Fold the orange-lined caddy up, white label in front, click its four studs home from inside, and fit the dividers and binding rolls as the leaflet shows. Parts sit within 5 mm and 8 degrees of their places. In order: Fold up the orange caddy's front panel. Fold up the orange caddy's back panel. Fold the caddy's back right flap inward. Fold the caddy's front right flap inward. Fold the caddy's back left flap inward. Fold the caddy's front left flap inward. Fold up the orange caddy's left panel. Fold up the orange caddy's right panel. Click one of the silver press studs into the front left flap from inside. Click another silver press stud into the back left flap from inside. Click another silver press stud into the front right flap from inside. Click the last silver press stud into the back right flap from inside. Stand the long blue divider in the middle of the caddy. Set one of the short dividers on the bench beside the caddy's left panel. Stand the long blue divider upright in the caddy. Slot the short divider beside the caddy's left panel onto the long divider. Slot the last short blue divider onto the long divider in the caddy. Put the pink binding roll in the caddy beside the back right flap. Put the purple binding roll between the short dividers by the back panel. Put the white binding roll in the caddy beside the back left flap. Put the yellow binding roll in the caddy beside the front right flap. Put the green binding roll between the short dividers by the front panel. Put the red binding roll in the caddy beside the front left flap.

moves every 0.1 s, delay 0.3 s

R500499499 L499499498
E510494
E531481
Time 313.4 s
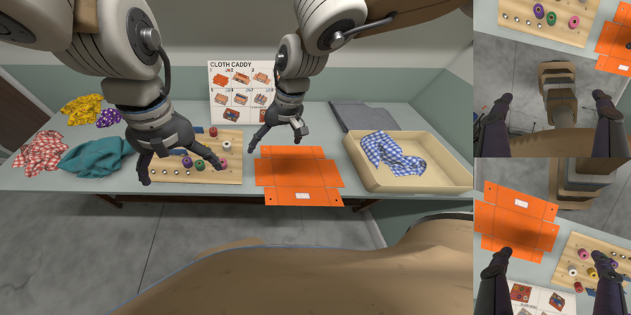C554 R527589327500600500403500475126t500426646i500574647e576500313 L471571293500600500597500525126t500575646i500426647e422486269 E486554

R499498498 L500499499 E552467
E558464
E543473
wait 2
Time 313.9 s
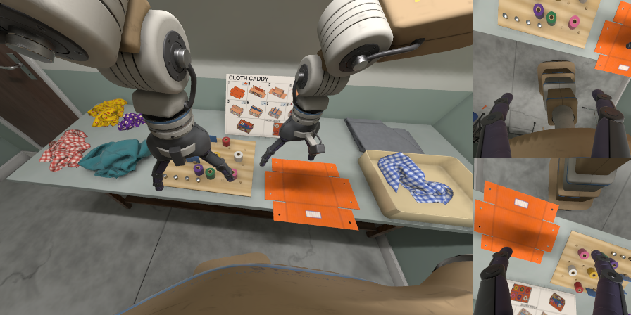C548 R542591320500600500400500492126t500426646i500574647e588502298 L481573295500600500600500508126t500575646i500426647e429488280 E495548

hold
hold
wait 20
R494499498500502500500t500505500i500494500 L498500503500492500500t500495500i500506500
R488499496500504500500t500512500i500488500 L497501509500481500500t500488500i500512500
R481498495500507500500t500511500i500489500 L496503516500469500500t500488500i500512500
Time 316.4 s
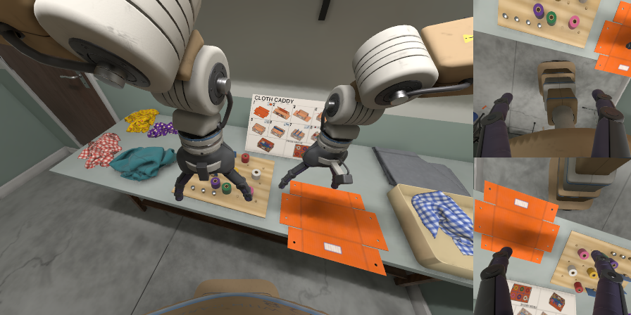C545 R549591315500600500400500500126t500426646i500574647e594503290 L487574296500600500600500500126t500575646i500426647e434489285 E500545

R476498494500509500500t500509499i500490499 L495505520501459500500t500490500i500511500
R472498494500510500500t500507500i500490500 L494506523501454500500t500493500i500511500e501510509
R470498493500511500500t500506500i500489500 L494506524500452500500t500495500i500511500e503506505
R469498492501512501500t500506500i500488500 L495505525500450500500t500495500i500504500e504508505
R470499492501512501500t500507500i500489498 L495505525501450500500t500494500i500504500e504508505
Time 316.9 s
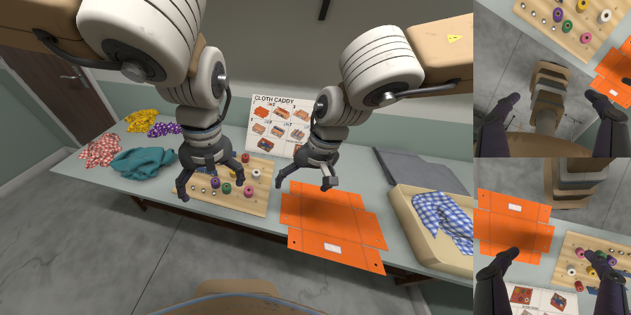C545 R541591313500600500401500511103t500440646i500559647e586503293 L485576303500600500588500548102t500560646i500441647e434493288 E500545

R470498493501512502500t500507500i500489493 L495506525502450500500t500495500i500500499e504508506
R470498493501512502500t500508500i500488487 L495506525502450499500i500512500e504510507
R469498492502512503500t500508498i500488486 L495506525502449499500t500499500i500503500e504509506
R469498492502513503500t500508495i500490491 L495506525502449498500t500498500e504510506
R469498493502514504500t500508491i500497496 L495505525503450498500t500494500i500508500e504511507
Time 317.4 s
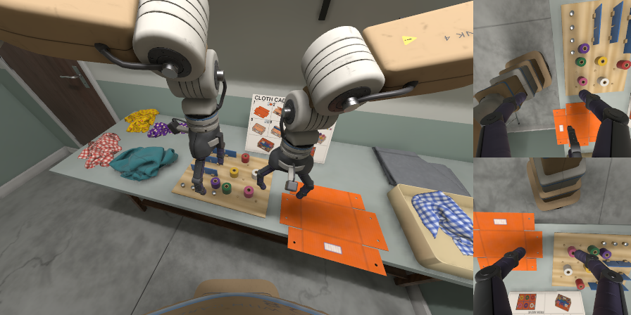C545 R525591310499600501405498532073t500450646i500540642e574503295 L483580317500600500516500599085t500551646i500450647e436497291 E500545

R469499492502514505500t500510488i500497499 L495506525504449498500t500498500i500498500e505511506
R470499493503514505500t500511489 L495505525504450498500e507512506
R471498492504513505500t500508497i500496499 L496506524504451498500e510512505
R474498493503512505500t500503504i500488496 L496505523504452498500e512511504
R478498493502511504500t500496503i500501500 L496504521504457498500e513512505
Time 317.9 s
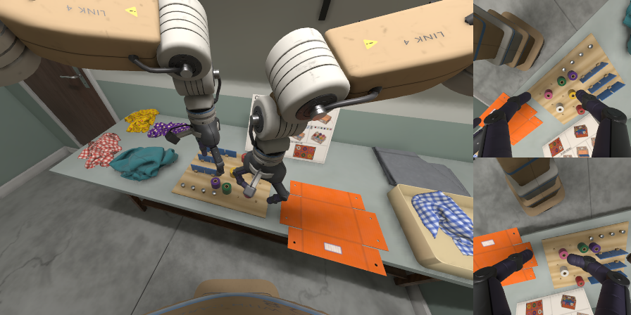C545 R509591307493600505416491554047t500466635i500529631e563505296 L480583332501600505431497572075t500547646i500456647e438502294 E500545

R483499495502508503500t500499496i500503501 L498503516503468498500e512512505
R488499496502506503500 L498502511502477499500e510508502
R494499498t500503496 L499501504501489500500
Rt500499500i500497499 L500499500501496500500
Rt500502500i500501500
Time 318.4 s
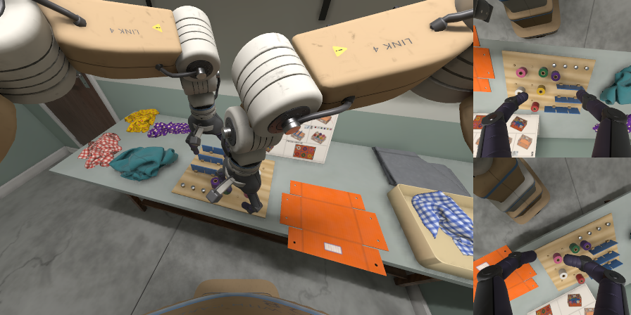C545 R497591304489599512429484569041t500469632i500526630e556506295 L479586343499600510400498506079t500548646i500452647e443507296 E500545

hold
hold
hold
R501498498 L500498497
hold
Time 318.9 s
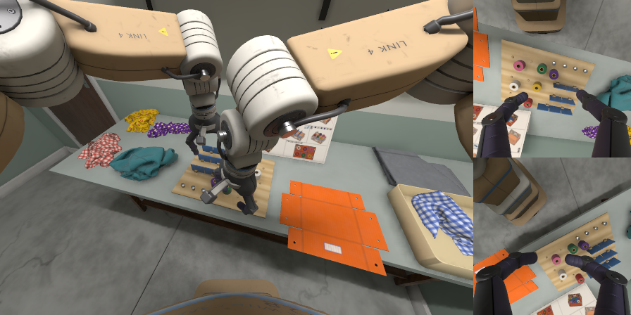C545 R496591304488598512430482570040t500472630i500528630e556506295 L478587344498599511400498499079t500548646i500452647e444507296 E500545

R501498498 L500498497
R500498498
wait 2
R500501499 L499500498
R501506499e500515505 L500505498e501512503
R501512499e501528508 L500513499e502523504
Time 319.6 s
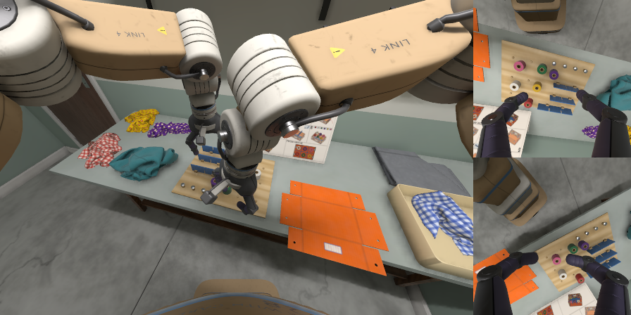C545 R496590304488598512430482570040t500472630i500528630e556506295 L478586343498599511400498500079t500548646i500452647e443507296 E500545

R500519499e500536508 L500520499e501530505
R500524499e499538508 L500524498e500532506
R500524498e499536507 L500524497e500531505
R500523498e499534505 L499524498e501530504
R500520499e499530504 L499520498e502528503
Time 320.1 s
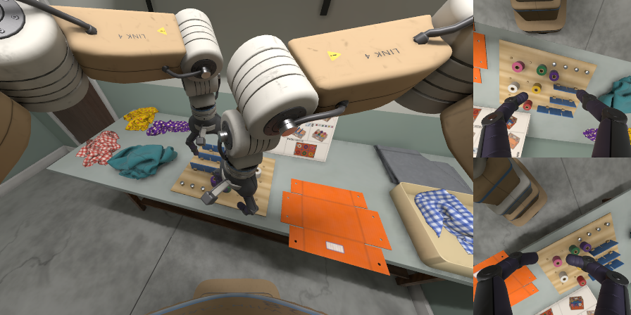C545 R496591304487598512430483570040t500472630i500528630e556513298 L478587343498599511400498500079t500548646i500452647e442512297 E500545

R500522499e499531504 L500521498e502528503
R501522499e499530504 L500521498e502527502
R501521498e499527503 L500521498e502525502
R500522498e499525502 L500522498e501524502
R500520499e499523502 L500521498e501523502
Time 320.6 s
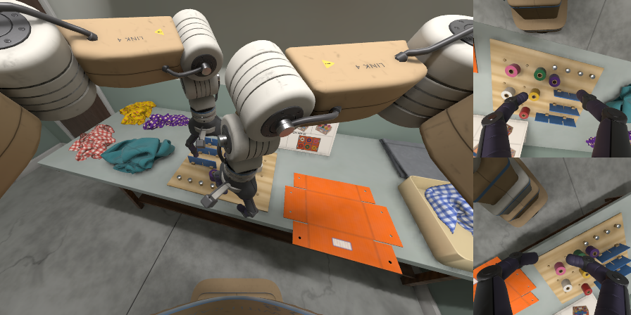C545 R496592303487598512430482570040t500472630i500528630e555518299 L478588342498599511400498500079t500548646i500452647e442514298 E500545

R500520499e500522502 L499520499e501522502
R500519499e500521502 L499518499e501521501
R500514499e500518500 L500514498e502518500
R501507498e500512500 L500508497e502513500
hold
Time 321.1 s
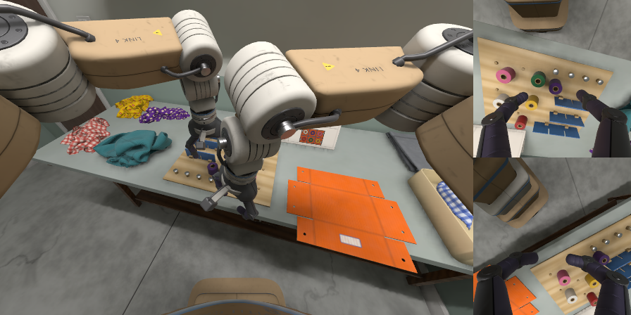C545 R496592302488598512430482570040t500472630i500528630e555518299 L478588341498599511400498500079t500548646i500452647e441514298 E500545

hold
R500500499
hold
hold
B500497499
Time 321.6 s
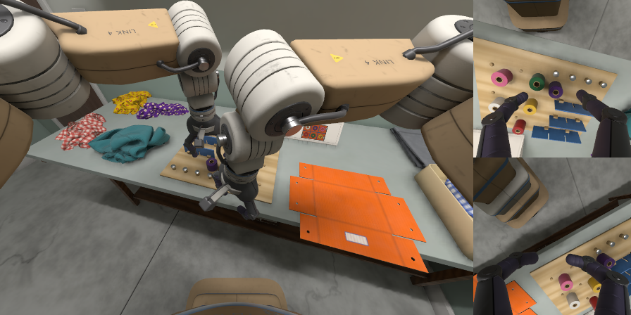C545 R496590301488598512430482570040t500472630i500528630e555516298 L478586340498599511400498500079t500548646i500452647e441512297 E500545

B498489494
B496477488
L504498498 B494465482
B493455476
B491446471
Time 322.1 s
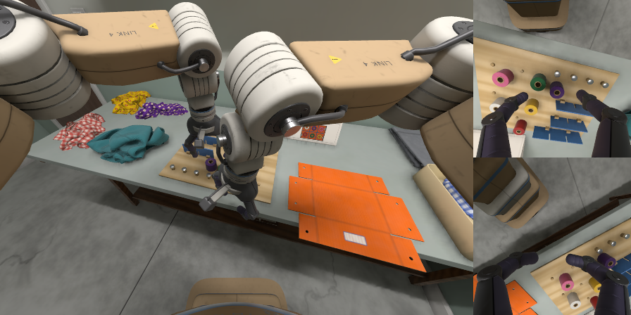C545 R496590301488599512430483570040t500472630i500528630e559516297 L479586340499599511400499500079t500548646i500452647e444512297 E500545

B490440467
B488434465
B488434464
B489435465
B490439467
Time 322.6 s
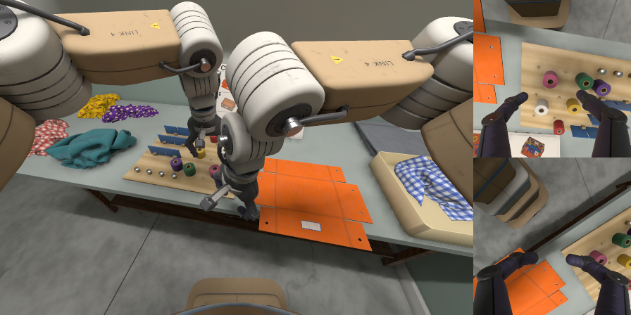C545 R496590301488598512430483570040t500472630i500528630e560516297 L479586340498599511400498500079t500548646i500452647e446512297 E500545

B490443470
B492453475
B494462480
B496474486
B498487493
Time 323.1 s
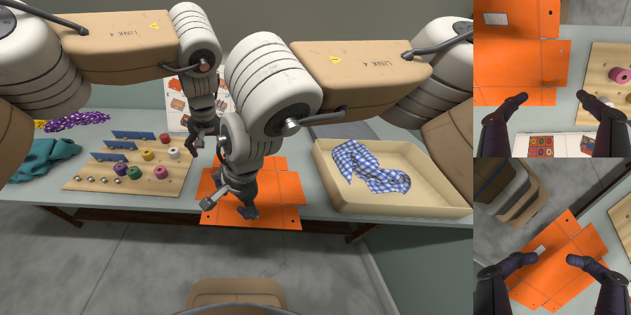C545 R496590301487598512430482570040t500472630i500528630e557516297 L478586340498599511400498500079t500548646i500452647e443512297 E500545

hold
hold
hold
hold
hold
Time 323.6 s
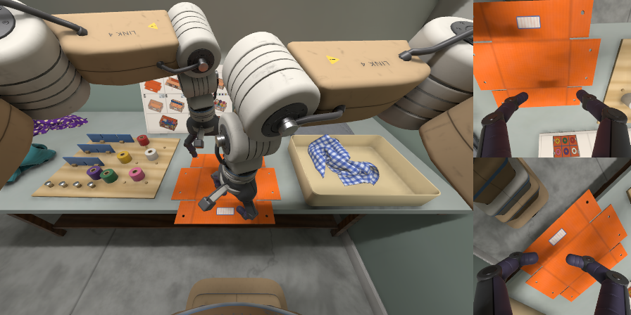C545 R495590301488598512430482570040t500472630i500528630e555516298 L478586341498599511400498499079t500548646i500452647e440512297 E500545

hold
hold
hold
hold
hold
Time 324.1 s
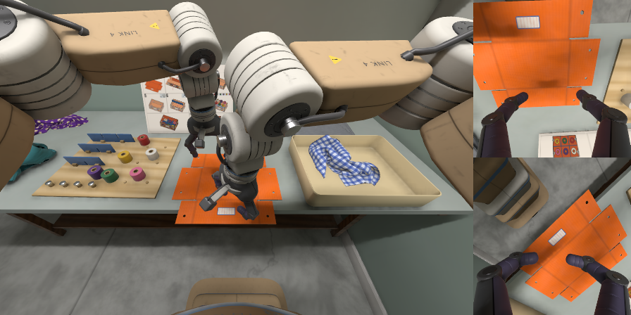C545 R496590301487598512430482570040t500472630i500528630e555516298 L478586340498599511400498500079t500548646i500452647e441512297 E500545

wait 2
R496510498504500503500e503503502 L500510498
R492522496508500507500e502506502 L500522499e499508504
R487534494511500511500e499509503 L500534499e500510504
R486540493512500512500e495518504 L500540499e501512504
R490536494508500509500e494524505 L500541498e501519506
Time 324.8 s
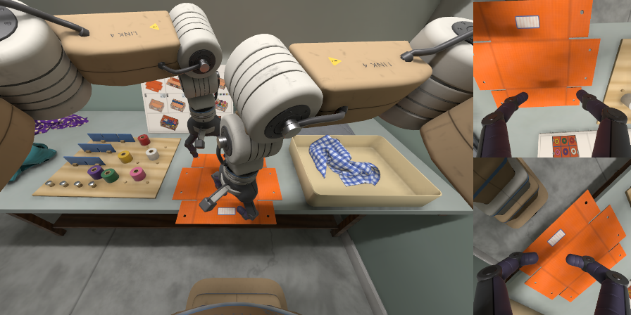C545 R495593301485598516431478569040t500472630i500528630e555517299 L478589340498599511400498500079t500548646i500452647e440514298 E500545

R496528496504500505500 L500537499e501521506
R499520498 L500527499
R500518498 L500519499
R500517500e502521504 L500514498
R500517501 L500512499e500513503
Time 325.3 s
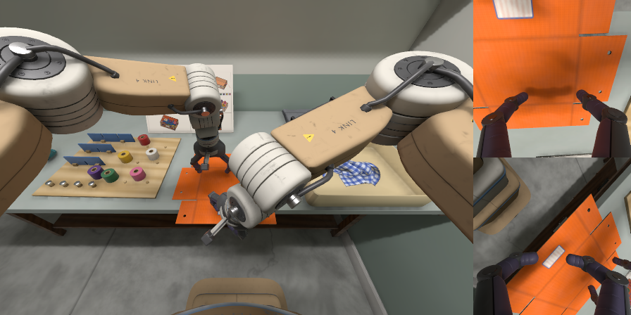C545 R490611299472592529435460565040t500472630i500528630e552526300 L479609340498599510400498499079t500548646i500452647e441521300 E500545

R501513504
R501508508 L498507499
R500502511
R500499512 L499507498i500498502
R500494508 Lt500501500
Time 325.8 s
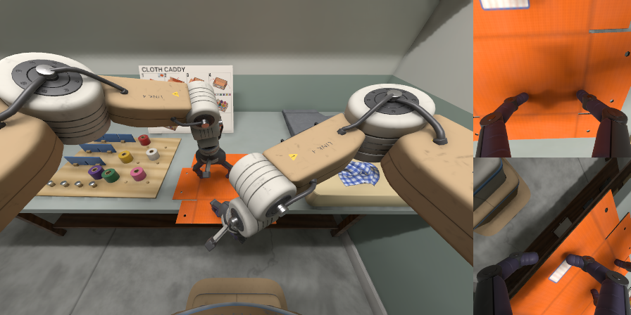C545 R490619301472591529435459565040t500472630i500528630e553534302 L479614341500599511400500500078t500548646i500453645e440525302 E500545

R501489505
R504482504499500500500
R507476506498501498500t500500499
R513473511497502497500e511475498 Lt500501500i500497503
R517473515495502496500e515472497
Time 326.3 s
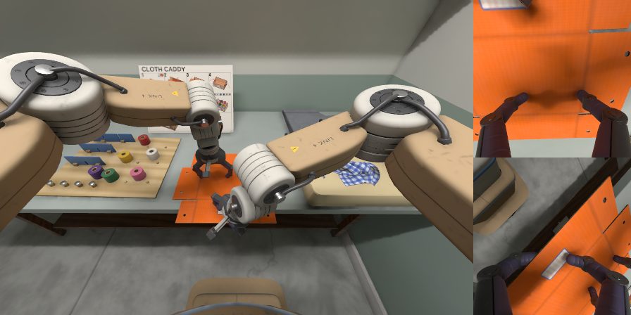C545 R490617306471591529435459565040t500471631i500528630e556532303 L479614341500599511400500500078t500548646i500453646e440525302 E500545

R522476519494503494500t500502498
R526480522493503493500t500503498 Li500497502
R526485524493503493500
R525488526493503494500t500503498
R520493527495503495500
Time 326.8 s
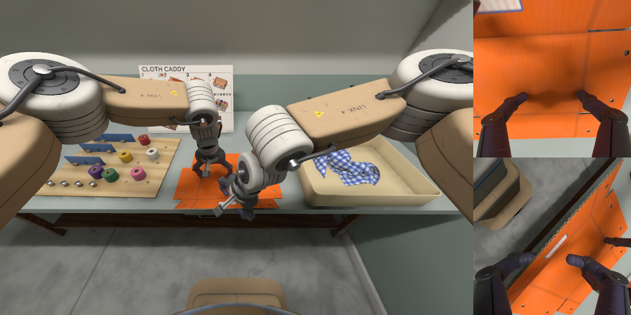C545 R498605313479595523436469570042t500470631i500528630e563521302 L479614341501599511400501499080t500549646i500452647e439525302 E500545

R516497527496502496500t500503499
R510501526
R505503524
R501506521
R501507518
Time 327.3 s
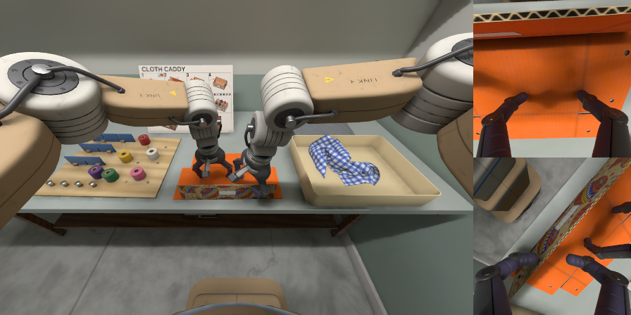C545 R508602326488598513437482576040t500471629i500528630e566520301 L479614341501599511400501499080t500549646i500452647e439525302 E500545

R500507513t500502500
R500506510
R500503505
R500501501
hold
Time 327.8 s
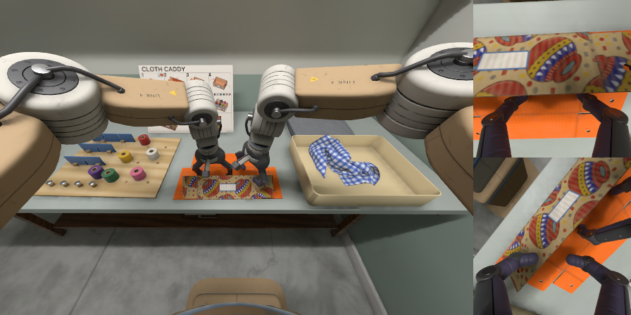C545 R509605335489598513437483576039t500472629i500528630e562523302 L479614341501599511400501499080t500549646i500452647e439525302 E500545

Rt500500501
R500498498500500500500
R500494493 Li500496501
R500490486
R500484482t500499501e505487497
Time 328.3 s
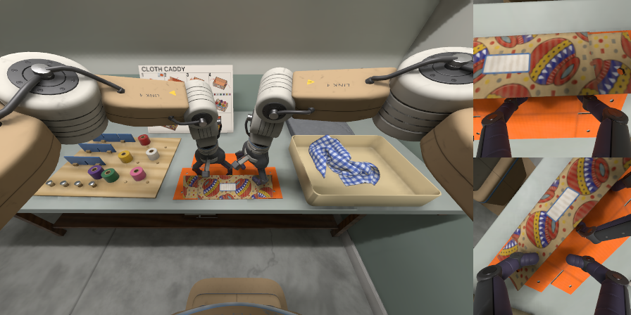C545 R509606336489598514437482575039t500473629i500528630e562523302 L479614341501599511400501499080t500549646i500452647e439525302 E500545

R500478481e505481495
R500471483e503475492
R500469485500499500500e503474491 L499505497
R501480493499492500500 L499494497
R501491501499482500500 L499479497
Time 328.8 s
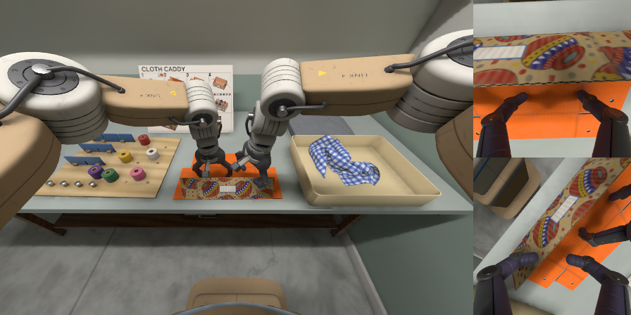C545 R509599329489598514437482575040t500471631i500528630e565515300 L479614341501599511400501499080t500549646i500452646e439525302 E500545

R502497507499469500500t500500499 L500459498i500500501
R502498510500460500500 L501448496i500503499e507467489
R502498513501453500500 L504447488499501501500e507462485
R502498514501450500500 L508455478e506464483
R502498514500450500500 L512474464497500501500i500501500e502477488
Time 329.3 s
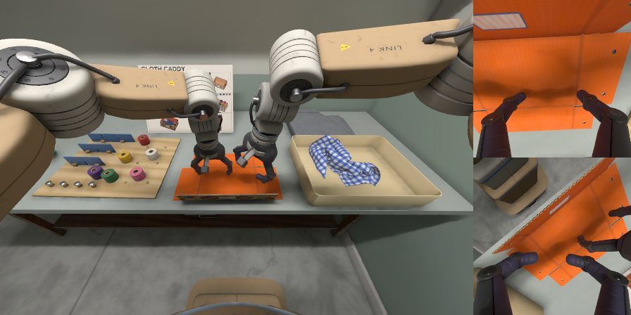C545 R509592328485598509416482552040t500472630i500528630e567510297 L478603340499599511400499500084t500549646i500449648e439516299 E500545

R501499515500451500500 L519489451496500500500e502484491
R498500516500454499500 L525495443496502499500t500499500i500491499e504486492
R499500511501458498500 L520497444496501500500i500493499e506490493
R500498508501467499500 L519498444495501500500i500498499
R501498505501477499500 L519499447495500500500
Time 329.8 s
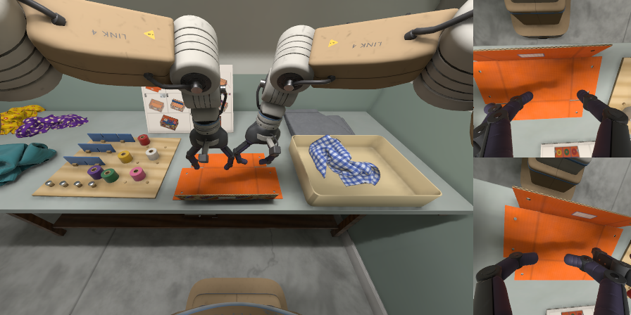C545 R510591335482598494408481467039t500472630i500527630e557509296 L484588324498600507400498499077t500549646i500455647e440502292 E500545

R501499502500489500500 L516499458496500500500
R501499500500496500500 L512499467497500500500
L506499482
L502499493
hold
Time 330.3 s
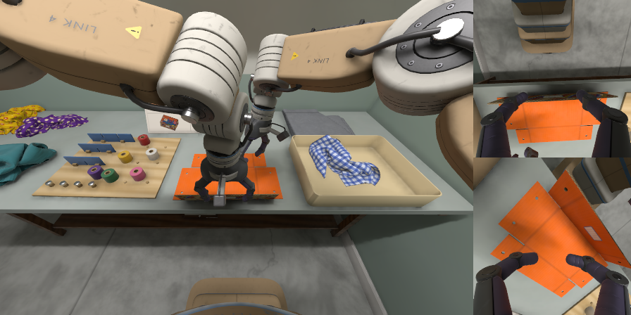C545 R511591339487598487431482430040t500472630i500528630e548511295 L494587299498600501400498500080t500548646i500452646e444500291 E500545

hold
hold
R501499498
R501500498 L501499499
R501500498
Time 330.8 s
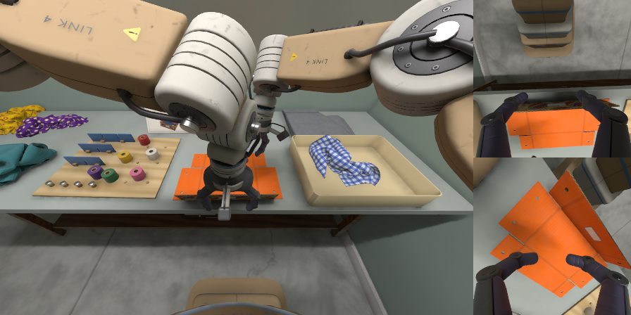C545 R511591339488598487431482430040t500472630i500528630e548511295 L495587296498600500400498500080t500548646i500452646e444501291 E500545

hold
hold
hold
B502501500
B508504500
B517509500
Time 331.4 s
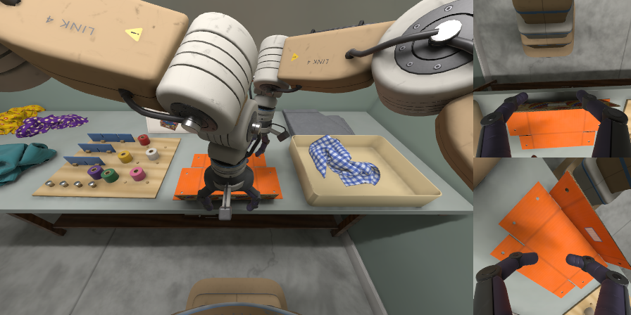C545 R511591339488598487431482430040t500472630i500528630e549511295 L495587296498600500400498500080t500548646i500452646e445501291 E500545

R499500500 B526513500
B533516500
B537519500
B538520499
B538520499
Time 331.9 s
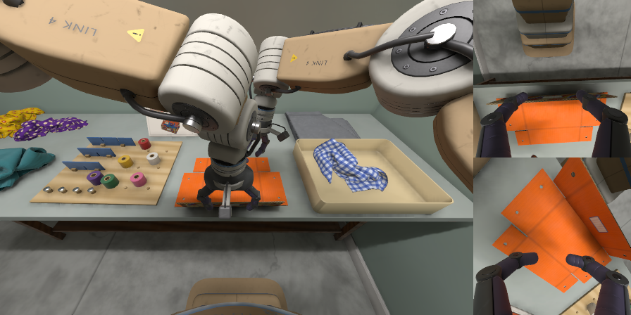C545 R511591340487598488431482430040t500472630i500528630e548511295 L495587297498600500400498500080t500548646i500452646e444501291 E500545

B536518500
B529515500
B523512500
B513507500
hold
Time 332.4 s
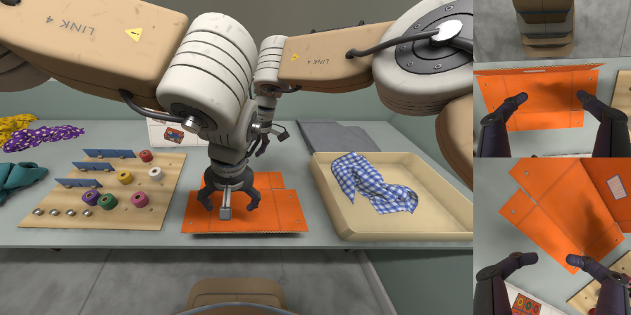C545 R511591339488598487431482430040t500472630i500528630e549511294 L495587296498600500400498500080t500548646i500452646e445501290 E500545

L501499498
hold
hold
hold
hold
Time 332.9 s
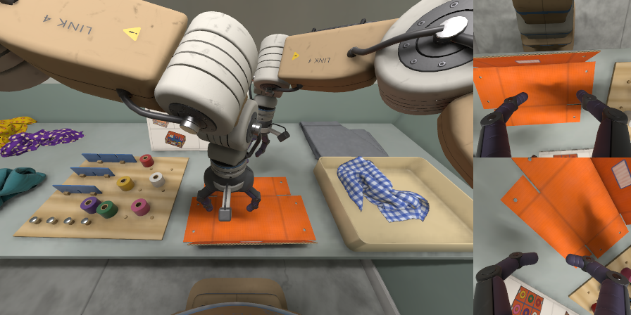C545 R511591339488598488431482430040t500472630i500528630e549511295 L495587296498600500400498500080t500548646i500452646e445501291 E500545

hold
hold
hold
hold
hold
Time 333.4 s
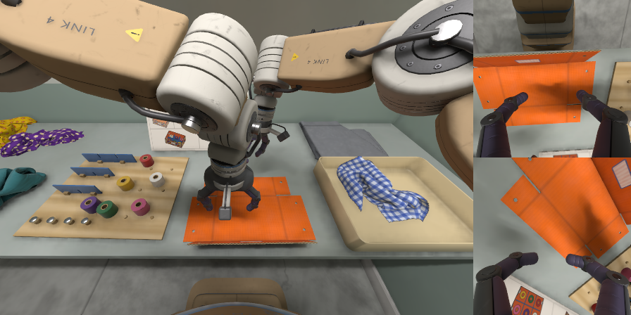C545 R511591339488598488431482430040t500472630i500528630e549511295 L495587297498600500400498500080t500548646i500452646e445501291 E500545

hold
R500508499501500499500 L500510499
R500518499502500498500 L500522500
R500530500503499497500 L500533500500499500500
R500537501504499497500 L500539500
R499537500504500497500e494528507 L500539500
R500534499503500497500e493528506 L501536500
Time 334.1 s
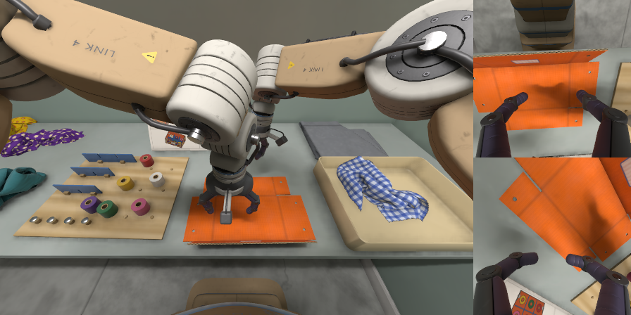C545 R511599340490599490431486429040t500472630i500528630e548514296 L495596297498600500400498499080t500548646i500452646e446506293 E500545

R500525499e493524504 L500525499
R500518499e495518503 L500518499
R500512498501500500500e498514502 L500513499
R500508496e500510503 L500510499
R500506496 L499508499500499500500i500499501
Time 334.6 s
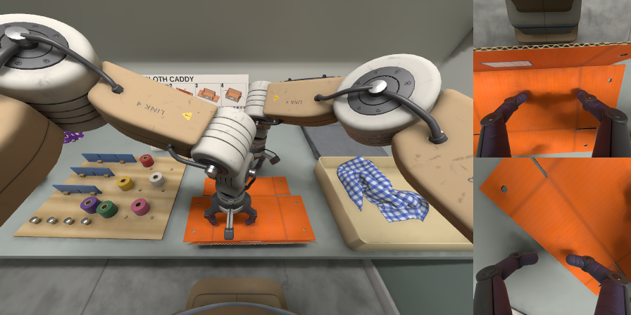C545 R511615340494600493431491429040t500472630i500528630e545526298 L495613297498600500400498499080t500548646i500452646e449517297 E500545

R501503496
R501501495
R501499493 Li500498503
R500498492 Lt500501500
R500498491
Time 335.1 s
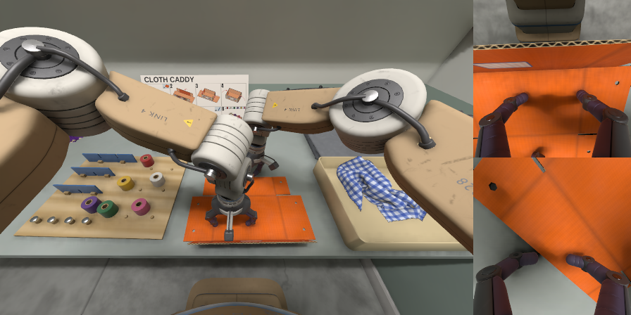C545 R511618339494600494431491429040t500472630i500528630e547528300 L496614298500600500400500499078t500548646i500453645e448519298 E500545

R501496492t500502500 Li500497503
R501493493t500504500
R501490494t500506499 Lt500501501
R501488493t500507498 Li500496503
R501486492t500508497
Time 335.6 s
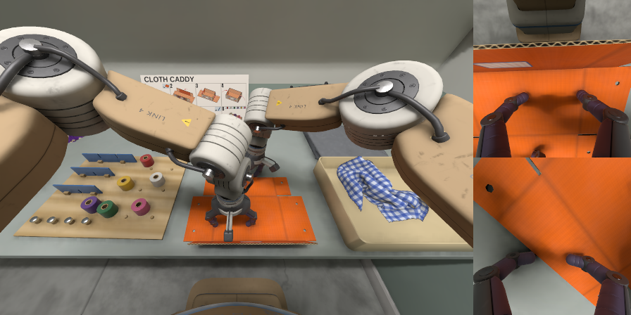C545 R511617337494600494431492428045t500467632i500528630e549526300 L496614297501600500400501499078t500548646i500453646e448518298 E500545

R501485491t500509497
R500485490t500510496 Li500495502
R500487489t500511496
R500489489t500512495 Lt500501500
R500492490 Li500494502
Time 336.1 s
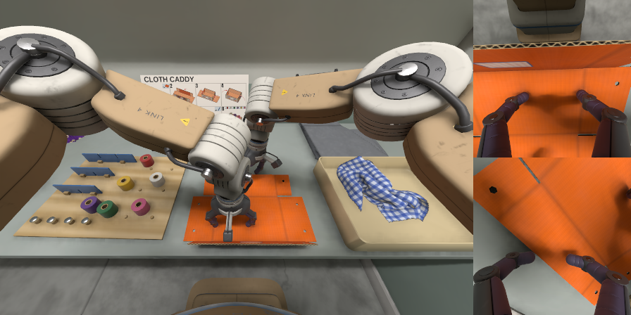C545 R511610336494600495431492428045t500467632i500528630e551521299 L496614297501600500400501500078t500548646i500454647e448518298 E500545

R499496491t500512496 Li500494501
Li500493501
Rt500511497
hold
R498502496t500510498 Li500492501
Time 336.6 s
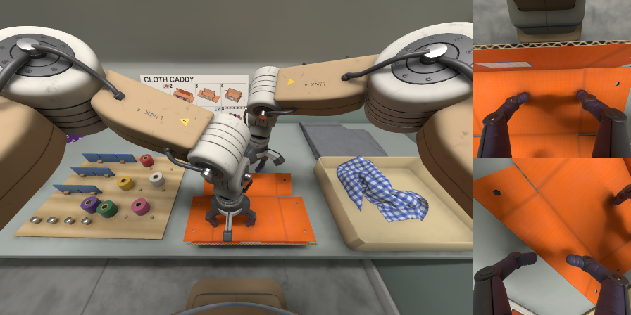C545 R511606334494600495431492428041t500471629i500528630e552518299 L496614297501600500400501500078t500549646i500454647e447518298 E500545

R500503504495501504500 Lt500501499
R501506513493502506500
R503511518495502505500t500497501
R501518513t500492503 L499507500i500493501
R500520505
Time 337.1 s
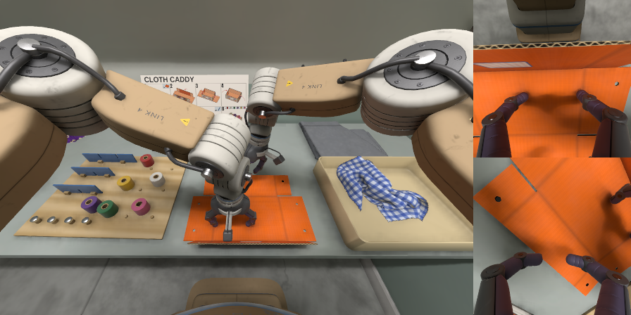C545 R512608337490599489430485430031t500480627i500528630e551522300 L496614298501600500400501499080t500549646i500452646e447518299 E500545

R501518499t500495501 Lt500500501i500493501
R501511494
R501505490t500499500
R501501488
R501499488
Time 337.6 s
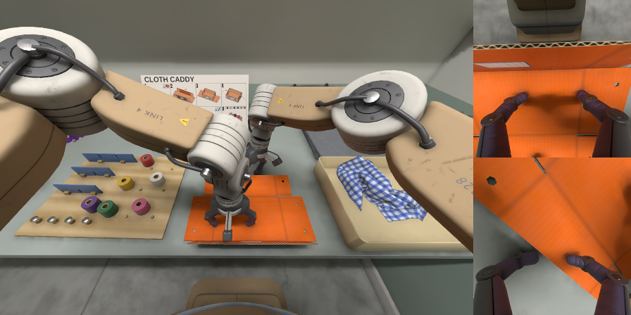C545 R512617339488598487430483431040t500472630i500528630e549529300 L495614297501600500400501499080t500549646i500452646e447518299 E500545

R500495489
R501491491t500499500i500499501 Li500493502
R502487493500499500500t500506498i500492498
R504485492t500502499i500501500
R510483488500496500500
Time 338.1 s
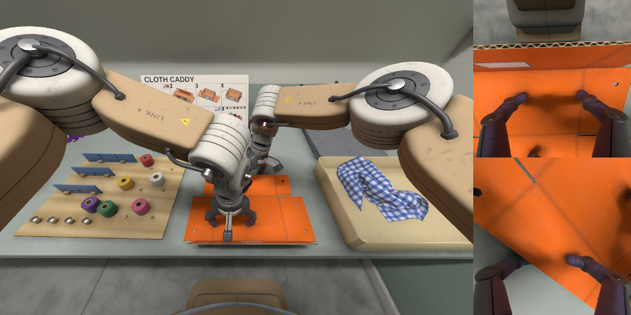C545 R512616335488598488430483430041t500470630i500528630e554526301 L495614297501600500400501499080t500548646i500452646e448518299 E500545

R516481484500493500500
R520480481500492500500i500502501
R522481477500492500500 Li500493501
R521484474499492500500t500502499
R519487472499492499500
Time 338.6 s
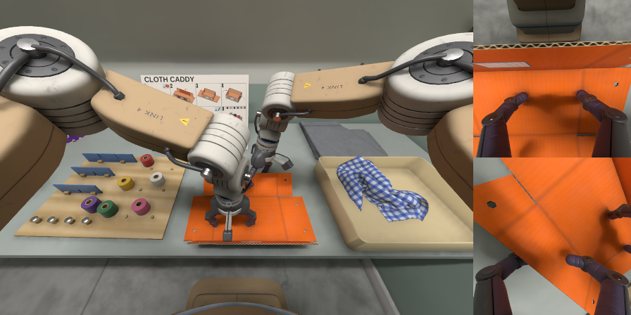C545 R517607328488599487437483424041t500470630i500528630e564518301 L496614297501600500400501499080t500548646i500452647e447518299 E500545

R515491472499493499500t500503499
R512495472499495500500
R507500474
R503504476t500503499e508498498
R500506478e504501500
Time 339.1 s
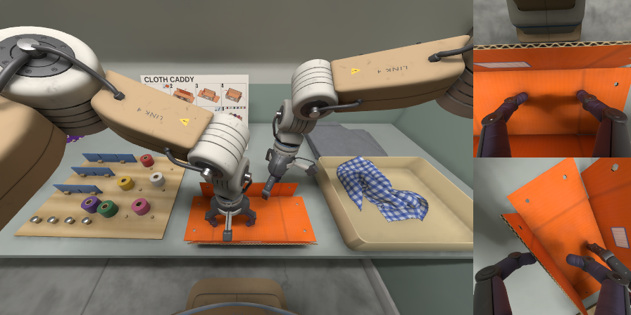C545 R526602315490599486447483417041t500471630i500528631e577512298 L495614297501600500400501499080t500548646i500452647e447518299 E500545

R500507482
R499507486500500500500
R500507489
R500504493
hold
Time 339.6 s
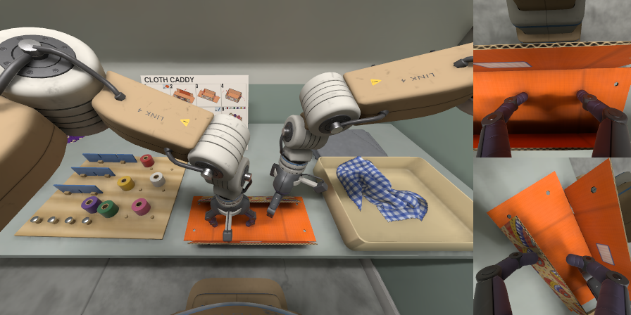C545 R527605305491599486448483417040t500472630i500528631e580513298 L495614298501600500400501499080t500549646i500452647e447519299 E500545

hold
Rt500501501
R500499500 Li500492501
R500495505
R500490512
R499483517
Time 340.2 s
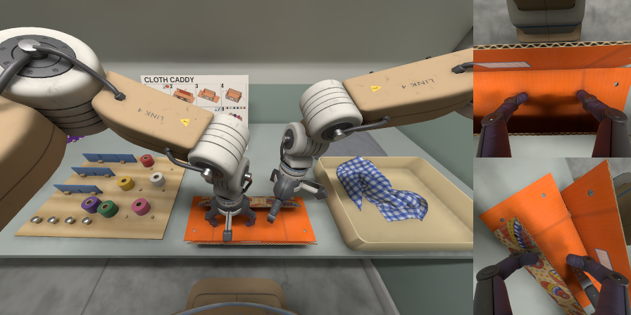C545 R527606304491599486448483416039t500472630i500528631e581514299 L495614298501600500400501499080t500549646i500452647e447519299 E500545

R500478517t500499501
R500472516
R500470515500502500500 L499505500
R500480516501509498500 L499495500
R500492520502519497500t500499499 L500481500
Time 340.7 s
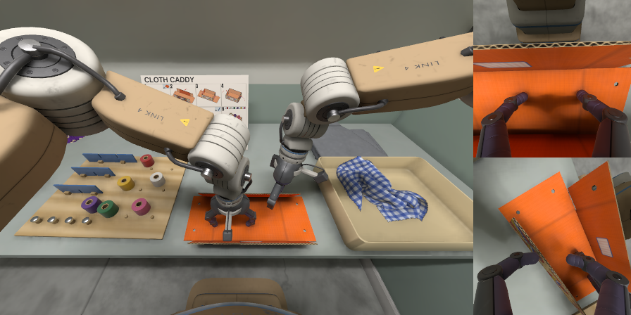C545 R527597312491598485448483416040t500472631i500528631e579509297 L495614298501600500400501499080t500548646i500452647e447519299 E500545

R500499529503533495500 L501463499i500500499
R500500536504543493500 L499451499500501501500i500505499e495468488
R499500540504547492500 L497449500500506501500i500506499e493465485
R499500540505546492500e465509504 L495453502500513501500i500504500
R499500532504537494500e468505501 L493469508500527500500
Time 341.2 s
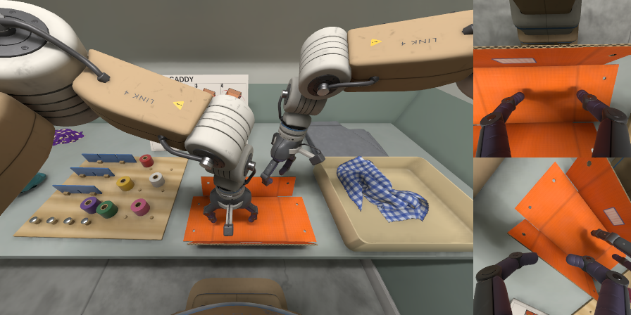C545 R527592325492599492416489446040t500471630i500528631e573508296 L495601297499600500400499499084t500549646i500448647e446510295 E500545

R499500522504526496500e474503500 L491486513499540500500
R500499511503513498500 L489496515499547500500
L488498515499549500500
L488498515500550500500
L489498515500548500500
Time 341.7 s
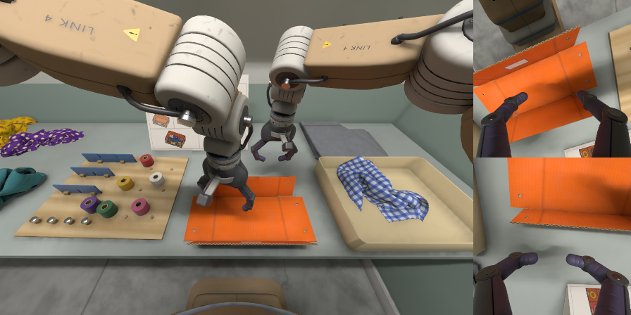C545 R527592340500600500400500500040t500471630i500528631e561510297 L492588303499600500414499550081t500549646i500452647e442499290 E500545

L489498514500546499500
L490498513500542499500e497493495
L492498509500532500500
L495498506501521500500
L498499503501510500500
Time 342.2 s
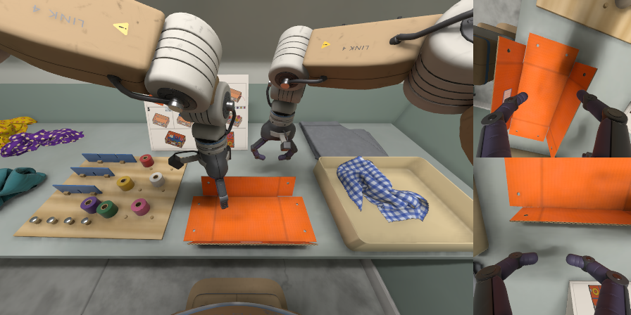C545 R527592340500600500400500500040t500471630i500528631e561510297 L486587311500600500480500598081t500549646i500452647e439495288 E500545

L499499500500504500500
L500499499
hold
hold
hold
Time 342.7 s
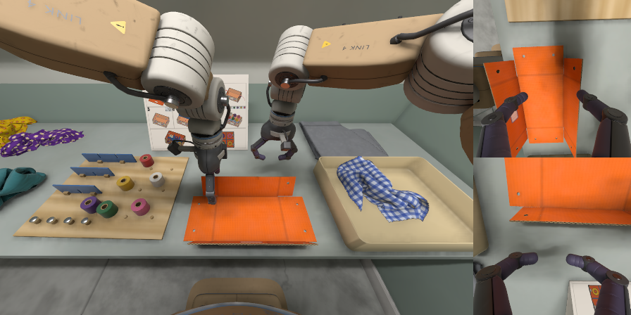C545 R527592340500600501400500500040t500471630i500528631e561510297 L485587313500600500501500600081t500549646i500452647e439494287 E500545

R499499499
L499499499
hold
hold
hold
B497497500
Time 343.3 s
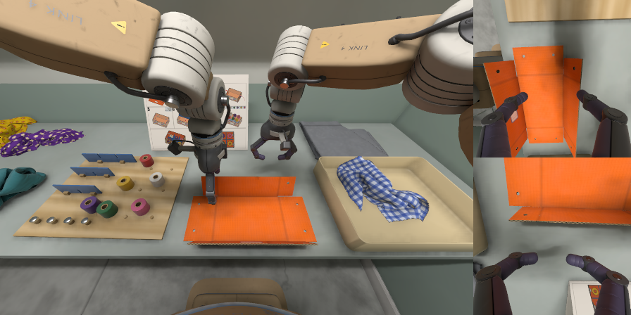C545 R527592340500600500400500500040t500471630i500528631e561510297 L484587313500600500500500600081t500549646i500452647e439494287 E500545

B489489501
R501499497500500500500 B481481501
B478478501
B482482501
L499500500
hold
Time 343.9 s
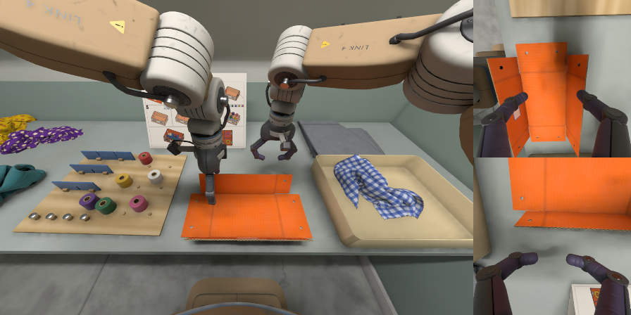C545 R527592340500600500400500500040t500471630i500528631e562510295 L485587312500600500500500600081t500549646i500452647e440494285 E500545

R496500502
hold
hold
hold
hold
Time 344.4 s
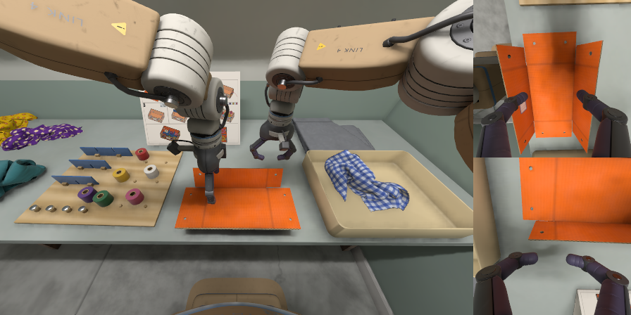C545 R527593340500600500400500500040t500471630i500528631e561510296 L484587313500600499500501600081t500549646i500452647e439494287 E500545

hold
hold
hold
hold
hold
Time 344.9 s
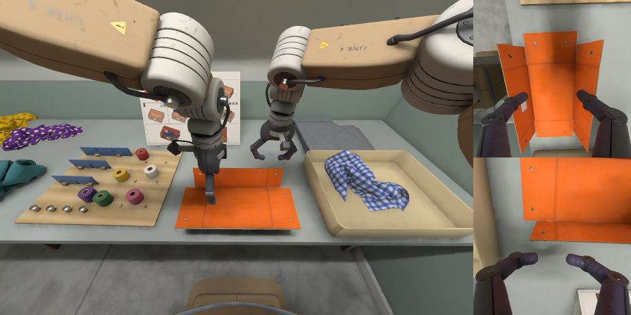C545 R527592340500600500400500500040t500471630i500528631e560510297 L484587313500600500500500600081t500549646i500452647e438494287 E500545

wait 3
R501503498 L500509499
R502508497 L500522499
R502513497 L500533498
R501516498 L501539498
R500517498 L501539498
R500517498 L500535499
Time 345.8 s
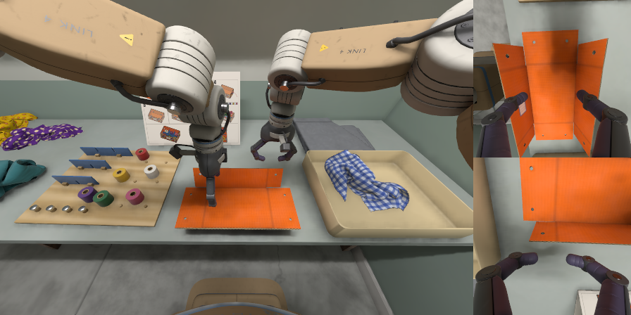C545 R527595340500600500400500500040t500471630i500528631e562512298 L484594313500600500500500600081t500549646i500452647e439499291 E500545

R500513498 L500527499
R500509497 L500518499
R500504487500501500500 L500513498
R500501477500505500500 L500510498
R501499478500521500500 L500507498
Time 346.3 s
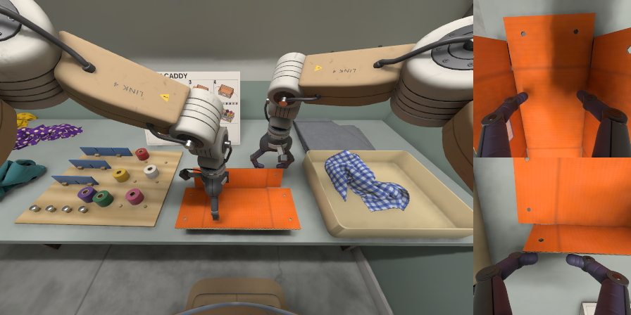C545 R527604340500600500400500500040t500471630i500528631e562517300 L485612313500600499500501600080t500549646i500452647e442510296 E500545

R501499484500538500500e507502501 Lt500498500i500505501
R499499488499547500500e503500500 Lt500494500i500510501
R495499489500549500500e499497499 Lt500492500i500512500
R490499490500544500500e494501500 Lt500494500i500509501
R486499492500538500500e490504501 Lt500496500i500507501
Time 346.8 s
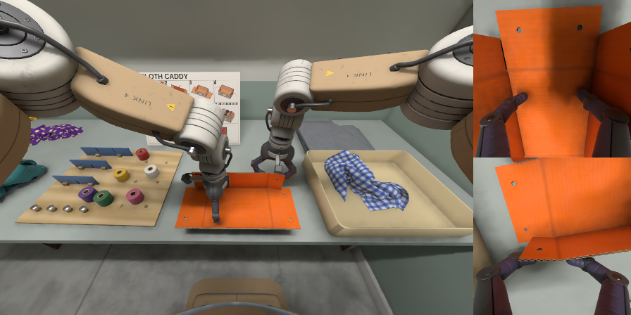C545 R528605332500600501407500538041t500471630i500528631e568517300 L485614313500600500500500600081t500549646i500452646e442511297 E500545

R483499496500523500500t500501501 Li500506501
R480499499500507500500 Lt500497500i500504501
R477499501500491500500 Lt500498500
R477499502500479500500 Li500503501
R479498503500472501500
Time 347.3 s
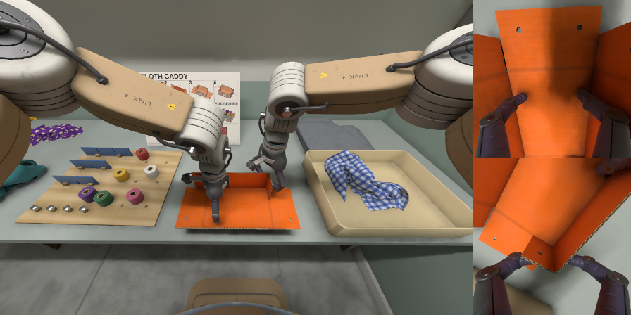C545 R521605329501600500446500584040t500472630i500528631e563518300 L485614313500600500500500600081t500549646i500451645e442511297 E500545

R483498504500471501500 Lt500499501
R487498504501473500500 Li500503502
R491499503501479500500t500501499
R495499502501488500500 Li500502501
R499499500500495500500i500499500
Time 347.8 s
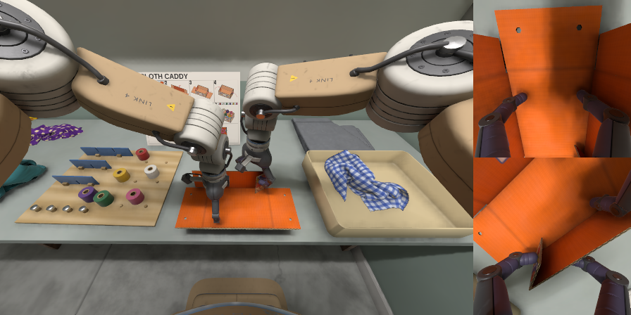C545 R511605330500600500417500556041t500471631i500528631e551517298 L485614313500600500500500600081t500549646i500451645e442511297 E500545

Rt500501499
hold
R501496499
R501485499i500499499
R501474497i500499499
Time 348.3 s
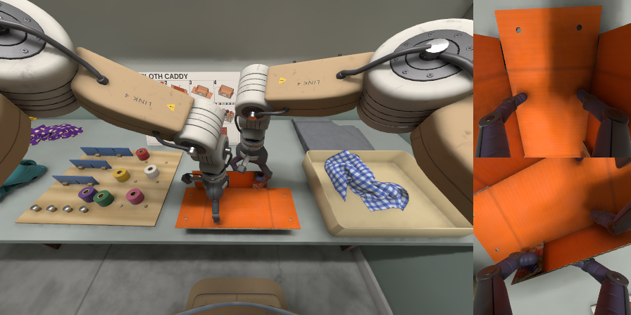C545 R509605331500600500410500543040t500471630i500528631e550517298 L485614313500600500500500600081t500548646i500451645e443511297 E500545

R506471483500496500500
R512474468500491500500
R518484456500488500500
R520494449500487500500
R521500446499486500500e533492498
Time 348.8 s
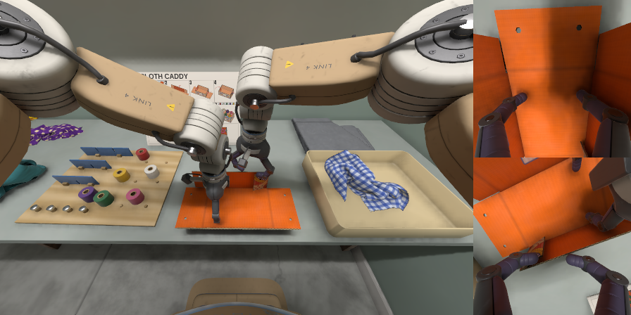C545 R511595327500600500408500539039t500472630i500528630e556509296 L485614313500600500500500600081t500548646i500451645e443511297 E500545

R520500446499486499500e526492496
R520500446499486499500e521493496
R520502447498486499500e518496497
R516511457498489500500
R511522469499492500500
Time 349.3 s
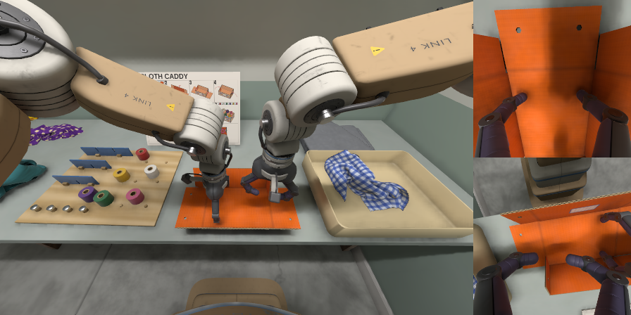C545 R521593301500600502401500516039t500472630i500528630e572504295 L485614313500600500501500600081t500548646i500451645e442511297 E500545

R506527482
R502525495499498499500
R501515510
R501504520499496500500
R501499520500479500500
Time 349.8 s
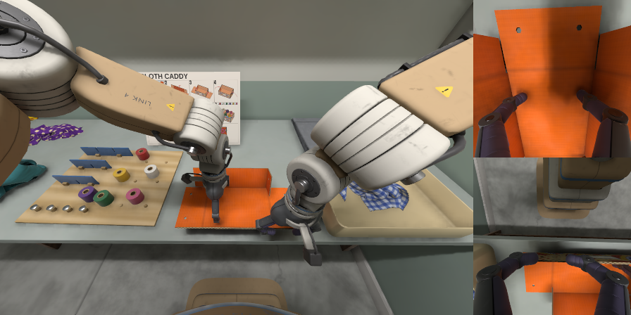C545 R527602285500600501400500501039t500472630i500528630e573510298 L485614313500600500500500600081t500548646i500451645e442511297 E500545

R501499515500461500500i500501501e503497499
R499499511501453500500t500499501e499495498
R495499509501452500500e496496499
R490498508500456500500e491498499
R486498506500463500500e488499500
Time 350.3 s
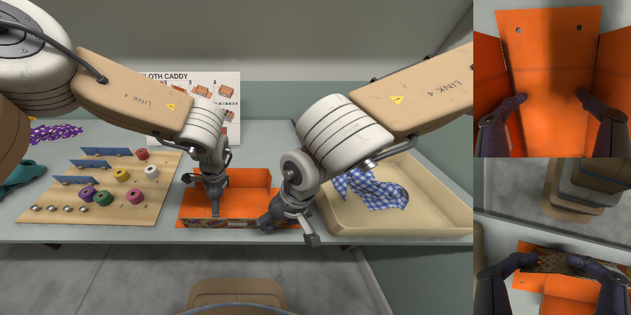C545 R528605294500600500407500463040t500472630i500528631e575510298 L485614313500600500500500600081t500548646i500451645e442511297 E500545

R482499503500477500500e483499500
R478499500t500501499
R477499498500509500500t500502499
R477499496500521500500
R480499494501528500500
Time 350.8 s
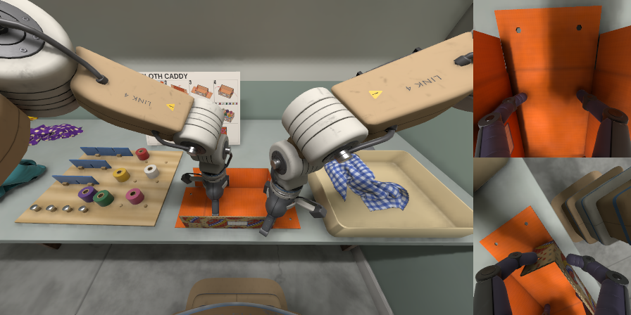C545 R521605297500600500445500416042t500470631i500528631e567509298 L485614313500600500500500600081t500548646i500451645e442511297 E500545

R483499494501529500500i500499499
R487499494500527501500
R491499495500521501500
R496499497500512500500
R499499499500504500500
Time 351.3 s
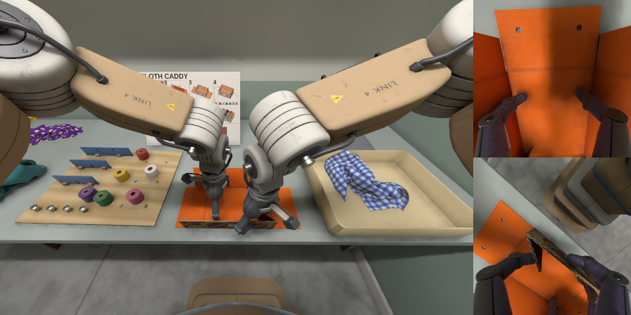C545 R511605295501600500417501445041t500471630i500528631e559512298 L485614313500600500500500600081t500548646i500451645e442511297 E500545

R500499499
hold
hold
R500486499
R500472501500498500500
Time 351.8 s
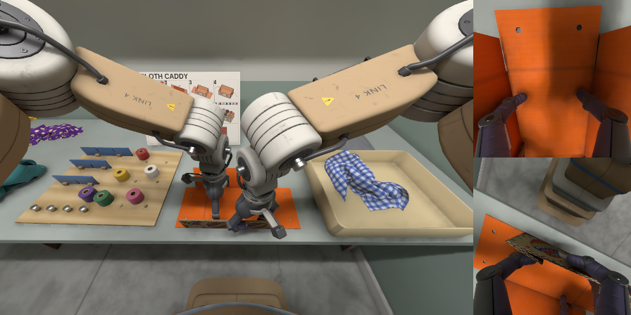C545 R509605294500600500409500458040t500471630i500528630e558513298 L485614313500600500500500600081t500548646i500451645e442511297 E500545

R503466508500485500500
R506470517500470500500i500499500e509476489 L499504498
R507478524500458500500 L499494498
R508486527500452499500t500499500 L499481498e498486494
R509490526500451499500 L500463499t500501500i500500501e496474488
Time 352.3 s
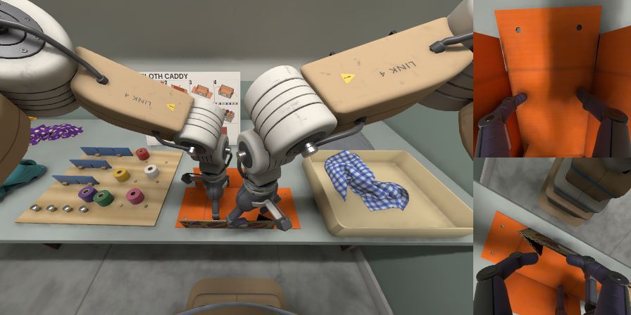C545 R510594296500600500417500445039t500472630i500528630e561504295 L485614313500600500500500600081t500548646i500451645e442511297 E500545

R508491524501454500500i500501500 L500451499t500501500
R506493519501464500500 L499449501500495500500
R505495512501476500500 L497455506500487500500
R502497506501488500500 L493473516500473500500
L489491524499460500500
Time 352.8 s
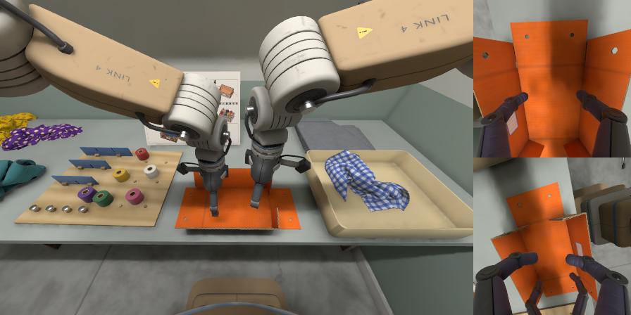C545 R514588310500600500483500401040t500471630i500528630e563499291 L485598313500600500500500600080t500548646i500452647e439499291 E500545

R500500499500499500500 L487502527499454500500
L487504528500452500500
L487504528501452501500
L487504528501453501500
R500499499 L488504526501455500500
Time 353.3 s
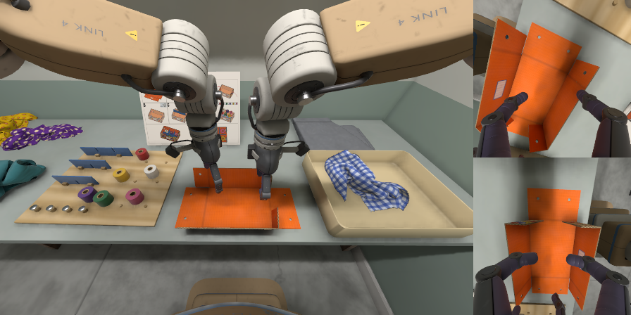C545 R515587312500600500500500400041t500471630i500528630e563498291 L480590324500600499442501581080t500549646i500452647e437502293 E500545

L489503524500459500500e509515506
L492502518500469500500
L495501511501479501500
L497500504501490501500
L499499501501497500500
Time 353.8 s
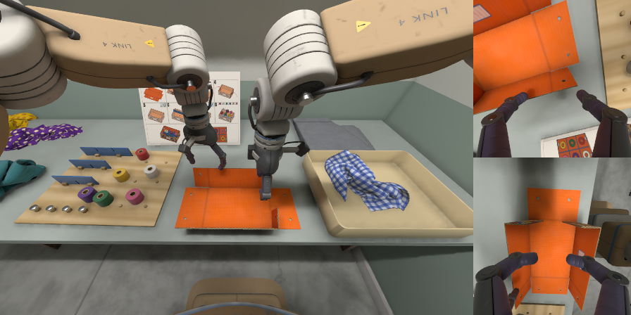C545 R515587312500600500500500400041t500471630i500528630e563498291 L474592338500600499401500514080t500549646i500452647e439509296 E500545

hold
hold
hold
hold
L500499497
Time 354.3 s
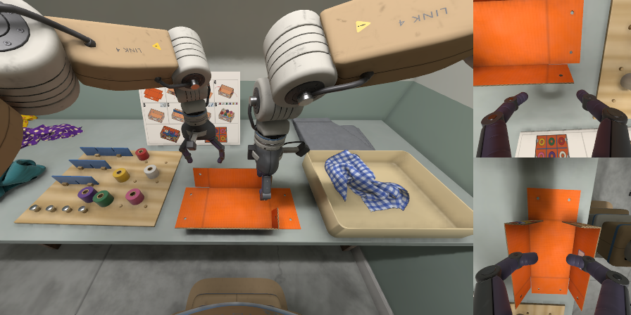C545 R515587312500600500500500400041t500471630i500528630e563498291 L473592340500600500400500501080t500549646i500452647e440511297 E500545

hold
hold
hold
R500510499t500494505i500512511 L500500497t500492495i500512490
R500521499t500488513i500518516 L500501497t500488490
R500533499t500483515 L499504497t500489489i500514486
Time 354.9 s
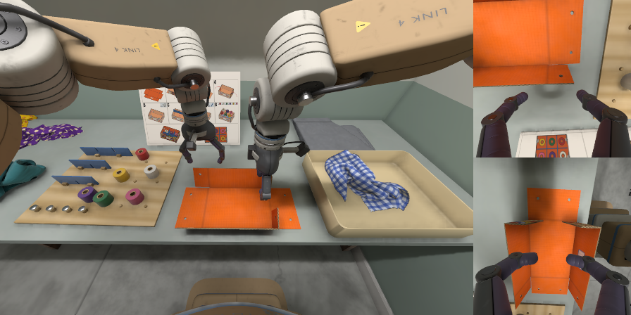C545 R515587312500600500500500400041t500471630i500528630e563498291 L473592340500600500400500501080t500549646i500452647e440510297 E500545

R501539498i500509506 L499505498t500489489i500510491
R501540498 L500507498t500492493i500503495
R500535499e494521509 L500508498i500502498
R500527499 L500508498t500498502i500504498
R500518499t500498500 L499508498t500500507i500513495
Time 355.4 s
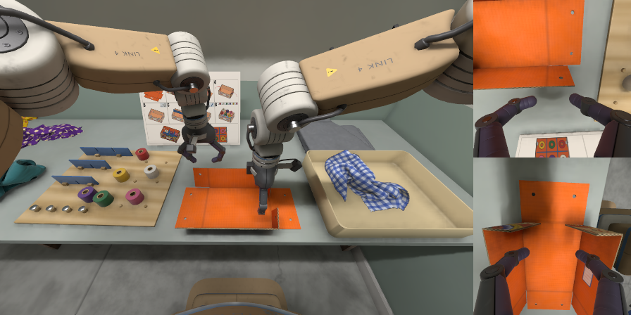C545 R515604312500600500500500400078t500453646i500548646e561509296 L473595340500600500400500501043t500531632i500471631e439512297 E500545

R500513499 L500509498t500505504i500501500
R501510499t500499500 L500509498t500502497i500500501
R501506499 L500508499t500498494i500494502
L499507499
L500506499
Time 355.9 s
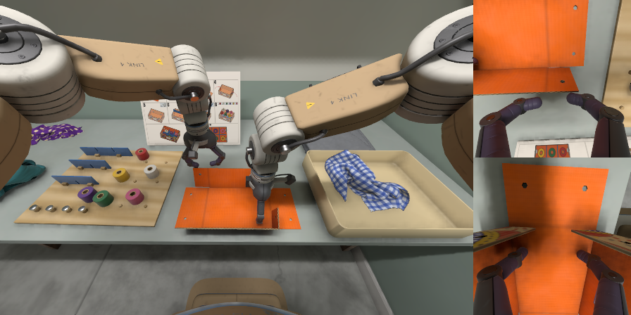C545 R515614312500600500500500400080t500452646i500549646e560514299 L473600339500600500400500501040t500532635i500475630e438515299 E500545

L500505499
Ri500499502 L500504499
L500502497500499500500
Rt500499500 L500501489
L500499480500496500500
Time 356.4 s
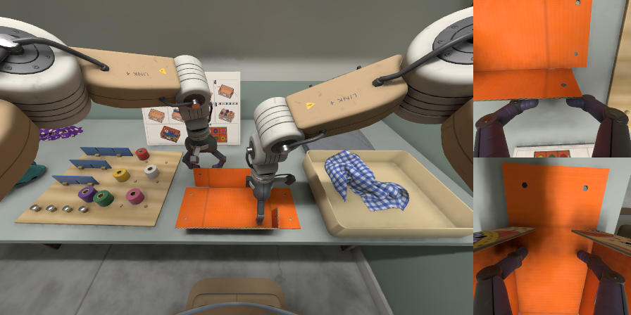C545 R515614313500600500500500400080t500452646i500549646e560514299 L473604340500600500400500501040t500529630i500472630e438517300 E500545

Ri500498502 L499498479500479500500
L499498484500461500500e490501501
L501499487500452500500e496499500
L505499488500451500500e500497499
Rt500499501 L510499490500456500500e505501500
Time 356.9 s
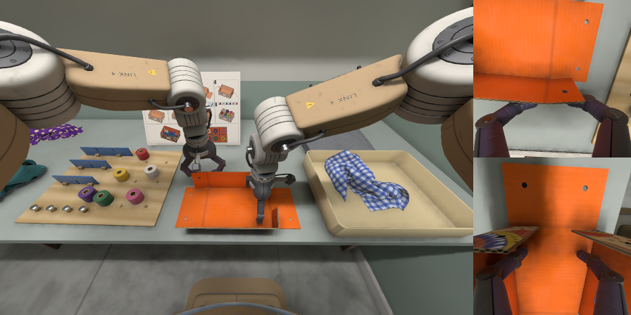C545 R515614313500600499500499400080t500451646i500548646e560514299 L473604333500600500404500472040t500529630i500472630e432517300 E500545

L514499492500462500500e510505501
L517499496500477500500e515504500
L521499498500493500500
L523499501500509500500
L523499502500521500500t500500499
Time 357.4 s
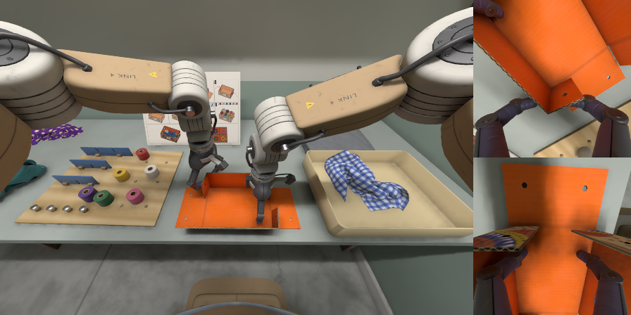C545 R515614313500600499500499400080t500452646i500548647e560514299 L478604329500600500445500416040t500529630i500472630e435517300 E500545

L520499504500528500500
Rt500499500 L517499504500530499500t500499499
L513498504500527499500
L509498503501521500500
L505498501501512500500t500498500
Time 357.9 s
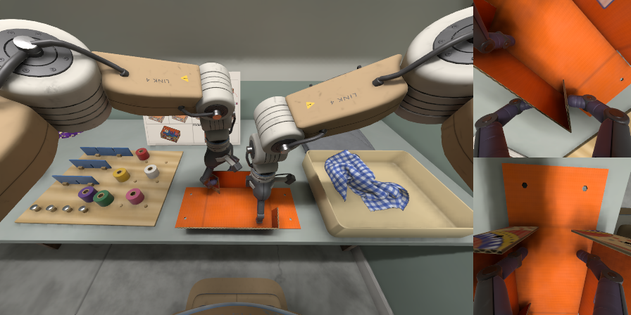C545 R515614313500600499500499400080t500452646i500548647e560514299 L488604330500600499419499441041t500530630i500472630e448517298 E500545

L501499500
Ri500498501 Li500501500
L500499499
L500497499t500499500
L500486499
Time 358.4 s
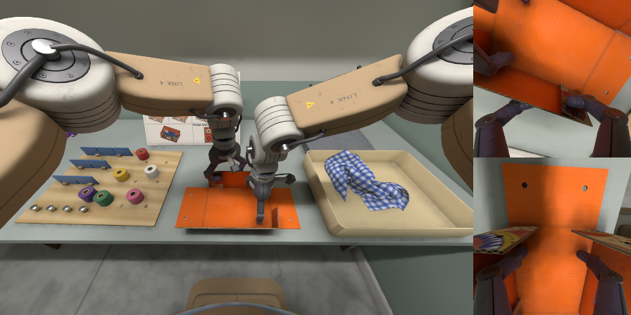C545 R515614313500600499500499400080t500452646i500548647e560514299 L491604331500600500409500458040t500528630i500472630e451517297 E500545

L499474496500501500500i500501500
L494470483500505500500i500501500
L487474468500509500500
L482484457500511500500t500501500
Rt500499500 L479494449499513500500
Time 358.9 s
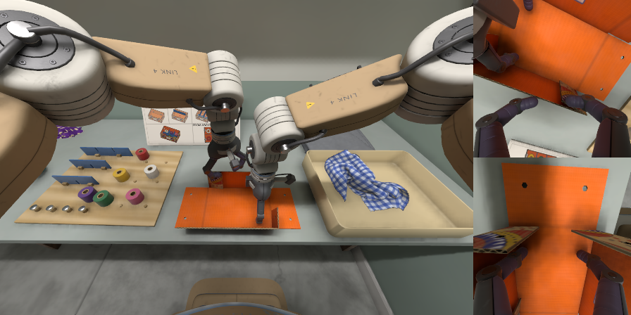C545 R515614312500600499500499400080t500452646i500548646e559514299 L490596329500600500408500461039t500528630i500472631e448511296 E500545

L479500447499514501500
Ri500498502 L479500447499514501500e473492497
L479500447499514501500e477492496
L480502448498514500500e481495497
L484511458498511500500e489504502
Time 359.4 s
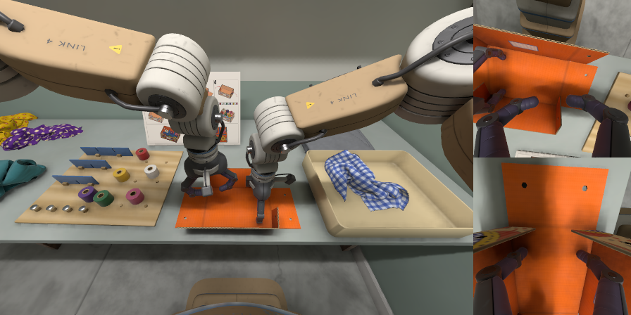C545 R515614313500600499500499400080t500451646i500548646e560514299 L480592304500600501401500483040t500529630i500472631e430504295 E500545

L488521469499508501500
L493527482
L498525494499502500500
L500515509
Ri500497501 L500505520499504500500
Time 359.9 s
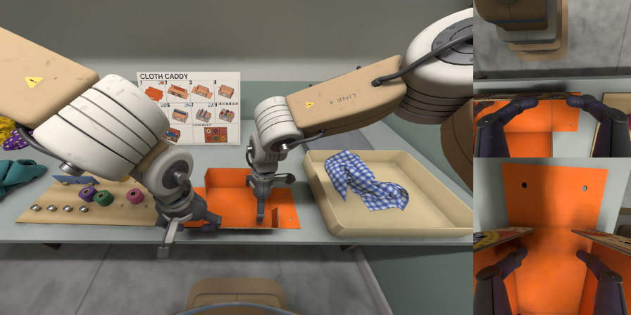C545 R515614313500600499500499400080t500451646i500548647e560515299 L473600286500600501400500500040t500529630i500472631e426507297 E500545

L499500520500520500500
Rt500499501 L499499514500538500500i500499500
L502498511501548500500e502495498
L506498510501549500500e506494498
L510499508500545500500e510495498
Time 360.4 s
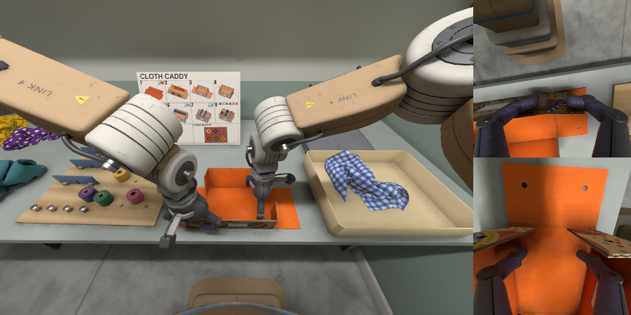C545 R515614313500600499500499400080t500451646i500548647e560514299 L472604293500600499404500529040t500529630i500472631e425511298 E500545

Rt500499500 L514499505500537500500
L518499502500523500500t500499500
L521499500501508500500
L523499498501491500500t500498500
L523499496500479500500
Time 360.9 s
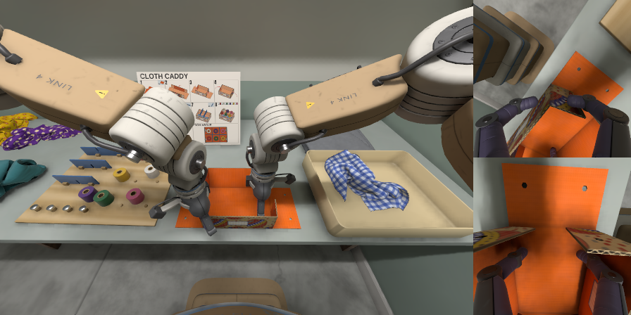C545 R515614313500600499500499400080t500451646i500548647e560514299 L478604297500600500445500584041t500529630i500472631e430509297 E500545

L520499494500473500500
L518499493500470500500i500501500
L513499494501473500500
L509499495500478499500
L504499497500488499500
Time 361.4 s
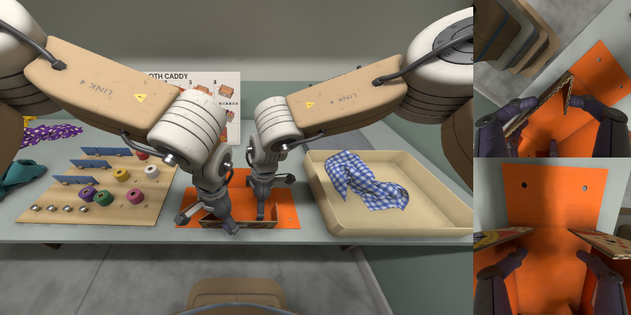C545 R515614313500600499500499400080t500451646i500548647e560514299 L488604295499600500420500560041t500529630i500471631e440511298 E500545

L502499499500496500500i500501499
hold
Lt500499499
L500497499
L500487499
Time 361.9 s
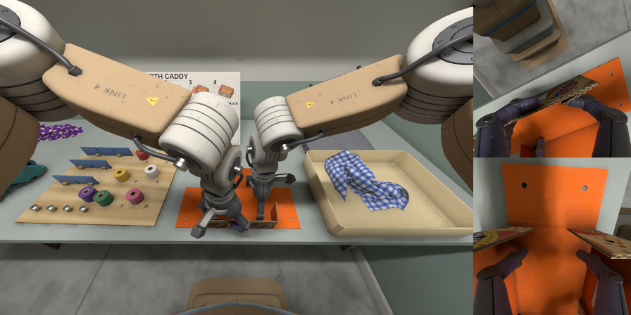C545 R515614313500600499500499400080t500451646i500548647e560514299 L491604294500600500410500543039t500528630i500473630e442512298 E500545

L498476500
L488470507499503498500e479480494
L476471515498506497500
L466482523497509496500t500501500
L459492527496512496500i500500501
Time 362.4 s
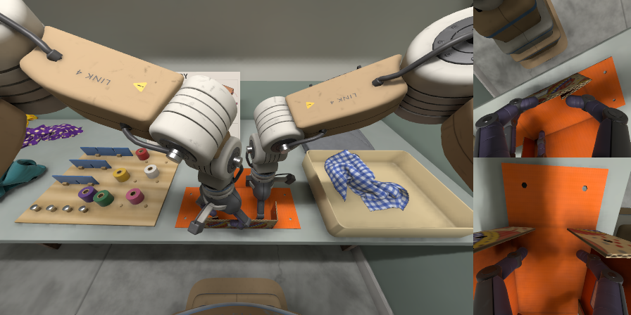C545 R515614313500600499500499400080t500451646i500548647e559514299 L489596295501600500410501544039t500528630i500472630e438507296 E500545

L456497529496513495500
L456498529497513495500
L457500529497512496500
L460505527497512496500
L473521518498508497500e487513502
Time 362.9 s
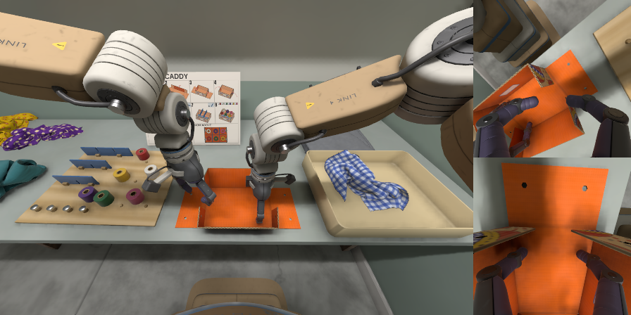C545 R515614313500600499500499400080t500451646i500548646e560514299 L469592309509599492422512561040t500529630i500472631e414507295 E500545

Rt500500499 L486536509499504499500
L495537503
L500527500
Rt500500501 L501514498
L501504498
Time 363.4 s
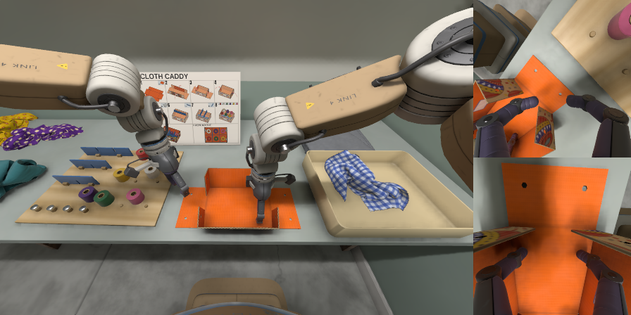C545 R515614313500600499500499400080t500451645i500548646e560515299 L456604317513598487431518570040t500529630i500472631e406515296 E500545

hold
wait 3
L501499500
Rt500501501 L501499501
hold
hold
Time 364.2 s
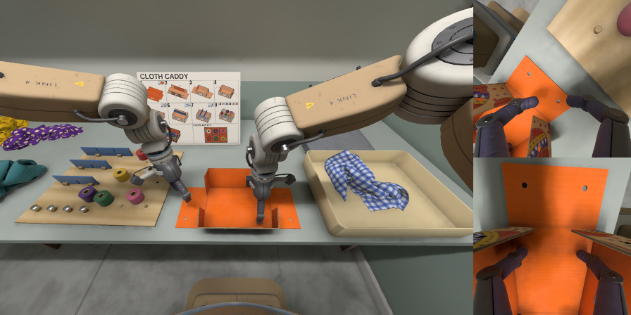C545 R515614313500600499500499400080t500451646i500548646e560515299 L456608317512598488430518570040t500529630i500472631e407517297 E500545

Rt500501500
L501498499
L501502499502501502500
L501510499505501505500
L501516499506500505500
L501517499504500503500
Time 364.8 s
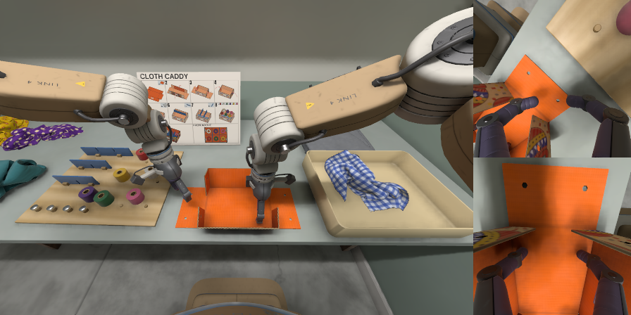C545 R515614313500600499500499400080t500452646i500548646e560514299 L456608318512599488430517570040t500529630i500472631e407517297 E500545

Ri500496502 L501515499
L501511499
L502507499
L503504499
L505501499
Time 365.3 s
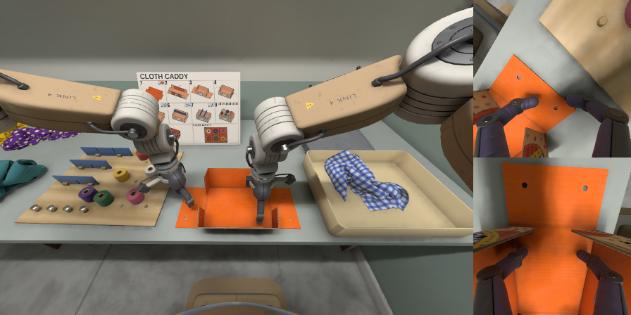C545 R515614313500600499500499400080t500452646i500548647e560514299 L456616318506600494430509571040t500529630i500472631e410521299 E500545

L506499499
L507499499
Ri500496501 L508499500500500500500
L509497500t500498501
L508494499
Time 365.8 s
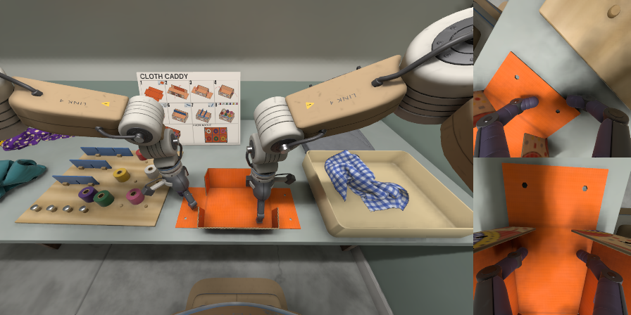C545 R515614313500600499500499400080t500452646i500548647e560515299 L458618318506600494430509571041t500530630i500472631e412522300 E500545

L507491499t500495500
L506488499t500493498
L507486499t500492498
L508485499t500491497e506489498
L510484499t500490496
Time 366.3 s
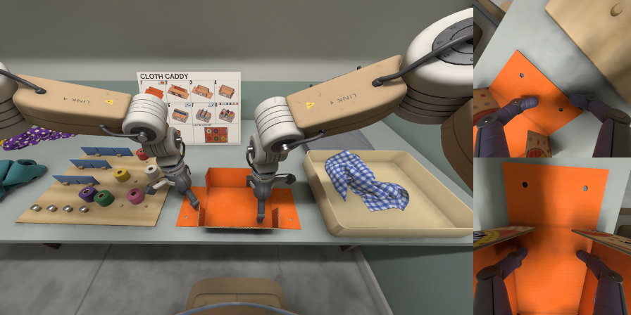C545 R516614313500600499499499400080t500452646i500548647e560514299 L459616318506600494429508570045t500534632i500472631e413521300 E500545

L511485499t500489496
L511487499t500488496
L511490498t500488496
L510493497t500488496
L509497497
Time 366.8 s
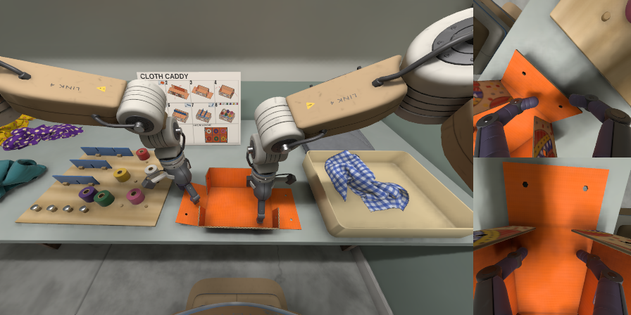C545 R516614313500600499499499400080t500452646i500548647e560515299 L461609318505600494429508570043t500532631i500472631e415516298 E500545

hold
L506501497t500491499
Lt500497501
Lt500506503
Ri500496501 L494500500498500498500t500508503
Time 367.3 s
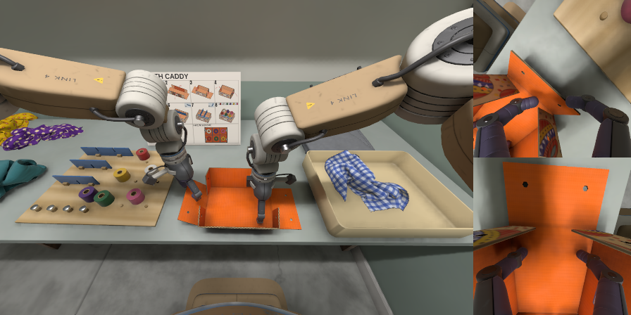C545 R516614313500600499499499400080t500452646i500548647e560515299 L464607318506600494430508571033t500522627i500472631e416515298 E500545

L484501501495501495500
L479507502494501494500
L483515501
L491520500
L498519499
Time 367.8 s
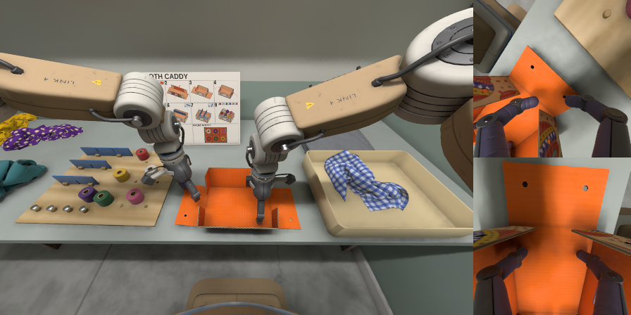C545 R515614313500600499499499400080t500451646i500548646e560515299 L460608318510599489431515571039t500528630i500472631e409517298 E500545

L504515499
L508508499
L511502499
L512500499i500499500
L511497499
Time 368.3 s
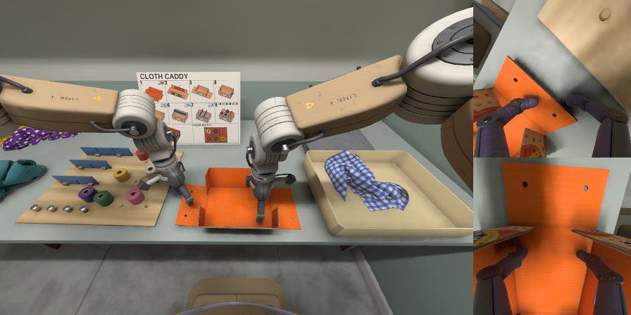C545 R515614313500600499499499400080t500451646i500548646e560514299 L457617319512598487432518571039t500528630i500472631e409523299 E500545

Ri500496502 L511492499i500499500
Rt500502500 L510489498501494501500t500498499i500505499
L509487494501481503500t500494497i500510496
L512486491501469503500t500499499i500499500e502495499
L514485490502462504500i500495502e505493499
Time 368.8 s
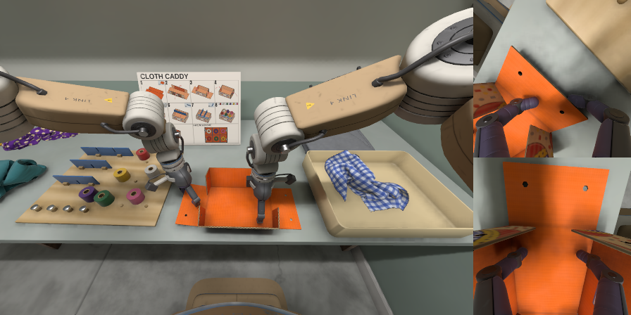C545 R515614313500600499499499400080t500452646i500548646e560514299 L462616319512598488431517570040t500529631i500472630e412522300 E500545

L516485490502463504500t500501501
L516485492502467503500
L516486494501476502500t500499500
L516487496500485502500
L516489497500493501500t500498499
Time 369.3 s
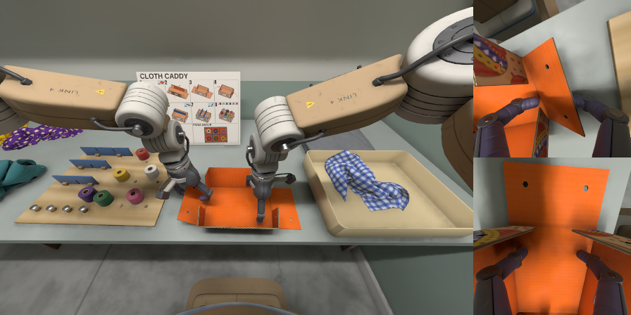C545 R515614313500600499500499400080t500452646i500548647e560514299 L468609315510599497403511521040t500530631i500473631e415519299 E500545

L516491498
Rt500501501i500495501 L514493499
L511495499t500498499
L507496499
Lt500497498
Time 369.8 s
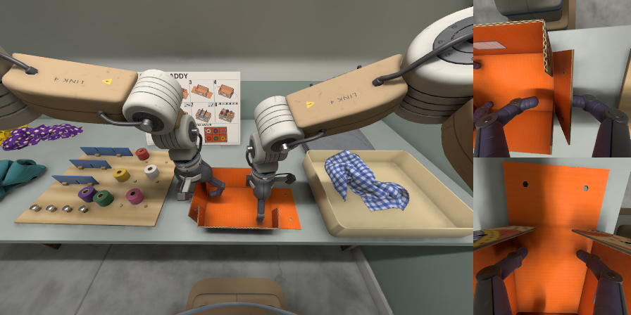C545 R515614313500600499500499400080t500452646i500548647e560514299 L476603314509600500400509502041t500530631i500472631e422517300 E500545

hold
Rt500502500
Ri500496501
Rt500509495i500487489 L497500499t500505505i500488510
Rt500512490 L491502499t500516516i500481516
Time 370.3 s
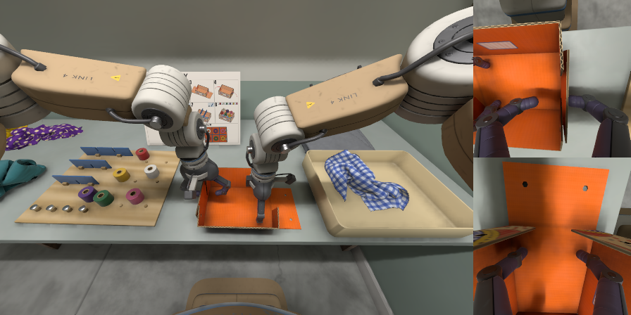C545 R515614313500600499500499400080t500451646i500548647e560514299 L479602314509600500400509502039t500528629i500472631e423516300 E500545

R500505498t500513489i500486486 L485505499t500523517i500484513
Rt500514489i500491492 L482508499t500518510i500491506
R500499498t500509493i500497495 L483504499t500506503
Ri500497498 L486494499t500502500
Rt500501503i500495498 L492482499t500497498e493486494
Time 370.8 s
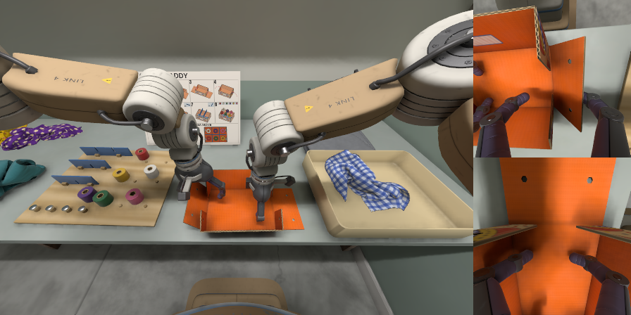C545 R515615312500600500500500400049t500466634i500531632e559515299 L473605313509600500400509502080t500550647i500453646e418518299 E500545

Rt500504502i500484494 L497472498
R501492499t500498499i500500501 L502473499500504501500t500498499
R501481499t500500497i500504502 L505484499500512501500
R501467499 L509492499501523501500
R500455499 L513493499501533502500
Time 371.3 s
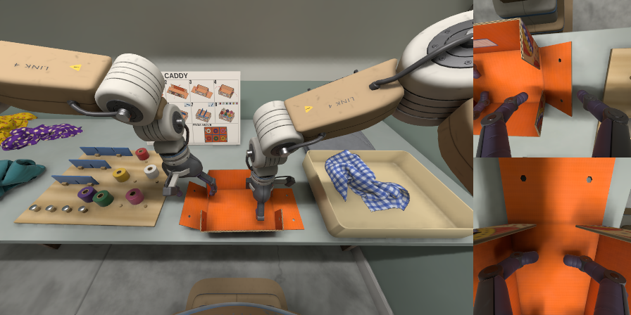C545 R515614312500600500500500400031t500472632i500520628e560515299 L469596313509600500400509504080t500549646i500452646e415511296 E500545

R504449499500503500500 L516491499502541502500
R511451500498508501500 L518490498502546502500
R524464503496518501500 L519489498502549502500e527486495
R540484506493530502500 L519490498502549502500e528485493
R550500507491538503500 L518490499502547502500e526486492
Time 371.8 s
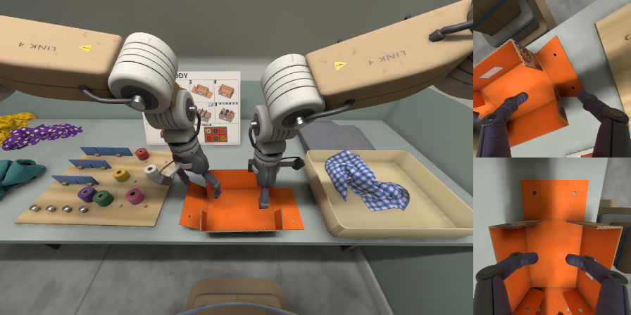C545 R517593312499600500495500400039t500472630i500527631e565502293 L476592313505600498420505560080t500549646i500452646e424507296 E500545

R551505506491539504500 L516491499502543502500e523489492
R544504505493534503500 L513492499502536501500e518491493
R532502502495524502500 L508494498502525501500
R519501501497515500500 L504496498501515500500
L501498499500507500500
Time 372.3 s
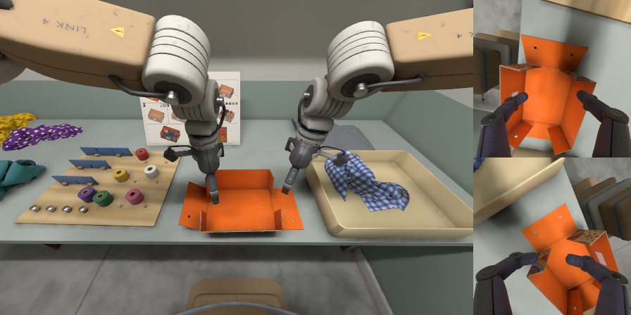C545 R539591316490599489439485422039t500472630i500528631e589506292 L484588313500600499488501599080t500549646i500452646e435500292 E500545

hold
R499499499500500500500
hold
hold
hold
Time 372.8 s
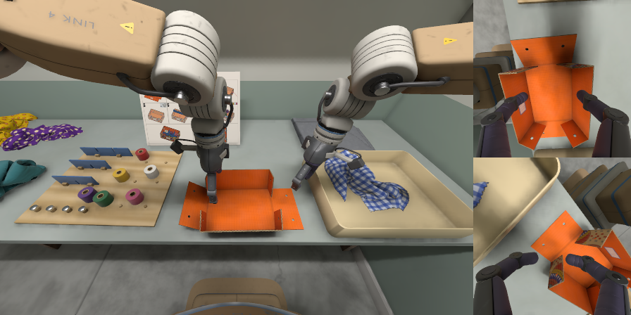C545 R544591316488599488429483432039t500472630i500528631e594507291 L486587313500600500502500600080t500549646i500452646e438499291 E500545

hold
R498498499 L497499498
hold
hold
hold
R500508499501499499500 L500510498500499500500
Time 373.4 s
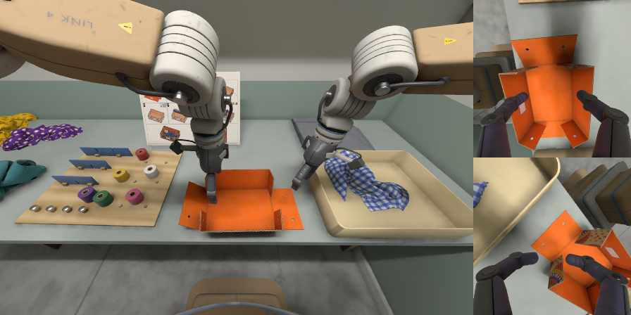C545 R544591317487598488429483432039t500472630i500528631e594507291 L485587313500600500502500600080t500549646i500452646e437499291 E500545

R500518499502499498500e495506505 L500522496
R500530499503498497500 L500534495500498500500
R501536499504498496500 L501539495
R501537499504498497500 L501540495501498499500
R501533499503498498500 L501535495501498499500
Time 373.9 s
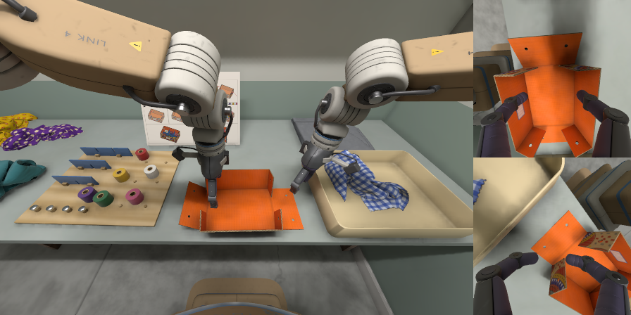C545 R545599317490599490430486430039t500472630i500528631e593510293 L485596312499600499500501600080t500549646i500452646e438504294 E500545

R500525498 L501526496
R500517498501500499500 L500517498
R499512499 L499513498
R497509499 L499511498
R496505499 L499506499
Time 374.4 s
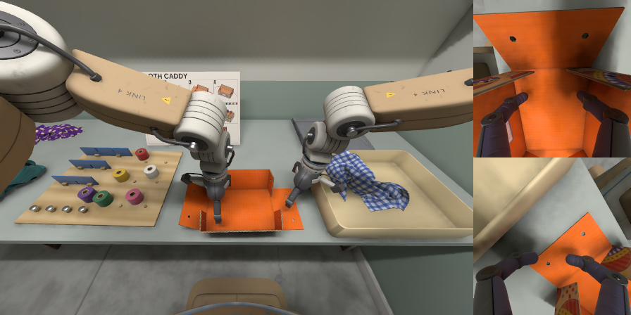C545 R545615316494600493431491428039t500472630i500528631e591519297 L486612311500600500498500600080t500549646i500452646e440515298 E500545

R496502499
R495500500 Lt500500501
R493499500 Li500500502
R492498499
R491497499 L499506499
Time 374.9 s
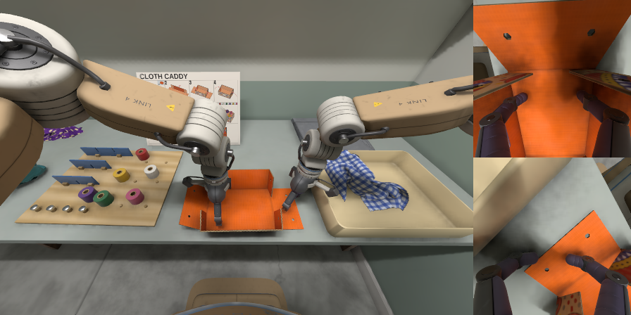C545 R544618317494600494431492428040t500471630i500528631e589521299 L486614311500600500498500600080t500548646i500452645e440516299 E500545

R491495500 Li500500502
R493493500t500505499
R494489500
R494487499t500508497
R492485499t500509497 L500506498501500500500
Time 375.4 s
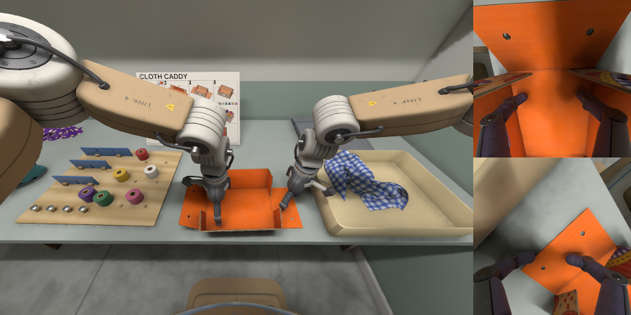C545 R542617317495600494430492429045t500466632i500528631e587521299 L486614311500600500498500600080t500548646i500452646e440516299 E500545

R491484498t500510496 Lt500501500
R490484498t500511496 Li500501502
R489486498t500512496e494489498
R489489498t500512496
R489491497t500512496
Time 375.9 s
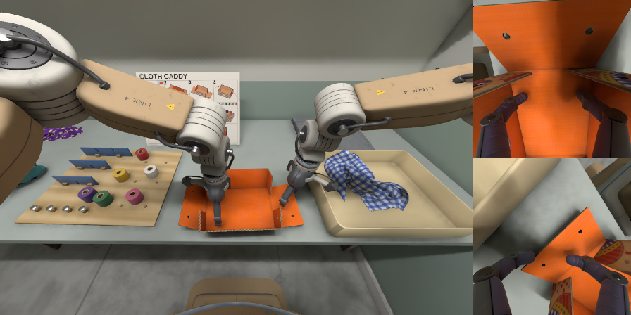C545 R541610317495600494430492429044t500467631i500528631e587517298 L486614311500600499498501600080t500549646i500452646e440516299 E500545

Rt500512497
hold
Rt500511498
Rt500510499
R496501497499498502500
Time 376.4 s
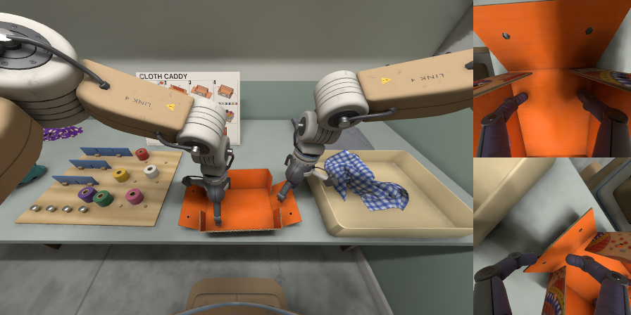C545 R539606317495600495430493429039t500472628i500528631e585513297 L486614311500600499498501600081t500549646i500452647e440516299 E500545

R505503499496498505500t500509500
R515506500493497507500t500508500 Lt500500501
R517513501494498505500t500505500
R513518500t500496501
R505520499t500492501
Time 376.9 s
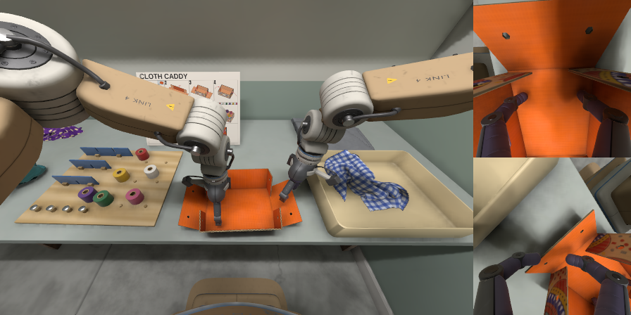C545 R542608318489599490432485428032t500479629i500528631e591515296 L486614311500600499498501600080t500549646i500452647e440516299 E500545

R499517499t500492501
R494511499 Lt500499500
R491505499
R489501499
R488499499
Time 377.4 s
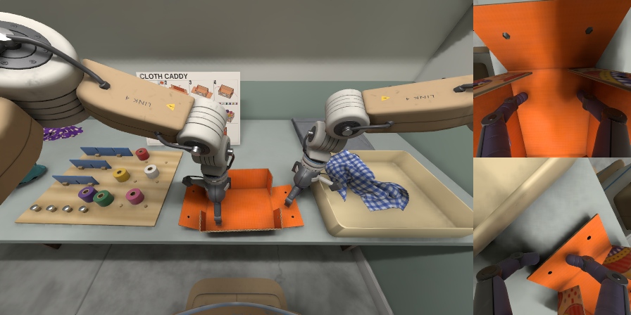C545 R544617318488598487433482428039t500472630i500528631e592522298 L486614311500600499498501600080t500549647i500452647e440516299 E500545

R489494499i500501500 Lt500499500
R491490498500501500500
R492488495501512498500t500503499
R490486492502525497500 Lt500499500
R487485491502536496500t500502500e498494499
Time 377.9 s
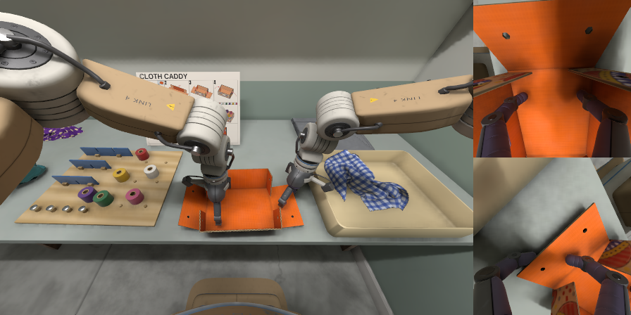C545 R540615318488598487432483429041t500471630i500528630e589521299 L486614311500600499498501600080t500549646i500452647e440516299 E500545

R484485490502540496500e493493500
R483485491502536497500
R484486492501529497500
R484486494500520498500 Lt500499500
R484488496500510499500
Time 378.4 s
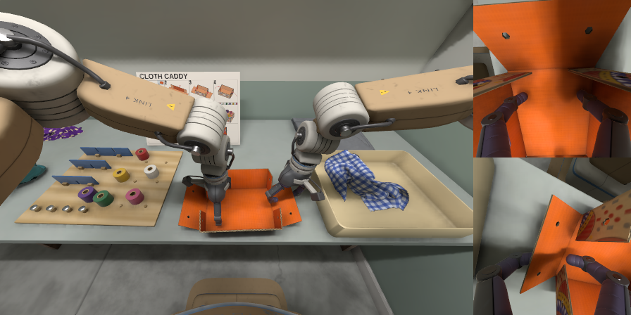C545 R533609314490599498403489477040t500471631i500528630e587518298 L486614311500600499498501600080t500549646i500452647e440516299 E500545

R485490498t500502499
R485492498500501500500
R488494499
R490496499 Li500502501
R494497499
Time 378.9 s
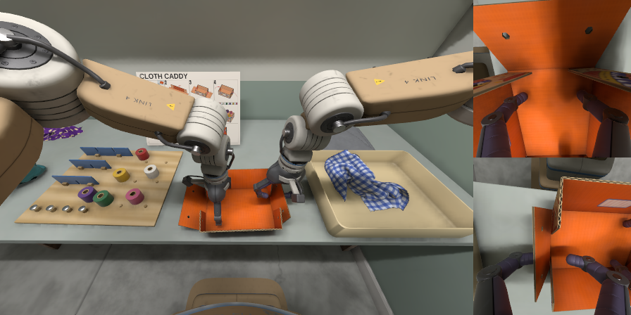C545 R525603312491600500400491496040t500472630i500528630e580516299 L486614311500600499498501600080t500549646i500452647e440516299 E500545

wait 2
Rt500501498
R501499499
R506501499t500501499
R513503500
R517507500
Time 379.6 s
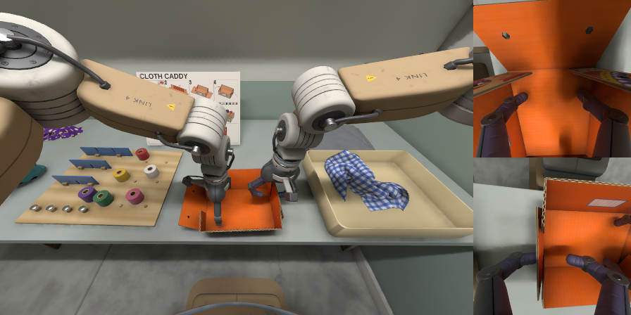C545 R523603312491600500400491496040t500472630i500528630e578515299 L486614311500600499498501600081t500549646i500452646e440516299 E500545

R518508500 Lt500498501
R515499499
R511487499
R505476499t500500501e504484493
R501472500500499499500e500479492 L499504499
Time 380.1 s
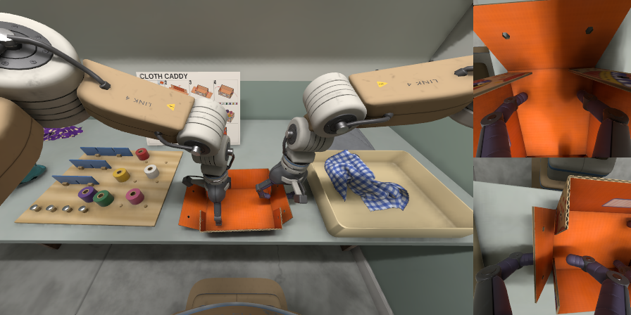C545 R530606313491600500400491496039t500472629i500528630e586517298 L486614311500600499498501600080t500549646i500452646e440516299 E500545

R496480502502492500500 L499495499t500498500
R491491505505482500500t500499500 L500482499e500486495
R485496507508471501500 L500464499t500500499i500501500
R481497510511463501500 L499452498t500501500i500499500
R478497512513456501500 L497448500500497500500i500499499
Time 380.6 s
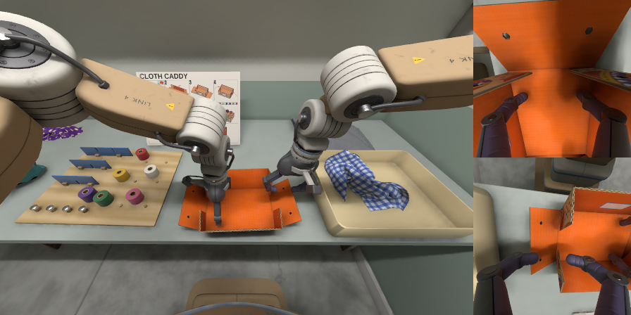C545 R531596313491600501401491488039t500472630i500528630e586510295 L486612311500600500498500600078t500547646i500453647e440513298 E500545

R477497514514453500500 L492452503500493501500t500501500
R476497515515451500500e489496500 L480462511500481501500
R475497515517449499500 L468472519500468501500
R475497514518451498500 L461480524500461500500
R476497515519451497500 L459483525500459500500e478494496
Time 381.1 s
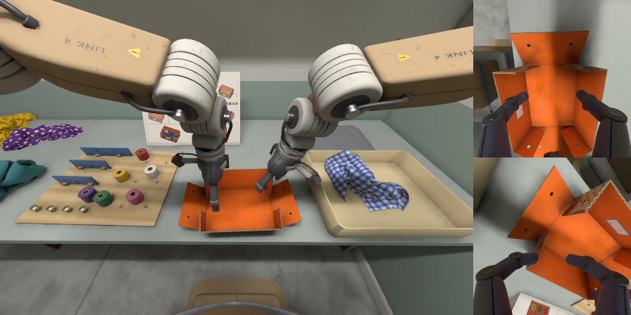C545 R521595320484598513436500423040t500471630i500528630e580508296 L484589312500600501490499600079t500548646i500453647e434500292 E500545

R476497515520452495500 L460484523500460500500e482492493
R476497514521452494500 L463484521500463500500e485495495
R476496514522454493500 L472487516500472500500e490499498
R476497515524454491500 L481491511500480500500e496499499
R476497515525455490500 L491496505500490500500e500499499
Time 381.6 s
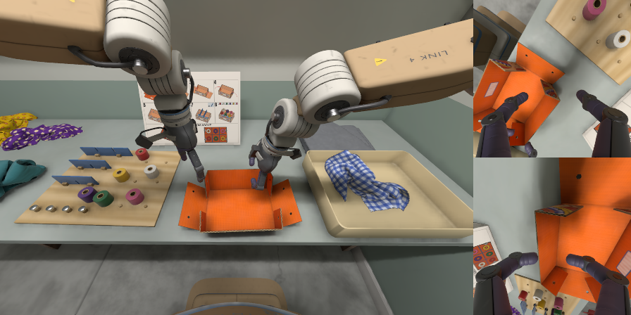C545 R508594329473593525520531407040t500471630i500528630e574506295 L464579325500600500428500570079t500548646i500452647e422496289 E500545

R476497515525457489500 L497498501
R476497515527457487500e479498498
R475497515528458486500e477498497
R475497515529458485500e480504500
R476497515529460484500e485510503
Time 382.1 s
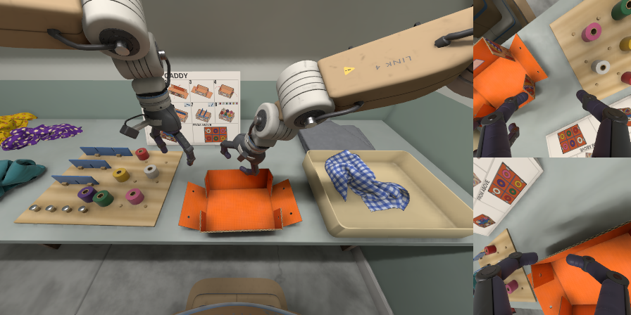C545 R494592338463585537582548470040t500471630i500528630e564504295 L457576329500600500413500550079t500548646i500452647e420495288 E500545

R478497514528464485500e490514506
R480498513525468486500e494518508
R485498509519476490500e496514506
R490498505513484493500e498510504
R496498502507491496500
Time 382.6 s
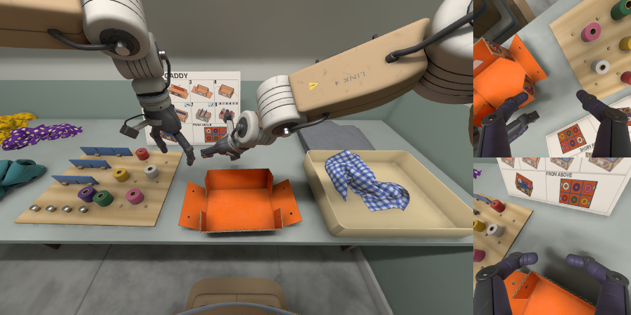C545 R481591347455575549584517552040t500471630i500528630e557509296 L457576329500600500414500550079t500548646i500452647e421495288 E500545

R499498500503497499500
hold
R501499499
hold
hold
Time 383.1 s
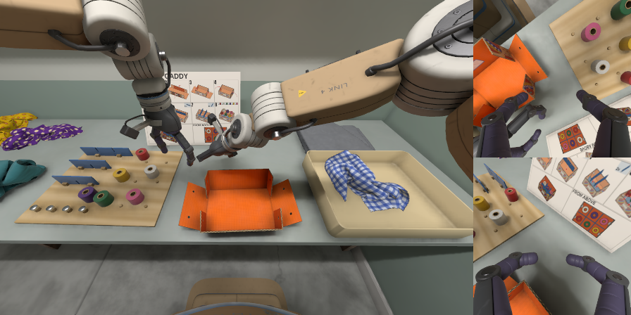C545 R477591349451571551572499570040t500471630i500528630e556511296 L457576329500600500414500550079t500548646i500452647e420495288 E500545

R502499499 L502499498
R503499499
L502498499
hold
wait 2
Lt500501500i500499500
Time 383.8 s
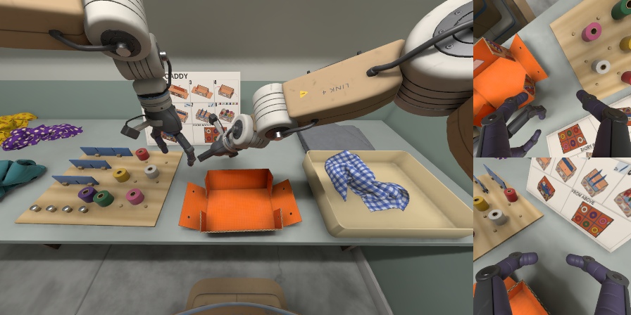C545 R478591349451571551572500569040t500471630i500528630e556511297 L458576329500600500414500550079t500548646i500452647e421495288 E500545

Lt500507501i500493501
Lt500516502i500484502
Lt500519501i500478500
Lt500516500i500481499
Lt500509499
Lt500507498
Lt500503499
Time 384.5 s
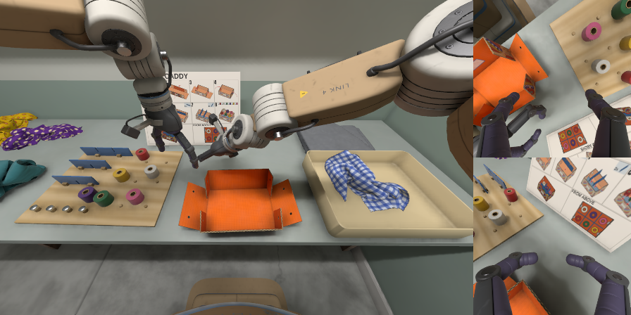C545 R478591349451571551572500569040t500471630i500528630e556511297 L458576329500600500414500550122t500569648i500430648e421495288 E500545

hold
R501500498t500505500i500495500 L501500498t500489500i500511500
R501502498 L501502498t500487500i500512500
R501503499t500502500i500498500 L500503498t500489499i500510499
Rt500503499i500495498 L500502499t500493499i500510499
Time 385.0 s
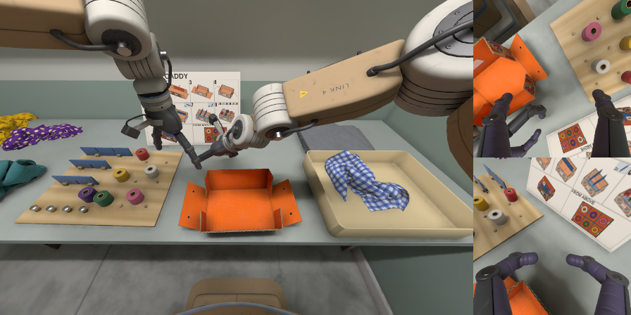C545 R478591349451571551572500570039t500472630i500527630e556511297 L458577329500600500414500550126t500572647i500429647e421495288 E500545

R500499499t500501500i500499500 Lt500494500i500511500
Rt500502499i500493498 Lt500494500i500512500
Rt500500501i500501501 Lt500494500i500512500
Lt500493500i500512500
Lt500493500i500512500
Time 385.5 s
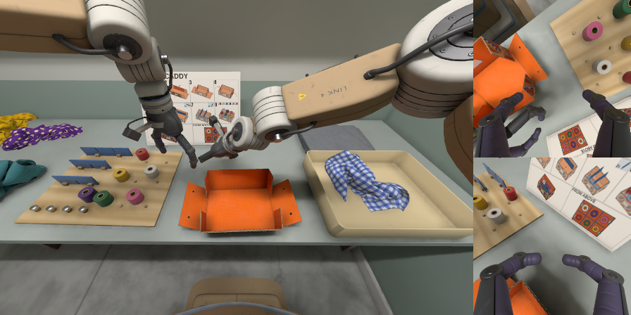C545 R478593349451571551572500570028t500477629i500522629e556512297 L458578329500600500414500550092t500557646i500448647e421496289 E500545

Lt500492500i500512500
Lt500492500i500512500
Lt500492500i500512500
Lt500492500i500512500 B501503506
Lt500489500i500512500 B502509517
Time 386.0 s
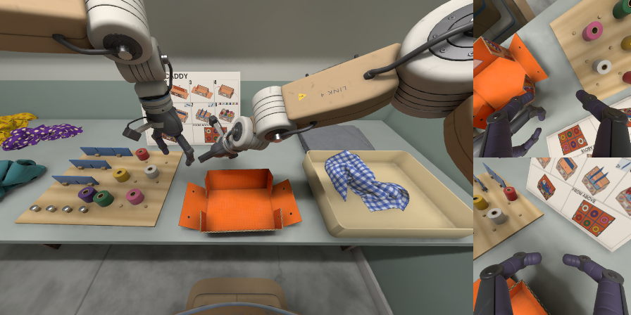C545 R478592349451571551572500570030t500477630i500523630e556512297 L458578329500600500414500550063t500545646i500466647e421496289 E500545

Lt500488500i500505500 B504516530
Lt500488500i500505500 B505523542
Lt500488500 B507529554
Lt500498499i500506498 B508534563
Lt500491497i500517494 B508539571
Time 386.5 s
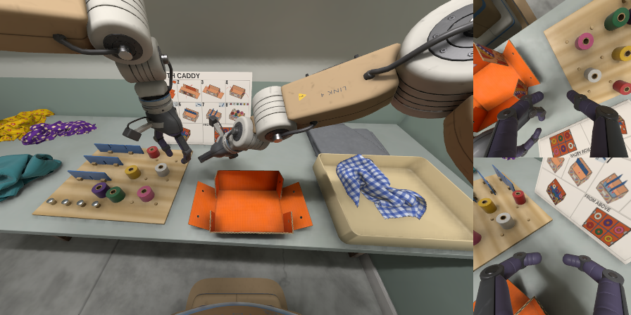C545 R477592349451571551572500570030t500477630i500523630e555512297 L457578329500600500414500550033t500529646i500479647e420496289 E500545

Lt500497499i500503499 B508541576
Lt500490498i500510497 B508542578
Lt500500502i500491503 B509543580
B509542576
B508539571
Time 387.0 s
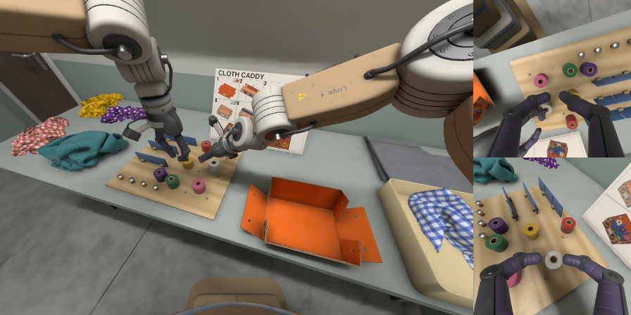C545 R478592349451571551572500569030t500477630i500523630e556511297 L458578329500600500414500550012t500518644i500489644e420496289 E500545

B507535564
B506529554
B505524544
B504517531
B503509517
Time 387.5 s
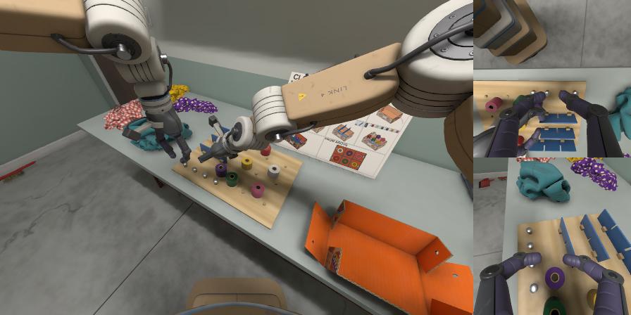C545 R478592349451571551572499569030t500477630i500523630e557511297 L458578329501600500414501550021t500519646i500482646e421496289 E500545

hold
hold
hold
hold
hold
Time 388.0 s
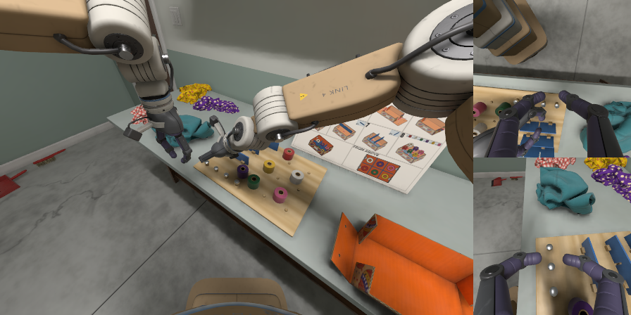C545 R478592349451571551572500569030t500477630i500523630e557511297 L458578329500600500414500550021t500519646i500481646e421496289 E500545

hold
hold
R501512499
R501526499i500499501e502527510
R501537500e503537512
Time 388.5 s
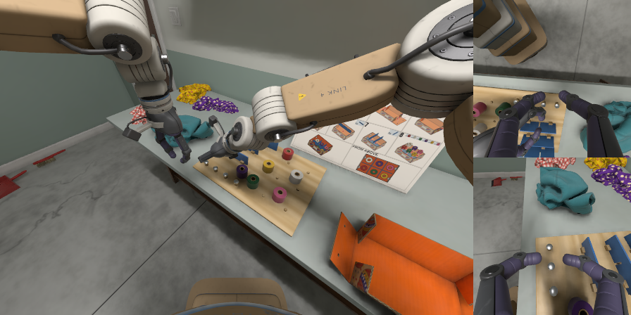C545 R478593349451571551572500570030t500477630i500523630e556512297 L458578329500600500414500550021t500519646i500481646e421496289 E500545

R501540501500500501500e503541511
R501536499e501536508
R501527498e500526504
R501518498e498517502
R500511499e499513502
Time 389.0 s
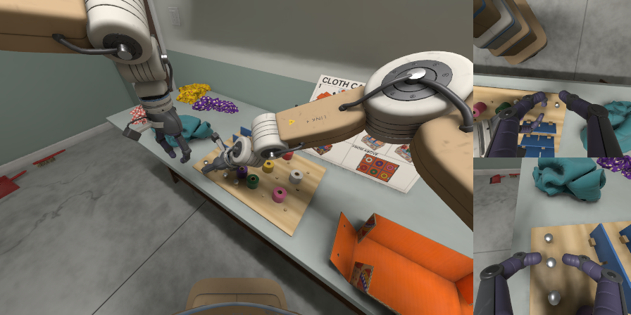C545 R478611349451571551572500570029t500477630i500522631e557528302 L458578329500600500414500550021t500519646i500481646e421496289 E500545

R500505499
Ri500501500
hold
hold
R502495499t500502499i500496499
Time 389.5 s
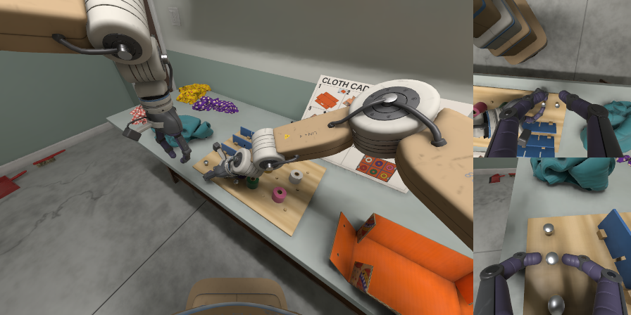C545 R478616350450570551572500569029t500477630i500522630e557533302 L458578329500600500414500550021t500519646i500481646e421496289 E500545

R503490499t500508496i500486494
R501489500t500514493i500479489
Rt500513494i500481490
Rt500509497i500488495
Rt500506498i500493498
Rt500502500i500498500
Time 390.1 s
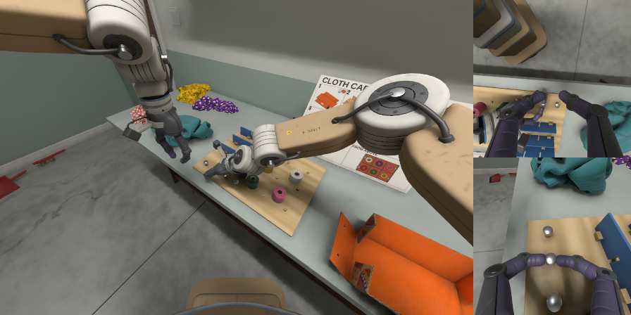C545 R478613350451571551572500570013t500483627i500513626e557531302 L458578329500600500414500550021t500519646i500481646e421496289 E500545

R501499499t500498501i500504502
R501499499t500497501
hold
Rt500499501i500502501
R500498499t500499501i500503501
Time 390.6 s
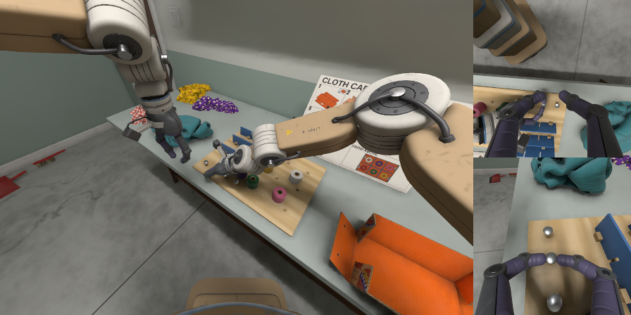C545 R478613350451571551572500570017t500482629i500516629e557531302 L458578329500600500414500550021t500519646i500481646e421496289 E500545

hold
hold
hold
Rt500506500i500495500
hold
hold
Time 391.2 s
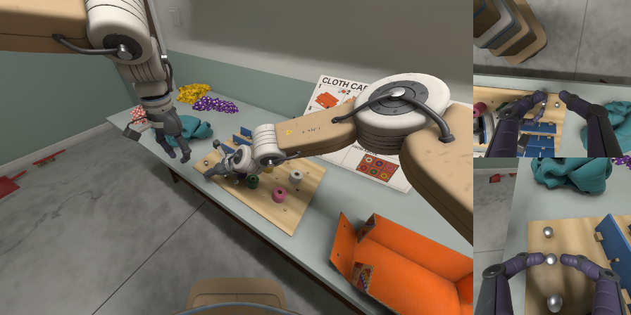C545 R478613350451571551572500570022t500481630i500519630e557531302 L458578329500600500414500550021t500519646i500481646e421496289 E500545

R501499499t500498500
Rt500500499i500497499
Rt500503497i500495497
Rt500505497i500493496
hold
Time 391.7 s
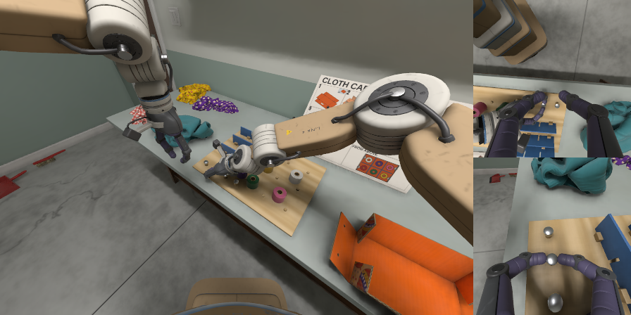C545 R478613350451571551572500570015t500483630i500515631e557531302 L458578329500600500414500550021t500519646i500481646e421496289 E500545

Rt500505498i500493497
hold
hold
R501497499
R501495499
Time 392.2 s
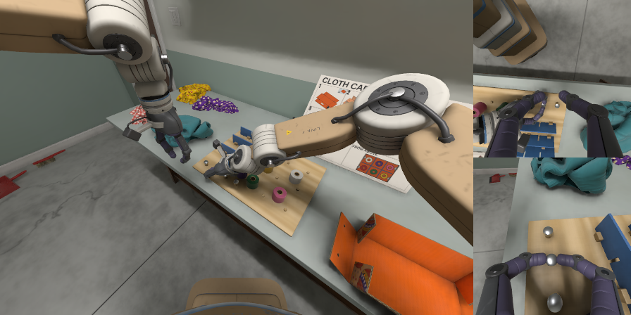C545 R478613350451571551572500570013t500485629i500514630e557531302 L458578329500600500414500550021t500519646i500481646e421496289 E500545

R501492499
R500490499
R500492499
hold
hold
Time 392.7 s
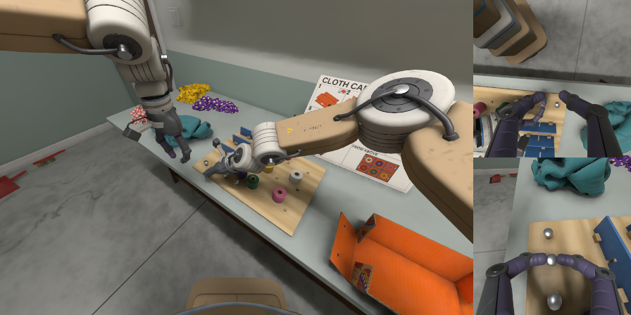C545 R478611350451571551572500570012t500485629i500514630e557529302 L458578329500600500414500550021t500519646i500481646e421496289 E500545

hold
R501486499 L502499498500499500500
R501473498499501500500 L503500497500497500500
R504463495492506503500 L505501495500496500500
R507461491483512507500 L506502494500495500500
R511470487472519511500 L507502494500495500500
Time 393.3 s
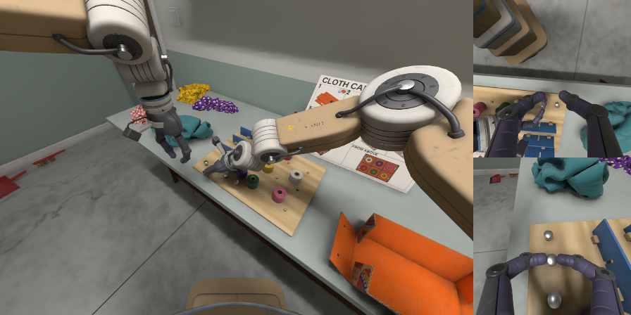C545 R478607350451571551572500570012t500485629i500514630e558525301 L458578329500600500413500549021t500519646i500481646e421496289 E500545

R514482483464525513500 L509502494500494500500
R516489481460529514500 L510503494500493500500
R517491481459530513500 L510504493500492500500
R517491481458530510500 L511504491500491500500
R516491481458530508500 L511504491500490500500e507501501
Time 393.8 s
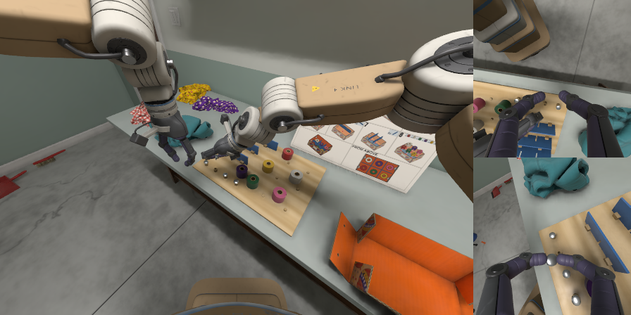C545 R483593343451581533586538536012t500485629i500514630e567520301 L462580327500600500409500540021t500519646i500481646e422498290 E500545

R516492480457531506500 L512504491501490500500e509498500
R516492481457530505500 L512504491500491500500e509500501
R516492480456530502500 L512504492500491500500
R517492480455530500500 L511505492500491500500
R516492480455528498500 L510504492500491500500
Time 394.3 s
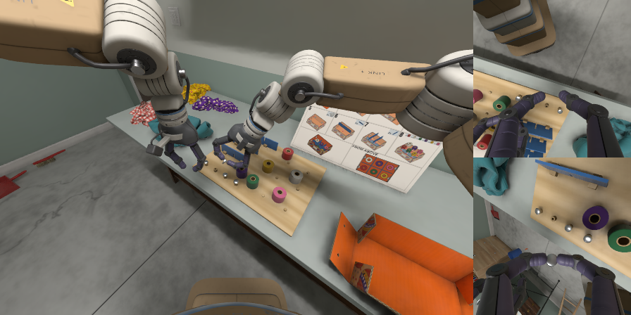C545 R491589333446584499575547454012t500485629i500514630e575525302 L467582323500600500403500524021t500519646i500481646e425498291 E500545

R516493479454527496500 L509503492500492500500
R516493479453526494500e499510501 L508503493500493500500
R516493479453524493500e503507500 L507503494500494499500
R515494480456521493500e507509500 L506502495500495499500
R513494482460518493500e508511500 L505501495500496500500
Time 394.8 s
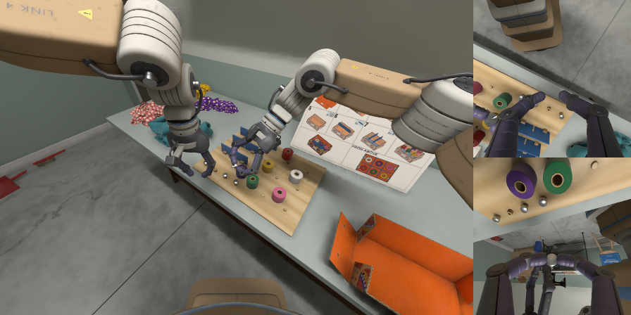C545 R499585323438570466536486408012t500485629i500514630e578532303 L473585320499600500400499509021t500519646i500481646e428500292 E500545

R510496485470513495500e509512499 L504500496500497500500
R507497490481508497500e507508499 L502500497500497500500
R503498493490504498500 L501500498
hold
hold
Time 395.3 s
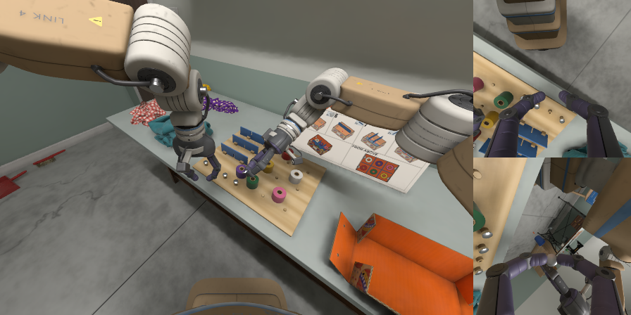C545 R505582315430548447502427431012t500485629i500514630e584538302 L475586318500600500400500501021t500519646i500481646e429501293 E500545

hold
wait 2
R498499497 L498499499
hold
L498499498
hold
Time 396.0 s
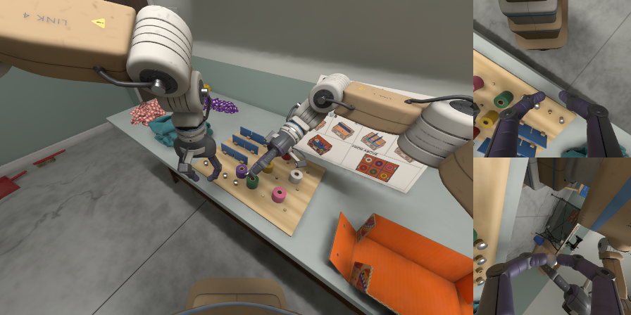C545 R506582314429545446500423436012t500485629i500514630e584538302 L476587318500600500400500500021t500519646i500481646e429501293 E500545

hold
hold
B498497493
B496493481
B492487468
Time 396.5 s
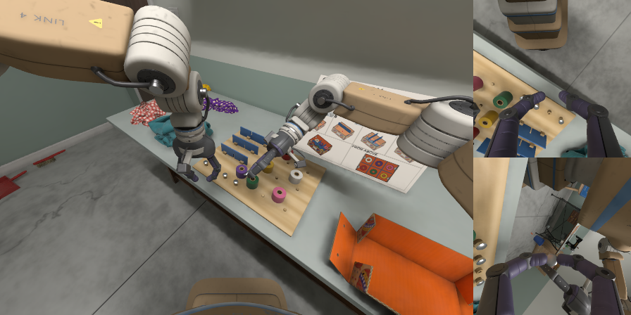C545 R506582314429546446500424436012t500485629i500514630e584538302 L475587318500600500400500500021t500519646i500481646e428501293 E500545

B489482456
B486478445
B484474435
Rt500504499i500492496 B482471427
B480469423
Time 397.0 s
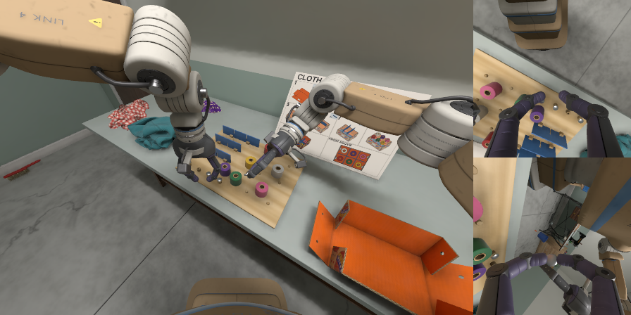C545 R506582314429546446500424436012t500485629i500514630e585538302 L475587317500600500400500500021t500519646i500481646e429501292 E500545

B479469421
B480469422
B481470425
B483473433
B484476440
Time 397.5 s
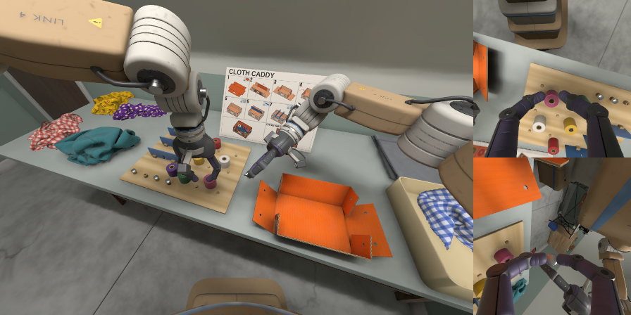C545 R506582314429546446500424436012t500485630i500514630e585538302 L475587317500600500400500500021t500519646i500481646e428501293 E500545

B488481452
B491486464
L498499500 B495491478
hold
hold
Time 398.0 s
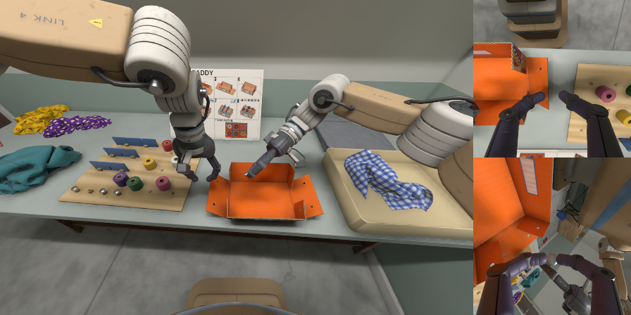C545 R505582314429545446500424436012t500485630i500514630e583538302 L475587318499600500400499500021t500519646i500481646e427501293 E500545

hold
hold
hold
hold
hold
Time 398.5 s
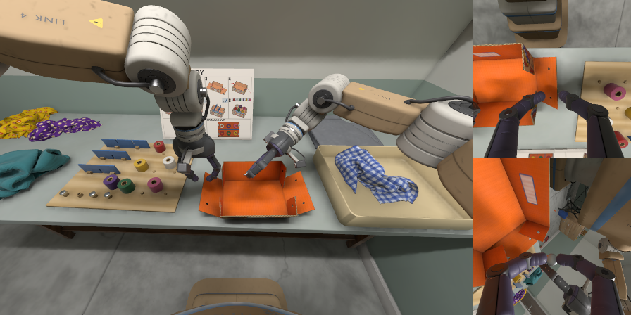C545 R506582314429546446500424436012t500485630i500514630e585538302 L475587318500600500400500500021t500519646i500481646e429501293 E500545

hold
hold
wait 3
R494509494 L496512499500500497500
R488520490 L493526499500500495500
R484528487500499500500 L492534499500499495500
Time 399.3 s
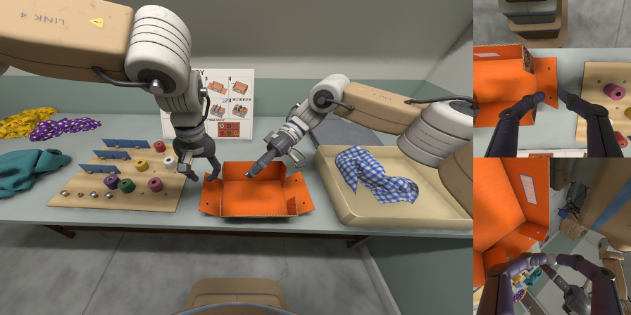C545 R506582314429546446500424436012t500485630i500514630e584538302 L475587318500600500400500500021t500519646i500481646e429501293 E500545

R486531487 L496535499501499496500
R490528488 L502530498
R493523490 L506523498
R496512494 L505511499
hold
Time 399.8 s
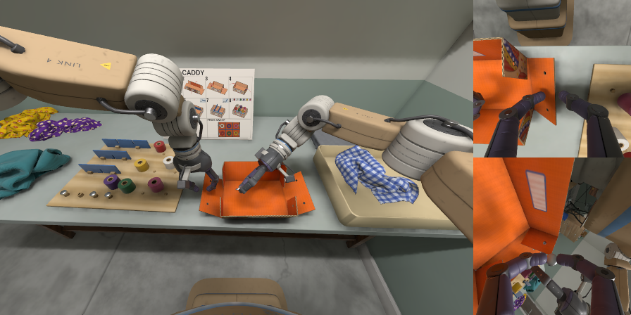C545 R500596308430545445501423436012t500485630i500514630e583549302 L474603318507600500400507499021t500519646i500481646e423512298 E500545

hold
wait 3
R501499499 L501499499
R502499499
hold
R500498498
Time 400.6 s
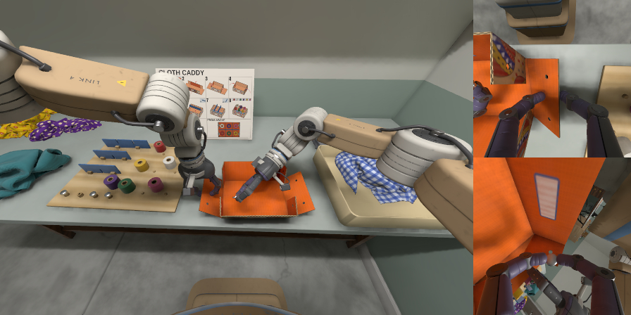C545 R498599307430545445501424436012t500485630i500514630e582551301 L475606318507600500400507499021t500519646i500481646e424514299 E500545

hold
Lt500495500i500505500
hold
Lt500495500
Lt500495500i500505500
Lt500499500i500501500
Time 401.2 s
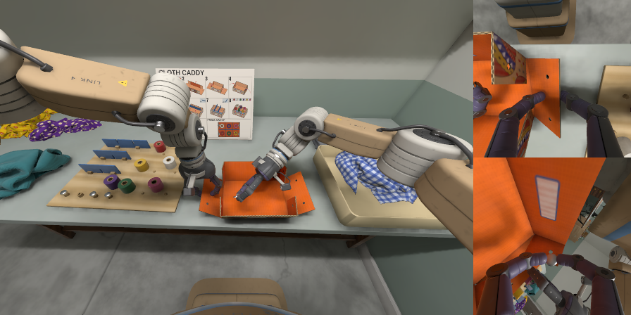C545 R499599308430545445501424436012t500485630i500514630e582551301 L475606318507600500400507499017t500517646i500483647e424514299 E500545

Lt500490496i500515494
Lt500480490i500528485
Lt500474485i500537477
Lt500476486
L498501498t500479488
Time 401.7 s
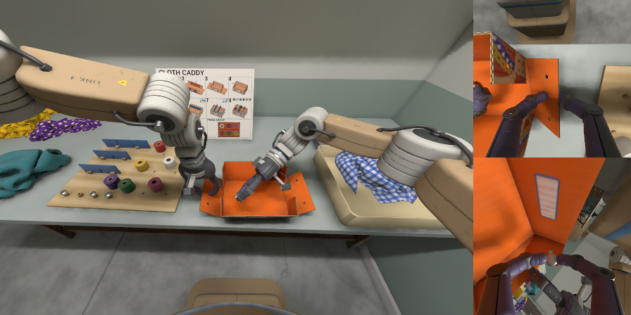C545 R499599308430545445501424436012t500485630i500514630e582551301 L475606318507600500400507499009t500512646i500486646e424514299 E500545

Rt500505497i500493497 Li500533480
L500501498i500531482
L503499498
L508496498500500503500
L512495498500500504500
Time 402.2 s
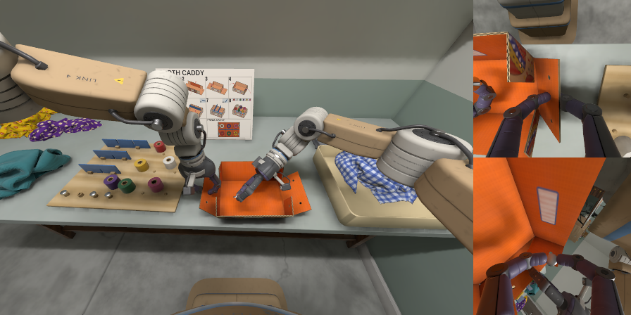C545 R499599308430545445501423436012t500485630i500514630e582551302 L476605318508600501400508499001t500508644i500490644e423514299 E500545

L515495498500500504500
L516497499500500504500
L515499499500500504500
L513499499500500503500
L510500498e517498497
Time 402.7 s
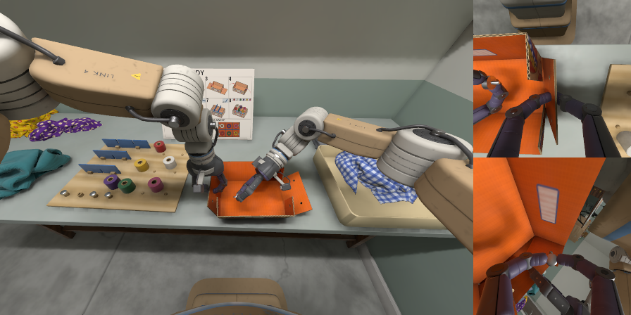C545 R499599308430546445501424436012t500485630i500514630e582551302 L482603318503600500400503499000t500507643i500493643e433513298 E500545

L507500499500500501500e512499498
hold
hold
hold
R505499499 L502502499
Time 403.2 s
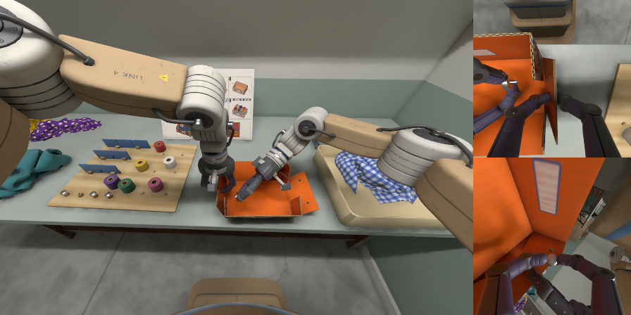C545 R499599308430545445501424436012t500485630i500514630e582551302 L487603318500600500400500499000t500507643i500493643e440512298 E500545

R510499499 L504503499
R509498498 L505505499
L505506499
R500499499 L503505499i500525485
Lt500479488i500523487
hold
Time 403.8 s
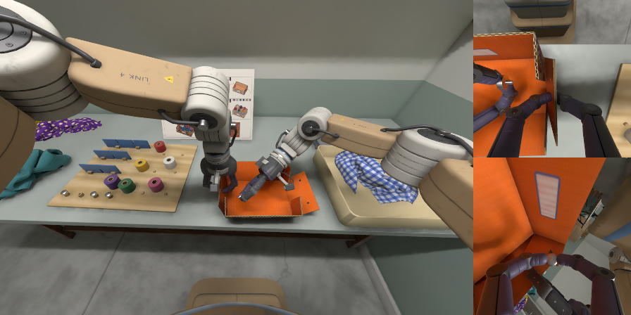C545 R502599308430545445501424436012t500485630i500514630e584551301 L488604318500600500400500499000t500508644i500495642e442513298 E500545

hold
R496502496
R491506492 L501503498
R489508490 Lt500478487i500522488
R489508489
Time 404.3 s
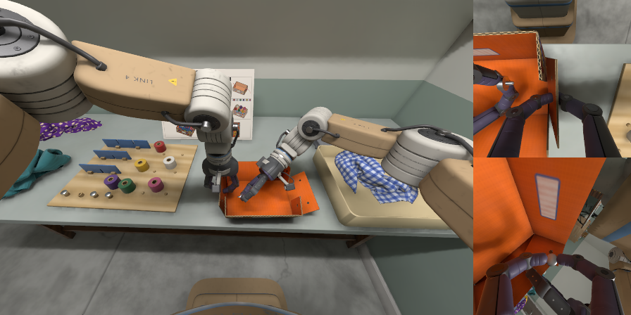C545 R501600308430546445501424436012t500485630i500514630e584551301 L489604318500600500400500499000t500509644i500496641e442513298 E500545

R490505491
R492503493
R494501496
R496500498
R496499499 Li500521489
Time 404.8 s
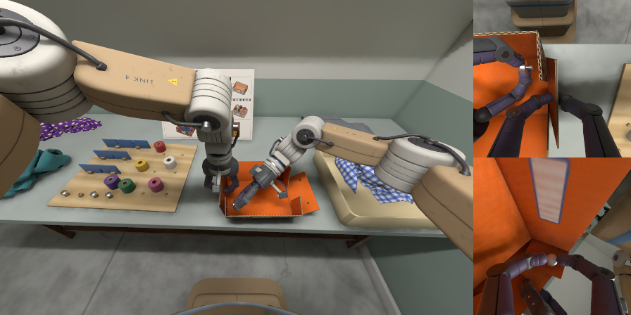C545 R496604303430545445501423436012t500485630i500514630e582555301 L489604318500600500400500499000t500509644i500496641e442513298 E500545

R496498499
R496498499
R497498499
R498499502
R499499505
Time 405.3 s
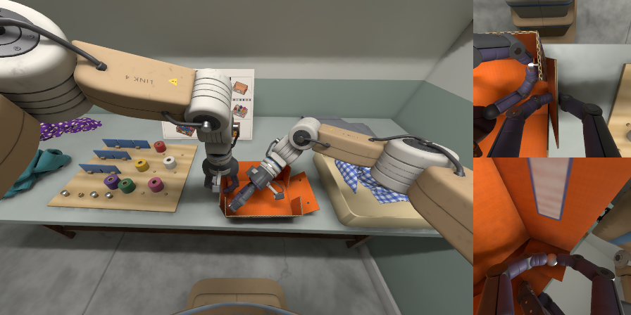C545 R494604303430545445501423436012t500485630i500514630e581556301 L489604318500600500400500499000t500508644i500496641e442513298 E500545

R499500507
R500500507
R500501507
R499501506
R499502504 Lt500477486i500520490
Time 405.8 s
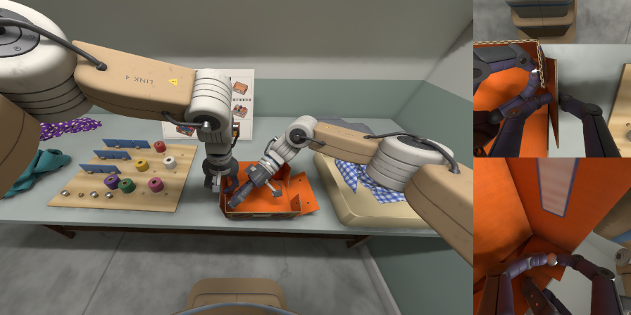C545 R493604306430545445501423436012t500485630i500514630e578554302 L489604318500600500400500499000t500508644i500496641e442513298 E500545

R499501502
R499500501
R499499500
Rt500504499i500492496
hold
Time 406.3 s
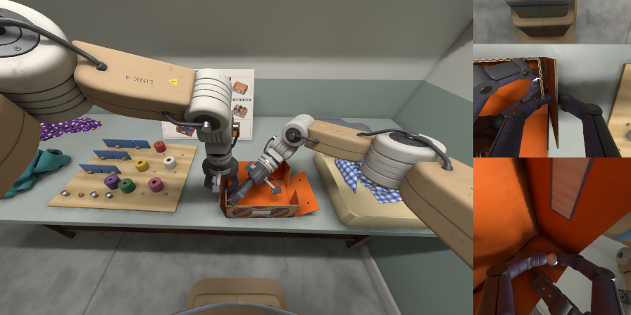C545 R493605309430545445501423436012t500485629i500514630e574553302 L489604318500600500400500499000t500508644i500495641e442513298 E500545

hold
R499499499 L500504499500495500500
R498500499 L500505499500491500500
R497500499 L501505498500488500500
R497499499 L501506498500488500500
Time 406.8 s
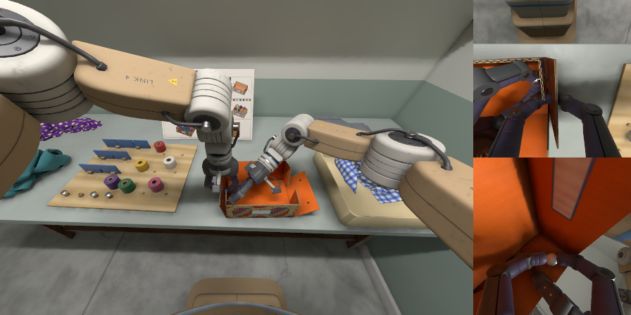C545 R493605309430545445501423436012t500485630i500514630e574553302 L489604318500600500400500497000t500508644i500495641e442513298 E500545

R497499499 L501506498500488500500
R496499498 L501506498500488500500
L501506498500487500500
R498499497 L500507498499488500500t500481489i500527484
R498498497 L499507499499493500500
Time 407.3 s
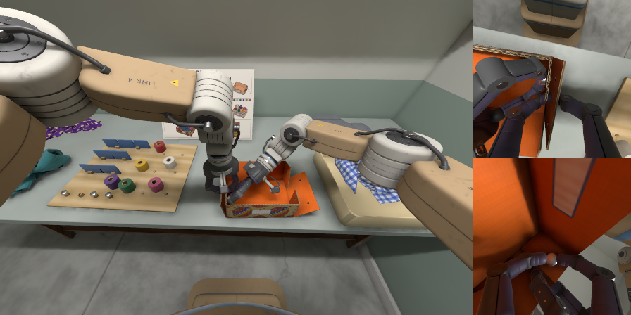C545 R492606309430546445501424436012t500485630i500514630e573553303 L489605318500600501403500476000t500508643i500494642e442515299 E500545

R498498496
hold
L499507498500499501500
hold
hold
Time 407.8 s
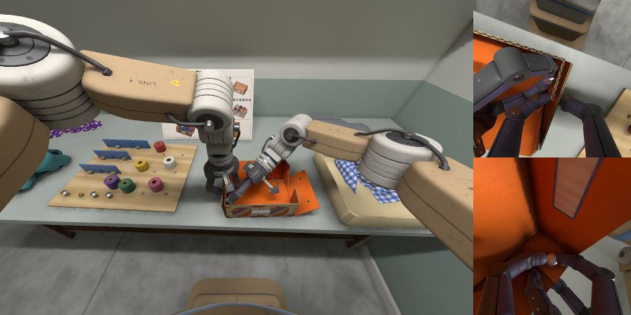C545 R492605309430546445501424435012t500485630i500514630e573553303 L489605318501600500406501466000t500508643i500494642e442516299 E500545

R500499498t500503498i500495497
Rt500501499i500498499
Rt500499500i500501500
R499498499t500497500i500503500
Rt500494501i500504500
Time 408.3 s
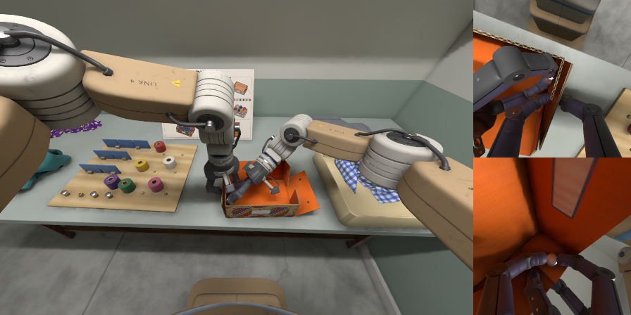C545 R492605309430546445501424436013t500485630i500514630e574553303 L490605318500600501406500466000t500508643i500494642e442516299 E500545

Rt500493501i500506500
Rt500494501i500504501
R500499499t500495501
R503499499
R506499499
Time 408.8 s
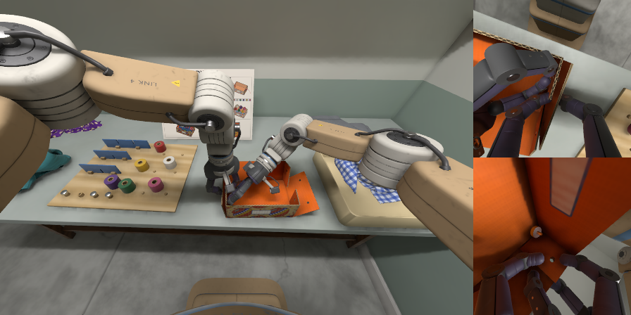C545 R492605309430546445501424436025t500479630i500520630e574553303 L490605318500600501406500466000t500508643i500494642e442516299 E500545

R508500500502500500500t500502500
R508502501504500500500
R505504503506500500500
R503505506508500500500
R500505506509500500500
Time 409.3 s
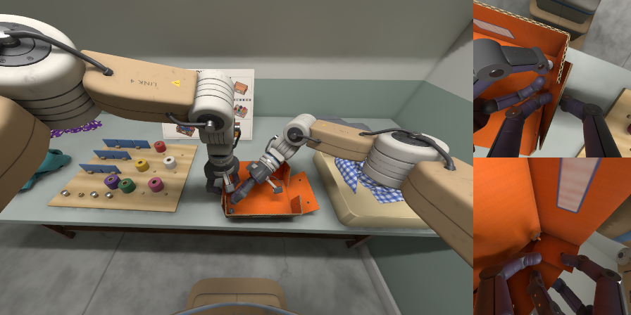C545 R495606310430547447501425433027t500477631i500521631e577553302 L490605318500600501406500466000t500508643i500494642e442516299 E500545

R498504506509500500500
R495502504506500500500 L499507498500497500500
R494500501 L500507498500495500500
R493499500 L502506498499491500500
R494498500 L504506498499488501500
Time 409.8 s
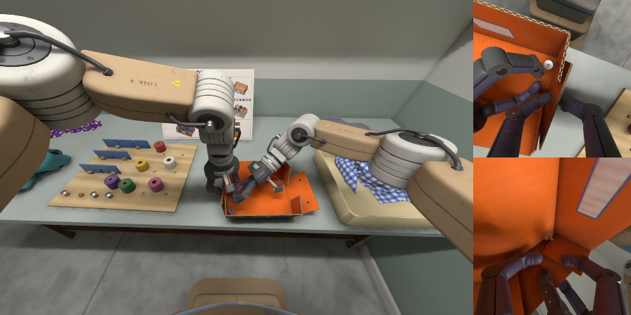C545 R495609313429553453501435424026t500478631i500521631e578552302 L490605318500600501406501465000t500508643i500494642e442516299 E500545

R494497500 L506506498500487501500
R494497499501500500500 L506506498500486501500
R495498499 L506506498500488500500e508504499
R495497500 L507506498500491499500e507502499
Ri500501501
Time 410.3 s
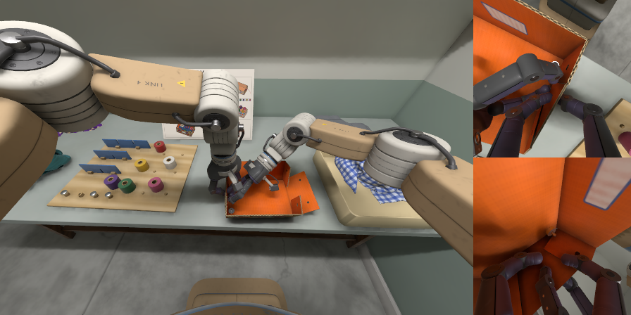C545 R492609314430554454501436424026t500478631i500520630e576552303 L491605318499600500415500447000t500509643i500494642e445518299 E500545

L507506497500497499500
Ri500501502
hold
Ri500501503 L506506497500500499500
R495497499i500502503 L507506497500502499500
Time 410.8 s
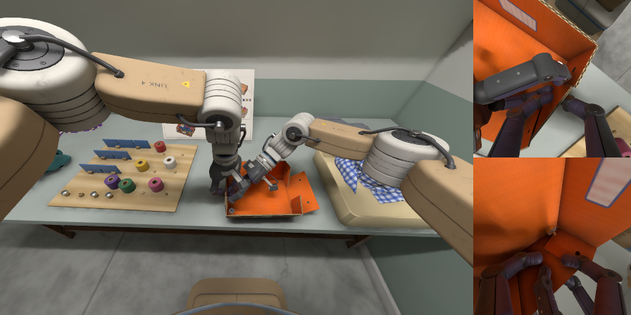C545 R492609314430554454501436423026t500478631i500520629e575552303 L492605319499600500419499441000t500511644i500496642e446517298 E500545

R494497499 L508506497500503499500
R492497500i500502504 L510505497500500499500
R491497500 L511505496500496498500
hold
Ri500502505
hold
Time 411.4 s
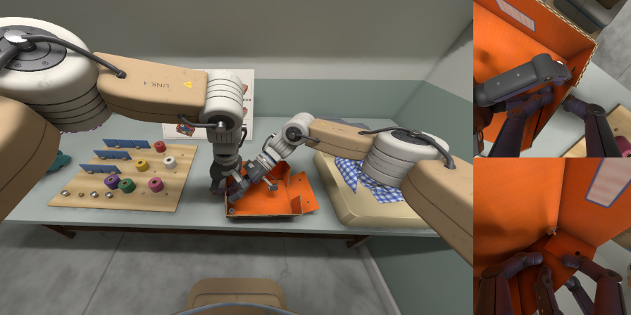C545 R492609314430554453501436423026t500478631i500521629e575552303 L492605319498600501418499442000t500513644i500497642e447517298 E500545

Ri500503506
R493497499t500503500i500498504 L509505496500501498500t500480491i500517489
R499498497t500503499i500499501 L506506497500507499500t500493498i500506497
R506500496500500499500t500504498i500495499 L502506499500514499500t500501500i500499500
R512501495499499499500t500505497i500493497 L500503499500517499500t500503500i500496501
R517499496498500499500 L498496499500516499500t500505500i500494501
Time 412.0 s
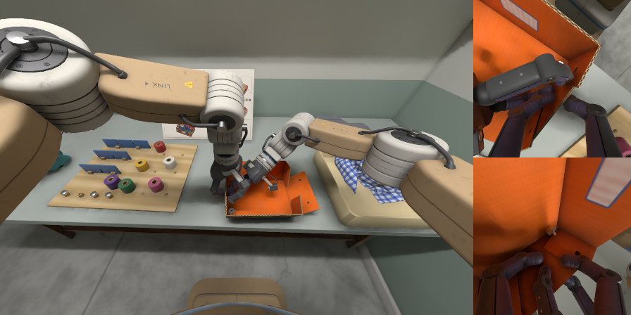C545 R493608314429554454502436423023t500480630i500519630e576552302 L493605319499600501417499445000t500514644i500498641e447517298 E500545

R520492498499500500500t500504499i500495499 L498490497500510499500t500508500i500484503
R521485500501500500500t500497502i500504503 L497488497t500508501i500484504
R521472502 L496480497t500505501
R521460504500500499500 L495471497500501500500i500494502
R518454504499502496500 L493463495499508500500e495475490
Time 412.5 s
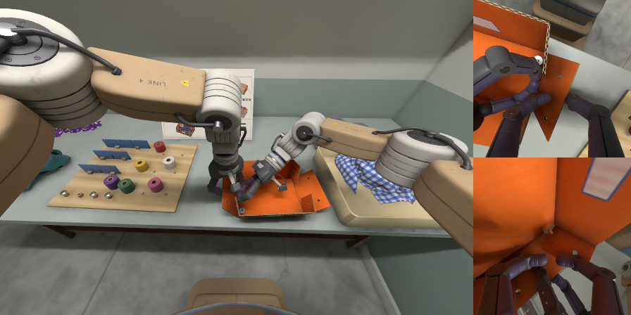C545 R501606313430554453502436424012t500485628i500513628e583551301 L492603318500600500407500464022t500523645i500485644e445514297 E500545

R515457504496506491500 L490461491499517501500t500497500e494469485
R509472504493514482500 L488474486499530502500e493475487
R503487505490521473500e493474501 L488489482499540502500t500498500e493483491
R499497505490526470500e490472501 L488498482498545502500e494487493
R498499504492529471500e489473500 L488499482498546502500
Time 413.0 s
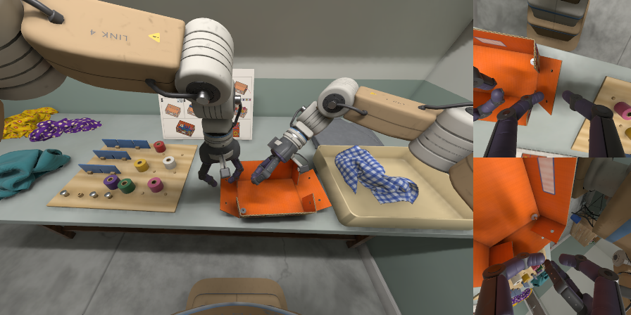C545 R510587316433561458484433427020t500481630i500518630e591538300 L488587315499600500401499488027t500523646i500479646e441501292 E500545

R498500504494533474500e492478499 L489499481498547502500
R498500504497535477500e493481499 L489499480498546502500
R499500504500536480500e492484499 L489499481497545502500
R499500503502534483500e489484499 L489498481497545502500
R499500502502527489500e490484498 L489498482497545502500
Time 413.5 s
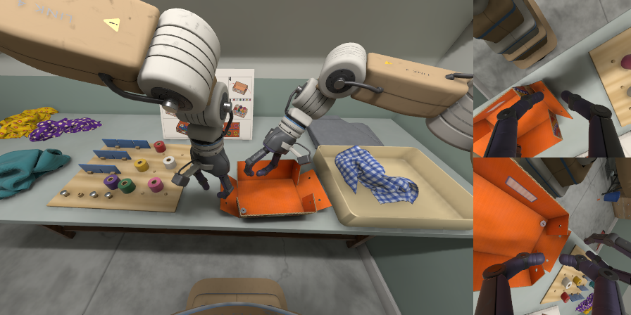C545 R510587320452586480422448464020t500481630i500518630e587525300 L483587306495600500425496566027t500523646i500479646e437494288 E500545

R499500501502519493500 L490499483497542502500
R500499500501510496500 L492499486498533502500
L495499490498522501500
L497499495499511500500
R499499499 L499499498499504500500
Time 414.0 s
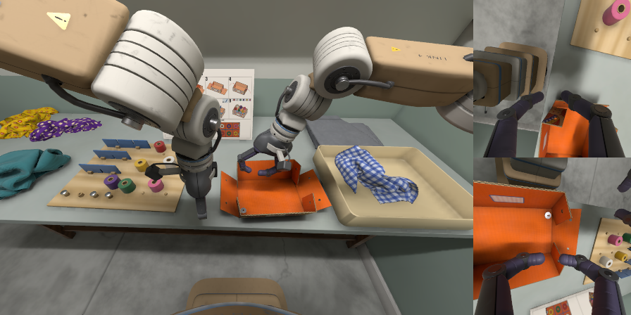C545 R511588322466594500406466499020t500481630i500518630e583519299 L478587297492600500490499599027t500523646i500479646e436489284 E500545

hold
hold
hold
hold
B499495500
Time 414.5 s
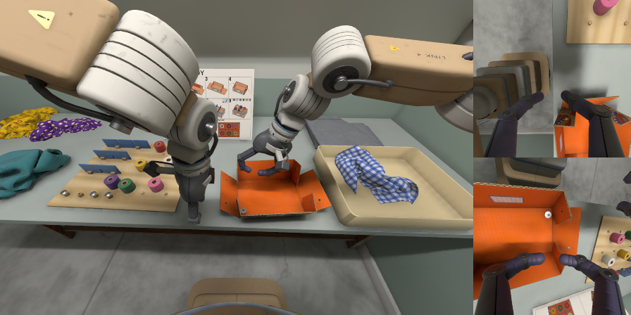C545 R511588322466594500406466500020t500481630i500518630e583519299 L477586296491600500500500600027t500523646i500479646e435489283 E500545

B498483501
B498468503
B497458505
B497457505
B497466504
B498482502
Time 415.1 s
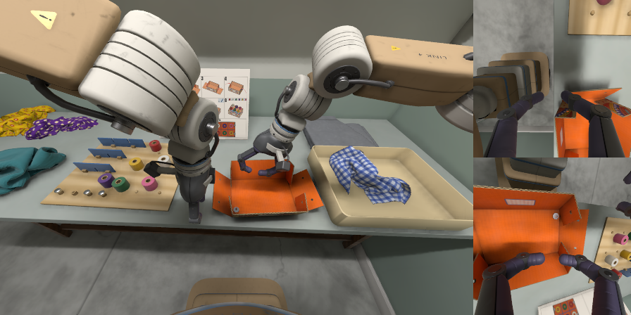C545 R511588322466594500406466500020t500481630i500518630e584519299 L478587296491600500500500600027t500523646i500479646e436489283 E500545

hold
hold
hold
hold
hold
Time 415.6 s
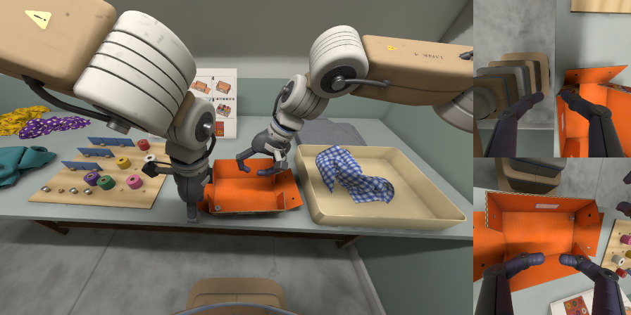C545 R510588322466594500406466500020t500481630i500518630e583519300 L477587296492600500500500600027t500523646i500479646e435489283 E500545

hold
hold
hold
hold
hold
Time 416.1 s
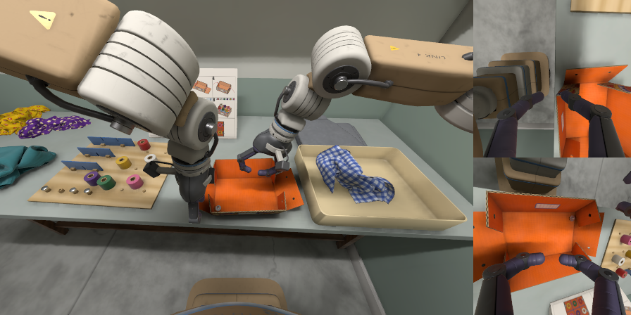C545 R511588322466594500406466500020t500481630i500518630e583519299 L477586296491600500500500600027t500523646i500479646e435489283 E500545

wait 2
R499512500500499500500 Lt500509500i500490500
R498528502500498500500 Lt500521500i500479500
R498543503500498500500 Lt500524500i500475500
R498549502500498500500
R499543500
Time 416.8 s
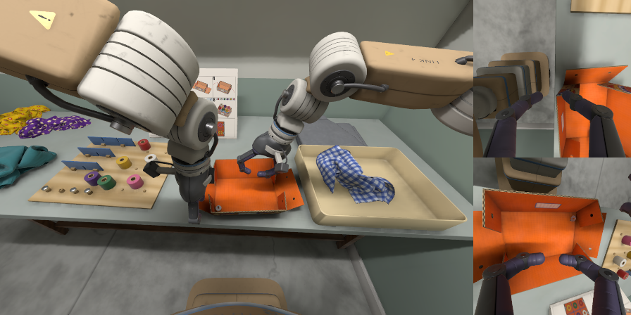C545 R510594323466594499406466498020t500481630i500518630e583522301 L477586296491600500500500600045t500532646i500470646e435489283 E500545

R500534499
R500524499
R499516499
R496509499
R491505499
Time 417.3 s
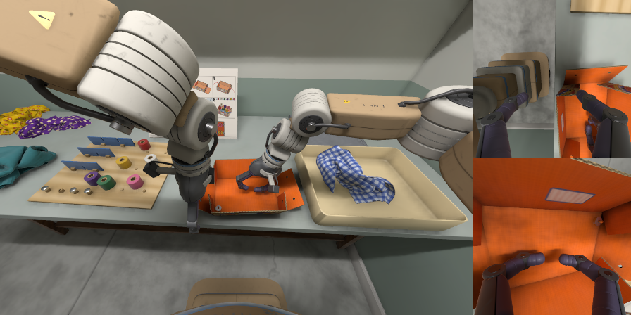C545 R510614324466594498406466497020t500481630i500518630e581535303 L477586296491600500500500600079t500548646i500453646e435489283 E500545

R486505498t500500501
R482504498
R480504498t500500502
R480504497
R482504497e488502500
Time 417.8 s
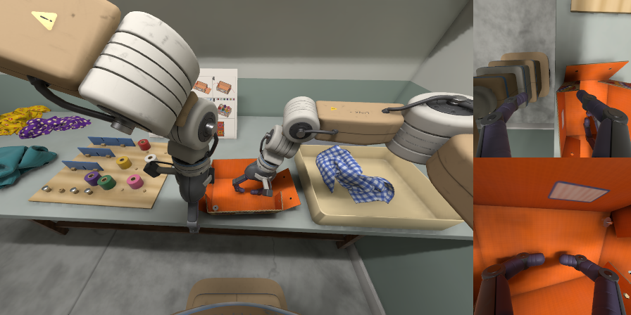C545 R505616324467595499406467497020t500481629i500518630e576537304 L477587297491600500500500600079t500548646i500452646e435489284 E500545

R484504497t500501502
R489504497
R493504498
hold
hold
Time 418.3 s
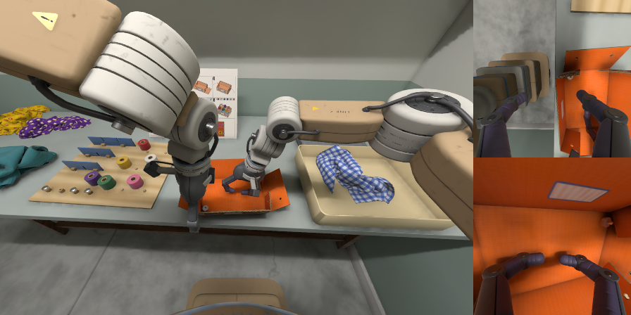C545 R499616324468595499405468497020t500481630i500518630e569536304 L477587297491600500500500600079t500548646i500452646e435489284 E500545

hold
hold
L496511497500499500500
L493523496500497500500
Rt500498501 L492532496
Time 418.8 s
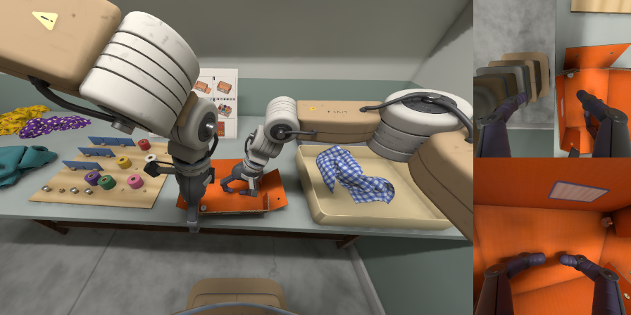C545 R498616324468595499405468497018t500483630i500518630e568536304 L477587297491600500500500600079t500548646i500452646e435489284 E500545

L494534496
L496535497
Rt500498502 L498531497
L498524497501499500500
L498515498
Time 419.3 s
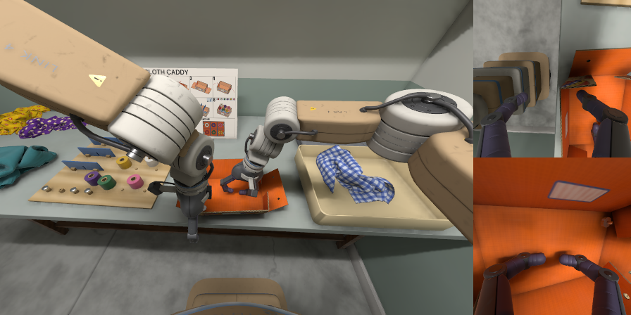C545 R498616324468595499405468497019t500482629i500518630e568536304 L474603295491600499497501600080t500548646i500452646e437499291 E500545

L499509499e503505503
Rt500497502 L499507499e502504502
L499506500e501504502
L499505502
L500503504
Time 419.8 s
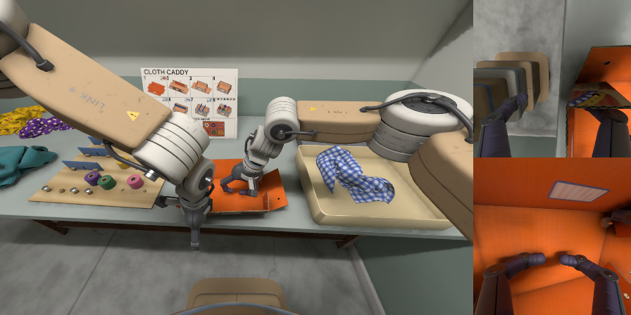C545 R498616324467595499406467497019t500482630i500518630e568536304 L473612295491600500496500600080t500548646i500452646e439504294 E500545

L499503505
L499503506t500504501
L499503507t500506501
Lt500509501
L500504503t500512501
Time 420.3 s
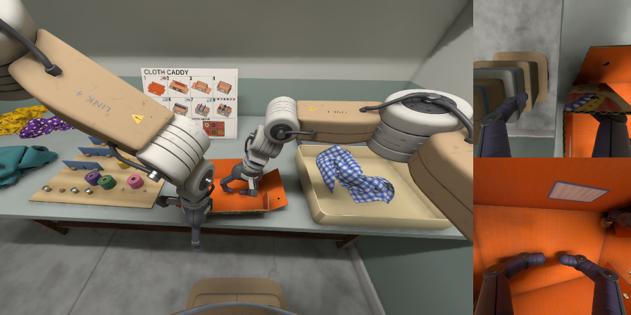C545 R498616324467595499406467496019t500482630i500518630e568536304 L473613297491600501496499600073t500542645i500452646e439505295 E500545

Rt500497503 L500504502t500514501
L499504501t500513500
Lt500511500
hold
Rt500497502 Lt500504500
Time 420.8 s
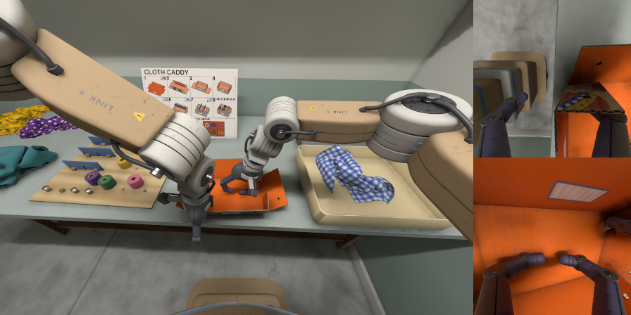C545 R498616324467595499406467497019t500482630i500518630e568536304 L473613299491600502496498600081t500550646i500452646e439505295 E500545

Lt500500501
Lt500497501
Lt500495501
L500502499t500493501
L502501500t500492501
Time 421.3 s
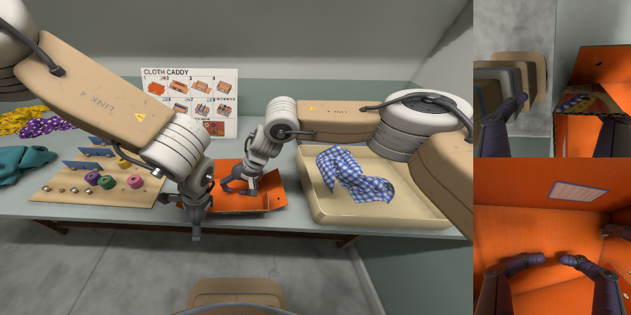C545 R498616324467595499406467497019t500482630i500518630e568536304 L473613299491600502496498600088t500557646i500452646e439505295 E500545

L505501501t500491501
Rt500497501 L507501501t500490500
Rt500497501 L509502501t500491500
L510502502t500494500
L509499503t500500501
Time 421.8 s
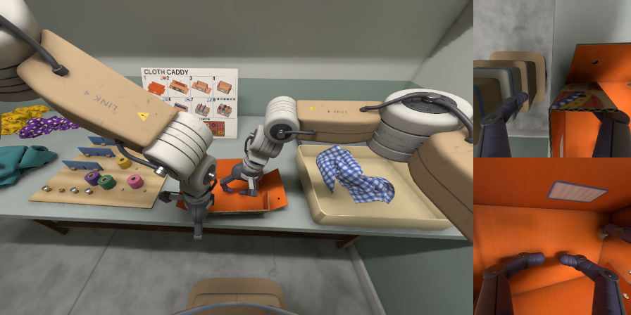C545 R498616324468595499405468497020t500481630i500518630e568536304 L475613300491600502496498600081t500550646i500452646e441506295 E500545

L509498503t500503500
L508498502
L508499502t500502499
L506499502
L504499501t500501500
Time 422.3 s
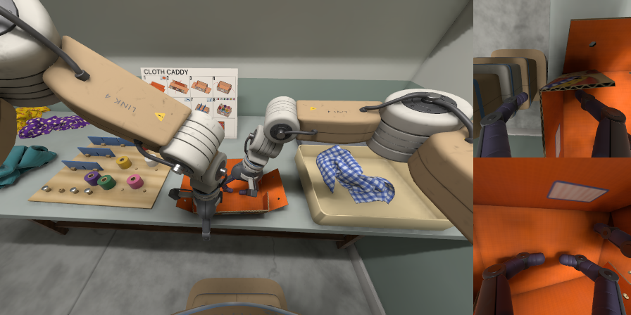C545 R497616324467595499406467497020t500481630i500518630e568536304 L480613301491600500496500600078t500547646i500452646e444507295 E500545

Rt500497503 L502499500
hold
hold
hold
L496499495
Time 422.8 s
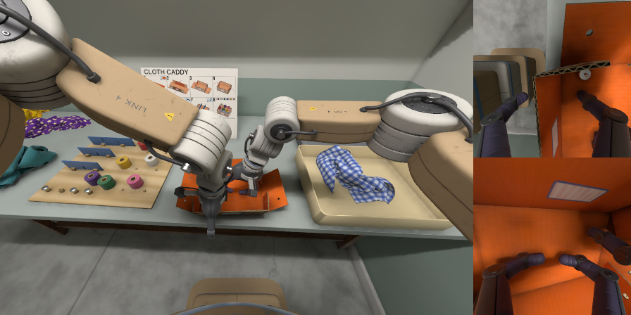C545 R497616324467595499406467497020t500481630i500518630e568536304 L482613302491600500496500600080t500549646i500452646e446508295 E500545

L492499491
L489499489
L488500490
L487500493
L487500497
L490500500
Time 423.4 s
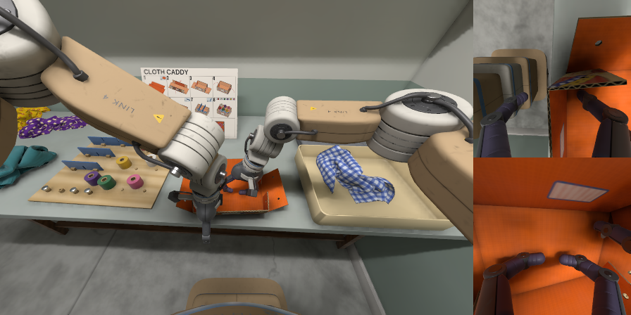C545 R498616324467595499406467497020t500481630i500518630e568536304 L478613298491600500496500600080t500549646i500452646e442507295 E500545

Rt500496503 L493500503
L497499506
L499499507
L500499506
L500499505
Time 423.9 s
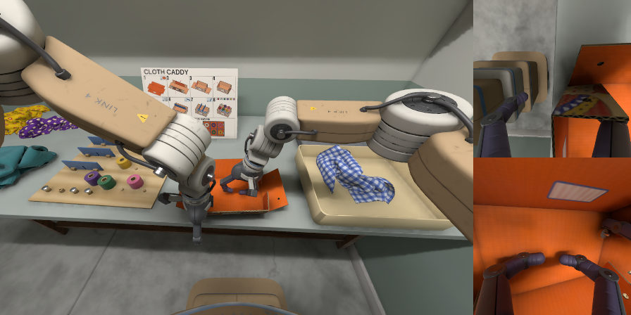C545 R498616324467595499406467497020t500481631i500518630e568536304 L473614299491600500496500600080t500549646i500452646e439507296 E500545

L500499503
L500499502
hold
hold
hold
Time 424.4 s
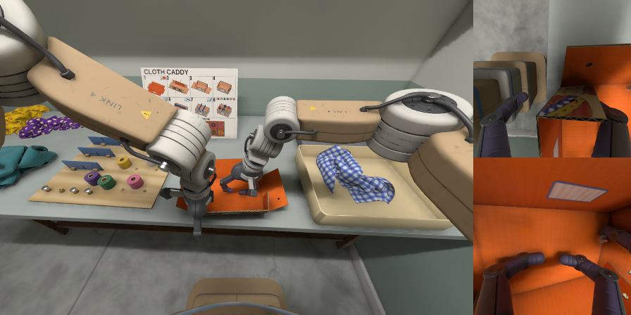C545 R497616324468595499405467497020t500481631i500518630e568536304 L473614302491600500496500600080t500549646i500452646e438507296 E500545

Rt500497502 L499499503e500498499
L499499506
L500499507
L502499507
L503499507
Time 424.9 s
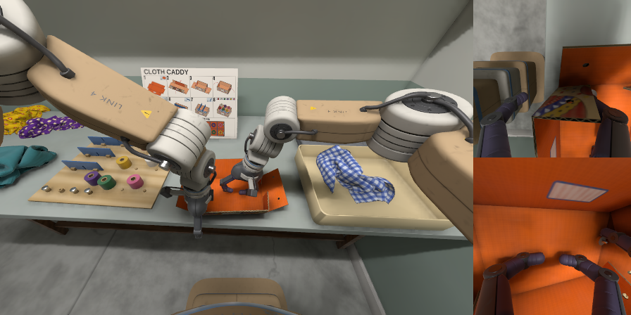C545 R497616324468595499405468497020t500481631i500518630e568535304 L473614303491600500496500600080t500549646i500452646e439507295 E500545

R500503497 L503498506
R500492497 L502492502
R500477498 L501484498
R500458499t500500499 L501471497
R500447498500498502500t500502498 L502461498
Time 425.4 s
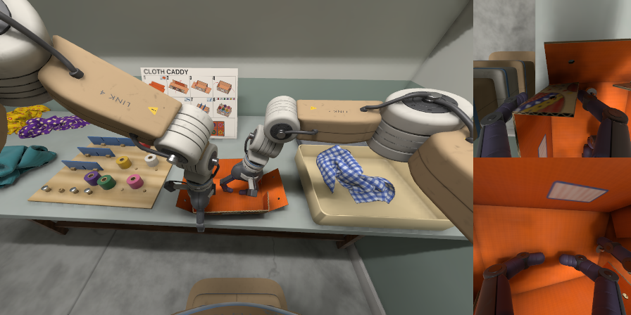C545 R498615323467595499406467497022t500479632i500518630e569535303 L474613306491600500496500600080t500549646i500452646e440507295 E500545

R502448498498492505500t500503498 L502455502
R505454499496483510500 L503455508499500499500
R508469501495473518500t500501499 L503465523499500498500e501486490
R510485501496466525500 L502480536500500498500
R511496501499465530500 L501491536500500498500
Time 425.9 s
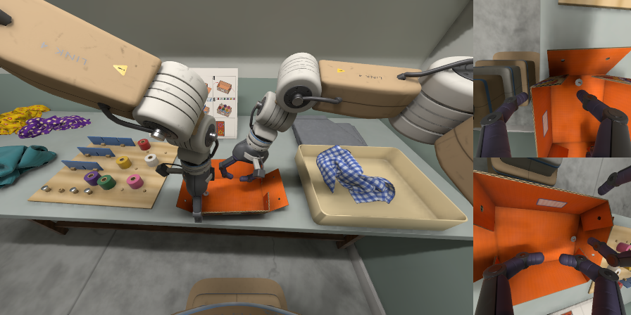C545 R498592323460591492410460487020t500481631i500518630e574523302 L475593308492600500496500600080t500549646i500452646e436495289 E500545

R512497500503466534500 L500495527
R511496499508471537500 L499497513
R510496498512475538500 L499498503
R510497497515480539500
R509497498516484537500
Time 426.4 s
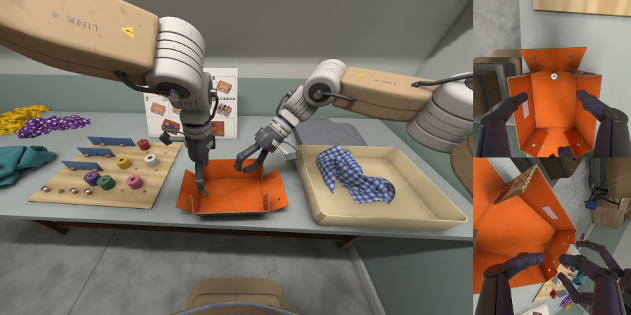C545 R503587323432562461463425445020t500481630i500518630e584532301 L476588322495600499496501600080t500549646i500452646e438495288 E500545

R506498498513490529500
R504498498510494520500
R501499498505497511500
hold
R499499498
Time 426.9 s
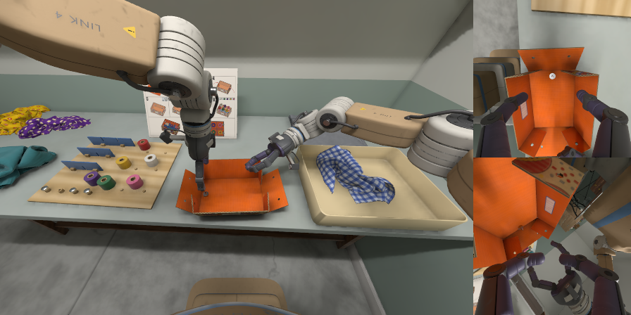C545 R507585322417529452522438425020t500481630i500518630e591544300 L476588323495600499496500600080t500549646i500452646e438495288 E500545

hold
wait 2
R498499498 L499500498
R497499498
hold
hold
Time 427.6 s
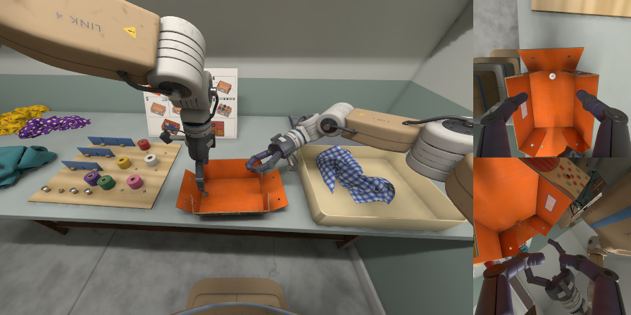C545 R507585323417527452525440424020t500481630i500518630e591545300 L476588323495600499496500600080t500549646i500452646e438495288 E500545

hold
Lt500501501i500498501
Lt500508502i500492502
Lt500517502i500483502
Lt500521500i500479500
Lt500516498i500483498
Lt500509498
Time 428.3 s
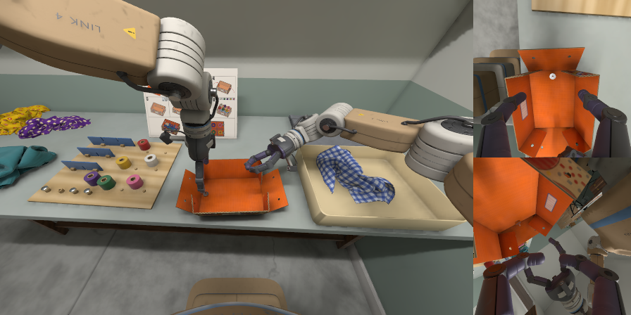C545 R506585322417527452525439424020t500481630i500518630e591545300 L476588322495600499496500600098t500558648i500443648e438495288 E500545

Li500496499
hold
hold
Rt500495500i500505500 L499500499t500488500i500512500
hold
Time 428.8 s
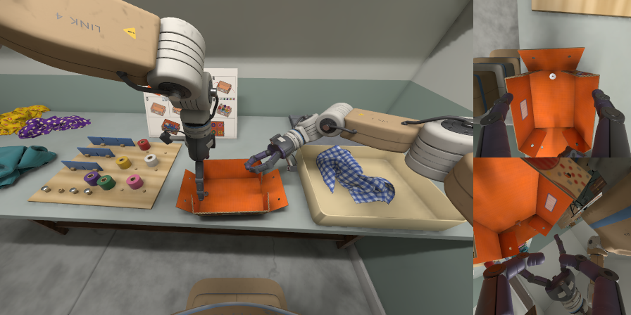C545 R506585322417527452525439424020t500481630i500518630e591545300 L476588322495600499496500600126t500575646i500426646e438495288 E500545

L499501499t500489499i500511499
L499501499t500493499i500511499
L499501498t500494500i500512500
L499501498t500495500i500513500
L499501499t500494500i500513497
L498501499t500493500i500513493
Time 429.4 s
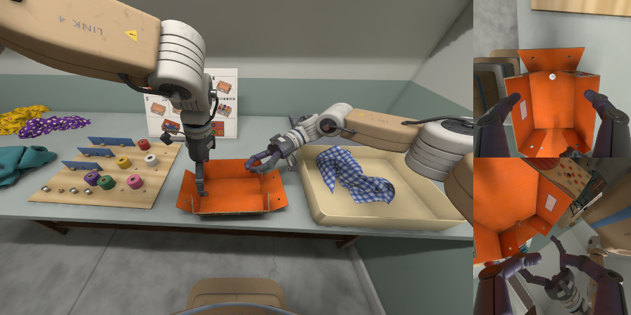C545 R506585322417527452524439424030t500476630i500522630e591545300 L476589323495600499496500600099t500559646i500443646e438496289 E500545

L498502499t500492500i500515485
L499502499t500492499i500512487
L499502499t500491496i500510492
L499502499t500491492i500510497
L499503499t500491489i500506499
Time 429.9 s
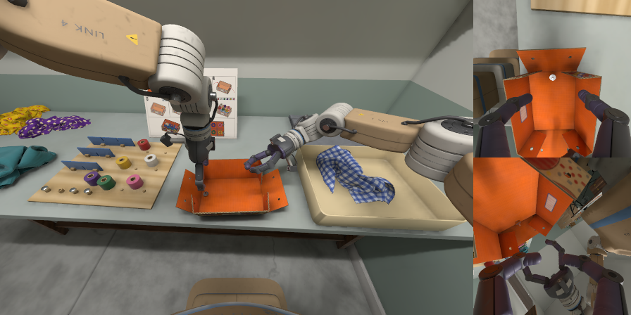C545 R506585322417527452525439424030t500476630i500523630e591545300 L475590322495600499496500600065t500549646i500466636e438497289 E500545

L499503499500501501500t500488488i500505500
L498503498t500490492
L498503498t500492496
L499503499t500495499
L499503499t500495500
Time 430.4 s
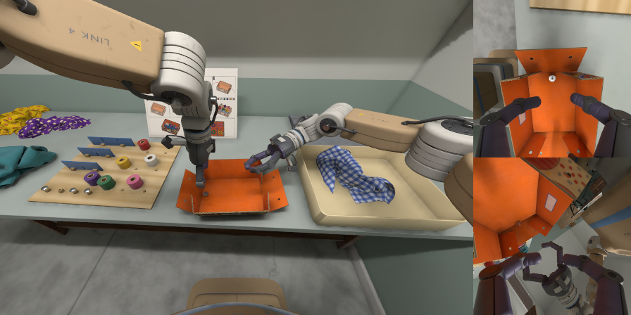C545 R506585322417527452524439424030t500476630i500523630e591545300 L475592323494600499497500600038t500532632i500477631e439498290 E500545

L499502499t500496500
L499502499
L499502499
L499502498
L499501498
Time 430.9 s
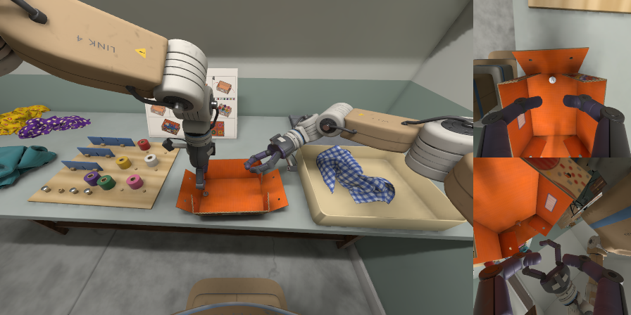C545 R506585322417527452524439424030t500476630i500523630e591545300 L475594323494600499497500600028t500523630i500478631e439499291 E500545

L499501499
hold
L499500499
L499500498
L499501498
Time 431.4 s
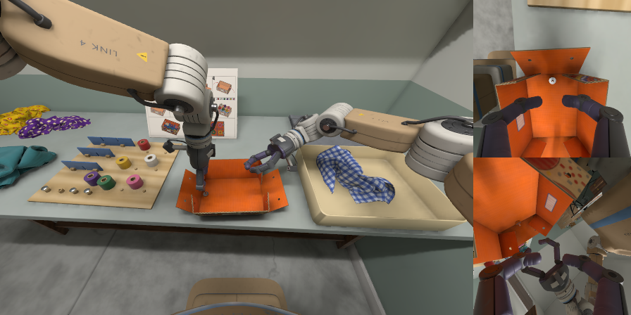C545 R506585322417527452525439424030t500476630i500523630e591545300 L475596323494600499497500600028t500523630i500478631e439500291 E500545

L499501499
hold
hold
hold
hold
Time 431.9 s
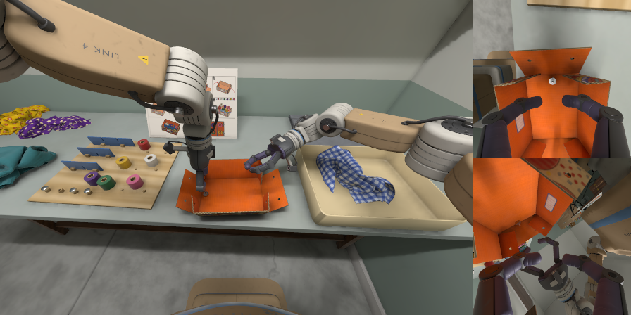C545 R506585322417527452525439424030t500476630i500523630e591545300 L475597323494600499497500600028t500523630i500478631e439500291 E500545

L498511498
L497525498
L496536499
L496539499e501530515
L497532498501500500500e501527512
L497521498
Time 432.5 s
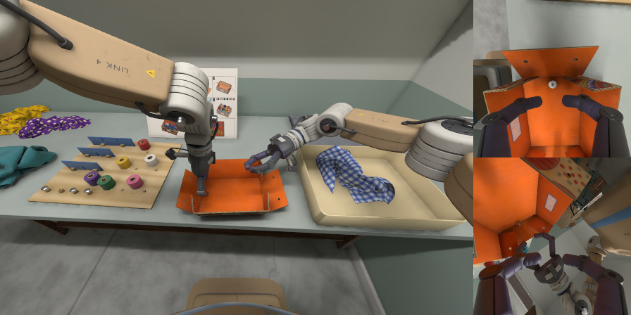C545 R506585322417527452524439424030t500476630i500523630e591545300 L474606323493600499497501600028t500522630i500478631e439506295 E500545

L498513498
L498510499
L499506499500500500500e500510504
hold
hold
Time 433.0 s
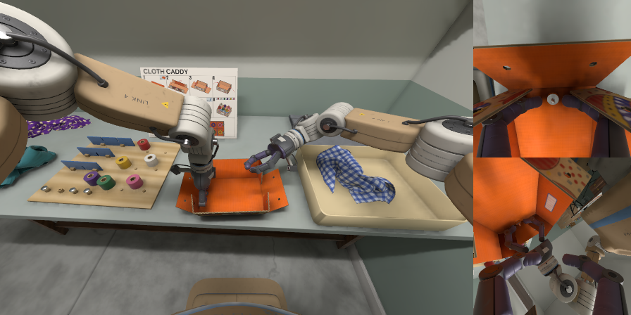C545 R506584322417527452524439424030t500476630i500523630e591545300 L473618322493600500497500600028t500522630i500478631e439514298 E500545

hold
Lt500497500i500504500
hold
Lt500497500i500505500
Lt500497501i500504501
Li500504501
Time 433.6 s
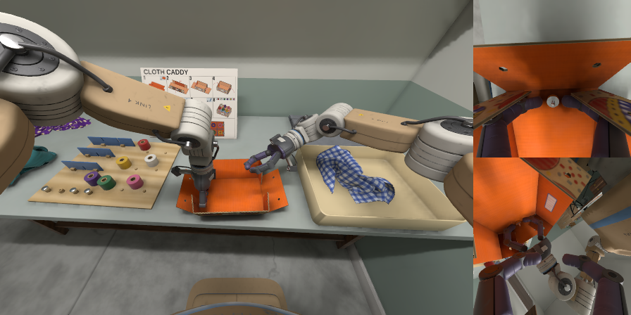C545 R506585322417527452525439424030t500476630i500523630e590545300 L473618323493600500497500600024t500521630i500480630e438516299 E500545

Lt500497501i500504501
Lt500497500i500505500
Lt500500499i500502499
Lt500498498i500505497
Lt500496497i500508495
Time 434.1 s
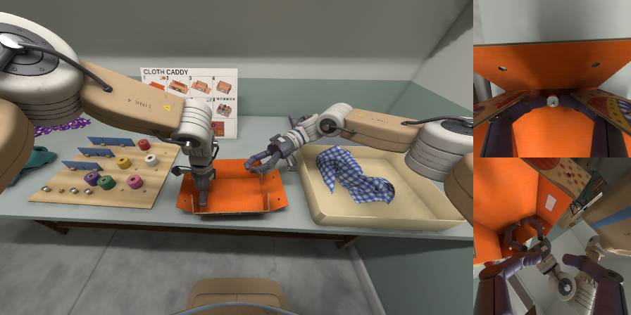C545 R506585322417527452525439424030t500476630i500523630e590545300 L473618323493600500497500600014t500517630i500486631e438516299 E500545

Lt500495498i500509496
Lt500494498i500509496
hold
hold
Li500509496
L499497499
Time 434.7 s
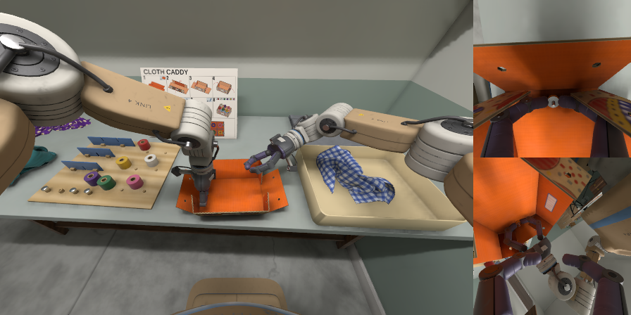C545 R506585322417527452525439424030t500476630i500523630e591545300 L473618322493600500497500600013t500517629i500487629e438516299 E500545

L499495499
L500492499
L500489499
L500484499
L500482499
L500487499
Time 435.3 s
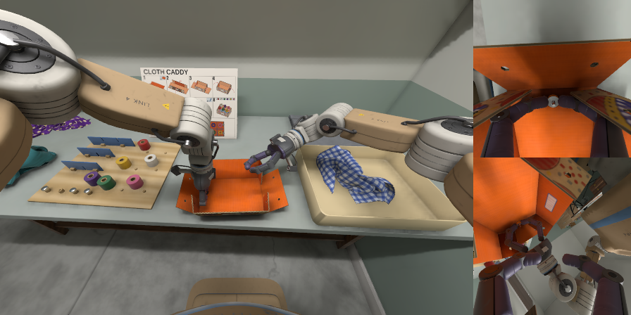C545 R506585322417527452525439424030t500476630i500523630e591545300 L473616322493600500497500600013t500517630i500487630e438514298 E500545

hold
hold
hold
L500486498
R498498498 L502472498
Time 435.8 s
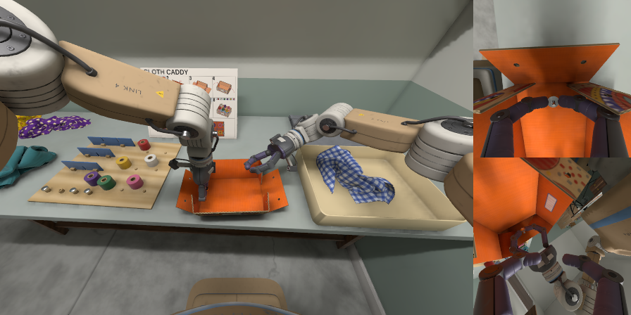C545 R506585322417527452525439424030t500476630i500523630e591545300 L473611323493600500497500600013t500517630i500487630e438511297 E500545

R498498498 L503457499
R498499498 L504452499498498499500
R498499499 L506459500492489496500
R497499499 L508473501485479493500
R497499499 L508485501481473491500
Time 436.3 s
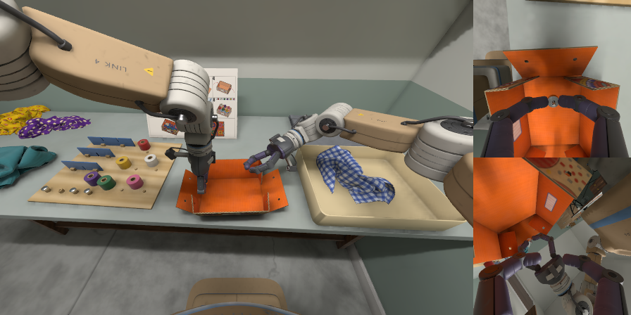C545 R506585322417527452525439424030t500476630i500523630e590545300 L475596322494600499496501600013t500517630i500487630e437502293 E500545

R497499499 L507492501480471490500
R497498498 L507495501480471490500
R497498498 L507495500480471490500
R497498498 L507495499480471490500
R497499498 L507496499480472490500
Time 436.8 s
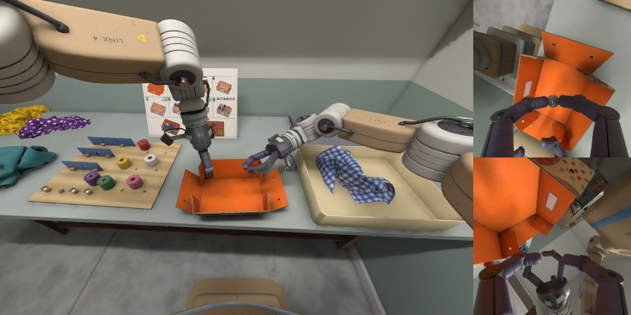C545 R505585322417527452525439424030t500476630i500523630e590545300 L480587323517594470456534583013t500517630i500488630e435509296 E500545

R497499498 L506496499479471489500
R497499498 L507496498480471489500
R497498498 L507496497480471490500e456535503
R497498497 L507496497480472490500t500493496e453539498
L507495497480471489500e452549493
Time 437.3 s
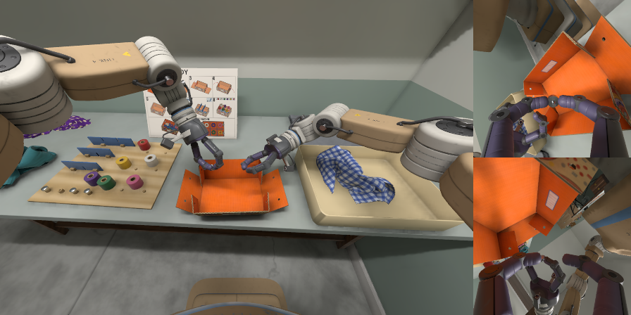C545 R504585322417527452524439424030t500476630i500523630e589545300 L485585323553573457433567533013t500517630i500488630e423523301 E500545

R499499498 L508496497480470489500e455557488
R499498499 L508495498481471489500e461555481
R499499498 L509495497480471489500
R499499498 L509494497480470489500
R499499498 L509495497482473490500
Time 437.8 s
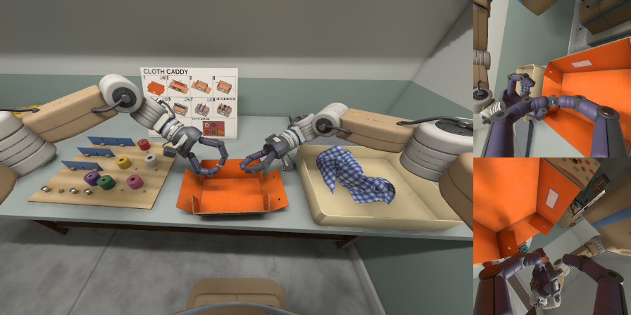C545 R503585322417527452524439424030t500476630i500523630e589545300 L490582323583548471445579473012t500517630i500487630e399548296 E500545

R499499498 L513498497487481492500
L515500498494490495500
R500499499 L512501499498496498500
L506500498
L502499498500500499500
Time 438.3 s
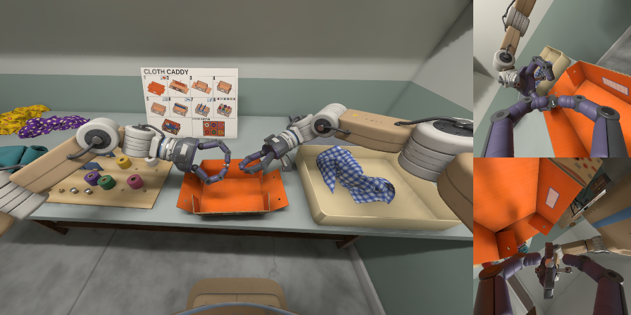C545 R502585322417527452524439424030t500476630i500523630e589546301 L496581324595531496474572436012t500516630i500488630e390567286 E500545

hold
hold
hold
L501499498
R502499499 L502498498
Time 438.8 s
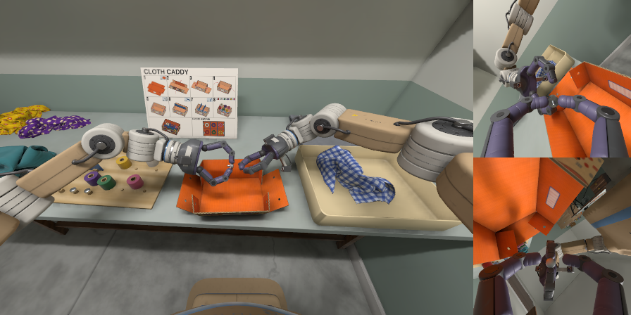C545 R502585322417527452524439424030t500476630i500523630e588546301 L497581323596529497476572435012t500516630i500488630e391568286 E500545

Li500508497
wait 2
R493495498
R485493498
R484493498
R487495498
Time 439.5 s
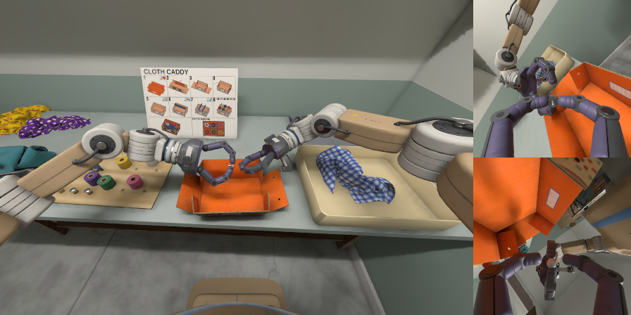C545 R502585322417527452524439424030t500476630i500523630e588546301 L498581323596529497476572435013t500516629i500487630e391568286 E500545

R490495498
R492496498
R496497498
hold
hold
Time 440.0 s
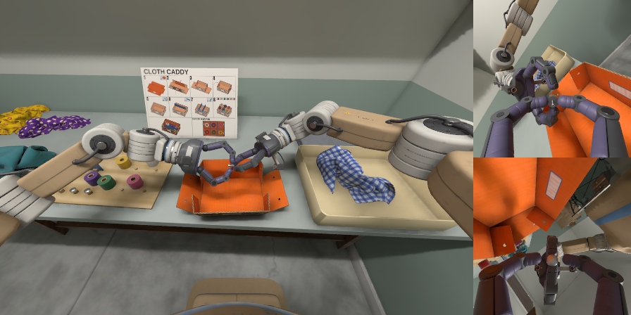C545 R495582322417527452525439424030t500476630i500523630e584545302 L498581323596529497476572435013t500516629i500487630e391568286 E500545

Rt500506500i500495500
hold
Rt500505500
Rt500503500i500495500
Ri500495500
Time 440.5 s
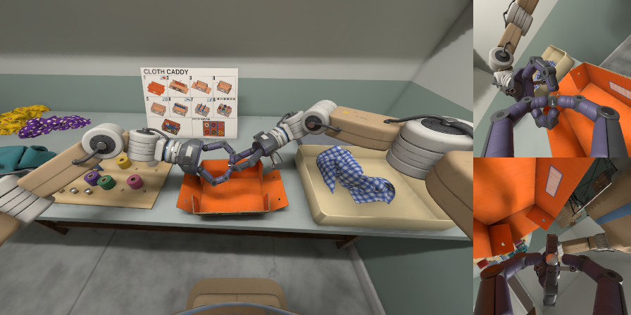C545 R494582322417527452524439424022t500481630i500519630e584545302 L498581323596529497476572435013t500516629i500487630e391568286 E500545

Rt500502500
Rt500503500i500501500
Rt500500499i500499499
Rt500501498i500495497
Rt500502498i500491496
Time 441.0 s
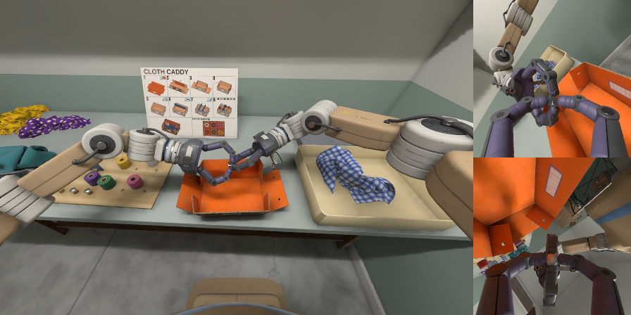C545 R494582322417527452524439424015t500484630i500515631e584545302 L498581323596529497476572435012t500516629i500487630e391568286 E500545

Rt500504498
Ri500492497 Lt500494497i500509495
Rt500505498
hold
hold
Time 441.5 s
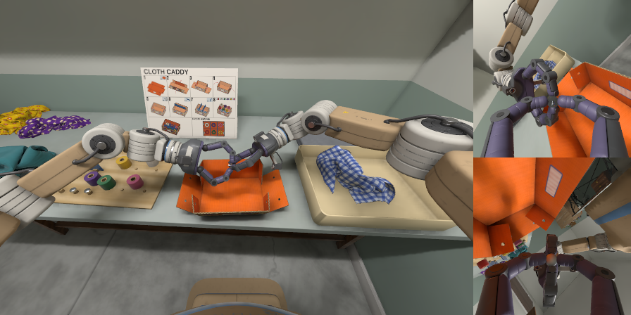C545 R494582322417527452524439424013t500484629i500514630e584546302 L498581323596529497476572435012t500516629i500487630e391568286 E500545

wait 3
Lt500497499i500505498
Lt500500499i500501500
Lt500502500i500498500
Lt500504500i500496500
Lt500508501i500491500
Lt500506500i500491500
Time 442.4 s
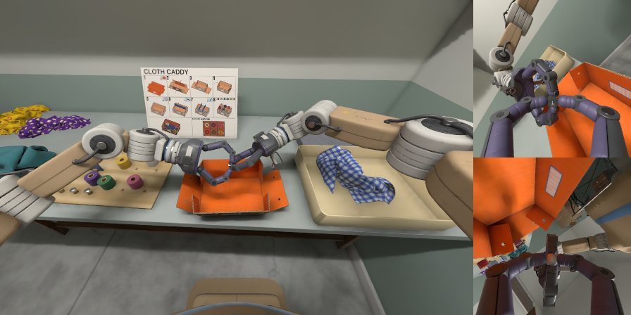C545 R494582322417527452524439424013t500485629i500514630e584546302 L498581323596529497476572435015t500518630i500486631e391568286 E500545

Lt500503500i500494500
Li500498500
Lt500499500
hold
hold
hold
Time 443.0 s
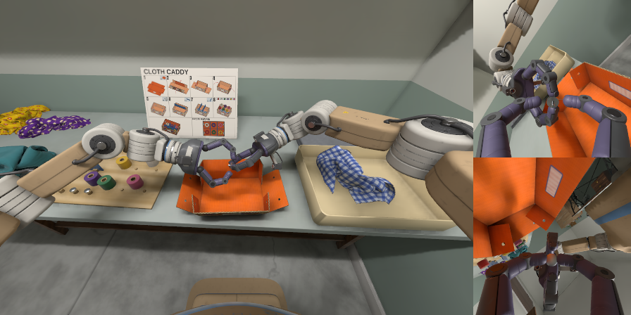C545 R494582322417527452524439424013t500484629i500514630e584545302 L498581323596529497476572435030t500523630i500477631e391568286 E500545

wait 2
L499498499
L496498499
L492496498
L488494498
L483492499
L478490499
L480491498
hold
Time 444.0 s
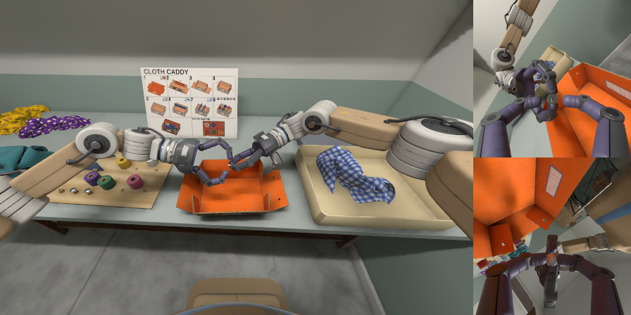C545 R494582322417527452524439424013t500484629i500514630e584546302 L493580323595530497476572435030t500523630i500477631e388567284 E500545

L498498499
L501499499
hold
R502498497500500499500 L500499498502503503500
R504498496499500497500 L498501498504509506500
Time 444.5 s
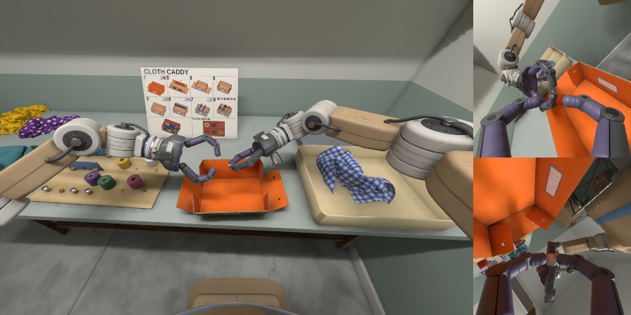C545 R494582322417527452524439424013t500484629i500514630e584546302 L487578323596529497476572435030t500523630i500477631e384565282 E500545

R507498495498500495500 L497503497507516512500
R510498493496500493500 L495505496510523519500
R513497491495499491500 L494505495513526527500e539435536
R515497489495499489500 L494504493516526533500e545419531
R515497488495500489500 L494504492519522537500e549414517
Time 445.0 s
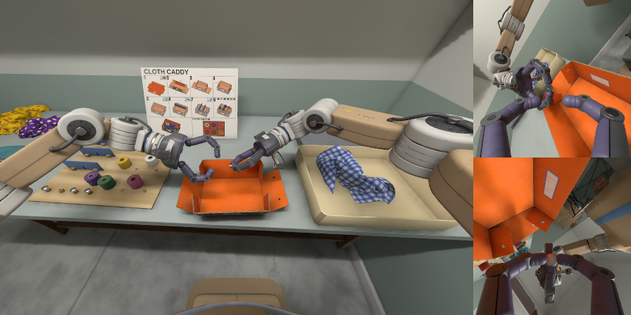C545 R496582321418530451521437426013t500484629i500514630e586543302 L486579322590541485458572445030t500523630i500477631e390554290 E500545

R514498488495500489500 L494505493520517539500e552420506
R513498489495500489500 L494506492521512539500e557428497
R511498491496500490500 L494506493521507537500e558441490
R508498493497500492500 L495504494518504530500e552458488
R505498495498500495500 L496503495513502521500e541476490
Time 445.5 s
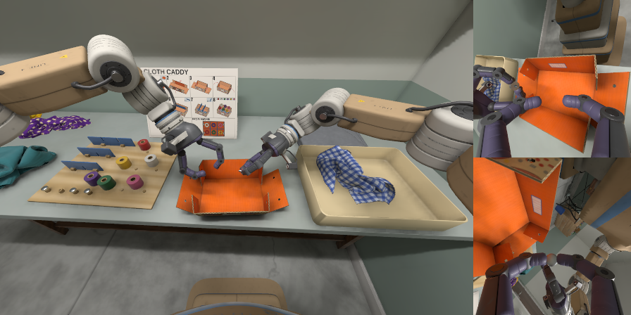C545 R503582316425540448508427432013t500484629i500514630e589537301 L481584319541589477409539490030t500523630i500477631e413515298 E500545

R502498496498500497500 L498501497508501513500e527487493
L499500498504501505500
hold
hold
L500499498500500500500
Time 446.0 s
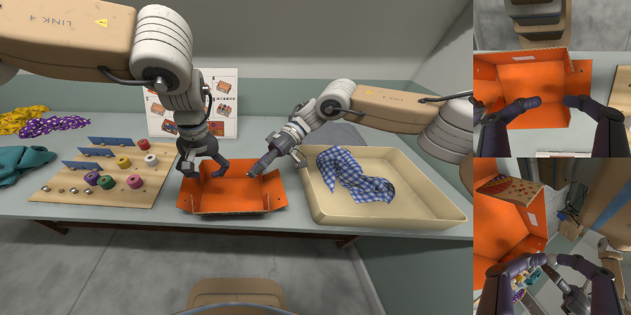C545 R507582314429545446500423436013t500484629i500514630e589534301 L478587318500600500400500500030t500523630i500477631e430502293 E500545

hold
hold
hold
R499499498
hold
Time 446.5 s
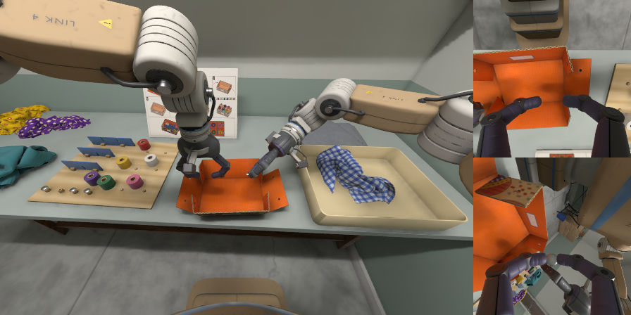C545 R507582314429545446500423436013t500484629i500514630e589534301 L478587318500600500400500500030t500523630i500477631e431502293 E500545

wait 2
Lt500502502i500498502
Lt500511510i500488511
Lt500530517i500469517
Lt500541514i500462514
Lt500535505i500467505
Lt500521499i500478499
Lt500510498
hold
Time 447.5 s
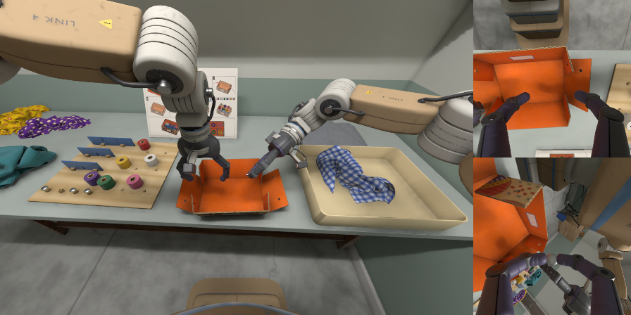C545 R507582314429545446500423436013t500484629i500514630e589534301 L478587318500600500400500500101t500560648i500442649e431502293 E500545

hold
L499500499t500488501i500511500
L499502498t500486500
Li500510499
Lt500493499i500510499
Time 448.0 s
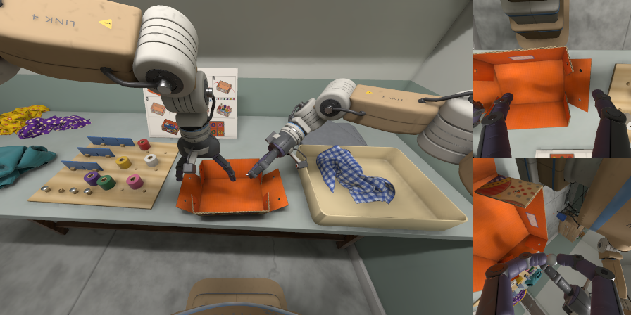C545 R507582314429545446500423436013t500484629i500514630e589534301 L478587318500600500400500500126t500574646i500427647e431502293 E500545

Lt500495500i500511500
Lt500495500i500512500
Lt500494500i500512500
Lt500493500i500512500
Lt500492500i500512500
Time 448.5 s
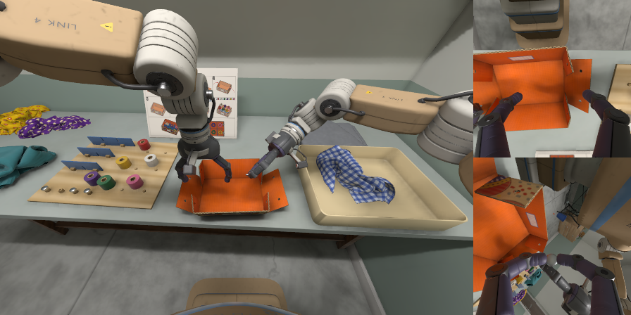C545 R507582314429545446500423436013t500484629i500514630e589534301 L478587318500600500400500500094t500557646i500446647e430502293 E500545

Lt500492500i500512500
Lt500492500i500512500
Lt500492500i500512500
Lt500493500i500512500
Lt500489500i500512500
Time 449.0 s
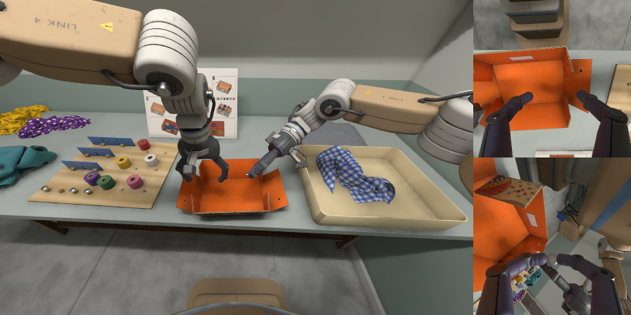C545 R507582314429545446500423436013t500484629i500514630e589534301 L478587318500600500400500500065t500546646i500464647e430502293 E500545

Lt500488500i500505500
Lt500488500i500505500
L499499499t500488500i500502500
Lt500498499i500507498
Lt500496500i500501500
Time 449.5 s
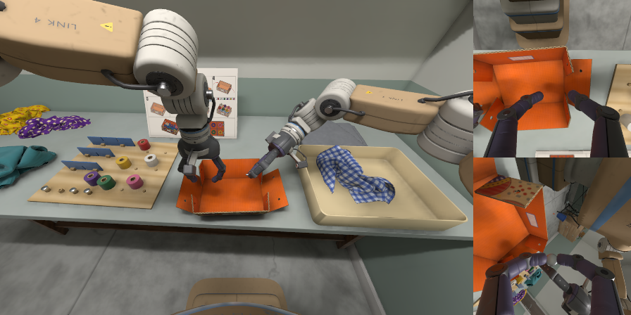C545 R507582314429545446500423436013t500484629i500514630e589534301 L478587318500600500400500500035t500530646i500479647e430502293 E500545

L499499499t500497499i500504499
Lt500492498i500509497
Lt500499500i500501500
Lt500500501i500495501 B501504501
Li500493502 B503516504
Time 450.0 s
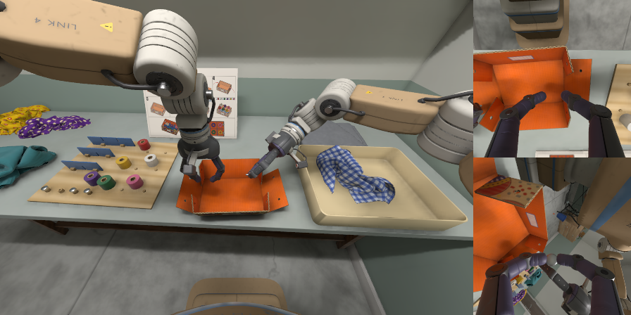C545 R507582314429545446500423436013t500484629i500514630e589534301 L478588318500600500400500500020t500521645i500484646e430502293 E500545

B504530508
B505539510
B506537510
B505526507
hold
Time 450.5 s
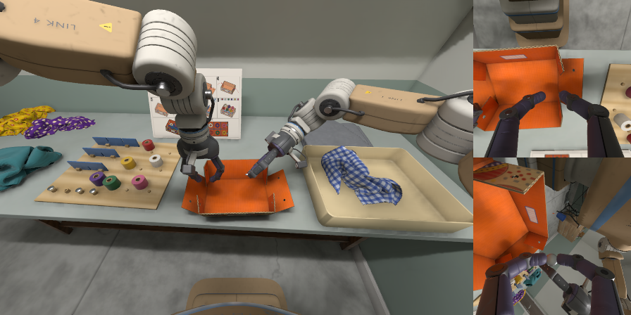C545 R506582314429545446500423436013t500484629i500514630e585534301 L477588318500600500400500500021t500519646i500481646e426502293 E500545

hold
hold
hold
hold
L498499499
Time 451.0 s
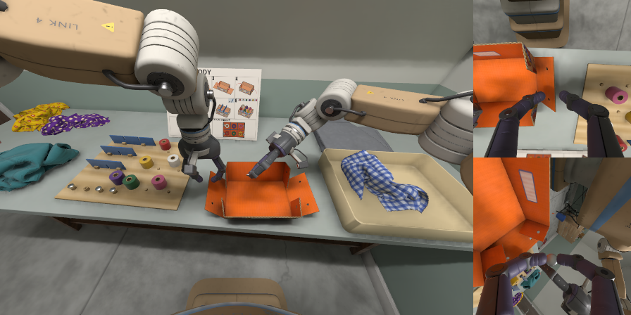C545 R507582313429545446500423436013t500484629i500514630e589534300 L478587318500600500400500501022t500519646i500481646e430502293 E500545

hold
hold
hold
hold
hold
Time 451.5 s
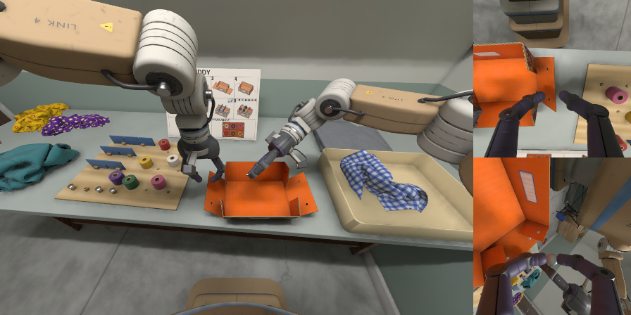C545 R507582314429545446500423436013t500484629i500514630e589534301 L478588318500600500400500500022t500519646i500481646e430502293 E500545

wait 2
R495509494 L498511499
R490521489 L497523498
R487529487 L497531499
R487530488 L498530499
R489529488 L502526499
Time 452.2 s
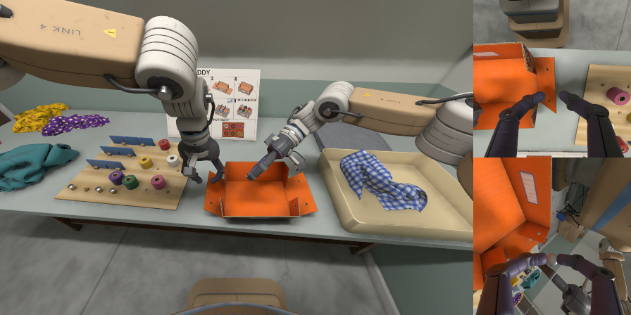C545 R505586312429545446500423436013t500484629i500514630e589538301 L477592318500600500400500501022t500519646i500481646e430505295 E500545

R492523490 L505519498
R496512494501500500500 L504510498
R499503498
L499499499
hold
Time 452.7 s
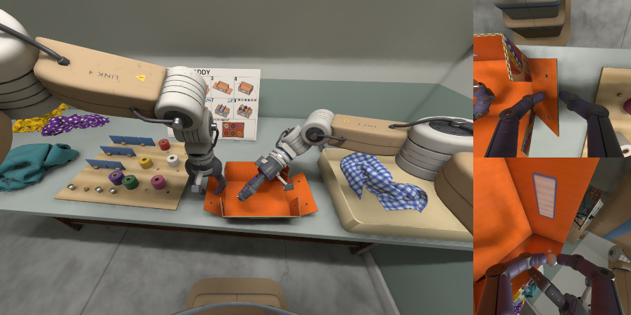C545 R500599307429545446500423436013t500484629i500514630e587546301 L478605317500600500400500500022t500519646i500481646e432513298 E500545

hold
hold
hold
R499498499 L499498499
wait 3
Lt500495500i500505500
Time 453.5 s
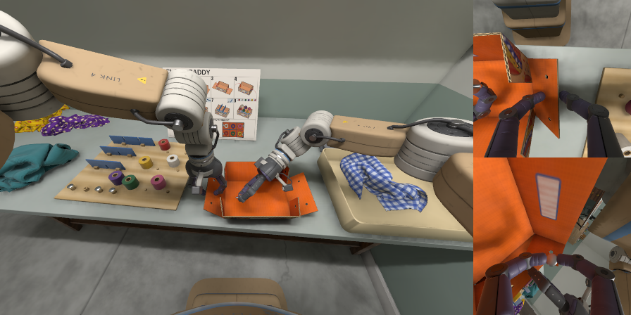C545 R500599307429545446500423436013t500484629i500514630e587546301 L478605318500600500400500500022t500519646i500481646e431513299 E500545

hold
Lt500495500i500505500
Lt500495500i500505500
Rt500504499i500492496 Lt500495500i500505500
Lt500499500i500502500
Lt500491496i500514494
Lt500481490i500528485
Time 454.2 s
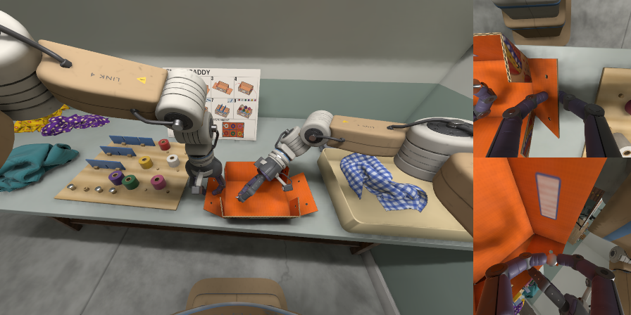C545 R500599307429545446500423436013t500484629i500514630e587546301 L478605318500600500400500500009t500513646i500487647e431513299 E500545

Lt500475485i500537476
Lt500477487
Li500534478
L498502499
L499501499
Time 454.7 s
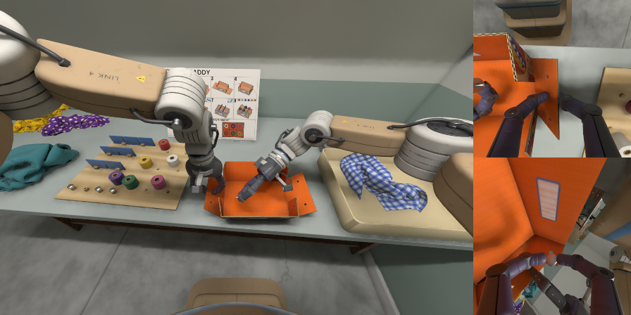C545 R500599308429545446500424436013t500484630i500513630e586546301 L479604318501600500400501500002t500508644i500490645e431513299 E500545

L501500499
L504499499
L508498499
L511498499
L512498499i500531480
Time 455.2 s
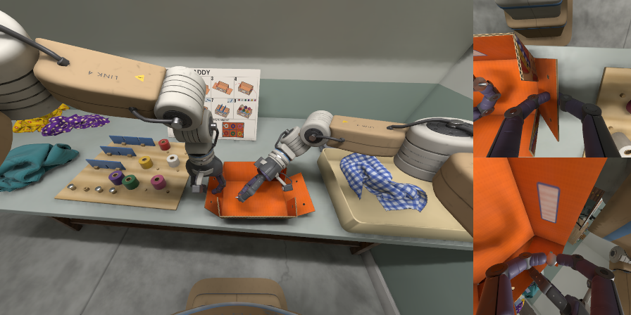C545 R500599308429545446500423436013t500484630i500513630e586546301 L479604318502600500400502501000t500507644i500490645e432513299 E500545

L513500499
L512501498500500501500i500528482
L510501498
L507502498
L504502499
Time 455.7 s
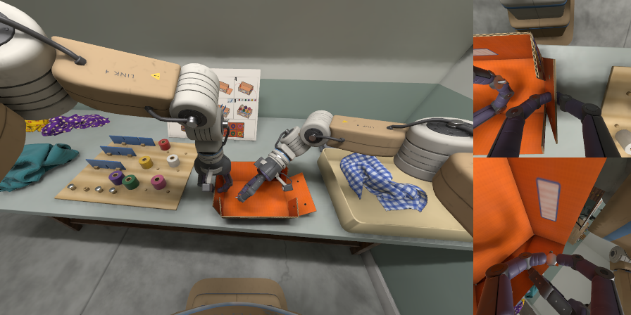C545 R500599308429545446500423436013t500484630i500513630e586546301 L485603318501600500400501500000t500507644i500494643e439513298 E500545

hold
hold
hold
R503499499 L502503498
R506499498t500505497 L504503498t500480488i500528484
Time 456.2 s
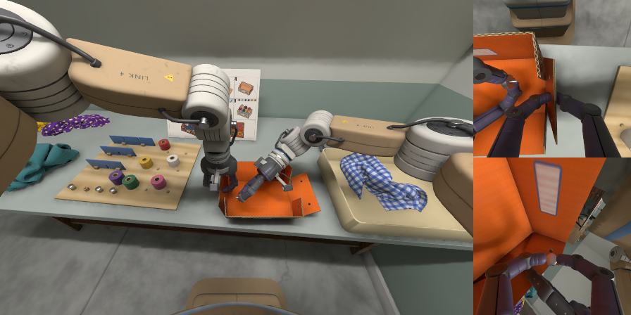C545 R500599308429545446500423436013t500484630i500513630e586546301 L488603318500600500400500500000t500507643i500494643e441513298 E500545

R505499498 L505505498
L505507498
hold
hold
Li500525486
hold
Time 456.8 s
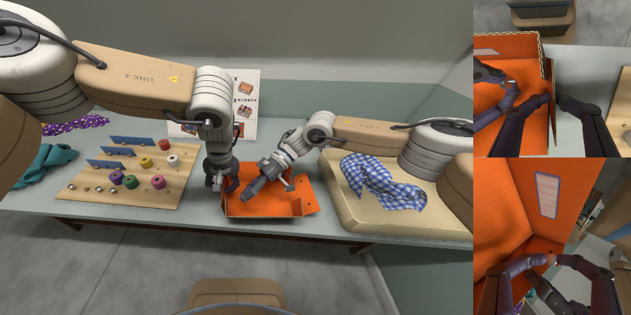C545 R502599307429545446500423436012t500484630i500513630e588546301 L490603318500600500400500500000t500507643i500495642e443514298 E500545

hold
L502504498
L504504498
L504504498
L504504498
hold
Lt500479487
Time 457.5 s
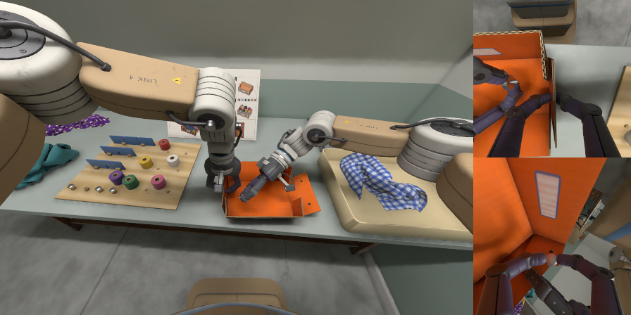C545 R502599307429545446500423436012t500484630i500513630e588546301 L491603318500600500400500500000t500507643i500495643e444514298 E500545

hold
hold
R495502496
R491505493
R489507490
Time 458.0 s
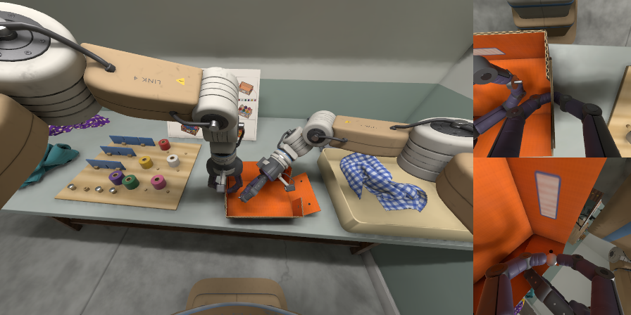C545 R502599307429545446500423436012t500484630i500513630e588546301 L491604318500600500400500500000t500507643i500494643e444514297 E500545

R488506489
R489505490
R492503494
R494501497
R495499498
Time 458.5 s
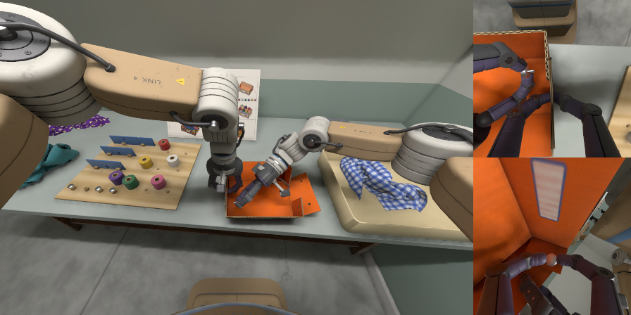C545 R497603304429545446500423436012t500484630i500513630e586549301 L491604318500600500400500500000t500507643i500494643e444514297 E500545

R496499499
R496499499
R496499499
R497498500
R498499503
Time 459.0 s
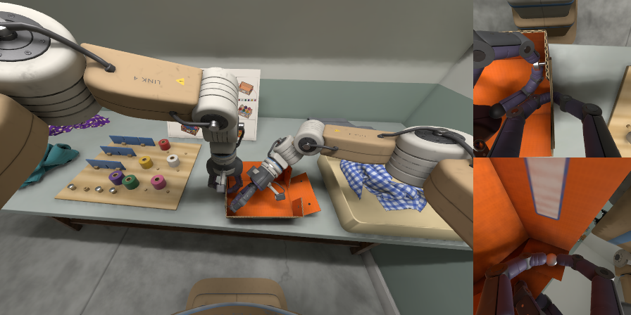C545 R494604303429545446500423436012t500484630i500513630e584550301 L491604318500600500400500500000t500507643i500494643e444514298 E500545

R499499506
R499500507
R499500507i500493497
R499501507
R499501507
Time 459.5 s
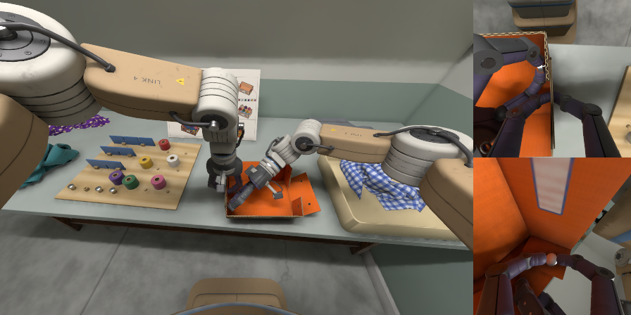C545 R493604305429545446500423436012t500484630i500513630e582550302 L491604318500600500400500500000t500507643i500494643e444514298 E500545

R499501505
R499501503
hold
R499500500
hold
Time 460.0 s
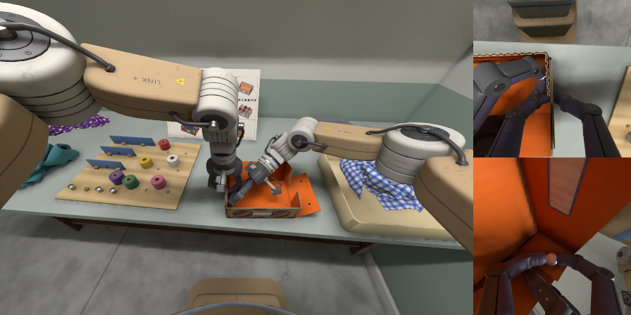C545 R493605308429545446500423436012t500484630i500513630e579549303 L491604318500600500400500500000t500507643i500494643e444514298 E500545

hold
hold
R500499501
R500500502
hold
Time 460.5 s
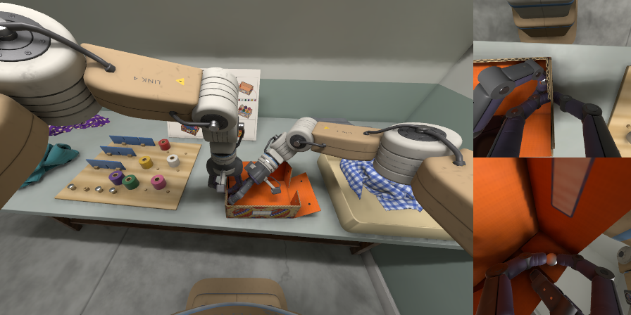C545 R493605309429545446500424436012t500484630i500513630e578549303 L491604318500600500400500500000t500507643i500494643e444514298 E500545

R499500501
hold
Li500525486
hold
hold
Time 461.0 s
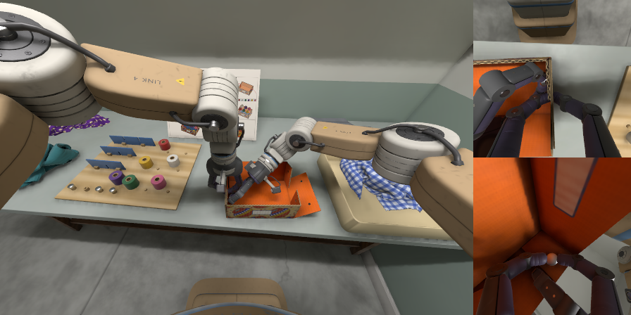C545 R493605310429545446500423436012t500485630i500514630e577549303 L491604318500600500400500500000t500507643i500494643e444514298 E500545

hold
R498500500
hold
R497500500 L500504498500499500500
R496499499 L500505498500495500500
R495499499 L500505498500491500500e503504501
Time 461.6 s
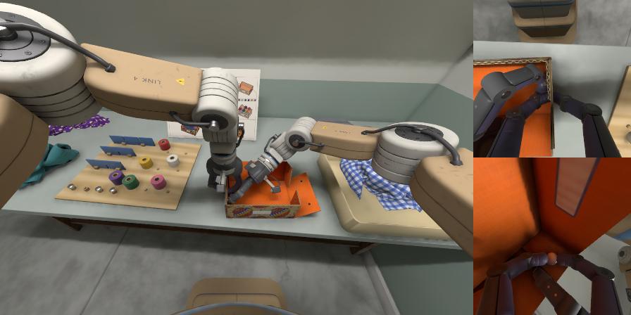C545 R493606310429545446500423436011t500486629i500514630e577549303 L491604318500600500400500500000t500507643i500494643e444514298 E500545

L501505498499489500500e503505501
R496499498i500491497 L502506498499488499500e503505501
R497498497 L503506498500488499500e503508502
R497498497 L503506498500488500500t500478487i500523488
R497498496 L503506498500488500500t500480489i500528483
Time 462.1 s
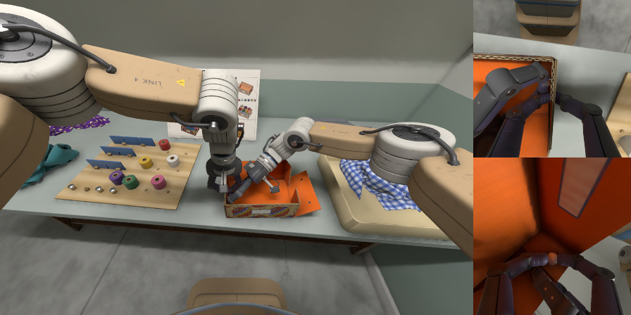C545 R492606310429545446500423436011t500486629i500514630e576549303 L491604318499600500401499487000t500507643i500494643e444515298 E500545

R497497495 L503506498500488499500
R496497495 L502507498500493499500
R496497495
hold
hold
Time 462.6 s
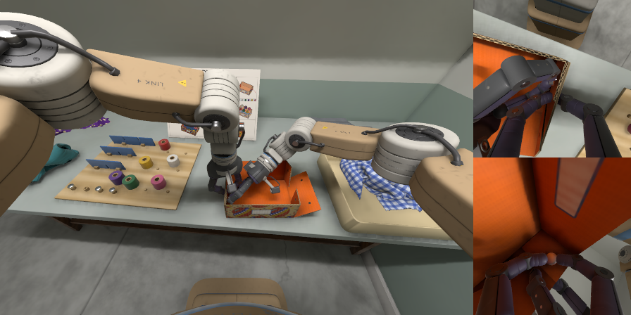C545 R492605309429545446500423436012t500485628i500514631e578549303 L491604318500600500406500467000t500509643i500495642e444516298 E500545

R497499498t500503500i500493497
R498499498t500501500i500498499
Rt500499500i500501500
Rt500497500i500503500
Rt500495500i500505500
Rt500493501i500508501
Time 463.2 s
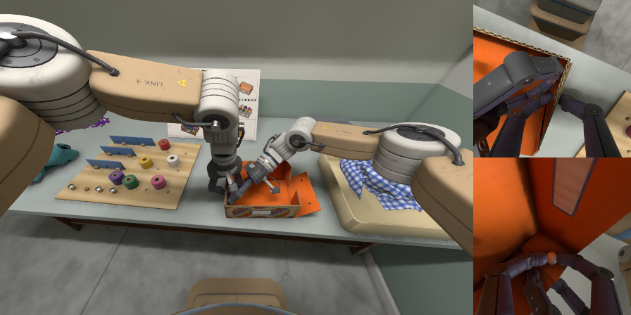C545 R493605309429545446500423436012t500485629i500514631e578549303 L491604318500600500406500466000t500509643i500495642e444516298 E500545

Rt500493501i500509501
R499499498t500494503i500509502
R502499498t500495503
R505499498i500505502
R507500499502500500500i500500501
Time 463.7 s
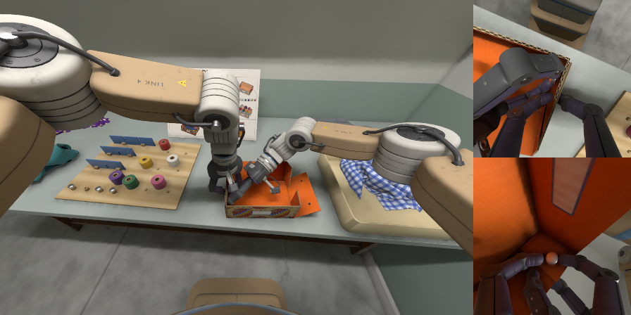C545 R492605309429545446500423436025t500478628i500520629e578549303 L492604318500600500406500466000t500509643i500495642e444516298 E500545

R508502501504500500500t500503500i500497500
R506504504506500500500t500504499
R503505505508500500500t500504499
R500505506509500499500
R498503506508500499500 L501506497500499500500
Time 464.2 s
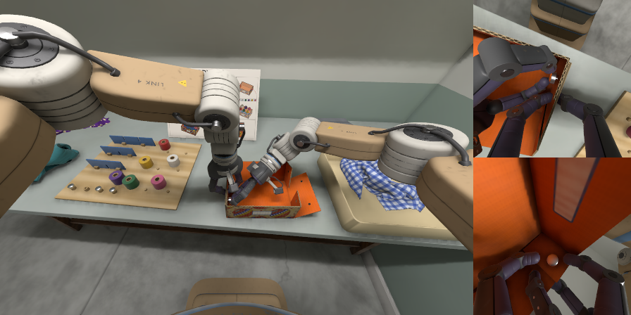C545 R496606310429547448500426433031t500475631i500523631e581549302 L492604318500600500406500466000t500509643i500495642e445516298 E500545

R496501504506500500500 L501506498500498500500
R494500502 L501506498499496500500
R492499501i500499500 L504506497499492500500
R491498501 L507506497500489499500
R491497501 L510506497500487499500
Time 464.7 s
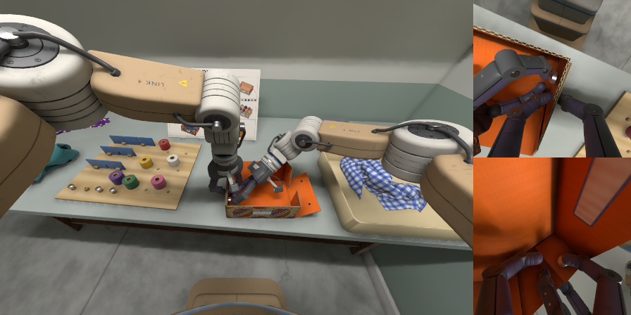C545 R495608313429554454500435424027t500478630i500522631e581548302 L492604318500600500406500465000t500509643i500495642e445516298 E500545

R489496501501501500500i500497501 L512506497500487499500
R488496501 L513506496500488499500e511506499
R488496501 L513505495499491498500e509502498
Ri500497504 L512505494499495497500
R490496502 Lt500470486i500522485
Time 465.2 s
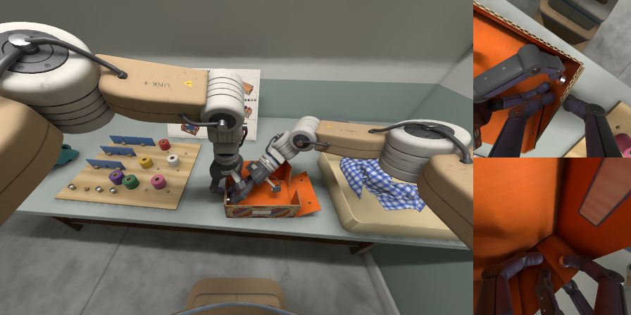C545 R494609313429554454500435424028t500478630i500523628e580548303 L493605319498600501415499447000t500515645i500499642e447518298 E500545

Ri500496505
hold
R492497501t500498500i500498505 L510505494500500498500t500476489i500517489
R497498500i500498504 L505506496500507499500t500491497i500506497
R503500499 L499506498499514499500t500500499i500499500
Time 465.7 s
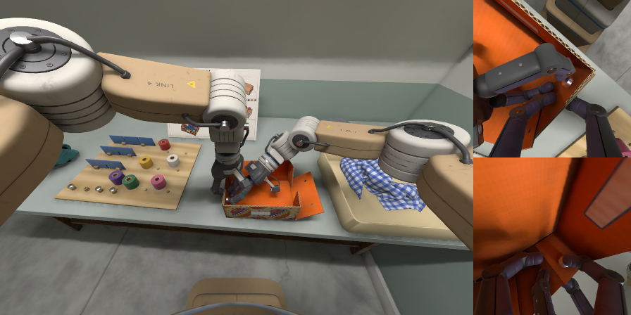C545 R493608313429554454500436423028t500478630i500523629e580548303 L493605319498600500418499442001t500518647i500500641e448517298 E500545

R508500497499500499500i500499503 L497502499499517499500t500502500i500496501
R512498496498500499500i500500501 L497496500500516499500t500505499i500494501
R517491499i500501498 L497491498500510499500t500508500i500482504
R519482501501500500500i500501497 L496489496t500504500i500483504
R515468501 L496483496t500499500i500486504
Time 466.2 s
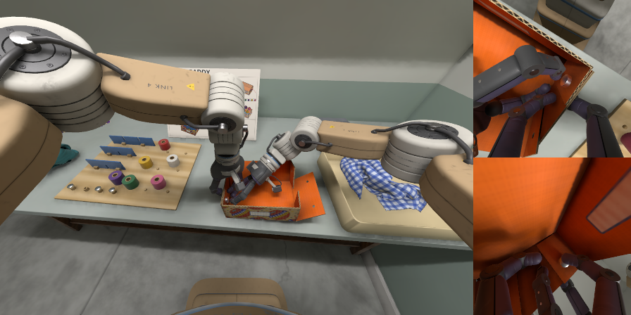C545 R496608312429554454500435424028t500477630i500521634e583548302 L493605319499600500408499461005t500520646i500498641e446516297 E500545

R509455501501500500500i500501499 L497475498
R502450503505497500500 L494465499500502500500
R498453506512493501500 L489458500500506500500e494468486
R491470510524487503500 L476464504500516500500i500499500e486467485
R487488514536481505500 L463474510500526501500i500499500
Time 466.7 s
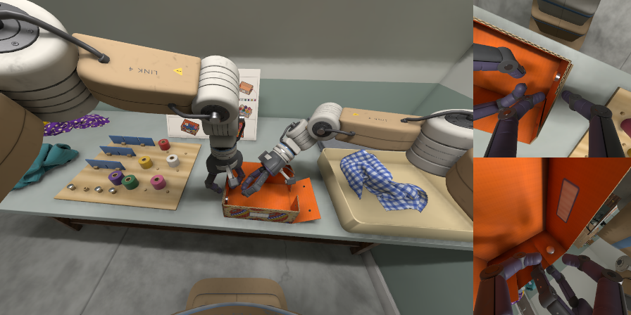C545 R503594314429554456500437423029t500477630i500522631e590537300 L491597319500600500406500466026t500523646i500480646e443509295 E500545

R484500517543477505500 L456482514500532501500
R484502518544475504500 L455485514500533501500
R484503518545474502500e479473497 L454486514500534500500
R485503517543474500500 L458487513499531500500
R485502517542472499500 L466489510499525500500
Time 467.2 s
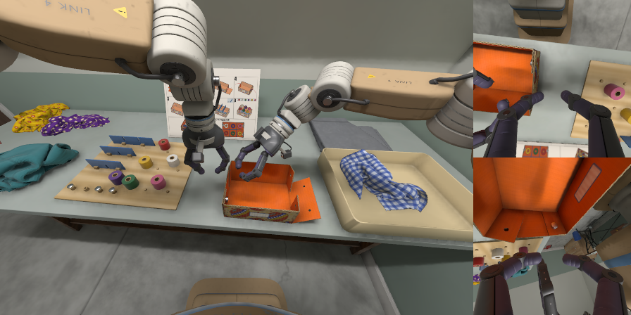C545 R498585322436571471530488405030t500477630i500523631e583522300 L476582324500600501400499506027t500522646i500479646e431496289 E500545

R485503517542471498500 L477492507500518500500
R485503517542471496500 L488495503500510501500
R485503517541471493500
R486503517540470491500
R486503517541470489500
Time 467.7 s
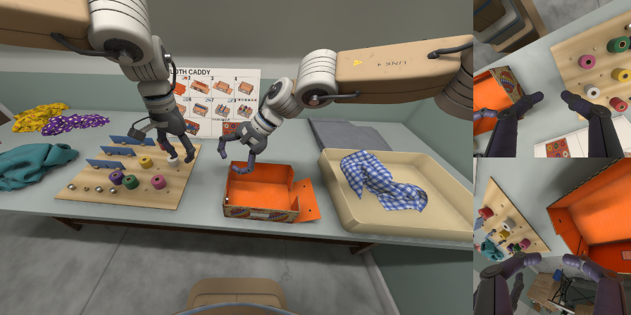C545 R491587332444583501571548449030t500477630i500523631e573511298 L458577330501600500413501549027t500522646i500478646e423492286 E500545

R485504517541470487500
R485504516539472486500e474500497
R486504516537473485500e482510502
R489504514532477486500e491518507
R492503510525483489500e496517507
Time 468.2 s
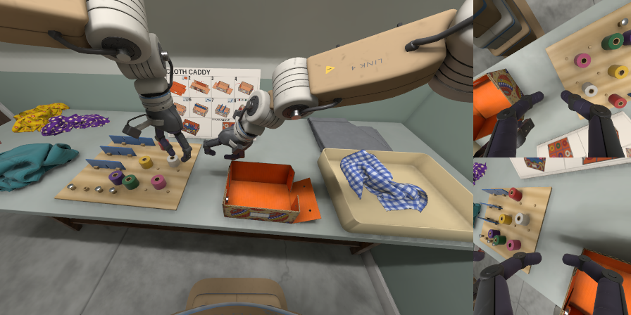C545 R483590343451581533587540531030t500477630i500523631e559505294 L458577330500600500413500550027t500522646i500478646e423492286 E500545

R495501506517489493500
R498500502509494497500 L500499498
hold
hold
R501499499
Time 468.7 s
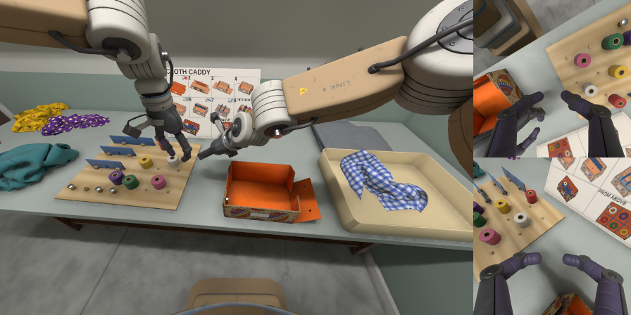C545 R478591349452571552574501567030t500477630i500523631e556510296 L458577330500600500413500550027t500522646i500478646e423492286 E500545

hold
hold
L501499499
R501499499 L502499499
hold
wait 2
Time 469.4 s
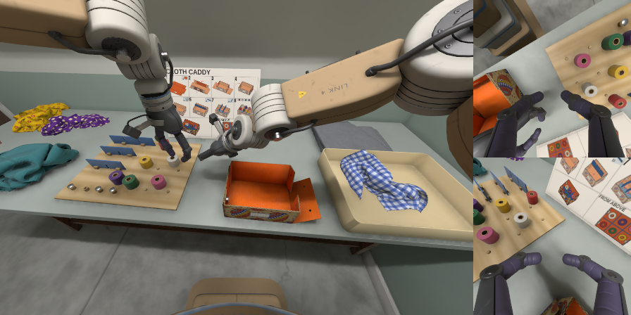C545 R478591350452570552574500568030t500477630i500523631e556511296 L458577330500600500413500550027t500522646i500478646e424492286 E500545

B502503504
B506511513
B511521527
B517532541
R497499499 B522543554
B526551564
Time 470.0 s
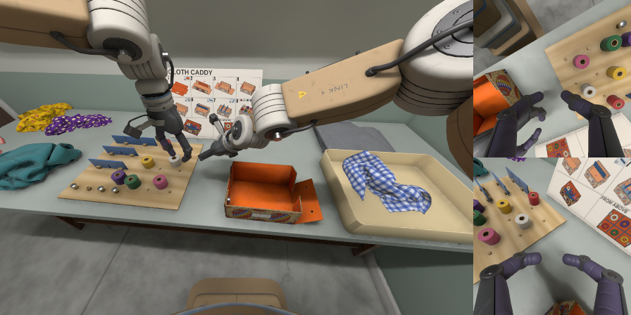C545 R478591350452570552573500568030t500477630i500523631e552511299 L458576330499600500413499550027t500522646i500478646e420492286 E500545

L498499498 B528556571
B529559574
B529558573
B528556571
B526552565
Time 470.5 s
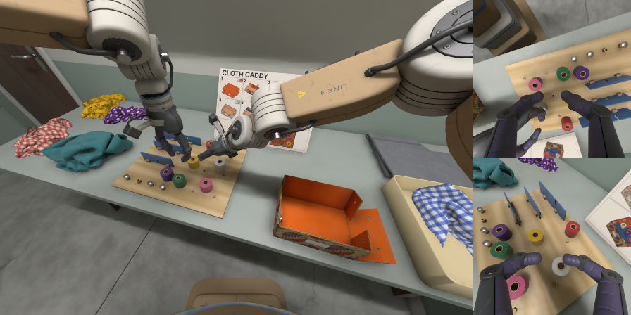C545 R478591350452571552574500568030t500477630i500523631e551510299 L458577330500600500413500550027t500522646i500478646e419492285 E500545

B522544554
B517534542
B512523530
B506510514
hold
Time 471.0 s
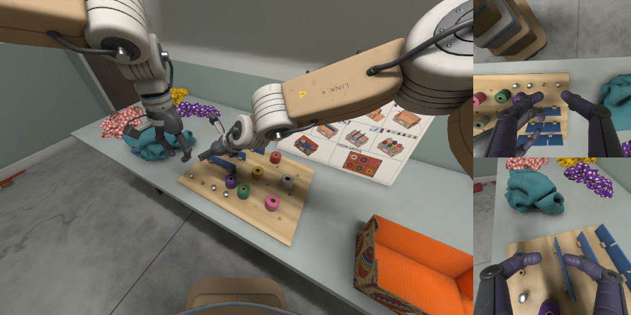C545 R479591349452571552574500568030t500477630i500523631e555510297 L458577329500600500413500550027t500522646i500478646e422492285 E500545

hold
hold
hold
hold
hold
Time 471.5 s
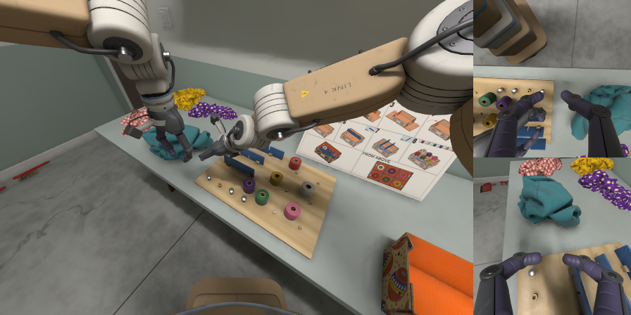C545 R478591350452570552574500568030t500477630i500523631e556510296 L458577329500600500413500550027t500522646i500478646e423492286 E500545

hold
R498507493500499500500
R494517487500497500500
R491528481500496500500e498525509
R489534478500495500500e497532510
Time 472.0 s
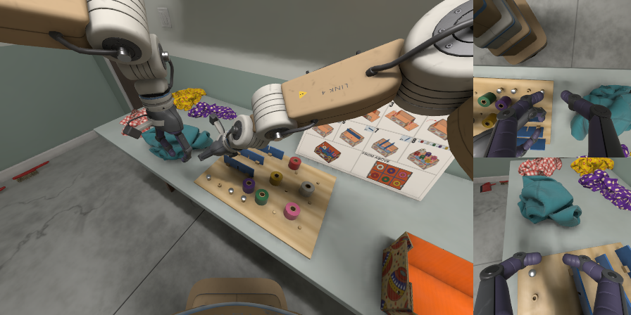C545 R478591350452570552573500568030t500477630i500523631e556511297 L458577330500600500413500550027t500522646i500478646e423492286 E500545

R491535481500495500500e499536510
R494531486e500534508
R497524493e498526505
R499520496
R500514498
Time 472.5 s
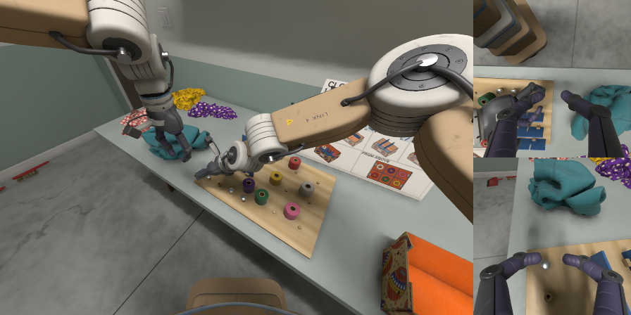C545 R473607341448571548568500573030t500477630i500523631e554525301 L458577330500600500413500550027t500522646i500478646e424492286 E500545

R501509499e503514502
R502504500e503509502
R502502499
Rt500501500
hold
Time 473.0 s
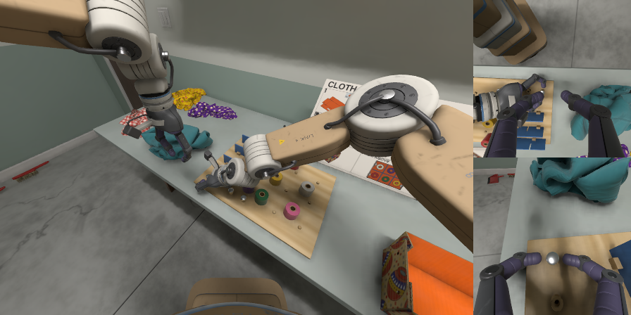C545 R472616340448571548568500573030t500476630i500522630e554532302 L458577330500600500413500550027t500522646i500478646e424492286 E500545

hold
R502495499i500499500
R502490499t500503499i500496499
R501490499t500504498i500493497
Rt500505498i500492497
Rt500501501i500500501
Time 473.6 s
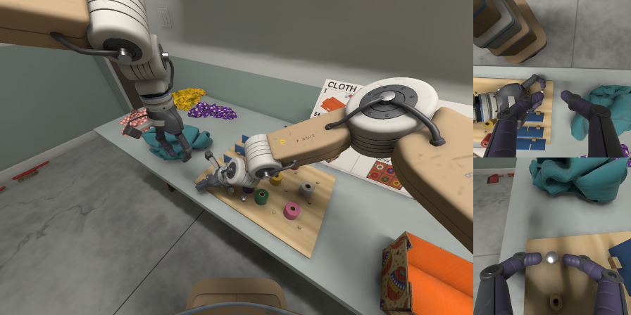C545 R473614340448571548568500573027t500478630i500521630e554531302 L458577330500600500413500550027t500522646i500478646e424492286 E500545

Rt500499501i500500501
Rt500499502i500503503
hold
Rt500505500i500496501
Rt500506500
Rt500505500i500495500
Rt500499500i500499500
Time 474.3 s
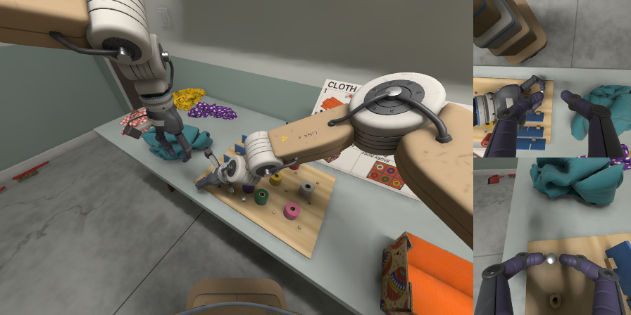C545 R473614339448571548568500573021t500481630i500518631e555530302 L458577330500600500413500550027t500522646i500478646e423492286 E500545

Rt500501499i500496498
Rt500503497i500493496
Rt500505497i500492495
Ri500493496
Rt500505498i500492497
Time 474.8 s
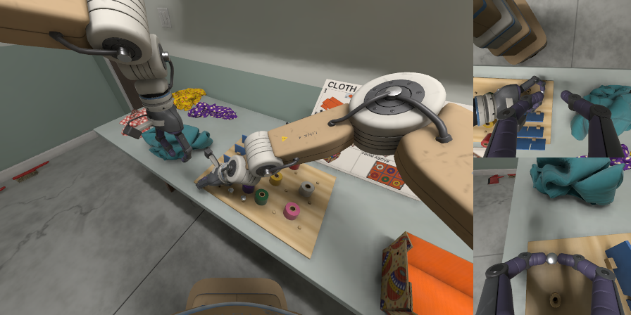C545 R473614340448571548568500573014t500484630i500514631e555530302 L458577330500600500413500550027t500522646i500478646e423492286 E500545

Ri500493497
R501498499
R501497499
R501495499
R501492499
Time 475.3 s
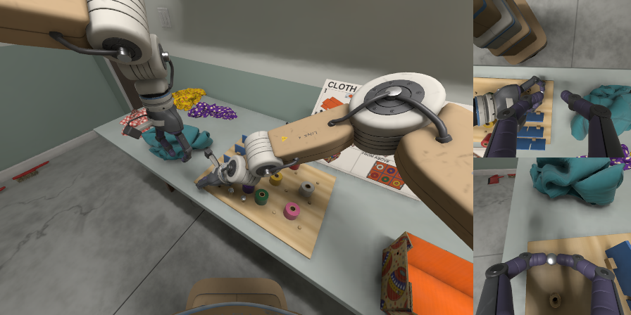C545 R473614339448571548568500573013t500485629i500514630e555530302 L458577330500600500413500550027t500522646i500478646e423492286 E500545

R500490499
R500492499
hold
hold
hold
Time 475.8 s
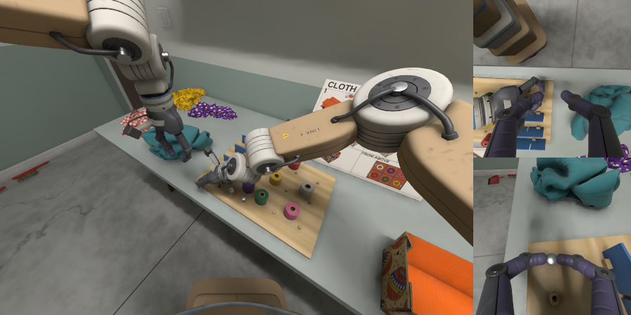C545 R473611340448571548568500573013t500485630i500514630e555528301 L458577330500600500413500550027t500522646i500478646e423492286 E500545

R501486499 L503500500500498500500t500497499i500504499
R502473499500500501500 L507501500500496500500t500490497i500514496
R505463500495504506500 L511503501500494500500t500496499i500505499
R509460499488510512500 L514504502500492500500t500490497i500514495
R516469500480518520500 L516505503500491500500t500504502i500494502
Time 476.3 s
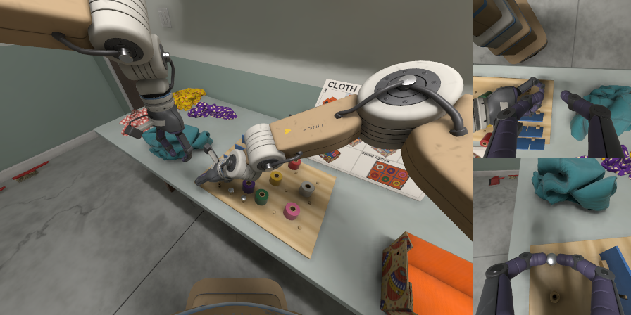C545 R473606340448570548568500573013t500485630i500514630e556525301 L459577330500600500412500548019t500519645i500483645e425493287 E500545

R520480500474524527500 L518505504501489500500
R523488500471527530500 L520507504501488500500
R522486501470528531500 L521508504500488500500i500494502
R521483501470529531500 L523510503500488500500i500489504
R519483500469529530500 L523510503501488500500i500486505
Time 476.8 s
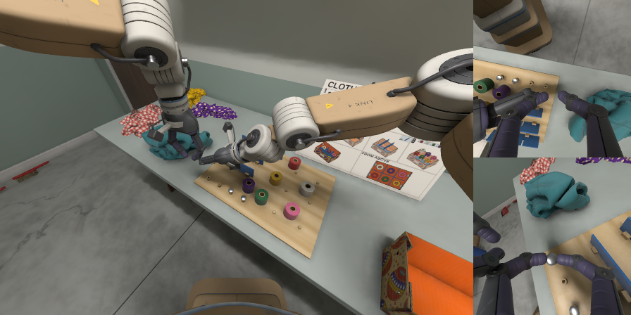C545 R481593339437565542578549539012t500486629i500514630e576526302 L467580333500600500405500531012t500519646i500490644e431497290 E500545

R519485497469529530500e533519491 L521509504501488501500i500487503
R522488498470529528500 L518507504500488501500
R522489499473528526500 L515505503500490500500i500500499
R519489500476525524500 L512504502501492500500i500504499
R513491499483519518500 L508503501501495500500
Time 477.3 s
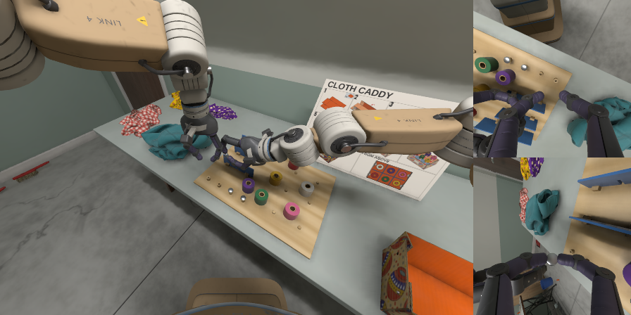C545 R492585340428552546540585466013t500485630i500514630e597537298 L478584335500600500400500510026t500520646i500477648e442503292 E500545

R509494499488513512500 L505502500501496500500
R504497499494506506500
L499499499
hold
hold
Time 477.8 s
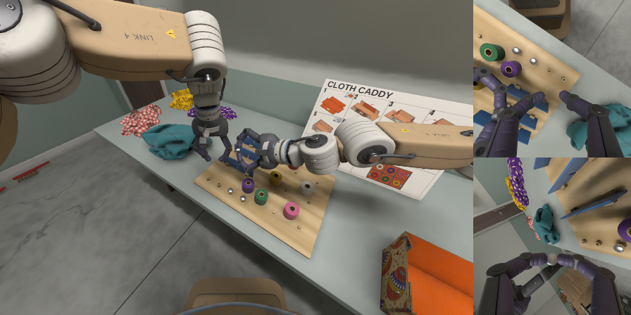C545 R499582340429545554500577436013t500485630i500514630e605542294 L482586337500600500400500500022t500520646i500481647e446506293 E500545

hold
hold
R498498499 L498499499
R497498499 L497499498
L497499498
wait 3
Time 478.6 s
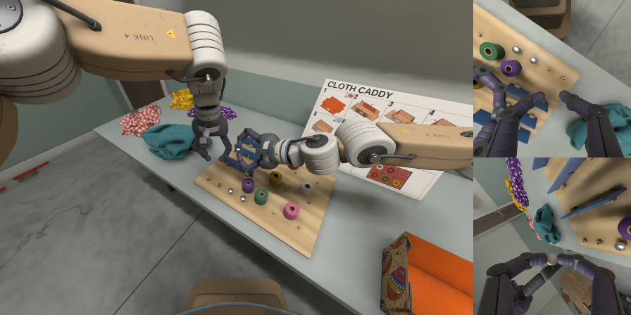C545 R499582340429545554500577436013t500485630i500514630e604542294 L482586337500600501400500500022t500520646i500481647e446505293 E500545

B497497494
B491490483
B484482470
B478475457
B471468445
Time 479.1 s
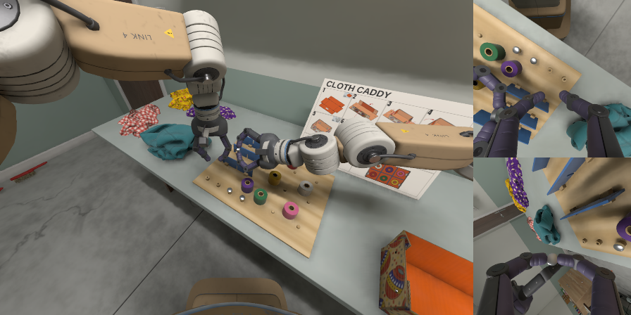C545 R499582340429546554500577436013t500485630i500514630e605542293 L482587336500600500400500500022t500520646i500481647e447505292 E500545

B466463435
B462460429
B458456423
B459456423
B459456423
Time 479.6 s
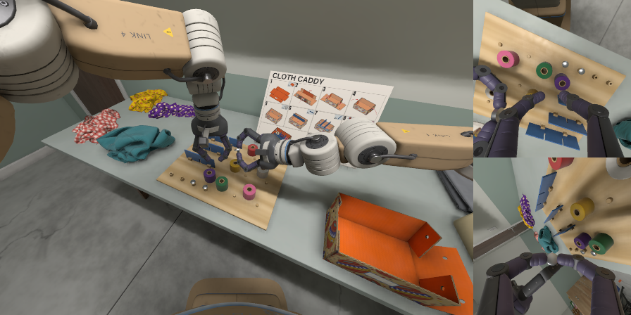C545 R499582340429545554500577436013t500485630i500514630e605542293 L482586336500600500400500500022t500520646i500481647e446505292 E500545

B460458426
B463461432
B468465440
B474471450
B479477461
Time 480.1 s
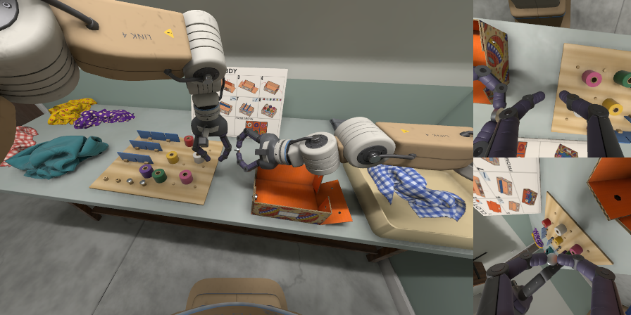C545 R498582340429545554500577436013t500485630i500514630e603542295 L481586337500600500400500500022t500520646i500481647e445505293 E500545

B487485475
B494493488
hold
hold
hold
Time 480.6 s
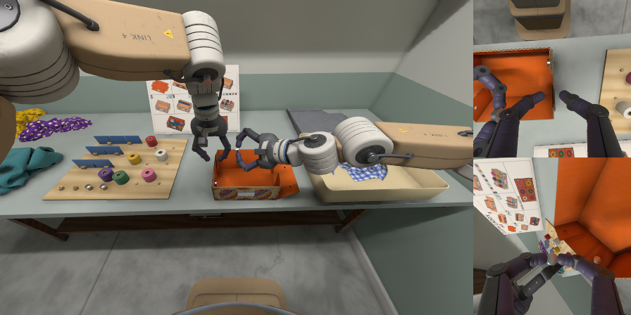C545 R498582341429545554500577436013t500485630i500514630e603542295 L481586337500600501400500500022t500520646i500481647e445506294 E500545

L501498497500500500500
hold
hold
hold
hold
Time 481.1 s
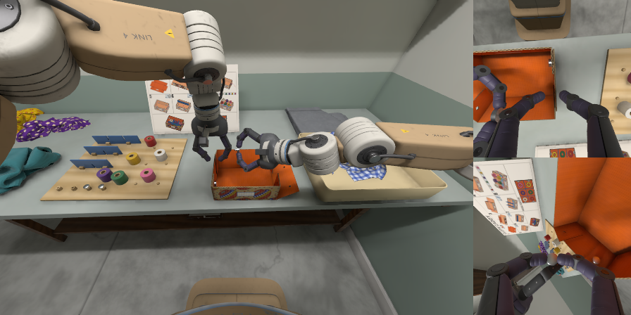C545 R499582340429545554500577436013t500485630i500514630e604542294 L481586337500600500400500500022t500520646i500481647e446506293 E500545

hold
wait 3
R493509504 L497507499
R486520510 L495516501500499500500
R483529513 L495522501
R485530513 L496520500
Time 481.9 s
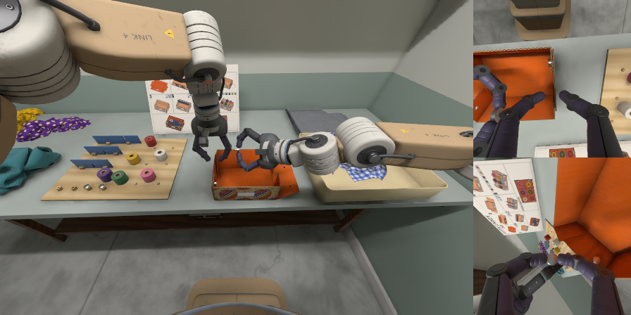C545 R499582340429545554500577436013t500485630i500514630e603543295 L481586337500600500400500500022t500520646i500481647e446506293 E500545

R488529510 L498517498
R491523506 L499514498
R495513503 L499508499
R498504500
hold
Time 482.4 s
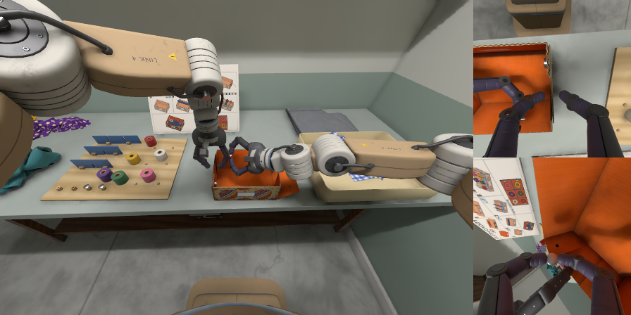C545 R492597347429545554501577436013t500485630i500514630e596554297 L480597337500600500400500499022t500520646i500481647e444512296 E500545

hold
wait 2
R500498499 L500499498
R501498499 L501499498
hold
hold
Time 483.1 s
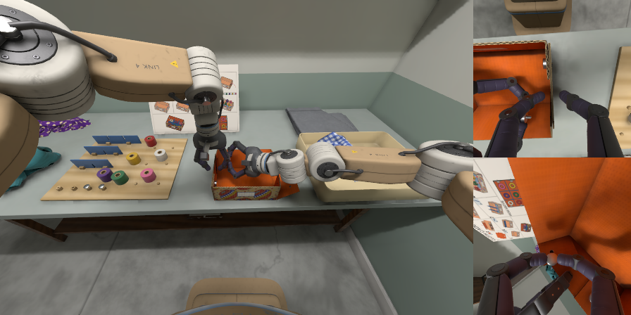C545 R491599348429545554500577436013t500485630i500514630e595555297 L480599338500600500400500499022t500520646i500481647e444513297 E500545

hold
Lt500495500i500506500
hold
Lt500495500i500506500
Lt500495500i500506500
Lt500495500i500506500
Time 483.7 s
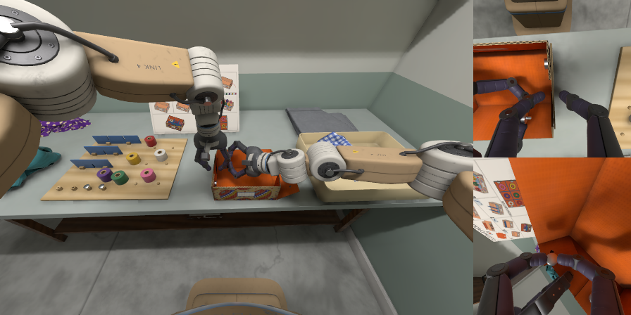C545 R491599348429545554500577436013t500485630i500514630e595555297 L481599337500600500400500499017t500517646i500483647e444513297 E500545

Lt500495500i500506500
Lt500495500i500506500
Lt500495500i500505500
Lt500495497i500509495
Lt500485492i500523487
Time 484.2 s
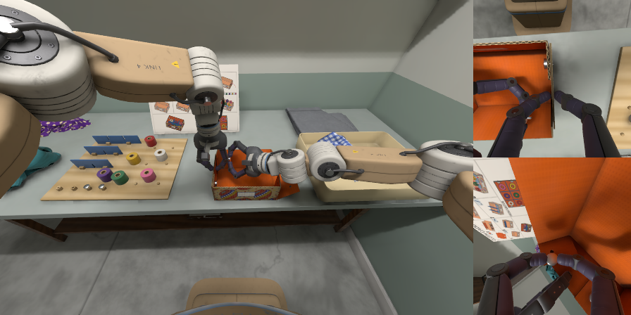C545 R491599348429545554500577436013t500485630i500514630e595555297 L481599337500600500400500499001t500510646i500492647e444513297 E500545

Lt500477485i500534476
Lt500475485i500535475
Li500535475
L499500498
L499502498
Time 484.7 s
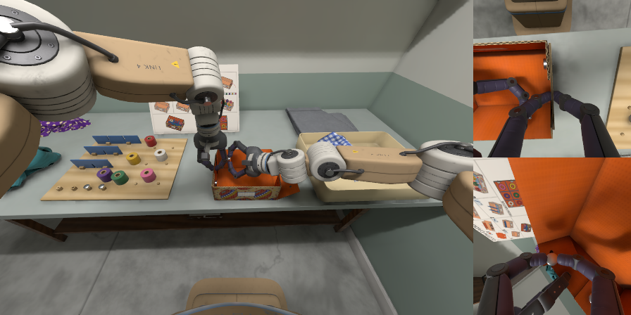C545 R491599348429545554500577436013t500485630i500514630e595555297 L481599337500600500400500499000t500507645i500494646e444513297 E500545

L499503498
L499504498
L499505499
hold
hold
L499505498
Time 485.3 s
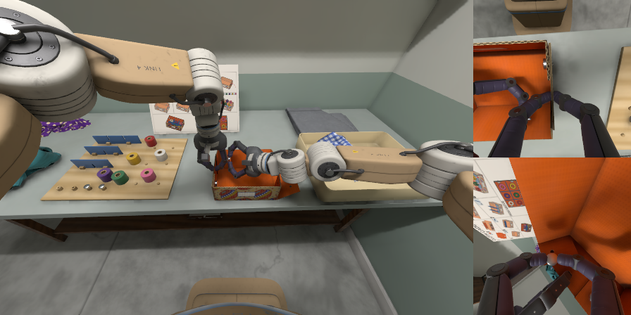C545 R491599348429545554500577436013t500485630i500514630e595555297 L480599338500600500400500499000t500507645i500494646e444513297 E500545

hold
hold
R495502503500499499500
R491505507
R489506509
R488506508
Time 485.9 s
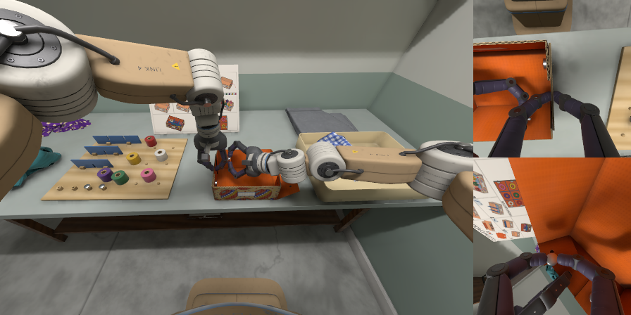C545 R491600349429545553501577436013t500485630i500514630e594555298 L480599338500600500400500499000t500507645i500494646e444513297 E500545

R490505506
R492503503
R494501501
R495499500
R496499499
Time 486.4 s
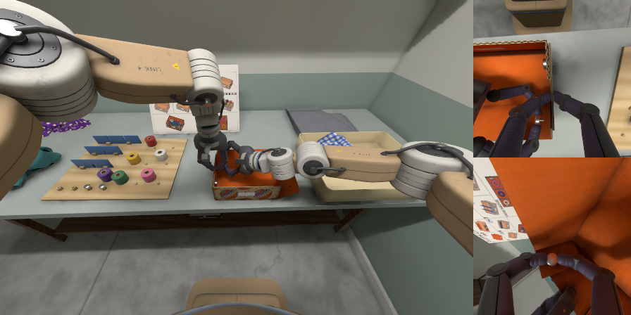C545 R486603352429546553501577436013t500485630i500514630e588557299 L481599338500600500400500499000t500507645i500494646e444513297 E500545

R496499499
R496498499
R496498498
R497499496
R498500493
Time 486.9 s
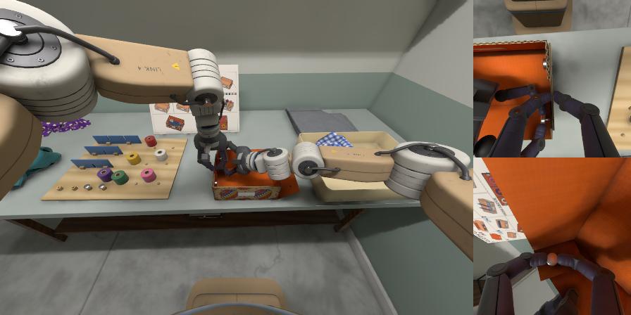C545 R484603353429546553501577436013t500485630i500514630e586557299 L481599338500600500400500499000t500507645i500494646e444513297 E500545

R500500492
R500501491
R500501492
R499501492e501499500
R499501494
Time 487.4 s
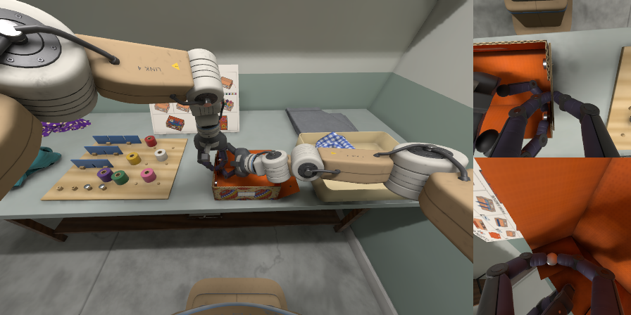C545 R483604350429546553501577436013t500485630i500514630e587558299 L481599338500600500400500499000t500507645i500494646e444513297 E500545

R499500495
hold
hold
R500499498
hold
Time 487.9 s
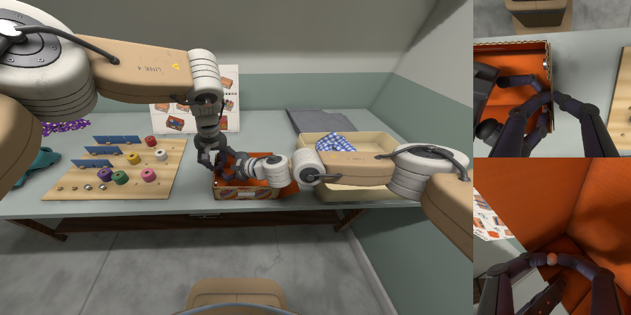C545 R483605347429546553501577436013t500485630i500514630e587558299 L481599338500600500400500499000t500507645i500494646e444513297 E500545

hold
hold
R499500498
hold
R499500497
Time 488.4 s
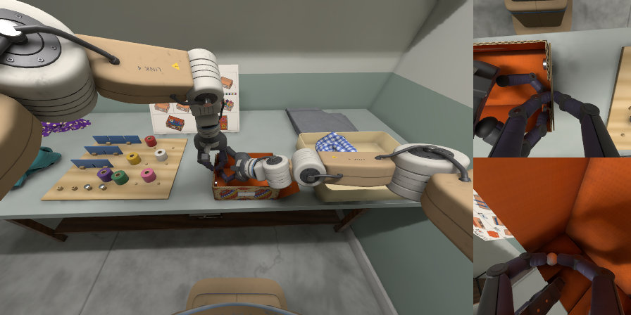C545 R483605347429546553501577436013t500485630i500514630e587558299 L481599338500600500400500499000t500507645i500494646e444513297 E500545

hold
hold
hold
hold
R499499499
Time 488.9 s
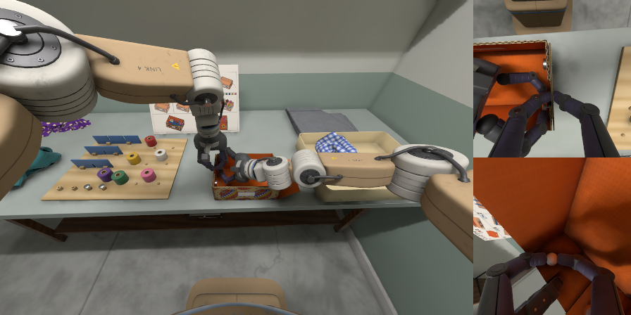C545 R483605347429546553501577436013t500485630i500514630e587559299 L480599338500600500400500499000t500507645i500494646e444513297 E500545

R498499499 L499505498500505500500
R497499499 L499506498500510500500
R496499499 L500507498500512500500
L500507498499512500500
R497498499 L500508498499513500500
R497498500 L501509498500513500500
L501509498500513500500
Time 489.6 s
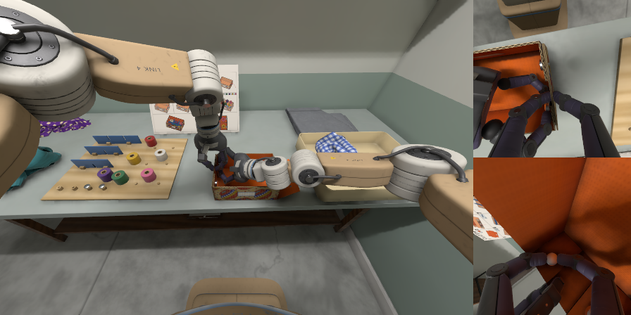C545 R482605347429546553501577436012t500485629i500514630e587559299 L481600338500600500401500514000t500507645i500495645e444513297 E500545

R497498501 L501509498499512500500
R497497501 L501510499499508500500
R498498501
L500509498
hold
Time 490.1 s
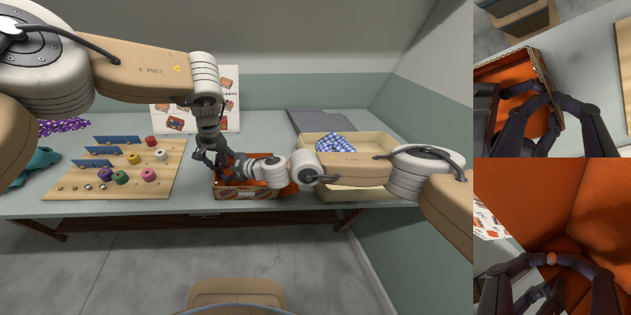C545 R482605348429546553501577436012t500485629i500514630e586559300 L481600338500600500405500532000t500507645i500494645e445512297 E500545

hold
R499498500t500502499i500496498
R500498499t500500501i500499500
Rt500498500i500502500
Rt500496500i500504500
Rt500494501i500506500
Rt500494501i500506500
Rt500494501i500505500
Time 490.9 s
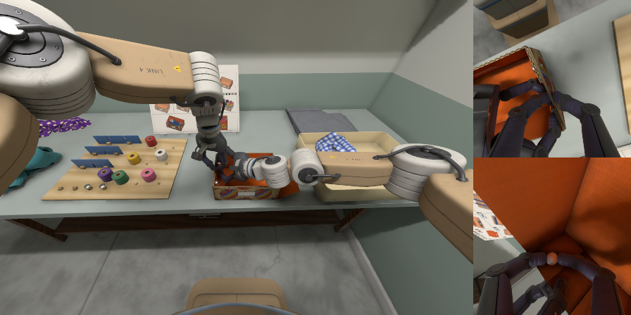C545 R482605347429546553501577436016t500483629i500516630e586559300 L481600338500600500405500532000t500507645i500494645e445512297 E500545

R500499500i500502500
R502499500
R505499500t500498501i500499500
R508500498498500500500t500501500
R509502497496500500500t500503500
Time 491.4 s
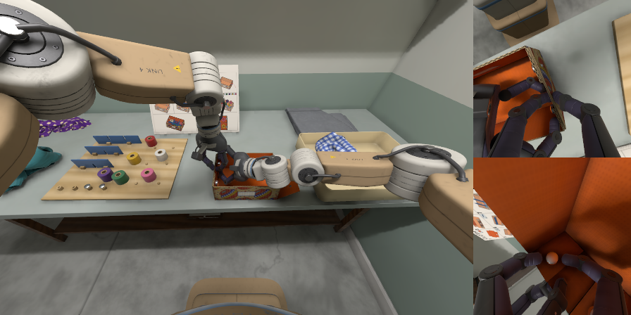C545 R482605348429546553501577436029t500476630i500522630e587558299 L481600338500600500405500532000t500507645i500494645e445512297 E500545

R506504495494500500500
R503505493492500500500
R500505492491500500500
R498504493491500500500
R496502495494500500500 L500509498500503500500
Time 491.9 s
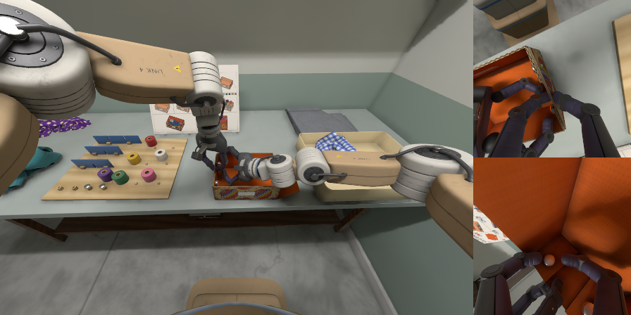C545 R486606346429549550501572431027t500478630i500521630e590558299 L481600338500600500405500532000t500507645i500494645e445512297 E500545

R494500496 L501509498500505500500
R493499497 L503508498499509500500
R493499498 L506508498499512500500
R491498497 L508507498500514500500
R490498496 L510506498500515500500
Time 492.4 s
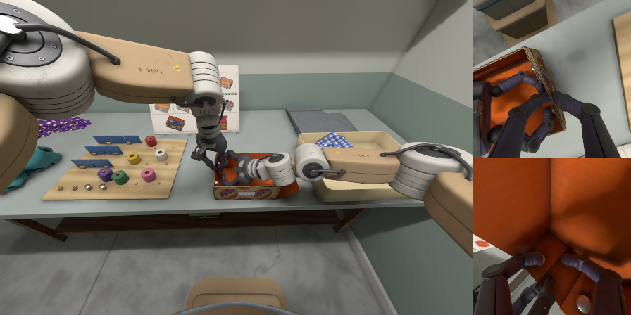C545 R485608344429554545501565424026t500478630i500521630e588557299 L481600338500600501407500536000t500507645i500494645e446512297 E500545

R489497495 L511506498500514499500
R489497495 L511506499500511498500e508510502
L510505499500507498500e506511503
Rt500499503
Rt500499504 L509506499500504498500
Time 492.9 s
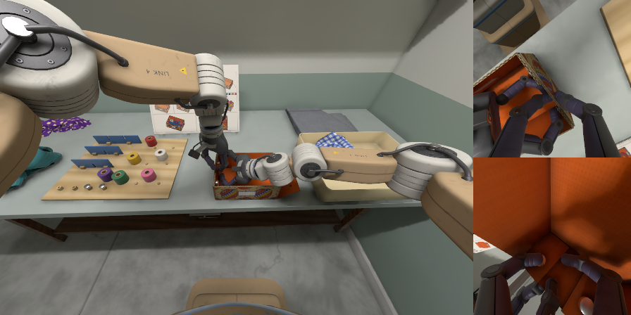C545 R484608344430554546499565424026t500479628i500521630e587558300 L482600338498600500416498553000t500512646i500497644e448512296 E500545

hold
R489497493t500496505i500502500 L508506499499502498500t500477489i500525485
R494498495t500496505 L504506499500495499500t500492497i500509496
R500499496t500495505 L501506498500487499500t500501500i500499500
R505499498t500496505 L500503498500484498500t500503500i500496500
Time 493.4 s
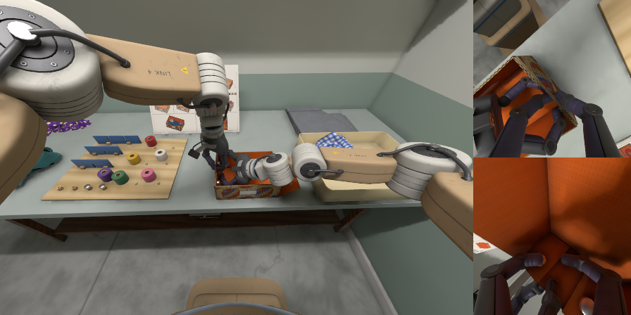C545 R484608344430554546499565424026t500479628i500521630e587558299 L482600338498600500416499555000t500513646i500497644e448513296 E500545

R510498500501499499500 L500497498500484498500t500503500i500494501
R517490498t500499500 L499492498500490499500t500511499i500482502
R521480494500500499500t500502497 L498489499t500509499
R516464494e517474499 L497482499t500504499
R509451495499500500500e510464502 L498474499500503500500t500499500
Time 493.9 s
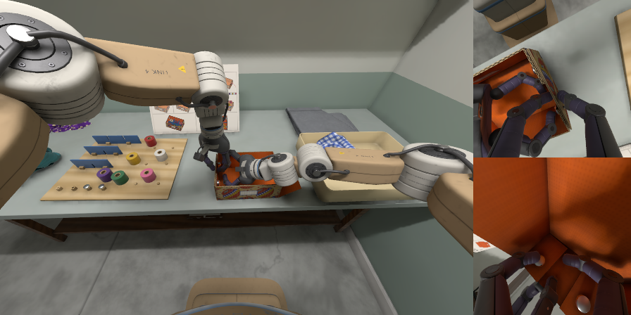C545 R489607343429554545501565424032t500474633i500523630e592556297 L483599337500600500406500533012t500519647i500490645e446514296 E500545

R512447495495501498500 L501471499501515500500
R521453494491504496500 L504475498503529500500
R535468492485508493500 L507485497505541500500
R546484490479511491500 L509496496506548500500
R554491490476515490500 L510501496507552501500
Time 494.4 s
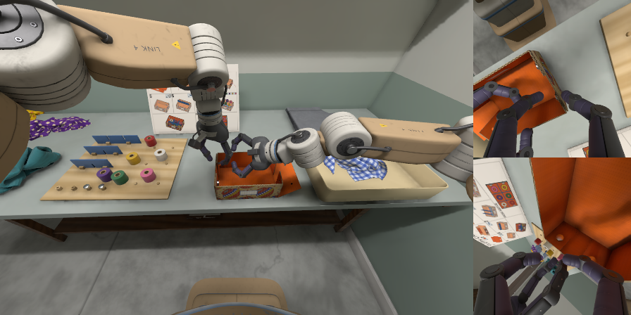C545 R498585340431558544500560420030t500476630i500523630e600538297 L483588338500600502415499552028t500523646i500478646e447506293 E500545

R555493490476519489500 L509502496507552501500
R554493490476522489500e505469490 L509501496508551501500
R553493489477526489500e502471491 L509501496510551501500
R553494489478529489500e500472490 L510501496511550501500e490495499
R553494489479532490500e498467488 L510501496512550501500e487498501
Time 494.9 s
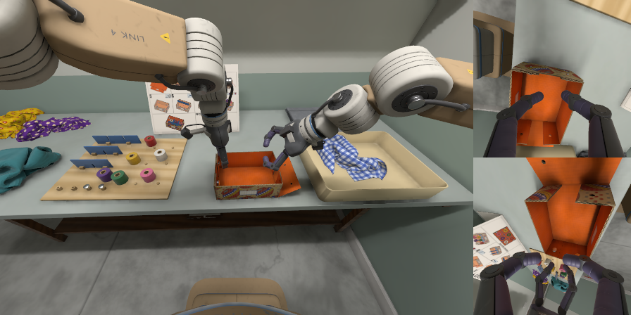C545 R525581335453582533481527405030t500476630i500523630e606523291 L489588337505599512489488599028t500523646i500478646e445500290 E500545

R552493490481535491500e497463485 L509501496514549502500
R553493490483538492500e495464483 L509501496516549502500
R555494490484541493500e495467483 L510501496518549503500e487499502
R554494490485543494500e494474486 L510502496520548504500e487502503
R553494491486544494500e495482490 L510502496523547505500e487504505
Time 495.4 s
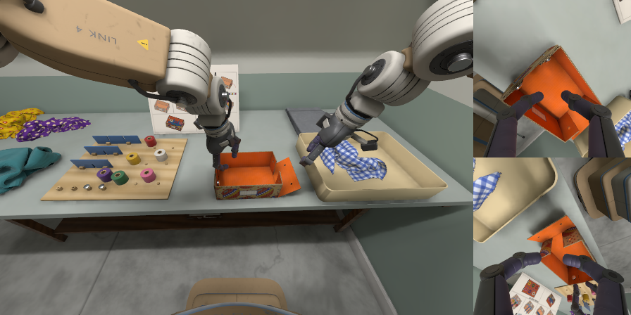C545 R554578330482597519432502427030t500476630i500523630e608506283 L495589336519595525570469565028t500523646i500478646e440496288 E500545

R549495491488541495500e495487493 L510502496525545506500e487505505
R538495493491533496500e496492496 L511501496526544506500e486509508
R527496495494524497500 L510502496528543507500e483515511
R513497496497512498500 L509502496528539507500e484516511
R504498498499504498500 L508502496526534506500e484518511
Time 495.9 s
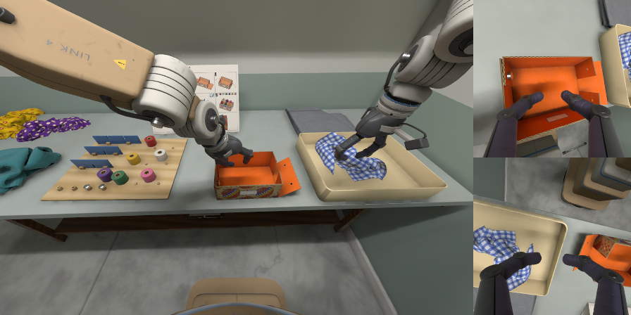C545 R580577326498600503401498489030t500476630i500523630e607497276 L501590335537584539593470478028t500523646i500478646e433498290 E500545

L506501497520525504500e486516509
L503500498514518503500e490512506
R499499499500500500500 L501499499507509502500
L500499499
hold
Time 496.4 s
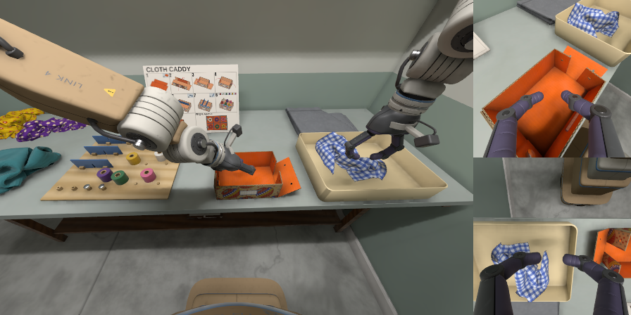C545 R584576325500600500400500500030t500476630i500523630e607497276 L506591334553571546567498426028t500523646i500478646e426504295 E500545

hold
Ri500500501
Rt500495505i500506506
Rt500482513i500521515
Rt500465516i500539516
Rt500460510i500542509
Rt500473503
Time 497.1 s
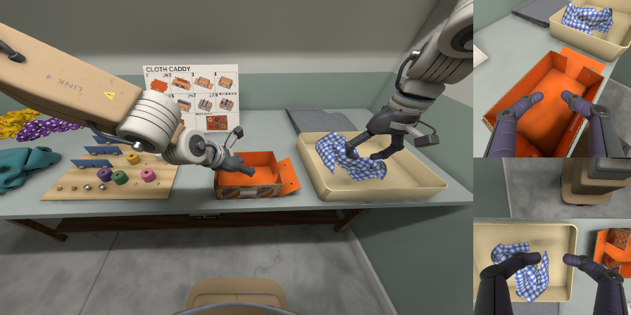C545 R584576325500600500400500500037t500473634i500527635e607497276 L506591334553571546565500424028t500523646i500478646e426504295 E500545

Rt500484498i500514498
hold
Rt500496499
hold
Lt500507503i500492503
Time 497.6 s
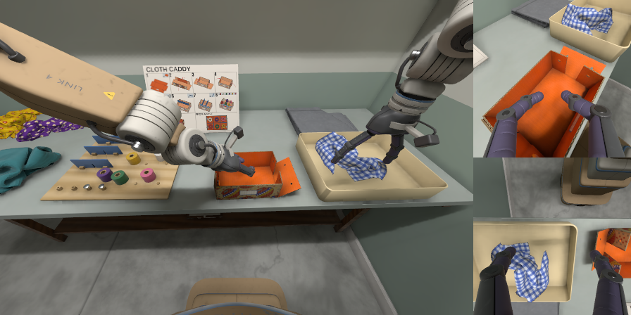C545 R584576325500600500400500500126t500428646i500573647e607497276 L506591334553571546565500424028t500523646i500478646e426504295 E500545

Lt500521505i500476505
Lt500537503i500463503
Lt500540498i500458498
Li500469495
Lt500517496
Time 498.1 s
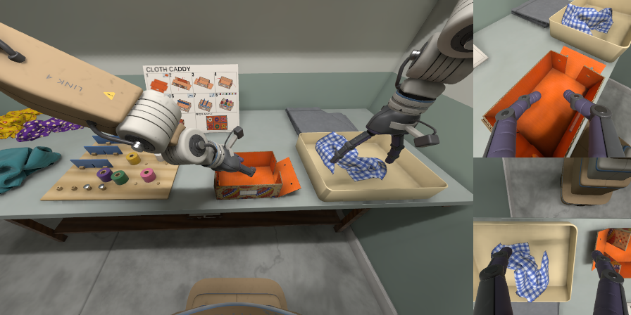C545 R584576325500600500400500500126t500426646i500574646e607497276 L506591334553571546565500424057t500537651i500463651e426504295 E500545

Lt500508497i500494498
hold
Rt500505500i500494500 Lt500494500i500506500
R499501499t500513500i500488500 L499497499t500487500i500512500
R499503499t500512500i500488500 L499496499t500488500i500511500
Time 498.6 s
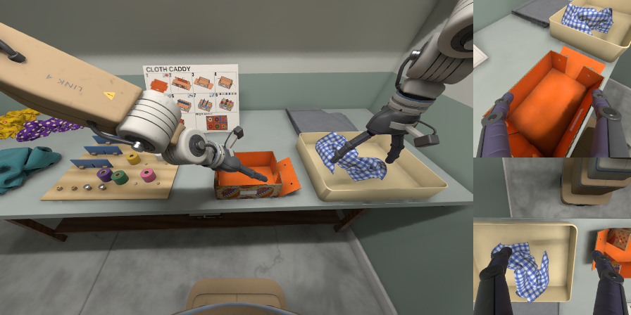C545 R584576325500600500400500500126t500426646i500574646e607497276 L506591334553571546565500424126t500575646i500426647e426504295 E500545

Rt500510500i500489500 Lt500490499i500510499
Rt500506500i500488500 Lt500493500i500510500
Rt500505500i500488500 Lt500495500i500511500
Rt500505500i500488500 Lt500495500i500512500
Rt500506500i500488500 Lt500494500i500511498
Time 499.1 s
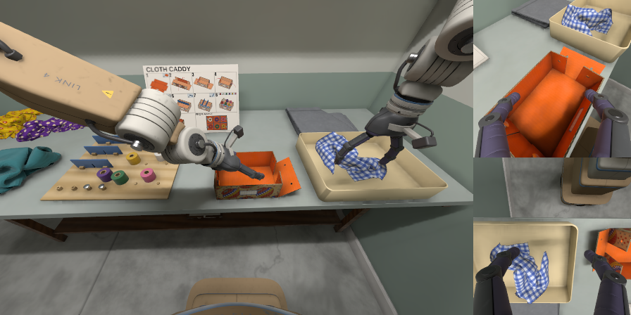C545 R584577325500600500400500500102t500441646i500559647e607498277 L506590334553571546565500424102t500560646i500441647e426504294 E500545

Rt500507500i500488500 Lt500493500i500511493
R498499498t500508500i500488500 Lt500492500i500512487
Rt500508500i500488500 Lt500492498i500512486
Rt500508500i500488500 Lt500492495i500511491
R499498498t500508500i500488500 Lt500492492i500510496
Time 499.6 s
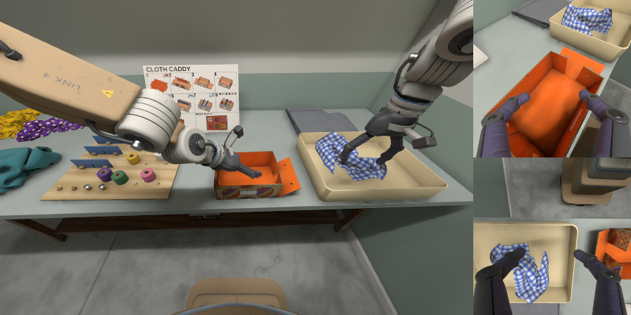C545 R584577325500600500400500500074t500450646i500540647e607498277 L506590334553571546565500424074t500550646i500460642e426504294 E500545

Rt500511500i500488500 Lt500490489
Rt500512500i500494500 Lt500489489
Rt500512500i500495500 Lt500491492
Rt500513500 Lt500493496
Rt500502499i500495499 Lt500495499i500501500
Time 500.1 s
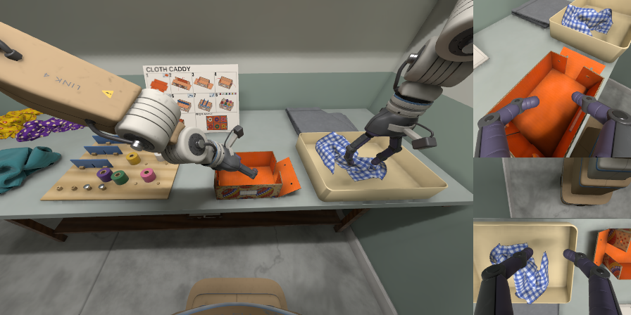C545 R583577325500600500400500500042t500464646i500523647e607498276 L506590334553571546565500424043t500535636i500475631e426504294 E500545

Rt500505500i500499500 Lt500498501 B500502500
Rt500503499i500496499 Lt500497500 B500508501
Rt500508498i500492497 B500516503
Rt500501500i500499500 B499526504
Rt500501501i500504501 B499534505
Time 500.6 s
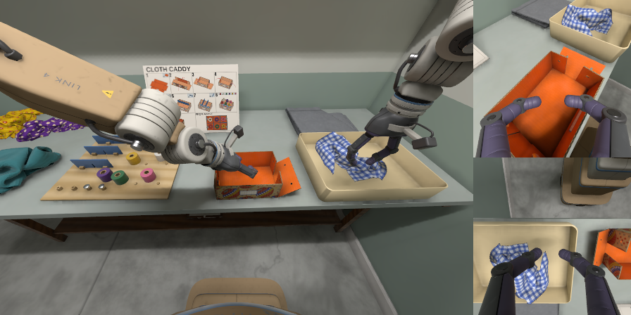C545 R583577325500600500400500500025t500477646i500518646e606498277 L506590334553571546565500424033t500526631i500477631e424504294 E500545

L499498498 B499542507
Ri500503501 B499549508
B499557509
B499561510
B499566511
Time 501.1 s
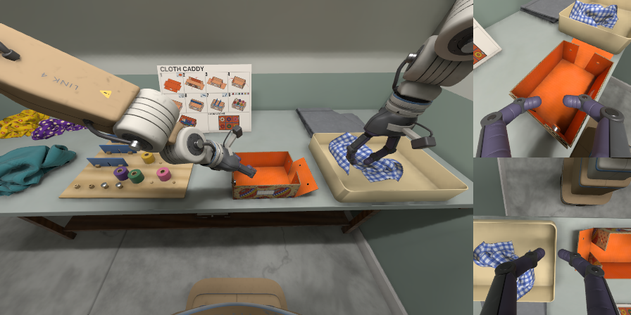C545 R583577325500600500400500500021t500480646i500518646e603498277 L506590334553571546565500424030t500524630i500477631e422504294 E500545

B499570511
B499572512
B498573512
B498572512
B499570511
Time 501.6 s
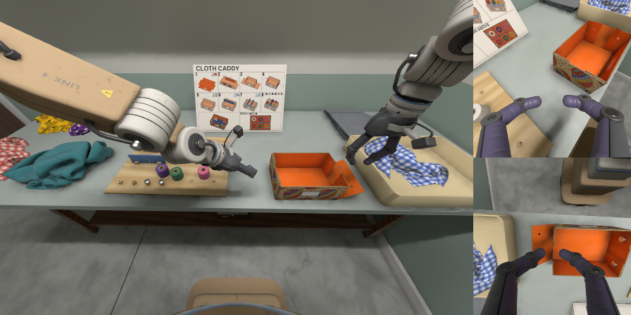C545 R583577325500600500400500500022t500481646i500519647e603498277 L506590334553571546565500424030t500524630i500477631e421504294 E500545

B499568511
B498564510
B498560510
B499553509
B500547508
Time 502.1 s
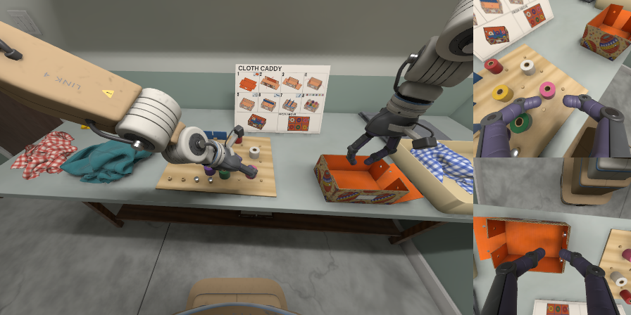C545 R583577325500600500400500500022t500481646i500519647e604498277 L506590334553571546565500424030t500524630i500477631e422504294 E500545

B500539506
L500499499 B499530505
B499522504
B500513502
hold
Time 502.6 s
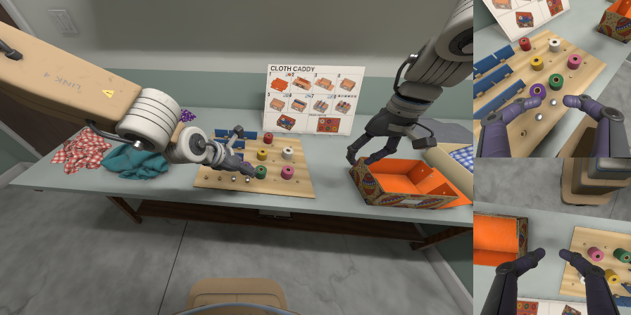C545 R584577325501600500400501500022t500481646i500519647e607498276 L506590334554571546565500424030t500524630i500477631e425504294 E500545

hold
hold
hold
hold
L499508501500501500500i500501500
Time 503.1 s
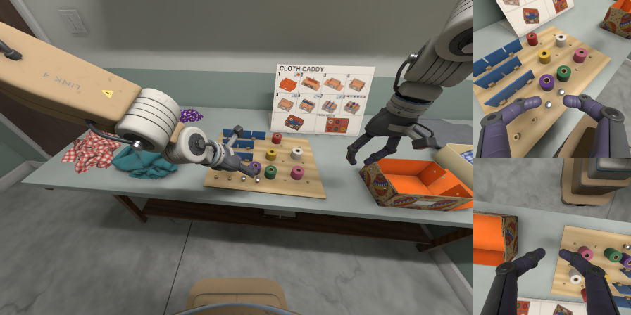C545 R583577325500600500400500500022t500481646i500519647e607498276 L506590334553571546565500424030t500524630i500477631e426504294 E500545

L499520505500502500500t500499499i500504498e496524512
L499532508500502499500t500501500i500501500e492539517
L499538509500503499500t500500501
L499536506t500500501
L500530503501502500500i500499500
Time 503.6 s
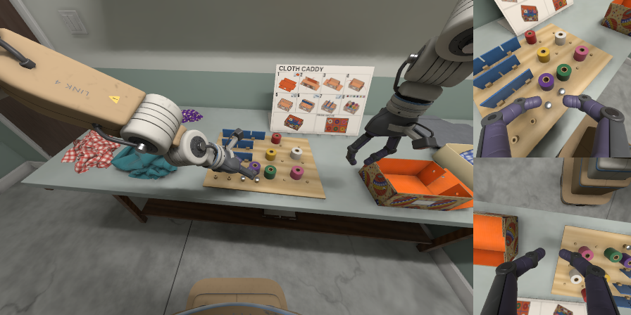C545 R583577325500600500400500500022t500481646i500519647e607498277 L506596335554571545564500423028t500523629i500479630e424513299 E500545

L500523501
L499518500
L498513499
L499508498
L499504498
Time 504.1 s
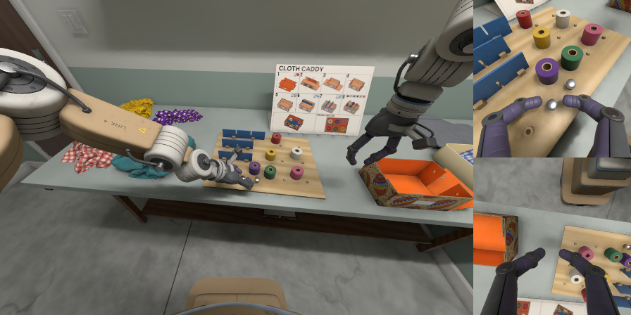C545 R583577325500600500400500500022t500481646i500519647e608498276 L506613338556571544561500421029t500523630i500478631e425526302 E500545

hold
hold
L498495499t500497500i500504500
L497490498t500495498i500509497
L498490499t500489494i500518491
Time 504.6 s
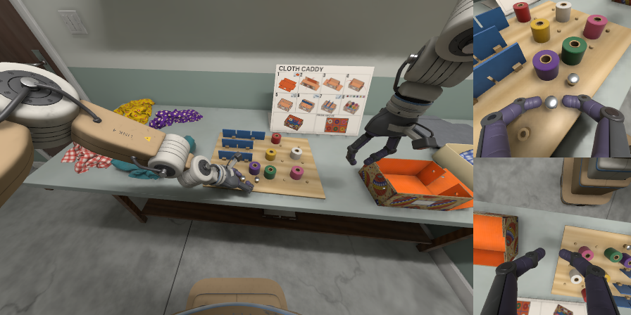C545 R583577325500600500400500500022t500481646i500519647e607498277 L506616338556570544562500421029t500523630i500477630e425528303 E500545

Lt500486493i500521488
Lt500503502i500495503
Lt500504504i500493505
Lt500505504i500492505
Lt500502502i500496502
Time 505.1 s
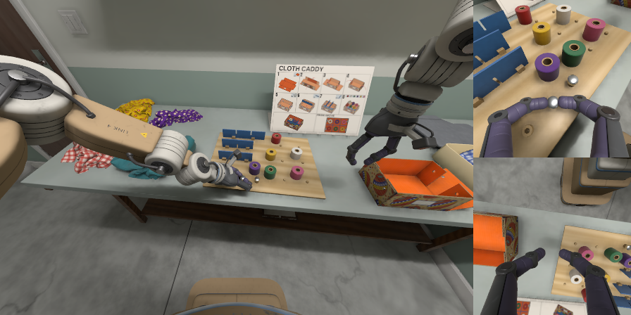C545 R583577325500600500400500500022t500481646i500519647e607498276 L506613338556571544562500421013t500516628i500486627e424526302 E500545

Lt500500499i500499500
Lt500499499i500501499
hold
L498498499
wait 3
L499499499
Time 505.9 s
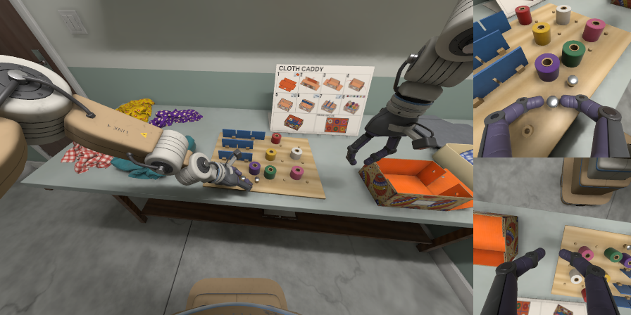C545 R583577325500600500400500500022t500481646i500519647e607498276 L506613338556571544562500421023t500520630i500480631e424525302 E500545

L499500499
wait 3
Lt500496500i500505500
hold
Lt500496500i500505500
Lt500502500i500505500
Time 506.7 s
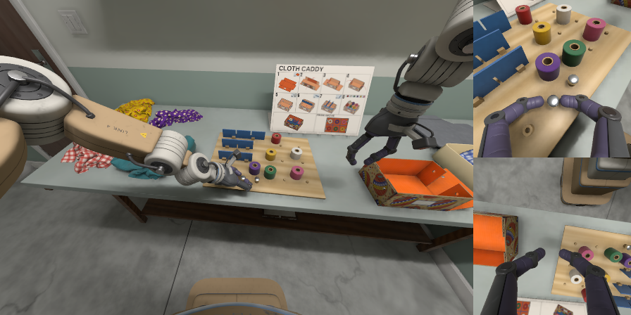C545 R583577325500600500400500500022t500481646i500519647e608498276 L506613338556571544562500421021t500519630i500481631e424526302 E500545

Lt500501499i500502499
Lt500498498i500504497
Lt500495497i500506496
Li500506496
Lt500495498i500507497
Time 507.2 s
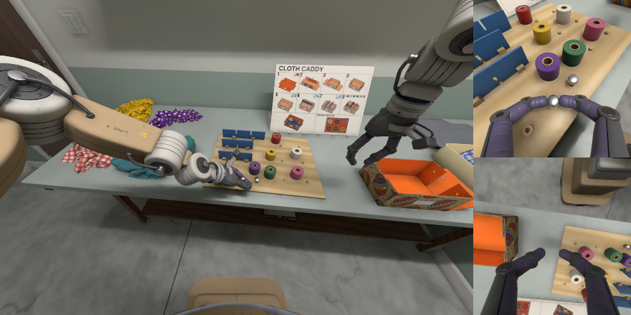C545 R583577325500600500400500500022t500481646i500519647e608498276 L506613338556571544562500421015t500518630i500486630e424526302 E500545

hold
hold
Lt500495498
L500498499
L500497499
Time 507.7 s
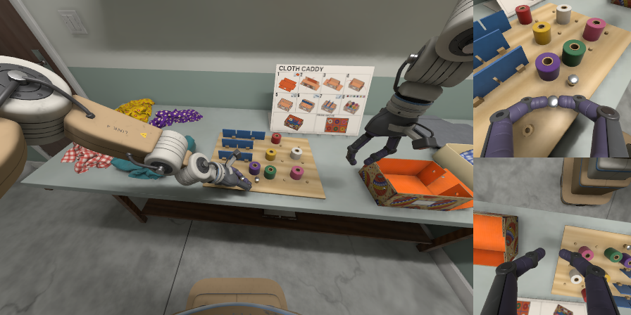C545 R583577325500600500400500500022t500481646i500519647e608498276 L506613338556571544562500421013t500516629i500487630e424526302 E500545

L499494499
L499490499
L499490499
hold
hold
hold
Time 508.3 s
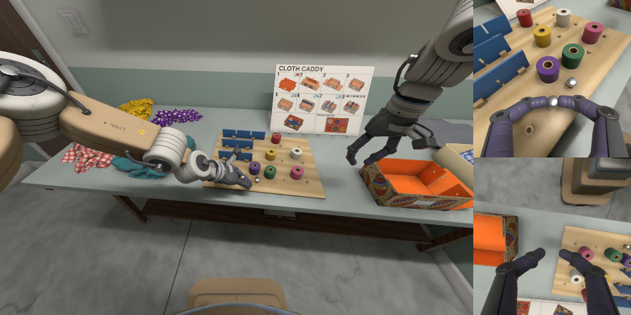C545 R583577325500600500400500500022t500481646i500519647e608498276 L506611338556571544562500421013t500516629i500487630e424524302 E500545

R494499498 L499486499
R488500497 L499472499498499499500
R480501496 L497462496491493497500
R475502496 L495462493481487495500e494472490
R472503496 L494471491470480491500e492481492
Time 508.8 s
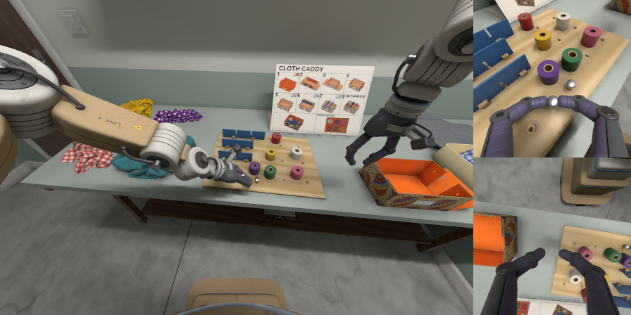C545 R581578324500600500400500500022t500481646i500519647e607498277 L506605338556571543562499422013t500516629i500487630e423519301 E500545

R470503496 L493482489463474489500e489496497
R468503496 L492488488458470490500
R468503495 L491490488457469491500
R468503495 L491491487457469493500
R468503495 L491491487457468495500
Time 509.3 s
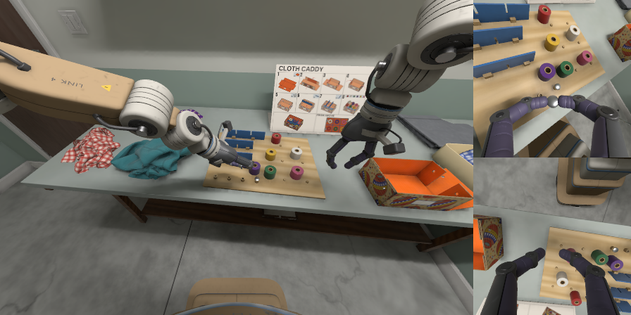C545 R567580323501600500400501500022t500481646i500519647e601498282 L503593333555581523582455463012t500516629i500487630e417512298 E500545

R469503495 L492491487458469497500
R469504495 L492491488457469499500
R469503495 L492492488456470501500
R469503495e476500508 L492492487456471503500
R469503495 L492492487455471505500
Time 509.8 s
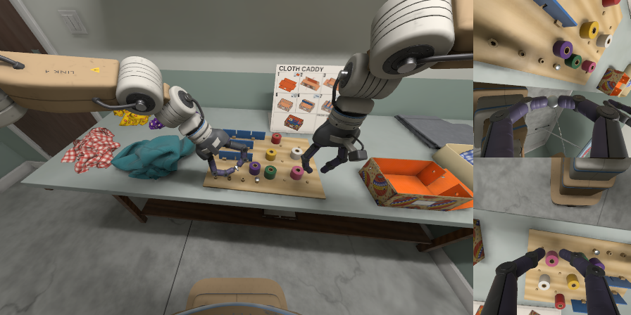C545 R551582321501600500400501500022t500481646i500519647e591498287 L499588326558581491573454551012t500516629i500487630e413519299 E500545

R469503496 L492492487456473507500
R469503496 L492493487455474508500
R470503495 L492493486455475509500
R472503495 L493493487456478509500
R476503496 L494493488461482508500
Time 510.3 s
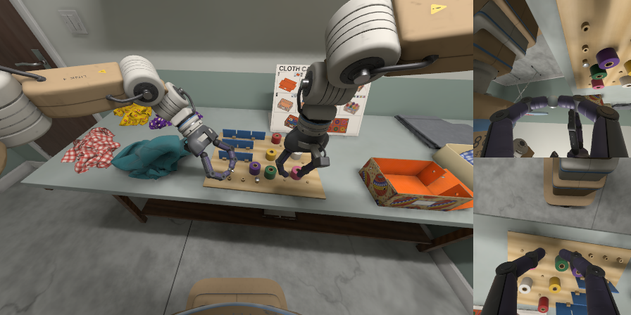C545 R534585319501600500400501500022t500481646i500519647e579499291 L495584319563567461534521592012t500516629i500487630e413528301 E500545

R482502497 L496495490470486507500
R488500497 L497497493480491505500
L499498495490496502500
hold
R501499499
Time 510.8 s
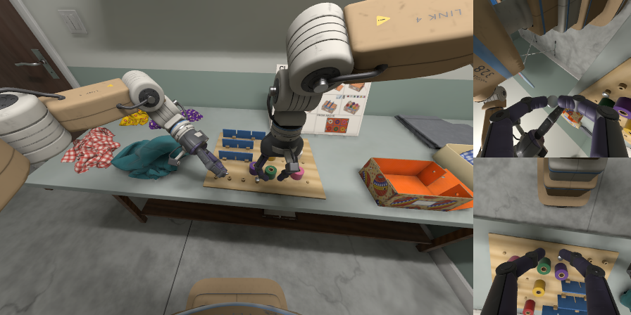C545 R523586318501600500400501500022t500481646i500519647e570501292 L492581314571546446501575566012t500516629i500487630e413537302 E500545

hold
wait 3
R501499499 L501499497
hold
L501499497
hold
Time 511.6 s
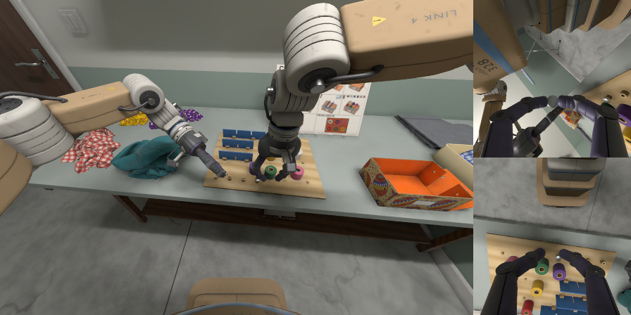C545 R523586318500600500400500500022t500481646i500519647e569501293 L492581314571545446501577564012t500516629i500487630e413537302 E500545

hold
B500499500
B501494500
R501499499 B501486499
B502478498
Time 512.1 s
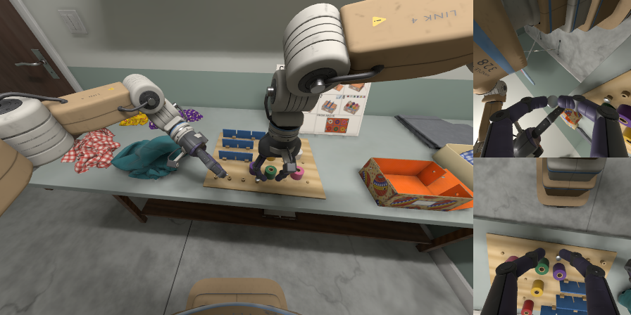C545 R523586318500600500400500500022t500481646i500519647e570501293 L492581314571545446501577564012t500516629i500487630e413537302 E500545

B503471498
B503465497
B504458497
B504451496
B505445496
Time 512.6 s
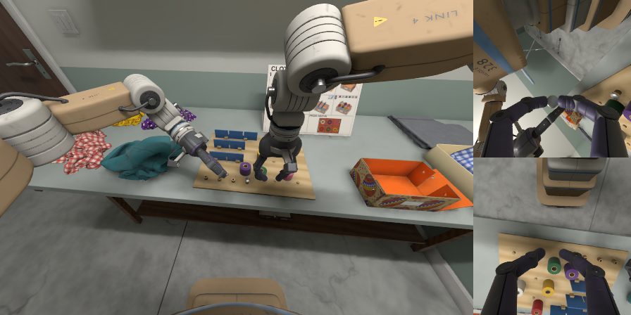C545 R523586318500600500400500500022t500481646i500519647e570501292 L492581314571545446501577564012t500516629i500487630e413537302 E500545

B505441495
B506437495
B506433495
B506429495
B506428494
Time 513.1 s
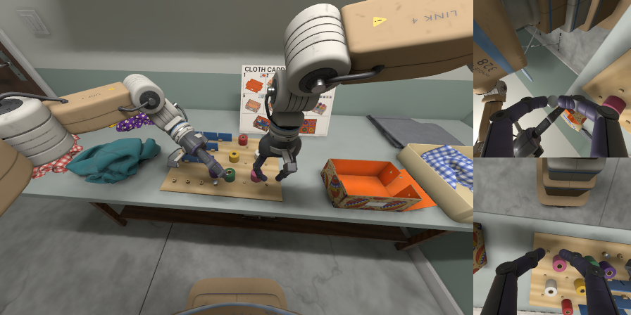C545 R523586318500600500400500500022t500481646i500519647e570501293 L492581314571545446501577564012t500516629i500487630e413537302 E500545

B507426494
B507426494
B507425494
B506426494
B506430495
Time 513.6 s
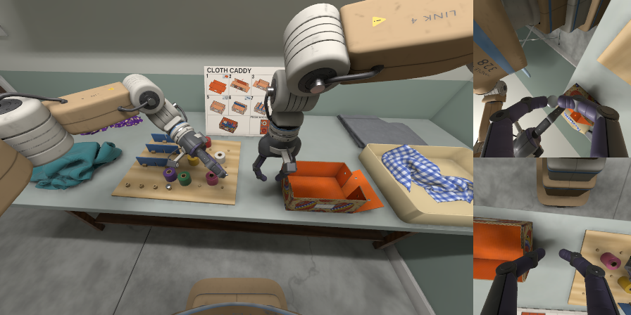C545 R523586318500600500400500500022t500481646i500519647e569501293 L492581314571545446501577564012t500516629i500487630e413537302 E500545

B506431495
B506434495
B505440495
B505443495
B504450496
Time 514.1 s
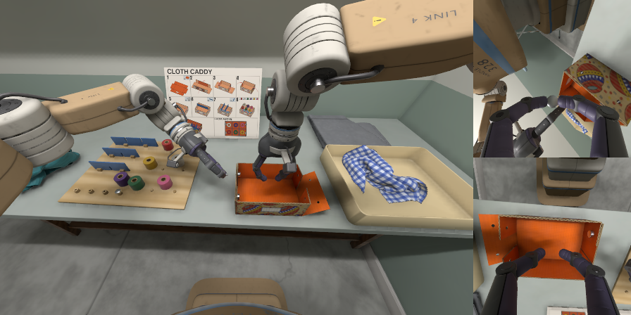C545 R523586318500600500400500500022t500481646i500519647e569501293 L492581314571545446501577564012t500516629i500487630e412537302 E500545

B504455497
Lt500496499i500508496 B504461497
B503470497
B502476498
B501484499
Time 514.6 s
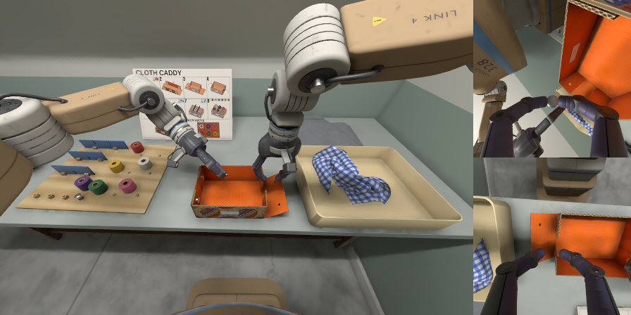C545 R523586318500600500400500500022t500481646i500519647e569501293 L492581314571545446501577564013t500516629i500487630e412537302 E500545

B501492500
hold
hold
hold
hold
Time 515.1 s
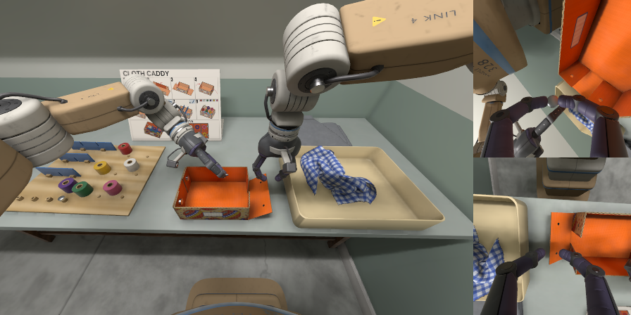C545 R523586318500600500400500500022t500481646i500519647e569501293 L492581314571545446501577564013t500516630i500487630e412537302 E500545

hold
hold
hold
hold
hold
hold
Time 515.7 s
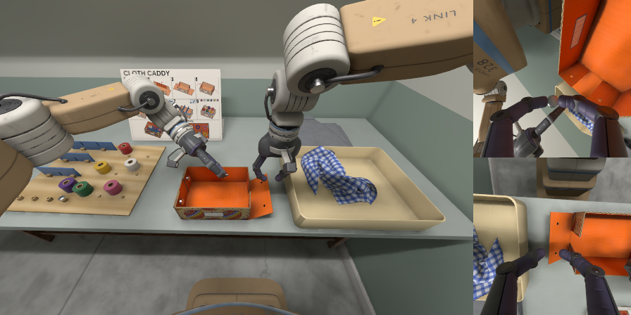C545 R523586318500600500400500500022t500481646i500519647e569501293 L492581314571545446501577564013t500516630i500487630e413537302 E500545

R502512497500500503500 L506510496
R504526495500500506500 L511523493
R505536495500500507500 L513532493500500501500
R503536496500500506500 L512532494
R498532497 L510531495
R493523498 L507525497
R494511499 L503514498
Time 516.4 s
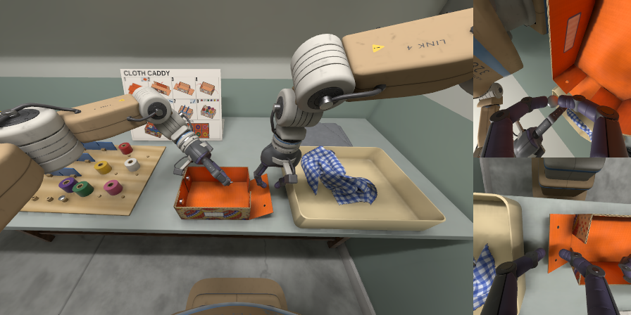C545 R524598317493600500400493500022t500481646i500519647e576510297 L496591312570545445500577564013t500516630i500487630e416545302 E500545

L501504498
Lt500495497i500507497
hold
hold
hold
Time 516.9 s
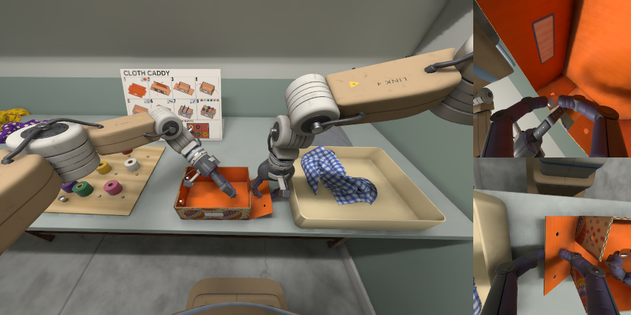C545 R522606316491600500400491500022t500481646i500519647e575515299 L498601311570545445500577564013t500516630i500487630e419548302 E500545

hold
R501498499
hold
hold
hold
Rt500506500i500495500
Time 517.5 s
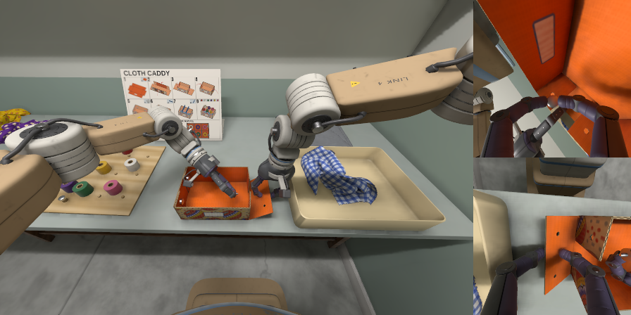C545 R522606316491600500400491500022t500481646i500519647e575515299 L498601311570546446500577564012t500516630i500487630e419548302 E500545

hold
Rt500506500i500494500
Rt500506500i500494500
Rt500505498i500493497
Rt500515492i500478489
Rt500523486i500466479
Rt500525486i500463477
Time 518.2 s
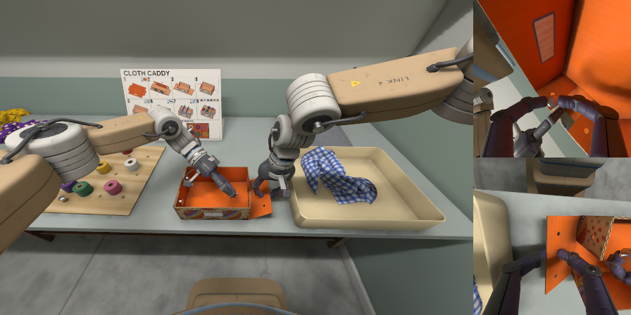C545 R522606316491600500400491500012t500487647i500515648e575515299 L498601311570546446500577564012t500516630i500487630e419548302 E500545

hold
hold
R502502499t500521488
R499500498500500497500t500520488 L501498499
R495497498500500496500
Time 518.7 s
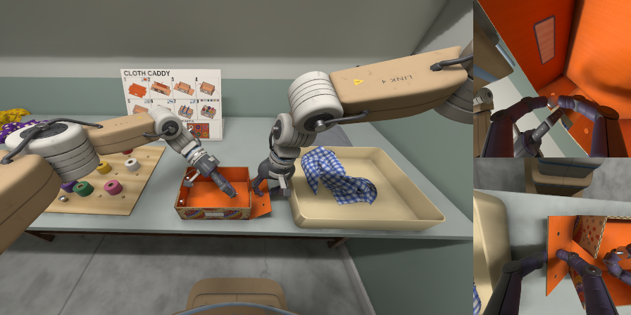C545 R521605317489599500401489500005t500492644i500513646e576514299 L498601311570546446500577564012t500516630i500487630e419548302 E500545

R490495498500500495500
R487495498500500495500
R484496498500500495500i500469481
R484498498500500495500
R484500498500500495500e470498497
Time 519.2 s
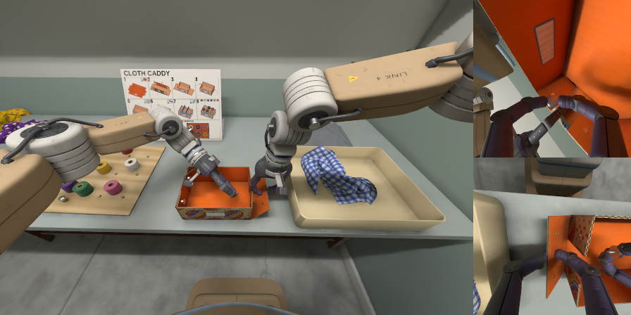C545 R518603317492600500400492500000t500493643i500509645e570513299 L498600312570546446500577564012t500516630i500487630e419548302 E500545

R487501498t500519489i500473484
R490502498500500498500
R494503498
hold
hold
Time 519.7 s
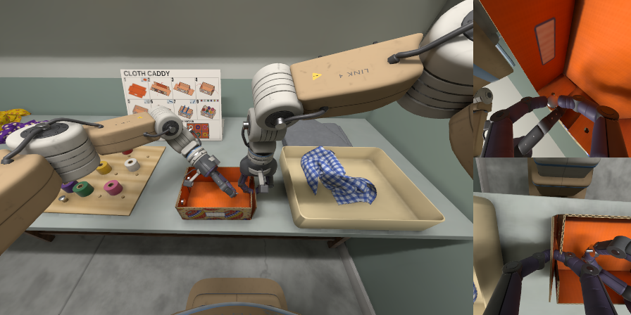C545 R511602317499600500400499500000t500494642i500507643e559512297 L499601312570546446500577564012t500516630i500487630e419548302 E500545

hold
R500503498 L502499499500502500500
L504499499500503500500
R501505498 L504499499
R501507498
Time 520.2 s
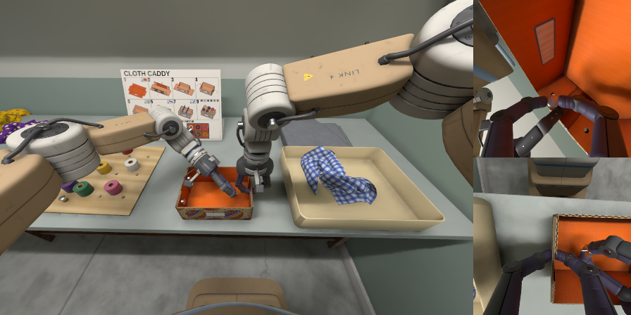C545 R510602317499600500400499501000t500494642i500507644e558512297 L499601312570546445501577564012t500516630i500487630e420548303 E500545

R501507498
Rt500517491i500471482
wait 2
R502506498
R503506498
R504506498
R504506498
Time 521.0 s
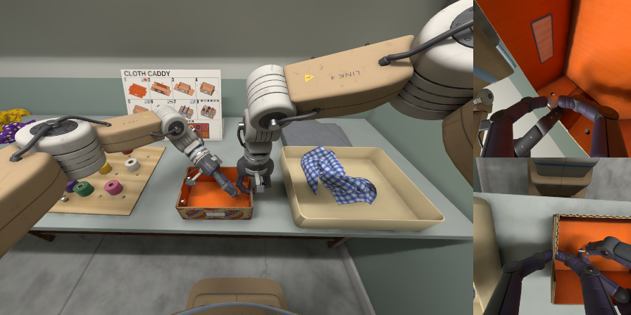C545 R510603317499600500400499501000t500495641i500508644e558512298 L500601312569545444502577564012t500516630i500487630e423547303 E500545

hold
hold
hold
R500506498
hold
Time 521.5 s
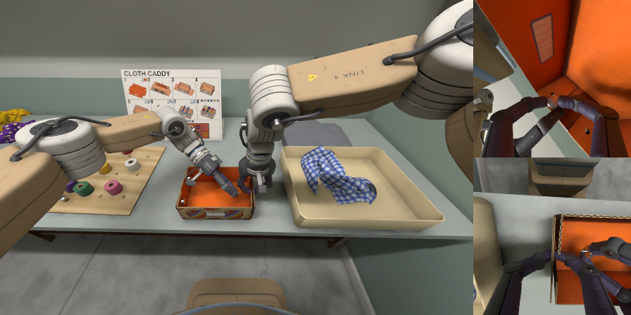C545 R511603317499600500400499500000t500495642i500508643e559512298 L500601312569545444502577564012t500516630i500487630e423547303 E500545

R499506498
R499506498
hold
R500506498
hold
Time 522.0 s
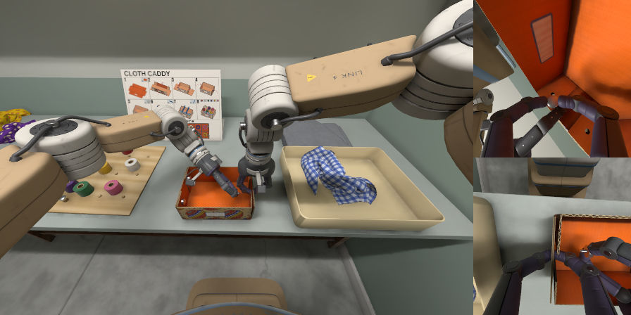C545 R511603317499600500400499501000t500495642i500507643e559512298 L500601312569546444502577564012t500516630i500487630e423547303 E500545

hold
L504501495
L508504491
L510506489
L510507489
L510505491
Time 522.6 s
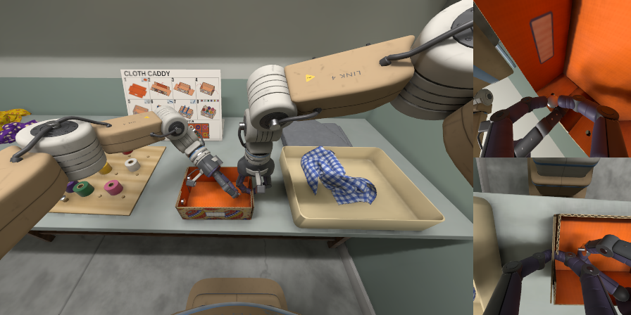C545 R511603317499600500400499501000t500495642i500507643e558512298 L501602311569546444502577564012t500516630i500487630e423549303 E500545

L508503493
L506500496
L504499498
L504499498
R501506498500500499500 L504499499
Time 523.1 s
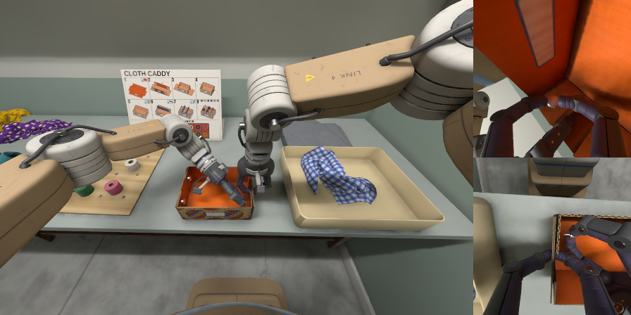C545 R511603317499600500400499501000t500495642i500507643e558512298 L505605307569546444502577564012t500516630i500487630e423552303 E500545

R501506498500505499500 L504499499
R500507498500509499500 L503498499
R500508498499511500500 L503499499
R500508498499512500500 L503499500
R500508498500513500500
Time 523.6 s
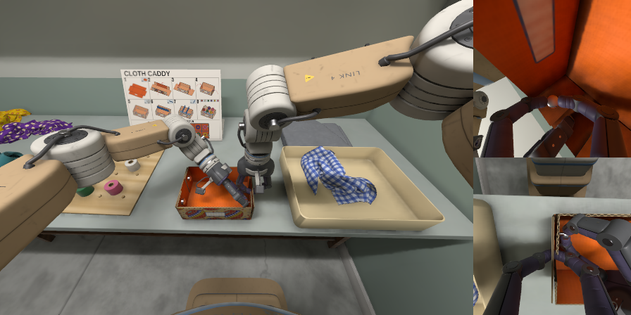C545 R511603317500600501400500507000t500495642i500507643e558513298 L507605307569545444502577564012t500516630i500487630e425552303 E500545

R499506498500513500500t500519489i500473485 L502499499
R499506498500512500500 L502499498
R499506498500511499500 L502499498
R499505498500507499500
L502498498
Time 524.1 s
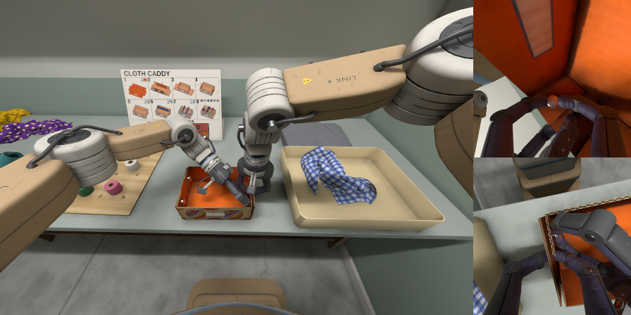C545 R510604317499600500404499528000t500493643i500506642e558515299 L508605307569546444502577564012t500516629i500487630e426552303 E500545

R500505498
hold
hold
hold
L502499499
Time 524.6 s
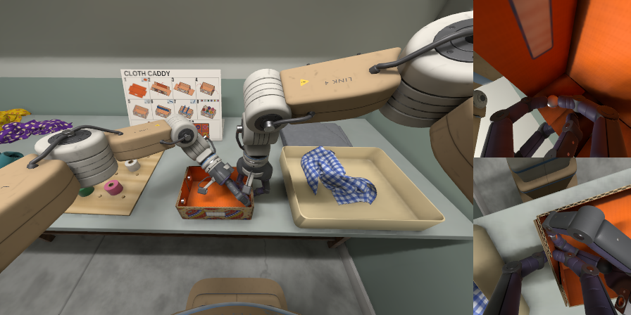C545 R510604317500600500406500534000t500493643i500506642e558515299 L509605307569546444502577564012t500516629i500487630e426552303 E500545

R500505498
R499505498
Rt500520488i500474485
R498505498
hold
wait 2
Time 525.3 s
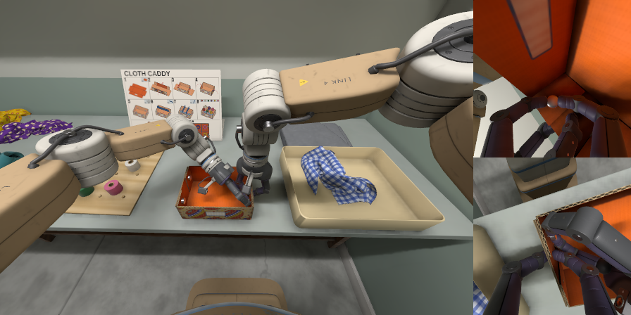C545 R510604317500600500406500534000t500493643i500506642e557515299 L509605308569546444502577564012t500515629i500487630e427552303 E500545

L503498499
R498505498i500475486 L504498499
hold
Rt500520489i500473484 L505498499
hold
hold
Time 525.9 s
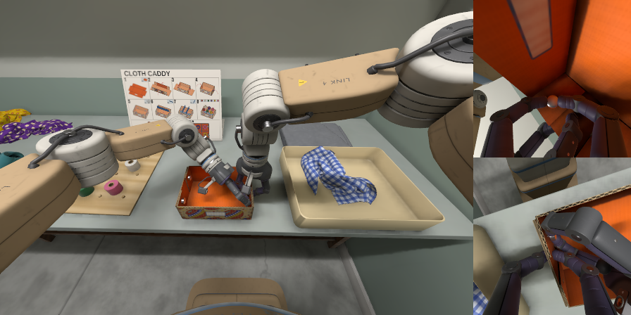C545 R510604317501600500406501534000t500492643i500506642e557516299 L509605308569546444502577564012t500515629i500486630e427552303 E500545

Lt500497500i500509496
hold
Lt500498500i500507497
L503498498t500499500i500502499
L502498498t500501500i500499500
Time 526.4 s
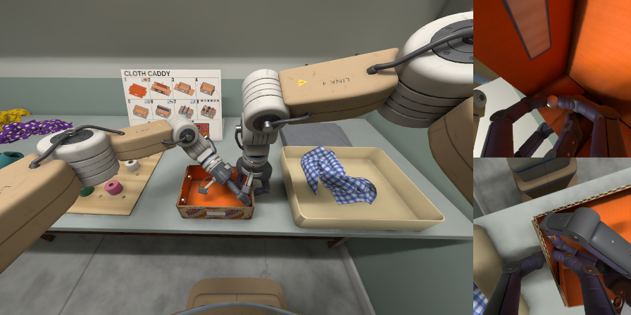C545 R510604317501600500406501534000t500491643i500505642e557516299 L509605308569546444501577564012t500515629i500486630e427552303 E500545

Lt500503500i500497500
Lt500505500i500495500
Lt500507501i500492501
Lt500507502i500492501
L501499498t500507503i500492502
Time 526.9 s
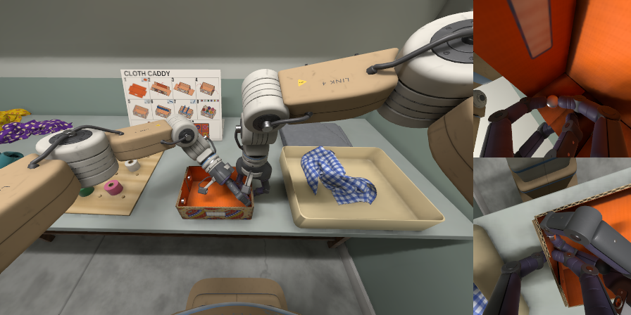C545 R510604317501600500406500534000t500492643i500505642e557516299 L509605308569546444502577564016t500517628i500485629e427552303 E500545

L499499498t500506503
L497499498t500505503i500495502
L495499498
L492500500502500500500t500502502i500502500
L491502501504500500500t500497500
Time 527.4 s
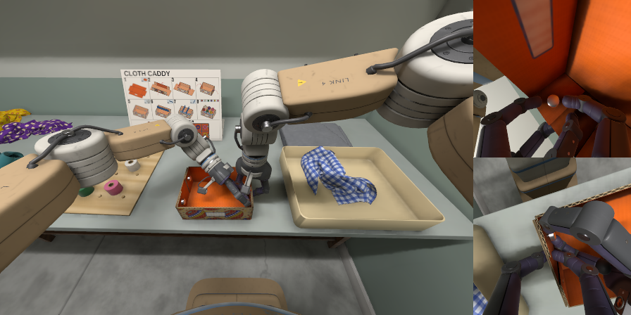C545 R510604317501600500406500534000t500492643i500505642e557516299 L508605307569546444502577564032t500525630i500476631e426552303 E500545

L493504504506500500500t500495499i500503500
L497505505508500500500i500502499
L500504506509500500500t500498499
R499505498499501501500 L502503506509500500500
R500505498499504501500 L504502504506500500500
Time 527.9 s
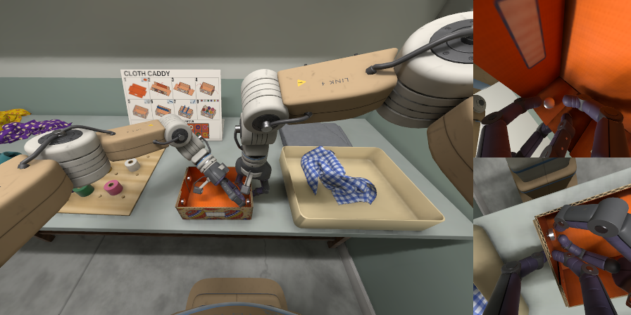C545 R509604317501600500406500534000t500492643i500505642e557516299 L505607309569550448502571570028t500522631i500478631e422552302 E500545

R500505498500507500500 L506500501503500500500
R498505498500510500500 L507499500
R495505498500512500500 L507498500
R492505498500513501500 L508497500i500500502
R489505497500513501500 L509497500
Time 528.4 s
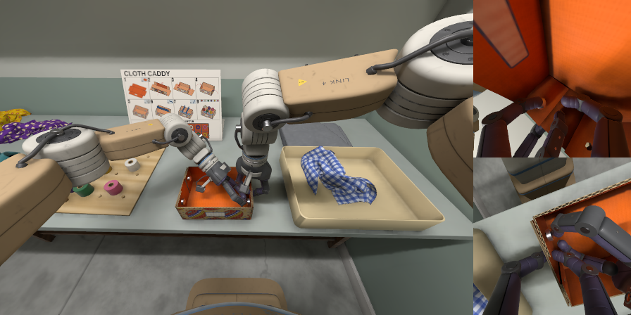C545 R510604317501600500409500542000t500491643i500505642e557516299 L506608312569554452502565576026t500522630i500479629e423551303 E500545

R488505497500512501500e490504499 L510496501i500501503
R488505496500509502500e490501498 L511496501
L511496501i500501504
R489504495499502502500
L510496500501499500500i500502505
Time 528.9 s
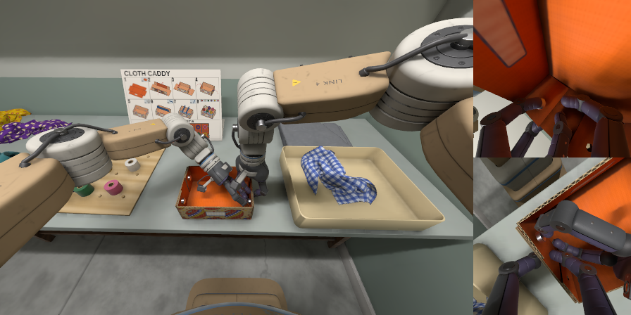C545 R509604318502600501420501560000t500486645i500502642e555516299 L507608312569554452502565576027t500522630i500478628e424551303 E500545

hold
Li500502506
R490504494500500502500t500522490i500482489 L508497500t500502500i500499506
R495506496500493502500t500508497i500494497 L503498499
R500506498500486502500t500499500i500501500 L497500498i500498505
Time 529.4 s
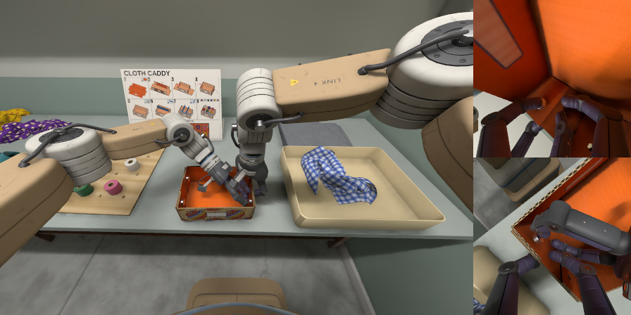C545 R509604318502600500420502560001t500485646i500502642e554516298 L507608312569554452503564576026t500522630i500478629e424551303 E500545

R502503499500482501500t500497500i500504501 L493500497499499500500
R502496499500484501500t500495500i500506501 L489498496498500501500
R502490498500489501500t500491500i500516503 L483490499499500501500i500500498
R503488497t500496500i500515503 L481481501501500500500i500500497
R503482497i500512503 L485467502i500500497
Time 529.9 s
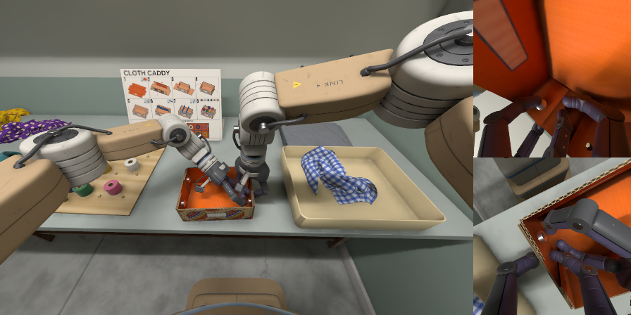C545 R509605318500600500408500540007t500481646i500505642e556515298 L504608311570554452502565576030t500523630i500477634e420551302 E500545

R503473498i500506502 L492455502501501500500i500500498
R509463498500499500500e506475490 L497451502506503500500
R517460499501498499500i500502501e511467485 L501456504513507498500
R531469500501496499500e523472487 L504472507526514495500
R544483502501494498500 L505491510537521493500
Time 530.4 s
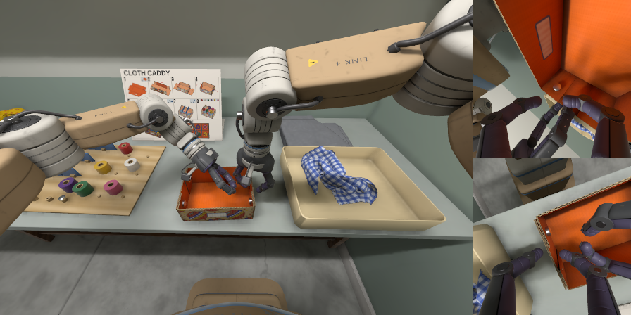C545 R511593317500600500407500536027t500477646i500520646e559507295 L498590313569556454503561579030t500524630i500477631e413541301 E500545

R552490504501493498500 L506500513542524493500
R553492504501493498500 L506502513544526493500
R553492504501493499500 L506502513544527494500
R552492503501493499500e536495488 L505502512543527496500
R552492504500493498500e534495486 L505503513543529498500
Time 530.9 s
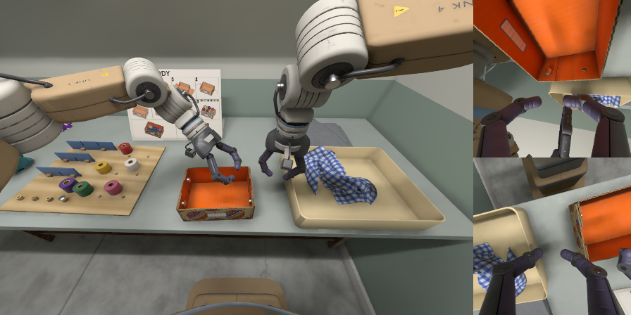C545 R533583319502600503403501526028t500477646i500521646e577497290 L500585320562573471540502592030t500524630i500477631e413528301 E500545

R551492504499493499500e530497486 L505503512542529500500
R552492504498493499500 L505503513542530502500
R553492504498492500500 L505503513542530504500
R551491504499492501500 L504503513542531506500
R549492504499492501500 L504503512542531508500
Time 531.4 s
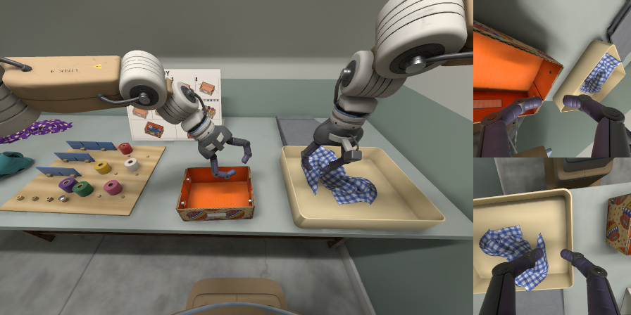C545 R560580322502600503401502513028t500477646i500521646e596495282 L502587328557582500576447537030t500524630i500477631e414519299 E500545

R539494503499494500500 L504503512540530510500
R528495502499495500500 L504503513540530511500
R514496501499497499500 L504504512538528512500
L503503510534524511500e510496500
L502502507525518508500
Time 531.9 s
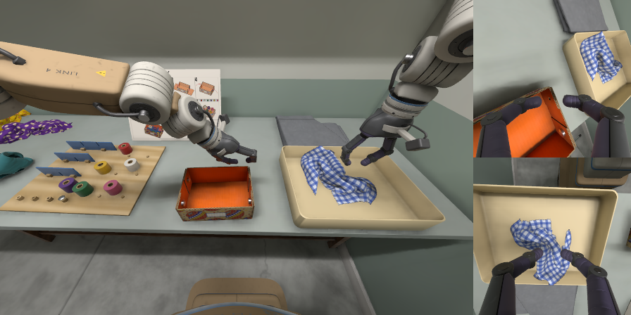C545 R582577324499600500400499501028t500477646i500521646e607497276 L505590336553579530581464454030t500524630i500477631e418513298 E500545

L501501505517512506500
L500500502509506503500
hold
L498499499
hold
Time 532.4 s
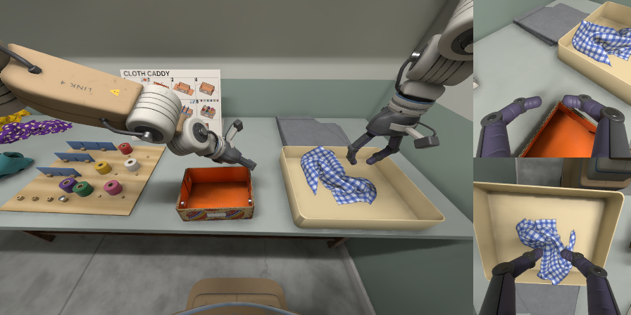C545 R584577325500600500400500500028t500477646i500521646e607496276 L506591341554571546565500424030t500524630i500477631e422512298 E500545

hold
hold
hold
R498499498 L499499499
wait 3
B500502501
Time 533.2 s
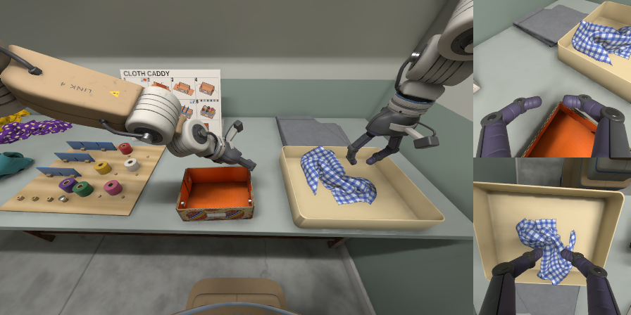C545 R583577324500600500400500500028t500477646i500521646e607496276 L506591341554571546565500424030t500524630i500477631e421512298 E500545

B499508503
B498516506
B497525509
B495534513
B494543516
B493550518
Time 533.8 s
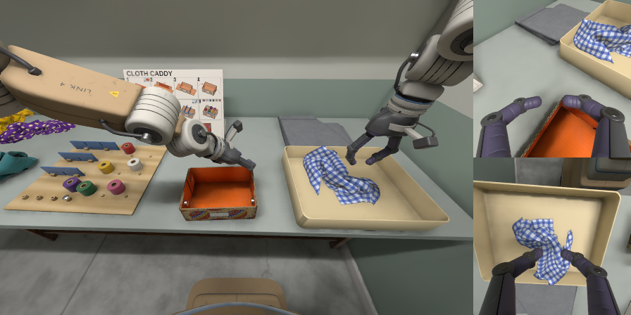C545 R583577324500600500400500500028t500477646i500521646e604496276 L505591341554571546565500424030t500524630i500477631e418512297 E500545

B492556520
B491562523
B491565525
B490569526
R499498499 B490572526
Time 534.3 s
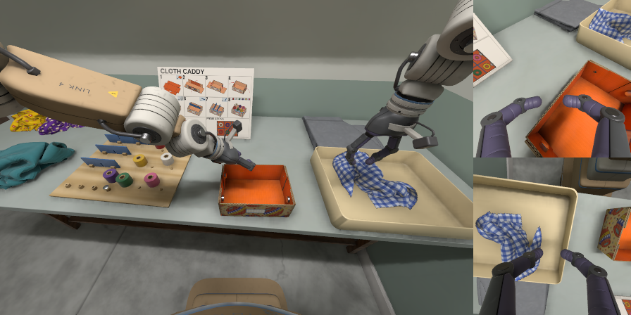C545 R583577324500600500400500500028t500477646i500521646e603496276 L506591341554571546565500424030t500524630i500477631e417512297 E500545

B490571526
B490570526
B490569526
B490569526
B491563524
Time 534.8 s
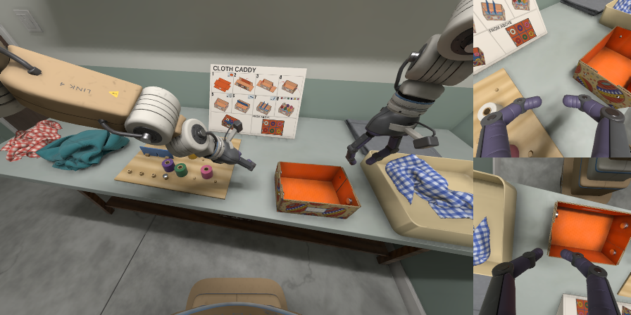C545 R583576324500600500400500500028t500477646i500521646e604496276 L506591341554571546565500424030t500524630i500477631e418512297 E500545

B492558521
L500499499 B493552519
B494545517
B495536514
B496528510
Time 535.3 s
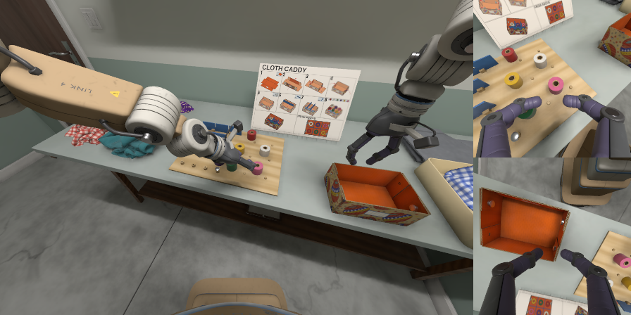C545 R584577324500600500400500500028t500477646i500521646e605496276 L506591341554571546565500424030t500524630i500477631e419512297 E500545

B497520507
B499510503
hold
hold
hold
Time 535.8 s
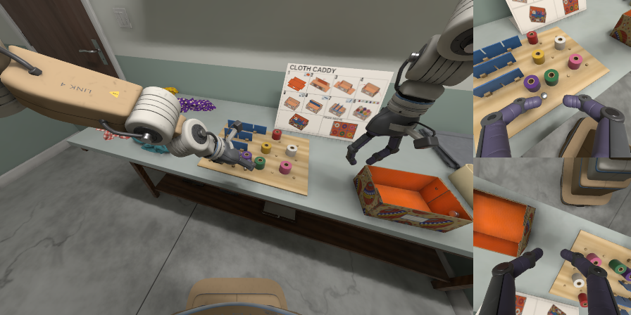C545 R584576324500600500400500500028t500477646i500521646e608496276 L506591341554571546565500424030t500524630i500477631e422512298 E500545

hold
hold
hold
L499500500
L501507505500501500500
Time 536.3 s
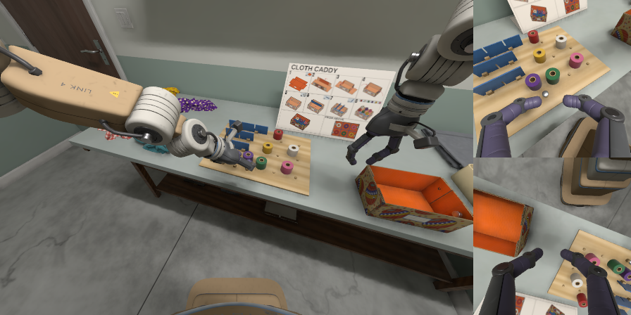C545 R583577324500600500400500500028t500477646i500521646e607496276 L506591341554571546565500424030t500524630i500477631e421512298 E500545

L504517510500502500500
L507528518500503500500
L508534522501504500500
L506533518501504500500
L504530512
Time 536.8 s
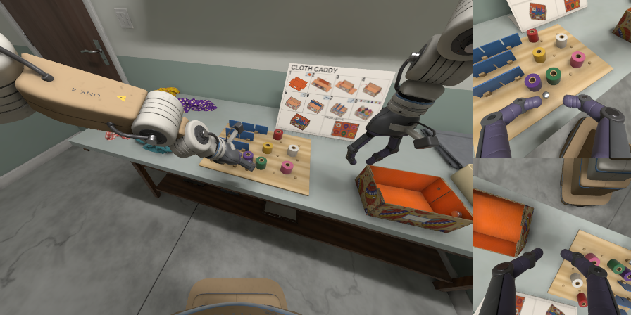C545 R583577325500600500400500500028t500477646i500521646e607496276 L507597344554571545564500423030t500524630i500477631e423519301 E500545

L502524505500501499500
L500519500
L499514499
L499509499
L499504499
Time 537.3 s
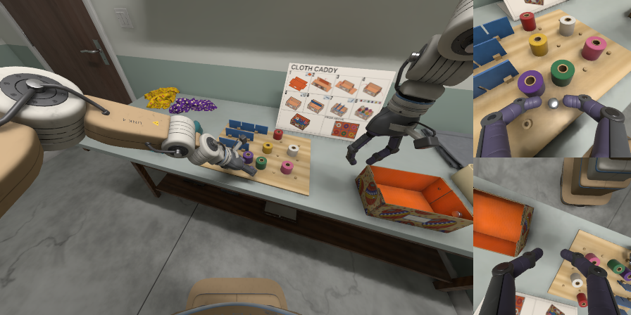C545 R583577324500600500400500500028t500477646i500521646e607496276 L510613351557571542560500420030t500524630i500477631e427532303 E500545

hold
hold
L498495499t500499500i500501500
L499490499t500497499i500504499
L500490499t500496498i500507497
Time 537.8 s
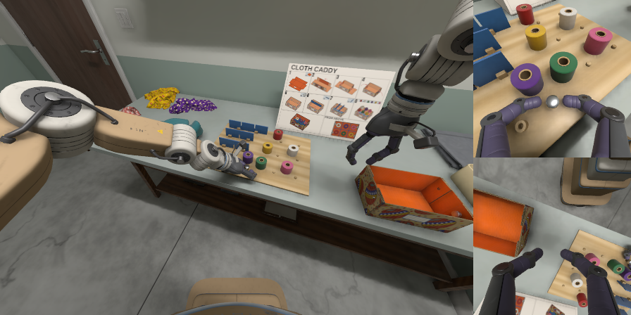C545 R583577325500600500400500500028t500477646i500521646e607496276 L510616352557571542560500420030t500523630i500477630e428533304 E500545

Lt500496498i500508497
Lt500501501i500500501
Lt500499501i500501501
Lt500502501i500499502
Lt500499501i500498502
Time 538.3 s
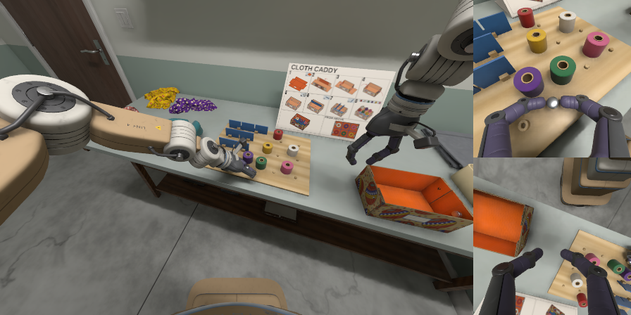C545 R583577324500600500400500500028t500477646i500521646e607496276 L510613351557571542560500420020t500520629i500483629e427532303 E500545

L499498499
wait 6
Lt500495500i500505500
hold
Lt500496500i500505500
Lt500502500
Lt500500499i500503498
Lt500497497i500506496
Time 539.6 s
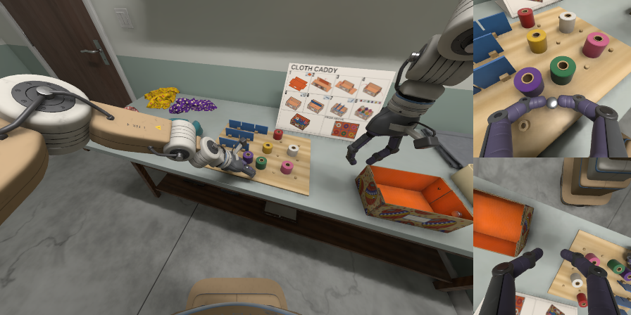C545 R583577324500600500400500500028t500477646i500521646e607496276 L510613351557571542560500420014t500515630i500485631e427531303 E500545

Lt500495497i500507496
hold
Lt500495498i500507497
hold
hold
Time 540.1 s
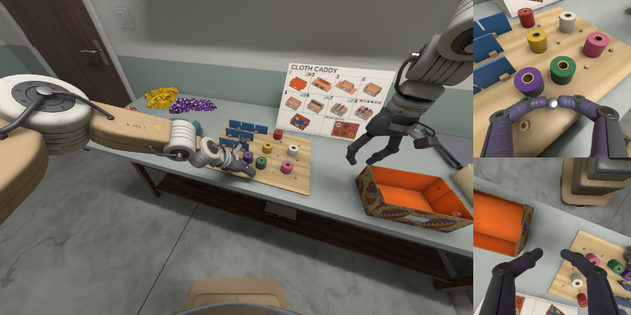C545 R583577324500600500400500500028t500477646i500521646e607496276 L510613351557571542560500420012t500516629i500487630e427531303 E500545

hold
L498498499
L498496499
L499494499
L499491499
L499491498
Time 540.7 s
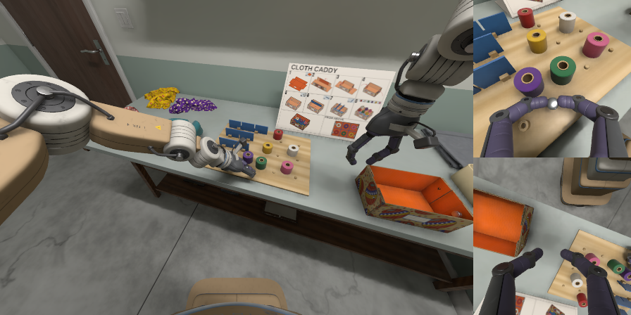C545 R583577324500600500400500500028t500477646i500521646e607496276 L510613351557571542560500420012t500515629i500486630e427531303 E500545

hold
L499497499
hold
hold
hold
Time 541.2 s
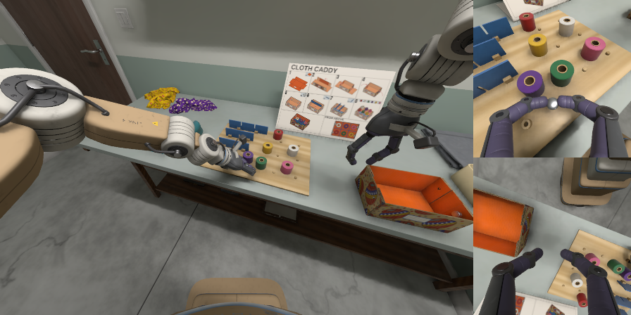C545 R583577324500600500400500500028t500477646i500521646e607496276 L510610351557571542560500420012t500515629i500486630e427529303 E500545

hold
L499498499
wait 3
R489500500t500502500i500496499 L499486499
R478502502t500510497i500484495 L498473499500499499500
R465503505t500503499i500495498 L496462497494494494500
R457504506t500511496i500484494 L494460496487488488500
R453505507t500497502i500507503 L492469493479480481500
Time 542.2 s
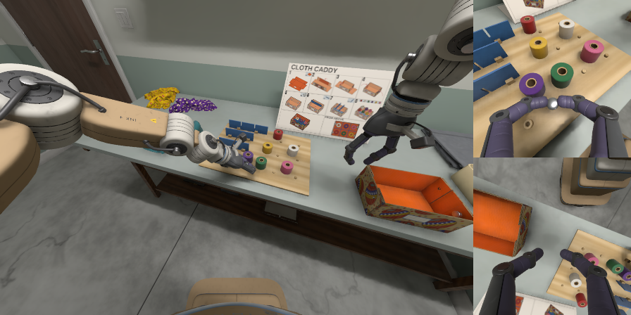C545 R579577325500600500400500500019t500480645i500516645e605497277 L510605351557570542560499420012t500515629i500486630e426526302 E500545

R453506507 L491480491472474475500
R454505507 L490488490470471472500
R453505507e463504515 L490489489469470472500
R452505506e460504514 L489488489468470471500
R453506506e459507513 L489487489468470471500
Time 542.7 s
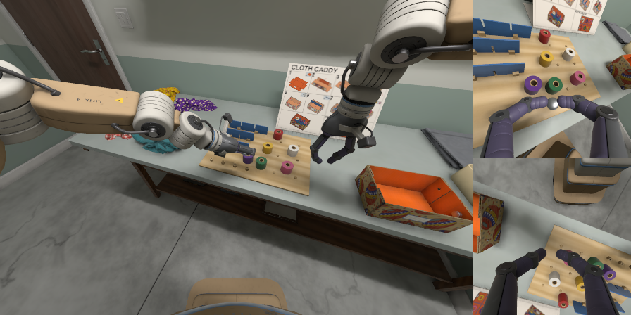C545 R556581329501600500400501500019t500481646i500517646e590498287 L507592348566564539575450457012t500515629i500486630e412526300 E500545

R454505507 L490488489469469472500
R454506507 L491488488470469472500e480518492
R456505506 L492488489473471474500e485514493
R459505506 L493489490477475477500e489513494
R466505505 L494492492482480482500e492509496
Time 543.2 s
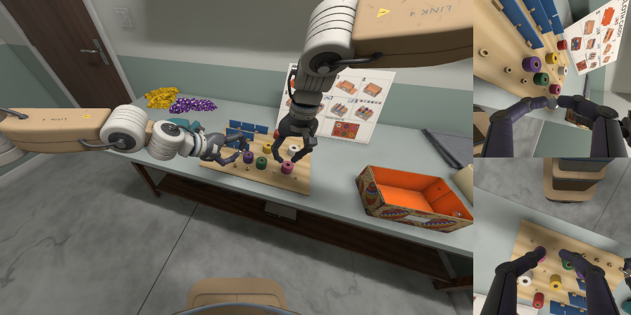C545 R532584333501600499400501500021t500481646i500518646e568502293 L502586343573551546539414534012t500515629i500486630e398537296 E500545

R476502503 L496494494488487488500
R489501501 L500497496494494494500
L502498498498498498500
hold
hold
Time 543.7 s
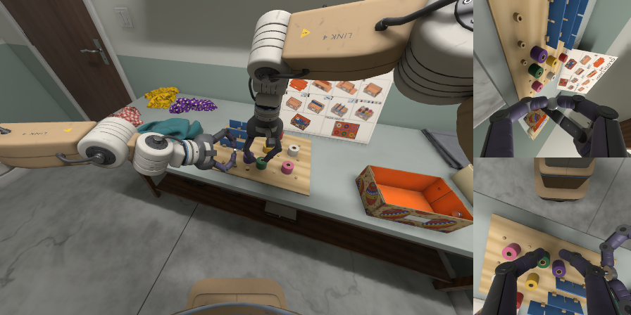C545 R516587336501600499400501500021t500481646i500518646e552506293 L499582340571545554500423564012t500515629i500486630e394540294 E500545

hold
hold
R502499498
R503499498 L502499499
hold
hold
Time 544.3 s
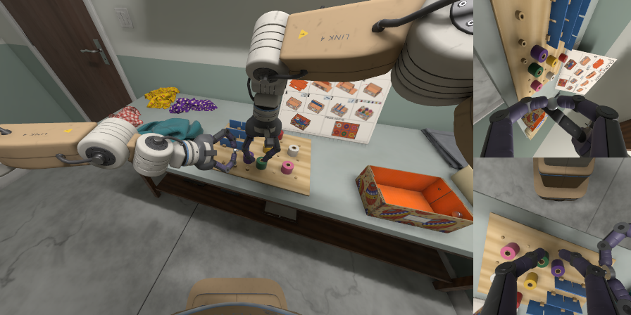C545 R516587336500600500400500500021t500481646i500518646e552506293 L499582340571545554500423564012t500515629i500486630e394540294 E500545

hold
B500498499
B500492497
B500483495
B499473492
B499464488
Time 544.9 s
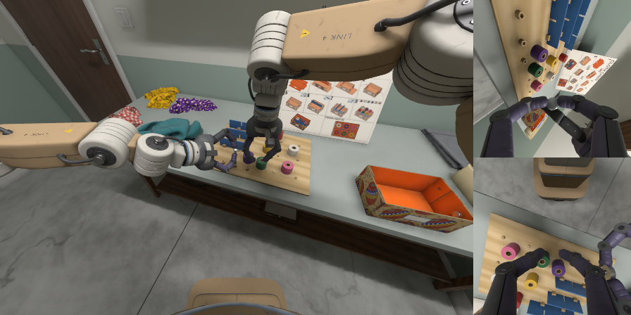C545 R517587336500600500400500500021t500481646i500518646e554506293 L499582340571545554500423564012t500515629i500486630e395540295 E500545

B499456485
B498448483
B498442481
B498438479
B497432478
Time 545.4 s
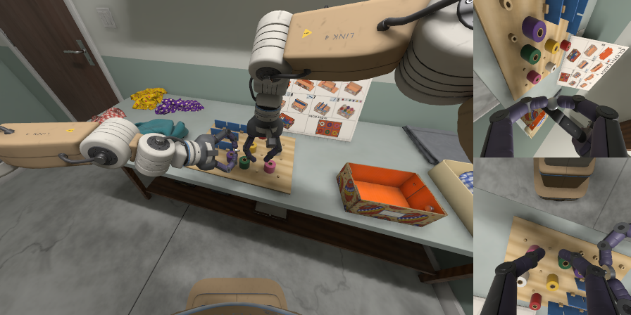C545 R517587336500600500400500500021t500481646i500518646e557506293 L500582340571545554500423564012t500515629i500486630e399540295 E500545

B497429477
B497429476
B497427476
B497430477
B498432477
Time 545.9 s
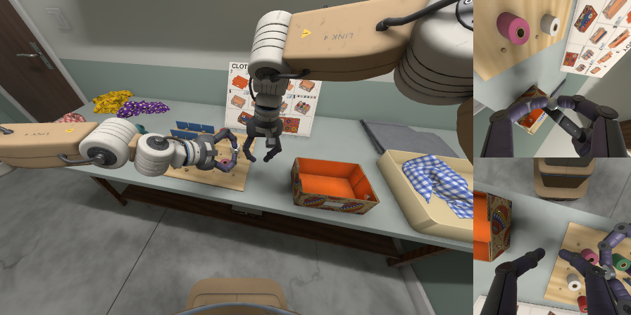C545 R517587336500600500400500500021t500481646i500518646e557506293 L499582340571545554500423564012t500515629i500486630e399540295 E500545

B498436479
B498439480
B498445482
B498452484
B498461487
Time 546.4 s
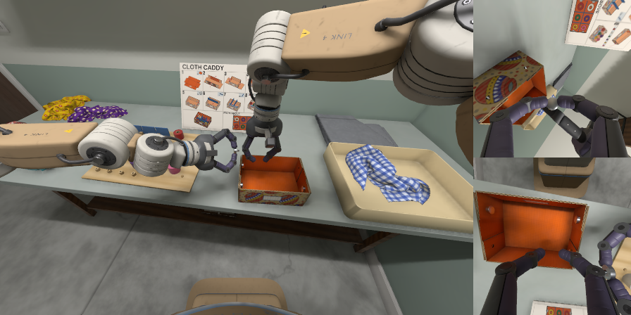C545 R517587336500600500400500500021t500481646i500518646e556506293 L499582340571545554500423564012t500515629i500486630e397540295 E500545

B499470490
B500478493
B500487496
hold
hold
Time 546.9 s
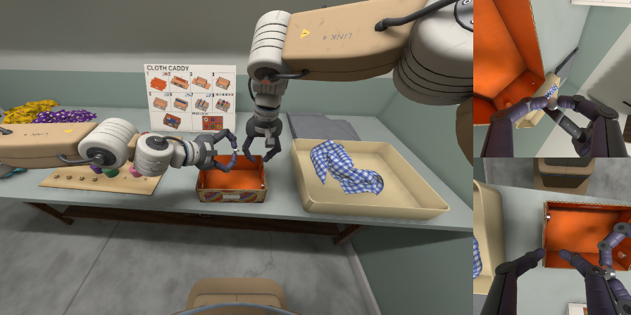C545 R516587336500600500400500500021t500481646i500518646e553506293 L499582340571545554500423564012t500515629i500486630e394540295 E500545

hold
hold
hold
hold
hold
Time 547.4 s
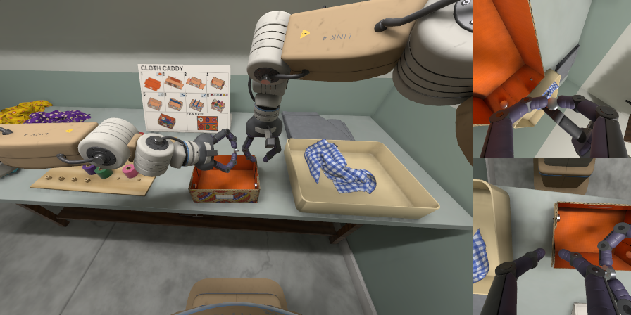C545 R517587336500600500400500500021t500481646i500518646e552506293 L499582340571545554500423564012t500515629i500486630e394540294 E500545

hold
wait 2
R501508498 L506510499
R500516497 L511523500
R500521497 L513532501
R501520498 L512533501500500500500
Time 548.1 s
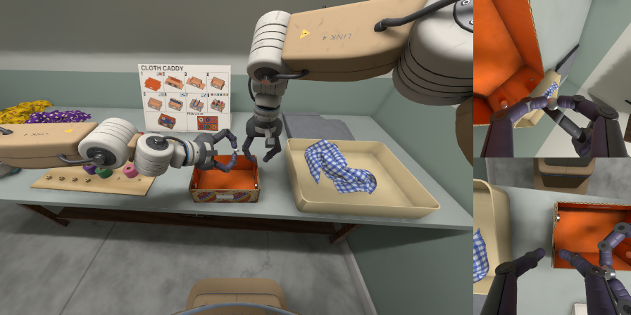C545 R517587336500600500400500500021t500481646i500518646e552507294 L499582340571545554500423564012t500515629i500486630e395541295 E500545

R501518498 L509531500
R501513498 L507524500
R501507498 L504513499
hold
hold
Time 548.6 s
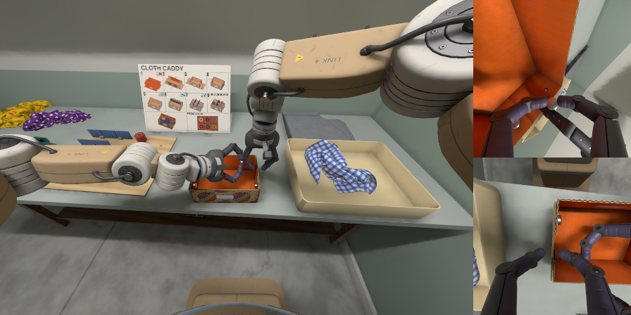C545 R516598336500600500400500500021t500481646i500518646e553512297 L505599341571546554500424564012t500515629i500486630e400554296 E500545

hold
Rt500505500i500495500
hold
Rt500505500i500495500
Rt500505500i500495500
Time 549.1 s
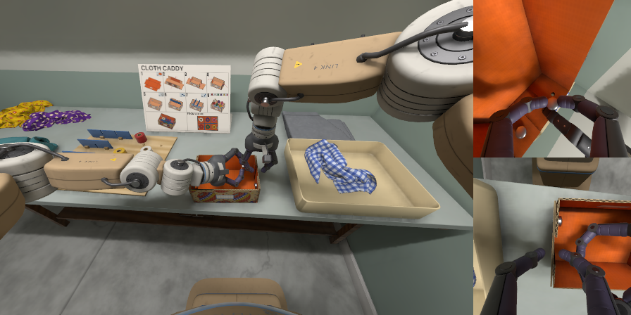C545 R516599336500600500400500500020t500482646i500518647e554513297 L505601341571545554500423564012t500515629i500486630e400555296 E500545

Rt500505500i500495500
Rt500505500i500495500
Rt500505500i500495500
Rt500505500i500495500
Rt500504498i500494497
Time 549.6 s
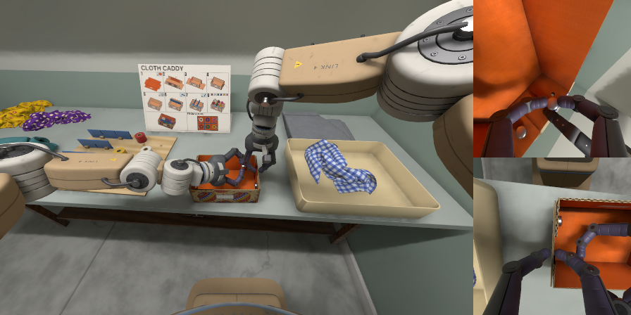C545 R516599336500600500400500500003t500490646i500510647e554513297 L505601341571545554500423564012t500515629i500486630e400555296 E500545

Rt500513493i500480489
Rt500521487i500468479
Rt500524485i500465476
hold
hold
R501501498
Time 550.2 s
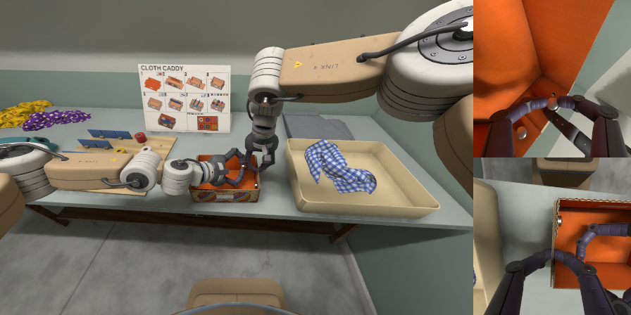C545 R516599336500600500400500500000t500494645i500507646e554513297 L505601341571545554500423564012t500515629i500486630e400555296 E500545

R501503498
R501504499
R501505499
R501505499
R501505499
hold
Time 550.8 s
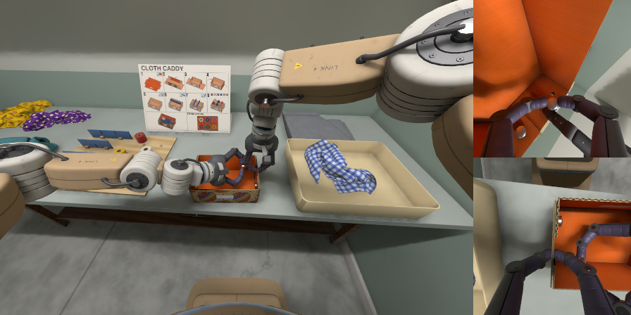C545 R516600336500600500400500500000t500494645i500507645e554513297 L505601341571545554500423564012t500515629i500486630e400555296 E500545

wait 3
L501499500
hold
hold
L501498500
hold
L502499500
L505503503
L509506508
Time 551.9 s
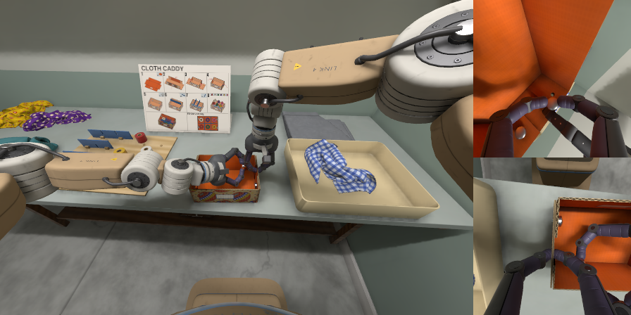C545 R516600336500600500400500500000t500494645i500507645e554514298 L506601341571545554500423564012t500515629i500486630e401555296 E500545

L511507510
L512507509500501500500
L511506507
L508503504e509500503
L506500501e508498503
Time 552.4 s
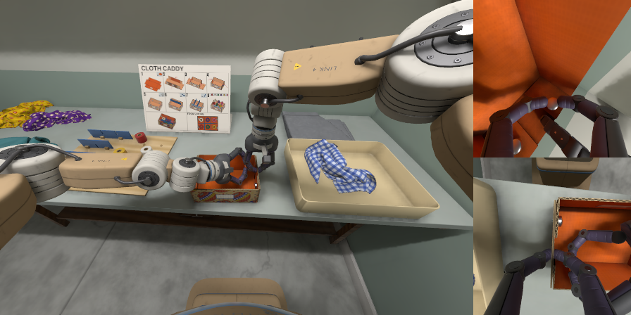C545 R516600336500600500400500500000t500494645i500507645e554514298 L510604345571545554500423564012t500515629i500486630e405557298 E500545

L505500501
R501505498500500500500 L505500500
L504500499
R501506498500495500500 L505499499
R501506498500490500500 L505499499
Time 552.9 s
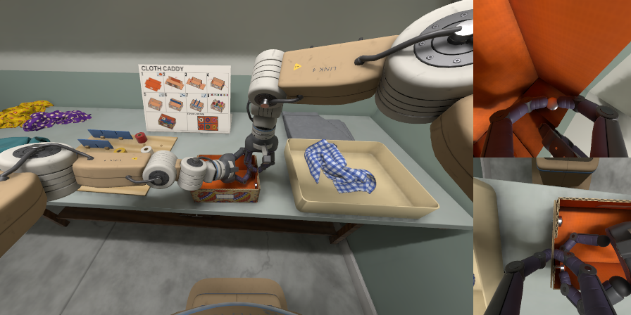C545 R516600336500600500400500500000t500494645i500507645e554514298 L513605347571545554500423564012t500515629i500486630e409558299 E500545

R501507498500488500500 L504499499
R500508498500488500500 L503500498t500497499i500504499
R500508498499488499500 L503500498i500505499
R500509498499488499500 L503499499
R499509498500487500500 L503499500t500496498i500506498
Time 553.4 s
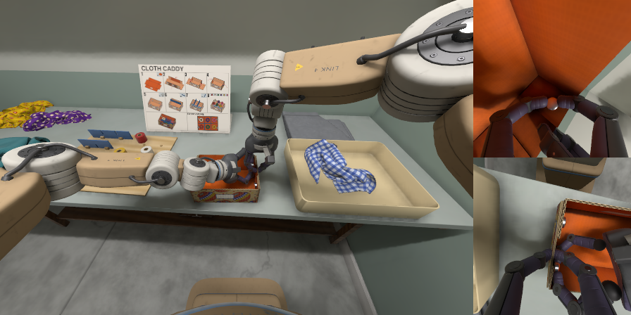C545 R516600336499600501401499485000t500494644i500507645e554513298 L514606346571545554500423564012t500515629i500486630e410558299 E500545

R500510498500487500500 L504499500i500507497
hold
L504498500500500500500
hold
hold
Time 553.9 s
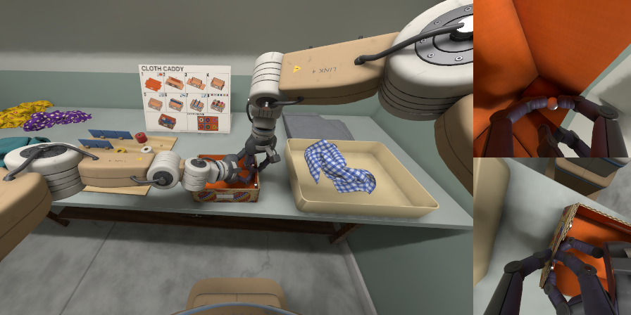C545 R516600337500600501405500467000t500493644i500506645e553512297 L515606346571545554501423564012t500515629i500486630e411558300 E500545

Lt500498499i500504499
L502498499t500500501i500501500
Lt500502500i500498500
Lt500504500i500496500
Lt500507501i500493500
Lt500507502i500493501
Lt500506502i500493501
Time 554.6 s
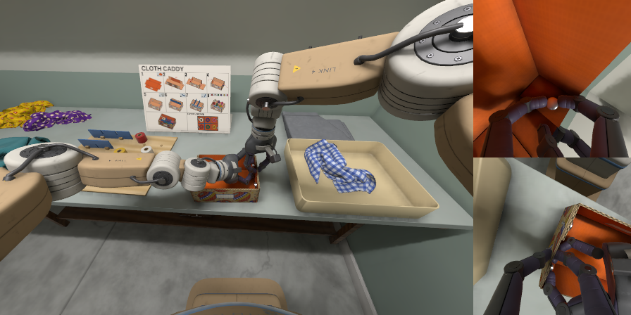C545 R516600337500600501405500467000t500493644i500506645e553512297 L515606346571545554500423564015t500517629i500485630e411558299 E500545

L502497498t500505502i500494501
L500497498t500505502
L497497498i500497501
L494499498499500500500i500501500
L492502497496500500500t500498500i500503500
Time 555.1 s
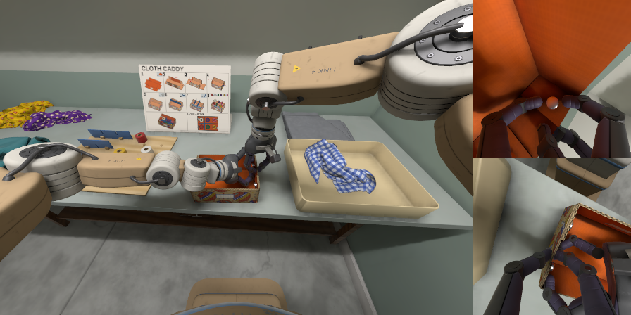C545 R516600337500600501405500467000t500493644i500506645e553512297 L514605346571545554500423564030t500523630i500477630e410558299 E500545

L494504495493500500500t500496499
L497505493491500500500
L499505492491500501500
R500509498499498500500 L501505492492500501500
R500509498499497500500 L505502495494500500500
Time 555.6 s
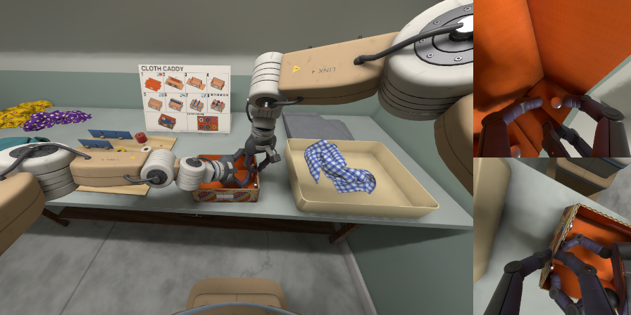C545 R516600337500600501405500467000t500494644i500506645e553512297 L511607344571549550500429570028t500523630i500478631e407557299 E500545

R499509498500495500500 L507500497
R497508498500491500500 L507498497
R495508498500488500500 L509498497
R492507498500486500500 L510497496
R490507498499485501500 L512497495t500500502
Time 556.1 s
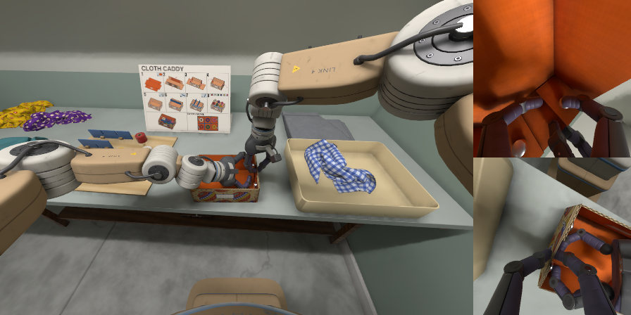C545 R516600337500600501408500462000t500493644i500506644e553512297 L512609342571554546500435576027t500522629i500479631e409556299 E500545

R489506498499487501500 L512497495
R489506499500489501500 L513497494t500500503
L513497494
R491505499500495502500 Lt500501504
Lt500501505
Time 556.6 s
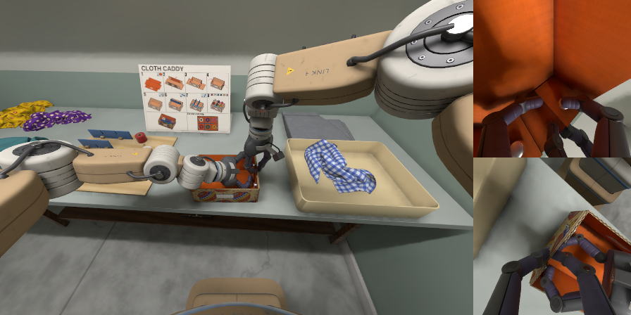C545 R515600336502600500416502445000t500488646i500503644e550512296 L513609342570554547498436576025t500521627i500479631e410556299 E500545

hold
R492506499500498502500t500523489i500476486 L512497493t500504506i500498500
R496507499500505502500t500508497i500491496 L507498494t500505506
R500507499500513501500t500499500i500501500 L502499496t500506506
R501503498500517501500t500497500i500504500 L497499498501502501500
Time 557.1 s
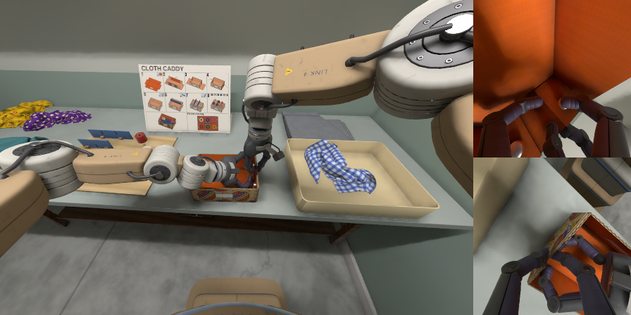C545 R515600336502600500417502445000t500488646i500503644e550512296 L513608342570554547498436577025t500520628i500478631e409557299 E500545

R501497498500516502500t500497500i500506501 L491498500502501501500
R502491499500510502500t500490499i500518502 L483490498501501501500t500501500
R503488499t500491499 L479480494t500498497
R503480499t500496500i500512502 L484464494499500500500e484472499
R505472497499501500500t500501500 L491452496499500501500t500498497
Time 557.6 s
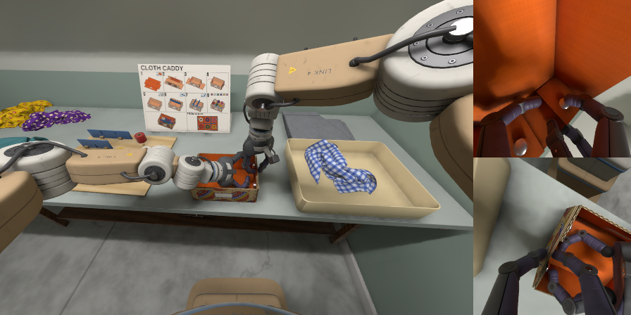C545 R515600336500600500406500466012t500481646i500510644e552512296 L508607341571554546500435576033t500526634i500477631e405555297 E500545

R517472488495505503500 L487450498498501505500
R531480477490509507500 L477457500496503510500
R542491468487512510500 L464474503494504516500
R545500463486513512500 L453491505492504521500
R546504460486512512500 L445500506490504523500
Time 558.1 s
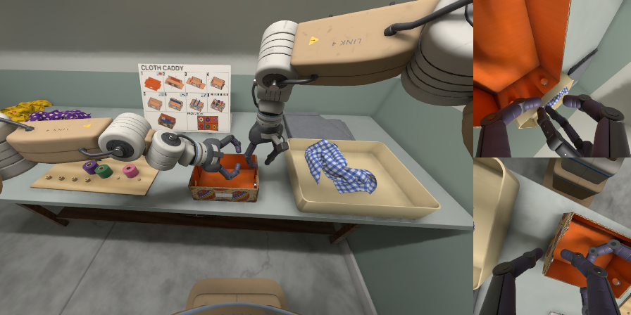C545 R521588331495600494404494473027t500477646i500521646e563505295 L499586340568559543506437578030t500523630i500477631e398536297 E500545

R545505461488511512500 L443502506489503523500
R536504468491509510500 L445502505489501522500e508472497
R527503475494507507500 L444502505489499521500e512475499
R514502486 L444503506489498519500e513480500
R505501494498501501500 L443504506488496517500
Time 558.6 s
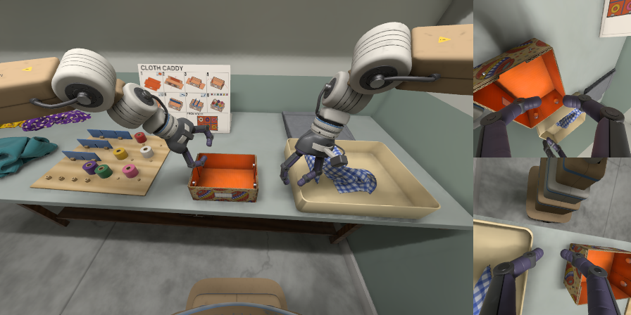C545 R542589313472593478405470496027t500477646i500521646e601512290 L471586342543586528530457585030t500523630i500477631e395521293 E500545

L444504506489494515500e516486502
L444503506490492514500e516486501
L443503505491490512500e514490502
L444503505492488510500e512493502
L445503505494487508500e511498504
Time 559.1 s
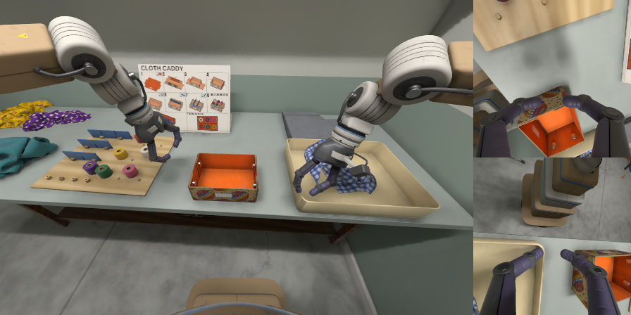C545 R546590310468592476405467501027t500477646i500521646e607514288 L441589345516598511531484594030t500523630i500477631e401512292 E500545

L445503505495487507500e510504506
L454503504496489505500e510507507
L467502503497492504500
L483500500499496503500
hold
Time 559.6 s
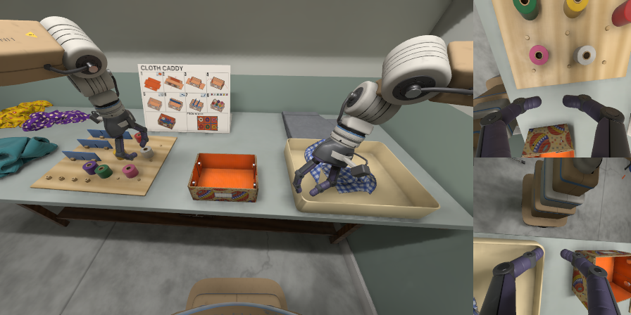C545 R546590310468592476405468500027t500477646i500521646e607514288 L413591348502600501511499599030t500523630i500477631e404511293 E500545

hold
hold
hold
hold
L500500498
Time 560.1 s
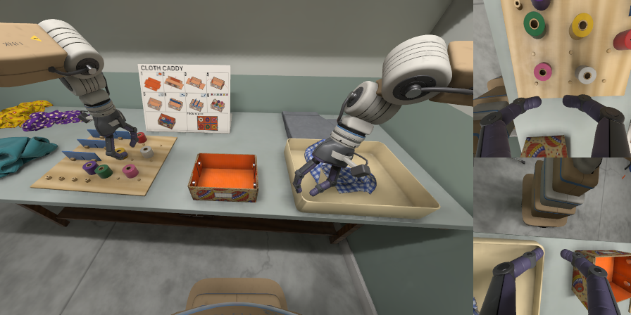C545 R546590310468592476405468500027t500477646i500521646e607514288 L409591349500600500508500600030t500523630i500477631e405512294 E500545

L500501497500499500500
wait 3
Lt500502502i500498502
Lt500511510i500488510
Lt500528517i500469517
Lt500542514i500462514
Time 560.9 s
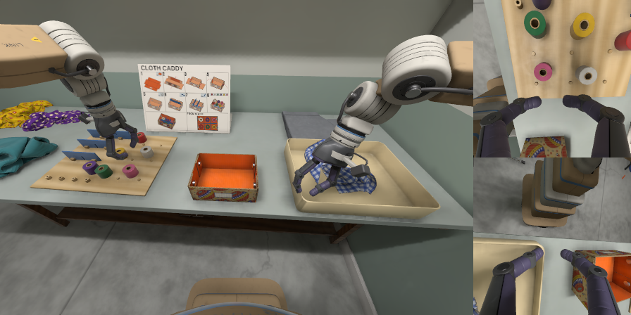C545 R546590310468592476405468500027t500477646i500521646e607514288 L409592348500600500507500600031t500524630i500476631e404512294 E500545

Lt500534506i500467506
Lt500522499i500478499
Lt500510498
hold
hold
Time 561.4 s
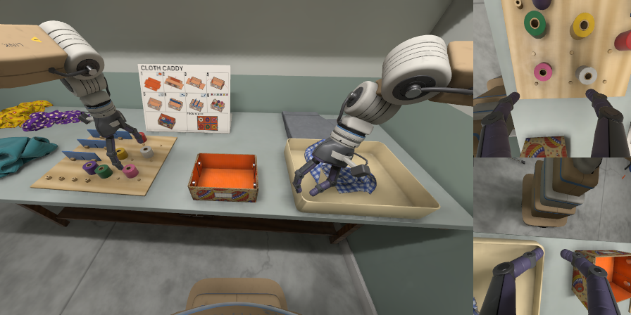C545 R546590310468592476405468500027t500477646i500521646e607514288 L409592349500600500507500600122t500570647i500431648e404512294 E500545

L500500498t500488500i500512500
L500501498t500487500
L500501498t500489500i500511500
Lt500493499i500510499
Lt500494500i500511500
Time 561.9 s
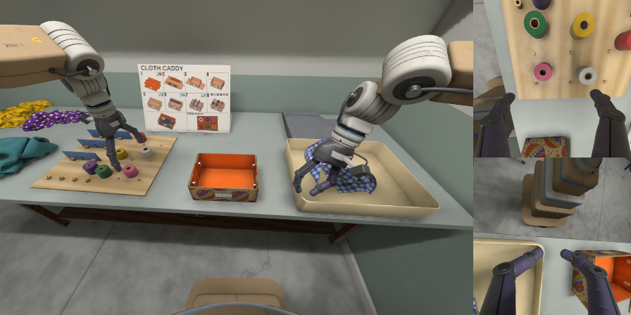C545 R546590310468592476405468500027t500477646i500521646e607514288 L409592349500600500507500600111t500564647i500436647e404512294 E500545

Lt500495500i500511500
Lt500494500i500512500
Lt500493500i500512500
Lt500492500i500512500
L500498498t500492500i500512500
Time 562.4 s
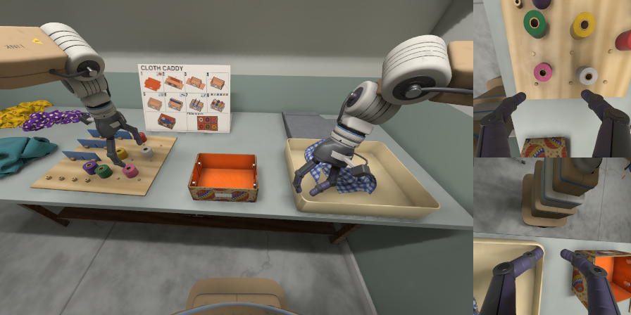C545 R546590310468592476405468500027t500477646i500521646e607514288 L409592349500600500507500600086t500555646i500452647e404512294 E500545

Lt500492500i500512500
Lt500492500i500512500
Lt500492500i500512500
Lt500489500i500512500
Lt500488500i500511500
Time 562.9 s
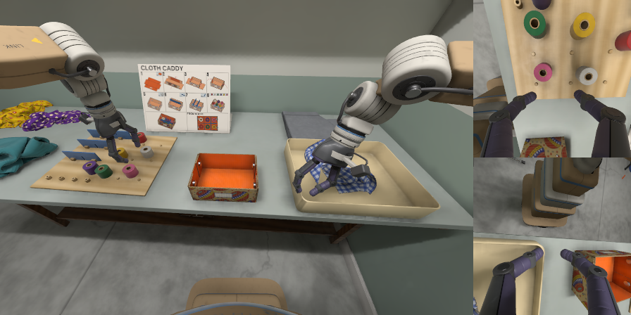C545 R546590310468592476405468500027t500477646i500521646e607514288 L409592349500600500507500600055t500542646i500470647e404512294 E500545

Lt500488500i500506500
Lt500487500i500504500
Lt500493500 B503503499
Lt500497499i500507498 B508511498
Lt500497500i500501500 B514521497
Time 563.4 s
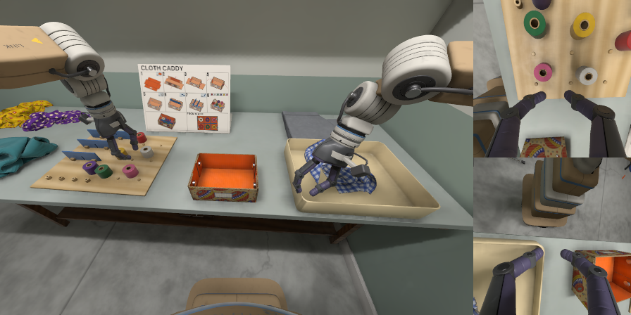C545 R546590310468592476405468500027t500477646i500521646e607514288 L409592349500600500507500600024t500524646i500483647e404512294 E500545

Lt500496499i500505498 B521531496
Lt500498500i500498500 B527539496
Lt500498500 B531546495
Li500497501 B535552494
R499498498 B537555493
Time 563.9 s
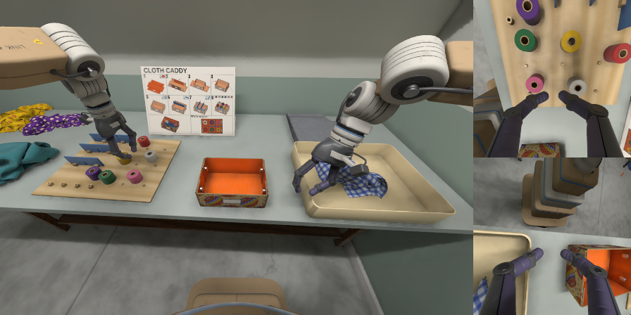C545 R545590310468592476405467500027t500477646i500521646e606514288 L408592349500600500507500600013t500518646i500488645e404513294 E500545

Lt500499500 B538556493
B538555493
B537552494
B534549494
B530544495
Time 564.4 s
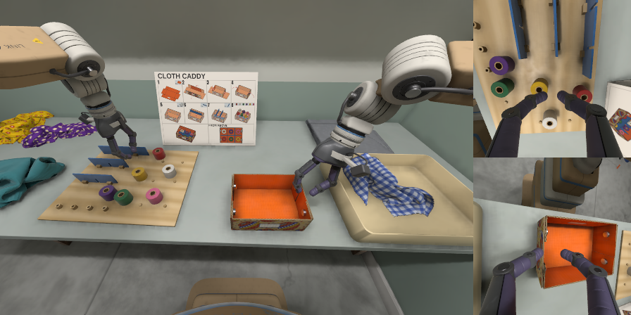C545 R546590310469592476405468500027t500477646i500521646e608514287 L409592349500600500507500600015t500516646i500485646e405512294 E500545

B524535496
B517526497
B511516498
hold
hold
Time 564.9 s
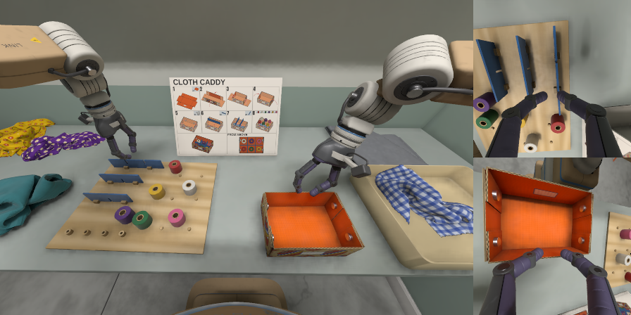C545 R546590309469592476405468500027t500477646i500521646e609514286 L409592348500600500507500600014t500516646i500485646e405512293 E500545

hold
hold
hold
hold
hold
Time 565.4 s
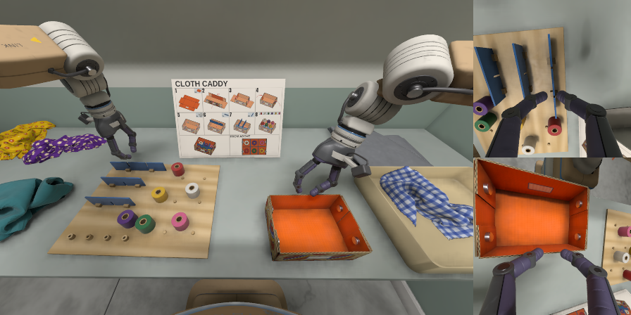C545 R546590310468592476405467500027t500477646i500521646e607514288 L408592348500600500507500600014t500516646i500485646e404512294 E500545

hold
hold
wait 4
L503508499500498500500
L505517499500497500500
L505522499500497500500
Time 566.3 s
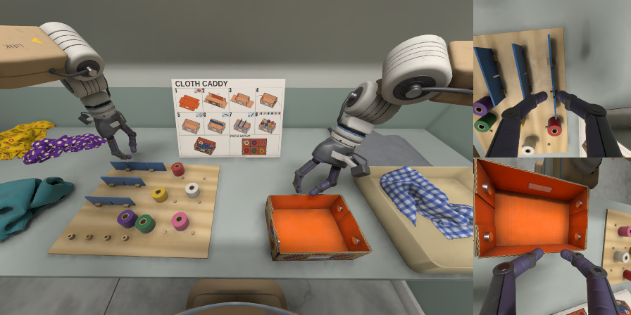C545 R546590310468592476405468500027t500477646i500521646e607514288 L409592349500600500507500600014t500516646i500485646e404512294 E500545

L504522499
L502520498500499499500
L500515498
L500508499
hold
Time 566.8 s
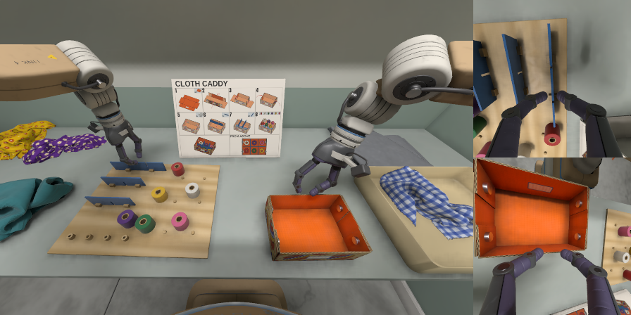C545 R546590310468592476405468500027t500477646i500521646e607514287 L411602349500600500503500600014t500516646i500485646e403519296 E500545

hold
hold
hold
hold
L499498498
hold
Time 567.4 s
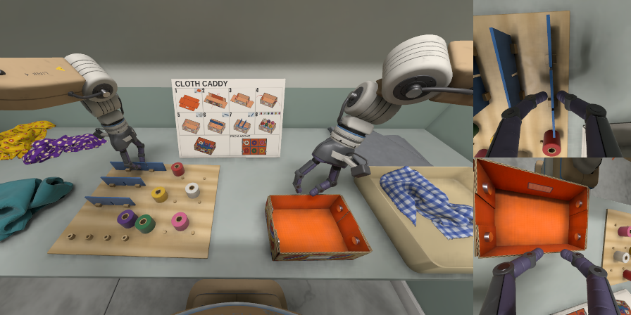C545 R546590310468592476405468500027t500477646i500521646e607514288 L411605349500600500503500600014t500516646i500485646e403520296 E500545

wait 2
Lt500496500i500504500
hold
Lt500495500i500505500
Lt500496500i500505500
Lt500496500i500505500
Lt500496500i500505500
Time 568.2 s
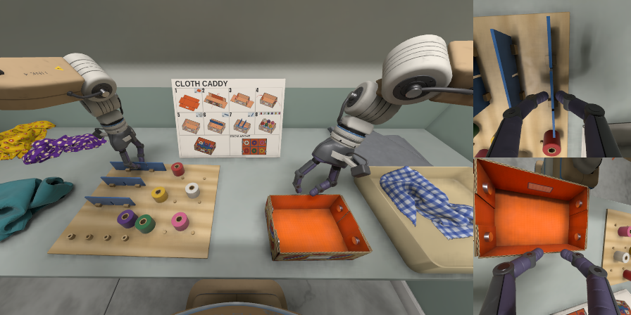C545 R546590310468592476405468500027t500477646i500521646e607514288 L410605349500600500503500600008t500512646i500488646e403520296 E500545

Lt500498499i500504498
Lt500492496i500512494
Lt500487493i500520489
Lt500485492i500522488
Li500522488
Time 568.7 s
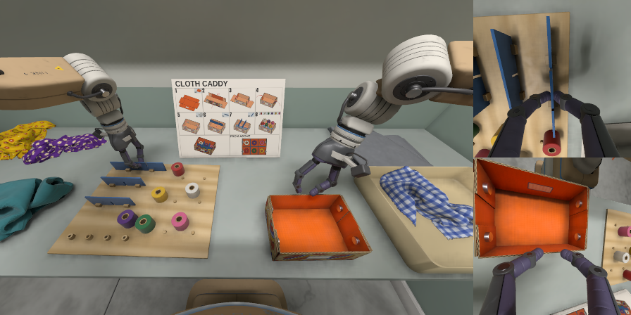C545 R546590310468592476405468500027t500477646i500521646e607514288 L410605349500600500503500600000t500509646i500492646e403520296 E500545

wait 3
L500495499
L500487499
L501476498
L501466497
L510463493500499500500
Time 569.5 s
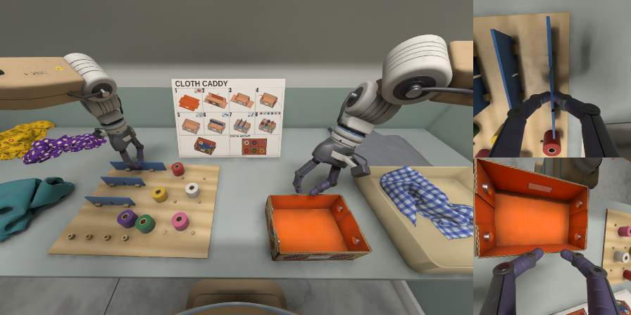C545 R546590310468592476405468500027t500477646i500521646e607514288 L410604349500600500503500600000t500508645i500493646e403519296 E500545

L527466486
L543475480500498501500e510478493
L554485475e514478494
L559492472499497500500e516485497
L561495471499497499500e519489500
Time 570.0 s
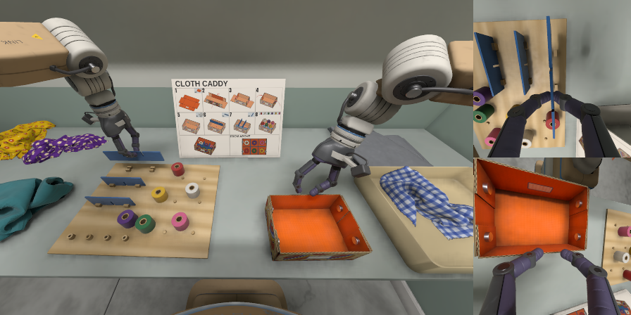C545 R546590310468592476405468500027t500477646i500521646e607514288 L418588346500600501502499600000t500508645i500493646e405508292 E500545

L562496471499497499500e524490501
L562495471499498499500e528493503
L560495472499498499500e531497504
L560496472499497499500e535498504
L560496473500497499500e540494499
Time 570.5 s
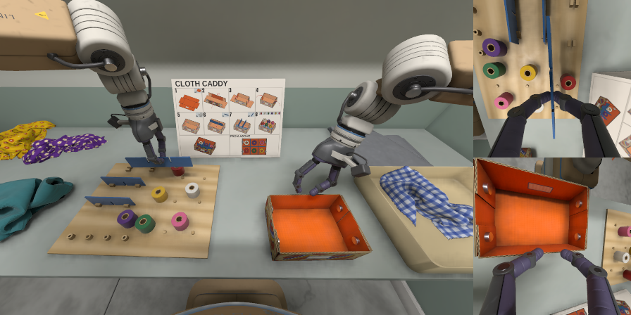C545 R546590310468592476405468500027t500477646i500521646e607514288 L448584332499600501497499600000t500508645i500493646e416501291 E500545

L561495472500498499500e544494497
L559495472499498499500e545498496
L557495473499498499500
L549496477500498499500
L535496483500498499500
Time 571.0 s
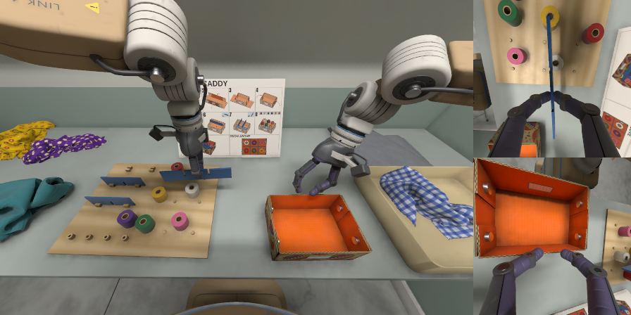C545 R546590310468592476405467500027t500477646i500521646e607514288 L480582319499600500493500600000t500508645i500493646e436498290 E500545

L520497489
L507498495
hold
L499499499
hold
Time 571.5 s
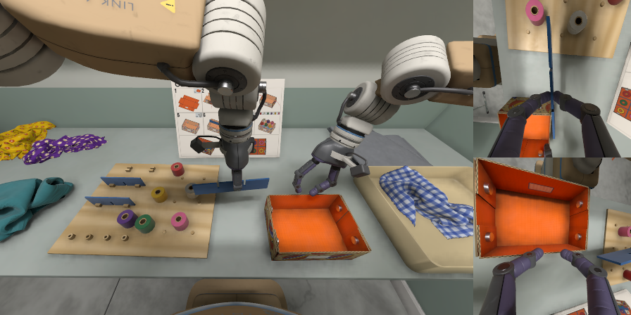C545 R545590310468592476405467500027t500477646i500521646e606514288 L499581310500600500490500599000t500508645i500493646e450499288 E500545

B499497499
B496489497
B493478495
B489467492
B485458489
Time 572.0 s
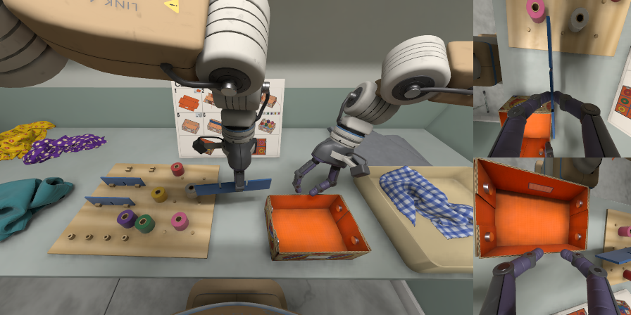C545 R546590310469592476405468500027t500477646i500521646e608514287 L500581310501600499490501599000t500508645i500493646e451499287 E500545

B483451487
B481448486
B481449487
B483452488
B485457489
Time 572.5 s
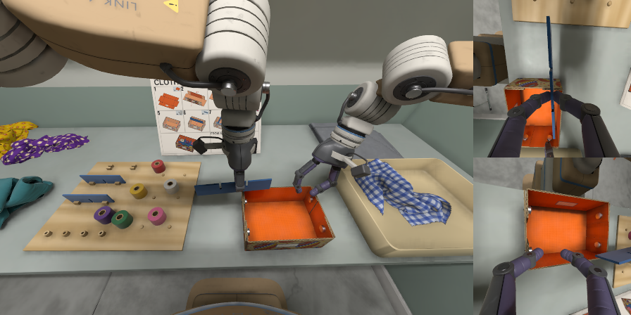C545 R546590310468592476405468500027t500477646i500521646e610514286 L500581310500600500490500599000t500508645i500493646e453499287 E500545

B489467491
B493478494
B496490497
hold
hold
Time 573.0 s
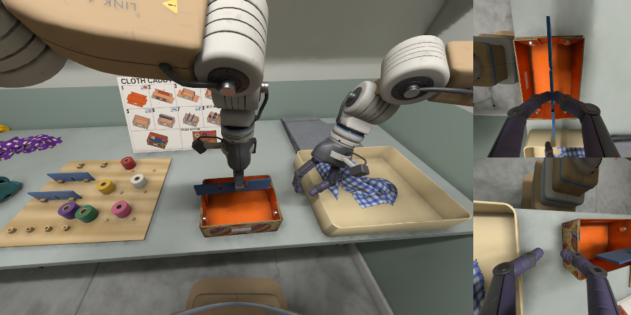C545 R545590310468592476406467500027t500477646i500521646e606514288 L499581310500600500490500599000t500508645i500493646e449499288 E500545

L500499498
hold
hold
hold
hold
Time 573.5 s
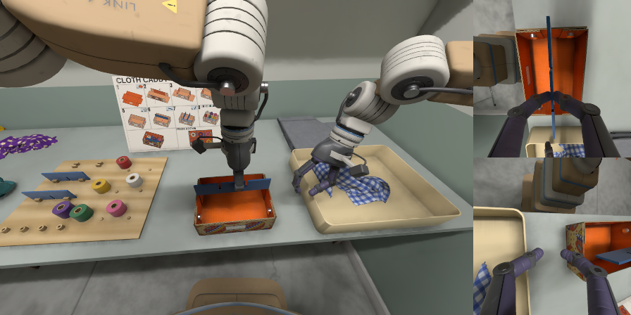C545 R545590310468592476405467500027t500477646i500521646e607514288 L500581310500600499490501599000t500508645i500493646e450499288 E500545

L498504499
L498509499
L497510500
L497508500
L498505499
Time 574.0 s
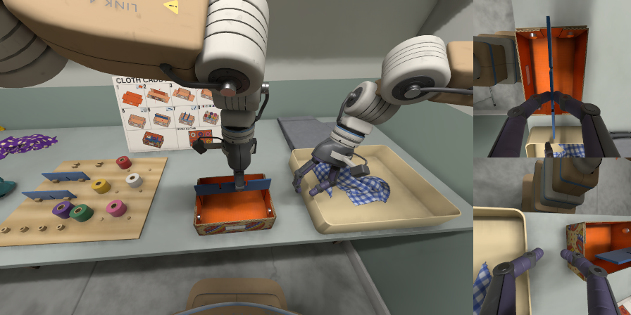C545 R545590310468592476405467500027t500477646i500521646e607514288 L499583310500600499490501599000t500508645i500493646e449500289 E500545

L499502499
L499500499
hold
hold
L500508499499500501500
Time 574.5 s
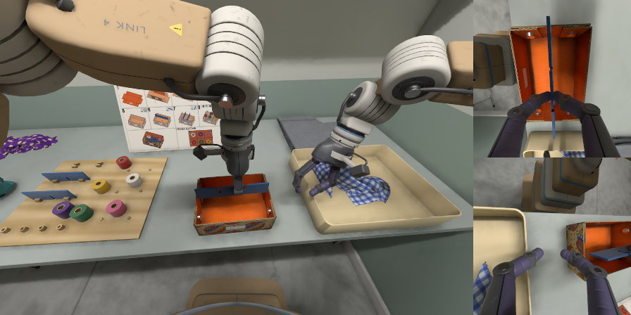C545 R546590310468592476405467500027t500477646i500521646e607514288 L499586310500600499490501599000t500508645i500493646e449502290 E500545

L501519499498501502500
L501530499
L500535499
L498531499
L499524499
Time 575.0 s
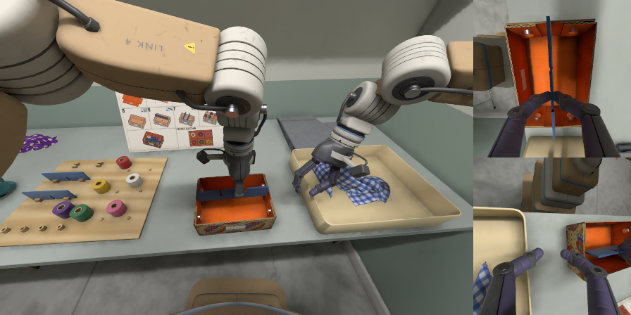C545 R546590310468592476405467500027t500477646i500521646e606514288 L500594310498600497491502600000t500508645i500493646e452506292 E500545

L499517498
L499511498
L499506499
L499501499
hold
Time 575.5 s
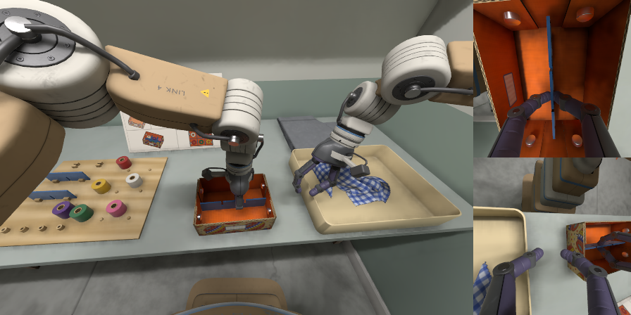C545 R545590310468592476405467500027t500477646i500521646e607514288 L499606310498600497491502600000t500508645i500493646e453514295 E500545

hold
Lt500489495i500517492
Lt500496499i500506498
Lt500501500i500499500
Lt500503500i500497500
Lt500505499i500495499
Lt500507500i500493500
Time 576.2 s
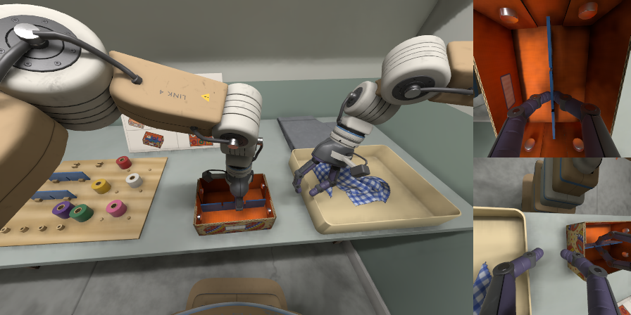C545 R545590310468592476405467500027t500477646i500521646e607514288 L499607310498600498491502600000t500509646i500492646e453515295 E500545

Lt500505500i500495500
Lt500502501i500497501
hold
hold
L499498499
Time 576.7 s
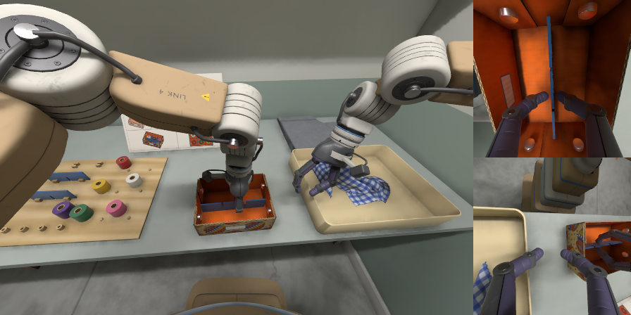C545 R545590310468592476405467500027t500477646i500521646e607514288 L499607310498600498491502600014t500516646i500485646e453515295 E500545

L499491499
L499481499
L498467499
L494459499
L479466499502500499500
L461478500503500498500e458481501
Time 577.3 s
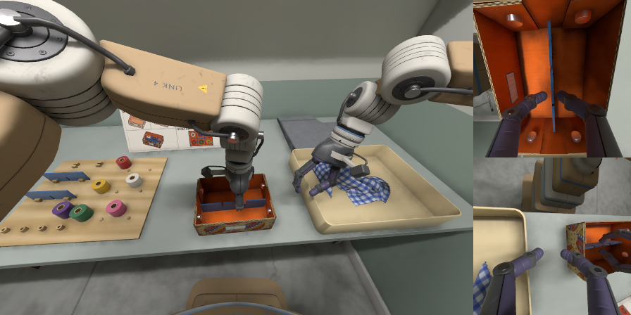C545 R545590310468592476405467500027t500477646i500521646e606514288 L499599310498600498491502600014t500516646i500485647e452510293 E500545

L447489502503501498500
L444497501503501498500
L444500501504501498500
L444500501504501499500
L445500501503500499500
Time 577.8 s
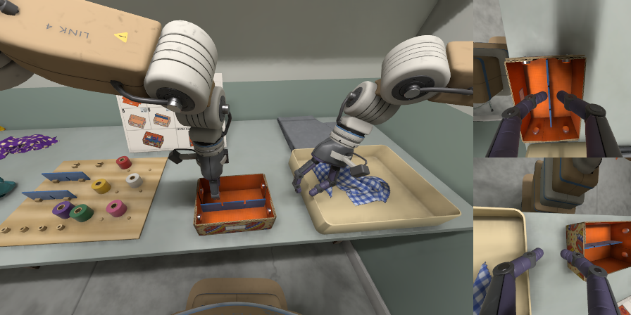C545 R545590310468592476405467500027t500477646i500521646e607514288 L480589311502600503492497600014t500516646i500485647e429501293 E500545

L443500501503500500500e449501486
L444500501503500500500e453502482
L445500501502501500500e455505480
L446500501502501501500
L445500502
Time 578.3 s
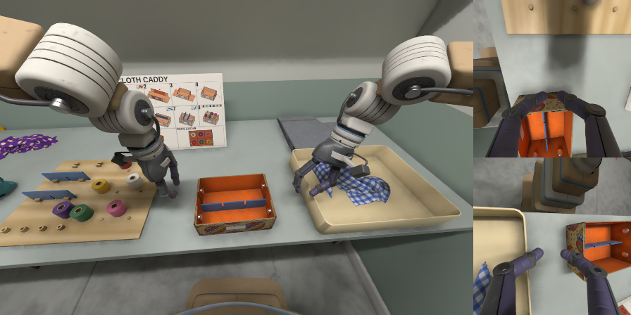C545 R546590310468592476405467500027t500477646i500521646e607514288 L451590313504599510492490599014t500516646i500485647e400502287 E500545

L444500502502500502500
L444500502
L445499501501500502500
L446499502e476511475
L445500502500500502500e480510477
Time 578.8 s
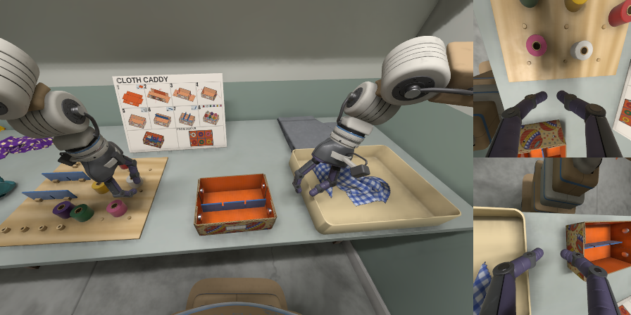C545 R546590310468592476405467500027t500477646i500521646e607514288 L422591314504599513493487599014t500516646i500485647e379508273 E500545

L446499502
L445499502499500503500
L445499503498500503500
L447499503497500502500
L445499503497500502500
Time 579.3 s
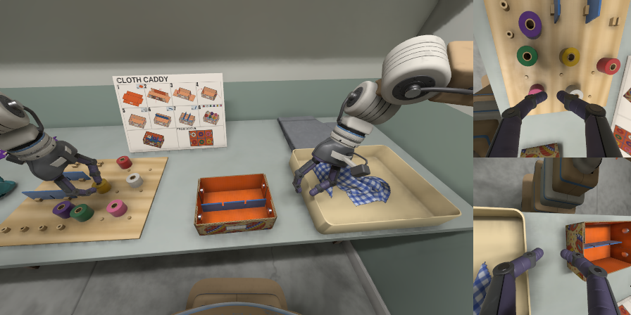C545 R546590310468592476405468500027t500477646i500521646e607514288 L393591316502599512494488599014t500516646i500485647e367515261 E500545

L445499503497500502500e503497504
L445498503496499502500
L446498504496499502500
L450499503496500502500
L459498503497500502500
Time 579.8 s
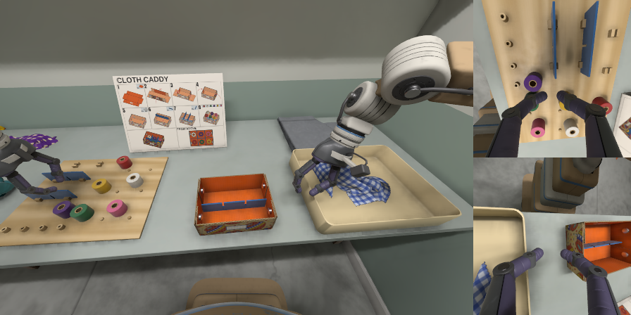C545 R546590310468592476405468500027t500477646i500521646e607514288 L364592317502600505494495600014t500516646i500485647e367516261 E500545

L471496503498500502500
L485496502
L495497501
L499498500
hold
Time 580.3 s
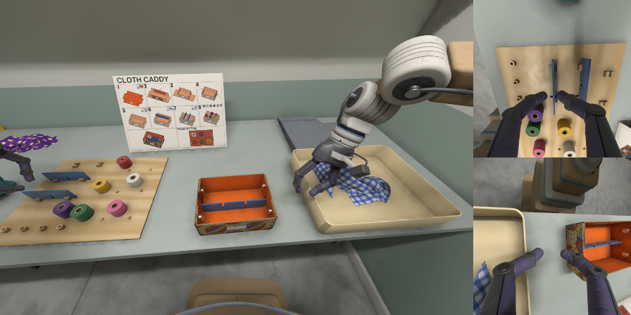C545 R546590310468592476405468500027t500477646i500521646e608514288 L346592318501600500494500600014t500516646i500485647e374516272 E500545

hold
hold
hold
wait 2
L502498498
L503498498
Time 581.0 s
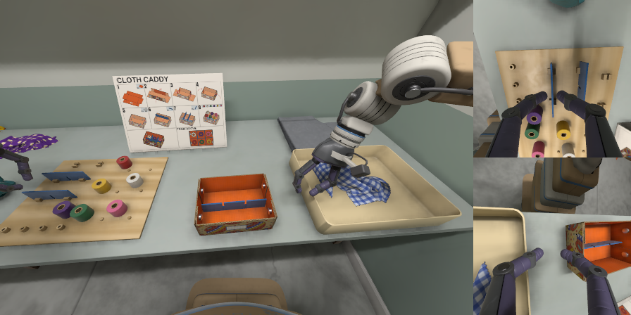C545 R546590310468592476405468500027t500477646i500521646e607514288 L345592318500600500494500600014t500516646i500485647e374517273 E500545

hold
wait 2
L503508498
L503517498500501500500
L503523498
L502522499
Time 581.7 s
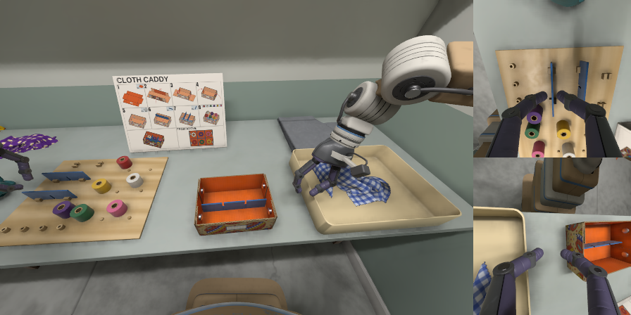C545 R546590310468592476405468500027t500477646i500521646e607514288 L345592318500600500494500600014t500516646i500485647e373517272 E500545

L502520498
L501515498
L501508499
hold
hold
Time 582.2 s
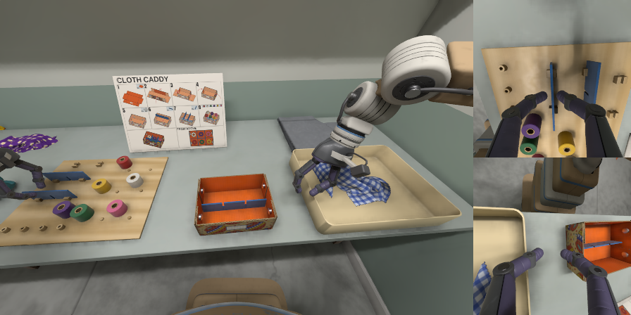C545 R546590310468592476405468500027t500477646i500521646e608514288 L346604318500600500495500600014t500516646i500485647e371523271 E500545

hold
hold
R494499506500499500500 Lt500495500i500505500
R487499514500497500500
R479499521500495500500 Lt500495500i500506500
R476499525500494500500 Lt500495500i500506500
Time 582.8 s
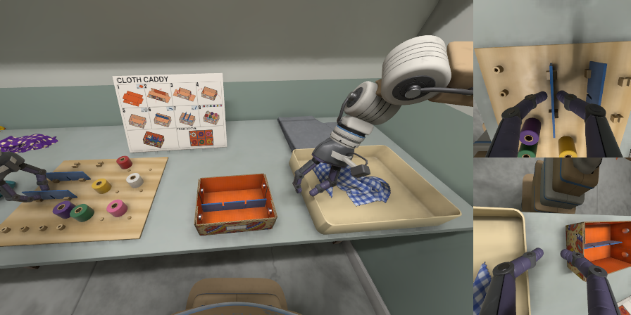C545 R546590310468592476405468500027t500477646i500521646e606514289 L346606318500600500495500600014t500515646i500485647e371523271 E500545

R480498522501495500500 Lt500495500i500506500
R486498515501497500500 L502496498t500499500i500502500
R493499507501498501500 L502489498t500494497i500510495
L502481498t500488494i500519490
R501499499 L503469498t500484491i500524486
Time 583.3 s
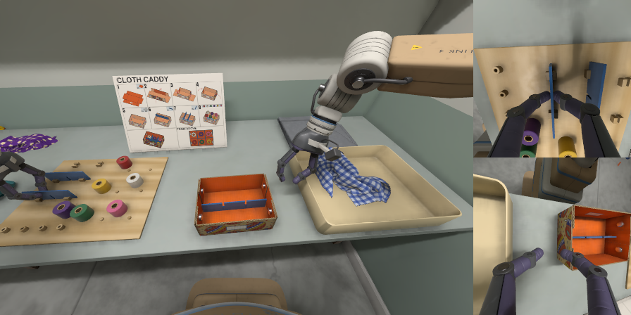C545 R535590321471592473406468492027t500477646i500521646e589513296 L346606318500600500495500600001t500509647i500491648e371523271 E500545

L507460498500499500500i500523487
L526464496500492500500t500484492i500523487
L547473494499485500500
L562483492499481500500
L568491491499479500500
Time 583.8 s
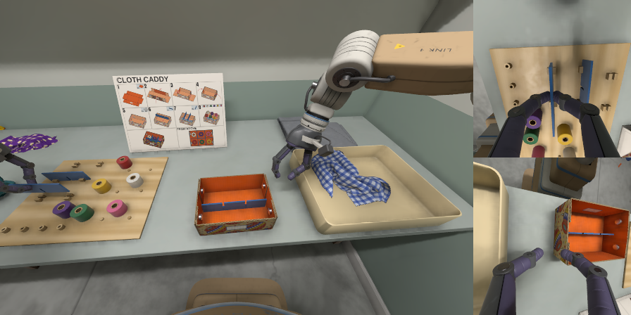C545 R534590323471592473406467491027t500477646i500521646e588513296 L348592318500600501493499600000t500507645i500493646e372515269 E500545

L572495491500477499500
L571496492500477498500e507491504
L571496492500477498500e515485511
L573496492499477498500e520484517
L572496492499477498500e523487522
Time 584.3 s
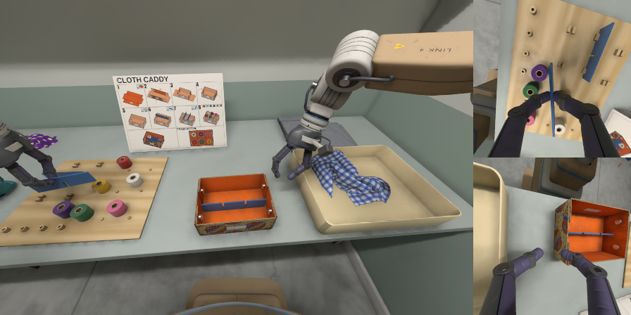C545 R534590323471592473406467491027t500477646i500521646e587513296 L380586315499600501458499591000t500507645i500493646e371509263 E500545

L570497492499478498500e526490525
L572497492500477498500e531490527
L572497492500477498500e536490528
L572497491499477498500e542491529
L573497491499477498500e547493528
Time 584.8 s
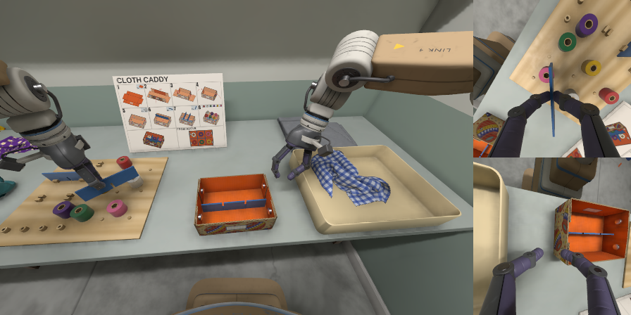C545 R534590323471592473406467491027t500477646i500521646e587513296 L416585312499600501426499567000t500507645i500493646e384501273 E500545

L572496492500478498500
L572496492500478498500
L571497491499478498500
L572497491499477498500
L568497492500478499500e560502508
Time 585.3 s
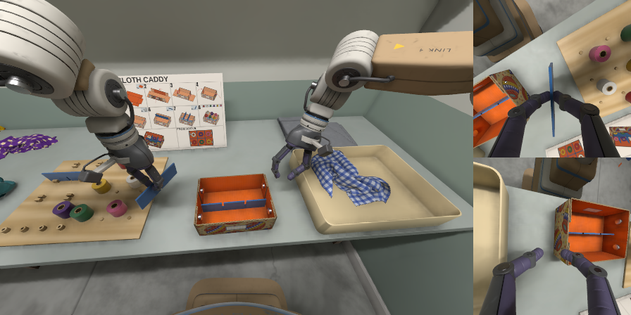C545 R534590323471592473406467491027t500477646i500521646e587513296 L452583308499600501405499532000t500507645i500493646e408497286 E500545

L562499492500480499500e557503503
L541507494500487499500
L519514497500494498500
L505512499
L501506499
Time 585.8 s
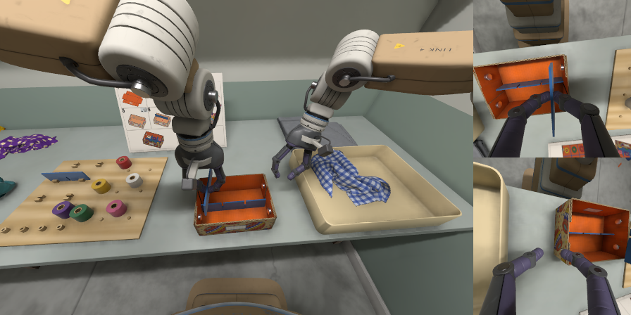C545 R534590323470592473406467491027t500477646i500521646e587513296 L486582305499600500400499494000t500507645i500493646e437498290 E500545

hold
L500499498
hold
hold
hold
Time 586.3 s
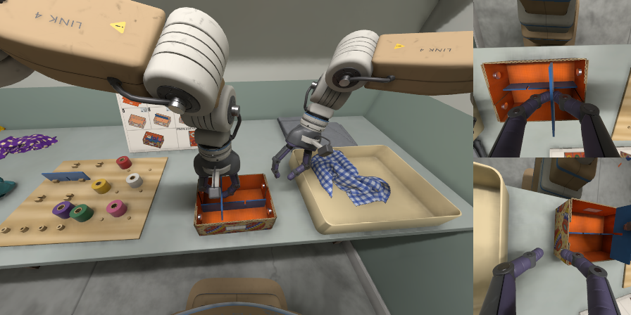C545 R534590323470592473406467491027t500477646i500521646e587513296 L489587305500600500400500491000t500507645i500493646e438500292 E500545

hold
hold
R498499498 L497499499
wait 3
L497501499503499498500
L496503498506499496500
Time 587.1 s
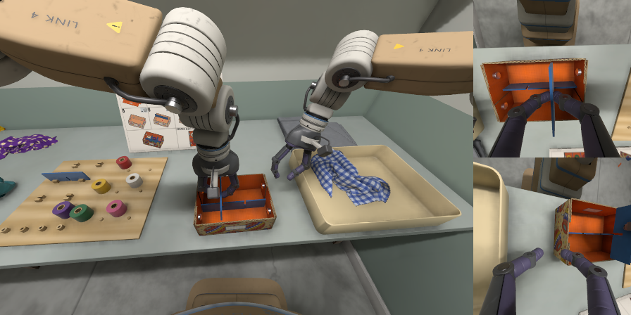C545 R533590323470592473406467491027t500477646i500521646e587513296 L489587305500600500400500491000t500507645i500493646e437500292 E500545

L497506498505500496500
L499508498
L499511499
L500512499
L499512499
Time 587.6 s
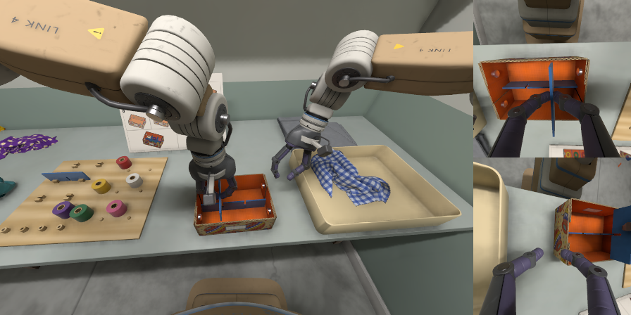C545 R533590323470592473406467491027t500477646i500521646e587513296 L488589305505600506401505491000t500507645i500493646e434502293 E500545

L499510500
L499509499
L500509499
L500509499
L499508499
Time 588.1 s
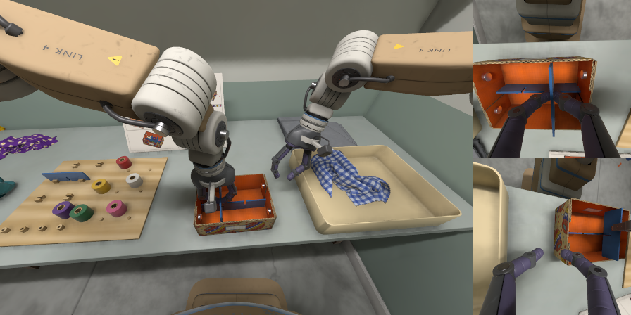C545 R533590323470592473406467491027t500477646i500521646e587513296 L488596305505600506401505491000t500507645i500493646e435506295 E500545

L498509500
L498508501
L499503500
hold
hold
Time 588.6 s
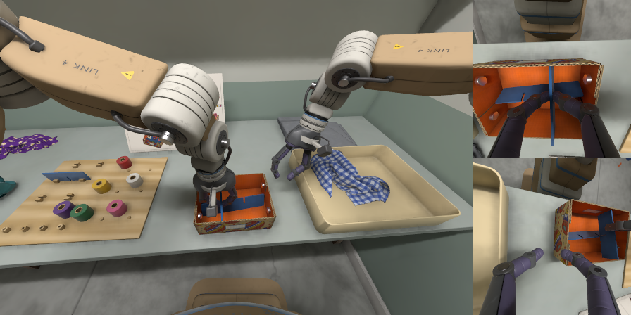C545 R533590323470592473406467491027t500477646i500521646e586513297 L488599305505600506401505491000t500507645i500492646e435509297 E500545

hold
L499499499
hold
Rt500494500i500507500
Rt500487500i500514500 L499498499498500499500
L498496500496501498500
L498495501495501497500
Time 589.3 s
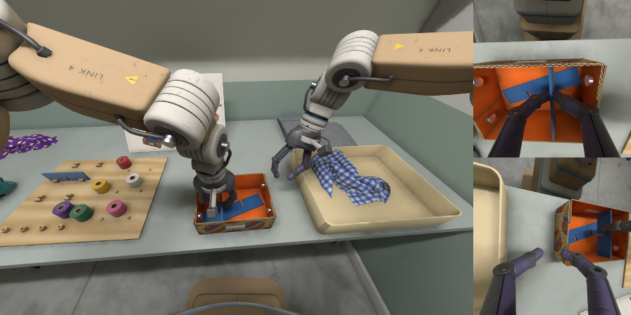C545 R533590323470592473406467491028t500477646i500522646e587513296 L488600305505600506401505491000t500507645i500492646e435509297 E500545

Ri500503500 L499492501496500497500
L499487500
L499481499499500500500
L499475499e499484492
L498471499
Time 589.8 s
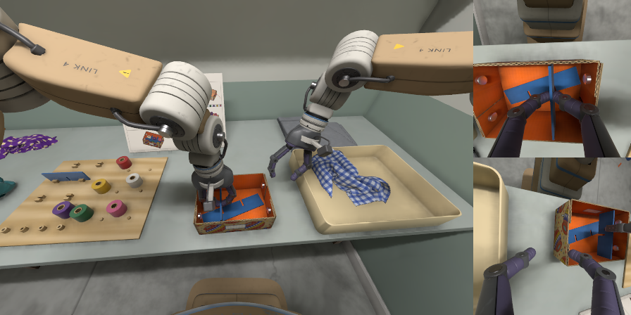C545 R533590323470592473406467491054t500465646i500535646e587513296 L488598305508600499401508491000t500507645i500492646e431508297 E500545

L489473500
L480478500
L484487500
Re497506503 L493494499
R497497498 L494498499
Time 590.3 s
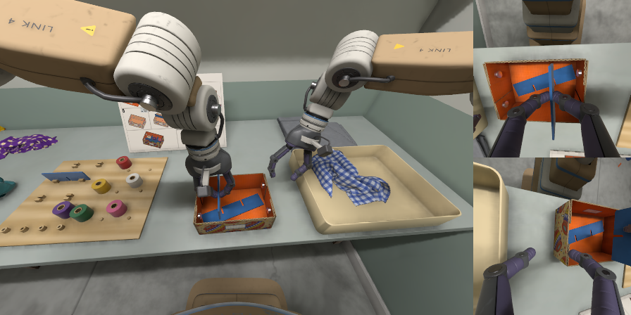C545 R533590323470592473406467491054t500465646i500535646e587513296 L485585306508600499401508491000t500507645i500492646e426500292 E500545

R487492497501498500500 L476499500
R476487495502493500500 L456499501
R471489493505481500500 L444498501e451501490
R474494491508470500500 L445501500e454502487
R477497490510464501500 L451509500e460508489
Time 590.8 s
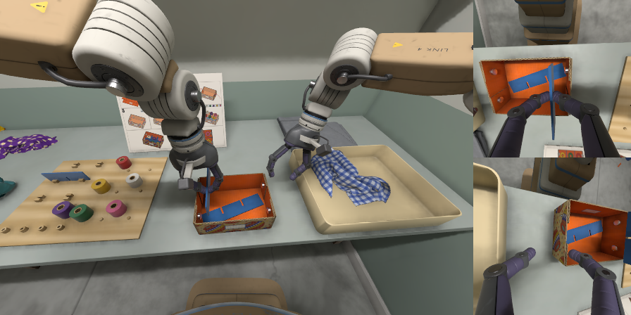C545 R530588322471592473406467489054t500465646i500535646e582513297 L475583306508600499401508491000t500507645i500492646e415500291 E500545

R479498490510462501500 L460521500e468516495
R480499490510463501500 L477536500e484523506
R480499490510463501500 L492545500e497527514
R480498490510462501500 L500540499e503524514
R480498490510463501500 L501528499
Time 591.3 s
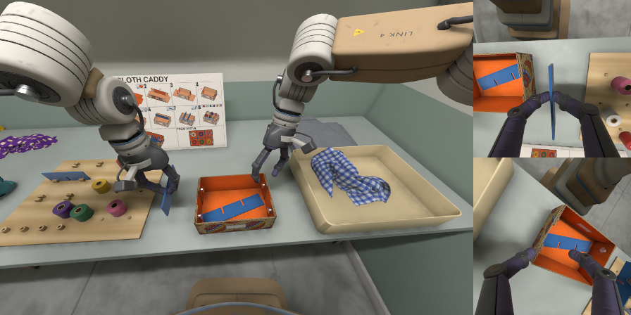C545 R518586318486596475429472435054t500465646i500535646e566505295 L451589307509600499401509491000t500507645i500492646e397506287 E500545

R480498489510464501500 L501516498
R481498489510463501500 L502510499
R481498490509463501500 L502505499
R482498490509465501500 L501502499
R485499492508472501500 L501500499
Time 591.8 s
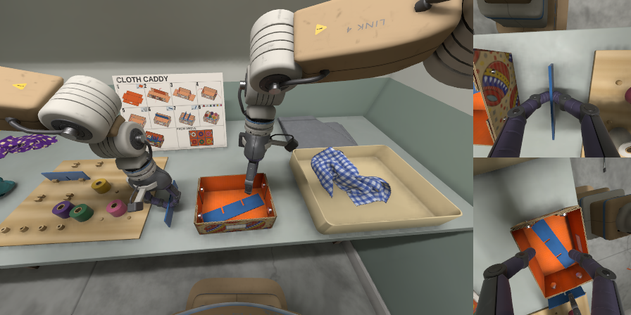C545 R507586314498599487487487402054t500465646i500535646e553499289 L450606307508600498401508491000t500507645i500492646e398514292 E500545

R490499493505480501500
R496499496503489501500
hold
R501498499
hold
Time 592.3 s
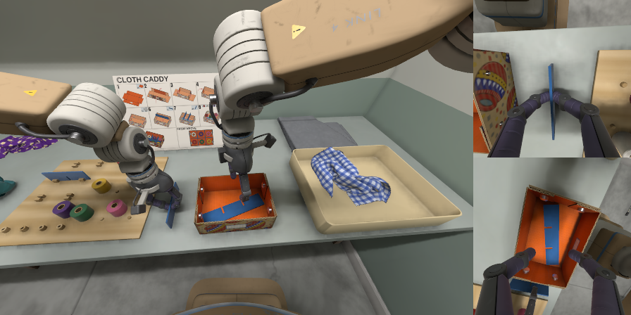C545 R499586311501600500538499407054t500465646i500535646e547495284 L450607307508600499401508491000t500507645i500492646e398515292 E500545

hold
hold
R502499499 L502498499
R503499499
L502498499
hold
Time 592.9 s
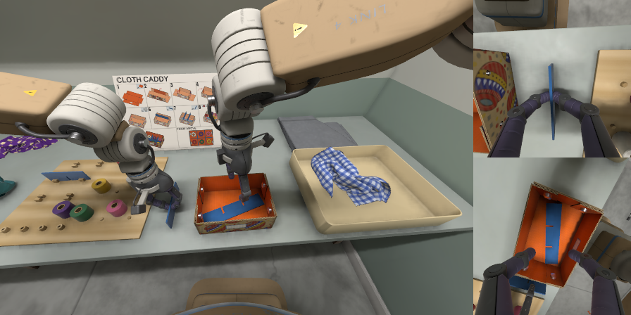C545 R499586311500600501539500408054t500465646i500535646e547495284 L450607307508600499401508491000t500507645i500492646e398515292 E500545

hold
hold
L501500499
L501501499
L501501499
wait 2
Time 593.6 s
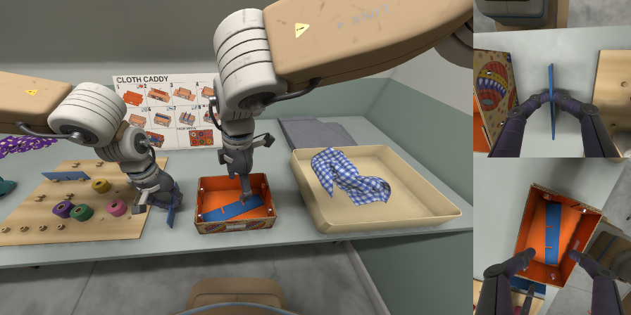C545 R499586311500600500539500408054t500465646i500535646e548495284 L451608307508600499401508491000t500507645i500492646e399515292 E500545

L501499499
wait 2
Lt500493497i500513495
Lt500499500i500501500
Lt500502500i500498500
Lt500504500i500496500
Lt500508499i500493499
Lt500508500i500493500
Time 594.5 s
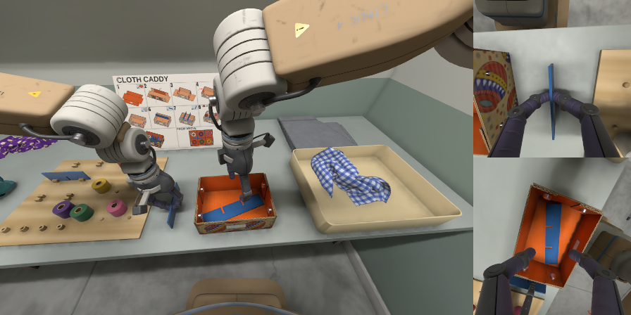C545 R499586311500600500539500408054t500465646i500535646e547495285 L451608307508600499401508491001t500508646i500491647e399515293 E500545

Li500495500
Lt500502501i500498500
hold
hold
L501496499
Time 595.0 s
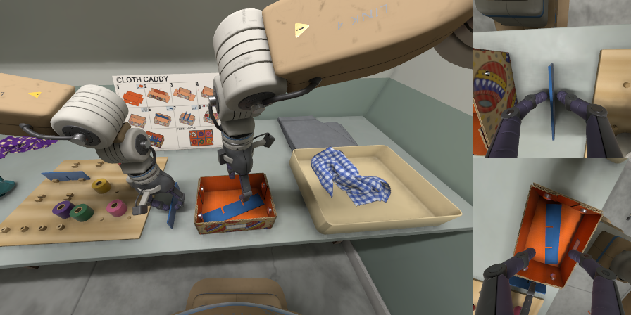C545 R499586311500600500539500408054t500465646i500535646e548495284 L451608307508600499401508491017t500517646i500484646e399516293 E500545

L501491499
L500484499
L501479498
L501473498
L501466499
L501461499e499477488
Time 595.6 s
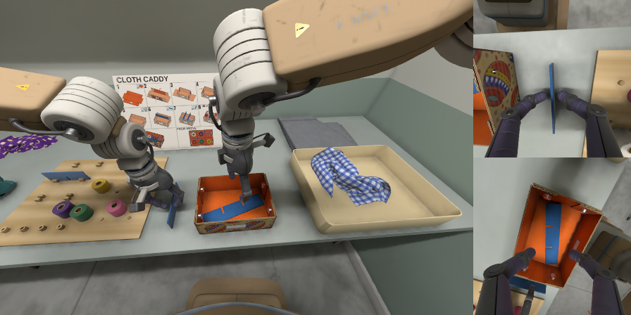C545 R499586311500600500539500408054t500465646i500535646e548495284 L451603307508600499401508491017t500517646i500484646e398512291 E500545

L501459499e500476487
L501463499e501480488
L501471499
L501481499
L501491499
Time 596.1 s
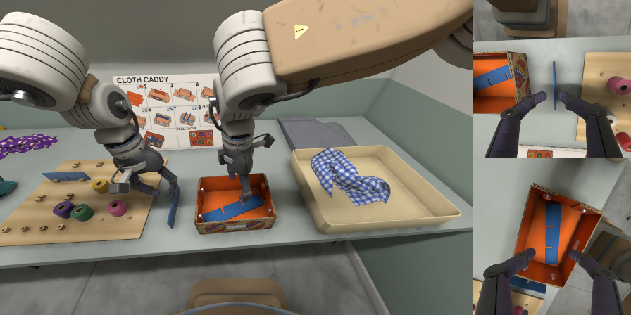C545 R499586311500600500539500408054t500465646i500535646e547495285 L451584307509600499401508491017t500517646i500484646e397502285 E500545

hold
hold
hold
Re501508507
Re502514512
R501500499e502516513
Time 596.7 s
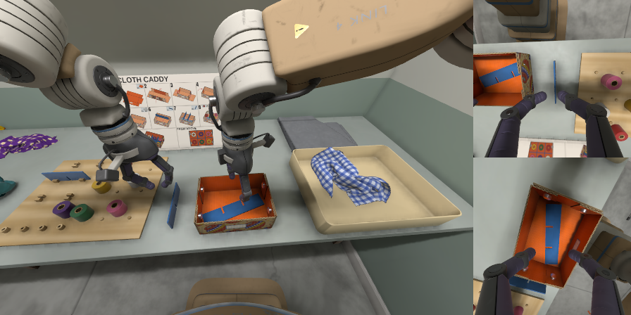C545 R499586311500600500539500408054t500465646i500535646e547495285 L451579307508600499401508491017t500517646i500484646e398499283 E500545

R501509499e500517512
R501521498
R500535498
R500545499
R501544499
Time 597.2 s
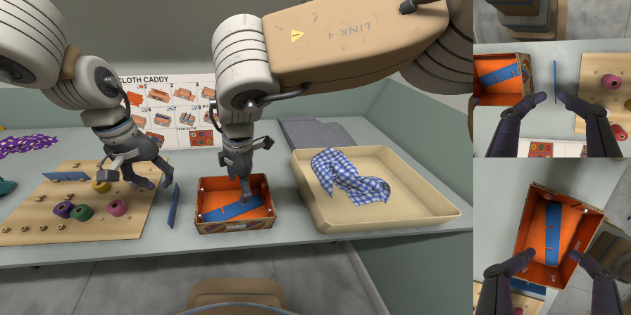C545 R499590311500600500539500408054t500465646i500535646e549503291 L451580307508600499401508491017t500517646i500484646e398499283 E500545

R501534499
R501523499
R501516499
R501512499
R501511499
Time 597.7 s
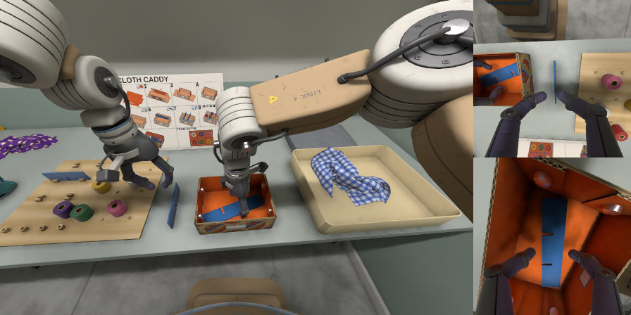C545 R499610311500600500539500408054t500465646i500535646e546515296 L451580307508600499401508491017t500517646i500484646e398499283 E500545

R501507499
R501504499
hold
hold
Rt500505500i500496501
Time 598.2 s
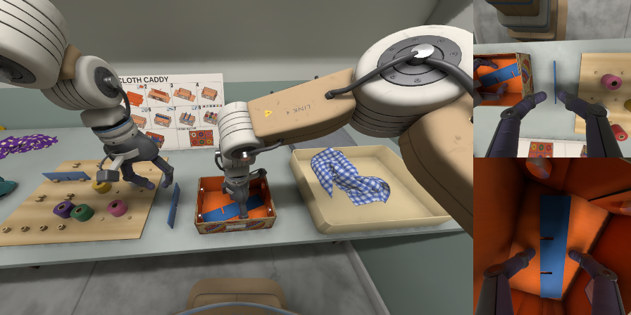C545 R499614311500600500539500408054t500465646i500535646e546518297 L451580307508600499401508491017t500517646i500484646e398499283 E500545

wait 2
Rt500505500
hold
Rt500505500
Rt500505499i500493500
Rt500511497i500483497
Rt500517495i500474494
Rt500515496i500474494
R501502499500500500500t500511498i500482496
Rt500508499i500484497
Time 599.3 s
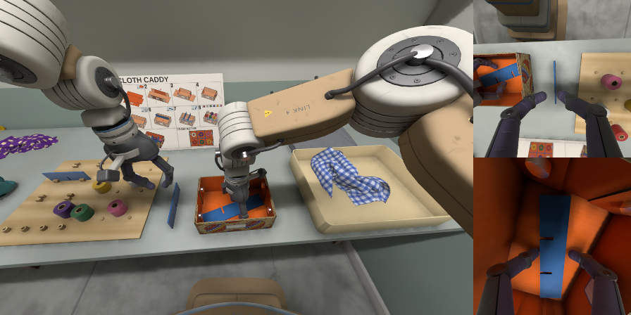C545 R499615311500600500539500408034t500476644i500526644e546519297 L451580307508600499401508491017t500517646i500484646e398499283 E500545

Rt500509498i500483496
Rt500509498i500482495
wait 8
R501501499500500501500
R501499499500501503500
R501496500500502504500
R502494500500502504500
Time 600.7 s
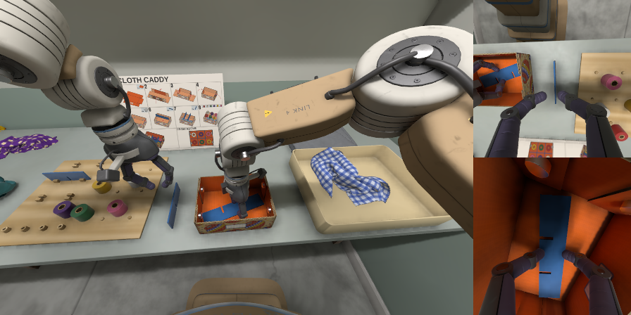C545 R499614311500600500539500408027t500480644i500523645e546518297 L451580308508600499401508491017t500517646i500484646e398499283 E500545

R502492500499504506500
R502490499498507509500
R504490500498509510500
R504491500498510510500
R503491500497511509500
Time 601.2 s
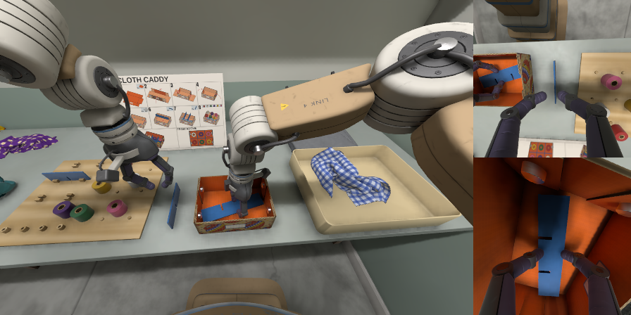C545 R499611311489599499532503405027t500478645i500522645e555518299 L451580307508600499401508491017t500517646i500484646e398499283 E500545

R502490499496510508500
R502486498497508506500
R502480498498505504500
R501476499499502502500
R500475499500501501500
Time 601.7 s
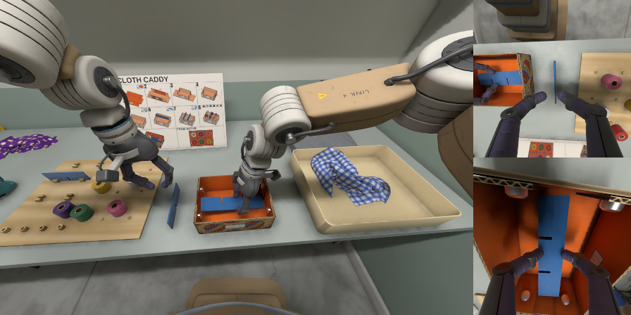C545 R500606311474597498514502401027t500478645i500522645e568519301 L450580307508600499401508491017t500517646i500484646e397499283 E500545

R500473499
R501473499
R501473499
R501474499
R500476499
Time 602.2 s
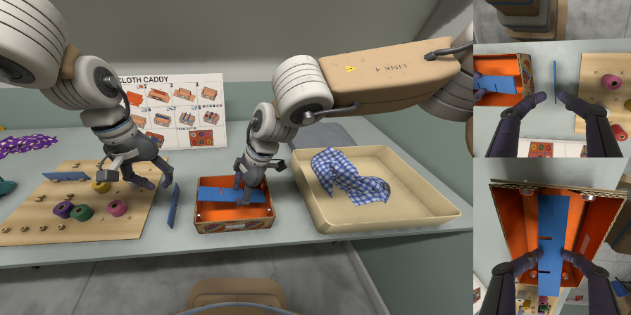C545 R500593311472596498512502401027t500478645i500522645e570512298 L450580307508600499401508491017t500517646i500484646e397499283 E500545

R501479499
R501486499
hold
R500498499
hold
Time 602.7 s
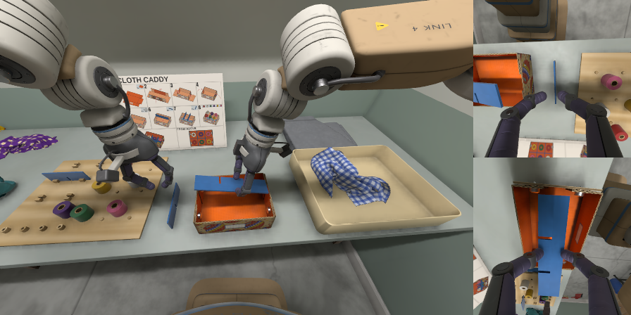C545 R500583311473596498512502401027t500478645i500522645e571506296 L451580307508600499401508491017t500517646i500484646e397499283 E500545

hold
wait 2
R501497499503494502500 L505496499500500497500
R502496499507487505500 L509494498501500494500
R502495499511481507500 L513492497501500492500
R502495499512479508500 L517490497501500490500
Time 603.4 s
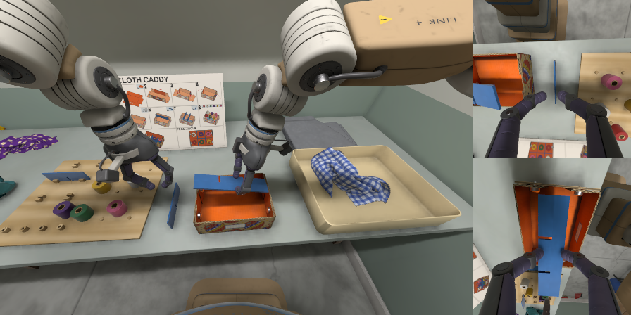C545 R499582311473596498513502401027t500478645i500522645e571505295 L451580307509600499401508491017t500517646i500484646e397500283 E500545

R501494500512478509500 L520489497501500488500
R501494500512478509500 L520488497502500487500
R501495500512478508500 L520488497502500487500
R502495500512478508500 L520488496501500487500
R502495500512478509500 L520489496501500487500
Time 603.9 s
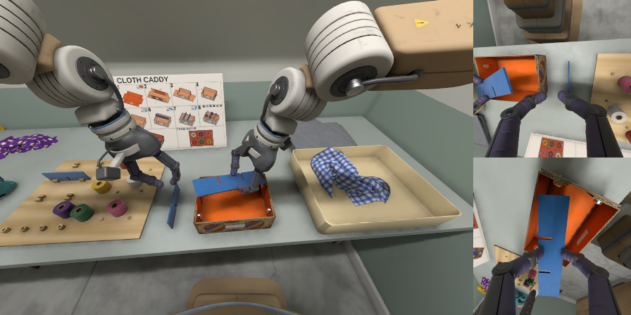C545 R499580312459591504545524414027t500478645i500522645e582506295 L459575307526597501404525491017t500517646i500484646e391502281 E500545

R501494500512478509500 L520488497502499487500
R501494500513478509500e517507497 L521488497502499487500
R501494500513477509500 L521488497501500487500
R501495500512478508500 L520489497501500487500
R501495501512478508500 L519489497501500487500e493510499
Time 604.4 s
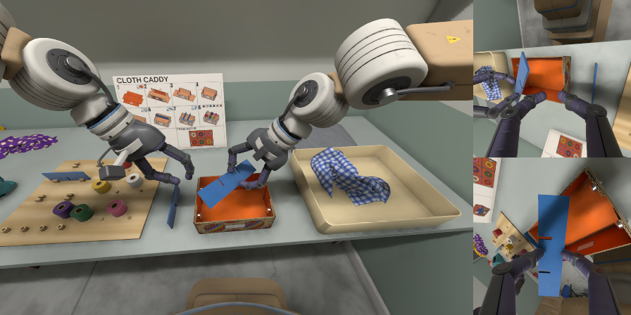C545 R499577313444583504568549445027t500478645i500522645e592510294 L470569306547588504412547492017t500517646i500484646e386507280 E500545

R501494501513478509500 L518490496502500488500
R501495501512478509500 L517490497502500489500
R500496501510482507500 L513493498501500492500
R500496501508485506500 L508495498500500495500
R500497500505492503500 L504496498500500497500
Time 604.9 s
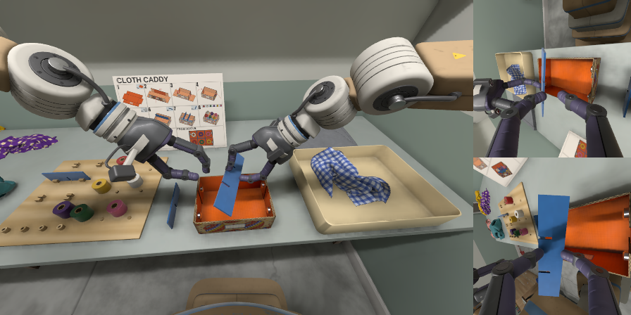C545 R499575313432573497573568488027t500478645i500522645e599515293 L480564304565576506424565493017t500517646i500484646e382512280 E500545

L503498498500500498500
hold
hold
hold
hold
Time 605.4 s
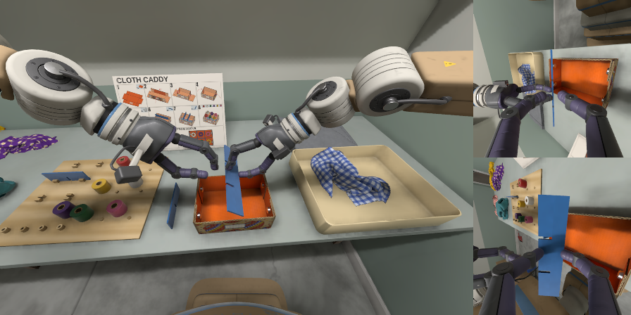C545 R499574314428569492569572508027t500478645i500522645e600516293 L484562304570571506429571493017t500517646i500484646e382514280 E500545

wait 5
L505504499501500499500
L510510500
L513513500501501499500
L513513500
L512511500501500499500
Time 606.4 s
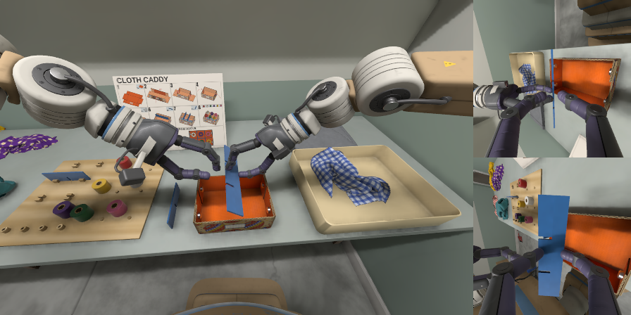C545 R499574314428569492569572507027t500478645i500522645e600516293 L486564304571570507430571494017t500517646i500484646e383515282 E500545

R500498498 L511509500
L509508499
L507506499
R500499499 L505503499
L503501499
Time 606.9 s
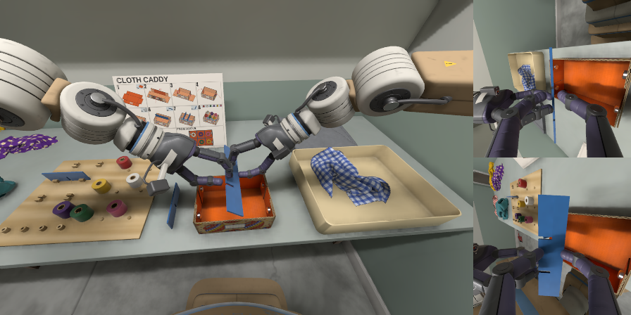C545 R499574314428569492569572507027t500478645i500522645e600516293 L492571305572569507431572495017t500517646i500484646e388518287 E500545

hold
L500499499
L500499499
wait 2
Lt500495500i500504500
hold
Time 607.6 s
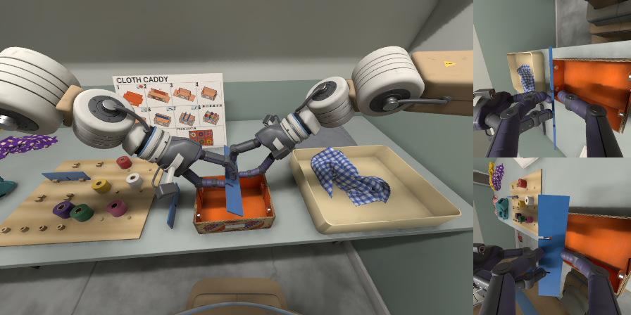C545 R499574314428569492569572507027t500478645i500522645e600516293 L493572305572569507431572495017t500517646i500484646e389519288 E500545

Lt500495500i500504500
Lt500495500i500504500
Lt500495500i500504500
Lt500495500i500504500
Lt500500499i500505500
Lt500501499i500502500
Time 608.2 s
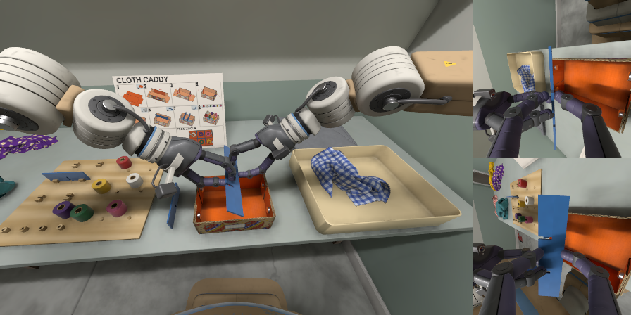C545 R499574314428569492569572507027t500478645i500522645e600516293 L493572305572569507431572495004t500510646i500489646e389519288 E500545

Lt500492497i500508496
Lt500485494i500515492
Lt500481491i500522488
Lt500484492
Lt500484492i500522488
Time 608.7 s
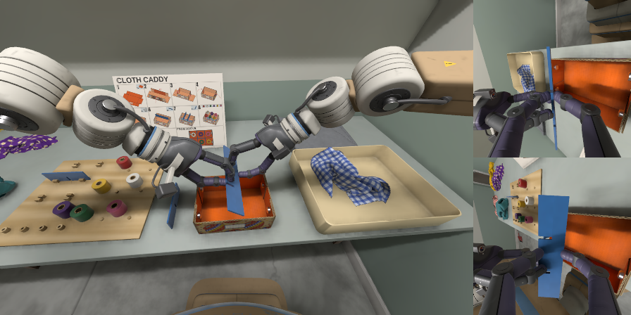C545 R499574314428569492569572507027t500478645i500522645e600516293 L493572305572569507431572495000t500507646i500492646e389519288 E500545

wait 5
Rt500509496i500486495
Rt500501499i500496499
Rt500491501i500508501
Rt500488502i500513502
Rt500487502i500513502
Rt500491501
Rt500498500
Ri500501500
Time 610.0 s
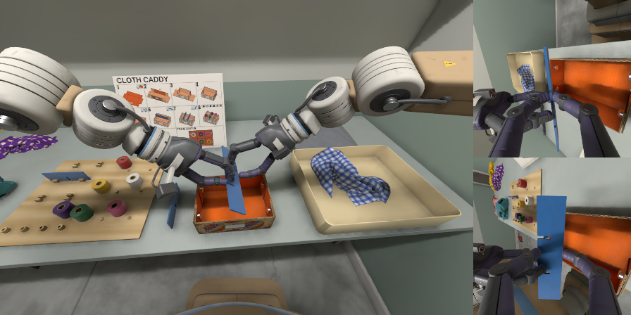C545 R499574314428569492569572507044t500469646i500530646e600516293 L493572305572569507431572495000t500506646i500492646e389519288 E500545

hold
Rt500501500
R504495499
R511489500
R517484501499500500500
R520481501497502499500
R522487502490509496500
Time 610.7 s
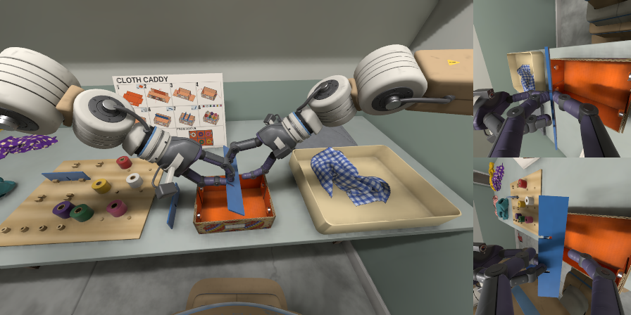C545 R501572314428569492569572507053t500465646i500534647e601515292 L493572305572569507431572495000t500506646i500492646e389519288 E500545

R524497504480519492500
R524506505472526489500 L499499499501504502500
R524510505468530487500 L498500500504511505500
R522511504468532486500e495498502 L498500501507517508500e514487504
R520511504469534486500e493497503 L498500501509522511500
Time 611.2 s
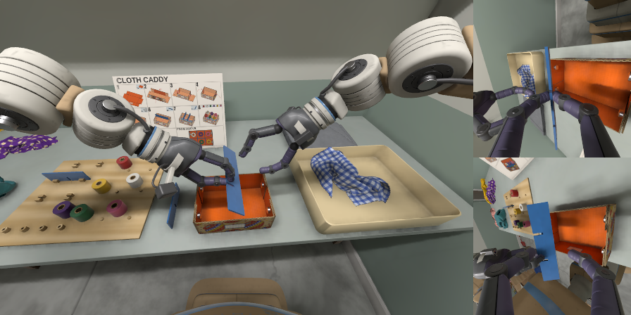C545 R513569316433573490573563472053t500465646i500534647e606513288 L493572305571570506430572497000t500506646i500492646e389518288 E500545

R518510504470534486500 L497500501510525512500
R517510504471534485500 L497500502511525512500
R515511503472536484500 L497500502511525512500
R513511503474536484500 L497500501511525513500
R512510503475537484500 L497501500510525513500
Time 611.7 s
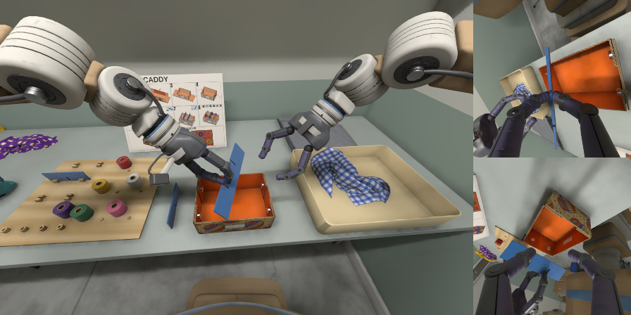C545 R523575319444581483544512411053t500465646i500534647e604513289 L491573306557582493425556536000t500506646i500492646e398510290 E500545

R511510503476538483500 L497501500510525513500
R509510503478538483500 L497501500511525512500
R507511503479538483500 L497500500511525512500e535478492
R505511503480539483500e482499507 L497501500511525512500t500485492i500523487
R505511503481540483500e482497506 L497501500511525512500
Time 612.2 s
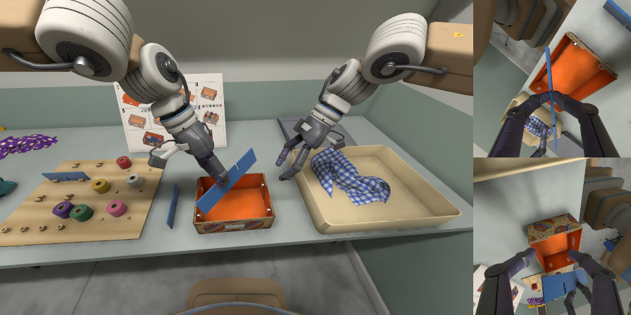C545 R530582321456587479476466409053t500465646i500534647e598515293 L489575307533594489442529576000t500506646i500492646e415499290 E500545

R504510502482540483500e481495505 L497501500511525512500
R502510501483539483500e480498506 L497501500511525513500
R501508502486533485500e481498505 L500507501509522511500
R500505501490525489500 L506516503507516508500
R500503500494515493500 L510521505504509505500
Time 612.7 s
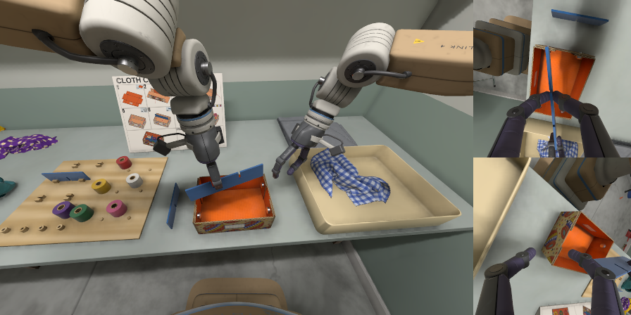C545 R533588323467591475415460465053t500465646i500534647e590514296 L487576308508600498479503598000t500506646i500492646e432489284 E500545

L510520505502504502500
L507515503
L504508500
L501501499
hold
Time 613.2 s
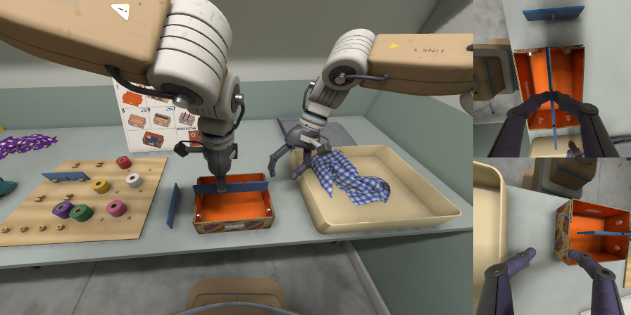C545 R533590323471592473406468491053t500465646i500534647e586514297 L491585310499600504495496600000t500506646i500492646e443493285 E500545

L499499499
R499499499500501500500
hold
hold
hold
hold
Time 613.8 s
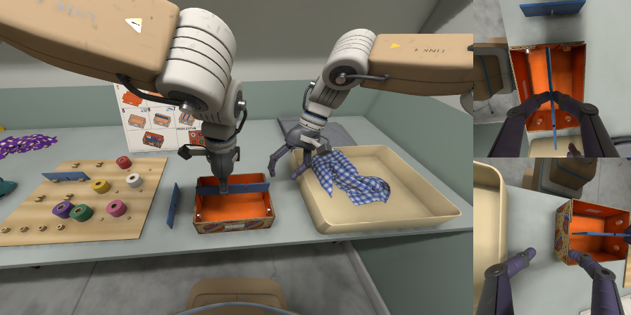C545 R533590323471592473406467492053t500465646i500534647e586515297 L491586311500600504495496600000t500506646i500492646e444493285 E500545

hold
R498498498 L498499499
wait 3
L498509499498500499500
L498519499495500499500
L498529500
L499534500
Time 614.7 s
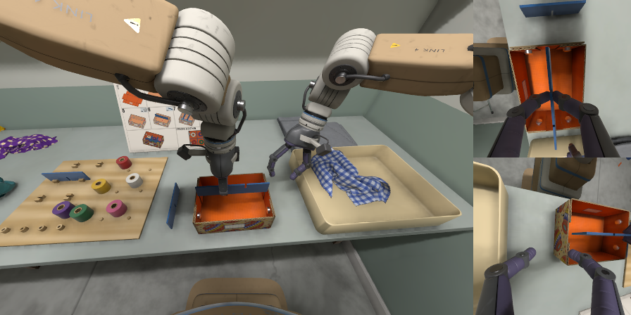C545 R533590323471592473406467492053t500465646i500534647e586514297 L491586311500600504495496600000t500506646i500492646e443494286 E500545

L499532498500500500500
L499524498e505514507
L499516499
L499511499
L499506499
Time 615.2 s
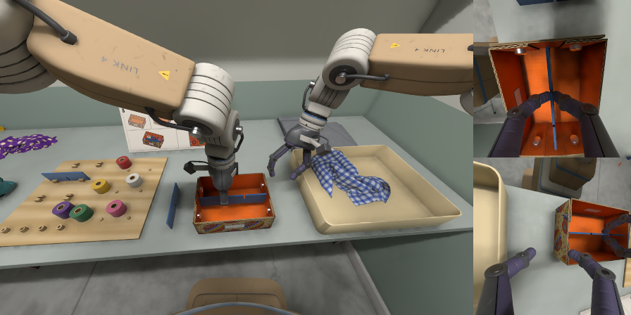C545 R533590323471592473406467492053t500465646i500534647e586514297 L491602310500600499495501600000t500506646i500492646e445504292 E500545

L499502499
hold
hold
hold
Lt500493497i500512494
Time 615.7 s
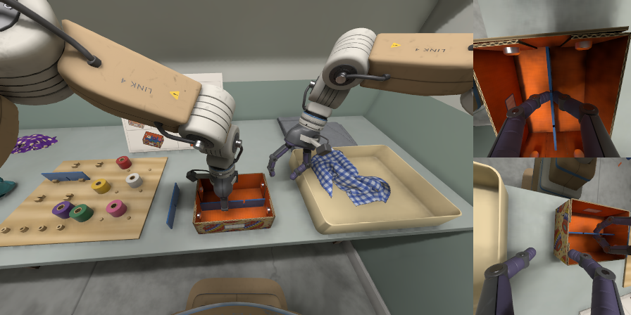C545 R533590323471592473406467492053t500465646i500534647e586514297 L491607311500600499495501600000t500506646i500492646e446506293 E500545

L499499499t500499500i500501500
Lt500502500i500498500
Lt500504500i500496500
Lt500508500i500494500
Lt500508500i500494500
Lt500505500i500497500
Lt500501500
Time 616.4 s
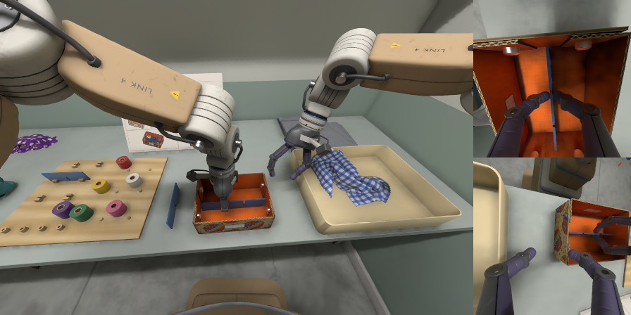C545 R533590323471592473406467492053t500465646i500534647e586514297 L491607311500600499495501600007t500512646i500488646e446506293 E500545

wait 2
L499495499
L499487499
L499475499
L499462498500499500500
L489460498500488500500
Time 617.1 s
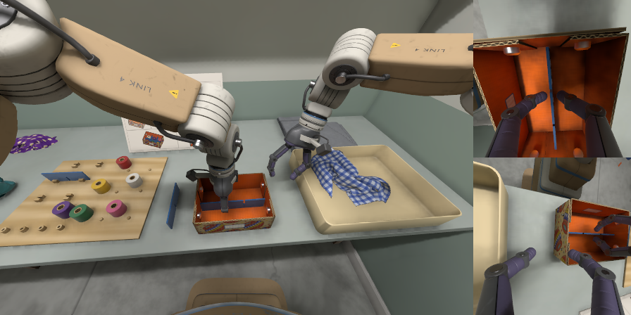C545 R533590323471592473406467492053t500465646i500534647e586514297 L491605311500600500495500600015t500516646i500484646e446505292 E500545

L473470498500471500500
R499499499 L460483498499457500500e461492500
L454490498499450500500
L453496497499448500500
L452501496500446501500
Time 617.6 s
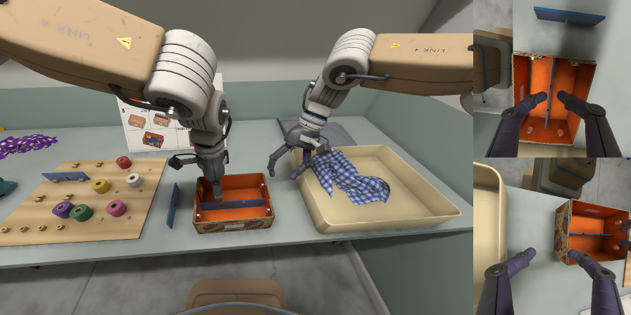C545 R533590323471592473406467492053t500465646i500534647e586515297 L481589310501600500459500591015t500516646i500484646e433496289 E500545

L454506495500448501500e460508499
L457510494500450501500e464510498
L466510495499459501500e471510498
L476507496499471500500
L486504497500483500500
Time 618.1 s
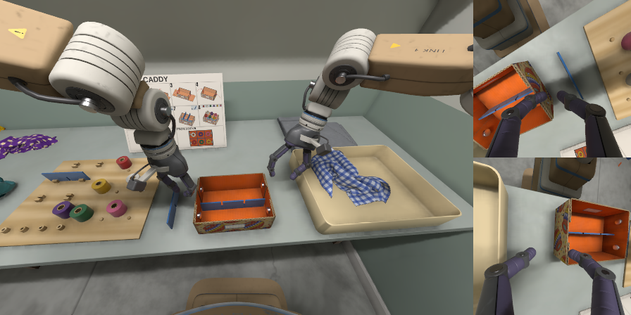C545 R533590323471592473406468492053t500465646i500534647e586515297 L458591309501600501402500522015t500516646i500484646e411499289 E500545

L493501498500491501500
L497500499500496501500
hold
hold
hold
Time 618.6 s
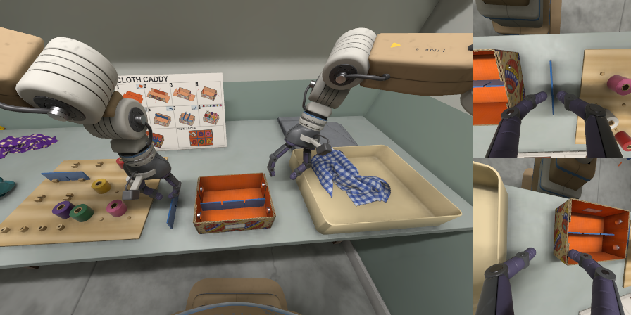C545 R533590323471592473406468492053t500465646i500534647e586514297 L450594308500600500400500490015t500516646i500484646e404501288 E500545

hold
hold
L502498499
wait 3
L501509498
L502519498
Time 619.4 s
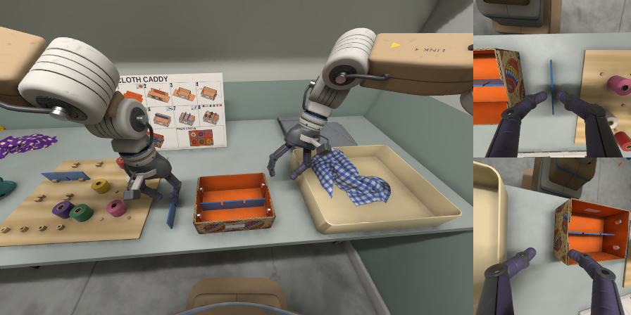C545 R533590323471592473406468492053t500465646i500534647e586514297 L451594308500600500400500491015t500516646i500484646e405501288 E500545

L501523498
L501523499
L500519499
L500514498
L500508498
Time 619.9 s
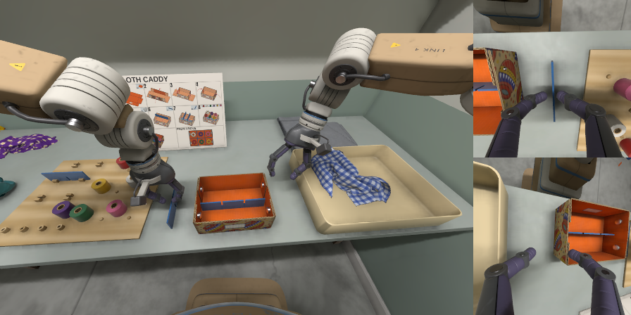C545 R533590323471592473406468492053t500465646i500534647e586514297 L451601308500600500400500490015t500516646i500484646e406507292 E500545

L500503499500500499500
hold
L500500499
hold
hold
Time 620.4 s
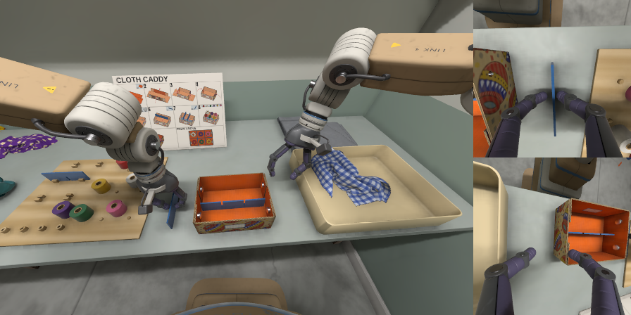C545 R533590323471592473406468492053t500465646i500534647e586514297 L451607308501600500400501491015t500516646i500484646e406510293 E500545

L500498499
hold
Lt500495500i500504500
hold
Lt500495500i500504500
Lt500495500i500505500
Lt500495500
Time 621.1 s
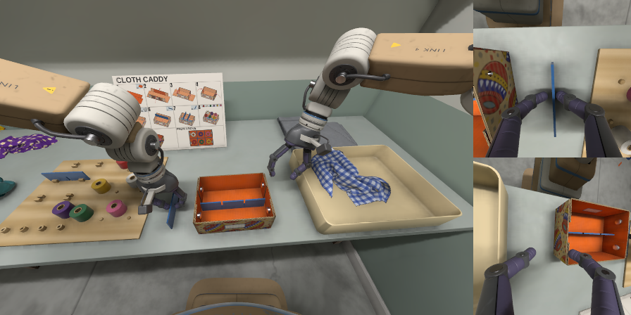C545 R533590323471592473406468492053t500465646i500534647e586514297 L451607308501600500400501491009t500512646i500487646e406510293 E500545

Lt500495500i500505500
Lt500497498i500505498
Lt500492495i500514493
Lt500486492i500522488
Lt500484492i500522488
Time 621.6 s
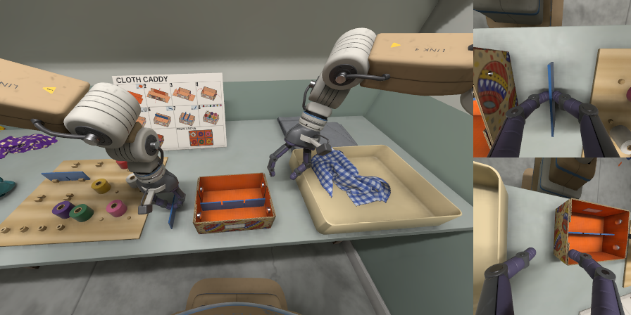C545 R533590323471592473406468492053t500465646i500534647e586514297 L451607308501600500400501491001t500507647i500490647e406510293 E500545

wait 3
Li500522488
L500498499
L500491499
L500483499e501489495
L500473498e500480490
L501464498e499478487
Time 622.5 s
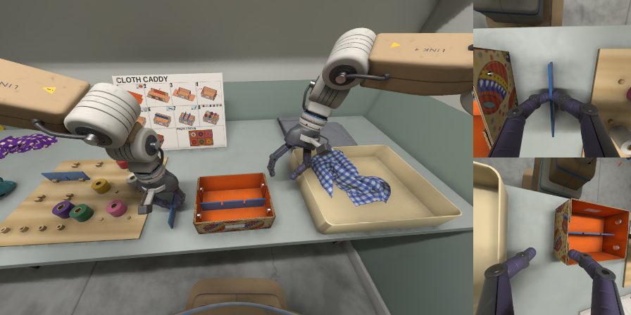C545 R533590323471592473406468492053t500465646i500534647e586514297 L451607308501600500400501491000t500506645i500492646e405510293 E500545

L503455499
L508453499
L525464498
L543478497
L555491496500501501500
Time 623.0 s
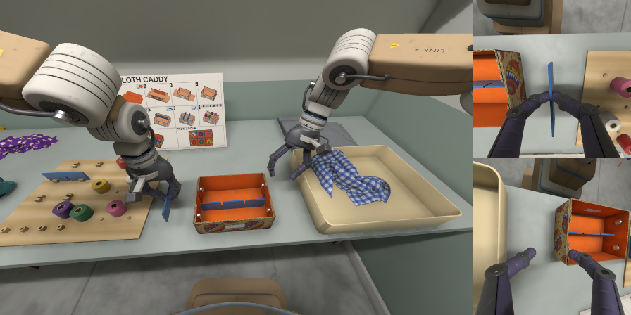C545 R533590323471592473406468492053t500465646i500534647e586514297 L452590308501600500400501491000t500506645i500492646e405498286 E500545

L559497496e554498508
L557499496e553500505
L550501496e547504503
L535508497500500499500e533508504
L516513498
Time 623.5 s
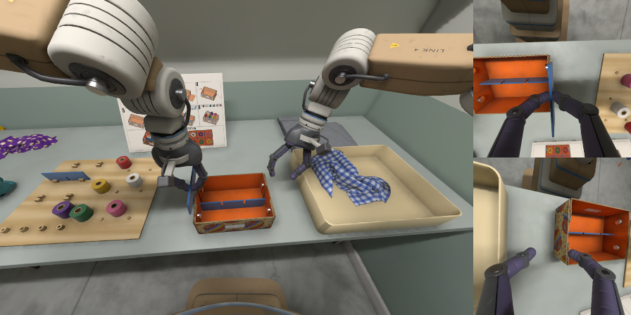C545 R533590323471592473406468492053t500465646i500534647e586514297 L476582307499600500400499491000t500506645i500492646e429494288 E500545

L505510499
L500504499
hold
L499499499
hold
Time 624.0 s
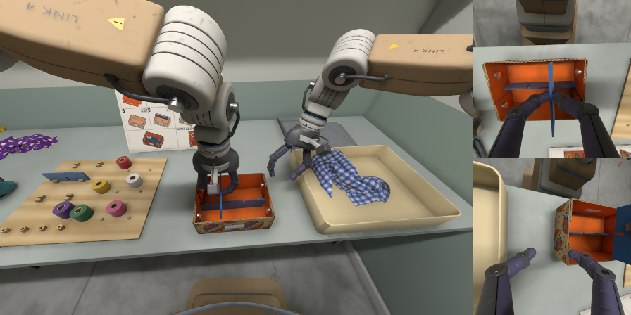C545 R533590323471592473406468492053t500465646i500534647e586515297 L489587306500600500400500491000t500506645i500492646e439498290 E500545

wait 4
L498499498
hold
hold
L499499499
hold
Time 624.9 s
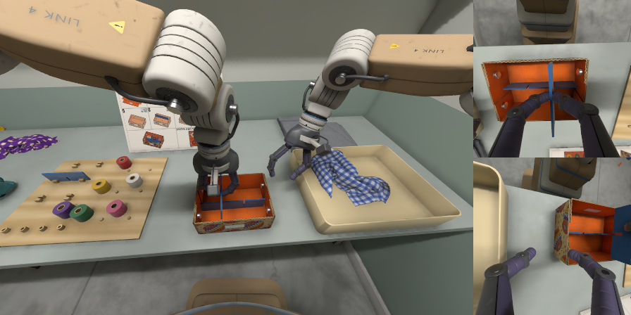C545 R533590323471592473406467492053t500465646i500534647e586515297 L488587306500600500400500491000t500506645i500492646e438498290 E500545

hold
L498499500501500497500
L496500501502500494500
L496503500502501494500
L498506499
L500509498
L500511498
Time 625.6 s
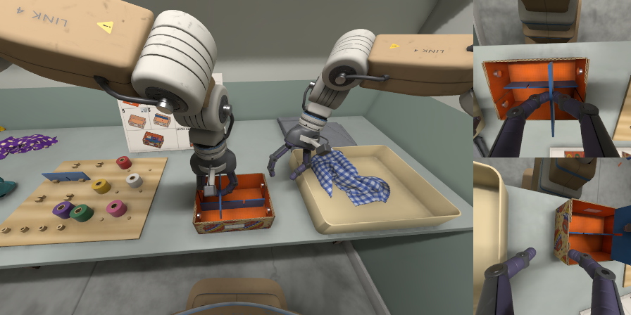C545 R533590323471592473406467492053t500465646i500534647e586515297 L488587307505600502401505492000t500506645i500492646e433499291 E500545

L500512499
L499511499
L499508499
L499504499
L500501499
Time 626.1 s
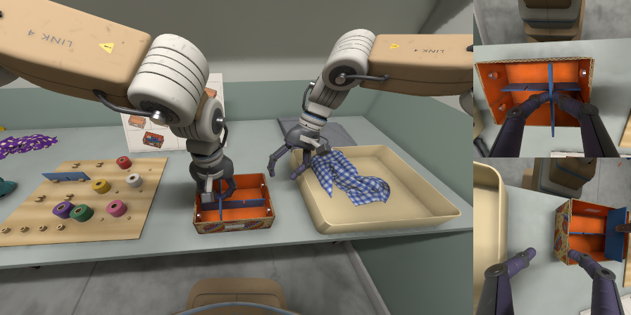C545 R533590323471592473406468492053t500465646i500534647e586515297 L488593306507600502401507492000t500506645i500492646e433503294 E500545

L500500499
hold
hold
hold
hold
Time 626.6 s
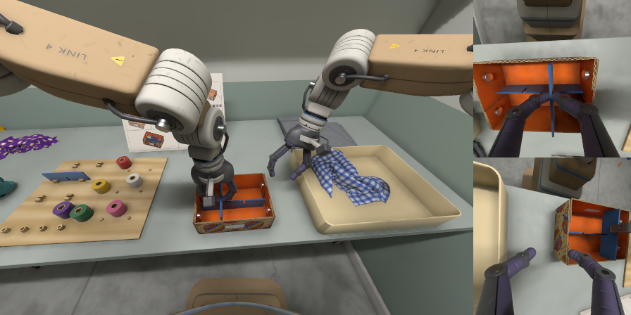C545 R533590323471592473406468492053t500465646i500534647e586515297 L488595306507600502401507492000t500506645i500492646e433504294 E500545

L499500498499500501500
hold
L500501499
L500501499
L499502499
hold
L499500499
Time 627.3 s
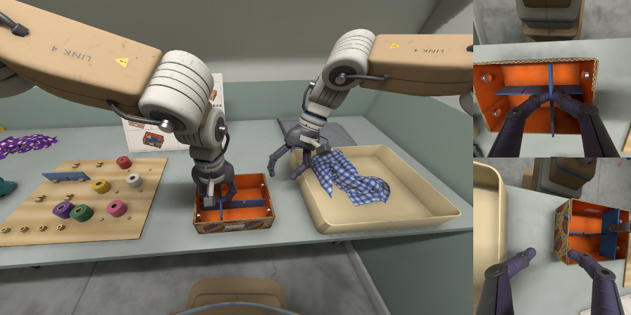C545 R533590323471592473406468492053t500465646i500534647e586515297 L488596306506600501400506492000t500506645i500492646e434504294 E500545

hold
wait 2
L500501499
L500504499500499500500
L499506499
L499505499
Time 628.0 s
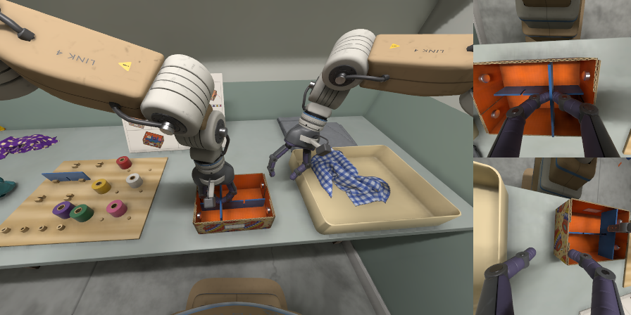C545 R533590323471592473406468492053t500465646i500534647e586515297 L488597306506600501400506492000t500506645i500492646e434505295 E500545

L499504499
L499503499
L499502499
hold
L500500498
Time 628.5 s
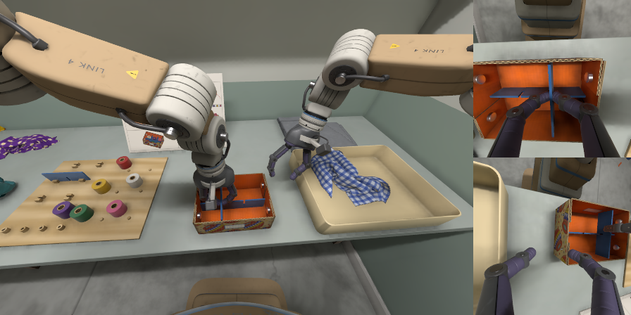C545 R533590323471592473406468492053t500465646i500534647e586515297 L488600307506600501401506491000t500506645i500492646e435507296 E500545

hold
L499499499
hold
hold
hold
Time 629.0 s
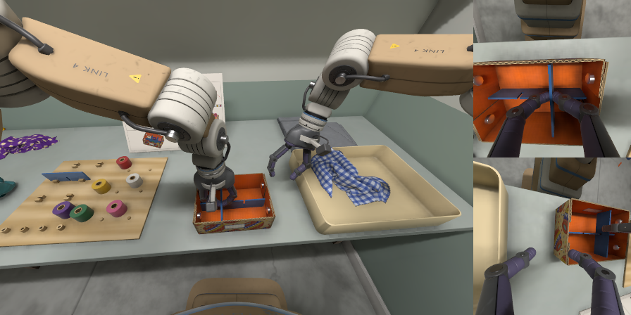C545 R533590323471592473406468492053t500465646i500534647e586515297 L488601307506600501401506491000t500506645i500492646e435507296 E500545

hold
L499499499
L499500499
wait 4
L499500499t500486493
L499501499
L500501499
L500501499
L499501499
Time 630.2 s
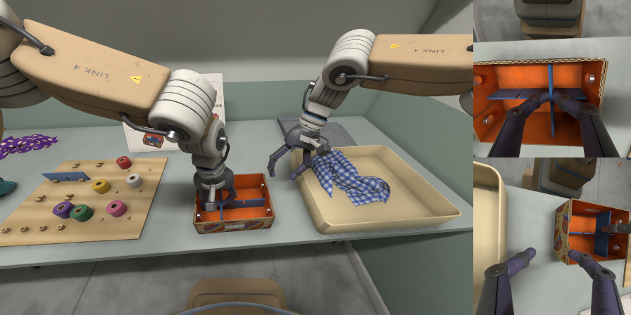C545 R533590323471592473406468492053t500465646i500534647e586515297 L487602307506600501401506491000t500506645i500492646e435508296 E500545

L499501499
hold
L499501499
hold
hold
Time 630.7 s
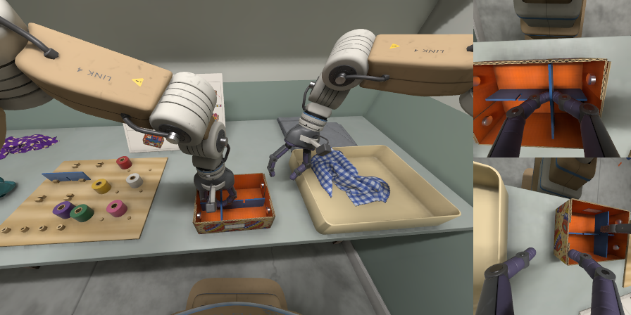C545 R533590323471592473406467492053t500465646i500534647e586515297 L488602307506600501401506491000t500506645i500492646e435508297 E500545

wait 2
L499499500
L499498499
L499497499
hold
L500497499
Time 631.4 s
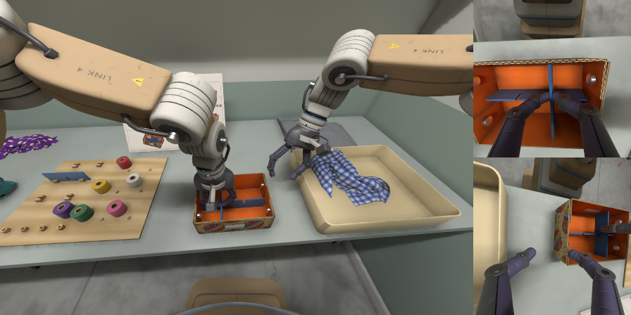C545 R533590323471592473406467492053t500465646i500534647e586515297 L488602307506600501401506491000t500506645i500492646e435508296 E500545

hold
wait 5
L499499498
L499500498
L499500499
L499500499
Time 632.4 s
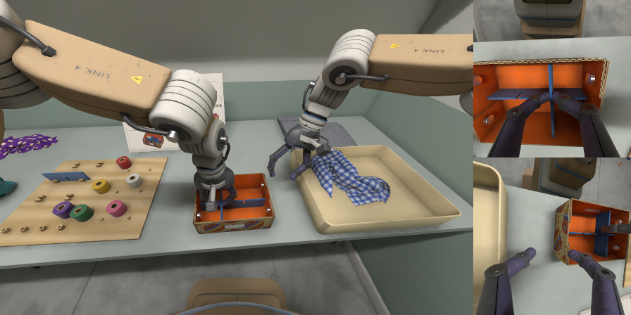C545 R533590323471592473406468492053t500465646i500534647e586515297 L488601307506600501401506491000t500506645i500492646e435508296 E500545

L499500499
L499501499
L500501499
hold
hold
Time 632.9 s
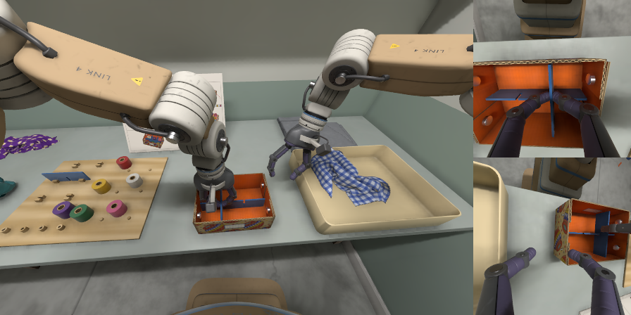C545 R533590323471592473406468492053t500465646i500534647e586515297 L487602307506600501401506491000t500506645i500492646e435508296 E500545

L499499499
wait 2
L499502499
L499505499
L500508499
L500508499
L499506498e502503501
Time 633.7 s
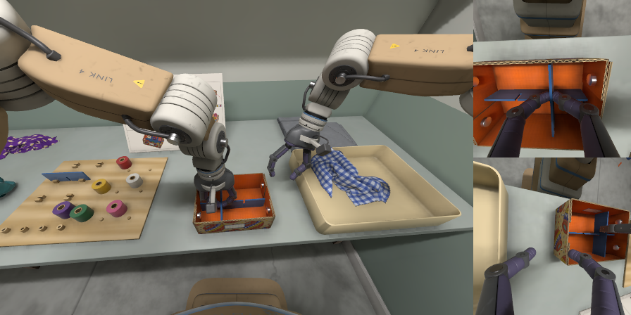C545 R533590323471592473406468492053t500465646i500534647e586515297 L487604307506600501401506491000t500506645i500492646e435509297 E500545

L499504499
L499502499
L499501499
hold
hold
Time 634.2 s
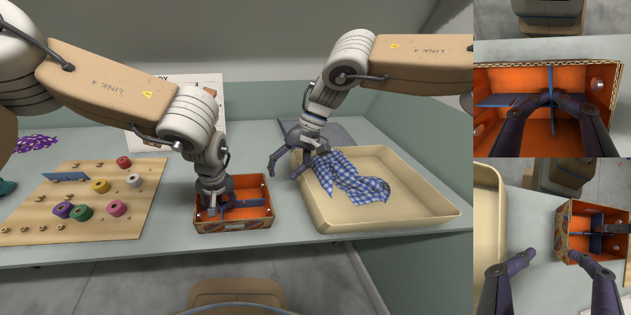C545 R533590323471592473406468492053t500465646i500534647e586515297 L488607307506600501401506491000t500506645i500492646e436511297 E500545

Lt500493497i500512495
Lt500499500i500501500
Lt500502500i500498500
Lt500504500i500496500
Lt500508500i500494500
Lt500508500i500494500
Lt500505500i500497500
hold
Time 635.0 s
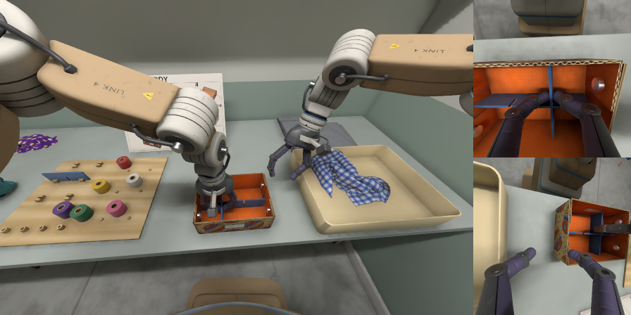C545 R533590323471592473406468492053t500465646i500534647e586515297 L487608307506600501401506491007t500511646i500488646e436511298 E500545

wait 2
L500494499
L500485499
L499472499
L498460499
L487460500501504500500
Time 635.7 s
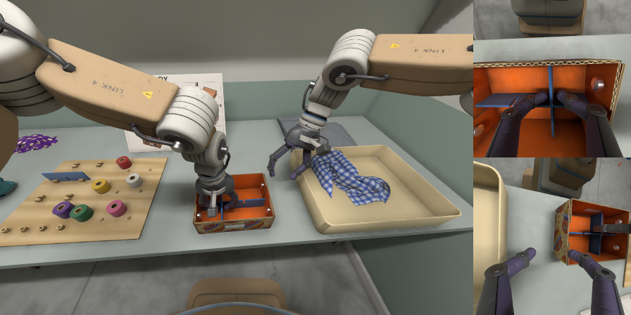C545 R533590323471592473406467492053t500465646i500534647e586515297 L488605307506600501401506491015t500516646i500484646e436510297 E500545

L468471502503511500500e469479488
L452485504504516501500e458485489
L445494505504518501500e453492489
L443499505504519501500e451498488
L442500504504519502500e451501486
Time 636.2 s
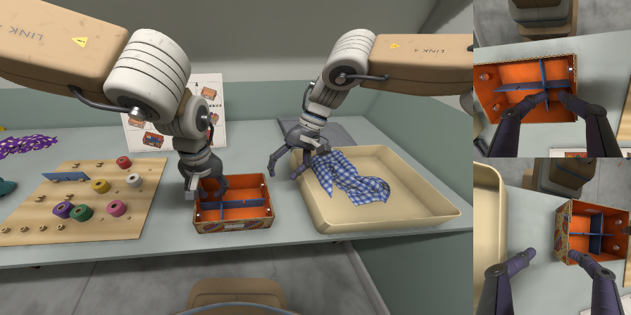C545 R533590323471592473406467492053t500465646i500534647e586515297 L476590308506600504400506505015t500516646i500484646e423499291 E500545

L443500504504518503500e455502484
L443500505503518503500e457504481
L444500505503519503500
L443500505503519504500
L444500505502519505500
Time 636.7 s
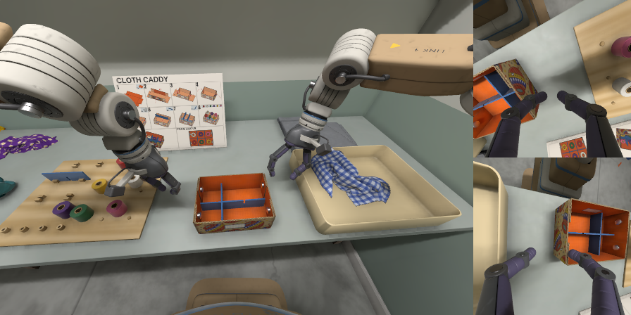C545 R533590323471592473406468492053t500465646i500534647e586515297 L447590311506599509407502538015t500516646i500484646e397499282 E500545

L444500506501519505500e467517481
L443500506501519504500e471518481
L444500505501519504500
L445499505501519505500
L445499506500518505500
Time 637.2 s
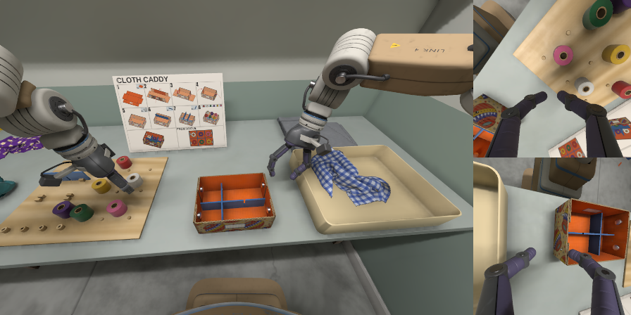C545 R533590323471592473406468492053t500465646i500534647e586515297 L417591315504599511426496567015t500516646i500484646e377506270 E500545

L444499506499518505500
L443499506498519504500e496503495
L444499507498519503500e501499501
L444498507497519503500
L443498507497519504500
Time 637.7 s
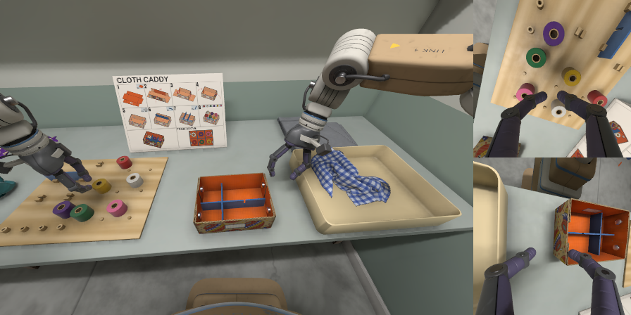C545 R533590323471592473406468492053t500465646i500534647e586515297 L387592318503600508453494588015t500516646i500484646e369512261 E500545

L445498506497518503500
L452498506497516503500
L464498505498512503500
L478498503499508502500
L490497502
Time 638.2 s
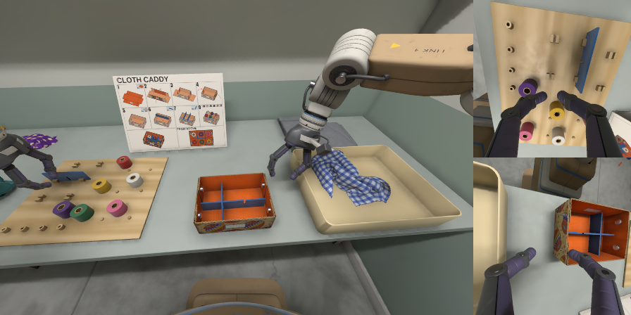C545 R533590323471592473406468492053t500465646i500534647e587515297 L358592321502600501485499599015t500516646i500484646e373513268 E500545

R501499498 L497497501500502501500
hold
L501498499
hold
hold
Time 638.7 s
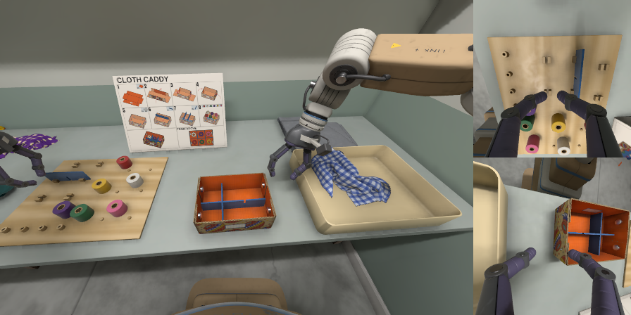C545 R533590323471592473406468492053t500465646i500534647e587515297 L352592322501600500493500600015t500516646i500484646e376515273 E500545

hold
hold
L503498498
L504498498
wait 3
B504503499
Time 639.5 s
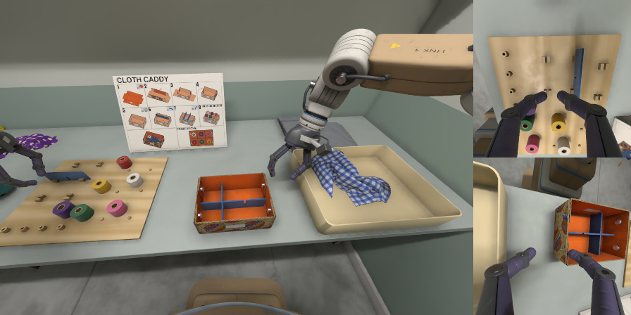C545 R533590323471592473406468492053t500465646i500534647e587515297 L352592322501600500492500600015t500516646i500484646e375515273 E500545

B513509497
B522515496
B527519495
B525519495
B519514496
hold
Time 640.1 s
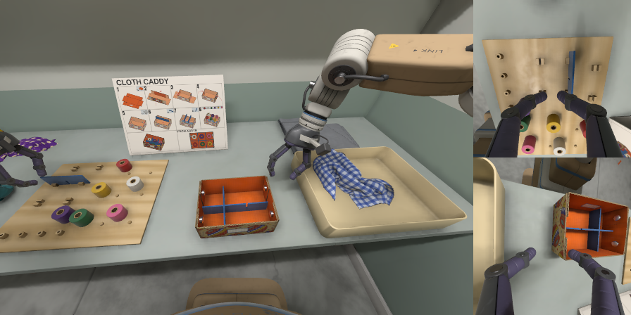C545 R533590324471592473406468492053t500465646i500534647e585515299 L352592322500600500492500600015t500516646i500484646e374515276 E500545

hold
hold
hold
hold
hold
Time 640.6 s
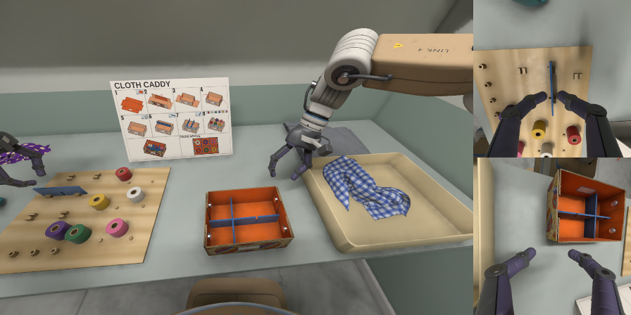C545 R534590323471592473406468491053t500465646i500534647e587514297 L353591322500600500493500600015t500516646i500484646e375514273 E500545

hold
hold
hold
hold
hold
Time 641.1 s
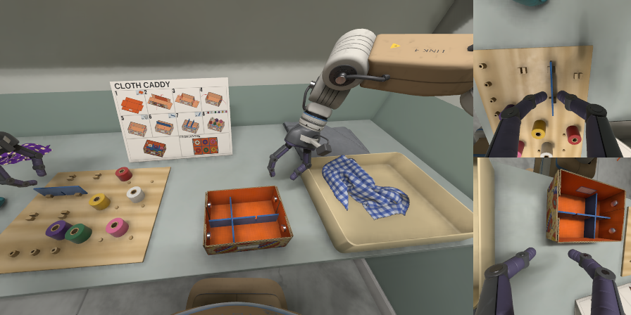C545 R533590323471592473406468492053t500465646i500534647e587515297 L352592322501600500492500600015t500516646i500484646e375515273 E500545

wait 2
L501508498
L501517498500501501500
L500523497
L501522498
L501520498
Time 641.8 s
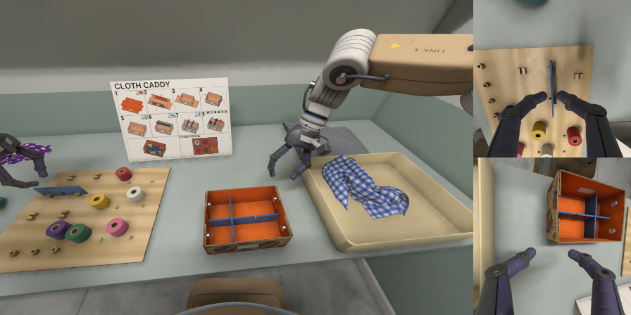C545 R533590323471592473406468492053t500465646i500534647e587515297 L352596322500600500493500600015t500516646i500484646e374517273 E500545

L501515498
L501507499e499511503
L502501499e500507503
hold
L501498498
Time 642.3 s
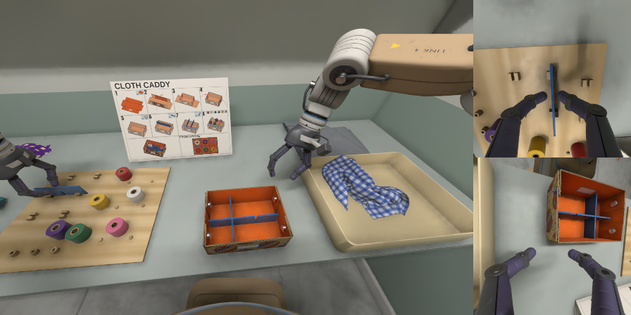C545 R533590323471592473406468492053t500465646i500534647e587515297 L352605322500600500493500600015t500516646i500484646e372522273 E500545

hold
hold
hold
L500498499
hold
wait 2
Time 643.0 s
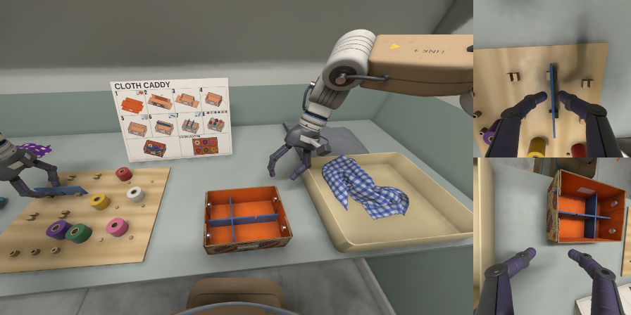C545 R533590323471592473406468492053t500465646i500534647e587515297 L352606322500600500493500600015t500516646i500484646e372523273 E500545

R495499488e502497498 Lt500496500i500504500
R489499477500499500500e507497497
R488499472 Lt500496500
R489499476 Lt500496500i500504500
R494499485 Lt500496500i500504500
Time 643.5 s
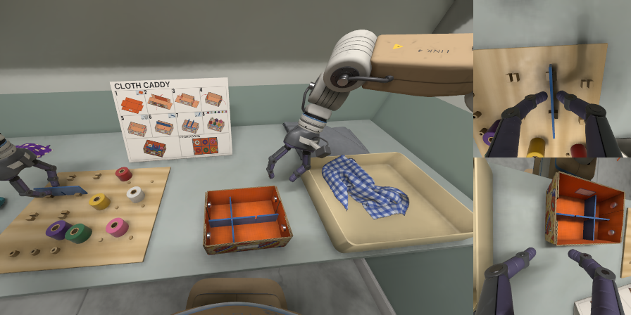C545 R531590319471592473406468491053t500465646i500534647e588514296 L352606322500600500493500600010t500513646i500487646e372523273 E500545

L502497499t500496500i500504500
L502491498t500496500i500504500
L501482498t500498499i500504498
L501472498t500492496i500513494
L505464498500499500500t500487493i500521489
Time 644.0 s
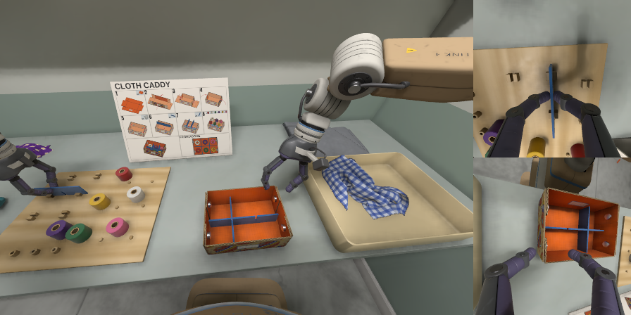C545 R528590313471592473406468491053t500465646i500534647e591515296 L352605322500600500493500600002t500509646i500490647e372522273 E500545

L520464496500494500500t500485492i500522488
L537469492500489500500
L552480489499485500500
L561490487499482500500
L566495487499480499500
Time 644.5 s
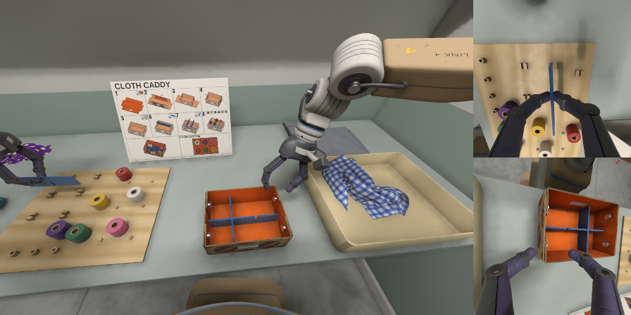C545 R528590313471592473406468491053t500465646i500534647e591515296 L359589321500600501485499599000t500507645i500493646e373513268 E500545

L565496487500479499500e507488500
L566497487500479499500e512486506
L566497487499480498500e514489511
L567497487499480498500e517491517
L566497487499480498500e521491520
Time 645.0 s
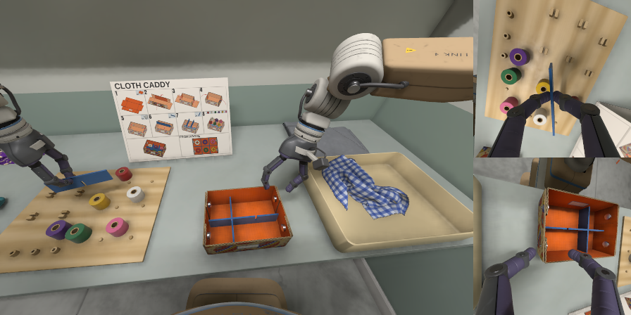C545 R528590313471592473406468491053t500465646i500534647e590514296 L391586315498600501452498588000t500507645i500493646e374506265 E500545

L567496487500479498500e526491523
L566497487500479498500e530491524
L566497487499480498500e536490525
L566497487499480498500
L566497487500480499500
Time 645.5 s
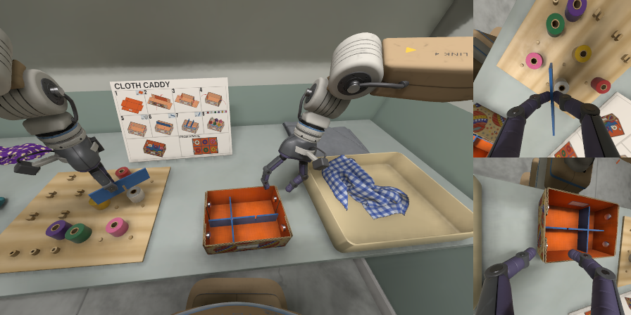C545 R528590313471592473406468491053t500465646i500534647e590514296 L425584309499600501424498565000t500507645i500493646e386501275 E500545

L565497487500480499500
L567497487499480498500
L567497487499480498500e555497516
L566497487500480499500e556498511
L565497487500480499500e558501507
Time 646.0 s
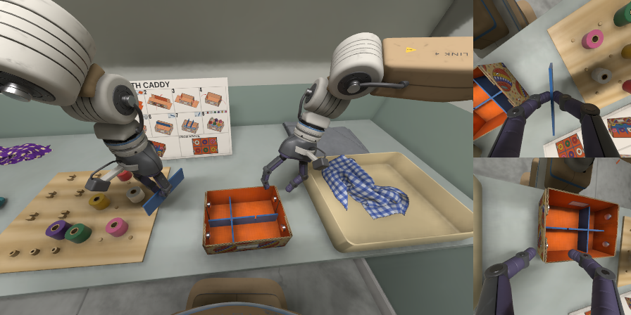C545 R528590313471592473406468491053t500465646i500534647e590514296 L458583303499600500406499533000t500507645i500493646e410497287 E500545

L562497487500481498500e554504503
L557497488500482498500e551505498
L544498490500486499500
L532498493500490499500
L516498496
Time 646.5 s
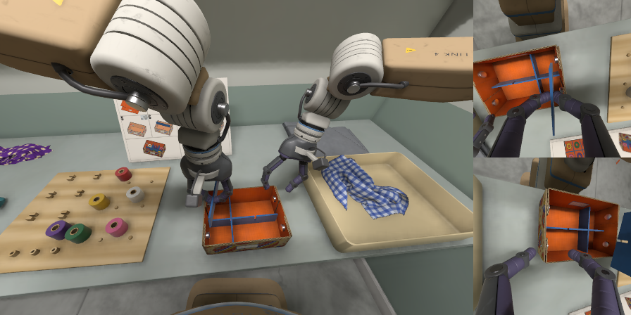C545 R527590313471592473406468491053t500465646i500534647e590514296 L490582298499600500400499499000t500507645i500493646e439496289 E500545

L504499498500498499500
hold
L499499499500500499500
hold
hold
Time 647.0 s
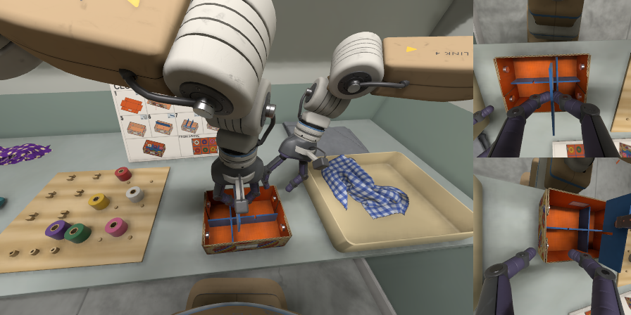C545 R527590313471592473406468491053t500465646i500534647e589514296 L499582296499600500401499489000t500507645i500493646e447497287 E500545

R499499499 L498499499
R498499499 L497499500
hold
hold
hold
B500499500
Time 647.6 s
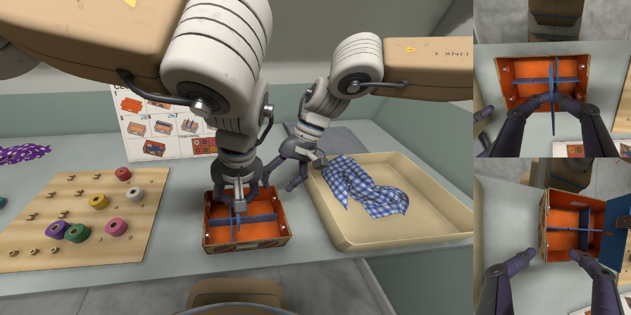C545 R527590313471592473406468491053t500465646i500534647e589514296 L499582296500600500401500490000t500507645i500493646e446497288 E500545

B499491501
B497477501
B496467502
B496467502
B497475501
hold
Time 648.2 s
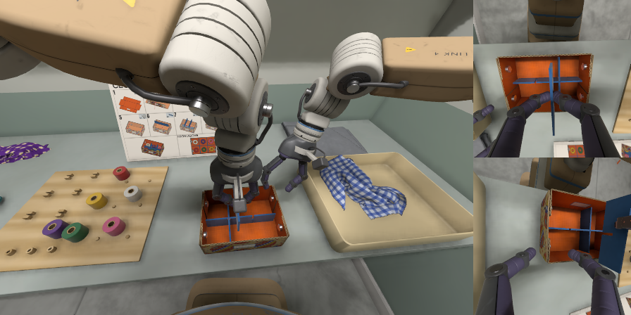C545 R528590313472592473406468491053t500465646i500534647e593514296 L499582296500600499401500490000t500507645i500493646e450497287 E500545

hold
hold
hold
hold
hold
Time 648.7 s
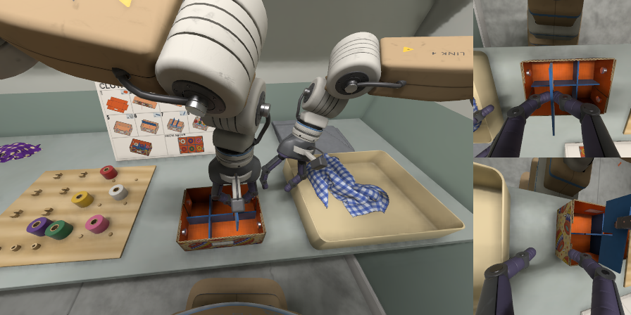C545 R526590313471592473406468491053t500465646i500534647e589514296 L498582297500600500401500490000t500507645i500493646e446497288 E500545

hold
hold
L498508498
L498515498
L498512499
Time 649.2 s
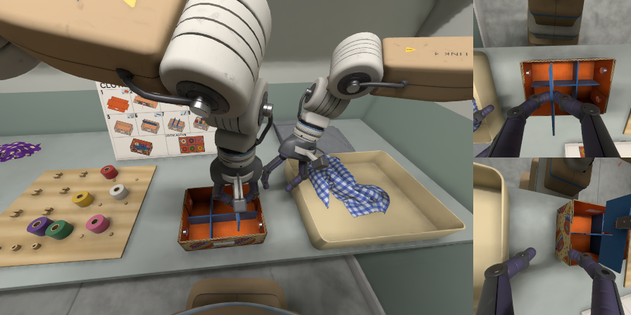C545 R527590313471592473406468491053t500465646i500534647e589514296 L499582296500600500401500490000t500507645i500493646e446497288 E500545

hold
hold
hold
L499499499
hold
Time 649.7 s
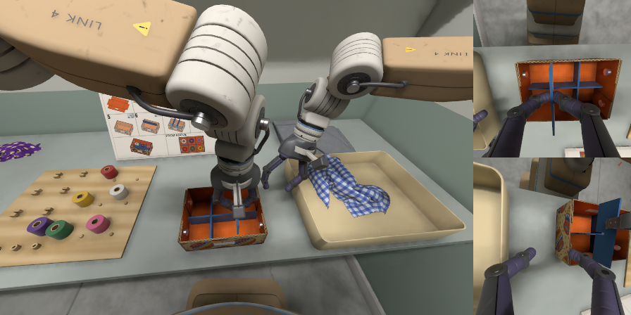C545 R527590313471592473406468491053t500465646i500534647e589514296 L498586296500600500401500490000t500507645i500493646e446500290 E500545

hold
L499499498505501498500
L499501498508501497500
L499503498506501498500
L500506499
L499509499
L499512499
L499513499
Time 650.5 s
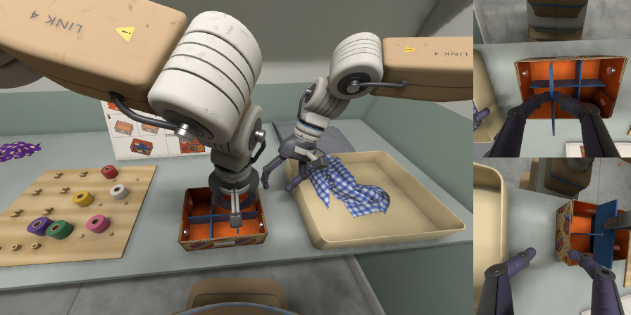C545 R527590313471592473406468491053t500465646i500534647e589514296 L499587296503600507400503491000t500507645i500493646e446500290 E500545

L499511499
L499507499
L499504498
L499502499
hold
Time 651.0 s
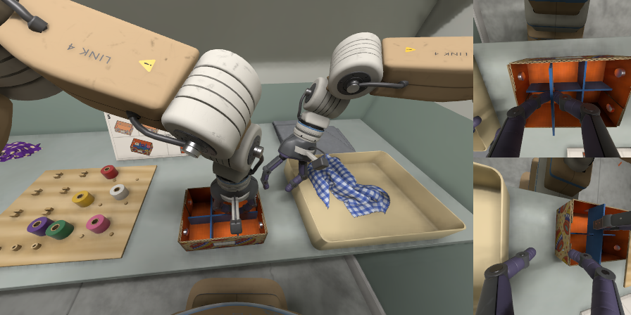C545 R527590313471592473406468491053t500465646i500534647e589514296 L498594296502600507400503491000t500507645i500493646e446504292 E500545

L499499499
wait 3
L498500499
hold
hold
L499500499
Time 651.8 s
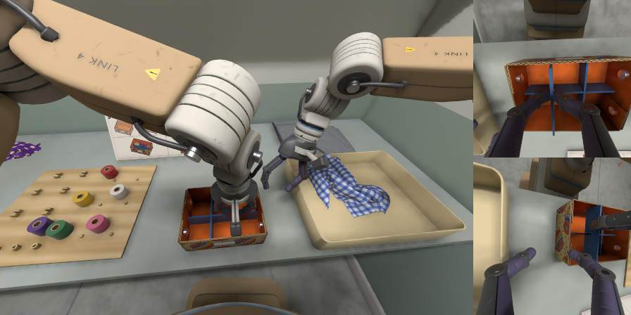C545 R527590313471592473406468491053t500465646i500534647e589514296 L498595296503600507400503491000t500507645i500493646e446505292 E500545

L499501499
L499502499
L499502498
hold
hold
hold
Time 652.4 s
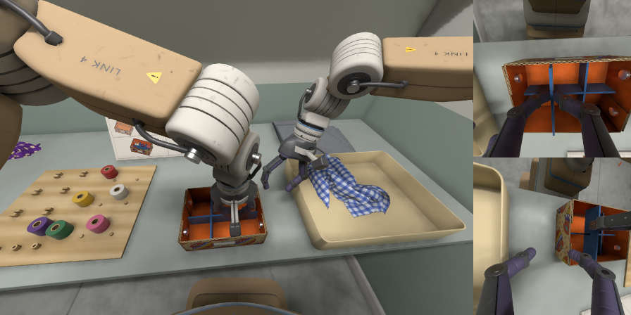C545 R527590313471592473406468491053t500465646i500534647e589514296 L498596296502600507400503491000t500507645i500493646e447505293 E500545

L499501499
L499504499
L499506499
L499506499
L500504499
L500503499
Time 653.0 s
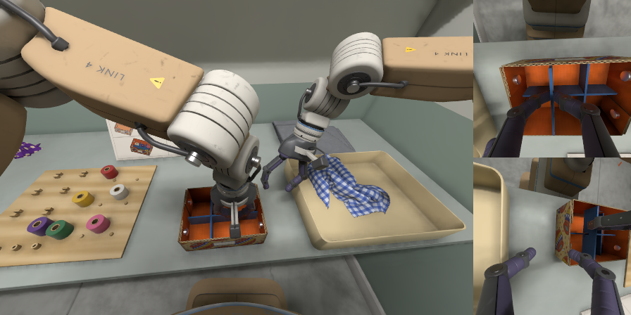C545 R527590313471592473406468491053t500465646i500534647e589514296 L498598296502600507400503491000t500507645i500493646e447507293 E500545

L499502499
L499501499
L499500499
hold
hold
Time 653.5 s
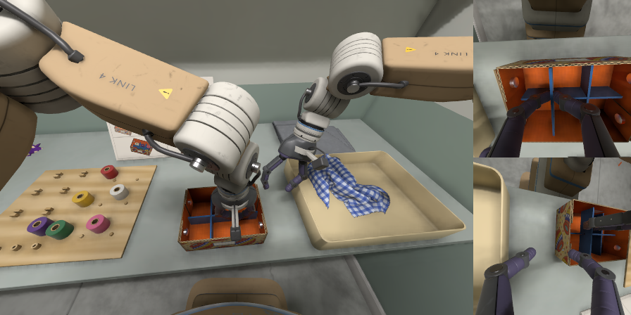C545 R527590313471592473406468491053t500465646i500534647e589514296 L498600296502600507400503491000t500507645i500493646e447508294 E500545

hold
hold
L498499499
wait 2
L499500499
hold
L499500499
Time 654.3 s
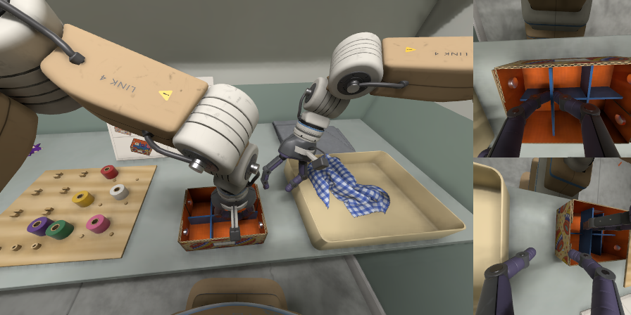C545 R527590313471592473406468491053t500465646i500534647e589514296 L498601296503600507400503491000t500507645i500493646e447508294 E500545

L499500499
L499501499
L499501499
L499501499
hold
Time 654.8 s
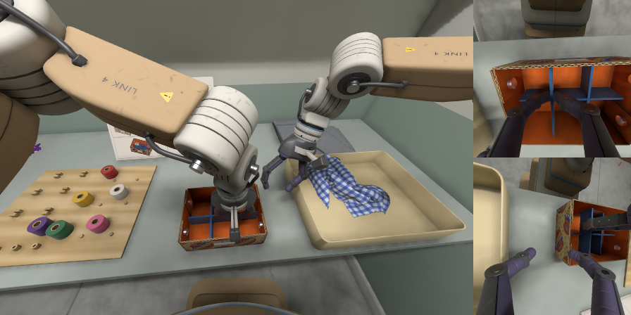C545 R527590313471592473406468491053t500465646i500534647e589514296 L498602296503600507400503491000t500507645i500493646e447509294 E500545

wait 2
L499499499
L499498499
hold
L500498499
hold
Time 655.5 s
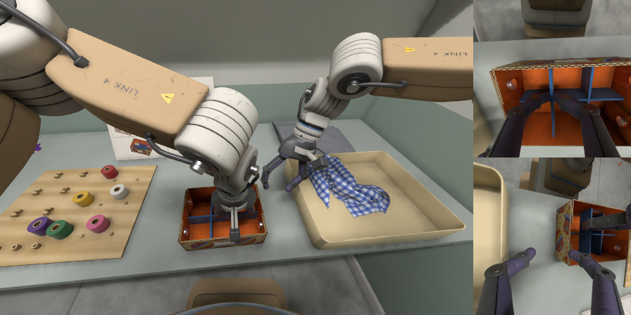C545 R527590313471592473406468491053t500465646i500534647e589514296 L498602296503600507400503491000t500507645i500493646e447509294 E500545

hold
L499499499
L499500499
L499501499
L499501499
hold
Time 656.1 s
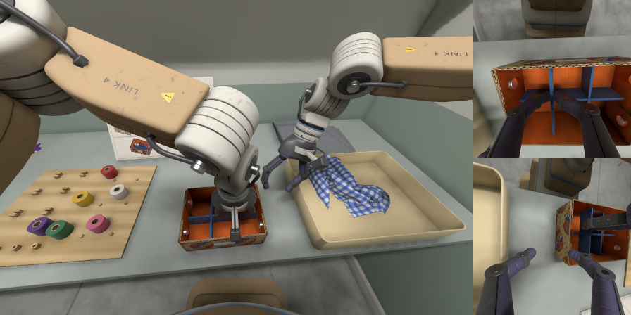C545 R527590313471592473406468491053t500465646i500534647e589514296 L498602296502600507400503491000t500507645i500493646e448509294 E500545

hold
hold
L499503499
L499506499
L499508499e502504501
L499508499
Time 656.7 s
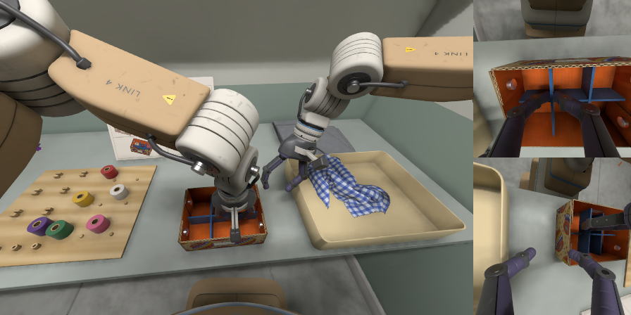C545 R527590313471592473406468491053t500465646i500534647e589514296 L498603296502600507400503491000t500507645i500493646e448510295 E500545

L499506499
L499504499
L499502499
hold
L499500499
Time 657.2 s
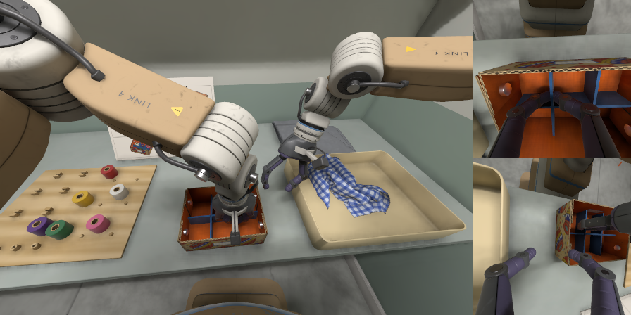C545 R527590313471592473406468491053t500465646i500534647e589514296 L498607296502600507400503491000t500507645i500493646e449512295 E500545

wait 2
R512496501502501498500 Lt500493497i500511495
R526492504504502496500 Lt500500501i500501500
R539488506505503494500 Lt500502500i500498500
R547487507506503492500e516478483 L499499499t500504500i500496500
R551486508507504491500e516475480 L499492499t500511499i500490500
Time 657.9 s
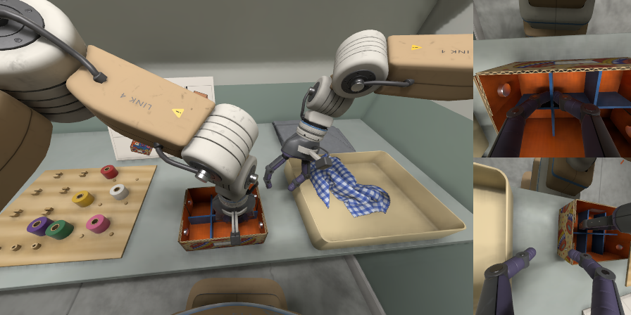C545 R533588314473593476405470491053t500465646i500534647e593513294 L498607296503600507400503491000t500508645i500492646e449512295 E500545

R552485508507504490500e514476479 L499482498t500521500i500479500
R552485508507504490500e512479480 L499469498t500517501i500483501
R551486508507503491500e511484482 L495462499
R551486508507504491500 L479465502502505500500t500502500
R549486508507504490500 L461475505503510499500i500499500
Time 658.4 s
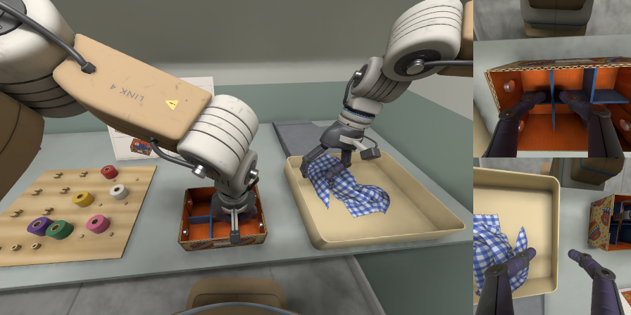C545 R559582319486598488401485495053t500465646i500534647e602502284 L498600296503600507400503491036t500527646i500475646e447507294 E500545

R541488507506503491500 L446487508504514499500
R529491505504502493500 L438497509504516499500
R516495502 L434501509504517500500e432501493
R505497500 L434502509504517500500e431504487
L436502509505517500500e431510481
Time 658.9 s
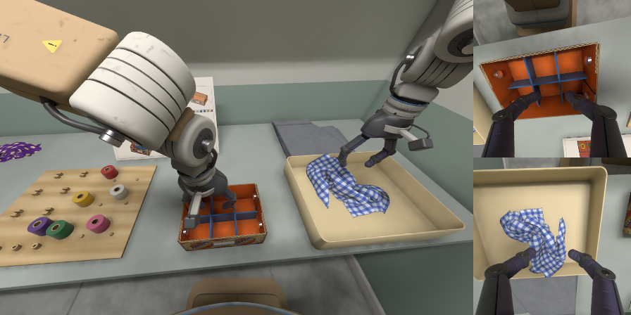C545 R582577324499600499400499500053t500465646i500534647e608498276 L478590300506599512401505510041t500529646i500471647e423500292 E500545

L436502509505517500500e430516475
L436502508505516500500e433522467
L435502509505516500500e436526460
L436502509505517500500e443530455
L436501510505517500500e452532453
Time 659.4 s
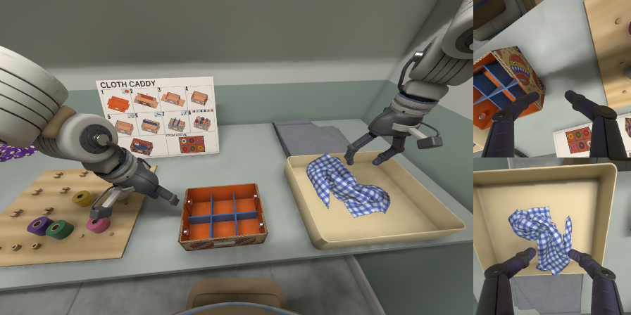C545 R584576324500600500400500500053t500465646i500534647e609498276 L444591305513598518409505540041t500529646i500471647e386506280 E500545

L439502509505516500500e464530456
L444501508504515500500
L456501506503511500500
L471500504503507501500
L484499503502504501500
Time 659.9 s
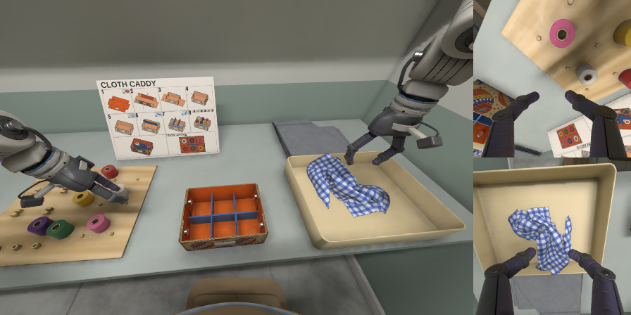C545 R584576324500600500400500500053t500465646i500534647e609498276 L413593310521595521425502566041t500529646i500471647e363523256 E500545

L493498501
hold
hold
hold
hold
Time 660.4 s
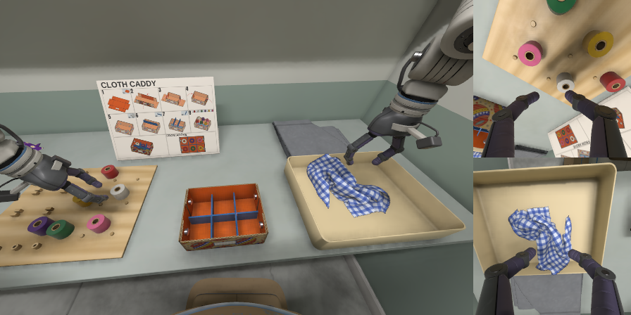C545 R584576324500600500400500500053t500465646i500534647e609498276 L404593312523595521430501571041t500529646i500471647e360526251 E500545

hold
R502499499 L502498500
hold
hold
hold
B499499501
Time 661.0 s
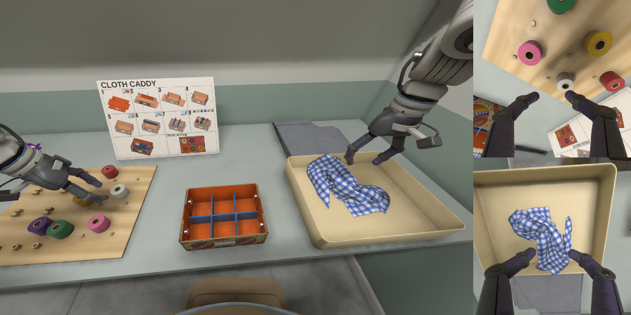C545 R585576324500600500400500500053t500465646i500534647e609498276 L404593312522595522429501571041t500529646i500471647e360526252 E500545

B496495511
L501498498 B490489526
B486485536
B486485536
B492491522
hold
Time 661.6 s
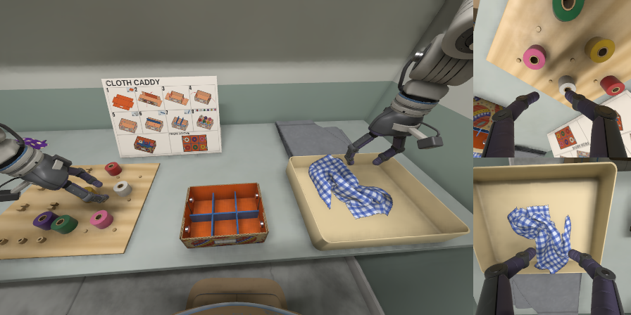C545 R585576324500600500400500500053t500465646i500534647e610498276 L405593311522595521429501571041t500529646i500471647e361526248 E500545

hold
hold
hold
hold
hold
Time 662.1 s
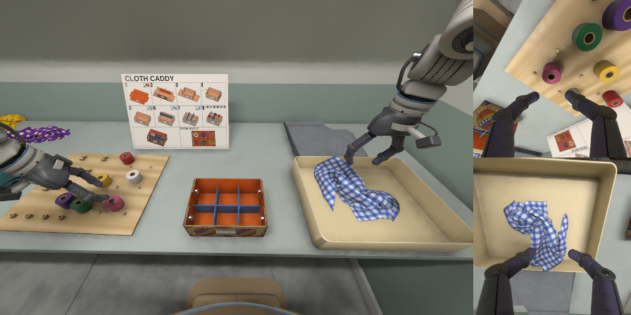C545 R585577324500600499400500500053t500465646i500534647e609498276 L404593312522595521429501571041t500529646i500471647e361526251 E500545

hold
hold
hold
hold
hold
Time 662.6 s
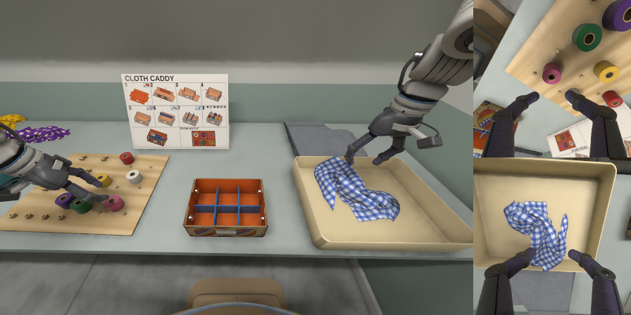C545 R585576324500600500400500500053t500465646i500534647e609498276 L404593312522595522429501571041t500529646i500471647e360526252 E500545

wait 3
L501500499t500502500i500499500
L500508498t500504500i500496500
L500516497
L499520497
L500520498
L500517498
L500514498
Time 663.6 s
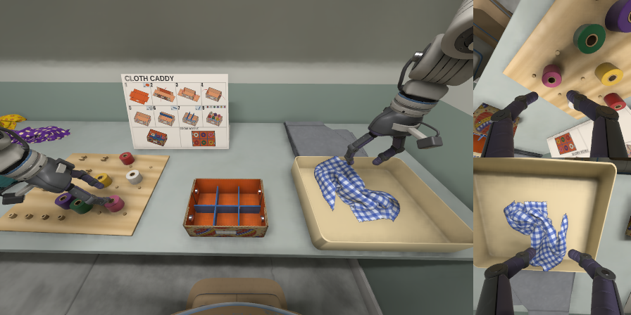C545 R585576324500600500400500500053t500465646i500534647e609498276 L404598311522595521429501571048t500533646i500468647e360528252 E500545

L500507498
L501501499
hold
hold
Lt500496500i500505500
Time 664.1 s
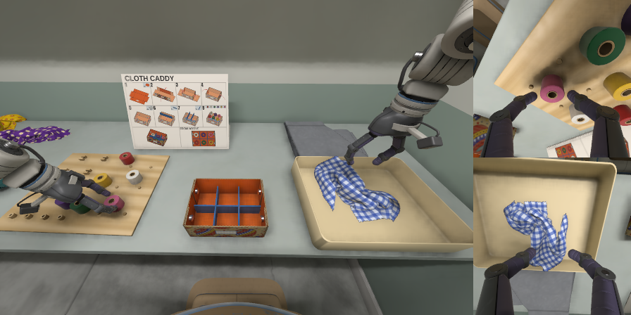C545 R585576324500600500400500500053t500465646i500534647e609498276 L404606311522595521429501571049t500533646i500467647e360531252 E500545

hold
Lt500495500i500505500
Lt500495500i500505500
Li500505500
Lt500499500i500503499
Lt500496499i500508498
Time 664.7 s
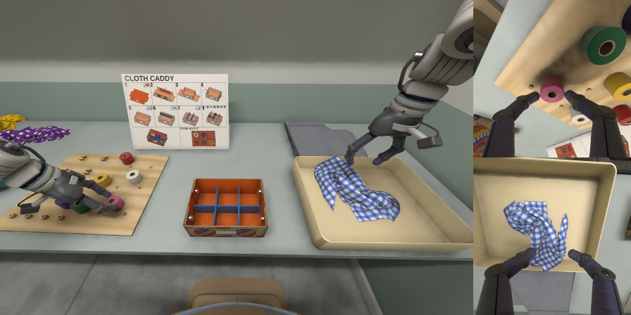C545 R585576324500600500400500500053t500465646i500534647e609498276 L404606311522595522429501571039t500528646i500472647e360531252 E500545

Lt500492498i500513496
Lt500491497
Lt500490497i500513496
Li500513497
Lt500491498
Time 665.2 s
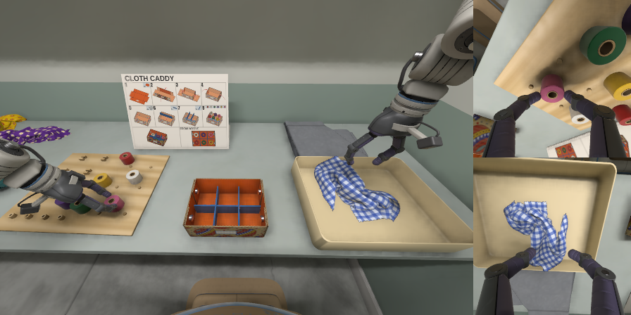C545 R585576324500600500400500500053t500465646i500534647e609498276 L404606311522595522429501571036t500527646i500474646e360531252 E500545

L500497499
L500489499
L501479499
L502464499
L506454499t500492498i500512497
L524456500t500491498i500513497e510473514
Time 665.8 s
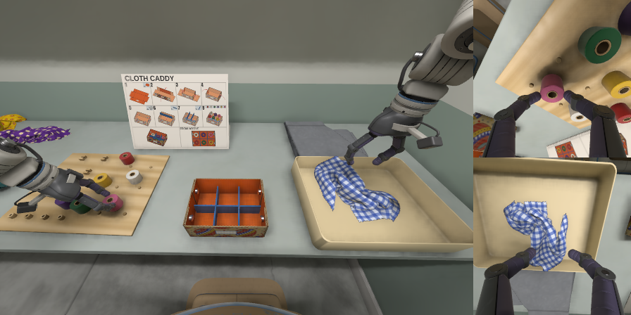C545 R585576324500600500400500500053t500465646i500534647e609498276 L404602311522595522429500571036t500527646i500474646e360530251 E500545

L544465501e517467525
L559481502e524468535
L567493502i500513496e532471542
L570499502
L571499502
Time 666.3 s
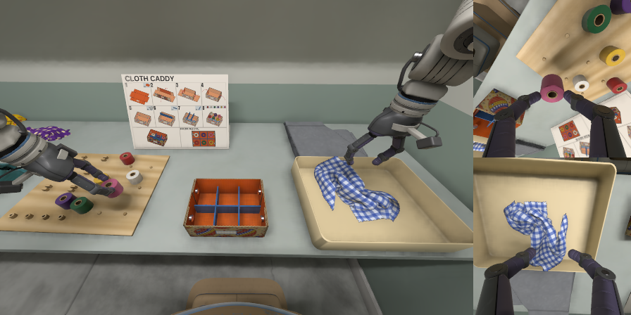C545 R585576324500600500400500500053t500465646i500534647e609498276 L420584312522595522429500571036t500527646i500474647e366517260 E500545

L572499502
L572499501e560482540
L570499501
L570499502501500499500
L571500502
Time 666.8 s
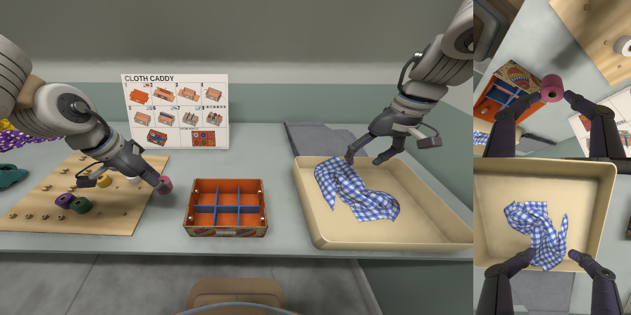C545 R585576324500600500400500500053t500465646i500534647e609498276 L456584313521595521429500571036t500527646i500475646e391504283 E500545

L569499502
L567499502e564500509
L564499502e562500502
L550499501
L531499500
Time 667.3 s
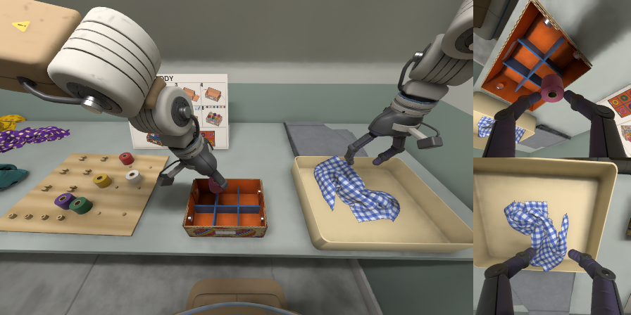C545 R584576324500600500400500500053t500465646i500534647e608498276 L492584315521595521429500571036t500527646i500475646e425501293 E500545

L516499500
L506498500t500493498i500508498
L502498500t500496499i500505499
hold
hold
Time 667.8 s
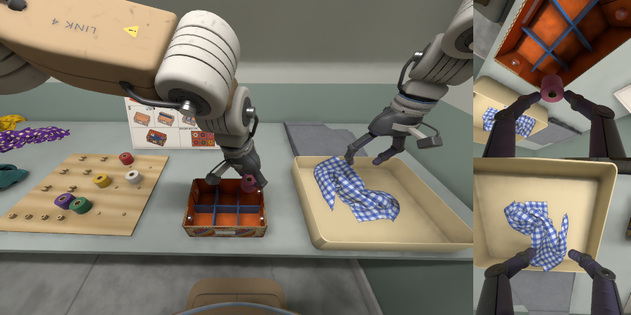C545 R584576324500600500400500500053t500465646i500534647e608498276 L508584315521595522429500571036t500527646i500474646e441502292 E500545

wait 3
L498499499
L497499499
L497499498
hold
hold
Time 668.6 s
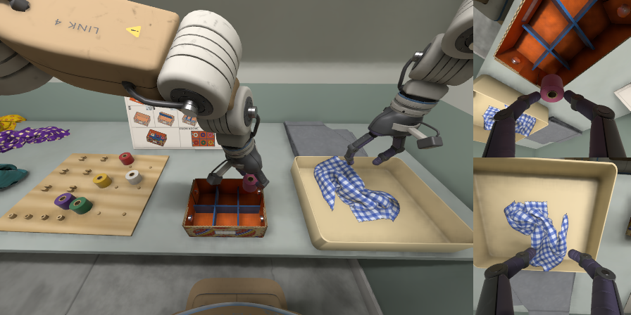C545 R584576324500600500400500500053t500465646i500534647e608498276 L508584316522595522429500571037t500527646i500474647e441502292 E500545

L500510497500501500500
L501521496
L500532496500501500500
L500536498
L499532498t500495499i500507499
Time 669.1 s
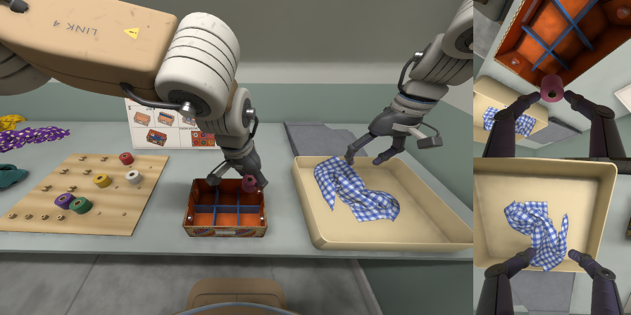C545 R584576324500600500400500500053t500465646i500534647e608498276 L508587315522595522430500571037t500527646i500474647e441505294 E500545

L499525499t500494498i500508498
L499518499i500510497
L499512499
L499506498t500493499i500510498
Lt500495499i500506499
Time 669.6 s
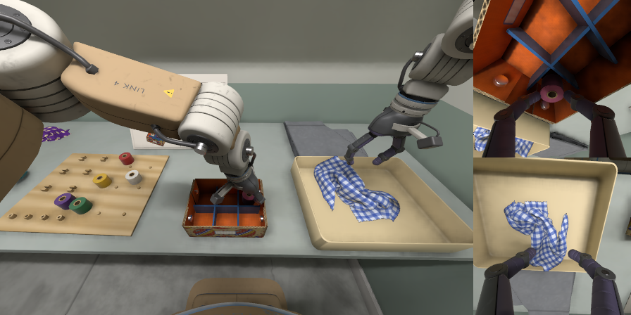C545 R584576324500600500400500500053t500465646i500534647e608498276 L508604315522595521430500572037t500527646i500474647e443515298 E500545

hold
hold
Lt500497499i500503499
Lt500499500i500501500
Lt500502500i500498500
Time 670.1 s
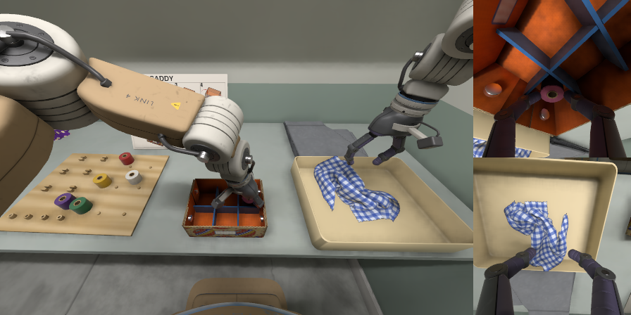C545 R584576324500600500400500500053t500465646i500534647e608498276 L508606315522595522430500572037t500527646i500474647e444516298 E500545

Lt500502500
hold
hold
Li500499500
hold
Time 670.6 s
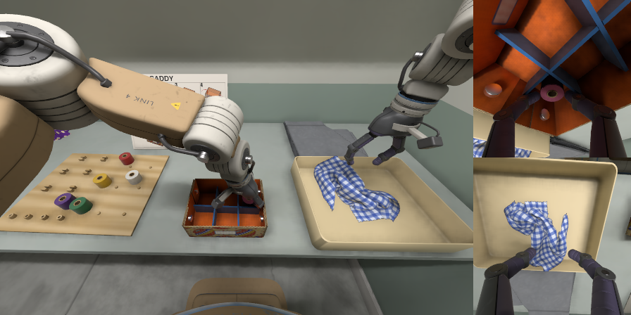C545 R584576324500600500400500500053t500465646i500534647e608498276 L508606314522595522430500572040t500529646i500472647e444516298 E500545

L499495499
L499488499i500499500
L498476500i500499500e497483494
L497463499
L485462499500496500500
L463474498499488500500
L444487499499482500500
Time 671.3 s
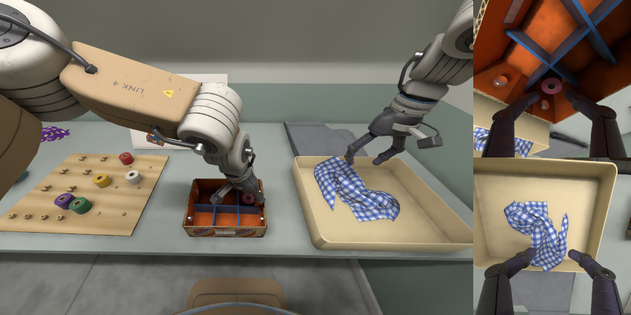C545 R584576324500600500400500500053t500465646i500534647e608498276 L508597315522595522430500572041t500529646i500471647e442509296 E500545

L435495498499480500500
L433500498500479500500e453496495
L434501498500479501500e454496492
L434501498499479501500e454499489
L433501498499478501500
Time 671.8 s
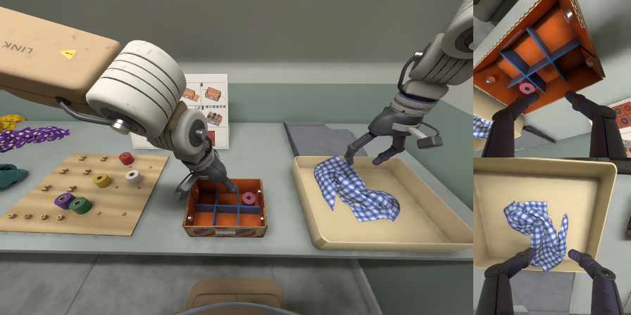C545 R584576324500600500400500500053t500465646i500534647e608498276 L481590314516595527412501548042t500529646i500471647e420504294 E500545

L434502498499479501500
L432501498499479501500e454502477
L434501498499479501500e457499472
L435500498500478501500e459503471
L433501498500478501500e458512470
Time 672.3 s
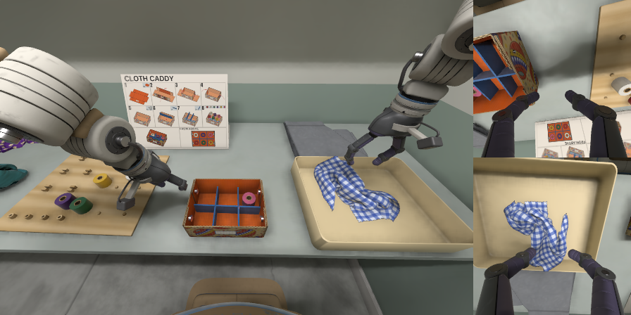C545 R585576324500600500400500500053t500465646i500534647e609498276 L446591314504595530401501512042t500529646i500471647e395504285 E500545

L433501498499479501500e460516469
L435501498499479501500e465518470
L435500499500478501500e472513469
L434500499500479501500e478512470
L435500499500479501500
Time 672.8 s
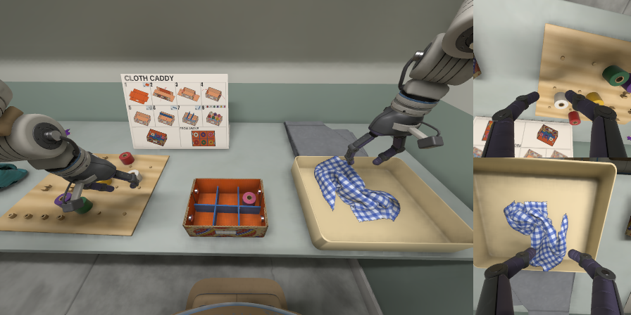C545 R585576324500600500400500500053t500465646i500534647e609498276 L412592314493596529403501474042t500529646i500471647e373510268 E500545

L436500499500479501500
L438500499500480502500e489513483
L447500499500483502500e495505489
L463499499500488502500e498501495
L476498499500492502500e500499499
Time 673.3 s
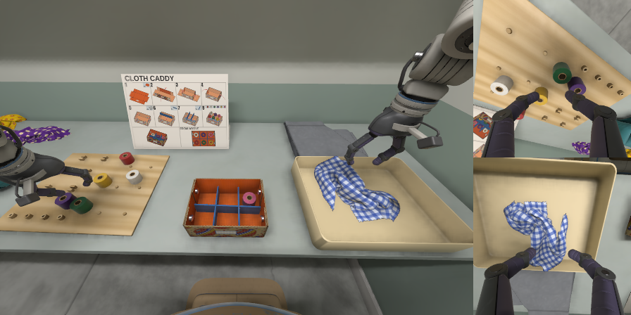C545 R585576324500600500400500500053t500465646i500534647e609498276 L378593313484596524420501440042t500529646i500471647e362519253 E500545

L488498499500496502500
L496498499500498501500
hold
hold
hold
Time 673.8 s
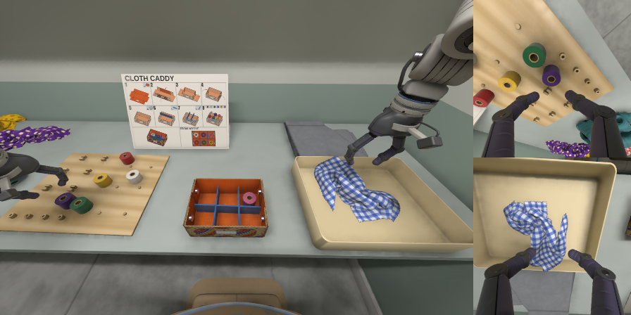C545 R585576324500600500400500500053t500465646i500534647e609498276 L366593313480596521428500430042t500529646i500471647e361520250 E500545

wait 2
L502498499
hold
L502498499
hold
L501498499
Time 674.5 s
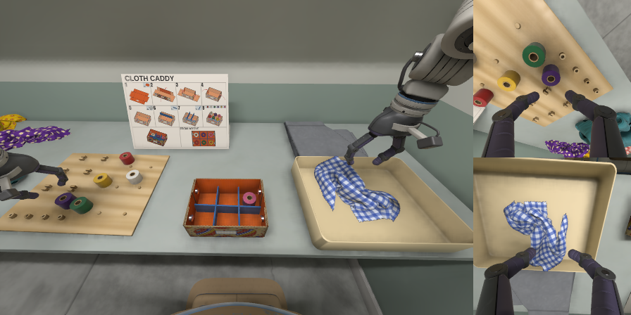C545 R585576324500600500400500500053t500465646i500534647e609498276 L366593313480596521428500430042t500529646i500471647e362520251 E500545

L501499499t500504500i500496500
L501506499
L501515500
L501520499
L501520499
L501518499
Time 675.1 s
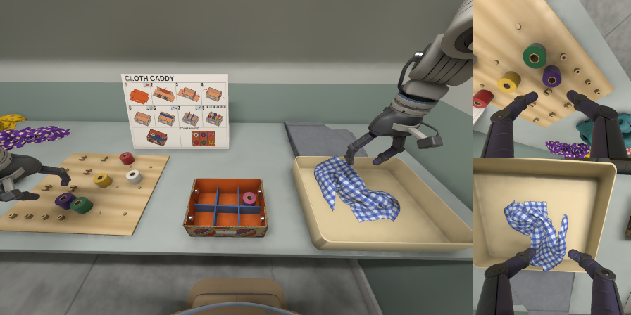C545 R585576324500600500400500500053t500465646i500534647e609498276 L367597313480596521428500430048t500533646i500468647e361521252 E500545

L501513499
L501507499e499507502
hold
hold
hold
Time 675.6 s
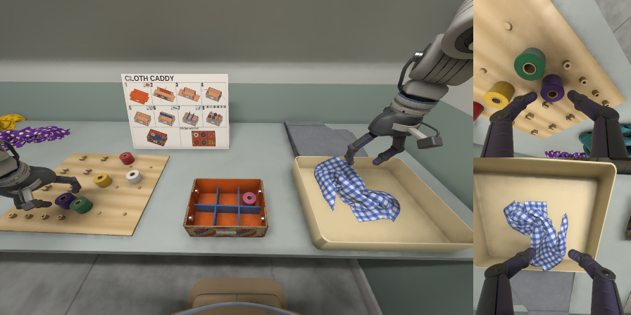C545 R585576324500600500400500500053t500465646i500534647e609498276 L367605314480596521428500430049t500533646i500468647e361525253 E500545

Lt500495500i500505500
hold
Lt500495500i500505500
Lt500495500i500505500
Lt500495500i500505500
Lt500499500i500502500
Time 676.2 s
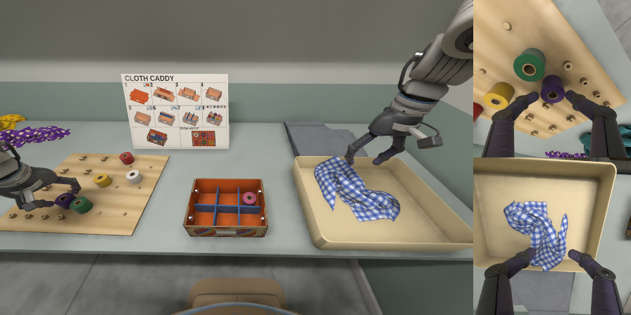C545 R585576324500600500400500500053t500465646i500534647e609498276 L367605314480596521428500430040t500529646i500472647e361525252 E500545

Lt500496499i500507498
Lt500493497i500512496
Lt500491497i500514496
hold
Lt500490498
hold
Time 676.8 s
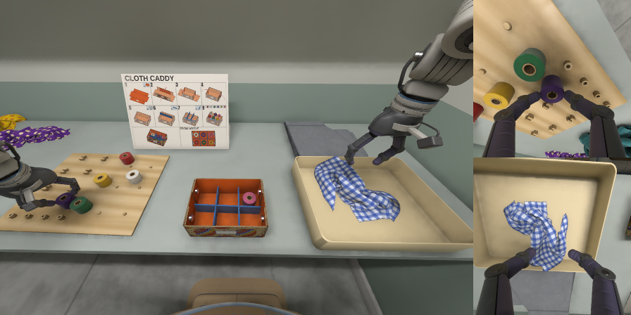C545 R585576324500600500400500500053t500465646i500534647e609498276 L367605314480596521428500430036t500527646i500474646e361525252 E500545

L501494499
L501486499
L501475499
L501462499e504482499
L510456499500503500500e508470499
L526458499500509501500e512465502
L543469499500516501500e514470507
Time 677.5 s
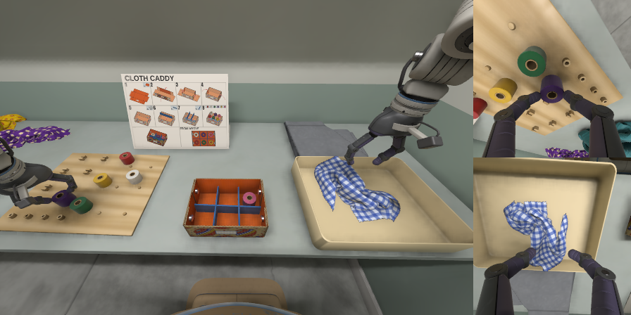C545 R585576324500600500400500500053t500465646i500534647e609498276 L367599313480596521428500430035t500526646i500474646e361522251 E500545

L557483499499521500500e515476513
L564494499499523499500e517479518
L567499499499524499500
L567500499500524499500
L568500499500525499500
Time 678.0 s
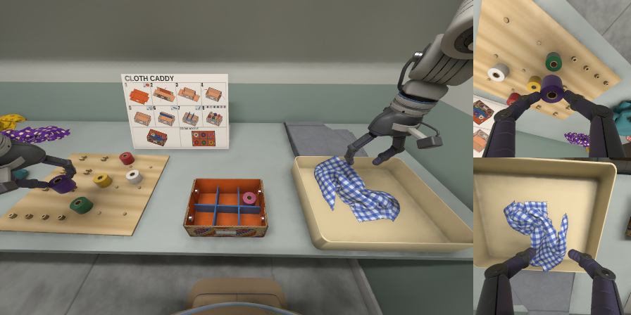C545 R585576324500600500400500500053t500465646i500534647e609498276 L386583314485595525414499449035t500526646i500474646e368508255 E500545

L569500500500525499500e531481528
L569500500499525499500e535482529
L567500499499525498500e536486527
L567500499500525498500
L567500499500524498500
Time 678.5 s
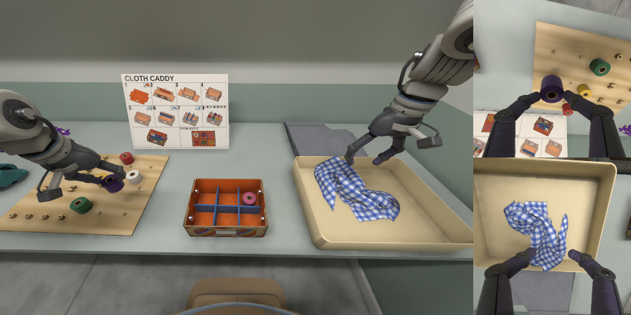C545 R585576324500600500400500500053t500465646i500534647e609498276 L421584314495595530401498490035t500526646i500474646e383497269 E500545

L568500500500525498500
L568500500500525499500e545498523
L567500499500524499500e546499520
L566499499500524499500e545502517
L565499500500524498500e544505515
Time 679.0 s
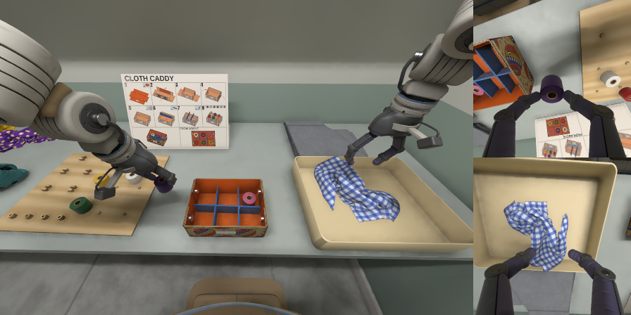C545 R585576324500600500400500500053t500465646i500534647e609498276 L455584315509596528406499534035t500526646i500474646e405493282 E500545

L556500500500521498500e538506511
L540500499500515498500
L525499499500510499500
L512499499
L504499499500502499500
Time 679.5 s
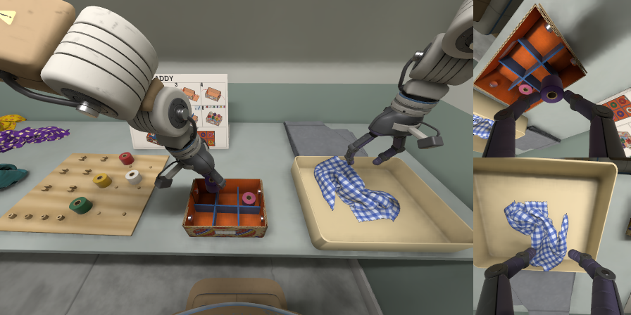C545 R584576324500600500400500500053t500465646i500534647e608498276 L487584315519596521426499567035t500526646i500474646e426494288 E500545

hold
hold
hold
hold
hold
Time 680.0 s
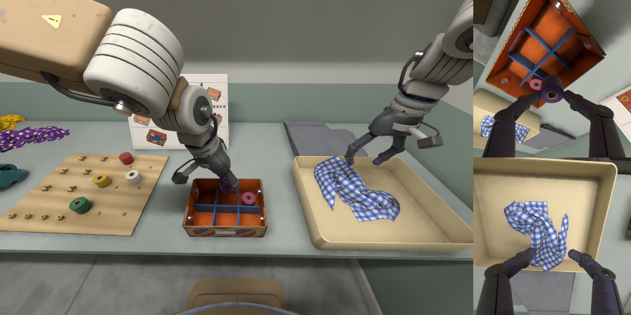C545 R584576324500600500400500500053t500465646i500534647e608498276 L492584315521596520430500572035t500526646i500474646e428494288 E500545

L498499499
hold
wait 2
L499510499
L499522499
L499531499
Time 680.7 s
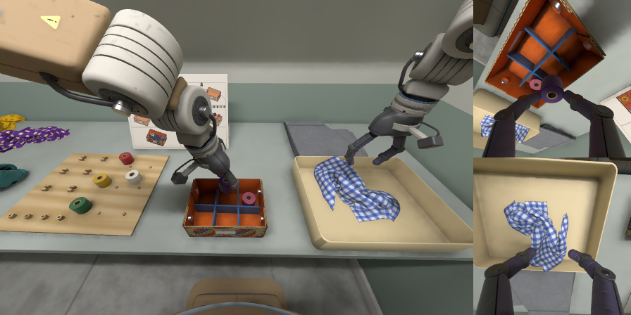C545 R584576324500600500400500500053t500465646i500534647e608498276 L491584315521596520430500572035t500526646i500474646e428494288 E500545

L499535499
L498532499
L499524499e506514508
L499518498
L499512499
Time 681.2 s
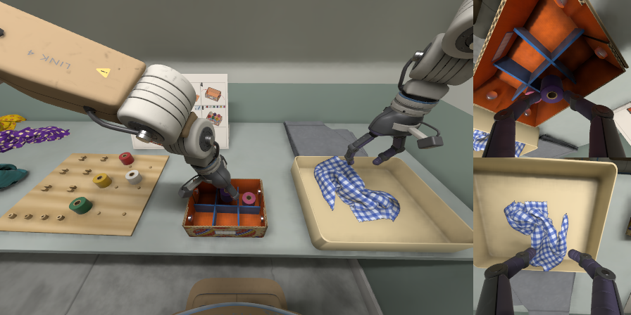C545 R584576324500600500400500500053t500465646i500534647e608498276 L491600315521596520430500572035t500526646i500474646e430504294 E500545

L499506499
hold
hold
Lt500493498i500510498
Lt500498499i500503499
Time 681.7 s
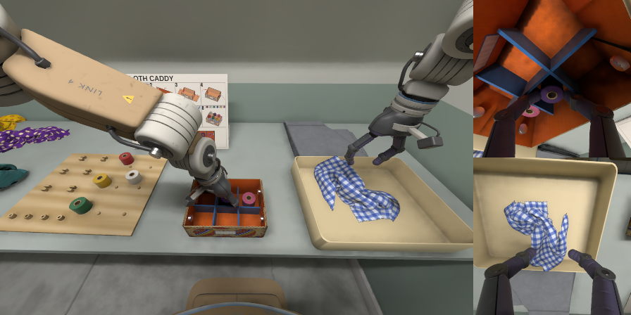C545 R584576324500600500400500500053t500465646i500534647e608498276 L491606315521596520430500572035t500526646i500474646e432507296 E500545

Lt500501500i500499500
Lt500503500i500497500
Lt500502500i500498500
hold
hold
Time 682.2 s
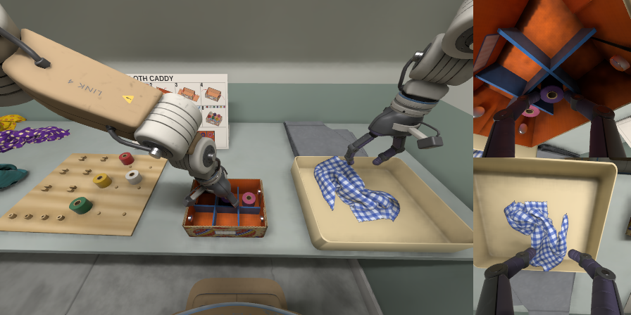C545 R584576324500600500400500500053t500465646i500534647e608498276 L491606315521596520430500572039t500528646i500473647e432507296 E500545

hold
L499498499
L499492499i500498500
L499483499i500499500
L499469499
L494461500500502501500
L475467506500513506500
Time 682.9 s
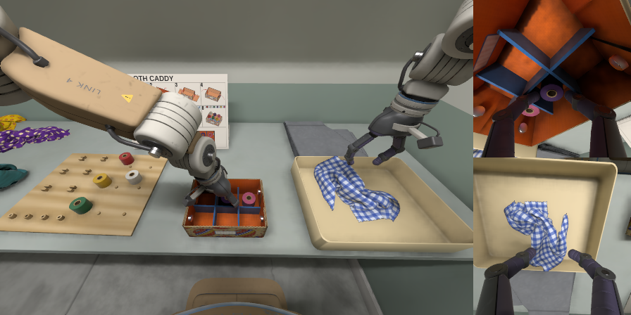C545 R584576324500600500400500500053t500465646i500534647e608498276 L491604315521596520430500572041t500529646i500471647e431505295 E500545

L454481512500524511500e475484488
L442492515500530513500e474489489
L439499516500532514500e478493492
L437501516500533515500e480498495
L437501516501533516500e478506499
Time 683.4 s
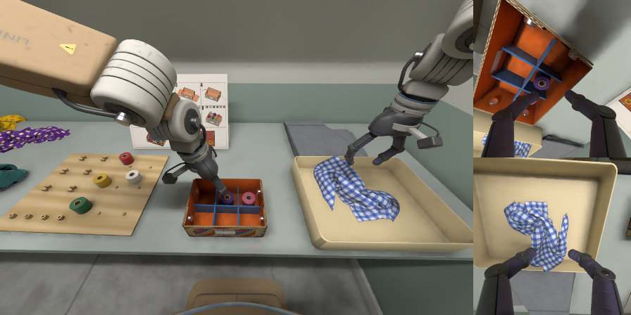C545 R584576324500600500400500500053t500465646i500534647e608498276 L478590319515597516449494586041t500529646i500471647e420496289 E500545

L436501516501534516500e474514503
L437502515500533516500e475516503
L437502515501533516500e477514501
L437502515501533516500e477512498
L438502515501533516500
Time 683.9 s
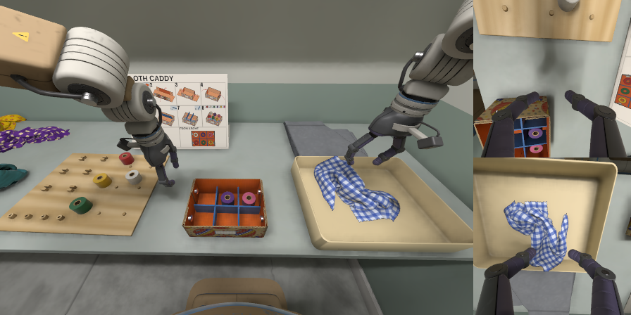C545 R585576324500600500400500500053t500465646i500534647e609498276 L445592327498599513509488599041t500529646i500471647e406499287 E500545

L443502514501531515500
L455500511501524512500e483509496
L470500507501515508500
L485500503501508504500
L494499501501504502500
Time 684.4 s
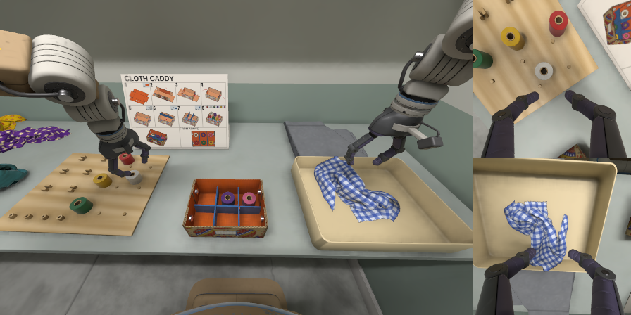C545 R585576324500600500400500500053t500465646i500534647e609498276 L414593335481596519563497577041t500529646i500471647e394503284 E500545

hold
hold
hold
hold
hold
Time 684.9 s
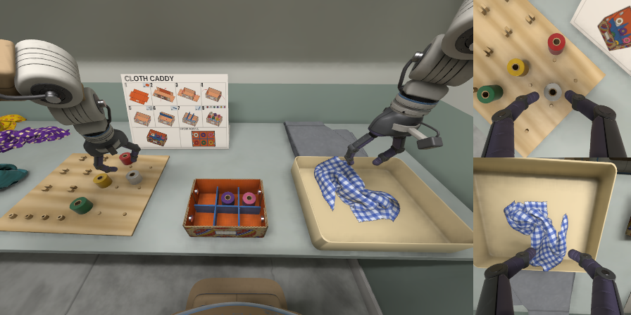C545 R585576324500600500400500500053t500465646i500534647e609498276 L408593337479595522572500570041t500529646i500471647e392504283 E500545

hold
L501498499
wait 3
L500508498t500505500i500496500
L501517497
L501522497
L501521498t500501500e498520509
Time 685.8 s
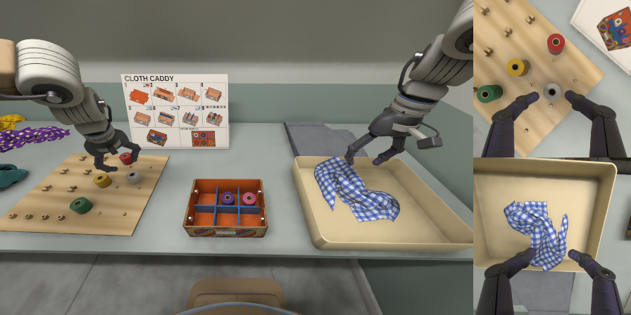C545 R585576324500600500400500500053t500465646i500534647e609498276 L408593337479595522572500570042t500529646i500471647e392505284 E500545

L500518498e498519508
L499514498500500500500
L500507499
hold
hold
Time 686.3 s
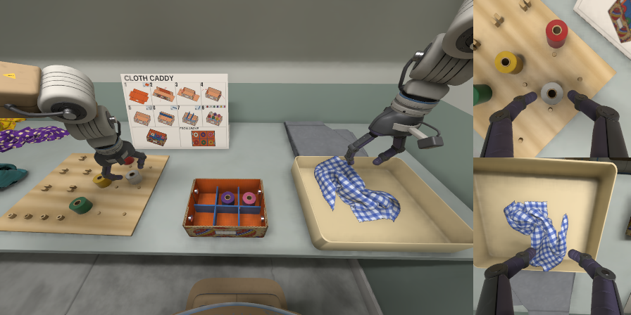C545 R585576324500600500400500500053t500465646i500534647e609498276 L409604336478595522571500570050t500533646i500467646e391512287 E500545

hold
Lt500495500i500505500
hold
Lt500495500i500505500
Lt500495500i500505500
Lt500495500i500505500
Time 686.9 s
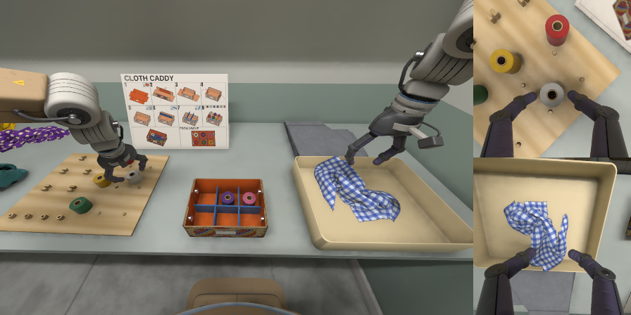C545 R585576324500600500400500500053t500465646i500534647e609498276 L409606337478595522571500570045t500531646i500469647e391513287 E500545

Lt500499500i500502500
Lt500496498i500507498
Lt500492497i500512496
Lt500491497i500513496
Lt500491498i500513497
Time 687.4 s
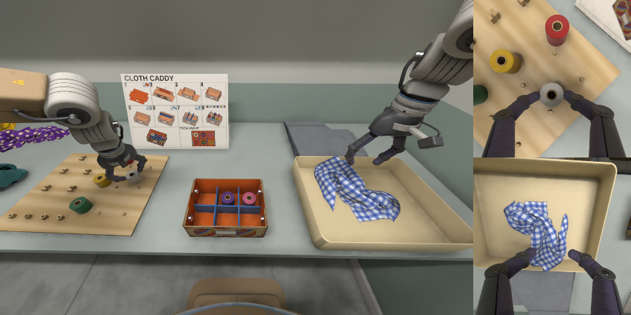C545 R585576324500600500400500500053t500465646i500534647e609498276 L409605337478595522571500570038t500527647i500472647e391513287 E500545

hold
hold
L500494499
L500485499
L500473498
L500460498
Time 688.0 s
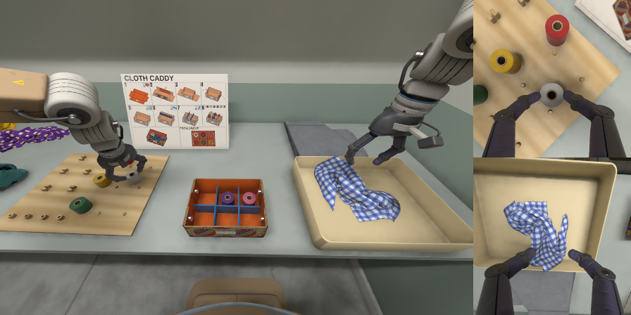C545 R585576324500600500400500500053t500465646i500534647e609498276 L409605337478595522571500570036t500526646i500474646e391512287 E500545

L510456495
L527459491e521472496
L544472485e533472501
L557485481e541480508
L563496479e547485510
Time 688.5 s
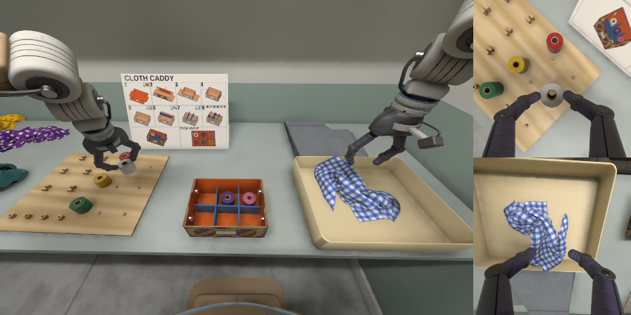C545 R585576324500600500400500500053t500465646i500534647e609498276 L414587335479595523572499570036t500526646i500474647e394502283 E500545

L564500478e552487509
L564501478e553491508
L563500478
L562500479e553499503
L561500479e556496495
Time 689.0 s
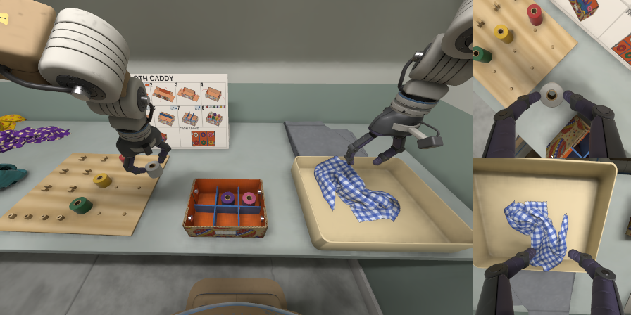C545 R585576324500600500400500500053t500465646i500534647e608498276 L445584325478595523571500570036t500526646i500474647e418493286 E500545

L550500482e547498493
L534500487
L519500492
L509499496
L503499498
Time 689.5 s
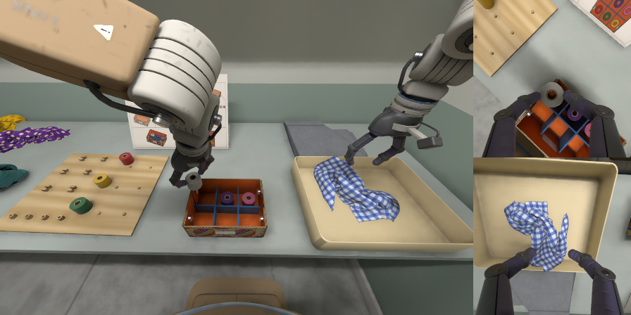C545 R584577324500600500400500500053t500465646i500534647e608498276 L472584316478595522571501570036t500526646i500474647e442492285 E500545

hold
hold
hold
hold
hold
hold
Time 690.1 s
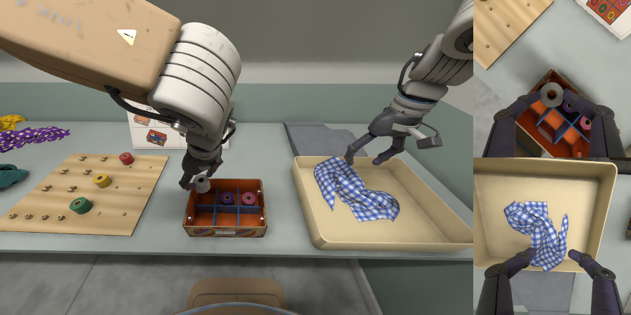C545 R584577324500600500400500500053t500465646i500534647e608498276 L475585315478595522571500570036t500526646i500474647e444492284 E500545

L498498499
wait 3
L500510498
L501522498
L500532498
L499535499
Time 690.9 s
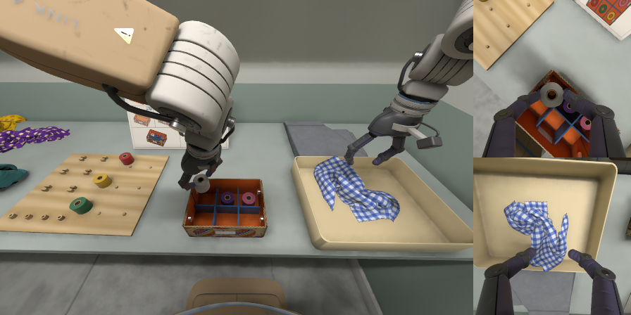C545 R584576324500600500400500500053t500465646i500534647e608498276 L475585315478595522571500570036t500526646i500474647e444493285 E500545

L499532499
L499525499
L499518498
L499512498
L499506499
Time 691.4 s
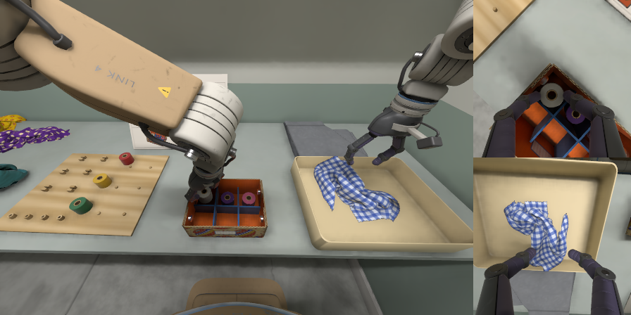C545 R584577324500600500400500500053t500465646i500534647e608498276 L475602315478595522571501570036t500526646i500474647e448503291 E500545

hold
hold
Lt500495499i500509498
Lt500497499i500506498
Lt500499500i500502500
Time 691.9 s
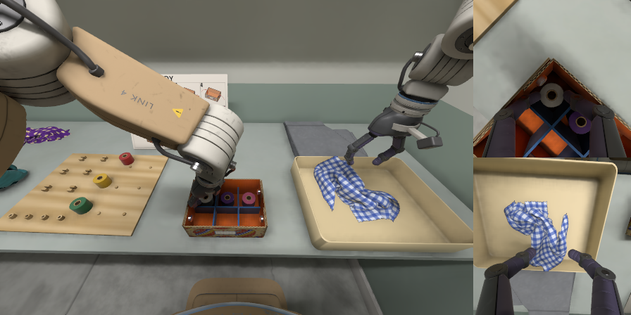C545 R584576324500600500400500500053t500465646i500534647e608498276 L475606315478595522571500570036t500526646i500474647e449506292 E500545

Lt500501500i500499500
Lt500501500i500498500
Li500498500
hold
hold
hold
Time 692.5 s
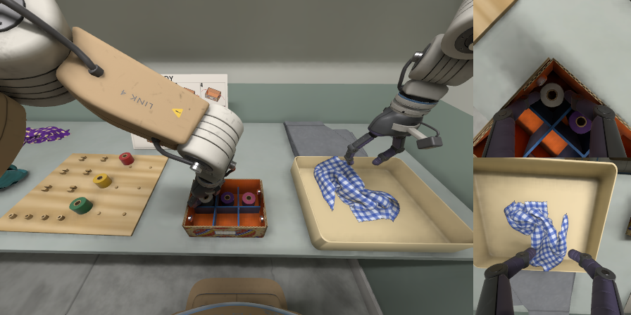C545 R584577324500600500400500500053t500465646i500534647e608498276 L475606315478595522571500570039t500528646i500472647e449506292 E500545

L499498499
L499492499
L499484499
L499471499t500501500
L495462500500498499500e489476487
L477464503499493496500
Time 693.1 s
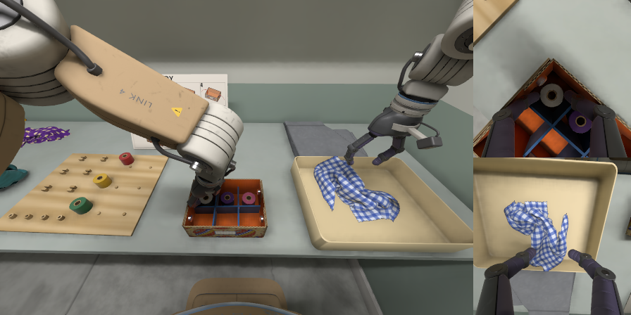C545 R584577324500600500400500500053t500465646i500534647e608498276 L475604315478595522571500570040t500528646i500472647e448504291 E500545

L457474507497487492500
L443486511497483489500
L436496512496481488500
L436504511496481489500
L436506511497481489500e434515489
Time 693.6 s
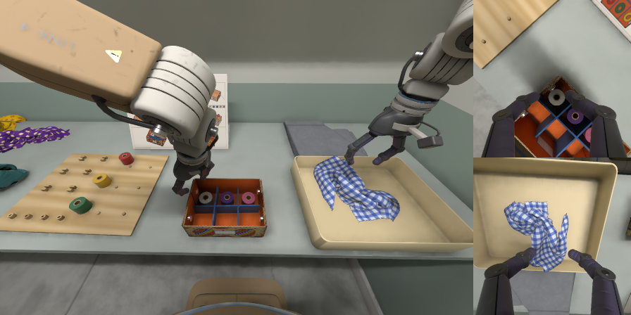C545 R584576324500600500400500500053t500465646i500534647e608498276 L464589317484597518562496579041t500529646i500471647e425494288 E500545

L437505511497481489500e438518484
L435502512497480488500e441525481
L434502512497480488500
L434502511497480488500
L436501511497481489500
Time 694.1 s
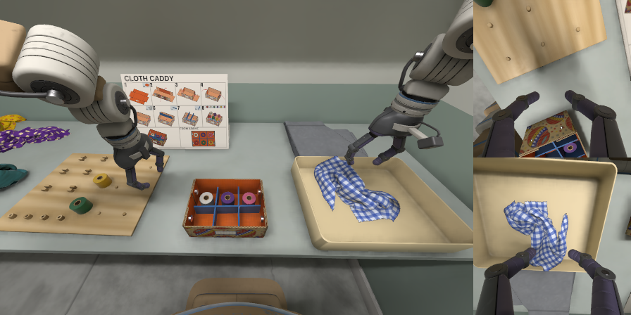C545 R585576324500600500400500500053t500465646i500534647e609498276 L432591324501600508530492595041t500529646i500471647e390504281 E500545

L438501511497481489500
L439501511497481489500
L445501510497483491500
L458500507498487493500
L473499505499491496500
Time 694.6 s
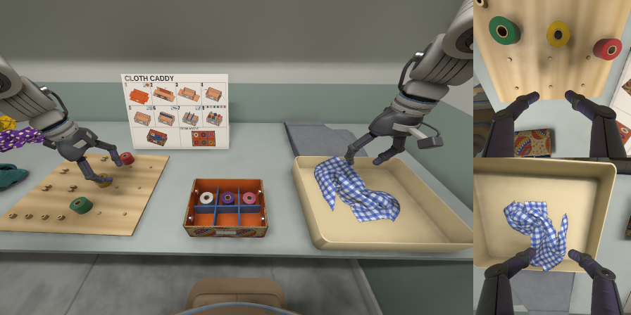C545 R585576324500600500400500500053t500465646i500534647e609498276 L398593330521597506493495600041t500529646i500471647e374514272 E500545

L487498502500495499500
L495498501500498500500
hold
hold
hold
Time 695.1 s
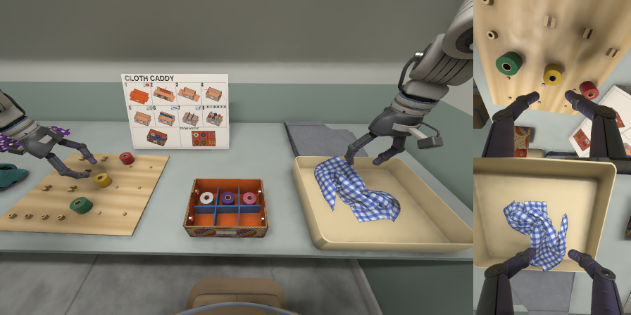C545 R585576324500600500400500500053t500465646i500534647e609498276 L382593333530595508475500597041t500529646i500471647e375517274 E500545

hold
hold
L503498498
hold
hold
L501500499t500501500i500499500
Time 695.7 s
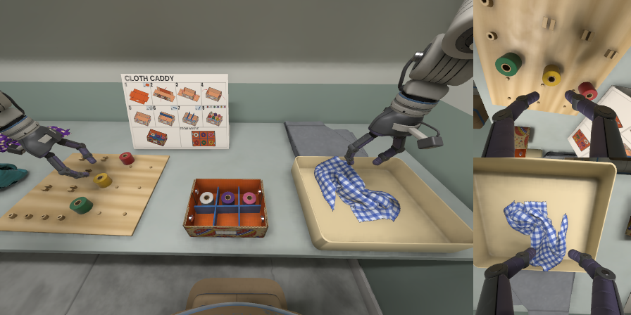C545 R585576324500600500400500500053t500465646i500534647e609498276 L381593333530595508475500597041t500529646i500471647e375516274 E500545

L502507499t500505500i500496500
L503516498t500504500
L503521498t500503500e496517503
L502520498i500498500e497518504
L501517498
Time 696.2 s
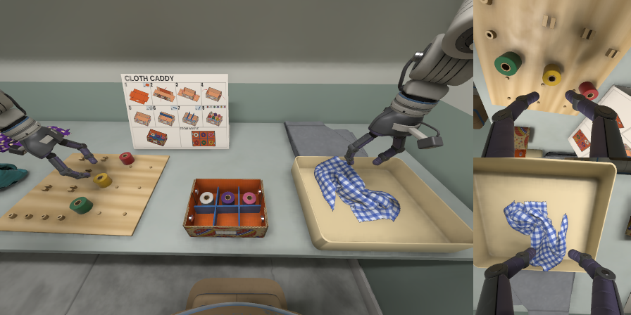C545 R585576324500600500400500500053t500465646i500534647e609498276 L382596333530595508475500597046t500532646i500469647e374518274 E500545

L501513498
L501507498
hold
hold
hold
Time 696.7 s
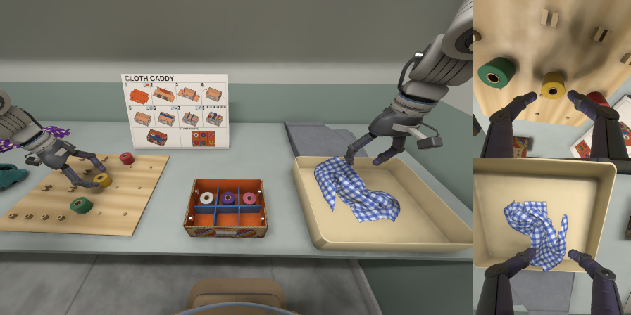C545 R585576324500600500400500500053t500465646i500534647e609498276 L383605333530595507475500597050t500533646i500467647e372525274 E500545

Lt500495500i500505500
hold
Lt500495500i500505500
Lt500495500i500505500
Lt500495500i500505500
Lt500499500i500501500
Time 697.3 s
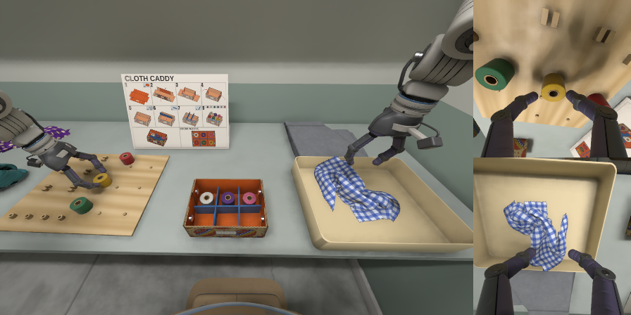C545 R585576324500600500400500500053t500465646i500534647e609498276 L383606333530595508475500597042t500529646i500471647e372525274 E500545

Lt500496498i500506498
Lt500493498i500511497
Lt500491497i500514496
hold
Lt500491498
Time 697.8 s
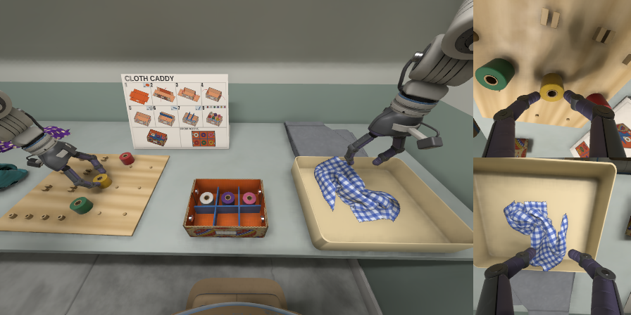C545 R585576324500600500400500500053t500465646i500534647e609498276 L383606333530595508475500597036t500526646i500474646e372525274 E500545

hold
hold
Li500514496
L500494499
L500485499
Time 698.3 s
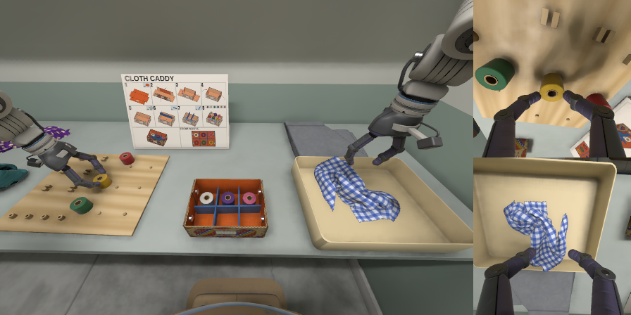C545 R585576324500600500400500500053t500465646i500534647e609498276 L383606333530595508475500597035t500526646i500474646e372525274 E500545

L501471499
L503458498
L514454495500503500500
L532459491500507500500
L549472486499512500500e505482495
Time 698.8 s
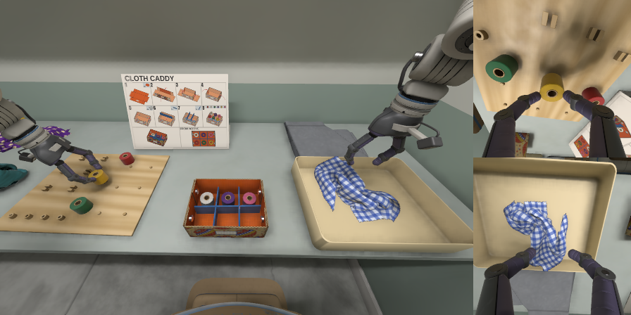C545 R585576324500600500400500500053t500465646i500534647e609498276 L383596333530595508475500597035t500526646i500474646e374520274 E500545

L561486482499515500500e505487498
L566496480499516499500e506493503
L567499480499516499500e509496509
L568500480500516499500e513496514
L568500480500516499500
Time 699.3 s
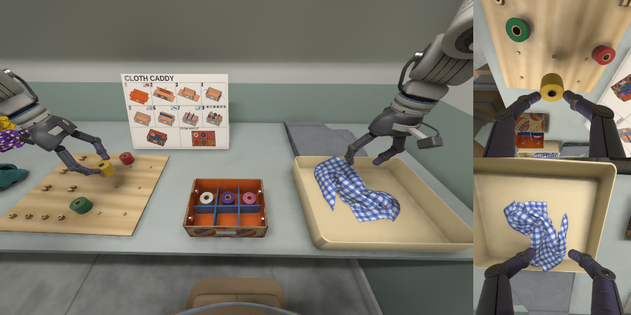C545 R585576324500600500400500500053t500465646i500534647e609498276 L407583326530595502495500600035t500526646i500474646e375512271 E500545

L567499481499516499500
L567499481499516499500
L567499480500516498500
L568500480500516498500
L569500479499516499500
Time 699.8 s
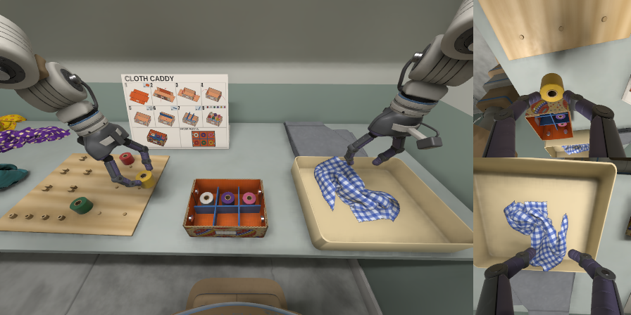C545 R585577324500600500400500500053t500465646i500534647e609498276 L442584317528596493524500597035t500526646i500474646e385509281 E500545

L568500480499516499500
L567499481500516498500
L567499480500516498500
L565499480500515499500
L564500480500515499500
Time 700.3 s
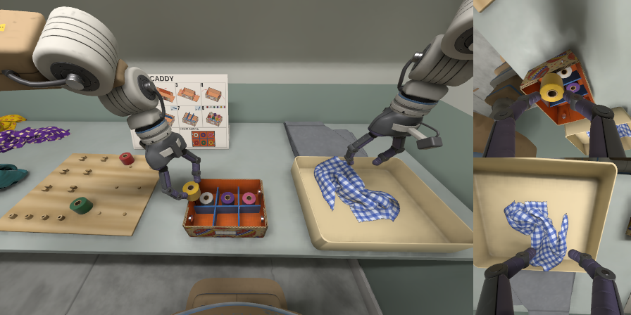C545 R585577324500600500400500500053t500465646i500534647e609498276 L477584307526595484551501586035t500526646i500474646e409507293 E500545

L554499484500513499500
L538499488500509499500
L523499492500505499500
L509499496501502499500
L502499498501501499500
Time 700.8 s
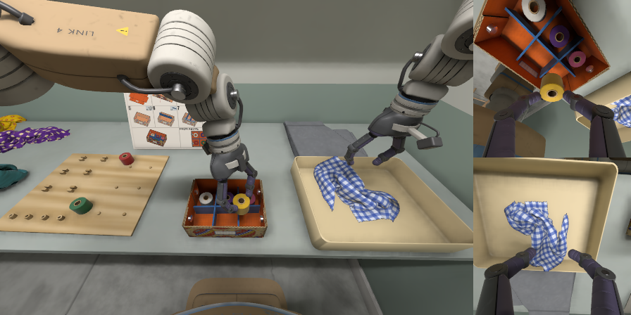C545 R584577324500600500400500500053t500465646i500534647e608498276 L507584298521595478570501571035t500526646i500474646e438507295 E500545

L500499499
hold
hold
hold
hold
hold
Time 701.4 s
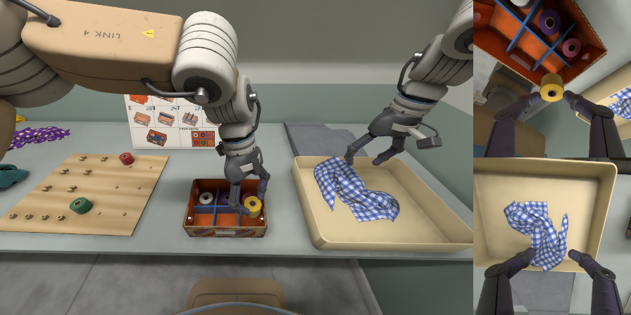C545 R584577324500600500400500500053t500465646i500534647e608498276 L509584298521595478571500570035t500526646i500474646e441507295 E500545

hold
L497499499
L496499499
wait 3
L500510498
L500522498
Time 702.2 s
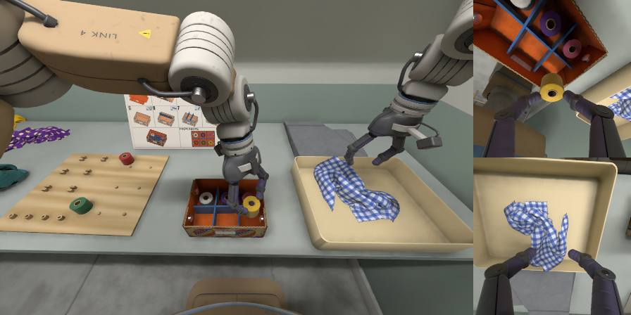C545 R584577324500600500400500500053t500465646i500534647e608498276 L508585298522595478571500570035t500526646i500474646e440507295 E500545

L500532499e504518507
L500535499e504520507
L499532499e503520507
L498525499e503515505
L499517499e503510503
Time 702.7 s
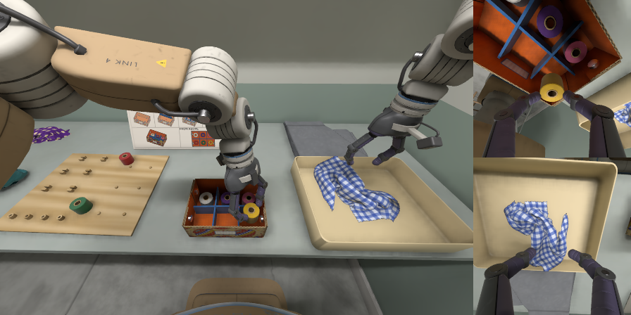C545 R584576324500600500400500500053t500465646i500534647e608498276 L508597298521595478571500570035t500526646i500474646e441513298 E500545

L499512498e502511503
L499506498e501507502
hold
hold
hold
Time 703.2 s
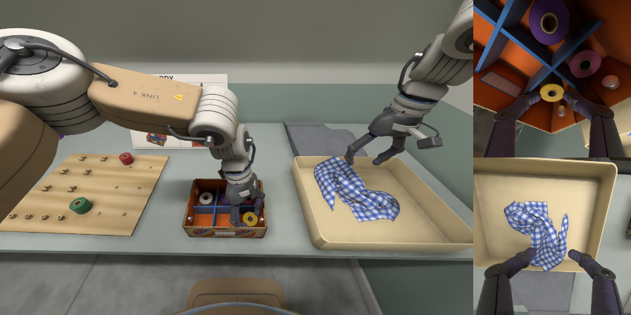C545 R584577324500600500400500500053t500465646i500534647e608498276 L508606297521595478571500570035t500526646i500474646e442519300 E500545

hold
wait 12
Lt500495499i500507499
Lt500499500i500501500
Lt500502500i500498500
Lt500502500i500498500
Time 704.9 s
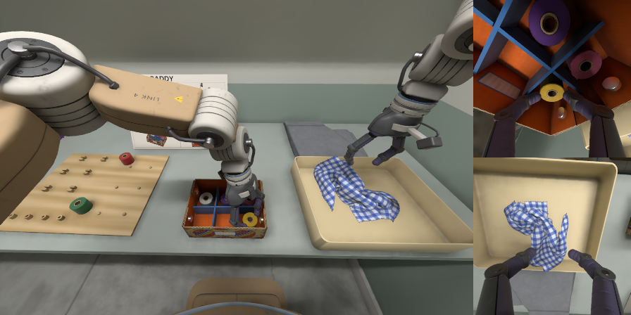C545 R584577324500600500400500500053t500465646i500534647e608498276 L508606298521595478571500570035t500526646i500474646e442519300 E500545

hold
hold
hold
hold
L499495499
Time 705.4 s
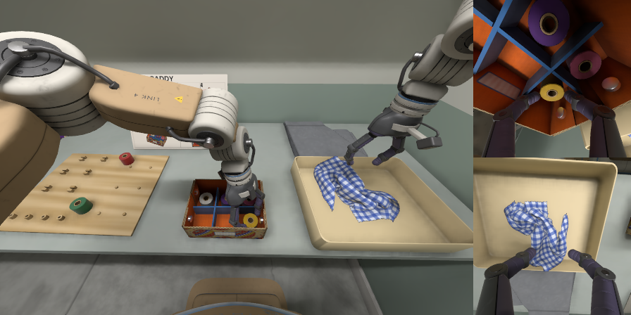C545 R584577324500600500400500500053t500465646i500534647e608498276 L508606298521595478571500570040t500528646i500472647e442519300 E500545

L499488499
L499478499t500501500
L498464499
L485462500500497500500
L463474502500493500500
L444486504499491500500
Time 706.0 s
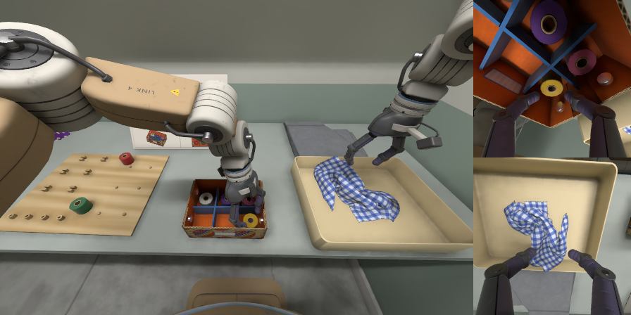C545 R584577324500600500400500500053t500465646i500534647e608498276 L508600298522595478571500570040t500529646i500472647e441514298 E500545

L435495505499490500500
L433500505499489501500e437500490
L432501505500488501500e439501484
L432501505500488501500e440503479
L433501504499489501500e445505475
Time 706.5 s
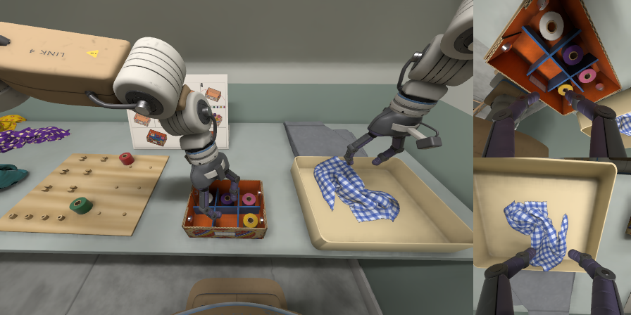C545 R584577324500600500400500500053t500465646i500534647e609498276 L485590300525595482561499580041t500529646i500472647e413510296 E500545

L433502505499489501500
L432501505500489501500
L433501505500489501500
L432501504499488501500
L433501505500488502500
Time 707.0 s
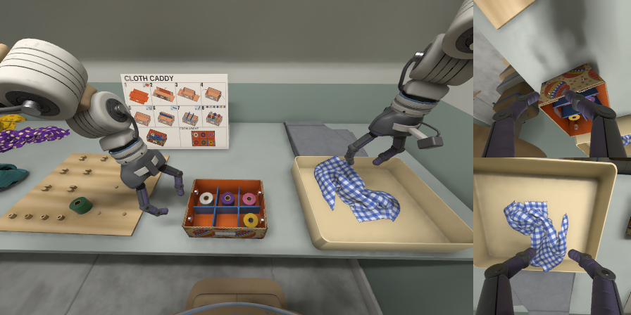C545 R585576324500600500400500500053t500465646i500534647e609498276 L451591303528595487542500591041t500529646i500472647e383513281 E500545

L434502505500489502500e477508471
L433501505500489502500e482507474
L433501505500488502500e487503477
L434501505500488502500e492502484
L437501505500489502500e495502490
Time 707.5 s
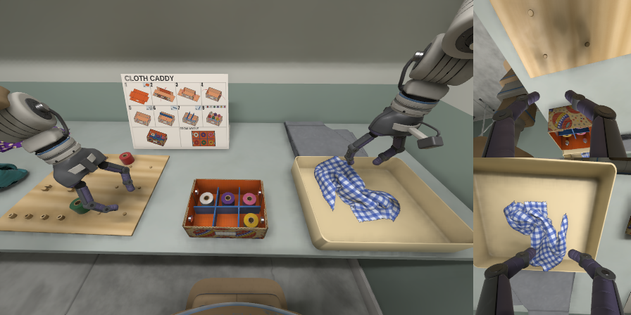C545 R585576324500600500400500500053t500465646i500534647e609498276 L416592307530595493523500597041t500529646i500472647e367519263 E500545

L445500504500491502500e498501496
L459500503500493502500e501498501
L476499501500496502500e502497503
L488499500500498502500e502497503
L495498500
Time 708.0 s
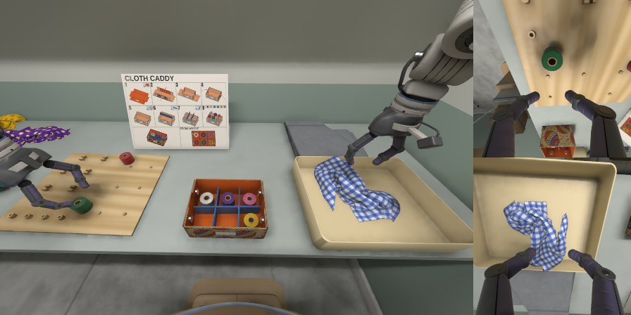C545 R585576324500600500400500500053t500465646i500534647e609498276 L385593309531595499504500600041t500529646i500472647e364521257 E500545

hold
hold
hold
hold
hold
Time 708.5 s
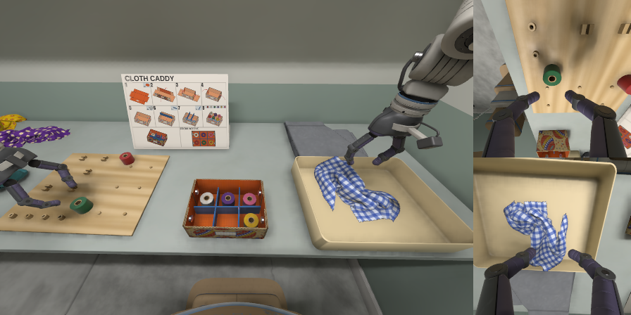C545 R585576324500600500400500500053t500465646i500534647e609498276 L380593310529596500501500600041t500529646i500472647e364520257 E500545

L502498499
L503498499
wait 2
L501508499t500502500i500498500
L502517499t500504500i500495500
L502521498500499500500
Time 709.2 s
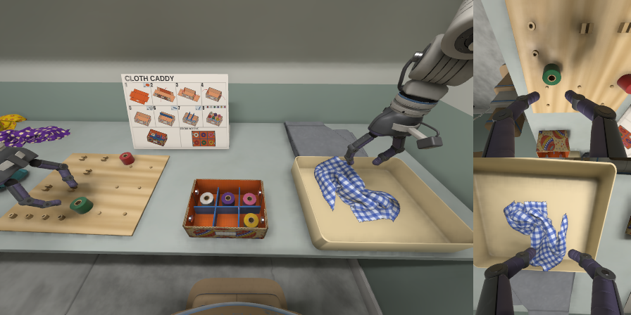C545 R585576324500600500400500500053t500465646i500534647e609498276 L380593310529596500501500600041t500529646i500472647e364520257 E500545

L501520498
L501517499
L501513499
L501507498
hold
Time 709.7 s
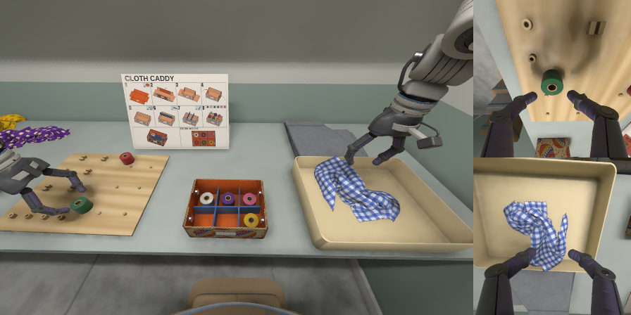C545 R585576324500600500400500500053t500465646i500534647e609498276 L381604310529596500500500600049t500533646i500467647e363524257 E500545

hold
hold
Lt500495500i500505500
hold
Lt500495500i500505500
Lt500495500i500505500
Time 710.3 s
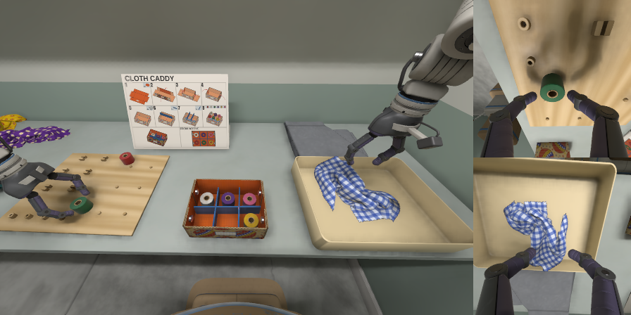C545 R585576324500600500400500500053t500465646i500534647e609498276 L381606310529596500500500600048t500532646i500468647e362526257 E500545

Lt500495500i500505500
Lt500499499i500502499
Lt500496498i500507498
Lt500492498i500512497
Lt500490497i500514496
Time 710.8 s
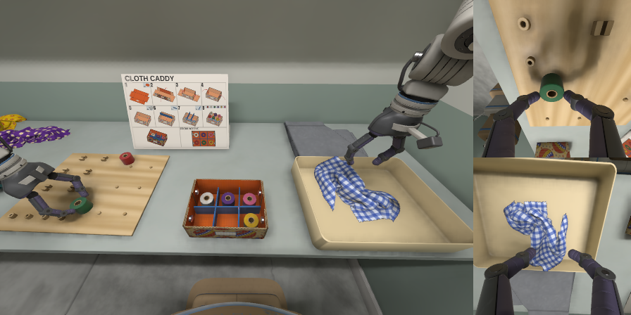C545 R585576324500600500400500500053t500465646i500534647e609498276 L381606310529596500500500600037t500527647i500473647e362525257 E500545

Lt500491498
hold
Lt500491498
hold
hold
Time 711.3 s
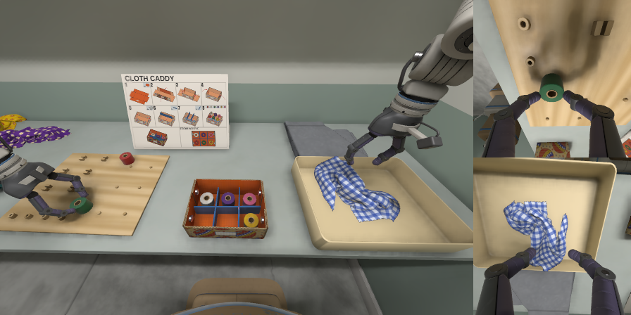C545 R585576324500600500400500500053t500465646i500534647e609498276 L381606310529596500500500600035t500526646i500474646e362526257 E500545

L500493499
L500485499
L501473499
L502460499e506480502
L512455498500503500500e509473503
L530458497500506500500e511472504
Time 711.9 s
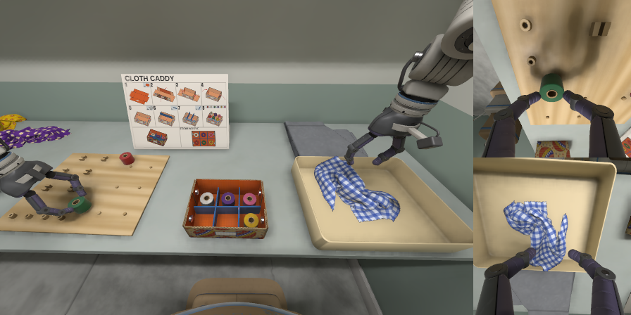C545 R585576324500600500400500500053t500465646i500534647e609498276 L380602310529596500500500600035t500526646i500474646e363524257 E500545

L547471494499509500500e510479506
L559485493499512500500e510487511
L566495492500513500500e511491516
L569499492500514499500e515490521
L568500492500514498500e519489525
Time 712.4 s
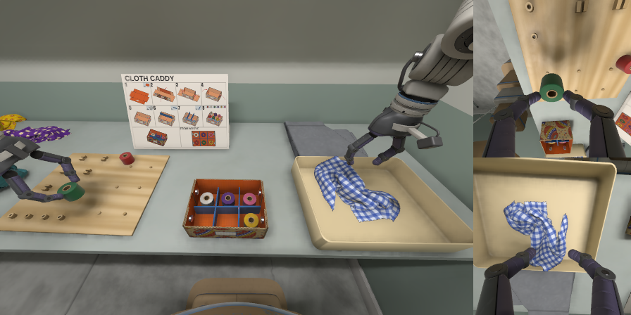C545 R585576324500600500400500500053t500465646i500534647e609498276 L394584309528596497510500600035t500526646i500474646e367513258 E500545

L567500492499513498500
L569500492500513498500
L568499492500514498500
L567499492500514498500
L569500492500514499500e547490534
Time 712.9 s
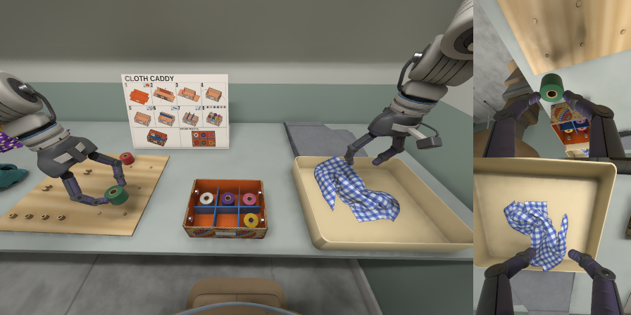C545 R585577324500600500400500500053t500465646i500534647e609498276 L428584305526596490534501594035t500526646i500474646e377507271 E500545

L568500492500513498500e553492531
L569499492500513498500e555495528
L567499492500513498500e557498524
L564500492500513498500e559500519
L555500493500511498500
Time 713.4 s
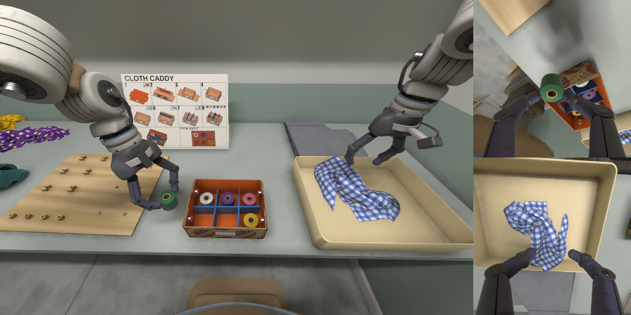C545 R585576324500600500400500500053t500465646i500534647e609498276 L463584301523596484556501583035t500526646i500474646e402501287 E500545

L540499494500508498500
L524499496500504499500
L511499498500502499500
L504499498
L501499499
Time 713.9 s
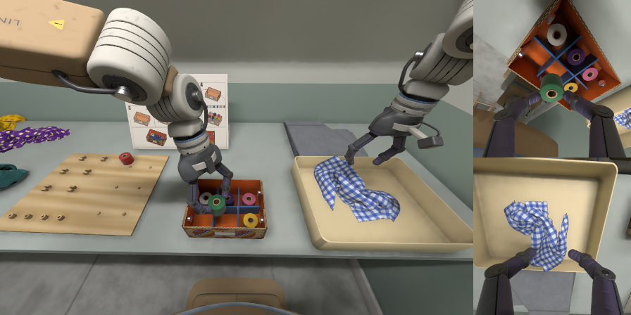C545 R584576324500600500400500500053t500465646i500534647e608498276 L489584298520596479570501571035t500526646i500474646e424501293 E500545

hold
hold
hold
hold
hold
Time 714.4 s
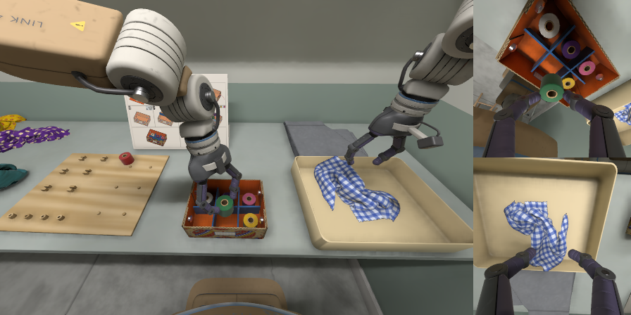C545 R584576324500600500400500500053t500465646i500534647e608498276 L492584298520596479571500570035t500526646i500474646e426501293 E500545

L497500498
hold
L498499499
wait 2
L500509497
L500521495500501500500
L500532496
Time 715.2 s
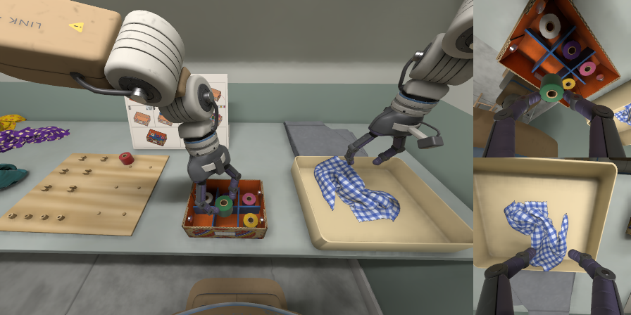C545 R584576324500600500400500500053t500465646i500534647e608498276 L491584298520596479571500570035t500526646i500474646e425501293 E500545

L499536498
L499531498
L498525498
L499517499
L499512499
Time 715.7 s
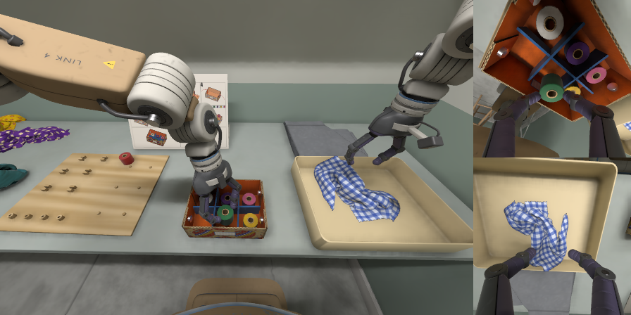C545 R584576324500600500400500500053t500465646i500534647e608498276 L492599297520596478572501570035t500526646i500474646e427511298 E500545

L499506499
hold
hold
hold
Lt500495499i500507499
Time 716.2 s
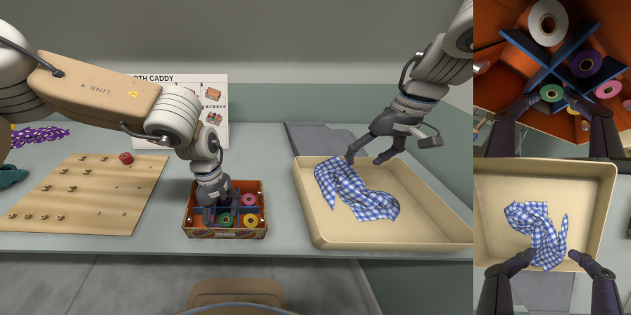C545 R584576324500600500400500500053t500465646i500534647e608498276 L492606297520596478572501570035t500526646i500474646e428514299 E500545

Lt500499500i500501500
Lt500502500i500498500
Lt500502500i500498500
hold
hold
hold
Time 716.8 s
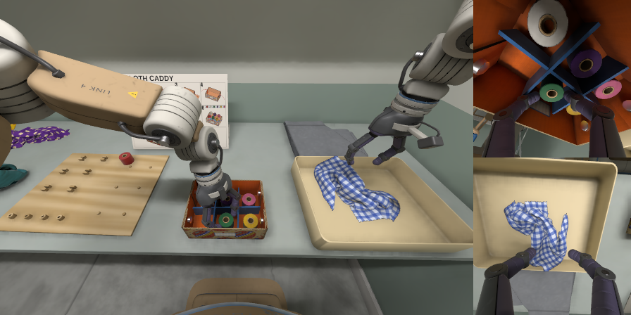C545 R584576324500600500400500500053t500465646i500534647e608498276 L492606297520596479572501570039t500528646i500472647e428514299 E500545

hold
L499495499
L499488499i500498500
L499475499
L497461500501500500500t500501500i500500499e495475489
L485462508502501501500i500501500e489473487
L464475520505503504500
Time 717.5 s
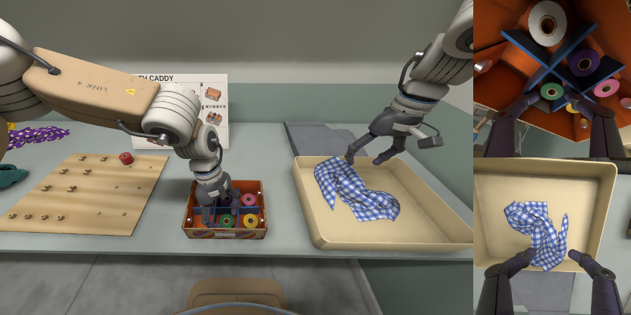C545 R584576324500600500400500500053t500465646i500534647e608498276 L492603297520596479572500570040t500528646i500471647e427511298 E500545

L449491529507504505500
L443498533507504506500
L441500535508504506500
L442500534508505507500i500499500
L441501534509505507500
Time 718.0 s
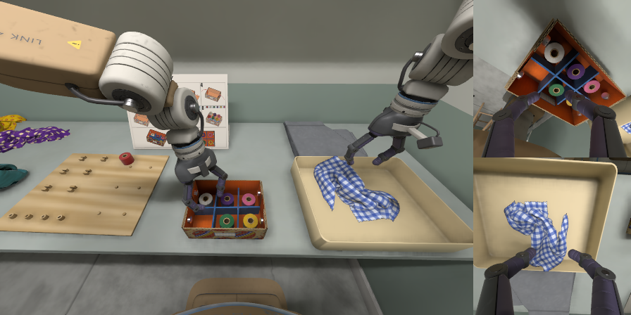C545 R584576324500600500400500500053t500465646i500534647e608498276 L476590307515598486575498567041t500529646i500472647e417501292 E500545

L441501535509504507500
L442501535509504507500e481509499
L441501535509504507500e480513501
L441502534509504507500e480515501
L441501534509504507500e484513500
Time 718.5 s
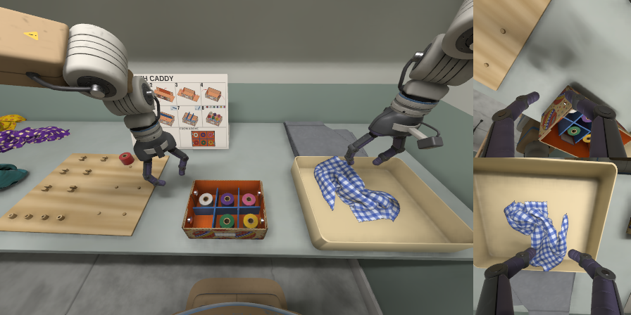C545 R585576324500600500400500500053t500465646i500534647e609498276 L446591326504600499580498560041t500529646i500471647e406501288 E500545

L441501535509504507500e485516501
L442501534509504507500e488515502
L442502534509504507500e489517503
L444501533509504507500e491519505
L453501528508503506500e493519505
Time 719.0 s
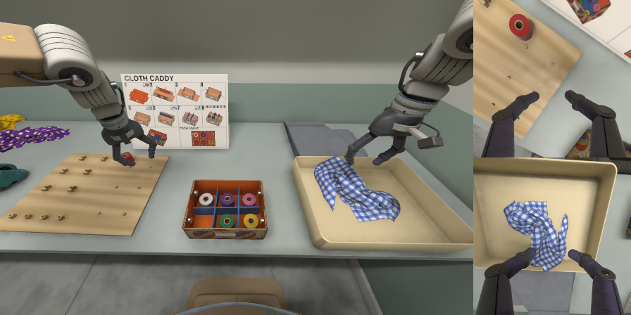C545 R585576324500600500400500500053t500465646i500534647e609498276 L415592345494599514584498554041t500529646i500471647e396508288 E500545

L465500520506503505500e496514504
L480500512504502503500e499511504
L490499506503501502500
hold
hold
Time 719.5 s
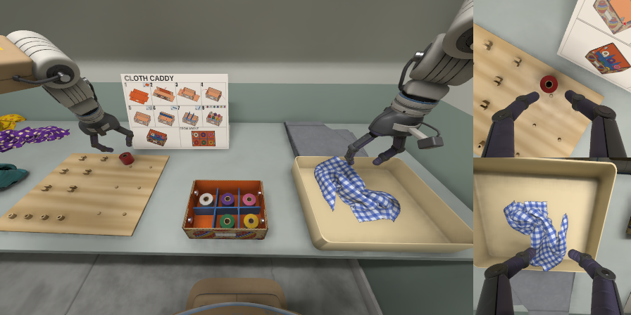C545 R585576324500600500400500500053t500465646i500534647e609498276 L391593359486596525587500549041t500529646i500471647e392515289 E500545

hold
hold
L500499499
L500500499t500504500i500496500
L501508498
L501516497
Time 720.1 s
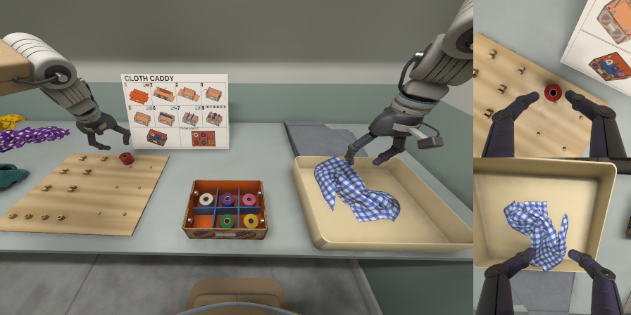C545 R585576324500600500400500500053t500465646i500534647e609498276 L390593360485595527588500548041t500529646i500471647e392516289 E500545

L501520497
L501521497t500501500
L501518498
L501513498
L500506498
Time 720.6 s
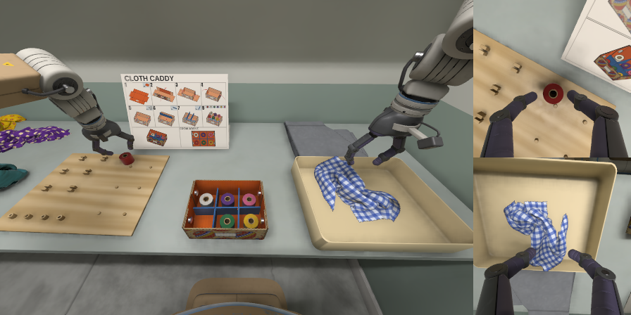C545 R585576324500600500400500500053t500465646i500534647e609498276 L390602360485595527588500548049t500533646i500467647e390520289 E500545

L500501498
hold
hold
hold
hold
L501498499
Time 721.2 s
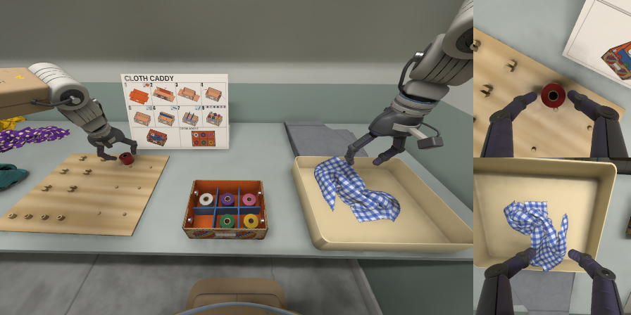C545 R585576324500600500400500500053t500465646i500534647e609498276 L390606360485595527588500548049t500533646i500467647e390522290 E500545

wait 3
Lt500495500i500505500
hold
Lt500495500i500505500
Lt500494500i500505500
Lt500494500i500505500
Lt500498499i500504499
Lt500495498i500509497
Lt500492497i500514496
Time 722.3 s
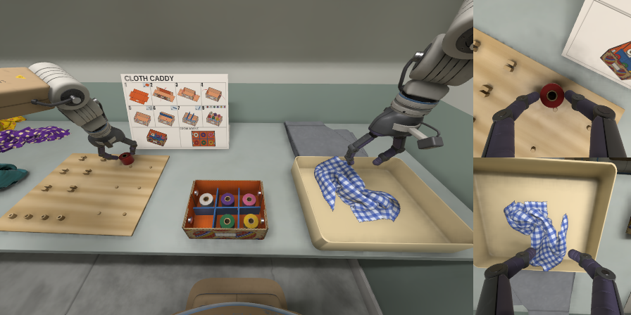C545 R585576324500600500400500500053t500465646i500534647e609498276 L390606360485595527588500548038t500527647i500472647e390522290 E500545

Lt500491497
Lt500490498i500513497
Lt500491498
hold
L501494499
L501486499
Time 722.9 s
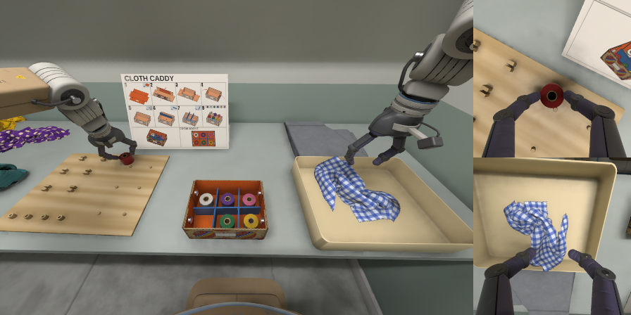C545 R585576324500600500400500500053t500465646i500534647e609498276 L390606360485595527588500548037t500527646i500473646e390522290 E500545

L500475498
L500463498
L508456493500495500500
L520458485499488499500
L534468476498480498500e519476500
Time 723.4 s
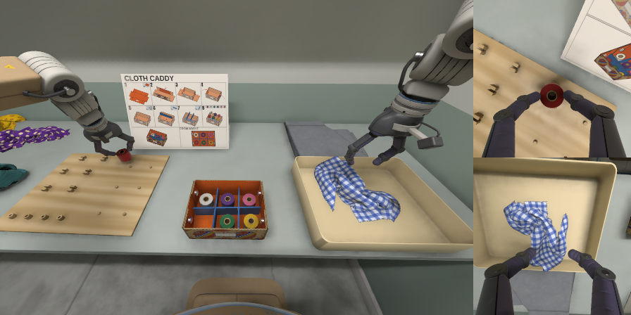C545 R585576324500600500400500500053t500465646i500534647e609498276 L390596360485595527588500548037t500527646i500473646e390517288 E500545

L544484468497474497500e524477502
L551495463497469497500e529477503
L552499461497467497500e533478504
L551500462497468497500e535481504
L552500461497467497500e537484504
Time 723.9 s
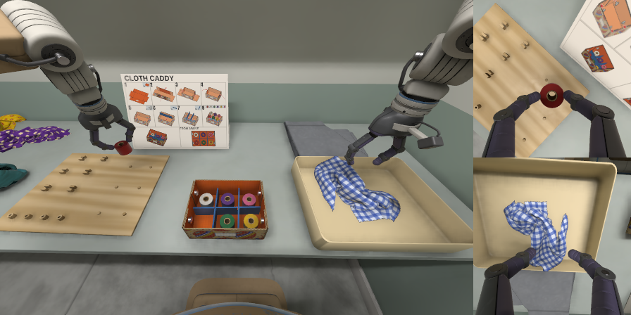C545 R585576324500600500400500500053t500465646i500534647e609498276 L408583347480596519564498577037t500527646i500473646e399504287 E500545

L552500461497467498500e539487503
L553500461498467499500e541490503
L552501461498468500500e541492502
L551501461498468501500e541495501
L552500461498468501500e541498501
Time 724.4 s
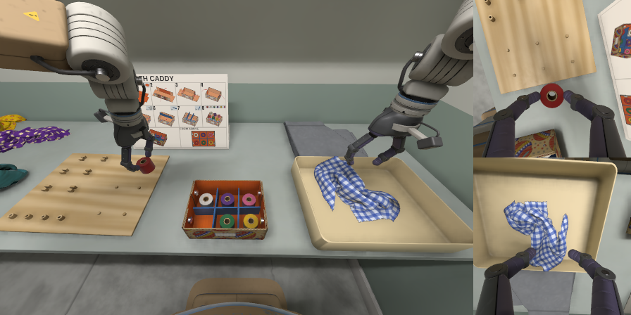C545 R585576324500600500400500500053t500465646i500534647e609498276 L435583328477597503511499599037t500527646i500473646e416495288 E500545

L553500461498467502500e540502501
L550500463498468502500e538503499
L547501464497470502500e535505499
L541501468498474502500e528507500
L529500477498482501500
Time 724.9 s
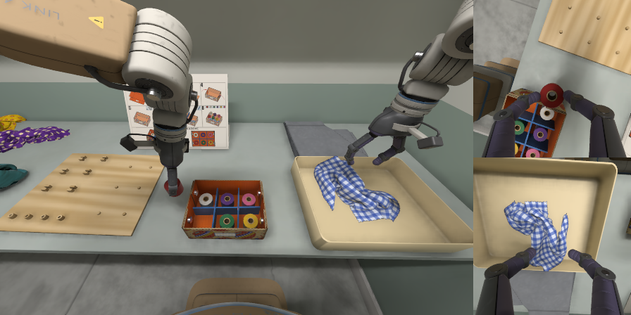C545 R584576324500600500400500500053t500465646i500534647e608498276 L461584308475596488456500590037t500527646i500473646e436494287 E500545

L517500486499488501500
L507500493499494500500
L503500496
hold
hold
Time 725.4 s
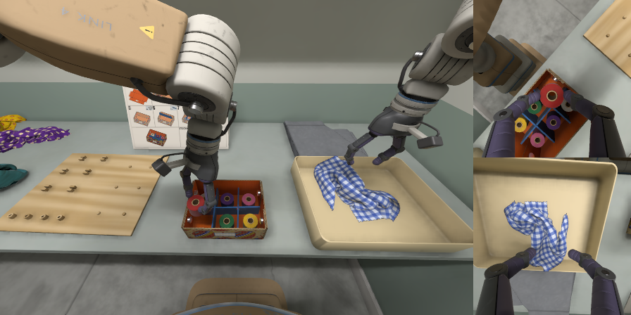C545 R584576324500600500400500500053t500465646i500534647e608498276 L475584298477595479431499572037t500527646i500473646e445496287 E500545

hold
hold
hold
L497500499
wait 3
L499509496500499500500
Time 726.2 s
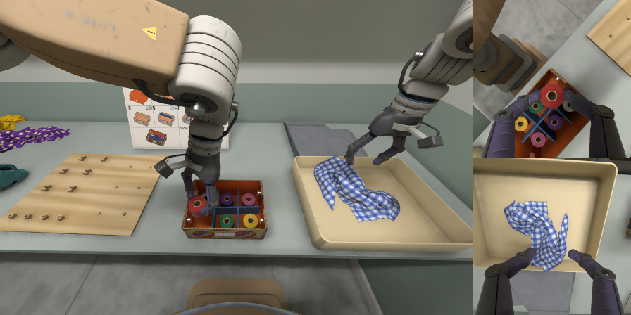C545 R584576324500600500400500500053t500465646i500534647e608498276 L475584298478595478431500572037t500527646i500473646e444496288 E500545

L499521495
L499532496500499500500
L499537498
L499533499
L499525499
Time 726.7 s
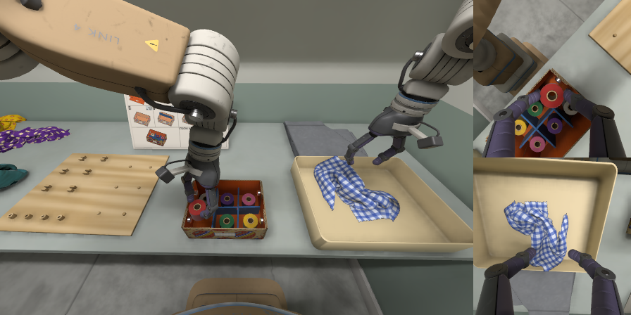C545 R584576324500600500400500500053t500465646i500534647e608498276 L475590297478595478430500572037t500527646i500473646e444501291 E500545

L499517498
L499512499
L499506499
L499501499
hold
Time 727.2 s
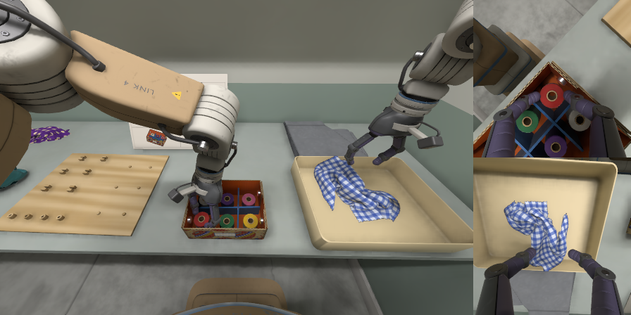C545 R584576324500600500400500500053t500465646i500534647e608498276 L475605297478595478430500571037t500527646i500473646e445510295 E500545

hold
Lt500493498i500510497
L499499499t500498499i500504499
Lt500501500i500499500
Lt500502500i500498500
hold
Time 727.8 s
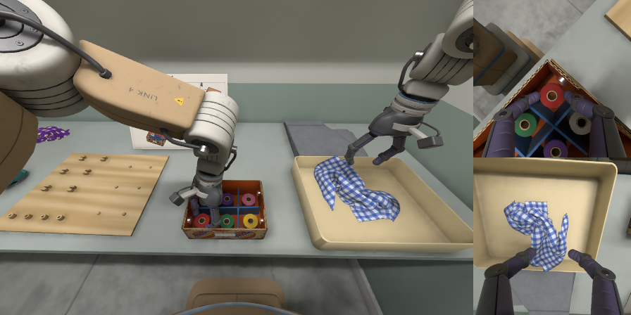C545 R584576324500600500400500500053t500465646i500534647e608498276 L475606297478595478430500571037t500527646i500473646e445510296 E500545

hold
L499498498
L499492499
L499485499
L499473499
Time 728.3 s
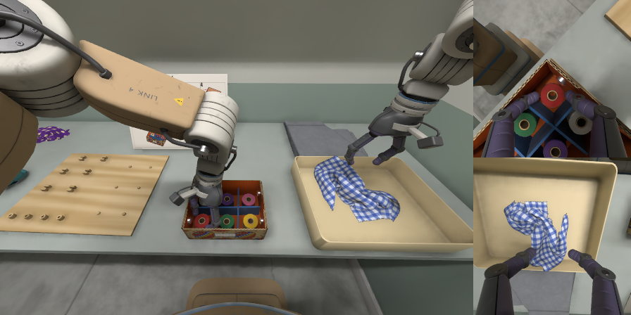C545 R584576324500600500400500500053t500465646i500534647e608498276 L475606297478595478430500571041t500529646i500472646e445510296 E500545

L500464500501499500500
L505459508503493498500e497475486
L510459516506486496500
L515462525509479495500e498480487
L517467529511475494500e501485489
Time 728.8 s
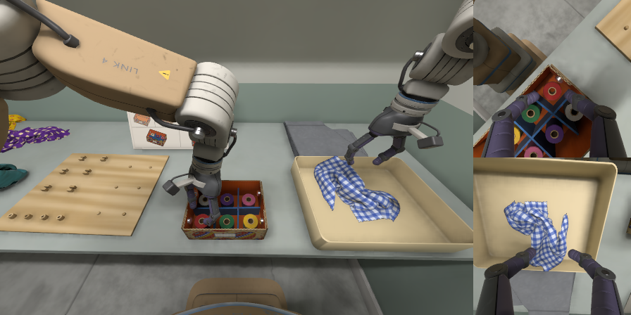C545 R584576324500600500400500500053t500465646i500534647e608498276 L476592299480596479427499569041t500529646i500471646e443501291 E500545

L519468532513473494500e503489491
L518471529512475494500e505494494
L515477523510480495500e506496495
L510485515507487496500
L505491508504493498500
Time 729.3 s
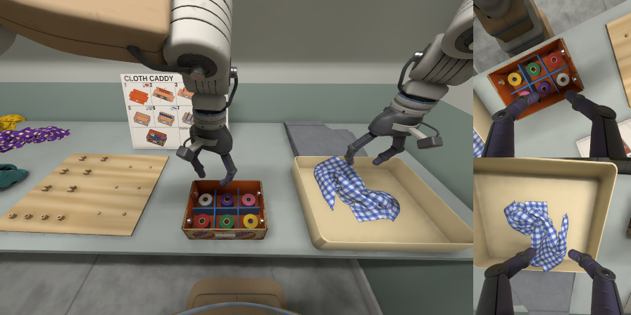C545 R584576324500600500400500500053t500465646i500534647e608498276 L486575314496600493405498531041t500529646i500471646e444494286 E500545

L501495503502497499500
hold
hold
hold
hold
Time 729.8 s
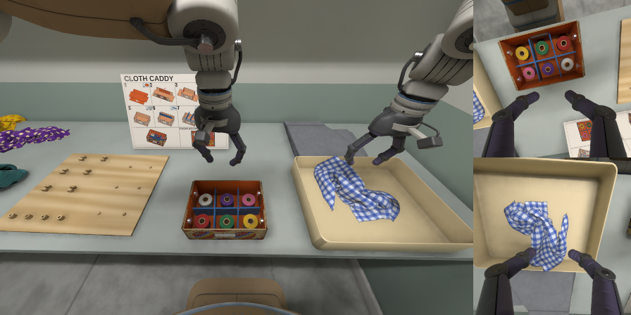C545 R584576324500600500400500500053t500465646i500534647e608498276 L489570319500600500402500518041t500529646i500471646e445493285 E500545

hold
hold
hold
hold
hold
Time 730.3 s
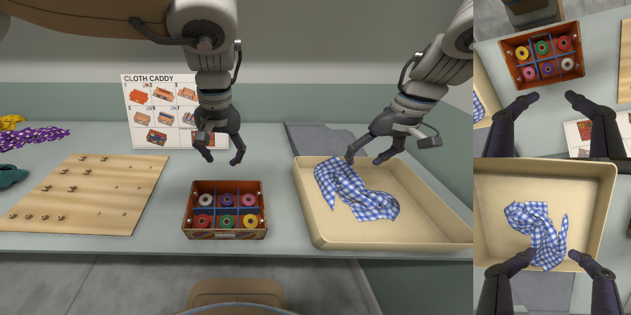C545 R584576324500600500400500500053t500465646i500534647e608498276 L489570319500600500402500519041t500529646i500471646e445493285 E500545

hold
hold
hold
hold
hold
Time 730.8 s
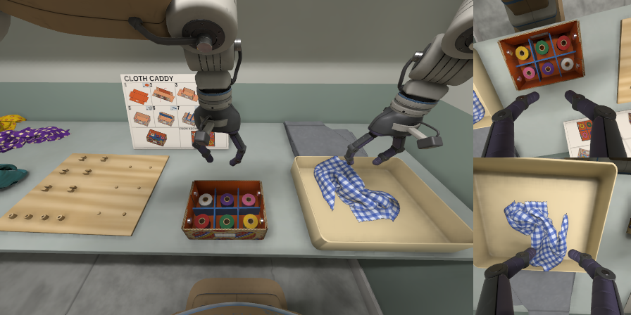C545 R584576324500600500400500500053t500465646i500534647e608498276 L489570319500600500402500519041t500529646i500471646e445493285 E500545

done
